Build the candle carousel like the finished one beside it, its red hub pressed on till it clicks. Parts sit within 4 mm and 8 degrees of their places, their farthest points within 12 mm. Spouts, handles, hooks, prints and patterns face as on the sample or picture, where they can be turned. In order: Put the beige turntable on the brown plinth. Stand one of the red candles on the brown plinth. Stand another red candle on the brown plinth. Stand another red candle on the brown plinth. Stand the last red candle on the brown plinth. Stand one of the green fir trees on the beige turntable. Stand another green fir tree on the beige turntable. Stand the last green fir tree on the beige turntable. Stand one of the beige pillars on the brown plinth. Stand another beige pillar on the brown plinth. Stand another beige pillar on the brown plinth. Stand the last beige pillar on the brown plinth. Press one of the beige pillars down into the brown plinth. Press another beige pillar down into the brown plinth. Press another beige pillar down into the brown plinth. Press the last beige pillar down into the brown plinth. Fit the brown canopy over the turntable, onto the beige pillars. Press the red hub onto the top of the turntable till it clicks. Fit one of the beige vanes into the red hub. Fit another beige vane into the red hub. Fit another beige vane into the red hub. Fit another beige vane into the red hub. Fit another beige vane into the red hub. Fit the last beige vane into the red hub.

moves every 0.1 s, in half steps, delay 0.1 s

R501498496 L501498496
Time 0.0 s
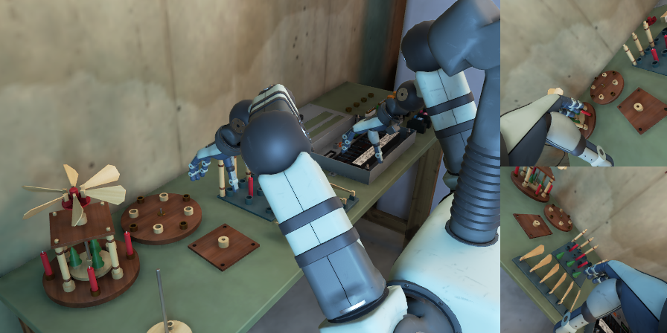C529 R568642514500600500421499561081t513490603i518589604m503590605r489590602e575557451 L479632466500600500580500440081t513510603i518411604m503411605r489410602e507569384

Rm500499500
Ri498500500m500484499r500491501
R500498498i496500500m500463488r500464495
Ri496500500m501453468r502447473
Ri497500500m502465463r502457456
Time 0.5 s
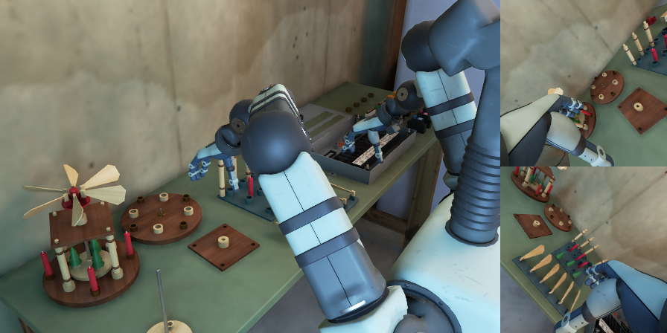C529 R568642514500600500421499561073t513490603i515589604m503561599r489565601e576557451 L479632466500600500580500440081t513510603i518411604m503411605r489410602e507569384

Rm501485473r502481464
Rr501496482
Rm500499495r500499494
Rm500500496r500500495
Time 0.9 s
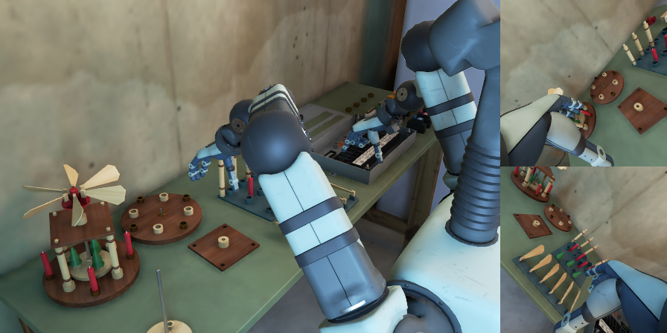C529 R568642514500600500421499561061t513489603i513589604m505537566r491533560e575557451 L479632466500600500580500440081t513510603i518411604m503411605r489410602e507569384

L504500489
Rr500501498 L508498478
L514498462
L520498449
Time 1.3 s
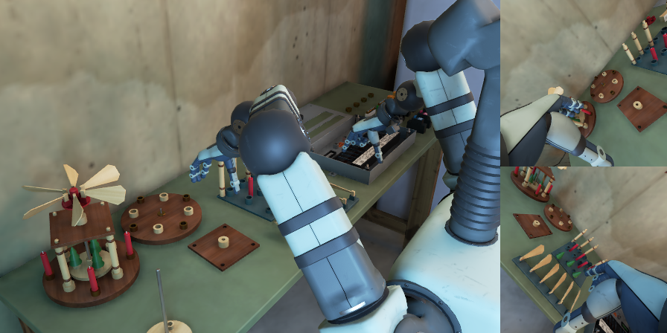C529 R568642514500600500421499561061t513489603i513589604m505537562r491533556e575557451 L480632463500600500580500440081t513510603i518411604m503411605r489410602e507568383

L520498449
L516498460
L509498476
L504500489500500500500
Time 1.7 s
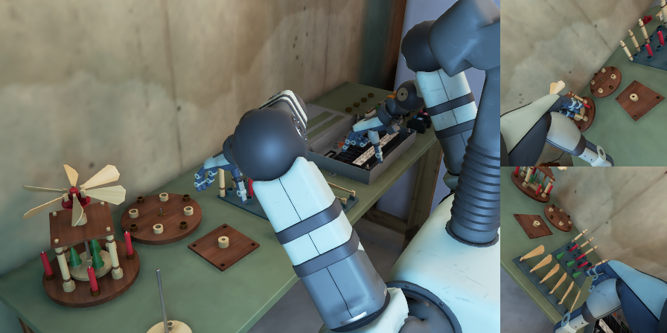C529 R568642514499600500421499561061t513489603i513589604m505537562r491534556e575557451 L484632454500600500580500440081t513510603i518411604m503411605r489410602e505564375

hold
hold
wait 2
L501498496
L501496494
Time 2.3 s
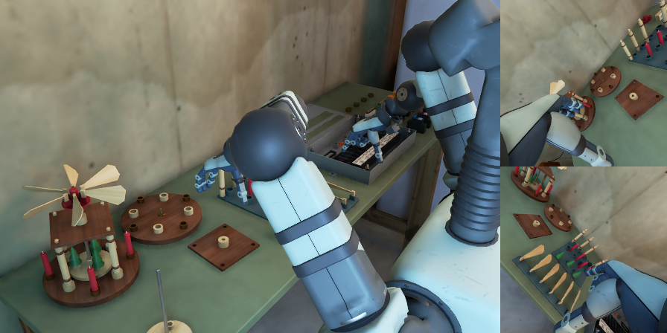C529 R568642514500600500421499561061t513489603i513589604m505537562r491534556e575557451 L484632454500600500580500440081t513510603i518411604m503411605r489410602e505564374

hold
hold
hold
B503500503
B512499512
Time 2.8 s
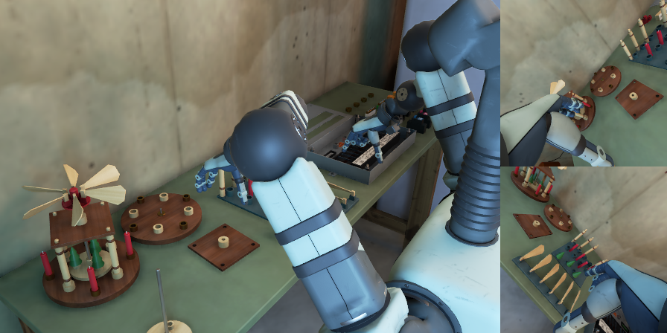C529 R568642514500600500421499561061t513489603i513589604m505537562r491534556e575557451 L484632454500600500580500440081t513510603i518411604m503411605r489410602e505564374

B525497524
B537497536
B544497543
R492502502 B547497545
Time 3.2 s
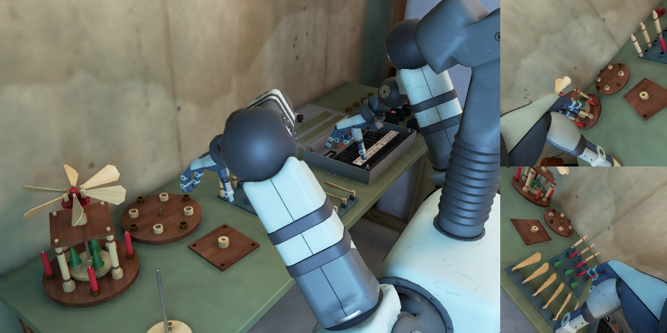C529 R554641518499600501417499556061t513489603i513589604m505537562r491534556e564557456 L474631453499600501584501445081t513510603i518411604m503411605r489410602e498564375

B544496542
B537497536
B525498525
B512499512
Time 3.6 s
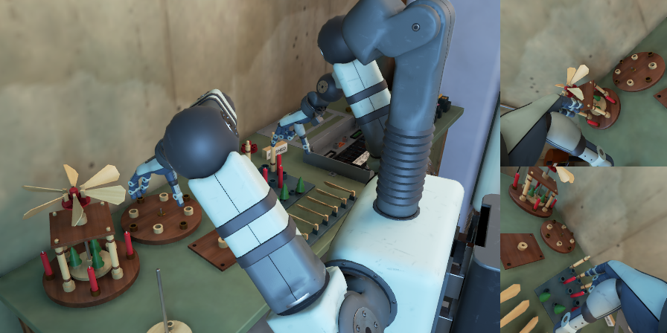C529 R520642526500600500411500545061t513489603i513589604m505537562r491534556e541557464 L449632451500600500590500456081t513510603i518411604m503411605r489410602e485564376

hold
hold
hold
hold
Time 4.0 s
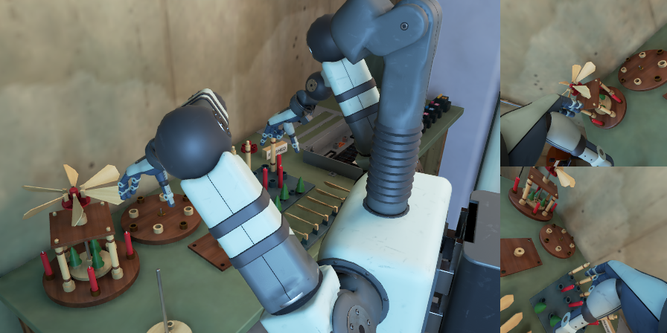C529 R517642526499600500410499543061t513489603i513589604m505537562r491534556e537556465 L447631449499600500591501458081t513510603i518411604m503411605r489410602e483563375

hold
hold
hold
hold
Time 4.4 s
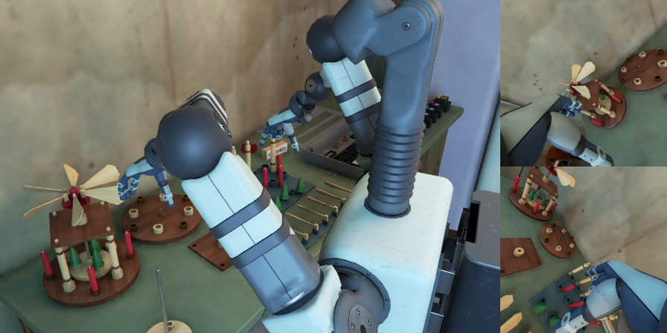C529 R516642526500600500410500543061t513489603i513589604m505537562r491534556e536557465 L446632450500600500591500458081t513510603i518411604m503411605r489410602e483564376

hold
hold
Re504498501
Re525488503
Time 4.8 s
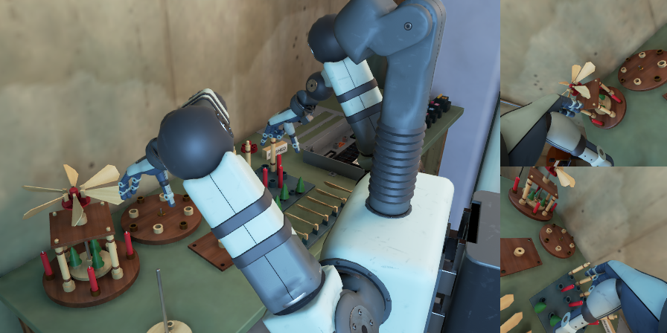C529 R516642526499600500410499543061t513489603i513589604m505537562r491534556e536557465 L446631450500600500591500458081t513510603i518411604m503411605r489410602e483564376

Re546480503
Re554480505
R498496492t500502501i500498501e541486501 L501500494500502500500
R484496481500498500500t500506501i500495501e506494491 L493506485500506500500
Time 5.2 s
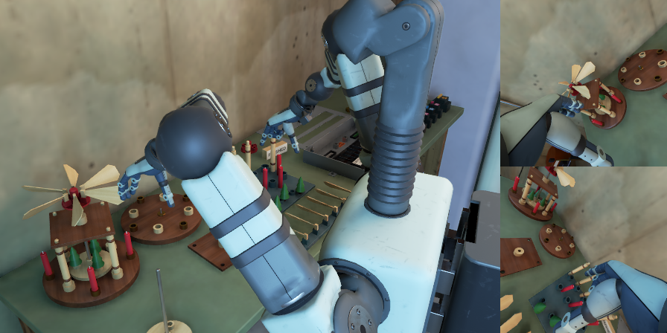C529 R516642526499600500410499543061t513489603i513589604m505537562r491534556e545553466 L446632450500600500591500458081t513510603i518411604m503411605r489410602e483564376

R468498466500494500500t500509501i500492501e479502476 L480514474500514500500
R448496448500492500500t500511501i500490501e469504462 L465524458500522500500
R435494434500490500500t500509500i500492499 L456532446500528500500
R428492423500490500500t500506499 L455536440502532500500
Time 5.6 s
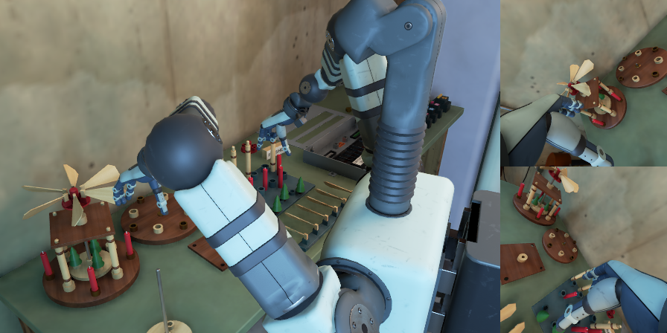C529 R510642520499600500409499540047t513498605i513578607m505537562r491534556e543553461 L442634446500600500586500449081t513510603i518411604m503411605r489410602e478565369

R428494419498488500500t500505499 L455538440502534500500
R429494417496488501500t500507500i500497499 L454538438500534500500
R429494417496488501500t500510500i500493500 L453538441500536500500
R431494415497488503500t500510500i500490500e499502455 L453538441500536500500
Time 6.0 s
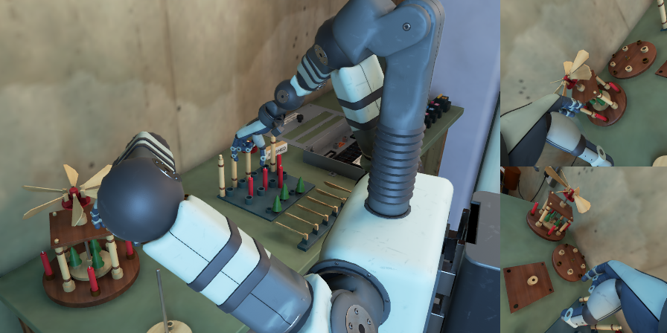C529 R494641504500600499406500533036t513506605i513573605m505537562r491534556e538554448 L432643433500600500572500430081t513510603i518411604m503411605r489410602e470570353

R434494412495488503500t500509500i500489500e522492477 L453538441500534500500
R438492411492488502500t500503500i500498500e531486493 L457534444500532500500
R442494412490488502500t500513497i501485497m500500499r500500499e528488506 L463530453500528500500
R444494410490488502500t499500500i500498500m501500500r501500500e524488517 L473522467500522502500
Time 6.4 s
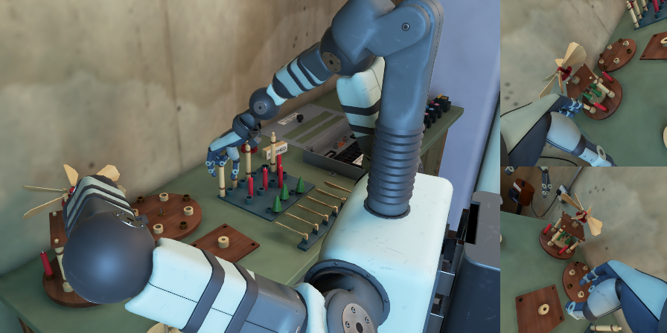C529 R480640486499600495403500524020t513517605i513562605m505537562r491534556e541553441 L422651421501600500552500415081t513510603i518411604m503411605r489410602e464579341

R448494407488488502500t499501500i499498500r500500501e520490526 L483514479498514502500
R451492404487490505500t500507499i500494499r500500499e512494528 L494504491
R457494403484490503500t500499500i499501500m500500501r499500500e502498528 L502500498500502500500
R464494399484488503500t500499500e492502520
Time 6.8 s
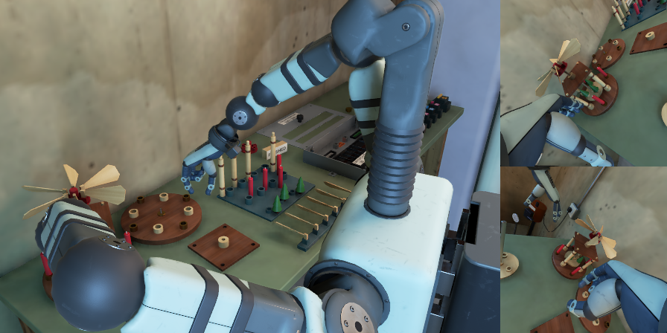C529 R468639466498599487401501517012t512521604i513556605m506537562r492534556e545551445 L418654416500600500542500409081t513510603i518411604m503411605r489410602e463582337

R468494398482488504500t500497501i500504501r500500501e486504513
R470494398480490504500e481506518
R470494398480490504500e477510515
R472496398480490502500e471512518 L502500502
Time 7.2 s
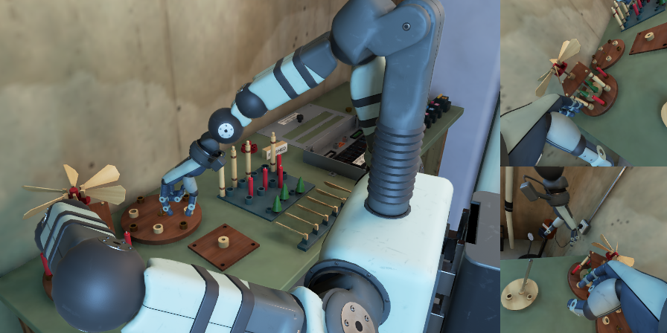C529 R460638444498597475400500509014t512521605i513558605m506537563r491534556e544551448 L418654416500600500542500409081t513510603i518411604m503411605r489410602e463582337

R475502401480490502500e463516516
R477516413482490504500e455522518
R481530430486492503500e451526521
R492538461492496502500
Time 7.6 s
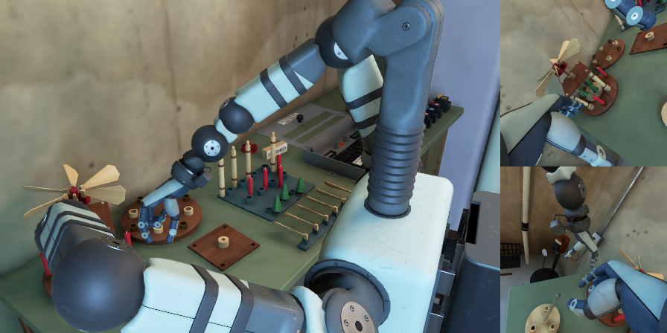C529 R454639424499592462400499501014t512521605i513558605m506537563r492534556e537554451 L418654416500600500542500409081t513510603i518411604m503411605r489410602e463582337

R500534490
R504520501
hold
hold
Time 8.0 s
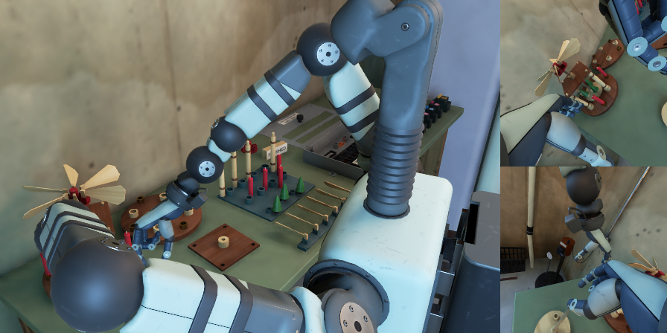C529 R452645418499591459400498500014t512521605i513558605m506537563r492534556e531558453 L418655416500600500542500409081t513510603i518411604m503411605r489410602e463582337

hold
hold
hold
R505498503 L503498503
L503498505
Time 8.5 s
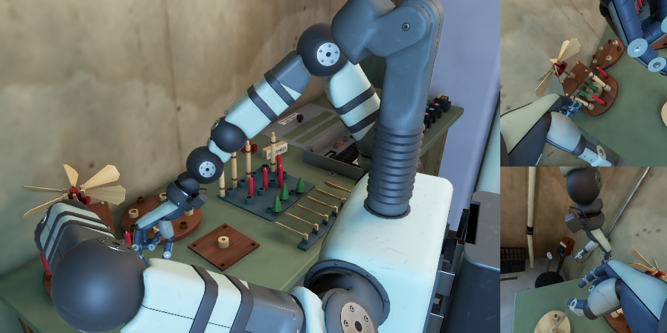C529 R452645418499591459400498500014t512521605i513558605m506537563r492534556e531558453 L418655416500600500542500409081t513510603i518411604m503411605r489410602e463582337

hold
R504498501
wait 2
R505506503
R505518505
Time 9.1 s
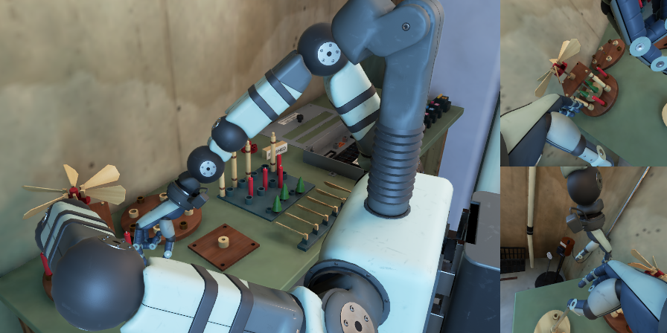C529 R453645419499591459400498500014t512521605i513558605m506537563r492534556e531558453 L418654416500600500542500409081t513510603i518411604m503411605r489410602e463582337

R505536505498502500500
R505554505
R505568503
R504578501500500500500
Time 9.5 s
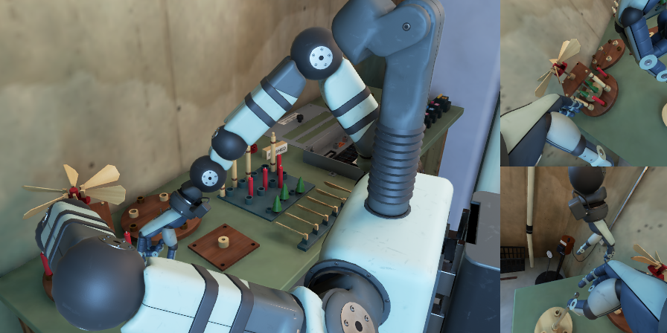C529 R453652419498591458400498500014t512521605i513558605m506537563r492534556e527560454 L418654416500600500542500409081t513510603i518411604m503411605r489410602e463582337

R504584499
R502586500e441558523
R502586502e443564530
R502586502e447568521
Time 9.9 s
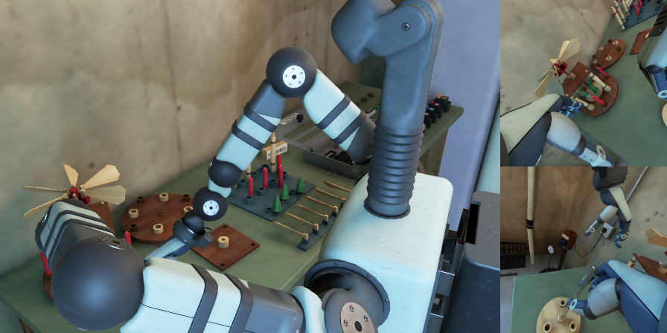C529 R453670419499591458400499500014t512521605i513558605m506537563r492534556e516570456 L418654416500600500542500409081t513510603i518411604m503411605r489410602e463582337

R502580502e456568522
R502570500e463566530
R502552502e472552524
R504536501
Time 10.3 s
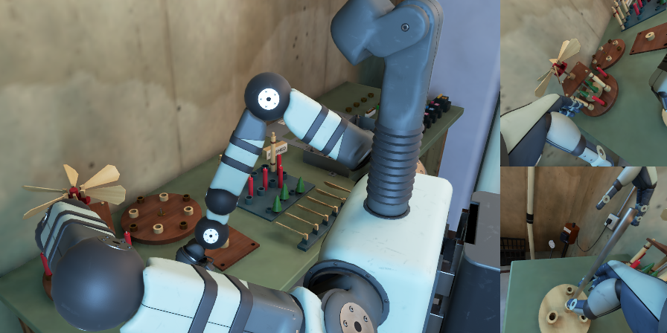C529 R453687419499591458400499500014t512521605i513558605m506537563r492534556e507583461 L418655416500600500542500409081t513510603i518411604m503411605r489410602e463582337

R504520499 L504498501
hold
R502500502
hold
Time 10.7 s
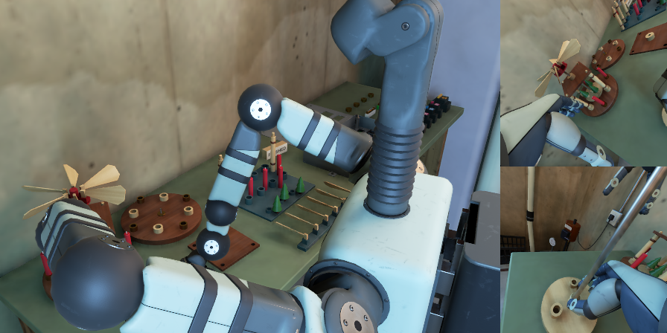C529 R453692419499591458400499500014t512521605i513558605m506537563r492534556e504588462 L418654416500600500542500409081t513510603i518411604m503411605r489410602e463582337

Rt500502500
Rt500505500i499497500
Rt500506500i500496500
Rt500506500i500495500
Rt500505500i500495500
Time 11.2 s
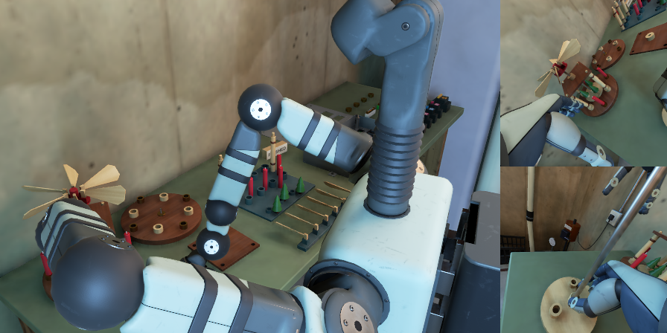C529 R453692419499591458400499500009t512525605i513556605m506537563r492534556e504588462 L418654416500600500542500409081t513510603i518411604m503411605r489410602e463582337

Rt500505500i500495500
Rt500505500i501495500
Rt500505500i501495500
Rt500506500i501495500
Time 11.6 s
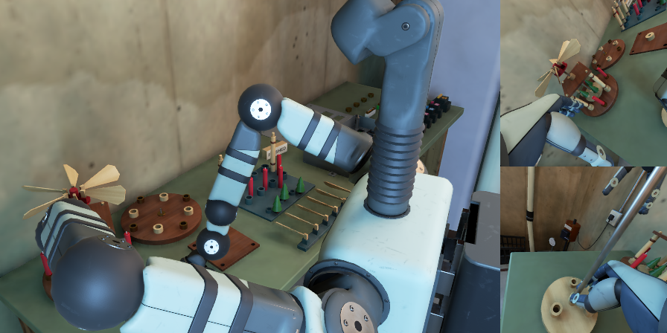C529 R453692419499591458400499500000t513531605i513550606m506537563r492534556e504588462 L418654416500600500542500409081t513510603i518411604m503411605r489410602e463582337

Rt500504498i500496498r500500499
Rt501508497i501492497m500500498r500500498
Rt501512495i502488495m500500497r500500497
Ri502489496
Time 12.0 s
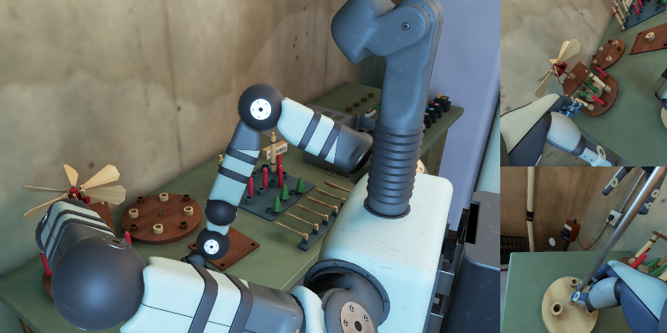C529 R453692419499591458400499500000t512532605i513548605m506537562r492534555e504588462 L418654416500600500542500409081t513510603i518411604m503411605r489410602e463582337

Ri502488496m500500497r500500498
Rr500500498
Rt502511496m500500497r500500498
hold
Rm500500497r500500498
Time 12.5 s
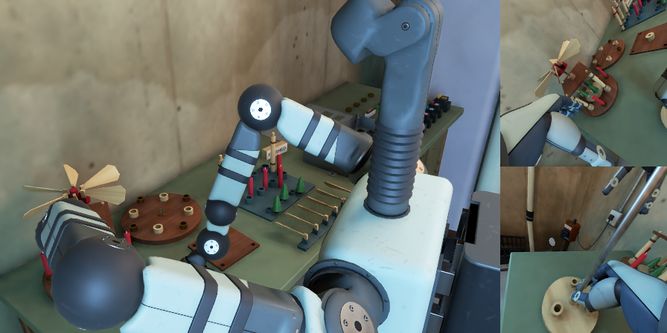C529 R453692419499591458400499500000t512533604i514548606m506537557r492534551e504588462 L418654416500600500542500409081t513510603i518411604m503411605r489410602e463582337

R502490502
R502476502
R502458502m500500498r500501498
R502440502
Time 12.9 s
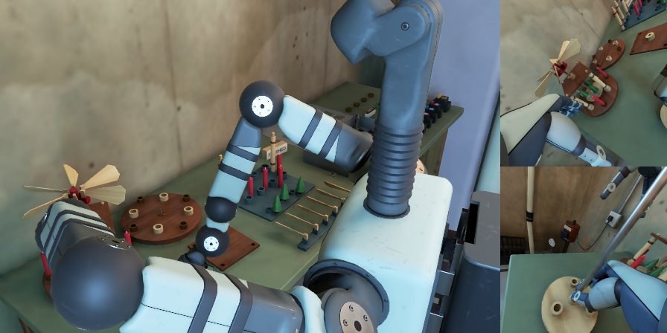C529 R453689419499591458400499500000t513533604i514548606m506537555r492534549e505586462 L418654416500600500542500409081t513510603i518411604m503411605r489410602e463582337

R501424504
R500412510500502500500
R496414531500510500500m500501499r500501499
R494430557500520500500
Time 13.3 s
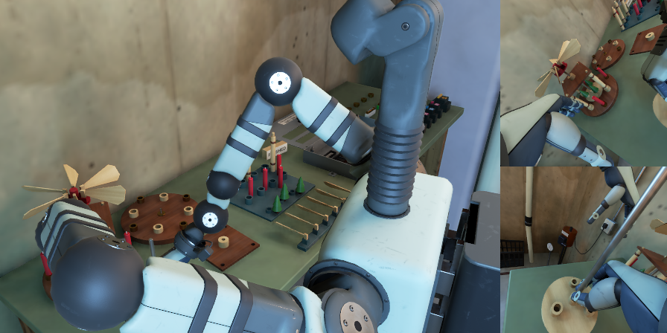C529 R453673421498591458400498502000t513533604i514548606m506537554r492535548e513575462 L418654416500600500542500409081t513510603i518411604m503411605r489410602e463582337

R488454580500526500500
R485474593500530500500
R484488597500532500500
R484492597500532500500
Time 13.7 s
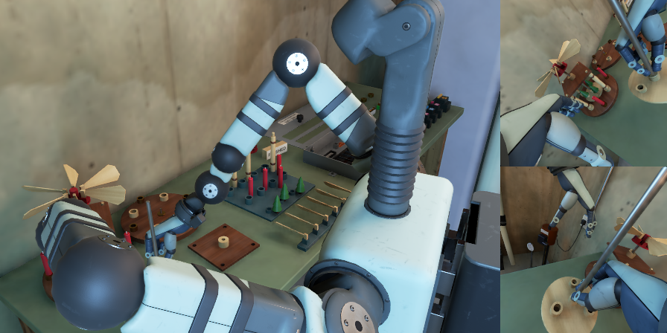C529 R450665438490591459402499521000t513533604i514548606m506538553r492536547e521568467 L418654416500600500542500409081t513510603i518411604m503411605r489410602e463582337

R484494597500532500500
R485494595500532500500
R485496595500532500500
R485496595500532500500
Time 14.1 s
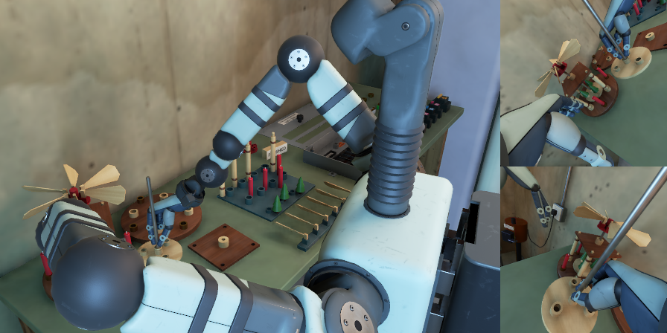C529 R446664455482591462408499540000t513533604i514548606m506538553r492536547e524568473 L418654416500600500542500409081t513510603i518411604m503411605r489410602e463582337

R484496597500532502500
R483494596500532502500
R483494596500534500500
R485494595500534500500
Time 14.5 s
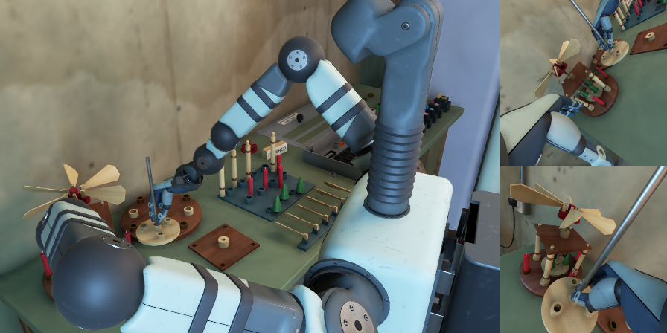C529 R441663478472590467422498562000t513533604i514548606m506538553r492536547e524570478 L418654417500600500542500409081t513510603i518411604m503411605r489410602e463582337

R485496595500532500500
R485494595500532502500
R483494596500532500500
R483494594500532500500
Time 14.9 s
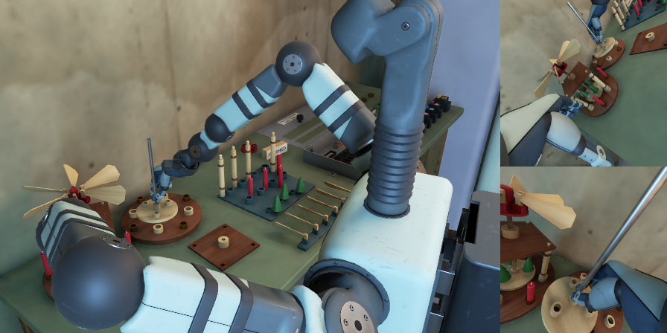C529 R438662498465590475439499579000t513533604i514548606m506538553r492536547e523573481 L418654416500600500542500409081t513510603i518411604m503411605r489410602e463582337

R483498594500532500500
R485502593500532502500
R487520584500530502500
R490542570500524500500
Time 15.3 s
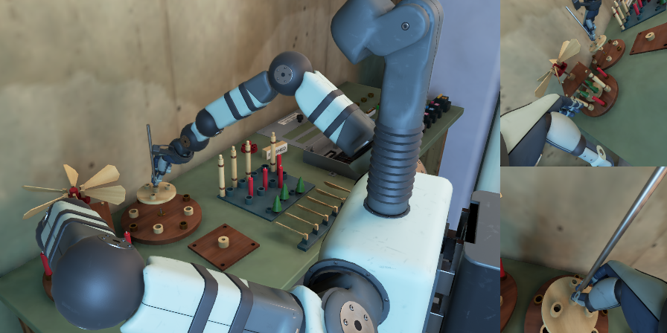C529 R433662518460590483458499591000t513533604i514548606m506538553r492536547e520579484 L418654417500600500542500409081t513510603i518411604m503411605r489410602e463582337

R495560544502516500500
R500564518
R502554502
R503538497
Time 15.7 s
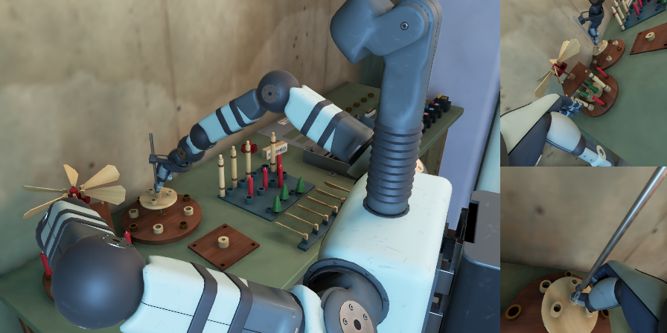C529 R432675526459590487467499594000t513533604i514548606m506538553r492536547e514590487 L418654417500600500542500409081t513510603i518411604m503411605r489410602e463582337

R503520497
hold
hold
R502498500
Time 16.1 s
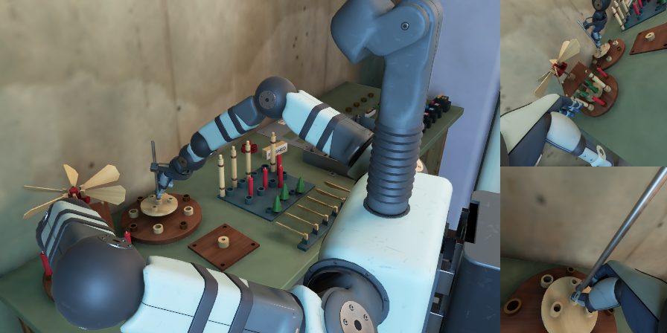C529 R432679526459590487467498594000t513533604i514548606m506538553r492536547e513593488 L418654417500600500542500409081t513510603i518411604m503411605r489410602e463582337

hold
hold
R503500497
R505504497502500500500
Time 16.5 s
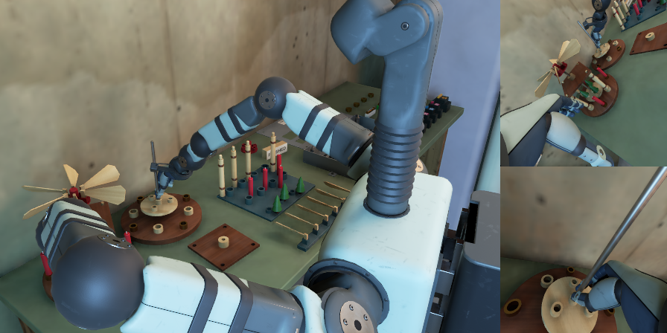C529 R432679526459590487467498594000t513533604i514548606m506538553r492536547e513593488 L418654417500600500542500409081t513510603i518411604m503411605r489410602e463582337

R507504496
R506504499502500500500t503511496r500501500
R504502499
hold
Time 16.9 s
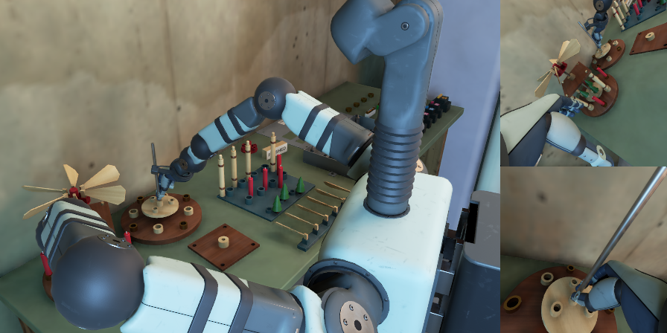C529 R432680526459591488467497594000t513533604i514548606m506538553r492536547e512594487 L418654417500600500542500409081t513510603i518411604m503411605r489410602e463582337

R504502499
R502504500
R502504500
R502504500
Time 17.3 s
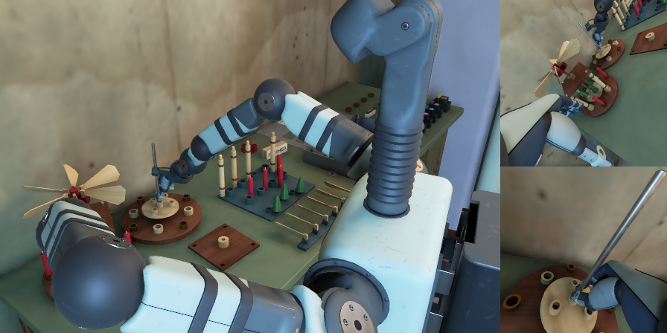C529 R432681526459590488467497594000t514533604i514548606m506538553r492537547e512594487 L418654417500600500542500409081t513510603i518411604m503411605r489410602e463582337

R504508499
R502498500
Rt500510496i502488495
R502498500
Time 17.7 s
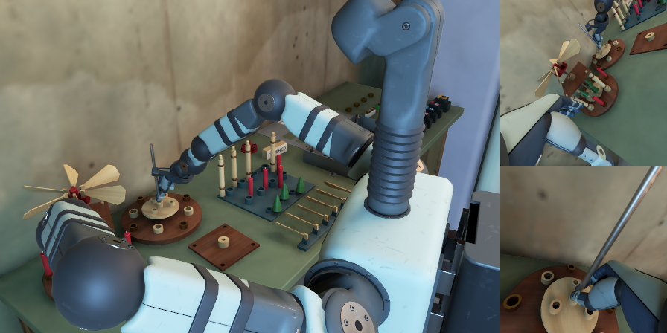C529 R432681526459591488467497594000t514533604i514548606m506538553r492537547e512595487 L418654416500600500542500409081t513510603i518411604m503411605r489410602e463582337

hold
hold
hold
R504492499
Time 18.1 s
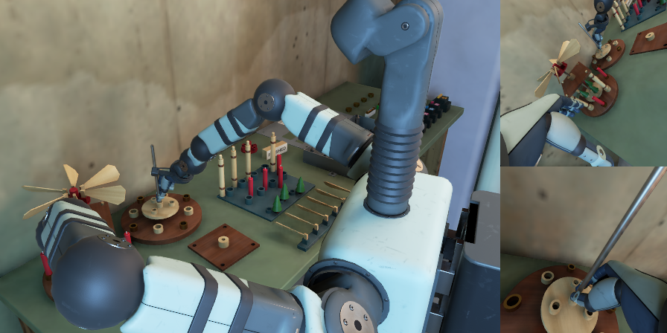C529 R432681526459591488467497594000t514532604i514547605m506538553r492537547e512594487 L418654417500600500542500409081t513510603i518411604m503411605r489410602e463582337

R504486499
R502486500
hold
hold
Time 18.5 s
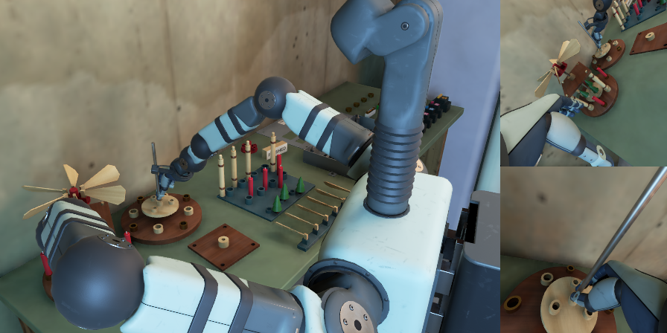C529 R433680526459591488467497594000t514532604i514547605m506538553r492537547e512593487 L418654417500600500542500409081t513510603i518411604m503411605r489410602e463582337

hold
hold
hold
R503498497
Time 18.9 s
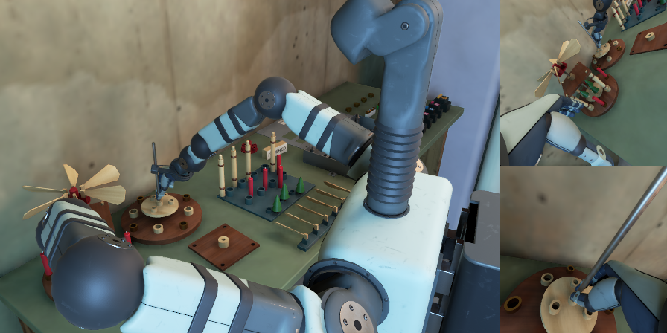C529 R432679526459591488467497594000t514532604i514547605m506538553r492537547e512593487 L418654417500600500542500409081t513510603i518411604m503411605r489410602e463582337

hold
hold
hold
R502498500502496500500t500512496
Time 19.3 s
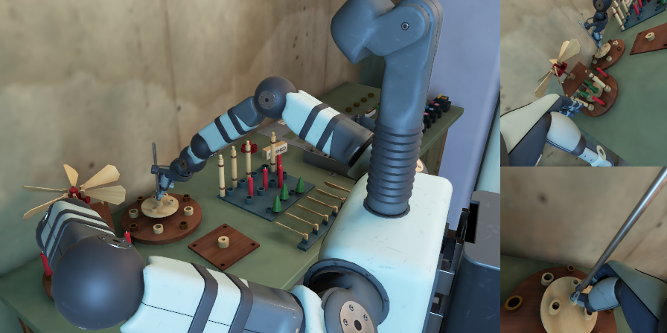C529 R433679526459591488467497594000t514532604i514547605m506538553r492537547e512593487 L418654417500600500542500409081t513510603i518411604m503411605r489410602e463582337

R502500502502492500500
R504500501502488500500
R504500501502488500500
R502500502502490500500
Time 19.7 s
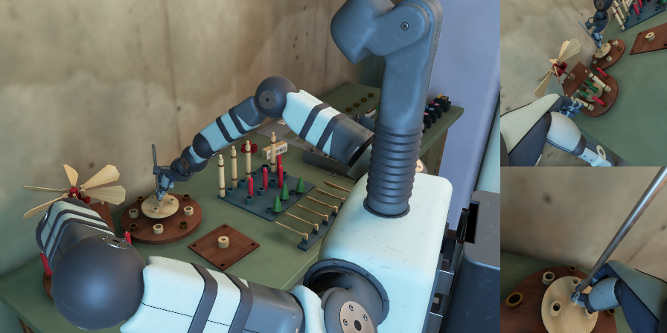C529 R433680526460591487461496592000t513532604i514547605m506538553r492537547e513593488 L418654417500600500542500409081t513510603i518411604m503411605r489410602e463582337

R502500502502492500500
R504500501500494500500
hold
hold
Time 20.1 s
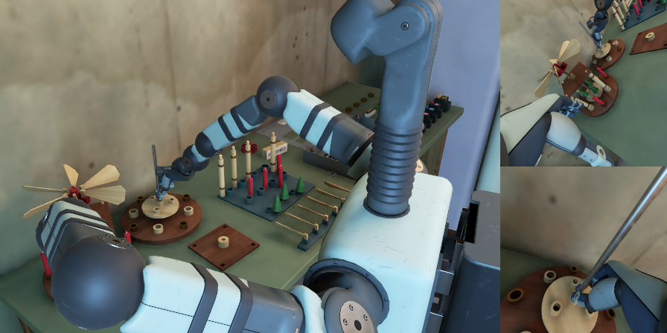C529 R433680526461591486456496590000t513532604i514547605m506538553r492537547e514593489 L418654417500600500542500409081t513510603i518411604m503411605r489410602e463582337

hold
R502498498500502500500
R502498498498506498500
R502498500495508497500
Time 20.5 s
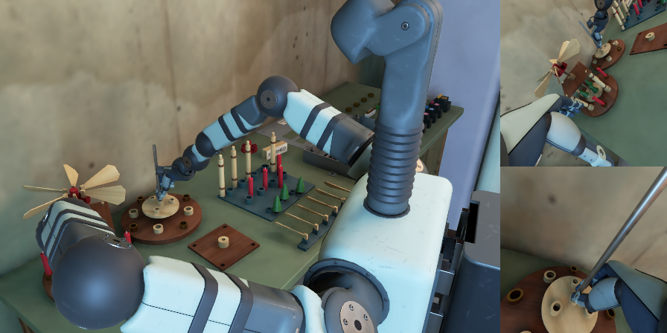C529 R433680526461591486457496590000t513532604i514547605m506538553r492537547e514593489 L418654417500600500542500409081t513510603i518411604m503411605r489410602e463582337

R500498500495508497500
R502498500498508498500
R502500500
hold
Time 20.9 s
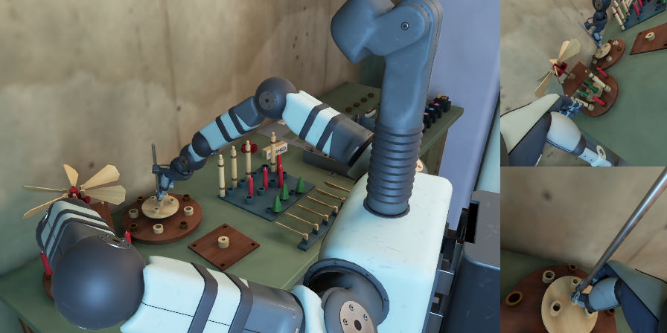C529 R433680526462591485462499593000t513532604i514547605m506538553r492537547e513594488 L418654417500600500542500409081t513510603i518411604m503411605r489410602e463582337

R502502500
R504504499
R504506499
R502506500
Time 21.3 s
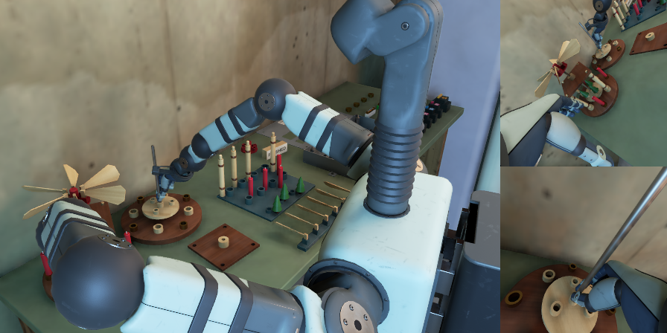C529 R433681526462591486462499593000t513532604i514547605m506538553r492537547e513594488 L418654417500600500542500409081t513510603i518411604m503411605r489410602e463582337

R502506500
R502506500
R502508500
R504508499
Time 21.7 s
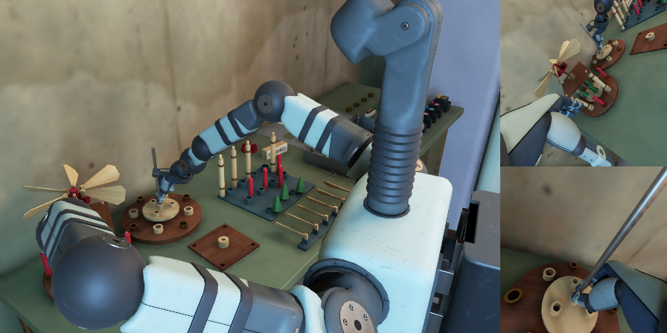C529 R432683526462591486462499593000t513532604i514547605m506538553r492537547e512596488 L418654417500600500542500409081t513510603i518411604m503411605r489410602e463582337

R504508499
R504506499
R502502500
hold
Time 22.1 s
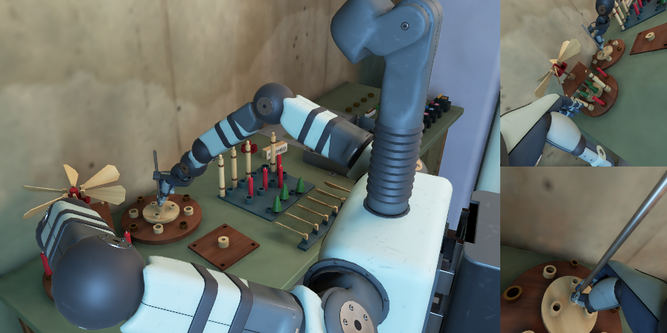C529 R433685526462591486462499593000t513532604i514547605m506538553r492537547e512597488 L418654417500600500542500409081t513510603i518411604m503411605r489410602e463582337

hold
Rt501509497i501492497
R502494500t500503499i500497499
Rt500499500i500501500
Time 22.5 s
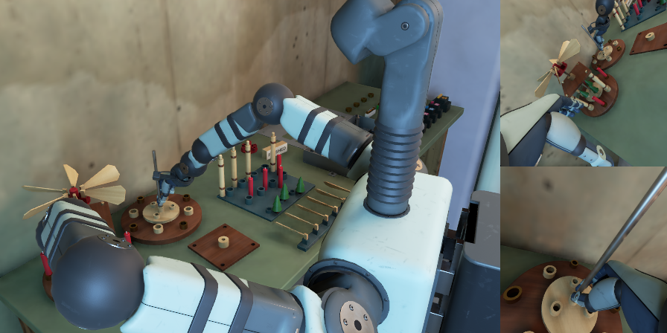C529 R432685526462591486462499593000t513532605i513547605m506538553r492537547e512597488 L418654417500600500542500409081t513510603i518411604m503411605r489410602e463582337

R502490500
R503480497t500499500
R503464497t500499500i500501500
R504444499t500497500i500503500
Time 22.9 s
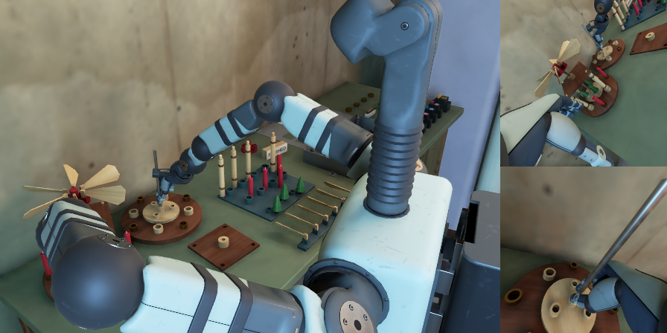C529 R432682526462591486462499593001t513530605i514549605m506538553r492537547e512596488 L418654417500600500542500409081t513510603i518411604m503411605r489410602e463582337

R502424500t500493500i499507500m500499502r500499502
R502410500t500492500i499508500m500499503r500498505
R502402500m500499506r500498506
R504400499m500500504r500499505
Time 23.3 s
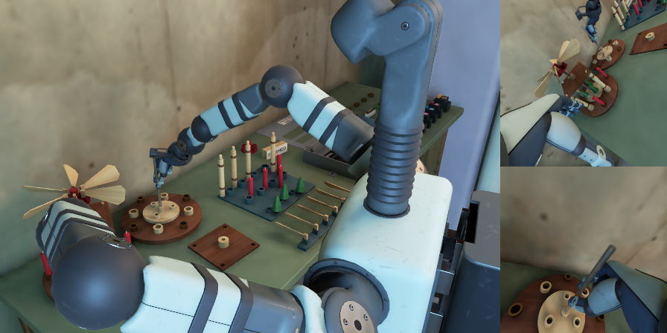C529 R432666526462591486463499593010t512523605i513556605m506537555r492535550e516587487 L418654417500600500542500409081t513510603i518411604m503411605r489410602e463582337

R504402499r500499503
R502408500t500499500m500500502r500499502
R502418500
R502438500r500500501
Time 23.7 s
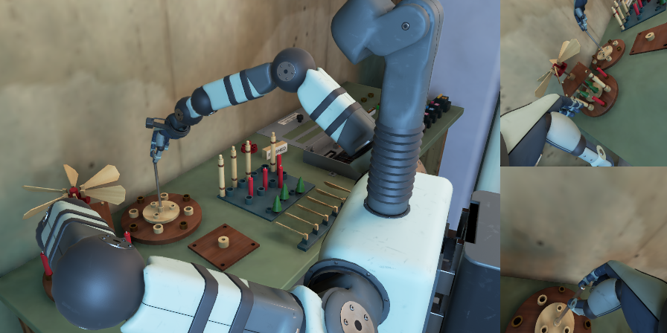C529 R433647526462591486463499593013t512522605i513558605m506537559r492533555e521577484 L418654416500600500542500409081t513510603i518411604m503411605r489410602e463582337

R502458500m499500502
R502478500
Rm500500502
hold
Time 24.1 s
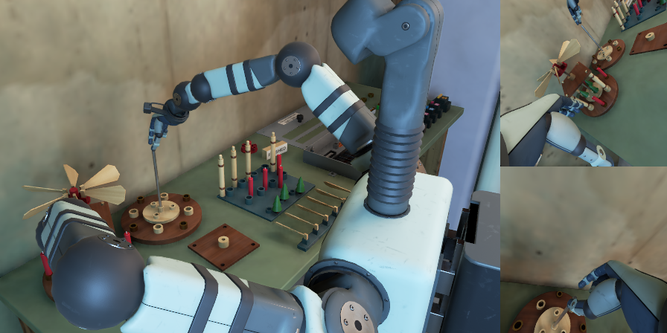C529 R433639526462591486463499593013t512521605i513558605m505536561r492534555e523573482 L418654417500600500542500409081t513510603i518411604m503411605r489410602e463582337

Rm500500501
hold
Rt500496501i500505501m500500504
Rt500487502i500515502m499503518
Rt500477501i502523501m498521536
Rt500474498i505522499m499541538
Rt501481497i505516497m500548523
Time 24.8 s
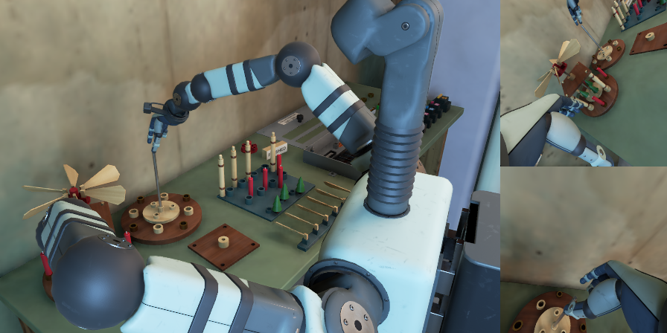C529 R433639526462591486463499593035t512509607i513573607m504540582r492534555e523573482 L418654417500600500542500409081t513510603i518411604m503411605r489410602e463582337

Ri505509498m502532506
Rm502517500
hold
Rm500503500
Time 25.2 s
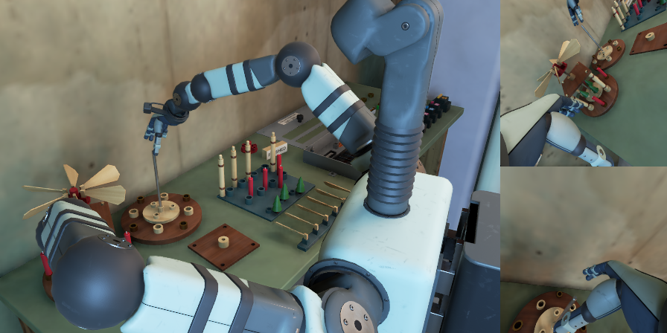C529 R433639526462591486463499593081t513490604i519588605m505586605r492534555e523573482 L418654417500600500542500409081t513510603i518411604m503411605r489410602e463582337

Rt499504501i500499500
R513500505500504498500t499508501i500496500m500496499
R528504517499508496500t500511501i500493500m500493500
R550508532499516494500t500511500i501492499m500490500
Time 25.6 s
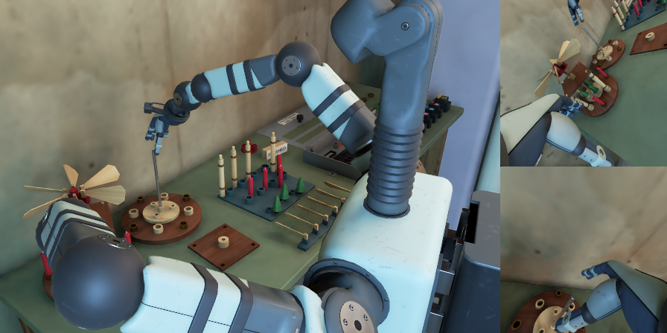C529 R434640527463592486464499593077t513496604i519583606m505587605r492534555e523573482 L418654417500600500542500409081t513510603i518411604m503411605r489410602e463582337

R569512547498522492500t500511500i501493499m500489500
R583514554499526488500t500511500i500493499m500489500
R588516557499528486500t500511500i500492500m500489500
R590518559499530486500i500490500m500489500
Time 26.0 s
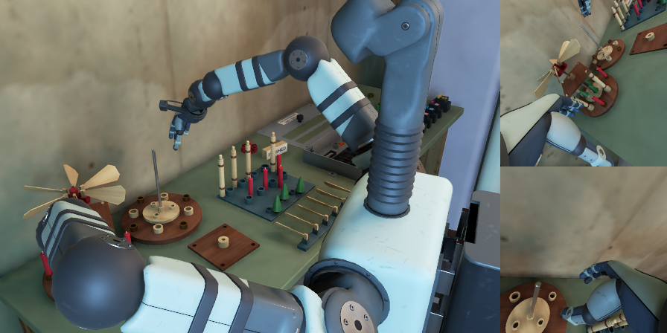C529 R448642537467594491480502598052t513509605i520573605m505573605r492534555e527571484 L418654417500600500542500409081t513510603i518411604m503411605r489410602e463582337

R591518561498532488500i500489500m500489500
R588516559498530488500t500503500i500495500m500495500
R588516559499530486500t500503500i500495500m500495500
R590518559499530486500t500503500i500497500
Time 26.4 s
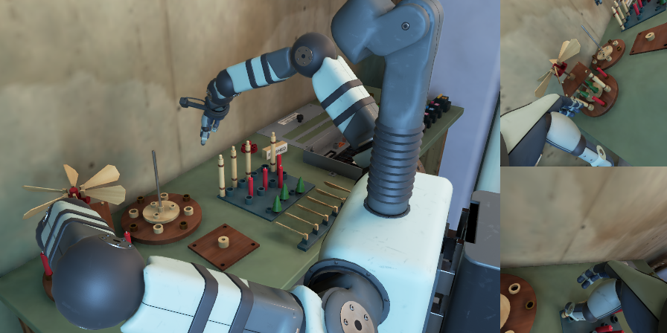C529 R467646550474597496502505600035t513515605i520563605m505563605r492534555e531570487 L418654417500600500542500409081t513510603i518411604m503411605r489410602e463582337

R588518559499530488500i500498500m500498500
R590518559499530488500t501514497i499493499m500493498r500500499
R588516559499530486500t500501500i500499500m500499500r500500501
R588516559497530486500r500500501
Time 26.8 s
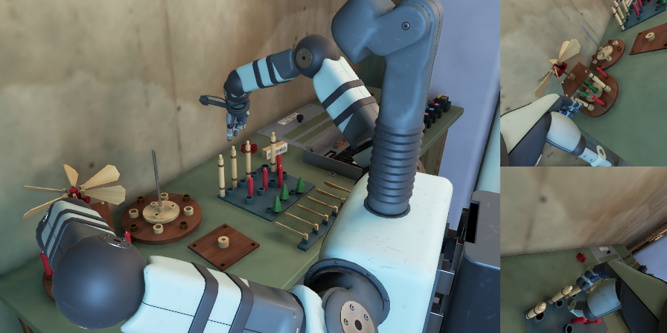C529 R485650562483598500524504597021t513523604i519557605m505557604r492534555e533572491 L418654417500600500542500409081t513510603i518411604m503411605r489410602e463582337

R588518559497530486500t499495501m500503501
R590518559499530488500
R588518559499528488500
R585528555499528488500r500500499
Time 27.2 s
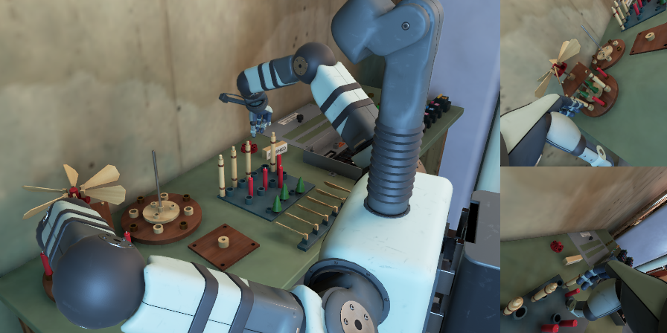C529 R504654575492600501545503589027t513519604i520559605m505559605r492534556e533578497 L418654417500600500542500409081t513510603i518411604m503411605r489410602e463582337

R581540552499528488500
R561560538500520490500
R535578521499510494500
R513574505500504498500
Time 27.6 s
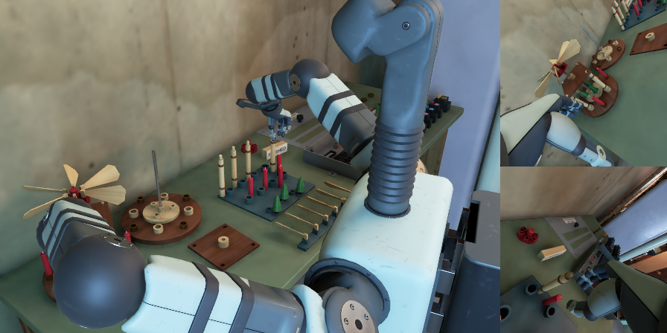C529 R518665585500600500559500581028t512519604i520559605m505560605r492534555e532589504 L418654417500600500542500409081t513510603i518411604m503411605r489410602e463582337

R506552499
R501528496
R501510496
hold
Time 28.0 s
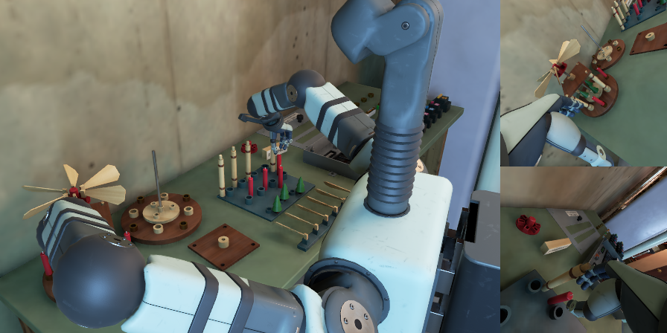C529 R519675586500600500560500580028t512519604i520559605m505560605r492534555e531596507 L418654417500600500542500409081t513510603i518411604m503411605r489410602e463582337

hold
hold
hold
R501496496
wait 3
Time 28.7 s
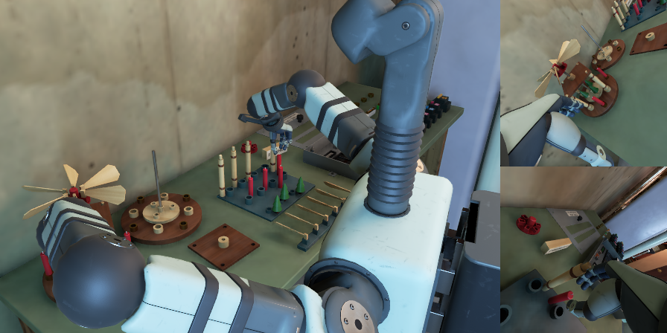C529 R519675585500600500560500580028t512519604i520559605m505560605r492534555e531596507 L418654417500600500542500409081t513510603i518411604m503411605r489410602e463582337

R502508498
R504518499
R504528499
R502534498
R502530498502500502500
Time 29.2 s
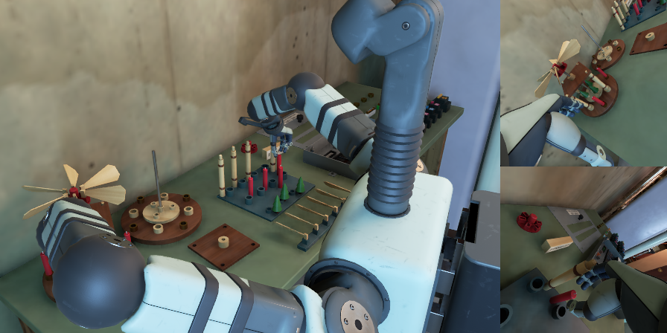C529 R519678586500600500560500580028t512519604i520559605m505560605r492534555e531598508 L418654417500600500542500409081t513510603i518411604m503411605r489410602e463582337

R502522498
hold
R502502498
hold
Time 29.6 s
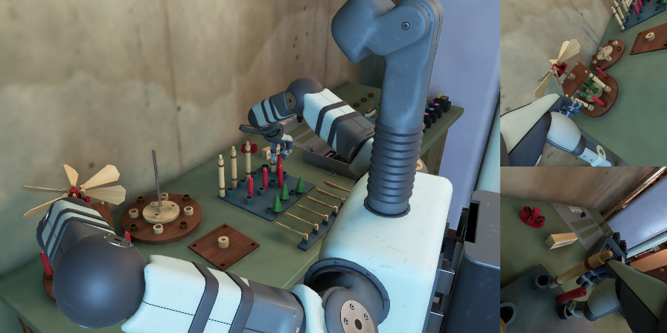C529 R519684586500600501560499580028t512519604i520559605m505560605r492534555e530601508 L418654417500600500542500409081t513510603i518411604m503411605r489410602e463582337

hold
Rt500504500i500497500m500496500
Rt500505500i500495500m500495500
Rt500505500i500495500m500495500
Rt500504500i500495500m500495500
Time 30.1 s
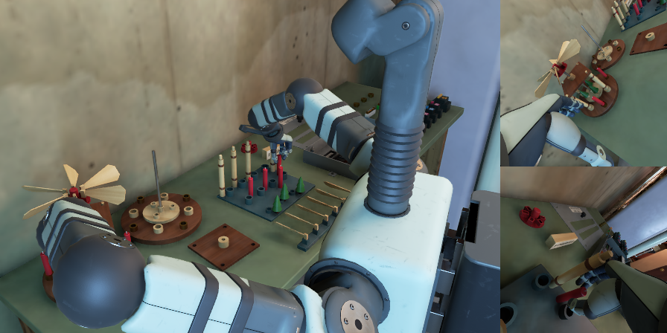C529 R519684586500600501560499580020t513523604i520556605m505556605r492534555e530601508 L418654417500600500542500409081t513510603i518411604m503411605r489410602e463582337

Rt500504500i500495500m500495500
Rt500504500i500495500m500495500
Rt500504500i500495500m500495500
Rt500504500i500495500m500495500
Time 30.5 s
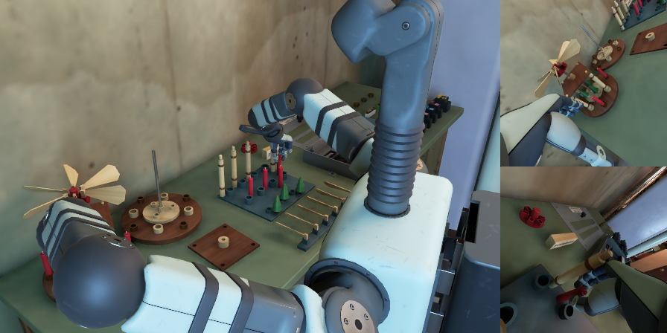C529 R519684586500600501560499580011t513527604i520551605m505551605r492534555e530601508 L418654417500600500542500409081t513510603i518411604m503411605r489410602e463582337

Rt500499500i500494500m500499500
Rt500505499i500498499m500498499
Rt501510497i499498498m500497498r500500498
Rt501510497
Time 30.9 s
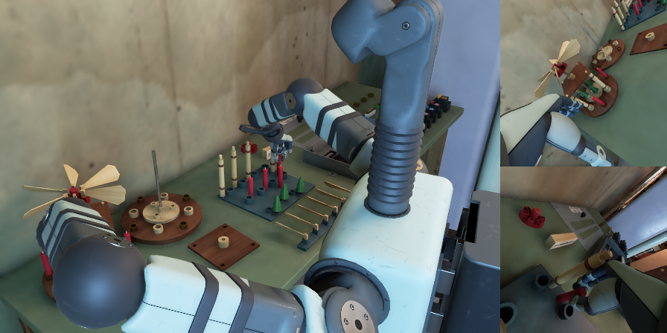C529 R519684586500600501560499580008t512527605i520547606m505548606r492534555e530601508 L418654417500600500542500409081t513510603i518411604m503411605r489410602e463582337

Rt501506498i499499499r500500497
Ri499497499
Rr500500498
Rr500501498
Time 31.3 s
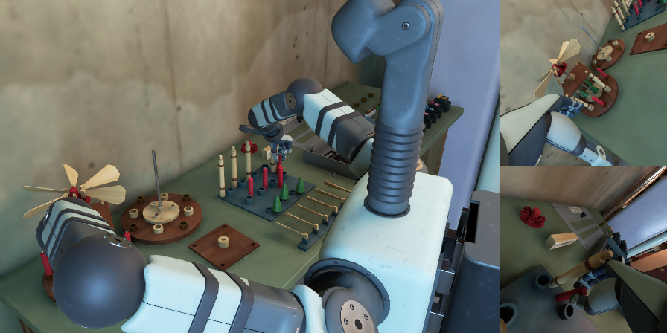C529 R519684586500600501560499580008t513528604i520549605m506549605r492534552e530601508 L418654417500600500542500409081t513510603i518411604m503411605r489410602e463582337

Rt500506498
R502488498r500501498
R502472498
R502450498
R502430498
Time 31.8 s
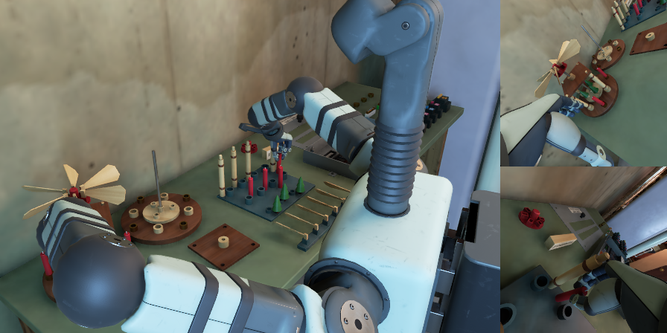C529 R519682586500600501560499580008t513528604i520548605m506549605r492535549e530600508 L418654417500600500542500409081t513510603i518411604m503411605r489410602e463582337

R491420486500498500500
R475418469500490498500
R454436448500484498500
R440464431500478498500
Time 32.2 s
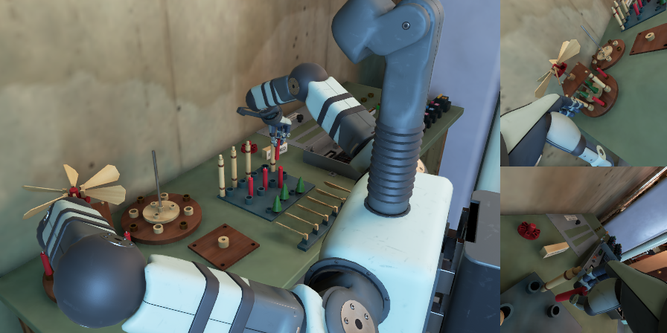C529 R517667583500600501557499582008t513528604i520548605m506549605r492535549e531590504 L418654417500600500542500409081t513510603i518411604m503411605r489410602e463582337

R432488420500476500500r500501499
R430500419500474500500t500507498
R430504421500474498500
R430504421500474498500m499496498
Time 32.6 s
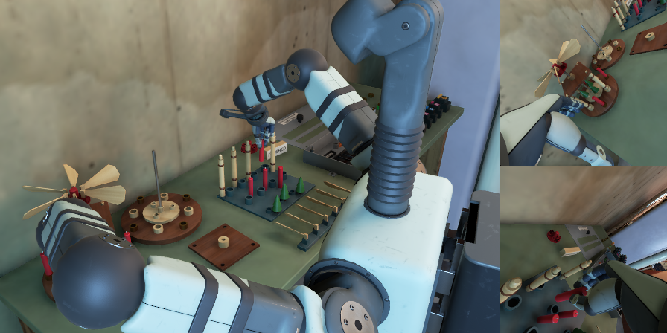C529 R505662570500600501545499589008t513528604i520548605m506549605r492536549e529580495 L418654417500600500542500409081t513510603i518411604m503411605r489410602e463582337

R430502421500474500500
R430502419500474500500m500496498
R430502419500474498500r500500499
R430502421498474498500
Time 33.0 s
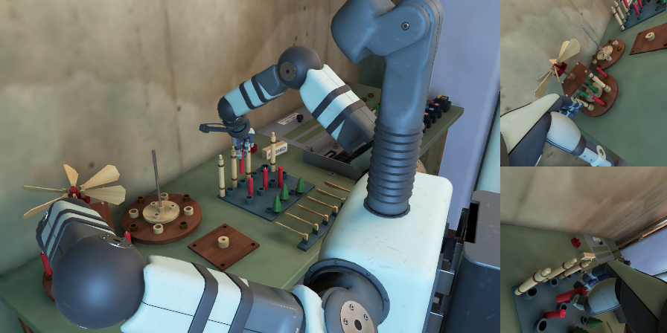C529 R488663552501600502525498597007t513529604i520548605m505548605r492536548e524577487 L418654417500600500542500409081t513510603i518411604m503411605r489410602e463582337

R430504421498474498500
R430504423500474500500
R432504420500474500500
R432502420500474500500
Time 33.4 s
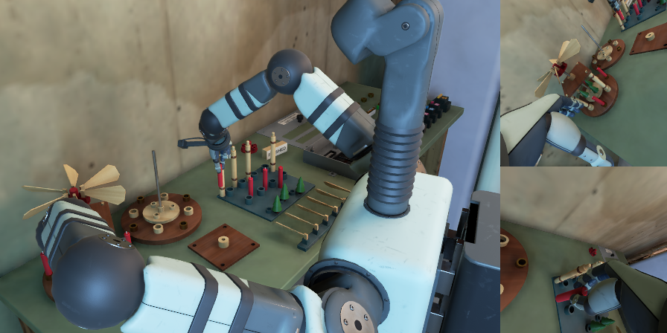C529 R473664535503600502506498600007t513528604i520548605m505548605r492536547e518576478 L418654417500600500542500409081t513510603i518411604m503411605r489410602e463582337

R430502421500474500500
R430504423500474498500
R438516429500476498500
R449534441500480500500
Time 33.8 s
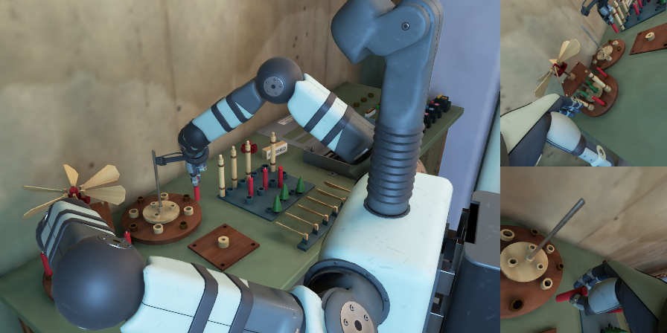C529 R458665519503600502487498599007t513528604i520548605m505548605r492536547e513578469 L418654416500600500542500409081t513510603i518411604m503411605r489410602e463582337

R467544462500488500500
R486542483
R500530498
hold
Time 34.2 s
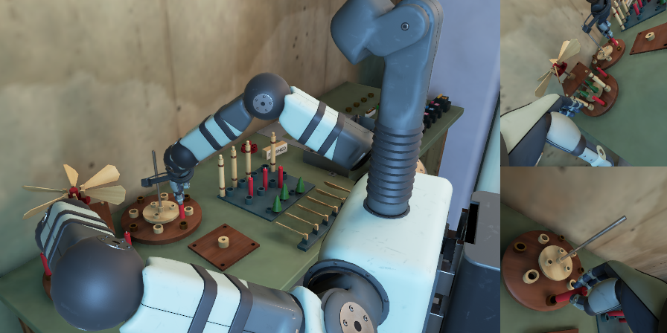C529 R450673510504600503478498598007t513528604i520548605m505548605r492536547e507584465 L418654416500600500542500409081t513510603i518411604m503411605r489410602e463582337

hold
hold
R504498499t499507498
R504500499500498502500
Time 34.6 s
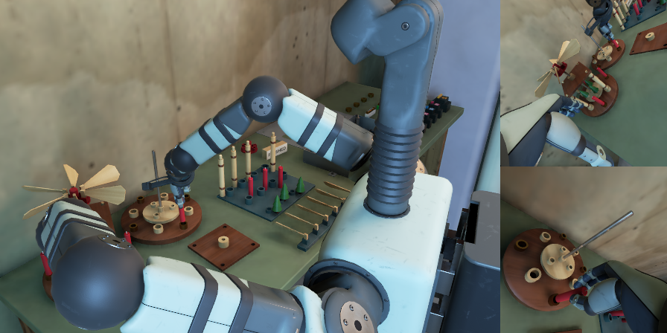C529 R450675510503600503478498598007t513528604i520548605m505548605r492536547e507585465 L418654416500600500542500409081t513510603i518411604m503411605r489410602e463582337

R504504501
R506506501
R506506501501500504500
R506504501
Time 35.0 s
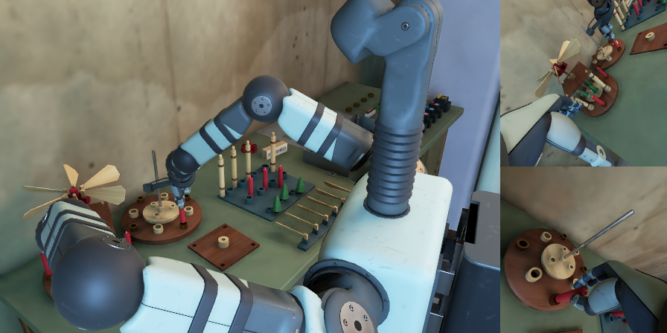C529 R450676510503600503477498597007t512529604i520548605m506549605r492536547e507585465 L418654416500600500542500409081t513510603i518411604m503411605r489410602e463582337

hold
R502502502
R502504502
R502506500
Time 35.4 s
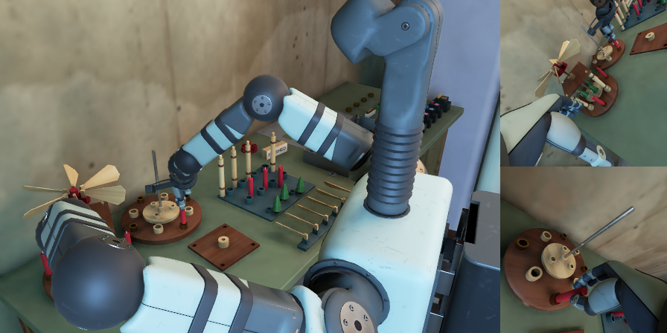C529 R450677510501600503477497597007t512529604i520548605m506549605r492536547e507585466 L418654416500600500542500409081t513510603i518411604m503411605r489410602e463582337

R504506499
R504506499
hold
hold
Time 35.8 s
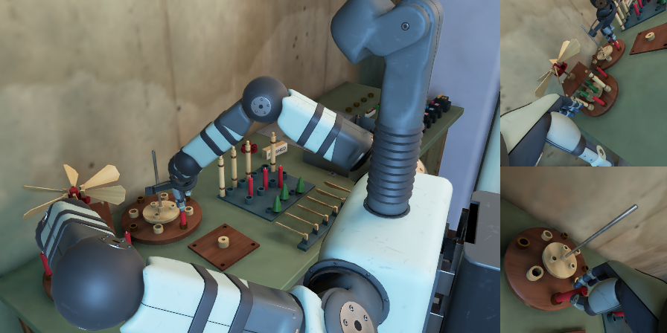C529 R450678510501600504477497597007t512529604i520548605m505548605r492536547e507586466 L418654416500600500542500409081t513510603i518411604m503411605r489410602e463582337

R502500502
hold
Rt501513496i499494498m499493497r500500501
R502502502498500498500t502520492i498491496m499490495
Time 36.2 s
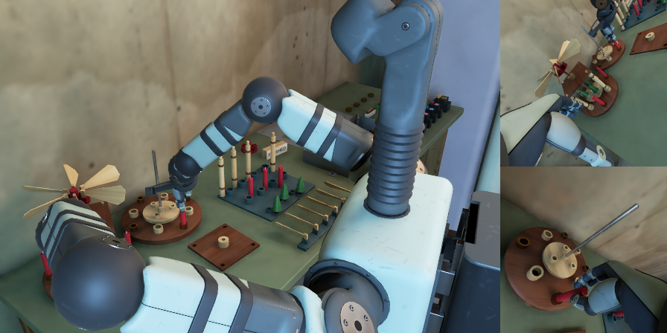C529 R450678510501600503477497597007t512529604i520548605m505548605r492536547e507586466 L418654416500600500542500409081t513510603i518411604m503411605r489410602e463582337

R502506502497500497500t502521492i498490496m499489495
R502508502t502520492m500490495r500500499
R502512500498500498500
R502514500t501518493i499491497
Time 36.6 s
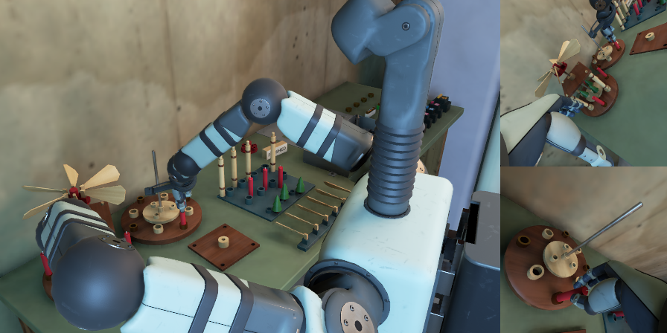C529 R450679511503600502477498597005t513530604i520548605m505548605r492536548e506587466 L418654416500600500542500409081t513510603i518411604m503411605r489410602e463582337

R502514500t501517494i499492497m499491496
R504516499t501515494i498493497m499492496
R504514499t501513495i498495498m499493497
Rt501512496
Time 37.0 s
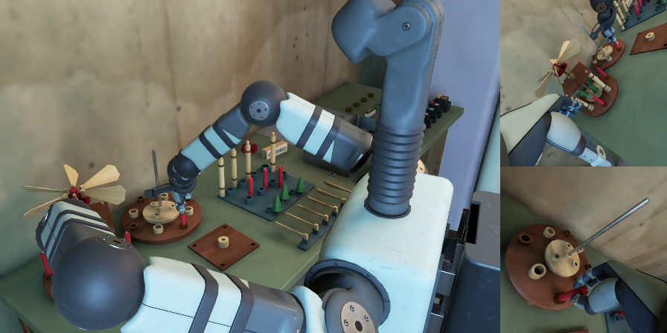C529 R450681511503600502477499597005t512530604i520547605m505548605r492536547e506588467 L418654416500600500542500409081t513510603i518411604m503411605r489410602e463582337

R504506499t501514495i499494498
Rt502517494i499492497m500491496
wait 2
R502502500t501509497i498496499m500495498
R502498500t499500500i499500500m499500500
R502496500t500499500i500501500
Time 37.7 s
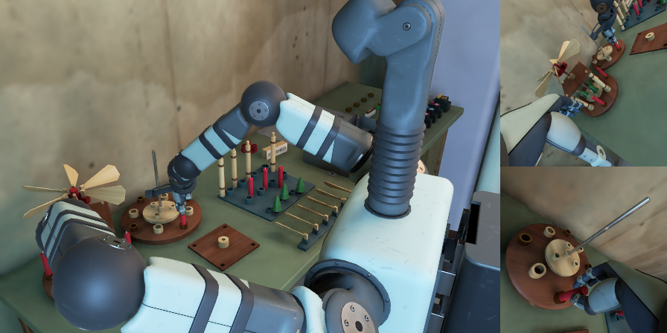C529 R450681511503600502477499597006t513530604i521547605m505548605r492536547e505588467 L418654416500600500542500409081t513510603i518411604m503411605r489410602e463582337

R504492499m500501500
R504476499t500500499i500501500
R504460499t500499500i500501500m500501500
R502442500t500495500i500505500m500505500
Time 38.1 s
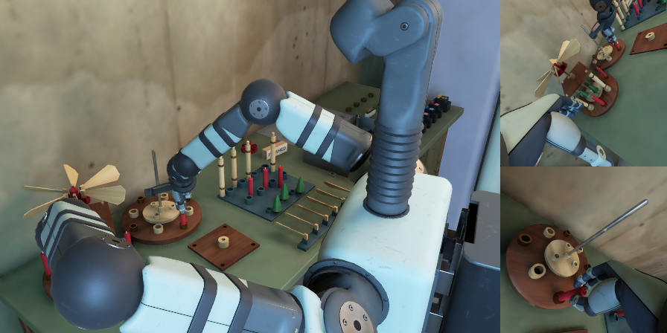C529 R450679511503600501477499597010t512528604i521549605m505550605r492536547e506587467 L418655417500600500542500409081t513510603i518411604m503411605r489410602e463582337

R507434505t500491500i500510499m500510499r500499504
R530440526500506502500t500493500i499509500r500498505
R556454552500514502500m500505500r500498506
R574476568500520502500r500499505
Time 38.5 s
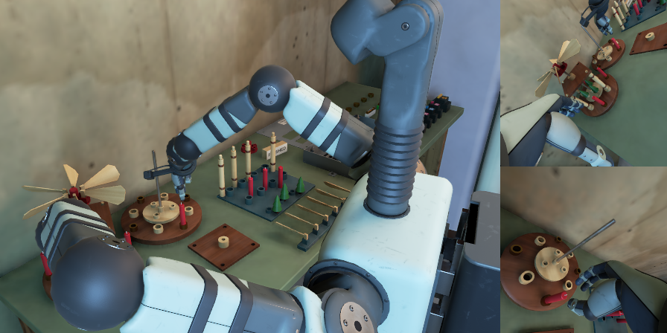C529 R452667512503600502479499598025t512520604i521557605m505558605r492535550e511579466 L418654416500600500542500409081t513510603i518411604m503411605r489410602e463582337

R583494574500522500500
R586504578500522500500
R586504578500522500500
R586502576500522502500
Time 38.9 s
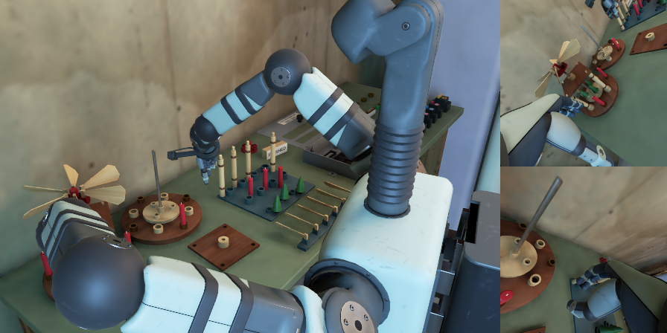C529 R468664527502600501493499600028t512519604i520559605m505560605r492534555e518574475 L418654417500600500542500409081t513510603i518411604m503411605r489410602e463582337

R586502576500522502500
R586504576500522502500
R586504576500522500500
R586504576500522500500
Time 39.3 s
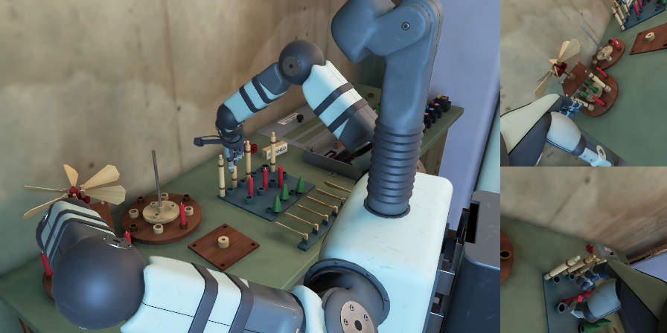C529 R486665543501600501510499600028t512519604i520559605m505560605r492534555e526573485 L418654417500600500542500409081t513510603i518411604m503411605r489410602e463582337

R583506574500522500500
R578518567500520502500
R565534556500516502500
R540540532
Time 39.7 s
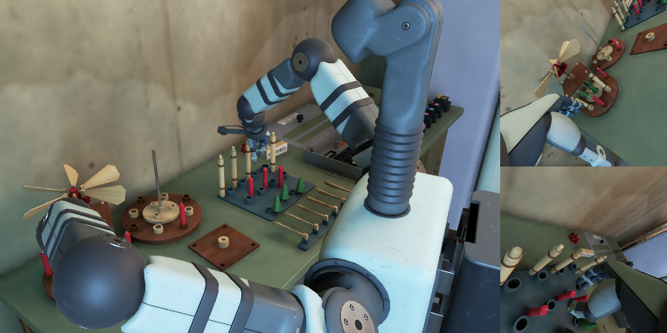C529 R503668559500600500525500597028t512519604i520559605m505560605r492534555e533575494 L418654417500600500542500409081t513510603i518411604m503411605r489410602e463582337

R515538511500504500500
R502524498
hold
hold
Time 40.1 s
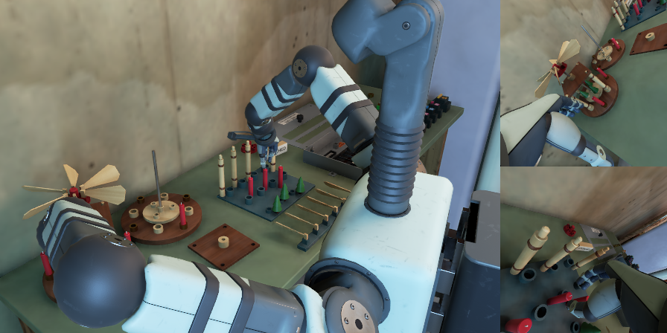C529 R508675563500600500529500596028t512519604i520559605m505560605r492534555e533580498 L418654417500600500542500409081t513510603i518411604m503411605r489410602e463582337

hold
R502506500
R502518498502500500500
R502528498
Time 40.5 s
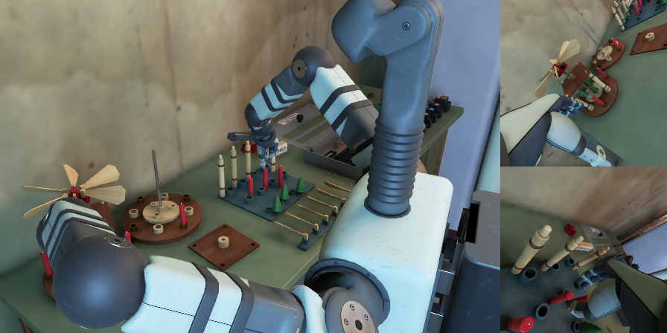C529 R508676563500600500529500596028t512519604i520559605m505560605r492534555e532580499 L418654417500600500542500409081t513510603i518411604m503411605r489410602e463582337

R502532498
R502528500
R502522498
R502510498
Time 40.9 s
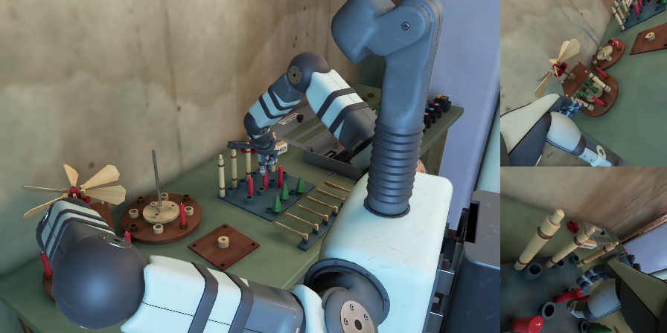C529 R508682563501600501529499596028t512519604i520559605m505560605r492534555e530584500 L418654417500600500542500409081t513510603i518411604m503411605r489410602e463582337

hold
hold
Rt500501500i500499500m500499500
Rt500504500i500496500m500495500
hold
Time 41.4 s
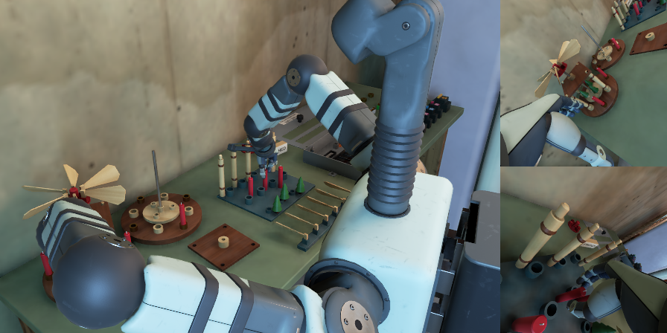C529 R508684563500600501529499596027t512520604i520559605m505559605r492534555e530585500 L418654417500600500542500409081t513510603i518411604m503411605r489410602e463582337

Rt500504500i500496500m500495500
Rt500503500i500496500m500495500
Rt500503500i500496500m500495500
Rt500503500i500496500m500495500
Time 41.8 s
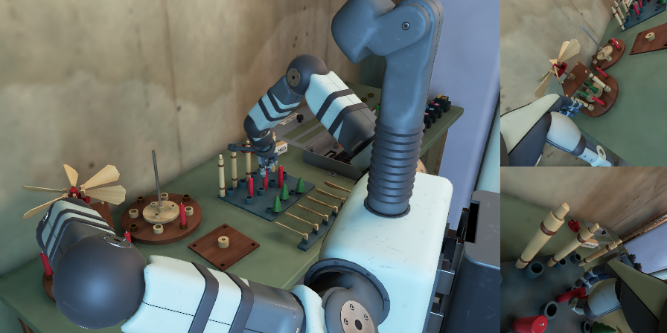C529 R508684563500600501529499596016t512524604i520553605m505553605r492534555e530585500 L418654417500600500542500409081t513510603i518411604m503411605r489410602e463582337

Rt500503500i500495500m500495500
Rt500503500i500495500m500495500
Rt500503500i500495500m500495500
Rt500499500i500495500m500500499
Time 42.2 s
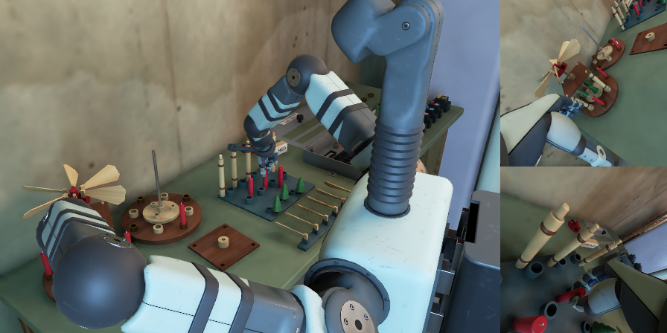C529 R508683563500600501529499596009t512526604i520548605m505548606r492534555e530585500 L418654417500600500542500409081t513510603i518411604m503411605r489410602e463582337

Rt500504499i500499499m500498499
Rt501509498i499498499m500497498r500500498
Rt501507498i499500499m500497499
Ri499498499r500500497
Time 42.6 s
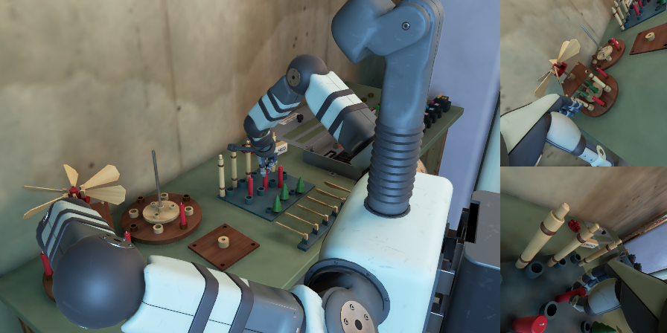C529 R508683563500600501529499596008t513527604i520547605m505547605r492534554e530585500 L418654417500600500542500409081t513510603i518411604m503411605r489410602e463582337

hold
Ri500497499m500496499r500500498
Rr500501498
hold
R502496498
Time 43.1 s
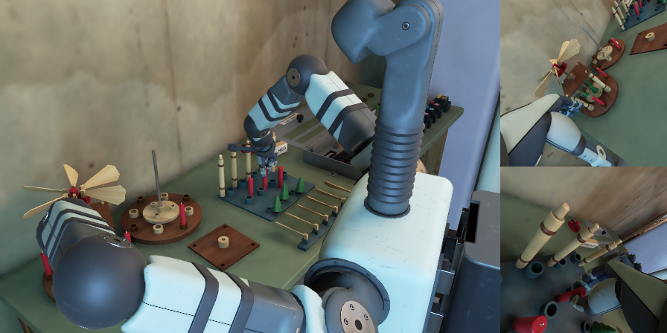C529 R508683563500600501529499596008t513527604i520548605m505547606r492534551e530585500 L418654417500600500542500409081t513510603i518411604m503411605r489410602e463582337

R502482498t500506499i499497499r500501499
R502462500
R502436500
R502416498t500507498r500500499
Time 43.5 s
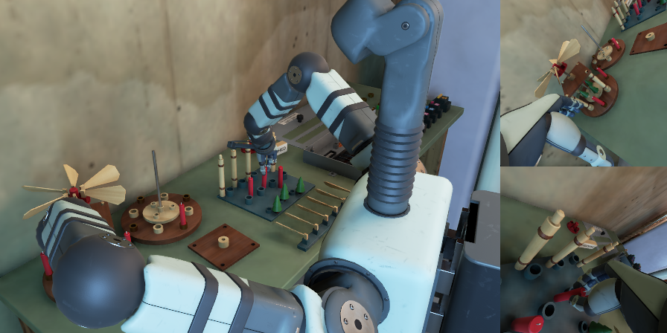C529 R507680563500600501529499596008t513527604i520547605m505547606r492535550e531583500 L418654417500600500542500409081t513510603i518411604m503411605r489410602e463582337

R502400498m500496498
R500392498500498500500
R491392496500494500500
R476396491500490500500
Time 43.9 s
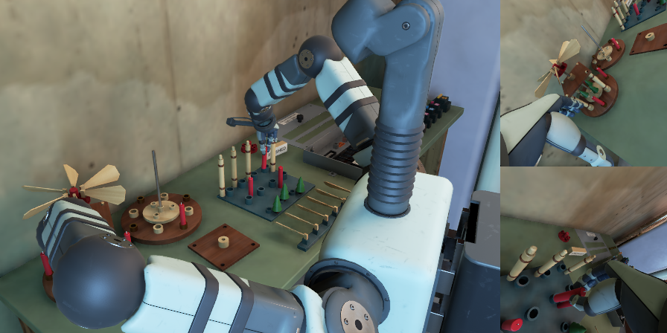C529 R508661563500600501529499596007t513527604i520547605m506547606r492535549e536572494 L418654417500600500542500409081t513510603i518411604m503411605r489410602e463582337

R452412484500480500500
R430432476500470500500t500507498m499496498r500500499
R417460473500464500500t500508498
R414482471500462500500
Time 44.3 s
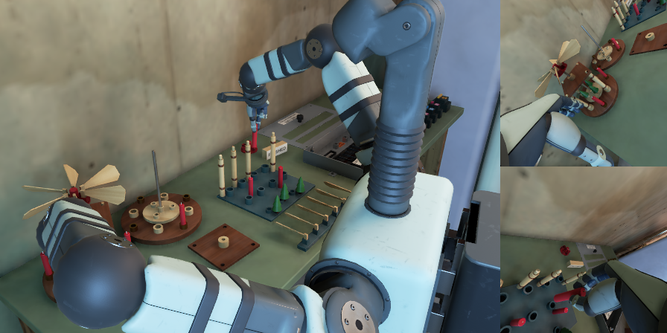C529 R498643560500600501515499599007t513527604i520547605m506547606r492535549e537566486 L418654417500600500542500409081t513510603i518411604m503411605r489410602e463582337

R414498471500462500500
R412502470500462500500
R412504470500462500500
R414506469500462500500
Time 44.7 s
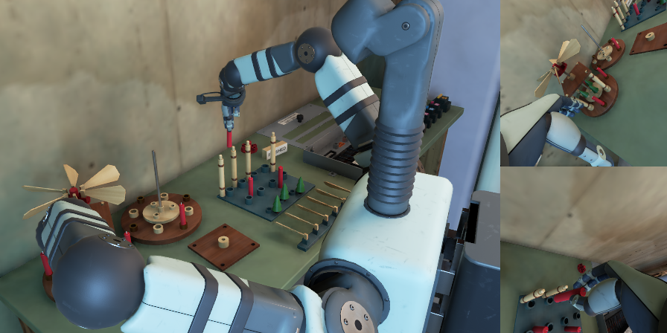C529 R480641554500600501488499599007t513527604i520548605m505547606r492535548e532567484 L418654417500600500542500409081t513510603i518411604m503411605r489410602e463582337

R414510471500464500500
R414514471500464500500
R417532473500464500500
R425552475500466502500
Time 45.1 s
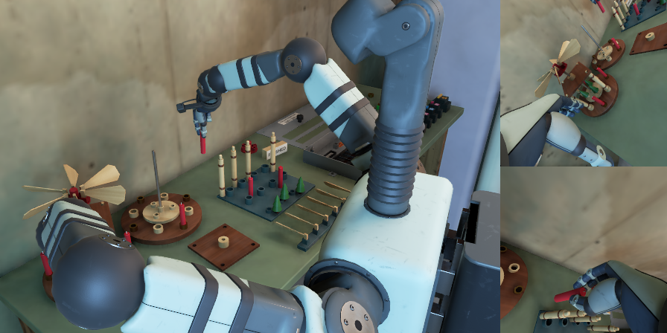C529 R461643548501600501462499593007t513527604i520548605m505547606r492535548e525572483 L418654417500600500542500409081t513510603i518411604m503411605r489410602e463582337

R447576483500476502500
R471592490500486502500
R491600496
R500596498
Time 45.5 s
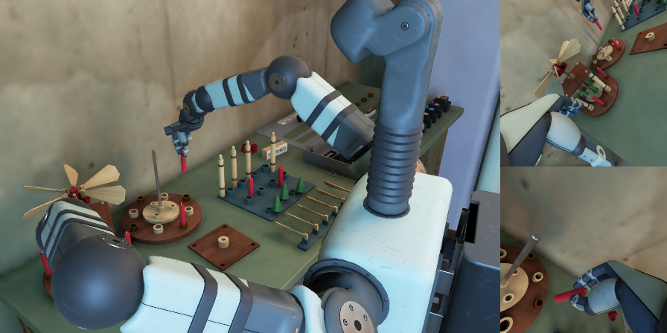C529 R448658544501600502446499584007t513527604i520548605m505547606r492535548e518582485 L418654417500600500542500409081t513510603i518411604m503411605r489410602e463582337

R503574497
R504548499
R504522499
hold
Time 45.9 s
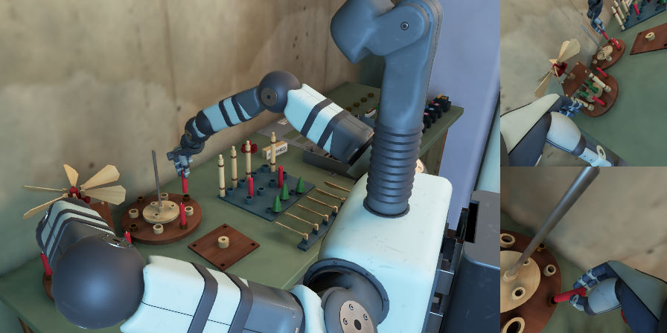C529 R448674544500600502445499584007t513527604i520548605m505547606r492535548e514591488 L418654417500600500542500409081t513510603i518411604m503411605r489410602e463582337

hold
hold
R502498500
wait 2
R502502500502500498500t499507498r500501500
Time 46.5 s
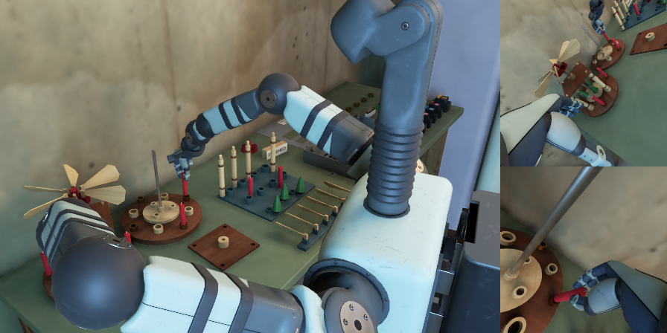C529 R448675544500600502446499584007t513527604i520548605m505547606r492535548e514591488 L418654417500600500542500409081t513510603i518411604m503411605r489410602e463582337

R502504500503500497500
R502504500505500497500
R504502499503500497500
R504502499
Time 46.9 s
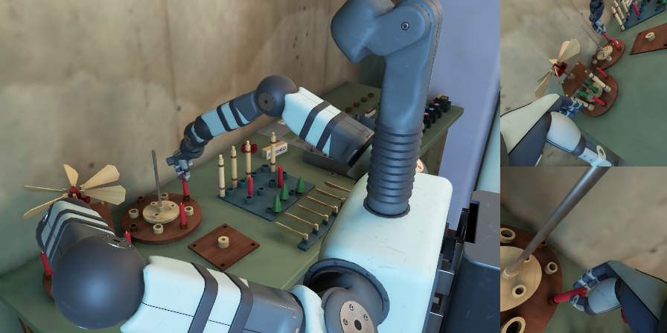C529 R448676545502600504445498584007t512528604i520547605m505547606r492536548e513592487 L418654417500600500542500409081t513510603i518411604m503411605r489410602e463582337

R504502499
R502504498
R502504498
R502506498
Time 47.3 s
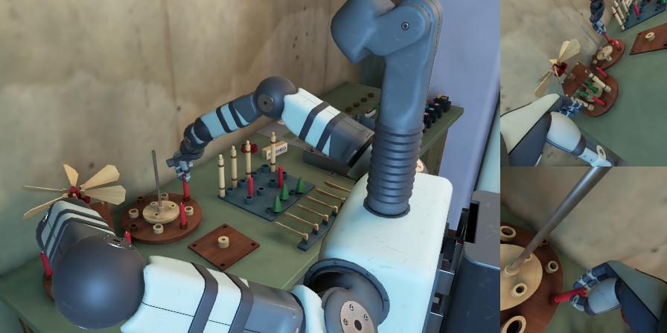C529 R448677545503600504445498584007t512528604i520547605m505547606r492536548e513593487 L418654417500600500542500409081t513510603i518411604m503411605r489410602e463582337

R502506500
hold
hold
hold
R504502499t501513496i499494498m500493496
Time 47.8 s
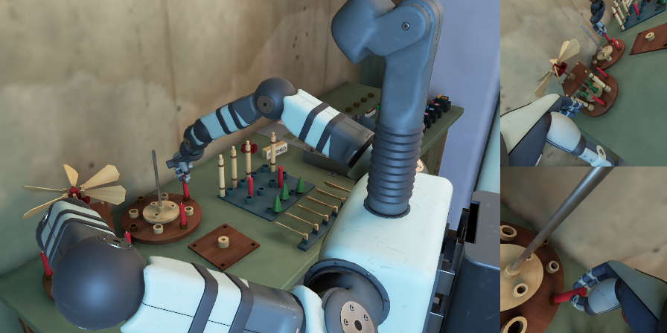C529 R448677545503600504445498584007t512528604i520547605m505547606r492536548e512594487 L418654416500600500542500409081t513510603i518411604m503411605r489410602e463582337

R504502499500500502500t502520492i498490496m500489494
R504504499t502522491i498489496m499489494
R504508499r500500499
R503512497i497491496
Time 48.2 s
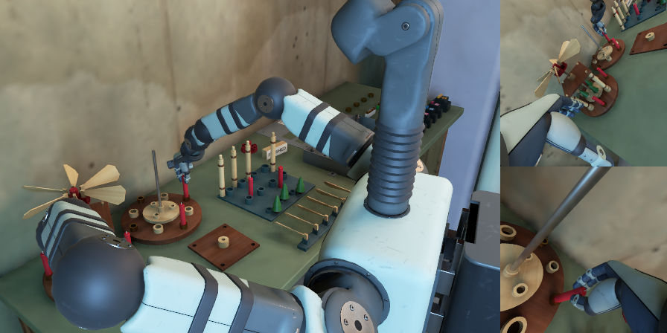C529 R448678545502600505445497584005t512529604i521546605m505546605r492536548e512594487 L418654417500600500542500409081t513510603i518411604m503411605r489410602e463582337

R504514499t502519493
R504514499t503517493
R504516499
hold
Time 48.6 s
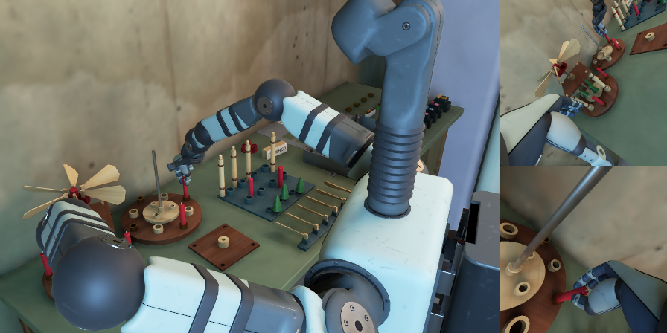C529 R448680544502600505445497584004t512530603i520547605m503546605r492536547e512595488 L418654416500600500542500409081t513510603i518411604m503411605r489410602e463582337

hold
Rt502518493i498489496
Rt502519492i498488495
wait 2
R504502499t501510497i498494498m501494497
R504498499t500499500i499500500m500500501
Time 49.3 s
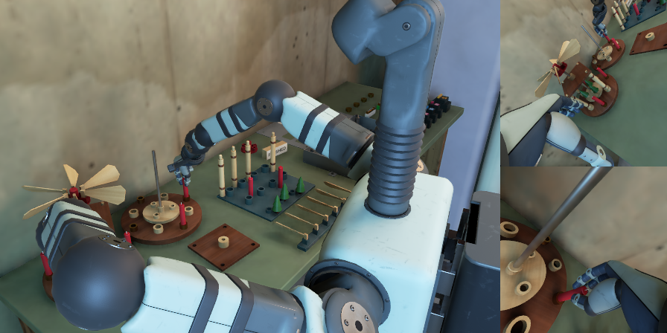C529 R448680544502600505445497584003t512530603i521546605m503545605r492536547e512595488 L418654416500600500542500409081t513510603i518411604m503411605r489410602e463582337

R502496500i499501500m500501500
R502494500i500501500
R504482499t500500499i500501500m500501500
R504466499500500502500t500499500i500501500m500501500
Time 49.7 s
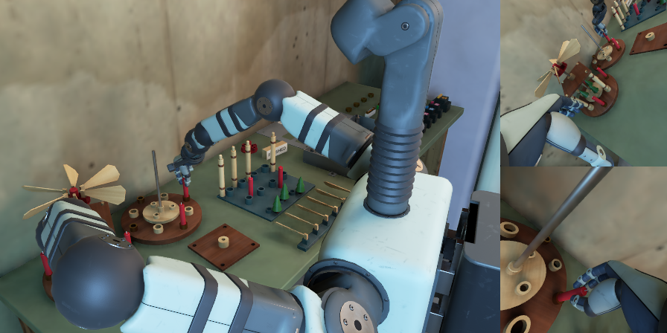C529 R448680544502600504445497584007t512528604i521548605m503547605r492536547e512595488 L418654417500600500542500409081t513510603i518411604m503411605r489410602e463582337

R502444500t500496500i500505500m499505500
R502428500t500491500i500511499m500512499r500499504
R502422500t500492501i499510500m501511500r500498505
R504426499i499506500m502507500r500498506
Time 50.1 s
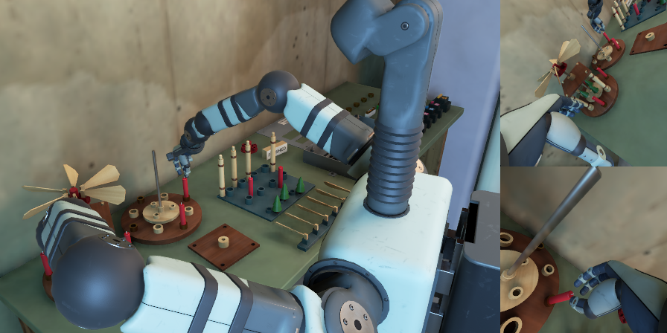C529 R448670545501600505446497584017t512524604i521554605m503553605r492536548e514589486 L418654417500600500542500409081t513510603i518411604m503411605r489410602e463582337

R504442499r500499504
R502462500t501500500m501501500r500500503
R502480500r500500502
hold
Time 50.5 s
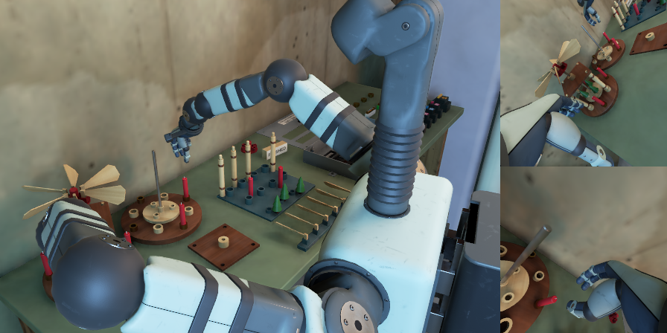C529 R448658544501600505446497584028t512519604i520560605m505560605r492534554e517583484 L418654416500600500542500409081t513510603i518411604m503411605r489410602e463582337

hold
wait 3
R504500499
hold
hold
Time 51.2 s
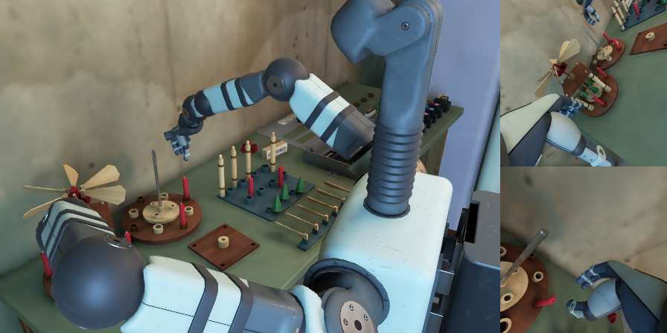C529 R448657545501600505446497584028t513519604i520560605m505560605r492534555e517582484 L418654417500600500542500409081t513510603i518411604m503411605r489410602e463582337

hold
R502504500 L502504500
R502518500e494526499 L502516500e497520505
R502534500e494542499 L502534500e497538505
R504546499e496550499 L502544500e497546505
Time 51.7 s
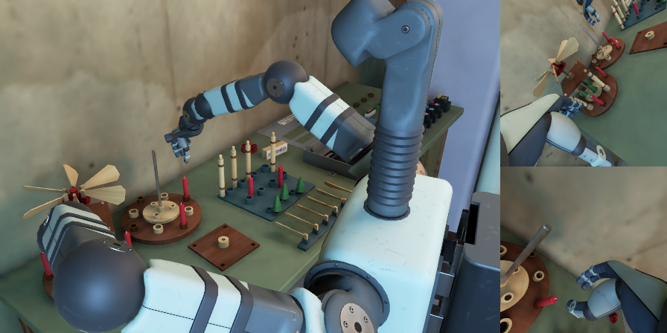C529 R449660545501600505446497584028t513519604i520560605m505560605r492534555e517584484 L418657417500600500542500409081t513510603i518411604m503411605r489410602e462583337

R502544500e496550501 L502544500e497546505
R502538498e498548500 L504538499e499542504
R502522498e498536500 L504524499e501532504
Re498518500
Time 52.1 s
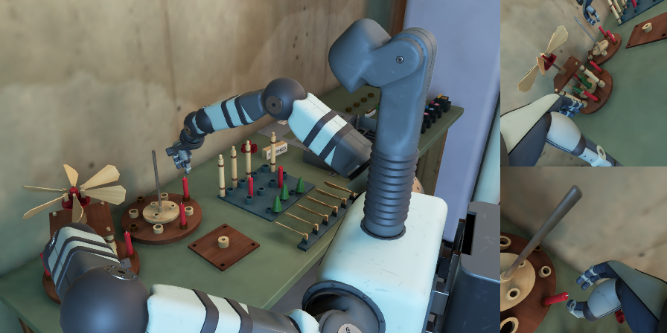C529 R448668545502600505446497584028t513519604i520560605m505560605r492534555e517593484 L418665417500600500542500409081t513510603i518411604m503411605r489410602e462593337

hold
R504498499
L502500498
hold
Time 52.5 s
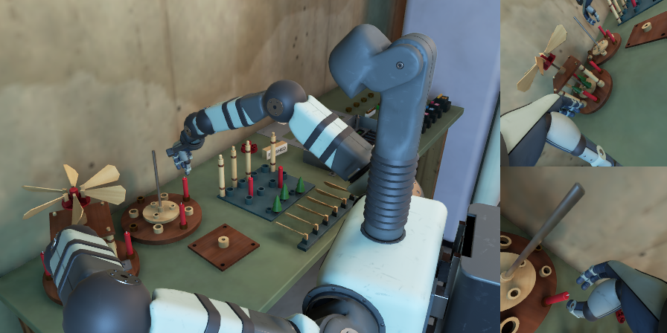C529 R448669545501600505446497584028t513519604i520560605m505560605r492534555e517594484 L418666417500600500542500409081t513510603i518411604m503411605r489410602e463594337

R502490500
R504474499
R516454501500504500500
R535438503500510500500
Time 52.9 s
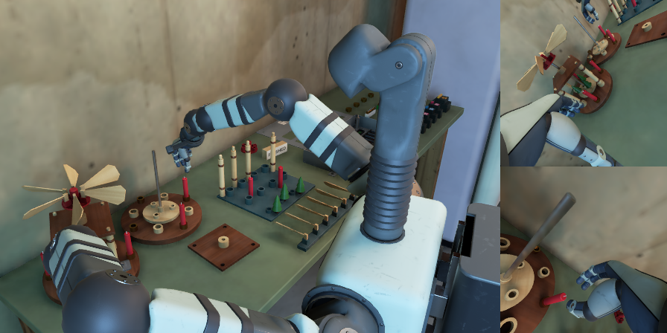C529 R449666545501600505446497584028t513519604i520560605m505560605r492534555e518593484 L418666417500600500542500409081t513510603i518411604m503411605r489410602e463594337

R560440506498518502500
R584458509498524502500
R599480512498530500500
R603496515498532500500
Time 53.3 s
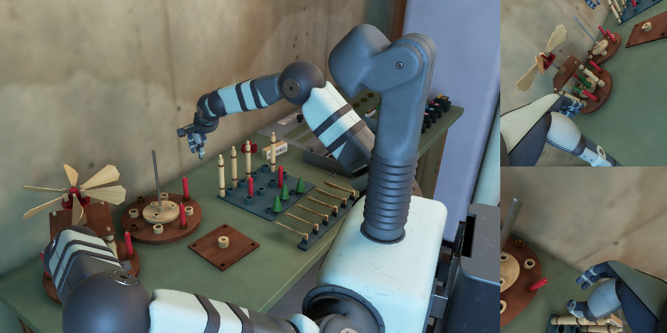C529 R462656546501600504458497591028t513519604i520560605m505560605r492534555e525583482 L418666416500600500542500409081t513510603i518411604m503411605r489410602e463594337

R605504513498532500500
R605508513498532500500
R601516511498532500500
R596532510498530500500
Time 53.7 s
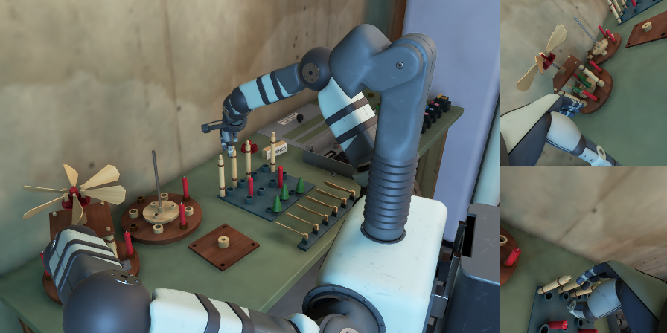C529 R484657549501600502480498598028t513519604i520560605m505560605r492534555e535576482 L418666416500600500542500409081t513510603i518411604m503411605r489410602e463594337

R575552509498522500500
R544570505500512500500
R519572502500506500500
R504556499
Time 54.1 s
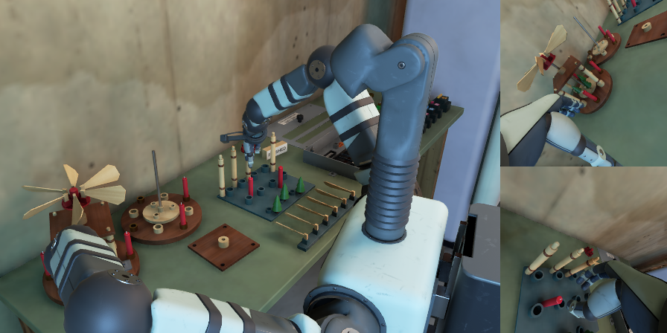C529 R497669551500600501494499600028t513519604i520560605m505560605r492534555e539577486 L418666417500600500542500409081t513510603i518411604m503411605r489410602e463594337

R502532498500500500500
R501512496
hold
hold
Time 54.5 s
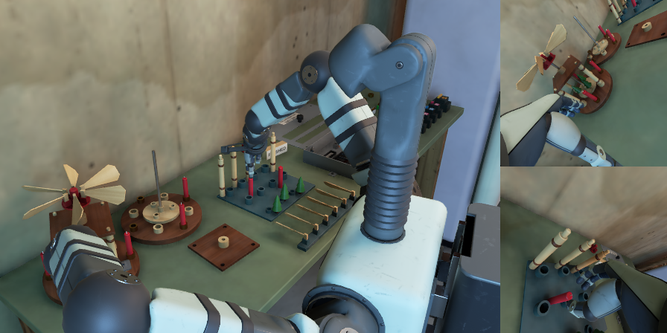C529 R497675551500600501495499600028t513519604i520560605m505560605r492534555e536580489 L418666417500600500542500409081t513510603i518411604m503411605r489410602e463594337

R502498500
R502504500
R502514500
R502524498
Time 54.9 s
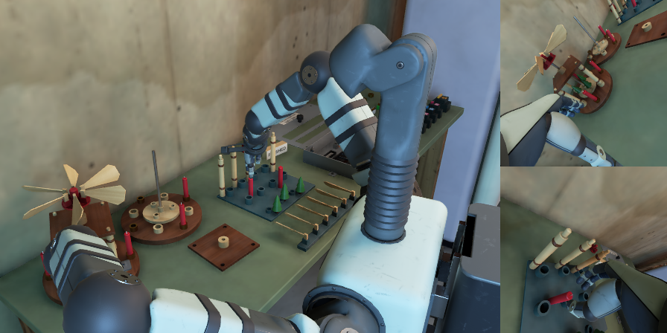C529 R497676551500600501494499600028t513519604i520560605m505560605r492534555e536580489 L418666417500600500542500409081t513510603i518411604m503411605r489410602e463594337

R502532498
R502532498
R502526498
R502516498
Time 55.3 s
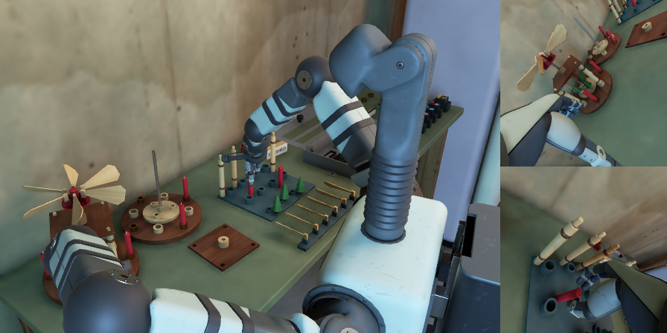C529 R497682550500600501494499600028t513519604i520560605m505560605r492534555e534584491 L418666417500600500542500409081t513510603i518411604m503411605r489410602e463594337

hold
hold
hold
Rt500503500i500497500m501497500
R502500500t500504500i500495500m501495500
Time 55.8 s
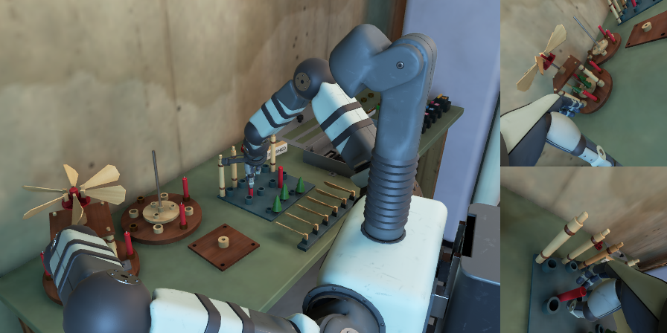C529 R497684550500600501494499600028t513519604i520560605m505560605r492534555e533585492 L418666417500600500542500409081t513510603i518411604m503411605r489410602e463594337

Rt500504500i500495500m500495500
Rt500503500i500495500m500495500
Rt500503500i500495500m500495500
Rt500503500i500495500m500495500
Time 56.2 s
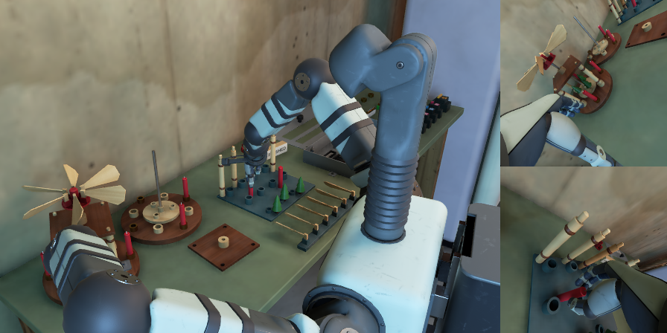C529 R497684550500600501494499600020t513523604i520555605m505555605r492534555e533585492 L418666417500600500542500409081t513510603i518411604m503411605r489410602e463594337

Rt500503500i500495500m500495500
Rt500504500i500495500m500495500
Rt500504500i500495500m500495500
Rt500499500i500499500m500495500
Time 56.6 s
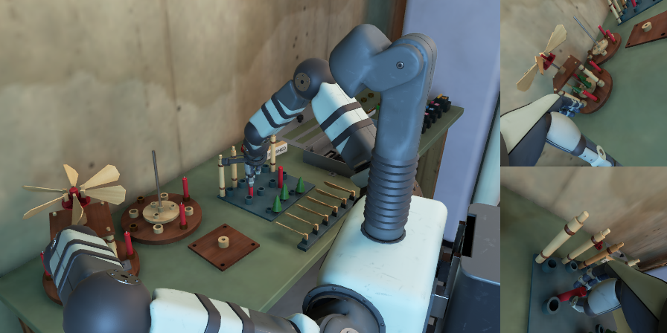C529 R497684550500600501494499600010t513526604i520549606m505548605r492534555e533585492 L418666417500600500542500409081t513510603i518411604m503411605r489410602e463594337

Rt500504499i499498499m500499499
Rt501509497i499496498m499498498r500500498
Rt500507498i499498499m500500499
Rt500507498i499497499m500498499r500500497
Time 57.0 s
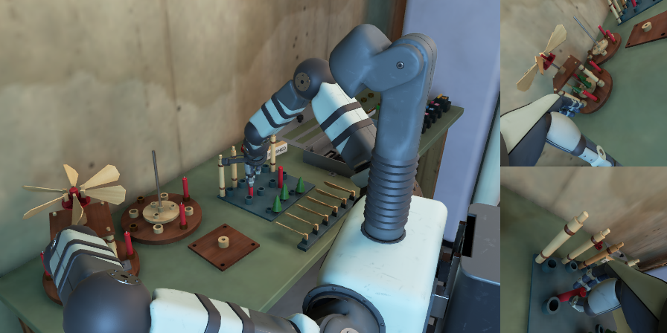C529 R497684550500600501494499600008t513526604i520547605m505547605r492534555e533585492 L418666417500600500542500409081t513510603i518411604m503411605r489410602e463594337

Ri499496499m500497499
Rr500500498
hold
R502488500t501506499r500501498
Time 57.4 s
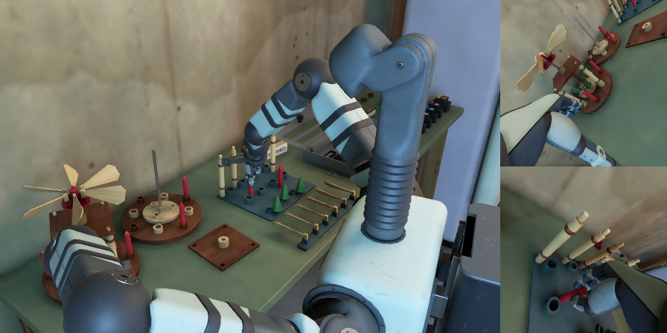C529 R497684550500600501494499600007t512527604i520548606m505547605r492534552e533585492 L418666417500600500542500409081t513510603i518411604m503411605r489410602e463594337

R502472500
R497452497500498500500
R492432493500496500500t501507498r500501499
R476426485500486500500
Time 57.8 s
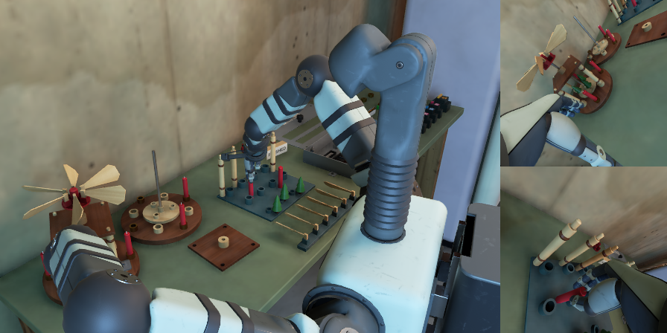C529 R496679550500600501494499600008t512527604i520547606m505547605r492535550e535582490 L418666417500600500542500409081t513510603i518411604m503411605r489410602e463594337

R451430472500474500500i499495498
R433442463500466500500m500496498r500500499
R426452460500464500500
R426456460500462502500t501508498
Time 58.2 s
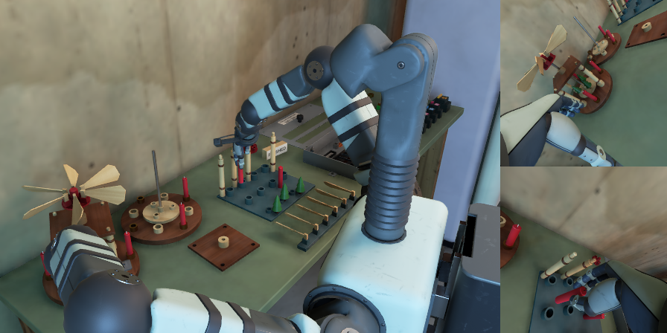C529 R487665545500600501478499598007t512527604i520547605m505546605r492536549e538576484 L418666416500600500542500409081t513510603i518411604m503411605r489410602e463594337

R426456459498462502500
R428456460498464502500t502508498
R428456460500464502500r500500499
R428458460500462500500
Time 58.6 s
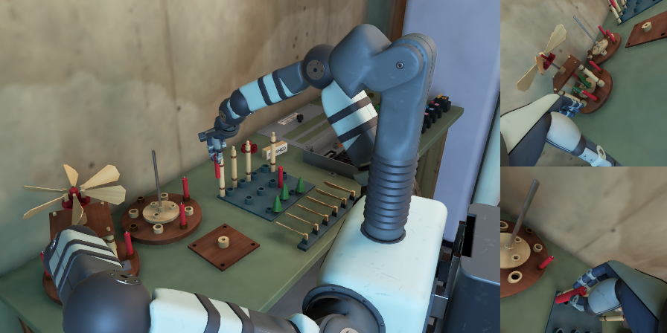C529 R471656537499600501453499588007t513527604i520547605m506546605r492535548e536574480 L418666417500600500542500409081t513510603i518411604m503411605r489410602e463594337

R428458460500462500500
R428456460500462502500
R428456460500464502500
R428456460498464502500
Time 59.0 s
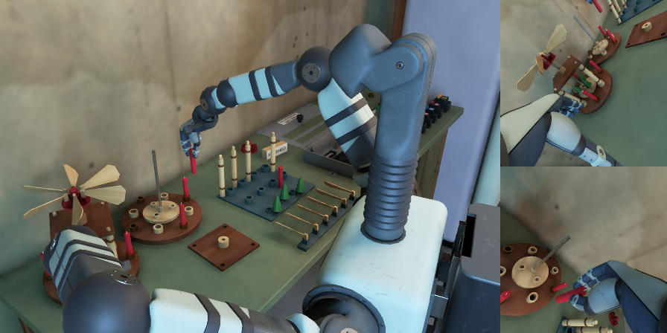C529 R456647529499600501431499572007t513527604i520547605m506546605r492535547e533575478 L418666416500600500542500409081t513510603i518411604m503411605r489410602e463594337

R428456460498462502500
R429458462500462500500
R429460462500462500500
R428466460500464502500
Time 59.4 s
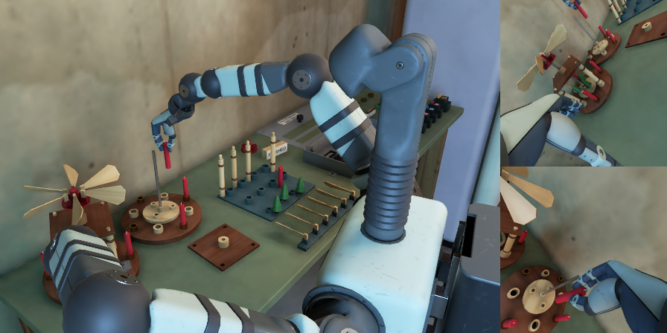C529 R440638521499600500414499551007t513527604i520547605m506546605r492535547e528579477 L418666416500600500542500409081t513510603i518411604m503411605r489410602e463594337

R429476462500464502500
R431498462500464502500
R435526465498466502500
R449558472498472502500
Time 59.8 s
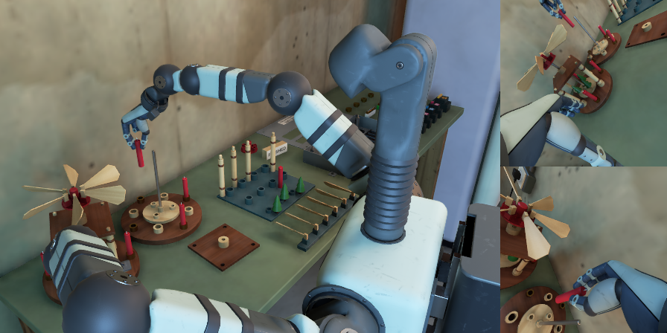C529 R424634513499600501404499527007t513527604i520547605m506546605r492535547e517589479 L418666416500600500542500409081t513510603i518411604m503411605r489410602e463594337

R470586482500482502500
R488600490500492502500
R499604494
R504602499
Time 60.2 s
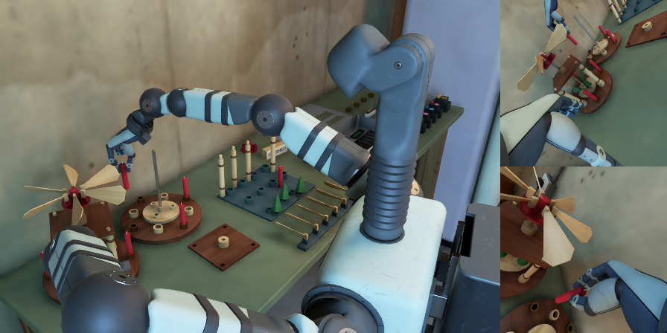C529 R416650508498600500401498512007t513527604i520547605m506546605r492535547e511601481 L418666416500600500542500409081t513510603i518411604m503411605r489410602e463594337

R504600499
R504586499
R504560499
R504534499
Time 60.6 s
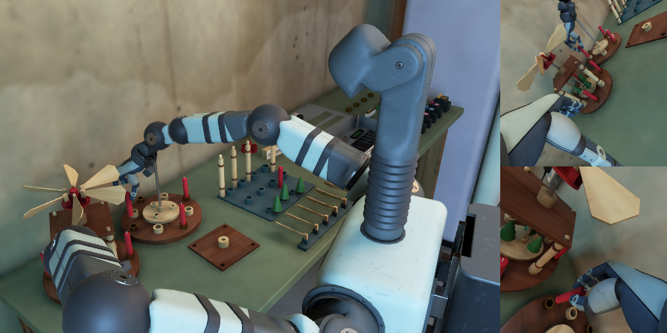C529 R416671508498600500401498512007t513527604i520547605m506546605r492535547e508607482 L418666416500600500542500409081t513510603i518411604m503411605r489410602e463594337

hold
R504500499
hold
hold
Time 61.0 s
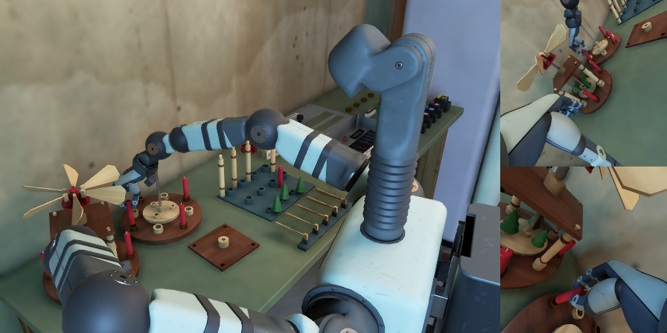C529 R416675508498600500401498512007t513527604i520547605m506546605r492535547e508610483 L418666416500600500542500409081t513510603i518411604m503411605r489410602e463594337

R504500499
R506502499500500502500
R508504498t500508497m500498499
R508502500503500503500
R506502499
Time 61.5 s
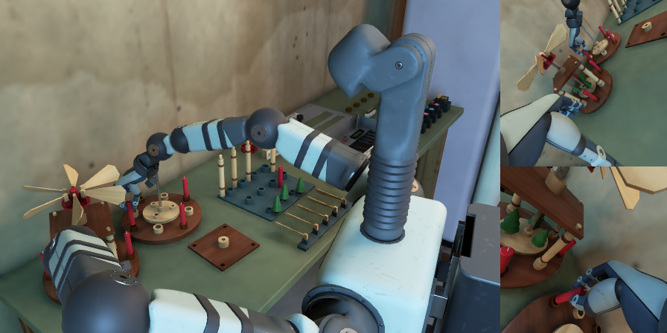C529 R416676508497600500401497512007t513527604i520547605m506546605r492535547e508609483 L418666416500600500542500409081t513510603i518411604m503411605r489410602e463594337

R504500499
R504502499
R504504499
R504506499
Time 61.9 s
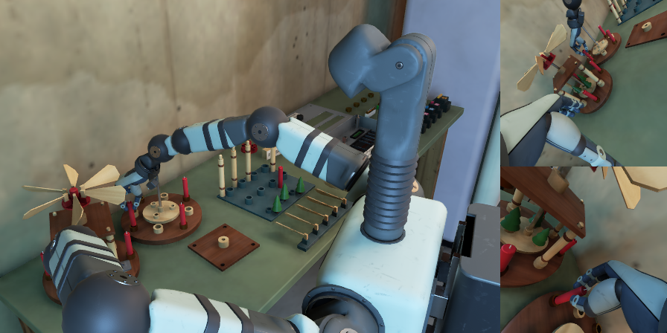C529 R416677508496600501401496512007t512528604i520547605m506547605r492535547e508608483 L418666416500600500542500409081t513510603i518411604m503411605r489410602e463594337

R502506500
R504506499
R504506499
R504498499
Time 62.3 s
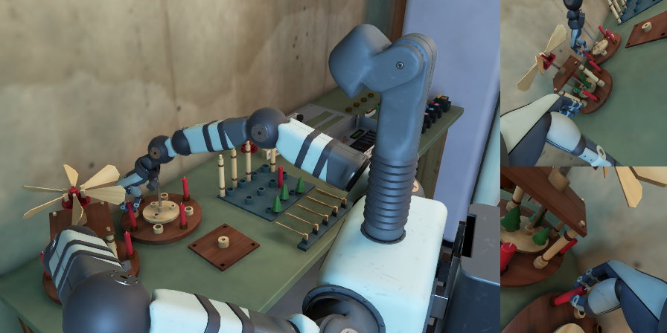C529 R416677508496600501401495512007t512528604i520547605m506547605r492535547e508609483 L418666416500600500542500409081t513510603i518411604m503411605r489410602e463594337

hold
hold
Rt502507499m499497499
hold
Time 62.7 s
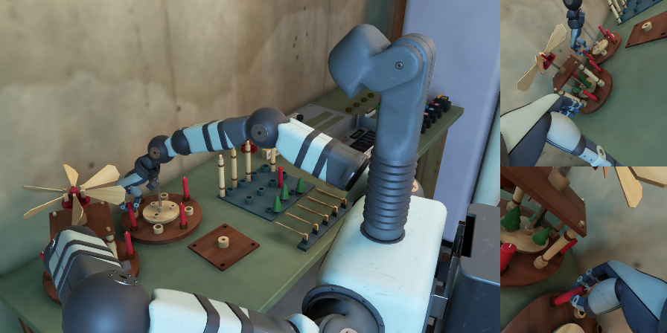C529 R416677508496600501401496512007t512528604i520547605m506547605r492535547e508609483 L418666416500600500542500409081t513510603i518411604m503411605r489410602e463594337

hold
R504494499
R504488499
hold
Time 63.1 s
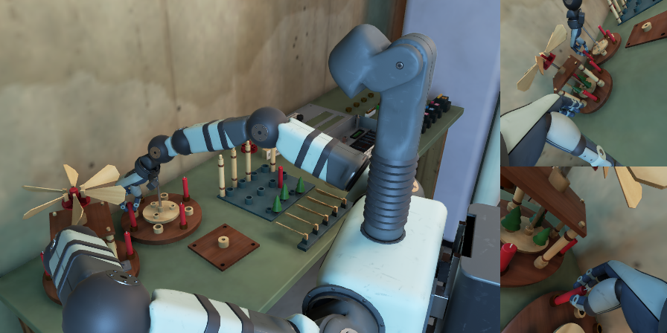C529 R417677508496600501401496512007t513528604i520547605m505546605r492535547e508608483 L418666416500600500542500409081t513510603i518411604m503411605r489410602e463594337

hold
hold
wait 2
R502502502500500502500
hold
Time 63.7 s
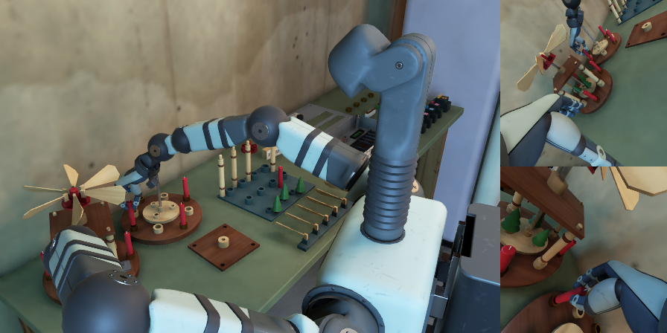C529 R417676508496600501401496512007t513528604i520547605m505546605r492535547e509608482 L418666416500600500542500409081t513510603i518411604m503411605r489410602e463594337

R504502499
R504502499
R504504499
R504506499
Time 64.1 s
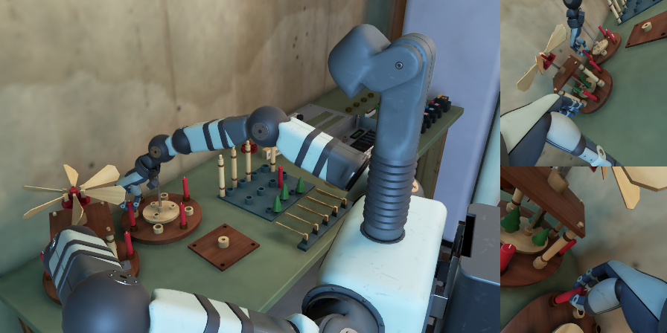C529 R416677508495600501401495512007t513528604i520547605m505546605r492535547e508608483 L418666416500600500542500409081t513510603i518411604m503411605r489410602e463594337

R504506499
R504506499
R502498500
hold
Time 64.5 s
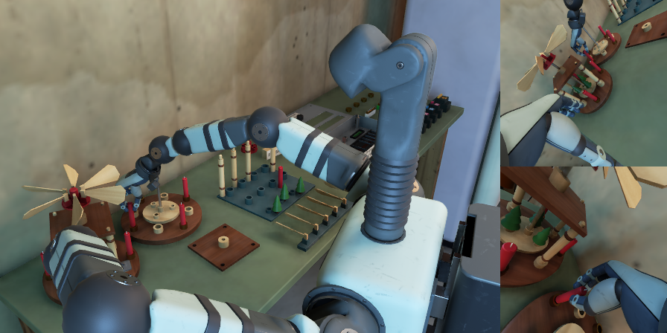C529 R417677508495600501401495512007t513528604i520547605m505546605r492535547e508608483 L418666416500600500542500409081t513510603i518411604m503411605r489410602e463594337

hold
hold
hold
Rt501508497
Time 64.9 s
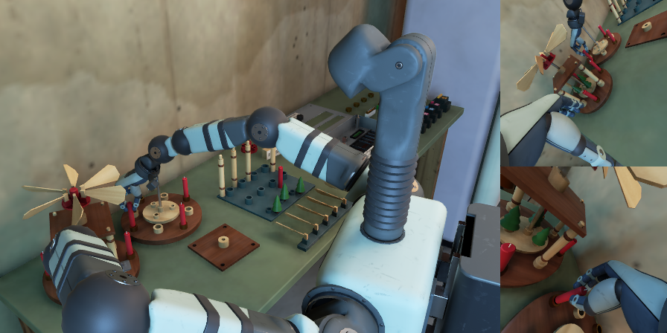C529 R416677508495600501401495512007t513527604i520547605m505546605r492535547e508609483 L418666416500600500542500409081t513510603i518411604m503411605r489410602e463594337

hold
R504494499
R504488499
hold
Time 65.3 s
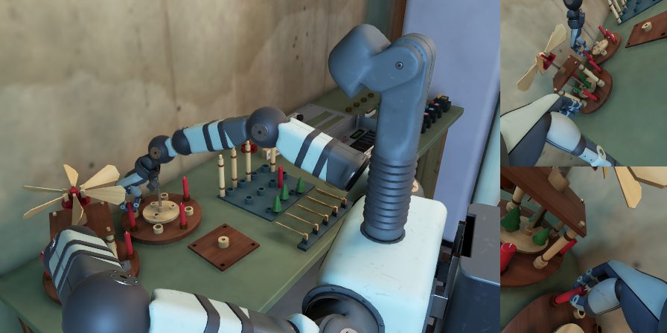C529 R416677508495600501401495512007t513528604i520547605m505546605r492535547e508608483 L418666416500600500542500409081t513510603i518411604m503411605r489410602e463594337

R504494499
hold
hold
hold
R504502499498498502500
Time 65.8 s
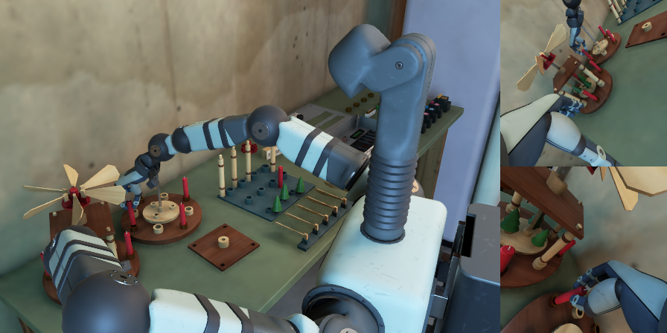C529 R416676508495600501401495512007t513528604i520547605m505546605r492535547e509608483 L418666416500600500542500409081t513510603i518411604m503411605r489410602e463594337

R506504499497498503500
R506504499497500503500
R504502499
R504504499
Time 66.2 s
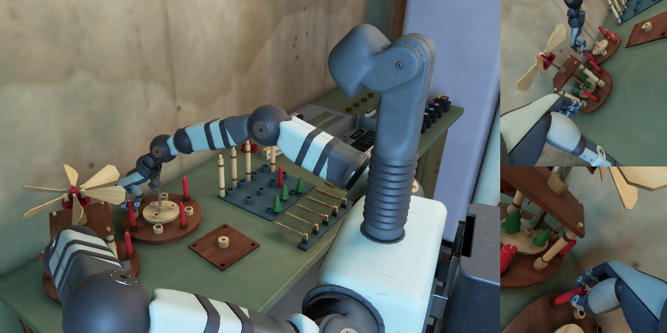C529 R417677508494600499401494512007t513528604i520547605m505546605r492535547e509608484 L418666416500600500542500409081t513510603i518411604m503411605r489410602e463594337

R504506499
R504506499
R502504500
R504504499
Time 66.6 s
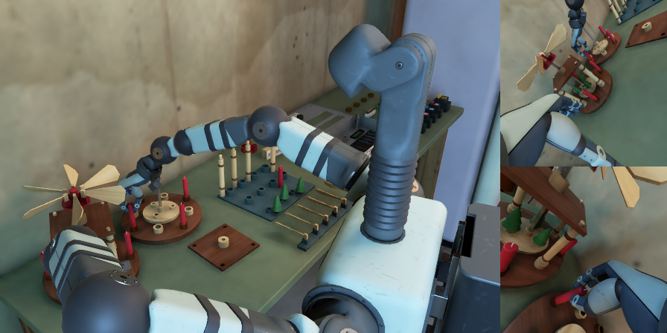C529 R417678508494600499401494512007t513528604i520547605m505546605r492535547e509608484 L418666416500600500542500409081t513510603i518411604m503411605r489410602e463594337

hold
hold
hold
Rt501513496i498492497m500495498
R502502502t502520492i497488495m500492496
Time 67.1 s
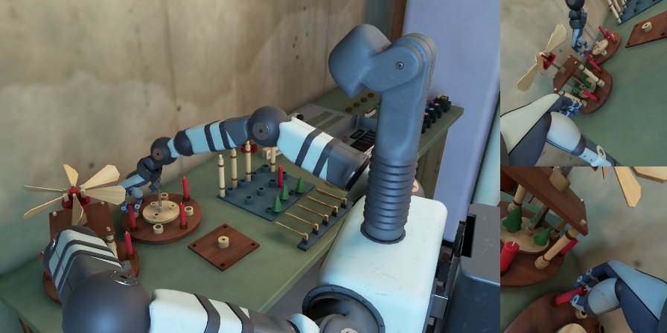C529 R417678508494600499401494512006t513528604i520547605m505546605r492535547e509609484 L418666416500600500542500409081t513510603i518411604m503411605r489410602e463594337

R500506502t502521492
R502508500r500501500
R502510500t502519493
R504512499t502518493
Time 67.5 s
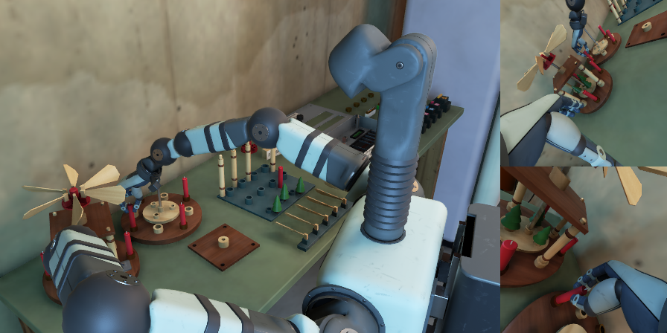C529 R416679508493600499401494512005t512529604i519547605m505546605r492536547e509609484 L418666416500600500542500409081t513510603i518411604m503411605r489410602e463594337

R504516499t502516494i499490496m500493497
R504516499t501514496i499491497m500494498r500500499
R504514499t501513496m499495498
Rt501511497i498492498m499495498
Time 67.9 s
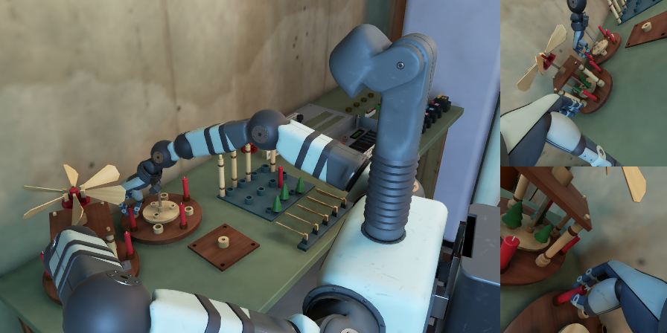C529 R416681508493600499401493512006t512529604i521547605m506546606r492536547e508611484 L418666416500600500542500409081t513510603i518411604m503411605r489410602e463594337

R504506499t501508498i498494498m499497498
Rt502506498i498495498m500498499
Rt502505499i499496498r500500501
Rt502504499m500499500r500499502
Rt502509498i499494498m500497499
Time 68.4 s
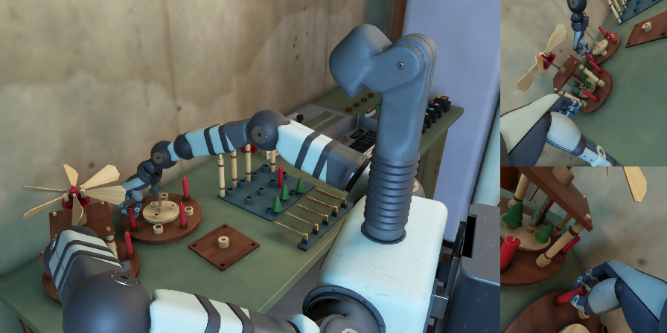C529 R416681508493600499401493512006t512528604i520547606m505546605r492536547e508611484 L418666416500600500542500409081t513510603i518411604m503411605r489410602e463594337

R504502499t501505499i499497499m500498499r500500501
R504498499t499500500i499500500m500500499r500501499
R502496500t500499500i500501500m500501500
R502494500i500501500m500501500
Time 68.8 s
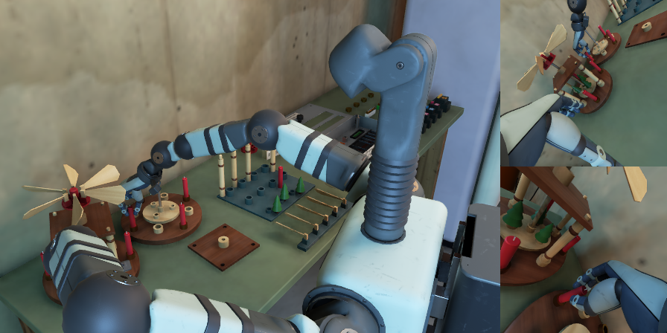C529 R416681508494600499401494512007t512527604i520548606m505547605r492536548e508611484 L418666416500600500542500409081t513510603i518411604m503411605r489410602e463594337

R504486499t500499500i500501500m500501500r500500499
R504472499t500499500i500501500m500502500
R504462499t500495500i500505500m500505500
R504460499t500492500i500510500m500510500r500499504
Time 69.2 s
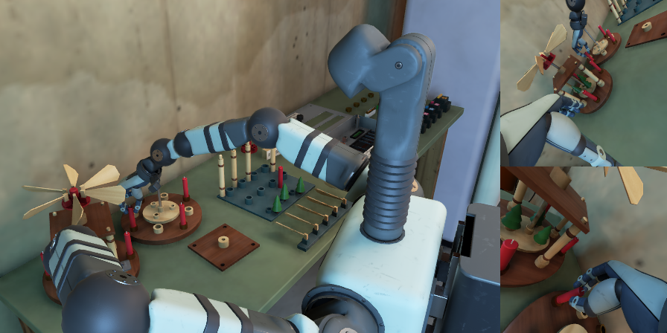C529 R416678508494600499401494512011t512525605i520549606m505548605r492536547e509609484 L418666416500600500542500409081t513510603i518411604m503411605r489410602e463594337

R502470500t501493500m500510500
R502486500t501497500r500499504
Rr500499504
Rr500499504
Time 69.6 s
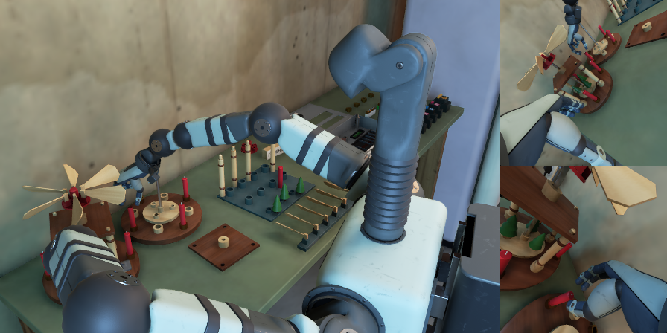C529 R416673508494600499401494512028t512518605i520559606m505559605r492535551e510606483 L418666416500600500542500409081t513510603i518411604m503411605r489410602e463594337

R504498499r500499504
hold
Li501500500r500507501
Lm501500500r500532497
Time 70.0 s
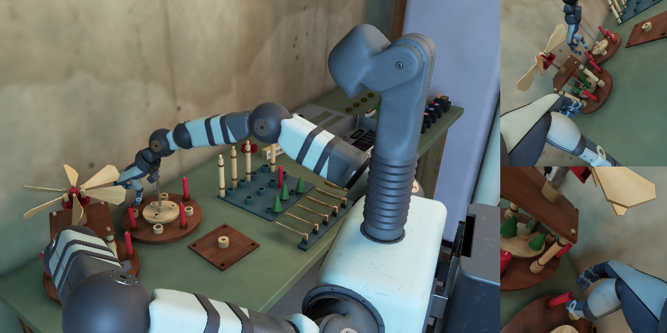C529 R416673508494600499401494512028t513519605i520559606m505560605r492534555e510606483 L418666416500600500542500409081t513510603i518411604m503411605r489410602e463594337

Li502500500m502500500r501553476
Lr502546460
Lr501522459
hold
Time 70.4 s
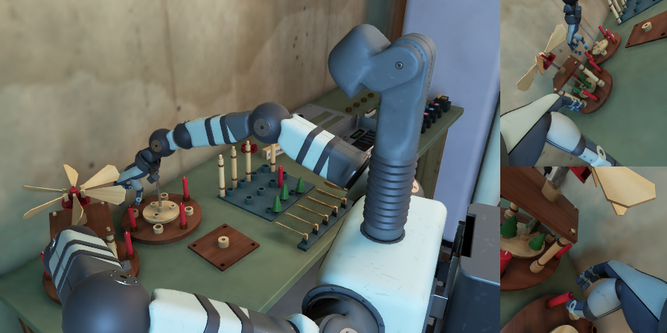C529 R416673508494600499401494512028t513519605i520559606m505560605r492534556e510606483 L418666416500600500542500409081t513510603i520411604m505411605r491462580e463594337

Lr501499491
Lr500500497
R506490501 L511498502
R511474502 L524498507r500500499
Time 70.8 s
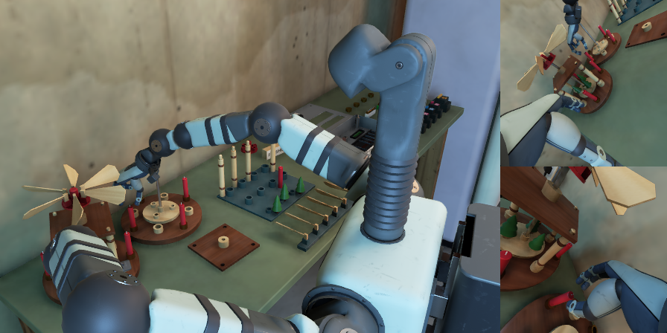C529 R416673508494600499401494512028t513519605i520559606m505560605r492534556e510606483 L418666416500600500542500409081t513511603i520411604m505411605r491466556e463594337

R518450506 L544498515
R526426509 L565498525
R533408511 L578496532
R535400513 L581498534
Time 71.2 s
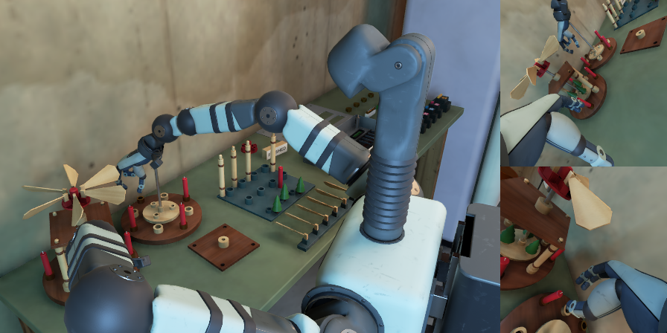C529 R420661510493600499401494512028t513519605i520559606m505560605r492534556e513600483 L428666420500600500542500409081t513511603i520411604m505411605r492466556e464592337

R533402513 L569500528
R531406512 L551500520
R527422511 L529500510
R520440506 L513498503
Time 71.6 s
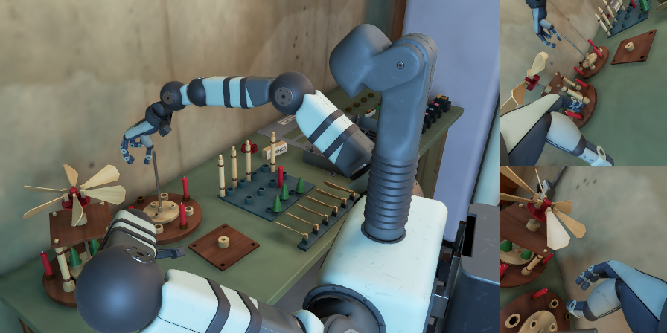C529 R426643512493600499401494512028t513519605i520559606m505560605r492534556e520589483 L439666425500600500542500409081t513511603i520411604m505411605r492466556e466589341

R511466504
R506484501
hold
hold
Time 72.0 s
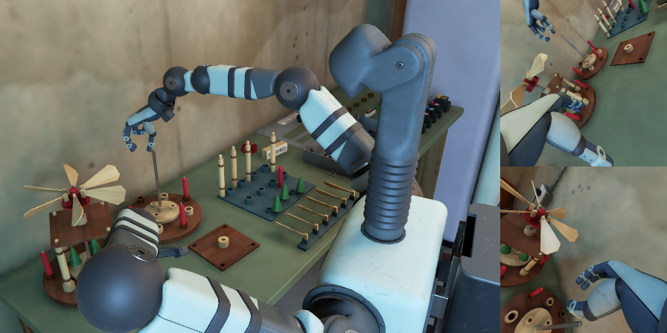C529 R428635514494600499401494512028t513519605i520559606m505560605r492534556e523586483 L441666426500600500542500409081t513511603i520411604m505411605r492466556e466588341

hold
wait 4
B500499498
B501495490
B502490479
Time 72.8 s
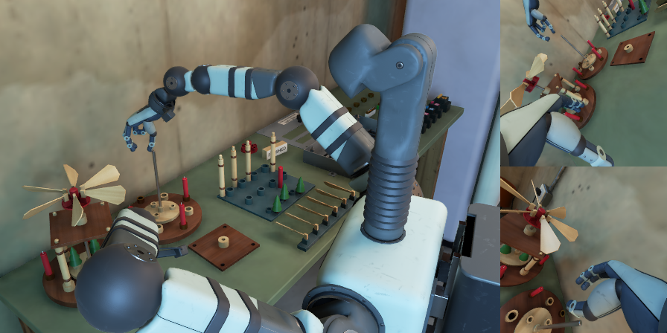C529 R429635514494600499401494512028t513519605i520559606m505560605r492534556e523586483 L441666427500600500542500409081t513511603i520411604m505411605r492466556e466588342

B503484467
B504478456
B504473446
B504470438
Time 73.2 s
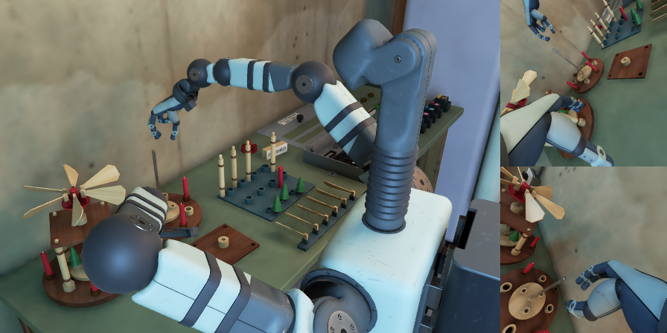C529 R444635534494600500403494523028t513519605i520559606m505560605r492534556e533586492 L447666446500600500532500405081t513511603i520411604m505411605r492466556e463588356

B505467431
B505464426
L503498497 B505461422
B505460418
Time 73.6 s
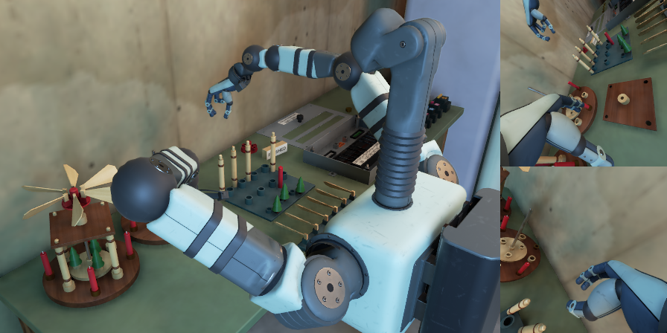C529 R480635569494600501409494542028t513519605i520559606m505560605r492534556e557586509 L465666482500600500512500401081t513511603i520411604m505411605r492466556e462588389

B505459417
B505460418
B505461421
L501498496 B505464426
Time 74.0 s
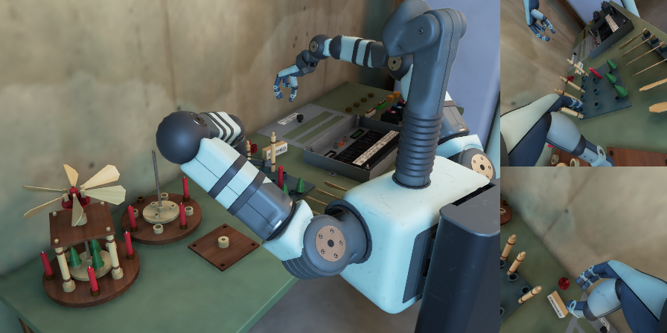C529 R524635597494600502420494560028t513519605i520559606m505560605r492534556e591586523 L491666515500600500491500400081t513511603i520411604m505411605r492466556e470588428

B505467431
B504470438
B504474447
B504479457
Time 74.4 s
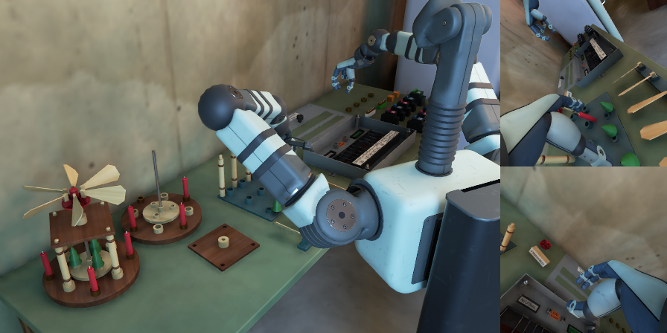C529 R576635615495600504436494576028t513519605i520559606m505560605r492534556e622586528 L526666542500600500469500405081t513511603i520411604m505411605r492466556e484588460

B503484467
R493498495500500500500 B502489478
B501495490
hold
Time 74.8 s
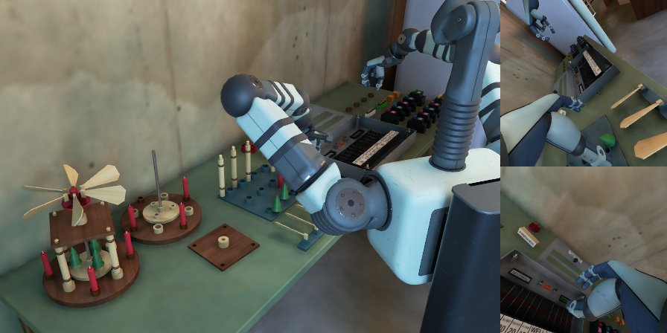C529 R597635619495600504442494581028t513519605i520559606m505560605r492534556e637586528 L541666551500600500461500408081t513511603i520411604m505411605r492466556e494588475

hold
R499498496
hold
hold
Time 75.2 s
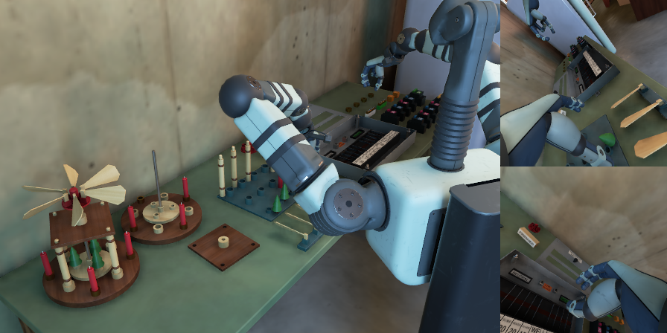C529 R596635619495600504442494581028t513519605i520559606m505560605r492534556e638586528 L540666551500600500461500408081t513511603i520411604m505411605r492466556e494588475

hold
hold
hold
L496498501500494500500t500497501i500505501m500503500
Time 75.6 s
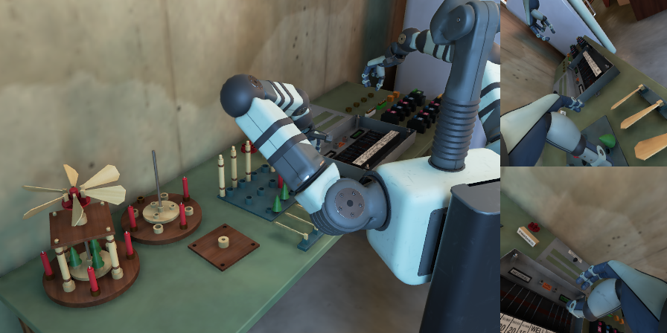C529 R597635619495600504442494581028t513519605i520559606m505560605r492534556e638586528 L540666551500600500461500408081t513511603i520411604m505411605r492466556e494588475

L491498504500486500500t500494501i500509501m500506500
L486498509500476500500t500491501i500511501m500509500
L480500512502468500500t500490500i500510500m500510500
L477500515500462500500t500490500i500510500m500511500
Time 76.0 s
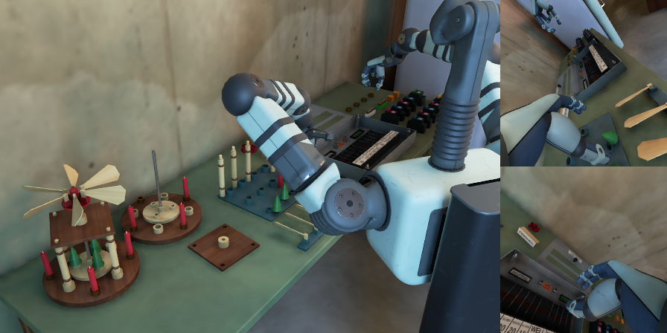C529 R596635619495600504442494581028t513519605i520559606m505560605r492534556e638586528 L538666552500600500473500404071t513503605i520422606m505418605r492466556e495588476

L477498515500462500500t500489500i500511500m500511500
L477498517500462502500t500489500i500511500m500511500
L477500515500460502500t500489500i500511500m500511500
L477500515500460500500t500489500i500505500m500510500
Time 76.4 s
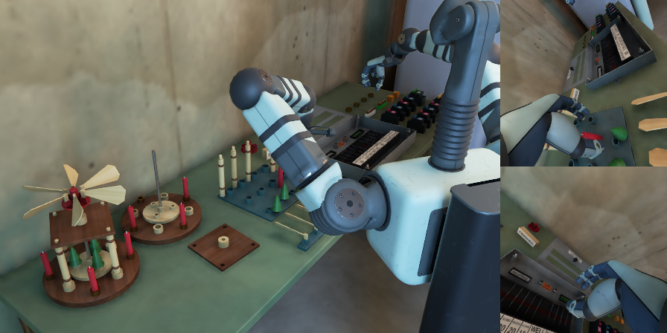C529 R596635619495600504442494581028t513519605i520559606m505560605r492534556e638586528 L533666556500600500500500400044t513490605i520435606m505432605r492466556e499586478

L477498515500462500500t500497500i500504500m500505500
L477498515500462500500t500497500m500503500
L477500515500462500500t500498499i500503499m500502499
L477500515500460500500t501486497i499507498m500507498r500500498
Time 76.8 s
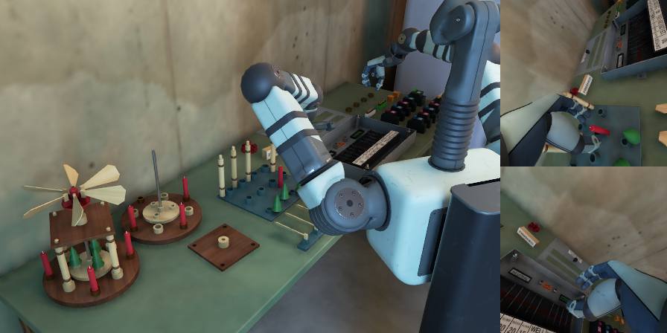C529 R596635619495600504442494581028t513519605i520559606m505560605r492534556e638586528 L527666560500600500528500404031t513483605i520441606m505439605r492466556e505584482

L475500516500460500500t500498500i500499500m500501500r500501500
L475500516500462502500t500494499i500502500m500503500r500500499
L477502515500462502500t499505501i501496501m500497501r500500501e525516531
L478516513500464500500e522524536
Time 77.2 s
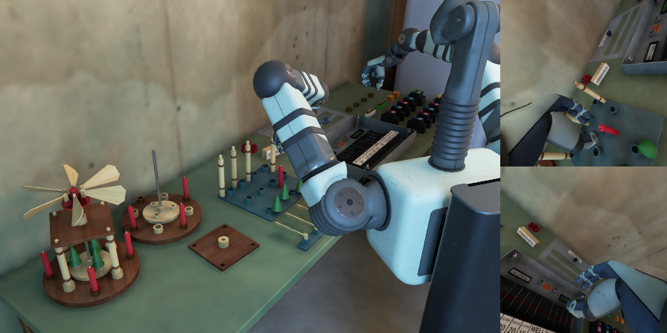C529 R597635619495600504442494581028t513519605i520559606m505560605r492534556e638586528 L523666563500600500551500414022t513477604i519443605m505443605r492467555e511585488

L480530512500470500500
L487540507500482500500i500499500
L496540501
L499524496
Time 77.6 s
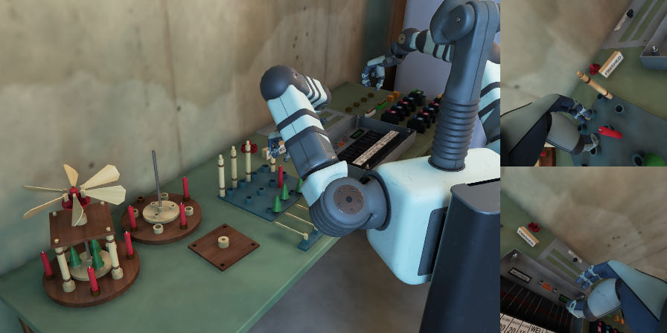C529 R597635619495600504442494581028t513519605i520559606m505560605r492534556e638586528 L519673566500600500568500427028t512481604i520440605m505440605r492466555e515590494

hold
hold
L502498498
L502500498
L500508498
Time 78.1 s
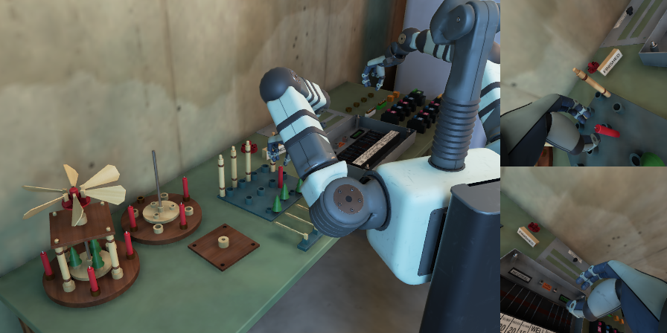C529 R597635619495600504442494581028t513519605i520559606m505560605r492534556e638586528 L519675566500600500568500427028t512481604i520440605m505440605r492466555e514591495

L500520498
L500530498
L500534498
L500530498
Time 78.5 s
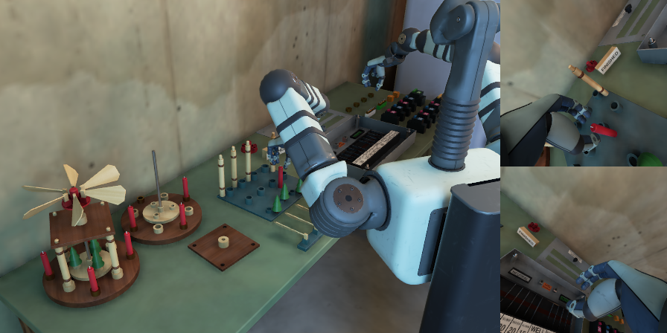C529 R597635619495600504442494581028t513519605i520559606m505560605r492534556e638586528 L519679566500600500568500427028t512481604i520440605m505440605r492466555e514593496

L502522498
L502510498
hold
hold
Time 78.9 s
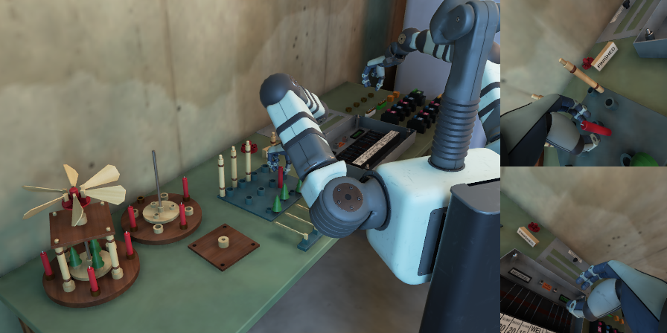C529 R597635619495600504442494581028t513519605i520559606m505560605r492534556e638586528 L519684566500600500568500427028t512481604i520440605m505440605r492466555e515596498

Lt500499500i500502500m500501500
Lt500496500i500505500m500505500
hold
Lt500496500i500505500m500505500
Lt500497500i500505500m500505500
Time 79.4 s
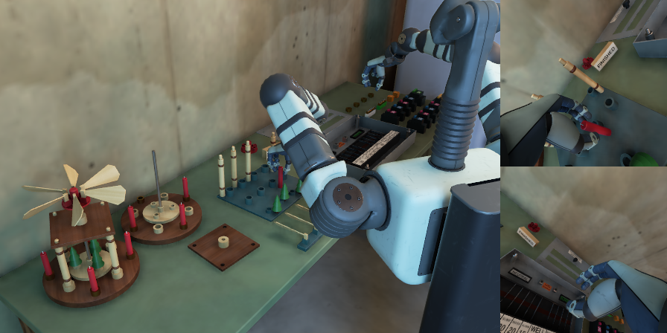C529 R597635619495600504442494581028t513519605i520559606m505560605r492534556e638586528 L519684566500600500568500427023t512479604i520443605m505443605r492466555e515596498

Lt500497500i500505500m500505500
Lt500497500i500505500m500505500
Lt500497500i500505500m500505500
Lt500496500i500505500m500505500
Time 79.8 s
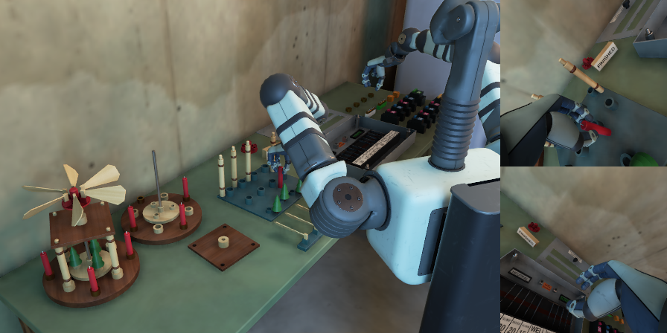C529 R597635619495600504442494581028t513519605i520559606m505560605r492534556e638586528 L519684566500600500568500427012t513474604i520450605m505450605r492466555e515596498

Lt500501500i500506500m500501500
Lt500499500i500504500m500501500
Lt501494498i499502498m500503498r500500499
Lt501491497r500500497
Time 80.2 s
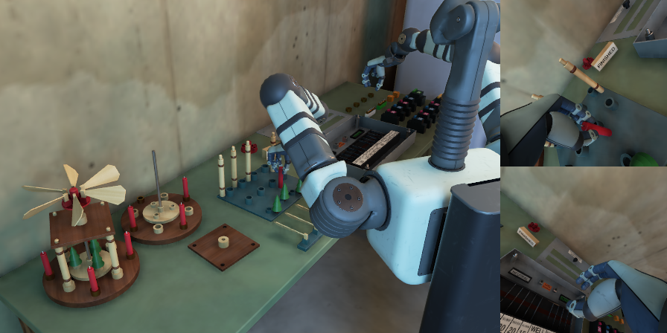C529 R597635619495600504442494581028t513519605i520559606m505560605r492534556e638586528 L519684566500600500568500427009t512475605i521455606m505452606r492466555e515596498

Lt501493498i499500499
Li499502499
Lt500496499r500500498
Lr500500498
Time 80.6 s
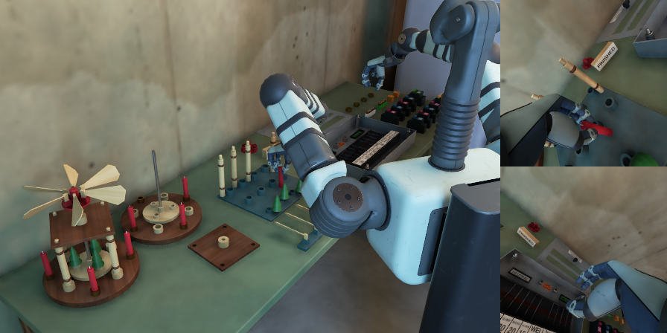C529 R597635619495600504442494581028t513519605i520559606m505560605r492534556e638586528 L519684566500600500568500427007t513473604i520453605m505452605r492466553e515596498

L500496498
L500482498t500495499r500499498
L500462498t500494499
L501438496
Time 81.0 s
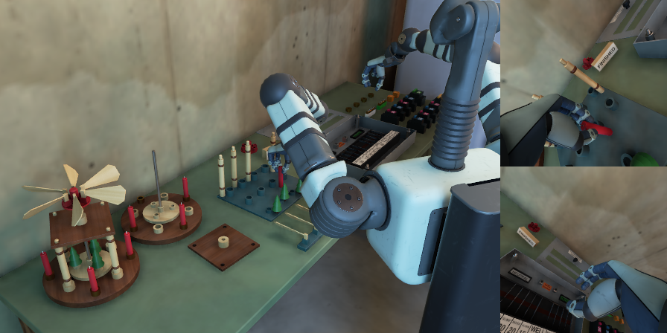C529 R597635619495600504442494581028t513519605i520559606m505560605r492534556e638586528 L519683566500600500568500427008t513473604i520453605m505452605r492466550e515595498

L501420496m500504499r500499499
L502404498i499503499
L497394497
L489392496500496502500t500493498
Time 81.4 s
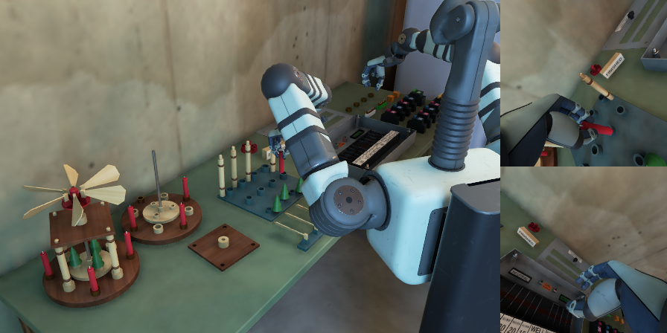C529 R597635619495600504442494581028t513519605i520559606m505560605r492534556e638586528 L519667566500600500568500427007t513473604i520453605m506453606r492465549e516587492

L474398491500494502500r500500499e504470471
L448416486500488500500
L422438480500482500500m499504498
L405464477498478500500i500504499
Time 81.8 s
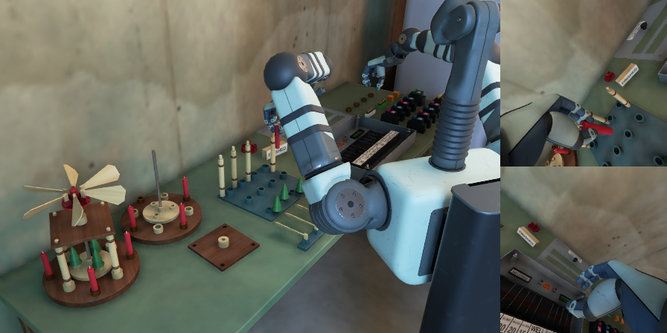C529 R597635619495600504442494581028t513519605i520559606m505560605r492534556e638586528 L514647565499600500572501430007t513473604i520453605m506453606r492464548e516580485

L397482475498476502500
L396498473500474502500
L396506473500474502500
L396510473498474502500
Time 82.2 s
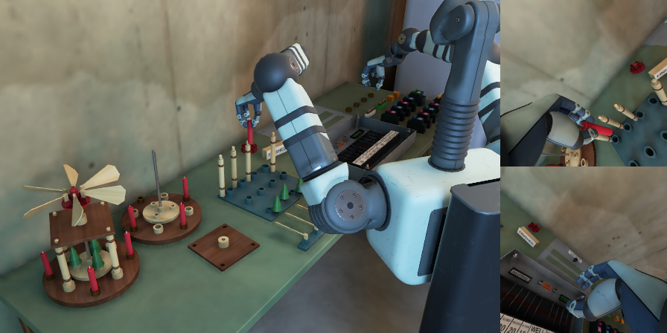C529 R596635619495600504442494581028t513519605i520559606m505560605r492534556e638586528 L493642560499600499582501443007t513473604i520454605m505453605r492464548e511579481

L396510473498476502500
L396510473500476500500
L396510473500474500500
L396510473500474502500
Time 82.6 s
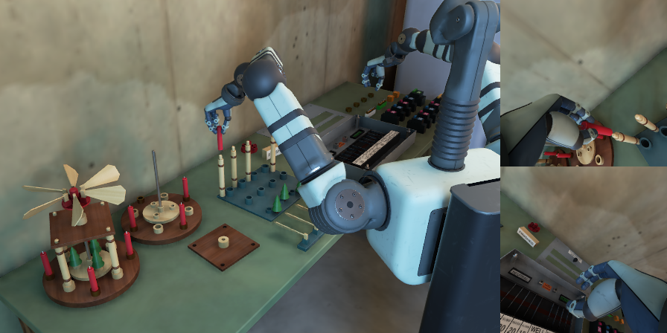C529 R596635619495600504442494581028t513519605i520559606m505560605r492534556e638586528 L474644555498600498590501457007t513473604i520454605m505453605r492464548e505583480

L398510475500476502500
L397510475500476502500
L398510475498474502500
L398512473498474502500
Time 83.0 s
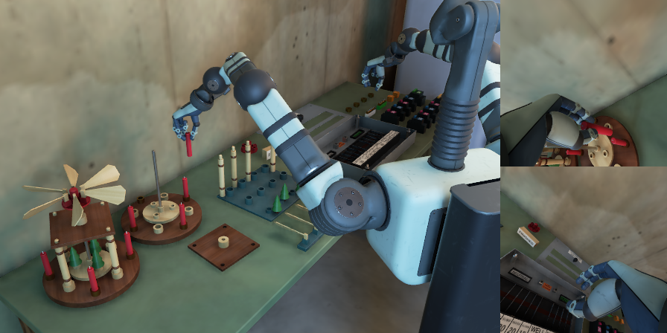C529 R596635619495600504442494581028t513519605i520559606m505560605r492534556e638586528 L449647549499600498597501476007t513473604i520454605m505453605r492464548e500589484

L398514473500474502500
L402518474500476502500
L411520478500480502500e490622551
L429534484500484502500
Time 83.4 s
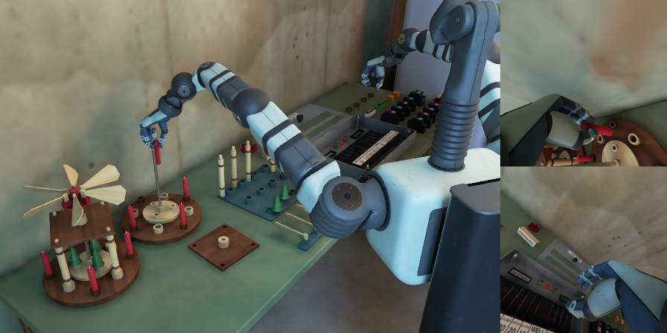C529 R596635619495600504442494581028t513519605i520559606m505560605r492534556e638586528 L427650544499600497600501495007t513473604i520454605m505453605r492464548e499605494

L441558482500484502500
L459580482500488502500
L483590487
L501578494e497546503
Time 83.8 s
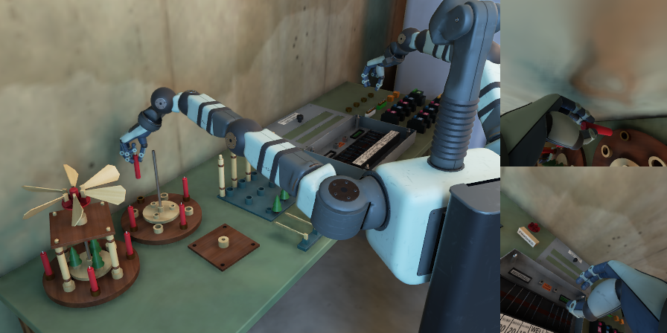C529 R596635619495600504442494581028t513519605i520559606m505560605r492534556e638586528 L414662542498600496600502505007t513473604i520454605m505453605r492464548e494623496

L505556497e498538500
L505530495
L505510495
hold
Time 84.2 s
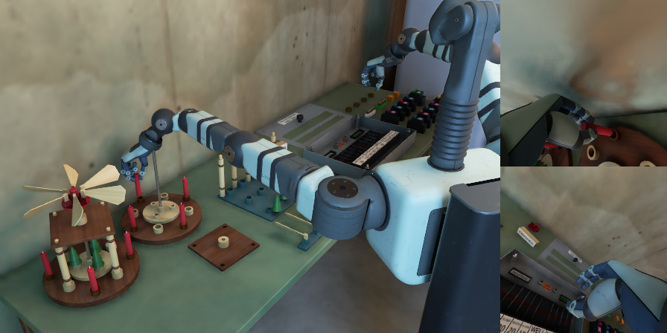C529 R596635619495600504442494581028t513519605i520559606m505560605r492534556e638586528 L413675542498600496600502505007t513473604i520454605m505453605r492464548e494630497

Lt499493498i499503499
hold
hold
hold
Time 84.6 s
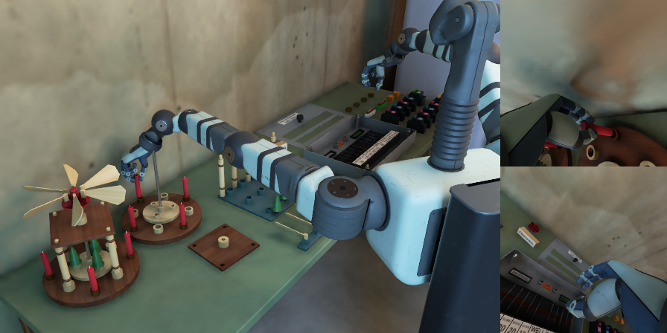C529 R596635619495600504442494581028t513519605i520559606m505560605r492534556e638586528 L413675541498600496600502506007t512473604i520454605m505453605r492464548e494630497

L509496494
hold
hold
hold
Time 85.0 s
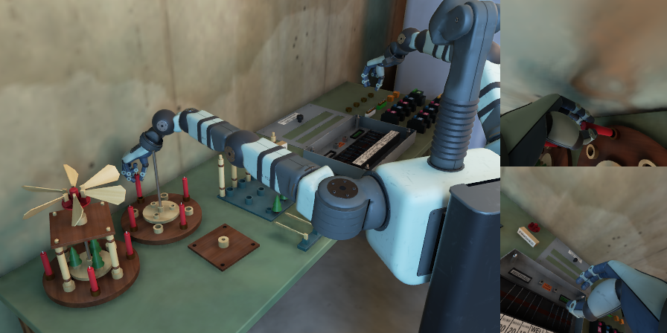C529 R596635619495600504442494581028t513519605i520559606m505560605r492534556e638586528 L414675541498600497600502506007t512473604i520454605m505453605r492464548e494629497

hold
L505500495
L505502495
L505504495498500498500
L505506495
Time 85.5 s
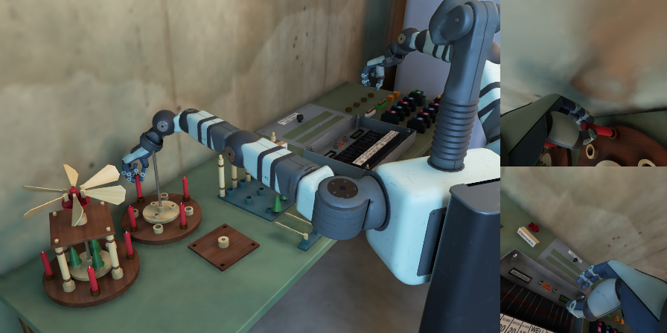C529 R596635619495600504442494581028t513519605i520559606m505560605r492534556e638586528 L414675541498600496600502505007t512473604i520454605m505453605r492464548e494630497

L505504495
L505504495
L505504495
L505504495
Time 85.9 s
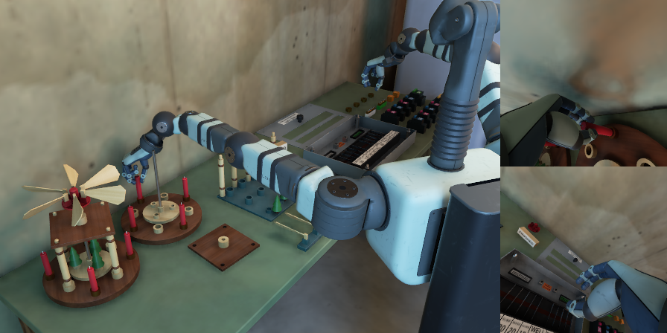C529 R596635619495600504442494581028t513519605i520559606m505560605r492534556e638586528 L414677541499600495600502505007t512473604i520454605m505453605r492464548e494630497

L503504495
L503504495
hold
hold
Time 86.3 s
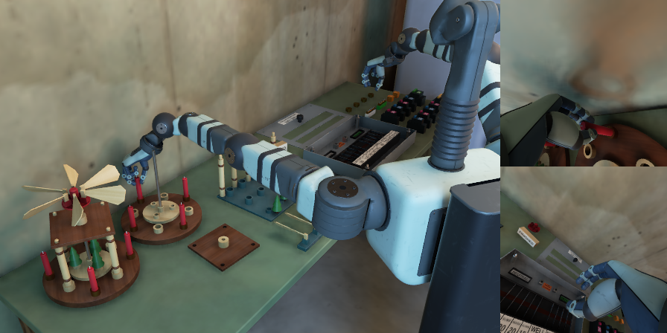C529 R596635619495600504442494581028t513519605i520559606m505560605r492534556e638586528 L414678541499600495600502506007t512473604i520454605m505453605r492464548e494631497

L505502495t501488496i499505498m500507497
L505504495t502481493i498508497m500510495
L505506497498500500500t502479492i498509496m500511494
L503508497t502479492i497510496m499512494r500499499
L503512497
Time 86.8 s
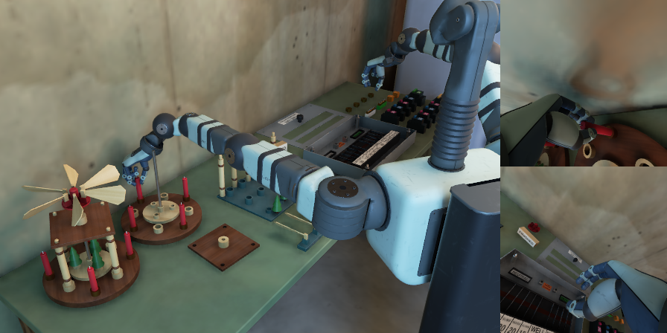C529 R596635619495600504442494581028t513519605i520559606m505560605r492534556e638586528 L414678541498600495600502506005t512471604i520455605m506453605r492464548e494631497

L505514495t502480492i498508496m499511494
L505516495t503482493i498508497
L503516495t502483494m501510495
L503514495t502484494i498508497
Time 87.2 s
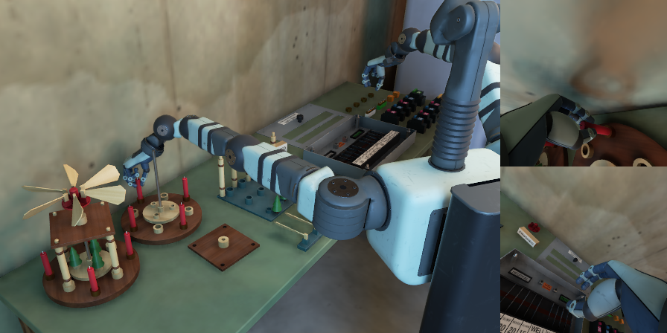C529 R597635619495600504442494581028t513519605i520559606m505560605r492534556e638586528 L414680542498600495600502506005t512471604i520455605m505453605r492464547e494632497

Lm499509496
Lt502485495i499507497
Lt501486495m499508496
Li499506498m500509496
Lt502485495
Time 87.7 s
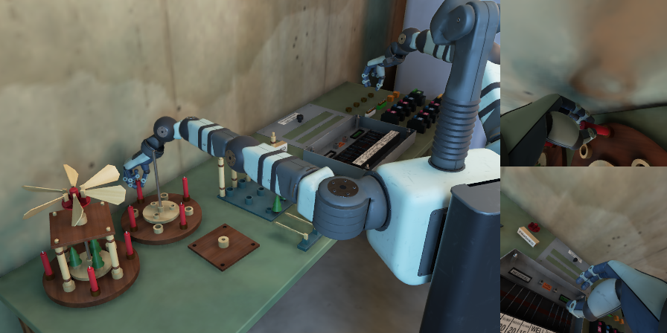C529 R597635619495600504442494581028t513519605i520559606m505560605r492534556e638586528 L414681542498600495600502506005t512472604i520455605m505453605r492464547e494633497

Lt502483494i498507497m499510495
R494500493500498500500 L503504495t501490497i499504498m499506497
R484500481500492500500 L503502495t500499500i500501500m500501500
R466502464500484498500 L503498493t500501500i500499500m500499500
R448502446500474498500 L503496493
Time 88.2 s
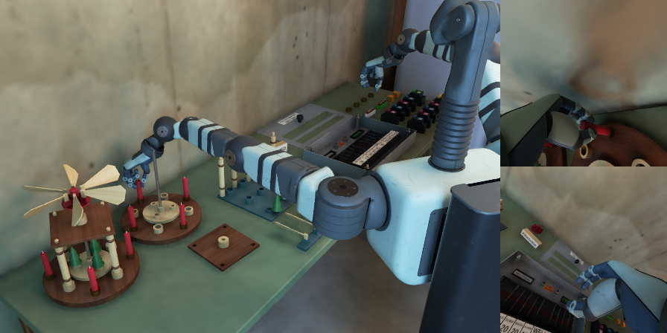C529 R594635617495600504439494579028t513519605i520559606m505560605r492534556e638586528 L414680542498600494600502506007t512473604i521454605m505452606r492464547e494633497

R434502432500468498500 L503488495t500501500i500499500m500499500
R429504427500466498500 L503472495i500498500m500499500
R427504426499464496500 L505452495t500504500i500495500m500495500
R427506424499464496500 L505436495t500508500i500489500m500491500r500501504
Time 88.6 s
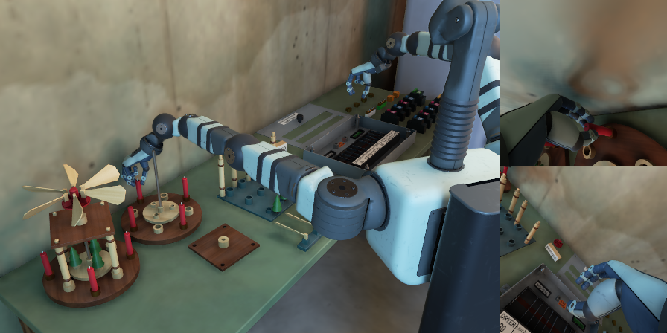C529 R580637603496600502423496564028t513519605i520559606m505560605r492534556e635581524 L413677542499600494600502506011t512475604i521452605m505450605r492464547e494631497

R427504424500464498500 L516428497502502500500t500511500i500487500m500489500
R427506424500464498500 L537422500502508500500t501507500i499490500m500492500r500501504e521412502
R431504427499464496500 L564432503504512499500t501502500r500501504e527374490
R439504433500468498500 L589456506504516499500r500501504e519370465
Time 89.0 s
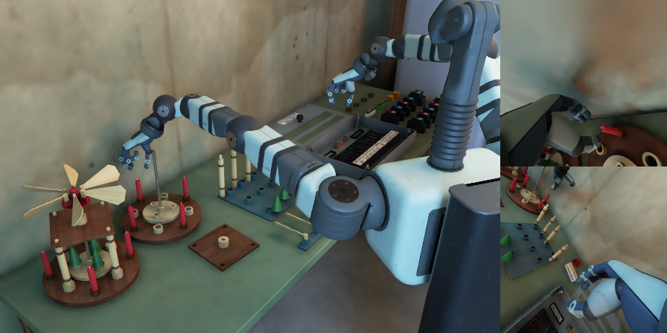C529 R564638588499600501409498541028t513519605i520559606m505560605r492534556e630579520 L417663542499600496600501502032t512484604i520439605m505439605r492465551e495620497

R447502444500474498500 L601480505503520497500t500499500r500501503e510392453
R458502456500480498500 L608488508503522497500e510414451
R471502469500484500500 L612492509503524497500e511432455
R486502484 L617494512503524497500e512446461
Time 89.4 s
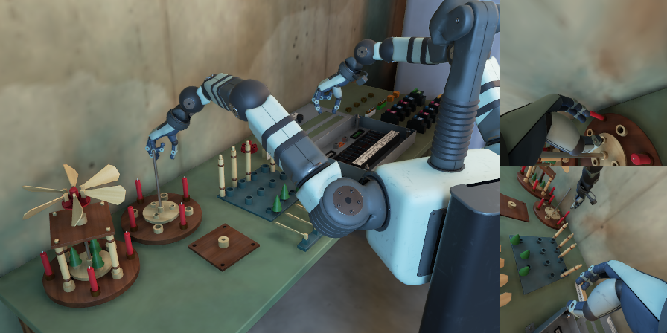C529 R553639577501600501403500525028t513519605i520559606m505560605r492534556e624579518 L438658544500600499599500488032t513483604i520438605m505439605r492466555e498595487

L617494512503524497500
L617494512505524497500
L615494510505524497500
L615494510505522495500
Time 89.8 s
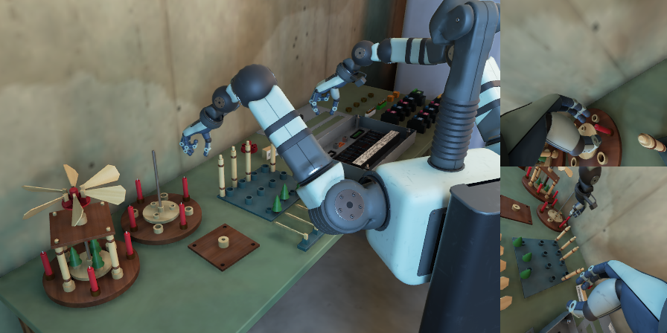C529 R552639576500600501403500522028t513519605i520559606m505560605r492534556e623580518 L462657547501600503596500471032t513483604i520438605m505439605r492466555e501584478

L613494511505522495500
L613494511505524497500
L613494511505524497500
L615494510503524497500
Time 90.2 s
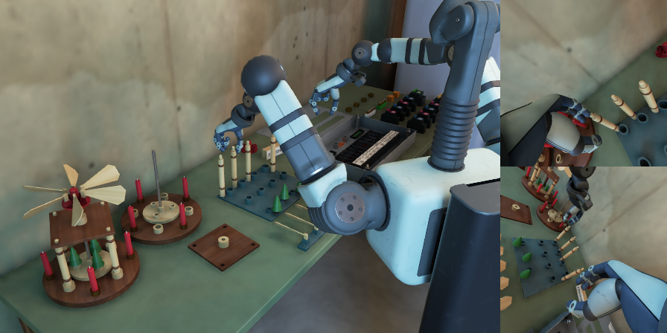C529 R552639576500600501403500522028t513519605i520559606m505560605r492534556e623580519 L485656550504600506589499455032t513483604i520438605m505439605r492466555e505578475

L613494511503524497500
L613494513505524497500
L613496513505522497500
L613498511505522497500e530498516
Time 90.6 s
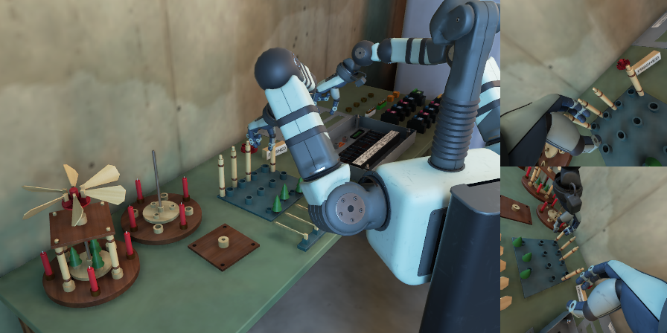C529 R552639576500600501403500523028t513519605i520559606m505560605r492534556e623580519 L508655553507599509580499440032t513483604i520438605m505439605r492466555e512575476

L610508509505524497500e527502523
L598532508503522497500
L579558508503516497500
R502500498 L548582504503510497500
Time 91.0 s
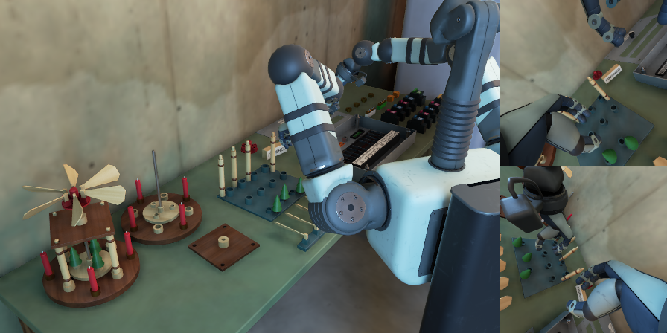C529 R552639576500600501403500523028t513519605i520559606m505560605r492534556e623580519 L530660555510599510570500429032t513483604i520438605m505439605r492466555e519574480

L518590500502504498500
L503574497
L500548498
L502522498
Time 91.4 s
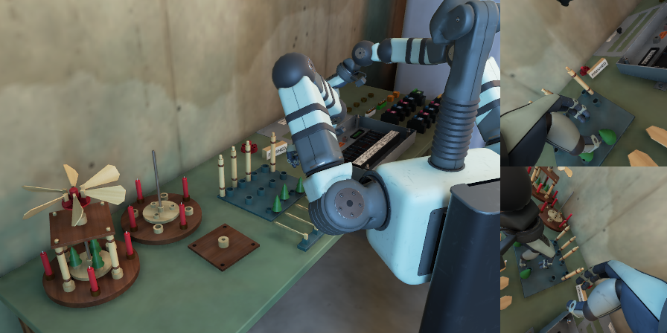C529 R552639577500600501403500523028t513519605i520559606m505560605r492534556e623580519 L534676556512599511568500427032t513483604i520438605m505439605r492466555e521581490

hold
hold
L500498498
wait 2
L498498498
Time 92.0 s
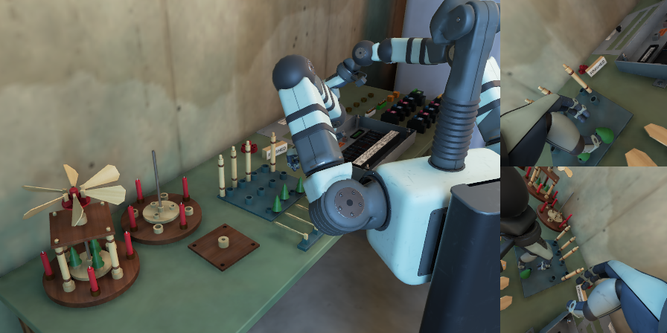C529 R552639576500600501403500523028t513519605i520559606m505560605r492534556e623580518 L534678556512599511568500427032t513483604i520438605m505439605r492466555e521583491

L496500501
hold
hold
L500498498
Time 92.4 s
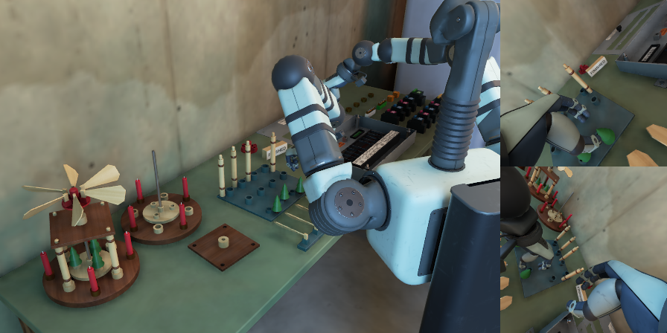C529 R552639576500600501403500523028t513519605i520559606m505560605r492534556e623580518 L533678557512599511568500427032t513483604i520438605m505439605r492466555e521583491

hold
L502500498
L503512497
L503526497
L502540500
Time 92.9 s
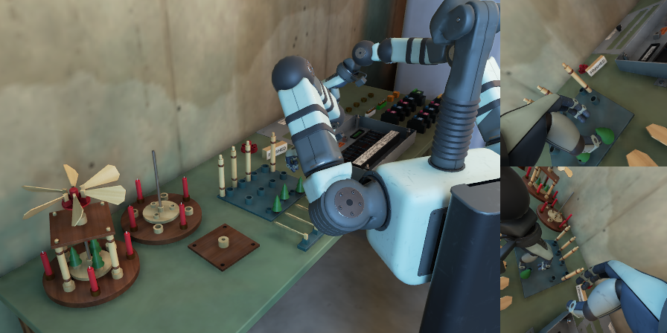C529 R552639576500600501403500523028t513519605i520559606m505560605r492534556e623580518 L533680556512599511568500427032t513483604i520438605m505439605r492466555e521584492

L502544500
L502538498
L502528498
L502514498
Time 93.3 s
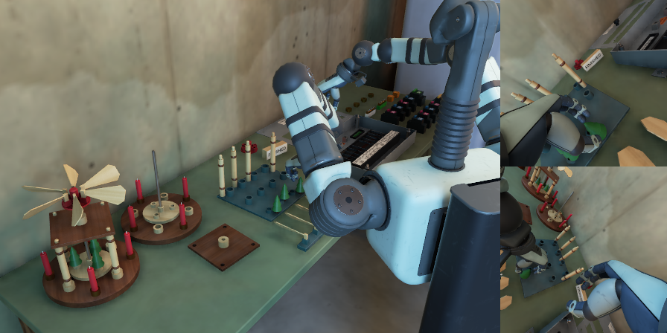C529 R552639576500600501403500523028t513519605i520559606m505560605r492534556e623580518 L534688557512599511568500427032t513483604i520438605m505439605r492466555e522589496

hold
hold
Lt500498500i500502500m500503500
Lt500495500i500505500m500505500
Lt500495500m500505500
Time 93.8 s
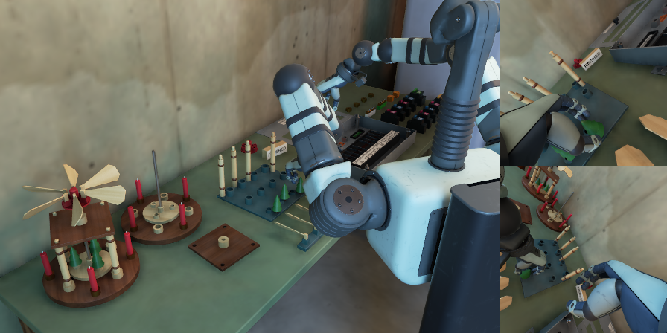C529 R552639576500600501403500523028t513519605i520559606m505560605r492534556e623580518 L534690557512599511568500427030t513482604i520439605m505440605r492466555e522590497

Lt500496500i500505500m500506500
Lt500496500i500505500m500506500
Lt500496500i500505500m500506500
Lt500496500i500505500m500506500
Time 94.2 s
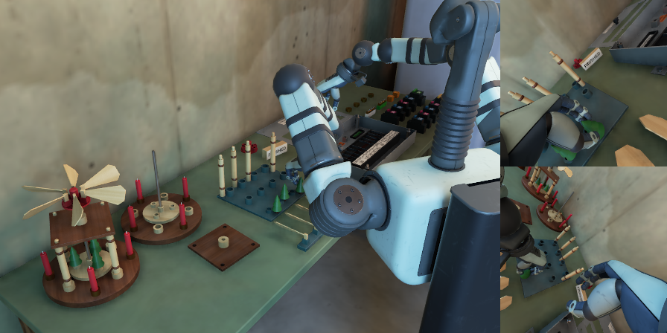C529 R552639576500600501403500523028t513519605i520559606m505560605r492534556e623580518 L534690557512599511568500427018t513477604i520446605m505447606r492466555e522590497

Lt500501500i500505500m500501500
Li500505500
L502500498t500497500i500501500m500503499
Lt500491498i500501499m500505498r500500499
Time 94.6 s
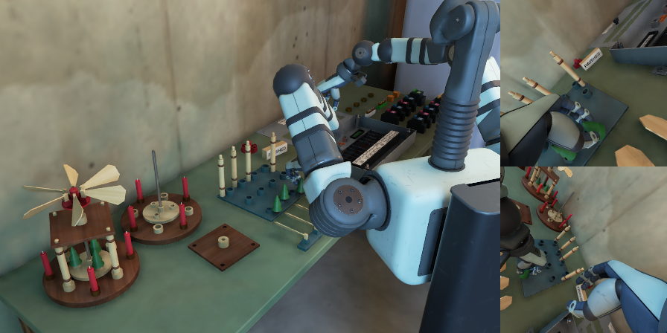C529 R552639576500600501403500523028t513519605i520559606m505560605r492534556e623580518 L534689557512599511568500427016t513478605i520451606m505449606r492466555e522590497

Lt500492498i500500499r500500498
hold
Li499502500r500500498
Lr500500498
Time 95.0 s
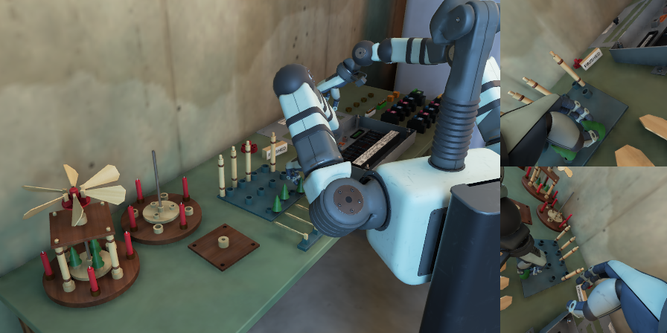C529 R552639576500600501403500523028t513519605i520559606m505560605r492534556e623580518 L534690557512599511568500427014t513476604i520449605m506449606r492466553e522590497

Li499502499
hold
Lt501494499i500502499r500499499
hold
L502500498r500499499
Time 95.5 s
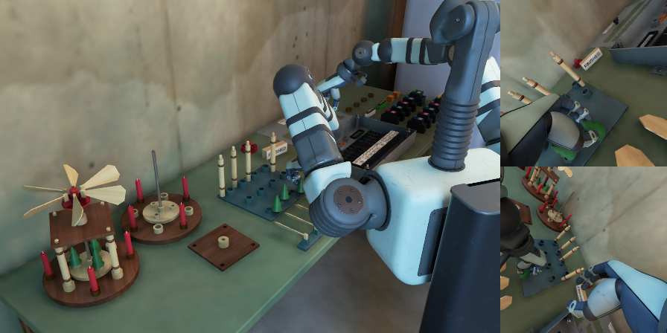C529 R552639576500600501403500523028t513519605i520559606m505560605r492534556e623580518 L534690557512599511568500427014t513476604i520450605m506449606r492466551e522590497

Lr500500499
hold
Lt500493498m499505498
hold
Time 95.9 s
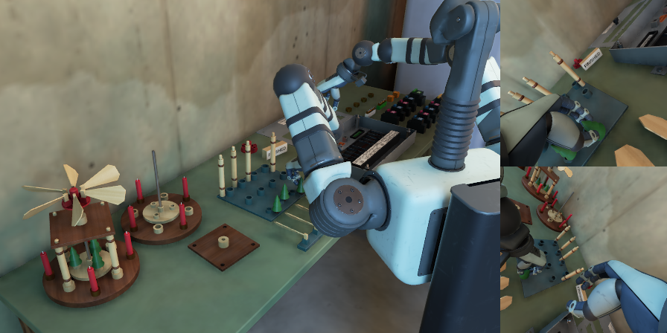C529 R552639576500600501403500523028t513519605i520559606m505560605r492534556e623580518 L534690557512599511568500427014t513476605i520450605m506449606r492465550e522590497

Lt500492498r500500499
L502488498
L502470498m500506498
L495448497t500493499i499503499m500505498
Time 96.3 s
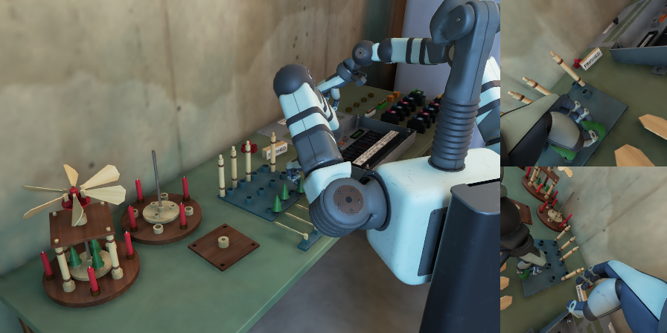C529 R552639576500600501403500523028t513519605i520559606m505560605r492534556e623580518 L534689556512599511568500427013t513475604i520449605m505450606r492465549e522589497

L487428495
L461424490500504500500
L431432482500506500500e435472436
L407446477500508500500e420484429
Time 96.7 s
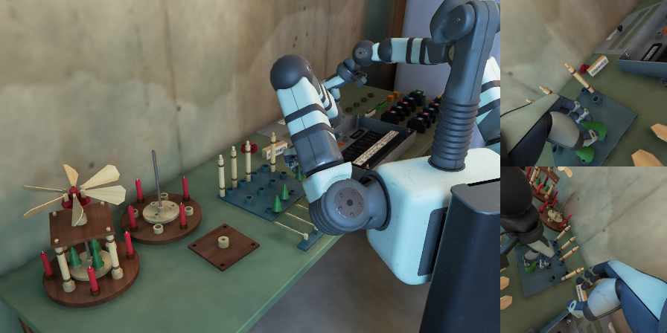C529 R553639576500600501403500523028t513519605i520559606m505560605r492534556e623580518 L530676556512599511567500426013t513476605i520450605m505450606r492465549e519582489

L401452476500508500500e421492427
L401454476500510500500
L403454476500510500500
L402454474500508502500
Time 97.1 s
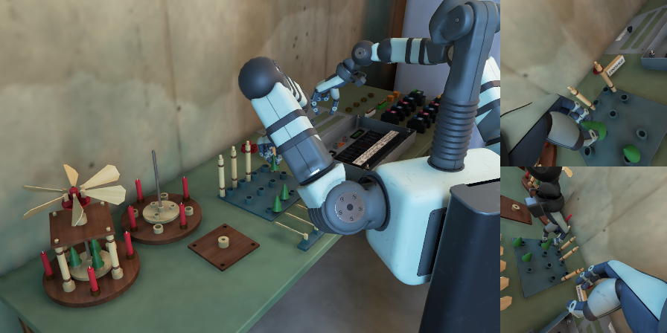C529 R552639576500600501403500522028t513519605i520559606m505560605r492534556e623580519 L510666551513599510563500422013t513476605i520450605m505450606r492465549e502579473

L403454476500508502500
L401454476500510500500
L403454476500510500500
L403454476500508502500
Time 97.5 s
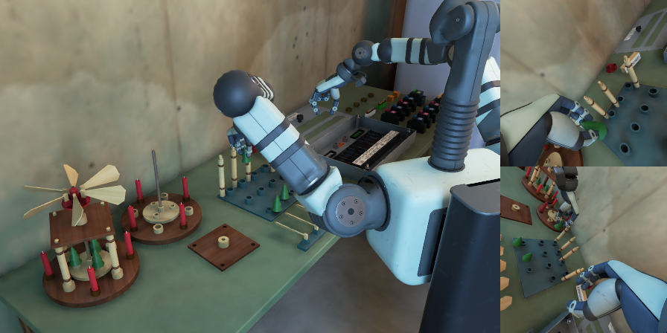C529 R552639576500600501403500523028t513519605i520559606m505560605r492534556e623580519 L490657546514599509557500418013t513476605i520450605m505450606r492465549e491581457

L403454476500508502500
L405454475500510500500
L405454475500510500500
L403454476500508502500
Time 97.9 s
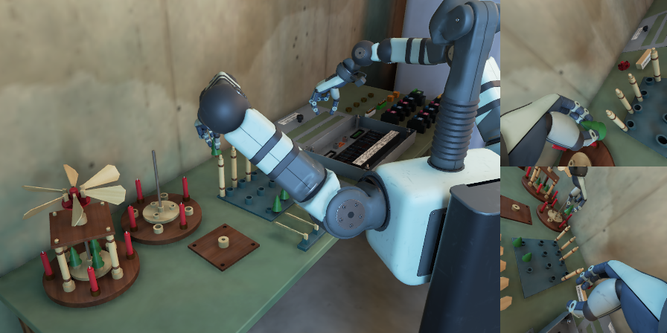C529 R552639576500600501403500523028t513519605i520559606m505560605r492534556e623580519 L471649542514599509553500415013t513476605i520450605m505450606r492465549e487584448

L403456476498508502500
L403462476498508500500
L401470476500510500500
L401492476500510500500
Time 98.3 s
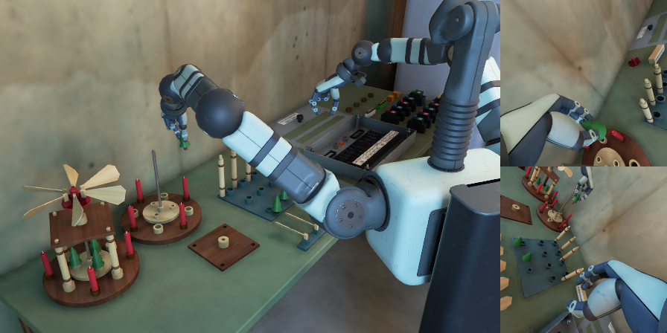C529 R552639576500600501403500523028t513519605i520559606m505560605r492534556e623580519 L448639536515599507546499411013t513476605i520450605m505450606r492465549e485585448

L405520475500508502500
L426554479500506502500
L454582485
L480600492502502500500
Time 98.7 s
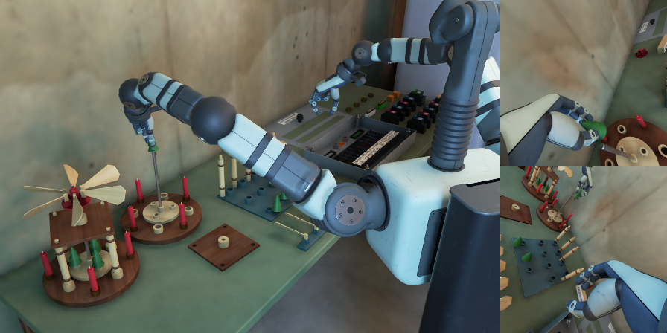C529 R552639576500600501403500523028t513519605i520559606m505560605r492534556e623580519 L428643532515599506540499408013t513476605i520450605m505450606r492465549e481593454

L495606495
L502606498
L504602499
L503584497e481548506
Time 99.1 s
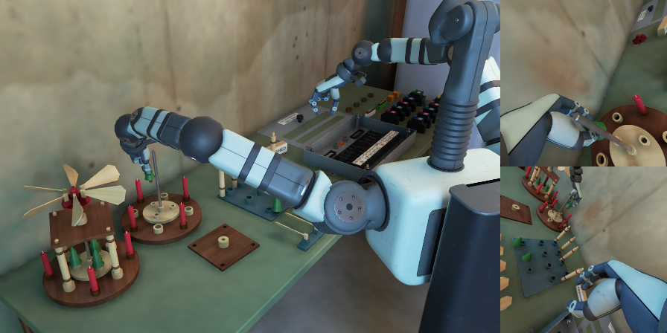C529 R552639576500600501403500523028t513519605i520559606m505560605r492534556e623580519 L425665531515599506539500408013t513476605i520450605m505450606r492465549e475602453

L503560497
L503532497
Lt499493498r500499500
hold
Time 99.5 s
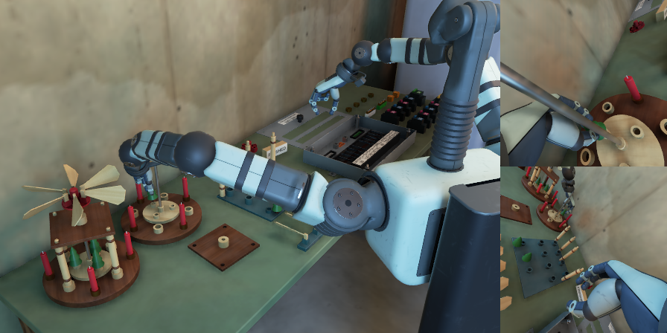C529 R552639576500600501403500523028t513519605i520559606m505560605r492534556e624580519 L425678531515599506539500408013t513476605i520450605m505450606r492465549e473609453

hold
hold
hold
hold
L505496497
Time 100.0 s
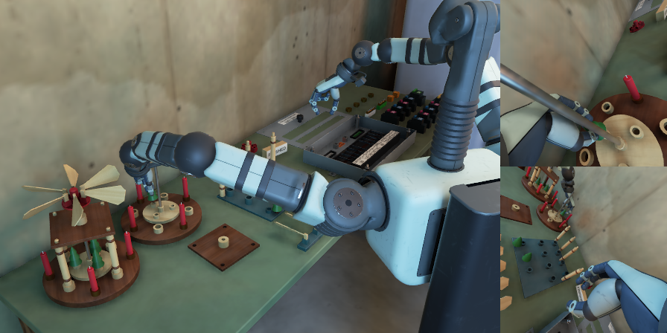C529 R552639576500600501403500523028t513519605i520559606m505560605r492534556e623580519 L425679531515599506539500408013t512476605i519450605m505450606r492464549e472610453

hold
hold
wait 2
L504498499500500502500
L504498501501500506500
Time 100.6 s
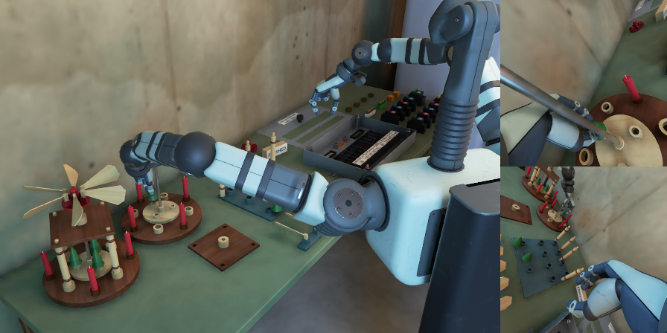C529 R552639576500600501403500523028t513519605i520559606m505560605r492534556e623580519 L425679531515599506539500408013t512476605i519450605m505450606r492464549e472609453

L506500501502500508500
L506500499500500508500
L504502499500500508500
L504500499502500508500
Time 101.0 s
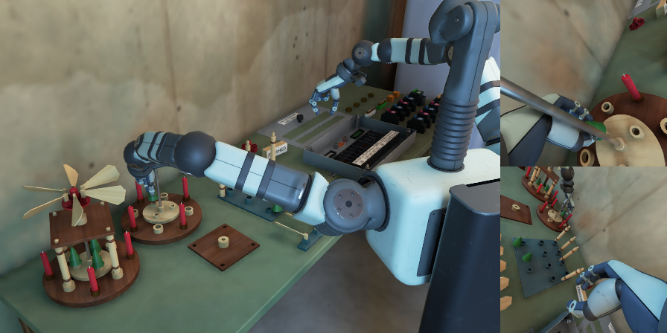C529 R552639576500600501403500523028t513519605i520559606m505560605r492534556e623580519 L426679531510599507539502408013t512476605i519450605m505450606r492464549e473609452

L504500499
L503500497
L503502497
L503502497
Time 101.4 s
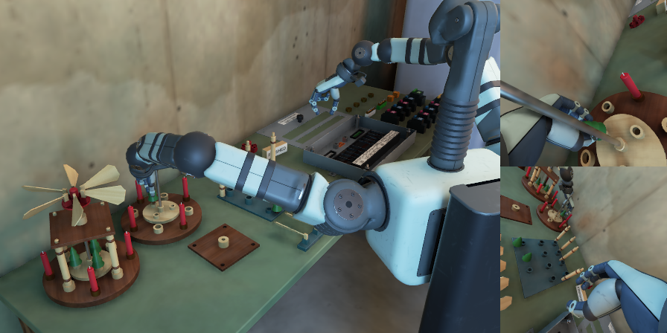C529 R552639576500600501403500523028t513519605i520559606m505560605r492534556e623580519 L426680531507599508539504408013t512476605i519450605m505450606r492464549e472608451

L504502499
L502504500
L502504498
L503506497
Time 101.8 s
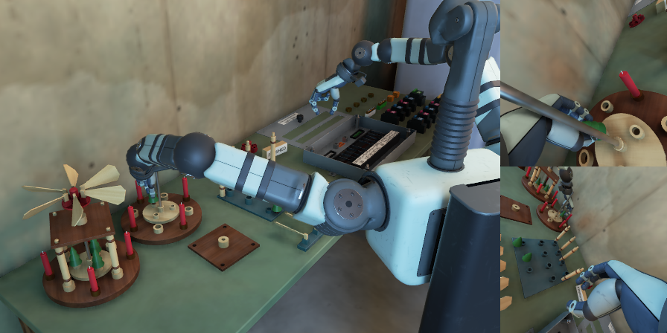C529 R552639576500600501403500523028t513519605i520559606m505560605r492534556e623580519 L426681531507599507539504408013t512475605i519450605m505450606r492464549e472609452

L503506497
L503506497
L502502498
hold
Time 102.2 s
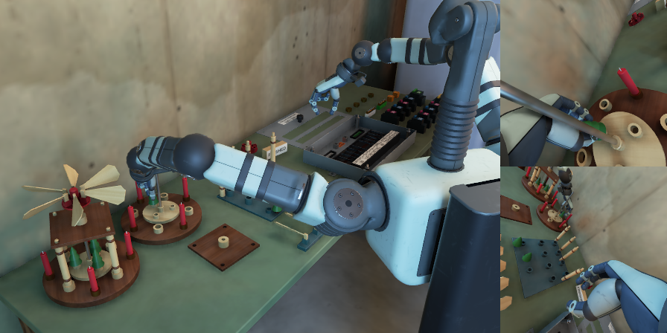C529 R552639576500600501403500523028t513519605i520559606m505560605r492534556e623580519 L426683531507599507539504408013t512475605i519450605m505450606r492464549e472610452

Lt501493498m500505497
hold
Lt501495499i500501500m500504499
L503496497t500498500m500501500
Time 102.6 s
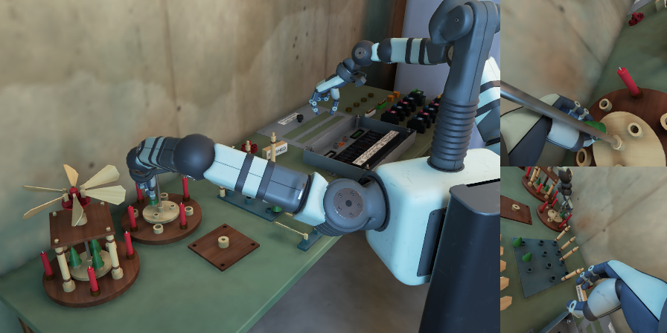C529 R552639576500600501403500523028t513519605i520559606m505560605r492534556e623580519 L426683531507599507539504408013t513476605i520450605m505450605r492464549e472610452

L503494497t499500500i500499500m500499500
L504492499t499501500m500499500
L504488499i500499500m500499500
L502476500t500501500i500499500m500499500
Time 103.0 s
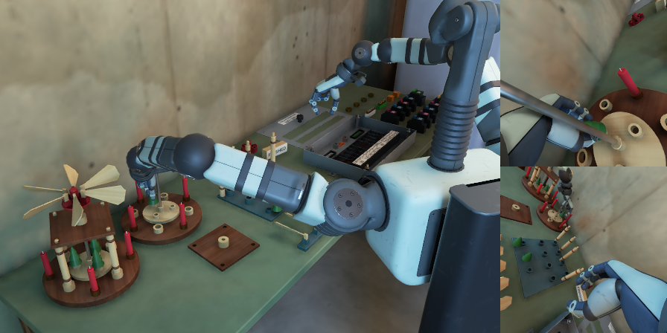C529 R552639576500600501403500523028t513519605i520559606m505560605r492534556e623580519 L426682531507599507539504408016t512477605i520448605m505449606r492464549e472610452

L502460498t500503500i500496500m500496500
L503446497t500506500i500493500m500491500r500501502
L503436497t501507500i500492500m500490500r500501504
L503424497t501504500i500494500m500493500r500501504
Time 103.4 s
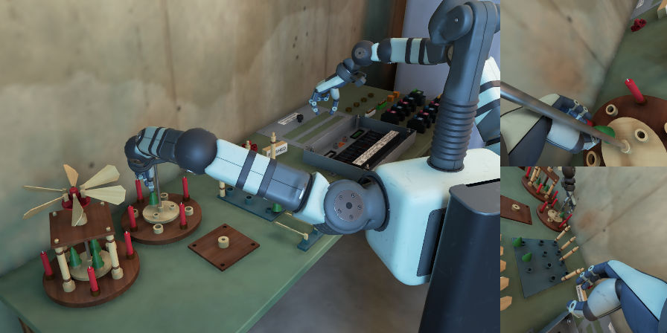C529 R552639576500600501403500523028t513519605i520559606m505560605r492534556e623580519 L426674531507599508539504408025t512481605i520443605m505443606r492465550e473606451

L504410499r500501504
L504398499
L504392499
L506390501r500500501
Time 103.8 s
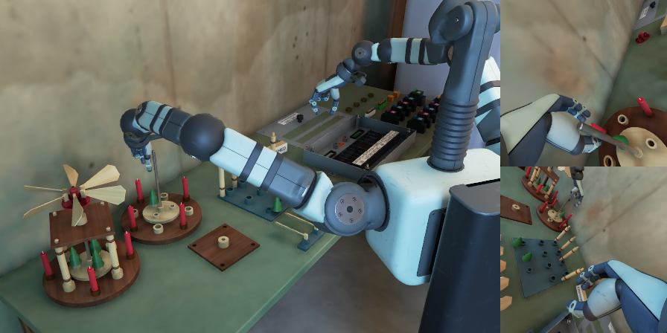C529 R552639576500600501403500523028t513519605i520559606m505560605r492534556e623580519 L426655531507599508539504408033t513484605i520439605m505438606r492466555e477599451

L516392501500496500500t500499500
L540404504500490500500
L565422509500484498500
L588458512500478498500e526462480
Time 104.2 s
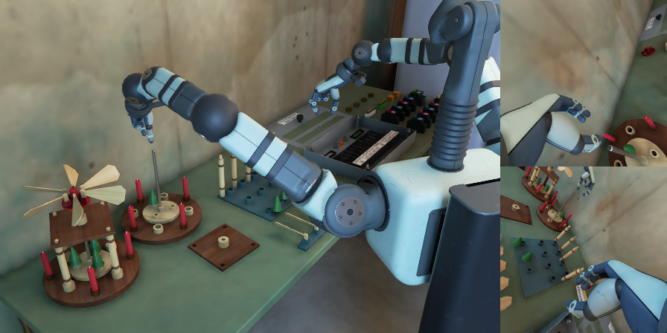C529 R552639576500600501403500523028t513519605i520559606m505560605r492534556e623580519 L429637532507599508542504409032t513483605i520439605m505438606r492466555e483589452

L601492513500474498500e519474473
L603520513500474498500
L601536515500474498500
L599544516500476498500
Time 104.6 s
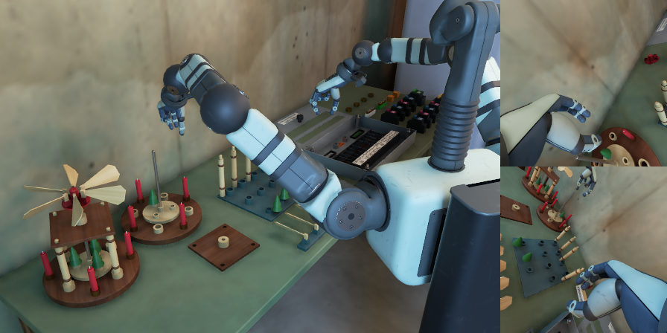C529 R552639576500600501403500523028t513519605i520559606m505560605r492534556e623580519 L451634535507599509559503420032t513483605i520439605m505438606r492466555e488582446

L599546514502476498500
L601546513502476498500
L599546514502474498500
L599548514500474498500
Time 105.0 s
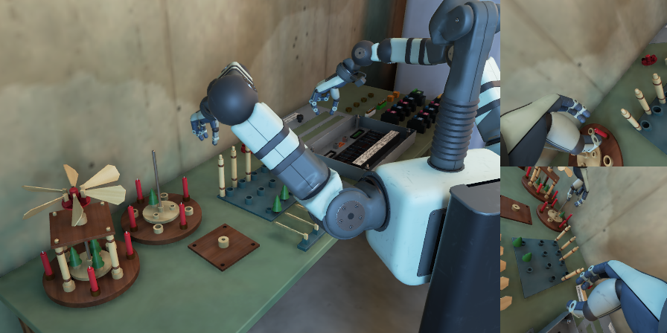C529 R552639576500600501403500523028t513519605i520559606m505560605r492534556e623580519 L471644539507599511573503431032t513483605i520439605m505438606r492466555e491579448

L599548514500474498500
L599546514502476498500
L599546514502476498500
L599548514501474496500
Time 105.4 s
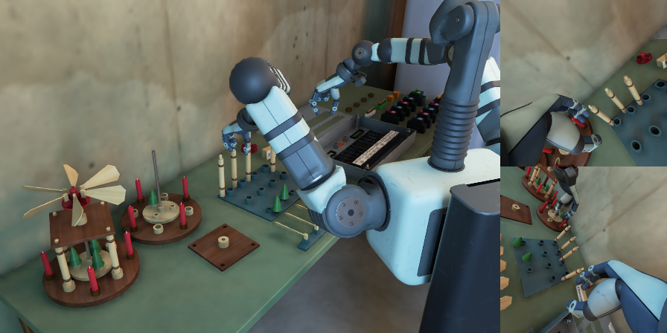C529 R552639576500600501403500523028t513519605i520559606m505560605r492534556e623580519 L491654542505599513584502445032t513483605i520439605m505438606r492466555e500575461

L599548514501474496500e566508588
L599548514502474498500e569516585
L595550513502476498500
L582556511500478498500
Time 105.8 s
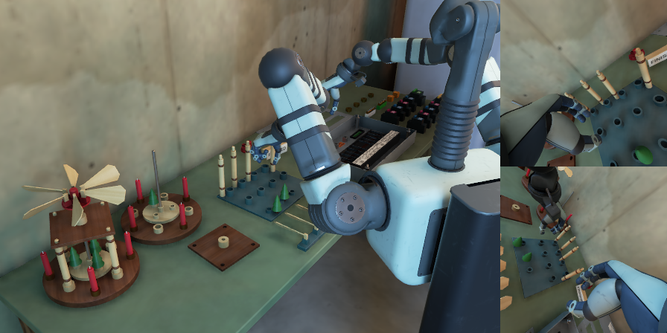C529 R552639576500600501403500523028t513519605i520559606m505560605r492534556e623580519 L511665546505599514592501462032t513483605i520439605m505438606r492466555e514575478

L563560507500484498500
L533554503
L510542498
L497522497502498500500
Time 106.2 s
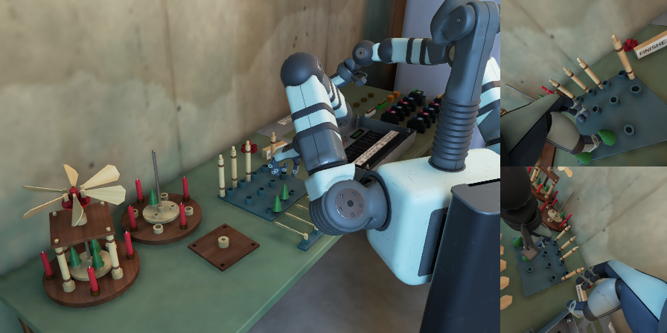C529 R553639576500600501403500523028t513519605i520559606m505560605r492534556e623580518 L522676547504599514595500470032t513483605i520439605m505438606r492466555e525582491

hold
L500498498500500500500
L502496500
hold
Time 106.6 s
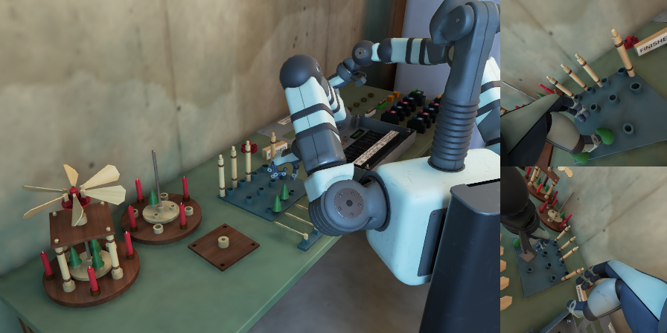C529 R552639576500600501403500523028t513519605i520559606m505560605r492534556e623580518 L521678547504599515596500471032t513483605i520439605m505438606r492466555e525583493

L502500498
L500514498
L500528498502500500500
L500538498
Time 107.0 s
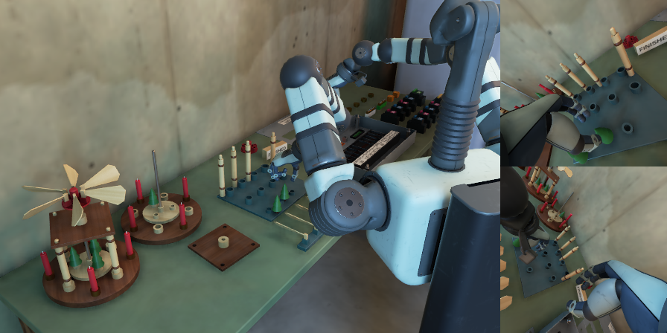C529 R552639576500600501403500523028t513519605i520559606m505560605r492534556e623580518 L521680547504599515596500471032t513483605i520439605m505438606r492466555e525584493

L502542498
L502538498
L500528498
L500514498
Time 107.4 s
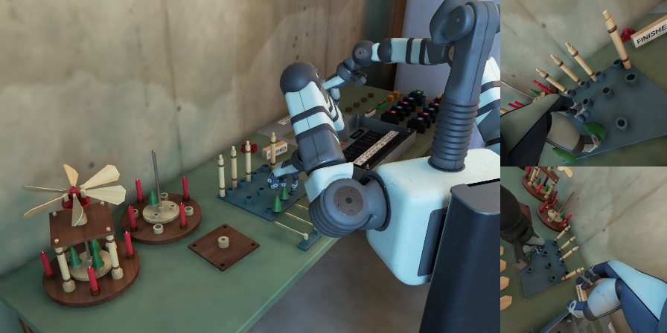C529 R552639576500600501403500523028t513519605i520559606m505560605r492534556e623580518 L521688547504599515596500471032t513483605i520439605m505438606r492466555e526589498

L502504498
hold
hold
hold
hold
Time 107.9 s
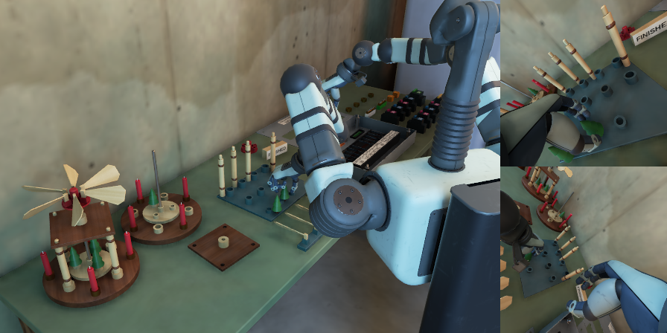C529 R552639576500600501403500523028t513519605i520559606m505560605r492534556e623580518 L521690547504599515596500471032t513483605i520439605m505438606r492466555e526590499

L500500498
L498500498
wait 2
Lt500499500m500501500
Lt500495500i500504500m500505500
Lt500494500i500505500m500506500
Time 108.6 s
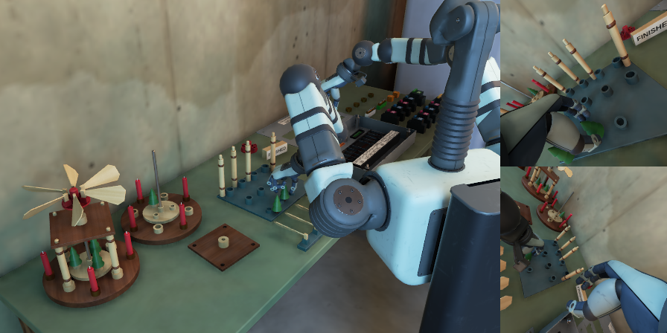C529 R552639576500600501403500523028t513519605i520559606m505560605r492534556e623580518 L521690547504599515596500471031t513482605i520439605m505438606r492466555e526590499

Lt500494500i500505500m500506500
Lt500495500i500505500m500506500
Lt500495500i500505500m500506500
Lt500495500i500505500m500506499
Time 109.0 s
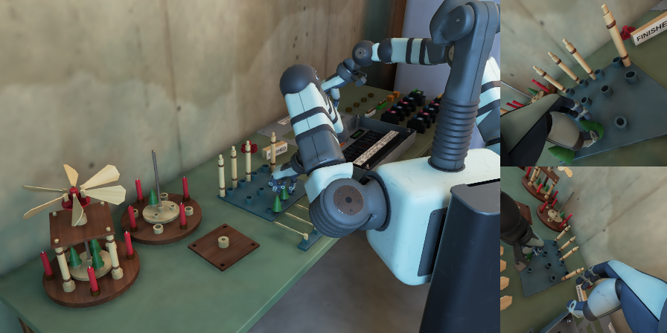C529 R552639576500600501403500523028t513519605i520559606m505560605r492534556e623580518 L521690547504599515596500471018t513476605i520445605m505446606r492466555e526590499

Lt500500499i500505500m500501499
Li500505500
Lt500493498i500501499m500504498
Lt500488498i500501499m500506499r500500498
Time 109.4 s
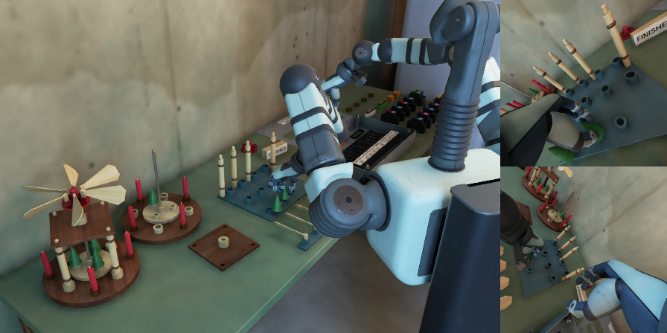C529 R552639576500600501403500523028t513519605i520559606m505560605r492534556e623580518 L521690547504599515596500471016t513477605i520450606m505447605r492466555e526590499

Lt500491498i500500499m500504499
Lt500493499m500505499r500500497
hold
Li499502500r500500498
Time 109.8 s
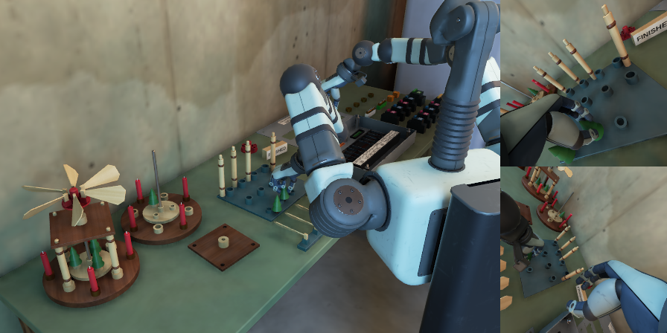C529 R552639576500600501403500523028t513519605i520559606m505560605r492534556e623580518 L521690547504599515596500471014t513474605i520449605m505447606r492466553e526590499

hold
L502490498t500492498m500506498r500499498
L502472498
L495450497t500491498i500502499r500499498
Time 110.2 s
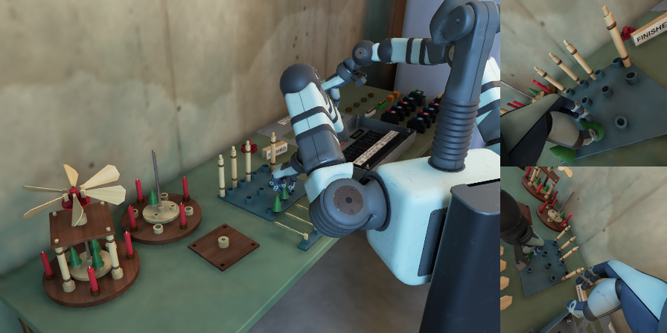C529 R552639576500600501403500523028t513519605i520559606m505560605r492534556e623580518 L521688547504599515596500471013t513474605i520449605m506447606r492465551e526590498

L489434494500496500500m499506497
L464440485500490500500
L431458476500480500500
L407478469500474500500
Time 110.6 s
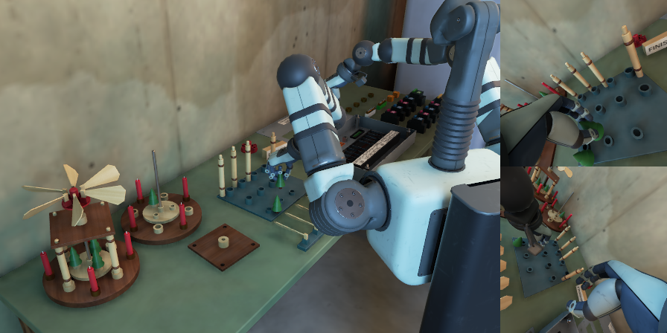C529 R553639576500600501403500523028t513519605i520559606m505560605r492534556e623580518 L516677545504599516597500476013t513474605i520450605m505447606r492465549e524583492

L401488466500472502500e446502477
L401492466498474502500
L403492465498472502500
L403490465500472502500
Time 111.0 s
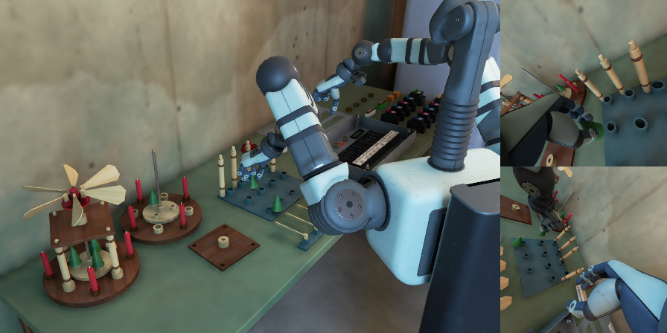C529 R552639576500600501403500523028t513519605i520559606m505560605r492534556e623580519 L495675539500599515600501495013t513474605i520450605m505447606r492465549e513582486

L403490465500472502500
L403492467500472502500
L403492467500472502500
L403492467500474500500
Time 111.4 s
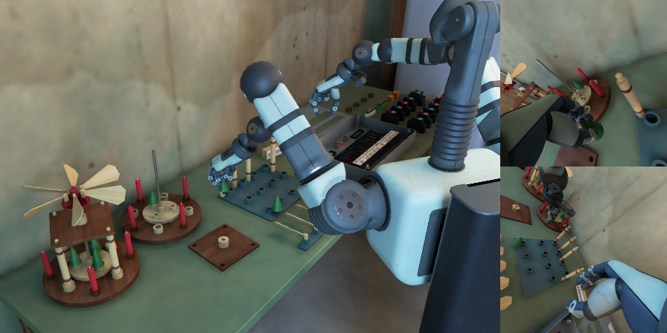C529 R552639576500600501403500523028t513519605i520559606m505560605r492534556e623580518 L474673532496599515599501515013t513474605i520450605m505447606r492465549e505583481

L403490465500474500500
L403490465500472502500
L405492467500472502500
L405492467498472502500
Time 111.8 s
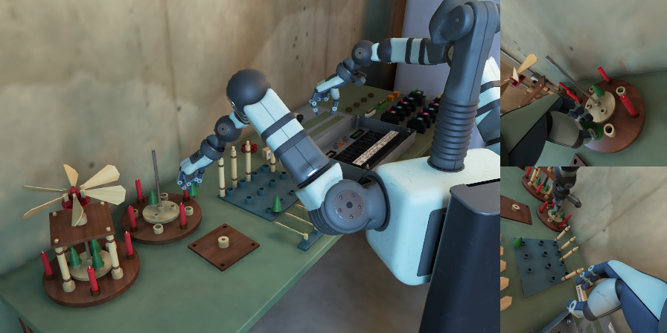C529 R552639576500600501403500523028t513519605i520559606m505560605r492534556e623580518 L453672525493599514594501535013t513474605i520450605m505447606r492465549e498586477

L405492467498474502500
L414506469500476502500
L431526474500480502500
L457538482500486502500
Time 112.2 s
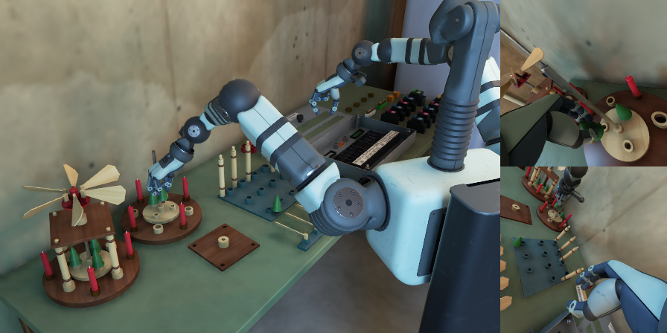C529 R552639576500600501403500523028t513519605i520559606m505560605r492534556e623580518 L434672519491599512586502551013t513474605i520450605m505447606r492465549e493591478

L482538494
L500526498
hold
hold
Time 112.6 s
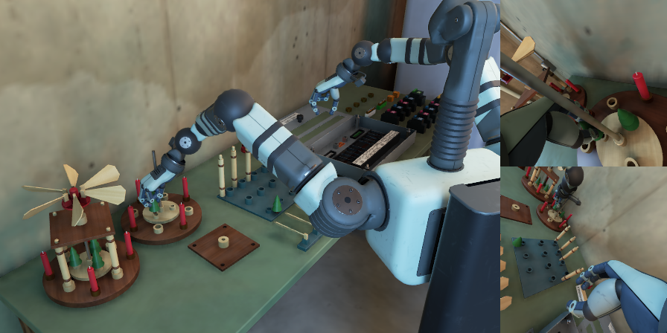C529 R552639576500600501403500523028t513519605i520559606m505560605r492534556e623580518 L430679517489599512584503555013t513474605i520450605m505447606r492465549e490598481

hold
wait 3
L504498499
hold
hold
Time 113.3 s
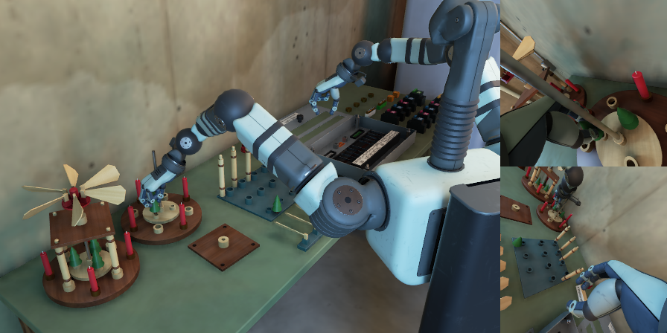C529 R552639576500600501403500523028t513519605i520559606m505560605r492534556e623580518 L430679517489599512584503555013t513474605i520450605m505447606r492465549e490598481

hold
L504498499500500498500
L504500499497500497500
L502504500497500497500
L502504498
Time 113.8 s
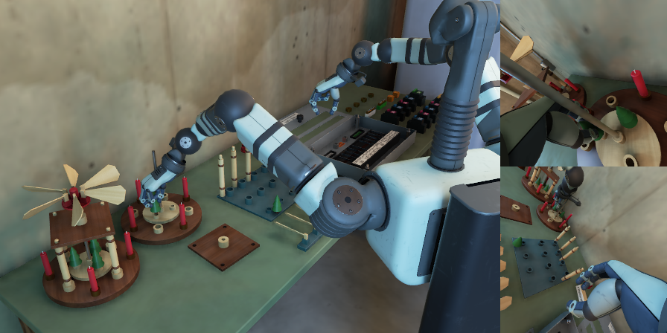C529 R552639576500600501403500523028t513519605i520559606m505560605r492534556e623580518 L430680518491599510584502555013t513474605i520450605m505447606r492465549e490598481

L502504498
L503504497
L503506497
L503506497
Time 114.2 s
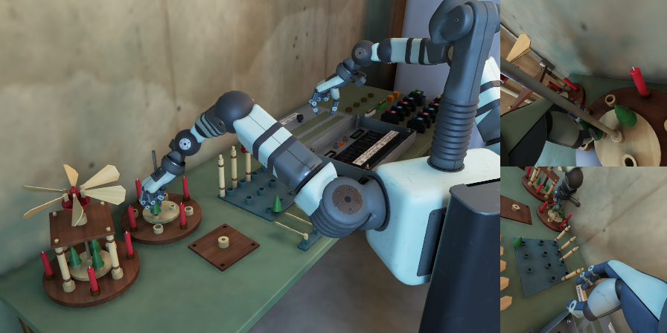C529 R552639576500600501403500523028t513519605i520559606m505560605r492534556e623580518 L430681518491599510584502555013t513474605i520450605m505447606r492465549e490599482

L504506499
L504506499
L504504499
hold
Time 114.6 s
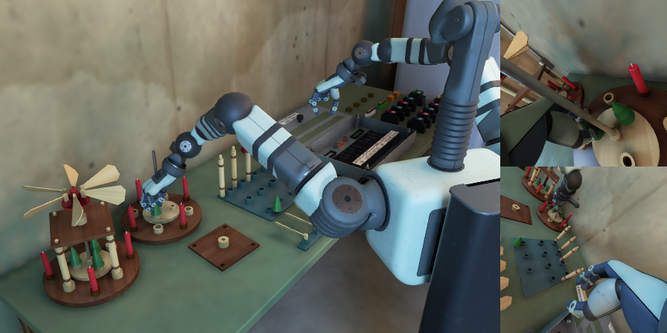C529 R552639576500600501403500523028t513519605i520559606m505560605r492534556e623580518 L430683518491599510584502555013t513474605i520450605m505447606r492465549e490600482

L503498497
hold
Lt499492497m500505498
Lt499496499i500501500m500503499
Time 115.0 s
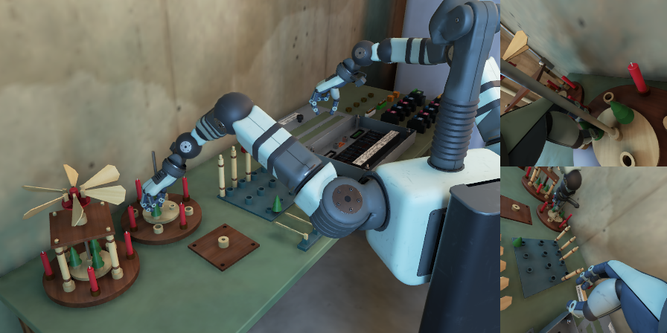C529 R552639576500600501403500523028t513519605i520559606m505560605r492534556e623580518 L430683518491599510584502555013t513474605i520450605m505447606r492465549e490600482

L503496497t500501500i500499500m500501500
L503494497m500499500
L504492499t500501500i500499500
L502484500i500499500m500499500
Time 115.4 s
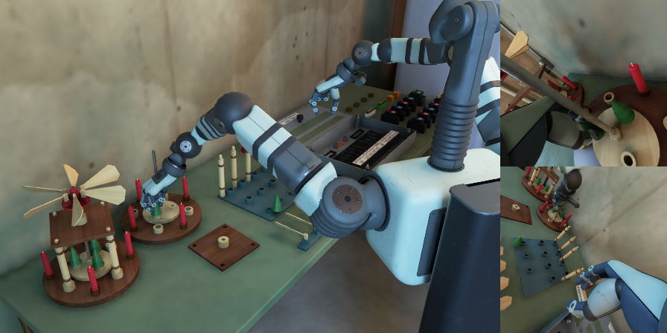C529 R552639576500600501403500523028t513519605i520559606m505560605r492534556e623580518 L431683517491599510584502555016t513475605i520449605m505446606r492465549e490600482

L502468500t500501500i500498500m500498500
L502454498t500505500i500494500m500495500r500501502
L503446497t500508499i500491500m500493499r500501504
L510438498r500501504
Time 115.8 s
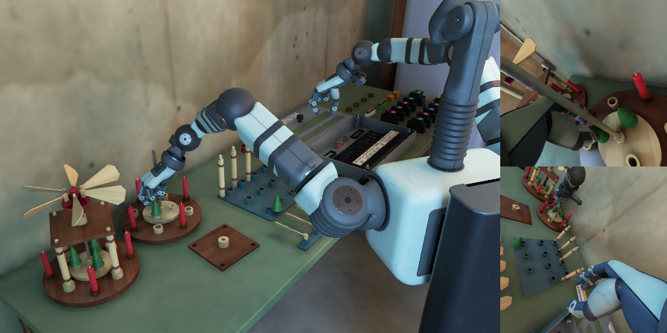C529 R552639576500600501403500523028t513519605i520559606m505560605r492534556e623580518 L430676518491599510584501555022t513478605i520445605m505442606r492465550e491597481

L518430500500502500500r500500504
L544444505500506500500
L578468510500510500500r500500502
L599490514500512500500e534464495
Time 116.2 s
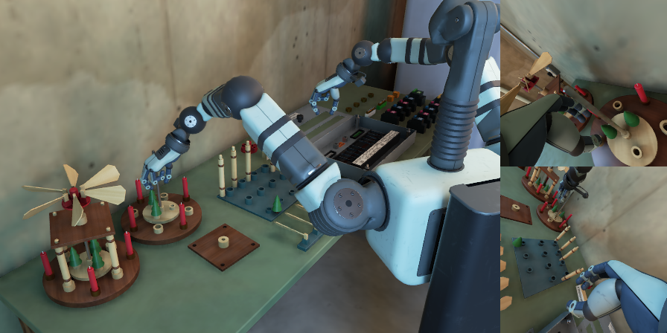C529 R552639576500600501403500523028t513519605i520559606m505560605r492534556e623580518 L436665518492599511585501552032t513483604i520439605m505438605r492466555e495590478

L605500514502512500500
L605506514502512500500
L605506514500512500500
L605508514500512500500e545478517
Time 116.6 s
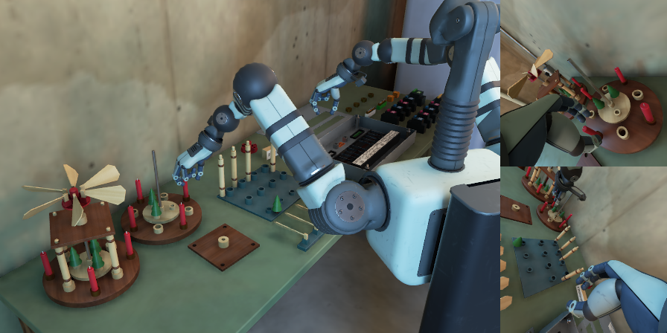C529 R552639576500600501403500523028t513519605i520559606m505560605r492534556e623580518 L458665522493599512590501544032t513483604i520439605m505438605r492466555e501582476

L605506514502512498500e553478519
L605506514502512498500
L605506514500512500500
L605506514500512500500
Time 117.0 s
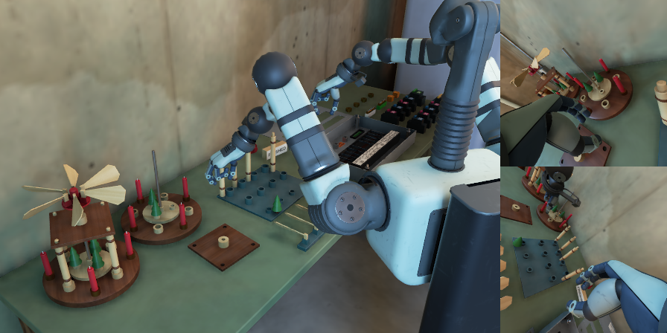C529 R552639576500600501403500523028t513519605i520559606m505560605r492534556e623580518 L479667525494599514593501536032t513483604i520439605m505438605r492466555e511578479

L605508514502512498500
L605506514502512498500
L603508513502512500500
L595518513500510500500
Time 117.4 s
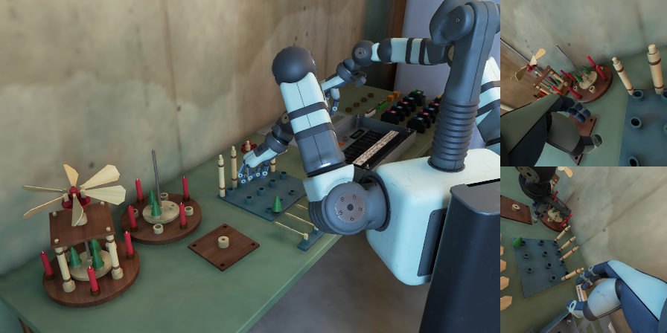C529 R552639576500600501403500523028t513519605i520559606m505560605r492534556e623580518 L501668529496599515596500528032t513483604i520439605m505438605r492466555e521576483

L580534510500508498500
L553542507500506498500
L523540501
L504526499
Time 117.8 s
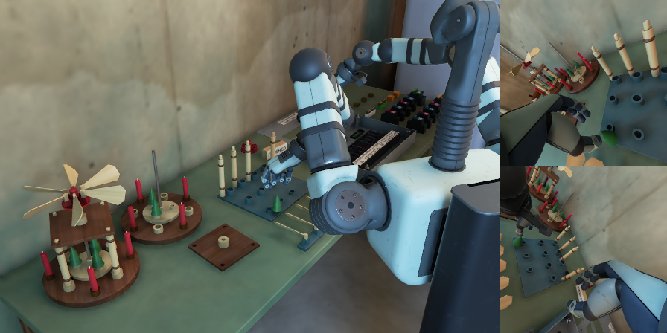C529 R553639576500600501403500523028t513519605i520559606m505560605r492534556e623580518 L515675531497599515597500523032t513483604i520439605m505438605r492466555e530579490

L497512497502500500500
hold
hold
hold
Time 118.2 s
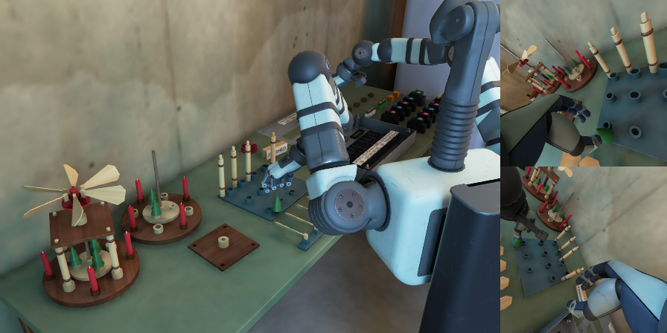C529 R552639576500600501403500523028t513519605i520559606m505560605r492534556e623580518 L515678531497599516597500523032t513483604i520439605m505438605r492466555e530581492

hold
hold
L498500498
hold
hold
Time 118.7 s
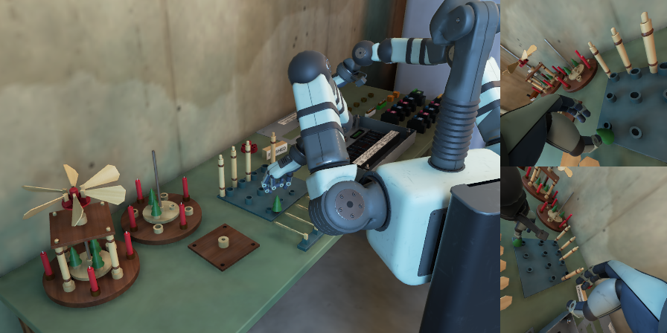C529 R552639576500600501403500523028t513519605i520559606m505560605r492534556e623580518 L515678531497599516597500523032t513483604i520439605m505438605r492466555e530581491

L502500498
L502512498
L502526498
L502538498
L502544500
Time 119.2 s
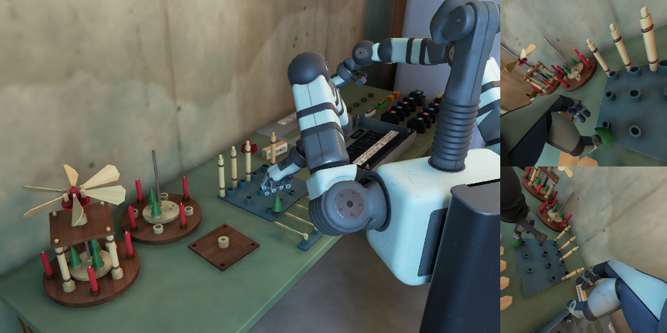C529 R552639576500600501403500523028t513519605i520559606m505560605r492534556e623580518 L515681531497599515597500523032t513483604i520439605m505438605r492466555e529583493

L502540498
L502530498
L502516498
hold
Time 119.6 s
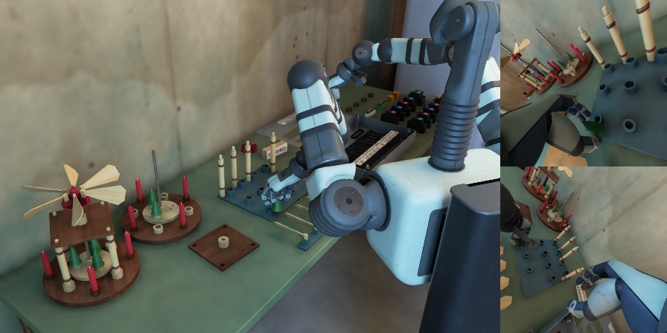C529 R552639576500600501403500523028t513519605i520559606m505560605r492534556e623580518 L515689531497599515597500523032t513483604i520439605m505438605r492466555e530588498

hold
hold
Lt500497500i500503500m500503500
Lt500496500i500504500m500505500
Lt500496500i500504500
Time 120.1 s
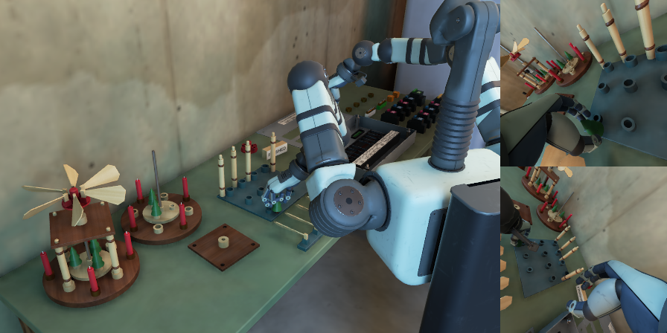C529 R552639576500600501403500523028t513519605i520559606m505560605r492534556e623580518 L515690531497599516597500523030t513482604i520440605m505440605r492466555e530588498

Lt500496500i500504500m500505500
Li500504500m500505500
Lt499497500i500504500m500505500
Lt499497500i500505500m500505500
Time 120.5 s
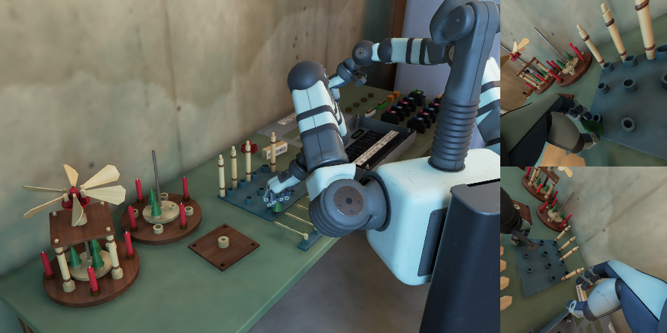C529 R552639576500600501403500523028t513519605i520559606m505560605r492534556e623580518 L515690531497599516597500523020t513478604i520445605m505446605r492466555e530588498

Lt500497500i500505500m500505500
Lt500499500i500505500m500501500
Li499500500m500501499
Lt500494498i499501499m500503498r500500499
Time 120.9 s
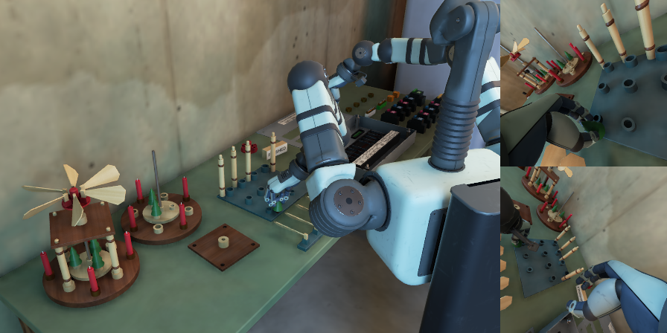C529 R552639576500600501403500523028t513519605i520559606m505560605r492534556e623580518 L515690531497599516597500523015t513477605i520450606m505449606r492466555e530588498

Lt501492498i499502499r500500497
hold
Lt500494499i500503499
Lm500504499r500500498
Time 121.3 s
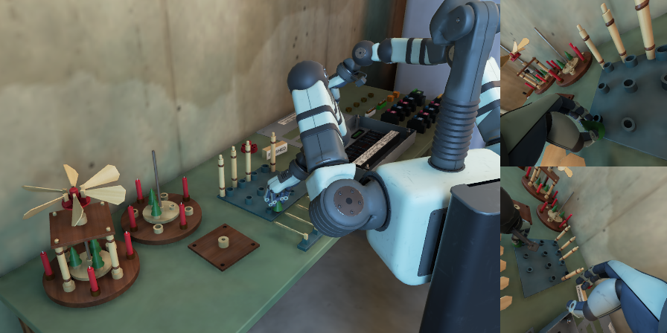C529 R552639576500600501403500523028t513519605i520559606m505560605r492534556e623580518 L515690531497599516597500523014t513476604i520449605m505449605r492466553e530588498

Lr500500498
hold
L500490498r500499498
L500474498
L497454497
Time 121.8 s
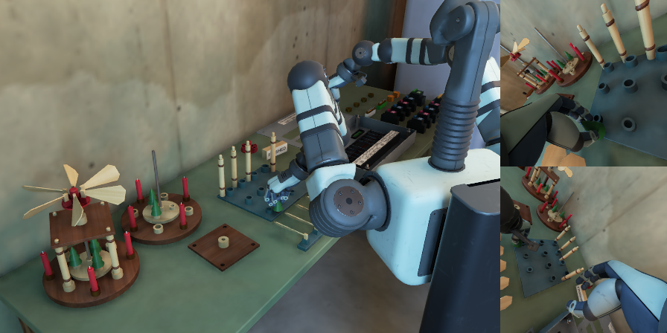C529 R552639576500600501403500523028t513519605i520559606m505560605r492534556e623580518 L515689531497599516597500523013t513476604i520450605m505450605r492466550e530588498

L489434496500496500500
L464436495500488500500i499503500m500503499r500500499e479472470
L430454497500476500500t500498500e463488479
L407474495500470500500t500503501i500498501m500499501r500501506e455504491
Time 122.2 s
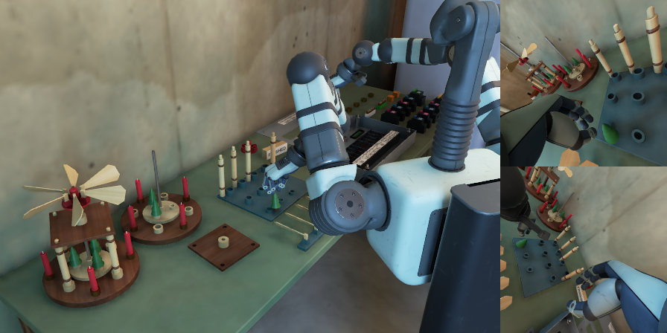C529 R553639576500600501403500523028t513519605i520559606m505560605r492534556e623580518 L512678531496599515596500526006t513471603i520452604m505453604r492465549e528581491

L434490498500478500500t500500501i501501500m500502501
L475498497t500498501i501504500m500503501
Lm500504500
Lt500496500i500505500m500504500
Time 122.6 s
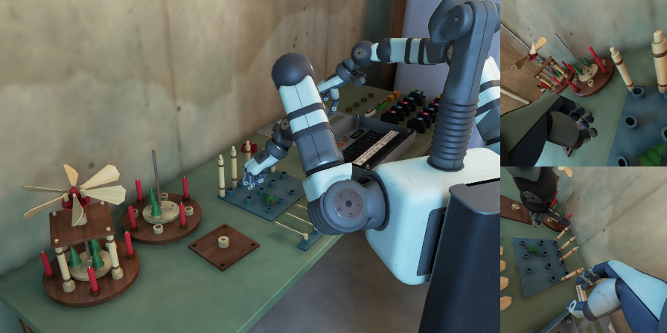C529 R552639576500600501403500523028t513519605i520559606m505560605r492534556e623580519 L499675531495599514591499540004t513471604i520453605m505454605r492466555e521581490

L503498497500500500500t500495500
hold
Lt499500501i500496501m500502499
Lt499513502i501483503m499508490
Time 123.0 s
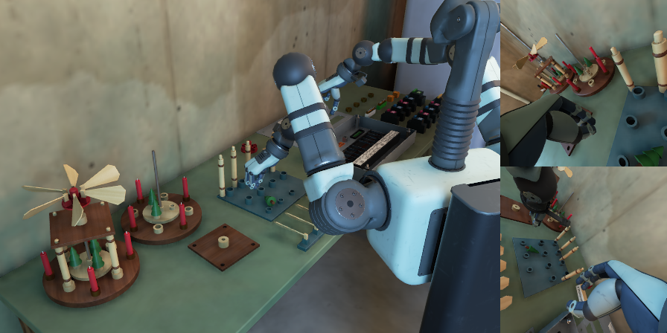C529 R552639576500600501403500523028t513519605i520559606m505560605r492534556e623580518 L499675530494599514591499540000t513466605i520458605m505458605r492466555e521581490

Lt499527502i498469503m499511474
L502498498t500538498i494466499m499506465
Lt501530497i494473496m501498471
Lt501520496i496482495m502496485
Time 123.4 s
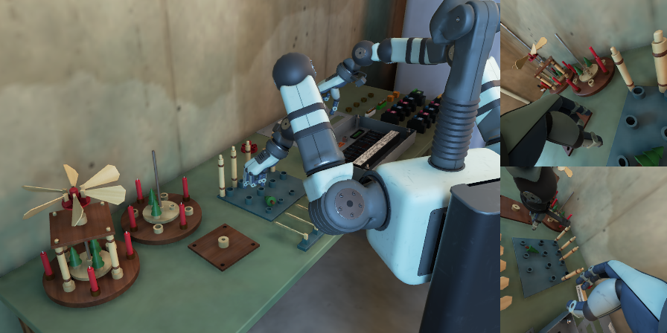C529 R552639576500600501403500523028t513519605i520559606m505560605r492534556e623580518 L499675530495599514592499540029t512490607i519429608m503469579r492466555e521581490

Li496488497
Lm500498497
hold
B503495504
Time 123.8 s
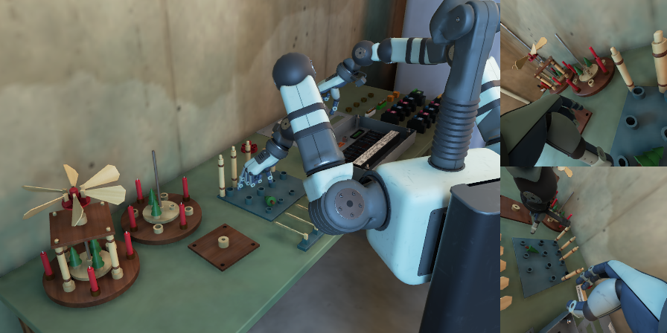C529 R552639576500600501403500523028t513519605i520559606m505560605r492534556e623580518 L499675530495599514592499540058t513509603i514413605m505465565r492466555e521581490

B511485513
B520472524
B528461532
B533455537
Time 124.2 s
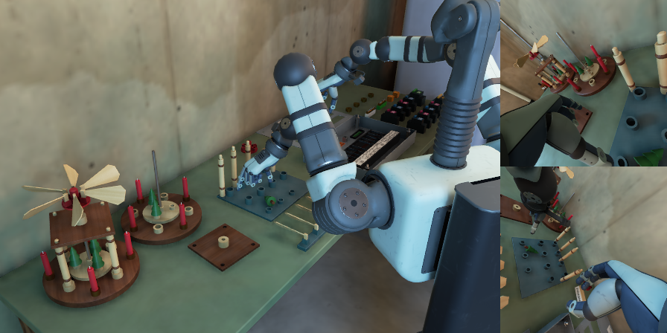C529 R551638579500600502402500519028t513519605i520559606m505560605r492534556e625580525 L499675531494599515590499544060t513510603i512411604m505463562r492466555e524581493

B534454538
B531458536
B525466529
B516478519
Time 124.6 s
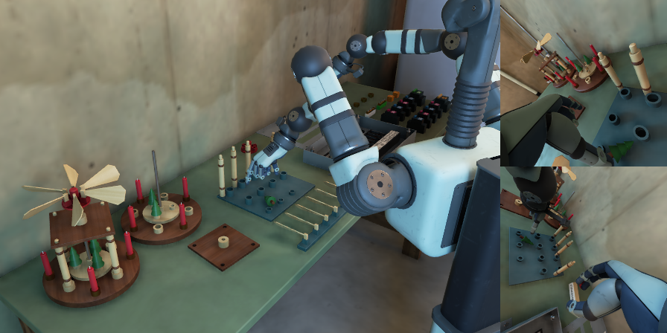C529 R551640594500600501400500509028t513519605i520559606m505560605r492534556e629580546 L505675541492599513585500553060t513510603i512411604m505463562r492466555e532581503

hold
hold
hold
hold
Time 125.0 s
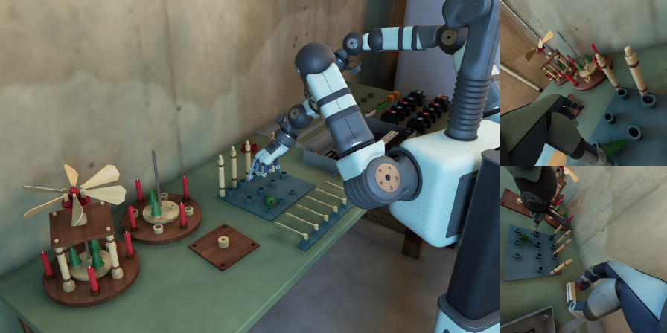C529 R550639597500600501400500505028t513519605i520559606m505560605r492534556e630579552 L505675543492599513583499556060t513510603i512411604m505463562r492466555e534581506

hold
hold
hold
hold
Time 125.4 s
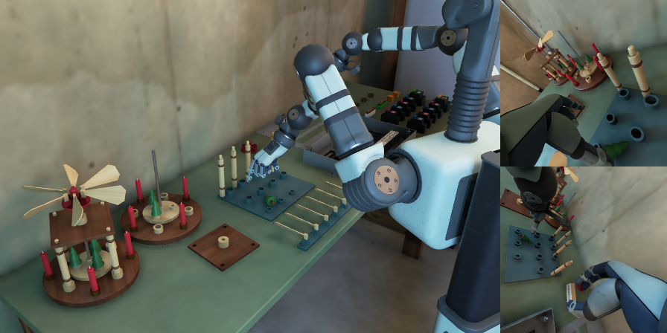C529 R549639597500600501400500505028t513519605i520559606m505560605r492534556e629580552 L505675543492599513583499556060t513510603i512411604m505463562r492466555e534581506

hold
hold
hold
hold
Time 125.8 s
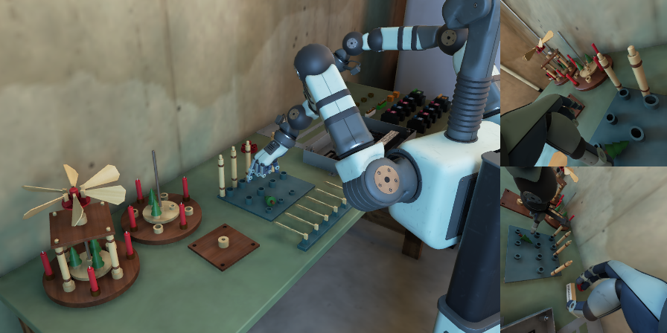C529 R550639597500600501400500505028t513519605i520559606m505560605r492534556e630579552 L505675542492599513583499556060t513510603i512411604m505463562r492466555e534581506

hold
R509498506 L502502500495502497500t499492502i500509502
R516498517 L504506499491502494500t499488502i500512502
R525498530 L505510503481504490500t500486501i500514501
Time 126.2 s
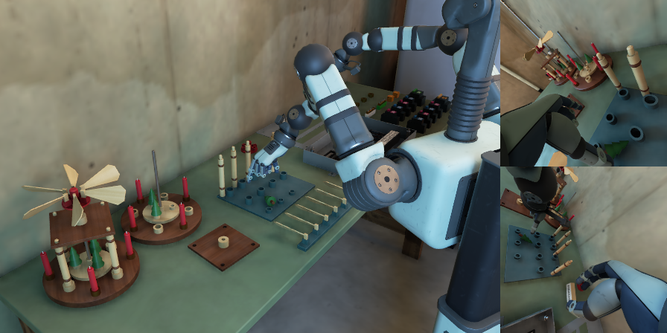C529 R550639597500600501400500505028t513519605i520559606m505560605r492534556e630580553 L505675542493599512583499555058t513509604i512413604m505463562r492466555e534582506

R530500537 L506514507475506487500t500489500i500512500
R529500533 L506520511472506485500t500491500i500511500
R521500522 L506522509470506484500t500491500i500510500
R512498510 L508522507470508484500t500490500i500510500e535542548
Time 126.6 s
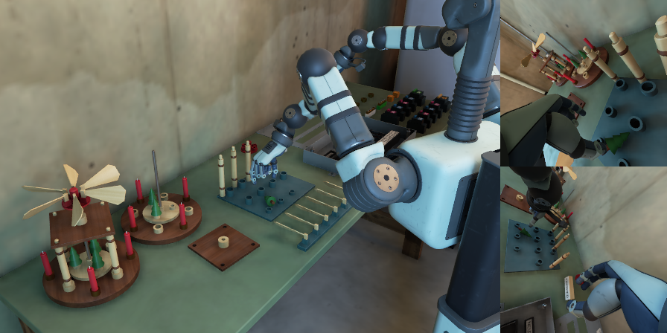C529 R555639604500600501400500505028t513519605i520559606m505560605r492534556e632581556 L506678544502600496585501552034t512493605i512430605m505463562r492466555e537586512

L508522507470508484500t500491500i500505500e545544550
L508520509470506484500t500492500i500505500
L506520509470506482500t501490498i502514497m500500499r500500499
L506522507472506483500t500500499i500502500m501500500r500500501
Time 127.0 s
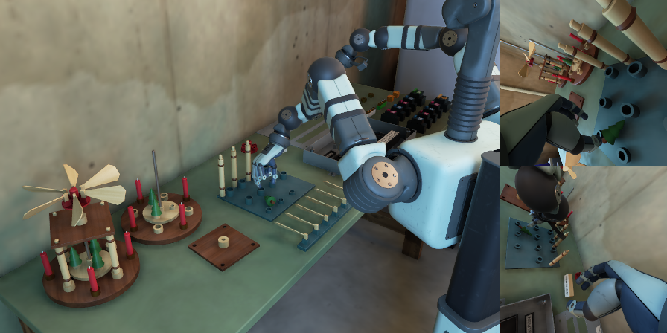C529 R557639606500600501400500505028t513519605i520559606m505560605r492534556e633582557 L508683545513596474588501548019t513483605i513439606m505463562r492466555e545595522

L506522507474506485500t500497499i500502499r500500501
L505524503483506489500t500502501i499495501m500500501
L504524501491504496500
L501514496
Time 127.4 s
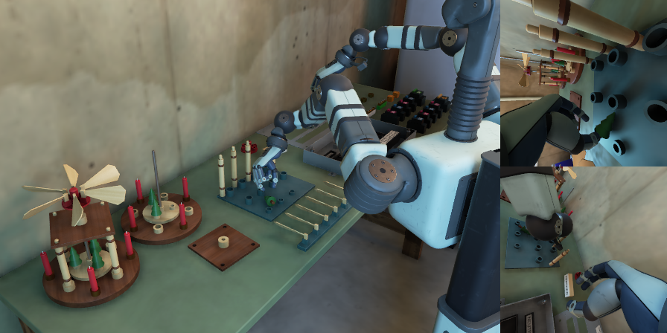C529 R556639606500600501400500505028t513519605i520559606m505560605r492534556e633582557 L509687546521587456590500544013t513479604i513443605m506463562r492466556e551608530

L501506496500500500500
hold
hold
L500508498500502500500
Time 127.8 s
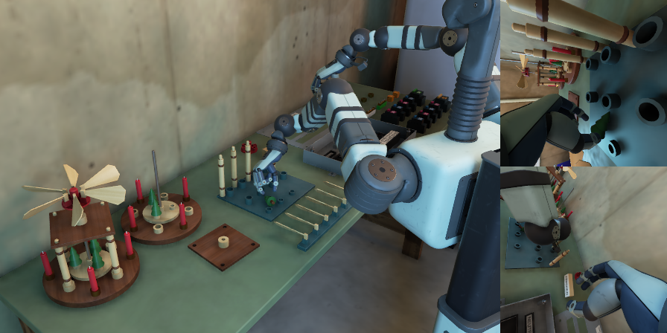C529 R556639606500600501400500505028t513519605i520559606m505560605r492534556e633582557 L509689546521587455590500544015t513480605i513441605m505463563r492466556e551610530

L500518500
L500522500500502500500
L500522498
L502520498
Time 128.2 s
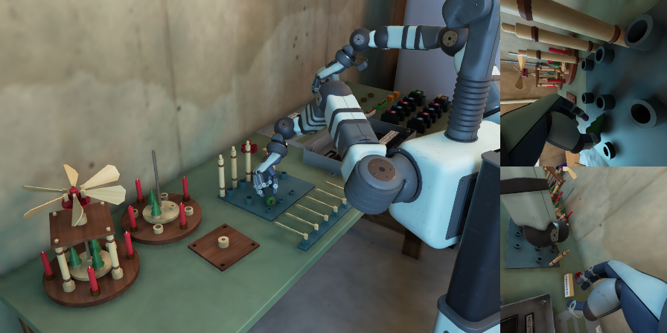C529 R556639606500600501400500505028t513519605i520559606m505560605r492534556e633582557 L509693547521587455591500542015t513480605i513441605m505463563r492466556e551612531

L501518496
L501510496
hold
hold
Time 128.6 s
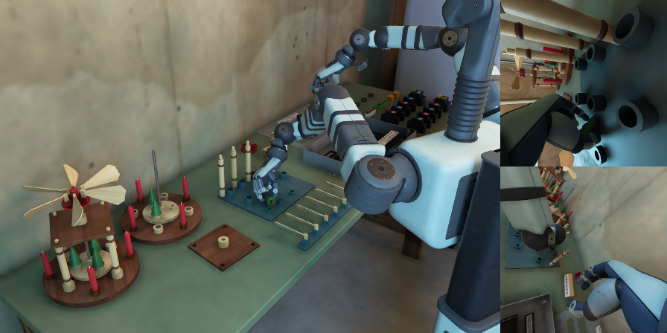C529 R556639606500600501400500505028t513519605i520559606m505560605r492534556e633582557 L509696547521587455591500542015t513480605i513441605m505463563r492466556e550614532

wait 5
Lt500494500i500503500
Lt500493500i500505500
Lt500493500
Lt500494500i500505500
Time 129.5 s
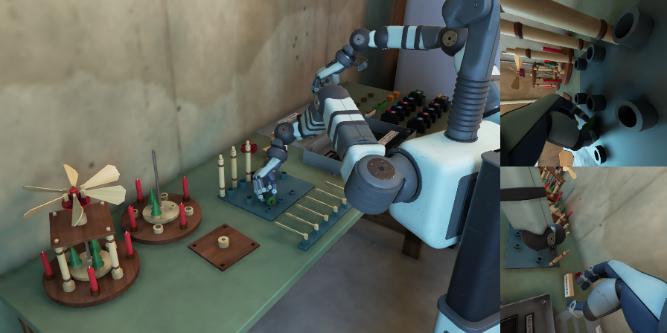C529 R556639606500600501400500505028t513519605i520559606m505560605r492534556e633582557 L509696547521587455591500542009t513475605i513445605m505463563r492466556e550614532

Lt500498499i500502499
Lt500494498i501506498m500500498r500500498
Lm500500497
Lt500493498r500500497
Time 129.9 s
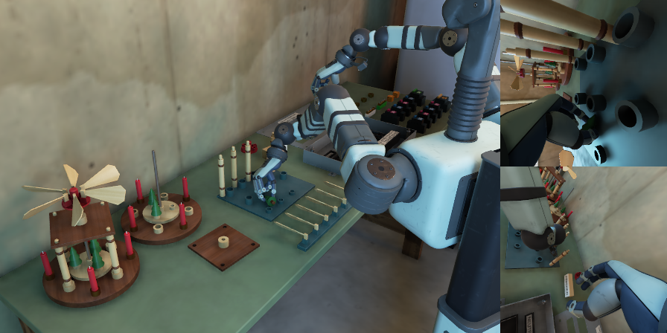C529 R556639606500600501400500505028t513519605i520559606m505560605r492534556e633582557 L509696547521587455591500542006t513474605i513446605m505463562r492466555e550614532

Li500506499m500500497
Lr500500498
Lm500500497r500500498
L501490496i501507498r500500498
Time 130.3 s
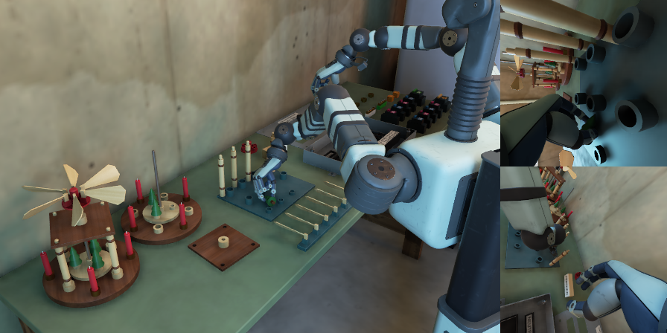C529 R556639606500600501400500505028t513519605i520559606m505560605r492534556e633582557 L509696547521587455591500542006t513473604i513446605m505463558r492466552e550614532

L501476496m500500497r500500498
L501462496r500499498
L501454496
L500454498
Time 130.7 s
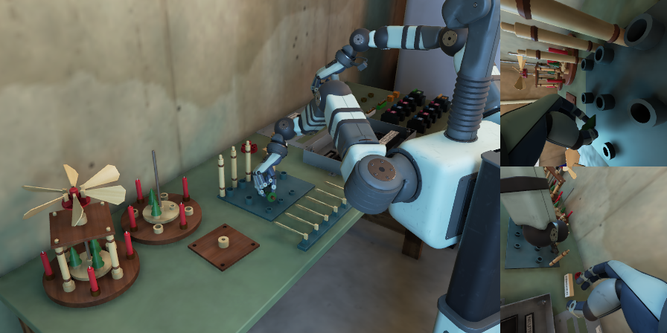C529 R556639606500600501400500505028t513519605i520559606m505560605r492534556e633582557 L509691546521587455591500542006t513473605i513446605m505463555r492465550e551611531

L500460498
L502472498
L501486496
hold
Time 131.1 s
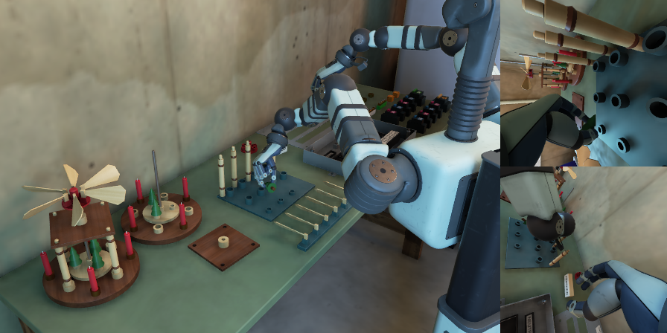C529 R557639606500600501400500505028t513519605i520559606m505560605r492534556e633582557 L509684547521587455591500542006t513473605i513446605m505463555r492465549e553607530

hold
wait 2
L492496493503498505500
L484494491508496510500
L473492487514492516500
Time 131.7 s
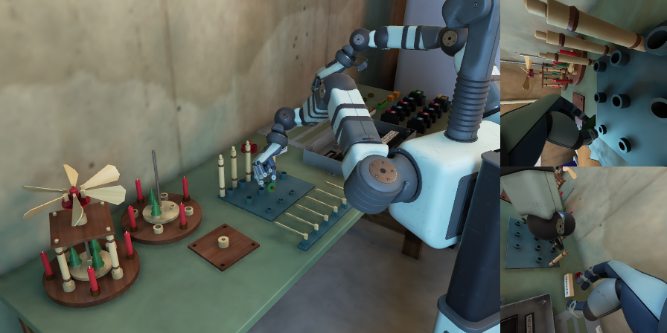C529 R557639606500600501400500505028t513519605i520559606m505560605r492534556e633582557 L508684546520587456590501543006t513473605i513446605m505463555r492465549e553606529

L466490485519490523500
L459488482520488526500
L457488482522488528500
L457488482522488528500
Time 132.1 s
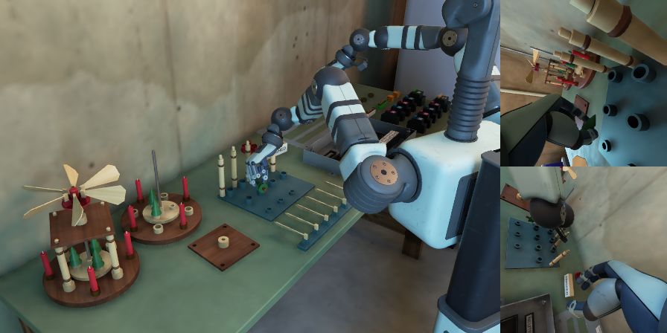C529 R556639606500600501400500505028t513519605i520559606m505560605r492534556e633582557 L501682544509594467587509549006t513473605i513446605m505463555r492465549e546600526

L459488482522488528500
L459488482522488528500
L457490482522488528500
L458490484522488528500
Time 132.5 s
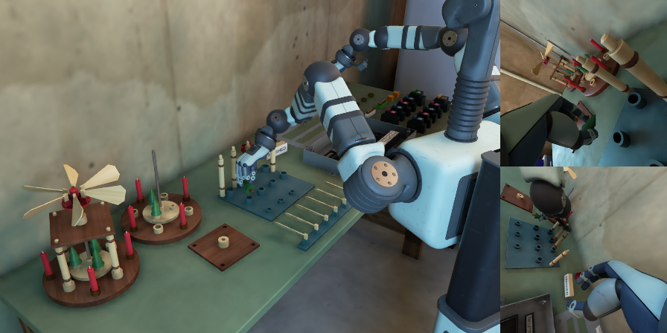C529 R556639606500600501400500505028t513519605i520559606m505560605r492534556e633582557 L491680541492598483579517559006t513473605i513446605m505463555r492465549e540595521

L458490484520486528500
L459490482520486528500e491500496
L459490482522488528500e498498498
L460490484522488528500e495500497
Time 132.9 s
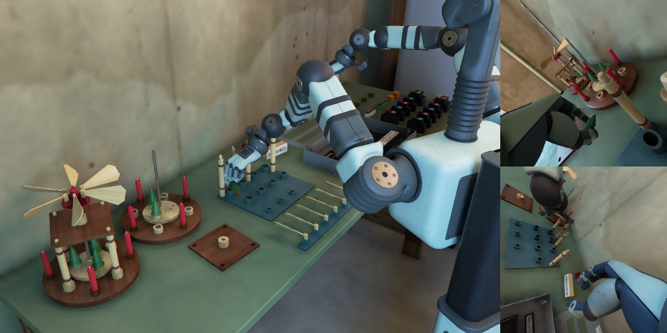C529 R556639606500600501400500505028t513519605i520559606m505560605r492534556e633582557 L482678539473596496569522569006t513473605i513446605m505463555r492465549e537594518

L458490484522488528500e490508500
L457492482522488528500
L458492484522488528500
L460490484522486528500
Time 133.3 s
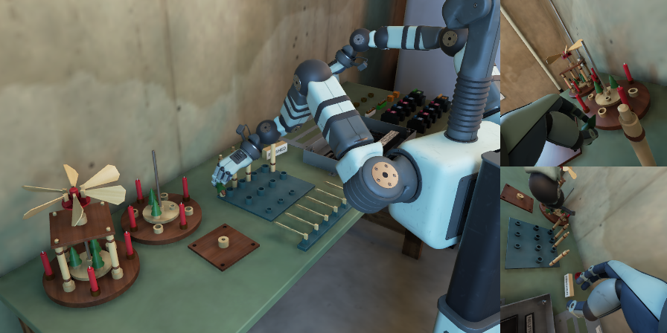C529 R556639606500600501400500505028t513519605i520559606m505560605r492534556e633582557 L472676536454589508558523578006t513473605i513446605m505463555r492465549e535594517

L460490484520486528500
L458492484520488528500
L458494484522488528500e492524510
L458492484522488528500e499526515
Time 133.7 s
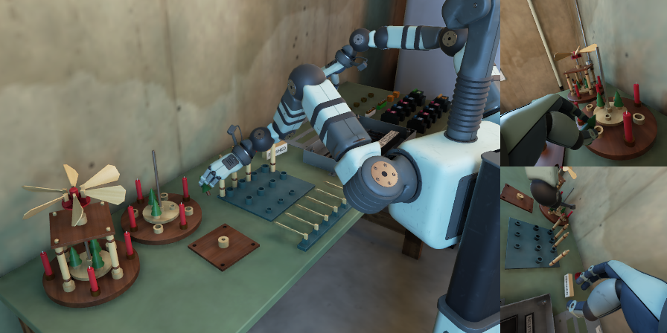C529 R556639606500600501400500505028t513519605i520559606m505560605r492534556e633582557 L462674533436575516546521586006t513473605i513446605m505463555r492465549e531597518

L458492486522488528500e497530515
L460492486522488528500
L458492486522488528500
L458494484522486528500
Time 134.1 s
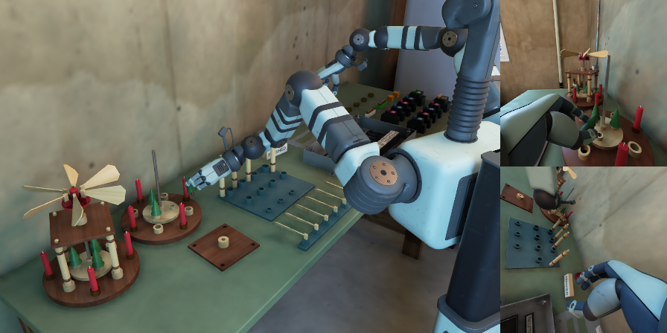C529 R556639606500600501400500505028t513519605i520559606m505560605r492534556e633582557 L453673531421558520534514593006t513473605i513446605m505463555r492465549e530602520

L458498484520486526500e489546515
L463514487518488525500e496558519
L471532490515492521500e494566518
L486542493511496512500e490560512
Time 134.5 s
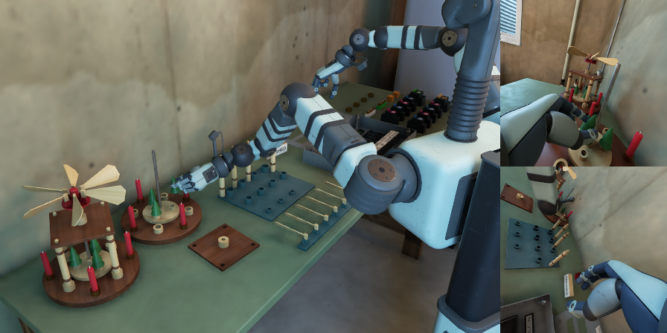C529 R556639606500600501400500505028t513519605i520559606m505560605r492534556e633582557 L443672528410539519523506597006t513473605i513446605m505463555r492465549e527611522

L495536497
L502522498
L503506497
hold
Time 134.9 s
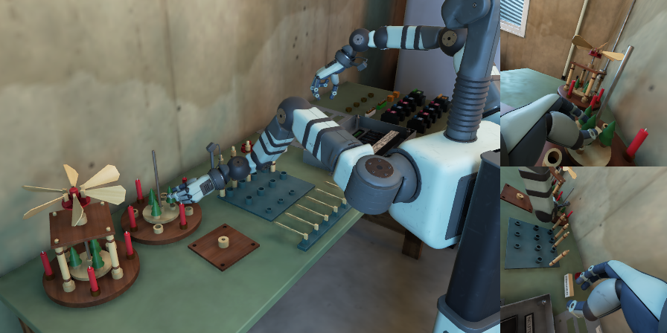C529 R556639606500600501400500505028t513519605i520559606m505560605r492534556e633582557 L441680528408533519521503598006t513473605i513446605m505463555r492465549e526619524

hold
hold
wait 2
L504496499
hold
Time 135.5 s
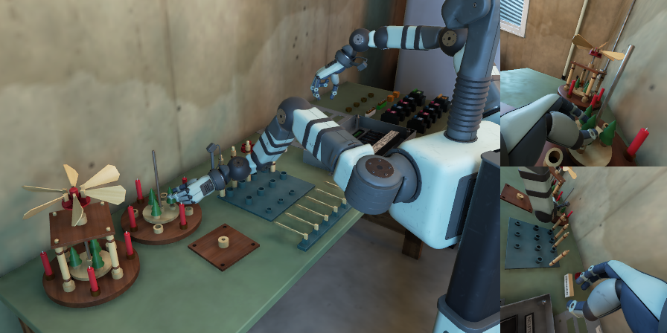C529 R556639606500600501400500505028t513519605i520559606m505560605r492534556e633582557 L441680528408533519521503598006t513473605i513446605m505463555r492465549e526619524

hold
L502498500
hold
L502500500498500502500
L502502500499500504500
L502504500499500506500t502493498r500500499
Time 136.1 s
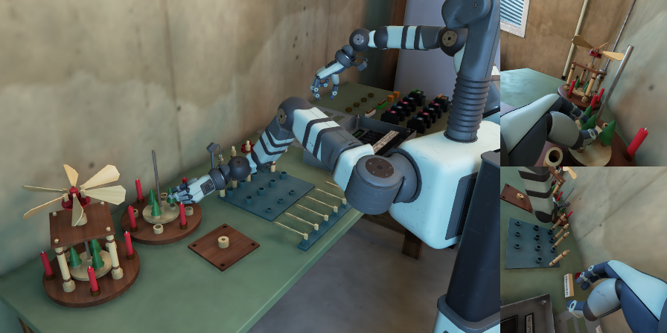C529 R556639606500600501400500505028t513519605i520559606m505560605r492534556e633582557 L441680528408533519521503598006t513473605i513446605m505463555r492465549e526620524

hold
L502502498
L502502498
L502504498
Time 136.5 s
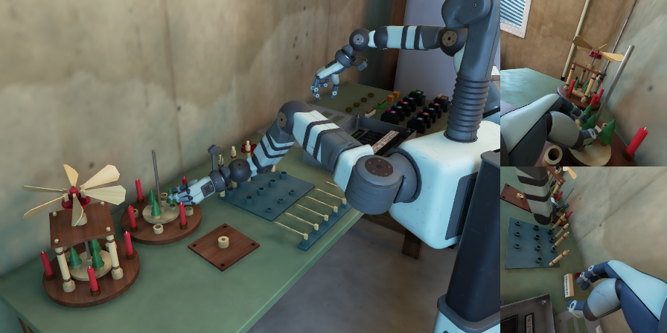C529 R556639606500600501400500505028t513519605i520559606m505560605r492534556e633582557 L441681528407530519521504598006t514473604i513446605m505463555r492465548e527622525

L502504498
L502506498
L502508498t499494498
L502498498
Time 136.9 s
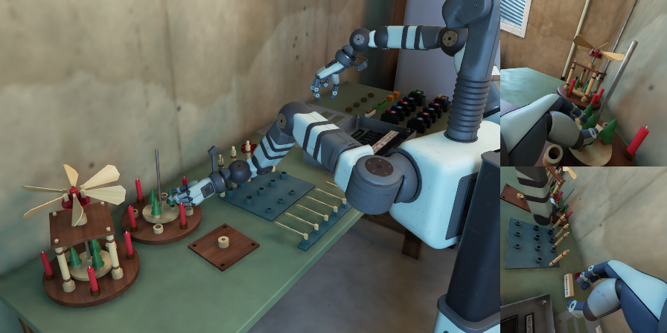C529 R556639606500600501400500505028t513519605i520559606m505560605r492534556e633582557 L441681528407530519521504598006t515473604i513446605m505463555r492465548e526623525

hold
hold
hold
hold
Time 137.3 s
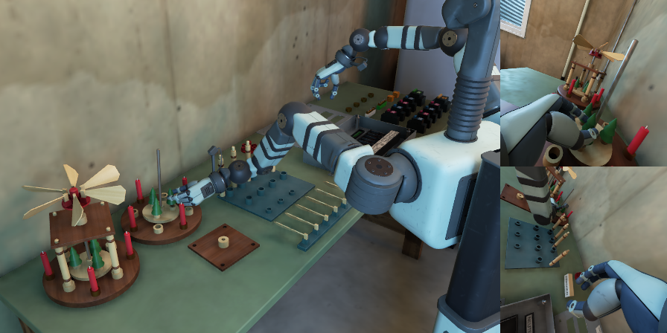C529 R556639606500600501400500505028t513519605i520559606m505560605r492534556e633582557 L441681528407530519521504598006t514473604i513446605m505463555r492465548e526623525

hold
L502492500
L502488500t498493499
hold
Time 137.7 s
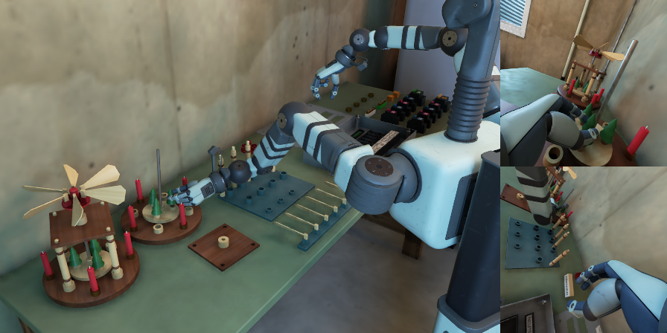C529 R556639606500600501400500505028t513519605i520559606m505560605r492534556e633582557 L441681528407531519521504598006t514473604i513446605m505463555r492465548e526623525

L502494500
hold
hold
hold
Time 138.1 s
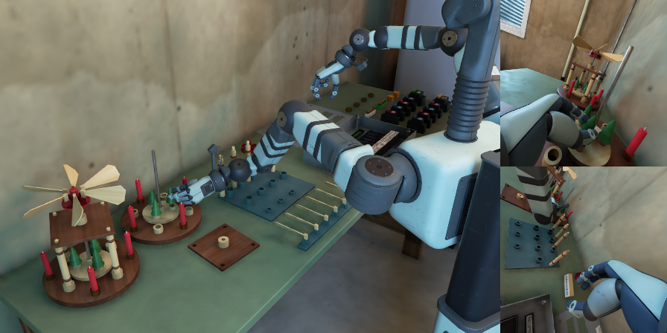C529 R556639606500600501400500505028t513519605i520559606m505560605r492534556e633582557 L441680528407531519521504598006t512473605i513446605m505463555r492465548e527622525

hold
hold
hold
Lt502493498
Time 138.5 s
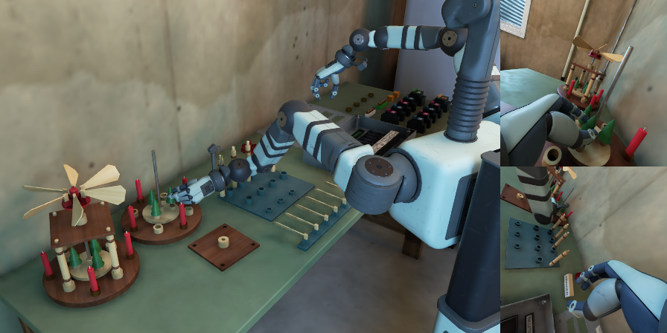C529 R556639606500600501400500505028t513519605i520559606m505560605r492534556e633582557 L441680528407531519521504598006t512473605i513446605m505463555r492465548e527622525

hold
hold
hold
hold
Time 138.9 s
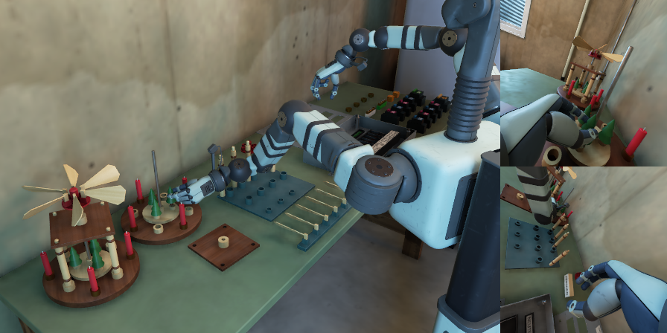C529 R556639606500600501400500505028t513519605i520559606m505560605r492534556e633582557 L441680528407531519521504598006t513473605i513446605m505463555r492465548e527622525

L503498497500500502500
L503498497501500506500
L502500498504500507500
L502500498504500507500
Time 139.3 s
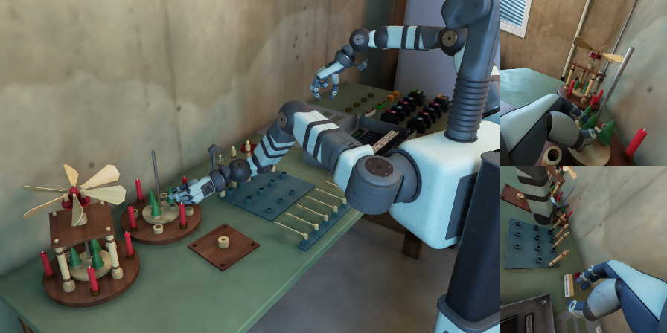C529 R556639606500600501400500505028t513519605i520559606m505560605r492534556e633582557 L441680528406529519521504598006t513473605i513446605m505463555r492465548e527622525

hold
L502500498
L502500498
L502504498
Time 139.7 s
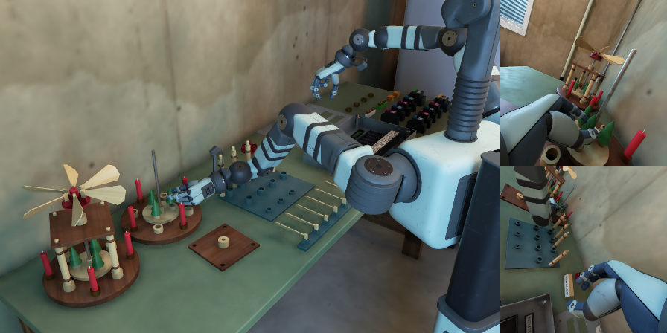C529 R556639606500600501400500505028t513519605i520559606m505560605r492534556e633582557 L441680528405526520521503598006t513473605i513446605m505463555r492465548e527624525

L504504499
L503504497
L502506498
L502508498
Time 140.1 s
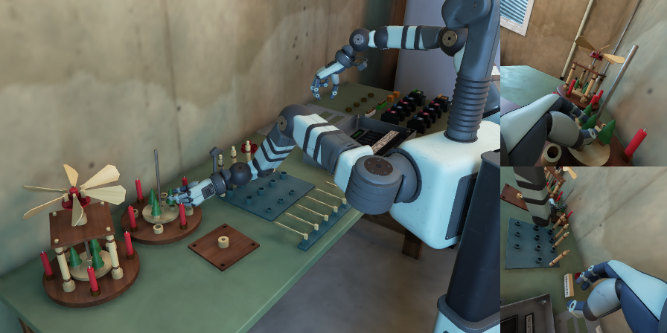C529 R556639606500600501400500505028t513519605i520559606m505560605r492534556e633582557 L441681528405525520521503598006t513473605i513446605m505463555r492465548e527625525

L502498498
Lt498493498
hold
hold
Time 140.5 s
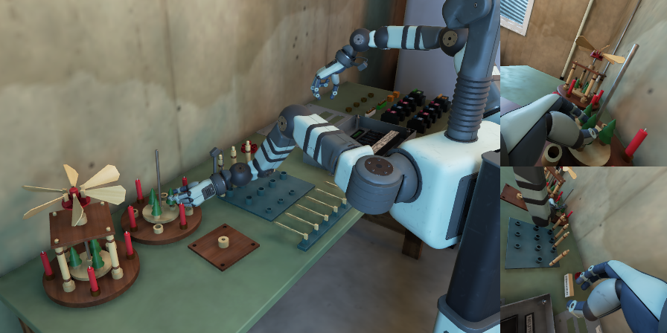C529 R556639606500600501400500505028t513519605i520559606m505560605r492534556e633582557 L441681528405525520521503598006t514473605i513446605m505463555r492465548e527625525

hold
hold
L502492500
L502488500
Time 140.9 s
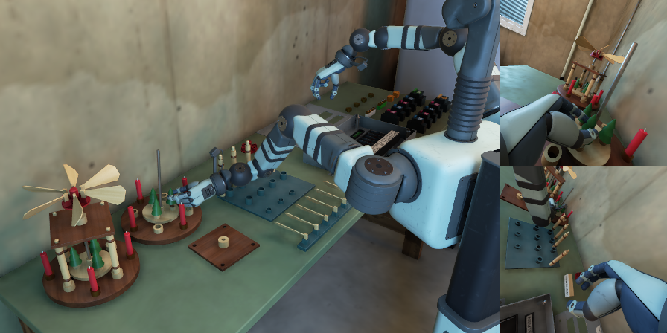C529 R556639606500600501400500505028t513519605i520559606m505560605r492534556e633582557 L441681528405526520521503598006t513473605i513446605m505463555r492465548e527625525

hold
L502494498
hold
hold
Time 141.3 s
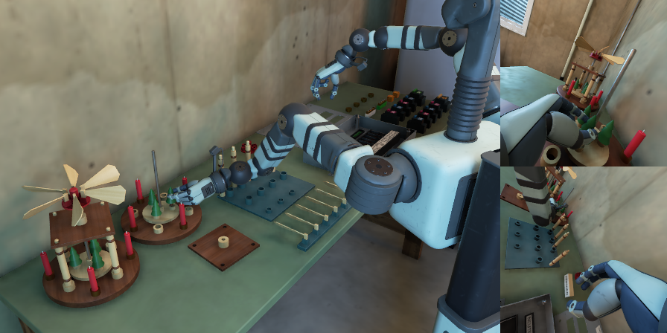C529 R556639606500600501400500505028t513519605i520559606m505560605r492534556e633582557 L441680528405526520521503598006t512473605i513446605m505463555r492465548e527624525

hold
hold
hold
hold
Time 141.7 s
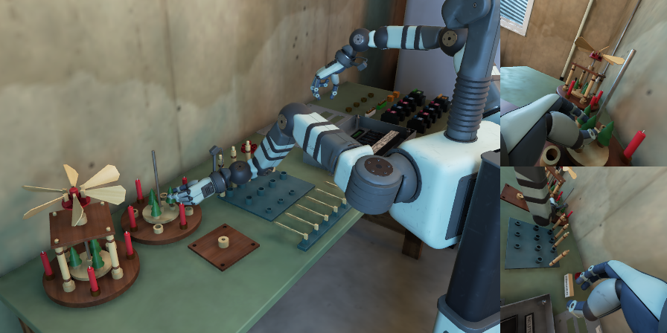C529 R556639606500600501400500505028t513519605i520559606m505560605r492534556e633582557 L441680528405526520521503598006t512473605i513446605m505463555r492465548e527624525

hold
Lt502493498
hold
hold
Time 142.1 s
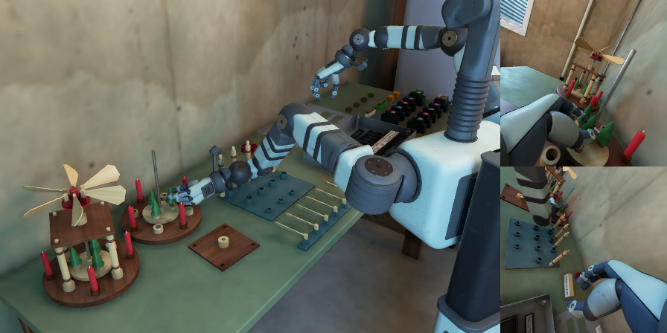C529 R556639606500600501400500505028t513519605i520559606m505560605r492534556e633582557 L441680528405526520521503598006t512473605i513446605m505463555r492465548e527624525

hold
L504498499502500502500
L504500499505500503500
L504502499503500503500
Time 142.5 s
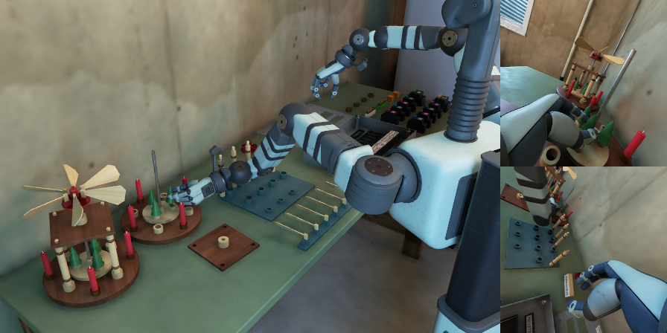C529 R556639606500600501400500505028t513519605i520559606m505560605r492534556e633582557 L441680528405525520521503598006t513473605i513446605m505463555r492465548e527624525

L502504498
L502504498
L502504498
L502506498
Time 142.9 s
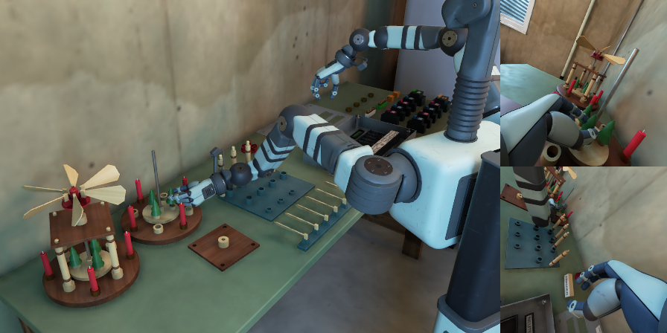C529 R556639606500600501400500505028t513519605i520559606m505560605r492534556e633582557 L441681528405524520521502598006t513473605i513446605m505463555r492465548e527625525

L502506498
L502498498
Lt498493498
hold
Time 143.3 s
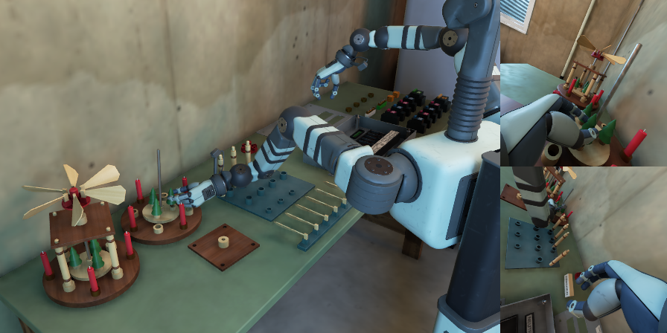C529 R557639606500600501400500505028t513519605i520559606m505560605r492534556e633582557 L441681528405523520521502598006t514473605i513446605m505463555r492465548e527626525

hold
hold
hold
hold
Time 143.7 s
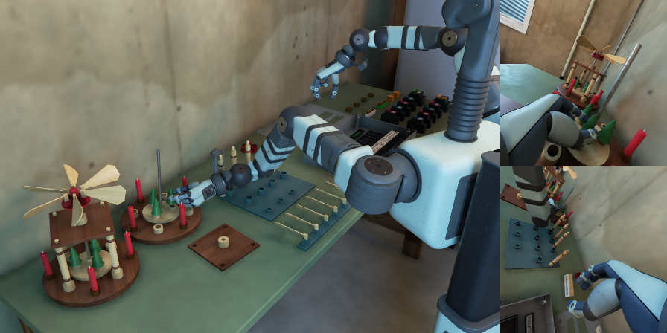C529 R556639606500600501400500505028t513519605i520559606m505560605r492534556e633582557 L441681528405524520521502598006t513473605i513446605m505463555r492465548e527626525

L502494500
L502488500
Le509498504
hold
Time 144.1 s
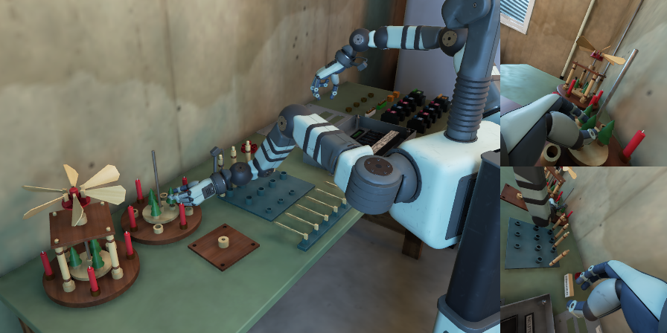C529 R556639606500600501400500505028t513519605i520559606m505560605r492534556e633582557 L441680528405524520521502598006t512473605i513446605m505463555r492465548e527625525

hold
hold
L502496498
hold
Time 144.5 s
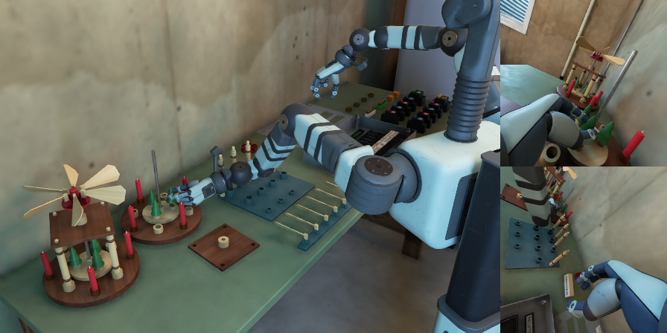C529 R556639606500600501400500505028t513519605i520559606m505560605r492534556e633582557 L441680528405524520521502598006t512473605i513446605m505463555r492465548e528625526

hold
hold
hold
hold
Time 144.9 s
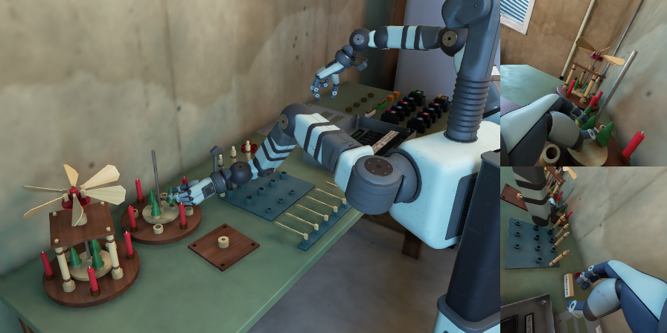C529 R556639606500600501400500505028t513519605i520559606m505560605r492534556e633582557 L441680528405524520521502598006t512473605i513446605m505463555r492465548e528624526

hold
hold
hold
L502498498t502493498
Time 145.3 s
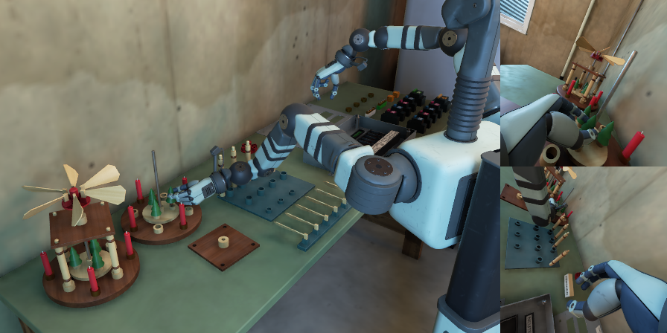C529 R556639606500600501400500505028t513519605i520559606m505560605r492534556e633582557 L441680528405524520521502598006t512473605i513446605m505463555r492465548e528624526

L499500496
hold
hold
L502500498
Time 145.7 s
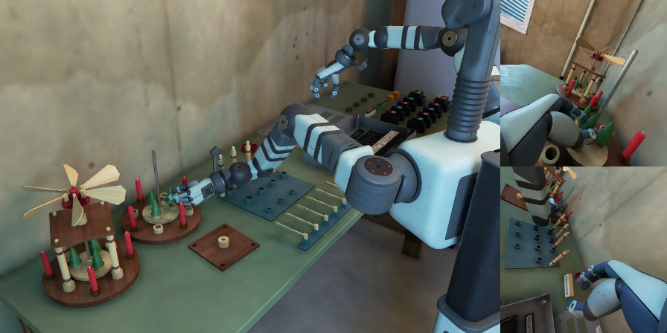C529 R556639606500600501400500505028t513519605i520559606m505560605r492534556e633582557 L441680528405524520521502598006t513473605i513446605m505463555r492465548e528625526

L502504498
L502504498
L502504498
L503506497
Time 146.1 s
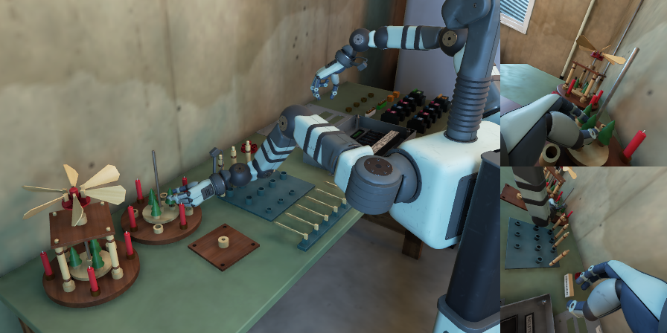C529 R556639606500600501400500505028t513519605i520559606m505560605r492534556e633582557 L441681528405524520521502598006t513473605i513446605m505463555r492465548e527625526

L503508497
L502498498t499493498
hold
hold
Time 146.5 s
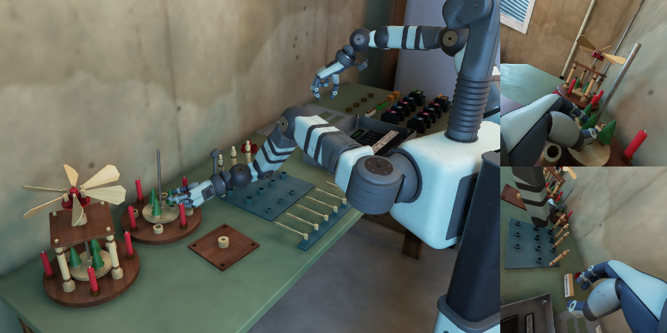C529 R557639606500600501400500505028t513519605i520559606m505560605r492534556e633582557 L441681528405523520521502598006t514473605i513446605m505463555r492465548e527626526

hold
hold
hold
L502492500
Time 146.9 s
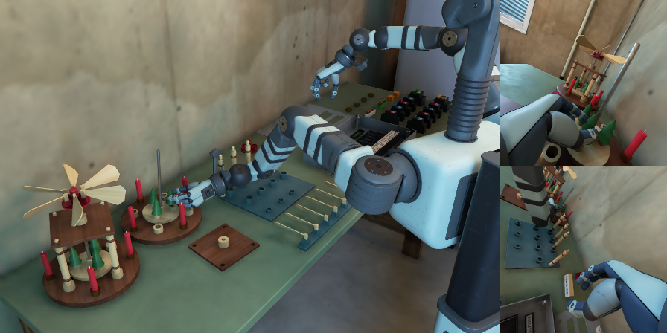C529 R556639606500600501400500505028t513519605i520559606m505560605r492534556e633582557 L441681528405524520521502598006t514473605i513446605m505463555r492465548e527626526

L502488500
hold
L502494498
hold
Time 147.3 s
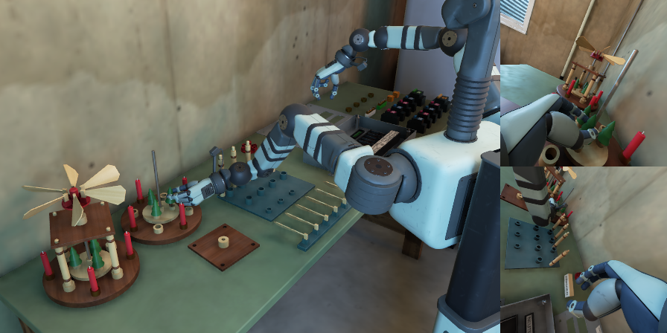C529 R556639606500600501400500505028t513519605i520559606m505560605r492534556e633582557 L441680528405524520521502598006t513473604i513446605m505463555r492465548e527625525

hold
hold
hold
hold
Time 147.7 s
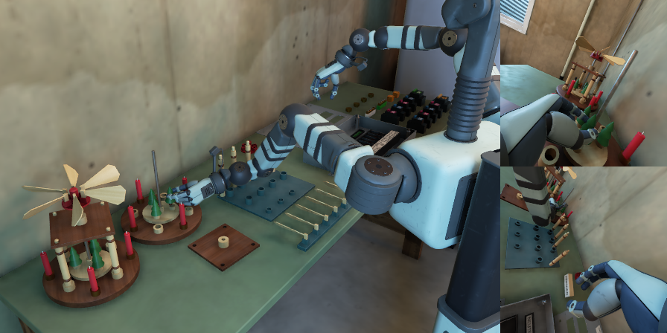C529 R556639606500600501400500505028t513519605i520559606m505560605r492534556e633582557 L441680528405524520521502598006t513473604i513446605m505463555r492465548e527624525

hold
hold
hold
hold
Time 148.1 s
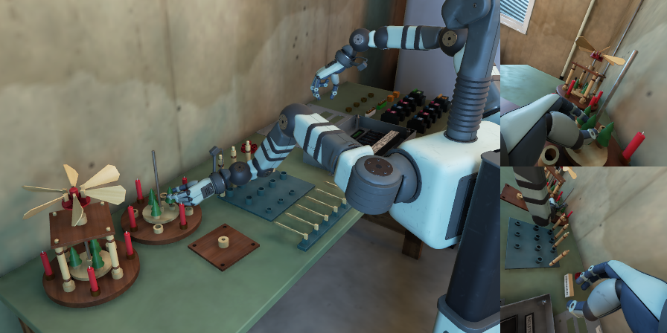C529 R556639606500600501400500505028t513519605i520559606m505560605r492534556e633582557 L441680528405524520521502598006t513473604i513446605m505463555r492465548e527624525

hold
hold
L502498500
L502498502498502498500
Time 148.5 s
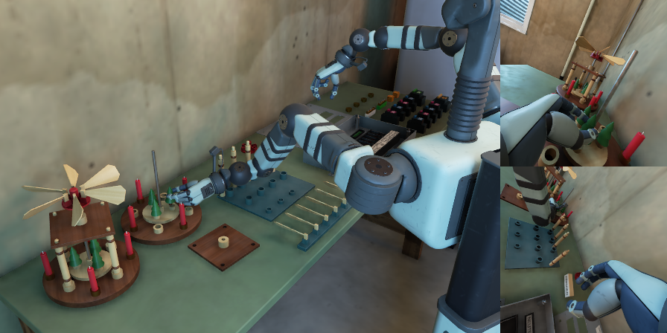C529 R556639606500600501400500505028t513519605i520559606m505560605r492534556e633582557 L441680528405524520521502598006t513473604i513446605m505463555r492465548e527624525

L502498502495502497500
L504498499494500499500
L504500499
L502504500
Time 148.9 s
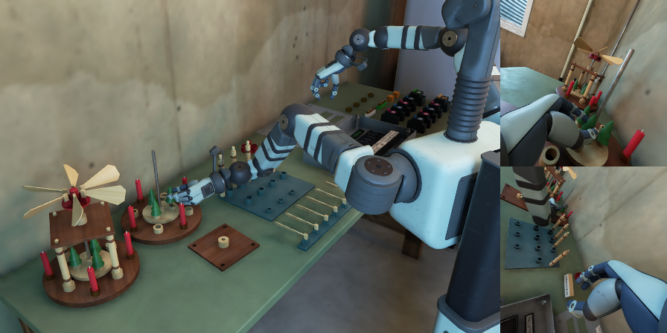C529 R556639606500600501400500505028t513519605i520559606m505560605r492534556e633582557 L441680528405525520521505598006t513473604i513446605m505463555r492465548e528625526

L502506500
L502506498
L503506497
L503506497
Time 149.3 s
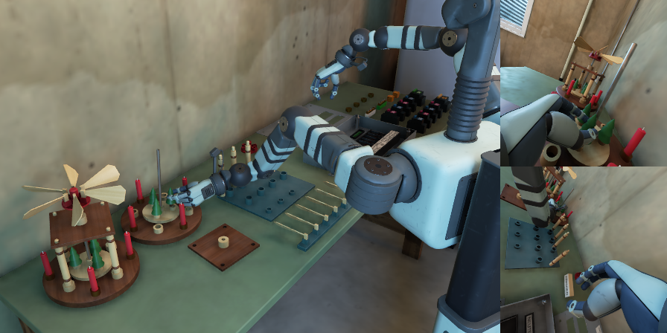C529 R556639606500600501400500505028t513519605i520559606m505560605r492534556e633582557 L441681529405525519521505598006t513473604i513446605m505463555r492465548e528626526

L502498498
Lt498493498
hold
hold
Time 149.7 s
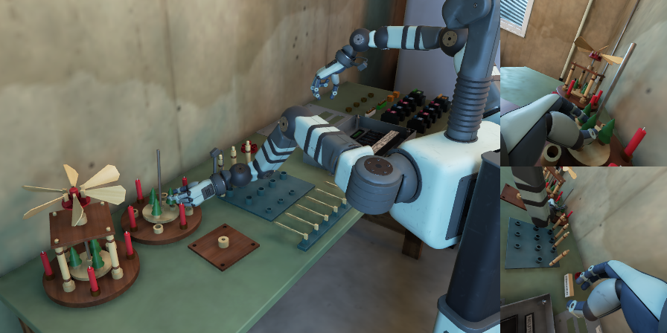C529 R556639606500600501400500505028t513519605i520559606m505560605r492534556e633582557 L441681528405525520521505598006t513473604i513446605m505463555r492465548e528626526

hold
hold
L500492500
L500488500
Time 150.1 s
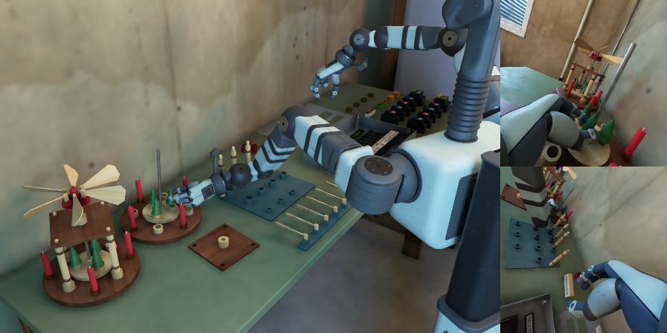C529 R556639606500600501400500505028t513519605i520559606m505560605r492534556e633582557 L441681528405525520521505598006t513473604i513446605m505463555r492465548e528626526

hold
L503494497
hold
hold
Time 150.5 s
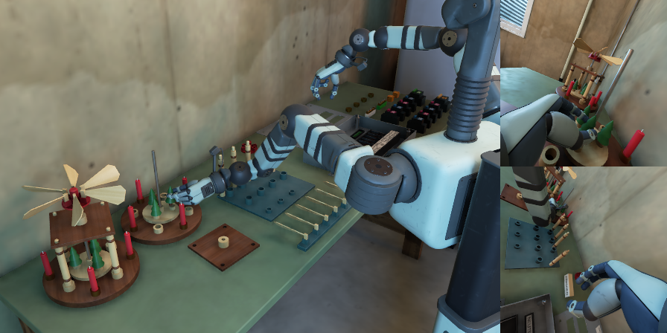C529 R556639606500600501400500505028t513519605i520559606m505560605r492534556e633582557 L441680529405525519521505598006t511473604i513446605m505463555r492465548e528625526

L502498500t501494498
hold
hold
hold
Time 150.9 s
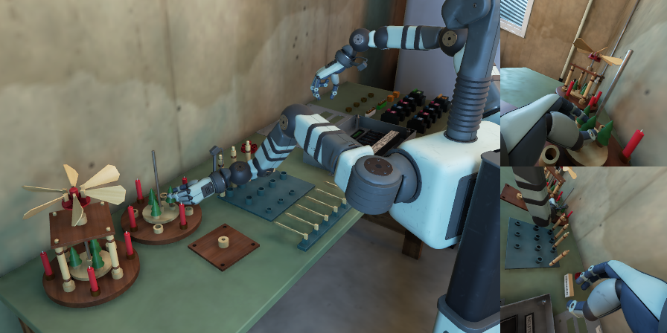C529 R556639606500600501400500505028t513519605i520559606m505560605r492534556e633582557 L441680529405525520521505598006t511473604i513446605m505463555r492465548e528625526

hold
hold
Lt502493499
hold
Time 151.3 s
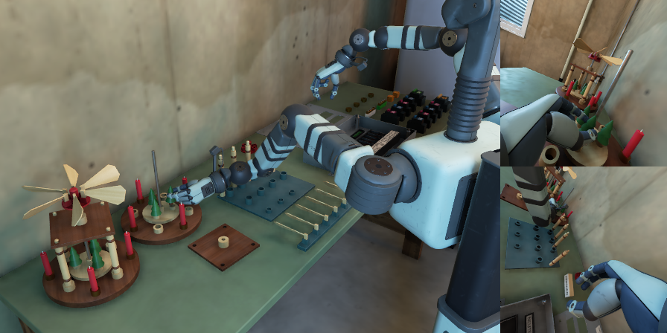C529 R556639606500600501400500505028t513519605i520559606m505560605r492534556e633582557 L441680529405525520521505598006t512473604i513446605m505463555r492465548e528625526

hold
L503498497502500500500
L503498495504500499500
L503498493506500501500
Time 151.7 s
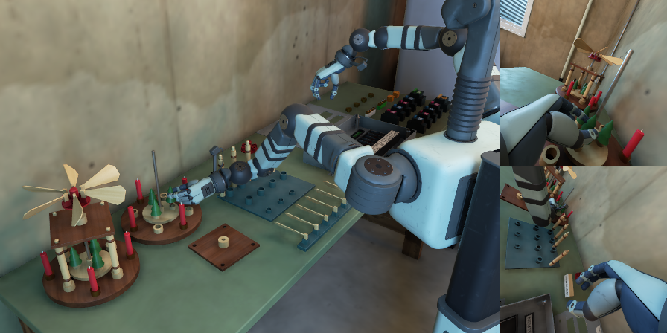C529 R556639606500600501400500505028t513519605i520559606m505560605r492534556e633582557 L441680529405525520522504598006t513473605i513446605m505463555r492465548e528625526

L503498493506500501500
L503500495504500501500
hold
L502502498
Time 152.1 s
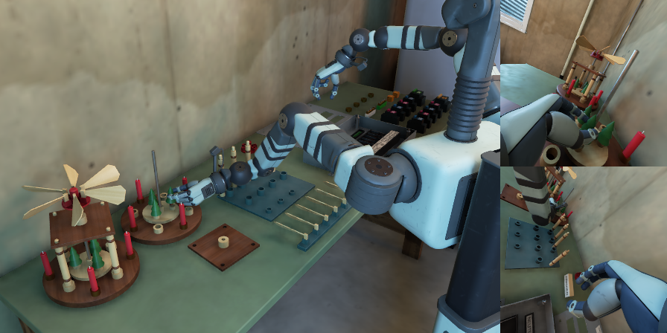C529 R556639606500600501400500505028t513519605i520559606m505560605r492534556e633582557 L441680528405524521522501598006t513473605i513446605m505463555r492465548e527623525

L502502500
L502504498
L502504498
L502506498
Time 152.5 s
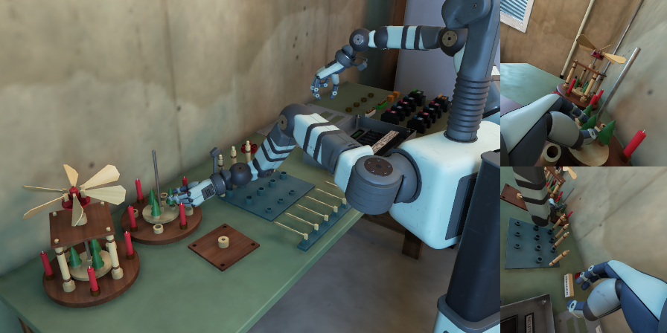C529 R556639606500600501400500505028t513519605i520559606m505560605r492534556e633582557 L441681528405524521522501598006t513473605i513446605m505463555r492465548e527624525

L502508500
L502498498
hold
hold
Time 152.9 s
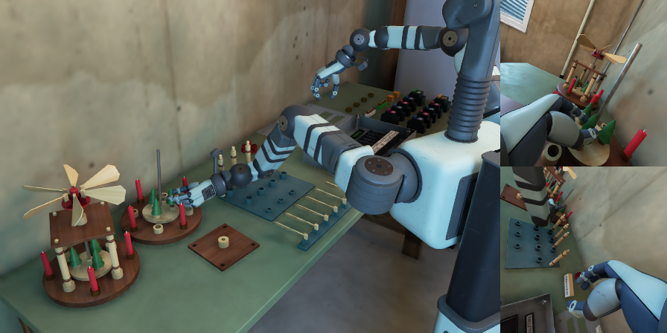C529 R556639606500600501400500505028t513519605i520559606m505560605r492534556e633582557 L441681528405524521522501598006t514473605i513446605m505463555r492465548e527625525

hold
hold
hold
hold
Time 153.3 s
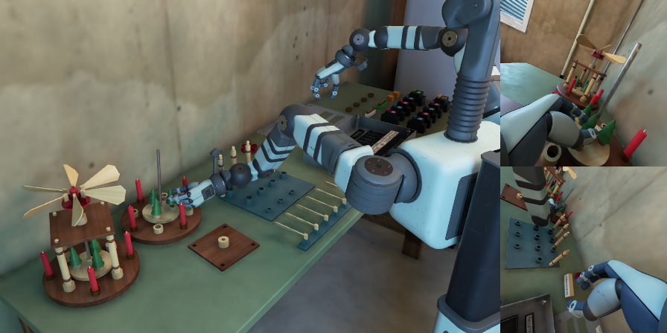C529 R556639606500600501400500505028t513519605i520559606m505560605r492534556e633582557 L441681528405524521522501598006t514473605i513446605m505463555r492465548e527625525

L502492500
L504486499
hold
hold
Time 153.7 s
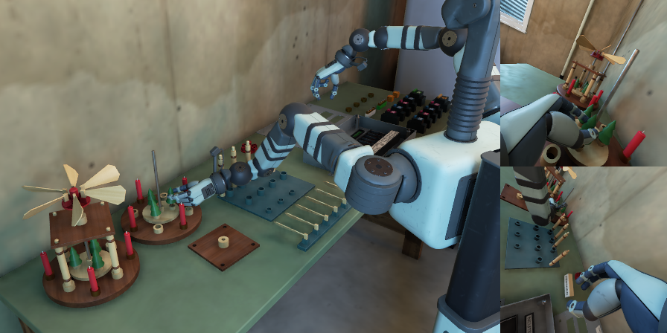C529 R556639606500600501400500505028t513519605i520559606m505560605r492534556e633582557 L441680528405524521522501598006t513473605i513446605m505463555r492465548e527624525

hold
hold
hold
hold
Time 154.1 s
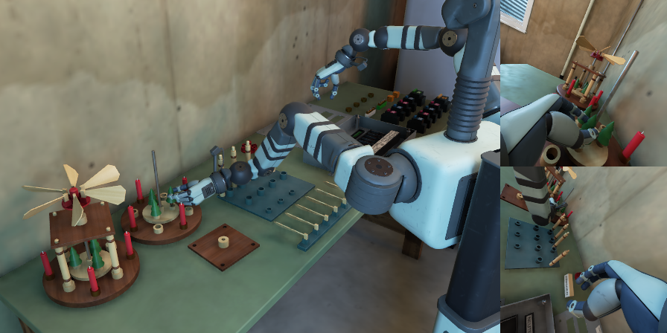C529 R556639606500600501400500505028t513519605i520559606m505560605r492534556e633582557 L441680528405524521522501598006t513473605i513446605m505463555r492465548e527623525

hold
Lt499493498
hold
hold
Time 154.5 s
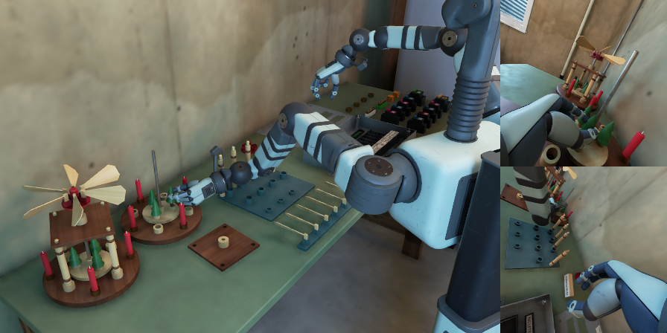C529 R556639606500600501400500505028t513519605i520559606m505560605r492534556e633582557 L441680528405524521522501598006t513473605i513446605m505463555r492465548e527623525

hold
hold
hold
hold
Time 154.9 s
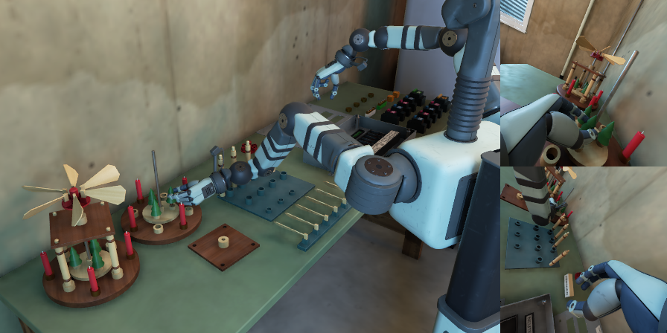C529 R556639606500600501400500505028t513519605i520559606m505560605r492534556e633582557 L441680528405524521522501598006t512473605i513446605m505463555r492465548e527623525

hold
hold
hold
hold
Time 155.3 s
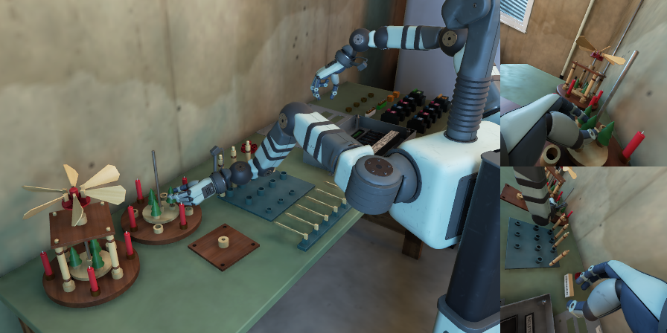C529 R556639606500600501400500505028t513519605i520559606m505560605r492534556e633582557 L441680528405524521522501598006t512473605i513446605m505463555r492465548e527623525

hold
hold
hold
hold
hold
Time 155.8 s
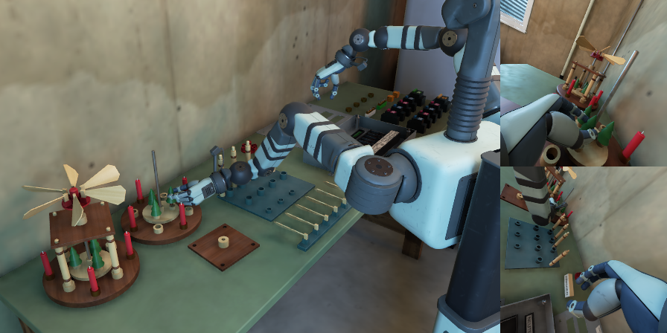C529 R556639606500600501400500505028t513519605i520559606m505560605r492534556e633582557 L441680528405524521522501598006t512473605i513446605m505463555r492465548e527623525

Lt502493498
hold
L502498500502500500500
hold
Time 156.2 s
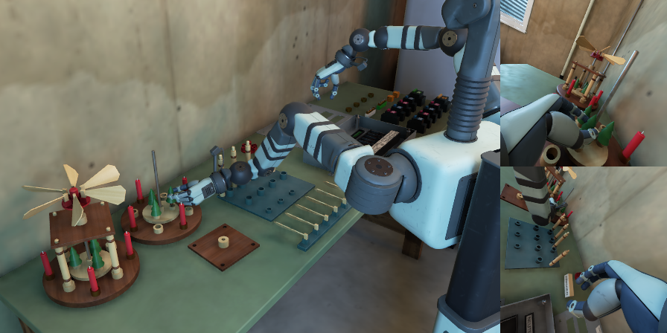C529 R556639606500600501400500505028t513519605i520559606m505560605r492534556e633582557 L441680528405524521522501598006t513473605i513446605m505463555r492465548e527623525

L502498500504500501500
hold
hold
L503500497
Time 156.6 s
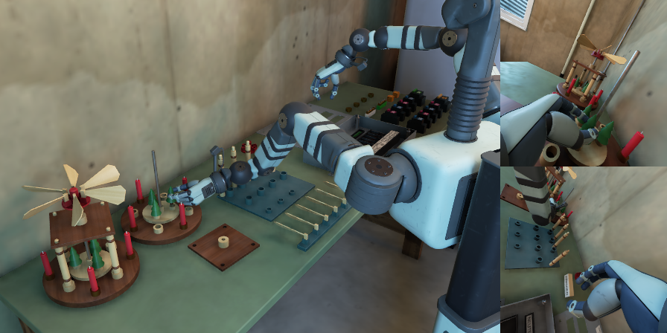C529 R556639606500600501400500505028t513519605i520559606m505560605r492534556e633582557 L441680528405523521522499598006t513473605i513446605m505463555r492465548e527623525

L503502497
L502504498
L502504500
L502504498
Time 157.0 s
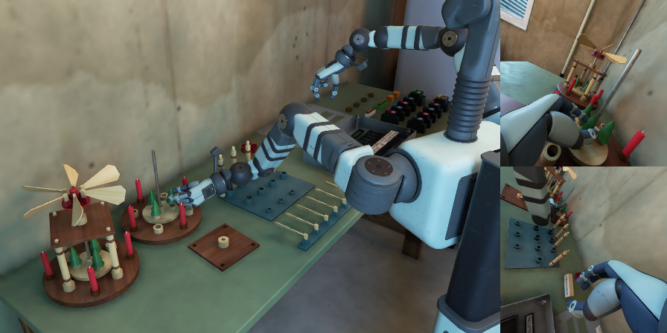C529 R556639606500600501400500505028t513519605i520559606m505560605r492534556e633582557 L441681528405523521522499598006t513473605i513446605m505463555r492465548e527624525

L502506498
L502506498
L502508498t499493498
L502498500
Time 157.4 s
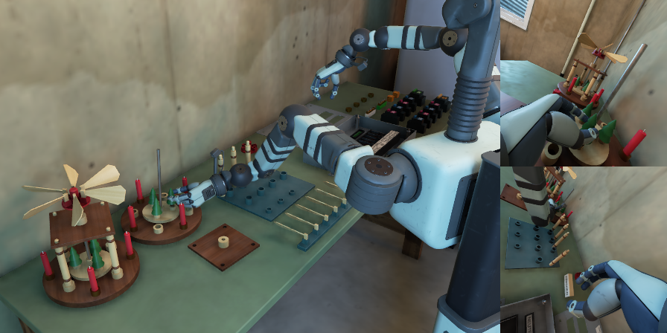C529 R556639606500600501400500505028t513519605i520559606m505560605r492534556e633582557 L441682528405523521522499598006t514473605i513446605m505463555r492465548e527625525

hold
hold
hold
hold
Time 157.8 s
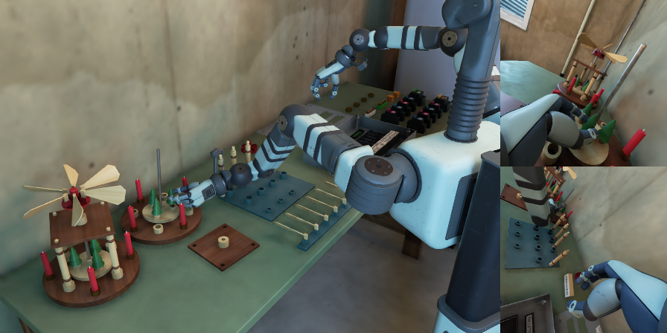C529 R556639606500600501400500505028t513519605i520559606m505560605r492534556e633582557 L441682528405523521522499598006t514473605i513446605m505463555r492465548e527625525

hold
L502496498502500500500
L502492498504500499500
L501492496506500501500
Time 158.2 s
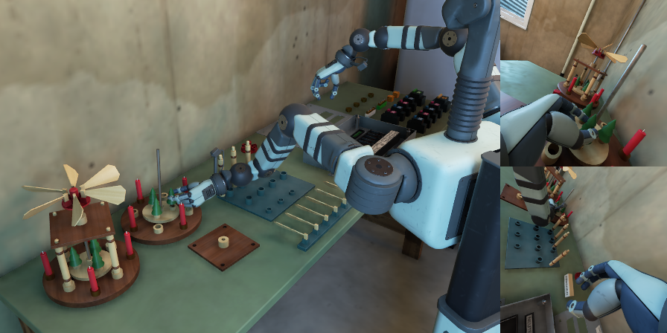C529 R556639606500600501400500505028t513519605i520559606m505560605r492534556e633582557 L441681528405523521522498598006t513473605i513446605m505463555r492465548e527624525

L503494495509500502500
L503498493511500502500
L503498495511500502500
L503498495511500502500
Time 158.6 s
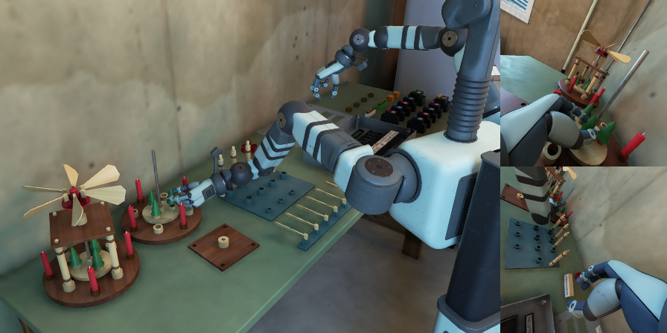C529 R556639606500600501400500505028t513519605i520559606m505560605r492534556e633582557 L441681528405521523522492597006t513473605i513446605m505463555r492465548e526622524

L503498495510500500500
L503498493510498500500
L503498493510500500500
L503498495511500502500
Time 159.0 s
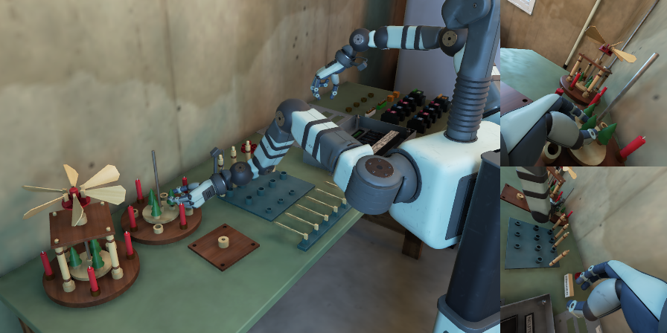C529 R556639606500600501400500505028t513519605i520559606m505560605r492534556e633582557 L442681527405519524521485597006t513473605i513446605m505463555r492465548e525620524

L503498495509500502500
hold
L502498498502500500500
hold
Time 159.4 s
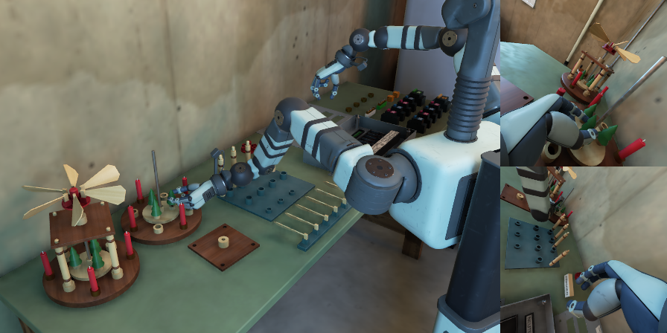C529 R556639606500600501400500505028t513519605i520559606m505560605r492534556e633582557 L442681526405517525522481596006t513473605i513446605m505463555r492465548e524619523

hold
hold
L502498500500500502500
L503500497501500504500
L503502497501500504500
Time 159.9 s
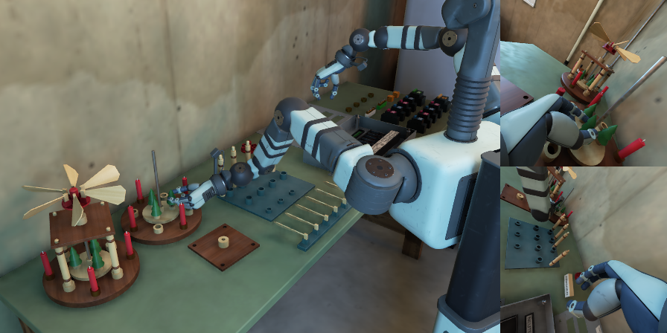C529 R556639606500600501400500505028t513519605i520559606m505560605r492534556e633582557 L442681527405517525522480596006t513473605i513446605m505463555r492465548e524619523

hold
L502500498
L503498495
hold
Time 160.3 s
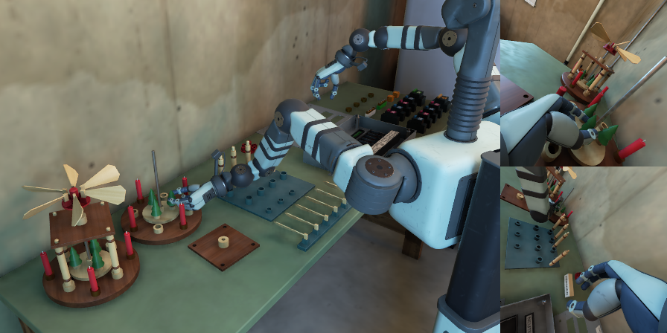C529 R556639606500600501400500505028t513519605i520559606m505560605r492534556e633582557 L442681526404515525522480596006t513473605i513446605m505463555r492465548e524620523

L503498497
L502500498496500499500
L502500500491500498500
L501500504487500499500
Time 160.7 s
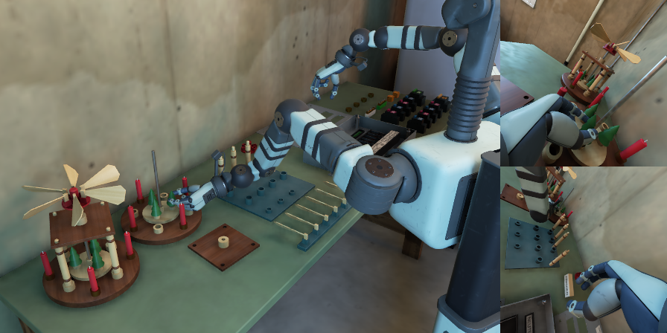C529 R556639606500600501400500505028t513519605i520559606m505560605r492534556e633582557 L442682526405516525522482596006t513473605i513446605m505463555r492465548e524620523

L501500506483500497500
L501502506479500496500
L501500506479500496500
L501502504481500498500
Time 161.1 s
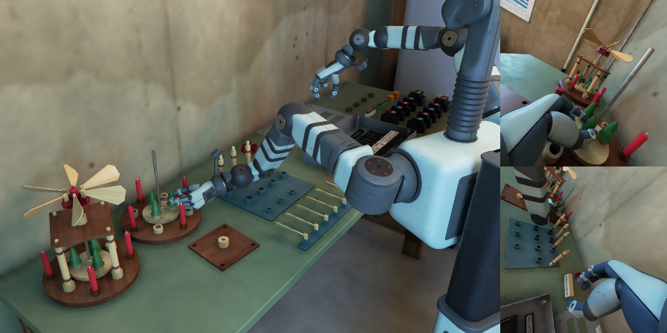C529 R556639606500600501400500505028t513519605i520559606m505560605r492534556e633582557 L442682527405522522521494597006t513473605i513446605m505463555r492465548e526623524

L501502504487500499500
L500504502494500499500
hold
hold
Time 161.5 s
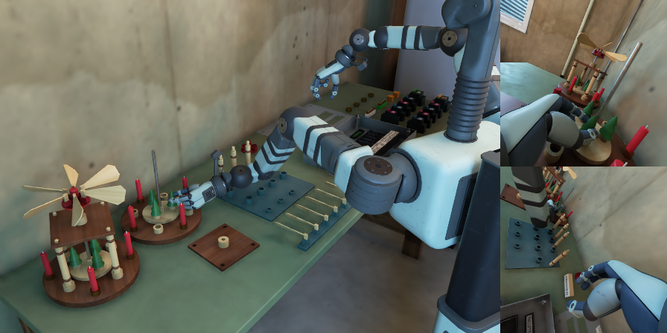C529 R556639606500600501400500505028t513519605i520559606m505560605r492534556e633582557 L441683528405524520521502598006t513473605i513446605m505463555r492465548e527627526

L503498497
hold
hold
L502496500t500497499i501503499
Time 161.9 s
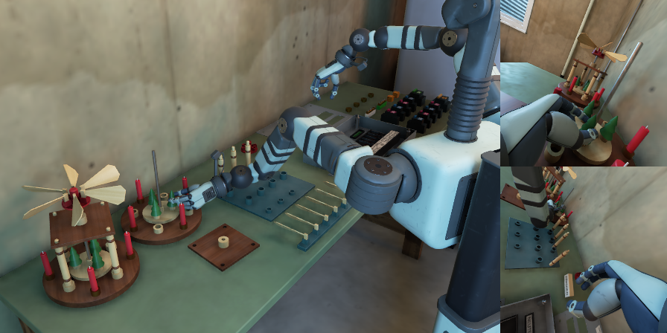C529 R556639606500600501400500505028t513519605i520559606m505560605r492534556e633582557 L442683528405524520521502598006t513473605i513446605m505463555r492465548e527627526

Lt501500500i500501500
L502494498t500501500i500499500
L502490498
L502482498t500501500i500499500
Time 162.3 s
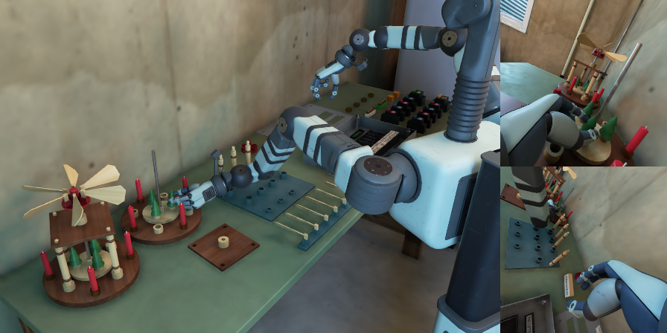C529 R556639606500600501400500505028t513519605i520559606m505560605r492534556e633582557 L441683528405524520521502598008t513475605i513445605m505463555r492465548e527626526

L502470498t500501500i500499500
L502456498t500506500i500495500m500500502r500500501
L502446500t500508500i500493500m500500504r500501504
L504452499i500495500m500500504r500501505
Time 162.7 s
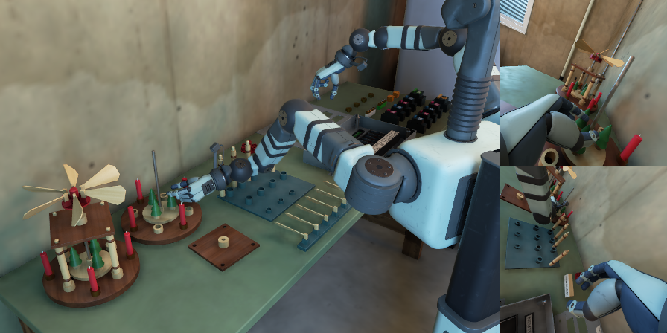C529 R556639606500600501400500505028t513519605i520559606m505560605r492534556e633582557 L441676528405524520521501598013t513478605i513442605m505463556r492465549e527621525

L504464499i500498500m500500505r500501505
L502480498
Lr500500502
Lm500500501
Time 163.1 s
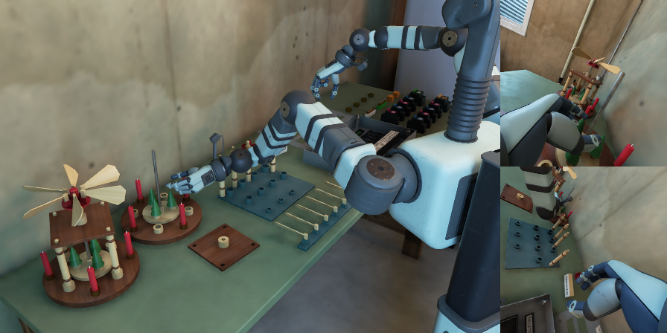C529 R556639606500600501400500505028t513519605i520559606m505560605r492534556e633582557 L442670528405524520521501598019t513483605i513438605m505464561r492466555e528615524

hold
hold
Lt500502500i500497501m500500503
Lt500510501i501488502m499499516
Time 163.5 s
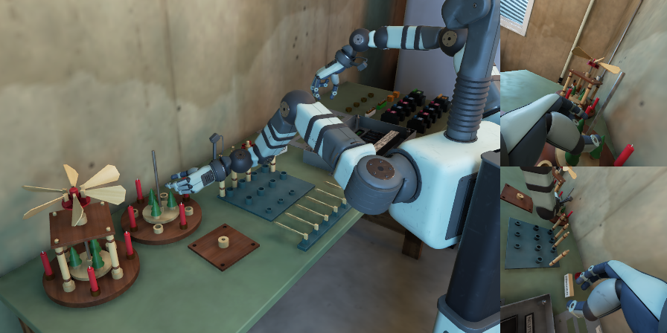C529 R556639606500600501400500505028t513519605i520559606m505560605r492534556e633582557 L441670528405524520521501598020t513483605i513438605m505464562r492466555e528615524

Lt500520500i503480500m498483534
Lt500524499i506478498m499455538
Lt500518498i505485497m500454525
Li504492498m502464508
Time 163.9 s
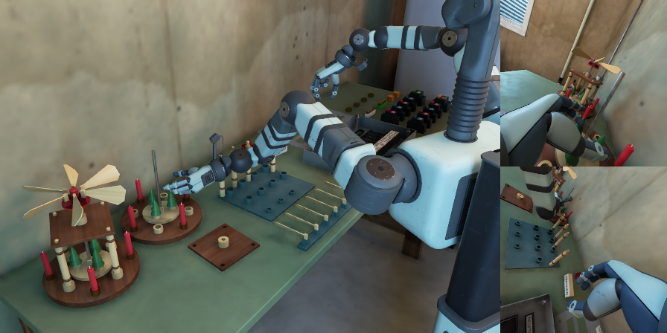C529 R556639606500600501400500505028t513519605i520559606m505560605r492534556e633582557 L441670528405524520521501598066t512504605i517415605m503436603r492466555e528615524

Lm502483500
hold
Lm500497500
Lt500495501i500502500m500502500
L507494503497504495500t500491501i500506501m500506500
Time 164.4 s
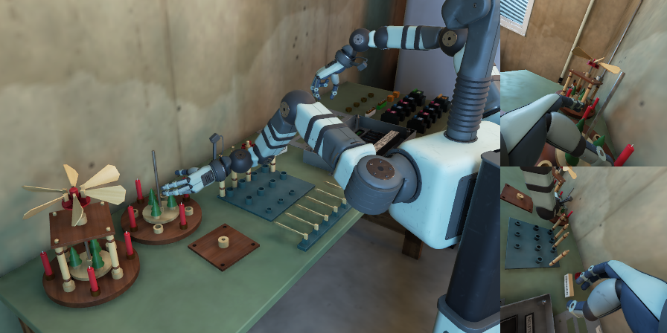C529 R556639606500600501400500505028t513519605i520559606m505560605r492534556e633582557 L441670528405524520521501598081t512510603i520412605m506411605r492466555e528615524

L511490506492508490500t500489501i500508500m500510500
L521482512486512484500t500489500i501508499m500511500
L526478515483516479500t500489500m500511500
L528476518480518476500t500489500i500506499m500511500
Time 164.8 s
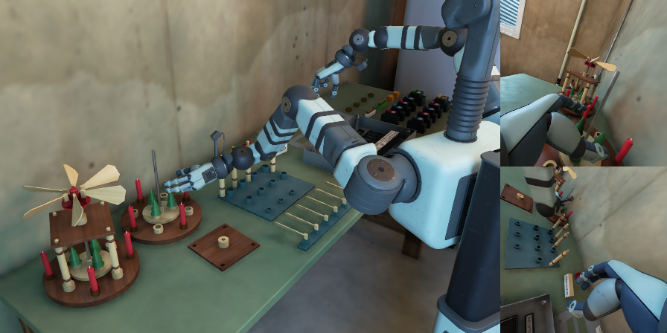C529 R556639606500600501400500505028t513519605i520559606m505560605r492534556e633582557 L443669530408532523526505596064t513498605i520423606m505420605r492466555e529610523

L528476518478520474500t500489500i500507500m500511500
L528478518478520474500t500495500i500510500m500511500
L527476519478520474500t500496500i500510500m500505500
L527476519478518474500t500497500i500505500m500505500
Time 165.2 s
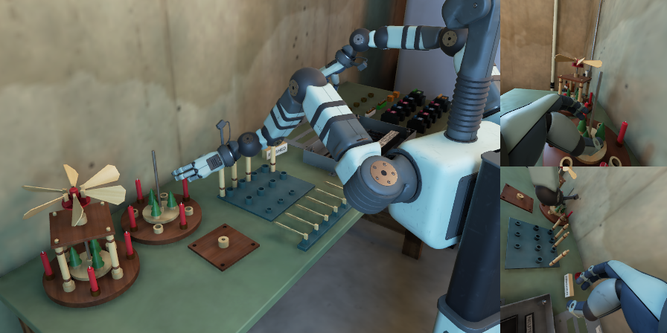C529 R556639606500600501400500505028t513519605i520559606m505560605r492534556e633582557 L449665534420552529541513590041t513487605i520431605m505434605r492466555e533598519

L527476521480518474500t500497500i500505500
L529478520480520474500t500499500i500501500m500501500
L527478521480520474500t501489498i499506499m500505499r500500499
L527478521478520474500t500499500i500501500m500501500r500500501
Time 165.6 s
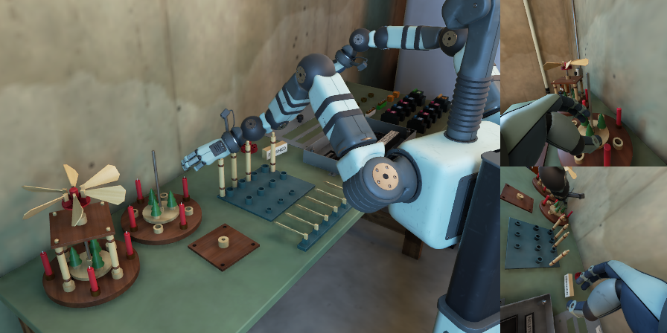C529 R556639606500600501400500505028t513519605i520559606m505560605r492534556e633582557 L455661539435570530556517581033t513484605i520438605m505439605r492466555e537588514

L527476521478520474500t500494499i500503499m500503499r499500500
L527476521478520474500t499503501i501499501m500498501r500500501
L527478521480520474500
L527478521480520474500
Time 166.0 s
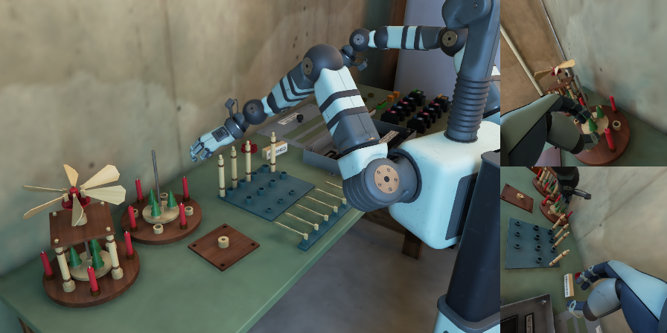C529 R556639606500600501400500505028t513519605i520559606m505560605r492534556e633582557 L461657543454585526570517569025t513479604i520441605m505441605r491466555e540582510

L525478521478520474500i500499500
L525478521479520476500t500501500
L527480521479520476500
L527480521480520474500
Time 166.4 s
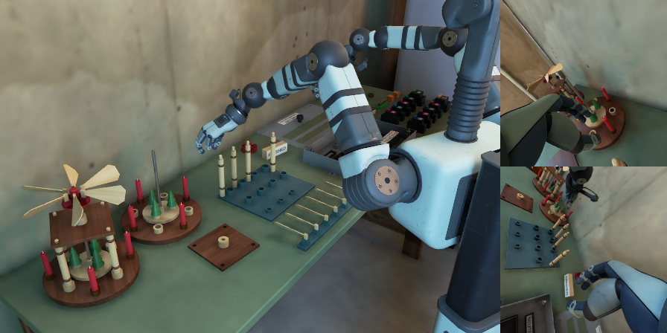C529 R556639606500600501400500505028t513519605i520559606m505560605r492534556e633582557 L467653548474595517582512556030t512482605i520439606m505439606r492466556e542580509

L527484521480518474500
L525500519480518476500
L520516518483516479500
L512530510489510488500
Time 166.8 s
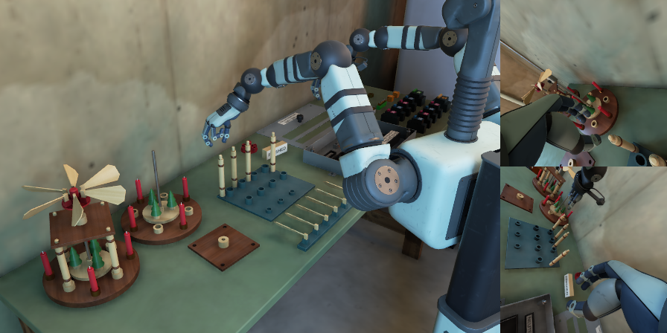C529 R556639606500600501400500505028t513519605i520559606m505560605r492534556e633582557 L472651552492599506589504545030t512482605i520439606m505439606r492466556e544581511

L506536501
L503524497
hold
hold
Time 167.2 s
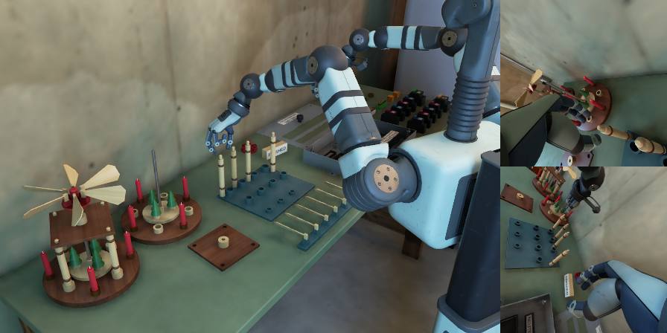C529 R556639606500600501400500505028t513519605i520559606m505560605r492534556e633582557 L474657554500600500592500539030t512482605i520439606m505439606r492466556e543584513

hold
L500512498
L498526500502500498500
L498540500
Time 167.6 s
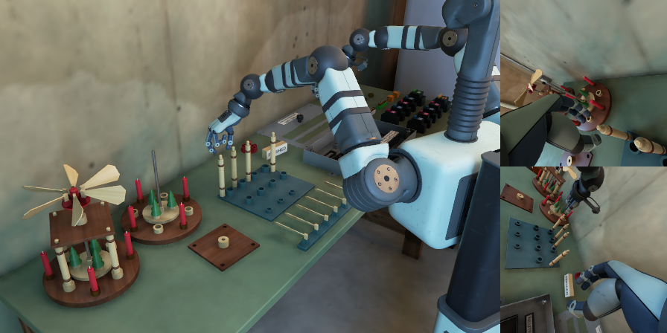C529 R556639606500600501400500505028t513519605i520559606m505560605r492534556e633582557 L474658554499600500592501539030t512482605i520439606m505439606r492466556e542584513

L498542500
L502538498
L503530497
L503516497
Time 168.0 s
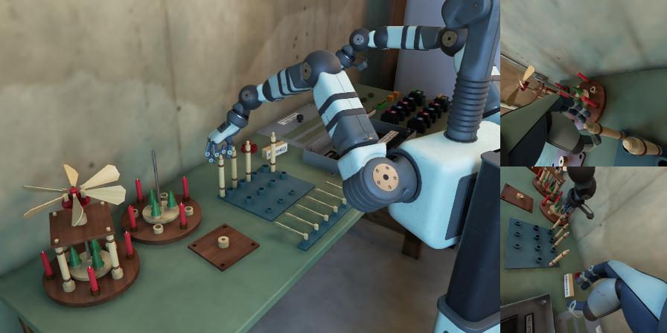C529 R556639606500600501400500505028t513519605i520559606m505560605r492534556e633582557 L474667554501600500592499539030t512482605i520439606m505439606r492466556e539588515

hold
hold
Lt500497500i500503500m500503500
Lt500494500i500506500m500506500
Lt500494500i500506500
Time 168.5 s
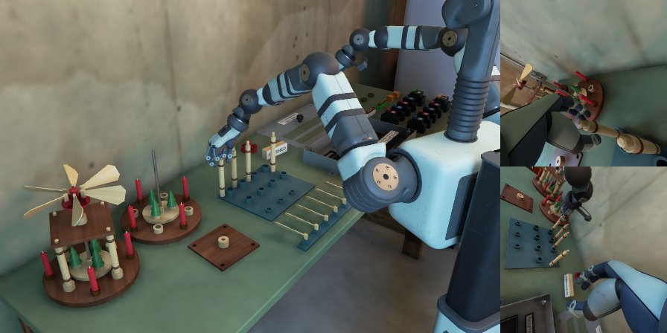C529 R556639606500600501400500505028t513519605i520559606m505560605r492534556e633582557 L474669554501600501592499539028t512481605i520441606m505441606r492466556e539588515

Lt500494500i500506500m500506500
Lt500495500i500506500m500506500
Lt500495500i500506500m500506500
Lt500495500i500507500m500506500
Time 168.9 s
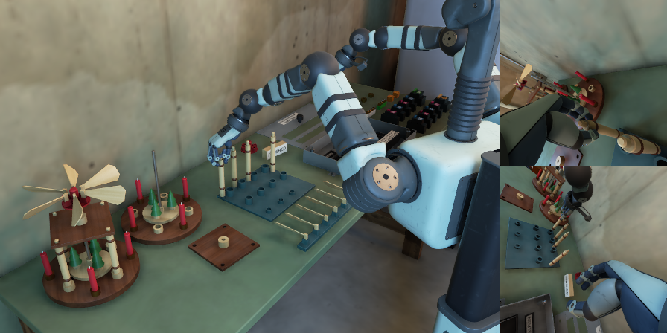C529 R556639606500600501400500505028t513519605i520559606m505560605r492534556e633582557 L474669554501600500592499539013t512474605i520448606m505448606r492466556e539588515

Lt500499499i500504499m500507499
Lt501495498i499503498m500502498r500500499
Lt501489496i498504498m500503497r500500497
Lt501490497i499502499m500501498
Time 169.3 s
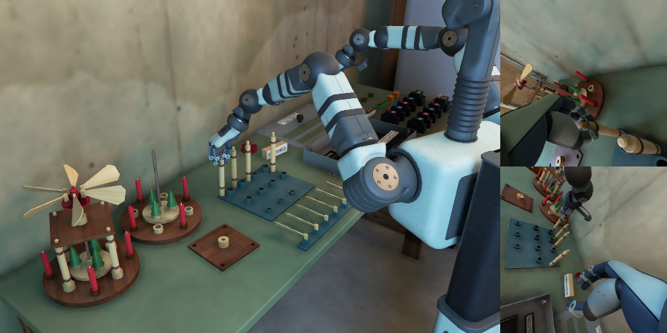C529 R556639606500600501400500505028t513519605i520559606m505560605r492534556e633582557 L474669554501600500592499539010t512474605i520451605m505452605r492466555e539588515

Lt501492498
Li499504499r500500498
Lr500500498
hold
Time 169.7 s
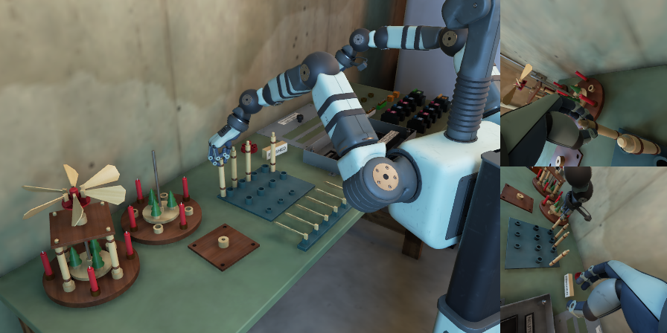C529 R556639606500600501400500505028t513519605i520559606m505560605r492534556e633582557 L474669554501600500592499539009t513472604i520450606m506450605r492466552e539588515

L502496498r500499498
L502482498
L502464498
L496444493500498500500
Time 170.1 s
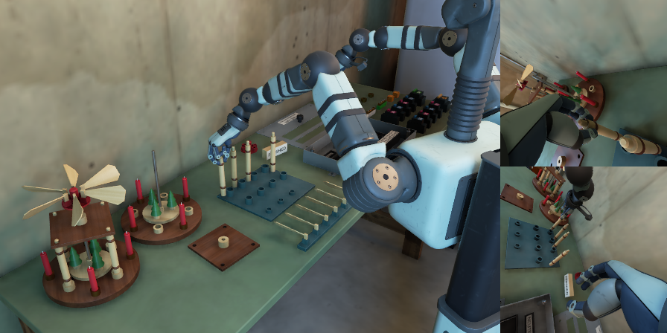C529 R556639606500600501400500505028t513519605i520559606m505560605r492534556e633582557 L474667554501600500592499539009t512472604i520450606m506450605r492465550e539588515

L490434482r500499499
L469444458500496502500m499503499
L447464434500494502500i499505498r500500499
L434482420502492502500
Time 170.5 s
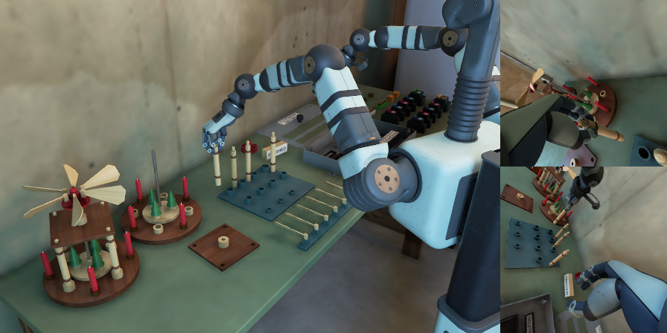C529 R557639606500600501400500505028t513519605i520559606m505560605r492534556e633582557 L469655548500600500591500541009t512472604i520450606m505451605r492464549e540583511

L434490418502492502500t501492498m500503499r500500499e467490470
L435492416500490502500
L435490418500490502500
L435490418502492502500
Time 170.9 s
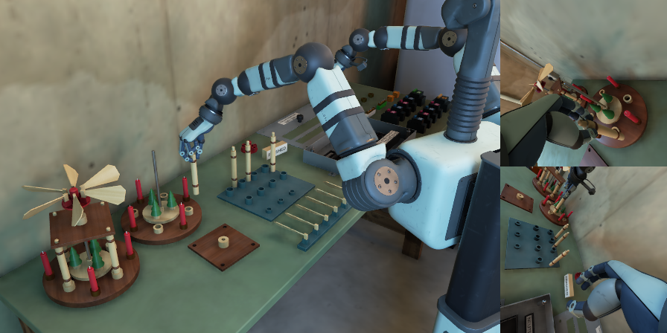C529 R556639606500600501400500505028t513519605i520559606m505560605r492534556e633582557 L457654533499600501589500546009t512472604i520450605m505451605r492464548e533580504

L435490418502492502500
L435490418500492502500r500500499
L436494420500492502500t500491498
L447514432500492502500m500504499
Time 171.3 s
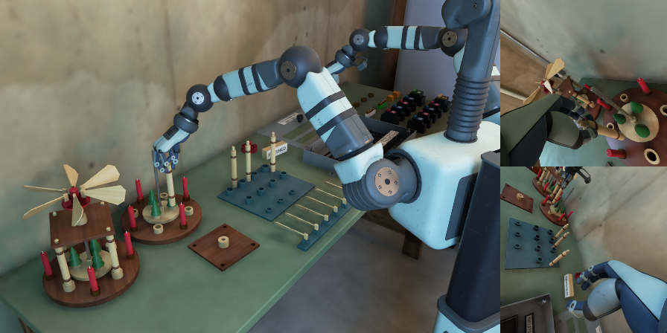C529 R556639606500600501400500505028t513519605i520559606m505560605r492534556e633582557 L441652514499600502585500552009t512472604i520450605m505451605r492464548e525579496

L460532447500494502500
L479538470
L496534489
L504520499
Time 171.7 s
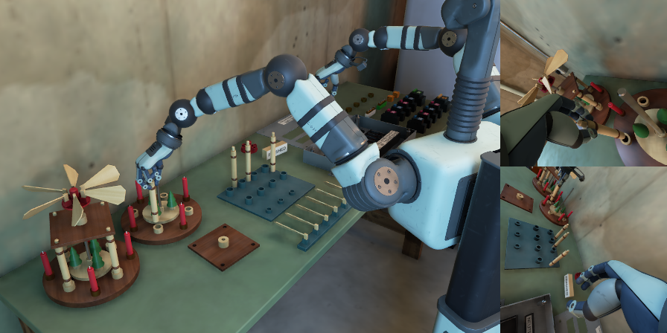C529 R556639606500600501400500505028t513519605i520559606m505560605r492534556e633582557 L433659505498600503584500555009t512472605i520450605m505451606r492464547e518583492

hold
hold
L504498499
hold
hold
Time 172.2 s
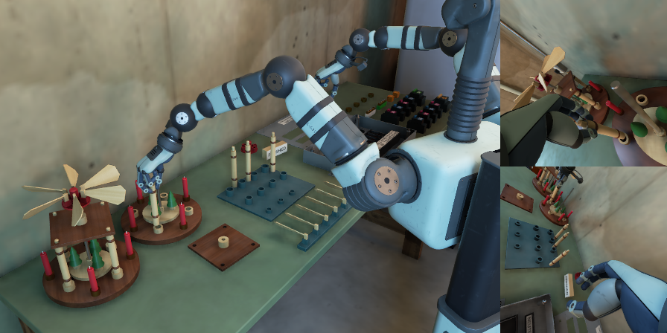C529 R556639606500600501400500505028t513519605i520559606m505560605r492534556e633582557 L434660505498600503584501555009t512472605i520450605m505451606r492464547e517584492

hold
L506498499
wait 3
L502498500
L502498502498500498500
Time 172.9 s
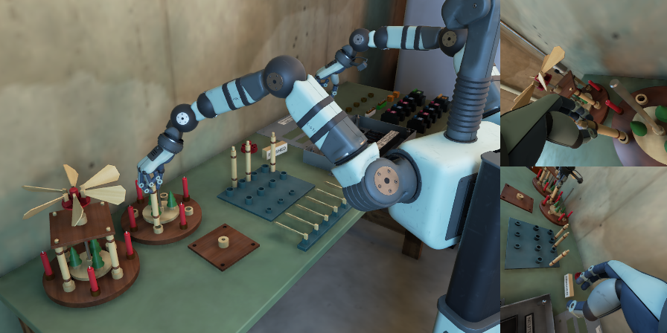C529 R556639606500600501400500505028t513519605i520559606m505560605r492534556e633582557 L434661505498600503584501555009t512472605i520450605m505451606r492464547e517584492

L502500502497500497500
L502500502497500497500
L500500502497500497500
L502500500
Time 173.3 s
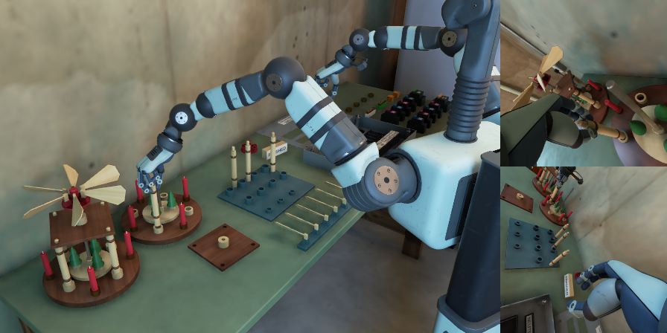C529 R556639606500600501400500505028t513519605i520559606m505560605r492534556e633582557 L434661506500600501584500555009t512472605i520450605m505451606r492464547e517585493

L504500499
L504502499
L504502499
L502504500
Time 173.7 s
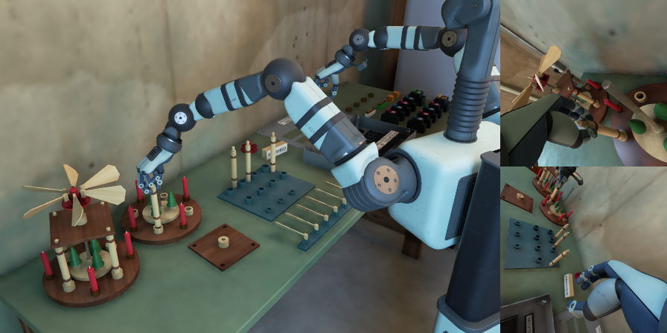C529 R556639606500600501400500505028t513519605i520559606m505560605r492534556e633582557 L434662506501600500584499555009t512472605i520450605m505451606r492464547e516585494

L502504500t502491497i499506498m500504498r500499500
L503506497
L503508497
L504510499
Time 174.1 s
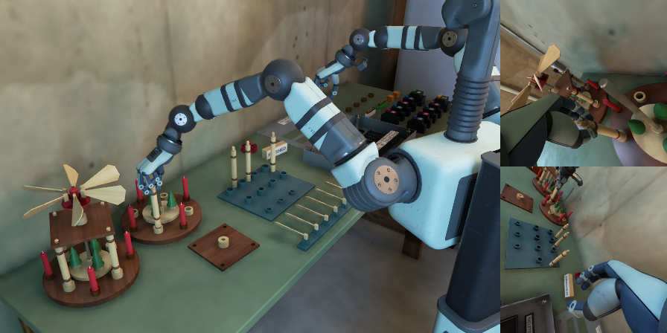C529 R556639606500600501400500505028t513519605i520559606m505560605r492534556e633582557 L434663506500600500584500555009t512472604i520450605m505451605r492464547e516586494

L502512500
hold
hold
L503498497500500500500
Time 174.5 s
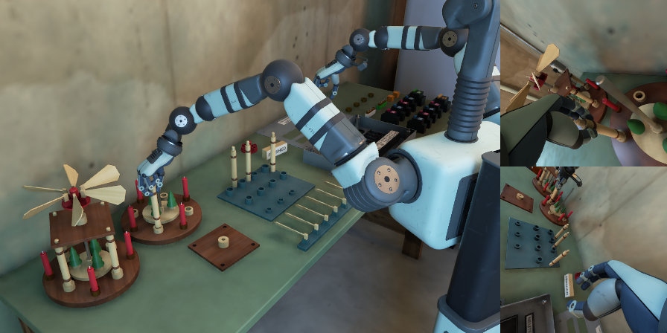C529 R556639606500600501400500505028t513519605i520559606m505560605r492534556e633582557 L434664506500600500584500555008t512472604i520450605m505452605r492463547e516586494

hold
hold
hold
hold
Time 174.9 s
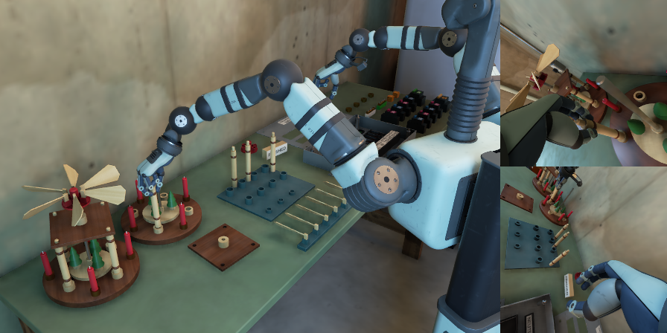C529 R556639606500600501400500505028t513519605i520559606m505560605r492534556e633582557 L434663506500600500584500555008t512472604i520450605m505452605r492463547e516586494

hold
L504494499
L504490499
L502488500
L502488500
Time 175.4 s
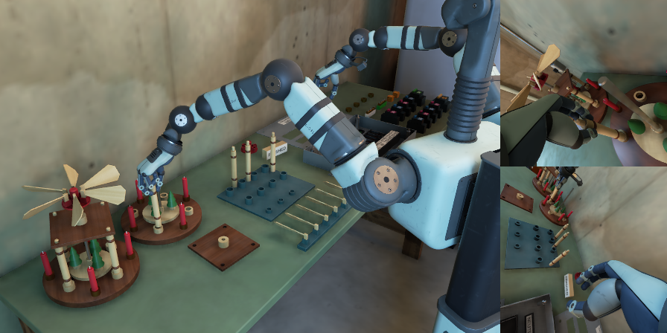C529 R556639606500600501400500505028t513519605i520559606m505560605r492534556e633582557 L434663506500600500584500555008t512472604i520450605m505452605r492463547e516586494

hold
hold
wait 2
L506500499498500502500
L506502499499502504500
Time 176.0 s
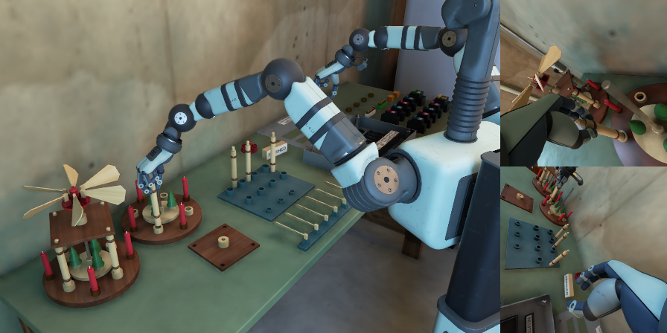C529 R556639606500600501400500505028t513519605i520559606m505560605r492534556e633582557 L433662506500600500584500555008t512472604i520450605m505452605r492463547e516586494

L506502499
L504502499
L503502497
L503504497
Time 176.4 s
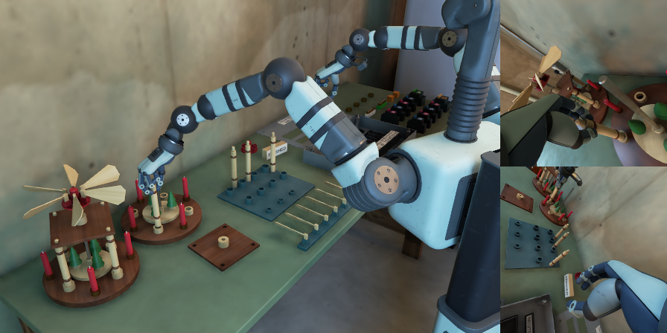C529 R556639606500600501400500505028t513519605i520559606m505560605r492534556e633582557 L434662506498600500584502554008t512472604i520450605m505452605r492463547e517585494

hold
L502504500
L502504500
L504506499
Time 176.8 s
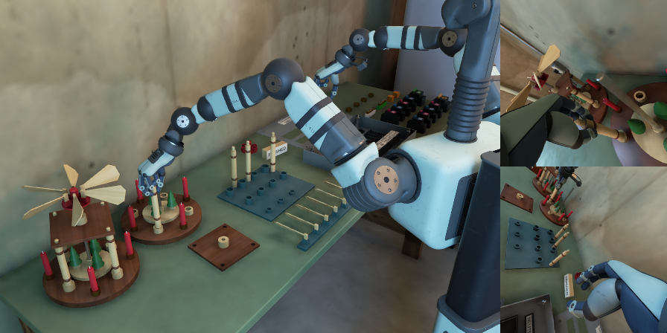C529 R556639606500600501400500505028t513519605i520559606m505560605r492534556e633582557 L434664506499600500584501554008t512472604i520450605m505452605r492463547e516586494

L504508499
L503510497
hold
hold
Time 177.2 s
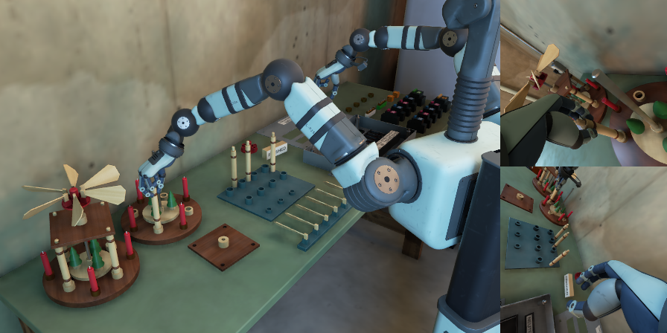C529 R556639606500600501400500505028t513519605i520559606m505560605r492534556e633582557 L434664506498600500584502554008t512472604i520450605m505452605r492463547e516586495

L502498500m500502499
hold
hold
hold
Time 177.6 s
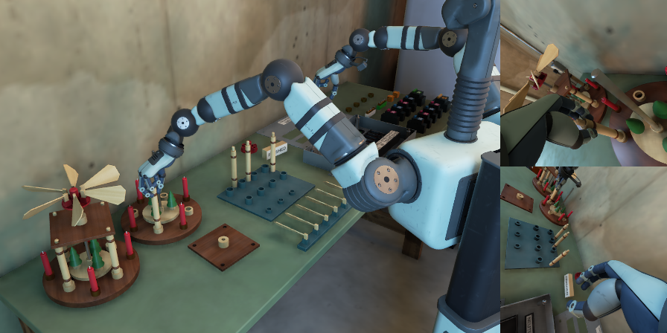C529 R556639606500600501400500505028t513519605i520559606m505560605r492534556e633582557 L434665506499600500584501554008t512472604i520450605m505451605r492463547e516586495

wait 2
Lt501495499i499503499m500501500
L503496497t500499500i500501500m500501500
L504494499t500501500i500499500m500499500
L502490500
L502478500t500501500i500499500m500499500
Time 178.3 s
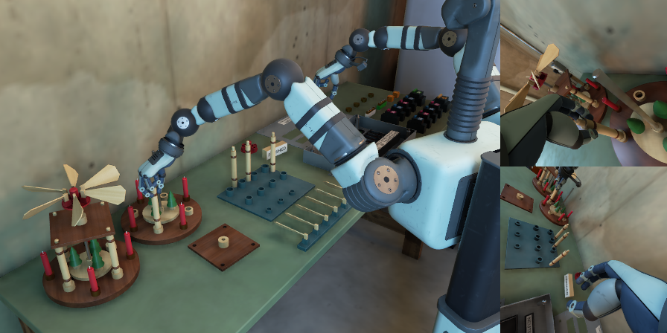C529 R556639606500600501400500505028t513519605i520559606m505560605r492534556e633582557 L434664506499600500584501554011t512473605i521449606m505450605r492463547e516586494

L504462499t500501500i500499500m500498500
L504448499t500505500i500495500m500495500
L504440501t501508500i500492500m500491500r500501504
L510434510500504500500i500492500m500491500
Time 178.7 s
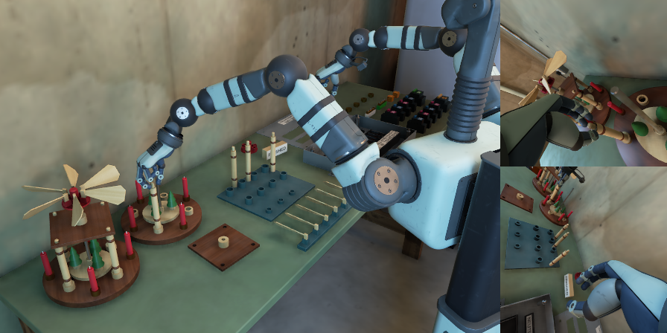C529 R556639606500600501400500505028t513519605i520559606m505560605r492534556e633582557 L434656506498600500584501554018t512476605i521446606m505447605r492463547e518584494

L521432522500510500500r500501504
L543454548500520500500r500501504
L562480571500528500500r500501504
L571498583498532500500i499500500r500501503
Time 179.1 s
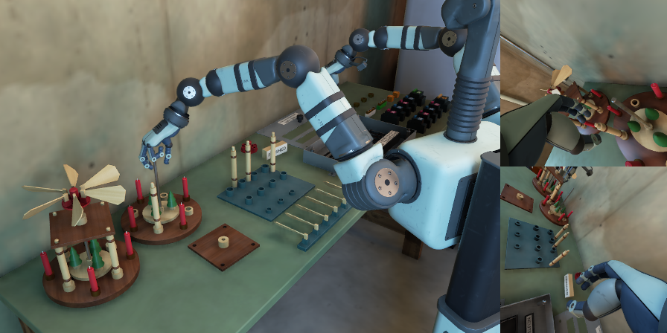C529 R556639606500600501400500505028t513519605i520559606m505560605r492534556e633582557 L440646513499600500589501545030t513482605i521439606m505439605r492465553e524578494

L571504583500534500500
L571506583500534498500
L570504581500534498500
L571506583500534498500
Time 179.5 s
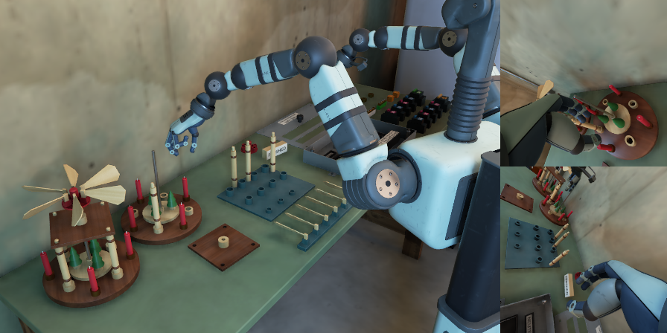C529 R556639606500600501400500505028t513519605i520559606m505560605r492534556e633582557 L454646531499600499597501523030t513482605i520439606m505439605r492466555e533574496

L571506583502534498500
L569504584502536500500
L568504582500534500500
L568506582500534500500
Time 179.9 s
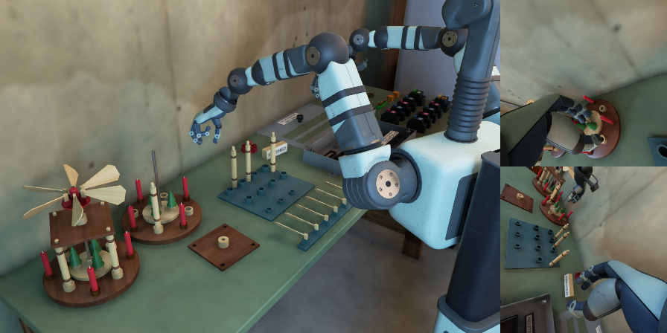C529 R556639606500600501400500505028t513519605i520559606m505560605r492534556e633582557 L468648549499600500600501497030t513482605i520439606m505439605r492466555e540573499

L568510582500534498500
L560522571502530498500
L549536557502524500500
L527542531500514500500
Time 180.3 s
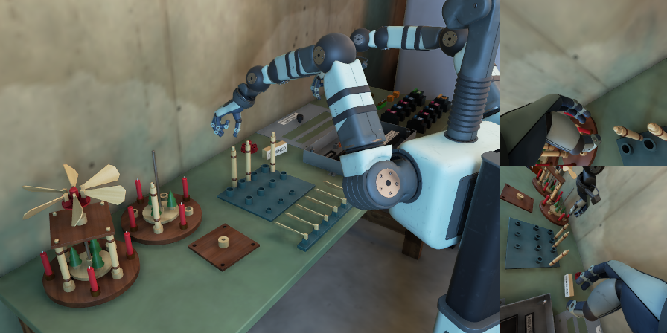C529 R556639606500600501400500505028t513519605i520559606m505560605r492534556e633582557 L481651565500600500597500475030t513482605i520439606m505439605r492466555e544575503

L512538510
L502522498
hold
hold
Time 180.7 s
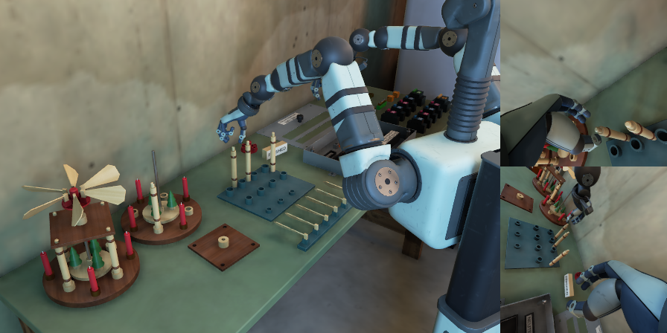C529 R556639606500600501400500505028t513519605i520559606m505560605r492534556e633582557 L483658568500600499596500471030t513482605i520439606m505439605r492466555e544578507

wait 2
L502498500
L502506498502500500500
L502518498
L501530496
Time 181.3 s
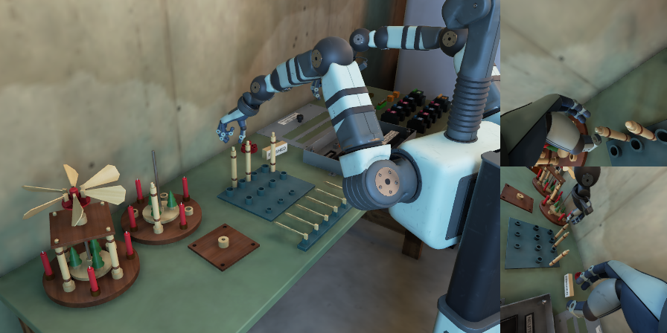C529 R556639606500600501400500505028t513519605i520559606m505560605r492534556e633582557 L483658568500600500596500471030t513482605i520439606m505439605r492466555e544578507

L499540496
L501542496
L502534498
L502522498
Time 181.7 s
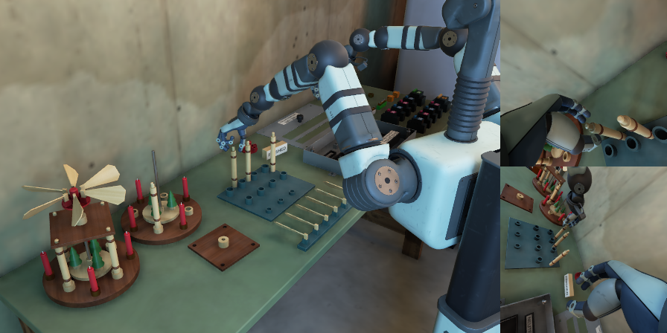C529 R556639606500600501400500505028t513519605i520559606m505560605r492534556e633582557 L483666567500600500596500471030t513482605i520439606m505439605r492466555e542580509

hold
hold
hold
hold
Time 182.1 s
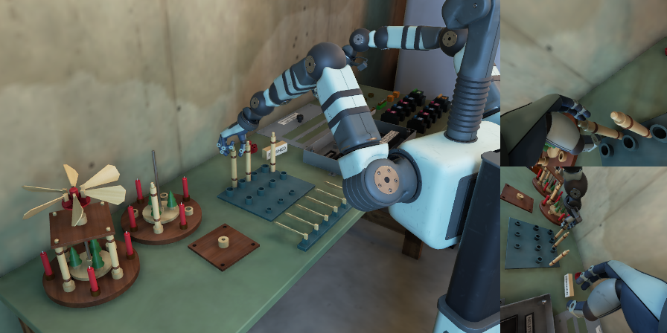C529 R556639606500600501400500505028t513519605i520559606m505560605r492534556e633582557 L483669567500600500596500471030t513482605i520439606m505439605r492466555e541582510

hold
L500500498
hold
L500498498
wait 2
Lt500497500i500503500m500502500
Lt500494500i500506500m500505500
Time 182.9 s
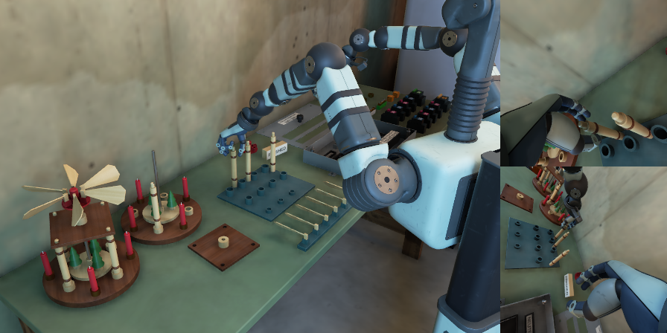C529 R556639606500600501400500505028t513519605i520559606m505560605r492534556e633582557 L482669567500600500596500471030t513482605i520439606m505439605r492466555e541582510

Li500506500
Lt500495500i500506500m500505500
Lt500495500i500506500m500505500
Lt500495500i500506500m500505500
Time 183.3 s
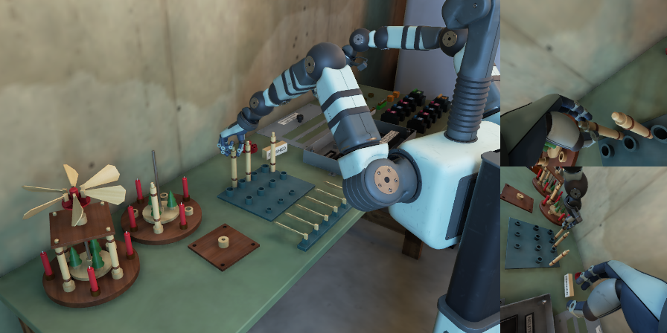C529 R556639606500600501400500505028t513519605i520559606m505560605r492534556e633582557 L482669567500600500596500471017t513476605i520447606m505445605r492466555e541582510

Lt500495500i500507500m500505500
Lt500495500i500507500m500505500
Lt500497499i500502499m500501499
Lt500492497i499503498m500502498r500500499
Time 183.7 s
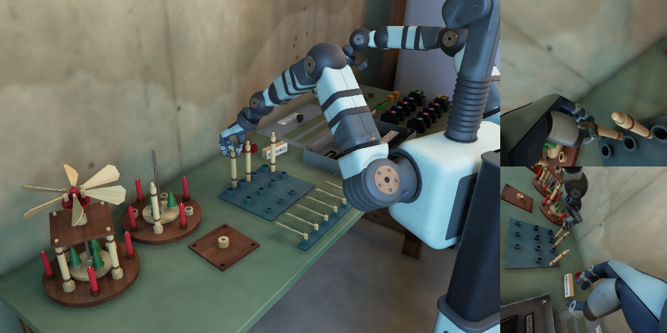C529 R556639606500600501400500505028t513519605i520559606m505560605r492534556e633582557 L482669567500600500596500471010t513473605i520453607m505449606r492466555e541582510

Lt501489496i499503498m500503498r500500497
Lt501490497i499504498
Li499505498m500505498
Li499506498r500500498
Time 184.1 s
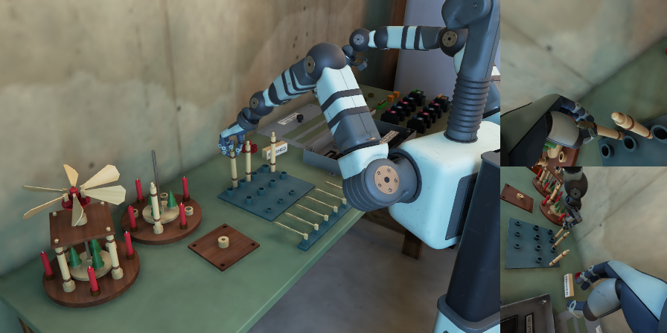C529 R556639606500600501400500505028t513519605i520559606m505560605r492534556e633582557 L482669567500600500596500471009t513471604i520452606m505448605r492466552e541582510

Lr500500498
L502496498
L502482498r500500498
L502462498
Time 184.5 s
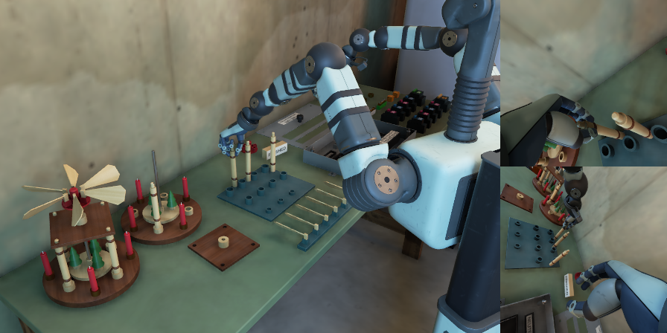C529 R556639606500600501400500505028t513519605i520559606m505560605r492534556e633582557 L482669567500600500596500471008t513471604i520452606m505449605r492466550e541582510

L502436498
L500418498r500499498
L492404491
L478404484
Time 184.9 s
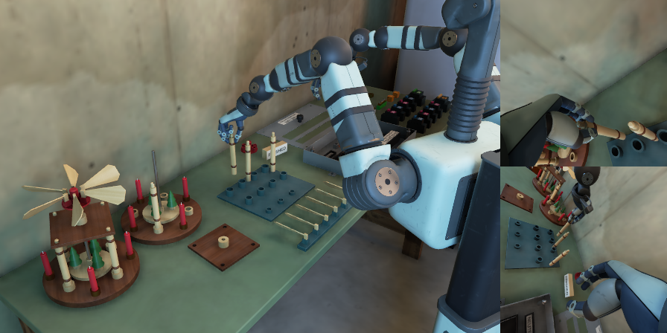C529 R556639606500600501400500505028t513519605i520559606m505560605r492534556e633582557 L482655567500600500596500471008t513471604i520453605m505449605r492465548e543577506

L452424467
L427452454t502491497r499499499
L413476445498500500500
L408492442
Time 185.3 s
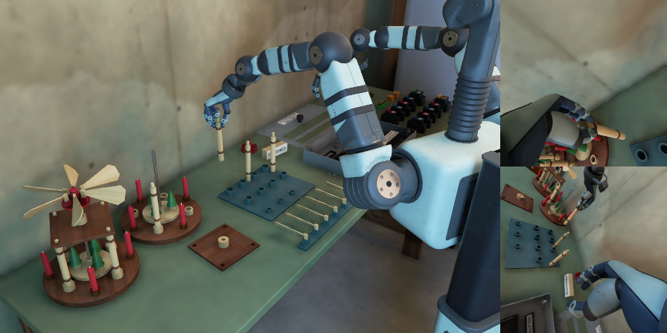C529 R557639606500600501400500505028t513519605i520559606m505560605r492534556e633582557 L473642561500600500596500471008t513471604i520453605m505449605r492465547e541573499

L408500440498500502500
L410500441
L410500441
L410500441
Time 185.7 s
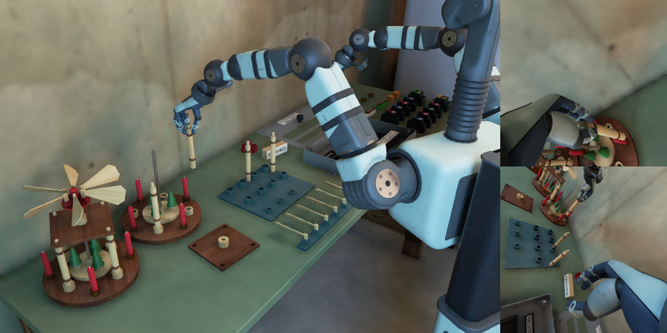C529 R556639606500600501400500505028t513519605i520559606m505560605r492534556e633582557 L451641548500600499596500471008t513471604i520452606m505449605r491464547e531575495

L410500441
L412500443498500502500
L412502443
L412504443
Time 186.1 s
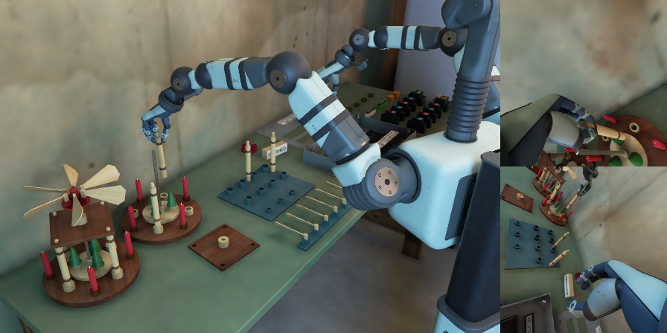C529 R556639606500600501400500505028t513519605i520559606m505560605r492534556e633582557 L432642536499600498596500471008t513471604i520452606m505449605r491464547e519581491

L414516443
L424534449498500502500
L449560464
L478576482
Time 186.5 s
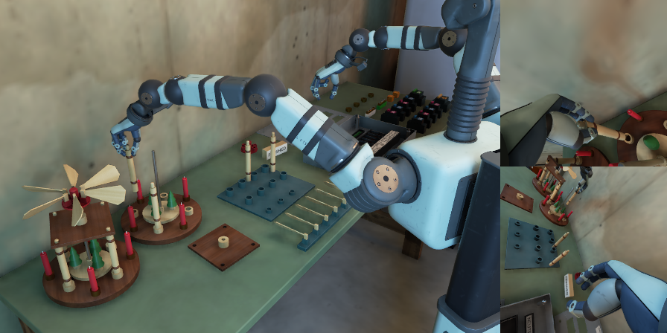C529 R556639606500600501400500505028t513519605i520559606m505560605r492534556e633582557 L414648525499600497596501471008t513471604i520452606m505449605r491464547e507592488

L497566497
L504546499
L506522499
hold
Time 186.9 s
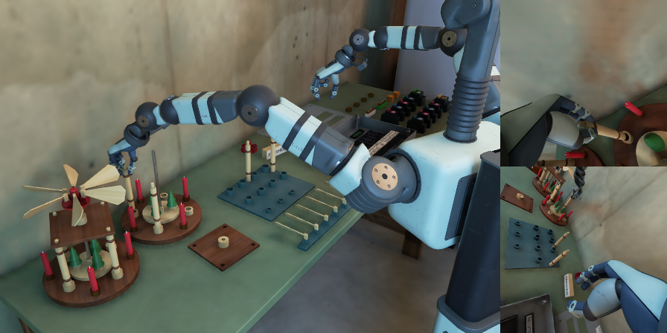C529 R556639606500600501400500505028t513519605i520559606m505560605r492534556e633582557 L412660524498600497596501471008t513471604i520452606m505449605r491464547e503598488

hold
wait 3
L506496499
hold
L506496499
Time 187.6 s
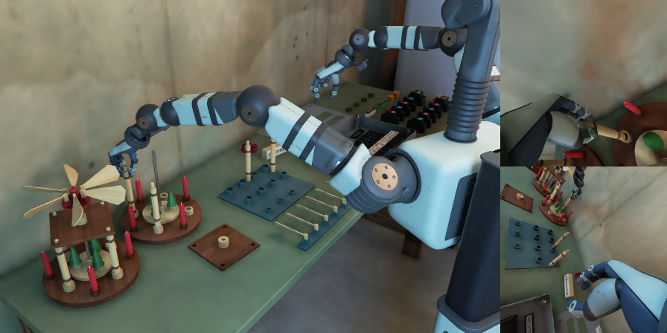C529 R556639606500600501400500505028t513519605i520559606m505560605r492534556e633582557 L413661524498600497596501471008t513471604i520452606m505449605r491464547e503598488

L504496499
hold
hold
L504500499
L504502499502500500500
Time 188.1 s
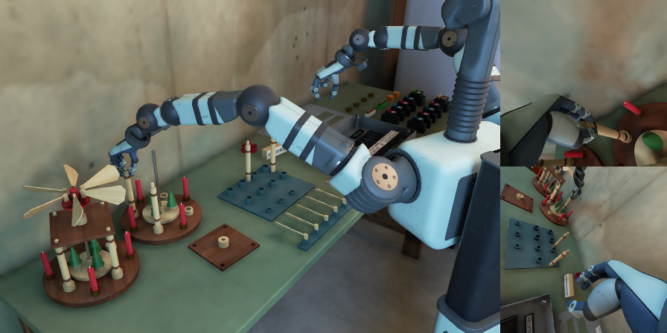C529 R556639606500600501400500505028t513519605i520559606m505560605r492534556e633582557 L413661524498600497596501471008t513471604i520452606m505449605r491464547e503598488

L504504499
hold
L504502499
L506502499
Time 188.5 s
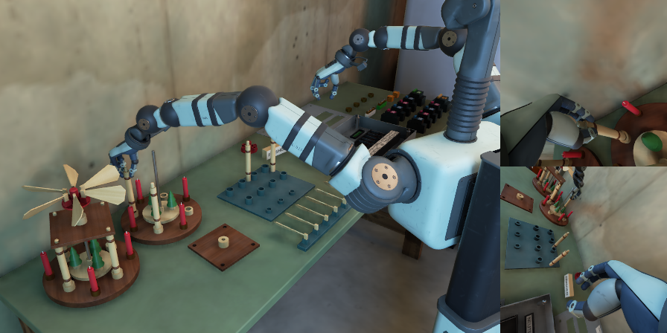C529 R556639606500600501400500505028t513519605i520559606m505560605r492534556e633582557 L413662524498600498596501471008t513471604i520452606m505449605r491464547e503598487

L506504499
L504502499
L504504499
L503504497
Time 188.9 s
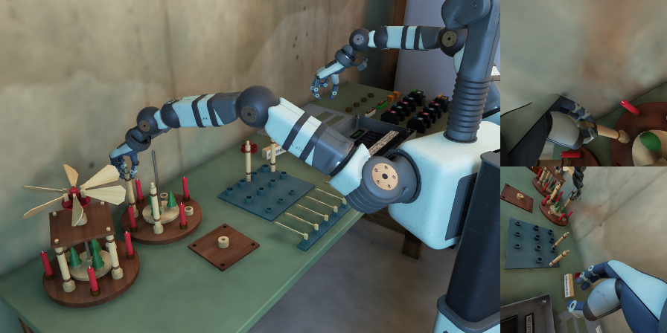C529 R556639606500600501400500505028t513519605i520559606m505560605r492534556e633582557 L413663524498600498596501471008t513471604i520452606m505449605r491464547e502599487

L503508497
L503510497
L504508499
L504508499
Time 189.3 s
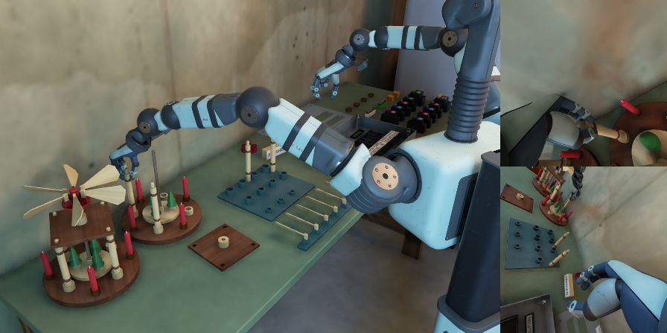C529 R556639606500600501400500505028t513519605i520559606m505560605r492534556e633582557 L413663524498600498596501471008t513471604i520453605m505449605r491464547e502599488

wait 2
L503504497
L503502497t501496499i499502499m500502499
L503498497t499500500i500499500m500501500
L503496497t500501500m500499500
L504494499
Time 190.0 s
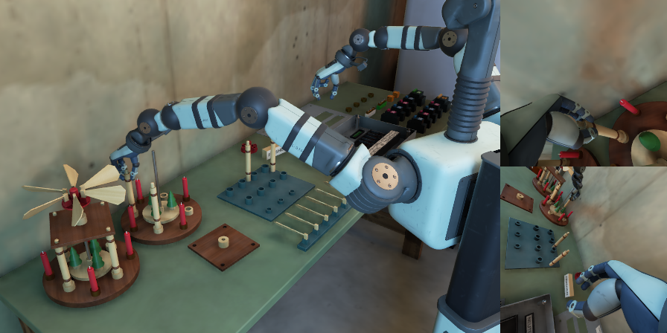C529 R556639606500600501400500505028t513519605i520559606m505560605r492534556e633582557 L413664524498600498596501471009t514472604i520452605m505449605r491464547e502599488

L504486499t500501500i500499500m500499500
L504470499m500498500
L504454499t500505500i500495500m500495500
L504444499t500508500i500489500m500492500r500501504
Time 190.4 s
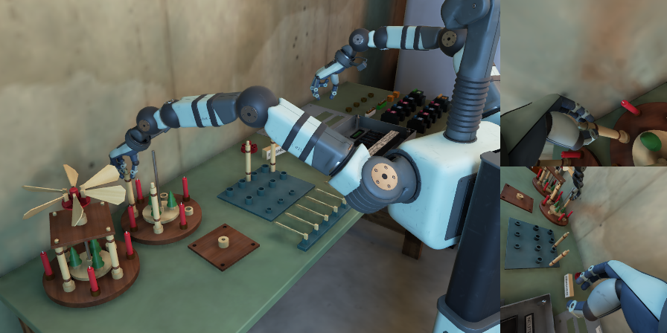C529 R556639606500600501400500505028t513519605i520559606m505560605r492534556e633582557 L413662524499600498596501471012t513474605i520451605m505447605r491464547e503598487

L504432499i500489500m500493500r501502505
L506422501t499504500m500496500r501502506
L527426513500504500500m500499500r500501505
L558448533500508500500
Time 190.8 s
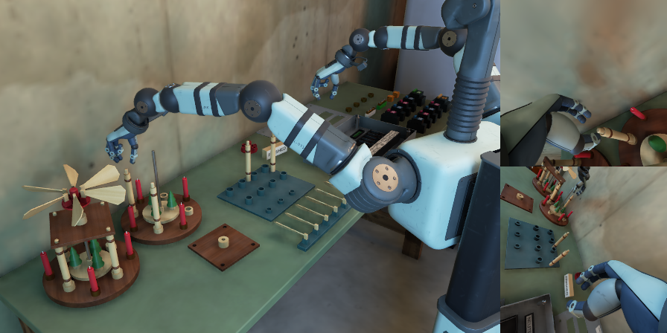C529 R556639606500600501400500505028t513519605i520559606m505560605r492534556e633582557 L413648525498600498596501471029t513481605i520440605m505439605r492466552e505595487

L584474548500510500500r500500502
L594494556502510500500
L594504556502510500500
L592508556500512500500
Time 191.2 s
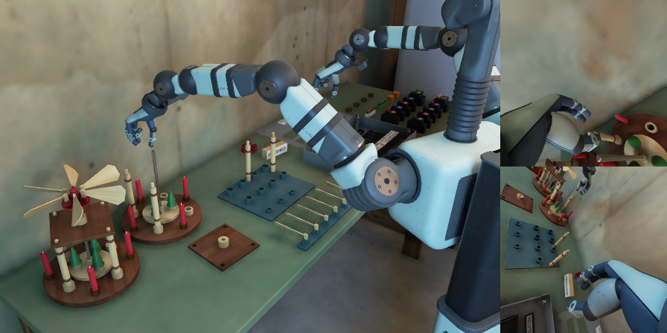C529 R556639606500600501400500505028t513519605i520559606m505560605r492534556e633582557 L427642533498600499594501465030t512482605i520439605m505439605r492466555e514584488

L591508554500512498500
L593508554500512498500
L594508556500512500500
L594508556502510500500
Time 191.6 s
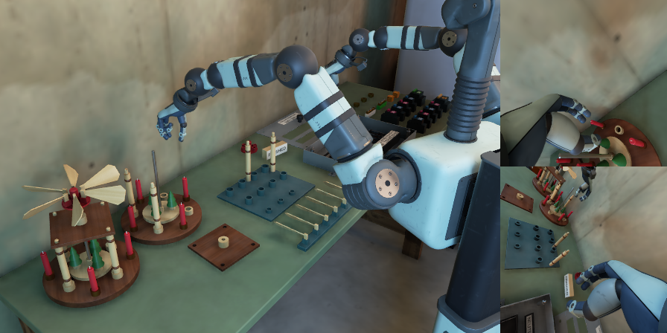C529 R556639606500600501400500505028t513519605i520559606m505560605r492534556e633582557 L446644545499600499590501457030t512482605i520439605m505439605r492466555e524577490

L594508556502510498500
L591508554500512498500
L591508554500512500500
L591508554500510500500
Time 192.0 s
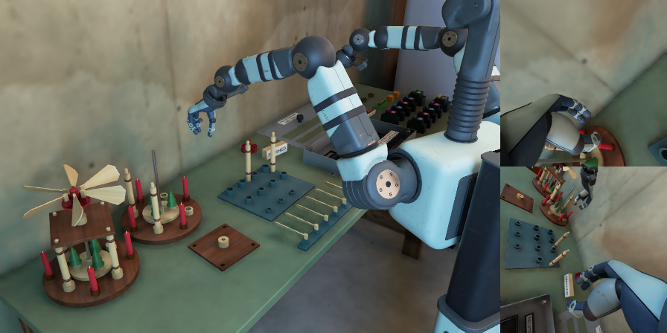C529 R556639606500600501400500505028t513519605i520559606m505560605r492534556e633582557 L465646557499600500587500450030t512482605i520439605m505439605r492466555e533573494

L593508554502510498500
L593510554502512498500
L584518550500512500500
L573534544500510500500
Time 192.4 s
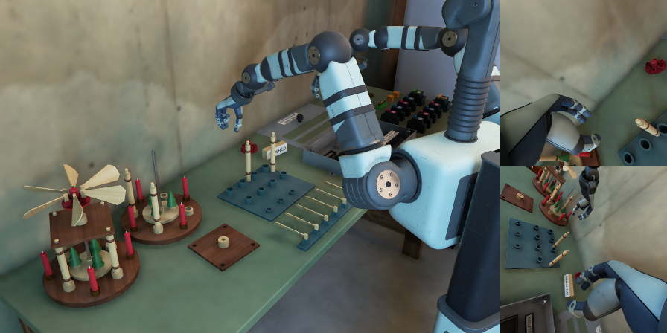C529 R556639606500600501400500505028t513519605i520559606m505560605r492534556e633582557 L484648569500600500583500444030t512482605i520439605m505439605r492466555e542572498

L549542530
L523542512
L506530499
L499512496
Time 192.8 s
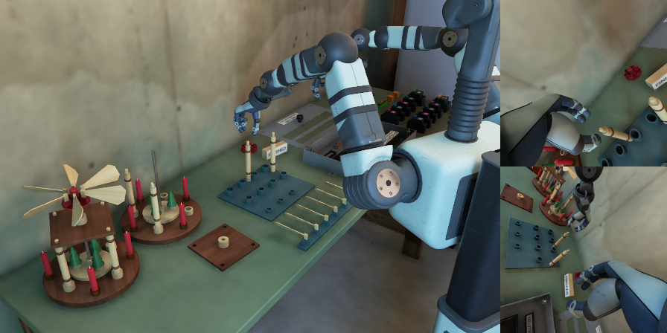C529 R557639606500600501400500505028t513519605i520559606m505560605r492534556e633582557 L494656576500600500580500440030t512482605i520439605m505439605r492466555e545575504

hold
L502498498
hold
hold
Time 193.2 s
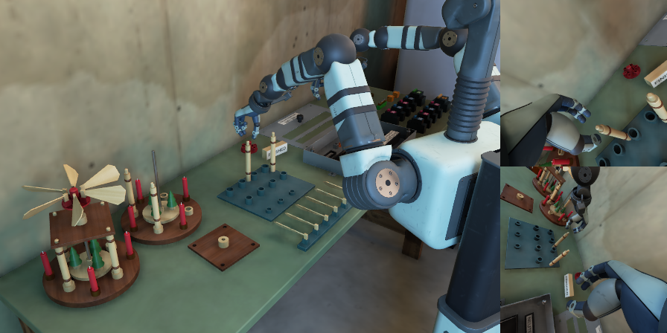C529 R556639606500600501400500505028t513519605i520559606m505560605r492534556e633582557 L494658576500600500580500440030t512482605i520439605m505439605r492466555e545575504

hold
L497500497
hold
hold
hold
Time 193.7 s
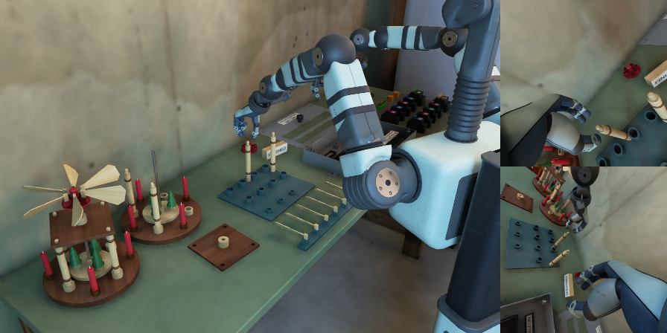C529 R556639606500600501400500505028t513519605i520559606m505560605r492534556e633582557 L494658576500600500580500440030t512482605i520439605m505439605r492466555e545576504

L502512500
L500526502
L500538502
L500542502
L502538500
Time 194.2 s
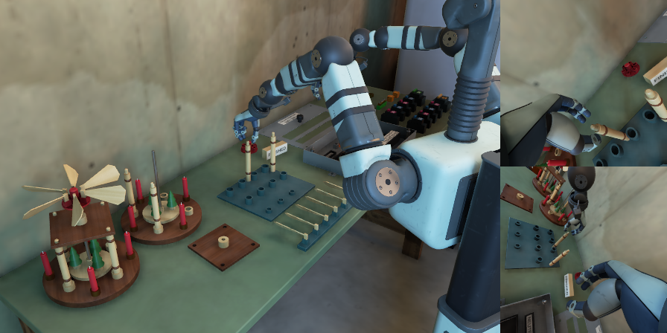C529 R556639606500600501400500505028t513519605i520559606m505560605r492534556e633582557 L494663576500600500580500440030t512482605i520439605m505439605r492466555e544578507

L502528498
L503514495
hold
L502500498
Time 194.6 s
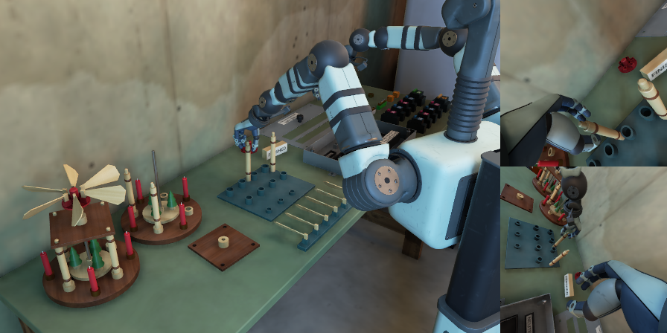C529 R556639606500600501400500505028t513519605i520559606m505560605r492534556e633582557 L494669576500600500580500440030t512482605i520439605m505439605r492466555e542580509

hold
Lt500498500i500502500m500501500
Lt500495500i500506500m500505500
Lt500495500
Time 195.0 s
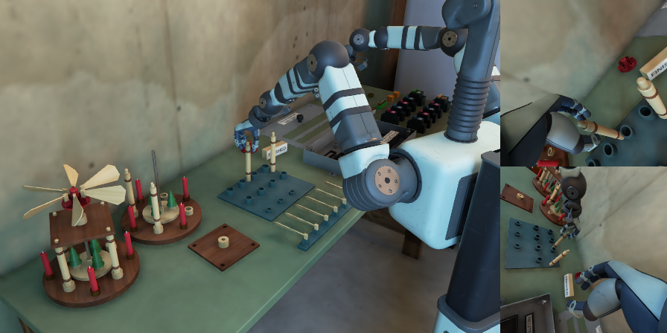C529 R556639606500600501400500505028t513519605i520559606m505560605r492534556e633582557 L494669576500600500580500440028t513481605i520440605m505440605r492466555e542580509

Lt500495500i499506500m500505500
Lt500496500i499506500m500505500
Lt500496500i500506500m500505500
Lt500496500i500506500m500505500
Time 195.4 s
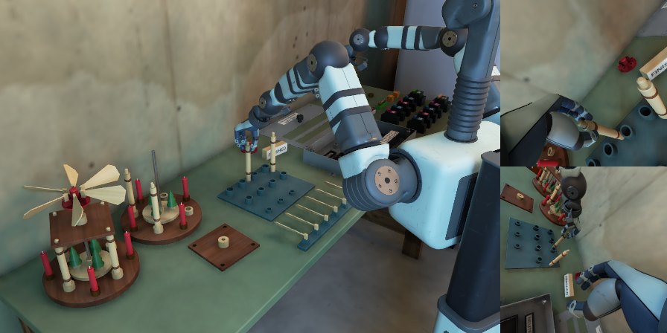C529 R556639606500600501400500505028t513519605i520559606m505560605r492534556e633582557 L494669576500600500580500440015t513475605i520448606m505447605r492466555e542580509

Lt500495500i500506500m500505500
Lt500500499i500501499m500505500
Lt500497499i500503499m500501500
Lt501491497i499504498m500501498r500500499
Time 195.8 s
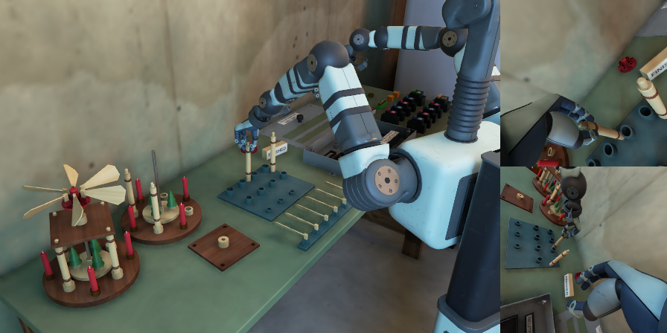C529 R556639606500600501400500505028t513519605i520559606m505560605r492534556e633582557 L494669576500600500580500440011t512475605i520451606m505451606r492466555e542580509

Lt501489497m500501498r500500497
Lt501492498
Li499504499m500503499
Li499505499r500500498
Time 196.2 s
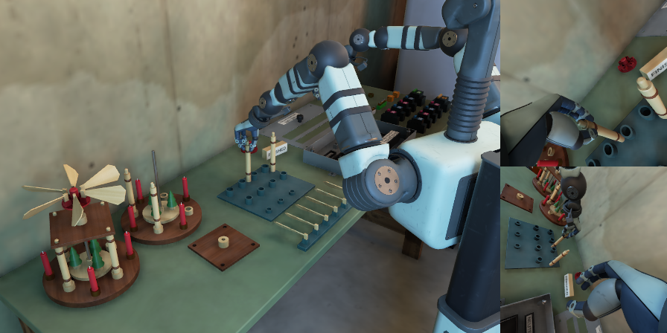C529 R556639606500600501400500505028t513519605i520559606m505560605r492534556e633582557 L494669576500600500580500440009t513472604i520451606m505450605r492466552e542580509

Lr500500498
Lr500500498
L502494500r500499498
L502480500
L500462498t501492498
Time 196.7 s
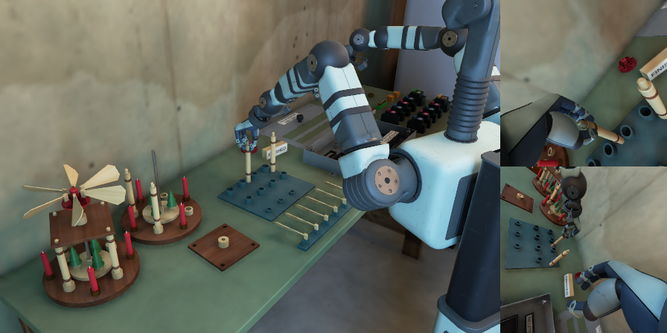C529 R556639606500600501400500505028t513519605i520559606m505560605r492534556e633582557 L494669577500600500580500440009t512473604i520452606m505450605r492466550e542580509

L488442492i499505498r500499499
L472430483m500504499
L442444467502500500500r500499499
L417468456
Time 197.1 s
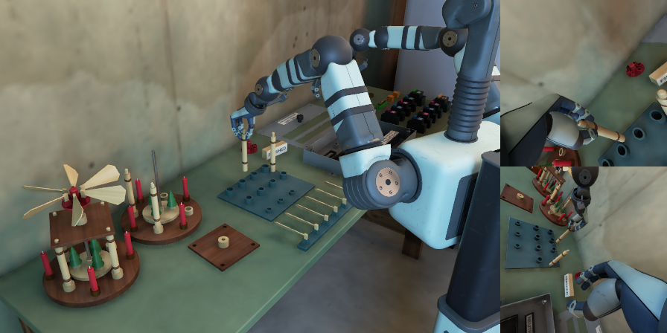C529 R557639606500600501400500505028t513519605i520559606m505560605r492534556e633582557 L490657575500600500580500440009t512473604i520452606m506450605r492465548e543576505

L401488447
L397492448502500500500r500500499
L399492448t501491498m499504498
L401490447
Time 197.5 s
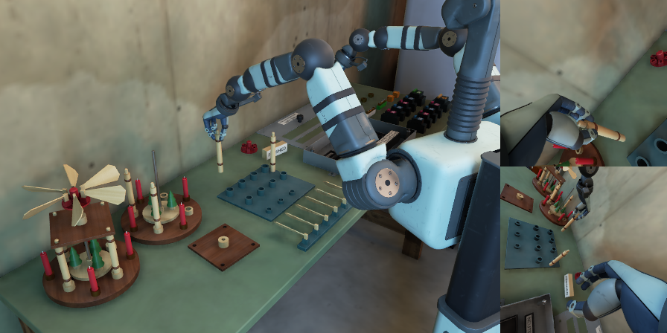C529 R556639606500600501400500505028t513519605i520559606m505560605r492534556e633582557 L469654564501600502580500440009t512473604i520452606m506450605r492464548e532576498

L403490447502500500500
L401490449
L401492449502500502500
L404496451502500502500
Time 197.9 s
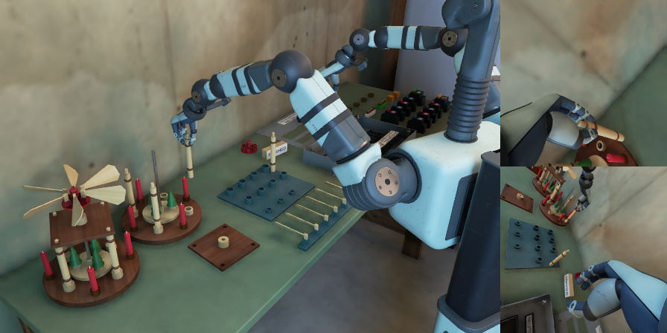C529 R556639606500600501400500505028t513519605i520559606m505560605r492534556e633582557 L448653554501600502580501440009t512472605i520452606m505450605r492464547e520581492

L415512455
L431528462
L461538478
L488536492
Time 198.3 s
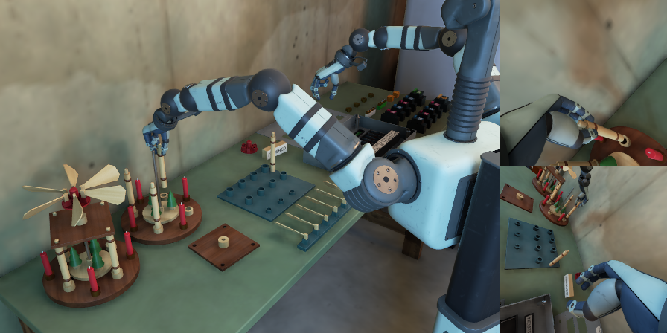C529 R556639606500600501400500505028t513519605i520559606m505560605r492534556e633582557 L431657545501600503580501440009t512472605i520452606m505450605r492464547e509589489

L504520501
L508506498
L506498499502500500500
hold
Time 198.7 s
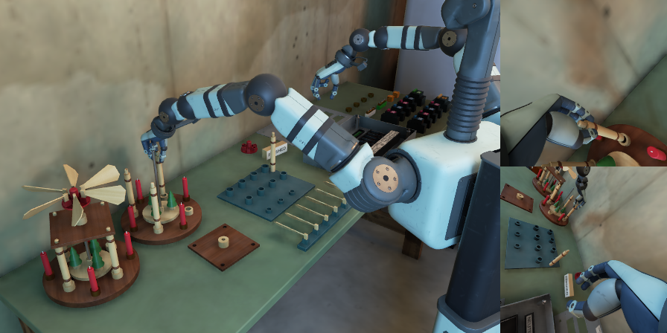C529 R556639606500600501400500505028t513519605i520559606m505560605r492534556e633582557 L430661545501600503580501440009t512472605i520452606m505450605r492464547e507592489

hold
hold
L504500499498500500500
L505502497
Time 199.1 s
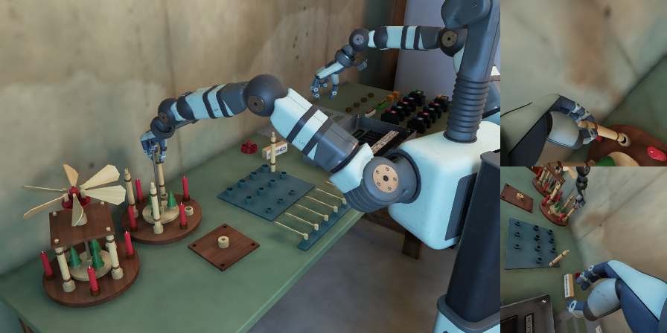C529 R556639606500600501400500505028t513519605i520559606m505560605r492534556e633582557 L430661545501600504580501440009t512472605i520452606m505450605r492464547e507592488

L505502497498500498500
hold
L504500499
L504502499
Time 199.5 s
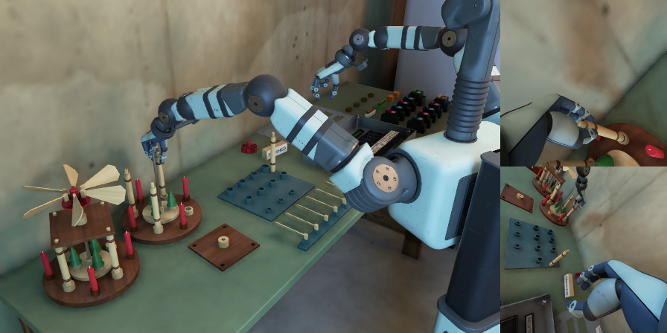C529 R556639606500600501400500505028t513519605i520559606m505560605r492534556e633582557 L430662545502600502580500440009t512472605i520452606m505450605r492464547e507593489

L504504499
L503504497
L503504497
L503506497
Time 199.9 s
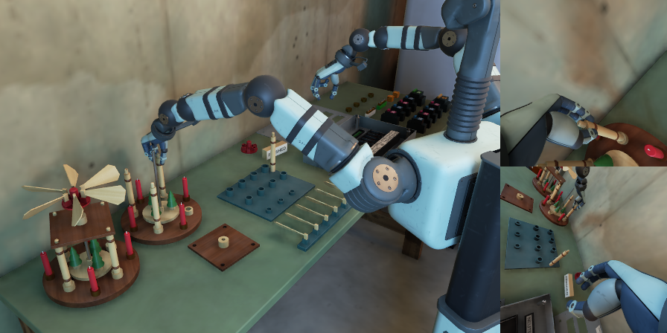C529 R556639606500600501400500505028t513519605i520559606m505560605r492534556e633582557 L431663545502600502580500440009t512472605i520452605m505451605r492464547e507593489

L502508500
L502510500
hold
hold
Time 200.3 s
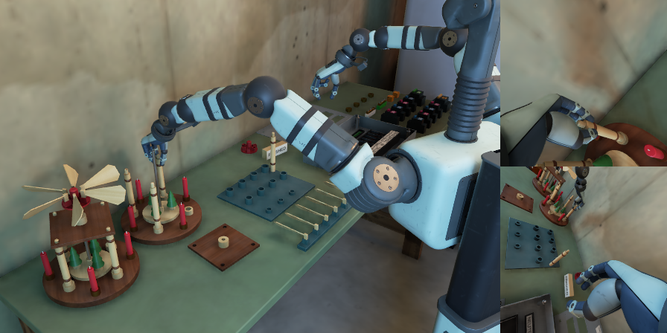C529 R556639606500600501400500505028t513519605i520559606m505560605r492534556e633582557 L430664545502600503580500440008t512472605i520453605m505451605r492464547e506594489

hold
L503502497t501495498i499502499m500502499
L503498497t500501500i500500501m500501500
Li500499500m500499500
L504492499
L504478499t500501500i500499499m500499500
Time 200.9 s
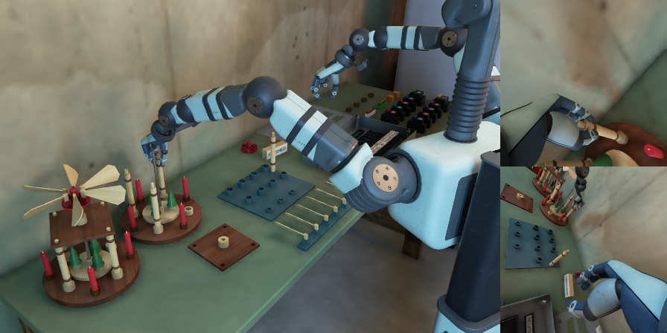C529 R556639606500600501400500505028t513519605i520559606m505560605r492534556e633582557 L430664545502600502580500440011t512474605i520452606m505450605r492464547e506594489

L504458499i500498500m500499500
L504444499t500505500i500495500m500495500
L506436501t500507500i500490500m500492500r500501504
L520432508i500490500m500492500r500502505
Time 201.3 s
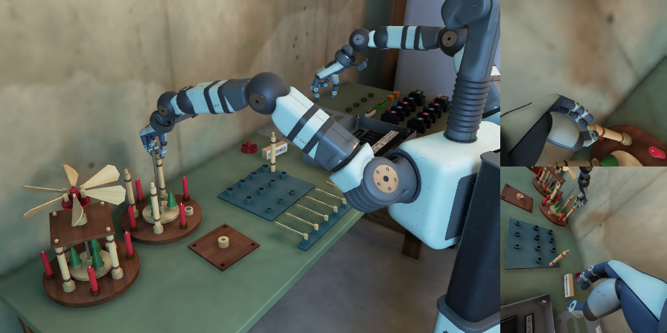C529 R556639606500600501400500505028t513519605i520559606m505560605r492534556e633582557 L430656545502600502580500440017t512477605i520448605m505446605r492464547e508591489

L539434518r500502506
L567456535m501498500r500501504
L590482548498500502500r500500503
L601500554
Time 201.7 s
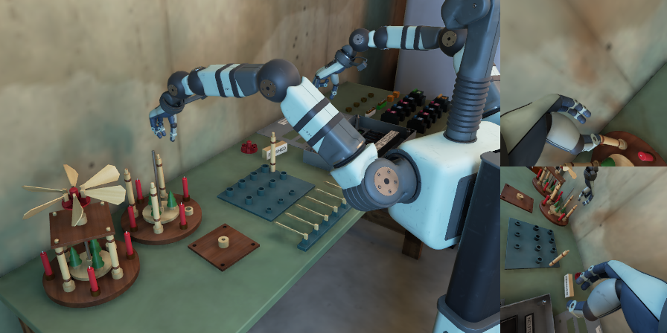C529 R556639606500600501400500505028t513519605i520559606m505560605r492534556e633582557 L440645550502600503580500440029t512482605i520439605m505440605r492466554e514584489

L603504554
L601504552
L601504552
L601506552498500500500
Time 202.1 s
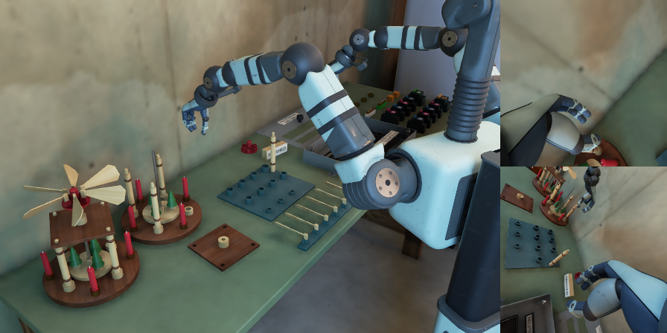C529 R556639606500600501400500505028t513519605i520559606m505560605r492534556e633582557 L461646562501600502580501440030t512482605i520439605m506440605r492466555e526577494

L601506552
L601504554
L601504552
L601504552
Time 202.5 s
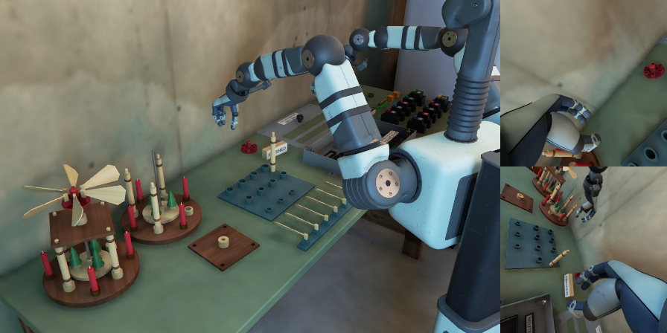C529 R556639606500600501400500505028t513519605i520559606m505560605r492534556e633582557 L481647573500600501580500440030t512482605i520439605m506440605r492466555e538575500

L599504553498500500500
L599506553
L599510551
L590520546
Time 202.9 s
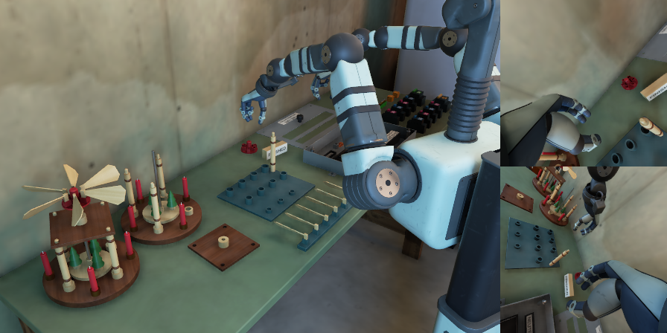C529 R556639606500600501400500505028t513519605i520559606m505560605r492534556e633582557 L502649585500600500580500440030t512482605i520439605m506440605r492466555e549576506

L575534537
L543542521500500500500
L515540505
L499524496
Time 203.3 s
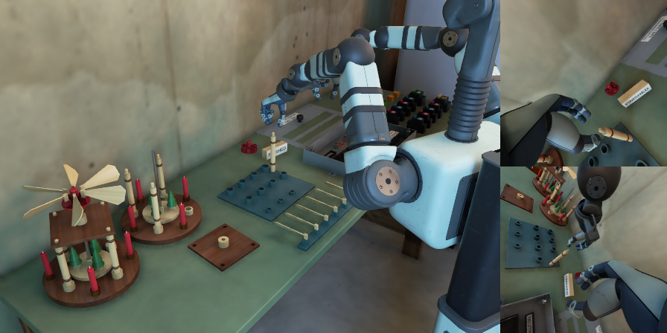C529 R557639606500600501400500505028t513519605i520559606m505560605r492534556e633582557 L515656592500600500580500440030t512482605i520439605m506440605r492466555e557580512

hold
hold
hold
L502498498
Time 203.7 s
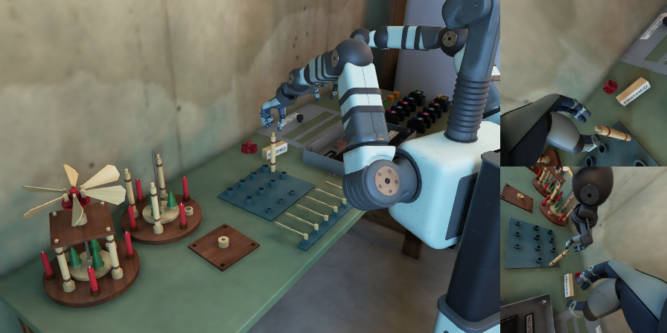C529 R556639606500600501400500505028t513519605i520559606m505560605r492534556e633582557 L514658591500600500580500440030t512482605i520439605m506440605r492466555e556581513

hold
L500506498
L498518498
L498530498e484516514
L500538498
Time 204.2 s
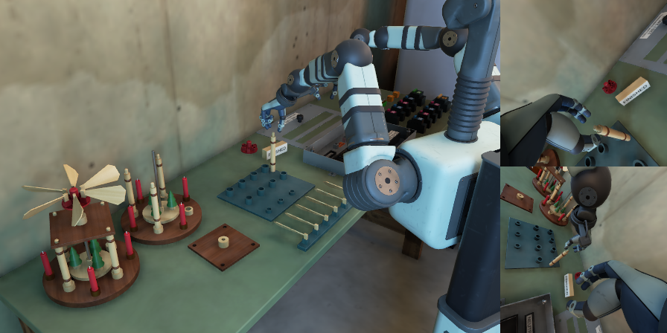C529 R557639606500600501400500505028t513519605i520559606m505560605r492534556e633582557 L514660592500600500580500440030t512482605i520439605m506440605r492466555e556581514

L500540498
L502534498
L501522496
hold
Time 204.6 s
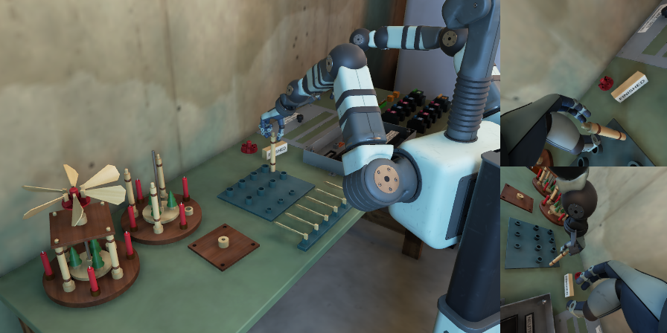C529 R556639606500600501400500505028t513519605i520559606m505560605r492534556e633582557 L514668592500600500580500440030t512482605i520439605m506440605r492466555e554584516

hold
hold
hold
Lt500497500i499502500m500501500
Lt500494500i499506500m500505500
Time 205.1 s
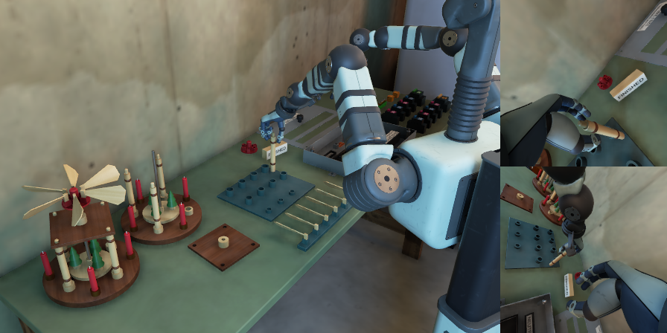C529 R556639606500600501400500505028t513519605i520559606m505560605r492534556e633582557 L514669592500600500580500440030t512482605i520439605m506440605r492466555e554585517

Lt500494500
Lt500494500i500506500m500505500
Lt500495500i500506500m500505500
Lt500495500i500506500m500505500
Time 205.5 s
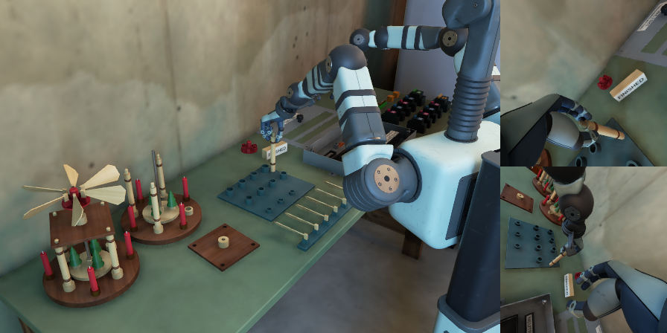C529 R556639606500600501400500505028t513519605i520559606m505560605r492534556e633582557 L514669592500600500580500440017t512475605i520446606m506445605r492466555e554585517

Lt500495500i500506500m500505500
Lt500499500i500503500m500505500
Lt501495498i500502499m500501499
Lt501490496i499504498m499502498r500500498
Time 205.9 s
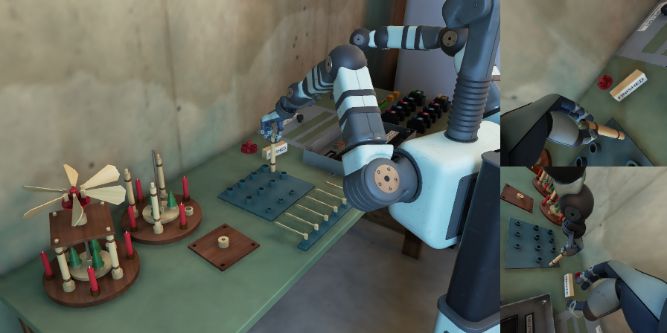C529 R557639606500600501400500505028t513519605i520559606m505560605r492534556e633582557 L514669592500600500580500440011t512474605i520450606m506450606r492466555e554585517

Lt501488496
Lt501490497i499505498m500504498r500500497
Lt501492498i499506498
Lr500500498
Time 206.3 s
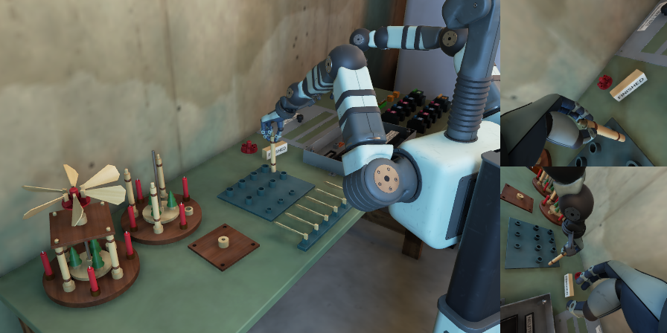C529 R556639606500600501400500505028t513519605i520559606m505560605r492534556e633582557 L514669592500600500580500440009t512471604i520450606m505449605r492466552e554585517

Lr500500498
L500496498
L500482498r500500498
L500462498
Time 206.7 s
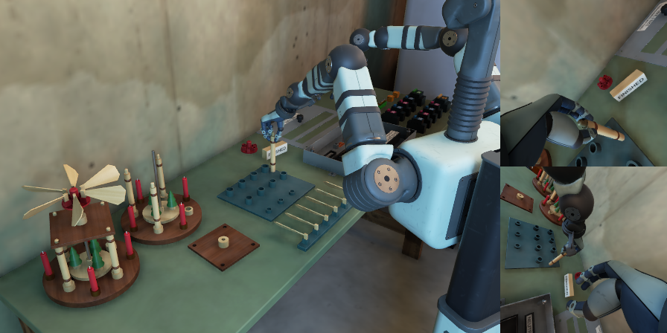C529 R556639606500600501400500505028t513519605i520559606m505560605r492534556e633582557 L514669592500600500580500440009t512472604i520450605m506449605r492466550e554585517

L494442491500496500500r500499498
L483432479500492500500
L459446453500484502500
L438468431500476502500
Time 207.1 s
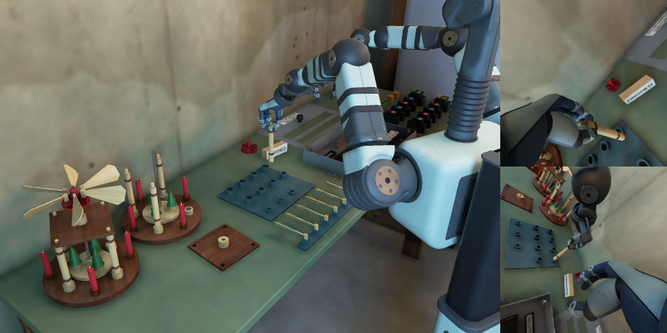C529 R557639606500600501400500505028t513519605i520559606m505560605r492534556e633582557 L511657589500600500582500443009t512472604i520450605m506449605r492465548e554580513

L426486420502470500500r500499499
L423492418502470500500
L424494420500470502500
L426492420500470502500
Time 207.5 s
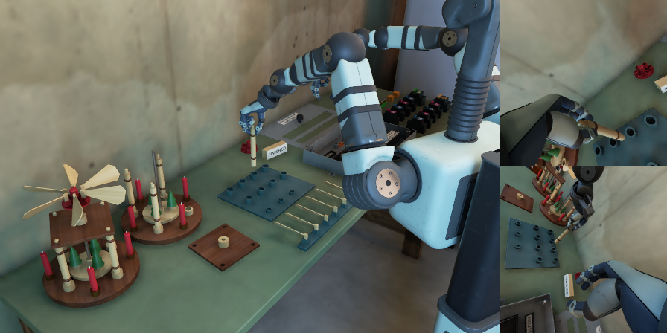C529 R556639606500600501400500505028t513519605i520559606m505560605r492534556e633582557 L496654573500600501592501461009t512472604i520450605m506449605r492464547e550575506

L426492420500468502500
L428492419500468500500
L425494418500470500500
L426494420500470502500
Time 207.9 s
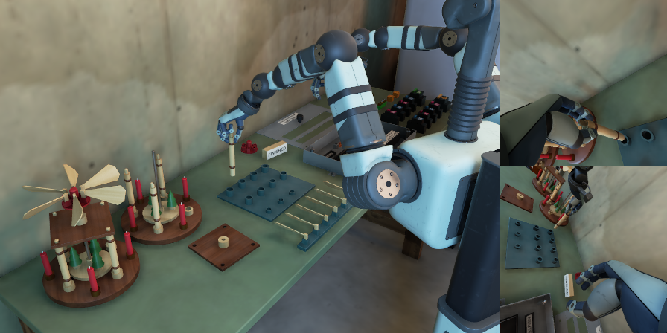C529 R556639606500600501400500505028t513519605i520559606m505560605r492534556e633582557 L480653556499600501599501483009t512472604i520450605m506449605r492464547e544573500

L426494420500470502500
L428492419500470502500
L426492420500470502500
L428496421502470502500
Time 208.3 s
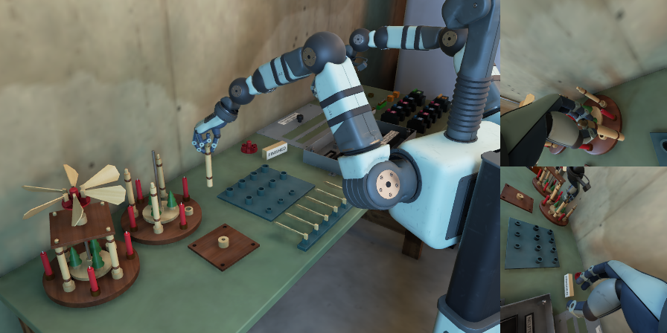C529 R556639606500600501400500505028t513519605i520559606m505560605r492534556e633582557 L465652540498600501600502505009t512472604i520450605m506449605r492464547e538572496

L438514431502472502500
L452532445500478502500
L473540467500488500500
L492538490500496500500
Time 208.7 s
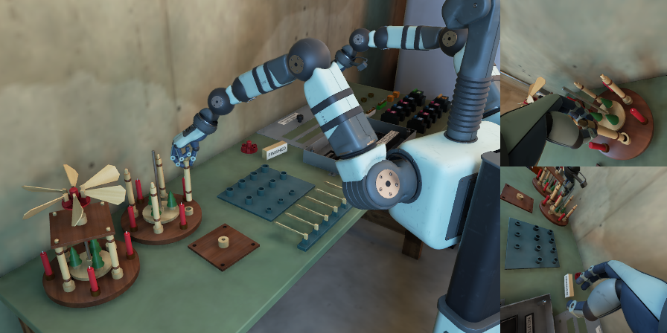C529 R556639606500600501400500505028t513519605i520559606m505560605r492534556e633582557 L452656527497600502597502522009t512472604i520450605m506449605r492464547e530575493

L502522498
hold
Lt502491497m499503499
L504498499
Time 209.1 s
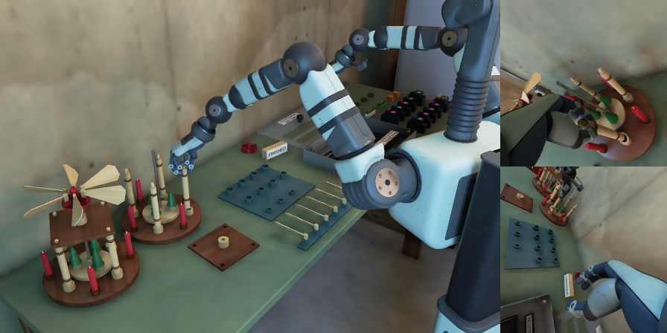C529 R556639606500600501400500505028t513519605i520559606m505560605r492534556e633582557 L452661526497600502597502523009t512472604i520450605m506449605r492464547e527577494

hold
hold
L504498501
hold
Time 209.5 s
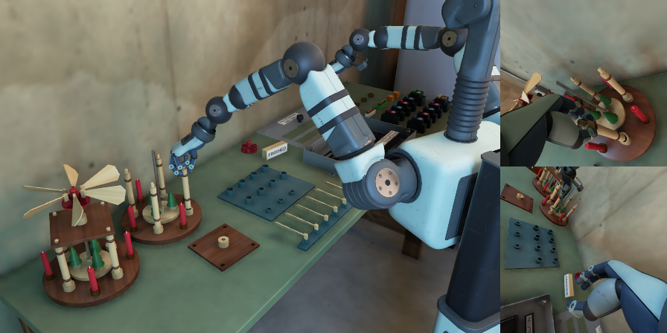C529 R556639606500600501400500505028t513519605i520559606m505560605r492534556e633582557 L452661526497600502597502523009t513471604i520450605m505449605r492464547e527577494

hold
hold
hold
L504500499498500500500
L504504499
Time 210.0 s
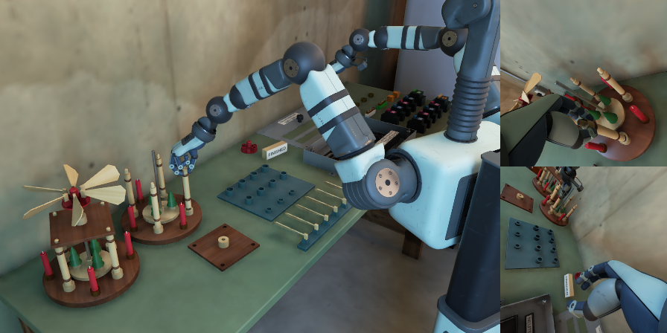C529 R556639606500600501400500505028t513519605i520559606m505560605r492534556e633582557 L452661526497600502597502523009t513471604i520450605m505449605r492464547e527577495

L504504499
L502504500
L502504500
L502506500
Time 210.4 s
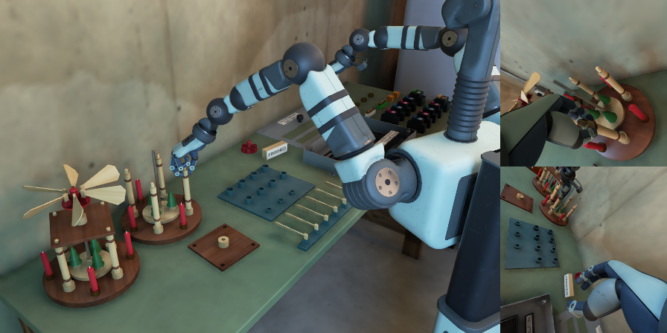C529 R556639606500600501400500505028t513519605i520559606m505560605r492534556e633582557 L452662527497600501597503523009t513471604i520450605m505449605r492464547e527578495

L504506499
L503506497
L503510497t501492498i499507498
L502510498
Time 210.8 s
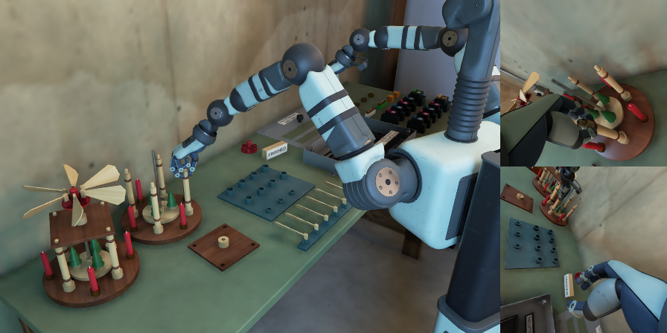C529 R556639606500600501400500505028t513519605i520559606m505560605r492534556e633582557 L452663527497600501597503523009t513471604i520450605m505450605r492464547e527578496

hold
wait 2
L504500499t501496499i499503499m500501500
L504498499t500499500i500499500m500501500
L502496498t500501500m500499500
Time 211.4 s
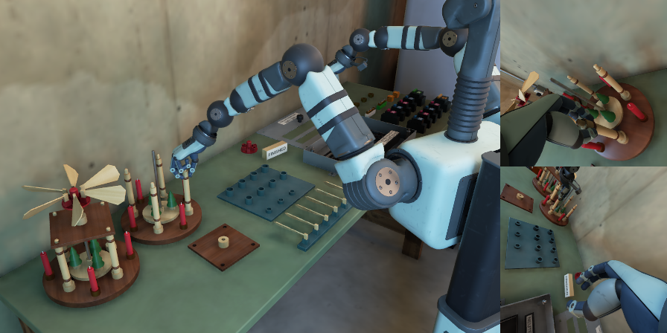C529 R556639606500600501400500505028t513519605i520559606m505560605r492534556e633582557 L452664527497600501597503523009t513472604i521450606m505450605r492464547e526578496

L502494498
L502484498t500501500i500499500m500498500
L502470500t500501500
L504450499t500505500i500495500m500495500
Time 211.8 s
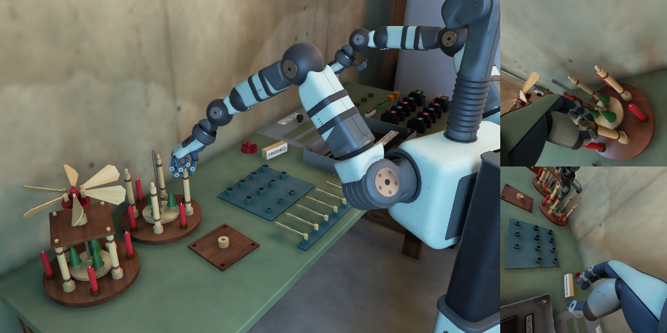C529 R556639606500600501400500505028t513519605i520559606m505560605r492534556e633582557 L452662527497600501597502523013t512474605i521449606m505448605r492464547e527578495

L503436497t500508500i500491500m500492500r500501504
L503430497i499492500r500502505
L502434498r500502506
L502448500r500501504
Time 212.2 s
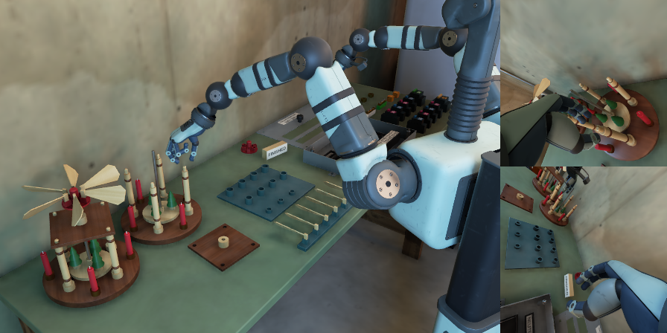C529 R556639606500600501400500505028t513519605i520559606m505560605r492534556e633582557 L452649526497600501597503523028t512481605i520441606m505440605r492466551e531574493

L502466500r500500503
L502482500
hold
L503498497
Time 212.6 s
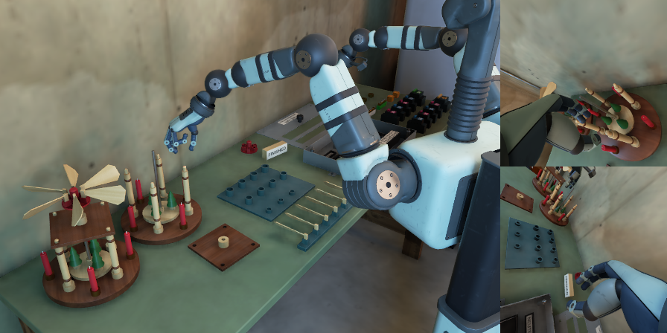C529 R556639606500600501400500505028t513519605i520559606m505560605r492534556e633582557 L452643527497600501597503523029t512482605i520440606m505440605r492466555e533572492

hold
Lt501500500i500499500m501500500
Lt513495500i501490500m501496502r500500502
Lt534479494i502475498m501481503r500501513
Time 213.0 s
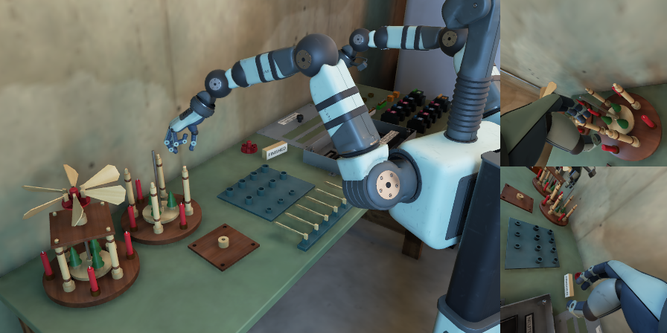C529 R556639606500600501400500505028t513519605i520559606m505560605r492534556e633582557 L452643526497600501597503523030t513482605i520439606m505440605r492466555e533572492

Lt542462481i502456488m499453496r497479540
Lt530450468i502453477m498442482r494436539
Lt502449462i500469481m498455479r494418515
Lt489465474r496433486
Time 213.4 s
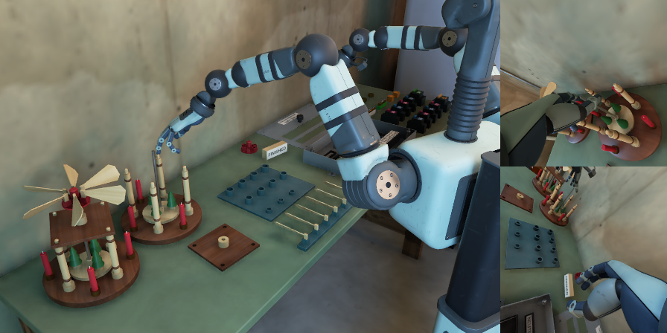C529 R556639606500600501400500505028t513519605i520559606m505560605r492534556e633582557 L452643527497600501597503523038t560439582i522390591m504386598r487428602e533572492

Lt491483487i500494494m500491492r499468481
Lt495494495
L502496500t497498500
L502490500i500499499r500499499
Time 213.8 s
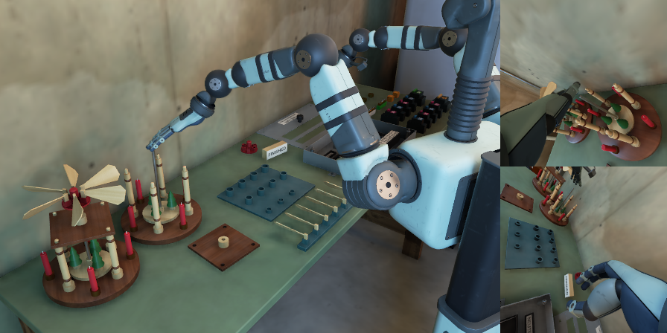C529 R556639606500600501400500505028t513519605i520559606m505560605r492534556e633582557 L452643527497600501597503523025t549413562i522381582m504371586r485379583e533572492

L502484500m500500499
L503480497
L503482497m499500500
L502488500
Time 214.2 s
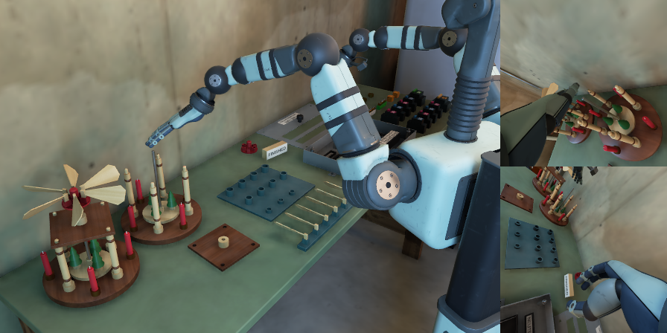C529 R556639606500600501400500505028t513519605i520559606m505560605r492534556e633582557 L452641526497600501597503523025t546413563i522380582m504371585r485378582e534572491

L502494500m500500501
hold
hold
Lm500499498
hold
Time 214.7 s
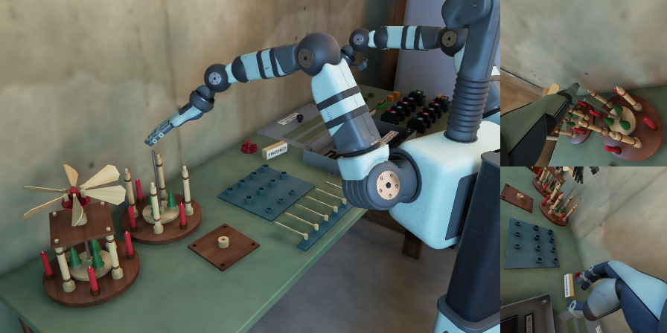C529 R556639606500600501400500505028t513519605i520559606m505560605r492534556e633582557 L452640527497600501597502523025t546413563i522380582m504371586r485378582e534571491

hold
L503496497m500499498
Lm500499499
hold
hold
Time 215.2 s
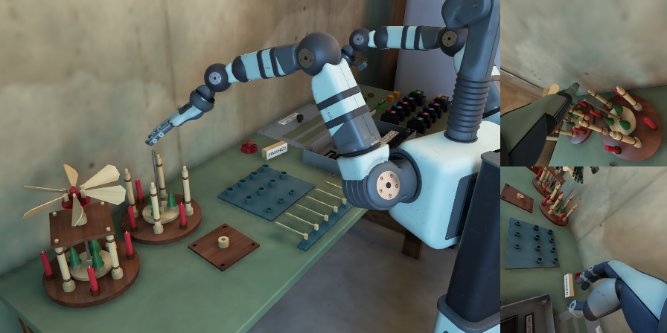C529 R556639606500600501400500505028t513519605i520559606m505560605r492534556e633582557 L452639526497600501597503523024t546413563i522380582m504372587r485378582e534571491

Lm500498497 B498503497
B493510490
B486521479
Lm500499498 B479533468
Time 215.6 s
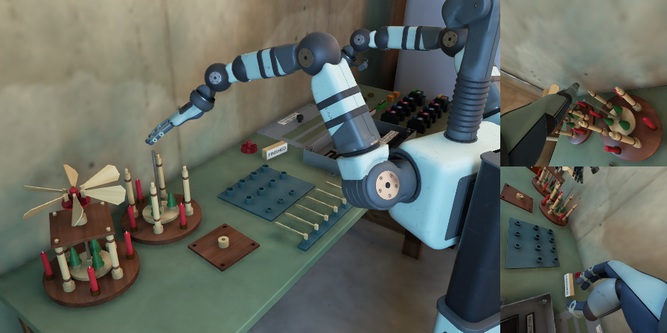C529 R557639606500600501400500506028t513519605i520559606m505560605r492534556e633582555 L452639527497600501598503522025t546413563i522380582m504372587r485378582e534571490

Lm500499499 B473543459
Lm500498498 B469550453
Lm500498497 B466555448
Lm500498497 B466556446
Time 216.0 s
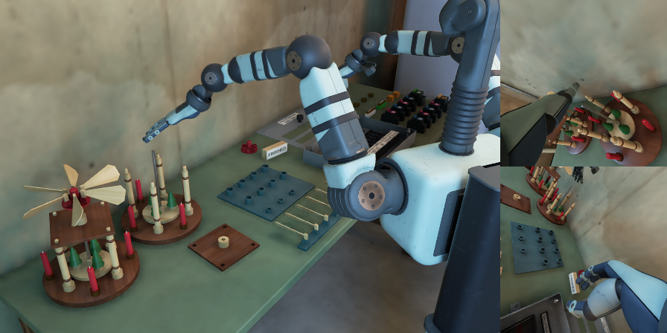C529 R562639594500600501402500517028t513519605i520559606m505560605r492534556e632582536 L449639528497600501599503511025t546413563i522380582m504372587r485378582e526571483

B467554448
Lm500499498 B470550452
B473543458
B479534467
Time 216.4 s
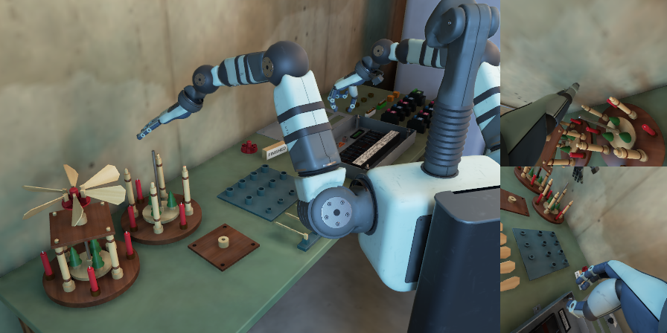C529 R566639580500600501405500530028t513519605i520559606m505560605r492534556e627582512 L445639530498600502600502498024t546413563i522380582m504372587r485378582e515571475

B485523477
B493511489
hold
hold
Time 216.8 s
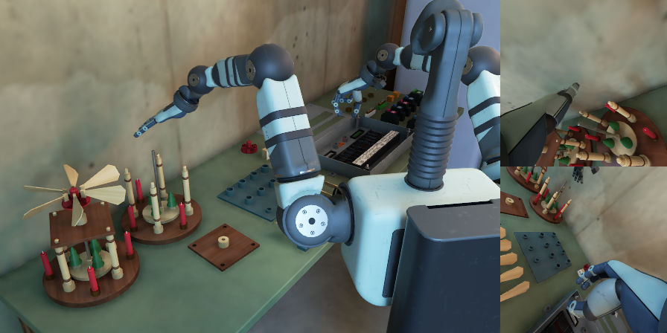C529 R568639571500600501408500539028t513519605i520559606m505560605r492534556e624582500 L443640532498600502599502489024t546413563i522380582m504373588r485378582e509571472

hold
hold
hold
hold
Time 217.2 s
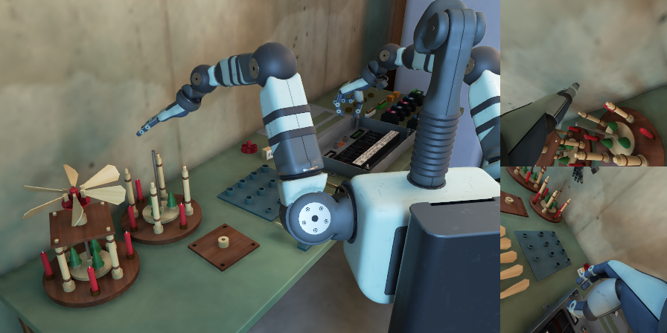C529 R569639572500600501408500539028t513519605i520559606m505560605r492534556e624582500 L444639533497600502599503489024t546413563i522380582m504373588r485378582e509571472

hold
hold
hold
hold
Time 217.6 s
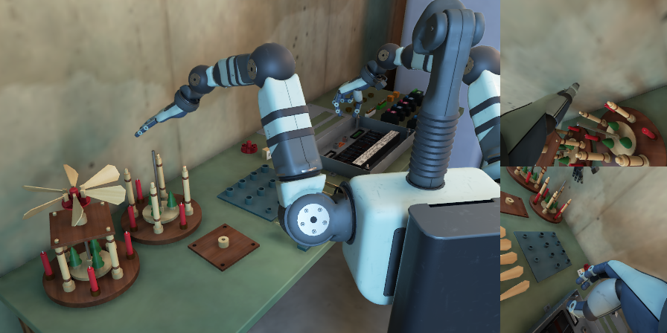C529 R568639572500600501408500539028t513519605i520559606m505560605r492534556e624582500 L443640532498600502599502489024t546413563i522380582m504373588r485378582e509571472

R494502483 L503500493499494504500
R485506468 L504504491498488509500
R475514448 L506510491497480513500
R467520433 L506514491495474515500
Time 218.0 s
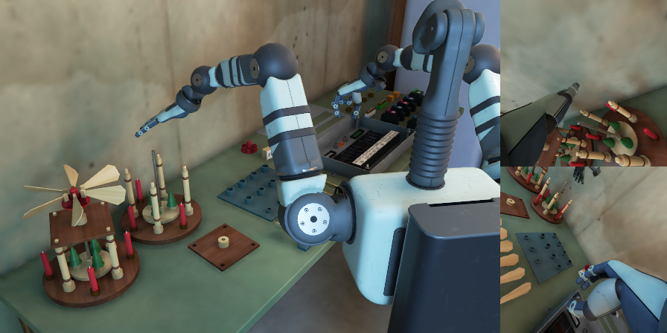C529 R567640569500600501408500539028t513519605i520559606m505560605r492534556e623580498 L444640532495600501600505493024t546413563i522380582m504373588r485378582e511572473

R461524420 L508516490495470517500
R457524415 L508516490496468519500
R457526411 L508516488494468520500
R457526411 L506516489494468520500
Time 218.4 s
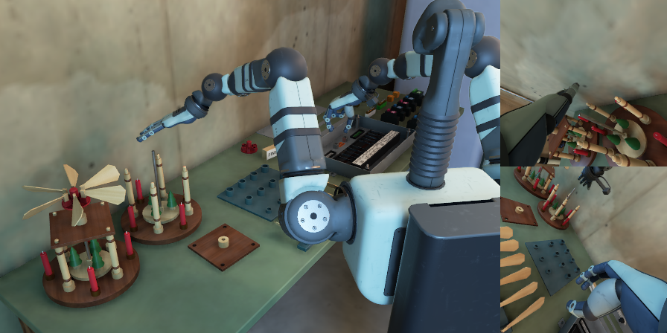C529 R559645554500600501408500539028t513519605i520559606m505560605r492534556e619573489 L444643530483598495598517513024t546413563i522380582m504373588r485378582e517577481

R457526413 L508518488494468520500
R457524415 L508518490494468520500
R460524418e484490473 L508518490494468520500
R464522426e499494488 L506520489494468520500
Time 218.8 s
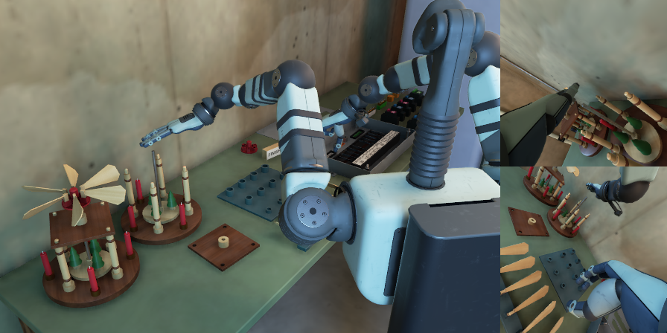C529 R549650536500600501408500539028t513519605i520559606m505560605r492534556e613569480 L445647528472595486589532534024t546413563i522380582m504373588r485378582e522587492

R474516444e507498503 L506532489494468520500
R482508463e508502509 L508548490494470518500
R492504481e506502509 L507570492496480511500
Re503502505 L503584495497492507500
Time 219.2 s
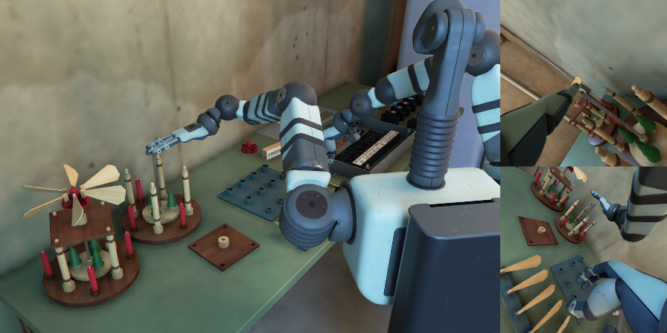C529 R543654525500600501408500539028t513519605i520559606m505560605r492534556e613568478 L446652526464590476575543549024t546413563i522380582m504373588r485378582e524603501

R501498496 L501572496
L503550495
L503522497502500500500
L503506497
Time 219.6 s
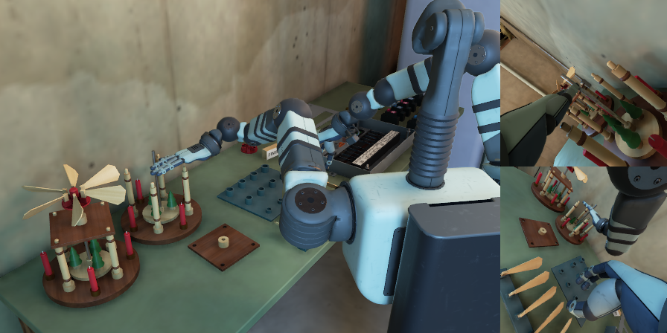C529 R542654524500600501408500539028t513519605i520559606m505560605r492534556e614568478 L446668526462588472570547553024t546413563i522380582m504373589r485378582e523613505

L502498498
hold
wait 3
R504500499
hold
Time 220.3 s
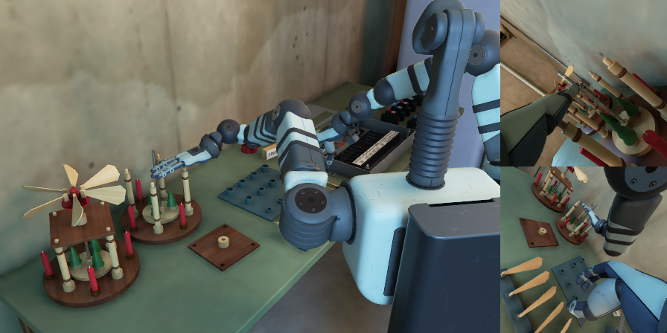C529 R543654524500600501408500539028t513519605i520559606m505560605r492534556e613568478 L446670526462588472570547553024t546413563i522380582m504373589r485378582e522613505

hold
hold
L503500497
L503506497
L501510496
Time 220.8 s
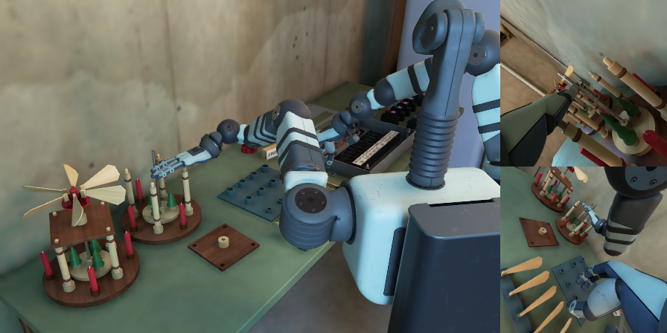C529 R543655524500600501408500539028t513519605i520559606m505560605r492534556e614568478 L446670526462588472570547553024t546413563i522380582m504373589r485378582e522613505

R502498498 L501510496
L502508498
L502508498
L502510498
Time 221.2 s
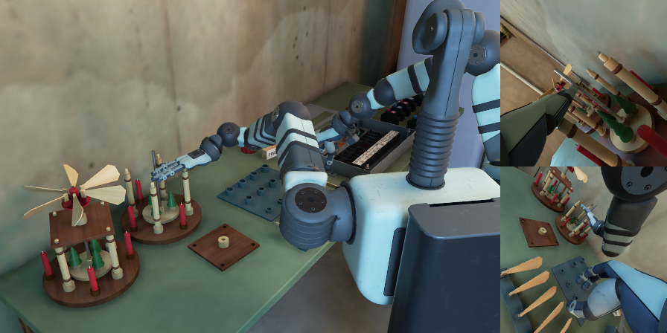C529 R543655524500600501408500539028t513519605i520559606m505560605r492534556e614568478 L446672526462588472570547553024t546413563i522380582m504373589r485378582e522615505

L503512497
L503516497
L502518498
L501520496
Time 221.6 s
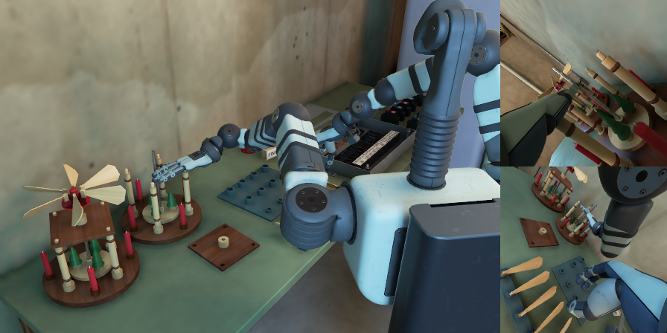C529 R543654524500600501408500539028t513519605i520559606m505560605r492534556e614568478 L446673526462588473570547554024t546413563i522380582m504373589r485378582e522616505

L501522496
L499524496
L499526496
L499528496
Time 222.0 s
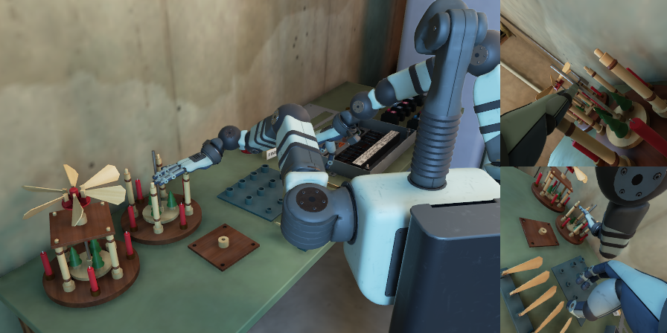C529 R543654524500600501408499539028t513519605i520559606m505560605r492534556e613568479 L446675526462588473570547554024t546413563i522380582m504373589r485378582e521617506

L500528498
L498500498500500500500
L500500498498500498500
L497504497
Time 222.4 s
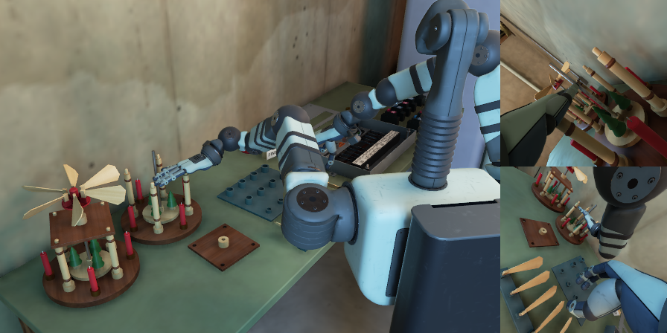C529 R543654523500600501408499539028t513519605i520559606m505560605r492534556e613568479 L447675526463589473570546554024t546413563i522380582m504373589r485378582e521617506

hold
hold
hold
L501500496
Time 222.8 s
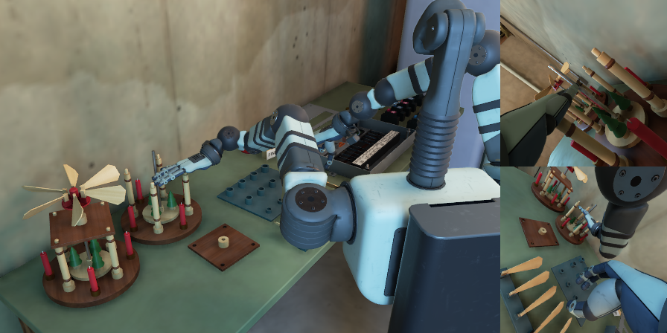C529 R543654524500600501408500539028t513519605i520559606m505560605r492534556e614568478 L446675526463589473570546554024t546413563i522380582m504373589r485378582e521617506

L502480498498500500500
L502462498
L502466498
L503484495
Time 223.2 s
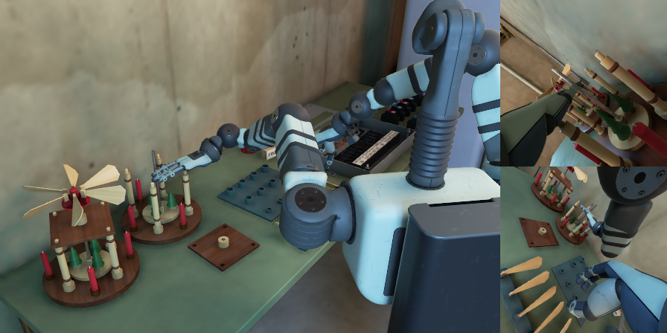C529 R543655524500600501408500539028t513519605i520559606m505560605r492534556e614568478 L446672526463588472571547553024t546413563i522380582m504373589r485378582e522615505

L503496495
hold
L502496498
L502482498
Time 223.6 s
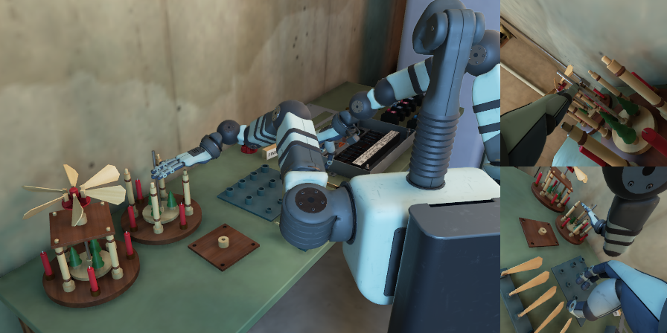C529 R543654524500600501408500539028t513519605i520559606m505560605r492534556e614568478 L446670526463588472570547553024t546413563i522380582m504373589r485378582e522614505

L502462498
L503436497
L500418500500502500500
L490416510500510500500
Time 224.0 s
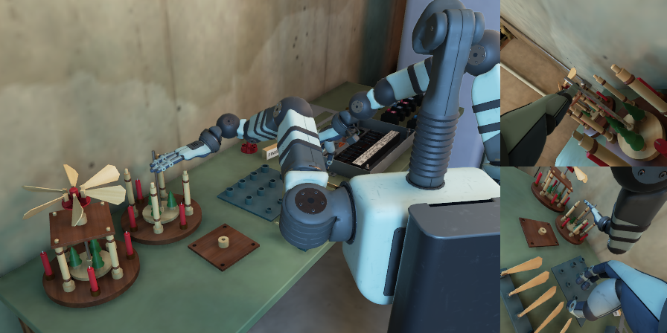C529 R543655524500600501408500539028t513519605i520559606m505560605r492534556e614568478 L446663526463588472570547553024t546413563i522380582m504373589r485378582e523611504

L474430524500520502500
L463462537500528502500
L454496543500532500500
L450518545500536500500
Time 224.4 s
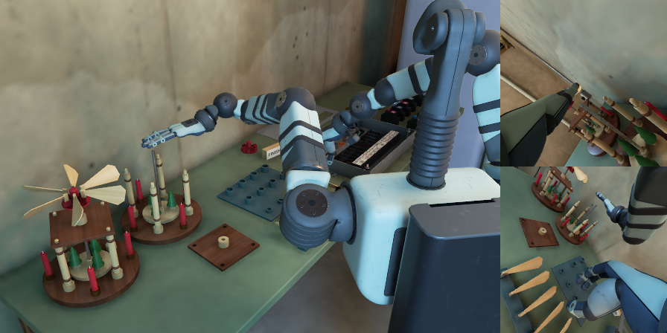C529 R543654524500600501408500539028t513519605i520559606m505560605r492534556e614568478 L441649531459588477576547544024t546413563i522380582m504373589r485378582e523604502

L452526545500536500500
L454532543502536500500
L456540542502534502500
L464554532502528502500
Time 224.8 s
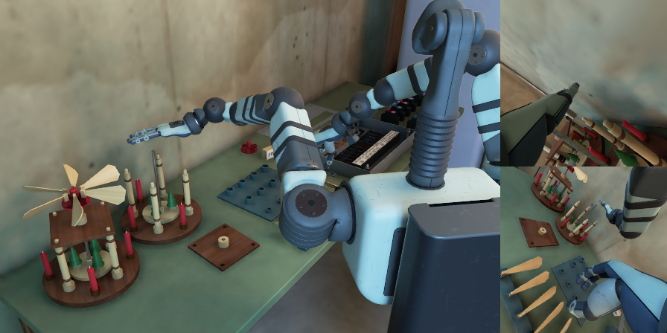C529 R543655524500600501408500539028t513519605i520559606m505560605r492534556e614568478 L430655541455588487585547523024t547413563i522380582m504373589r485378582e516605501

L478566521500518500500
L491560508500508500500
L500542500
L503520497
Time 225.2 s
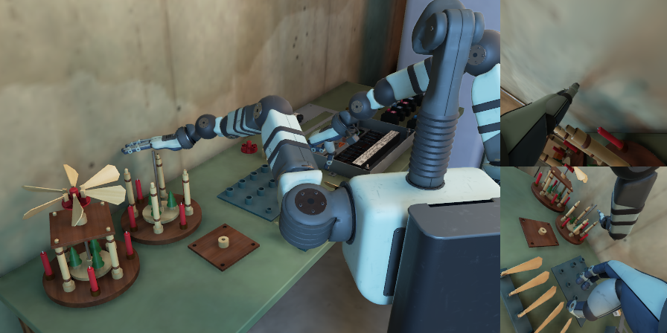C529 R543655524500600501408500539028t513519605i520559606m505560605r492534556e614568478 L424667546453588494588547511024t547413563i522380582m504373589r485378582e511611503

hold
hold
hold
hold
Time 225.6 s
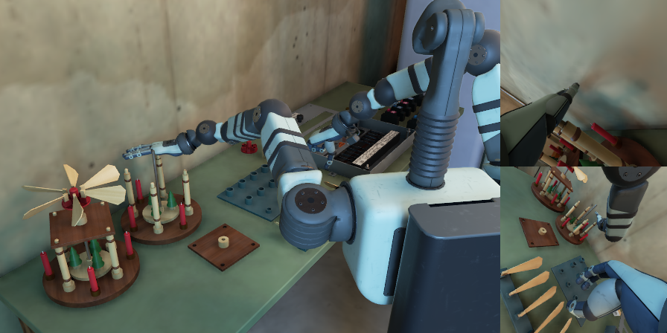C529 R543654524500600501408500539028t513519605i520559606m505560605r492534556e614568478 L424670546453588494587547511024t546413563i522380582m504373589r485378582e511613503

L502502498
L502506498
L502508498502502500500
L503508497
L503508497500500500500
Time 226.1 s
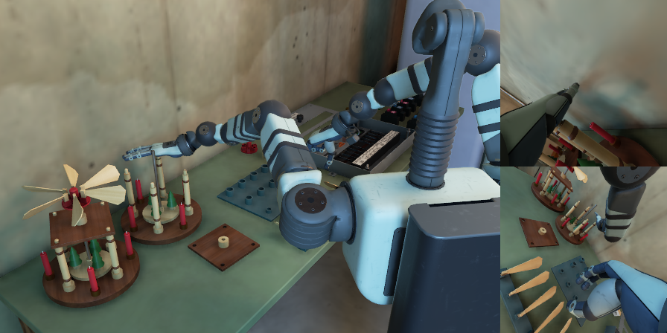C529 R543655524500600501408500539028t513519605i520559606m505560605r492534556e614568478 L424671547453588495587547511024t546413563i522380582m504373589r485378582e511613503

L505510497
L506510499
L506514499
L504516499
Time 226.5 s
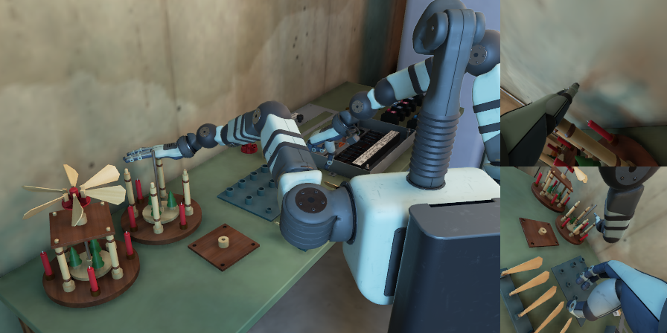C529 R543654524500600501408500539028t513519605i520559606m505560605r492534556e614568478 L425673546453588495587547511024t546413563i522380582m504373589r485378582e511614504

L504518499
L504522499
L502524498
L502526498
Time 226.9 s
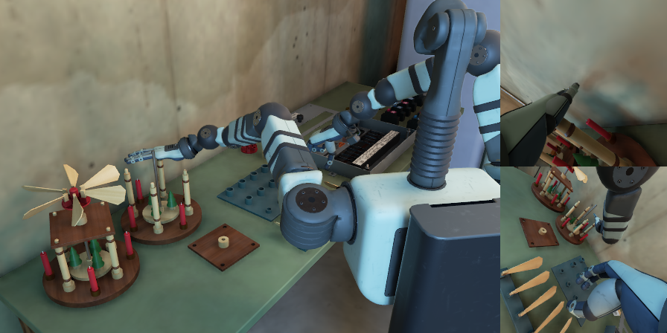C529 R543654524500600501408500539028t513519605i520559606m505560605r492534556e613568478 L425674547453588495587547511024t546413563i522380582m504373589r485378582e511615504

L500526498
L500528498
L501528496
L501532496
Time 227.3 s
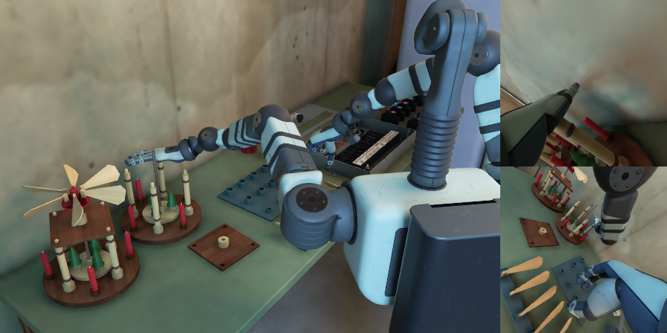C529 R543654524500600501408499539028t513519605i520559606m505560605r492534556e613568479 L425675547453588495587548511024t546413563i522380582m504373589r485378582e510617504

L499538496
L498502498
hold
L496504499500500502500
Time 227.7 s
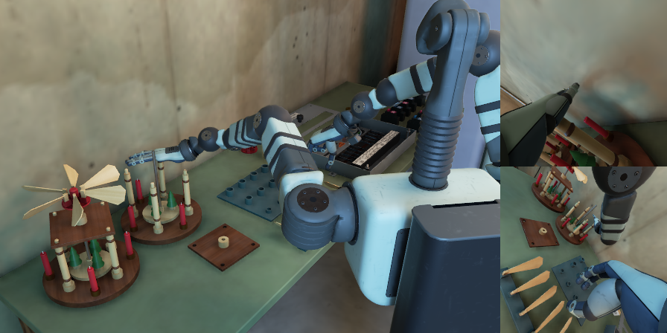C529 R543654523500600501408499539028t513519605i520559606m505560605r492534556e613568479 L426675547454589495588546511024t546413563i522380582m504373589r485378582e510616504

hold
hold
hold
L503482497
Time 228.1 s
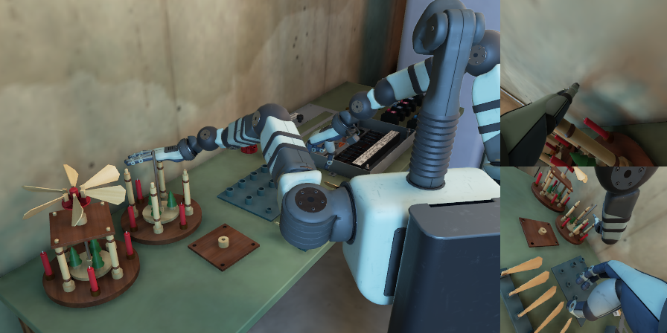C529 R543654524500600501408500539028t513519605i520559606m505560605r492534556e614568478 L425675547453588495588547511024t546413563i522380582m504373589r485378582e510616504

L503464497
L502466498
hold
L503494497
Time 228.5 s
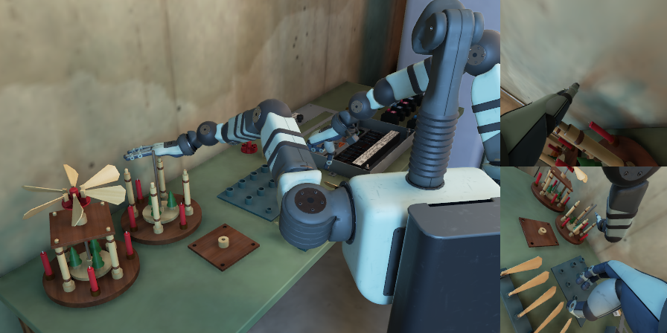C529 R543655524500600501408500539028t513519605i520559606m505560605r492534556e614568478 L425671547453588495588547511024t546413563i522380582m504373589r485378582e511612503

hold
hold
hold
L503482497
L501462496
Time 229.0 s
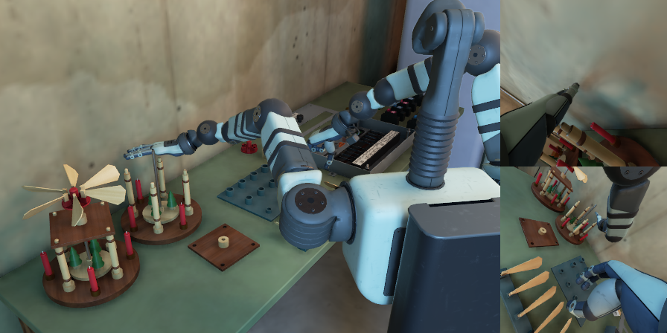C529 R543654524500600501408500539028t513519605i520559606m505560605r492534556e614568478 L425670547453588495587547511024t547413563i522380582m504373589r485378582e511612503

L496440489500494500500
L487432476500488500500
L471448461500478500500
L460474447500470500500
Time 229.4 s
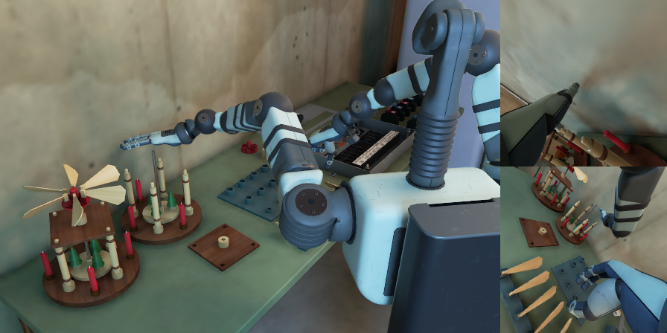C529 R543654524500600501408500539028t513519605i520559606m505560605r492534556e614568478 L424660545454588493587547515024t546413563i522380582m504373589r485378582e511607501

L455494442500464500500
L453500441498464500500
L455504440498464500500
L457510442500466500500
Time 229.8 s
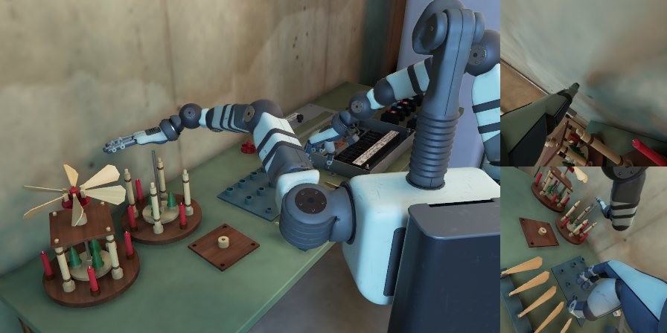C529 R543655524500600501408500539028t513519605i520559606m505560605r492534556e614568478 L415657533457588482581547535024t546413563i522380582m504373589r485378582e505614502

L467534452500474500500
L478556466500482500500
L492554481
L500540492
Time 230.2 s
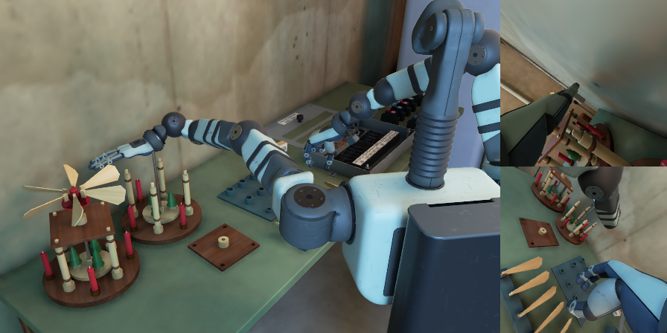C529 R543654524500600501408500539028t513519605i520559606m505560605r492534556e614568478 L407664524462589474573547550024t547413563i522380582m504373589r485378582e496627501

L505520497500500502500
hold
hold
hold
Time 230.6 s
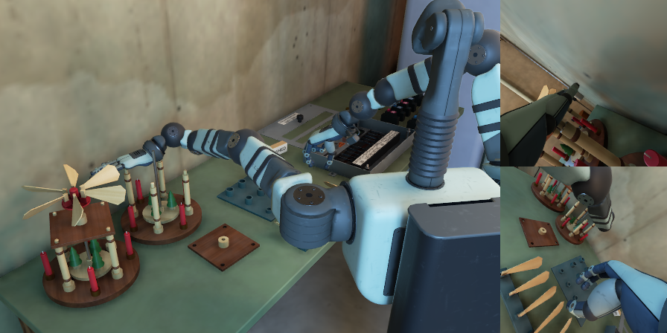C529 R543654524500600501408500539028t513519605i520559606m505560605r492534556e614568478 L407670523461588473572547551024t546413563i522380582m504373589r485378582e495631501

L503500497
L503504497
L503508497
L503508495
L503508495
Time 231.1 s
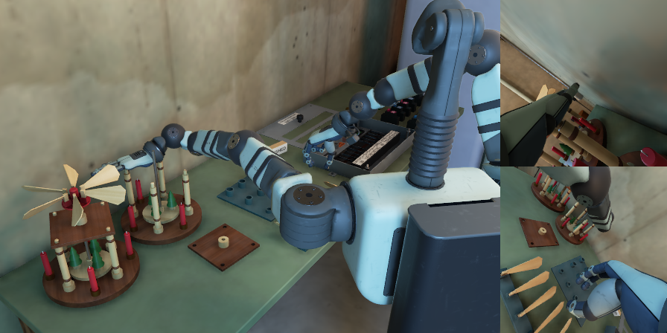C529 R543654524500600501408500539028t513519605i520559606m505560605r492534556e614568478 L407671523461588473572547550024t547413563i522380582m504373589r485378582e495632501

L503508495
L503508497
L503512497
L503516497
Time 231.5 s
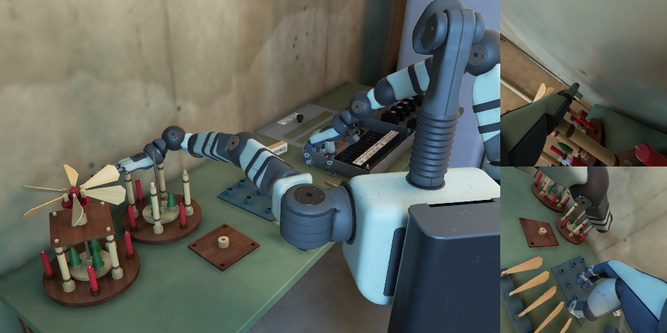C529 R543654524500600501408500539028t513519605i520559606m505560605r492534556e614568478 L407672523461588473572547551024t546413563i522380582m504373589r485378582e495633501

L502518498
L501520496
L503522495
L503524495
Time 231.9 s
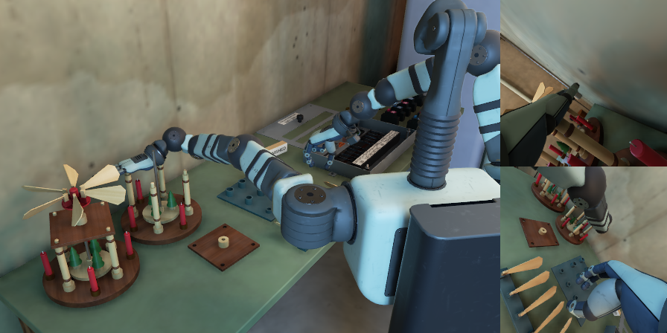C529 R543654524500600501408500539028t513519605i520559606m505560605r492534556e613568478 L407674524461588474572547551024t546413563i522380582m504373589r485378582e495634501

L501526496
L499528496
L499528494
L501530494
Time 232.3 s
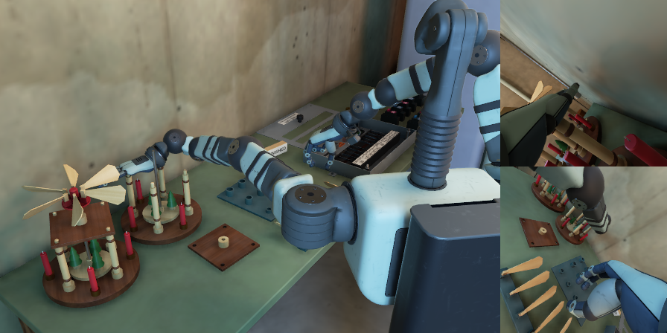C529 R543654524500600501408499539028t513519605i520559606m505560605r492534556e613568479 L407675524461588474572547551024t546413563i522380582m504373589r485378582e495636501

L501534494
L498502498
L497502497
hold
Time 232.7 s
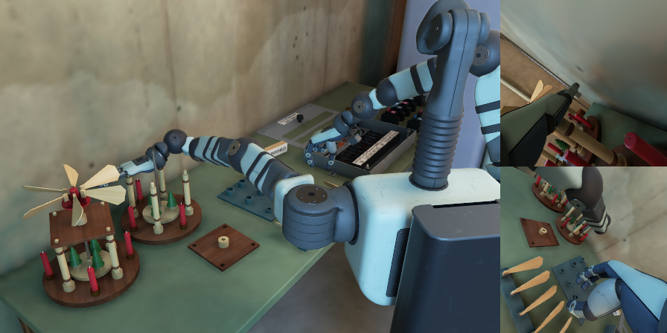C529 R543654523500600501408499539028t513519605i520559606m505560605r492534556e613568479 L408675524462589474573546551024t546413563i522380582m504373589r485378582e494636501

L503502495500500502500
hold
hold
L503482493
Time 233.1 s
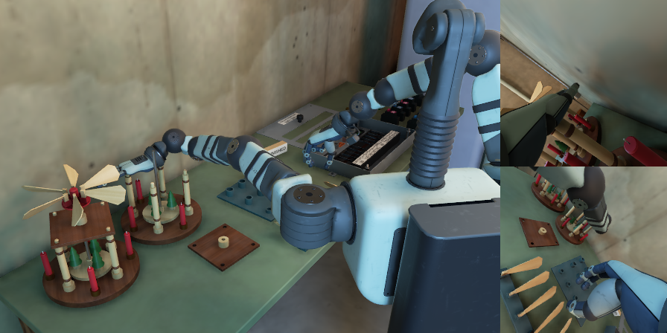C529 R543654524500600501408500539028t513519605i520559606m505560605r492534556e614568478 L407675524461588474572547551024t546413563i522380582m504373589r485378582e495635501

L503464493
L503466495
L505482495
hold
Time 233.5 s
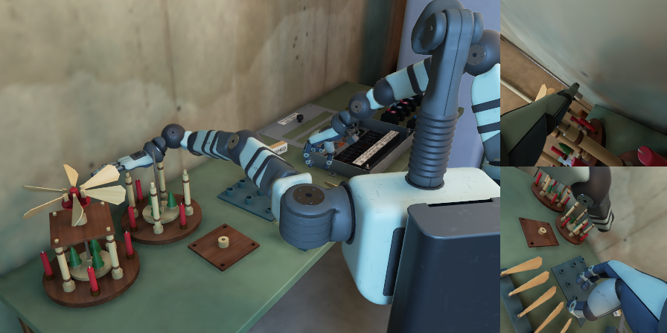C529 R542655524500600501408500539028t513519605i520559606m505560605r492534556e614568478 L407671524462588474572547551024t546413563i522380582m504373589r485378582e495631501

hold
L502480498
L500458500
L500432500500500500500
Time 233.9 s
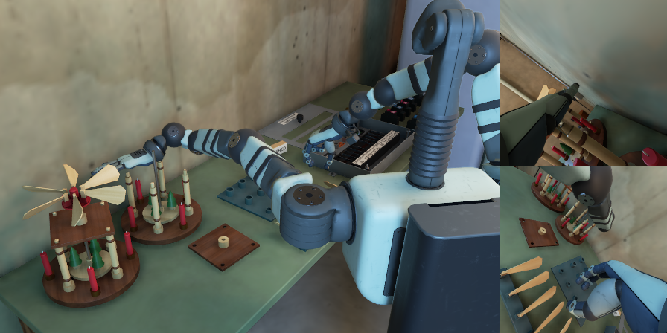C529 R543654524500600501408500539028t513519605i520559606m505560605r492534556e614568478 L407669524461588474572547551024t546413563i522380582m504373589r485378582e496630501

L503416497
L519414492500502500500
L539426482500504500500
L565456468500508500500
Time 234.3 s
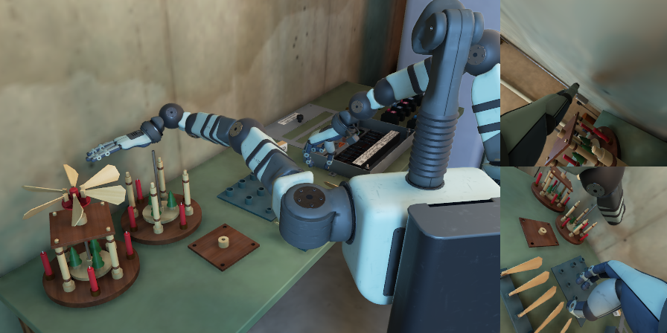C529 R543654524500600501408500539028t513519605i520559606m505560605r492534556e614568478 L407654524461588474573547550024t546413563i522380582m504373589r485378582e497621501

L585484459500510500500
L597502455498512500500
L598510453498512500500
L574530454498510500500
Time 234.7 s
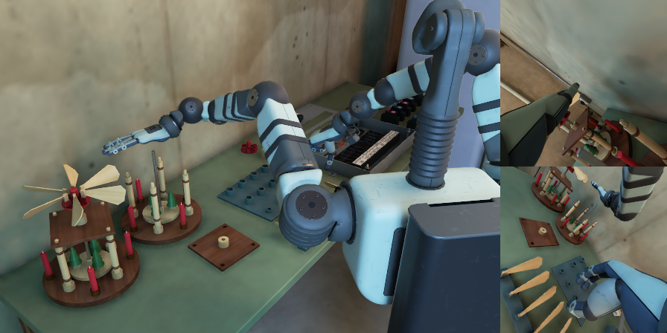C529 R543654524500600501408500539028t513519605i520559606m505560605r492534556e614568478 L423649517459588477576547545024t546413563i522380582m504373589r485378582e510597496

L538556457500508498500e495480485
L501574465e470512502
L478576474e462532514
L475566481
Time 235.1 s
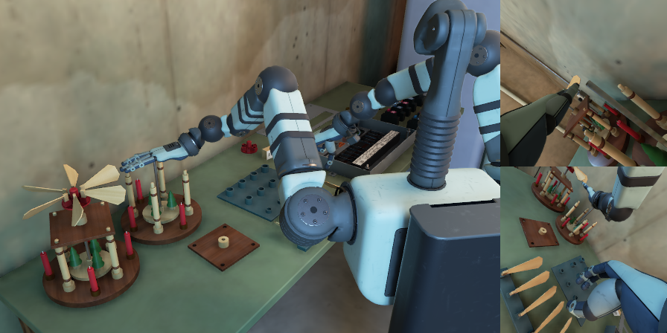C529 R543654524500600501408500539028t513519605i520559606m505560605r492534556e614568478 L432659509458588479579547540024t547413563i522380582m504373589r485378582e511590492

L483550485
L494526491
hold
hold
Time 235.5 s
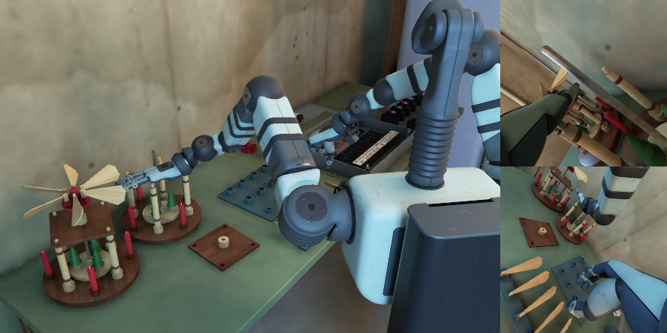C529 R543655524500600501408500539028t513519605i520559606m505560605r492534556e614568478 L428670506459589479579547540024t546413563i522380582m504373589r485378582e506595494

L502498498
hold
hold
hold
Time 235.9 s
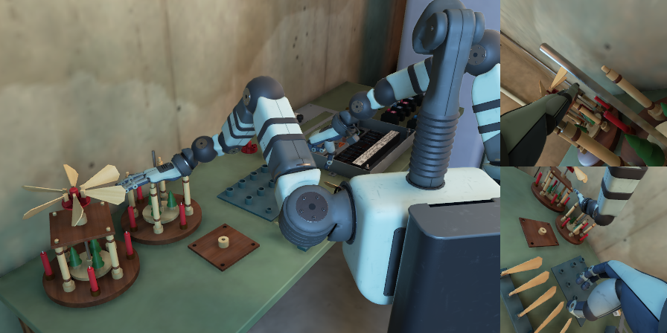C529 R543654524500600501408500539028t513519605i520559606m505560605r492534556e614568478 L428670506459589479579546540024t546413563i522380582m504373589r485378582e506596495

L503502497
L503508497500500502500
L503510497
L502510500
L502510498
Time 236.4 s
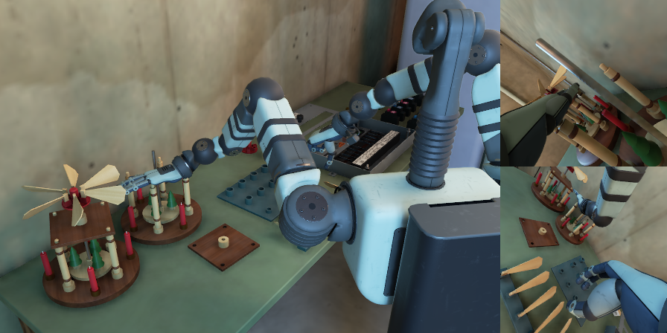C529 R543655524500600501408500539028t513519605i520559606m505560605r492534556e614568478 L428672506458588479579547540024t546413563i522380582m504373589r485378582e506597495

L503510497
L503512497
L502514498
L502516498
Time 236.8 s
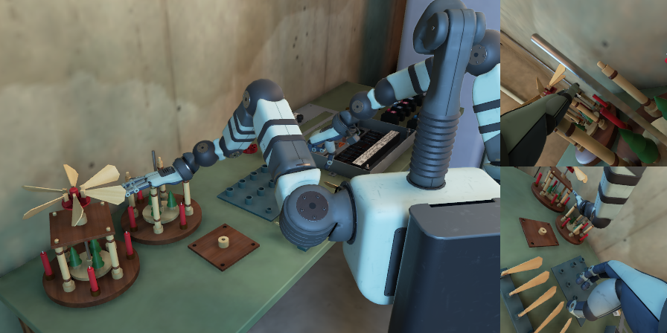C529 R543654524500600501408500539028t513519605i520559606m505560605r492534556e614568478 L428673506458588479578547541024t546413563i522380582m504373589r485378582e505598496

L502520498
L501522496
L499524496
L499526496
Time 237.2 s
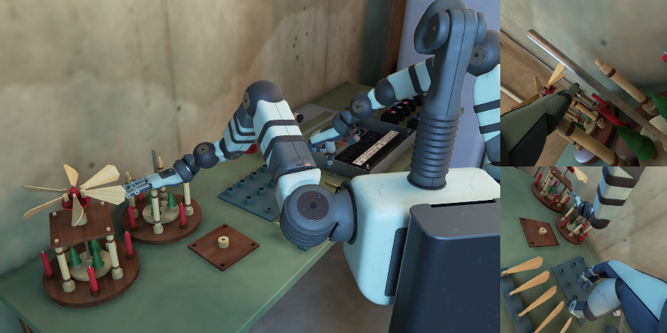C529 R543654524500600501408500539028t513519605i520559606m505560605r492534556e613568479 L428674506458588479578547541024t547413563i522380582m504373589r485378582e505599496

L500526498
L502526498
L502530498
L498502498
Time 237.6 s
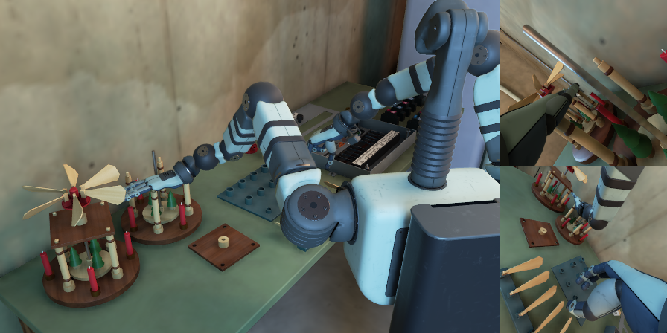C529 R543654524500600501408499539028t513519605i520559606m505560605r492534556e613568479 L428676506458588479578547541024t546413563i522380582m504373589r485378582e504600496

L498500498
hold
hold
hold
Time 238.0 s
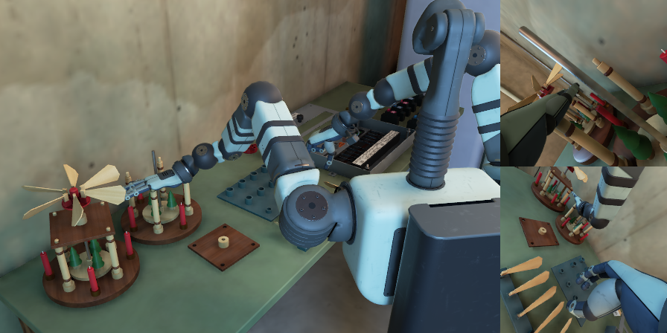C529 R542655524500600501408500539028t513519605i520559606m505560605r492534556e613568479 L428675506459589479579547541024t546413563i522380582m504373589r485378582e505599496

hold
L503482497
L503464497
L502466498
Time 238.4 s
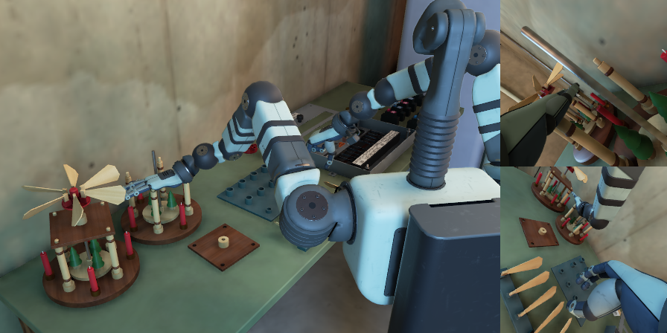C529 R543654524500600501408500539028t513519605i520559606m505560605r492534556e614568478 L428675506458588479579547540024t546413563i522380582m504373589r485378582e505598496

L503482497
L503494497
hold
L502496498
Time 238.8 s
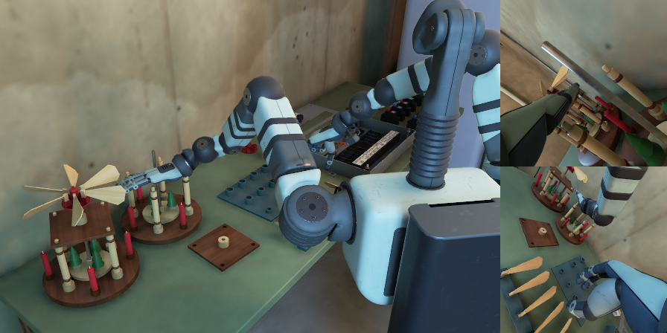C529 R543654524500600501408500539028t513519605i520559606m505560605r492534556e614568478 L428670506458588479579547540024t546413563i522380582m504373589r485378582e506596495

L506480499
L516464501
L544452505
L569450506500500498500
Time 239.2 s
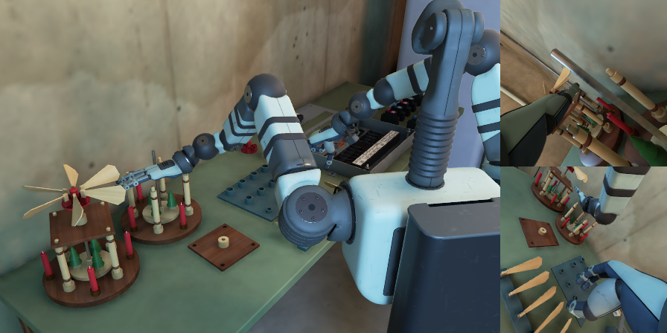C529 R542655524500600501408500539028t513519605i520559606m505560605r492534556e614568478 L429667506458588479579547540024t546413563i522380582m504373589r485378582e507593494

L591466497503500495500
L603486482504500491500
L609502473506500489500
L608510469505500487500
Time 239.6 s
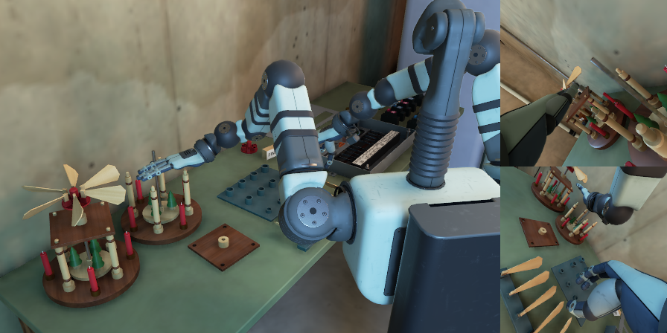C529 R543654524500600501408500539028t513519605i520559606m505560605r492534556e614568478 L446660506461590481580544541024t546413563i522380582m504373589r485378582e517584489

L604524468508500482500
L593538468512500477500
L573556470514500470500
L550570473515500466500
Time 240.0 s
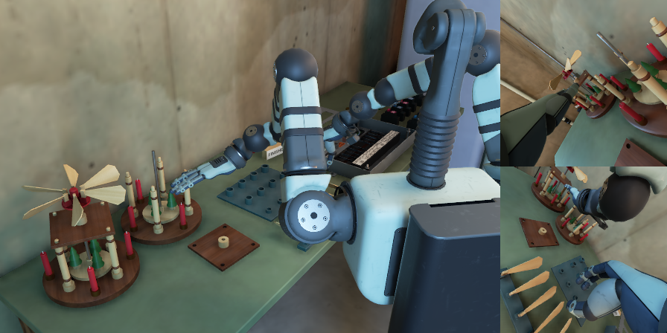C529 R543654524500600501408500539028t513519605i520559606m505560605r492534556e613568478 L468665500472595487585531543024t546413563i522380582m504373589r485378582e521576481

L534576476517500464500
L524574480516500468500
L518562488510500479500
L509546494504500491500
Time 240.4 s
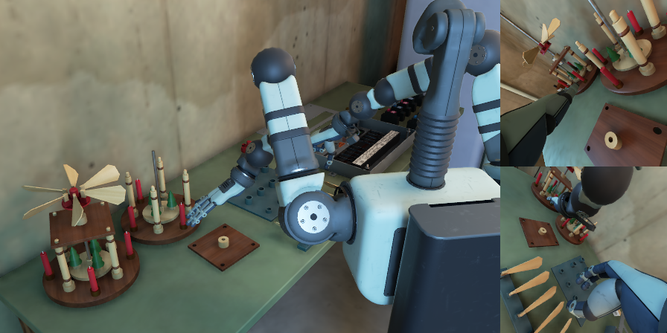C529 R543655524500600501408500539028t513519605i520559606m505560605r492534556e613568479 L477681496495600498589505545024t547413563i522380582m504373589r485378582e508576478

L505524497
hold
hold
hold
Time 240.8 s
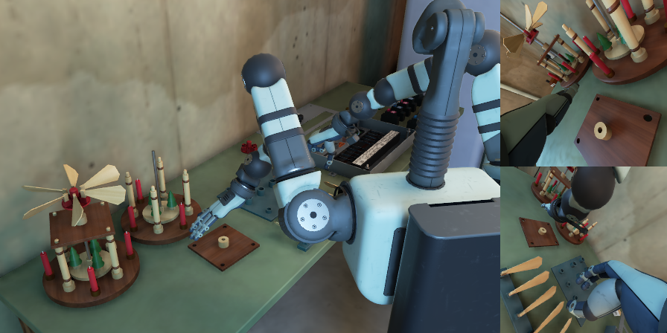C529 R543655524500600501408500539028t513519605i520559606m505560605r492534556e614568479 L478687495500600500590501545024t546413563i522380582m504373589r485378582e505579480

Lm500501500
Lt509507503i500504504m500502502r500501501
Lt519528517i499513513m501509507r501520514
Lt512552532i498523519m501520511r504563515
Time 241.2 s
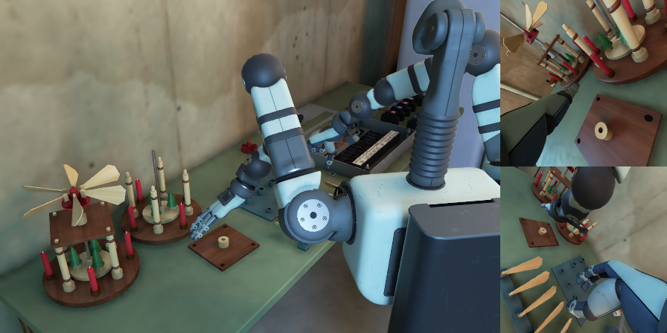C529 R543654524500600501408500539028t513519605i520559606m505560605r492534556e613568478 L478687495500600500589501545023t548414563i522381583m504376591r485379582e505579480

Lt483571537i498524517m501529511r506582485
Lt451573525i499519510r505562461
Lt454546512i499510505m501514502r503526460
Lt471526499i500504502
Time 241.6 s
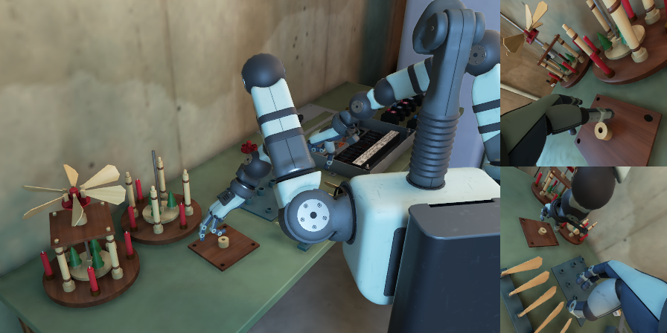C529 R543655524500600501408500539028t513519605i520559606m505560605r492534556e613568478 L478687495500600500589501545066t543484604i520407603m505405605r491462576e505579480

Lm500503500r500500493
L502500500t496501500i500506502m500503500
L502506498502500500500t498494500i500509501m500505499
L502512498502500498500t499490501i500510501m500508500
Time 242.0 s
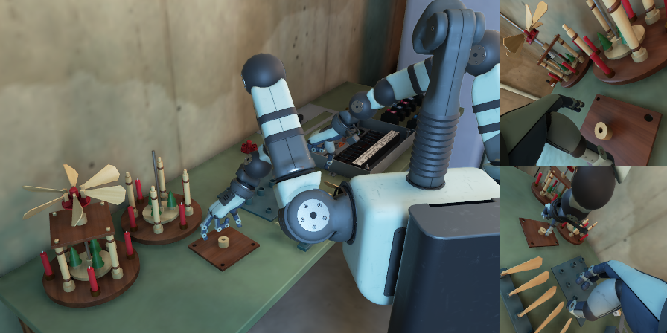C529 R543655524500600501408500539028t513519605i520559606m505560605r492534556e613568478 L478687495500600500589501545081t514509604i520412605m505411605r491466556e505579480

Lt499489500i500509499m500510500
Lt499489500i500509499m500511500
Lt500489500i500510500m500511500
Lt500495500i500505500m500511500
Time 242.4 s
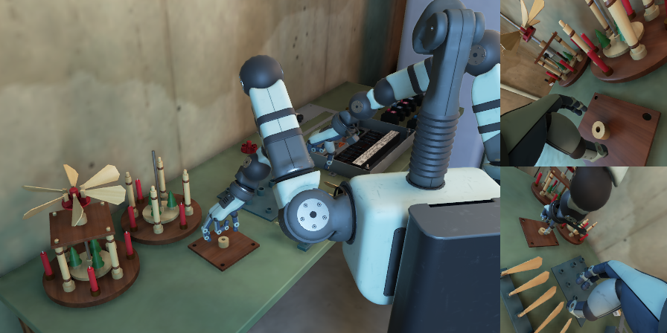C529 R543655524500600501408500539028t513519605i520559606m505560605r492534556e613568478 L478689495501600500589499545059t513496605i520426605m505422605r491466556e504580481

Lt500496500i500504500m500505500
Li500501500m500501500
L502500500t500501500m500501500
L502510500t500500499i500501500m500501500
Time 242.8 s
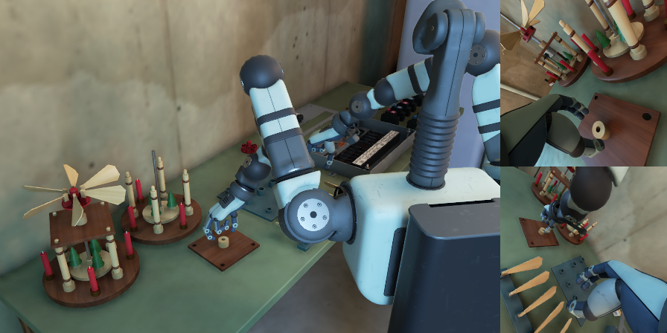C529 R543655524500600501408500539028t513519605i520559606m505560605r492534556e613568478 L478689495501600500589499545045t513489605i520432605m505431605r491466556e504580481

L502524498t501487498i500507499m500507499r500500498
L502532498t500499500i500501500m500501500r500500499
L502532500
L502522500r500500501
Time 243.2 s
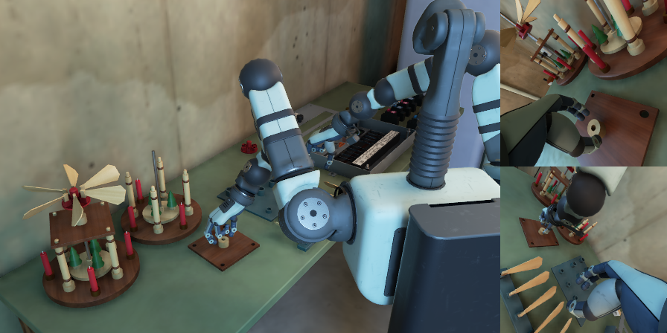C529 R543654524500600501408500539028t513519605i520559606m505560605r492534556e613568478 L478693495501600500589499545035t513483604i520436605m505435605r491466555e504583484

hold
hold
Lt500499500i500501500m500501500
Lt500495500i500504500m500504500
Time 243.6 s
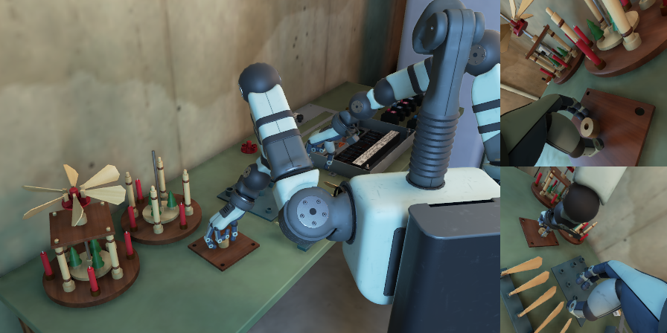C529 R543655524500600501408500539028t513519605i520559606m505560605r492534556e613568478 L478697495501600500589499545043t512489604i520433605m505433605r491466555e503586486

Lt500494500i500505500m500505500
Li500505500m500505500
Lt500496500i500505500m500505500
Lt500496500i500505500m500505500
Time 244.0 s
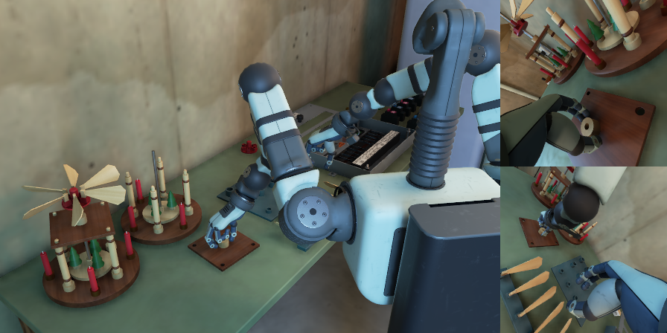C529 R543655524500600501408500539028t513519605i520559606m505560605r492534556e613568478 L478696495501600500589499545033t513484605i520438605m505438605r491466555e503586486

Lt500496500i500505500m500505500
Lt500496500i500505500m500505500
Lt500495500i500505500m500505500
Lt500501500m501500500
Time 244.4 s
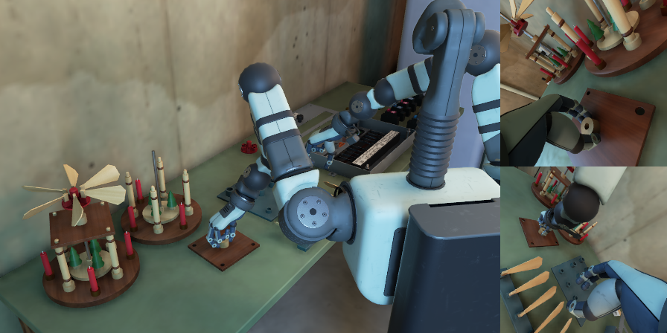C529 R543655524500600501408500539028t513519605i520559606m505560605r492534556e613568478 L478696495501600500589499545024t513480605i520444605m505443605r491466555e503586486

Lt500495499i500502499m500502499
Lt501489497i499504498m500504498r500500498
Lt501484496i499506498m499506498
Lr500500497
Li499507498m500507497
Li499508498r500500498
Lr500500498
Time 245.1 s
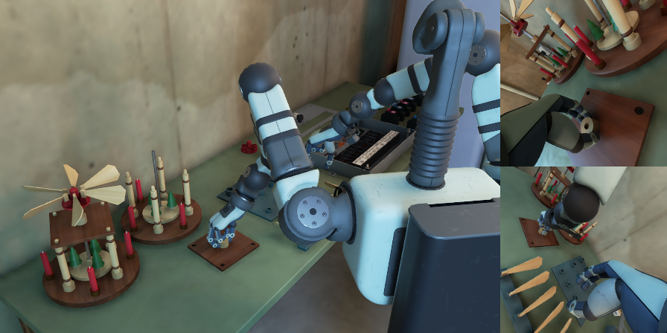C529 R543655524500600501408500539028t513519605i520559606m505560605r492534556e613568478 L478697495501600500590499545021t513478604i520445605m505445605r491466552e503586486

hold
L502486498r500500498
L502466498
L502438498t502486496r500499498
L503414497
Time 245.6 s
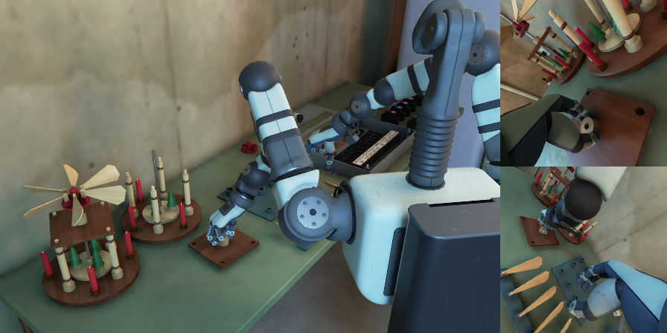C529 R543655524500600501408500539028t513519605i520559606m505560605r492534556e613568478 L478694495501600500590499545021t513478604i520446605m506445605r491466550e504583484

L502396498500500502500e514438430
L502392498m499507498r500499498
L493392504
L482394512
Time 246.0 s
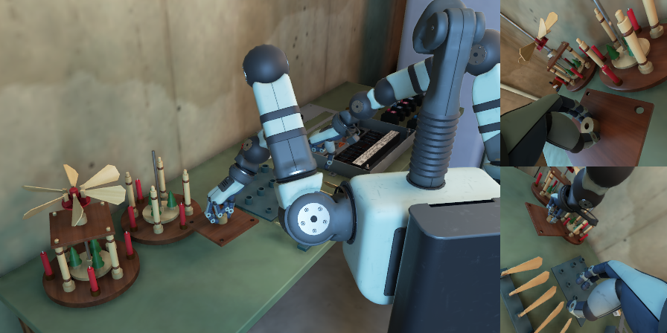C529 R543654524500600501408500539028t513519605i520559606m505560605r492534556e614568479 L478674495500600500590500545021t513478604i520446605m505445605r491465548e507571470

L468398521
L457406530500498500500
L444418536
L435428542
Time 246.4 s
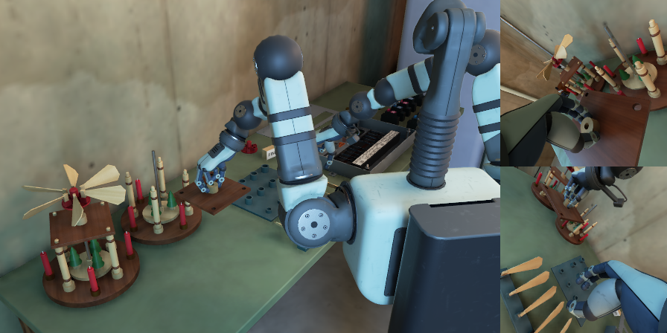C529 R543654524500600501408500539028t513519605i520559606m505560605r492534556e613568479 L471653499500600500589499545020t513478604i520446605m504445605r491464547e512564460

L428436548500498502500
L425442551
L423446551500498500500
L423446551
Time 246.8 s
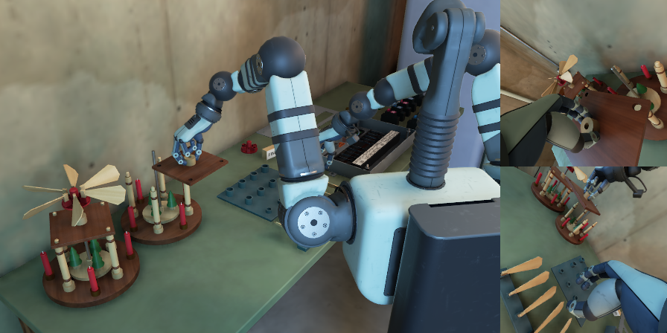C529 R543655524500600501408500539028t513519605i520559606m505560605r492534556e613568479 L456640509500600500589499546020t514478604i520446605m504445605r491464547e513567467

L421448552500498502500t500486496
L421450552502498502500
L432478545
L450518533
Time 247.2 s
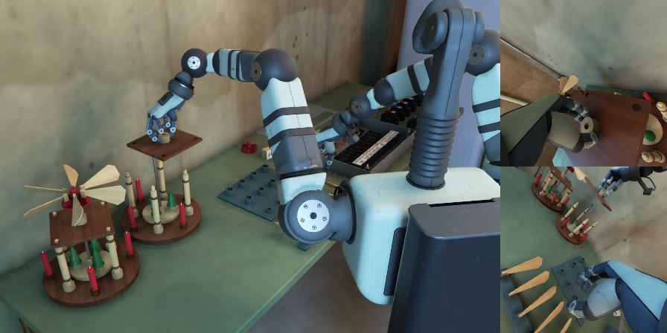C529 R543655524500600501408500539028t513519605i520559606m505560605r492534556e613568478 L440629520501600500588499548020t513478604i520446605m504445605r491464547e510578481

L471540518500500502500
L491540504
L502524500
L505508497
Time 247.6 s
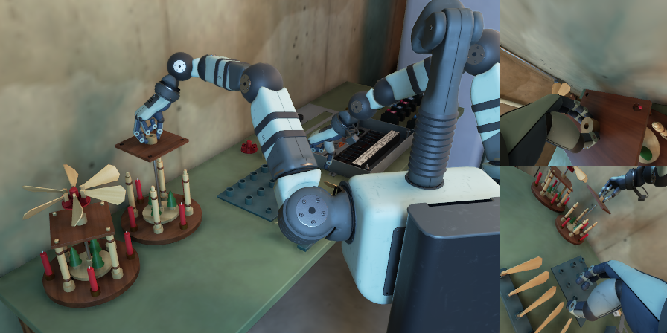C529 R542655524500600501408500539028t513519605i520559606m505560605r492534556e614568478 L432636525501600500588500548020t513478604i520446605m504445605r491464547e504586487

hold
hold
hold
L502498498500502500500
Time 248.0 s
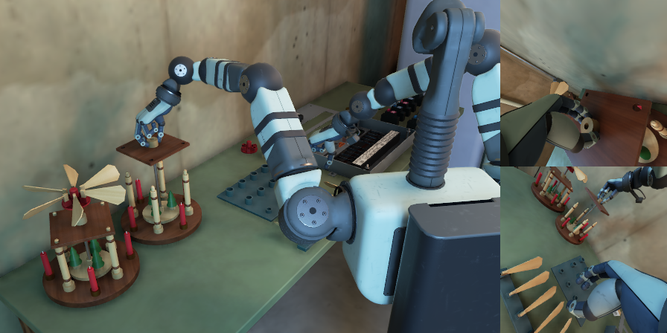C529 R543654524500600501408500539028t513519605i520559606m505560605r492534556e614568478 L432637525500600500588500548020t513478604i520446605m504445605r491464547e504586487

L502500498500504502500
L502502500498506502500
L504504499498508502500
L504504499t499487496m501507497
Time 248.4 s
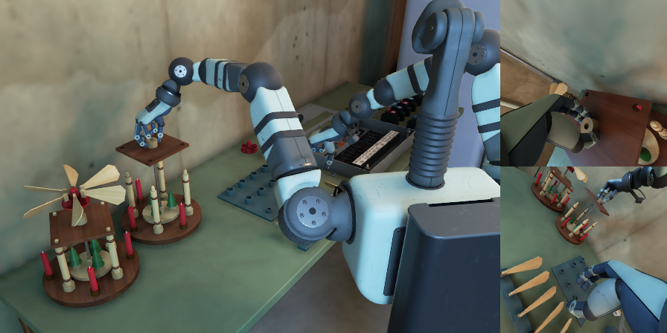C529 R543655524500600501408500539028t513519605i520559606m505560605r492534556e614568478 L432638525499600500589500546020t513478604i520446605m504445605r491464547e504585486

hold
L501500496
L502504498
L503504497
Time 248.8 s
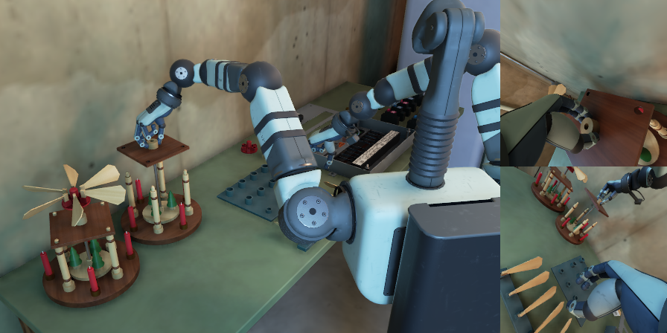C529 R543655524500600501408500539028t513519605i520559606m505560605r492534556e614568478 L432639526499600500590501544020t512478604i520446605m506444605r491464547e504585486

L503504497
L503504497500500500500t502486496
L503506497
L503504497
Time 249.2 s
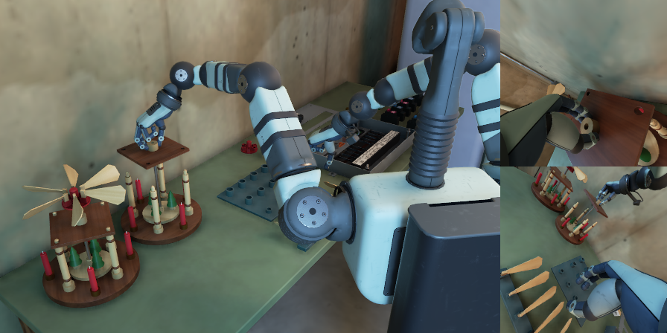C529 R543655524500600501408500539028t513519605i520559606m505560605r492534556e614568478 L432640526499600500590501544020t512478604i520446605m506444605r491464547e503585486

hold
hold
L502508498
L502520498
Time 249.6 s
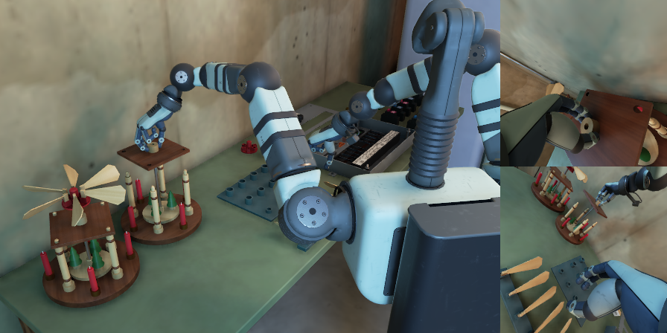C529 R543655524500600501408500539028t513519605i520559606m505560605r492534556e614568478 L432641526499600500590501544020t512478604i520446605m506444605r491464547e503585486

L503528497
L503530497500498500500
L503530497
L503530495
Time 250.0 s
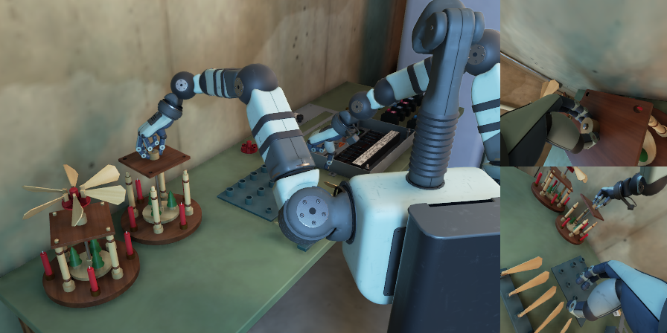C529 R543655524500600501408500539028t513519605i520559606m505560605r492534556e614568478 L432647526499600499590501544020t512478604i520446605m506444605r491464547e502586486

L503528497
L503522497
L503512497
hold
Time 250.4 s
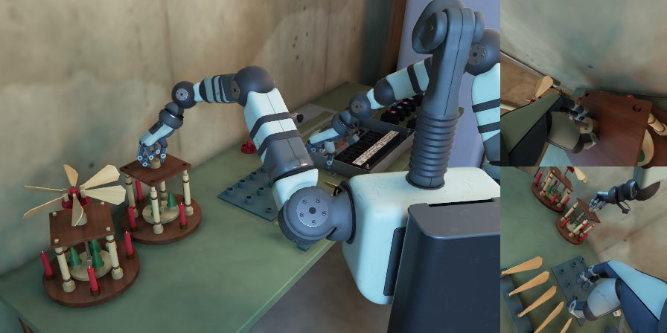C529 R543655524500600501408500539028t513519605i520559606m505560605r492534556e614568478 L432653525499600499590501544020t513478604i520446605m506444605r491464547e500587486

hold
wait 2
L502500498500502502500
L502502498
L503504497500502500500
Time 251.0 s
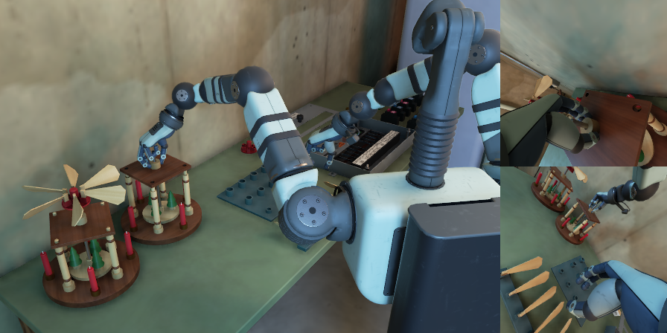C529 R543655524500600501408500539028t513519605i520559606m505560605r492534556e614568478 L432654526499600499590501544020t513478604i520446605m506444605r491464547e500587486

L503504497
L502504498
L502504498t502486496
L502504498
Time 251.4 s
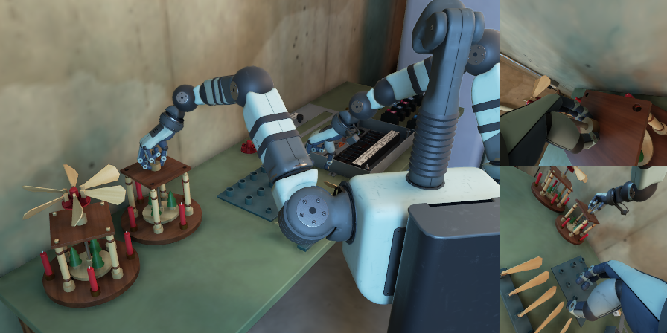C529 R543655524500600501408500539028t513519605i520559606m505560605r492534556e614568478 L432655526499600499590501543020t513478604i520446605m506444605r491464547e499587486

L503504497
hold
hold
hold
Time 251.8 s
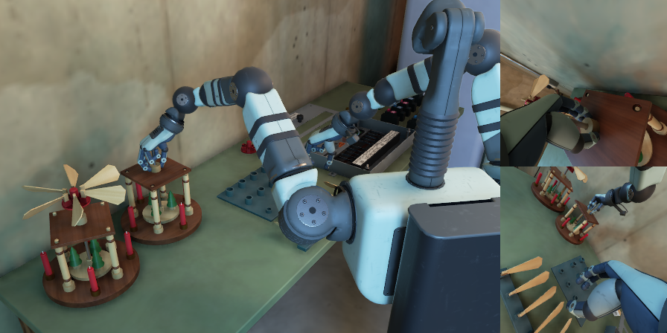C529 R543655524500600501408500539028t513519605i520559606m505560605r492534556e614568478 L432656526499600499590501543020t513478604i520447605m506445605r491464547e499588486

L503498497
L502502498
L502506498
L501508496
L503508495
L503508497
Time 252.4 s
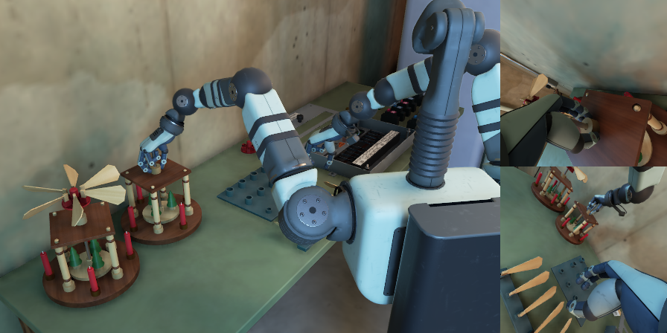C529 R543655524500600501408500539028t513519605i520559606m505560605r492534556e614568478 L432658526499600499590501543020t513478604i520447605m506445605r491464547e498588486

L503512497
L502516498
L502518498
L502498498
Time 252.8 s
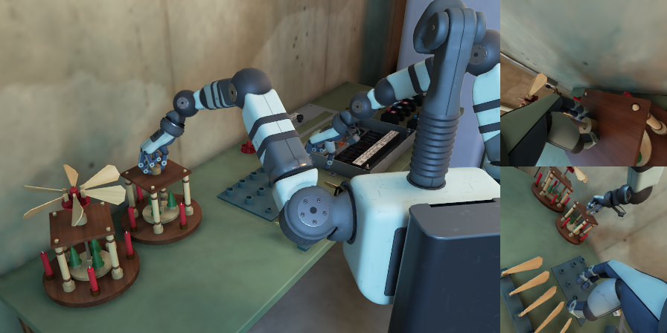C529 R543654524500600501408500539028t513519605i520559606m505560605r492534556e613568479 L432658526498600500590502543020t513478604i520447605m506444605r491464547e498588486

hold
hold
hold
Lt503486497m499508497
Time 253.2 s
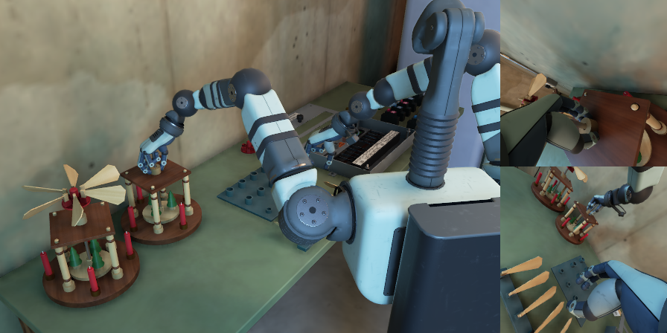C529 R543655524500600501408500539028t513519605i520559606m505560605r492534556e613568479 L431658526499600499590501543020t513478604i520447605m506444605r491464547e498588486

hold
hold
hold
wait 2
L503498497498498500500
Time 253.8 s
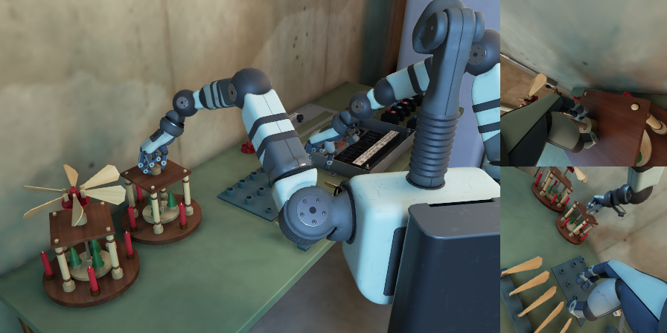C529 R543655524500600501408500539028t513519605i520559606m505560605r492534556e613568478 L432658526499600499590501543020t513478604i520447605m505444605r491464547e498588486

L503500497496498499500
L502502500495500497500
L502506500497500497500
L502510498
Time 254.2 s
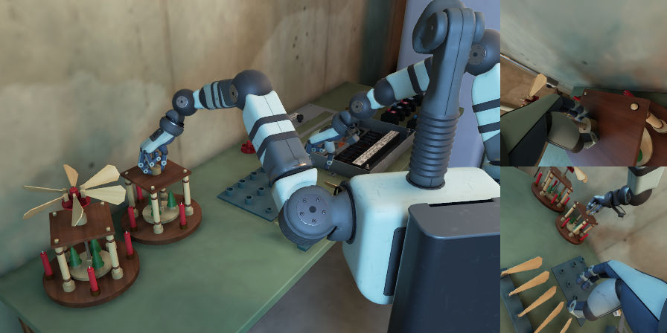C529 R543654524500600501408500539028t513519605i520559606m505560605r492534556e613568478 L432658526500600497590501543020t513478604i520447605m505444605r491464547e499590488

L502514498
L502518498
L502522498
L502526498
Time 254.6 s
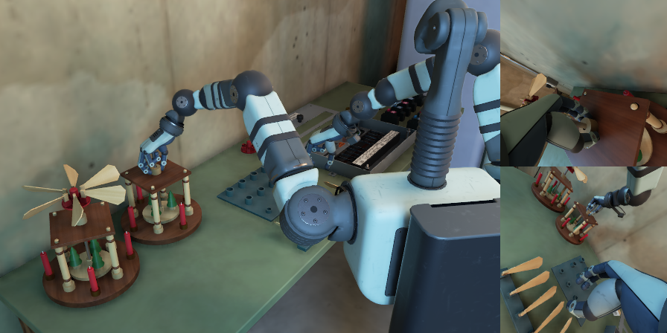C529 R543654524500600501408499539028t513519605i520559606m505560605r492534556e613568479 L432659526500600497590501543020t513478604i520447605m505444605r491464547e498590488

L502528498
L500500498t501486496m500507498
hold
hold
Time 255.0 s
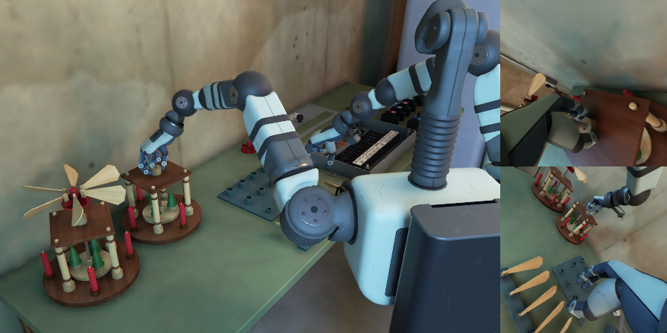C529 R543655524500600501408500539028t513519605i520559606m505560605r492534556e613568479 L432659526501600497590500543020t512477604i520447605m505444605r491464547e498591488

hold
hold
hold
L503500497
hold
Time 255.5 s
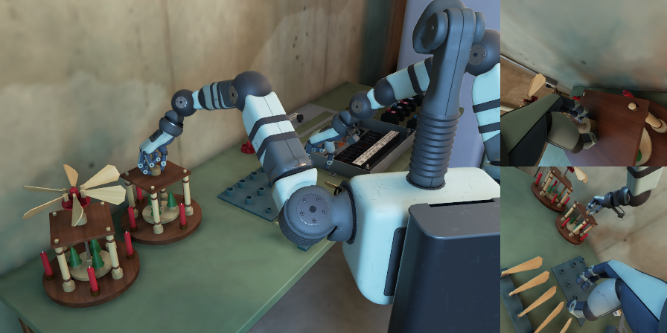C529 R543654524500600501408500539028t513519605i520559606m505560605r492534556e613568478 L431659526501600497590501543019t512477604i520447605m505444605r491464547e498591488

hold
L503498497t501493499i499503500m500504499
L503496497t500501500i500501500m500501500
L503494497i500500499m500499500
L503492497i500499500
L503480497t500500499i500499500m500499500
L502464498t500501500i500498500m500499500
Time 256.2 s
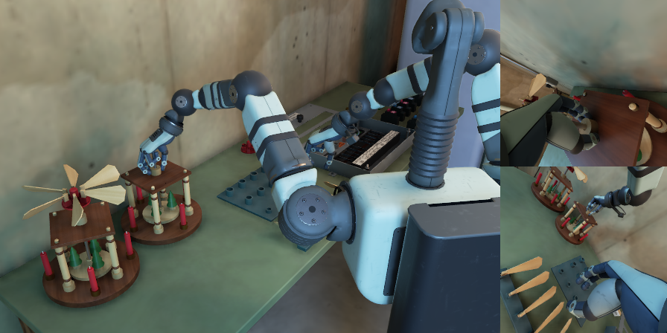C529 R543655524500600501408500539028t513519605i520559606m505560605r492534556e614568478 L432658526501600497590501543023t512479604i520446605m505442605r491464547e499590488

L502440498t500505500i500495500m500495500
L503424497t501508501i500490500m500492500r500501504
L503416497t501508500i500490500m500492499
L502420498t501505500i500493500m500495500r500500505
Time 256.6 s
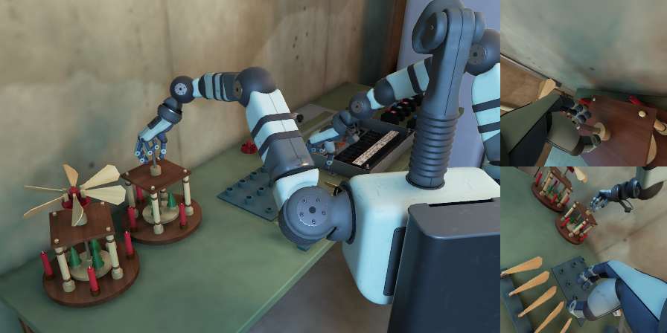C529 R543654524500600501408500539028t513519605i520559606m505560605r492534556e614568478 L432648526501600497590501544032t512483604i520440605m505438606r491464548e502588487

L502436500m500498500r500501505
L504458499
L503480497r500501503
hold
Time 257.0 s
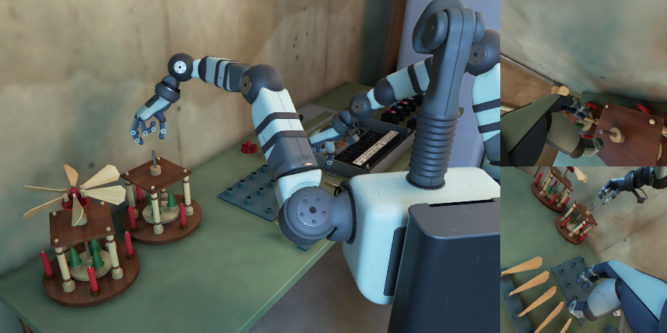C529 R543654524500600501408500539028t513519605i520559606m505560605r492534556e614568478 L432634526501600497590501544042t513488604i520434605m505433605r492466554e505587488

hold
hold
B502498500
B507493500
B516484500
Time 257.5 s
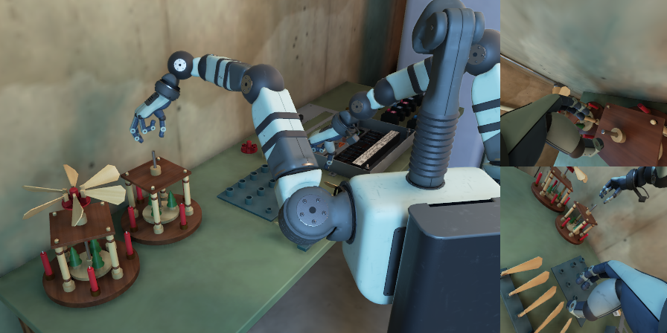C529 R543654524500600501408500539028t513519605i520559606m505560605r492534556e614568479 L432634526501600497590501543043t513488604i520434605m505433605r492466555e505587488

B524476500
B532468500
B538462500
B543457500
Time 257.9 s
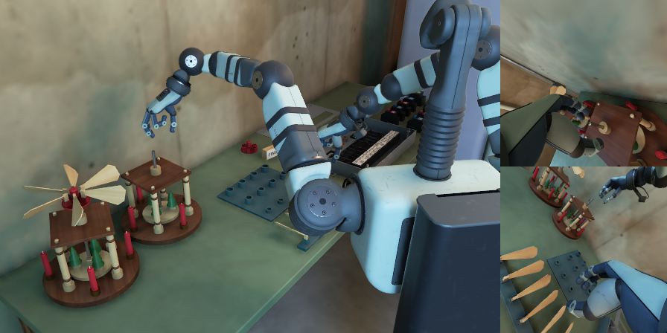C529 R550655534500600501408500539028t513519605i520559606m505560605r492534556e622568489 L439634536501600497590501543043t513488604i520434605m505433605r492466555e513587499

B546454501
B548452501
B548452500
B547453500
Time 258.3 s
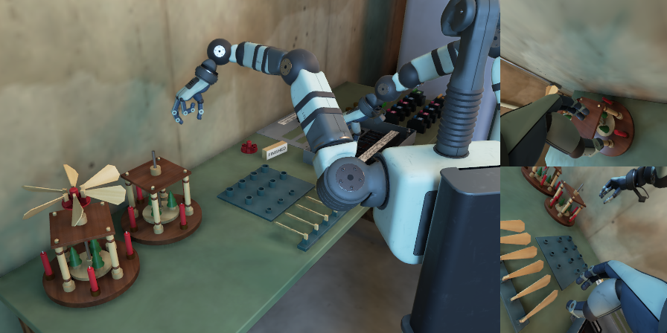C529 R567654555500600501408500539028t513519605i520559606m505560605r492534556e638568510 L456634557501600497590501544043t513488604i520434605m505433605r492466555e529587519

B544455500
B539460500
B533466500
B527473500
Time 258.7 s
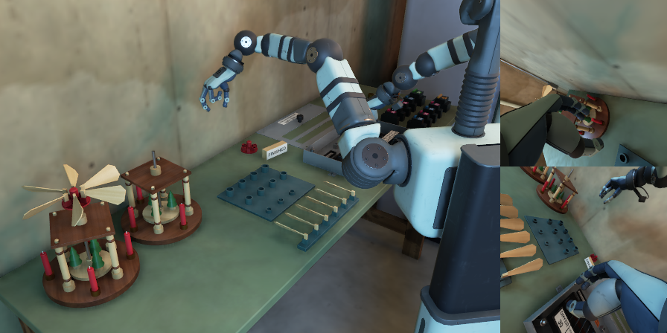C529 R584655576500600501408500539028t513519605i520559606m505560605r492534556e654568530 L473634578501600496590501544043t513488604i520434605m505433605r492466555e545587540

B519481500
B511490500
hold
hold
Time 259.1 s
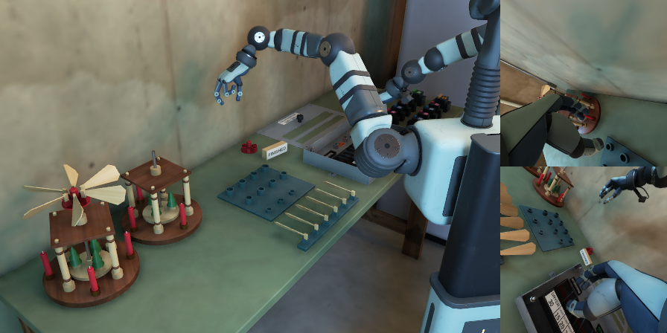C529 R591655586500600501408499539028t513519605i520559606m505560605r492534556e662568540 L480634588500600496590501544043t513488604i520434605m505433605r492466555e553587549

hold
L502498498
hold
hold
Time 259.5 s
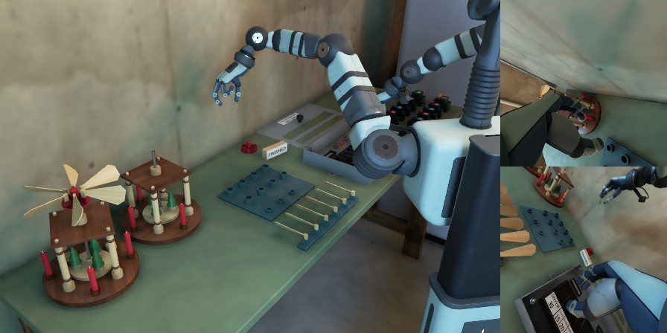C529 R590654585500600501408500539028t513519605i520559606m505560605r492534556e661568540 L479634586501600497590501544043t513488604i520434605m505433605r492466555e553587550

hold
hold
hold
hold
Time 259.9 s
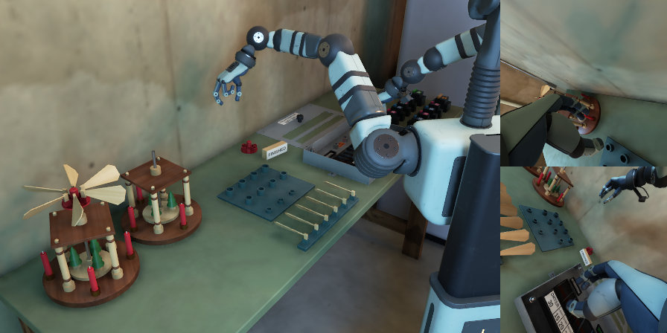C529 R591655586500600501408500539028t513519605i520559606m505560605r492534556e662568540 L480634587501600497590501544043t513488604i520434605m505433605r492466555e553587550

L505506505500506500500t500498500i500501500m500502500
L510514516500514500500t500499500
L512526528500522500500t501487499i499506500m500506499r500500499
L516536536502528500500t500499500i500501500m500501500r501500500
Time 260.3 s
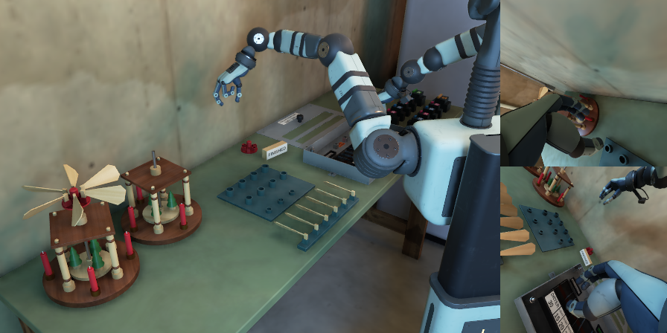C529 R591655585500600501408500539028t513519605i520559606m505560605r492534556e662568540 L480635589501600496592501540041t513487604i520434605m505434605r492466555e553587549

L517542541502534500500t500497500i500502500m500502500r500500501
L518544545502536502500t499502500r500500501
L518544547502536500500t500501500
L519544549502536500500
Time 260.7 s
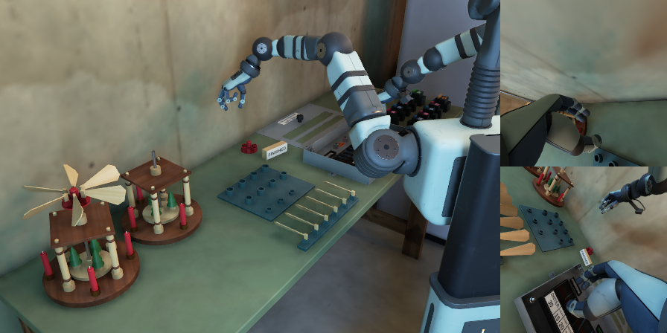C529 R591655585500600501408500539028t513519605i520559606m505560605r492534556e662568540 L482643596500600497598500521034t513483604i520437605m505437605r492466556e552586548

L518546547502536500500
L518546547502536500500
L516544546502536500500
L516544548502538500500
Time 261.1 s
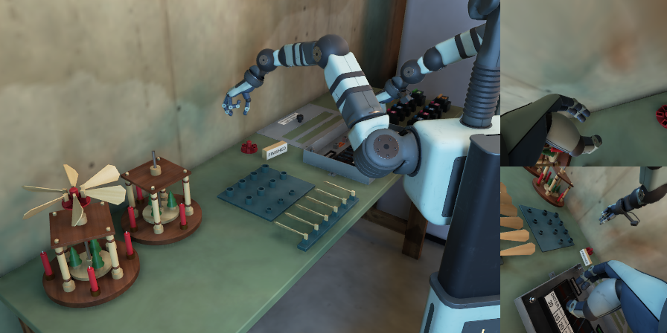C529 R591655585500600501408500539028t513519605i520559606m505560605r492534556e662568540 L486654608500600498600500492034t513484604i520437605m505438605r492466556e550588549

L518546547502538500500
L518546547502536500500
L518546547502536500500
L518544547502536500500
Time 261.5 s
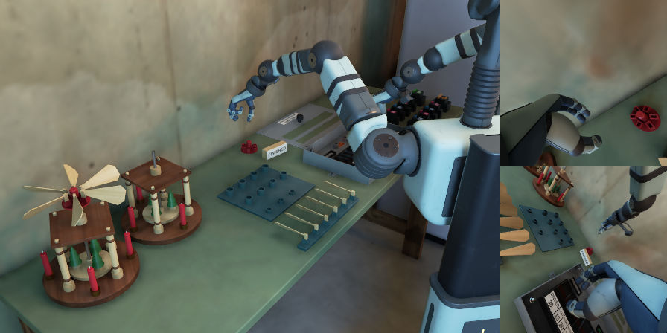C529 R591655585500600501408500539028t513519605i520559606m505560605r492534556e662568540 L489664619500600498594500465034t513484604i520437605m505438605r492466556e547592551

L516544548502536500500
L516548546502536500500
L515556540502532500500
L513562532502524500500
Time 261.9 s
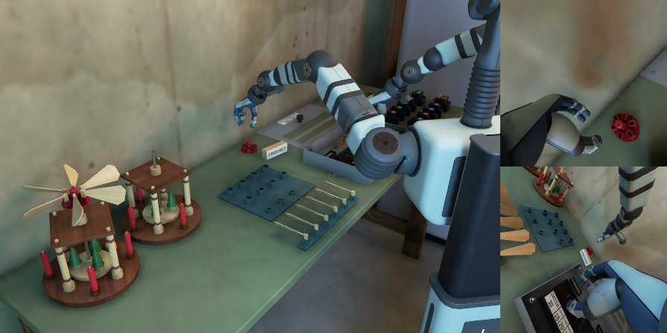C529 R591655585500600501408500539028t513519605i520559606m505560605r492534556e662568540 L492674629500600499582500442034t513484604i520437605m505438605r492466556e544600555

L510556516502514500500
L505542503
L502520498
L502504498
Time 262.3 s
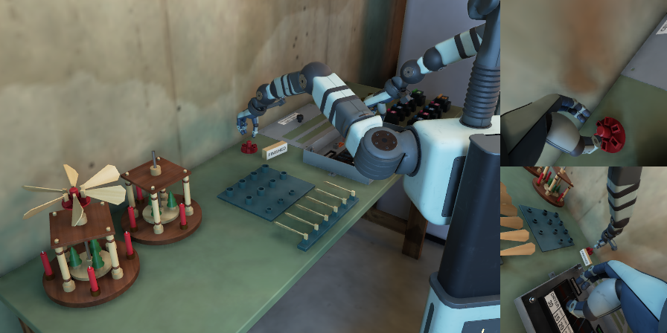C529 R591655586500600501408500539028t513519605i520559606m505560605r492534556e662568540 L493686634500600500574500433034t513484604i520437605m505438605r492466556e542608558

L503498497
hold
L503500497
L503510497
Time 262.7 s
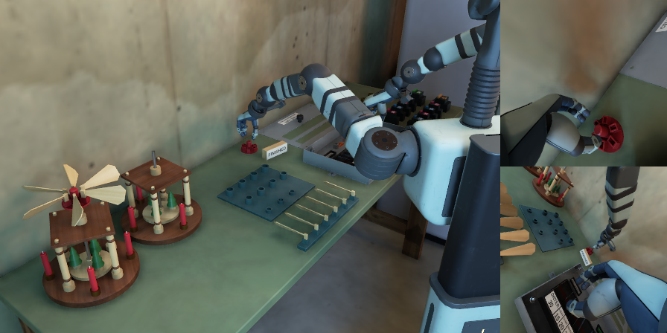C529 R591654585500600501408500539028t513519605i520559606m505560605r492534556e662568540 L493687634500600500574500433034t513484604i520437605m505438605r492466556e542609558

L503524495
L501530496
L502528498
L503516497
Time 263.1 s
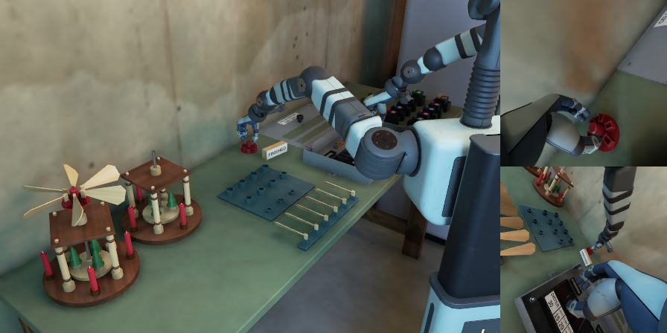C529 R591654585500600501408500539028t513519605i520559606m505560605r492534556e662568540 L494690634500600500574500433034t513484604i520437605m505438605r492466556e542611559

L503504497
hold
hold
Lt500499500i500502500m500501500
Lt500496500i500505500m500505500
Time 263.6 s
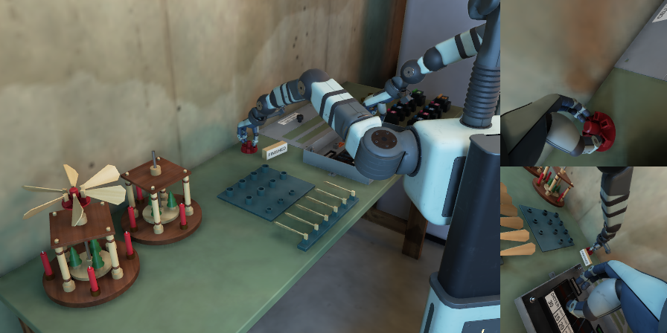C529 R591655585500600501408500539028t513519605i520559606m505560605r492534556e662568540 L494694634500600500574500433034t513484604i520437605m505438605r492466556e542613559

Li500505500
Lt500496500i500505500m500505500
Lt500497500i500505500m500505500
Lt500497500i500505500m500505500
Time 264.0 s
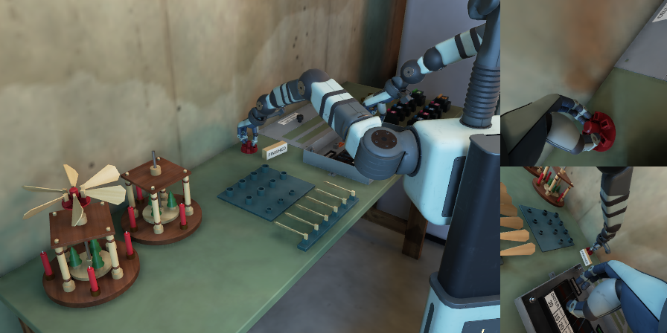C529 R591655585500600501408500539028t513519605i520559606m505560605r492534556e662568540 L494694634500600500574500433024t513480604i520443605m505443605r492466556e542613559

Lt500497500i500505500m500505500
Lt500496500i500505500m500505500
Lt500496500i500505500m500505500
Lt500496500i500506500m500505500
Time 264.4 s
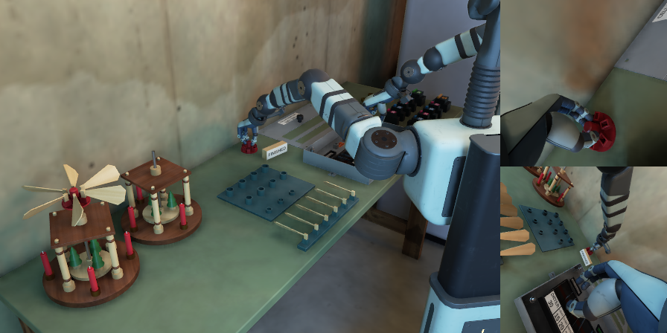C529 R591655585500600501408500539028t513519605i520559606m505560605r492534556e662568540 L494694634500600500574500433015t513476604i520449606m505449605r492466556e542613559

Lt500501500i500506500m500500499
Lt500495499i499502499m500502499r500500499
Lt501488497i498503498m499505498r500500498
Lt501486496i499503498m499506498r500500497
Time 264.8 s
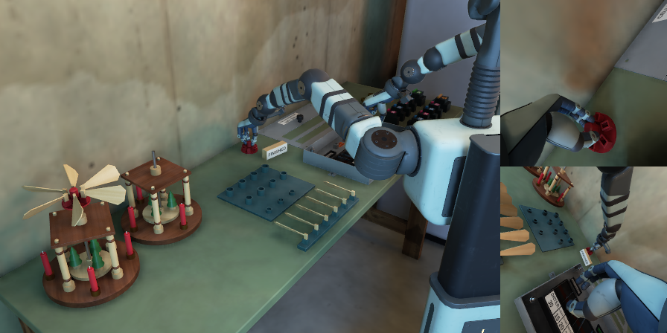C529 R591655585500600501408500539028t513519605i520559606m505560605r492534556e662568540 L494694634500600500574500433012t513476605i520453606m505451605r492466555e542613559

Li499505498
Li499507498m500507498r500500498
Lt501488497m500507497r500500498
Lr500500498
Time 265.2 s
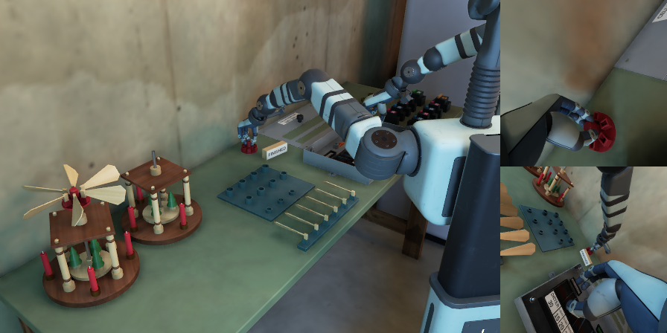C529 R591655585500600501408500539028t513519605i520559606m505560605r492534556e662568540 L494694634500600500574500433010t513475604i520452606m505451606r492466552e542613559

hold
L502494498t501486496r500500498
L502480498m500507497r500500498
L502462498t501485495r500500498
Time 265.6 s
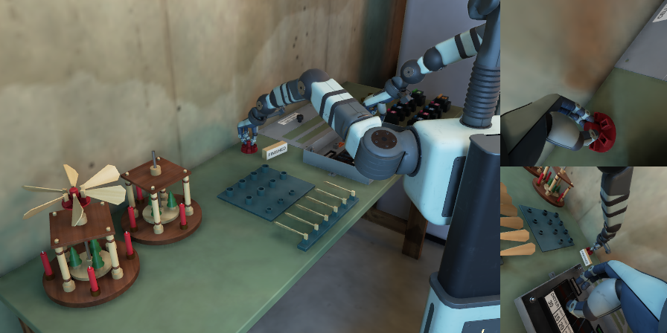C529 R591655585500600501408500539028t513519605i520559606m505560605r492534556e662568540 L494693634500600500574500433010t513475605i520453606m505451605r492466550e542613559

L503446497i498507497r500499498
L508438500
L533446509m500508496
L558460521t500485495r500499499
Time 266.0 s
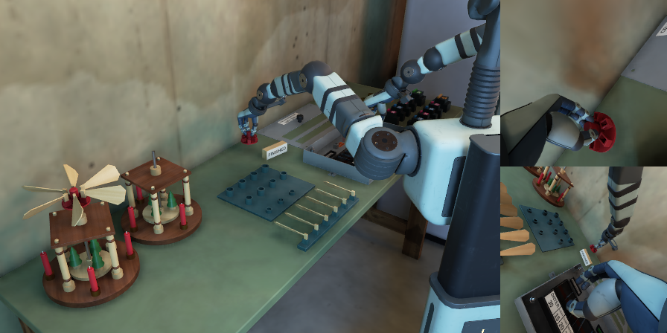C529 R591654585500600501408500539028t513519605i520559606m505560605r492534556e662568540 L494683634500600500574500433010t513474604i520453605m505451605r492465548e543607557

L560476522
L546486517t501484495
L524494507
Lt501483494i499508497m499509496
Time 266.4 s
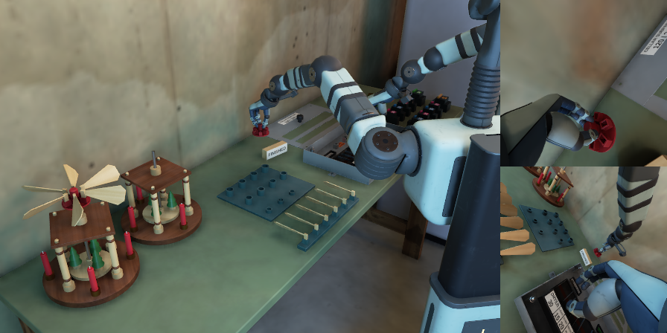C529 R591655586500600501408500539028t513519605i520559606m505560605r492534556e662568540 L505678638500600500574500433010t513475604i520453605m505451605r492464547e549604559

hold
hold
L503498497 B499501500
B495505504
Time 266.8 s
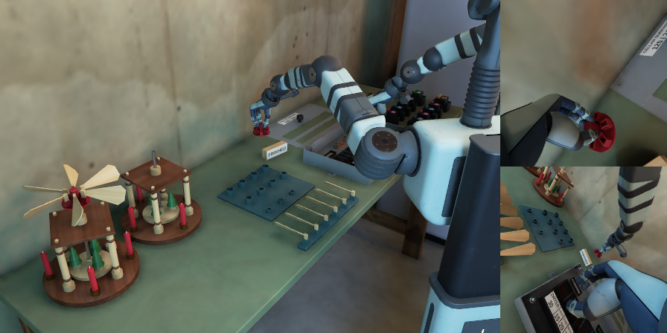C529 R590655585500600501408500539028t513519605i520559606m505560605r492534556e662568540 L505679638500600500574500433009t513474604i521453605m505451605r492464547e549604559

B486513510
B476523517
B467532524
B460539529
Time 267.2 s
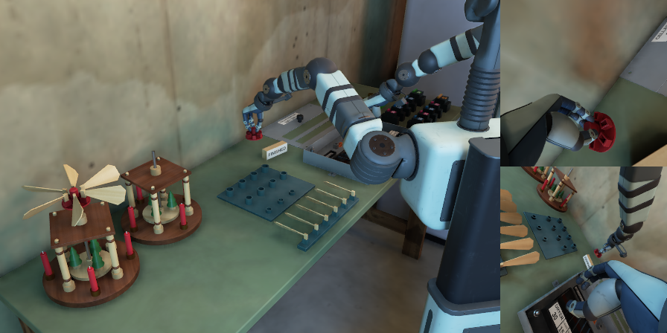C529 R585655580500600500407499536028t513519605i520559606m505560605r492534556e656568535 L498679631499600500576500435009t513474604i521453605m505451605r492464547e543603551

B455543532
B453544533
B454543533
B458539530
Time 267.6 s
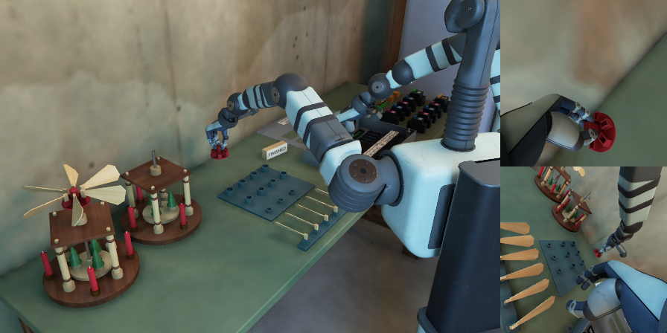C529 R561654554500600501404500528028t513519605i520559606m505560605r492534556e637568517 L469679597500600500582500442009t513474604i521453605m505451605r492464547e523603523

B464534526
B471527521
B481519514
B491509507
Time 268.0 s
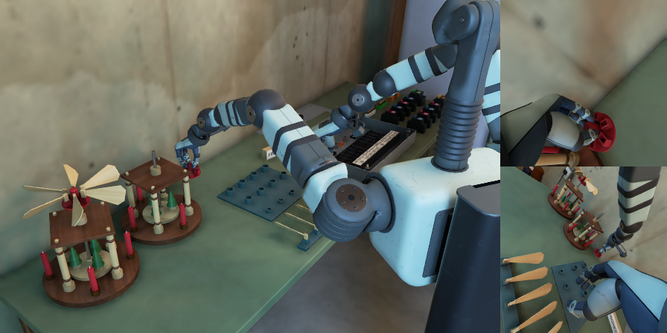C529 R542654529500600501402500520028t513519605i520559606m505560605r492534556e622568501 L447678564500600500586500449009t513474604i521453605m505451605r492464547e508604497

hold
hold
hold
hold
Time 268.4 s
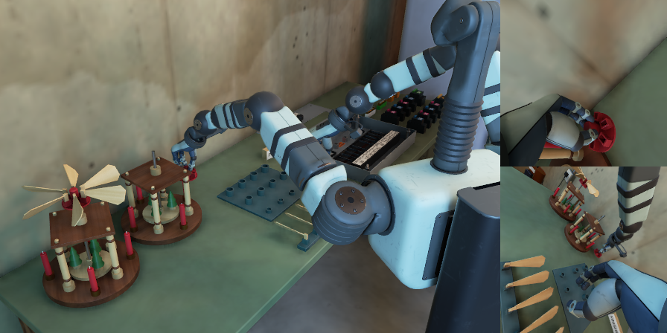C529 R541655529500600501402500519028t513519605i520559606m505560605r492534556e620568498 L447679563500600500586500449009t513474604i521453605m505451605r492464547e506604493

hold
hold
hold
hold
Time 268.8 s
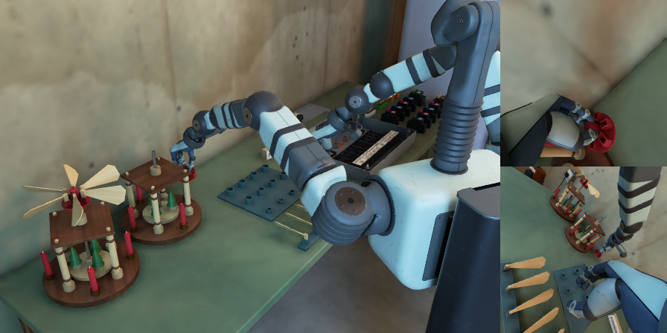C529 R541654527500600501402500519028t513519605i520559606m505560605r492534556e619568498 L446678561500600500586500450009t513474604i521453605m505451605r492464547e506604493

hold
hold
R502498512500496500500 L501478496
R503498532500492500500 L501454496
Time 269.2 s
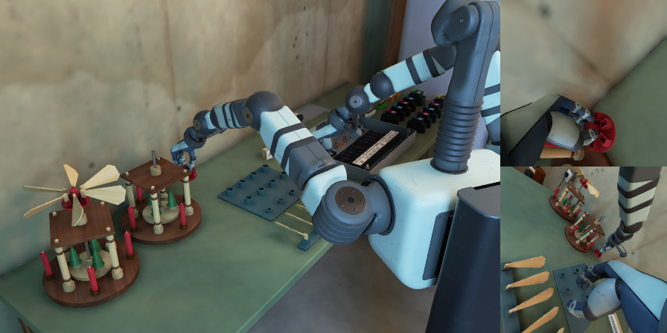C529 R541655528500600501402500519028t513519605i520559606m505560605r492534556e620568498 L446678562500600500586500450009t513474604i521453605m505451605r492464547e506604493

R506498556500488500500 L501426494500504500500
R508498574500484500500 L499408488500510500500
R508498588500480502500 L494396473500518502500
R507498592500478502500 L490396461500526502500
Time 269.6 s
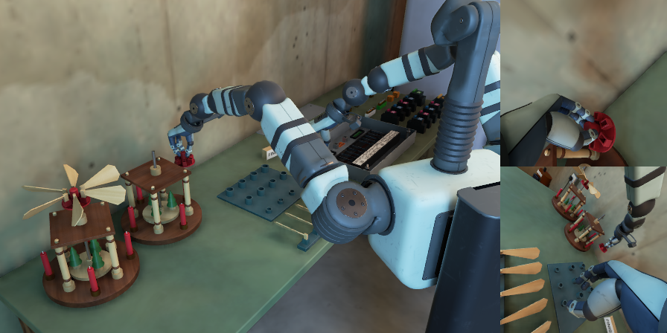C529 R541654541500600501400500509028t513519605i520559606m505560605r492534556e620572505 L446663560500600500584500445009t513474604i521453605m505451605r492464547e507596490

R508498594500478500500 L484410452500532500500
R506498595502480500500 L483426446498536500500
R505500589502480500500 L480438445498538500500
R506500578500482500500 L483444446500540500500
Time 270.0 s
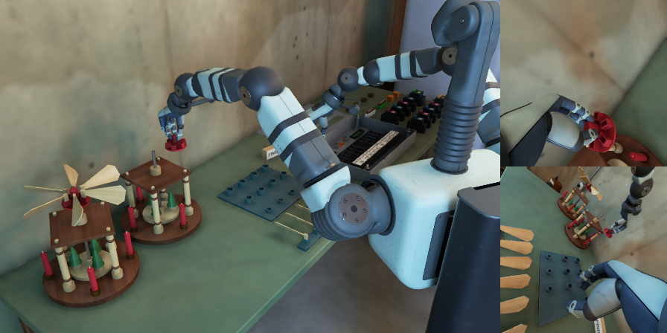C529 R542654561500600501400500493028t513519605i520559606m505560605r492534556e619582519 L442646550499600500569501427009t513474604i521453605m505451605r492464547e504585477

R507498560500486500500 L482448445500540500500
R506498540500492502500 L482448445500538500500
R504498518 L482446445500538500500
L484446444500538500500
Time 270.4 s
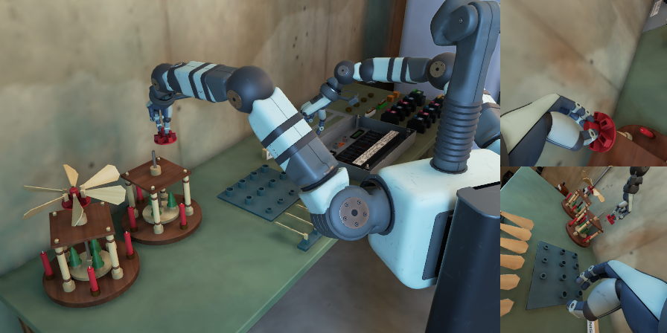C529 R543654572500600501401500484028t513519605i520559606m505560605r492534556e618594528 L437635539499600500545500411009t513474604i521453605m505451605r492464547e499580465

L482448445498538502500
L483458446500538502500
R504498499 L487492456500532500500
L491528467500524500500
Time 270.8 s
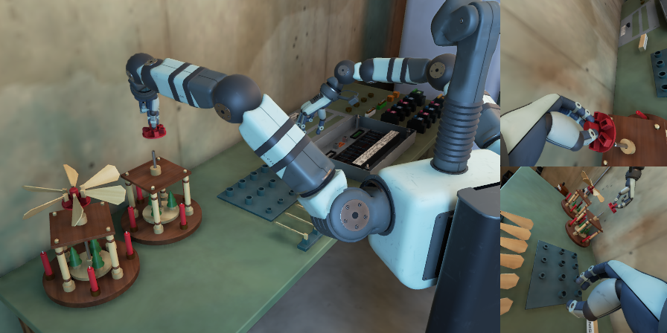C529 R543654572500600501401500484028t513519605i520559606m505560605r492534556e618595529 L433626528498600501520501402009t513474604i521453605m505451605r492464547e493581456

L496544482t500484495i497509497m500510495r500499500
L503540493500504500500
L505524497
hold
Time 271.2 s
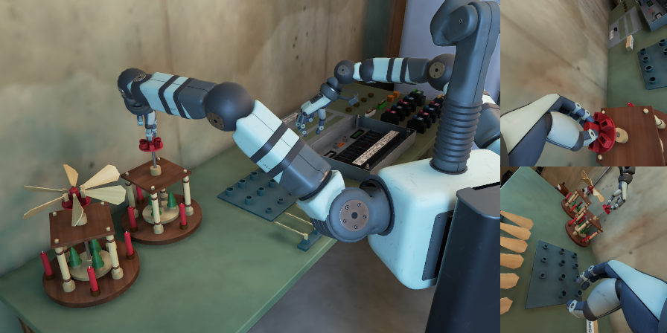C529 R543654572500600501401500484028t513519605i520559606m505560605r492534556e618595529 L432635525498600500511501401010t512475604i520453606m505451605r492463547e489584453

hold
hold
L502498500
L502500500500498498500
L504502499501496496500
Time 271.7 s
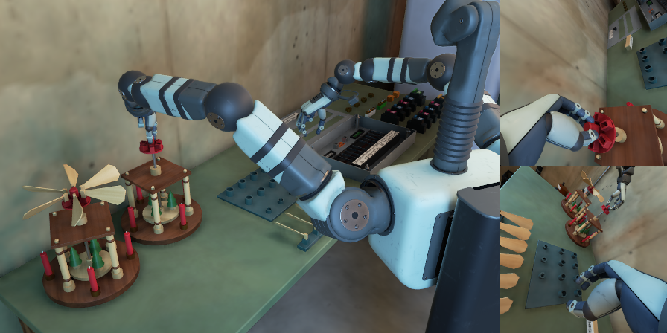C529 R543654572500600501401500484028t513519605i520559606m505560605r492534556e618595529 L432635525498600500512501401010t512475604i519454605m505451605r492463547e489584453

L504504499501494496500
L504502499502494498500
L506502499
L506500499t502483494i499507497m500509496
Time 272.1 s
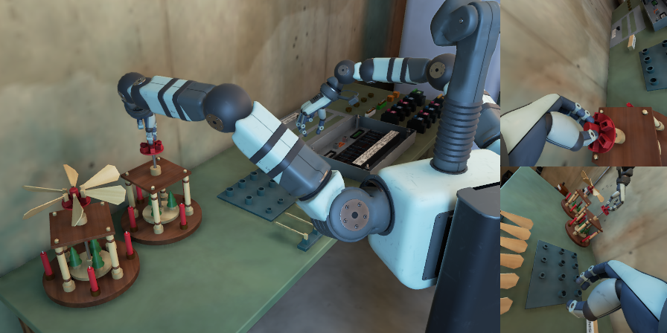C529 R543654572500600501401500484028t513519605i520559606m505560605r492534556e618595529 L432636525501600501515501401010t512475604i519454605m505451605r492463547e489585453

L504502499
L502504500
L504504499
L503504497
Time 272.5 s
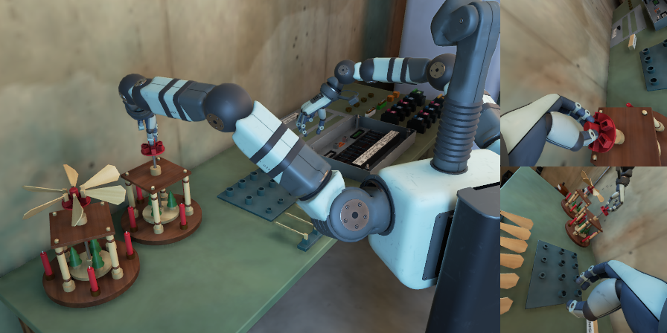C529 R543654572500600501401500484028t513519605i520559606m505560605r492534556e618595529 L432637526501600501515501401010t512474604i520453605m506451606r492463547e489585453

L503506497
L503508497
L503508497
L504508499
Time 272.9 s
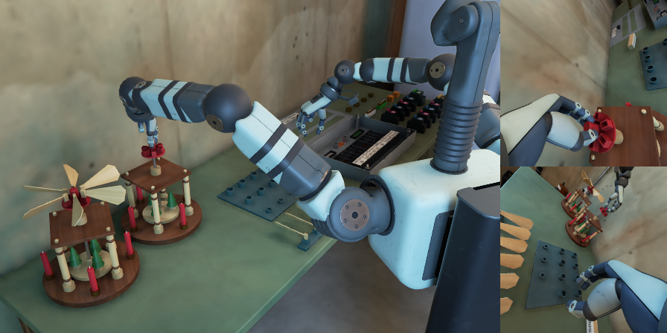C529 R543654572500600501401500484028t513519605i520559606m505560605r492534556e618595529 L432639526501600501515501401010t512474604i520453605m506451606r492463547e488585453

hold
hold
L503498497
hold
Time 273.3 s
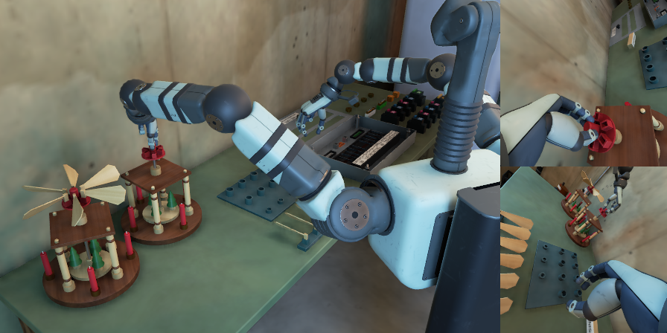C529 R543654572500600501401500484028t513519605i520559606m505560605r492534556e618595529 L432640526501600501515501401010t512474604i520453605m506451606r492463547e488585453

hold
L503500497500498500500
L505504497500496502500
L505506497500496502500
L503510497t503483495
L502516498
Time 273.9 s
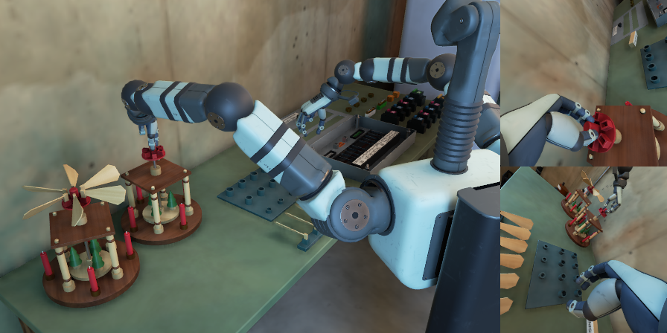C529 R543654572500600501401500484028t513519605i520559606m505560605r492534556e618595529 L433640525500600502517502402010t512474604i520454605m506451605r492463547e489584453

L502520498
L502522498
L502526498
L502526498
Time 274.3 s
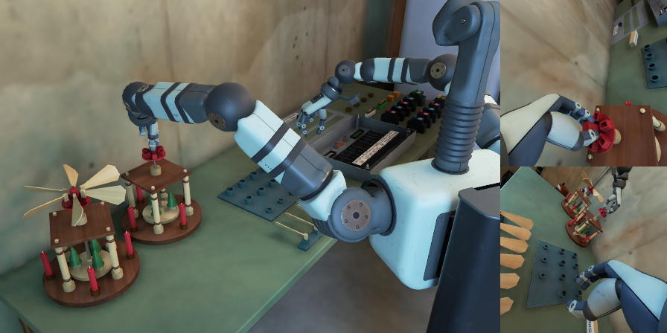C529 R543654572500600501401500484028t513519605i520559606m505560605r492534556e618595529 L433641526499600502517502402010t513475604i520454605m506451605r492463547e489584453

L502530498
L500536498
L499540496
L498502500500500500500
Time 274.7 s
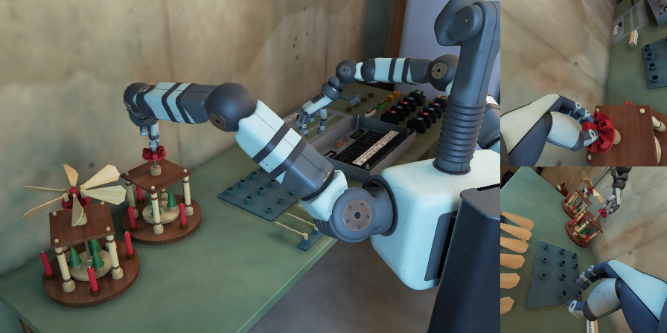C529 R543654572499600501401500484028t513519605i520559606m505560605r492534556e618595529 L433641526499600502517503402010t513475604i520454605m506451605r492463547e489585453

L498502498500500498500
Lt501483494
hold
hold
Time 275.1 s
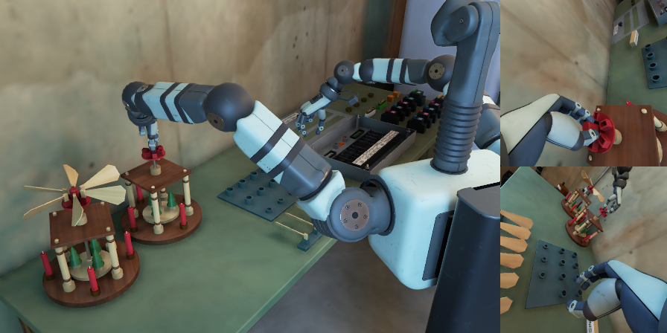C529 R542655573500600501401500484028t513519605i520559606m505560605r492534556e618595529 L432641526499600502517502402010t513475604i520454605m506451605r492463547e489584453

L503504497
hold
L503502497498500498500
L503500495
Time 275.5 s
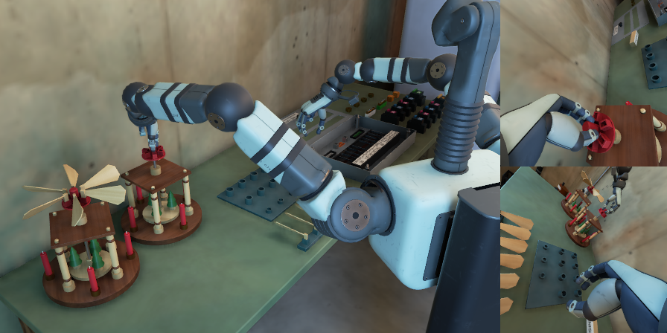C529 R543654572500600501401500484028t513519605i520559606m505560605r492534556e618595529 L432641526499600503517503402010t513475604i520454605m506451605r492463547e489584453

L503498497
hold
hold
hold
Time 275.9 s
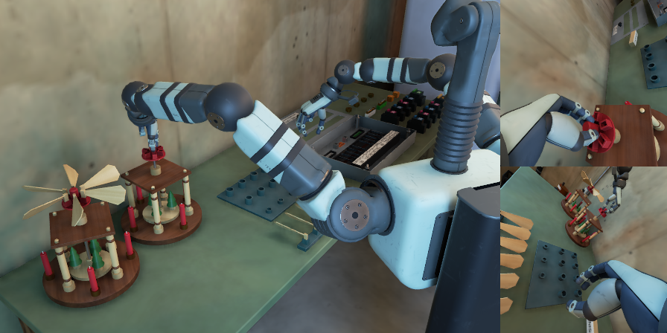C529 R543654572500600501401500484028t513519605i520559606m505560605r492534556e618595529 L432641526500600501517501402010t513475604i520454605m506451605r492463547e489584453

hold
hold
Lt500487496i498505498m499506497
L503496497t500496499i499502499m500502499
L503494497t500501500i500499500m501500500
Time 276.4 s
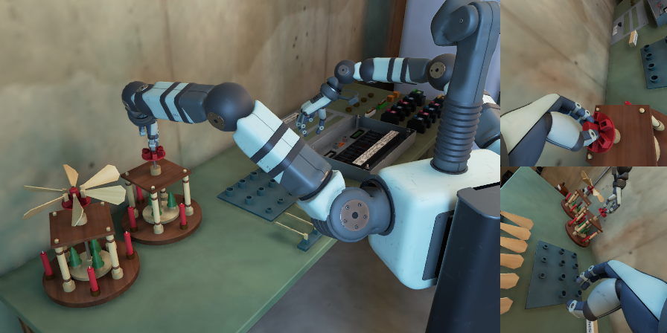C529 R543654572500600501401500484028t513519605i520559606m505560605r492534556e618595529 L432641526500600501517501402010t513475604i520453605m506451605r492463547e489584453

L504492499m500499500
L504482499i500499500m500499500
L504472499t500500499m500499500
L503468497t500502500i500497500m500497500
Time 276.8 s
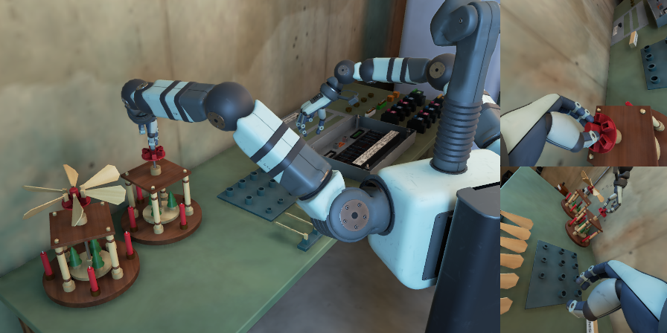C529 R543654572500600501401500484028t513519605i520559606m505560605r492534556e618595529 L432639526500600501517501402014t513477604i520452605m506449606r492463547e489584453

L503472497t500506500i500491500m500492500r500501502
Lt500509500i500487500m500490499r500502505
L504494499t500507500i500489500m499491500r500502506
Lt500503500r500501505
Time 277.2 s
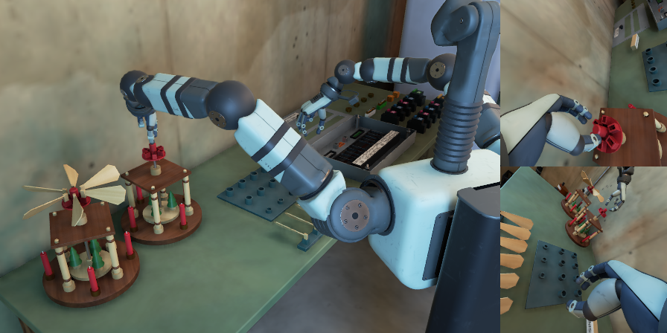C529 R543654572500600501401500484028t513519605i520559606m505560605r492534556e618595529 L432635525500600501517501402030t513483604i520442605m506441605r492465550e490583452

Lt500499500r500501503
L503498497t500499500i500499500
Lt500502501i499496501m500503498r500500501
Lt499511502i497487502m499515489
Lt500519500i496479500m499525473r500500501
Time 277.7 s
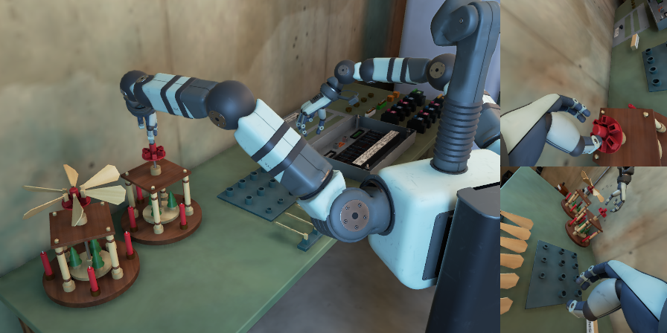C529 R543654572500600501401500484028t513519605i520559606m505560605r492534556e618595529 L432635525500600501517501402035t513485604i520437606m505438605r492466555e490583452

Lt500522498i495479497m500520465
Li495487496m501510471
Lt500509498i497494498m501502484
Lm501500493
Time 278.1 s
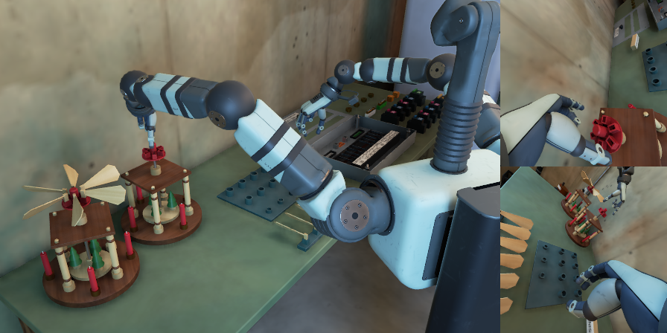C529 R543654572500600501401500484028t513519605i520559606m505560605r492534556e618595529 L432635525500600501517501402057t513507604i514413604m505463569r492466555e490583452

hold
Lm500500499
L508498498t500498501i499507502
L523504501500502500500t500495501i499510501
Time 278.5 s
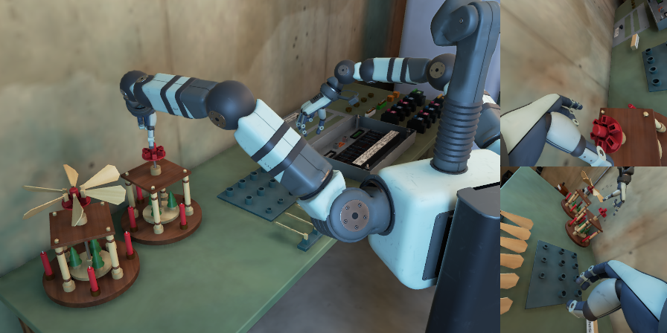C529 R543654572500600501401500484028t513519605i520559606m505560605r492534556e618595529 L432635525500600501517501402061t513510603i513411604m505463562r492466555e490583452

L542510505500506500500t500492501i500512501
L569518508500510500500t500490501i500511500
L590522511500514500500t500490501i500510500
L603526513500516502500t500493499i500510500
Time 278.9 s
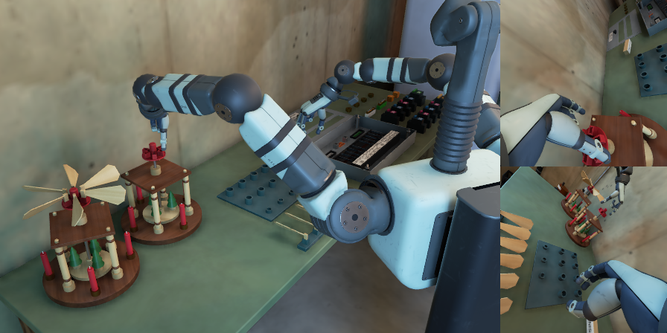C529 R543654572500600501401500484028t513519605i520559606m505560605r492534556e618595529 L440637527500600501514501401047t512503605i513425605m505463562r492466555e493579451

L605528514500516502500t500494499i500511500
L605530513500516500500t500493499i500511500
L605530513500516498500t500491500i500511500
L605530514500516500500t500490500i500506500
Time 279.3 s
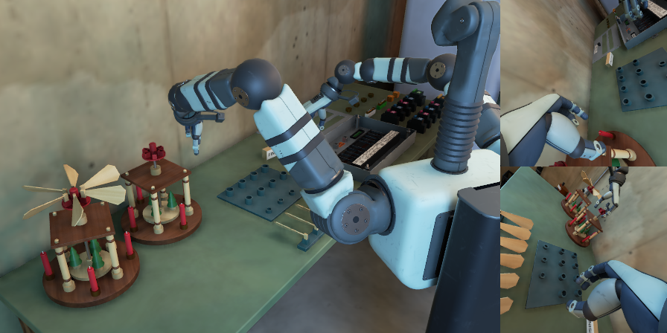C529 R543654572500600501401500484028t513519605i520559606m505560605r492534556e618595529 L464644530500600502501502400028t513492605i513440606m505463562r492466555e501573451

L607528514500516500500t500489500i500505500
L607530514500516500500t500489500
L607530514500516500500t500496499i501507498
L607530514498516500500t502481494i504521492m500500498r500500498
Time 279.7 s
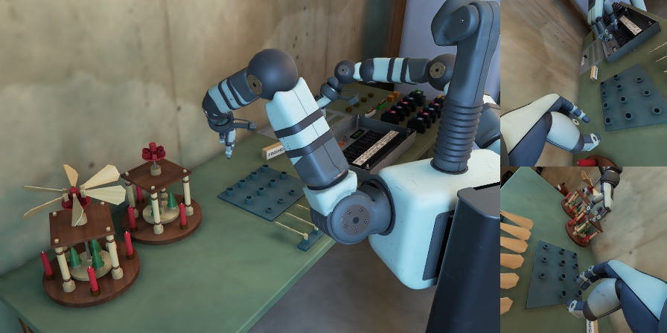C529 R543654572500600501401500484028t513519605i520559606m505560605r492534556e618595529 L483650533500600501491501400014t513481605i513445606m505463562r492466555e509569453

L607530514498516500500t500498500i500499500m500501500r499500500
L605530514500516500500t500496499i499500500m500501500r499500500
L605528514500516498500t501487496i500508496m500500499r500500499
L605528513500516498500t499503501i498494501m500499501r501500501
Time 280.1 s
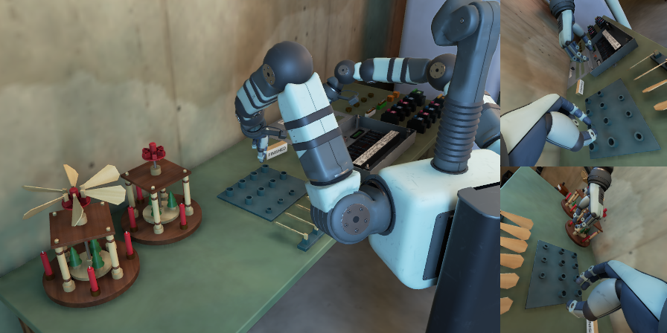C529 R543654572500600501401500484028t513519605i520559606m505560605r492534556e618595529 L507657537500600501478501402001t513472603i514453603m505464562r491466555e516567458

L605530513500516500500t499506502
L607530514500516500500m500500501r500500501
L607530514500516500500
L605528514502516500500i500498501
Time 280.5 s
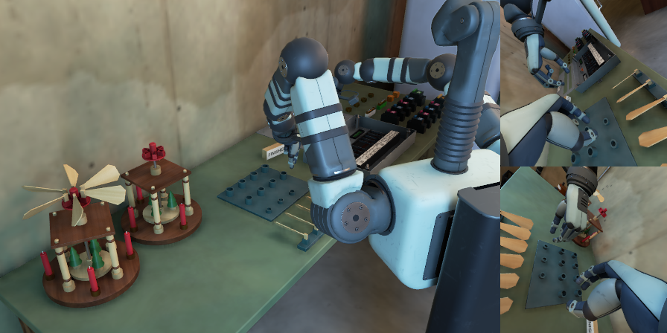C529 R543654572500600501401500484028t513519605i520559606m505560605r492534556e618595529 L529664540500600500467500406007t512474604i513447605m505463563r492466556e524567466

L605530513502516500500
L605530513500516500500
L603530515500516500500
L603530515500514500500
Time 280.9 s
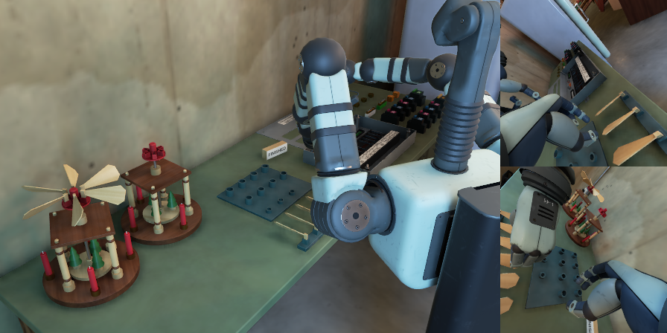C529 R543654572500600501401500484028t513519605i520559606m505560605r492534556e618595529 L551670544500600500456500410008t512475604i513446606m505463562r492466555e534570474

L601532513500514500500
L588544510500514500500e522536546
L569552508500512498500e503542551
L536548505e499538543
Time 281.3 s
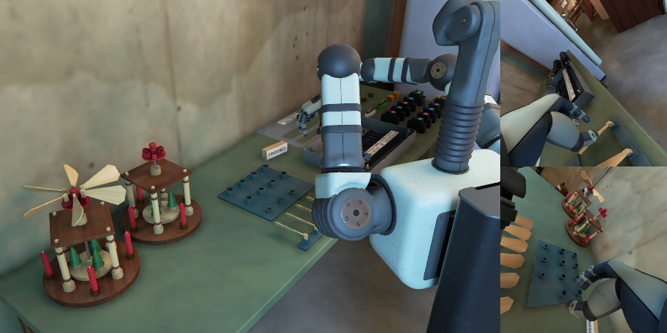C529 R543654572499600501401500484028t513519605i520559606m505560605r492534556e618595529 L570679547499600500447499415008t512475604i513446606m505463562r492466555e543575483

L510538500e500528529
L499522496e497516517
Le497508507
hold
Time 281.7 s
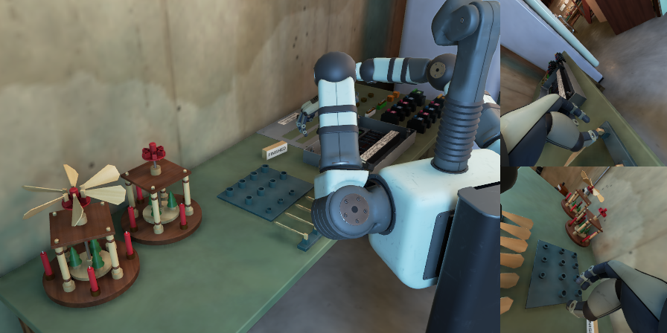C529 R543654573500600501401500484028t513519605i520559606m505560605r492534556e618595529 L573685547500600500446500416008t512475604i513446606m505463562r492466555e543581489

L502498498
L500500498
L498512498
L495526497502500502500e484520520
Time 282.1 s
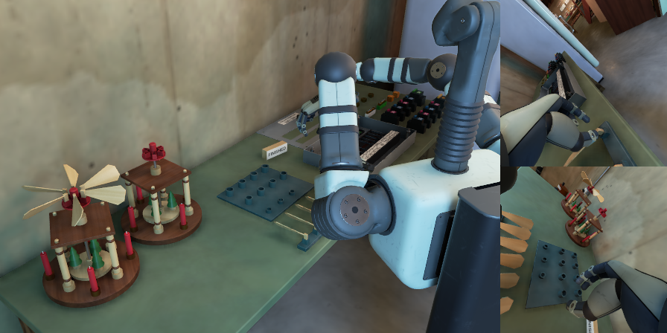C529 R543654572500600501401500484028t513519605i520559606m505560605r492534556e618595528 L573686547500600500446500416008t512475604i513446606m505463562r492466555e543581489

L497530497e476526523
L499526496e478524521
L500516498e488516513
L500504498e495508505
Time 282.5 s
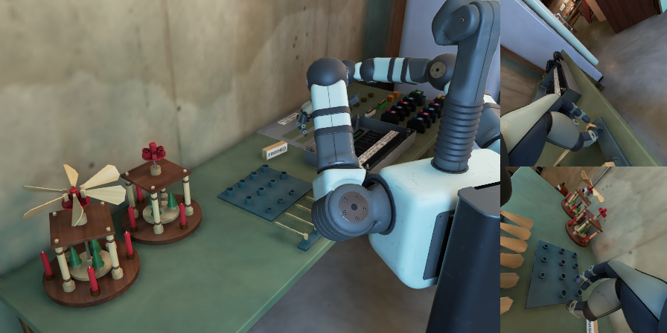C529 R543654573500600501401500484028t513519605i520559606m505560605r492534556e618594529 L572692547499600501446500416008t512475604i513446606m505463562r492466555e540585492

Le498504502
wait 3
L500500498
L498500498
hold
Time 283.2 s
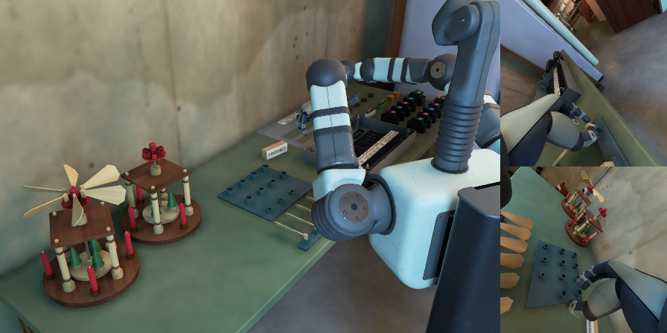C529 R543654572500600501401500484028t513519605i520559606m505560605r492534556e618594529 L572692547499600501446500416008t512475604i513446606m505463562r492466555e539585493

hold
Li500501500
Lt500497500i500505500
Lt500496500i500506500
Lt500496500i500506500
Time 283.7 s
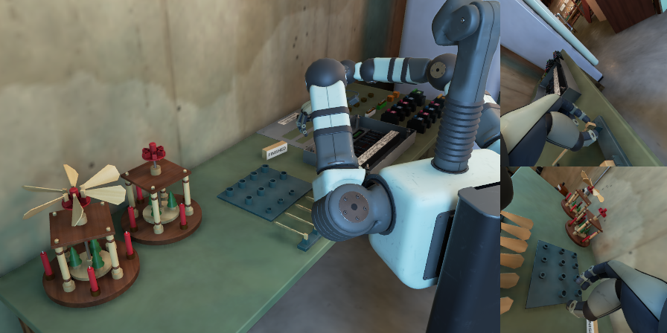C529 R543654572500600501401500484028t513519605i520559606m505560605r492534556e618594529 L572692547499600501446500416006t512474604i513448606m505463562r492466555e539586493

Lt500496500i501506500
Lt500496500i501506499
Li500501499
Lt500499500i500502499
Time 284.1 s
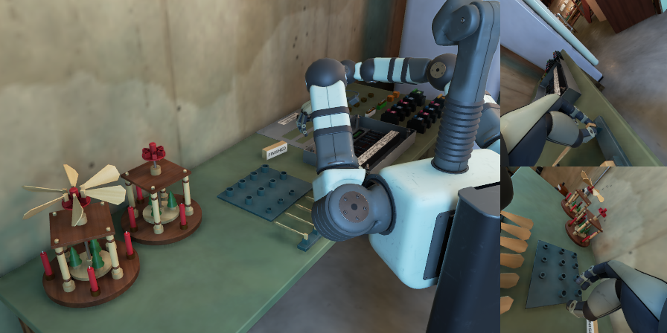C529 R543654572500600501401500484028t513519605i520559606m505560605r492534556e618594529 L572692547499600501446500416000t513470604i514453606m505463562r492466555e539586493

Lt500496499i501507498
Lt501492497i502512496m500500497r500500498
Lt501489496i502515495
Lr500500497
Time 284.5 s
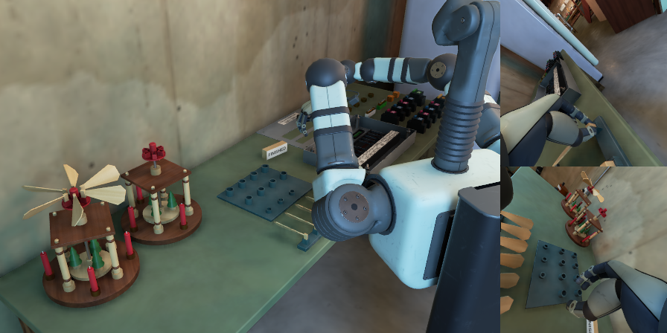C529 R543654572500600501401500484028t513519605i520559606m505560605r492534556e618594529 L572692547499600501446500416000t512469604i514454606m505463561r492466554e539586493

Lt501493498i502509497m500500497
Lt501495498i501508497r500500498
Lt501493498i501509497m500500497r500500498
Lt501491497i502511496m500500497r500500498
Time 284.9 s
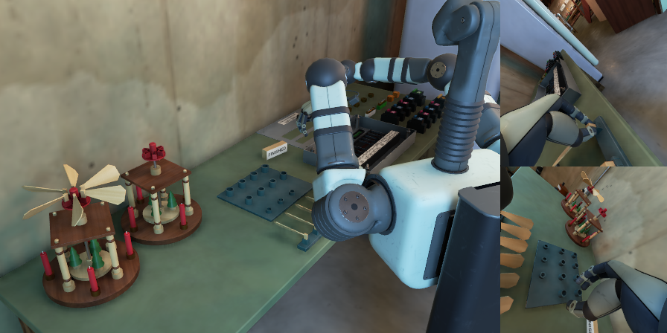C529 R543654572500600501401500484028t513519605i520559606m505560605r492534556e618594529 L572692547499600501446500416000t512469604i514455606m505463557r492466552e539586493

L499488496t501490496i502512495r500500498
L500470498t501489496i502513495m500500498r500500498
L500452498m500499498r500499498
L502442498t502491497i502510496r500499498
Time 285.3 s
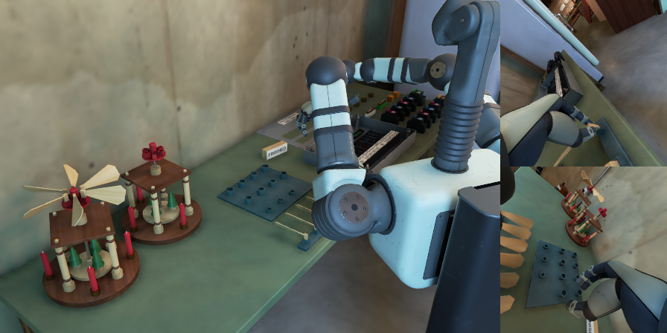C529 R543654573500600501401500484028t513519605i520559606m505560605r492534556e618594529 L572688547499600501446500416000t512469604i514455606m505463554r492466549e539584491

L502430498t501495499i501506498
L500420500t501496499i501505498m500500501r500499500
L485412497500496500500
L464410493498490500500m500501502r500500501
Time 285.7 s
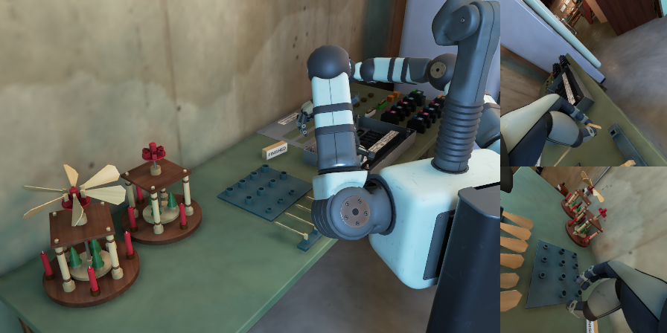C529 R543654572500600501401500484028t513519605i520559606m505560605r492534556e618594529 L572674547500600501446500416000t512470604i514455606m505462554r492465548e538576483

L436420487498482500500r500500501
L412440482498474500500
L400458480500470500500
L396466481498468502500
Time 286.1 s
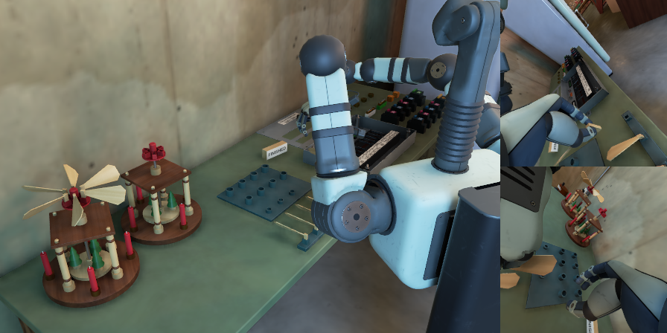C529 R543654572500600501401500484028t513519605i520559606m505560605r492534556e618595529 L558659544500600500459500409000t512470604i514455606m505463555r492465549e533567470

L396470481498468502500
L396470481498468502500
L395470479498468502500
L393468480498466502500
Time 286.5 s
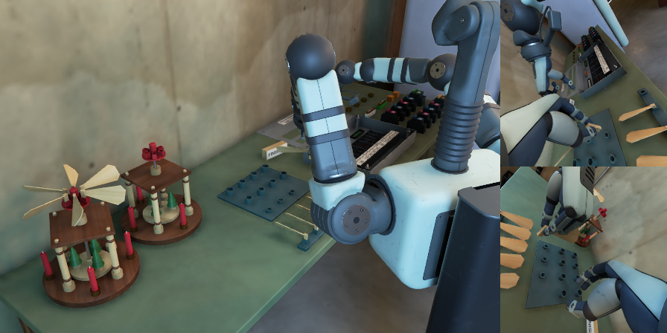C529 R543654572500600501401500484028t513519605i520559606m505560605r492534556e618595529 L535653541499600499481499402000t512470604i514455606m505463555r492465549e526564460

L395468479500466502500
L396468481500468502500
L396470481498468502500
L396470481498468500500e467506478
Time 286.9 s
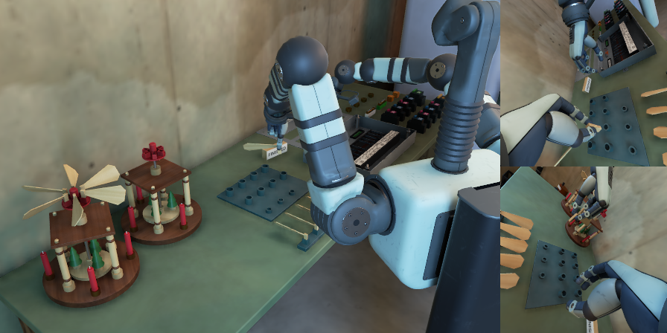C529 R543654572500600501401500484028t513519605i520559606m505560605r492534556e618595529 L513646537499600498505498400000t512470604i514455606m505463555r492465549e521563451

L396468481498468502500e437520471
L395468479498468502500e424528471
L395468479498468502500t502494498e445524481
L395468479498468502500e470514494
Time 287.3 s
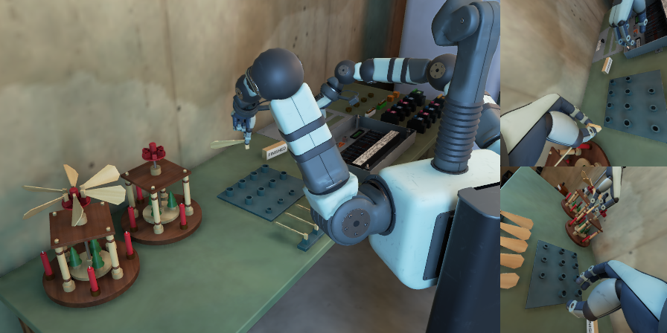C529 R543654572500600501401500484028t513519605i520559606m505560605r492534556e618595529 L491640533499600497528497404000t512470604i514455606m505463555r492465549e510566444

L398468481498468502500t502495498
L400468482498466502500
L398468481498466502500t501495499
L396468481500468502500
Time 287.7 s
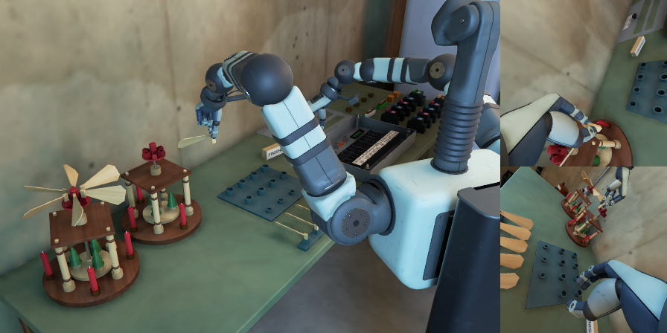C529 R543654572500600501401500484028t513519605i520559606m505560605r492534556e618595529 L469634529499600495550496414000t514469604i514455606m505463555r492465549e506568444

L395468479500468502500
L397470479498468502500
L398470481498468502500t500495498
L398472481498468502500t500494498
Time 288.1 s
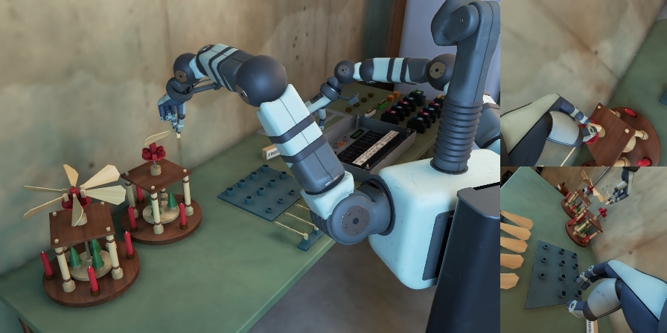C529 R543654572500600501401500484028t513519605i520559606m505560605r492534556e618595529 L446628525500600494569496427000t513469604i514455606m505463555r492465549e504570449

L411496484498472502500t500495498
L432530486500478502500
L459550490500486502500t501494498
L484546493t501495499
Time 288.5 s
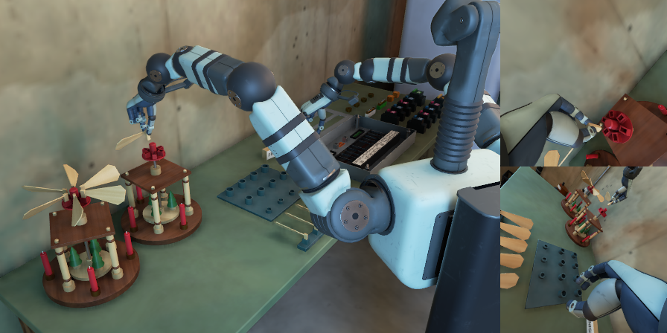C529 R543654572500600501401500484028t513519605i520559606m505560605r492534556e618595529 L429630522500600494581496441000t513469604i514455606m505463555r492465549e499576458

L502530498
hold
L506500499
hold
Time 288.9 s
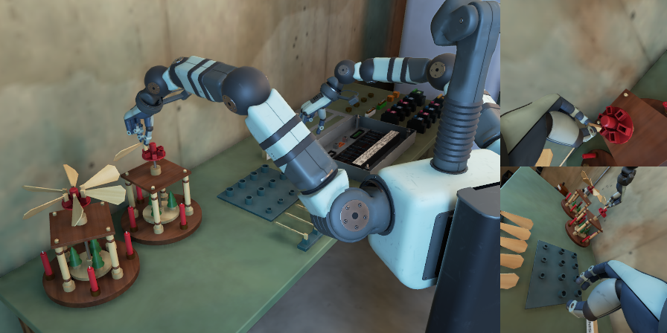C529 R543654572500600501401500484028t513519605i520559606m505560605r492534556e618594529 L428636521500600494582496442000t513469604i514455606m505463555r492465549e497578458

hold
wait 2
L505496497
hold
hold
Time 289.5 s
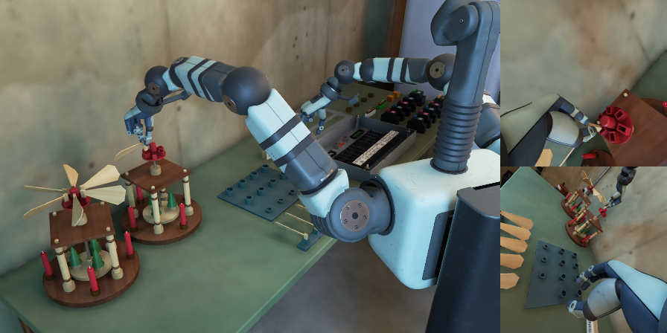C529 R543654572500600501401500484028t513519605i520559606m505560605r492534556e618594529 L428636521500600494582496442000t513469604i514455606m505463555r492465549e497578457

hold
L504498499500502502500
L506500499501506504500
L505500497501508504500
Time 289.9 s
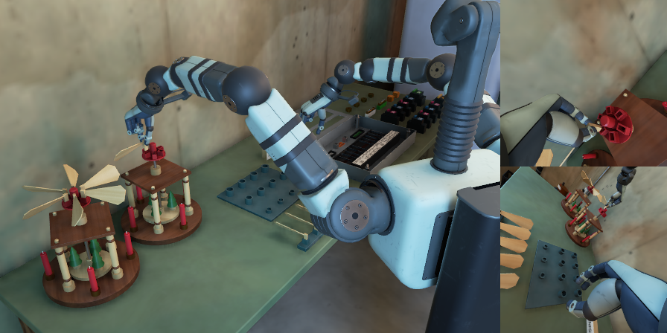C529 R543654572500600501401500484028t513519605i520559606m505560605r492534556e618594529 L428636521499600494581497441000t513469604i514455606m505463555r492465549e497578457

L503500497501508506500
L503498497503508505500
L506498499503508505500
L505500497501508506500
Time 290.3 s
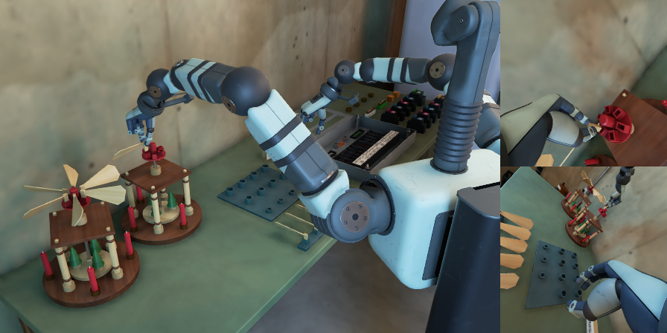C529 R543654572500600501401500484028t513519605i520559606m505560605r492534556e618594529 L428636521495600495577501437000t513469604i514455606m505463555r492465549e497577455

L505500497501508506500
L505500497501508506500
L503500497501506504500
L503498497500504502500
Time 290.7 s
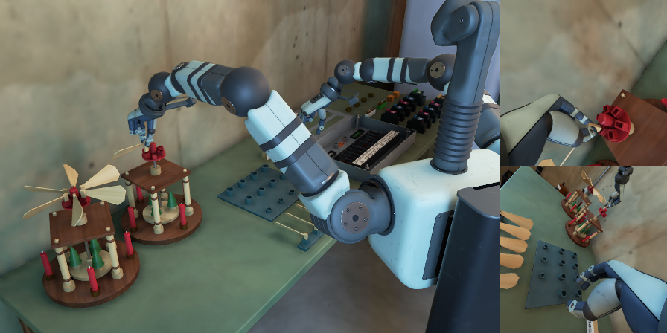C529 R543654572500600501401500484028t513519605i520559606m505560605r492534556e618595529 L429636521491600497573504432000t513469604i514455606m505463555r492465549e497576452

L504498499
hold
hold
hold
Lt500495498i501505499
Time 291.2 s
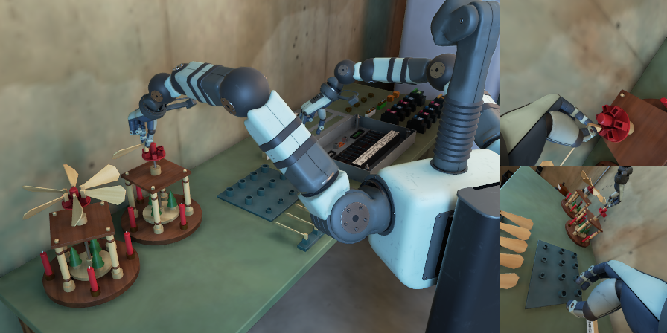C529 R543654572500600501401500484028t513519605i520559606m505560605r492534556e618595529 L429637521491599497573505431000t513469604i514455606m505463555r492465549e496576451

L502498498500500498500
L502500498
L502502498
L504504499
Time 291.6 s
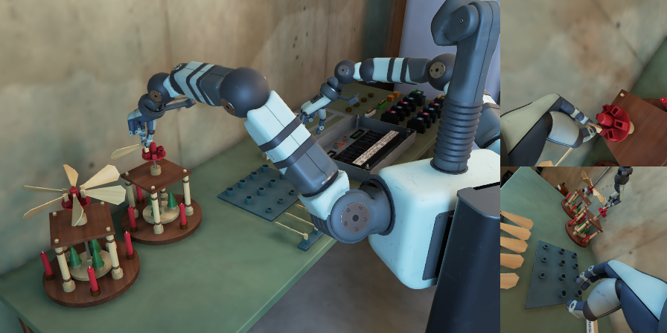C529 R543654572500600501401500484028t513519605i520559606m505560605r492534556e618595529 L428637521491600497573504431000t513469604i514454606m505463555r492465549e496577452

L504504499
L503504497
L503504497
Lt501495499i501507498
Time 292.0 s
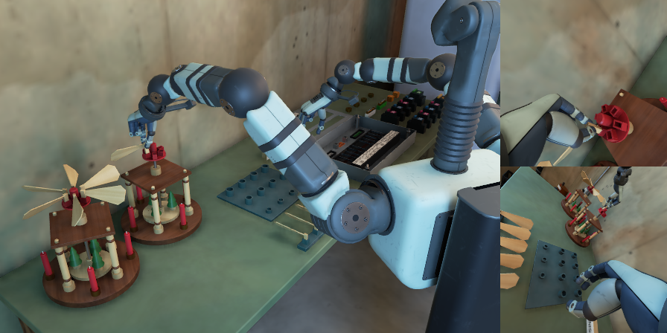C529 R543654572500600501401500484028t513519605i520559606m505560605r492534556e618594529 L428638521491600497573504431000t512468604i514454606m505463555r492465549e496577452

Lt501494498i501508497
Lt501493498i501510496m500499499r500500499
L502498500t501492497i501510496m500499498
Lt502491497r500499498
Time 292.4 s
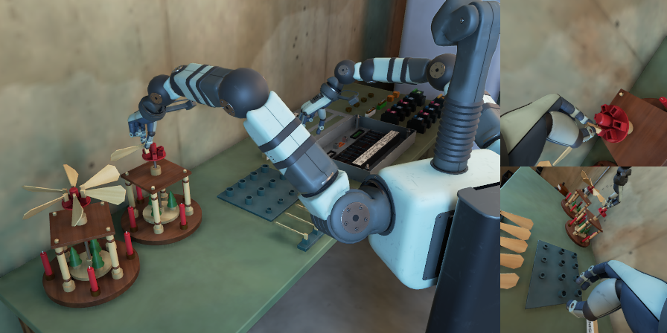C529 R543654572500600501401500484028t513519605i520559606m505560605r492534556e618595529 L428638521491600497573504431000t512468604i514455606m505463555r492465549e496577452

L503498497i502510496
Lm500500499
hold
hold
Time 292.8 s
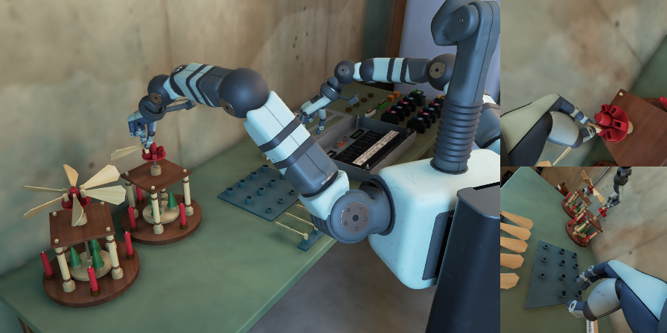C529 R543654572500600501401500484028t513519605i520559606m505560605r492534556e618595529 L429638521492600496573504431000t512468604i514455606m505462553r492464547e496577452

L502494500t501495499i500506498
L502492500t501496499i500505498m500500501r500501501
L504488499r500501502
L503488497m500501502
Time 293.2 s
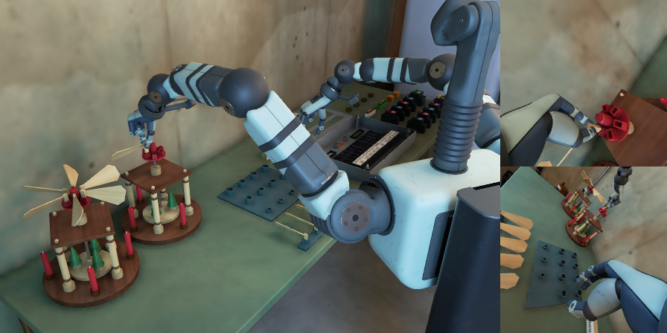C529 R543654572500600501401500484028t513519605i520559606m505560605r492534556e618595529 L428637521492600496573504431000t512469604i514455606m505462553r492464547e496577452

hold
L503496497
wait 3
L504500499501498504500
L503500497499496506500
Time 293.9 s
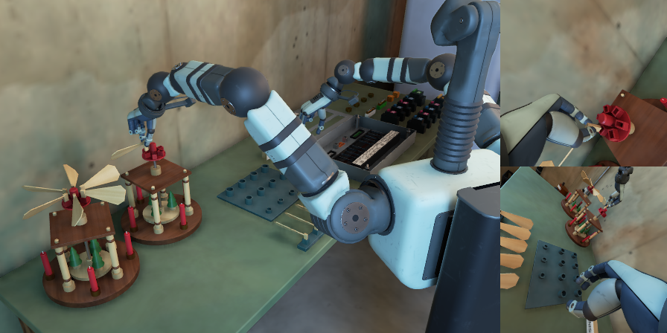C529 R543654572500600501401500484028t513519605i520559606m505560605r492534556e618595529 L428636521491600496573504431000t512469604i514454606m505463555r492465549e496577452

L505500497500496508500
L506500499500496508500
L506500499499496506500
L504500499499498504500
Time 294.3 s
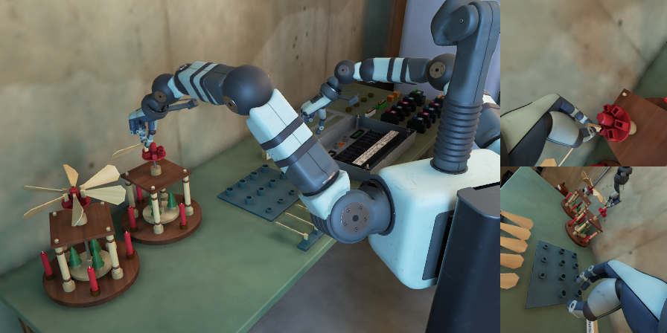C529 R543654572500600501401500484028t513519605i520559606m505560605r492534556e618595529 L429637521487599496574507433000t512469604i514454606m505463555r492465549e498576452

L503502497
L503504497
L502504498
L502504500
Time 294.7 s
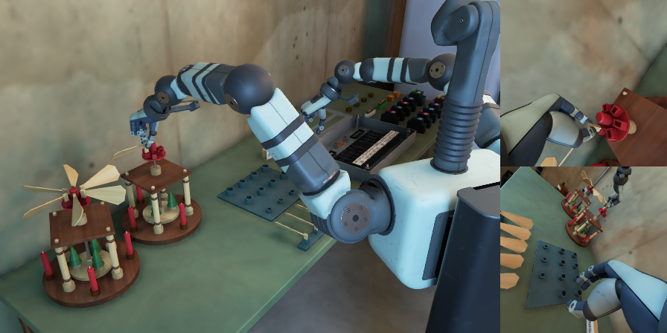C529 R543654572500600501401500484028t513519605i520559606m505560605r492534556e618595529 L429637521485599495575508434000t512469604i514454606m505463555r492465549e498575452

L504504499
hold
Lt502494498m500500501r500500501
Lt502493498i501507498
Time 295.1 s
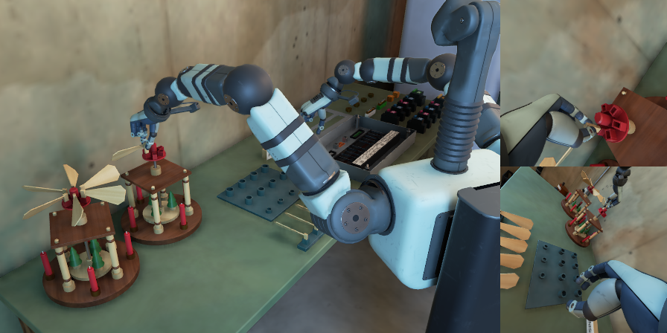C529 R543654572500600501401500484028t513519605i520559606m505560605r492534556e618595529 L429638521485599495575508434000t512469604i514454605m505463555r492465549e498576452

Lt502492498i501508498m500499499r500500499
Lt502492497i502510496
L502500498502500502500t502486494i503518492
L503500497t504477489i505525487
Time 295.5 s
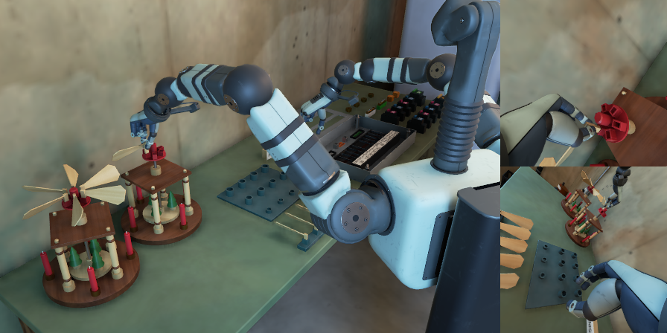C529 R543654572500600501401500484028t513519605i520559606m505560605r492534556e618595529 L429638521485599495575508434000t513468604i514454606m505462555r492465549e498576452

L503502497504500501500t504476488i505526486m500500499r500499499
L505502497507500503500t504479490i503523488
L505502497507500503500t503487495i502515493m500500498r500499499
L503502495507500503500t503489496i502514494
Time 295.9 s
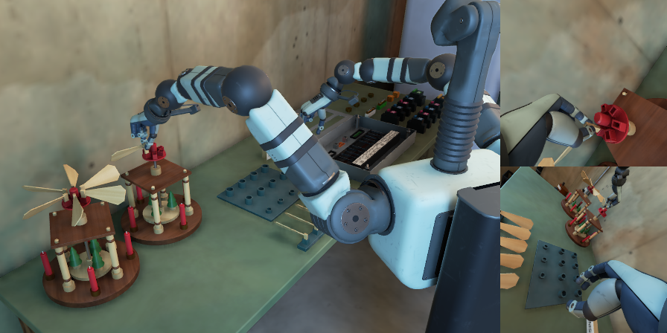C529 R543654572500600501401500484028t513519605i520559606m505560605r492534556e618595529 L429639521483599499574512434000t512467603i514455606m505462554r492464547e497575450

L503504497505498503500t503487495i501517493
L503506497505496503500t502484494i501520491
L504506499502494502500t503481492i504522490
L503508497500492500500t504478490i505524488
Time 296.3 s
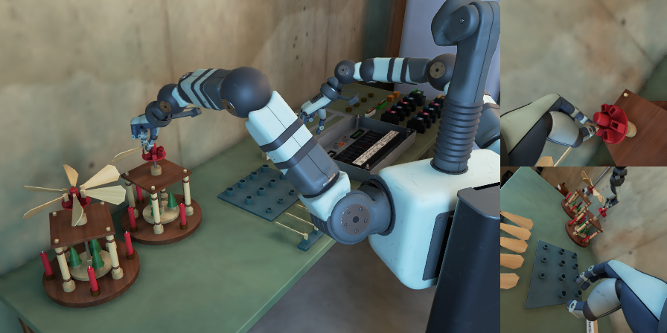C529 R543654572500600501401500484028t513519605i520559606m505560605r492534556e618595529 L429639521481598502575516436000t513468603i514455606m505462552r492463547e497575449

L503510497500490500500t504476488i505526486
L503512497500492500500t505476488i505526485
L503514497500494500500t505477488
L503516497
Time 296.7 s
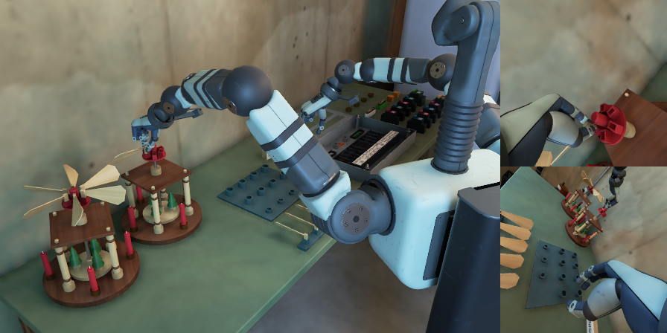C529 R543654572500600501401500484028t513519605i520559606m505560605r492534556e618595529 L429641521481598502579517440000t512467603i514455606m505462552r492463547e497575450

hold
L502504498
L502500498
hold
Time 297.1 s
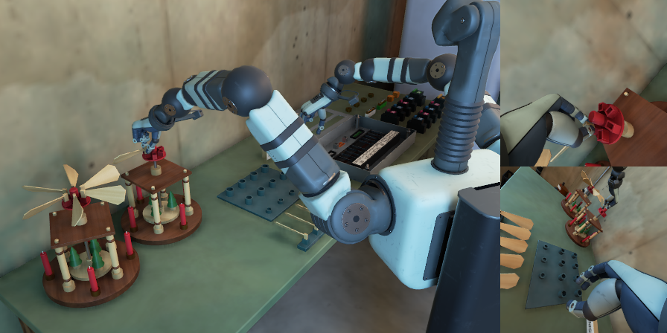C529 R543654572500600501401500484028t513519605i520559606m505560605r492534556e618595529 L429642521481598502579517442000t512466603i514455606m505462552r492463547e497576450

L503500497
hold
hold
hold
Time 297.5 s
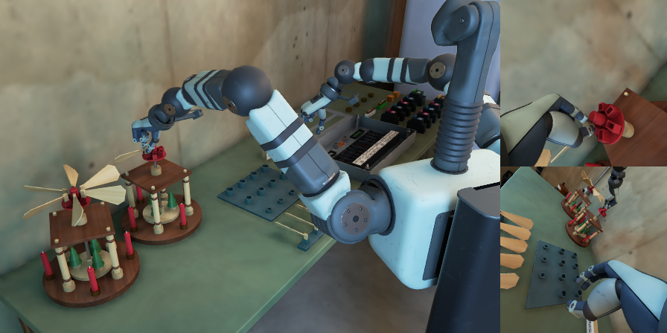C529 R543654572500600501401500484028t513519605i520559606m505560605r492534556e618595529 L429642521481598502579517442000t512466603i514455606m505462552r492463547e497576450

L502498498t504484493i503519491
L502496498t501495498i501506498
L502494498t500501500i500499500
L504490499
L504476499
L504458499t500500499i500500499
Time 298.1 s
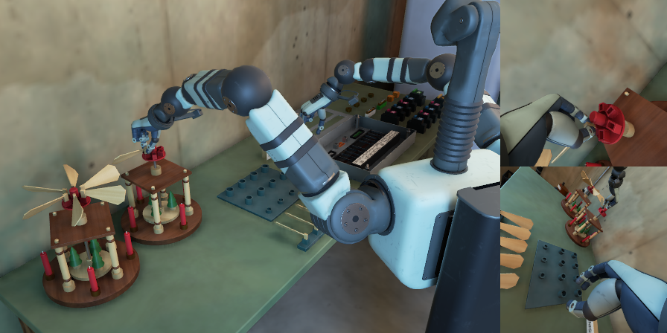C529 R543654572500600501401500484028t513519605i520559606m505560605r492534556e618595529 L429641521481598501579516442000t512469603i514453606m505462552r492463547e498575450

L509440496500498500500t500503500i499497500
L521438493502492500500t500507501i499492500m500500502r500501503
L547466488502480500500i499493500m500501506r500501504
L572504483502470498500m500501504r500501504
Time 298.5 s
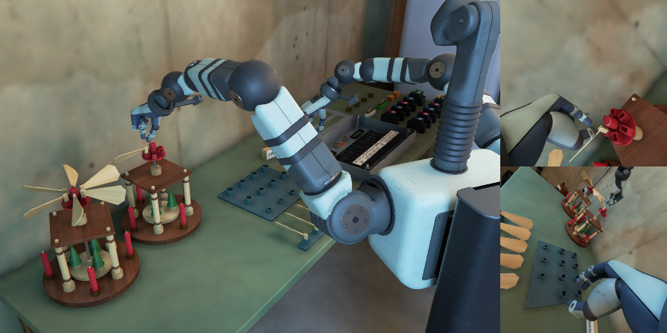C529 R543654572500600501401500484028t513519605i520559606m505560605r492534556e618594529 L430631520481598502581516444003t512471603i514450606m505462553r492464548e501572450

L586528480503464497500m500501506r500501504
L586536480503462497500r500501504
L585538478503462495500m500500504r500501504
L585540478503462495500
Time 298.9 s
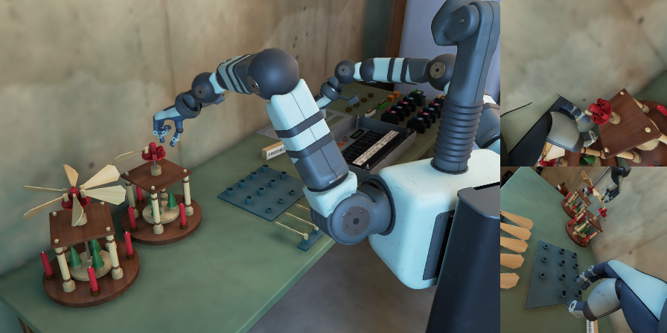C529 R543654572500600501401500484028t513519605i520559606m505560605r492534556e618595529 L446635517483599500592516465008t512475604i513445605m506464560r492465553e510567451

L585540478503462495500m500500502
L585540478503462495500
L585540478503462495500
L585538478503462495500
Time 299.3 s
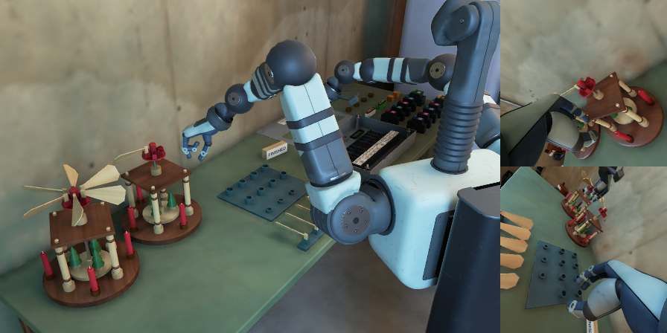C529 R543654572500600501401500484028t513519605i520559606m505560605r492534556e618595529 L464643512486599498599513491008t512475604i513445605m506464562r492466556e518566457

L585538478503462495500
L585540478503462495500
L583540478503462497500
L583538478503462497500
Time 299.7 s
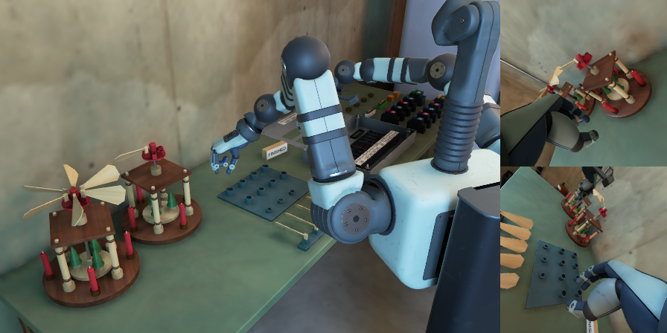C529 R543654572500600501401500484028t513519605i520559606m505560605r492534556e618595529 L481652508490599497598510519008t512475604i513445605m506464562r492466556e525566464

L583538478503462495500e512516538
L585540478503462495500
L583540478503462495500
L583540478503462495500
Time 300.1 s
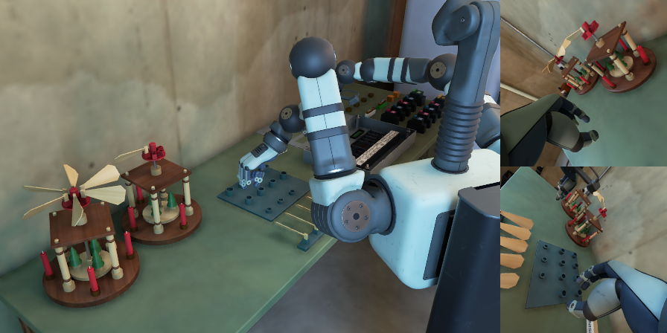C529 R543654572500600501401500484028t513519605i520559606m505560605r492534556e618594529 L499660504493600497589507545008t512475604i513445605m506464562r492466556e529568471

L583540478503462495500
L585540478503462495500
L585540476503462495500
L581540477503464495500
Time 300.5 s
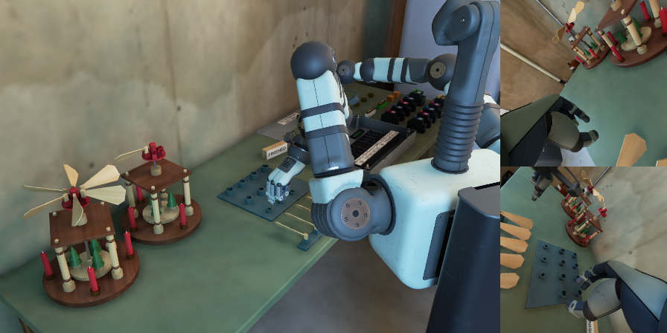C529 R543654572500600501401500484028t513519605i520559606m505560605r492534556e618595529 L516669500497600498574504567008t512475604i513445605m506464562r492466556e530572477

L571550479503466495500
L560560483503472497500
L534556489502484498500
L513544495502494500500
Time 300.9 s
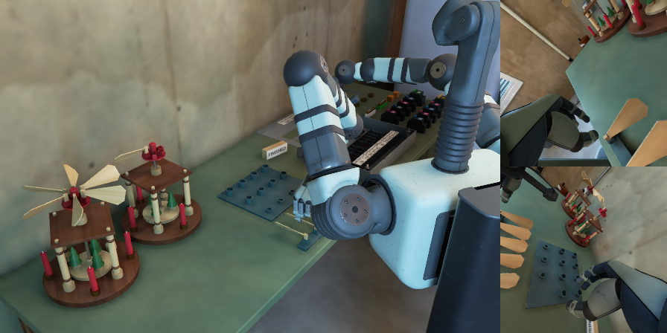C529 R543654572500600501401500484028t513519605i520559606m505560605r492534556e618595529 L531679496499600499556501583008t512475604i513445605m506464562r492466556e526580485

L502524498
hold
hold
hold
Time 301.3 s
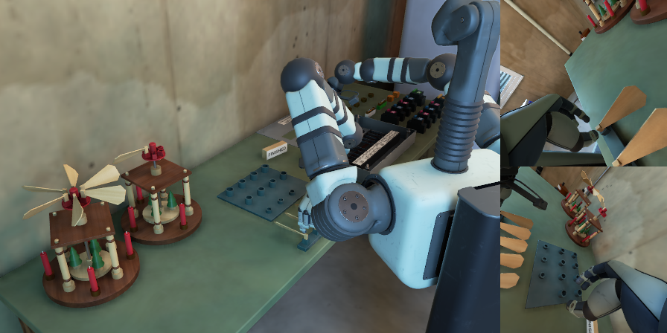C529 R543654572500600501401500484028t513519605i520559606m505560605r492534556e618594529 L533685496500600500554500584008t512475604i513445605m506464562r492466556e526584489

hold
hold
L500500500
hold
L500500498
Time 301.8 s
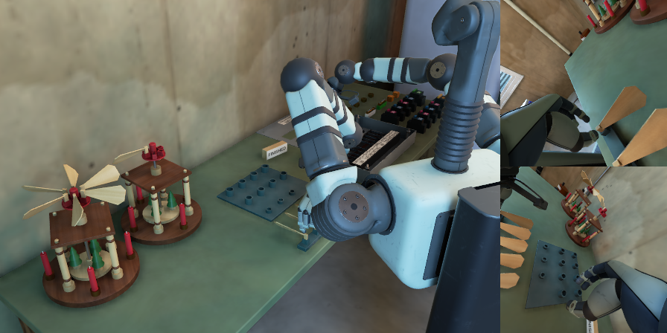C529 R543654572500600501401500484028t513519605i520559606m505560605r492534556e618594529 L533685496500600500554500584008t512475604i513445605m506464562r492466556e526584489

hold
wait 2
L500512498
L499526496
L499534496
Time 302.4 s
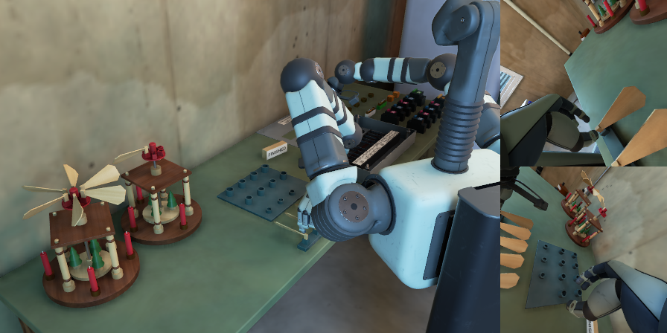C529 R543654572500600501401500484028t513519605i520559606m505560605r492534556e618594529 L533686496500600500554500584008t512475604i513445605m506464562r492466556e526585490

L502530498
L502518498
hold
hold
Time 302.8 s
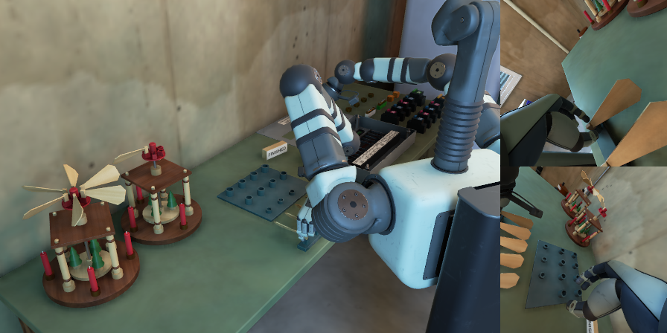C529 R543654572500600501401500484028t513519605i520559606m505560605r492534556e618594529 L532692496500600500554500584008t512475604i513445605m506464562r492466556e526589493

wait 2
Li500502500
Lt500496501i500505500
Li500505500
Lt500496500i500506500
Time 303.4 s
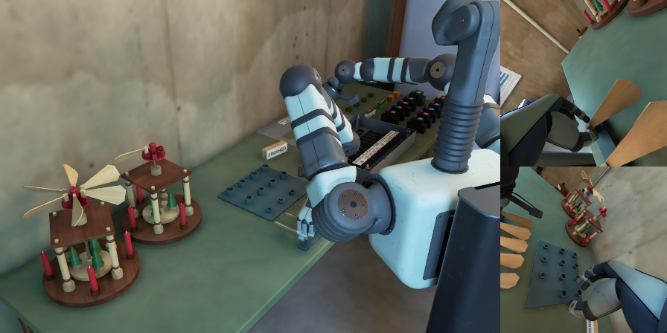C529 R543654572500600501401500484028t513519605i520559606m505560605r492534556e618594529 L532692496500600500554500584007t512475604i513447606m506464562r492466556e525589493

Lt500494500i500506500
Lt500494500i501506500
Lt500495500i501506499
Lt501497498i501505498
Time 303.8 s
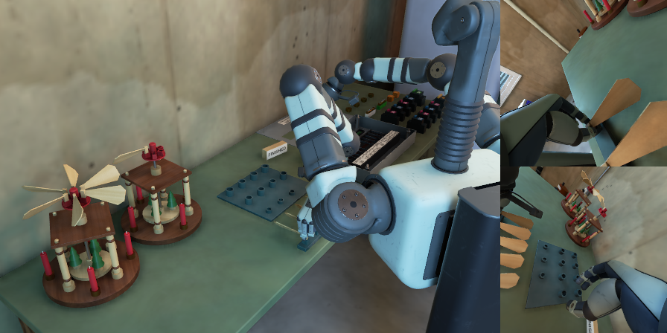C529 R543654572500600501401500484028t513519605i520559606m505560605r492534556e618594529 L532692496500600500554500584000t512469605i513453606m506464562r492466556e525589493

Lt501492496i501509496m500500498r500500498
Lt502487495i502513495m500500497
Lr500500497
Lm500500497
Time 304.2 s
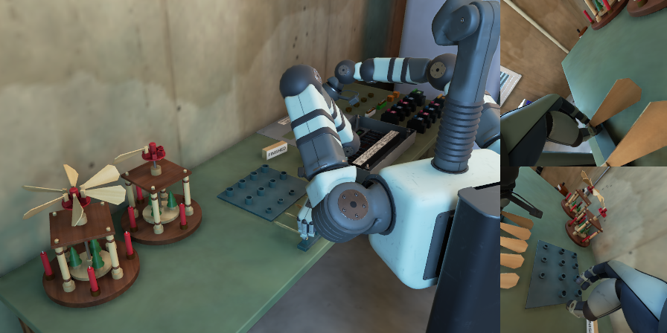C529 R543654572500600501401500484028t513519605i520559606m505560605r492534556e618594529 L532692496500600500554500584000t512469604i514455605m506464561r492466554e525589493

Lm500500497r500500498
Lr500500498
Lm500500497r500500498
L502496498
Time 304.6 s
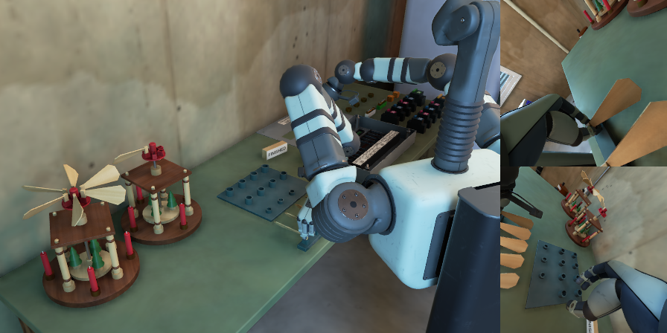C529 R543654572500600501401500484028t513519605i520559606m505560605r492534556e618594529 L532692496500600500554500584000t512468604i514455606m506464557r492466552e525589493

L502480498m500500497r500500498
L500462498
L500448498
L500440498m500499499r500499498
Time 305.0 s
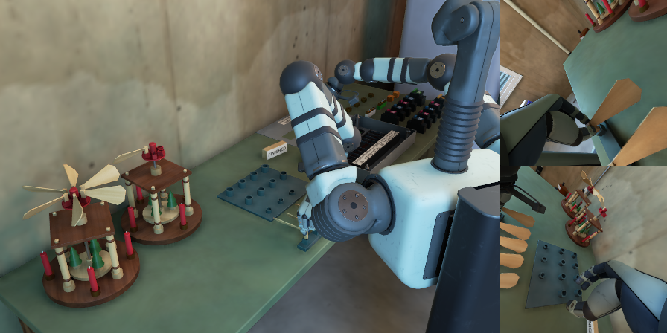C529 R543654572500600501401500484028t513519605i520559606m505560605r492534556e618594529 L532687496500600500554500584000t512468604i514455606m506464554r492466549e525586491

L496430499500504500500
L484422503500508500500
L460430513500520500500
L437442522500532500500r500499499
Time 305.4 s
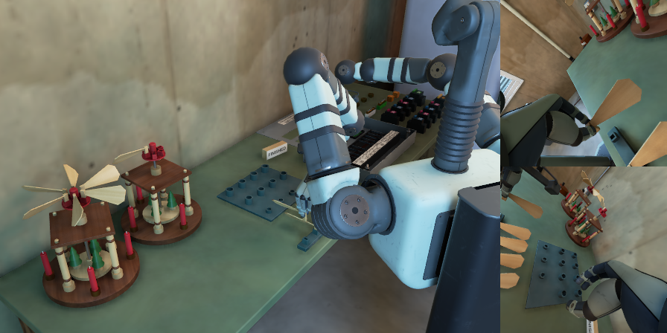C529 R543654572500600501401500484028t513519605i520559606m505560605r492534556e618594529 L530673496500600500558500582000t512468604i514455606m506463553r492465547e527576481

L425454524500538502500
L423460524500538502500e502482471
L423464524502540502500e494486473
L423464524502540500500
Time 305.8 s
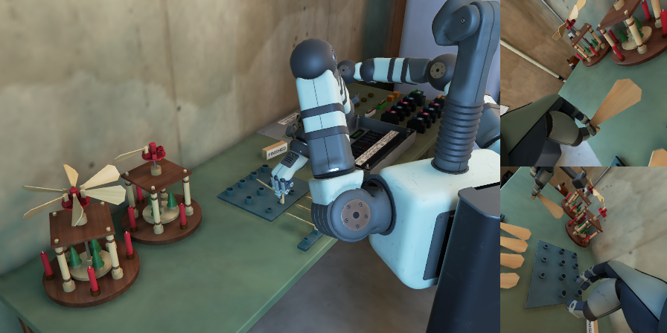C529 R543654572500600501401500484028t513519605i520559606m505560605r492534556e618595529 L514663502500600501577500564000t512468604i514455606m506463553r492464547e529570473

L423464524502540502500
L423464524500540502500
L425462524500540502500
L425462524502538502500
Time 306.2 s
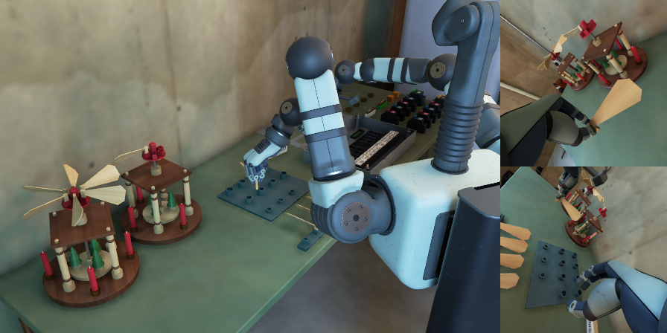C529 R543654572500600501401500484028t513519605i520559606m505560605r492534556e618595529 L498656507500600502592499539000t512468604i514455606m506463553r492464547e527567466

L425464524502538502500
L425464524502540502500
L425462524502540502500
L423462524500540502500
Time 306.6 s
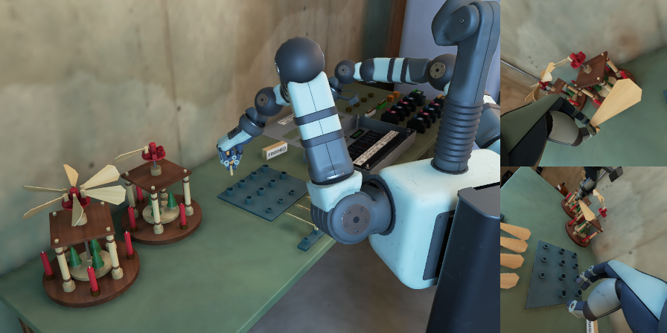C529 R543654572500600501401500484028t513519605i520559606m505560605r492534556e618595529 L482648513500600503599499512000t512468604i514455606m506463553r492464547e521565459

L425462524500538502500
L425462524502538500500
L425462524502540500500
L425464524502540502500
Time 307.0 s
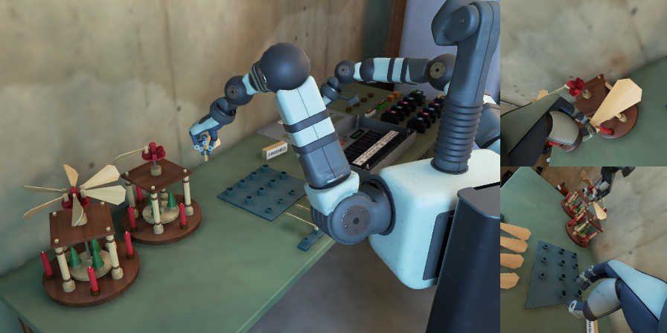C529 R543654572500600501401500484028t513519605i520559606m505560605r492534556e618595529 L466641518501600504599499484000t512468604i514455606m506463553r492464547e514566453

L426462526502540502500
L428462526502538502500
L427462524500538502500
L427466524500538502500
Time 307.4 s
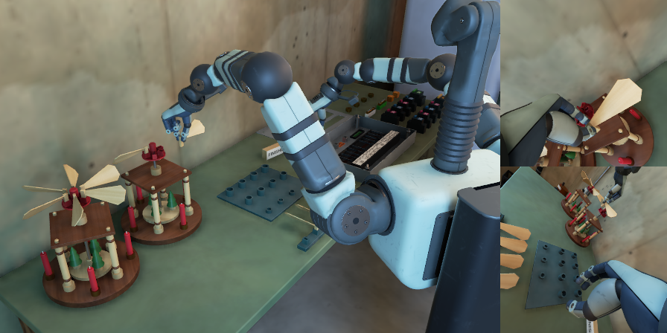C529 R543654572500600501401500484028t513519605i520559606m505560605r492534556e618595529 L449633524502600504590500457000t512468604i514455606m506463553r492464547e506569450

L433484522502536502500
L445508518502530502500
L469526509502518502500
L492532502
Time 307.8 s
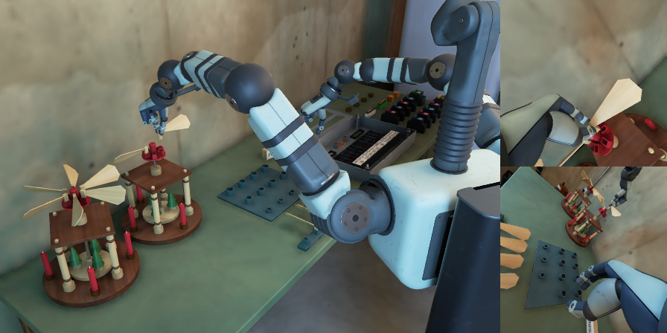C529 R543654572500600501401500484028t513519605i520559606m505560605r492534556e618595529 L436632528502600504578501437000t512468604i514455606m506463553r492464547e499575453

L506522499
hold
L504498499500500500500
hold
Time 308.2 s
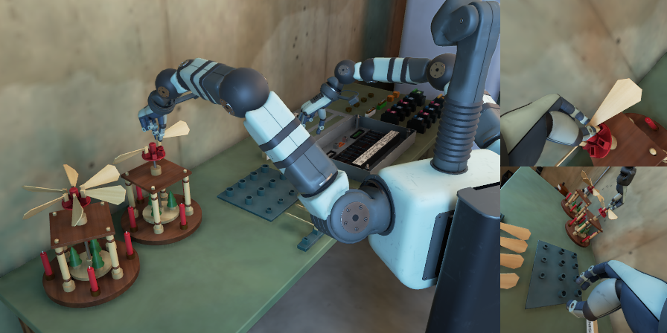C529 R543654572500600501401500484028t513519605i520559606m505560605r492534556e618594529 L436636528502600505577502436000t512468604i514455606m506463553r492464547e496577453

hold
L503498497
hold
hold
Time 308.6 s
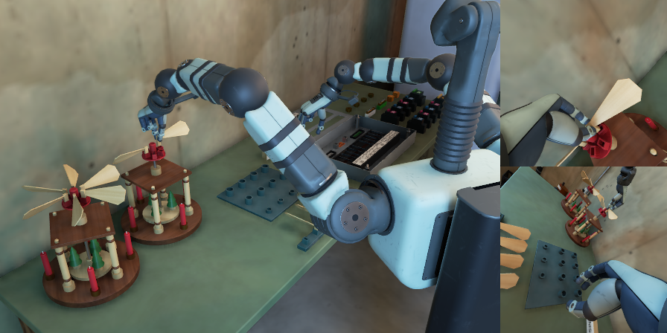C529 R543654572500600501401500484028t513519605i520559606m505560605r492534556e618595529 L435636528502600505577501436000t512468604i514455606m506463553r492464547e496577453

L504500499500498502500
L504502501502496502500
L504502501502494502500
L504500499502496502500
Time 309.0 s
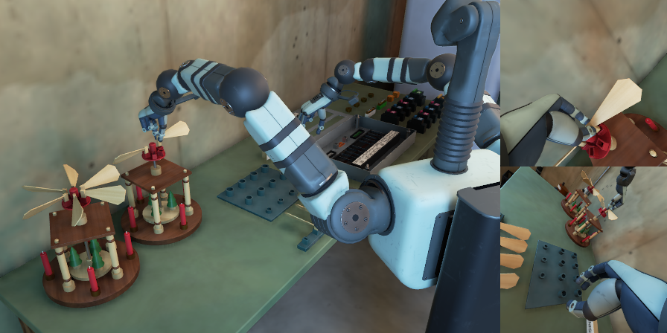C529 R543654572500600501401500484028t513519605i520559606m505560605r492534556e618595529 L436637529501600506578503438000t512468604i514455606m506463553r492464547e496577453

L504500499
L504500499
L504504499
L504506499
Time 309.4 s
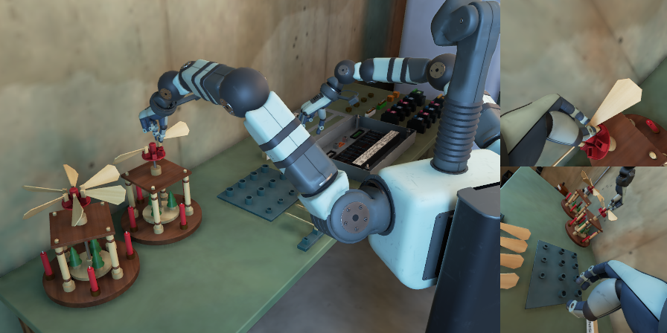C529 R543654572500600501401500484028t513519605i520559606m505560605r492534556e618595529 L436637529501600506579503439000t512468604i514455606m506463553r492464547e496577453

L503506497
L503504497
hold
L502498498
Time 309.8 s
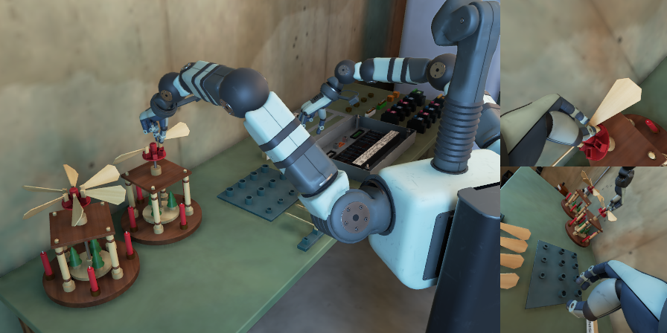C529 R543654572500600501401500484028t513519605i520559606m505560605r492534556e618595529 L436638529500600507579504439000t512468604i514455606m506463553r492464547e496577452

hold
Lt503489496i502512495
hold
hold
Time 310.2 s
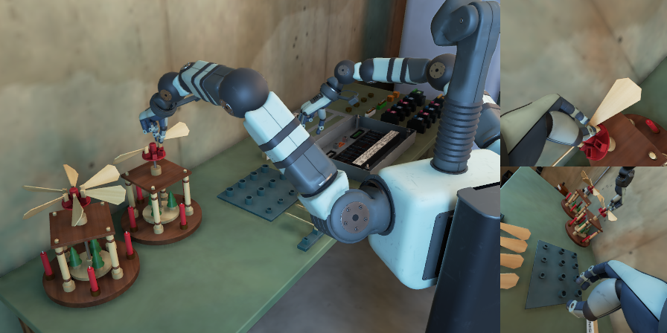C529 R543654572500600501401500484028t513519605i520559606m505560605r492534556e618595529 L436638529501600506579503439000t513468604i514455606m506463553r492464547e496577453

hold
L503492497
L503486497
hold
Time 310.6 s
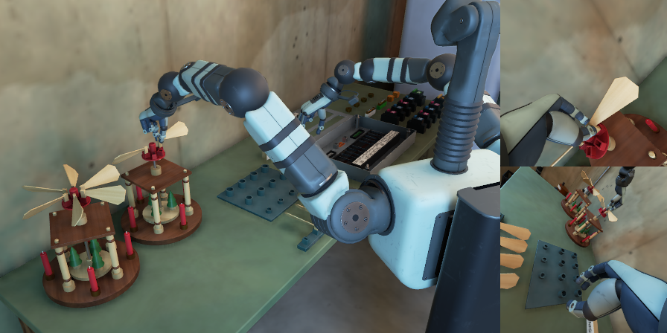C529 R543654572500600501401500484028t513519605i520559606m505560605r492534556e618595529 L436637529501600506579503439000t513469604i514455606m506463553r492464547e496577452

hold
hold
hold
hold
L504496499
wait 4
L503500497500504502500
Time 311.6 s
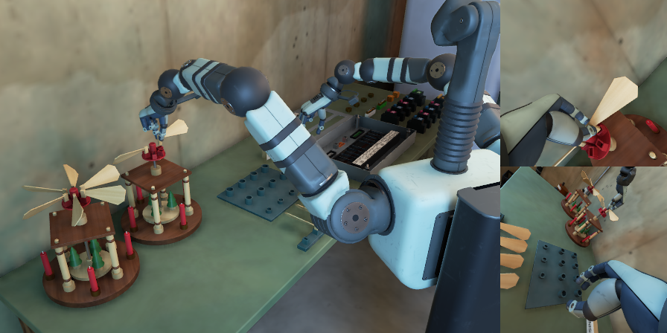C529 R543654572500600501401500484028t513519605i520559606m505560605r492534556e618595529 L436636529501600506579503439000t513469604i514455606m506463553r492464547e497577452

L503500497501506504500
L503500497501508504500
L504500499502508502500
L504500499502508502500
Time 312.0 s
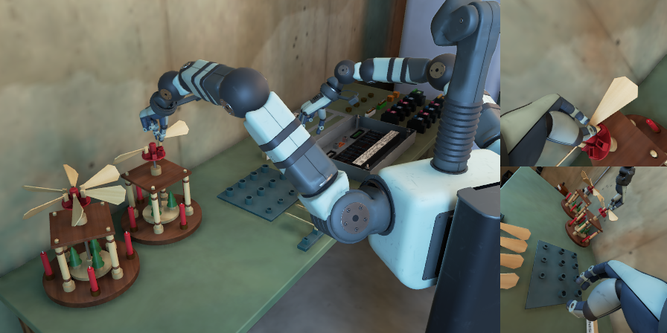C529 R543654572500600501401500484028t513519605i520559606m505560605r492534556e618595529 L436637529499600507576505435000t513469604i514455606m506463553r492464547e496577451

hold
L502500498500502502500
L503502497t500488496
L503504497
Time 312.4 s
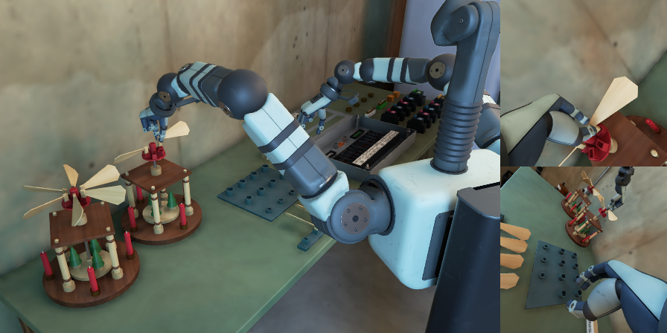C529 R543654572500600501401500484028t513519605i520559606m505560605r492534556e618595529 L436637529498600508574506433000t513469604i514455606m506463553r492464547e495577450

L504504499
L504506499
L504504499
hold
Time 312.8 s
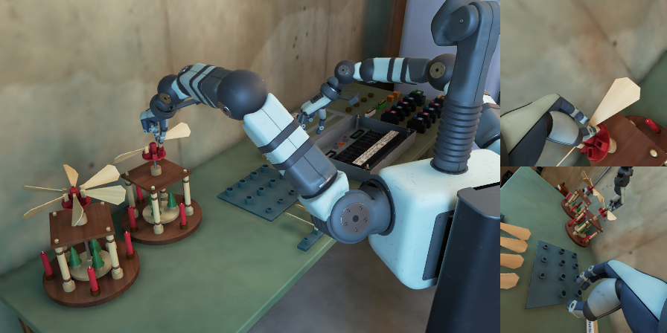C529 R543654572500600501401500484028t513519605i520559606m505560605r492534556e618595529 L436638529498600508574507433000t512468604i514455606m506463553r492464547e495577450

L502498498
hold
hold
hold
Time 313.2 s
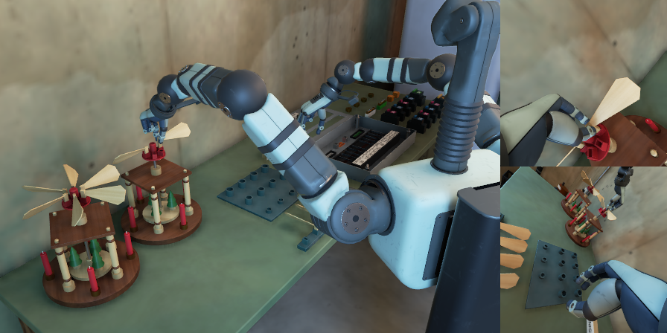C529 R543654572500600501401500484028t513519605i520559606m505560605r492534556e618595529 L436638529498600508574507433000t512468604i514455606m506463553r492464547e495577450

hold
hold
L504492499
L504486499
hold
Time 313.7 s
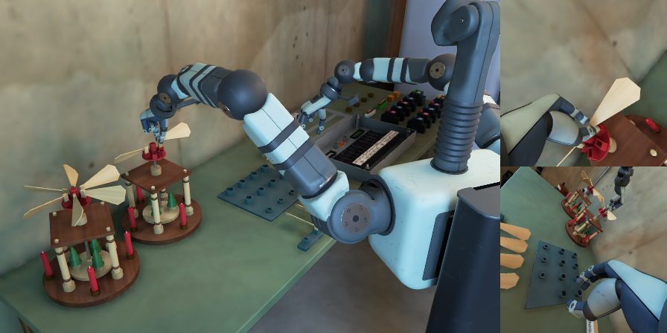C529 R543654572500600501401500484028t513519605i520559606m505560605r492534556e618595529 L436638529498600508574506433000t512468604i514455606m506463553r492464547e495577450

hold
Lt502488496
L502496498
hold
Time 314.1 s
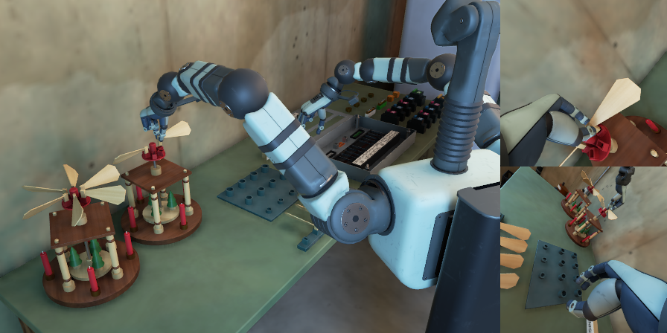C529 R543654572500600501401500484028t513519605i520559606m505560605r492534556e618595529 L436636529498600508574506433000t512468604i514455606m506463553r492464547e496577450

L503498497500496500500
L504500499500494500500
L504502499500492500500
L502502500500492498500
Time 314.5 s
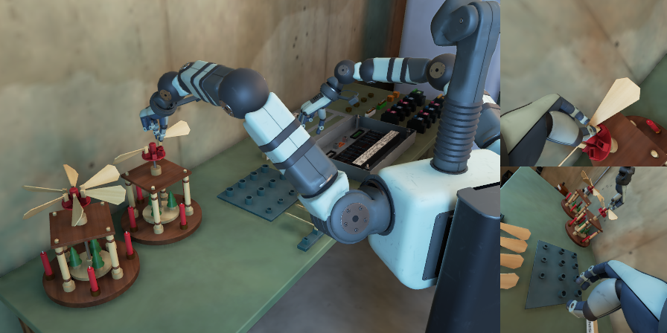C529 R543654572500600501401500484028t513519605i520559606m505560605r492534556e618595529 L436636529498600508575506435000t512468604i514455606m506463553r492464547e496577451

L502502500
L502502500
L503502497
L503504497
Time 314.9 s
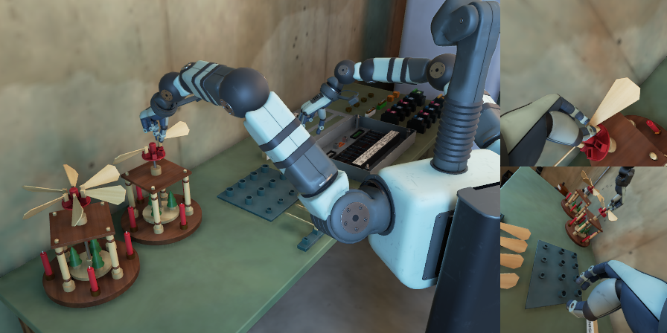C529 R543654572500600501401500484028t513519605i520559606m505560605r492534556e618595529 L436637529499600507578505437000t513468604i514455606m506463553r492464547e496577452

L503504497
L504504499
hold
L502498500
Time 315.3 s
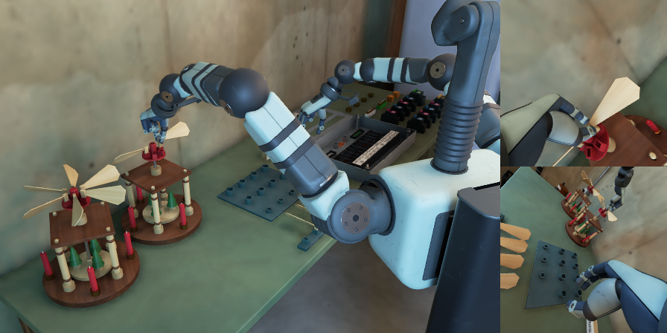C529 R543654572500600501401500484028t513519605i520559606m505560605r492534556e618595529 L436638529499600508578506437000t513468604i514455606m506463553r492464547e496577452

L502498498
hold
hold
hold
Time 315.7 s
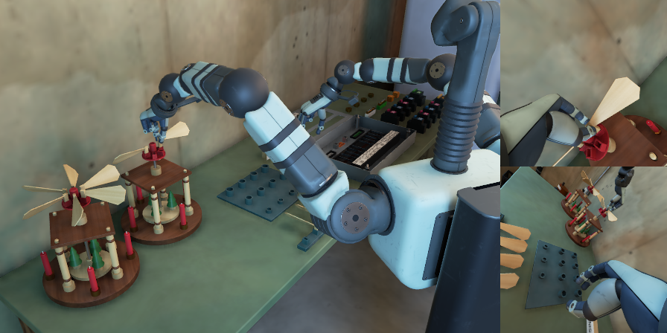C529 R543654572500600501401500484028t513519605i520559606m505560605r492534556e618595529 L436638529499600507578505437000t513468604i514455606m506463553r492464547e496577452

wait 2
L502494498
L503488497
L504488499
hold
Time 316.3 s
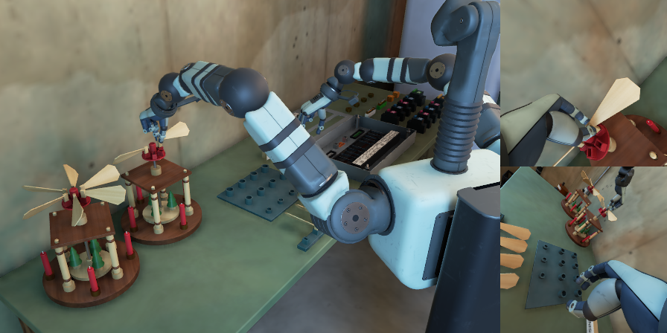C529 R543654572500600501401500484028t513519605i520559606m505560605r492534556e618595529 L436637529499600507578505437000t513468604i514455606m506463553r492464547e496577452

hold
hold
L502498498
L498500498500502502500
hold
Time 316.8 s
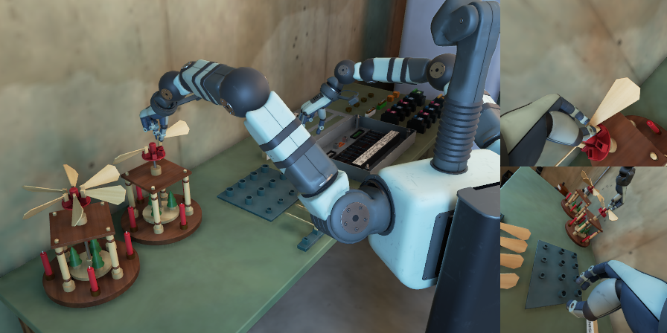C529 R543654572500600501401500484028t513519605i520559606m505560605r492534556e618595529 L436636529499600507578505437000t513468604i514455606m506463553r492464547e496577452

L500500498
L502502498
L503504497
L504506499
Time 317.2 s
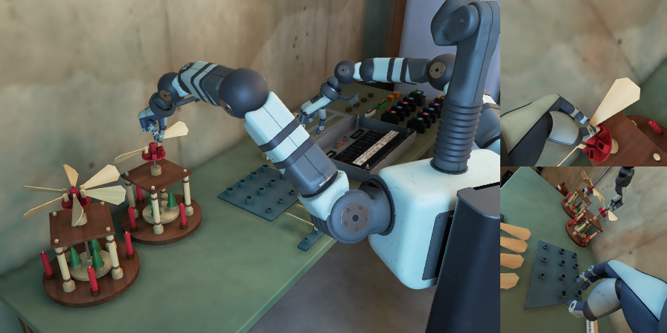C529 R543654572500600501401500484028t513519605i520559606m505560605r492534556e618595529 L435637529498600508577506437000t513468604i514455606m506463553r492464547e496577452

L504504499
L504504499
hold
hold
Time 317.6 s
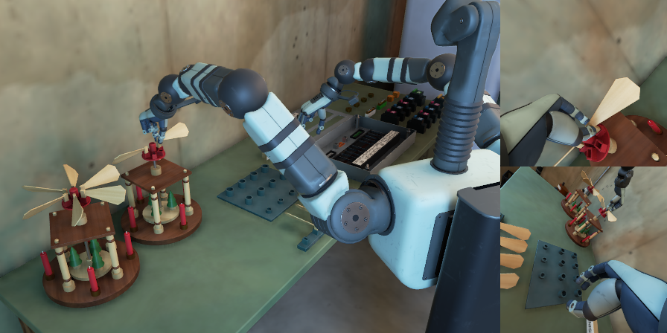C529 R543654572500600501401500484028t513519605i520559606m505560605r492534556e618595529 L435638529498600508577506437000t513468604i514455606m506463553r492464547e496577452

hold
Lt504482492i504519491r500500501
L503502497t504475488i505525486
L503504497t504474487i505526485
L503506497i506526485
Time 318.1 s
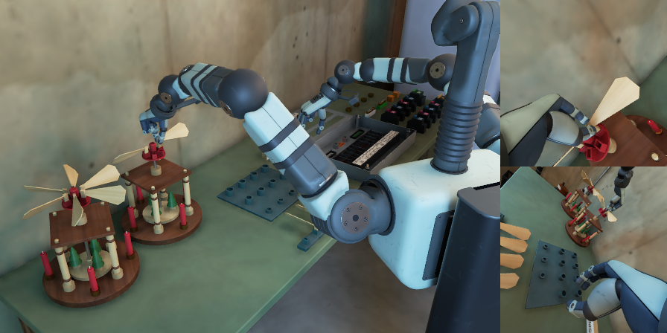C529 R543654572500600501401500484028t513519605i520559606m505560605r492534556e618595529 L435639529498600508577506437000t513468604i514455605m506463553r492464547e496577452

L502508500500498500500r500500499
L502510500500494500500t504475488
L502512500500492500500
L502516500498492500500
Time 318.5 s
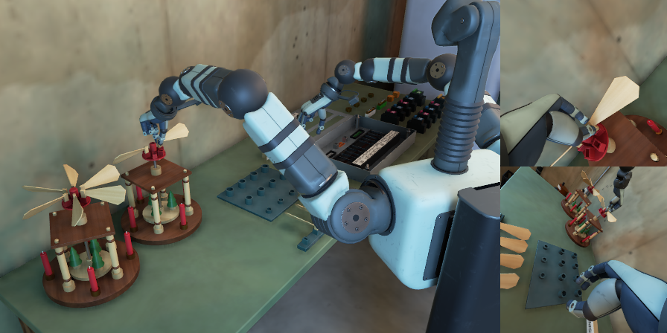C529 R543654572500600501401500484028t513519605i520559606m505560605r492534556e618595529 L435640529498600508578506438000t513467604i514455605m506463553r492464547e495578452

L502518500498494498500
L502518498
hold
L502506498500500500500
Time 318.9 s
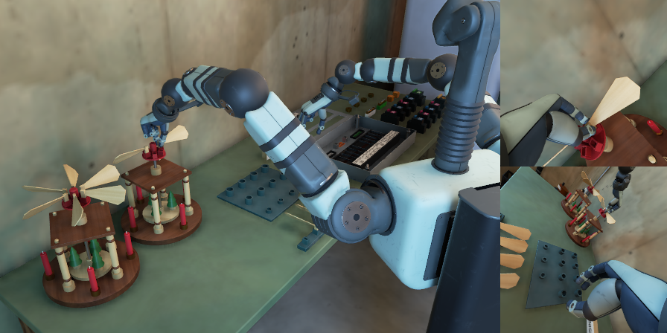C529 R543654572500600501401500484028t513519605i520559606m505560605r492534556e618595529 L436641529498600507581506441000t513467604i514455605m506463553r492464546e495578454

L502502498
hold
hold
hold
L502500498t502485494i503515493
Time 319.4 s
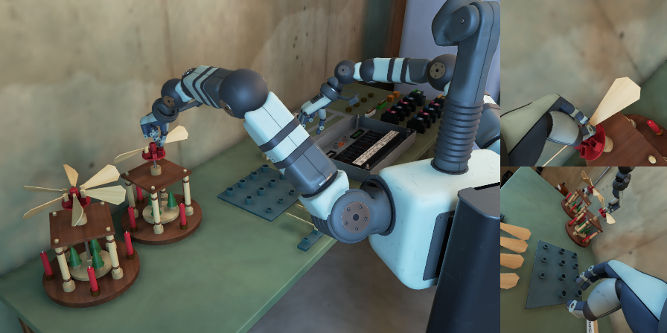C529 R543654572500600501401500484028t513519605i520559606m505560605r492534556e618595529 L435641529498600508581506441000t513467604i514455605m506463553r492464546e495578453

L502496498t500499500i500502500
L502494498t500501500i500499500
L504492499
L504484499t500500499i500500499
L504474499t501500499i500499499
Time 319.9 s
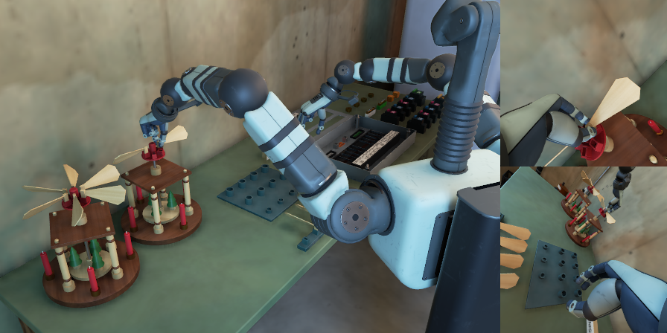C529 R543654572500600501401500484028t513519605i520559606m505560605r492534556e618595529 L435641529498600507581505441000t512470604i514453606m506463553r492464546e496578453

L503470497t501504500i500496500
L503472497t500507500i499492500m500500502r500501504
L503484497t500505500i499493500m500501506
Lt500502500i499496500m500500505r500501504
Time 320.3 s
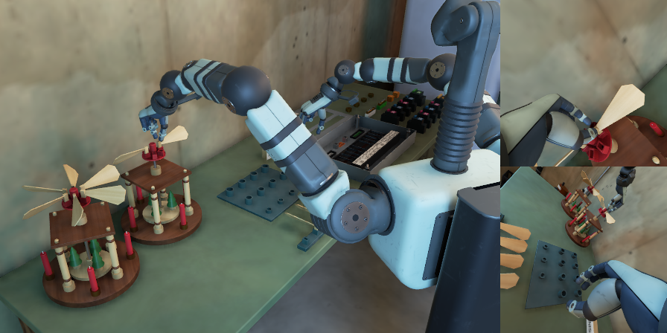C529 R543654572500600501401500484028t513519605i520559606m505560605r492534556e618594529 L435636529498600507581506441004t513473604i513450605m506463554r492464547e497576453

L502498500m500500502r500501505
Lm500500502
R503498497 Lr500501504
R503492497e497498503 L505490497e497496505
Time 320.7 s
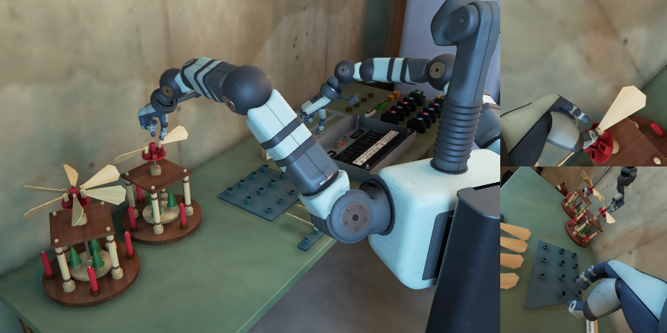C529 R543654572500600501401500484028t513519605i520559606m505560605r492534556e618595529 L435635529498600507581506441008t513475604i513446605m506463558r492466553e497576453

R503478497e497486503 L503478497m499500502e497484505
R503464497e497472503 L503464497e497470505
R503454497e498464502 L503454497m500500502e499460506
R504444499e498460502 L504442499m500500502e502456508
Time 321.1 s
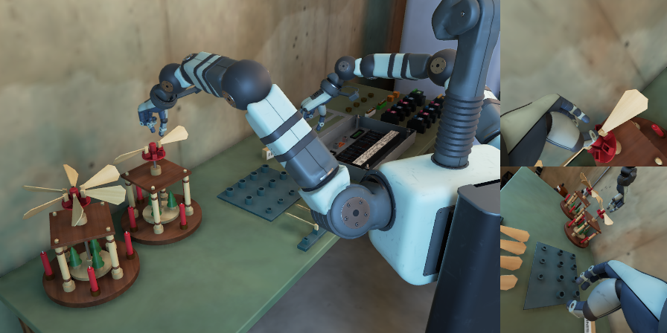C529 R543650572500600501401500484028t513519605i520559606m505560605r492534556e618591528 L435631529498600507581506441008t513475604i513445605m505464561r492467556e497573453

R504444499e498460502 L504444499e502456508
R503452497e497462503 L504452499e499458506
R503454497e497464503 L502454498e499458506
R502456498e497464503 L502454498e499460506
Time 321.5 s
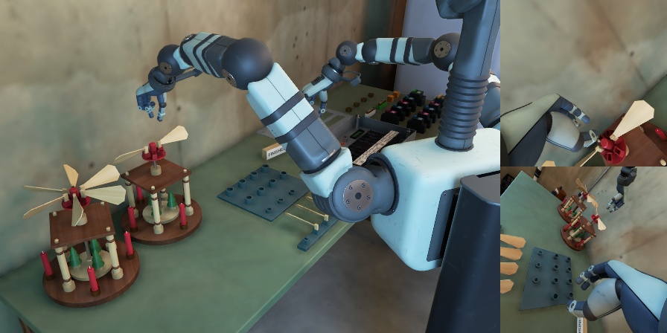C529 R543639572500600501401500484028t513519605i520559606m505560605r492534556e618581528 L436620529498600507581506441008t513475604i513446605m505464562r492467556e498563453

R502456500e499464504 L503454497e499460506
R503456497e499464504 L504454499e499458506
R505456497e497462503 L504454499e499458506
R506456499e497462503 L503454497e499458506
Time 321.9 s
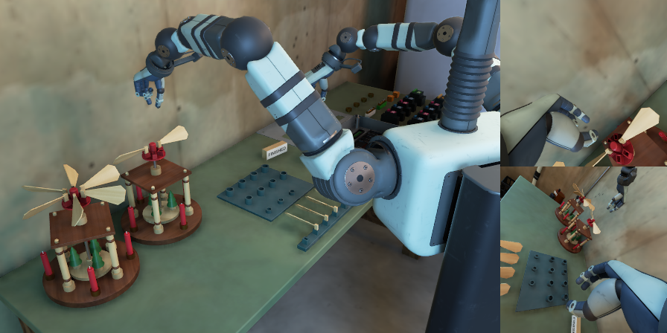C529 R542631572500600501401500484028t513519605i520559606m505560605r492534556e618572528 L435612529498600507581506441008t513475604i513446605m505464562r492467556e498554453

R503456497e497464503 L503456497e497460505
R502460498e497466505 L503460497e497462505
R502470498e495470505 L504470499e495464507
R503484497 L504484499
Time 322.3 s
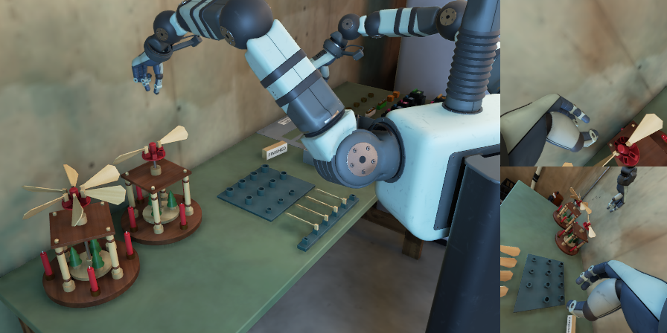C529 R543621572500600501401500484028t513519605i520559606m505560605r492534556e618562528 L435602529498600507581506441008t513475604i513446605m505464562r492467556e498544453

hold
hold
hold
hold
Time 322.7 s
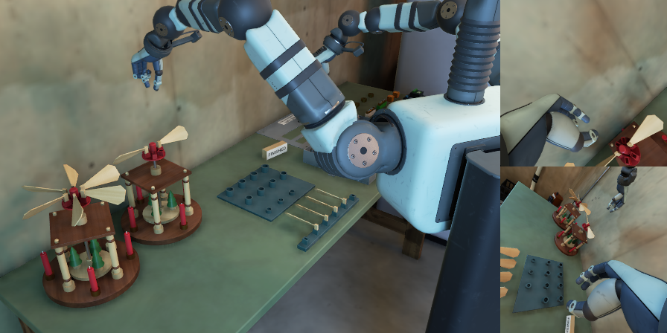C529 R543620572500600501401500484028t513519605i520559606m505560605r492534556e618560529 L435601529498600507581506441008t513475604i513446605m505464562r492467556e497542453

L520506496500506502500
L538518498500512502500
L561532499500520500500
L580542501498526500500
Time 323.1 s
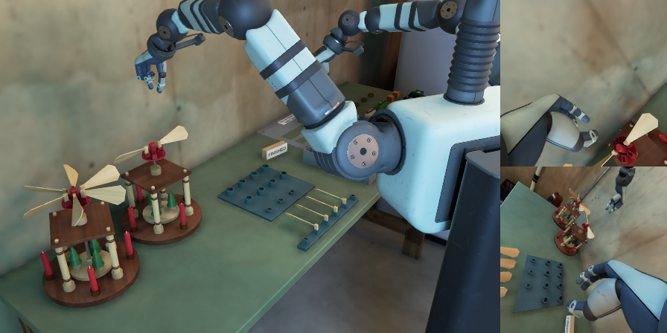C529 R543619572500600501401500484028t513519605i520559606m505560605r492534556e618560528 L439603529498600507578506438008t513475604i513446605m505464562r492467556e497541451

L593548503498530502500
L599552506498532500500
L599554504498532500500
L597554504498532500500
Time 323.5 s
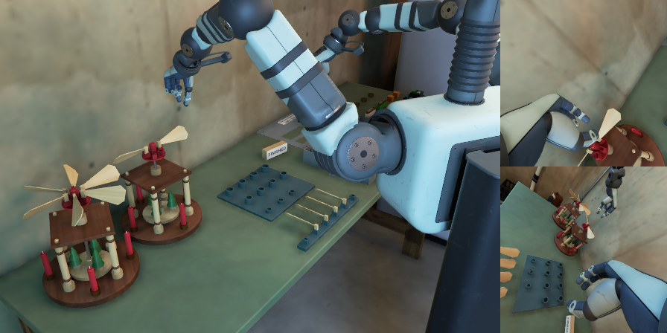C529 R543619572500600501401500484028t513519605i520559606m505560605r492534556e618560528 L456613530499600507564506423008t513475604i513446605m505464562r492467556e498540446

L597554504500532500500
L597556504500532500500
L598554502498532500500
L599554504498534500500
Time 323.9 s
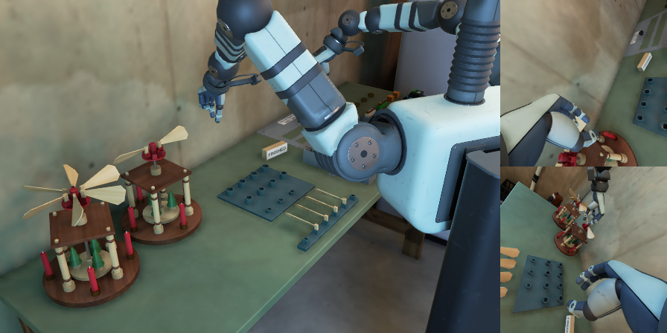C529 R543619572500600501401500484028t513519605i520559606m505560605r492534556e618560529 L476625532500600506545506411008t513475604i513446605m505464562r492467556e497540447

L599554504498532500500
L597554504498532500500e493518544
L597556504498532500500
L597556504498532500500
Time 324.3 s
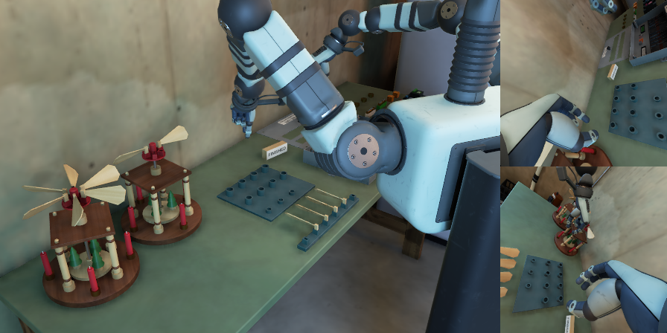C529 R543619572500600501401500484028t513519605i520559606m505560605r492534556e618560528 L496636533500600504522504403008t513475604i513446605m505464562r492467556e497542453

L599556504498532500500
L599554504500532500500
L599554504500532500500
L599554504500532500500
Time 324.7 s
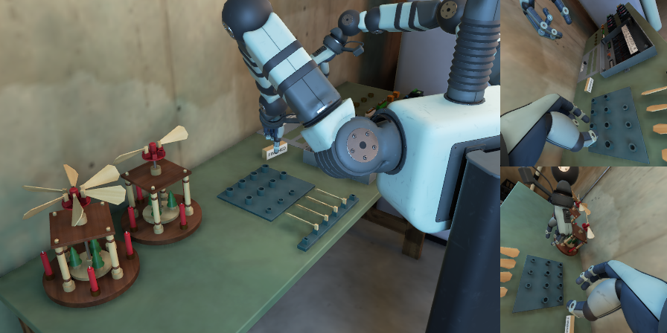C529 R543619572500600501401500484028t513519605i520559606m505560605r492534556e618560528 L516649534500600503499503400008t513475604i513446605m505464562r492467556e498546466

L599554504498532500500
L597554504498534500500
L597554504498534502500
L597554504500532502500
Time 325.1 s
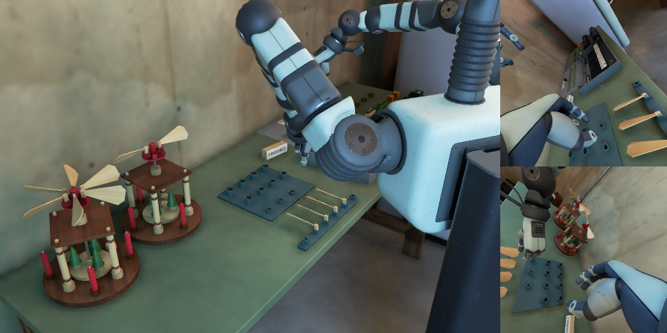C529 R543619572500600501401500484028t513519605i520559606m505560605r492534556e618560528 L536660535500600502476502403008t513475604i513446605m505464562r492467556e504553481

L599556504500532500500
L595556502498530500500
L582562501498526500500
L564566501500522500500
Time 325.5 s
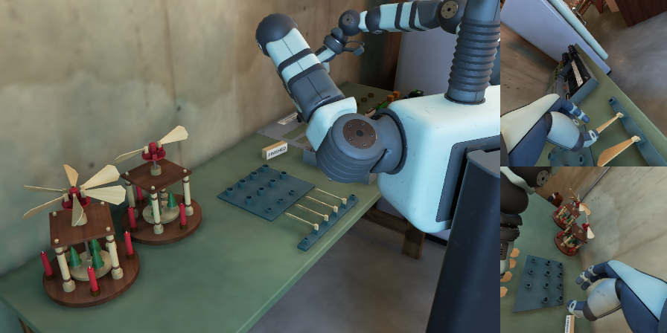C529 R543619572500600501401500484028t513519605i520559606m505560605r492534556e618559528 L556672536499600501454500411008t513475604i513446605m505464562r492467556e514563495

L537560500e513564532
L512544499500504500500
L500524498
hold
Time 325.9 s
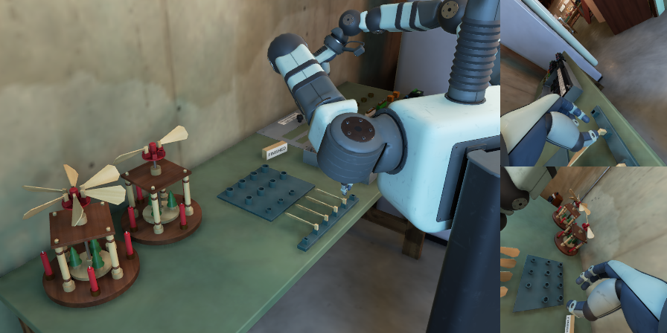C529 R543619573500600501401500484028t513519605i520559606m505560605r492534556e618560528 L565685537499600500445500416008t513475604i513446605m505464562r492467556e519575502

hold
hold
hold
hold
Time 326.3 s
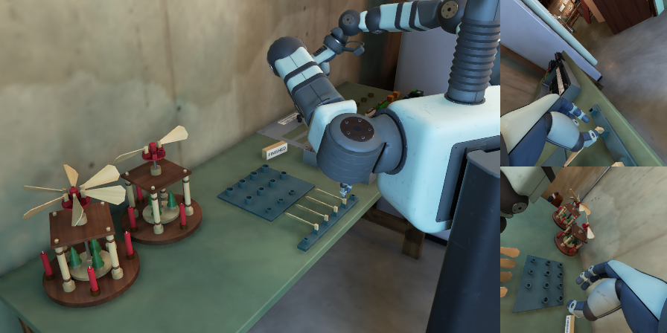C529 R543619572500600501401500484028t513519605i520559606m505560605r492534556e618559528 L565686537499600500445500416008t513475604i513446605m505464562r492467556e519576502

hold
L498498498
hold
hold
L502500498
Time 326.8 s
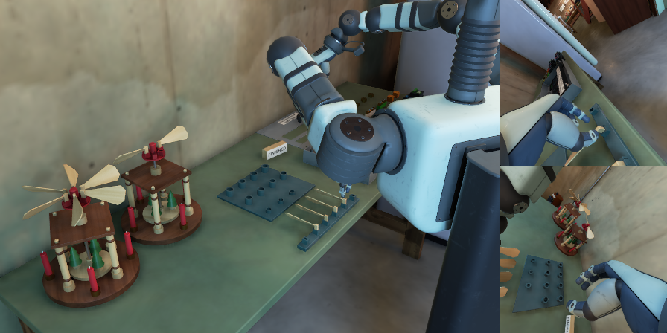C529 R543619572500600501401500484028t513519605i520559606m505560605r492534556e618560528 L564686537499600500445500416008t513475604i513446605m505464562r492467556e519576502

hold
L502506498
L502520498500500498500
L500530498
L500532498
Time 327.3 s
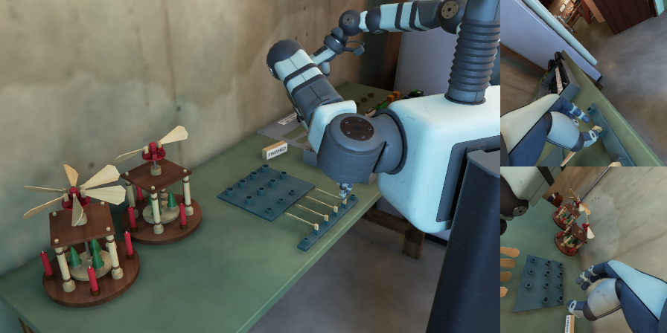C529 R543619572500600501401500484028t513519605i520559606m505560605r492534556e618560528 L565688537500600500445500416008t513475604i513446605m505464562r492467556e519578503

L500522498
L502510498
hold
hold
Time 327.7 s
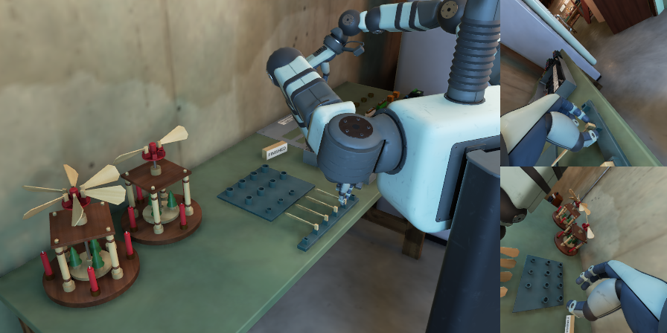C529 R543619572500600501401500484028t513519605i520559606m505560605r492534556e618560528 L564693537500600500445500416008t513475604i513446605m505464562r492467556e519582504

hold
Lt500498500i501504500
Lt500496500i501505500
R502500498 Li501505500
Lt499497500i500505500
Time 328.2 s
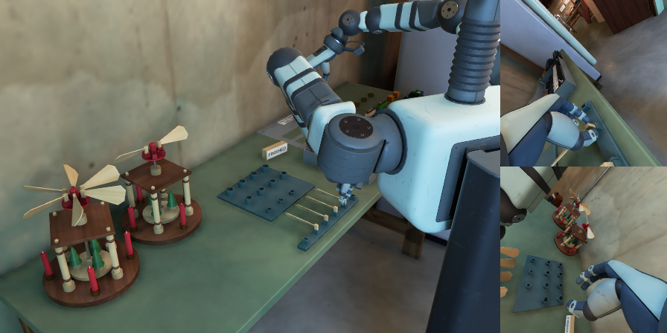C529 R543619572500600501401500484028t513519605i520559606m505560605r492534556e618560528 L564692537500600500445500416005t513474604i513448605m505464562r492467556e519583504

Lt500497500i500505500
Lt500497500i500505500
Lt500497500i501506499
Lt500501500i500502499
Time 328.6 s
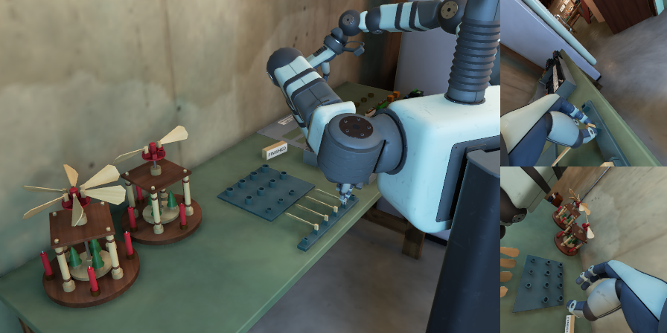C529 R543619572500600501401500484028t513519605i520559606m505560605r492534556e618560528 L564692537500600500445500416000t513470604i513453606m505464562r492467556e519583504

Lt500496499i501506498m500500499r500500499
Lt501491497i502510496m500500497r500500498
Lt501488496i502512495r500500497
Lm500500497
Li502512495m500500497r500500498
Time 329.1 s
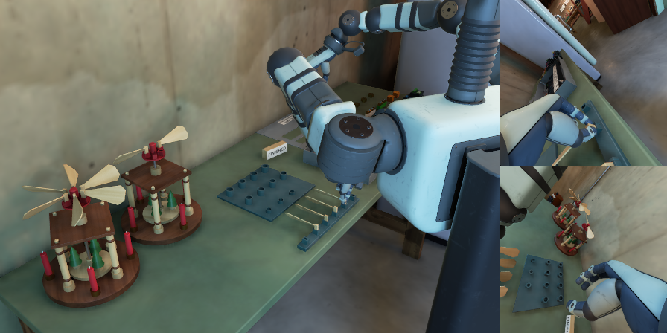C529 R543619573500600501401500484028t513519605i520559606m505560605r492534556e618560528 L564692537500600500445500416000t513469604i514455605m505464560r492466554e519583504

Lr500500498
Lm500500497r500500498
Li502512496r500500498
hold
Lt502489496m500500498r500500498
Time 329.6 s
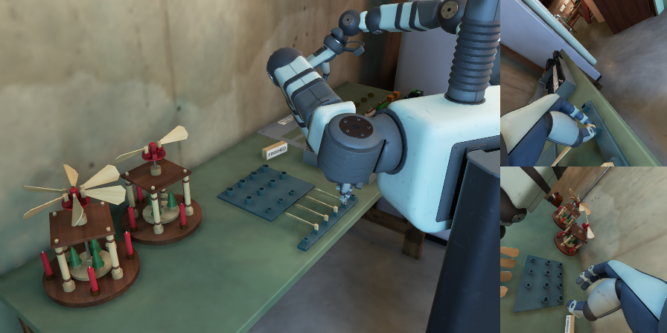C529 R543619573500600501401500484028t513519605i520559606m505560605r492534556e618560528 L564693537500600500445500416000t512469604i514455605m505463556r492466551e519583504

L500496498
L500482498
L500462498m500499498r500499499
L502446498
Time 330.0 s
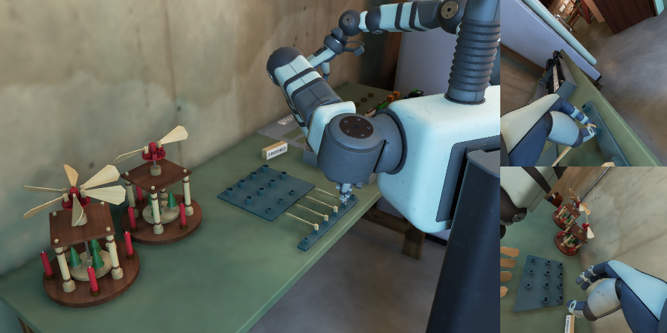C529 R543619573500600501401500484028t513519605i520559606m505560605r492534556e618560528 L564691537500600500445500416000t513469604i514455606m505463554r492466549e519581504

L499438496
L493428497500496500500
L485422497500492500500i502512495r500499499
L462434494500480500500
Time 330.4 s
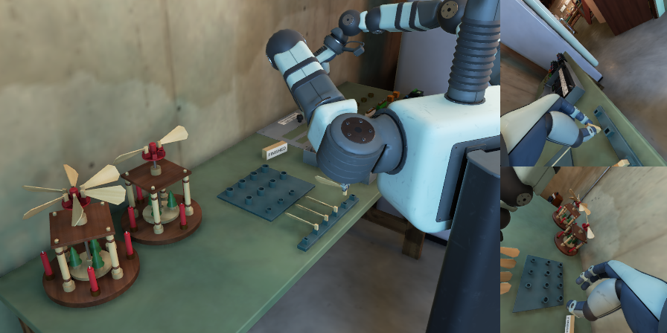C529 R543619572500600501401500484028t513519605i520559606m505560605r492534556e618560528 L564679537500600500446500416000t513469604i514455606m505462553r492465548e518570500

L443454490498468500500
L430468490498462500500
L431474492500460502500
L431474492500460502500e477476470
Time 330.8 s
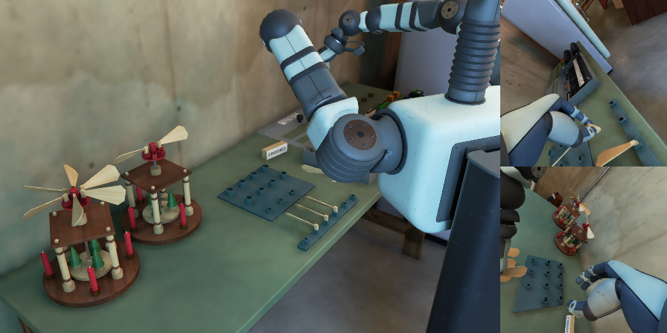C529 R543619572500600501401500484028t513519605i520559606m505560605r492534556e618560528 L553668535500600499464500407000t513469604i514455606m505462553r492465547e514559492

L430474490498460502500
L430474490498462500500
L432476490498462500500
L432476490498462500500
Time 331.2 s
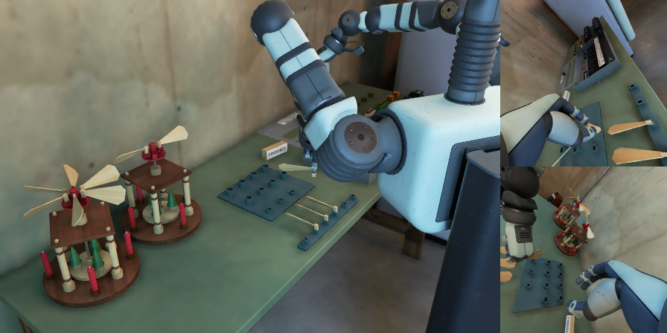C529 R543619572500600501401500484028t513519605i520559606m505560605r492534556e618560528 L539663534500600499492499400000t513469604i514455606m505462553r492465547e510554485

L432474490500460502500
L430474490500460502500
L432474490498462502500
L432474490498462500500
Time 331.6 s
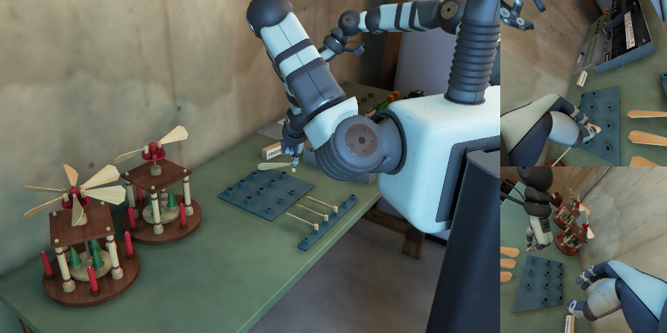C529 R543619572500600501401500484028t513519605i520559606m505560605r492534556e618560528 L524658532500600499520499402000t513469604i514455606m505462553r492465547e508549479

L433474492500460500500
L430476490500460502500
L433474492498462502500
L433474492498462502500
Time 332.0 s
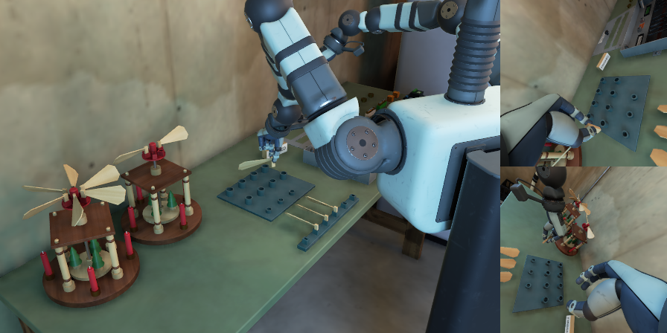C529 R543619572500600501401500484028t513519605i520559606m505560605r492534556e618560528 L509653530501600498547498412000t513469604i514455606m505462553r492465547e508545474

L432474490498462500500
L432474490498462500500
L430474490500460502500
L432474490500460502500
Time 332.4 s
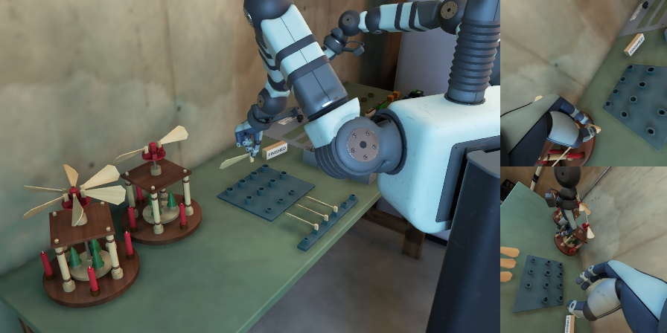C529 R543619572500600501401500484028t513519605i520559606m505560605r492534556e618560528 L495648528501600497569497428000t513469604i514455606m505462553r492465547e507543471

L432474490498462502500
L435474491498462500500
L432474490498460500500
L432474490500460502500e489510506
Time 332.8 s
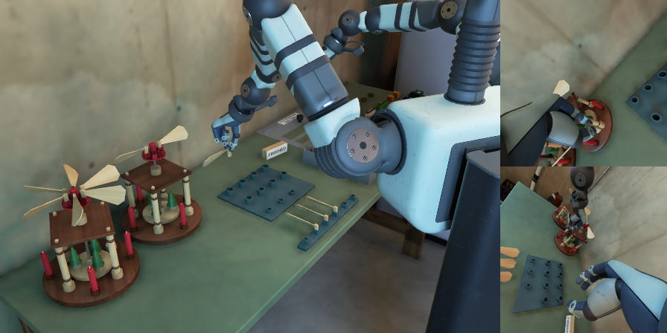C529 R543619572500600501401500484028t513519605i520559606m505560605r492534556e618560528 L480643527501600497587497450000t513469604i514455606m505462553r492465547e507542470

L432474490500462502500
L433474492498462500500
L432474490498462500500
L434474489498462502500
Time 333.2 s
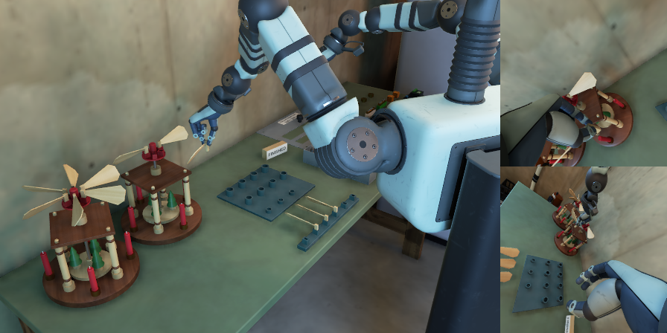C529 R543619572500600501401500484028t513519605i520559606m505560605r492534556e618560528 L467638525502600497596497473000t513469604i514456606m505462553r492465547e505544470

L435474491498462502500
L433474492498460502500
L432474490500460500500
L432474490500462500500
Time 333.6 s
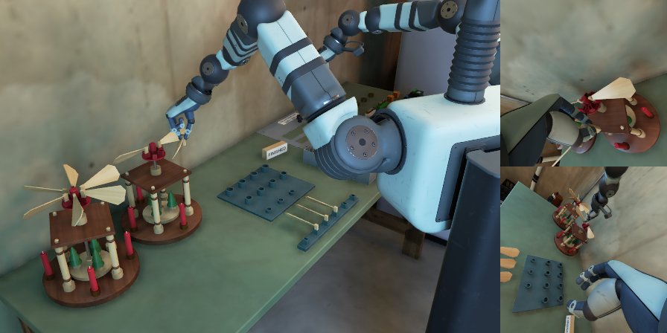C529 R543619572500600501401500484028t513519605i520559606m505560605r492534556e618560528 L451633523503600496600498505000t513469604i514456606m505462553r492465547e504548475

L434478489500462502500
L443496490498466502500
L451516492498470502500
L472530496
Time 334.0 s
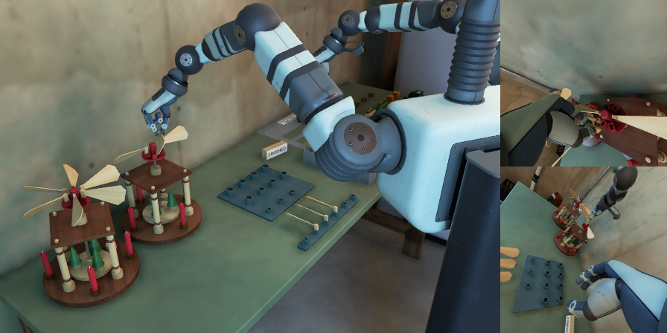C529 R543619572500600501401500484028t513519605i520559606m505560605r492534556e618559528 L437629521503600497595498532000t513469604i514456606m505462553r492465547e502556482

L493534497500494500500
L503522495
hold
L505498497
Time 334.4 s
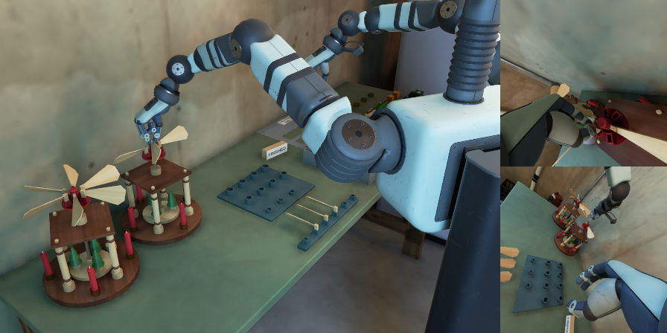C529 R542619572500600501401500484028t513519605i520559606m505560605r492534556e618559528 L433636521504600497592498539000t513469604i514456606m505462553r492465547e500563486

hold
hold
hold
hold
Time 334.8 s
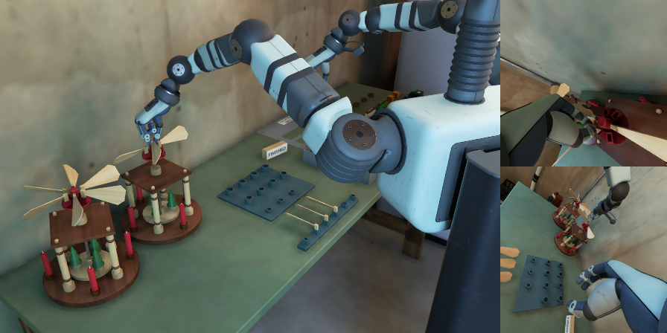C529 R543619572500600501401500484028t513519605i520559606m505560605r492534556e618559528 L433636521503600497592498539000t513469604i514456606m505462553r492465547e500563486

L505498497
hold
hold
hold
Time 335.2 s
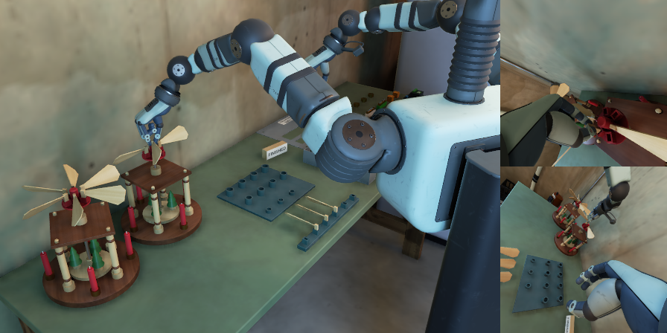C529 R543619572500600501401500484028t513519605i520559606m505560605r492534556e618559528 L433636521503600497592498539000t513469604i514456606m505462553r492465547e500563486

L505498497499500504500
L505500497498500509500
L505500497498500511500
L507500496496500511500
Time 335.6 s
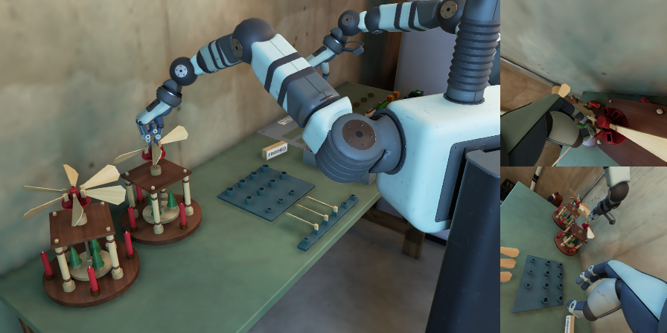C529 R543619572500600501401500484028t513519605i520559606m505560605r492534556e618559528 L433636521500600496592502539000t513469604i514456606m505462553r492465547e501563486

L507500494496500511500
L505500495496500509500
hold
hold
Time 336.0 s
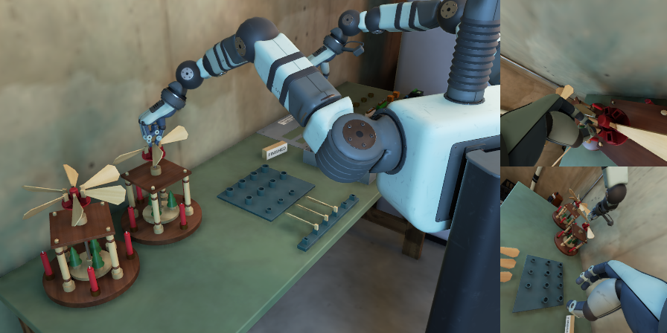C529 R543619572500600501401500484028t513519605i520559606m505560605r492534556e618559528 L434636520493600493592509539000t513469604i514456606m505462553r492465547e503562487

hold
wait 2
L503498497502500500500
L503500497
L503502497
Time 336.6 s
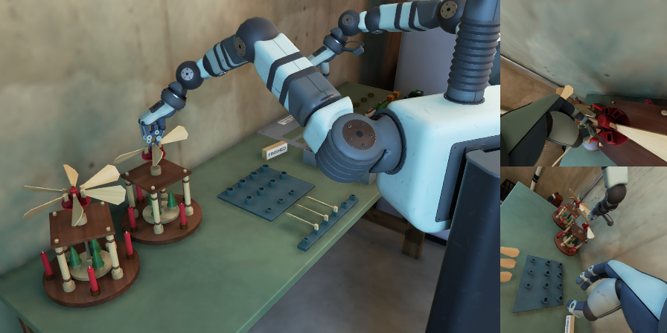C529 R543619572500600501401500484028t513519605i520559606m505560605r492534556e618559528 L434636520493600494592509539000t513469604i514456606m505462553r492465547e503563487

L503502497
L504504499
L504504499
L503504497
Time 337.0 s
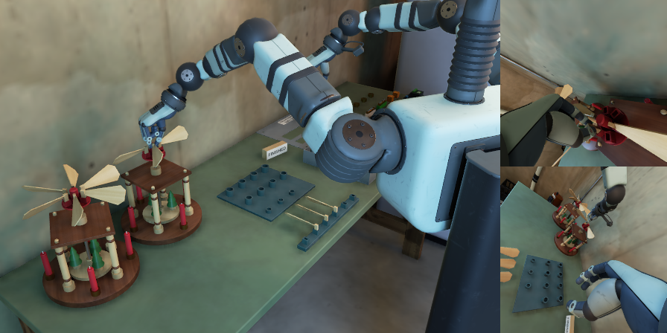C529 R543619572500600501401500484028t513519605i520559606m505560605r492534556e618559528 L434638520493600494592508539000t513469604i514455606m505462553r492465547e502563487

L503502497
hold
hold
Lt504482493i504518492m500500501
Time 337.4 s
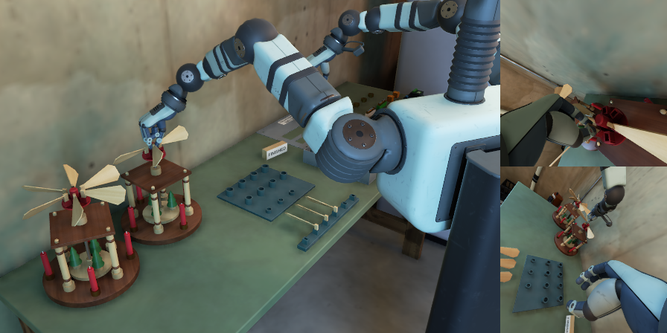C529 R543619572500600501401500484028t513519605i520559606m505560605r492534556e618559528 L434638520493600494592509539000t513469604i514455606m505462553r492465547e502563487

L503502497502500502500t504476488i505525486
L503504497505500503500t504475488r500499500
L503504495507500503500i505526486
L503506497506498501500m500500499
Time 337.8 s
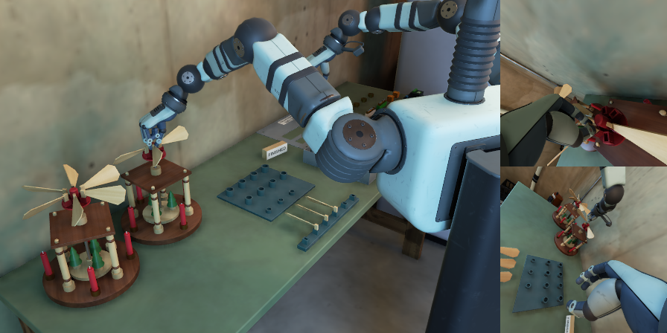C529 R543619572500600501401500484028t513519605i520559606m505560605r492534556e618560528 L434639520492600496592509539000t513468603i514456606m505462553r492464547e502563487

L503510497502496500500i505526485
L504512499500494500500
L504514499500494500500
L504516499500496500500
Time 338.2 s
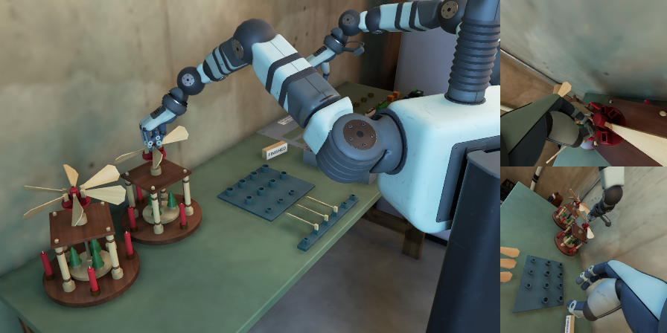C529 R543619572500600501401500484028t513519605i520559606m505560605r492534556e618560528 L434640520492600498590508542000t513467603i514456606m505462553r492464547e501563486

L502516498
hold
L503506497
L504502499
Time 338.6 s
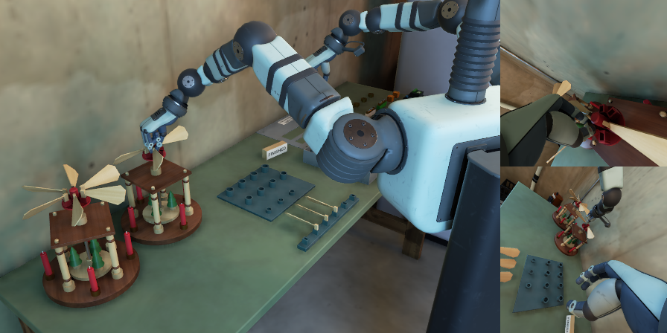C529 R543619572500600501401500484028t513519605i520559606m505560605r492534556e618560529 L434641520491600498590509543000t512467603i514456606m505462553r492464547e501565487

hold
hold
hold
hold
L502500498t503486495i503515494
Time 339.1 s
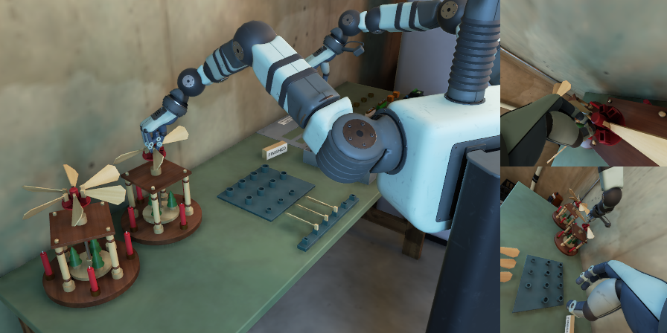C529 R543619572500600501401500484028t513519605i520559606m505560605r492534556e618560528 L434641520492600497590509543000t512467603i514456606m505462553r492464547e501564487

L502496498t500499500i500502500
Lt500501500i501500500
L503492497i500500499
L503478497t500500499i500500499
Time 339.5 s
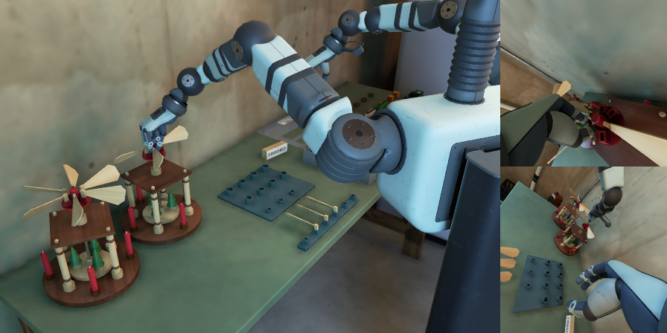C529 R543619572500600501401500484028t513519605i520559606m505560605r492534556e618560528 L434640520492600497590508543000t512470604i514454606m505462553r492464547e501564487

L505460497t501500499i500498499
L512440498t501502499i500494499
L526436497500496500500t500506500i499489499m500501504r500502504
L558468496502492500500t500505501i499491499m500500505r500501504
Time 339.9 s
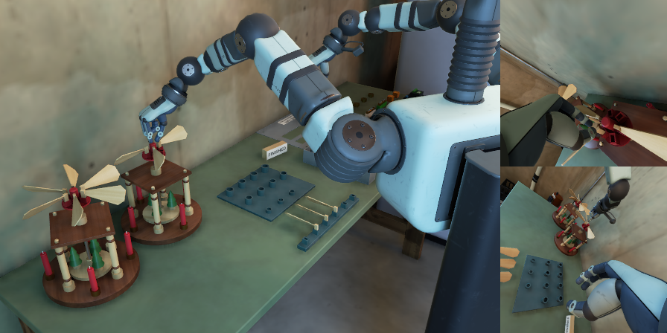C529 R543619572500600501401500484028t513519605i520559606m505560605r492534556e618559528 L435632520492600497590508543001t513471603i514454606m505463553r492464547e503560486

L589508495502488500500m500500504r500501504
L603534494500486498500m500500502r500501504
L605542494500486498500m500502504r500501504
L605544494502486498500m500501504
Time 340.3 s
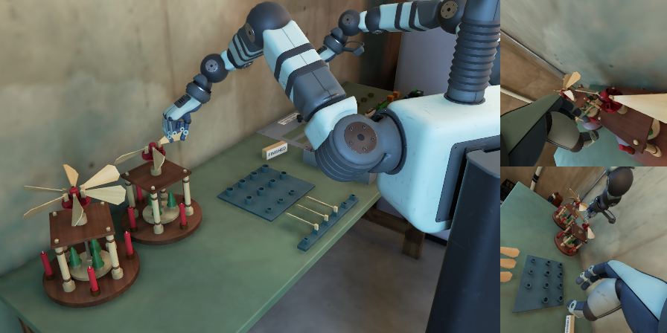C529 R543619572500600501401500484028t513519605i520559606m505560605r492534556e618560528 L452634520493600498586507551008t513476604i513446605m505463558r492466553e508555485

L603542494502486498500r500500502e533502522
L603544493502486498500e536506527
L605544492502486498500m500499501
L603544493502486498500m500499501e535516529
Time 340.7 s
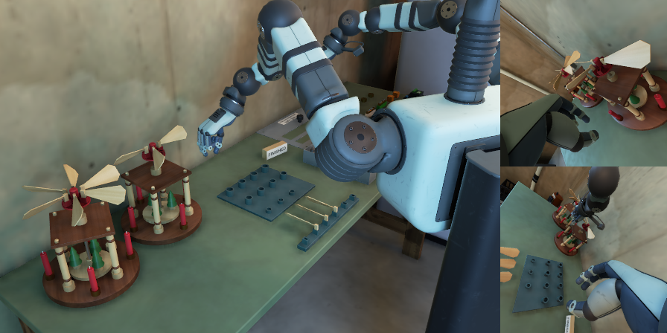C529 R543619572500600501401500484028t513519605i520559606m505560605r492534556e618559528 L473643519494600498580506559008t513476604i513446605m505464561r492466555e514554488

L603544494500486498500e541516528
L603544494500486498500m500500501e539522531
L603542494502486498500e531526528
L601542493502486498500e529530529
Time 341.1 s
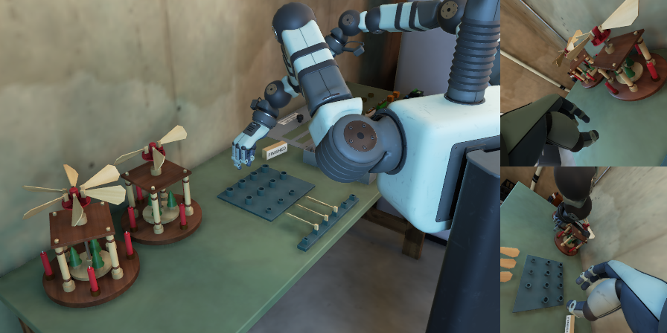C529 R543619572500600501401500484028t513519605i520559606m505560605r492534556e618560528 L495653518496600498574505567008t513476604i513446605m505463562r492466556e521557494

L601544493502486498500
L603544493501484496500
L603544494501484496500
L601544495502486498500
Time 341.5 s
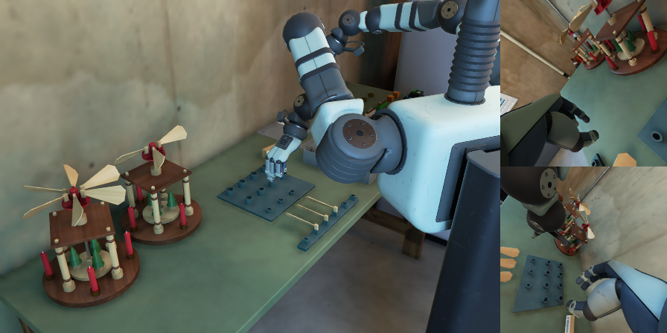C529 R543619572500600501401500484028t513519605i520559606m505560605r492534556e618560528 L516662517498600499567502575008t513476604i513446605m505464562r492466556e527563499

L601544493502486498500
L601544493502486498500
L599546493502486498500
L587554494502488498500
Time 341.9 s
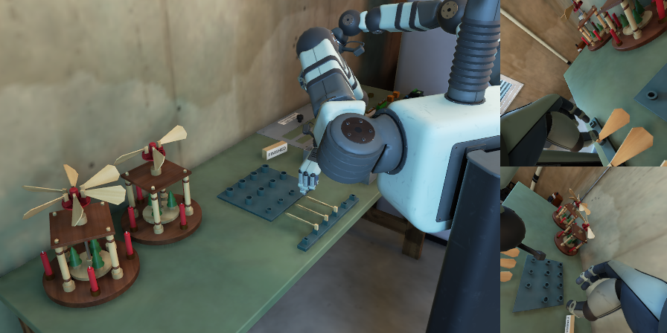C529 R543619572500600501401500484028t513519605i520559606m505560605r492534556e618560528 L537672517499600499559501581008t513476604i513446605m505464562r492466556e535572505

L568560494502492498500
L540556496
L514544497502498500500
L500524498
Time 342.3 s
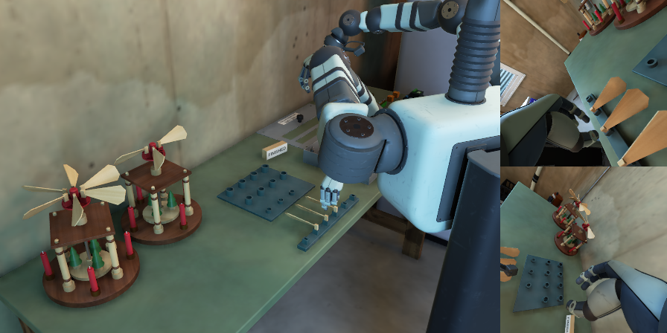C529 R543619573500600501401500484028t513519605i520559606m505560605r492534556e618560528 L549683516499600500555500584008t513476604i513446605m505464562r492466556e543583508

hold
hold
hold
hold
hold
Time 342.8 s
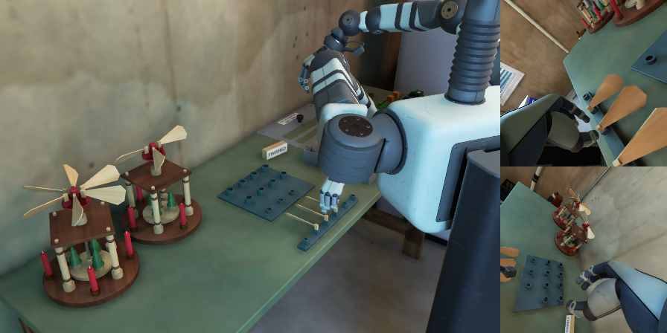C529 R543619572500600501401500484028t513519605i520559606m505560605r492534556e618560528 L549685516500600501554500584008t513476604i513446605m505464562r492466556e543586509

L498498498
L495498497
hold
hold
hold
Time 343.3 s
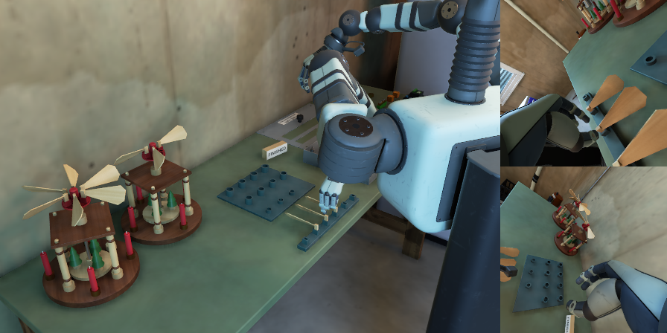C529 R543619573500600501401500484028t513519605i520559606m505560605r492534556e618560528 L548685516500600501554500584008t513476604i513446605m505464562r492466556e542586509

L500514498
L500528498
L500534498
L499530496
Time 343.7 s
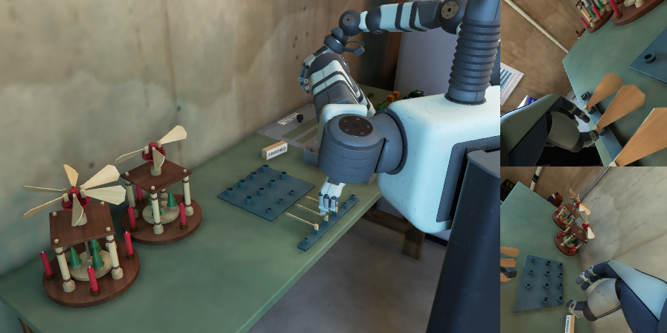C529 R543619572500600501401500484028t513519605i520559606m505560605r492534556e618560528 L548688516500600501554500584008t513476604i513446605m505464562r492466556e543588509

L499518496
hold
hold
hold
Lt500498500i500502500
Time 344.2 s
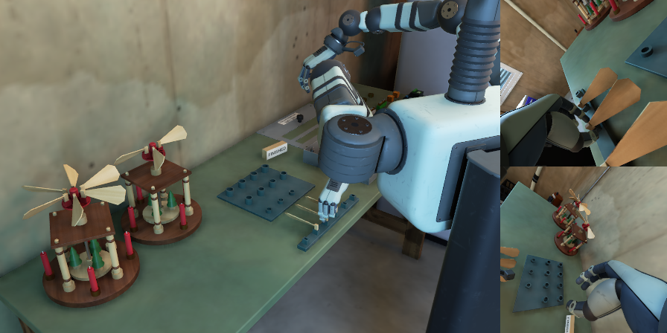C529 R543619572500600501401500484028t513519605i520559606m505560605r492534556e618560528 L548692516499600501554500584008t513476604i513446605m505464562r492466556e544591509

Lt500496500i500504500
hold
Lt500496500i500504500
Lt500497500i500504500
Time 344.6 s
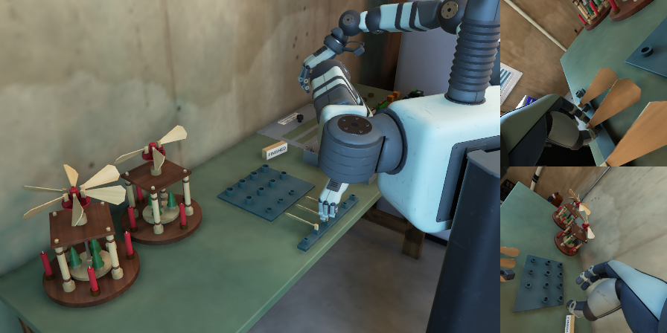C529 R543619573500600501401500484028t513519605i520559606m505560605r492534556e618560528 L548692516500600501554500584003t513472604i513449605m505464562r492466556e544591509

Lt500497500i501504500
Lt500497500i501504500
Lt500496500i501504500
Lt500498499i500502499
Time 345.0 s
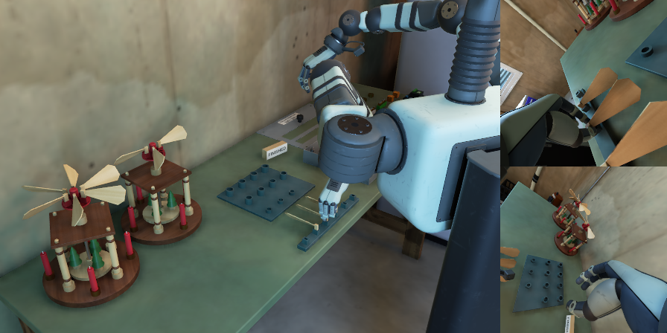C529 R543619572500600501401500484028t513519605i520559606m505560605r492534556e618560528 L548692516500600501554500584000t513469604i514453606m505464562r492466556e544591509

Lt501494498i501506497m500500498r500500499
Lt501490496i501511495m500500497r500500497
Lt501489496
Li502510496m500500497
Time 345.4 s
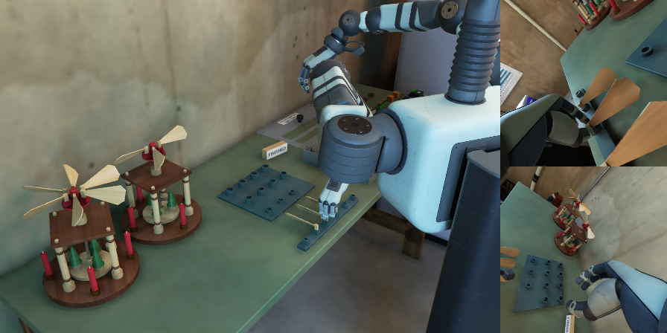C529 R543619573500600501401500484028t513519605i520559606m505560605r492534556e618560528 L548692516500600501554500584000t513468604i514454605m505463560r492466554e544591509

Lr500500498
Lm500500497r500500498
Lr500500498
hold
L500490498m500500497r500500498
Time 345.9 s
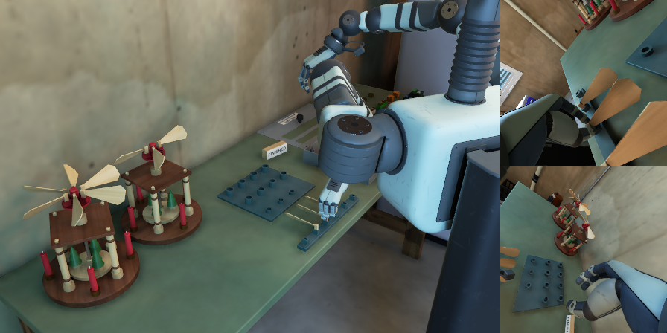C529 R543619572500600501401500484028t513519605i520559606m505560605r492534556e618560528 L548692516500600501554500584000t513468604i514454605m505463557r492466551e544591509

L500474498
L500456498
L501446496m500499498r500499498
L499436496
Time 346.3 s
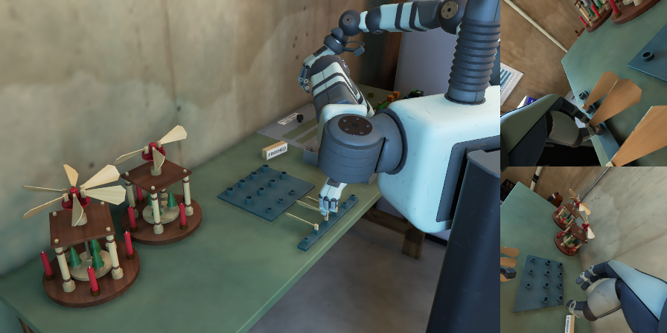C529 R543619573500600501401500484028t513519605i520559606m505560605r492534556e618560528 L548688516500600501554500584000t513468604i514454605m505463554r492466549e543587509

L498426498
L484420499498502500500
L458418503498506500500t502490496r500499499
L432426506500510500500
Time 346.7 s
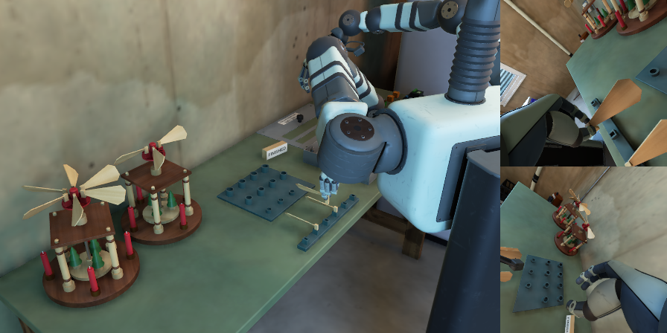C529 R543619572500600501401500484028t513519605i520559606m505560605r492534556e618560528 L547673516499600500555500584000t513468604i514454605m505462553r492465547e540576506

L412438508500512500500e473438471
L404448508500514500500e482444471
L402452509500514502500e484452473
L404454510500514502500
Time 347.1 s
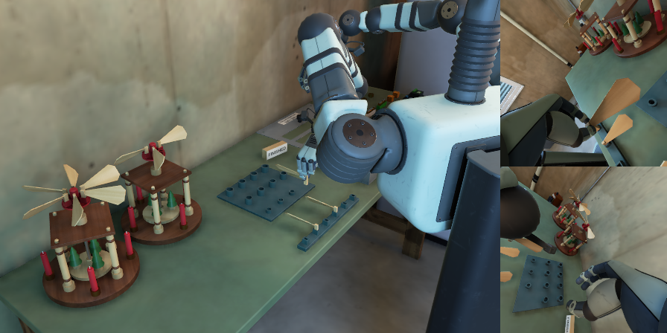C529 R543619572500600501401500484028t513519605i520559606m505560605r492534556e618560528 L530660518500600500562500579000t513468604i514454605m505462553r492464547e534562500

L404452510502514502500
L404452510502514502500
L402452511500514502500
L402452511500514500500
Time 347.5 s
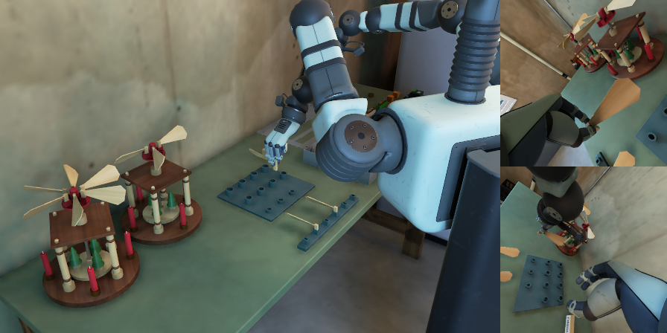C529 R543619573500600501401500484028t513519605i520559606m505560605r492534556e618560528 L513651521499600501568500573000t513468604i514454605m505462553r492464547e529554494

L404452510500514500500
L404452510502514502500
L406452510502516502500
L404452510500516502500
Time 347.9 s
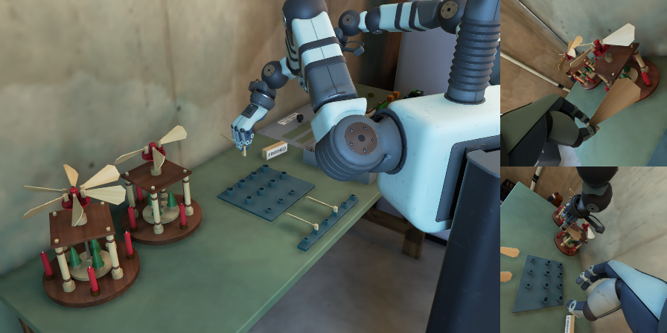C529 R543619572500600501401500484028t513519605i520559606m505560605r492534556e618560528 L490640523500600501576499565000t513468604i514454605m505462553r492464547e525550490

L404452508500514502500
L404452510500514502500
L406452510502514502500
L406454510502514502500
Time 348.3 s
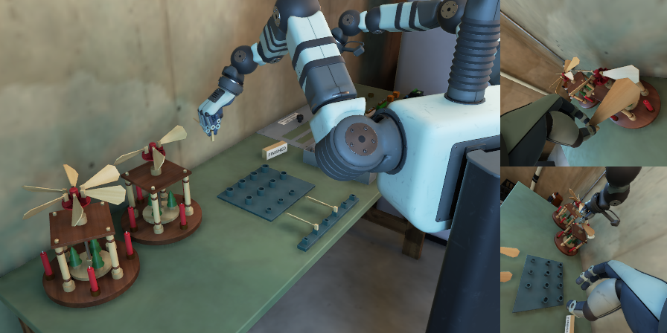C529 R543619572500600501401500484028t513519605i520559606m505560605r492534556e618559528 L469630526499600502582500557000t513468604i514454605m505462553r492464547e521549488

L406454510500514502500
L404454510500514500500
L404456510502514500500
L408478509502514502500
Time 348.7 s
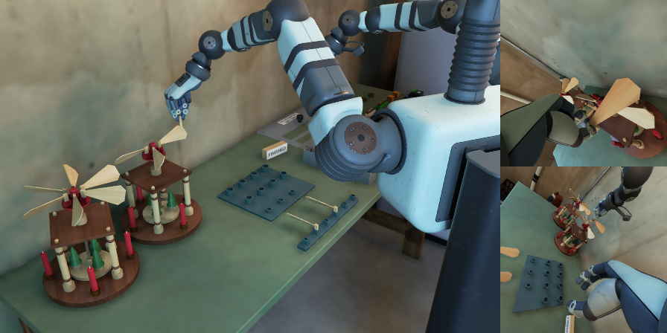C529 R543619572500600501401500484028t513519605i520559606m505560605r492534556e618559528 L451622528499600502587500549000t513468604i514454605m505462553r492464547e516553489

L416514508500514502500
L440550505500510502500
L473576500
L498578498
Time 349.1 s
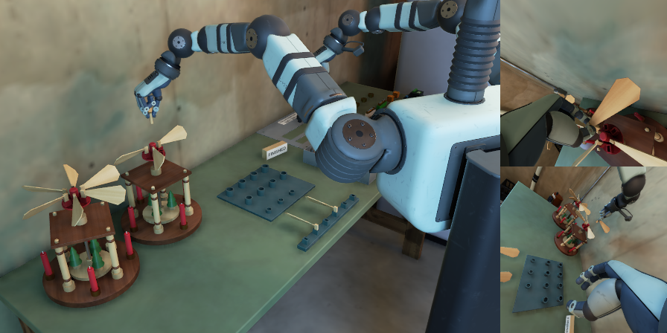C529 R543619572500600501401500484028t513519605i520559606m505560605r492534556e618559528 L431622530499600502592500540000t513468604i514454605m505462553r492464547e507563491

L507560496
L507534496
hold
hold
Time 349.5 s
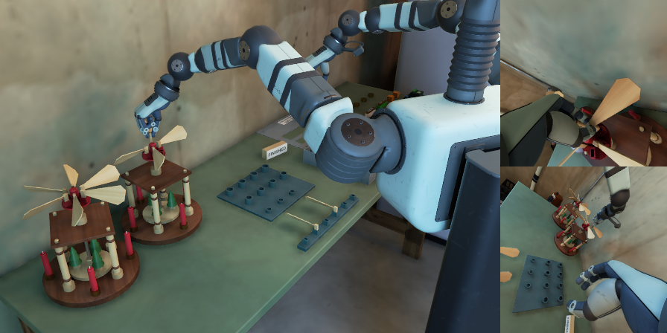C529 R543619572500600501401500484028t513519605i520559606m505560605r492534556e618559528 L430635531499600503592500539000t513468604i514454605m505462553r492464547e504568492

L502498498
hold
hold
L505498495502500502500
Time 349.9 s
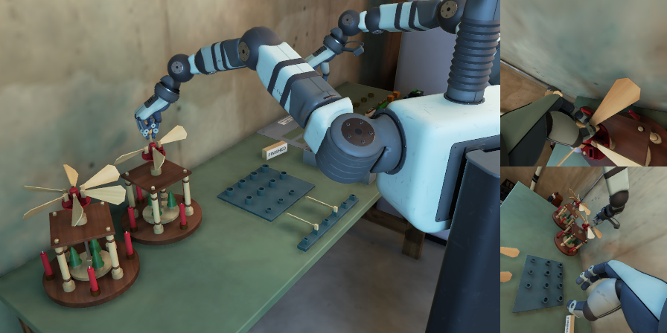C529 R543619572500600501401500484028t513519605i520559606m505560605r492534556e618559528 L430636531499600503592500539000t513468604i514454605m505462553r492464547e504568492

L507500492503498503500
L507500492503496503500
L505502495
L503502497
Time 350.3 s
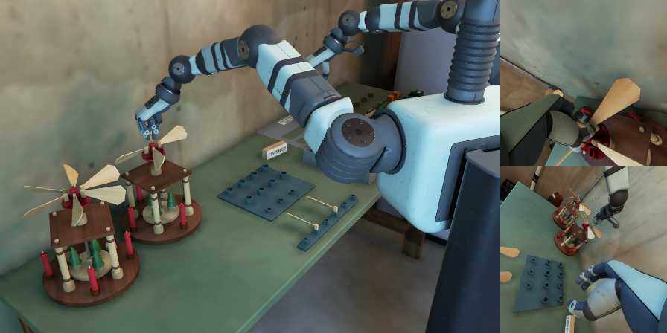C529 R543619572500600501401500484028t513519605i520559606m505560605r492534556e618559528 L430636530497600505591501541000t513468604i514454605m505462553r492464547e504567491

L503504497t502490497
L503504497
L503506497
L503504497
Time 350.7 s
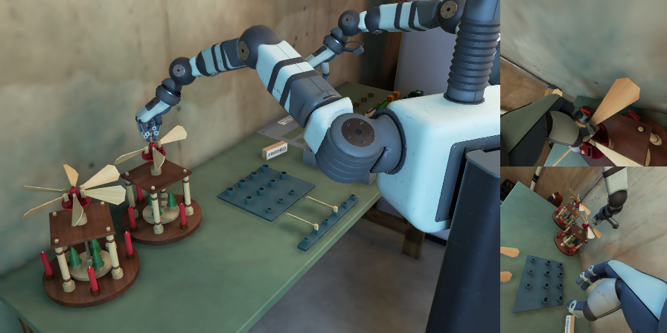C529 R543619572500600501401500484028t513519605i520559606m505560605r492534556e618559528 L430637530497600505591501541000t513468604i514454605m505462553r492464547e504567491

hold
hold
hold
L502500498502502500500t503484493i503517492m500500501r500500501
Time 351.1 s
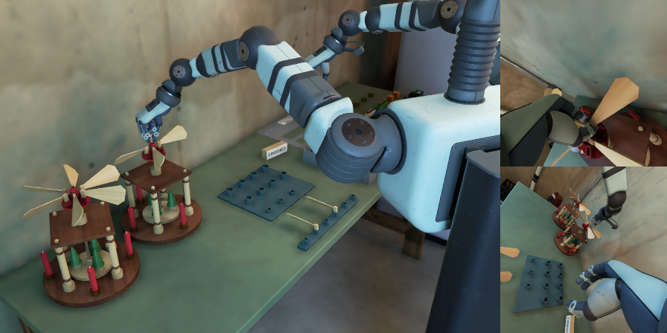C529 R543619572500600501401500484028t513519605i520559606m505560605r492534556e618559528 L430638530497600505591501541000t513468604i514454605m505462553r492464547e504568491

L503502497t504477489i504523488
L503504497502504498500t504476488
L503506497502504498500i505523487m500500499
L503508497502504498500r500500499
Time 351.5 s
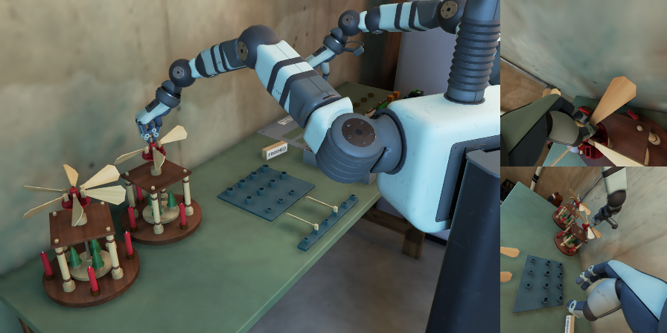C529 R543619572500600501401500484028t513519605i520559606m505560605r492534556e618559528 L430639530498600506592500539000t514467604i514455605m506462554r492464547e503567490

L503510497i505524487
L504512499500502500500
L504516499
L503518497
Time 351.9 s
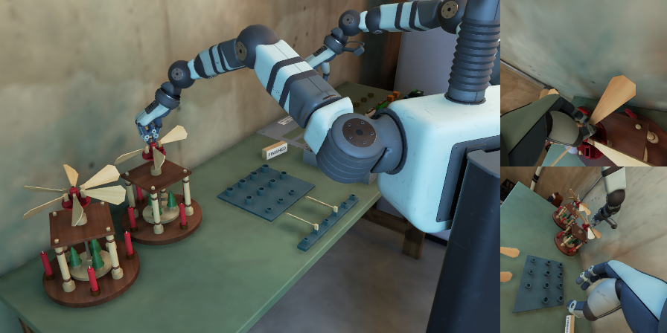C529 R543619572500600501401500484028t513519605i520559606m505560605r492534556e618560528 L430639530498600507593499538000t514467603i514455605m506462553r492464547e502567490

L503518497
hold
L503506497
L503502497
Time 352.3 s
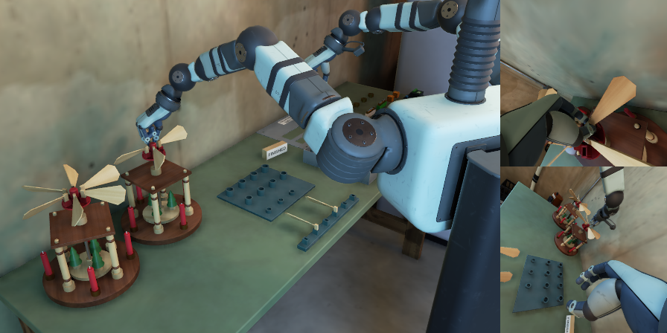C529 R543619572500600501401500484028t513519605i520559606m505560605r492534556e618560529 L430641530498600507593499537000t514467603i514454605m506462553r492464547e502567490

hold
hold
Lt502478489
hold
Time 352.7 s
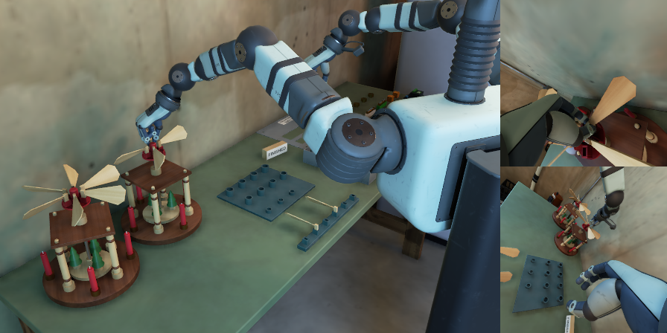C529 R543619572500600501401500484028t513519605i520559606m505560605r492534556e618560529 L430641530498600507593499537000t514467603i514454605m506462553r492464547e502567490

L503502497t501487495i502514494
L502498498t500499500i500501500
L502496498t500501500i500499500
L503494497
L503486497t501500499i500500499
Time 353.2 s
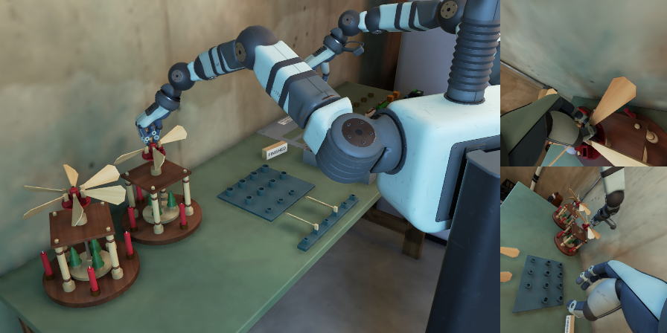C529 R543619572500600501401500484028t513519605i520559606m505560605r492534556e618560528 L430641530499600506593499537000t513469604i513453605m506462553r492464547e502567490

L503470497t501500500i500499500
L508452498t501504500i500496500
L514436497t499506500i499494500m500501504r500501504
L535448491500494500500
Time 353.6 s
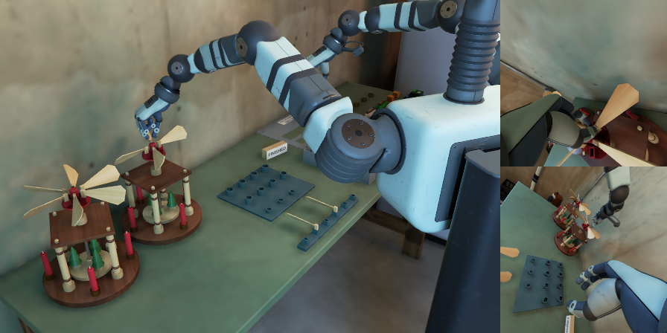C529 R543619572500600501401500484028t513519605i520559606m505560605r492534556e618559528 L431634530499600507593499537002t514471604i513450605m506462553r492464547e503564489

L568484484500488500500t499503501m500501506r500501504
L593520478498486500500m500500504r500501505
L603536476498486500500
L601542475498484498500m500500502r500501503
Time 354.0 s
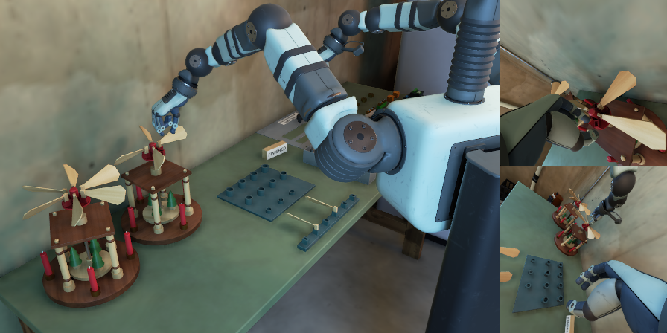C529 R543619572500600501401500484028t513519605i520559606m505560605r492534556e618559528 L445632527498600506590499544008t513475605i513446605m506464559r492466553e509556487

L599542477498484498500r500500502
L599544477498484498500m500500502
L599544477498484498500
L601544476498484498500m500500502
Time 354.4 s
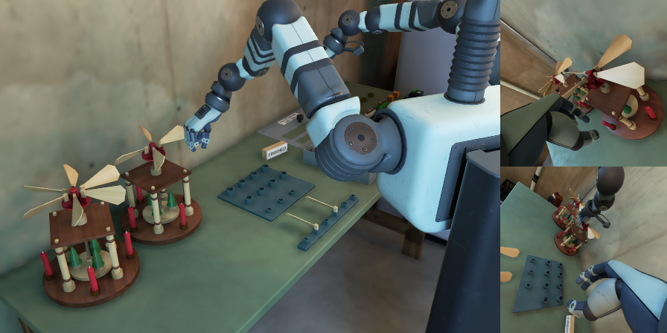C529 R543619572500600501401500484028t513519605i520559606m505560605r492534556e618559528 L465642522498600505584499554008t513475605i513446605m506464561r492466555e513553487

L599544477498484498500
L599542475500484498500
L599542477500484498500
L599544475498484498500
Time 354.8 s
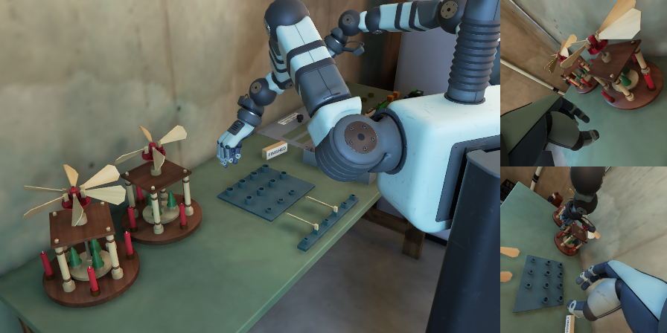C529 R543619572500600501401500484028t513519605i520559606m505560605r492534556e618560528 L486651518499600504577499563008t513475605i513446605m506464562r492466555e517553489

L599544477498484498500
L597544477498484498500
L599544477498484498500
L599544475500484498500
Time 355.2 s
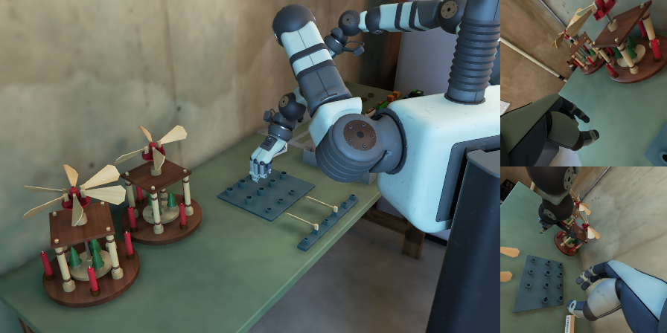C529 R543619572500600501401500484028t513519605i520559606m505560605r492534556e618560528 L506661514499600502569499572008t513475605i513446605m506464562r492466555e521558495

L597544477500484498500
L597544477498484498500
L597544477498484498500
L591548477500486498500
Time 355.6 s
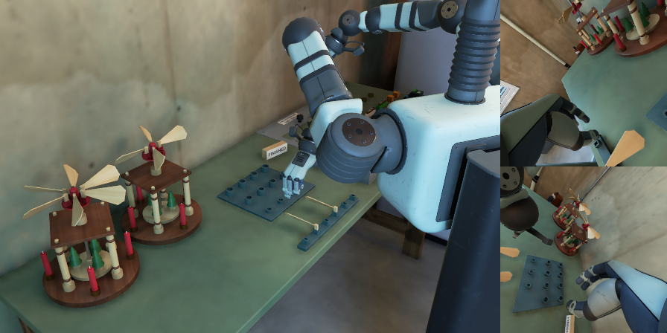C529 R543619572500600501401500484028t513519605i520559606m505560605r492534556e618560528 L527670509499600501561500579008t513475605i513446605m506464562r492466555e527566501

L576558482500488500500
L554560486500492500500
L527552492500496498500
L507534496
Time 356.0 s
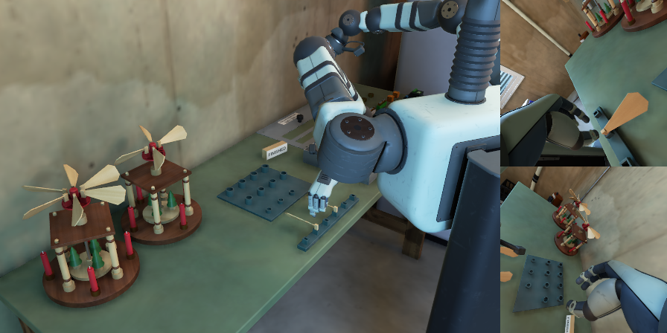C529 R543619573500600501401500484028t513519605i520559606m505560605r492534556e618560528 L541682506499600500555500584008t513475605i513446605m506464562r492466555e533577506

L498516498
hold
L500498498
hold
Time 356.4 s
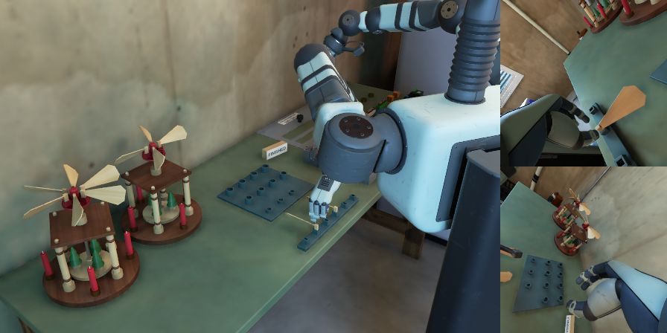C529 R543619572500600501401500484028t513519605i520559606m505560605r492534556e618560528 L541685506500600500555500584008t513475605i513446605m506464562r492466555e534581507

hold
L497512497
L495528497500498502500
L497534497
L500530498
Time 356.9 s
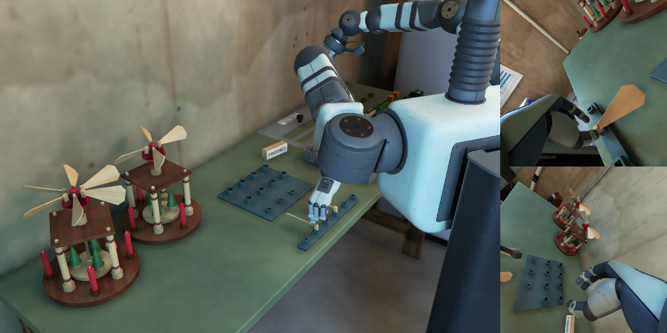C529 R543619572500600501401500484028t513519605i520559606m505560605r492534556e618560528 L540688506500600500554500584008t513475605i513446605m506464562r492466555e534583508

L502518498
hold
hold
L499498496
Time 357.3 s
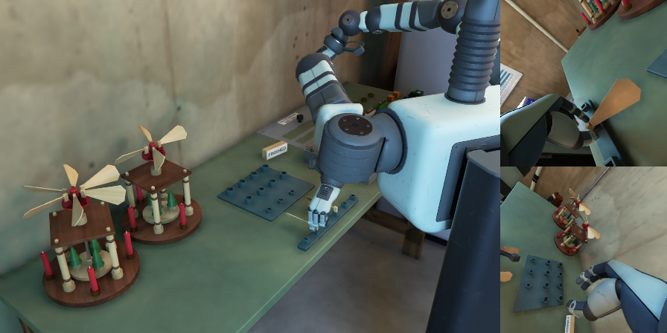C529 R543619573500600501401500484028t513519605i520559606m505560605r492534556e618559528 L540692506499600500554500584008t513475605i513446605m506464562r492466555e535587508

Lt500497500
Lt499494500i500503501
hold
Lt500494500i501505500
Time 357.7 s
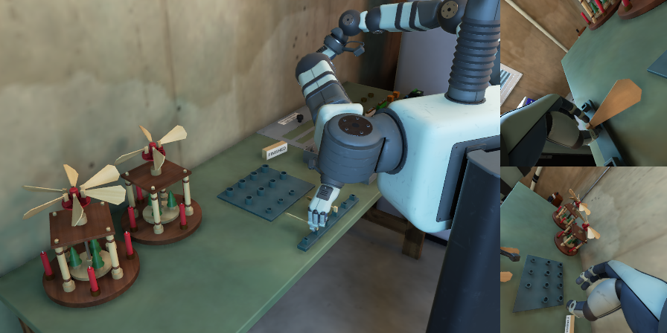C529 R543619572500600501401500484028t513519605i520559606m505560605r492534556e618560528 L540692506499600500554500584005t513473605i513446605m506464562r492466555e535587508

Lt500494500i501507500
Lt500496500i501506500
Lt500500499i500506499
Lt501495498i501505498
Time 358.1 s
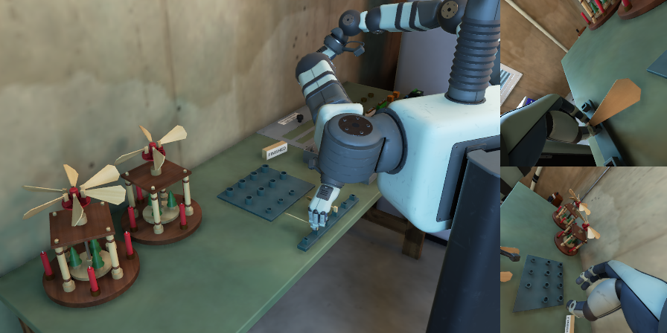C529 R543619573500600501401500484028t513519605i520559606m505560605r492534556e618560528 L540692506499600500554500584000t512468605i513452606m506464562r492466555e535587508

Lt501489497i501508497m500500499r500500499
Lt502484495i502511496m500500497r500500497
Lt502486495
Lt502489497i502509497m500500497
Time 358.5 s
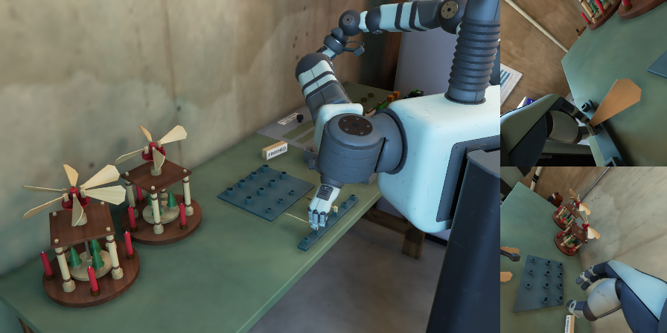C529 R543619572500600501401500484028t513519605i520559606m505560605r492534556e618560528 L540692506499600500554500584000t512467605i513453606m506464561r492466554e535587508

Lt501493498i501506498m500500497r500500498
Lr500500498
Lm500500498r500500498
L500496498m500499498r500499498
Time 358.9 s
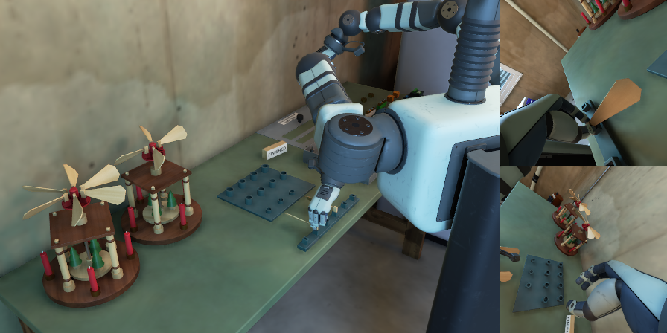C529 R543619572500600501401500484028t513519605i520559606m505560605r492534556e618560528 L540692506499600500554500584000t512467605i514453606m506464557r492466551e535587508

L500482498
L500464498
L499448496
L499440496
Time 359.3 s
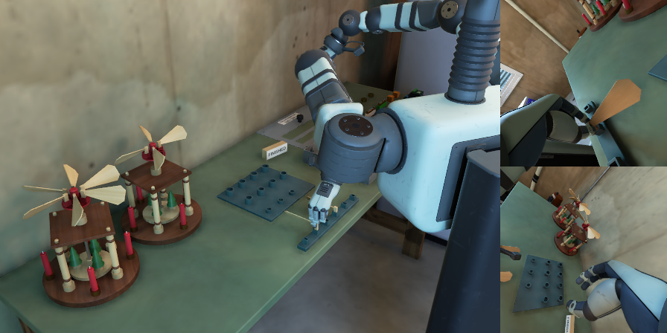C529 R543619573500600501401500484028t513519605i520559606m505560605r492534556e618560528 L540689506499600500554500584000t512467605i514453606m506463556r492465550e534584508

L498428498500504500500
L490422500500508500500
L474436501500520500500
L456454505500532500500
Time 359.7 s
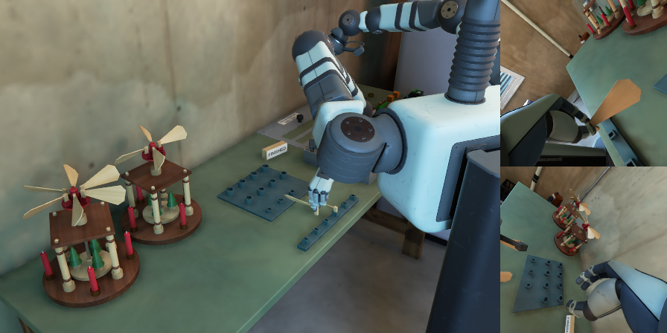C529 R543619572500600501401500484028t513519605i520559606m505560605r492534556e618560528 L539675506499600501556500583000t512467605i514453606m506463555r492465550e532572504

L448468507500538500500
L448474507500538500500
L448476507500538502500
L448476507500538502500
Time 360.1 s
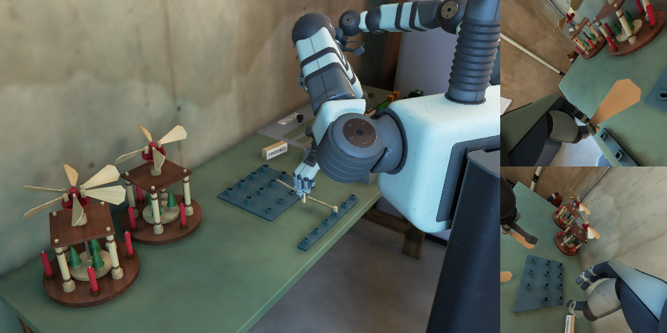C529 R543619572500600501401500484028t513519605i520559606m505560605r492534556e618560529 L531667507500600501573500569000t512467605i514453606m506463555r492465550e532563500

L449476509500538500500
L449476509500538500500
L448476507500538502500
L448476507500538502500
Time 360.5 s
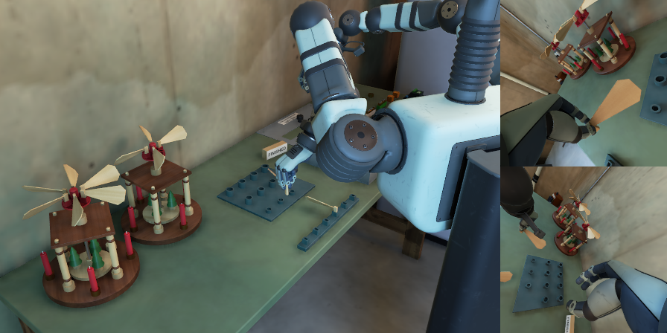C529 R543619572500600501401500484028t513519605i520559606m505560605r492534556e618560528 L519662510500600501590500543000t512467605i514453606m506463555r492465550e530556496

L448476507500538500500
L450476506500538500500
L448476507500538500500
L448476507500538500500
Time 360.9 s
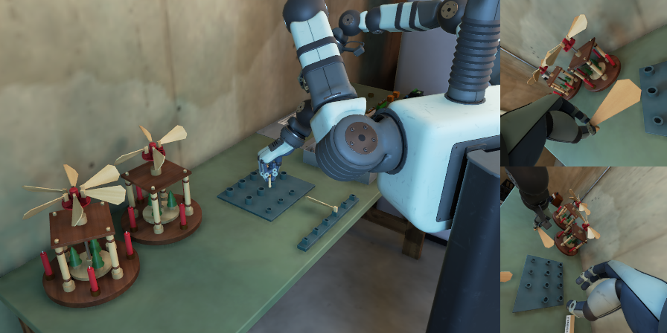C529 R543619572500600501401500484028t513519605i520559606m505560605r492534556e618560528 L508657512500600500599500517000t512467605i514453606m506463555r492465550e526550490

L450476506500538500500
L450476506502538502500
L448476507502538502500
L449476509500540500500
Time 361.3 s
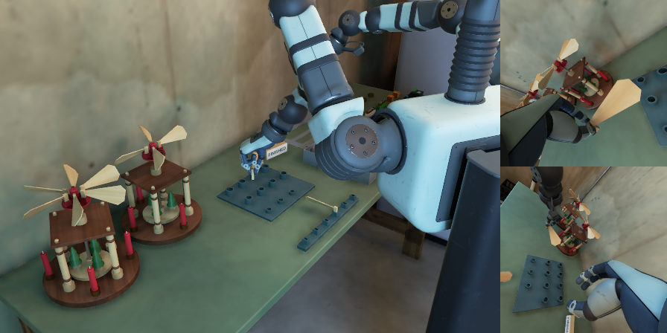C529 R543619572500600501401500484028t513519605i520559606m505560605r492534556e618560529 L497652513500600501599500489000t512467605i514453606m506463555r492465550e518545482

L449474509500540500500
L448474507500538500500
L450474506500538500500
L451476508500538500500e438506427
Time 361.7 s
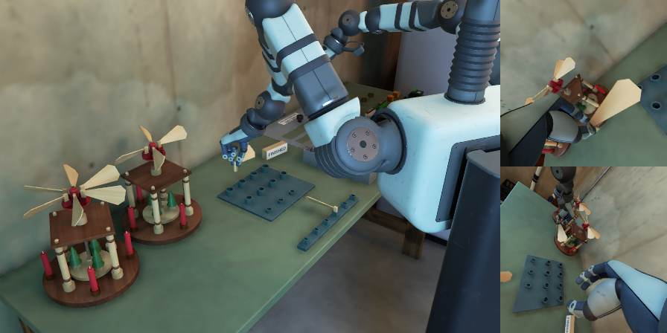C529 R543619572500600501401500484028t513519605i520559606m505560605r492534556e618560529 L486648515500600501593500462000t512467605i514453606m506463555r492465550e507542470

L450476506502538500500
L448476507502538502500
L448474507500540502500
L451474508500540500500
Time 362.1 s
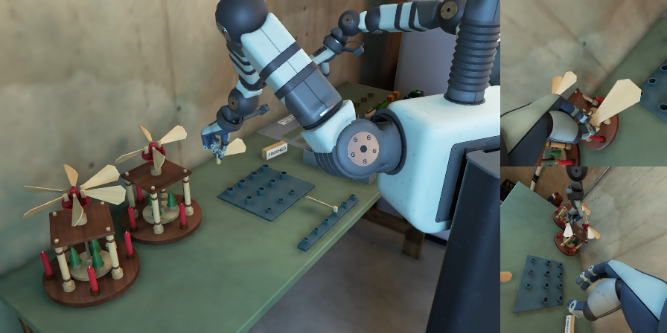C529 R543619572500600501401500484028t513519605i520559606m505560605r492534556e618560529 L475643517501600502579500439000t512467605i514453606m506463555r492465550e495544454

L453474508500540500500
L453474508500538500500
L451474508500538502500
L450476506500540502500t502493498
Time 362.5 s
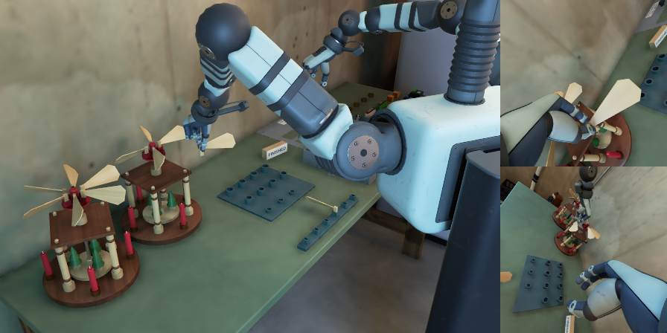C529 R543619572500600501401500484028t513519605i520559606m505560605r492534556e618560529 L464638519502600501559500419000t512467605i514453606m506463555r492465550e488548442

L450476506502540500500
L450474506502538500500
L451474508500538500500
L453476508500538500500t501491497i501508497
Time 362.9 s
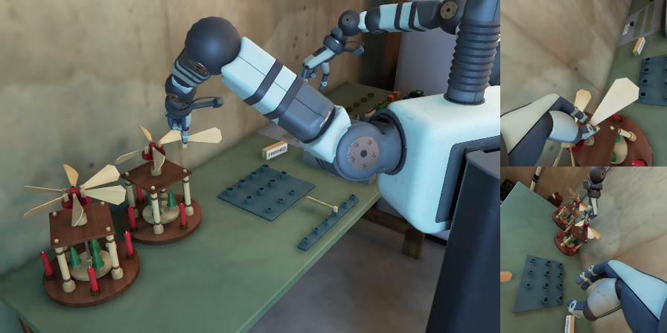C529 R543619572500600501401500484028t513519605i520559606m505560605r492534556e618560529 L453633521502600502534501406000t513467605i514453606m506463555r492465550e484552438

L453476508502538500500t501490497i501509497m500500499r500500499
L455480508502538502500t502489496i502510496
L458496507500534502500t502488496i502512496m500500498r500499498
L466516505500528500500t502487495i502513495
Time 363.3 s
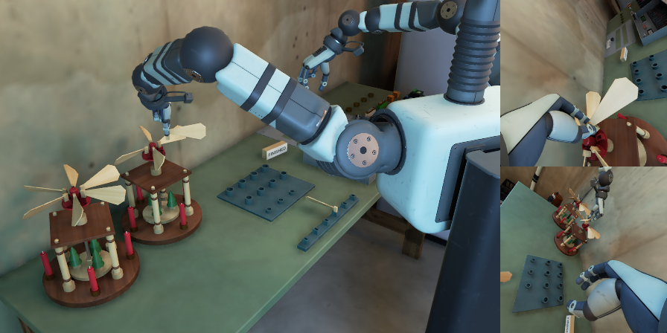C529 R543619572500600501401500484028t513519605i520559606m505560605r492534556e618560529 L443629523503600502510502401000t513467605i513453606m506463555r492465549e481557443

L480532502500516500500
L495536497502506500500t502487495
L503522497t501490497i501510497m500500499
Lt501494498i501506498m499500500
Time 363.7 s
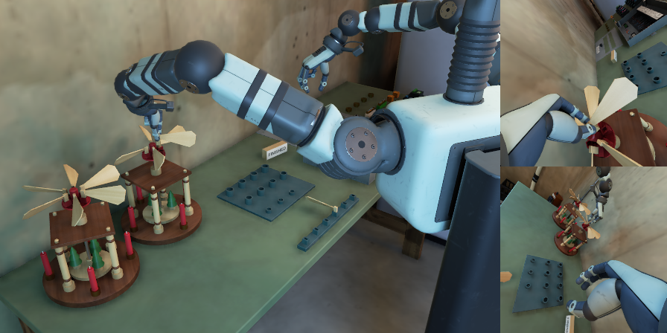C529 R542620573500600501401500484028t513519605i520559606m505560605r492534556e618560529 L437635524503600501493502400000t513466605i513453606m506463553r492464547e478564447

Li501507498m500500501r500500501
Lm500500502r500501501
Lt501493498r500501502
hold
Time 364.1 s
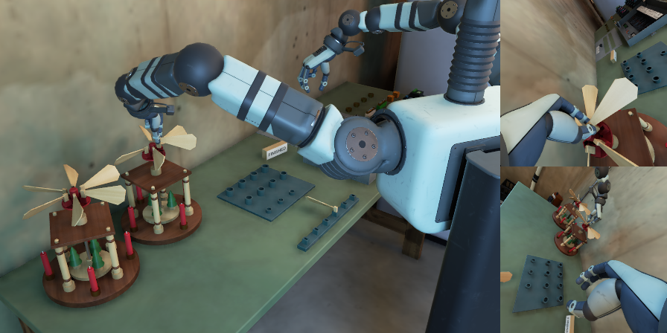C529 R543619572500600501401500484028t513519605i520559606m505560605r492534556e618560529 L437635524503600502493502400000t513467605i513453606m505463554r492464548e477564447

L505498497
L507498496
hold
hold
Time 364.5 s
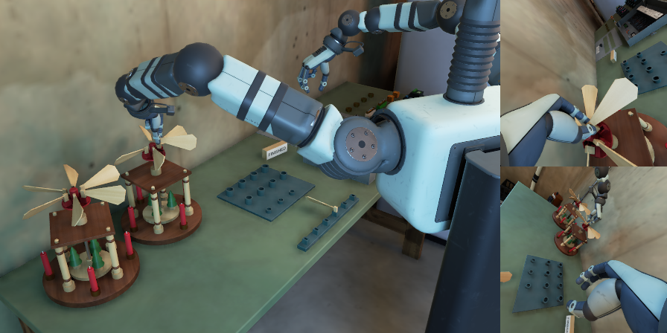C529 R543619572500600501401500484028t513519605i520559606m505560605r492534556e618560529 L437636524503600502493502400000t513467605i513453606m506463555r492465549e477564447

L504496499
hold
L504498499500502500500
L503500497500506498500
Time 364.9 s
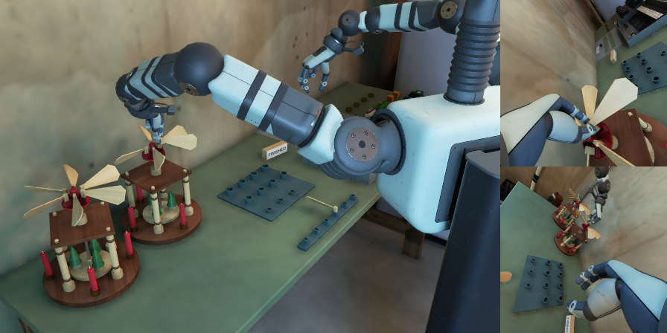C529 R543619572500600501401500484028t513519605i520559606m505560605r492534556e618560529 L437636524503600502493502400000t513467605i513453606m506463555r492465549e478564447

L503500497499508496500
L503502497501508494500
L503502497501508494500
L502502498501508496500
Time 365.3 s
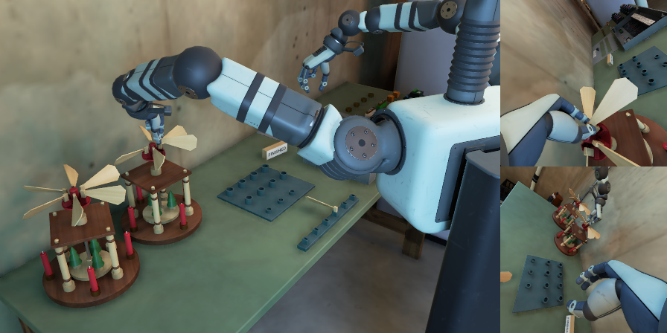C529 R543619572500600501401500484028t513519605i520559606m505560605r492534556e618560529 L437636524506600502488502401000t513467605i513453606m506463555r492465549e477566448

L503498497502506498500
hold
hold
L503498497500500500500
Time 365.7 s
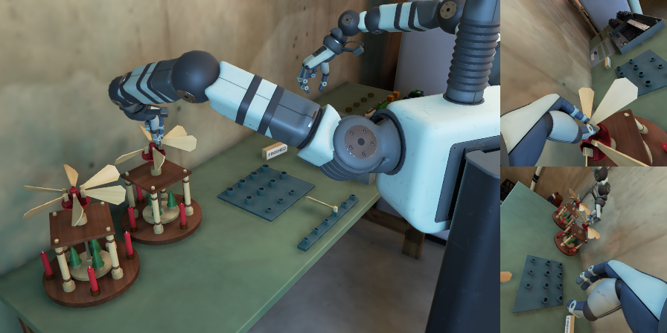C529 R543619572500600501401500484028t513519605i520559606m505560605r492534556e618560529 L437637524508600502484503401000t513467605i513453606m506463555r492465549e476568449

hold
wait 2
L504498499502500500500
Lt500493498m500500501
L503502497
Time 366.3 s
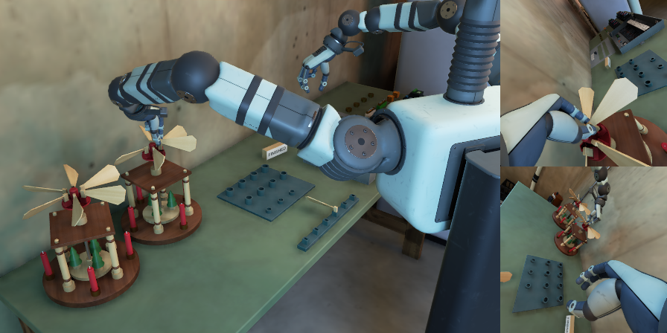C529 R543619572500600501401500484028t513519605i520559606m505560605r492534556e618560529 L437637524508600502484504401000t513467605i513453606m506463555r492465549e476568449

L503504497
L503504497
L503502497
L503504497
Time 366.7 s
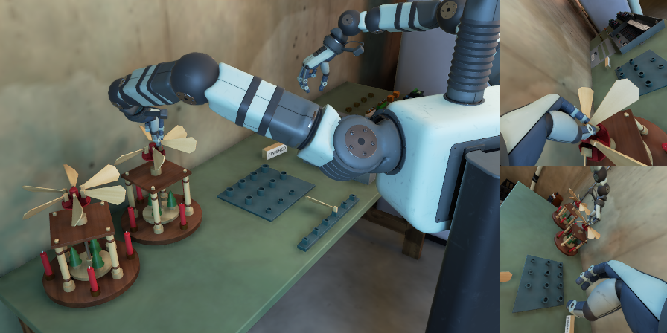C529 R543619572500600501401500484028t513519605i520559606m505560605r492534556e618560529 L437638524509600503484504401000t512467605i513453606m506463556r492465549e476569449

hold
hold
hold
L503500497t501489496i502511496
L503502497500498500500t501486495i502514494m500500499r500500499
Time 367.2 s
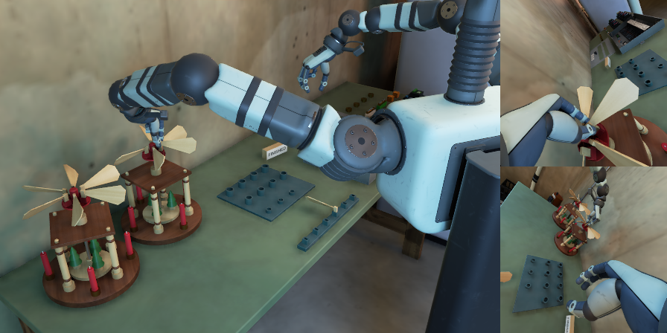C529 R543619572500600501401500484028t513519605i520559606m505560605r492534556e618560529 L437638524508600503484504401000t512467605i513453606m506463556r492465549e475569449

L503504497m500500498r500499498
L505506497500496502500t502484494i503516493
L505508497500498502500t502481492i503519492m500500498
L503510497t503478490i504521490
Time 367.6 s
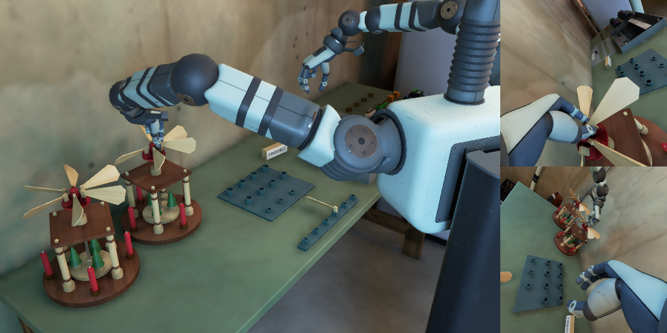C529 R543619572500600501401500484028t513519605i520559606m505560605r492534556e618560529 L437639524508600503486504401000t512467605i513454606m506462554r492464548e475569449

L502512498500502500500t503476489i504524488
L503516497t503474487i504526485
L503518497498502500500i505527485
L503516497
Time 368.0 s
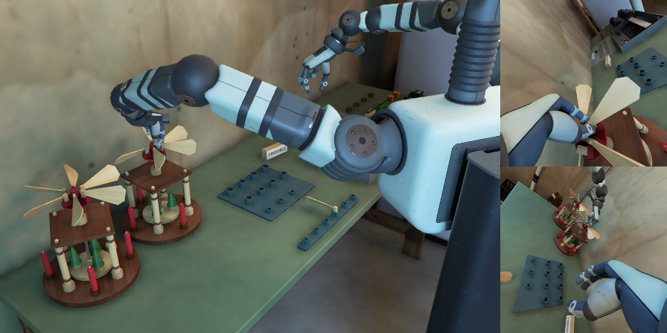C529 R543619572500600501401500484028t513519605i520559606m505560605r492534556e618560529 L437640524508600504486505401000t512466604i514454606m506462553r492464548e475570449

L503510497500502500500t504473486r499500499
L503506495
L501502496
hold
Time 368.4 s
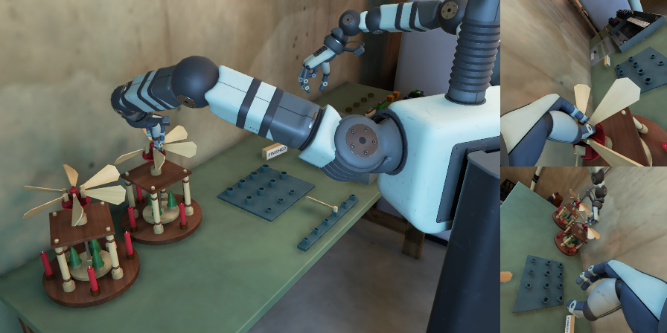C529 R543619572500600501401500484028t513519605i520559606m505560605r492534556e618560529 L438641524507600504485505401000t512466604i514454605m506462553r491464547e475571449

hold
hold
L503500497t504478490i505522489
L503496497t501491497i501509497
Lt500501500i500499500
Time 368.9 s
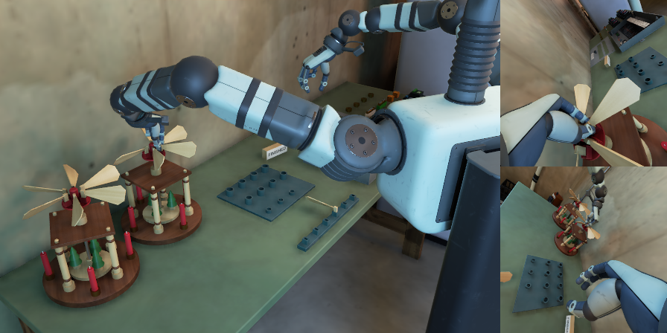C529 R543619572500600501401500484028t513519605i520559606m505560605r492534556e618560529 L437641524508600503485505401000t512466605i514454605m506462553r491464547e475570449

L504492499
L504476499
L506456499t500500499i500500499
L506434499t500502500i500498500
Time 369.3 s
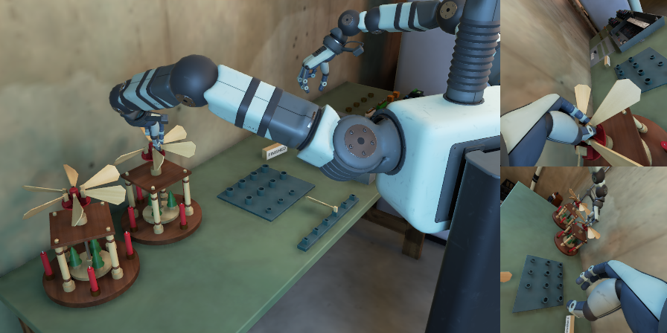C529 R542619572500600501401500484028t513519605i520559606m505560605r492534556e618560529 L437640524508600503485504401000t511468605i513452606m506462553r491464547e475569449

L510422498t500507500i499494500m500500502r500501502
L535428499500504500500t501508500i499494500m500502504r500501504
L563448499498506502500m500501505r500500505
L587486498498508502500m500500503r501501505
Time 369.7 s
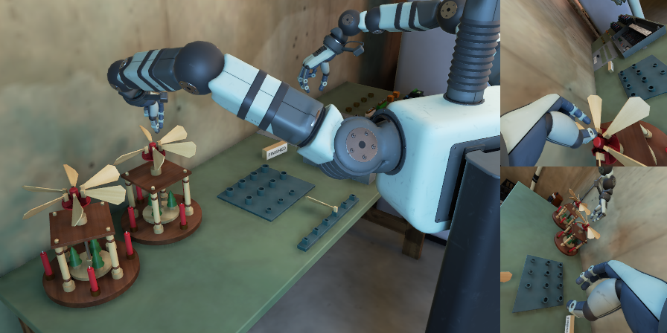C529 R543619572500600501401500484028t513519605i520559606m505560605r492534556e618560529 L440626524508600503484505401005t512473605i513448605m506463555r491465548e478562447

L600522499500510502500t500501500m500500502r501501504e512476477
L604544498500510502500m500500502r500501503e505490485
L604548500498510502500e505492493
L602550501498510502500m500500502r500500501e505494505
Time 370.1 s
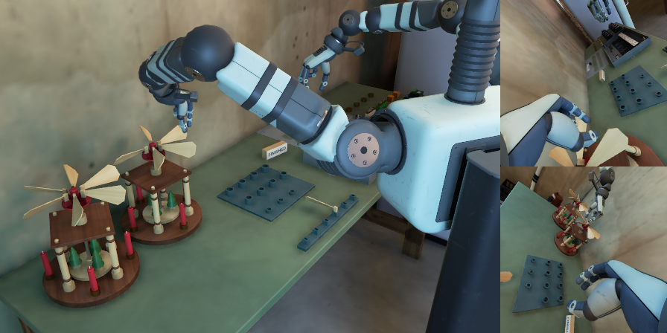C529 R543619572500600501401500484028t513519605i520559606m505560605r492534556e618560529 L459628524506600503477504403009t512476604i513446605m506464559r492466554e482555441

L602548501500510502500r500500501
L604548498500510500500m499500502
L604548498500510502500
L604550498500512502500m500500502
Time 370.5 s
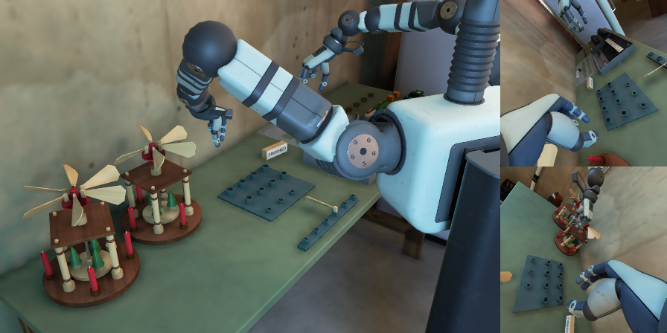C529 R543619572500600501401500484028t513519605i520559606m505560605r492534556e618560529 L479639525505600502470503405009t512476604i513446605m506464561r491466555e483554442

L604548500500512502500
L602548501498510500500
L602548501498510500500
L604548498500510502500
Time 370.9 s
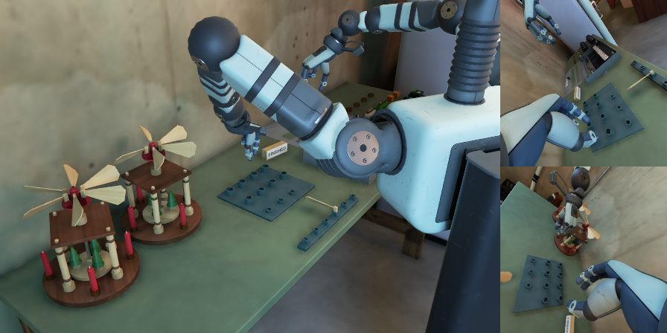C529 R543619572500600501401500484028t513519605i520559606m505560605r492534556e618560529 L501649525504600501463502407009t512476604i513446605m506464562r491466555e485554450

L604548498500510502500
L604548498500510502500
L604548500500510502500e524528583
L602548501500510502500
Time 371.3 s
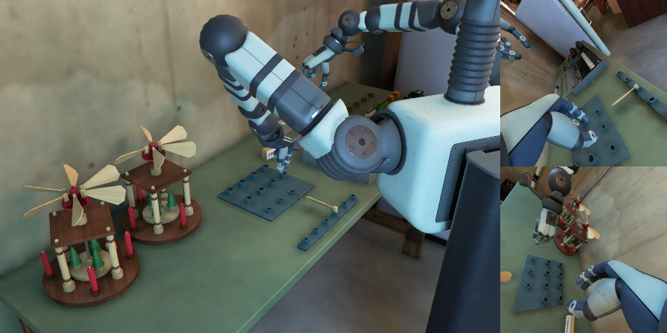C529 R543619572500600501401500484028t513519605i520559606m505560605r492534556e618560528 L522660525502600500456501410009t512476604i513446605m506464563r491466555e488556465

L602548499500510502500
L604550498500510500500
L602550499500510500500
L588558500500510502500
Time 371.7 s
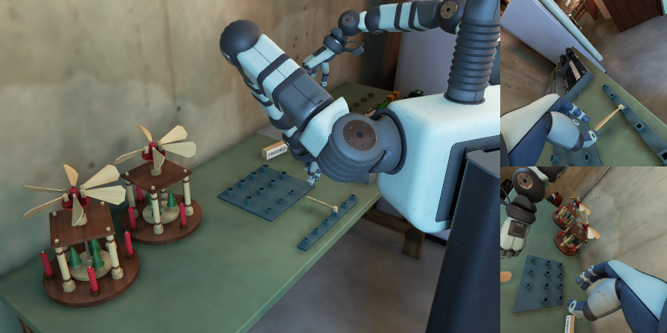C529 R543619572500600501401500484028t513519605i520559606m505560605r492534556e618560529 L543670525501600500450500413009t512476604i513446605m506464563r491466555e497563483

L569564500500508502500
L540558498
L514544497
L500524498
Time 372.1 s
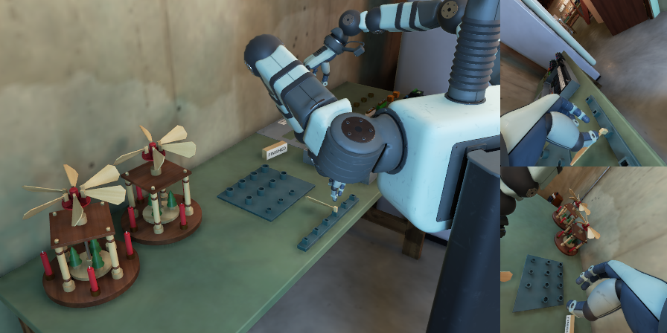C529 R543619573500600501401500484028t513519605i520559606m505560605r492534556e618560528 L557683526500600499445499416009t512476604i513446605m506464563r491466555e507574496

hold
hold
L502498498
L502500498
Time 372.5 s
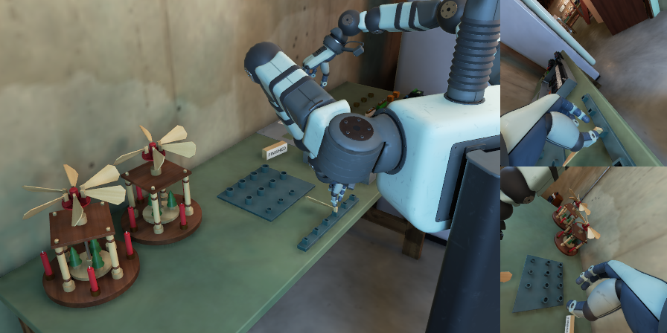C529 R543619572500600501401500484028t513519605i520559606m505560605r492534556e618559528 L557686526500600500445500416009t512476604i513446605m506464563r491466555e507578497

L498512500
L497524503
L496530501
L500528500
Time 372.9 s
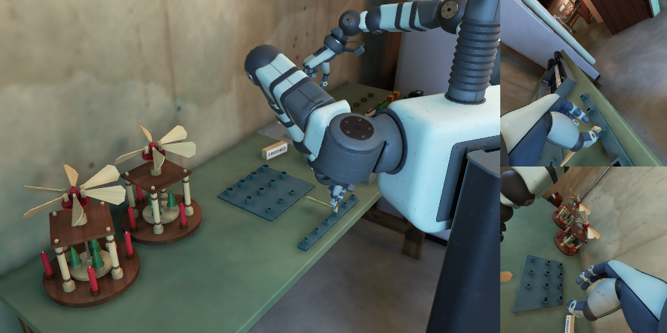C529 R543619572500600501401500484028t513519605i520559606m505560605r492534556e618560528 L557688526500600500445500416009t512476604i513446605m506464563r491466555e506580498

L502516498
L502506498
hold
hold
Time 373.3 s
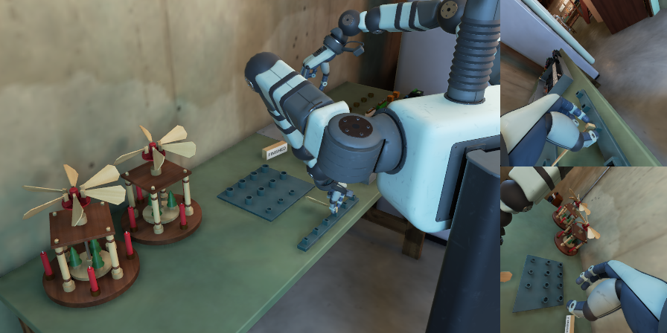C529 R543619572500600501401500484028t513519605i520559606m505560605r492534556e618559528 L556693526500600500445500416009t512476604i513446605m506464563r491466555e507584499

hold
hold
hold
L500498500
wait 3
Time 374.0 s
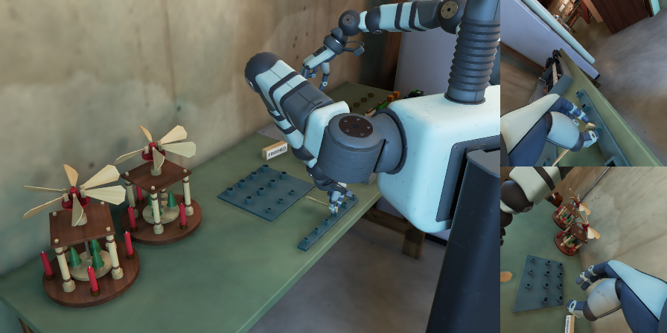C529 R543619572500600501401500484028t513519605i520559606m505560605r492534556e618560528 L556692527500600500445500416009t512476604i513446605m506464563r491466555e507584499

Lt500497500i500503500
Lt500495500i500505500
hold
Lt500495500i500505500
Lt500496500i500505500
Lt500496500i501505500
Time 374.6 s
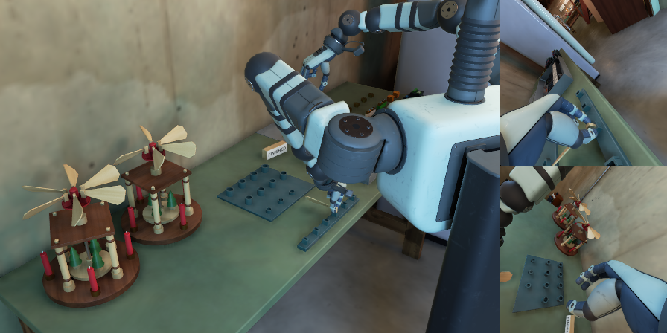C529 R543619572500600501401500484028t513519605i520559606m505560605r492534556e618560528 L556692527500600500445500416001t512471604i513451606m506464563r491466555e507584499

Lt500495500i501505500
Lt501496498i501505498m500499499
Lt501492497i501509496m500500498r500500498
Lt502490496i502511495m500500497
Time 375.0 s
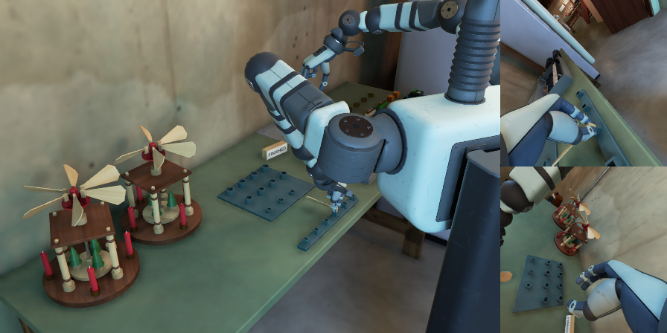C529 R543619572500600501401500484028t513519605i520559606m505560605r492534556e618560528 L556692527500600500445500416000t512469605i514454606m506464562r491466555e507584499

Lt501490496i502510496m500500497r500500497
Lt501489496i502510496m500500497
Lt501491497i501508497m500500497r500500498
Lt501495499i500505499r500500498
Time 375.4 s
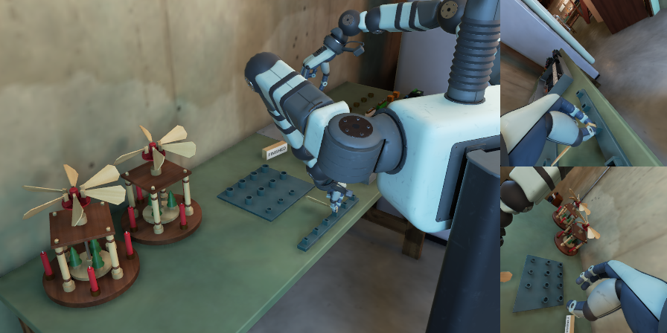C529 R543619572500600501401500484028t513519605i520559606m505560605r492534556e618560528 L556692527500600500445500416000t513468604i514454605m506463559r491466552e507584499

Lm500500497r500500498
L502490498i501506498r500499498
L500474498m500499499
L500456498
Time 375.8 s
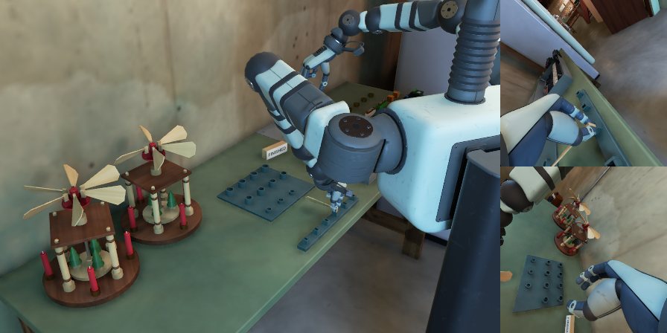C529 R543619572500600501401500484028t513519605i520559606m505560605r492534556e618560528 L556692527500600500445500416000t512469604i514454606m506463555r491466550e507583499

L502444498
L502434498
L502426498e496436470
L492416500500498500500
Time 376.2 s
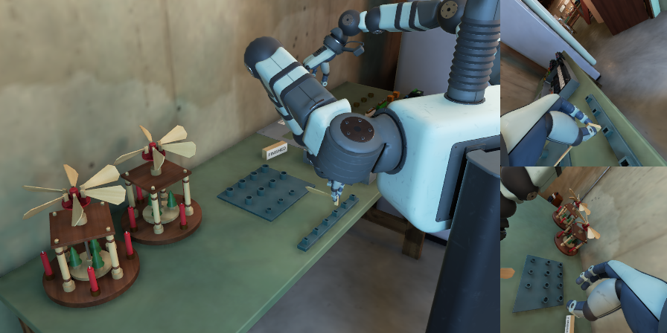C529 R543619572500600501401500484028t513519605i520559606m505560605r492534556e618559528 L556681526500600500445500416000t513469605i514454606m506463555r491465549e507573495

L473408500
L451412498500494500500
L426430497500492502500
L407444497500490502500
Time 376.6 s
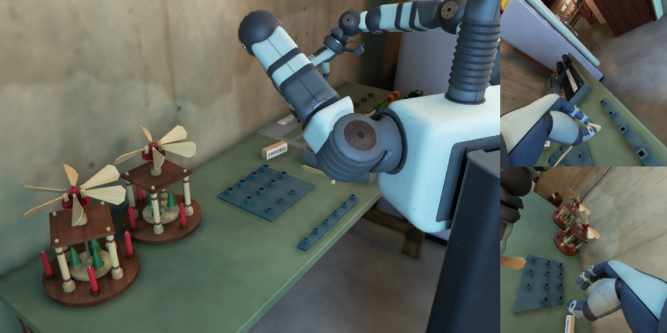C529 R543619572500600501401500484028t513519605i520559606m505560605r492534556e618560529 L551663527500600500447500415000t513469605i514454606m506463555r491465549e503557484

L402454498500488502500
L400458499500488500500
L400458499500488500500
L400458499500488502500
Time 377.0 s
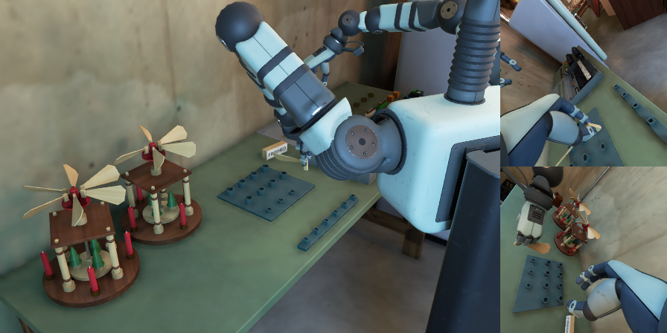C529 R543619572500600501401500484028t513519605i520559606m505560605r492534556e618560529 L531653526500600500454500411000t513469605i514454606m506463555r491465549e493551466

L402458498500488502500
L402458498498490502500e480500443
L402458498498490502500
L400458499500488502500
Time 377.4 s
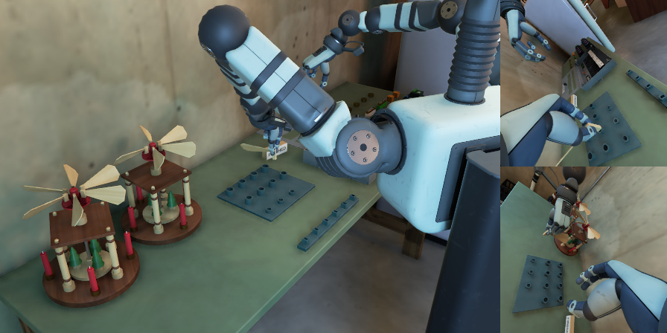C529 R543619572500600501401500484028t513519605i520559606m505560605r492534556e618560529 L510644526499600500461500408000t513469605i514454606m506463555r491465549e488550451

L400458499500488502500
L402458500500488502500
L404458500500488502500
L402456498500488502500
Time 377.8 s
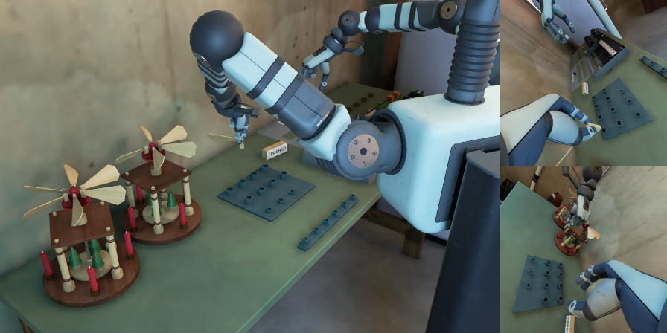C529 R543619572500600501401500484028t513519605i520559606m505560605r492534556e618560529 L488636526499600500469500405000t513469605i514454606m506463555r491465549e486550443

L402456498500488502500
L402458498500488502500
L403458498500490502500
L403458498500490500500
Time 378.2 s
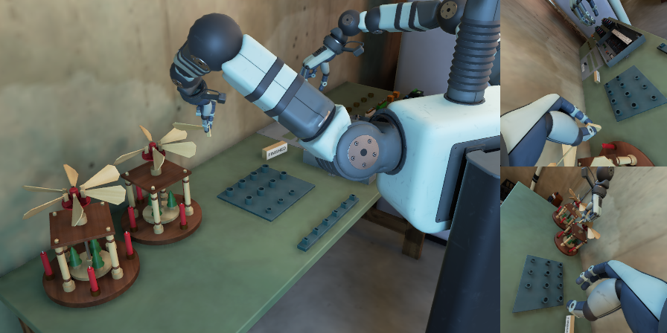C529 R543619572500600501401500484028t513519605i520559606m505560605r492534556e618560529 L467627526498600500478500403000t513469605i514454606m506463555r491465549e485551441

L403458498500488500500t502493498
L402460498500488502500t502494498i500505498
L402462498500488502500t502493498i500506498
L406484500500488502500t502491497i501508497m500500499r500500499
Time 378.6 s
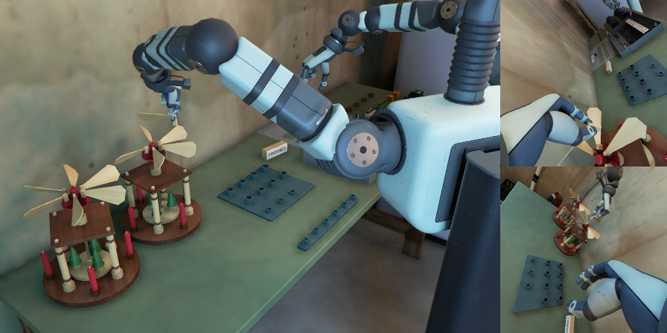C529 R543619572500600501401500484028t513519605i520559606m505560605r492534556e618560529 L445619526498600500485500401000t513469605i514454606m506463555r491465549e483554445

L414518498500490502500i501509497r500499498
L436552497500492502500t502490496i502510496m500500498
L469578496t501489496i502511496
L495578497t501488496i502512496
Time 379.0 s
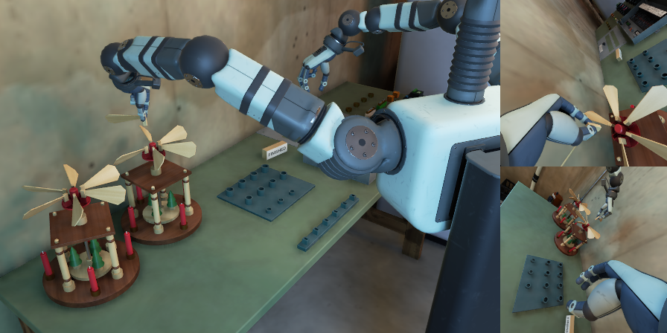C529 R543619572500600501401500484028t513519605i520559606m505560605r492534556e618560529 L428622526497600500492499400000t514468604i514454605m506463554r491464548e479564453

L507560496t501492497i501508497r500500499
L508532498t501495498i501505498r500501500
L506514499m500500501r500500501
Lm500500502r500500502
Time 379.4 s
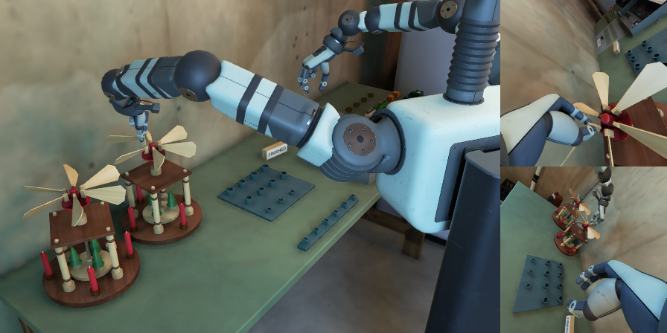C529 R543619572500600501401500484028t513519605i520559606m505560605r492534556e618559528 L426635526497600500493500400000t513468604i514454606m506463553r491464547e476569454

L503498497r500500502
hold
L503496497502502502500
L505498497505504503500
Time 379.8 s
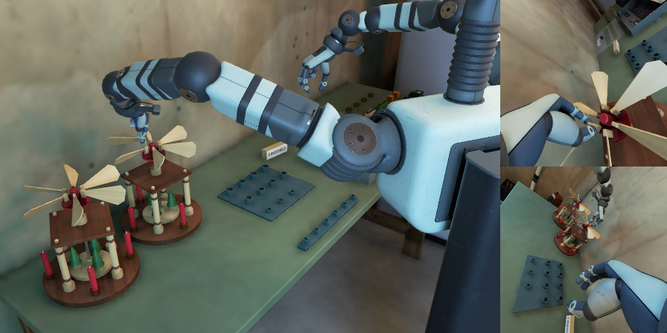C529 R543619572500600501401500484028t513519605i520559606m505560605r492534556e618560529 L426636526497600500493500400000t514468604i514454605m506463555r491464549e476570454

L505498497507504505500
L505498497507506505500
L505498497505508505500
L505500497506506507500
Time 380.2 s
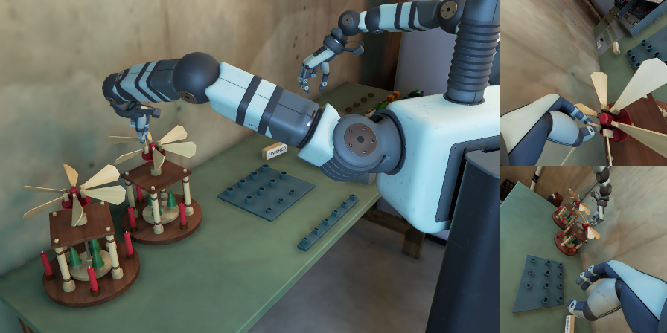C529 R543619572500600501401500484028t513519605i520559606m505560605r492534556e618560529 L427636526494600504490504401000t514468604i514454605m506463555r491464549e476570452

L505500497508506507500
L507498496508506507500
L505498497507506505500
L505498497505506505500
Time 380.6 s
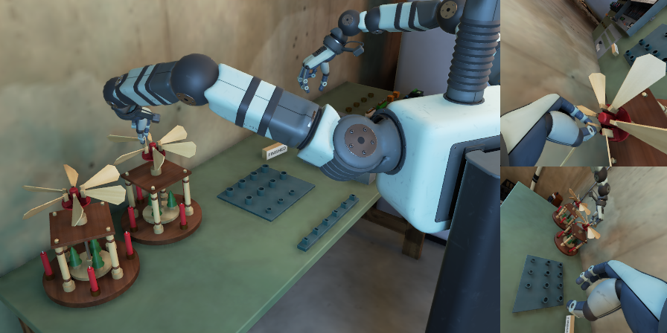C529 R543619572500600501401500484028t513519605i520559606m505560605r492534556e618560529 L427636526490599509485507401000t514468604i514454605m506463555r491464549e475569449

L503500497505506505500
hold
hold
hold
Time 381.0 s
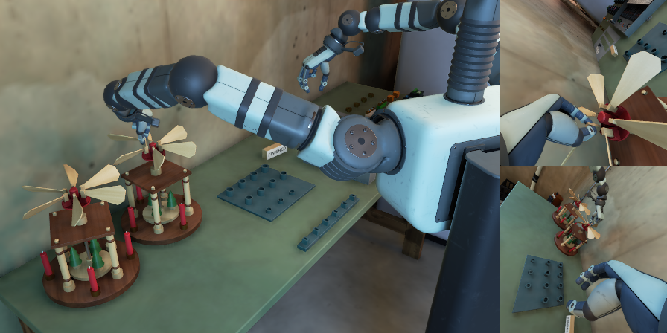C529 R543619572500600501401500484028t513519605i520559606m505560605r492534556e618560529 L427637526488598513481510402000t514468604i514454605m506463555r491464549e475570448

Lt500495499
L505496497
L507496494
hold
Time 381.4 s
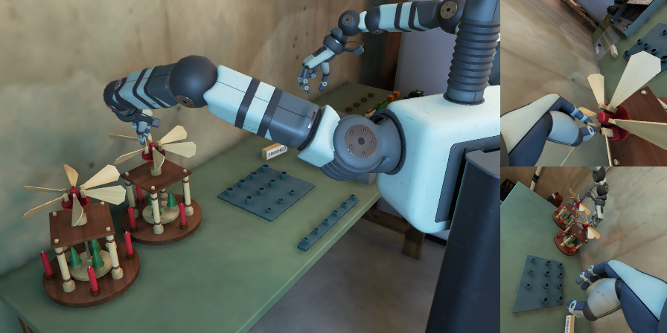C529 R543619572500600501401500484028t513519605i520559606m505560605r492534556e618560529 L427637526488598513481510402000t513469604i514454605m506463555r491464549e475570448

hold
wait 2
L504498499496498499500
L504498501494496499500
L505498503492496500500
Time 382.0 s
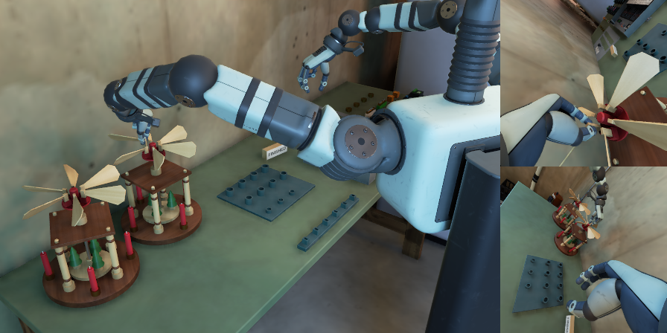C529 R543619572500600501401500484028t513519605i520559606m505560605r492534556e618560529 L427637525488599512481509402000t513468604i514454605m506463555r491464549e475569448

L504500501492498500500
L504500499496498499500
L503502497
L503504497
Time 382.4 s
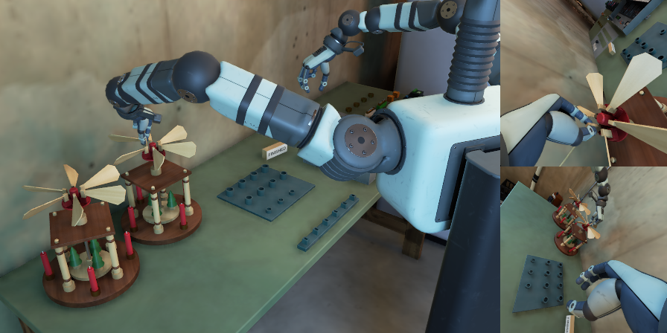C529 R543619572500600501401500484028t513519605i520559606m505560605r492534556e618560529 L427637526489599506483505401000t513468604i514454605m506463555r491464549e476569451

L503504497
L503502497
L503504497
Lt501494498i501506498
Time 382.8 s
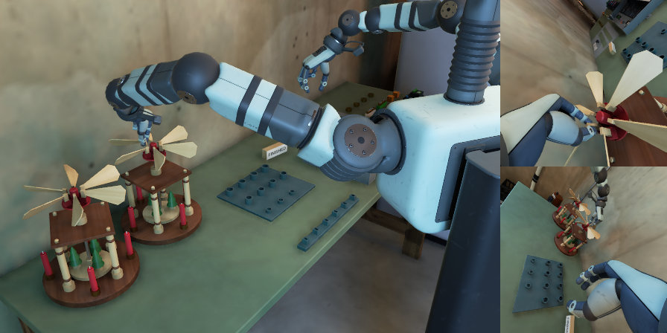C529 R543619572500600501401500484028t513519605i520559606m505560605r492534556e618560529 L427638526489599507484505401000t513468604i514454605m506463555r491464549e476569451

Lt501493498i501507498
Lt501491497i501509497m500500499r500500499
Lt501490497i501510497r500500498
Lt502487495i502513494
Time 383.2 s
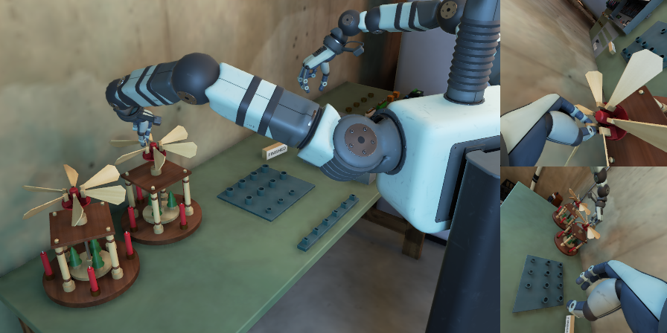C529 R543619572500600501401500484028t513519605i520559606m505560605r492534556e618560529 L427638526489599507484505401000t513468604i514454606m506463555r491464549e476570451

L506500499500500502500t503479490i504521489
L506500499501500504500t504474487i505525486m500500499
L505498497501500506500
L505500497502498508500i505525486m500500499
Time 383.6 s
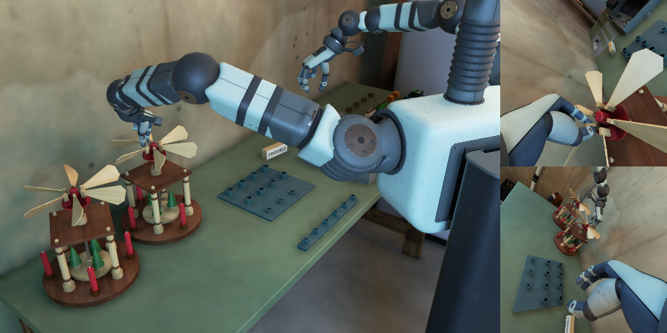C529 R543619572500600501401500484028t513519605i520559606m505560605r492534556e618560529 L427638526488599507484505401000t512467604i514455605m506462554r491464548e476569450

L505500497502498508500r500499499e499500496
L505500497499500506500e499502496
L505500497501500506500e500500498
L505502497501500506500e500498500
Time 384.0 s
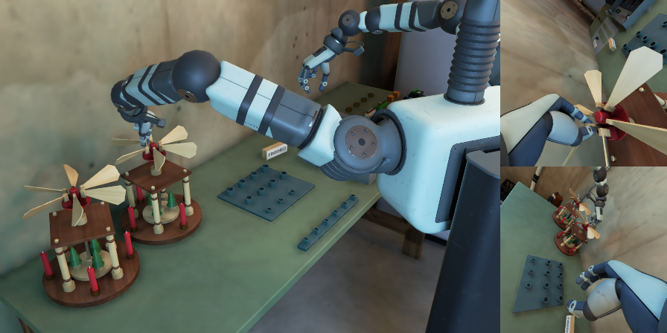C529 R543619572500600501401500484028t513519605i520559606m505560605r492534556e618560529 L428638526483598508484505401000t511467604i514455605m506462553r491464547e476568449

L505502497501500506500
L505504497501498506500
L505504497502498508500
L505504497500500508500t507475488m500500499
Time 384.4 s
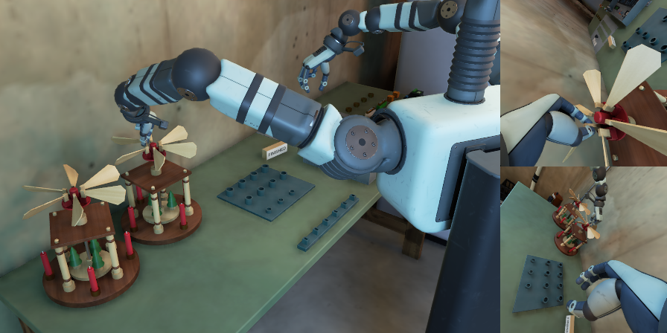C529 R543619572500600501401500484028t513519605i520559606m505560605r492534556e618560529 L428639526478597509485506401000t511467604i514455605m506462553r491464547e476566448

L503506497499500506500
L503508497501500504500
L503510497500500502500
L501514496
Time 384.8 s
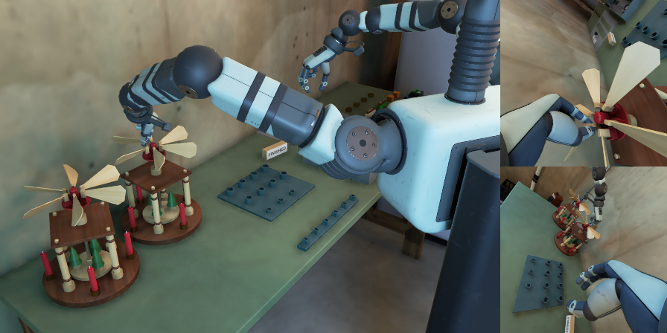C529 R543619572500600501401500484028t513519605i520559606m505560605r492534556e618560529 L428639526474596509485505401000t511467604i514455605m506462553r491464547e477565447

L501518496
L501522496
L502522498
L502518498t509475488
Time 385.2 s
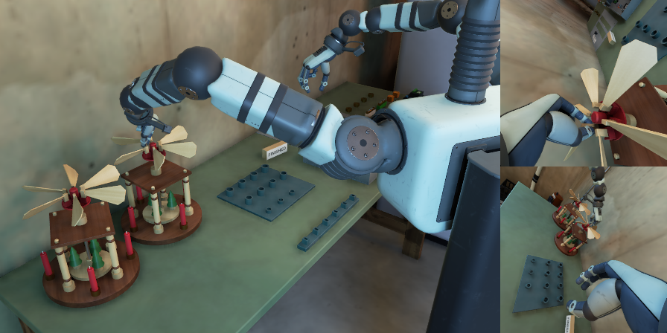C529 R543619572500600501401500484028t513519605i520559606m505560605r492534556e618560529 L428640526473596510484506401000t510466603i514455605m506462552r491464547e476566447

L503504497
L505498495
L503498495
L503498497t510475488
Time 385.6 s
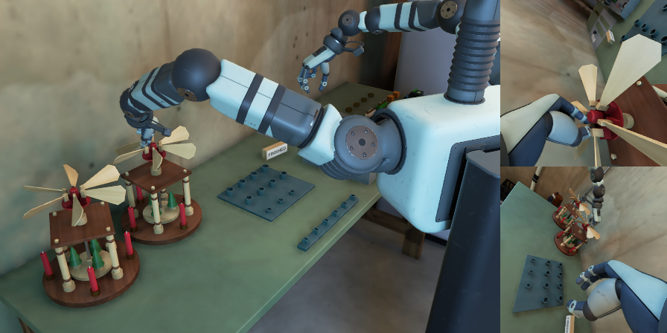C529 R543619572500600501401500484028t513519605i520559606m505560605r492534556e618560529 L428642526473596509485505401000t510466603i514455605m506462552r491464547e476567447

L503498497
hold
hold
hold
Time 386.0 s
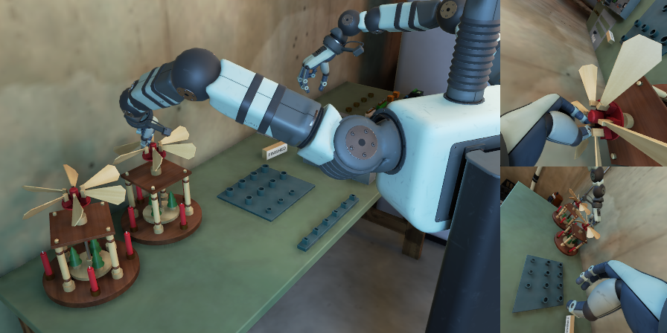C529 R543619572500600501401500484028t513519605i520559606m505560605r492534556e618560529 L428642526474596509485505401000t510466604i514455605m506462552r491464547e476567447

hold
Lt510475487i505524487
hold
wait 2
L503496497
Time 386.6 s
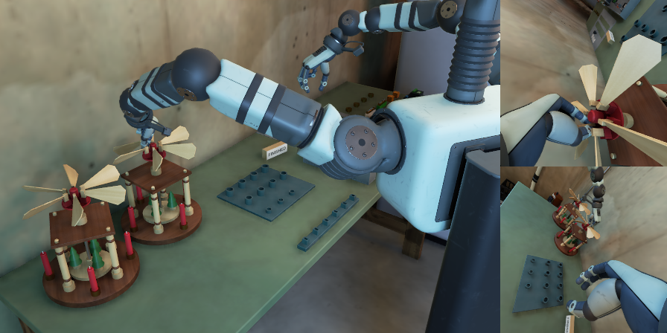C529 R543619572500600501401500484028t513519605i520559606m505560605r492534556e618559529 L428642526474596509485505401000t511466604i514455605m506462552r491464547e476567447

L503492497
L503490497t511475487
L504490499t510482492i503518492
Lt508485494i503515494
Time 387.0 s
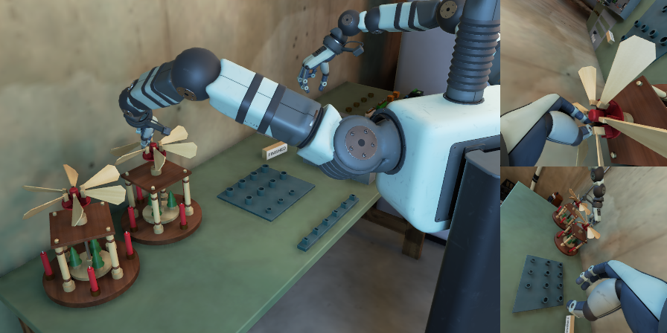C529 R542619572500600501401500484028t513519605i520559606m505560605r492534556e618559529 L427641526474596509485505401000t514467604i514455605m506462552r491464547e476566447

L506492499t504487495i502513495
Lt500489496i501512495
Lt500486494i503514494
Lt500483493i503516493
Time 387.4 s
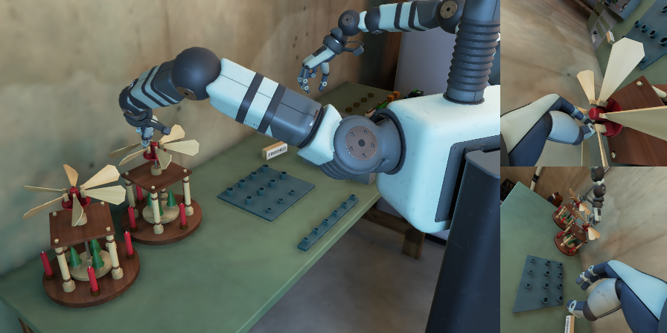C529 R543619572500600501401500484028t513519605i520559606m505560605r492534556e618559529 L428641526474596509485505401000t517468604i514455605m506462552r491464547e476566447

Lt500481492i502519491
Lt501480491i500522488
Lt500488496i500513495
Lt500489496i501512495
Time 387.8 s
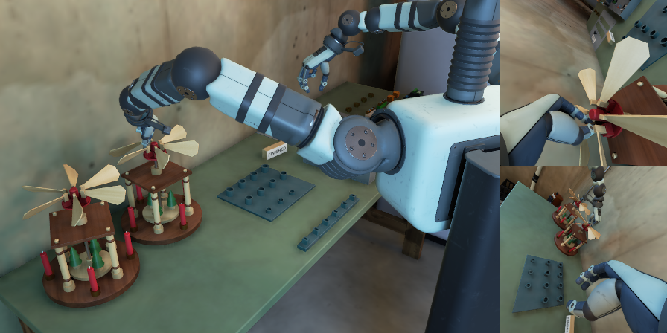C529 R543619572500600501401500484028t513519605i520559606m505560605r492534556e618559529 L428641526474596509484505401000t516467604i514455605m506462552r491464547e476566447

hold
Li502512495
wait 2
L504496499500502500500
L504496499500504500500t498489496
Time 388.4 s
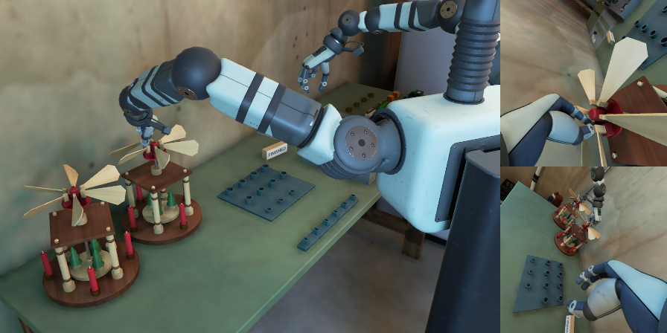C529 R543619572500600501401500484028t513519605i520559606m505560605r492534556e618559529 L428641526474596509485505401000t516467604i514454605m506462552r491464547e476566447

L503496497500506500500
L503496497500508502500
L503496497500508502500
L503496497500508500500
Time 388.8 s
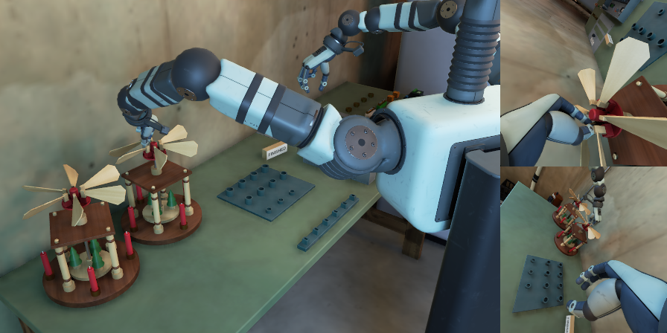C529 R543619572500600501401500484028t513519605i520559606m505560605r492534556e618559529 L428640526474596510480505402000t516468604i514454605m506462552r491464547e476566447

L503496497500508500500
L503496497500508500500
L503496497500506500500
L503496497500506500500
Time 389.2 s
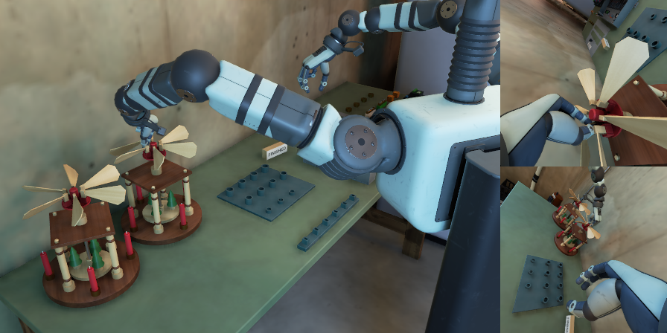C529 R543619572500600501401500484028t513519605i520559606m505560605r492534556e618559529 L427640526474596512475505403000t516468604i514454605m506462552r491464547e476567448

L503494497500506500500t497489496i502513495
L505492497
hold
L504492499
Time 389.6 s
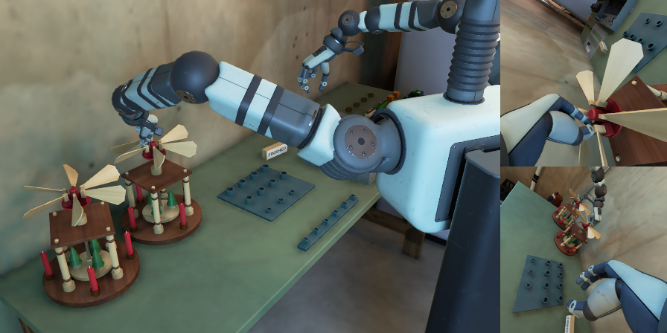C529 R543619572500600501401500484028t513519605i520559606m505560605r492534556e618559529 L427640526475596512471505404000t515468604i514454606m506462552r491464547e476568448

hold
hold
hold
L503498497
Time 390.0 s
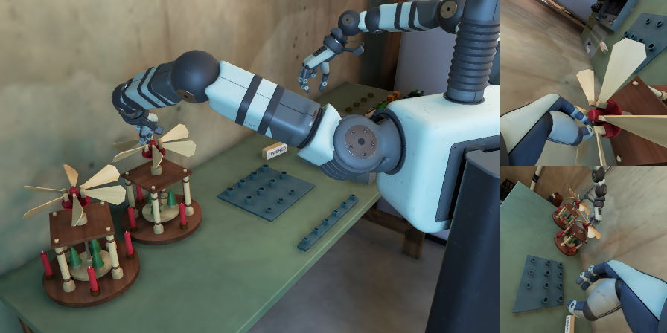C529 R543619572500600501401500484028t513519605i520559606m505560605r492534556e618559529 L428639526475596512471505404000t513468604i514454606m506462552r491464547e476568448

L503500497
L503504497
L504504499
L504504499
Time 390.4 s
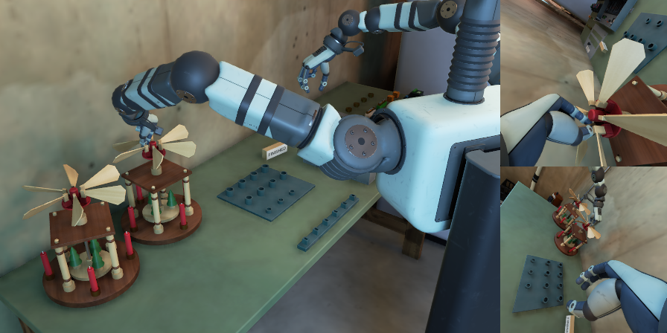C529 R543619572500600501401500484028t513519605i520559606m505560605r492534556e618559529 L427640526475596512471505404000t513468604i514454606m506462552r491464547e476568448

hold
hold
hold
L503498497500498500500
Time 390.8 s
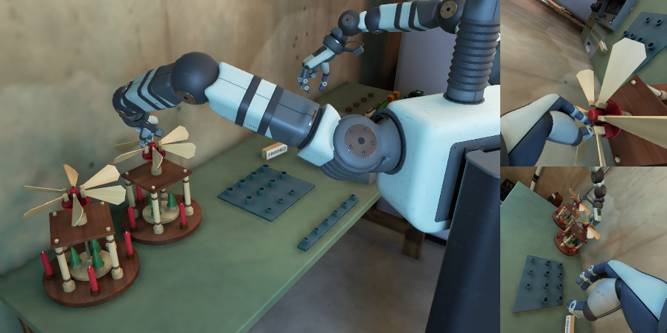C529 R543619572500600501401500484028t513519605i520559606m505560605r492534556e618559529 L428641526475596513471505404000t512468604i514454606m506462552r491464547e476569449

L503498495500492500500
L503498495500482500500
L505496493500474502500
L505496493500468502500
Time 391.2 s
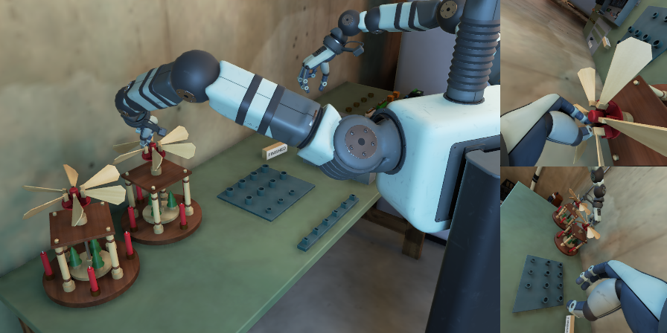C529 R543619572500600501401500484028t513519605i520559606m505560605r492534556e618559529 L427641526474596510480505402000t512467604i514454606m506462552r491464547e476567448

L505496493500464500500
L503496493500462500500
L502496491500462500500
L505496493500462502500
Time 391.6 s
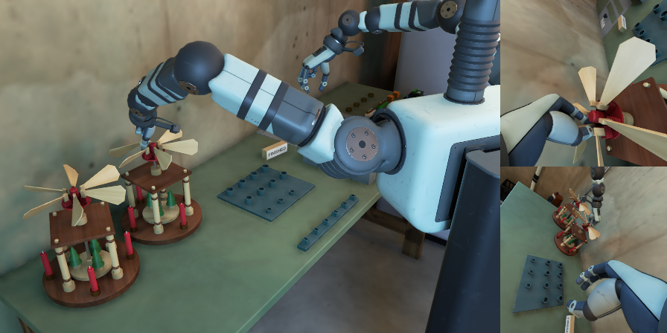C529 R543619572500600501401500484028t513519605i520559606m505560605r492534556e618560529 L427641525472596504506505400000t512468604i514454606m506462552r491464547e478563447

L505496493500464502500t502489496
L507496492500464500500
L507496492500462500500
L505496495500462500500e509496525
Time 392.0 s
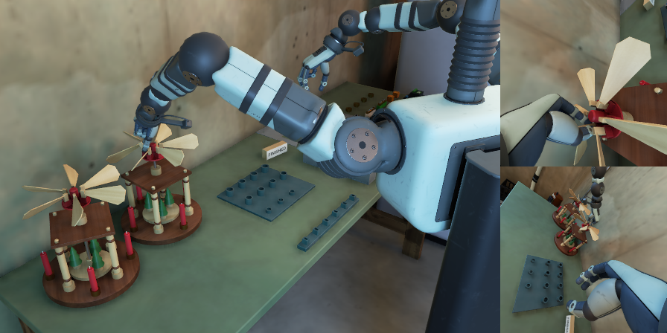C529 R543619572500600501401500484028t513519605i520559606m505560605r492534556e618560529 L428641523472596496532505405000t513468604i514454606m506462552r491464547e480560448

L507498494500462500500
L507498492500462500500
L507498492500462502500
L507498494500462502500
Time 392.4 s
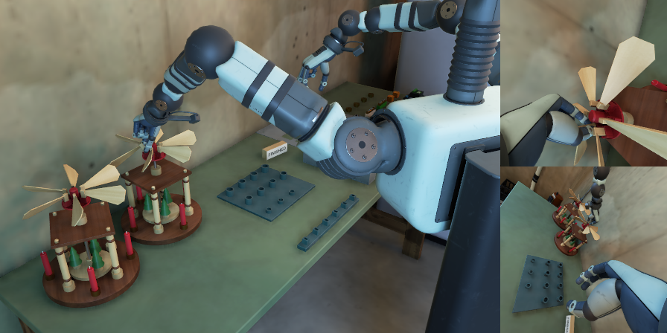C529 R543619572500600501401500484028t513519605i520559606m505560605r492534556e618560529 L428641522474596489557506418000t513468604i514454606m506462552r491464547e482558452

L509498494498462500500
L509496496500462500500
L509498496500462500500
L507498494500462500500
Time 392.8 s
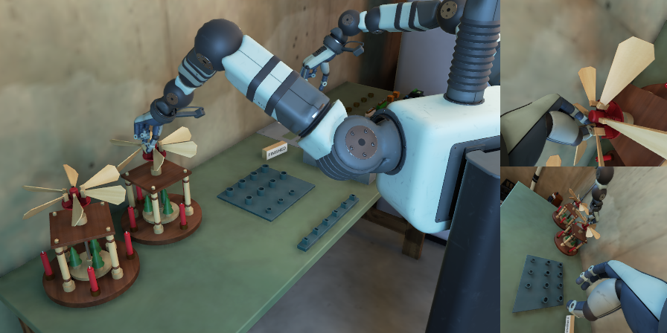C529 R543619572500600501401500484028t513519605i520559606m505560605r492534556e618560528 L429641521478596482577506436000t513468604i514454606m506462552r491464547e486557460

L509498496500462500500
L507498496500462500500
L507498496500462500500
L507498496500462500500
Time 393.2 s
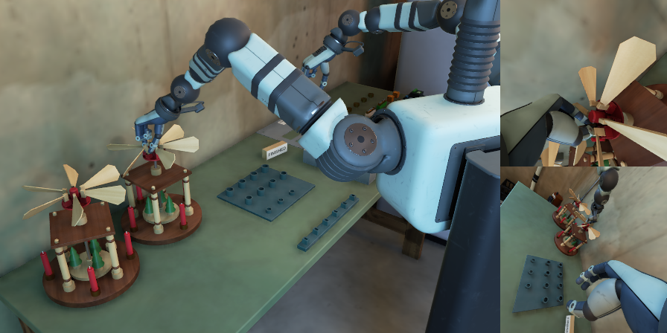C529 R543619572500600501401500484028t513519605i520559606m505560605r492534556e618560528 L430641520484596477591506460000t513468604i514454606m506462552r491464547e489559469

L509498496500462500500
L509498496498462500500
L510498498498462500500
L510498498500462500500
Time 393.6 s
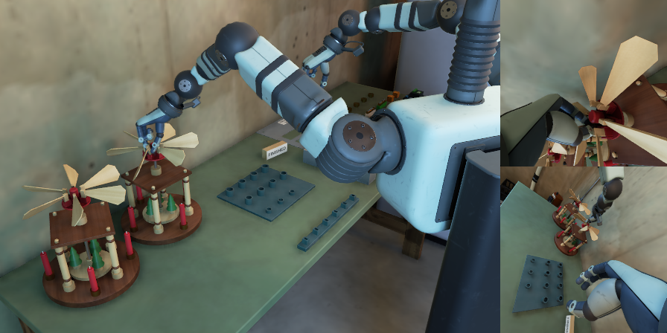C529 R543619572500600501401500484028t513519605i520559606m505560605r492534556e618560528 L432641520491596473599505487000t513468604i514454606m506462552r491464547e493563478

L510498498500462500500
L507498496500464500500
L508498498500468502500
L508498498500472502500
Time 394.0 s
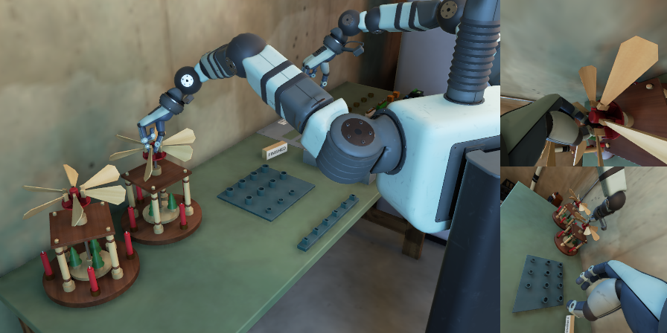C529 R543619572500600501401500484028t513519605i520559606m505560605r492534556e618560528 L433641520499596472599505513000t513468604i514454606m506462552r491464547e497570488

L508498498500480500500e524542536
L505498497500488500500e520526524
L505498497
hold
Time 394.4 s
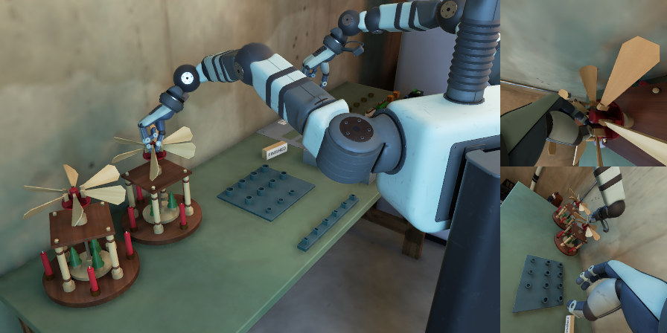C529 R543619572500600501401500484028t513519605i520559606m505560605r492534556e618559528 L434640520502596472596506526000t513468604i514454606m506462552r491464547e501577494

hold
hold
hold
hold
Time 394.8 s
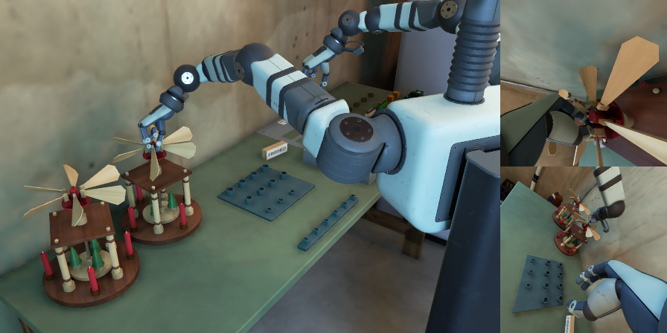C529 R543619572500600501401500484028t513519605i520559606m505560605r492534556e618559528 L434640520502596472596506526000t513468604i514454606m506462552r491464547e502577494

hold
hold
hold
hold
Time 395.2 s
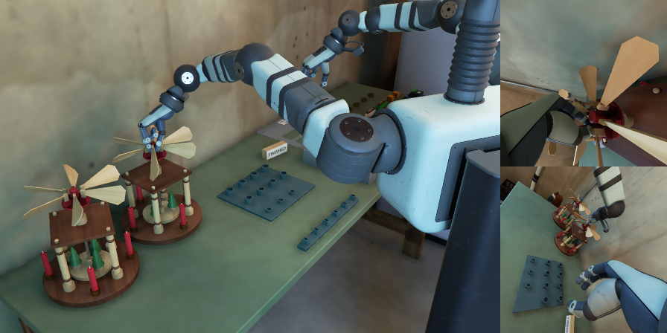C529 R543619572500600501401500484028t513519605i520559606m505560605r492534556e618559528 L434640520502596472596506526000t513468604i514454606m506462552r491464547e502577494

hold
hold
hold
hold
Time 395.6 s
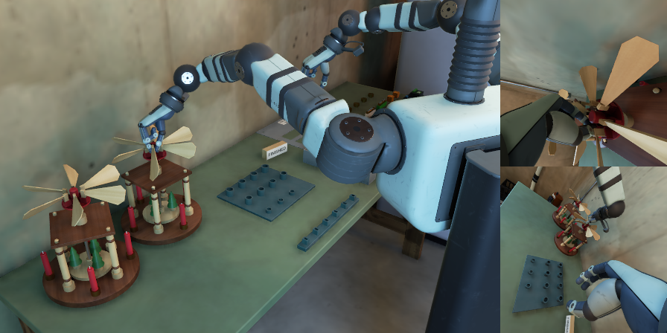C529 R543619572500600501401500484028t513519605i520559606m505560605r492534556e618559528 L434640520502596472596506526000t513468604i514454606m506462552r491464547e502577494

L505498495
hold
hold
L503494495
L503492495
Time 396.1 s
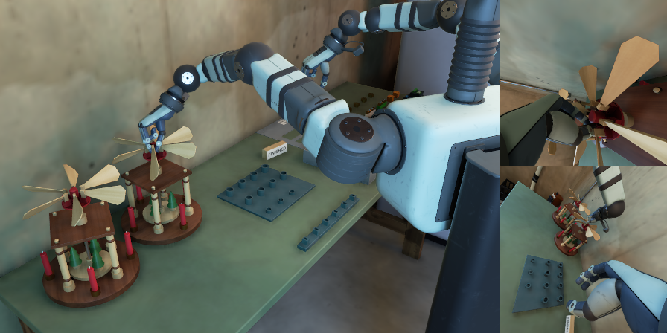C529 R543619572500600501401500484028t513519605i520559606m505560605r492534556e618559528 L434641520502596472596506526000t513468604i514454606m506462552r491464547e502577494

hold
hold
hold
L505498495
L505502495
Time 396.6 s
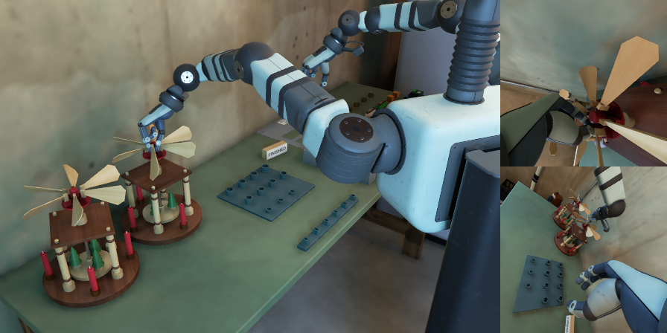C529 R543619572500600501401500484028t513519605i520559606m505560605r492534556e618559528 L434640520502596472596506526000t513468604i514454606m506462552r491464547e502576493

L503504495
hold
hold
hold
Lt500494498i501507497
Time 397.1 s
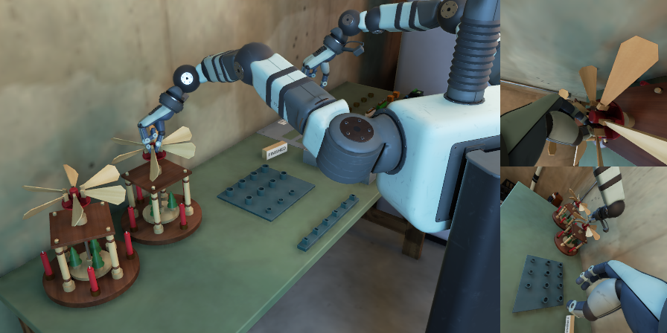C529 R543619572500600501401500484028t513519605i520559606m505560605r492534556e618559528 L433641520502596472596506526000t513468604i514454606m506462552r491464547e501577493

L505498495t500499500i500501500
L505496493t500501500i500499500
L505494493
L504490491t500501500i500499500
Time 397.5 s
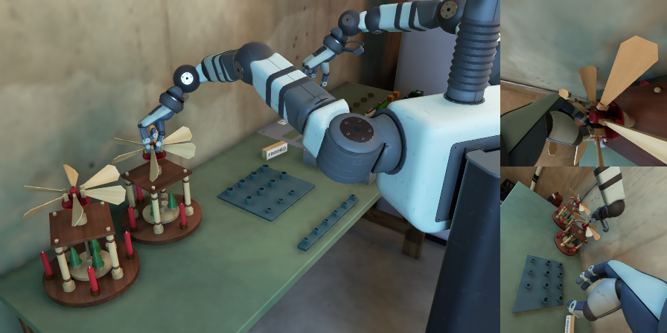C529 R543619572500600501401500484028t513519605i520559606m505560605r492534556e618560528 L434640520502596472596506526000t513469605i513453606m506462552r491464547e501576493

L504488489t500501500i500499500
L506488489t500504500i499496500e506490501
L506490489t500506500i499493500m500501504r500501504e509490502
L505492493i499494500m500501503r500503505
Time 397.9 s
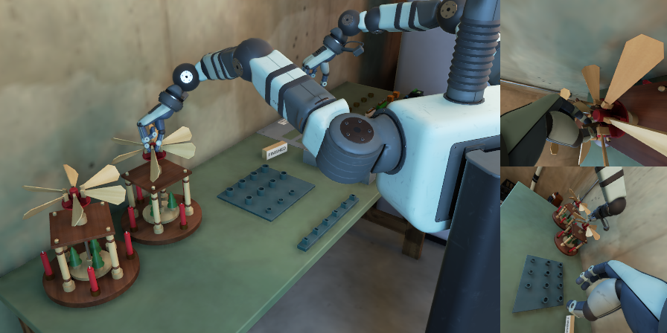C529 R543619572500600501401500484028t513519605i520559606m505560605r492534556e618559528 L434639519502596472596506526001t513470605i513452606m506462552r491464547e501573492

Lt500502500m500501506r500502505
Lt500501500r500501505
hold
Lm499500502r500500503
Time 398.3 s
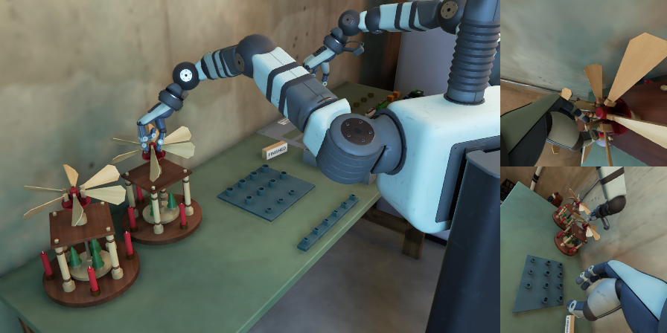C529 R543619572500600501401500484028t513519605i520559606m505560605r492534556e618560528 L434638518502596472596506526008t512475605i512445606m506464558r491466553e502572492

hold
L503496495m500500502
Lm500500502
hold
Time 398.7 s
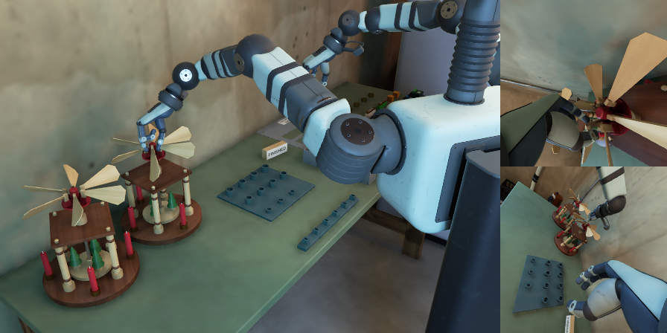C529 R543619572500600501401500484028t513519605i520559606m505560605r492534556e618560528 L434638518502596472596506526008t512476605i512445606m505464561r491466555e502572492

Lm500499501
Lm500499501
Lt500498500i500504500
Lt500495500i501507500
Lt500495500i501508500
Lt500495500i501508500
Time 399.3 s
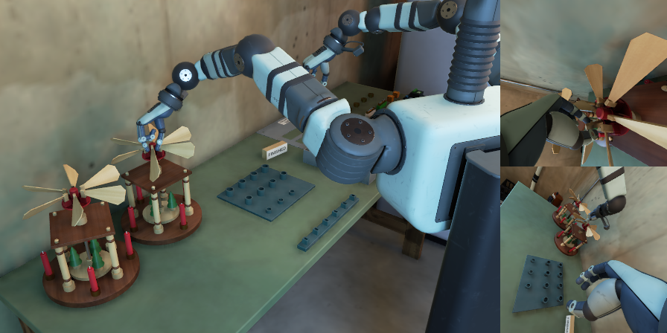C529 R543619572500600501401500484028t513519605i520559606m505560605r492534556e618560528 L433638518502596472596506526004t513473605i513450606m505463562r491466555e502572492

Lt500495500i501507499
Li501504499
Lt501495498i501507498
Lt501489496i502512496m500500497r500500498
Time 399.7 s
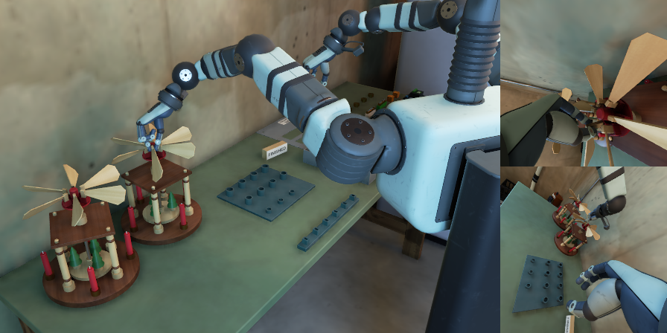C529 R543619572500600501401500484028t513519605i520559606m505560605r492534556e618560528 L433638518502596472596506526000t512470605i514454606m505463562r491466555e502572492

Lt502485494i503516493
Lr500500497
Lt502484494i503516493m500500497
Lt502485495i503515494r500500498
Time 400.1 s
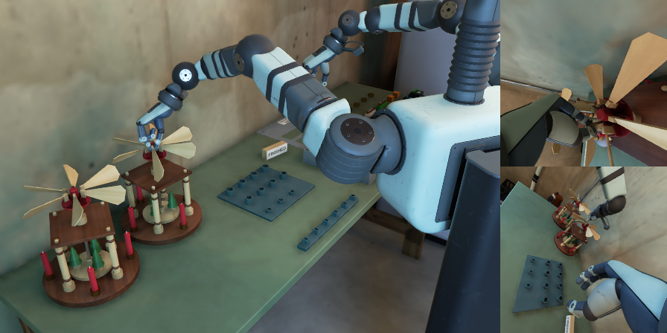C529 R543619572500600501401500484028t513519605i520559606m505560605r492534556e618560528 L433638518502596472596506526000t512469604i514456606m505463559r491466553e502572492

Lm500500497r500500498
hold
L503498497500494500500t502485494m500500498r500500498
L504498499500488500500
L504498501500486500500m500500498r500499498
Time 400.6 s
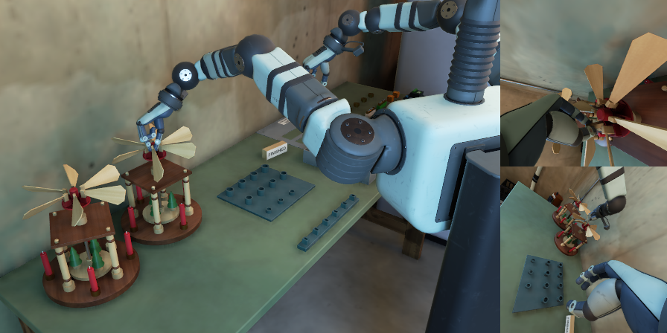C529 R543619572500600501401500484028t513519605i520559606m505560605r492534556e618560528 L433638518502596472596506526000t512469605i514456606m505463556r491466551e502573492

L507498503500488500500
L507498503500490500500e513540522
L505498503500492500500t503485495m500499498r500499498e512534518
L505498503
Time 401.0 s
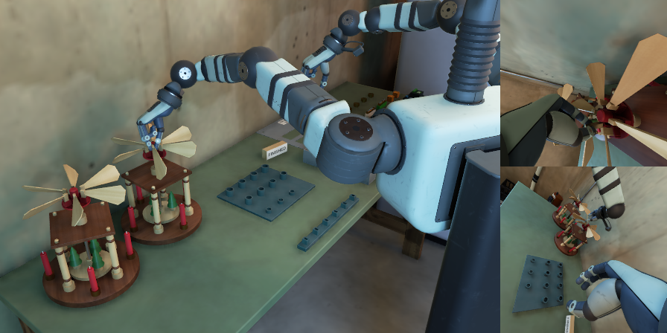C529 R543619572500600501401500484028t513519605i520559606m505560605r492534556e618560528 L434638519505596472593506536000t512468604i514455606m505463554r491465549e504580496

L503498503
L503498503
L503498503
hold
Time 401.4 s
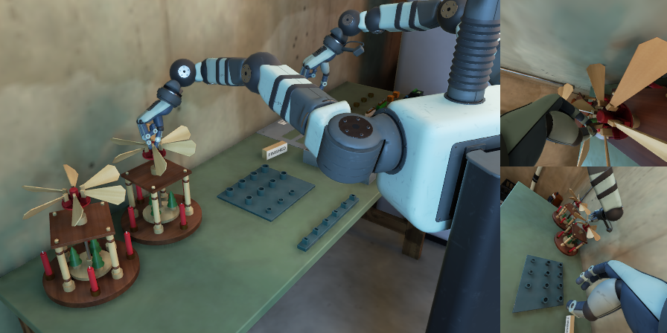C529 R543619572500600501401500484028t513519605i520559606m505560605r492534556e618559528 L433638520505596472592506538000t512468604i514455606m505462552r491464547e505584498

hold
hold
hold
L503498495500502500500
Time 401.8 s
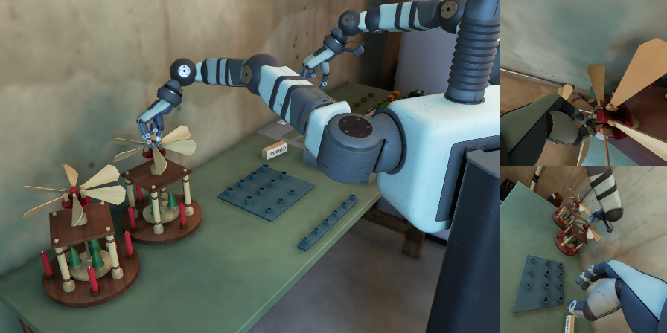C529 R543619572500600501401500484028t513519605i520559606m505560605r492534556e618559528 L433637521505596472592506538000t512468604i514455606m505462552r491464547e505584498

L503498493
L505498493500504500500
L505498493500504500500
L505498493500504500500
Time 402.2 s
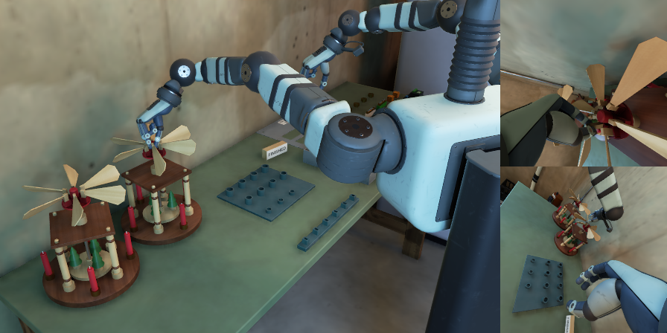C529 R543619572500600501401500484028t513519605i520559606m505560605r492534556e618559528 L433638520505596472593506536000t512468605i514455606m505462552r491464547e505583498

L504498491500504502500
L504498491500504502500
L505498493500504500500
L505498493500504500500
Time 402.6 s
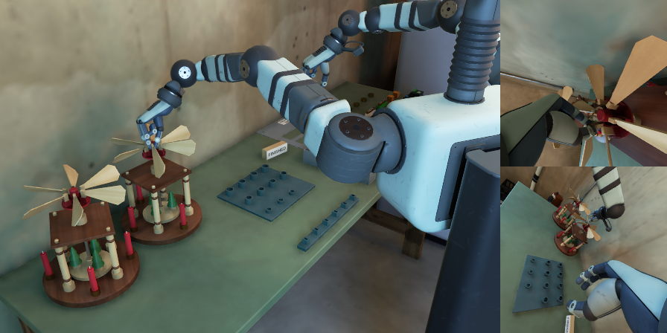C529 R543619572500600501401500484028t513519605i520559606m505560605r492534556e618559528 L433638520504596472594506533000t512469605i514455606m505462552r491464547e504579496

L505498493500504500500
hold
hold
Lt504485494
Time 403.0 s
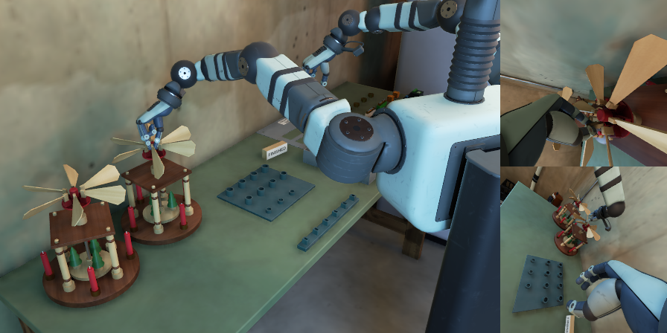C529 R543619572500600501401500484028t513519605i520559606m505560605r492534556e618559528 L433638519503596471595506531000t512469605i514455606m505462552r491464547e504577495

hold
hold
L505498495499504504500
L505496497498506509500
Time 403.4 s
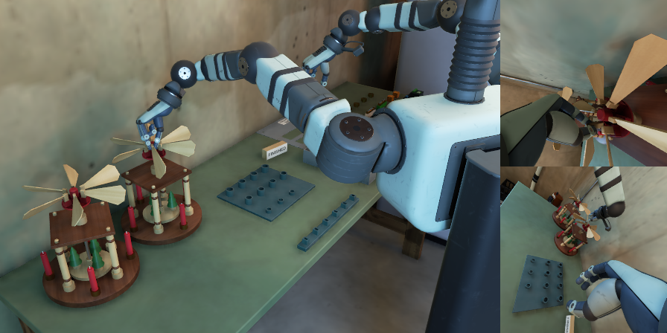C529 R543619572500600501401500484028t513519605i520559606m505560605r492534556e618559528 L433638519503596471595506531000t513469604i514455606m505462552r491464547e504577495

L507496496499508513500
L508496498499508513500
L508494498498506509500
L506494501497504507500
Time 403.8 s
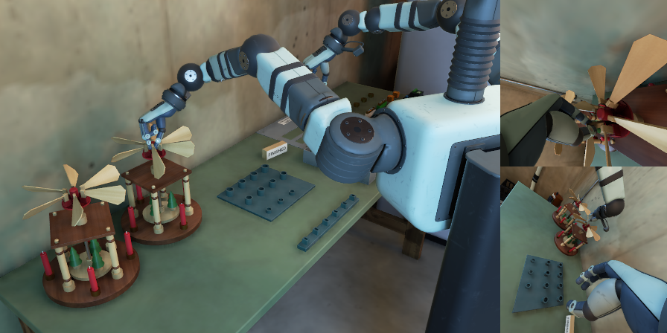C529 R543619572500600501401500484028t513519605i520559606m505560605r492534556e618559528 L433638519494595470596514525000t514469604i514455606m505462552r491464547e504573494

L504494501499504504500
L502494502
L502494500
L502494500
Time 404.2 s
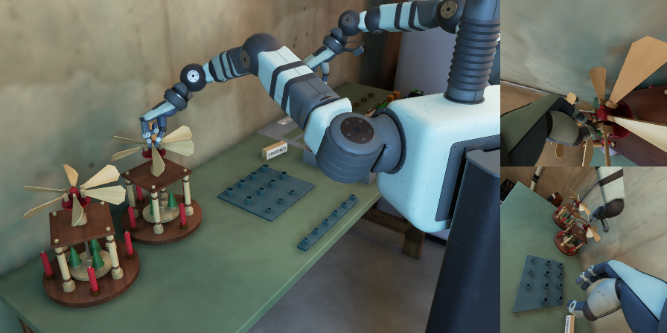C529 R543619572500600501401500484028t513519605i520559606m505560605r492534556e618559528 L433637520491595469596516523000t514469604i514455606m505462552r491464547e505572494

L504494501t501485494
L504496501
hold
hold
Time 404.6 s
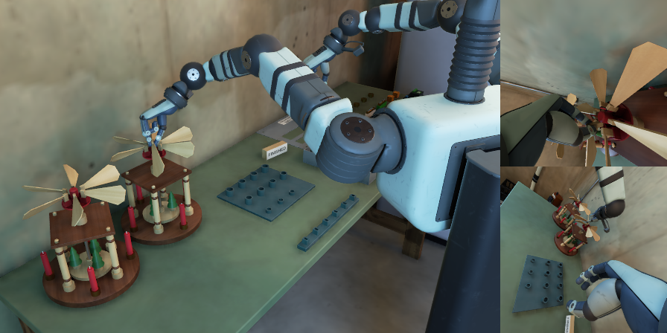C529 R543619572500600501401500484028t513519605i520559606m505560605r492534556e618559528 L433636521491595469596516523000t513469604i514455606m505462552r491464547e506573495

hold
hold
L503498497e512506510
Le519502512
Le521500512
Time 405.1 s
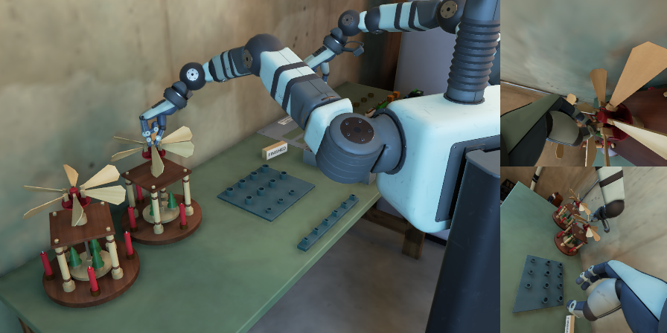C529 R543620572500600501401500484028t513519605i520559606m505560605r492534556e618559528 L433637521491595469596516523000t513469604i514455606m505462552r491464547e506573495

L505490495
L505478493e515490505
L503468495
L505462503
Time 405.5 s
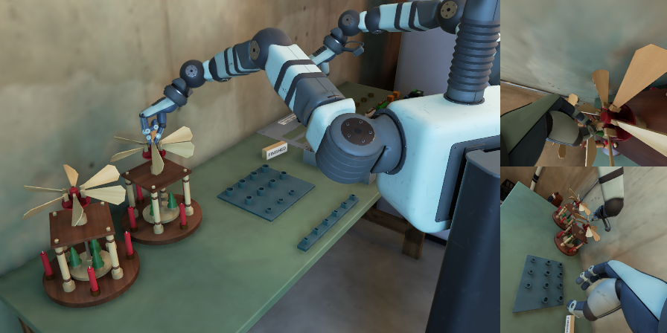C529 R543619572500600501401500484028t513519605i520559606m505560605r492534556e618560528 L433634520491595469596516523000t513469604i514455606m505462552r491464547e510570496

L502468518
L497482535
L495492546
L497496552500500500500
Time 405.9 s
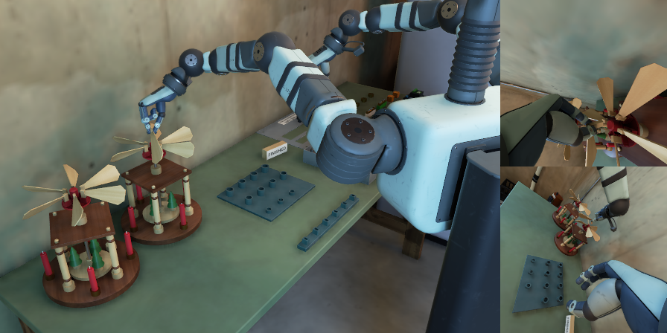C529 R543619572500600501401500484028t513519605i520559606m505560605r492534556e618560528 L433629526491595469596516523000t513469604i514455606m505462552r491464547e512572498

L497498546
L500504531
L503504514505500503500
L504502499513500505500
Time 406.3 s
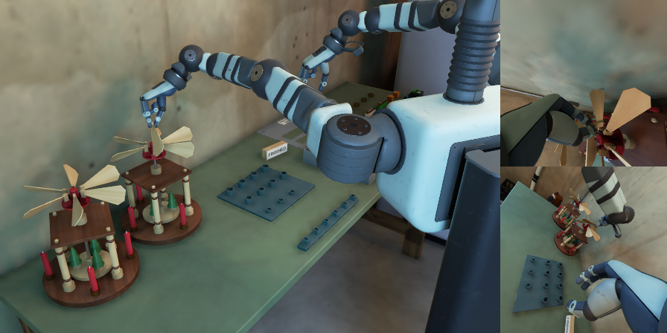C529 R542620573500600501401500484028t513519605i520559606m505560605r492534556e618559528 L431629535492595469596516523000t513468604i514455606m505462552r491464547e510588501

L504498491524500507500
L505498487531500510500
L507498486533500511500
L508498488533500511500
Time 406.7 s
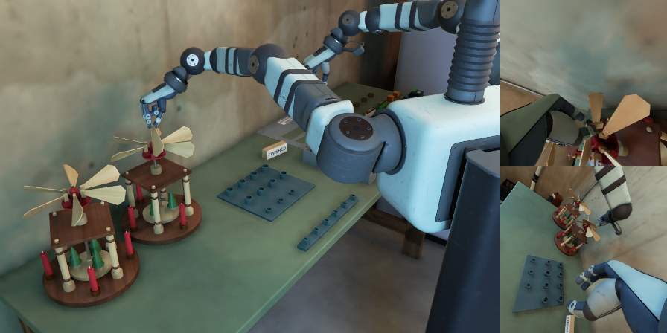C529 R543619573500600501401500484028t513519605i520559606m505560605r492534556e618559528 L431630535486598486595517526000t513468604i514455606m505462552r491464547e509579499

L507498492535500513500e464440448
L507500494537500513500
L505500495537500513500
L505500493537500513500
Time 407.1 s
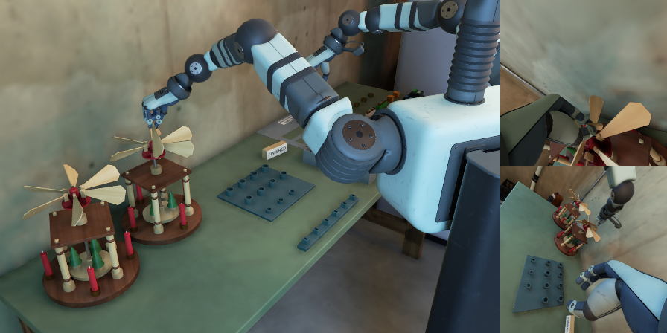C529 R543619572500600501401500484028t513519605i520559606m505560605r492534556e618560528 L432630534479597508594518530000t513468604i514455606m505462552r491464547e502563487

L505500493535500511500
L505500495531500510500
L505498495524500509500
L505500495518500506500
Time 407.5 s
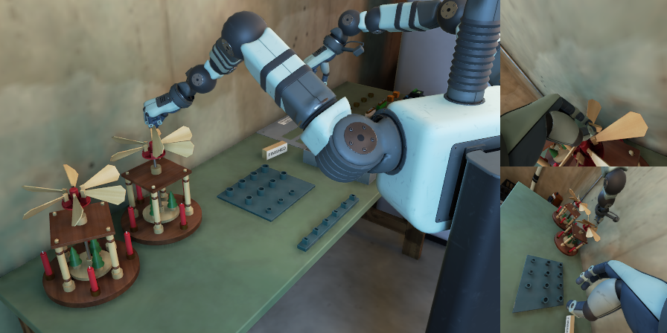C529 R543619572500600501401500484028t513519605i520559606m505560605r492534556e618560528 L432630534470589534592517535000t513468604i514455606m505462552r491464547e497558478

L503498497511500504500
hold
hold
hold
hold
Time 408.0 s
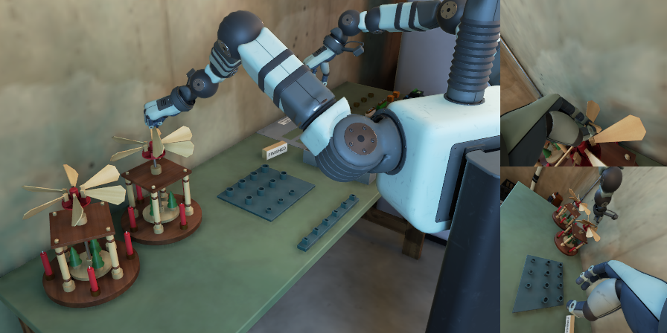C529 R543619572500600501401500484028t513519605i520559606m505560605r492534556e618560528 L432630534468586539592517536000t513468604i514455606m505462552r491464547e495557475

L502498500
hold
L502498500
hold
hold
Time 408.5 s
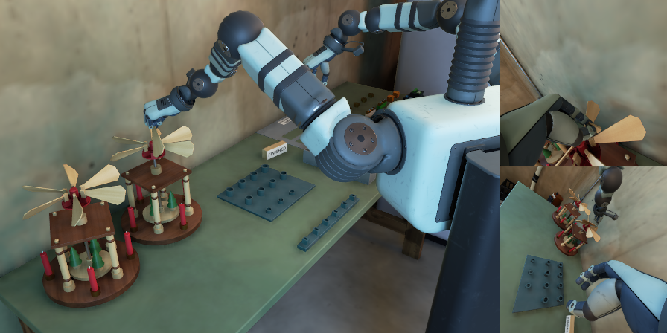C529 R543619572500600501401500484028t513519605i520559606m505560605r492534556e618560528 L432630534468586539592517536000t513468604i514455606m505462552r491464547e495557475

L503492495498502498500
L502488491491504498500
L503490485485506495500
L502496479478508492500
L503498477476508491500
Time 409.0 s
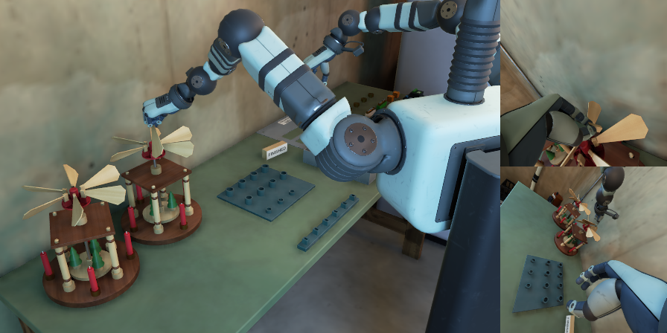C529 R543619572500600501401500484028t513519605i520559606m505560605r492534556e618560528 L432629533470588536592517534000t513468604i514455606m505462552r491464547e495556474

L503500477473508489500
L503500477473508489500
L503500477474508491500
L503500477474510491500
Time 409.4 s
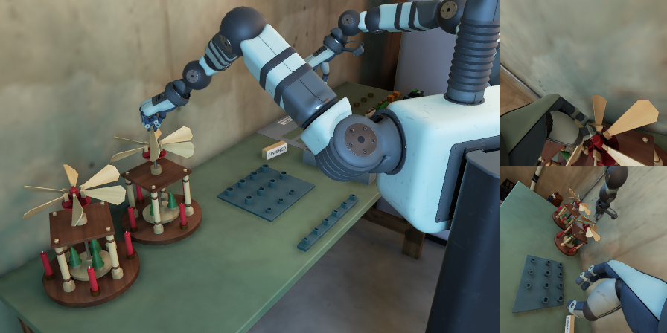C529 R543619572500600501401500484028t513519605i520559606m505560605r492534556e618560528 L432630528480596519596516524000t513468604i514455606m505462552r491464547e496555474

L503502477473510489500
L504508479476508491500
L502516481478506492500
L501524487485504495500
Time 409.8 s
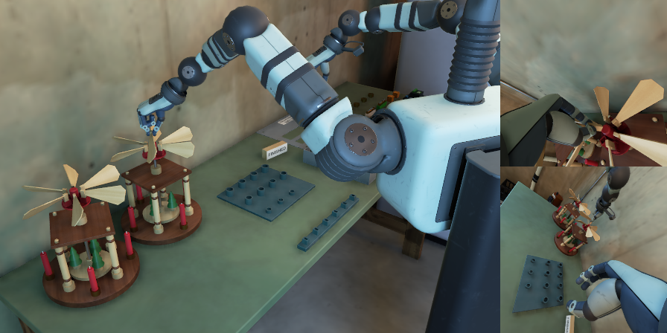C529 R543619572500600501401500484028t513519605i520559606m505560605r492534556e618560528 L433631523487599502598512515000t513468604i514455606m505462552r491464547e497555476

L503526493
L503518497
hold
hold
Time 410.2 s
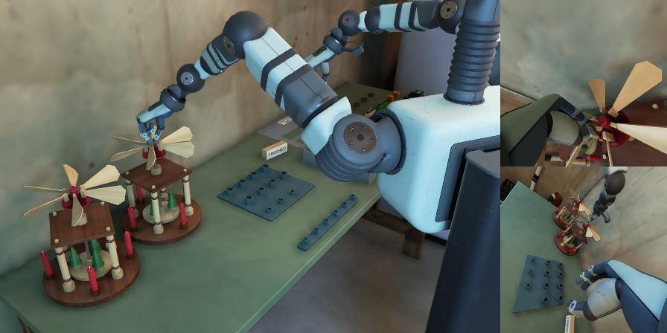C529 R543619572500600501401500484028t513519605i520559606m505560605r492534556e618560528 L432636521489599495599511513000t513468604i514455606m505462552r491464547e497558478

hold
hold
L504498499496500501500
L504500499492500502500
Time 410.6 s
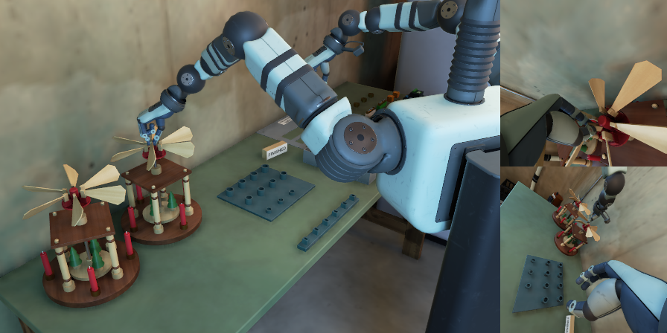C529 R543619572500600501401500484028t513519605i520559606m505560605r492534556e618560528 L432636521489599495599511513000t513468604i514455606m505462552r491464547e497558478

L504500499488500502500
L504498499486498501500
L506498499484498501500
L506498499484500501500
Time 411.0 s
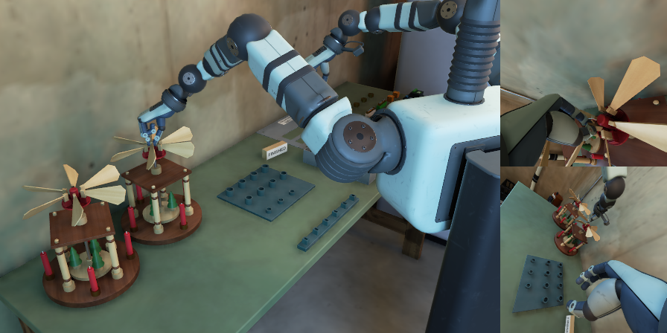C529 R543619572500600501401500484028t513519605i520559606m505560605r492534556e618560528 L433636521489599489598513512000t513468604i514455606m505462552r491464547e499560483

L505500497484500501500
L503500497486500503500
L504498499488500502500
L506498499490500500500
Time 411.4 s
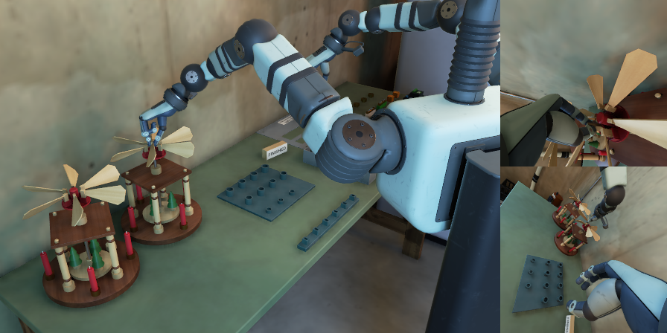C529 R543619572500600501401500484028t513519605i520559606m505560605r492534556e618560528 L433636521488596477598515511000t513468604i514455606m505462552r491464547e502564488

hold
L503498497498498500500
hold
hold
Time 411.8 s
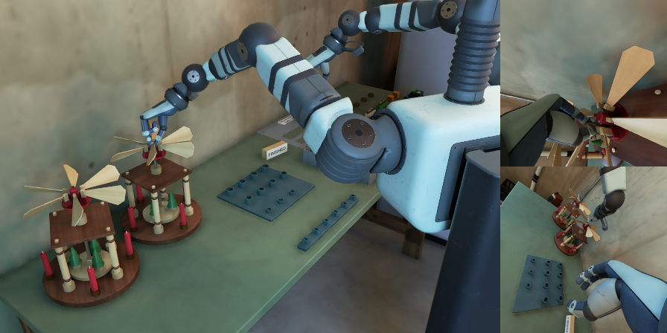C529 R543619572500600501401500484028t513519605i520559606m505560605r492534556e618560528 L433636521488595472598516510000t513468604i514455606m505462552r491464547e504566490

L503498497
L503498497498500500500
hold
L503498497
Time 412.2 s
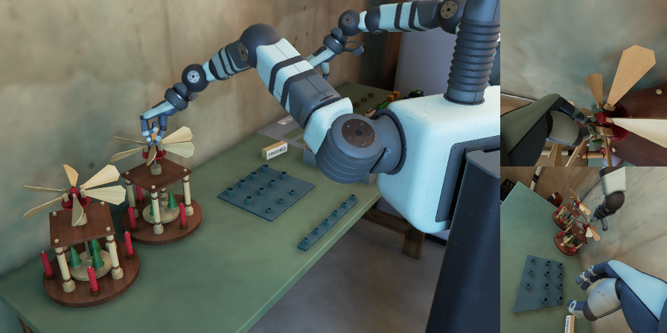C529 R543619572500600501401500484028t513519605i520559606m505560605r492534556e618560528 L433637521488595471598516511000t513468604i514455606m505462552r491464547e504566491

hold
L503502495
L503504497
L503504497
L503502497
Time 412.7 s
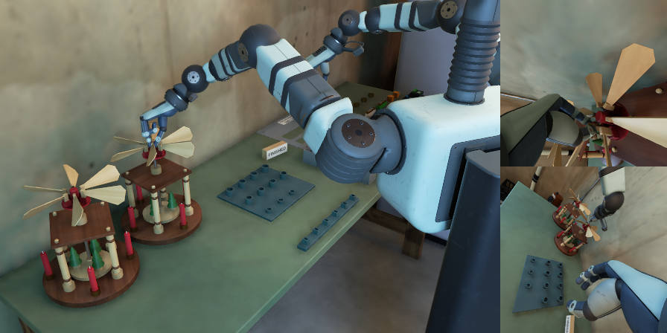C529 R543619572500600501401500484028t513519605i520559606m505560605r492534556e618560528 L433637521488595471598516511000t513468604i514455606m505462552r491464547e504567491

L503504497
L503504497
hold
L503502497
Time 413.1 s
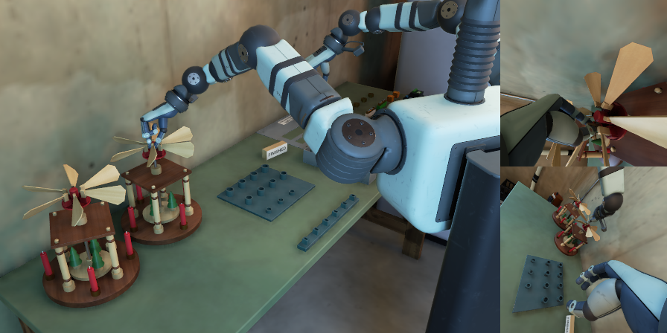C529 R543619572500600501401500484028t513519605i520559606m505560605r492534556e618560528 L433638521488595471598516511000t513468604i514455606m505462552r491464547e504567491

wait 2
Lt502483493i504520491
Lt504475488i506528485m500500501
L502504498i506529484
L502506498t504474487
L503508497
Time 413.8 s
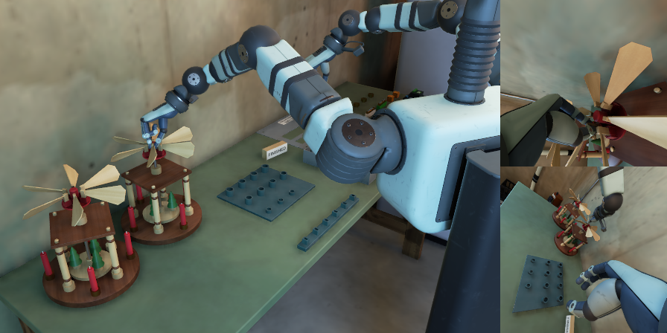C529 R543619572500600501401500484028t513519605i520559606m505560605r492534556e618560528 L433638521488595471598516511000t513468604i514456606m505462553r491464547e504568491

L503510497500500498500
L503512497
L502512498
L502514498
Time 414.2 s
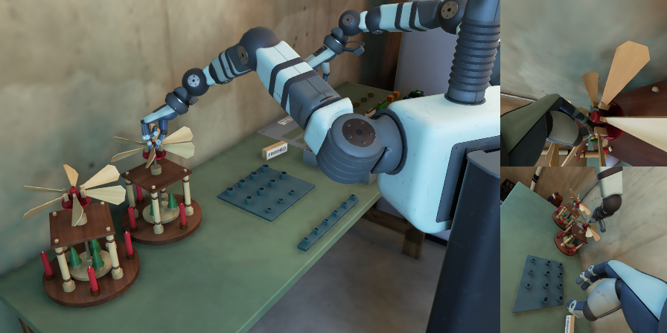C529 R543619572500600501401500484028t513519605i520559606m505560605r492534556e618560528 L433639521488595471598516511000t512467604i514455606m505462553r491464547e504568491

L502518498
L502518498
L502510498
L502504498
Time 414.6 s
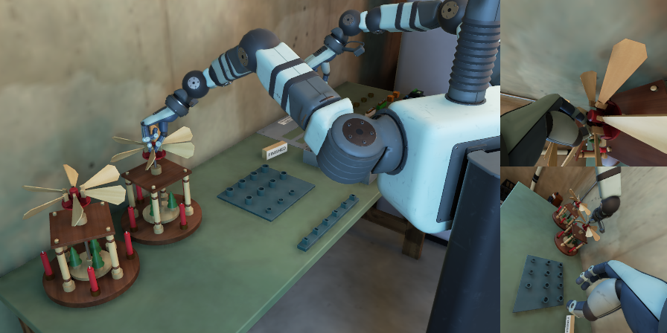C529 R543619572500600501401500484028t513519605i520559606m505560605r492534556e618560529 L433641521488595471598516511000t512467604i514455606m505462553r491464547e503569492

hold
L502504498
hold
hold
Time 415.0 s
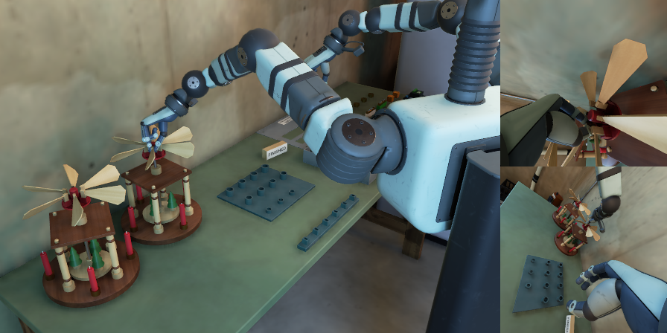C529 R543619572500600501401500484028t513519605i520559606m505560605r492534556e618560529 L433641521488595471598516511000t512467604i514455606m505462553r491464547e503569492

L503500497500498500500t506476488m500500499
L503498497500494500500
L503498497500486500500
L505498495500482500500
L505498495500480500500
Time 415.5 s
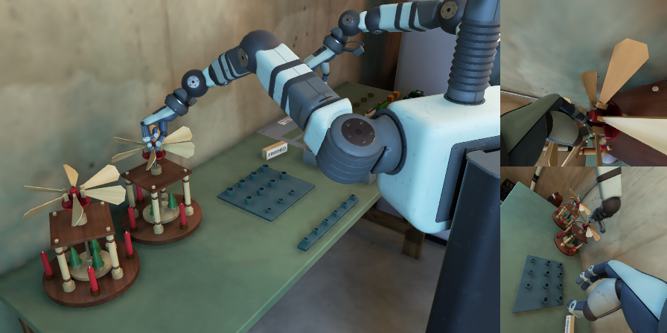C529 R543619572500600501401500484028t513519605i520559606m505560605r492534556e618560528 L433640521490595470598515515000t513467604i514455606m505462552r491464547e504571493

L505498493500480500500
L505498493500486500500
L507498492500490500500
L505498493
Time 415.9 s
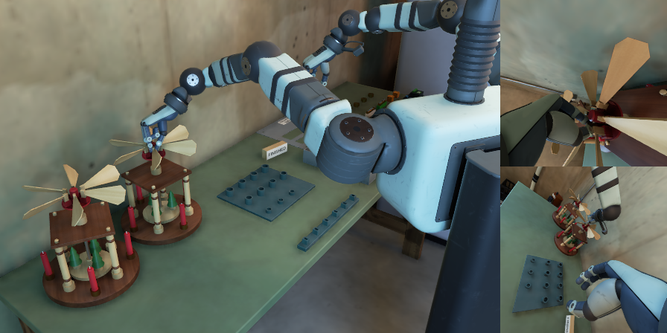C529 R543619573500600501401500484028t513519605i520559606m505560605r492534556e618560528 L434640521494595469595515528000t513467604i514455606m505462552r491464547e505577496

L503498497
hold
hold
hold
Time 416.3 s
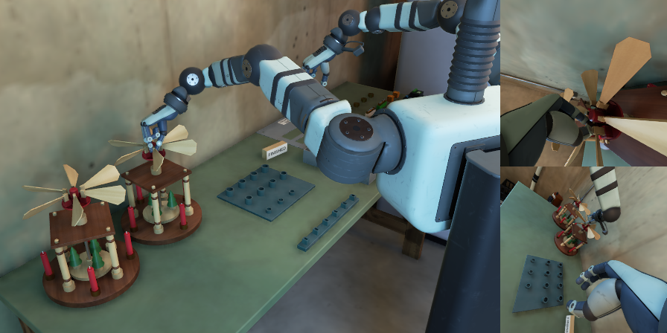C529 R543619572500600501401500484028t513519605i520559606m505560605r492534556e618559528 L434640521494595469594515530000t513467604i514455606m505462552r491464547e506579497

hold
L505498497
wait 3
L505498493
L506498491
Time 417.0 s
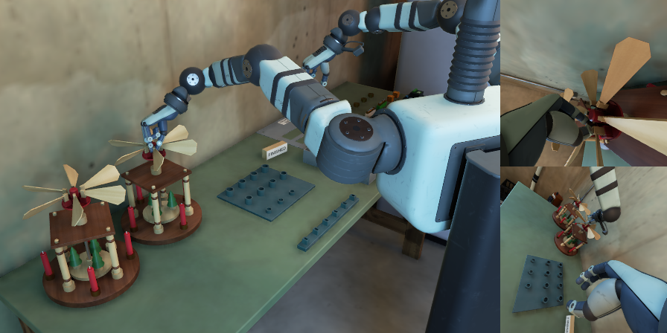C529 R543619572500600501401500484028t513519605i520559606m505560605r492534556e618560528 L434640521494595469594515530000t513467604i514455606m505462552r491464547e506579497

L504498491
L504498489
hold
hold
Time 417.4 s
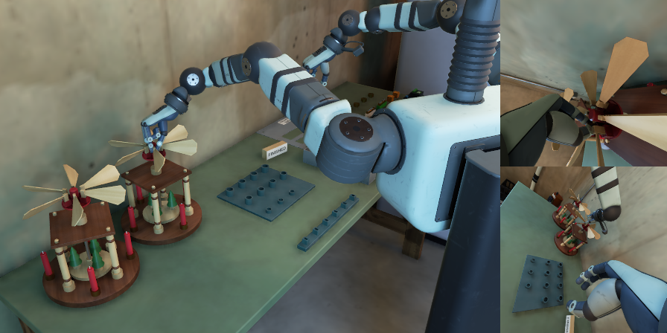C529 R543619573500600501401500484028t513519605i520559606m505560605r492534556e618559528 L434640520494595469594515530000t513467604i514455606m505462552r491464547e506577496

L503498495
L504498499
hold
L504498499
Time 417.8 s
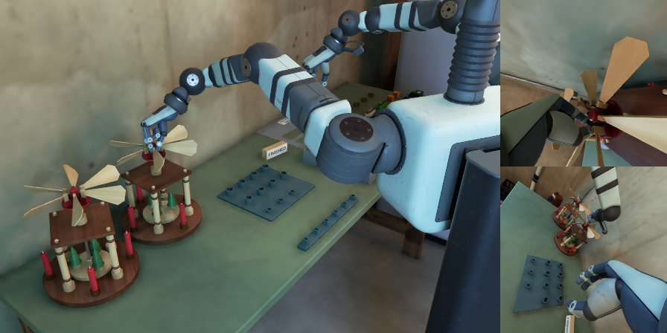C529 R543619572500600501401500484028t513519605i520559606m505560605r492534556e618559528 L434640520494595469594515530000t513467604i514455606m505462552r491464547e505577496

L504498499
hold
hold
hold
L505496497t502487495i502516493
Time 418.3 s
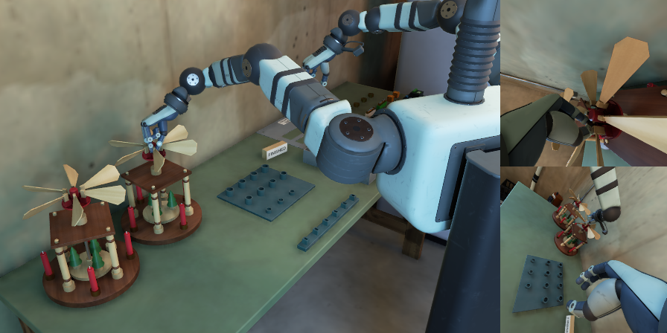C529 R543619572500600501401500484028t513519605i520559606m505560605r492534556e618560528 L434640520494595469594515530000t513467604i514455606m505462552r491464547e506578497

Lt500501500i500501500
L505494495i499500500
L503492495i497499500
L503484495t500500499
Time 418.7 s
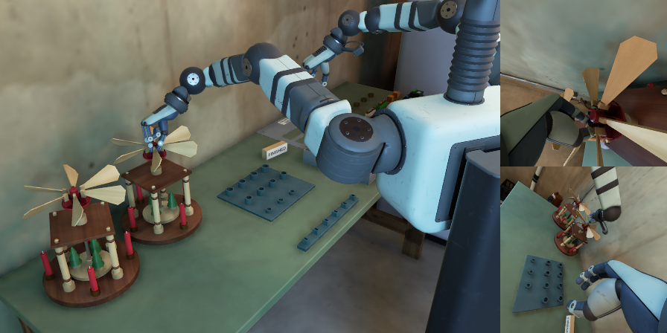C529 R543619572500600501401500484028t513519605i520559606m505560605r492534556e618560528 L434640520495595469594515530000t513470604i515453606m505462552r491464547e506578497

L503474497i499499500
L505470497t500504500i499495499m500500501
L505474497t500508500i498490498m500501504r500501504
L505484495t500506501i499492499m500500505r500502505
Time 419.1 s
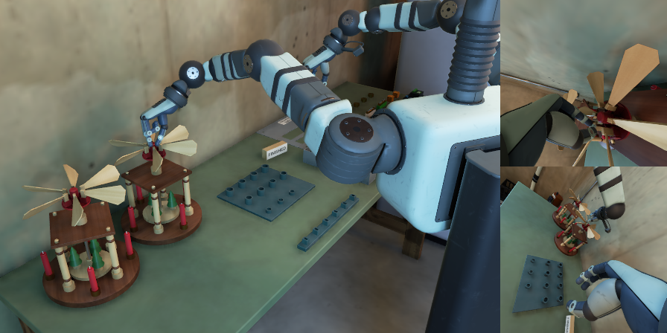C529 R543619572500600501401500484028t513519605i520559606m505560605r492534556e618559528 L434635520494595469594515530002t513472604i514452606m505462553r491464547e506576496

Lm500501506r500502506
L503498495t500500501m500500504r500501505
Lt500499500m500500502
Li500501500m500500502
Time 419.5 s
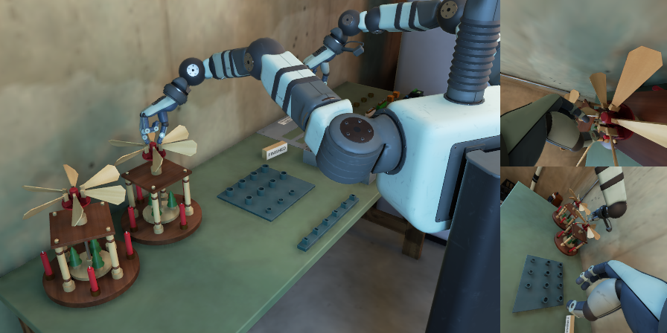C529 R543619572500600501401500484028t513519605i520559606m505560605r492534556e618560528 L434634520494595469594515530010t513476605i513445605m505463559r491467554e507575496

hold
Lm500500502r500500501
Lm500500502
hold
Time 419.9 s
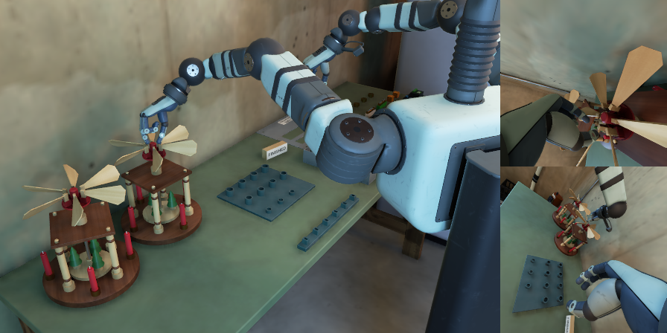C529 R543619572500600501401500484028t513519605i520559606m505560605r492534556e618560528 L434634520494595469594515530008t513475604i513446605m506463561r491467555e507575496

hold
hold
hold
hold
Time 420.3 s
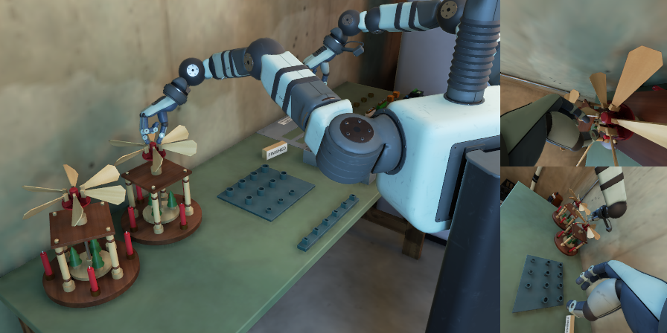C529 R543619572500600501401500484028t513519605i520559606m505560605r492534556e618560528 L434634520494595469594515530008t513475604i513446605m506463562r491467556e507575496

hold
L500498480
L496498462
L490496445
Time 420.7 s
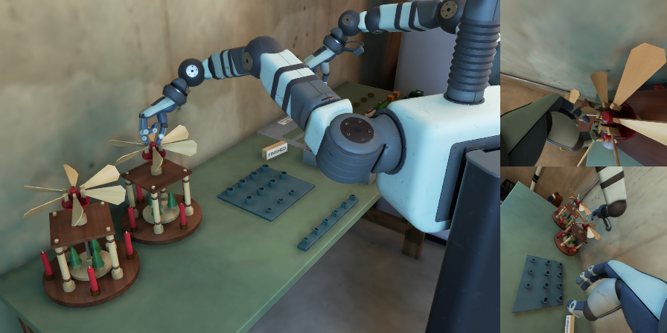C529 R543619573500600501401500484028t513519605i520559606m505560605r492534556e618560528 L434634518494595469594515530008t513475604i513446605m506463562r491467556e506574496

L486496435
L485498432
L488502435
L491512447
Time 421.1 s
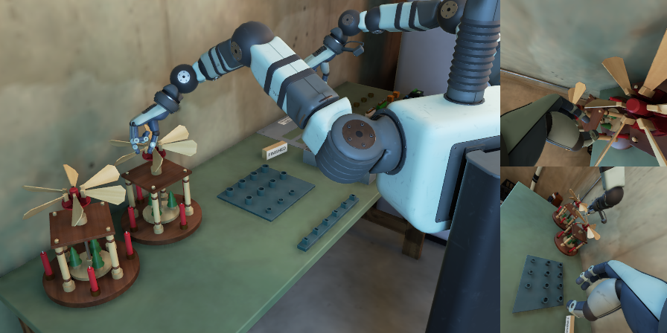C529 R543619572500600501401500484028t513519605i520559606m505560605r492534556e618559528 L430634505495595469594515530008t513475604i513446605m506463562r491467556e500564487

L493522458
L497532476
L502534489
L510528498
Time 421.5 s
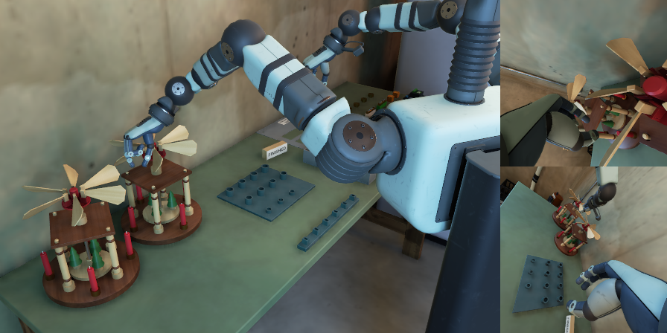C529 R543619572500600501401500484028t513519605i520559606m505560605r492534556e618560528 L429640498495595469594515530008t513475604i513446605m506463562r491467556e496562481

L515518501
hold
L508500498
hold
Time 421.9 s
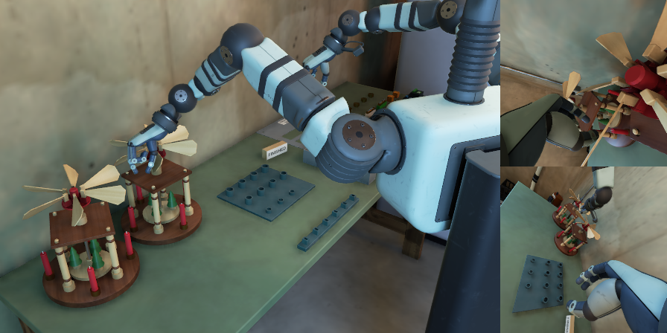C529 R543619572500600501401500484028t513519605i520559606m505560605r492534556e618560528 L430644499495595469594515530008t513475604i513446605m506463562r491467556e495564482

hold
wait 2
L502498500
hold
hold
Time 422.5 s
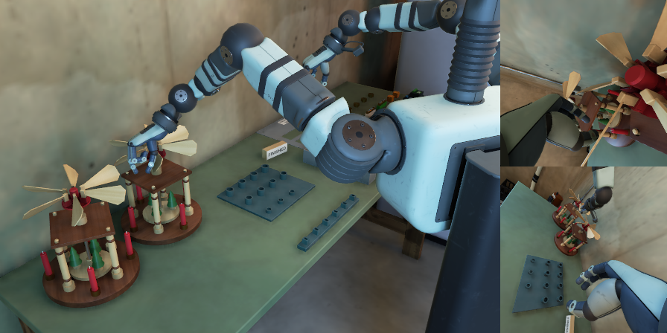C529 R543619572500600501401500484028t513519605i520559606m505560605r492534556e618560528 L430644499495595469594515530008t513475604i513446605m506463562r491467556e495564482

hold
L506496499
L508496498
L508498500
hold
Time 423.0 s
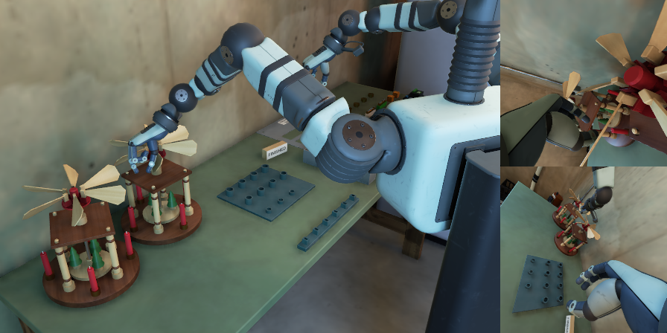C529 R543619572500600501401500484028t513519605i520559606m505560605r492534556e618560528 L431644499495595469594515530008t513475604i513446605m506463562r491467556e496564482

L506498499
hold
hold
L506496499
hold
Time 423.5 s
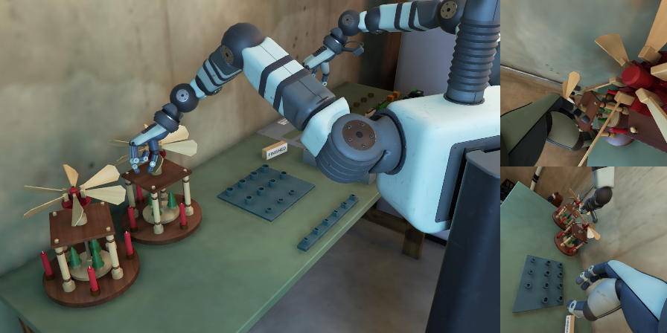C529 R543619572500600501401500484028t513519605i520559606m505560605r492534556e618560528 L431644499495595469594515530008t513475604i513446605m506463562r491467556e496564482

hold
hold
L497488497
L493476495
L495454495
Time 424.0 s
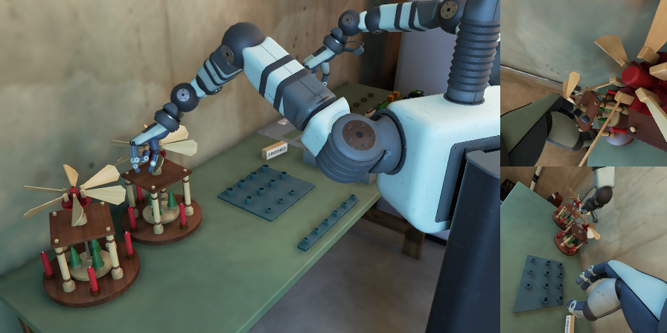C529 R543619572500600501401500484028t513519605i520559606m505560605r492534556e618560528 L431643499495595469594515530008t513475604i513446605m506463562r491467556e496564482

L503438495
L517432486
L535438472
L554454456e532438467
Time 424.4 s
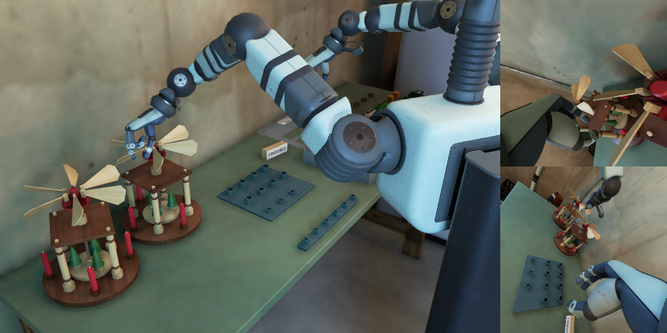C529 R543619572500600501401500484028t513519605i520559606m505560605r492534556e618560528 L431632498495595469594515530008t513475604i513446605m506463562r491467556e498557479

L570470442
L575480437
L571484442e535452464
L556488453e536464478
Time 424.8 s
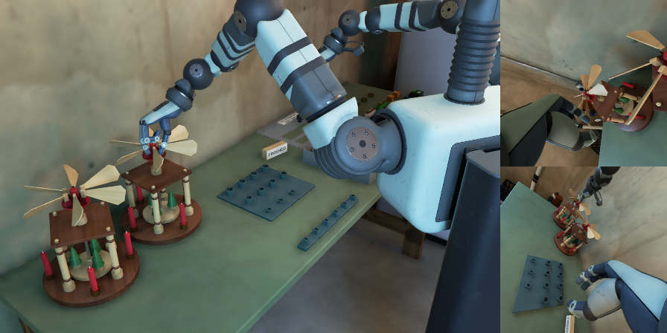C529 R543619572500600501401500484028t513519605i520559606m505560605r492534556e618560528 L444625488494595469594515530008t513475604i513446605m506463562r491467556e504544469

L538492467
L521496483
hold
hold
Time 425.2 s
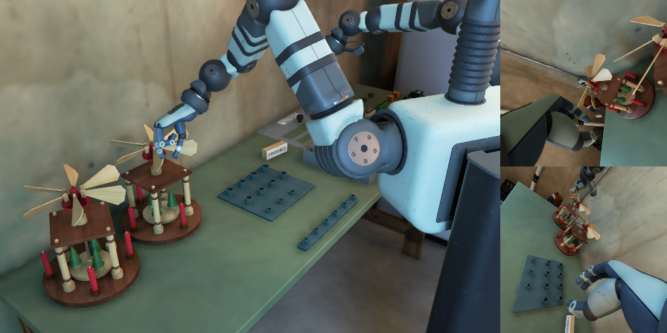C529 R543619572500600501401500484028t513519605i520559606m505560605r492534556e618560529 L452624481494595469594515530008t513475604i513446605m506463562r491467556e509538464

hold
hold
hold
hold
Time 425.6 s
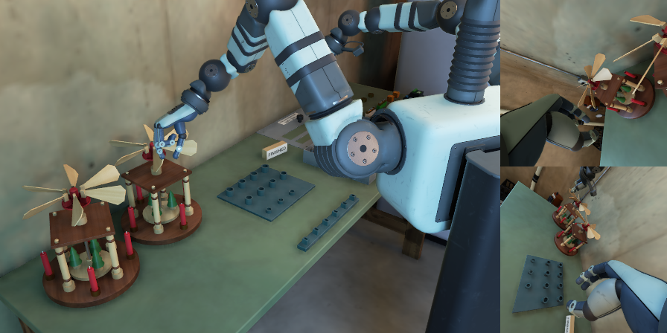C529 R543619572500600501401500484028t513519605i520559606m505560605r492534556e618560529 L452624481495595469594515530008t513475604i513446605m506463562r491467556e509538464

hold
hold
hold
hold
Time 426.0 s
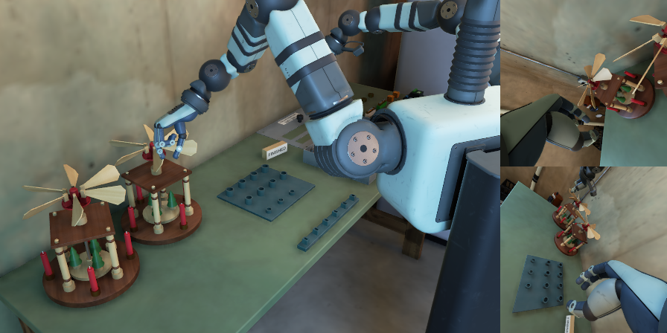C529 R543619572500600501401500484028t513519605i520559606m505560605r492534556e618560529 L452624481495595469594515530008t513475604i513446605m506463562r491467556e509538464

hold
hold
hold
hold
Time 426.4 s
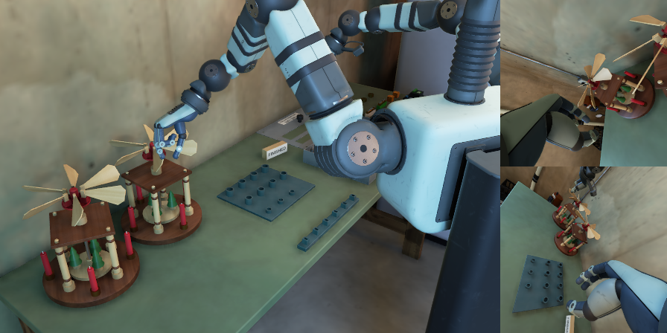C529 R543619572500600501401500484028t513519605i520559606m505560605r492534556e618560529 L452624481495595469594515530008t513475604i513446605m506463562r491467556e509538464

done
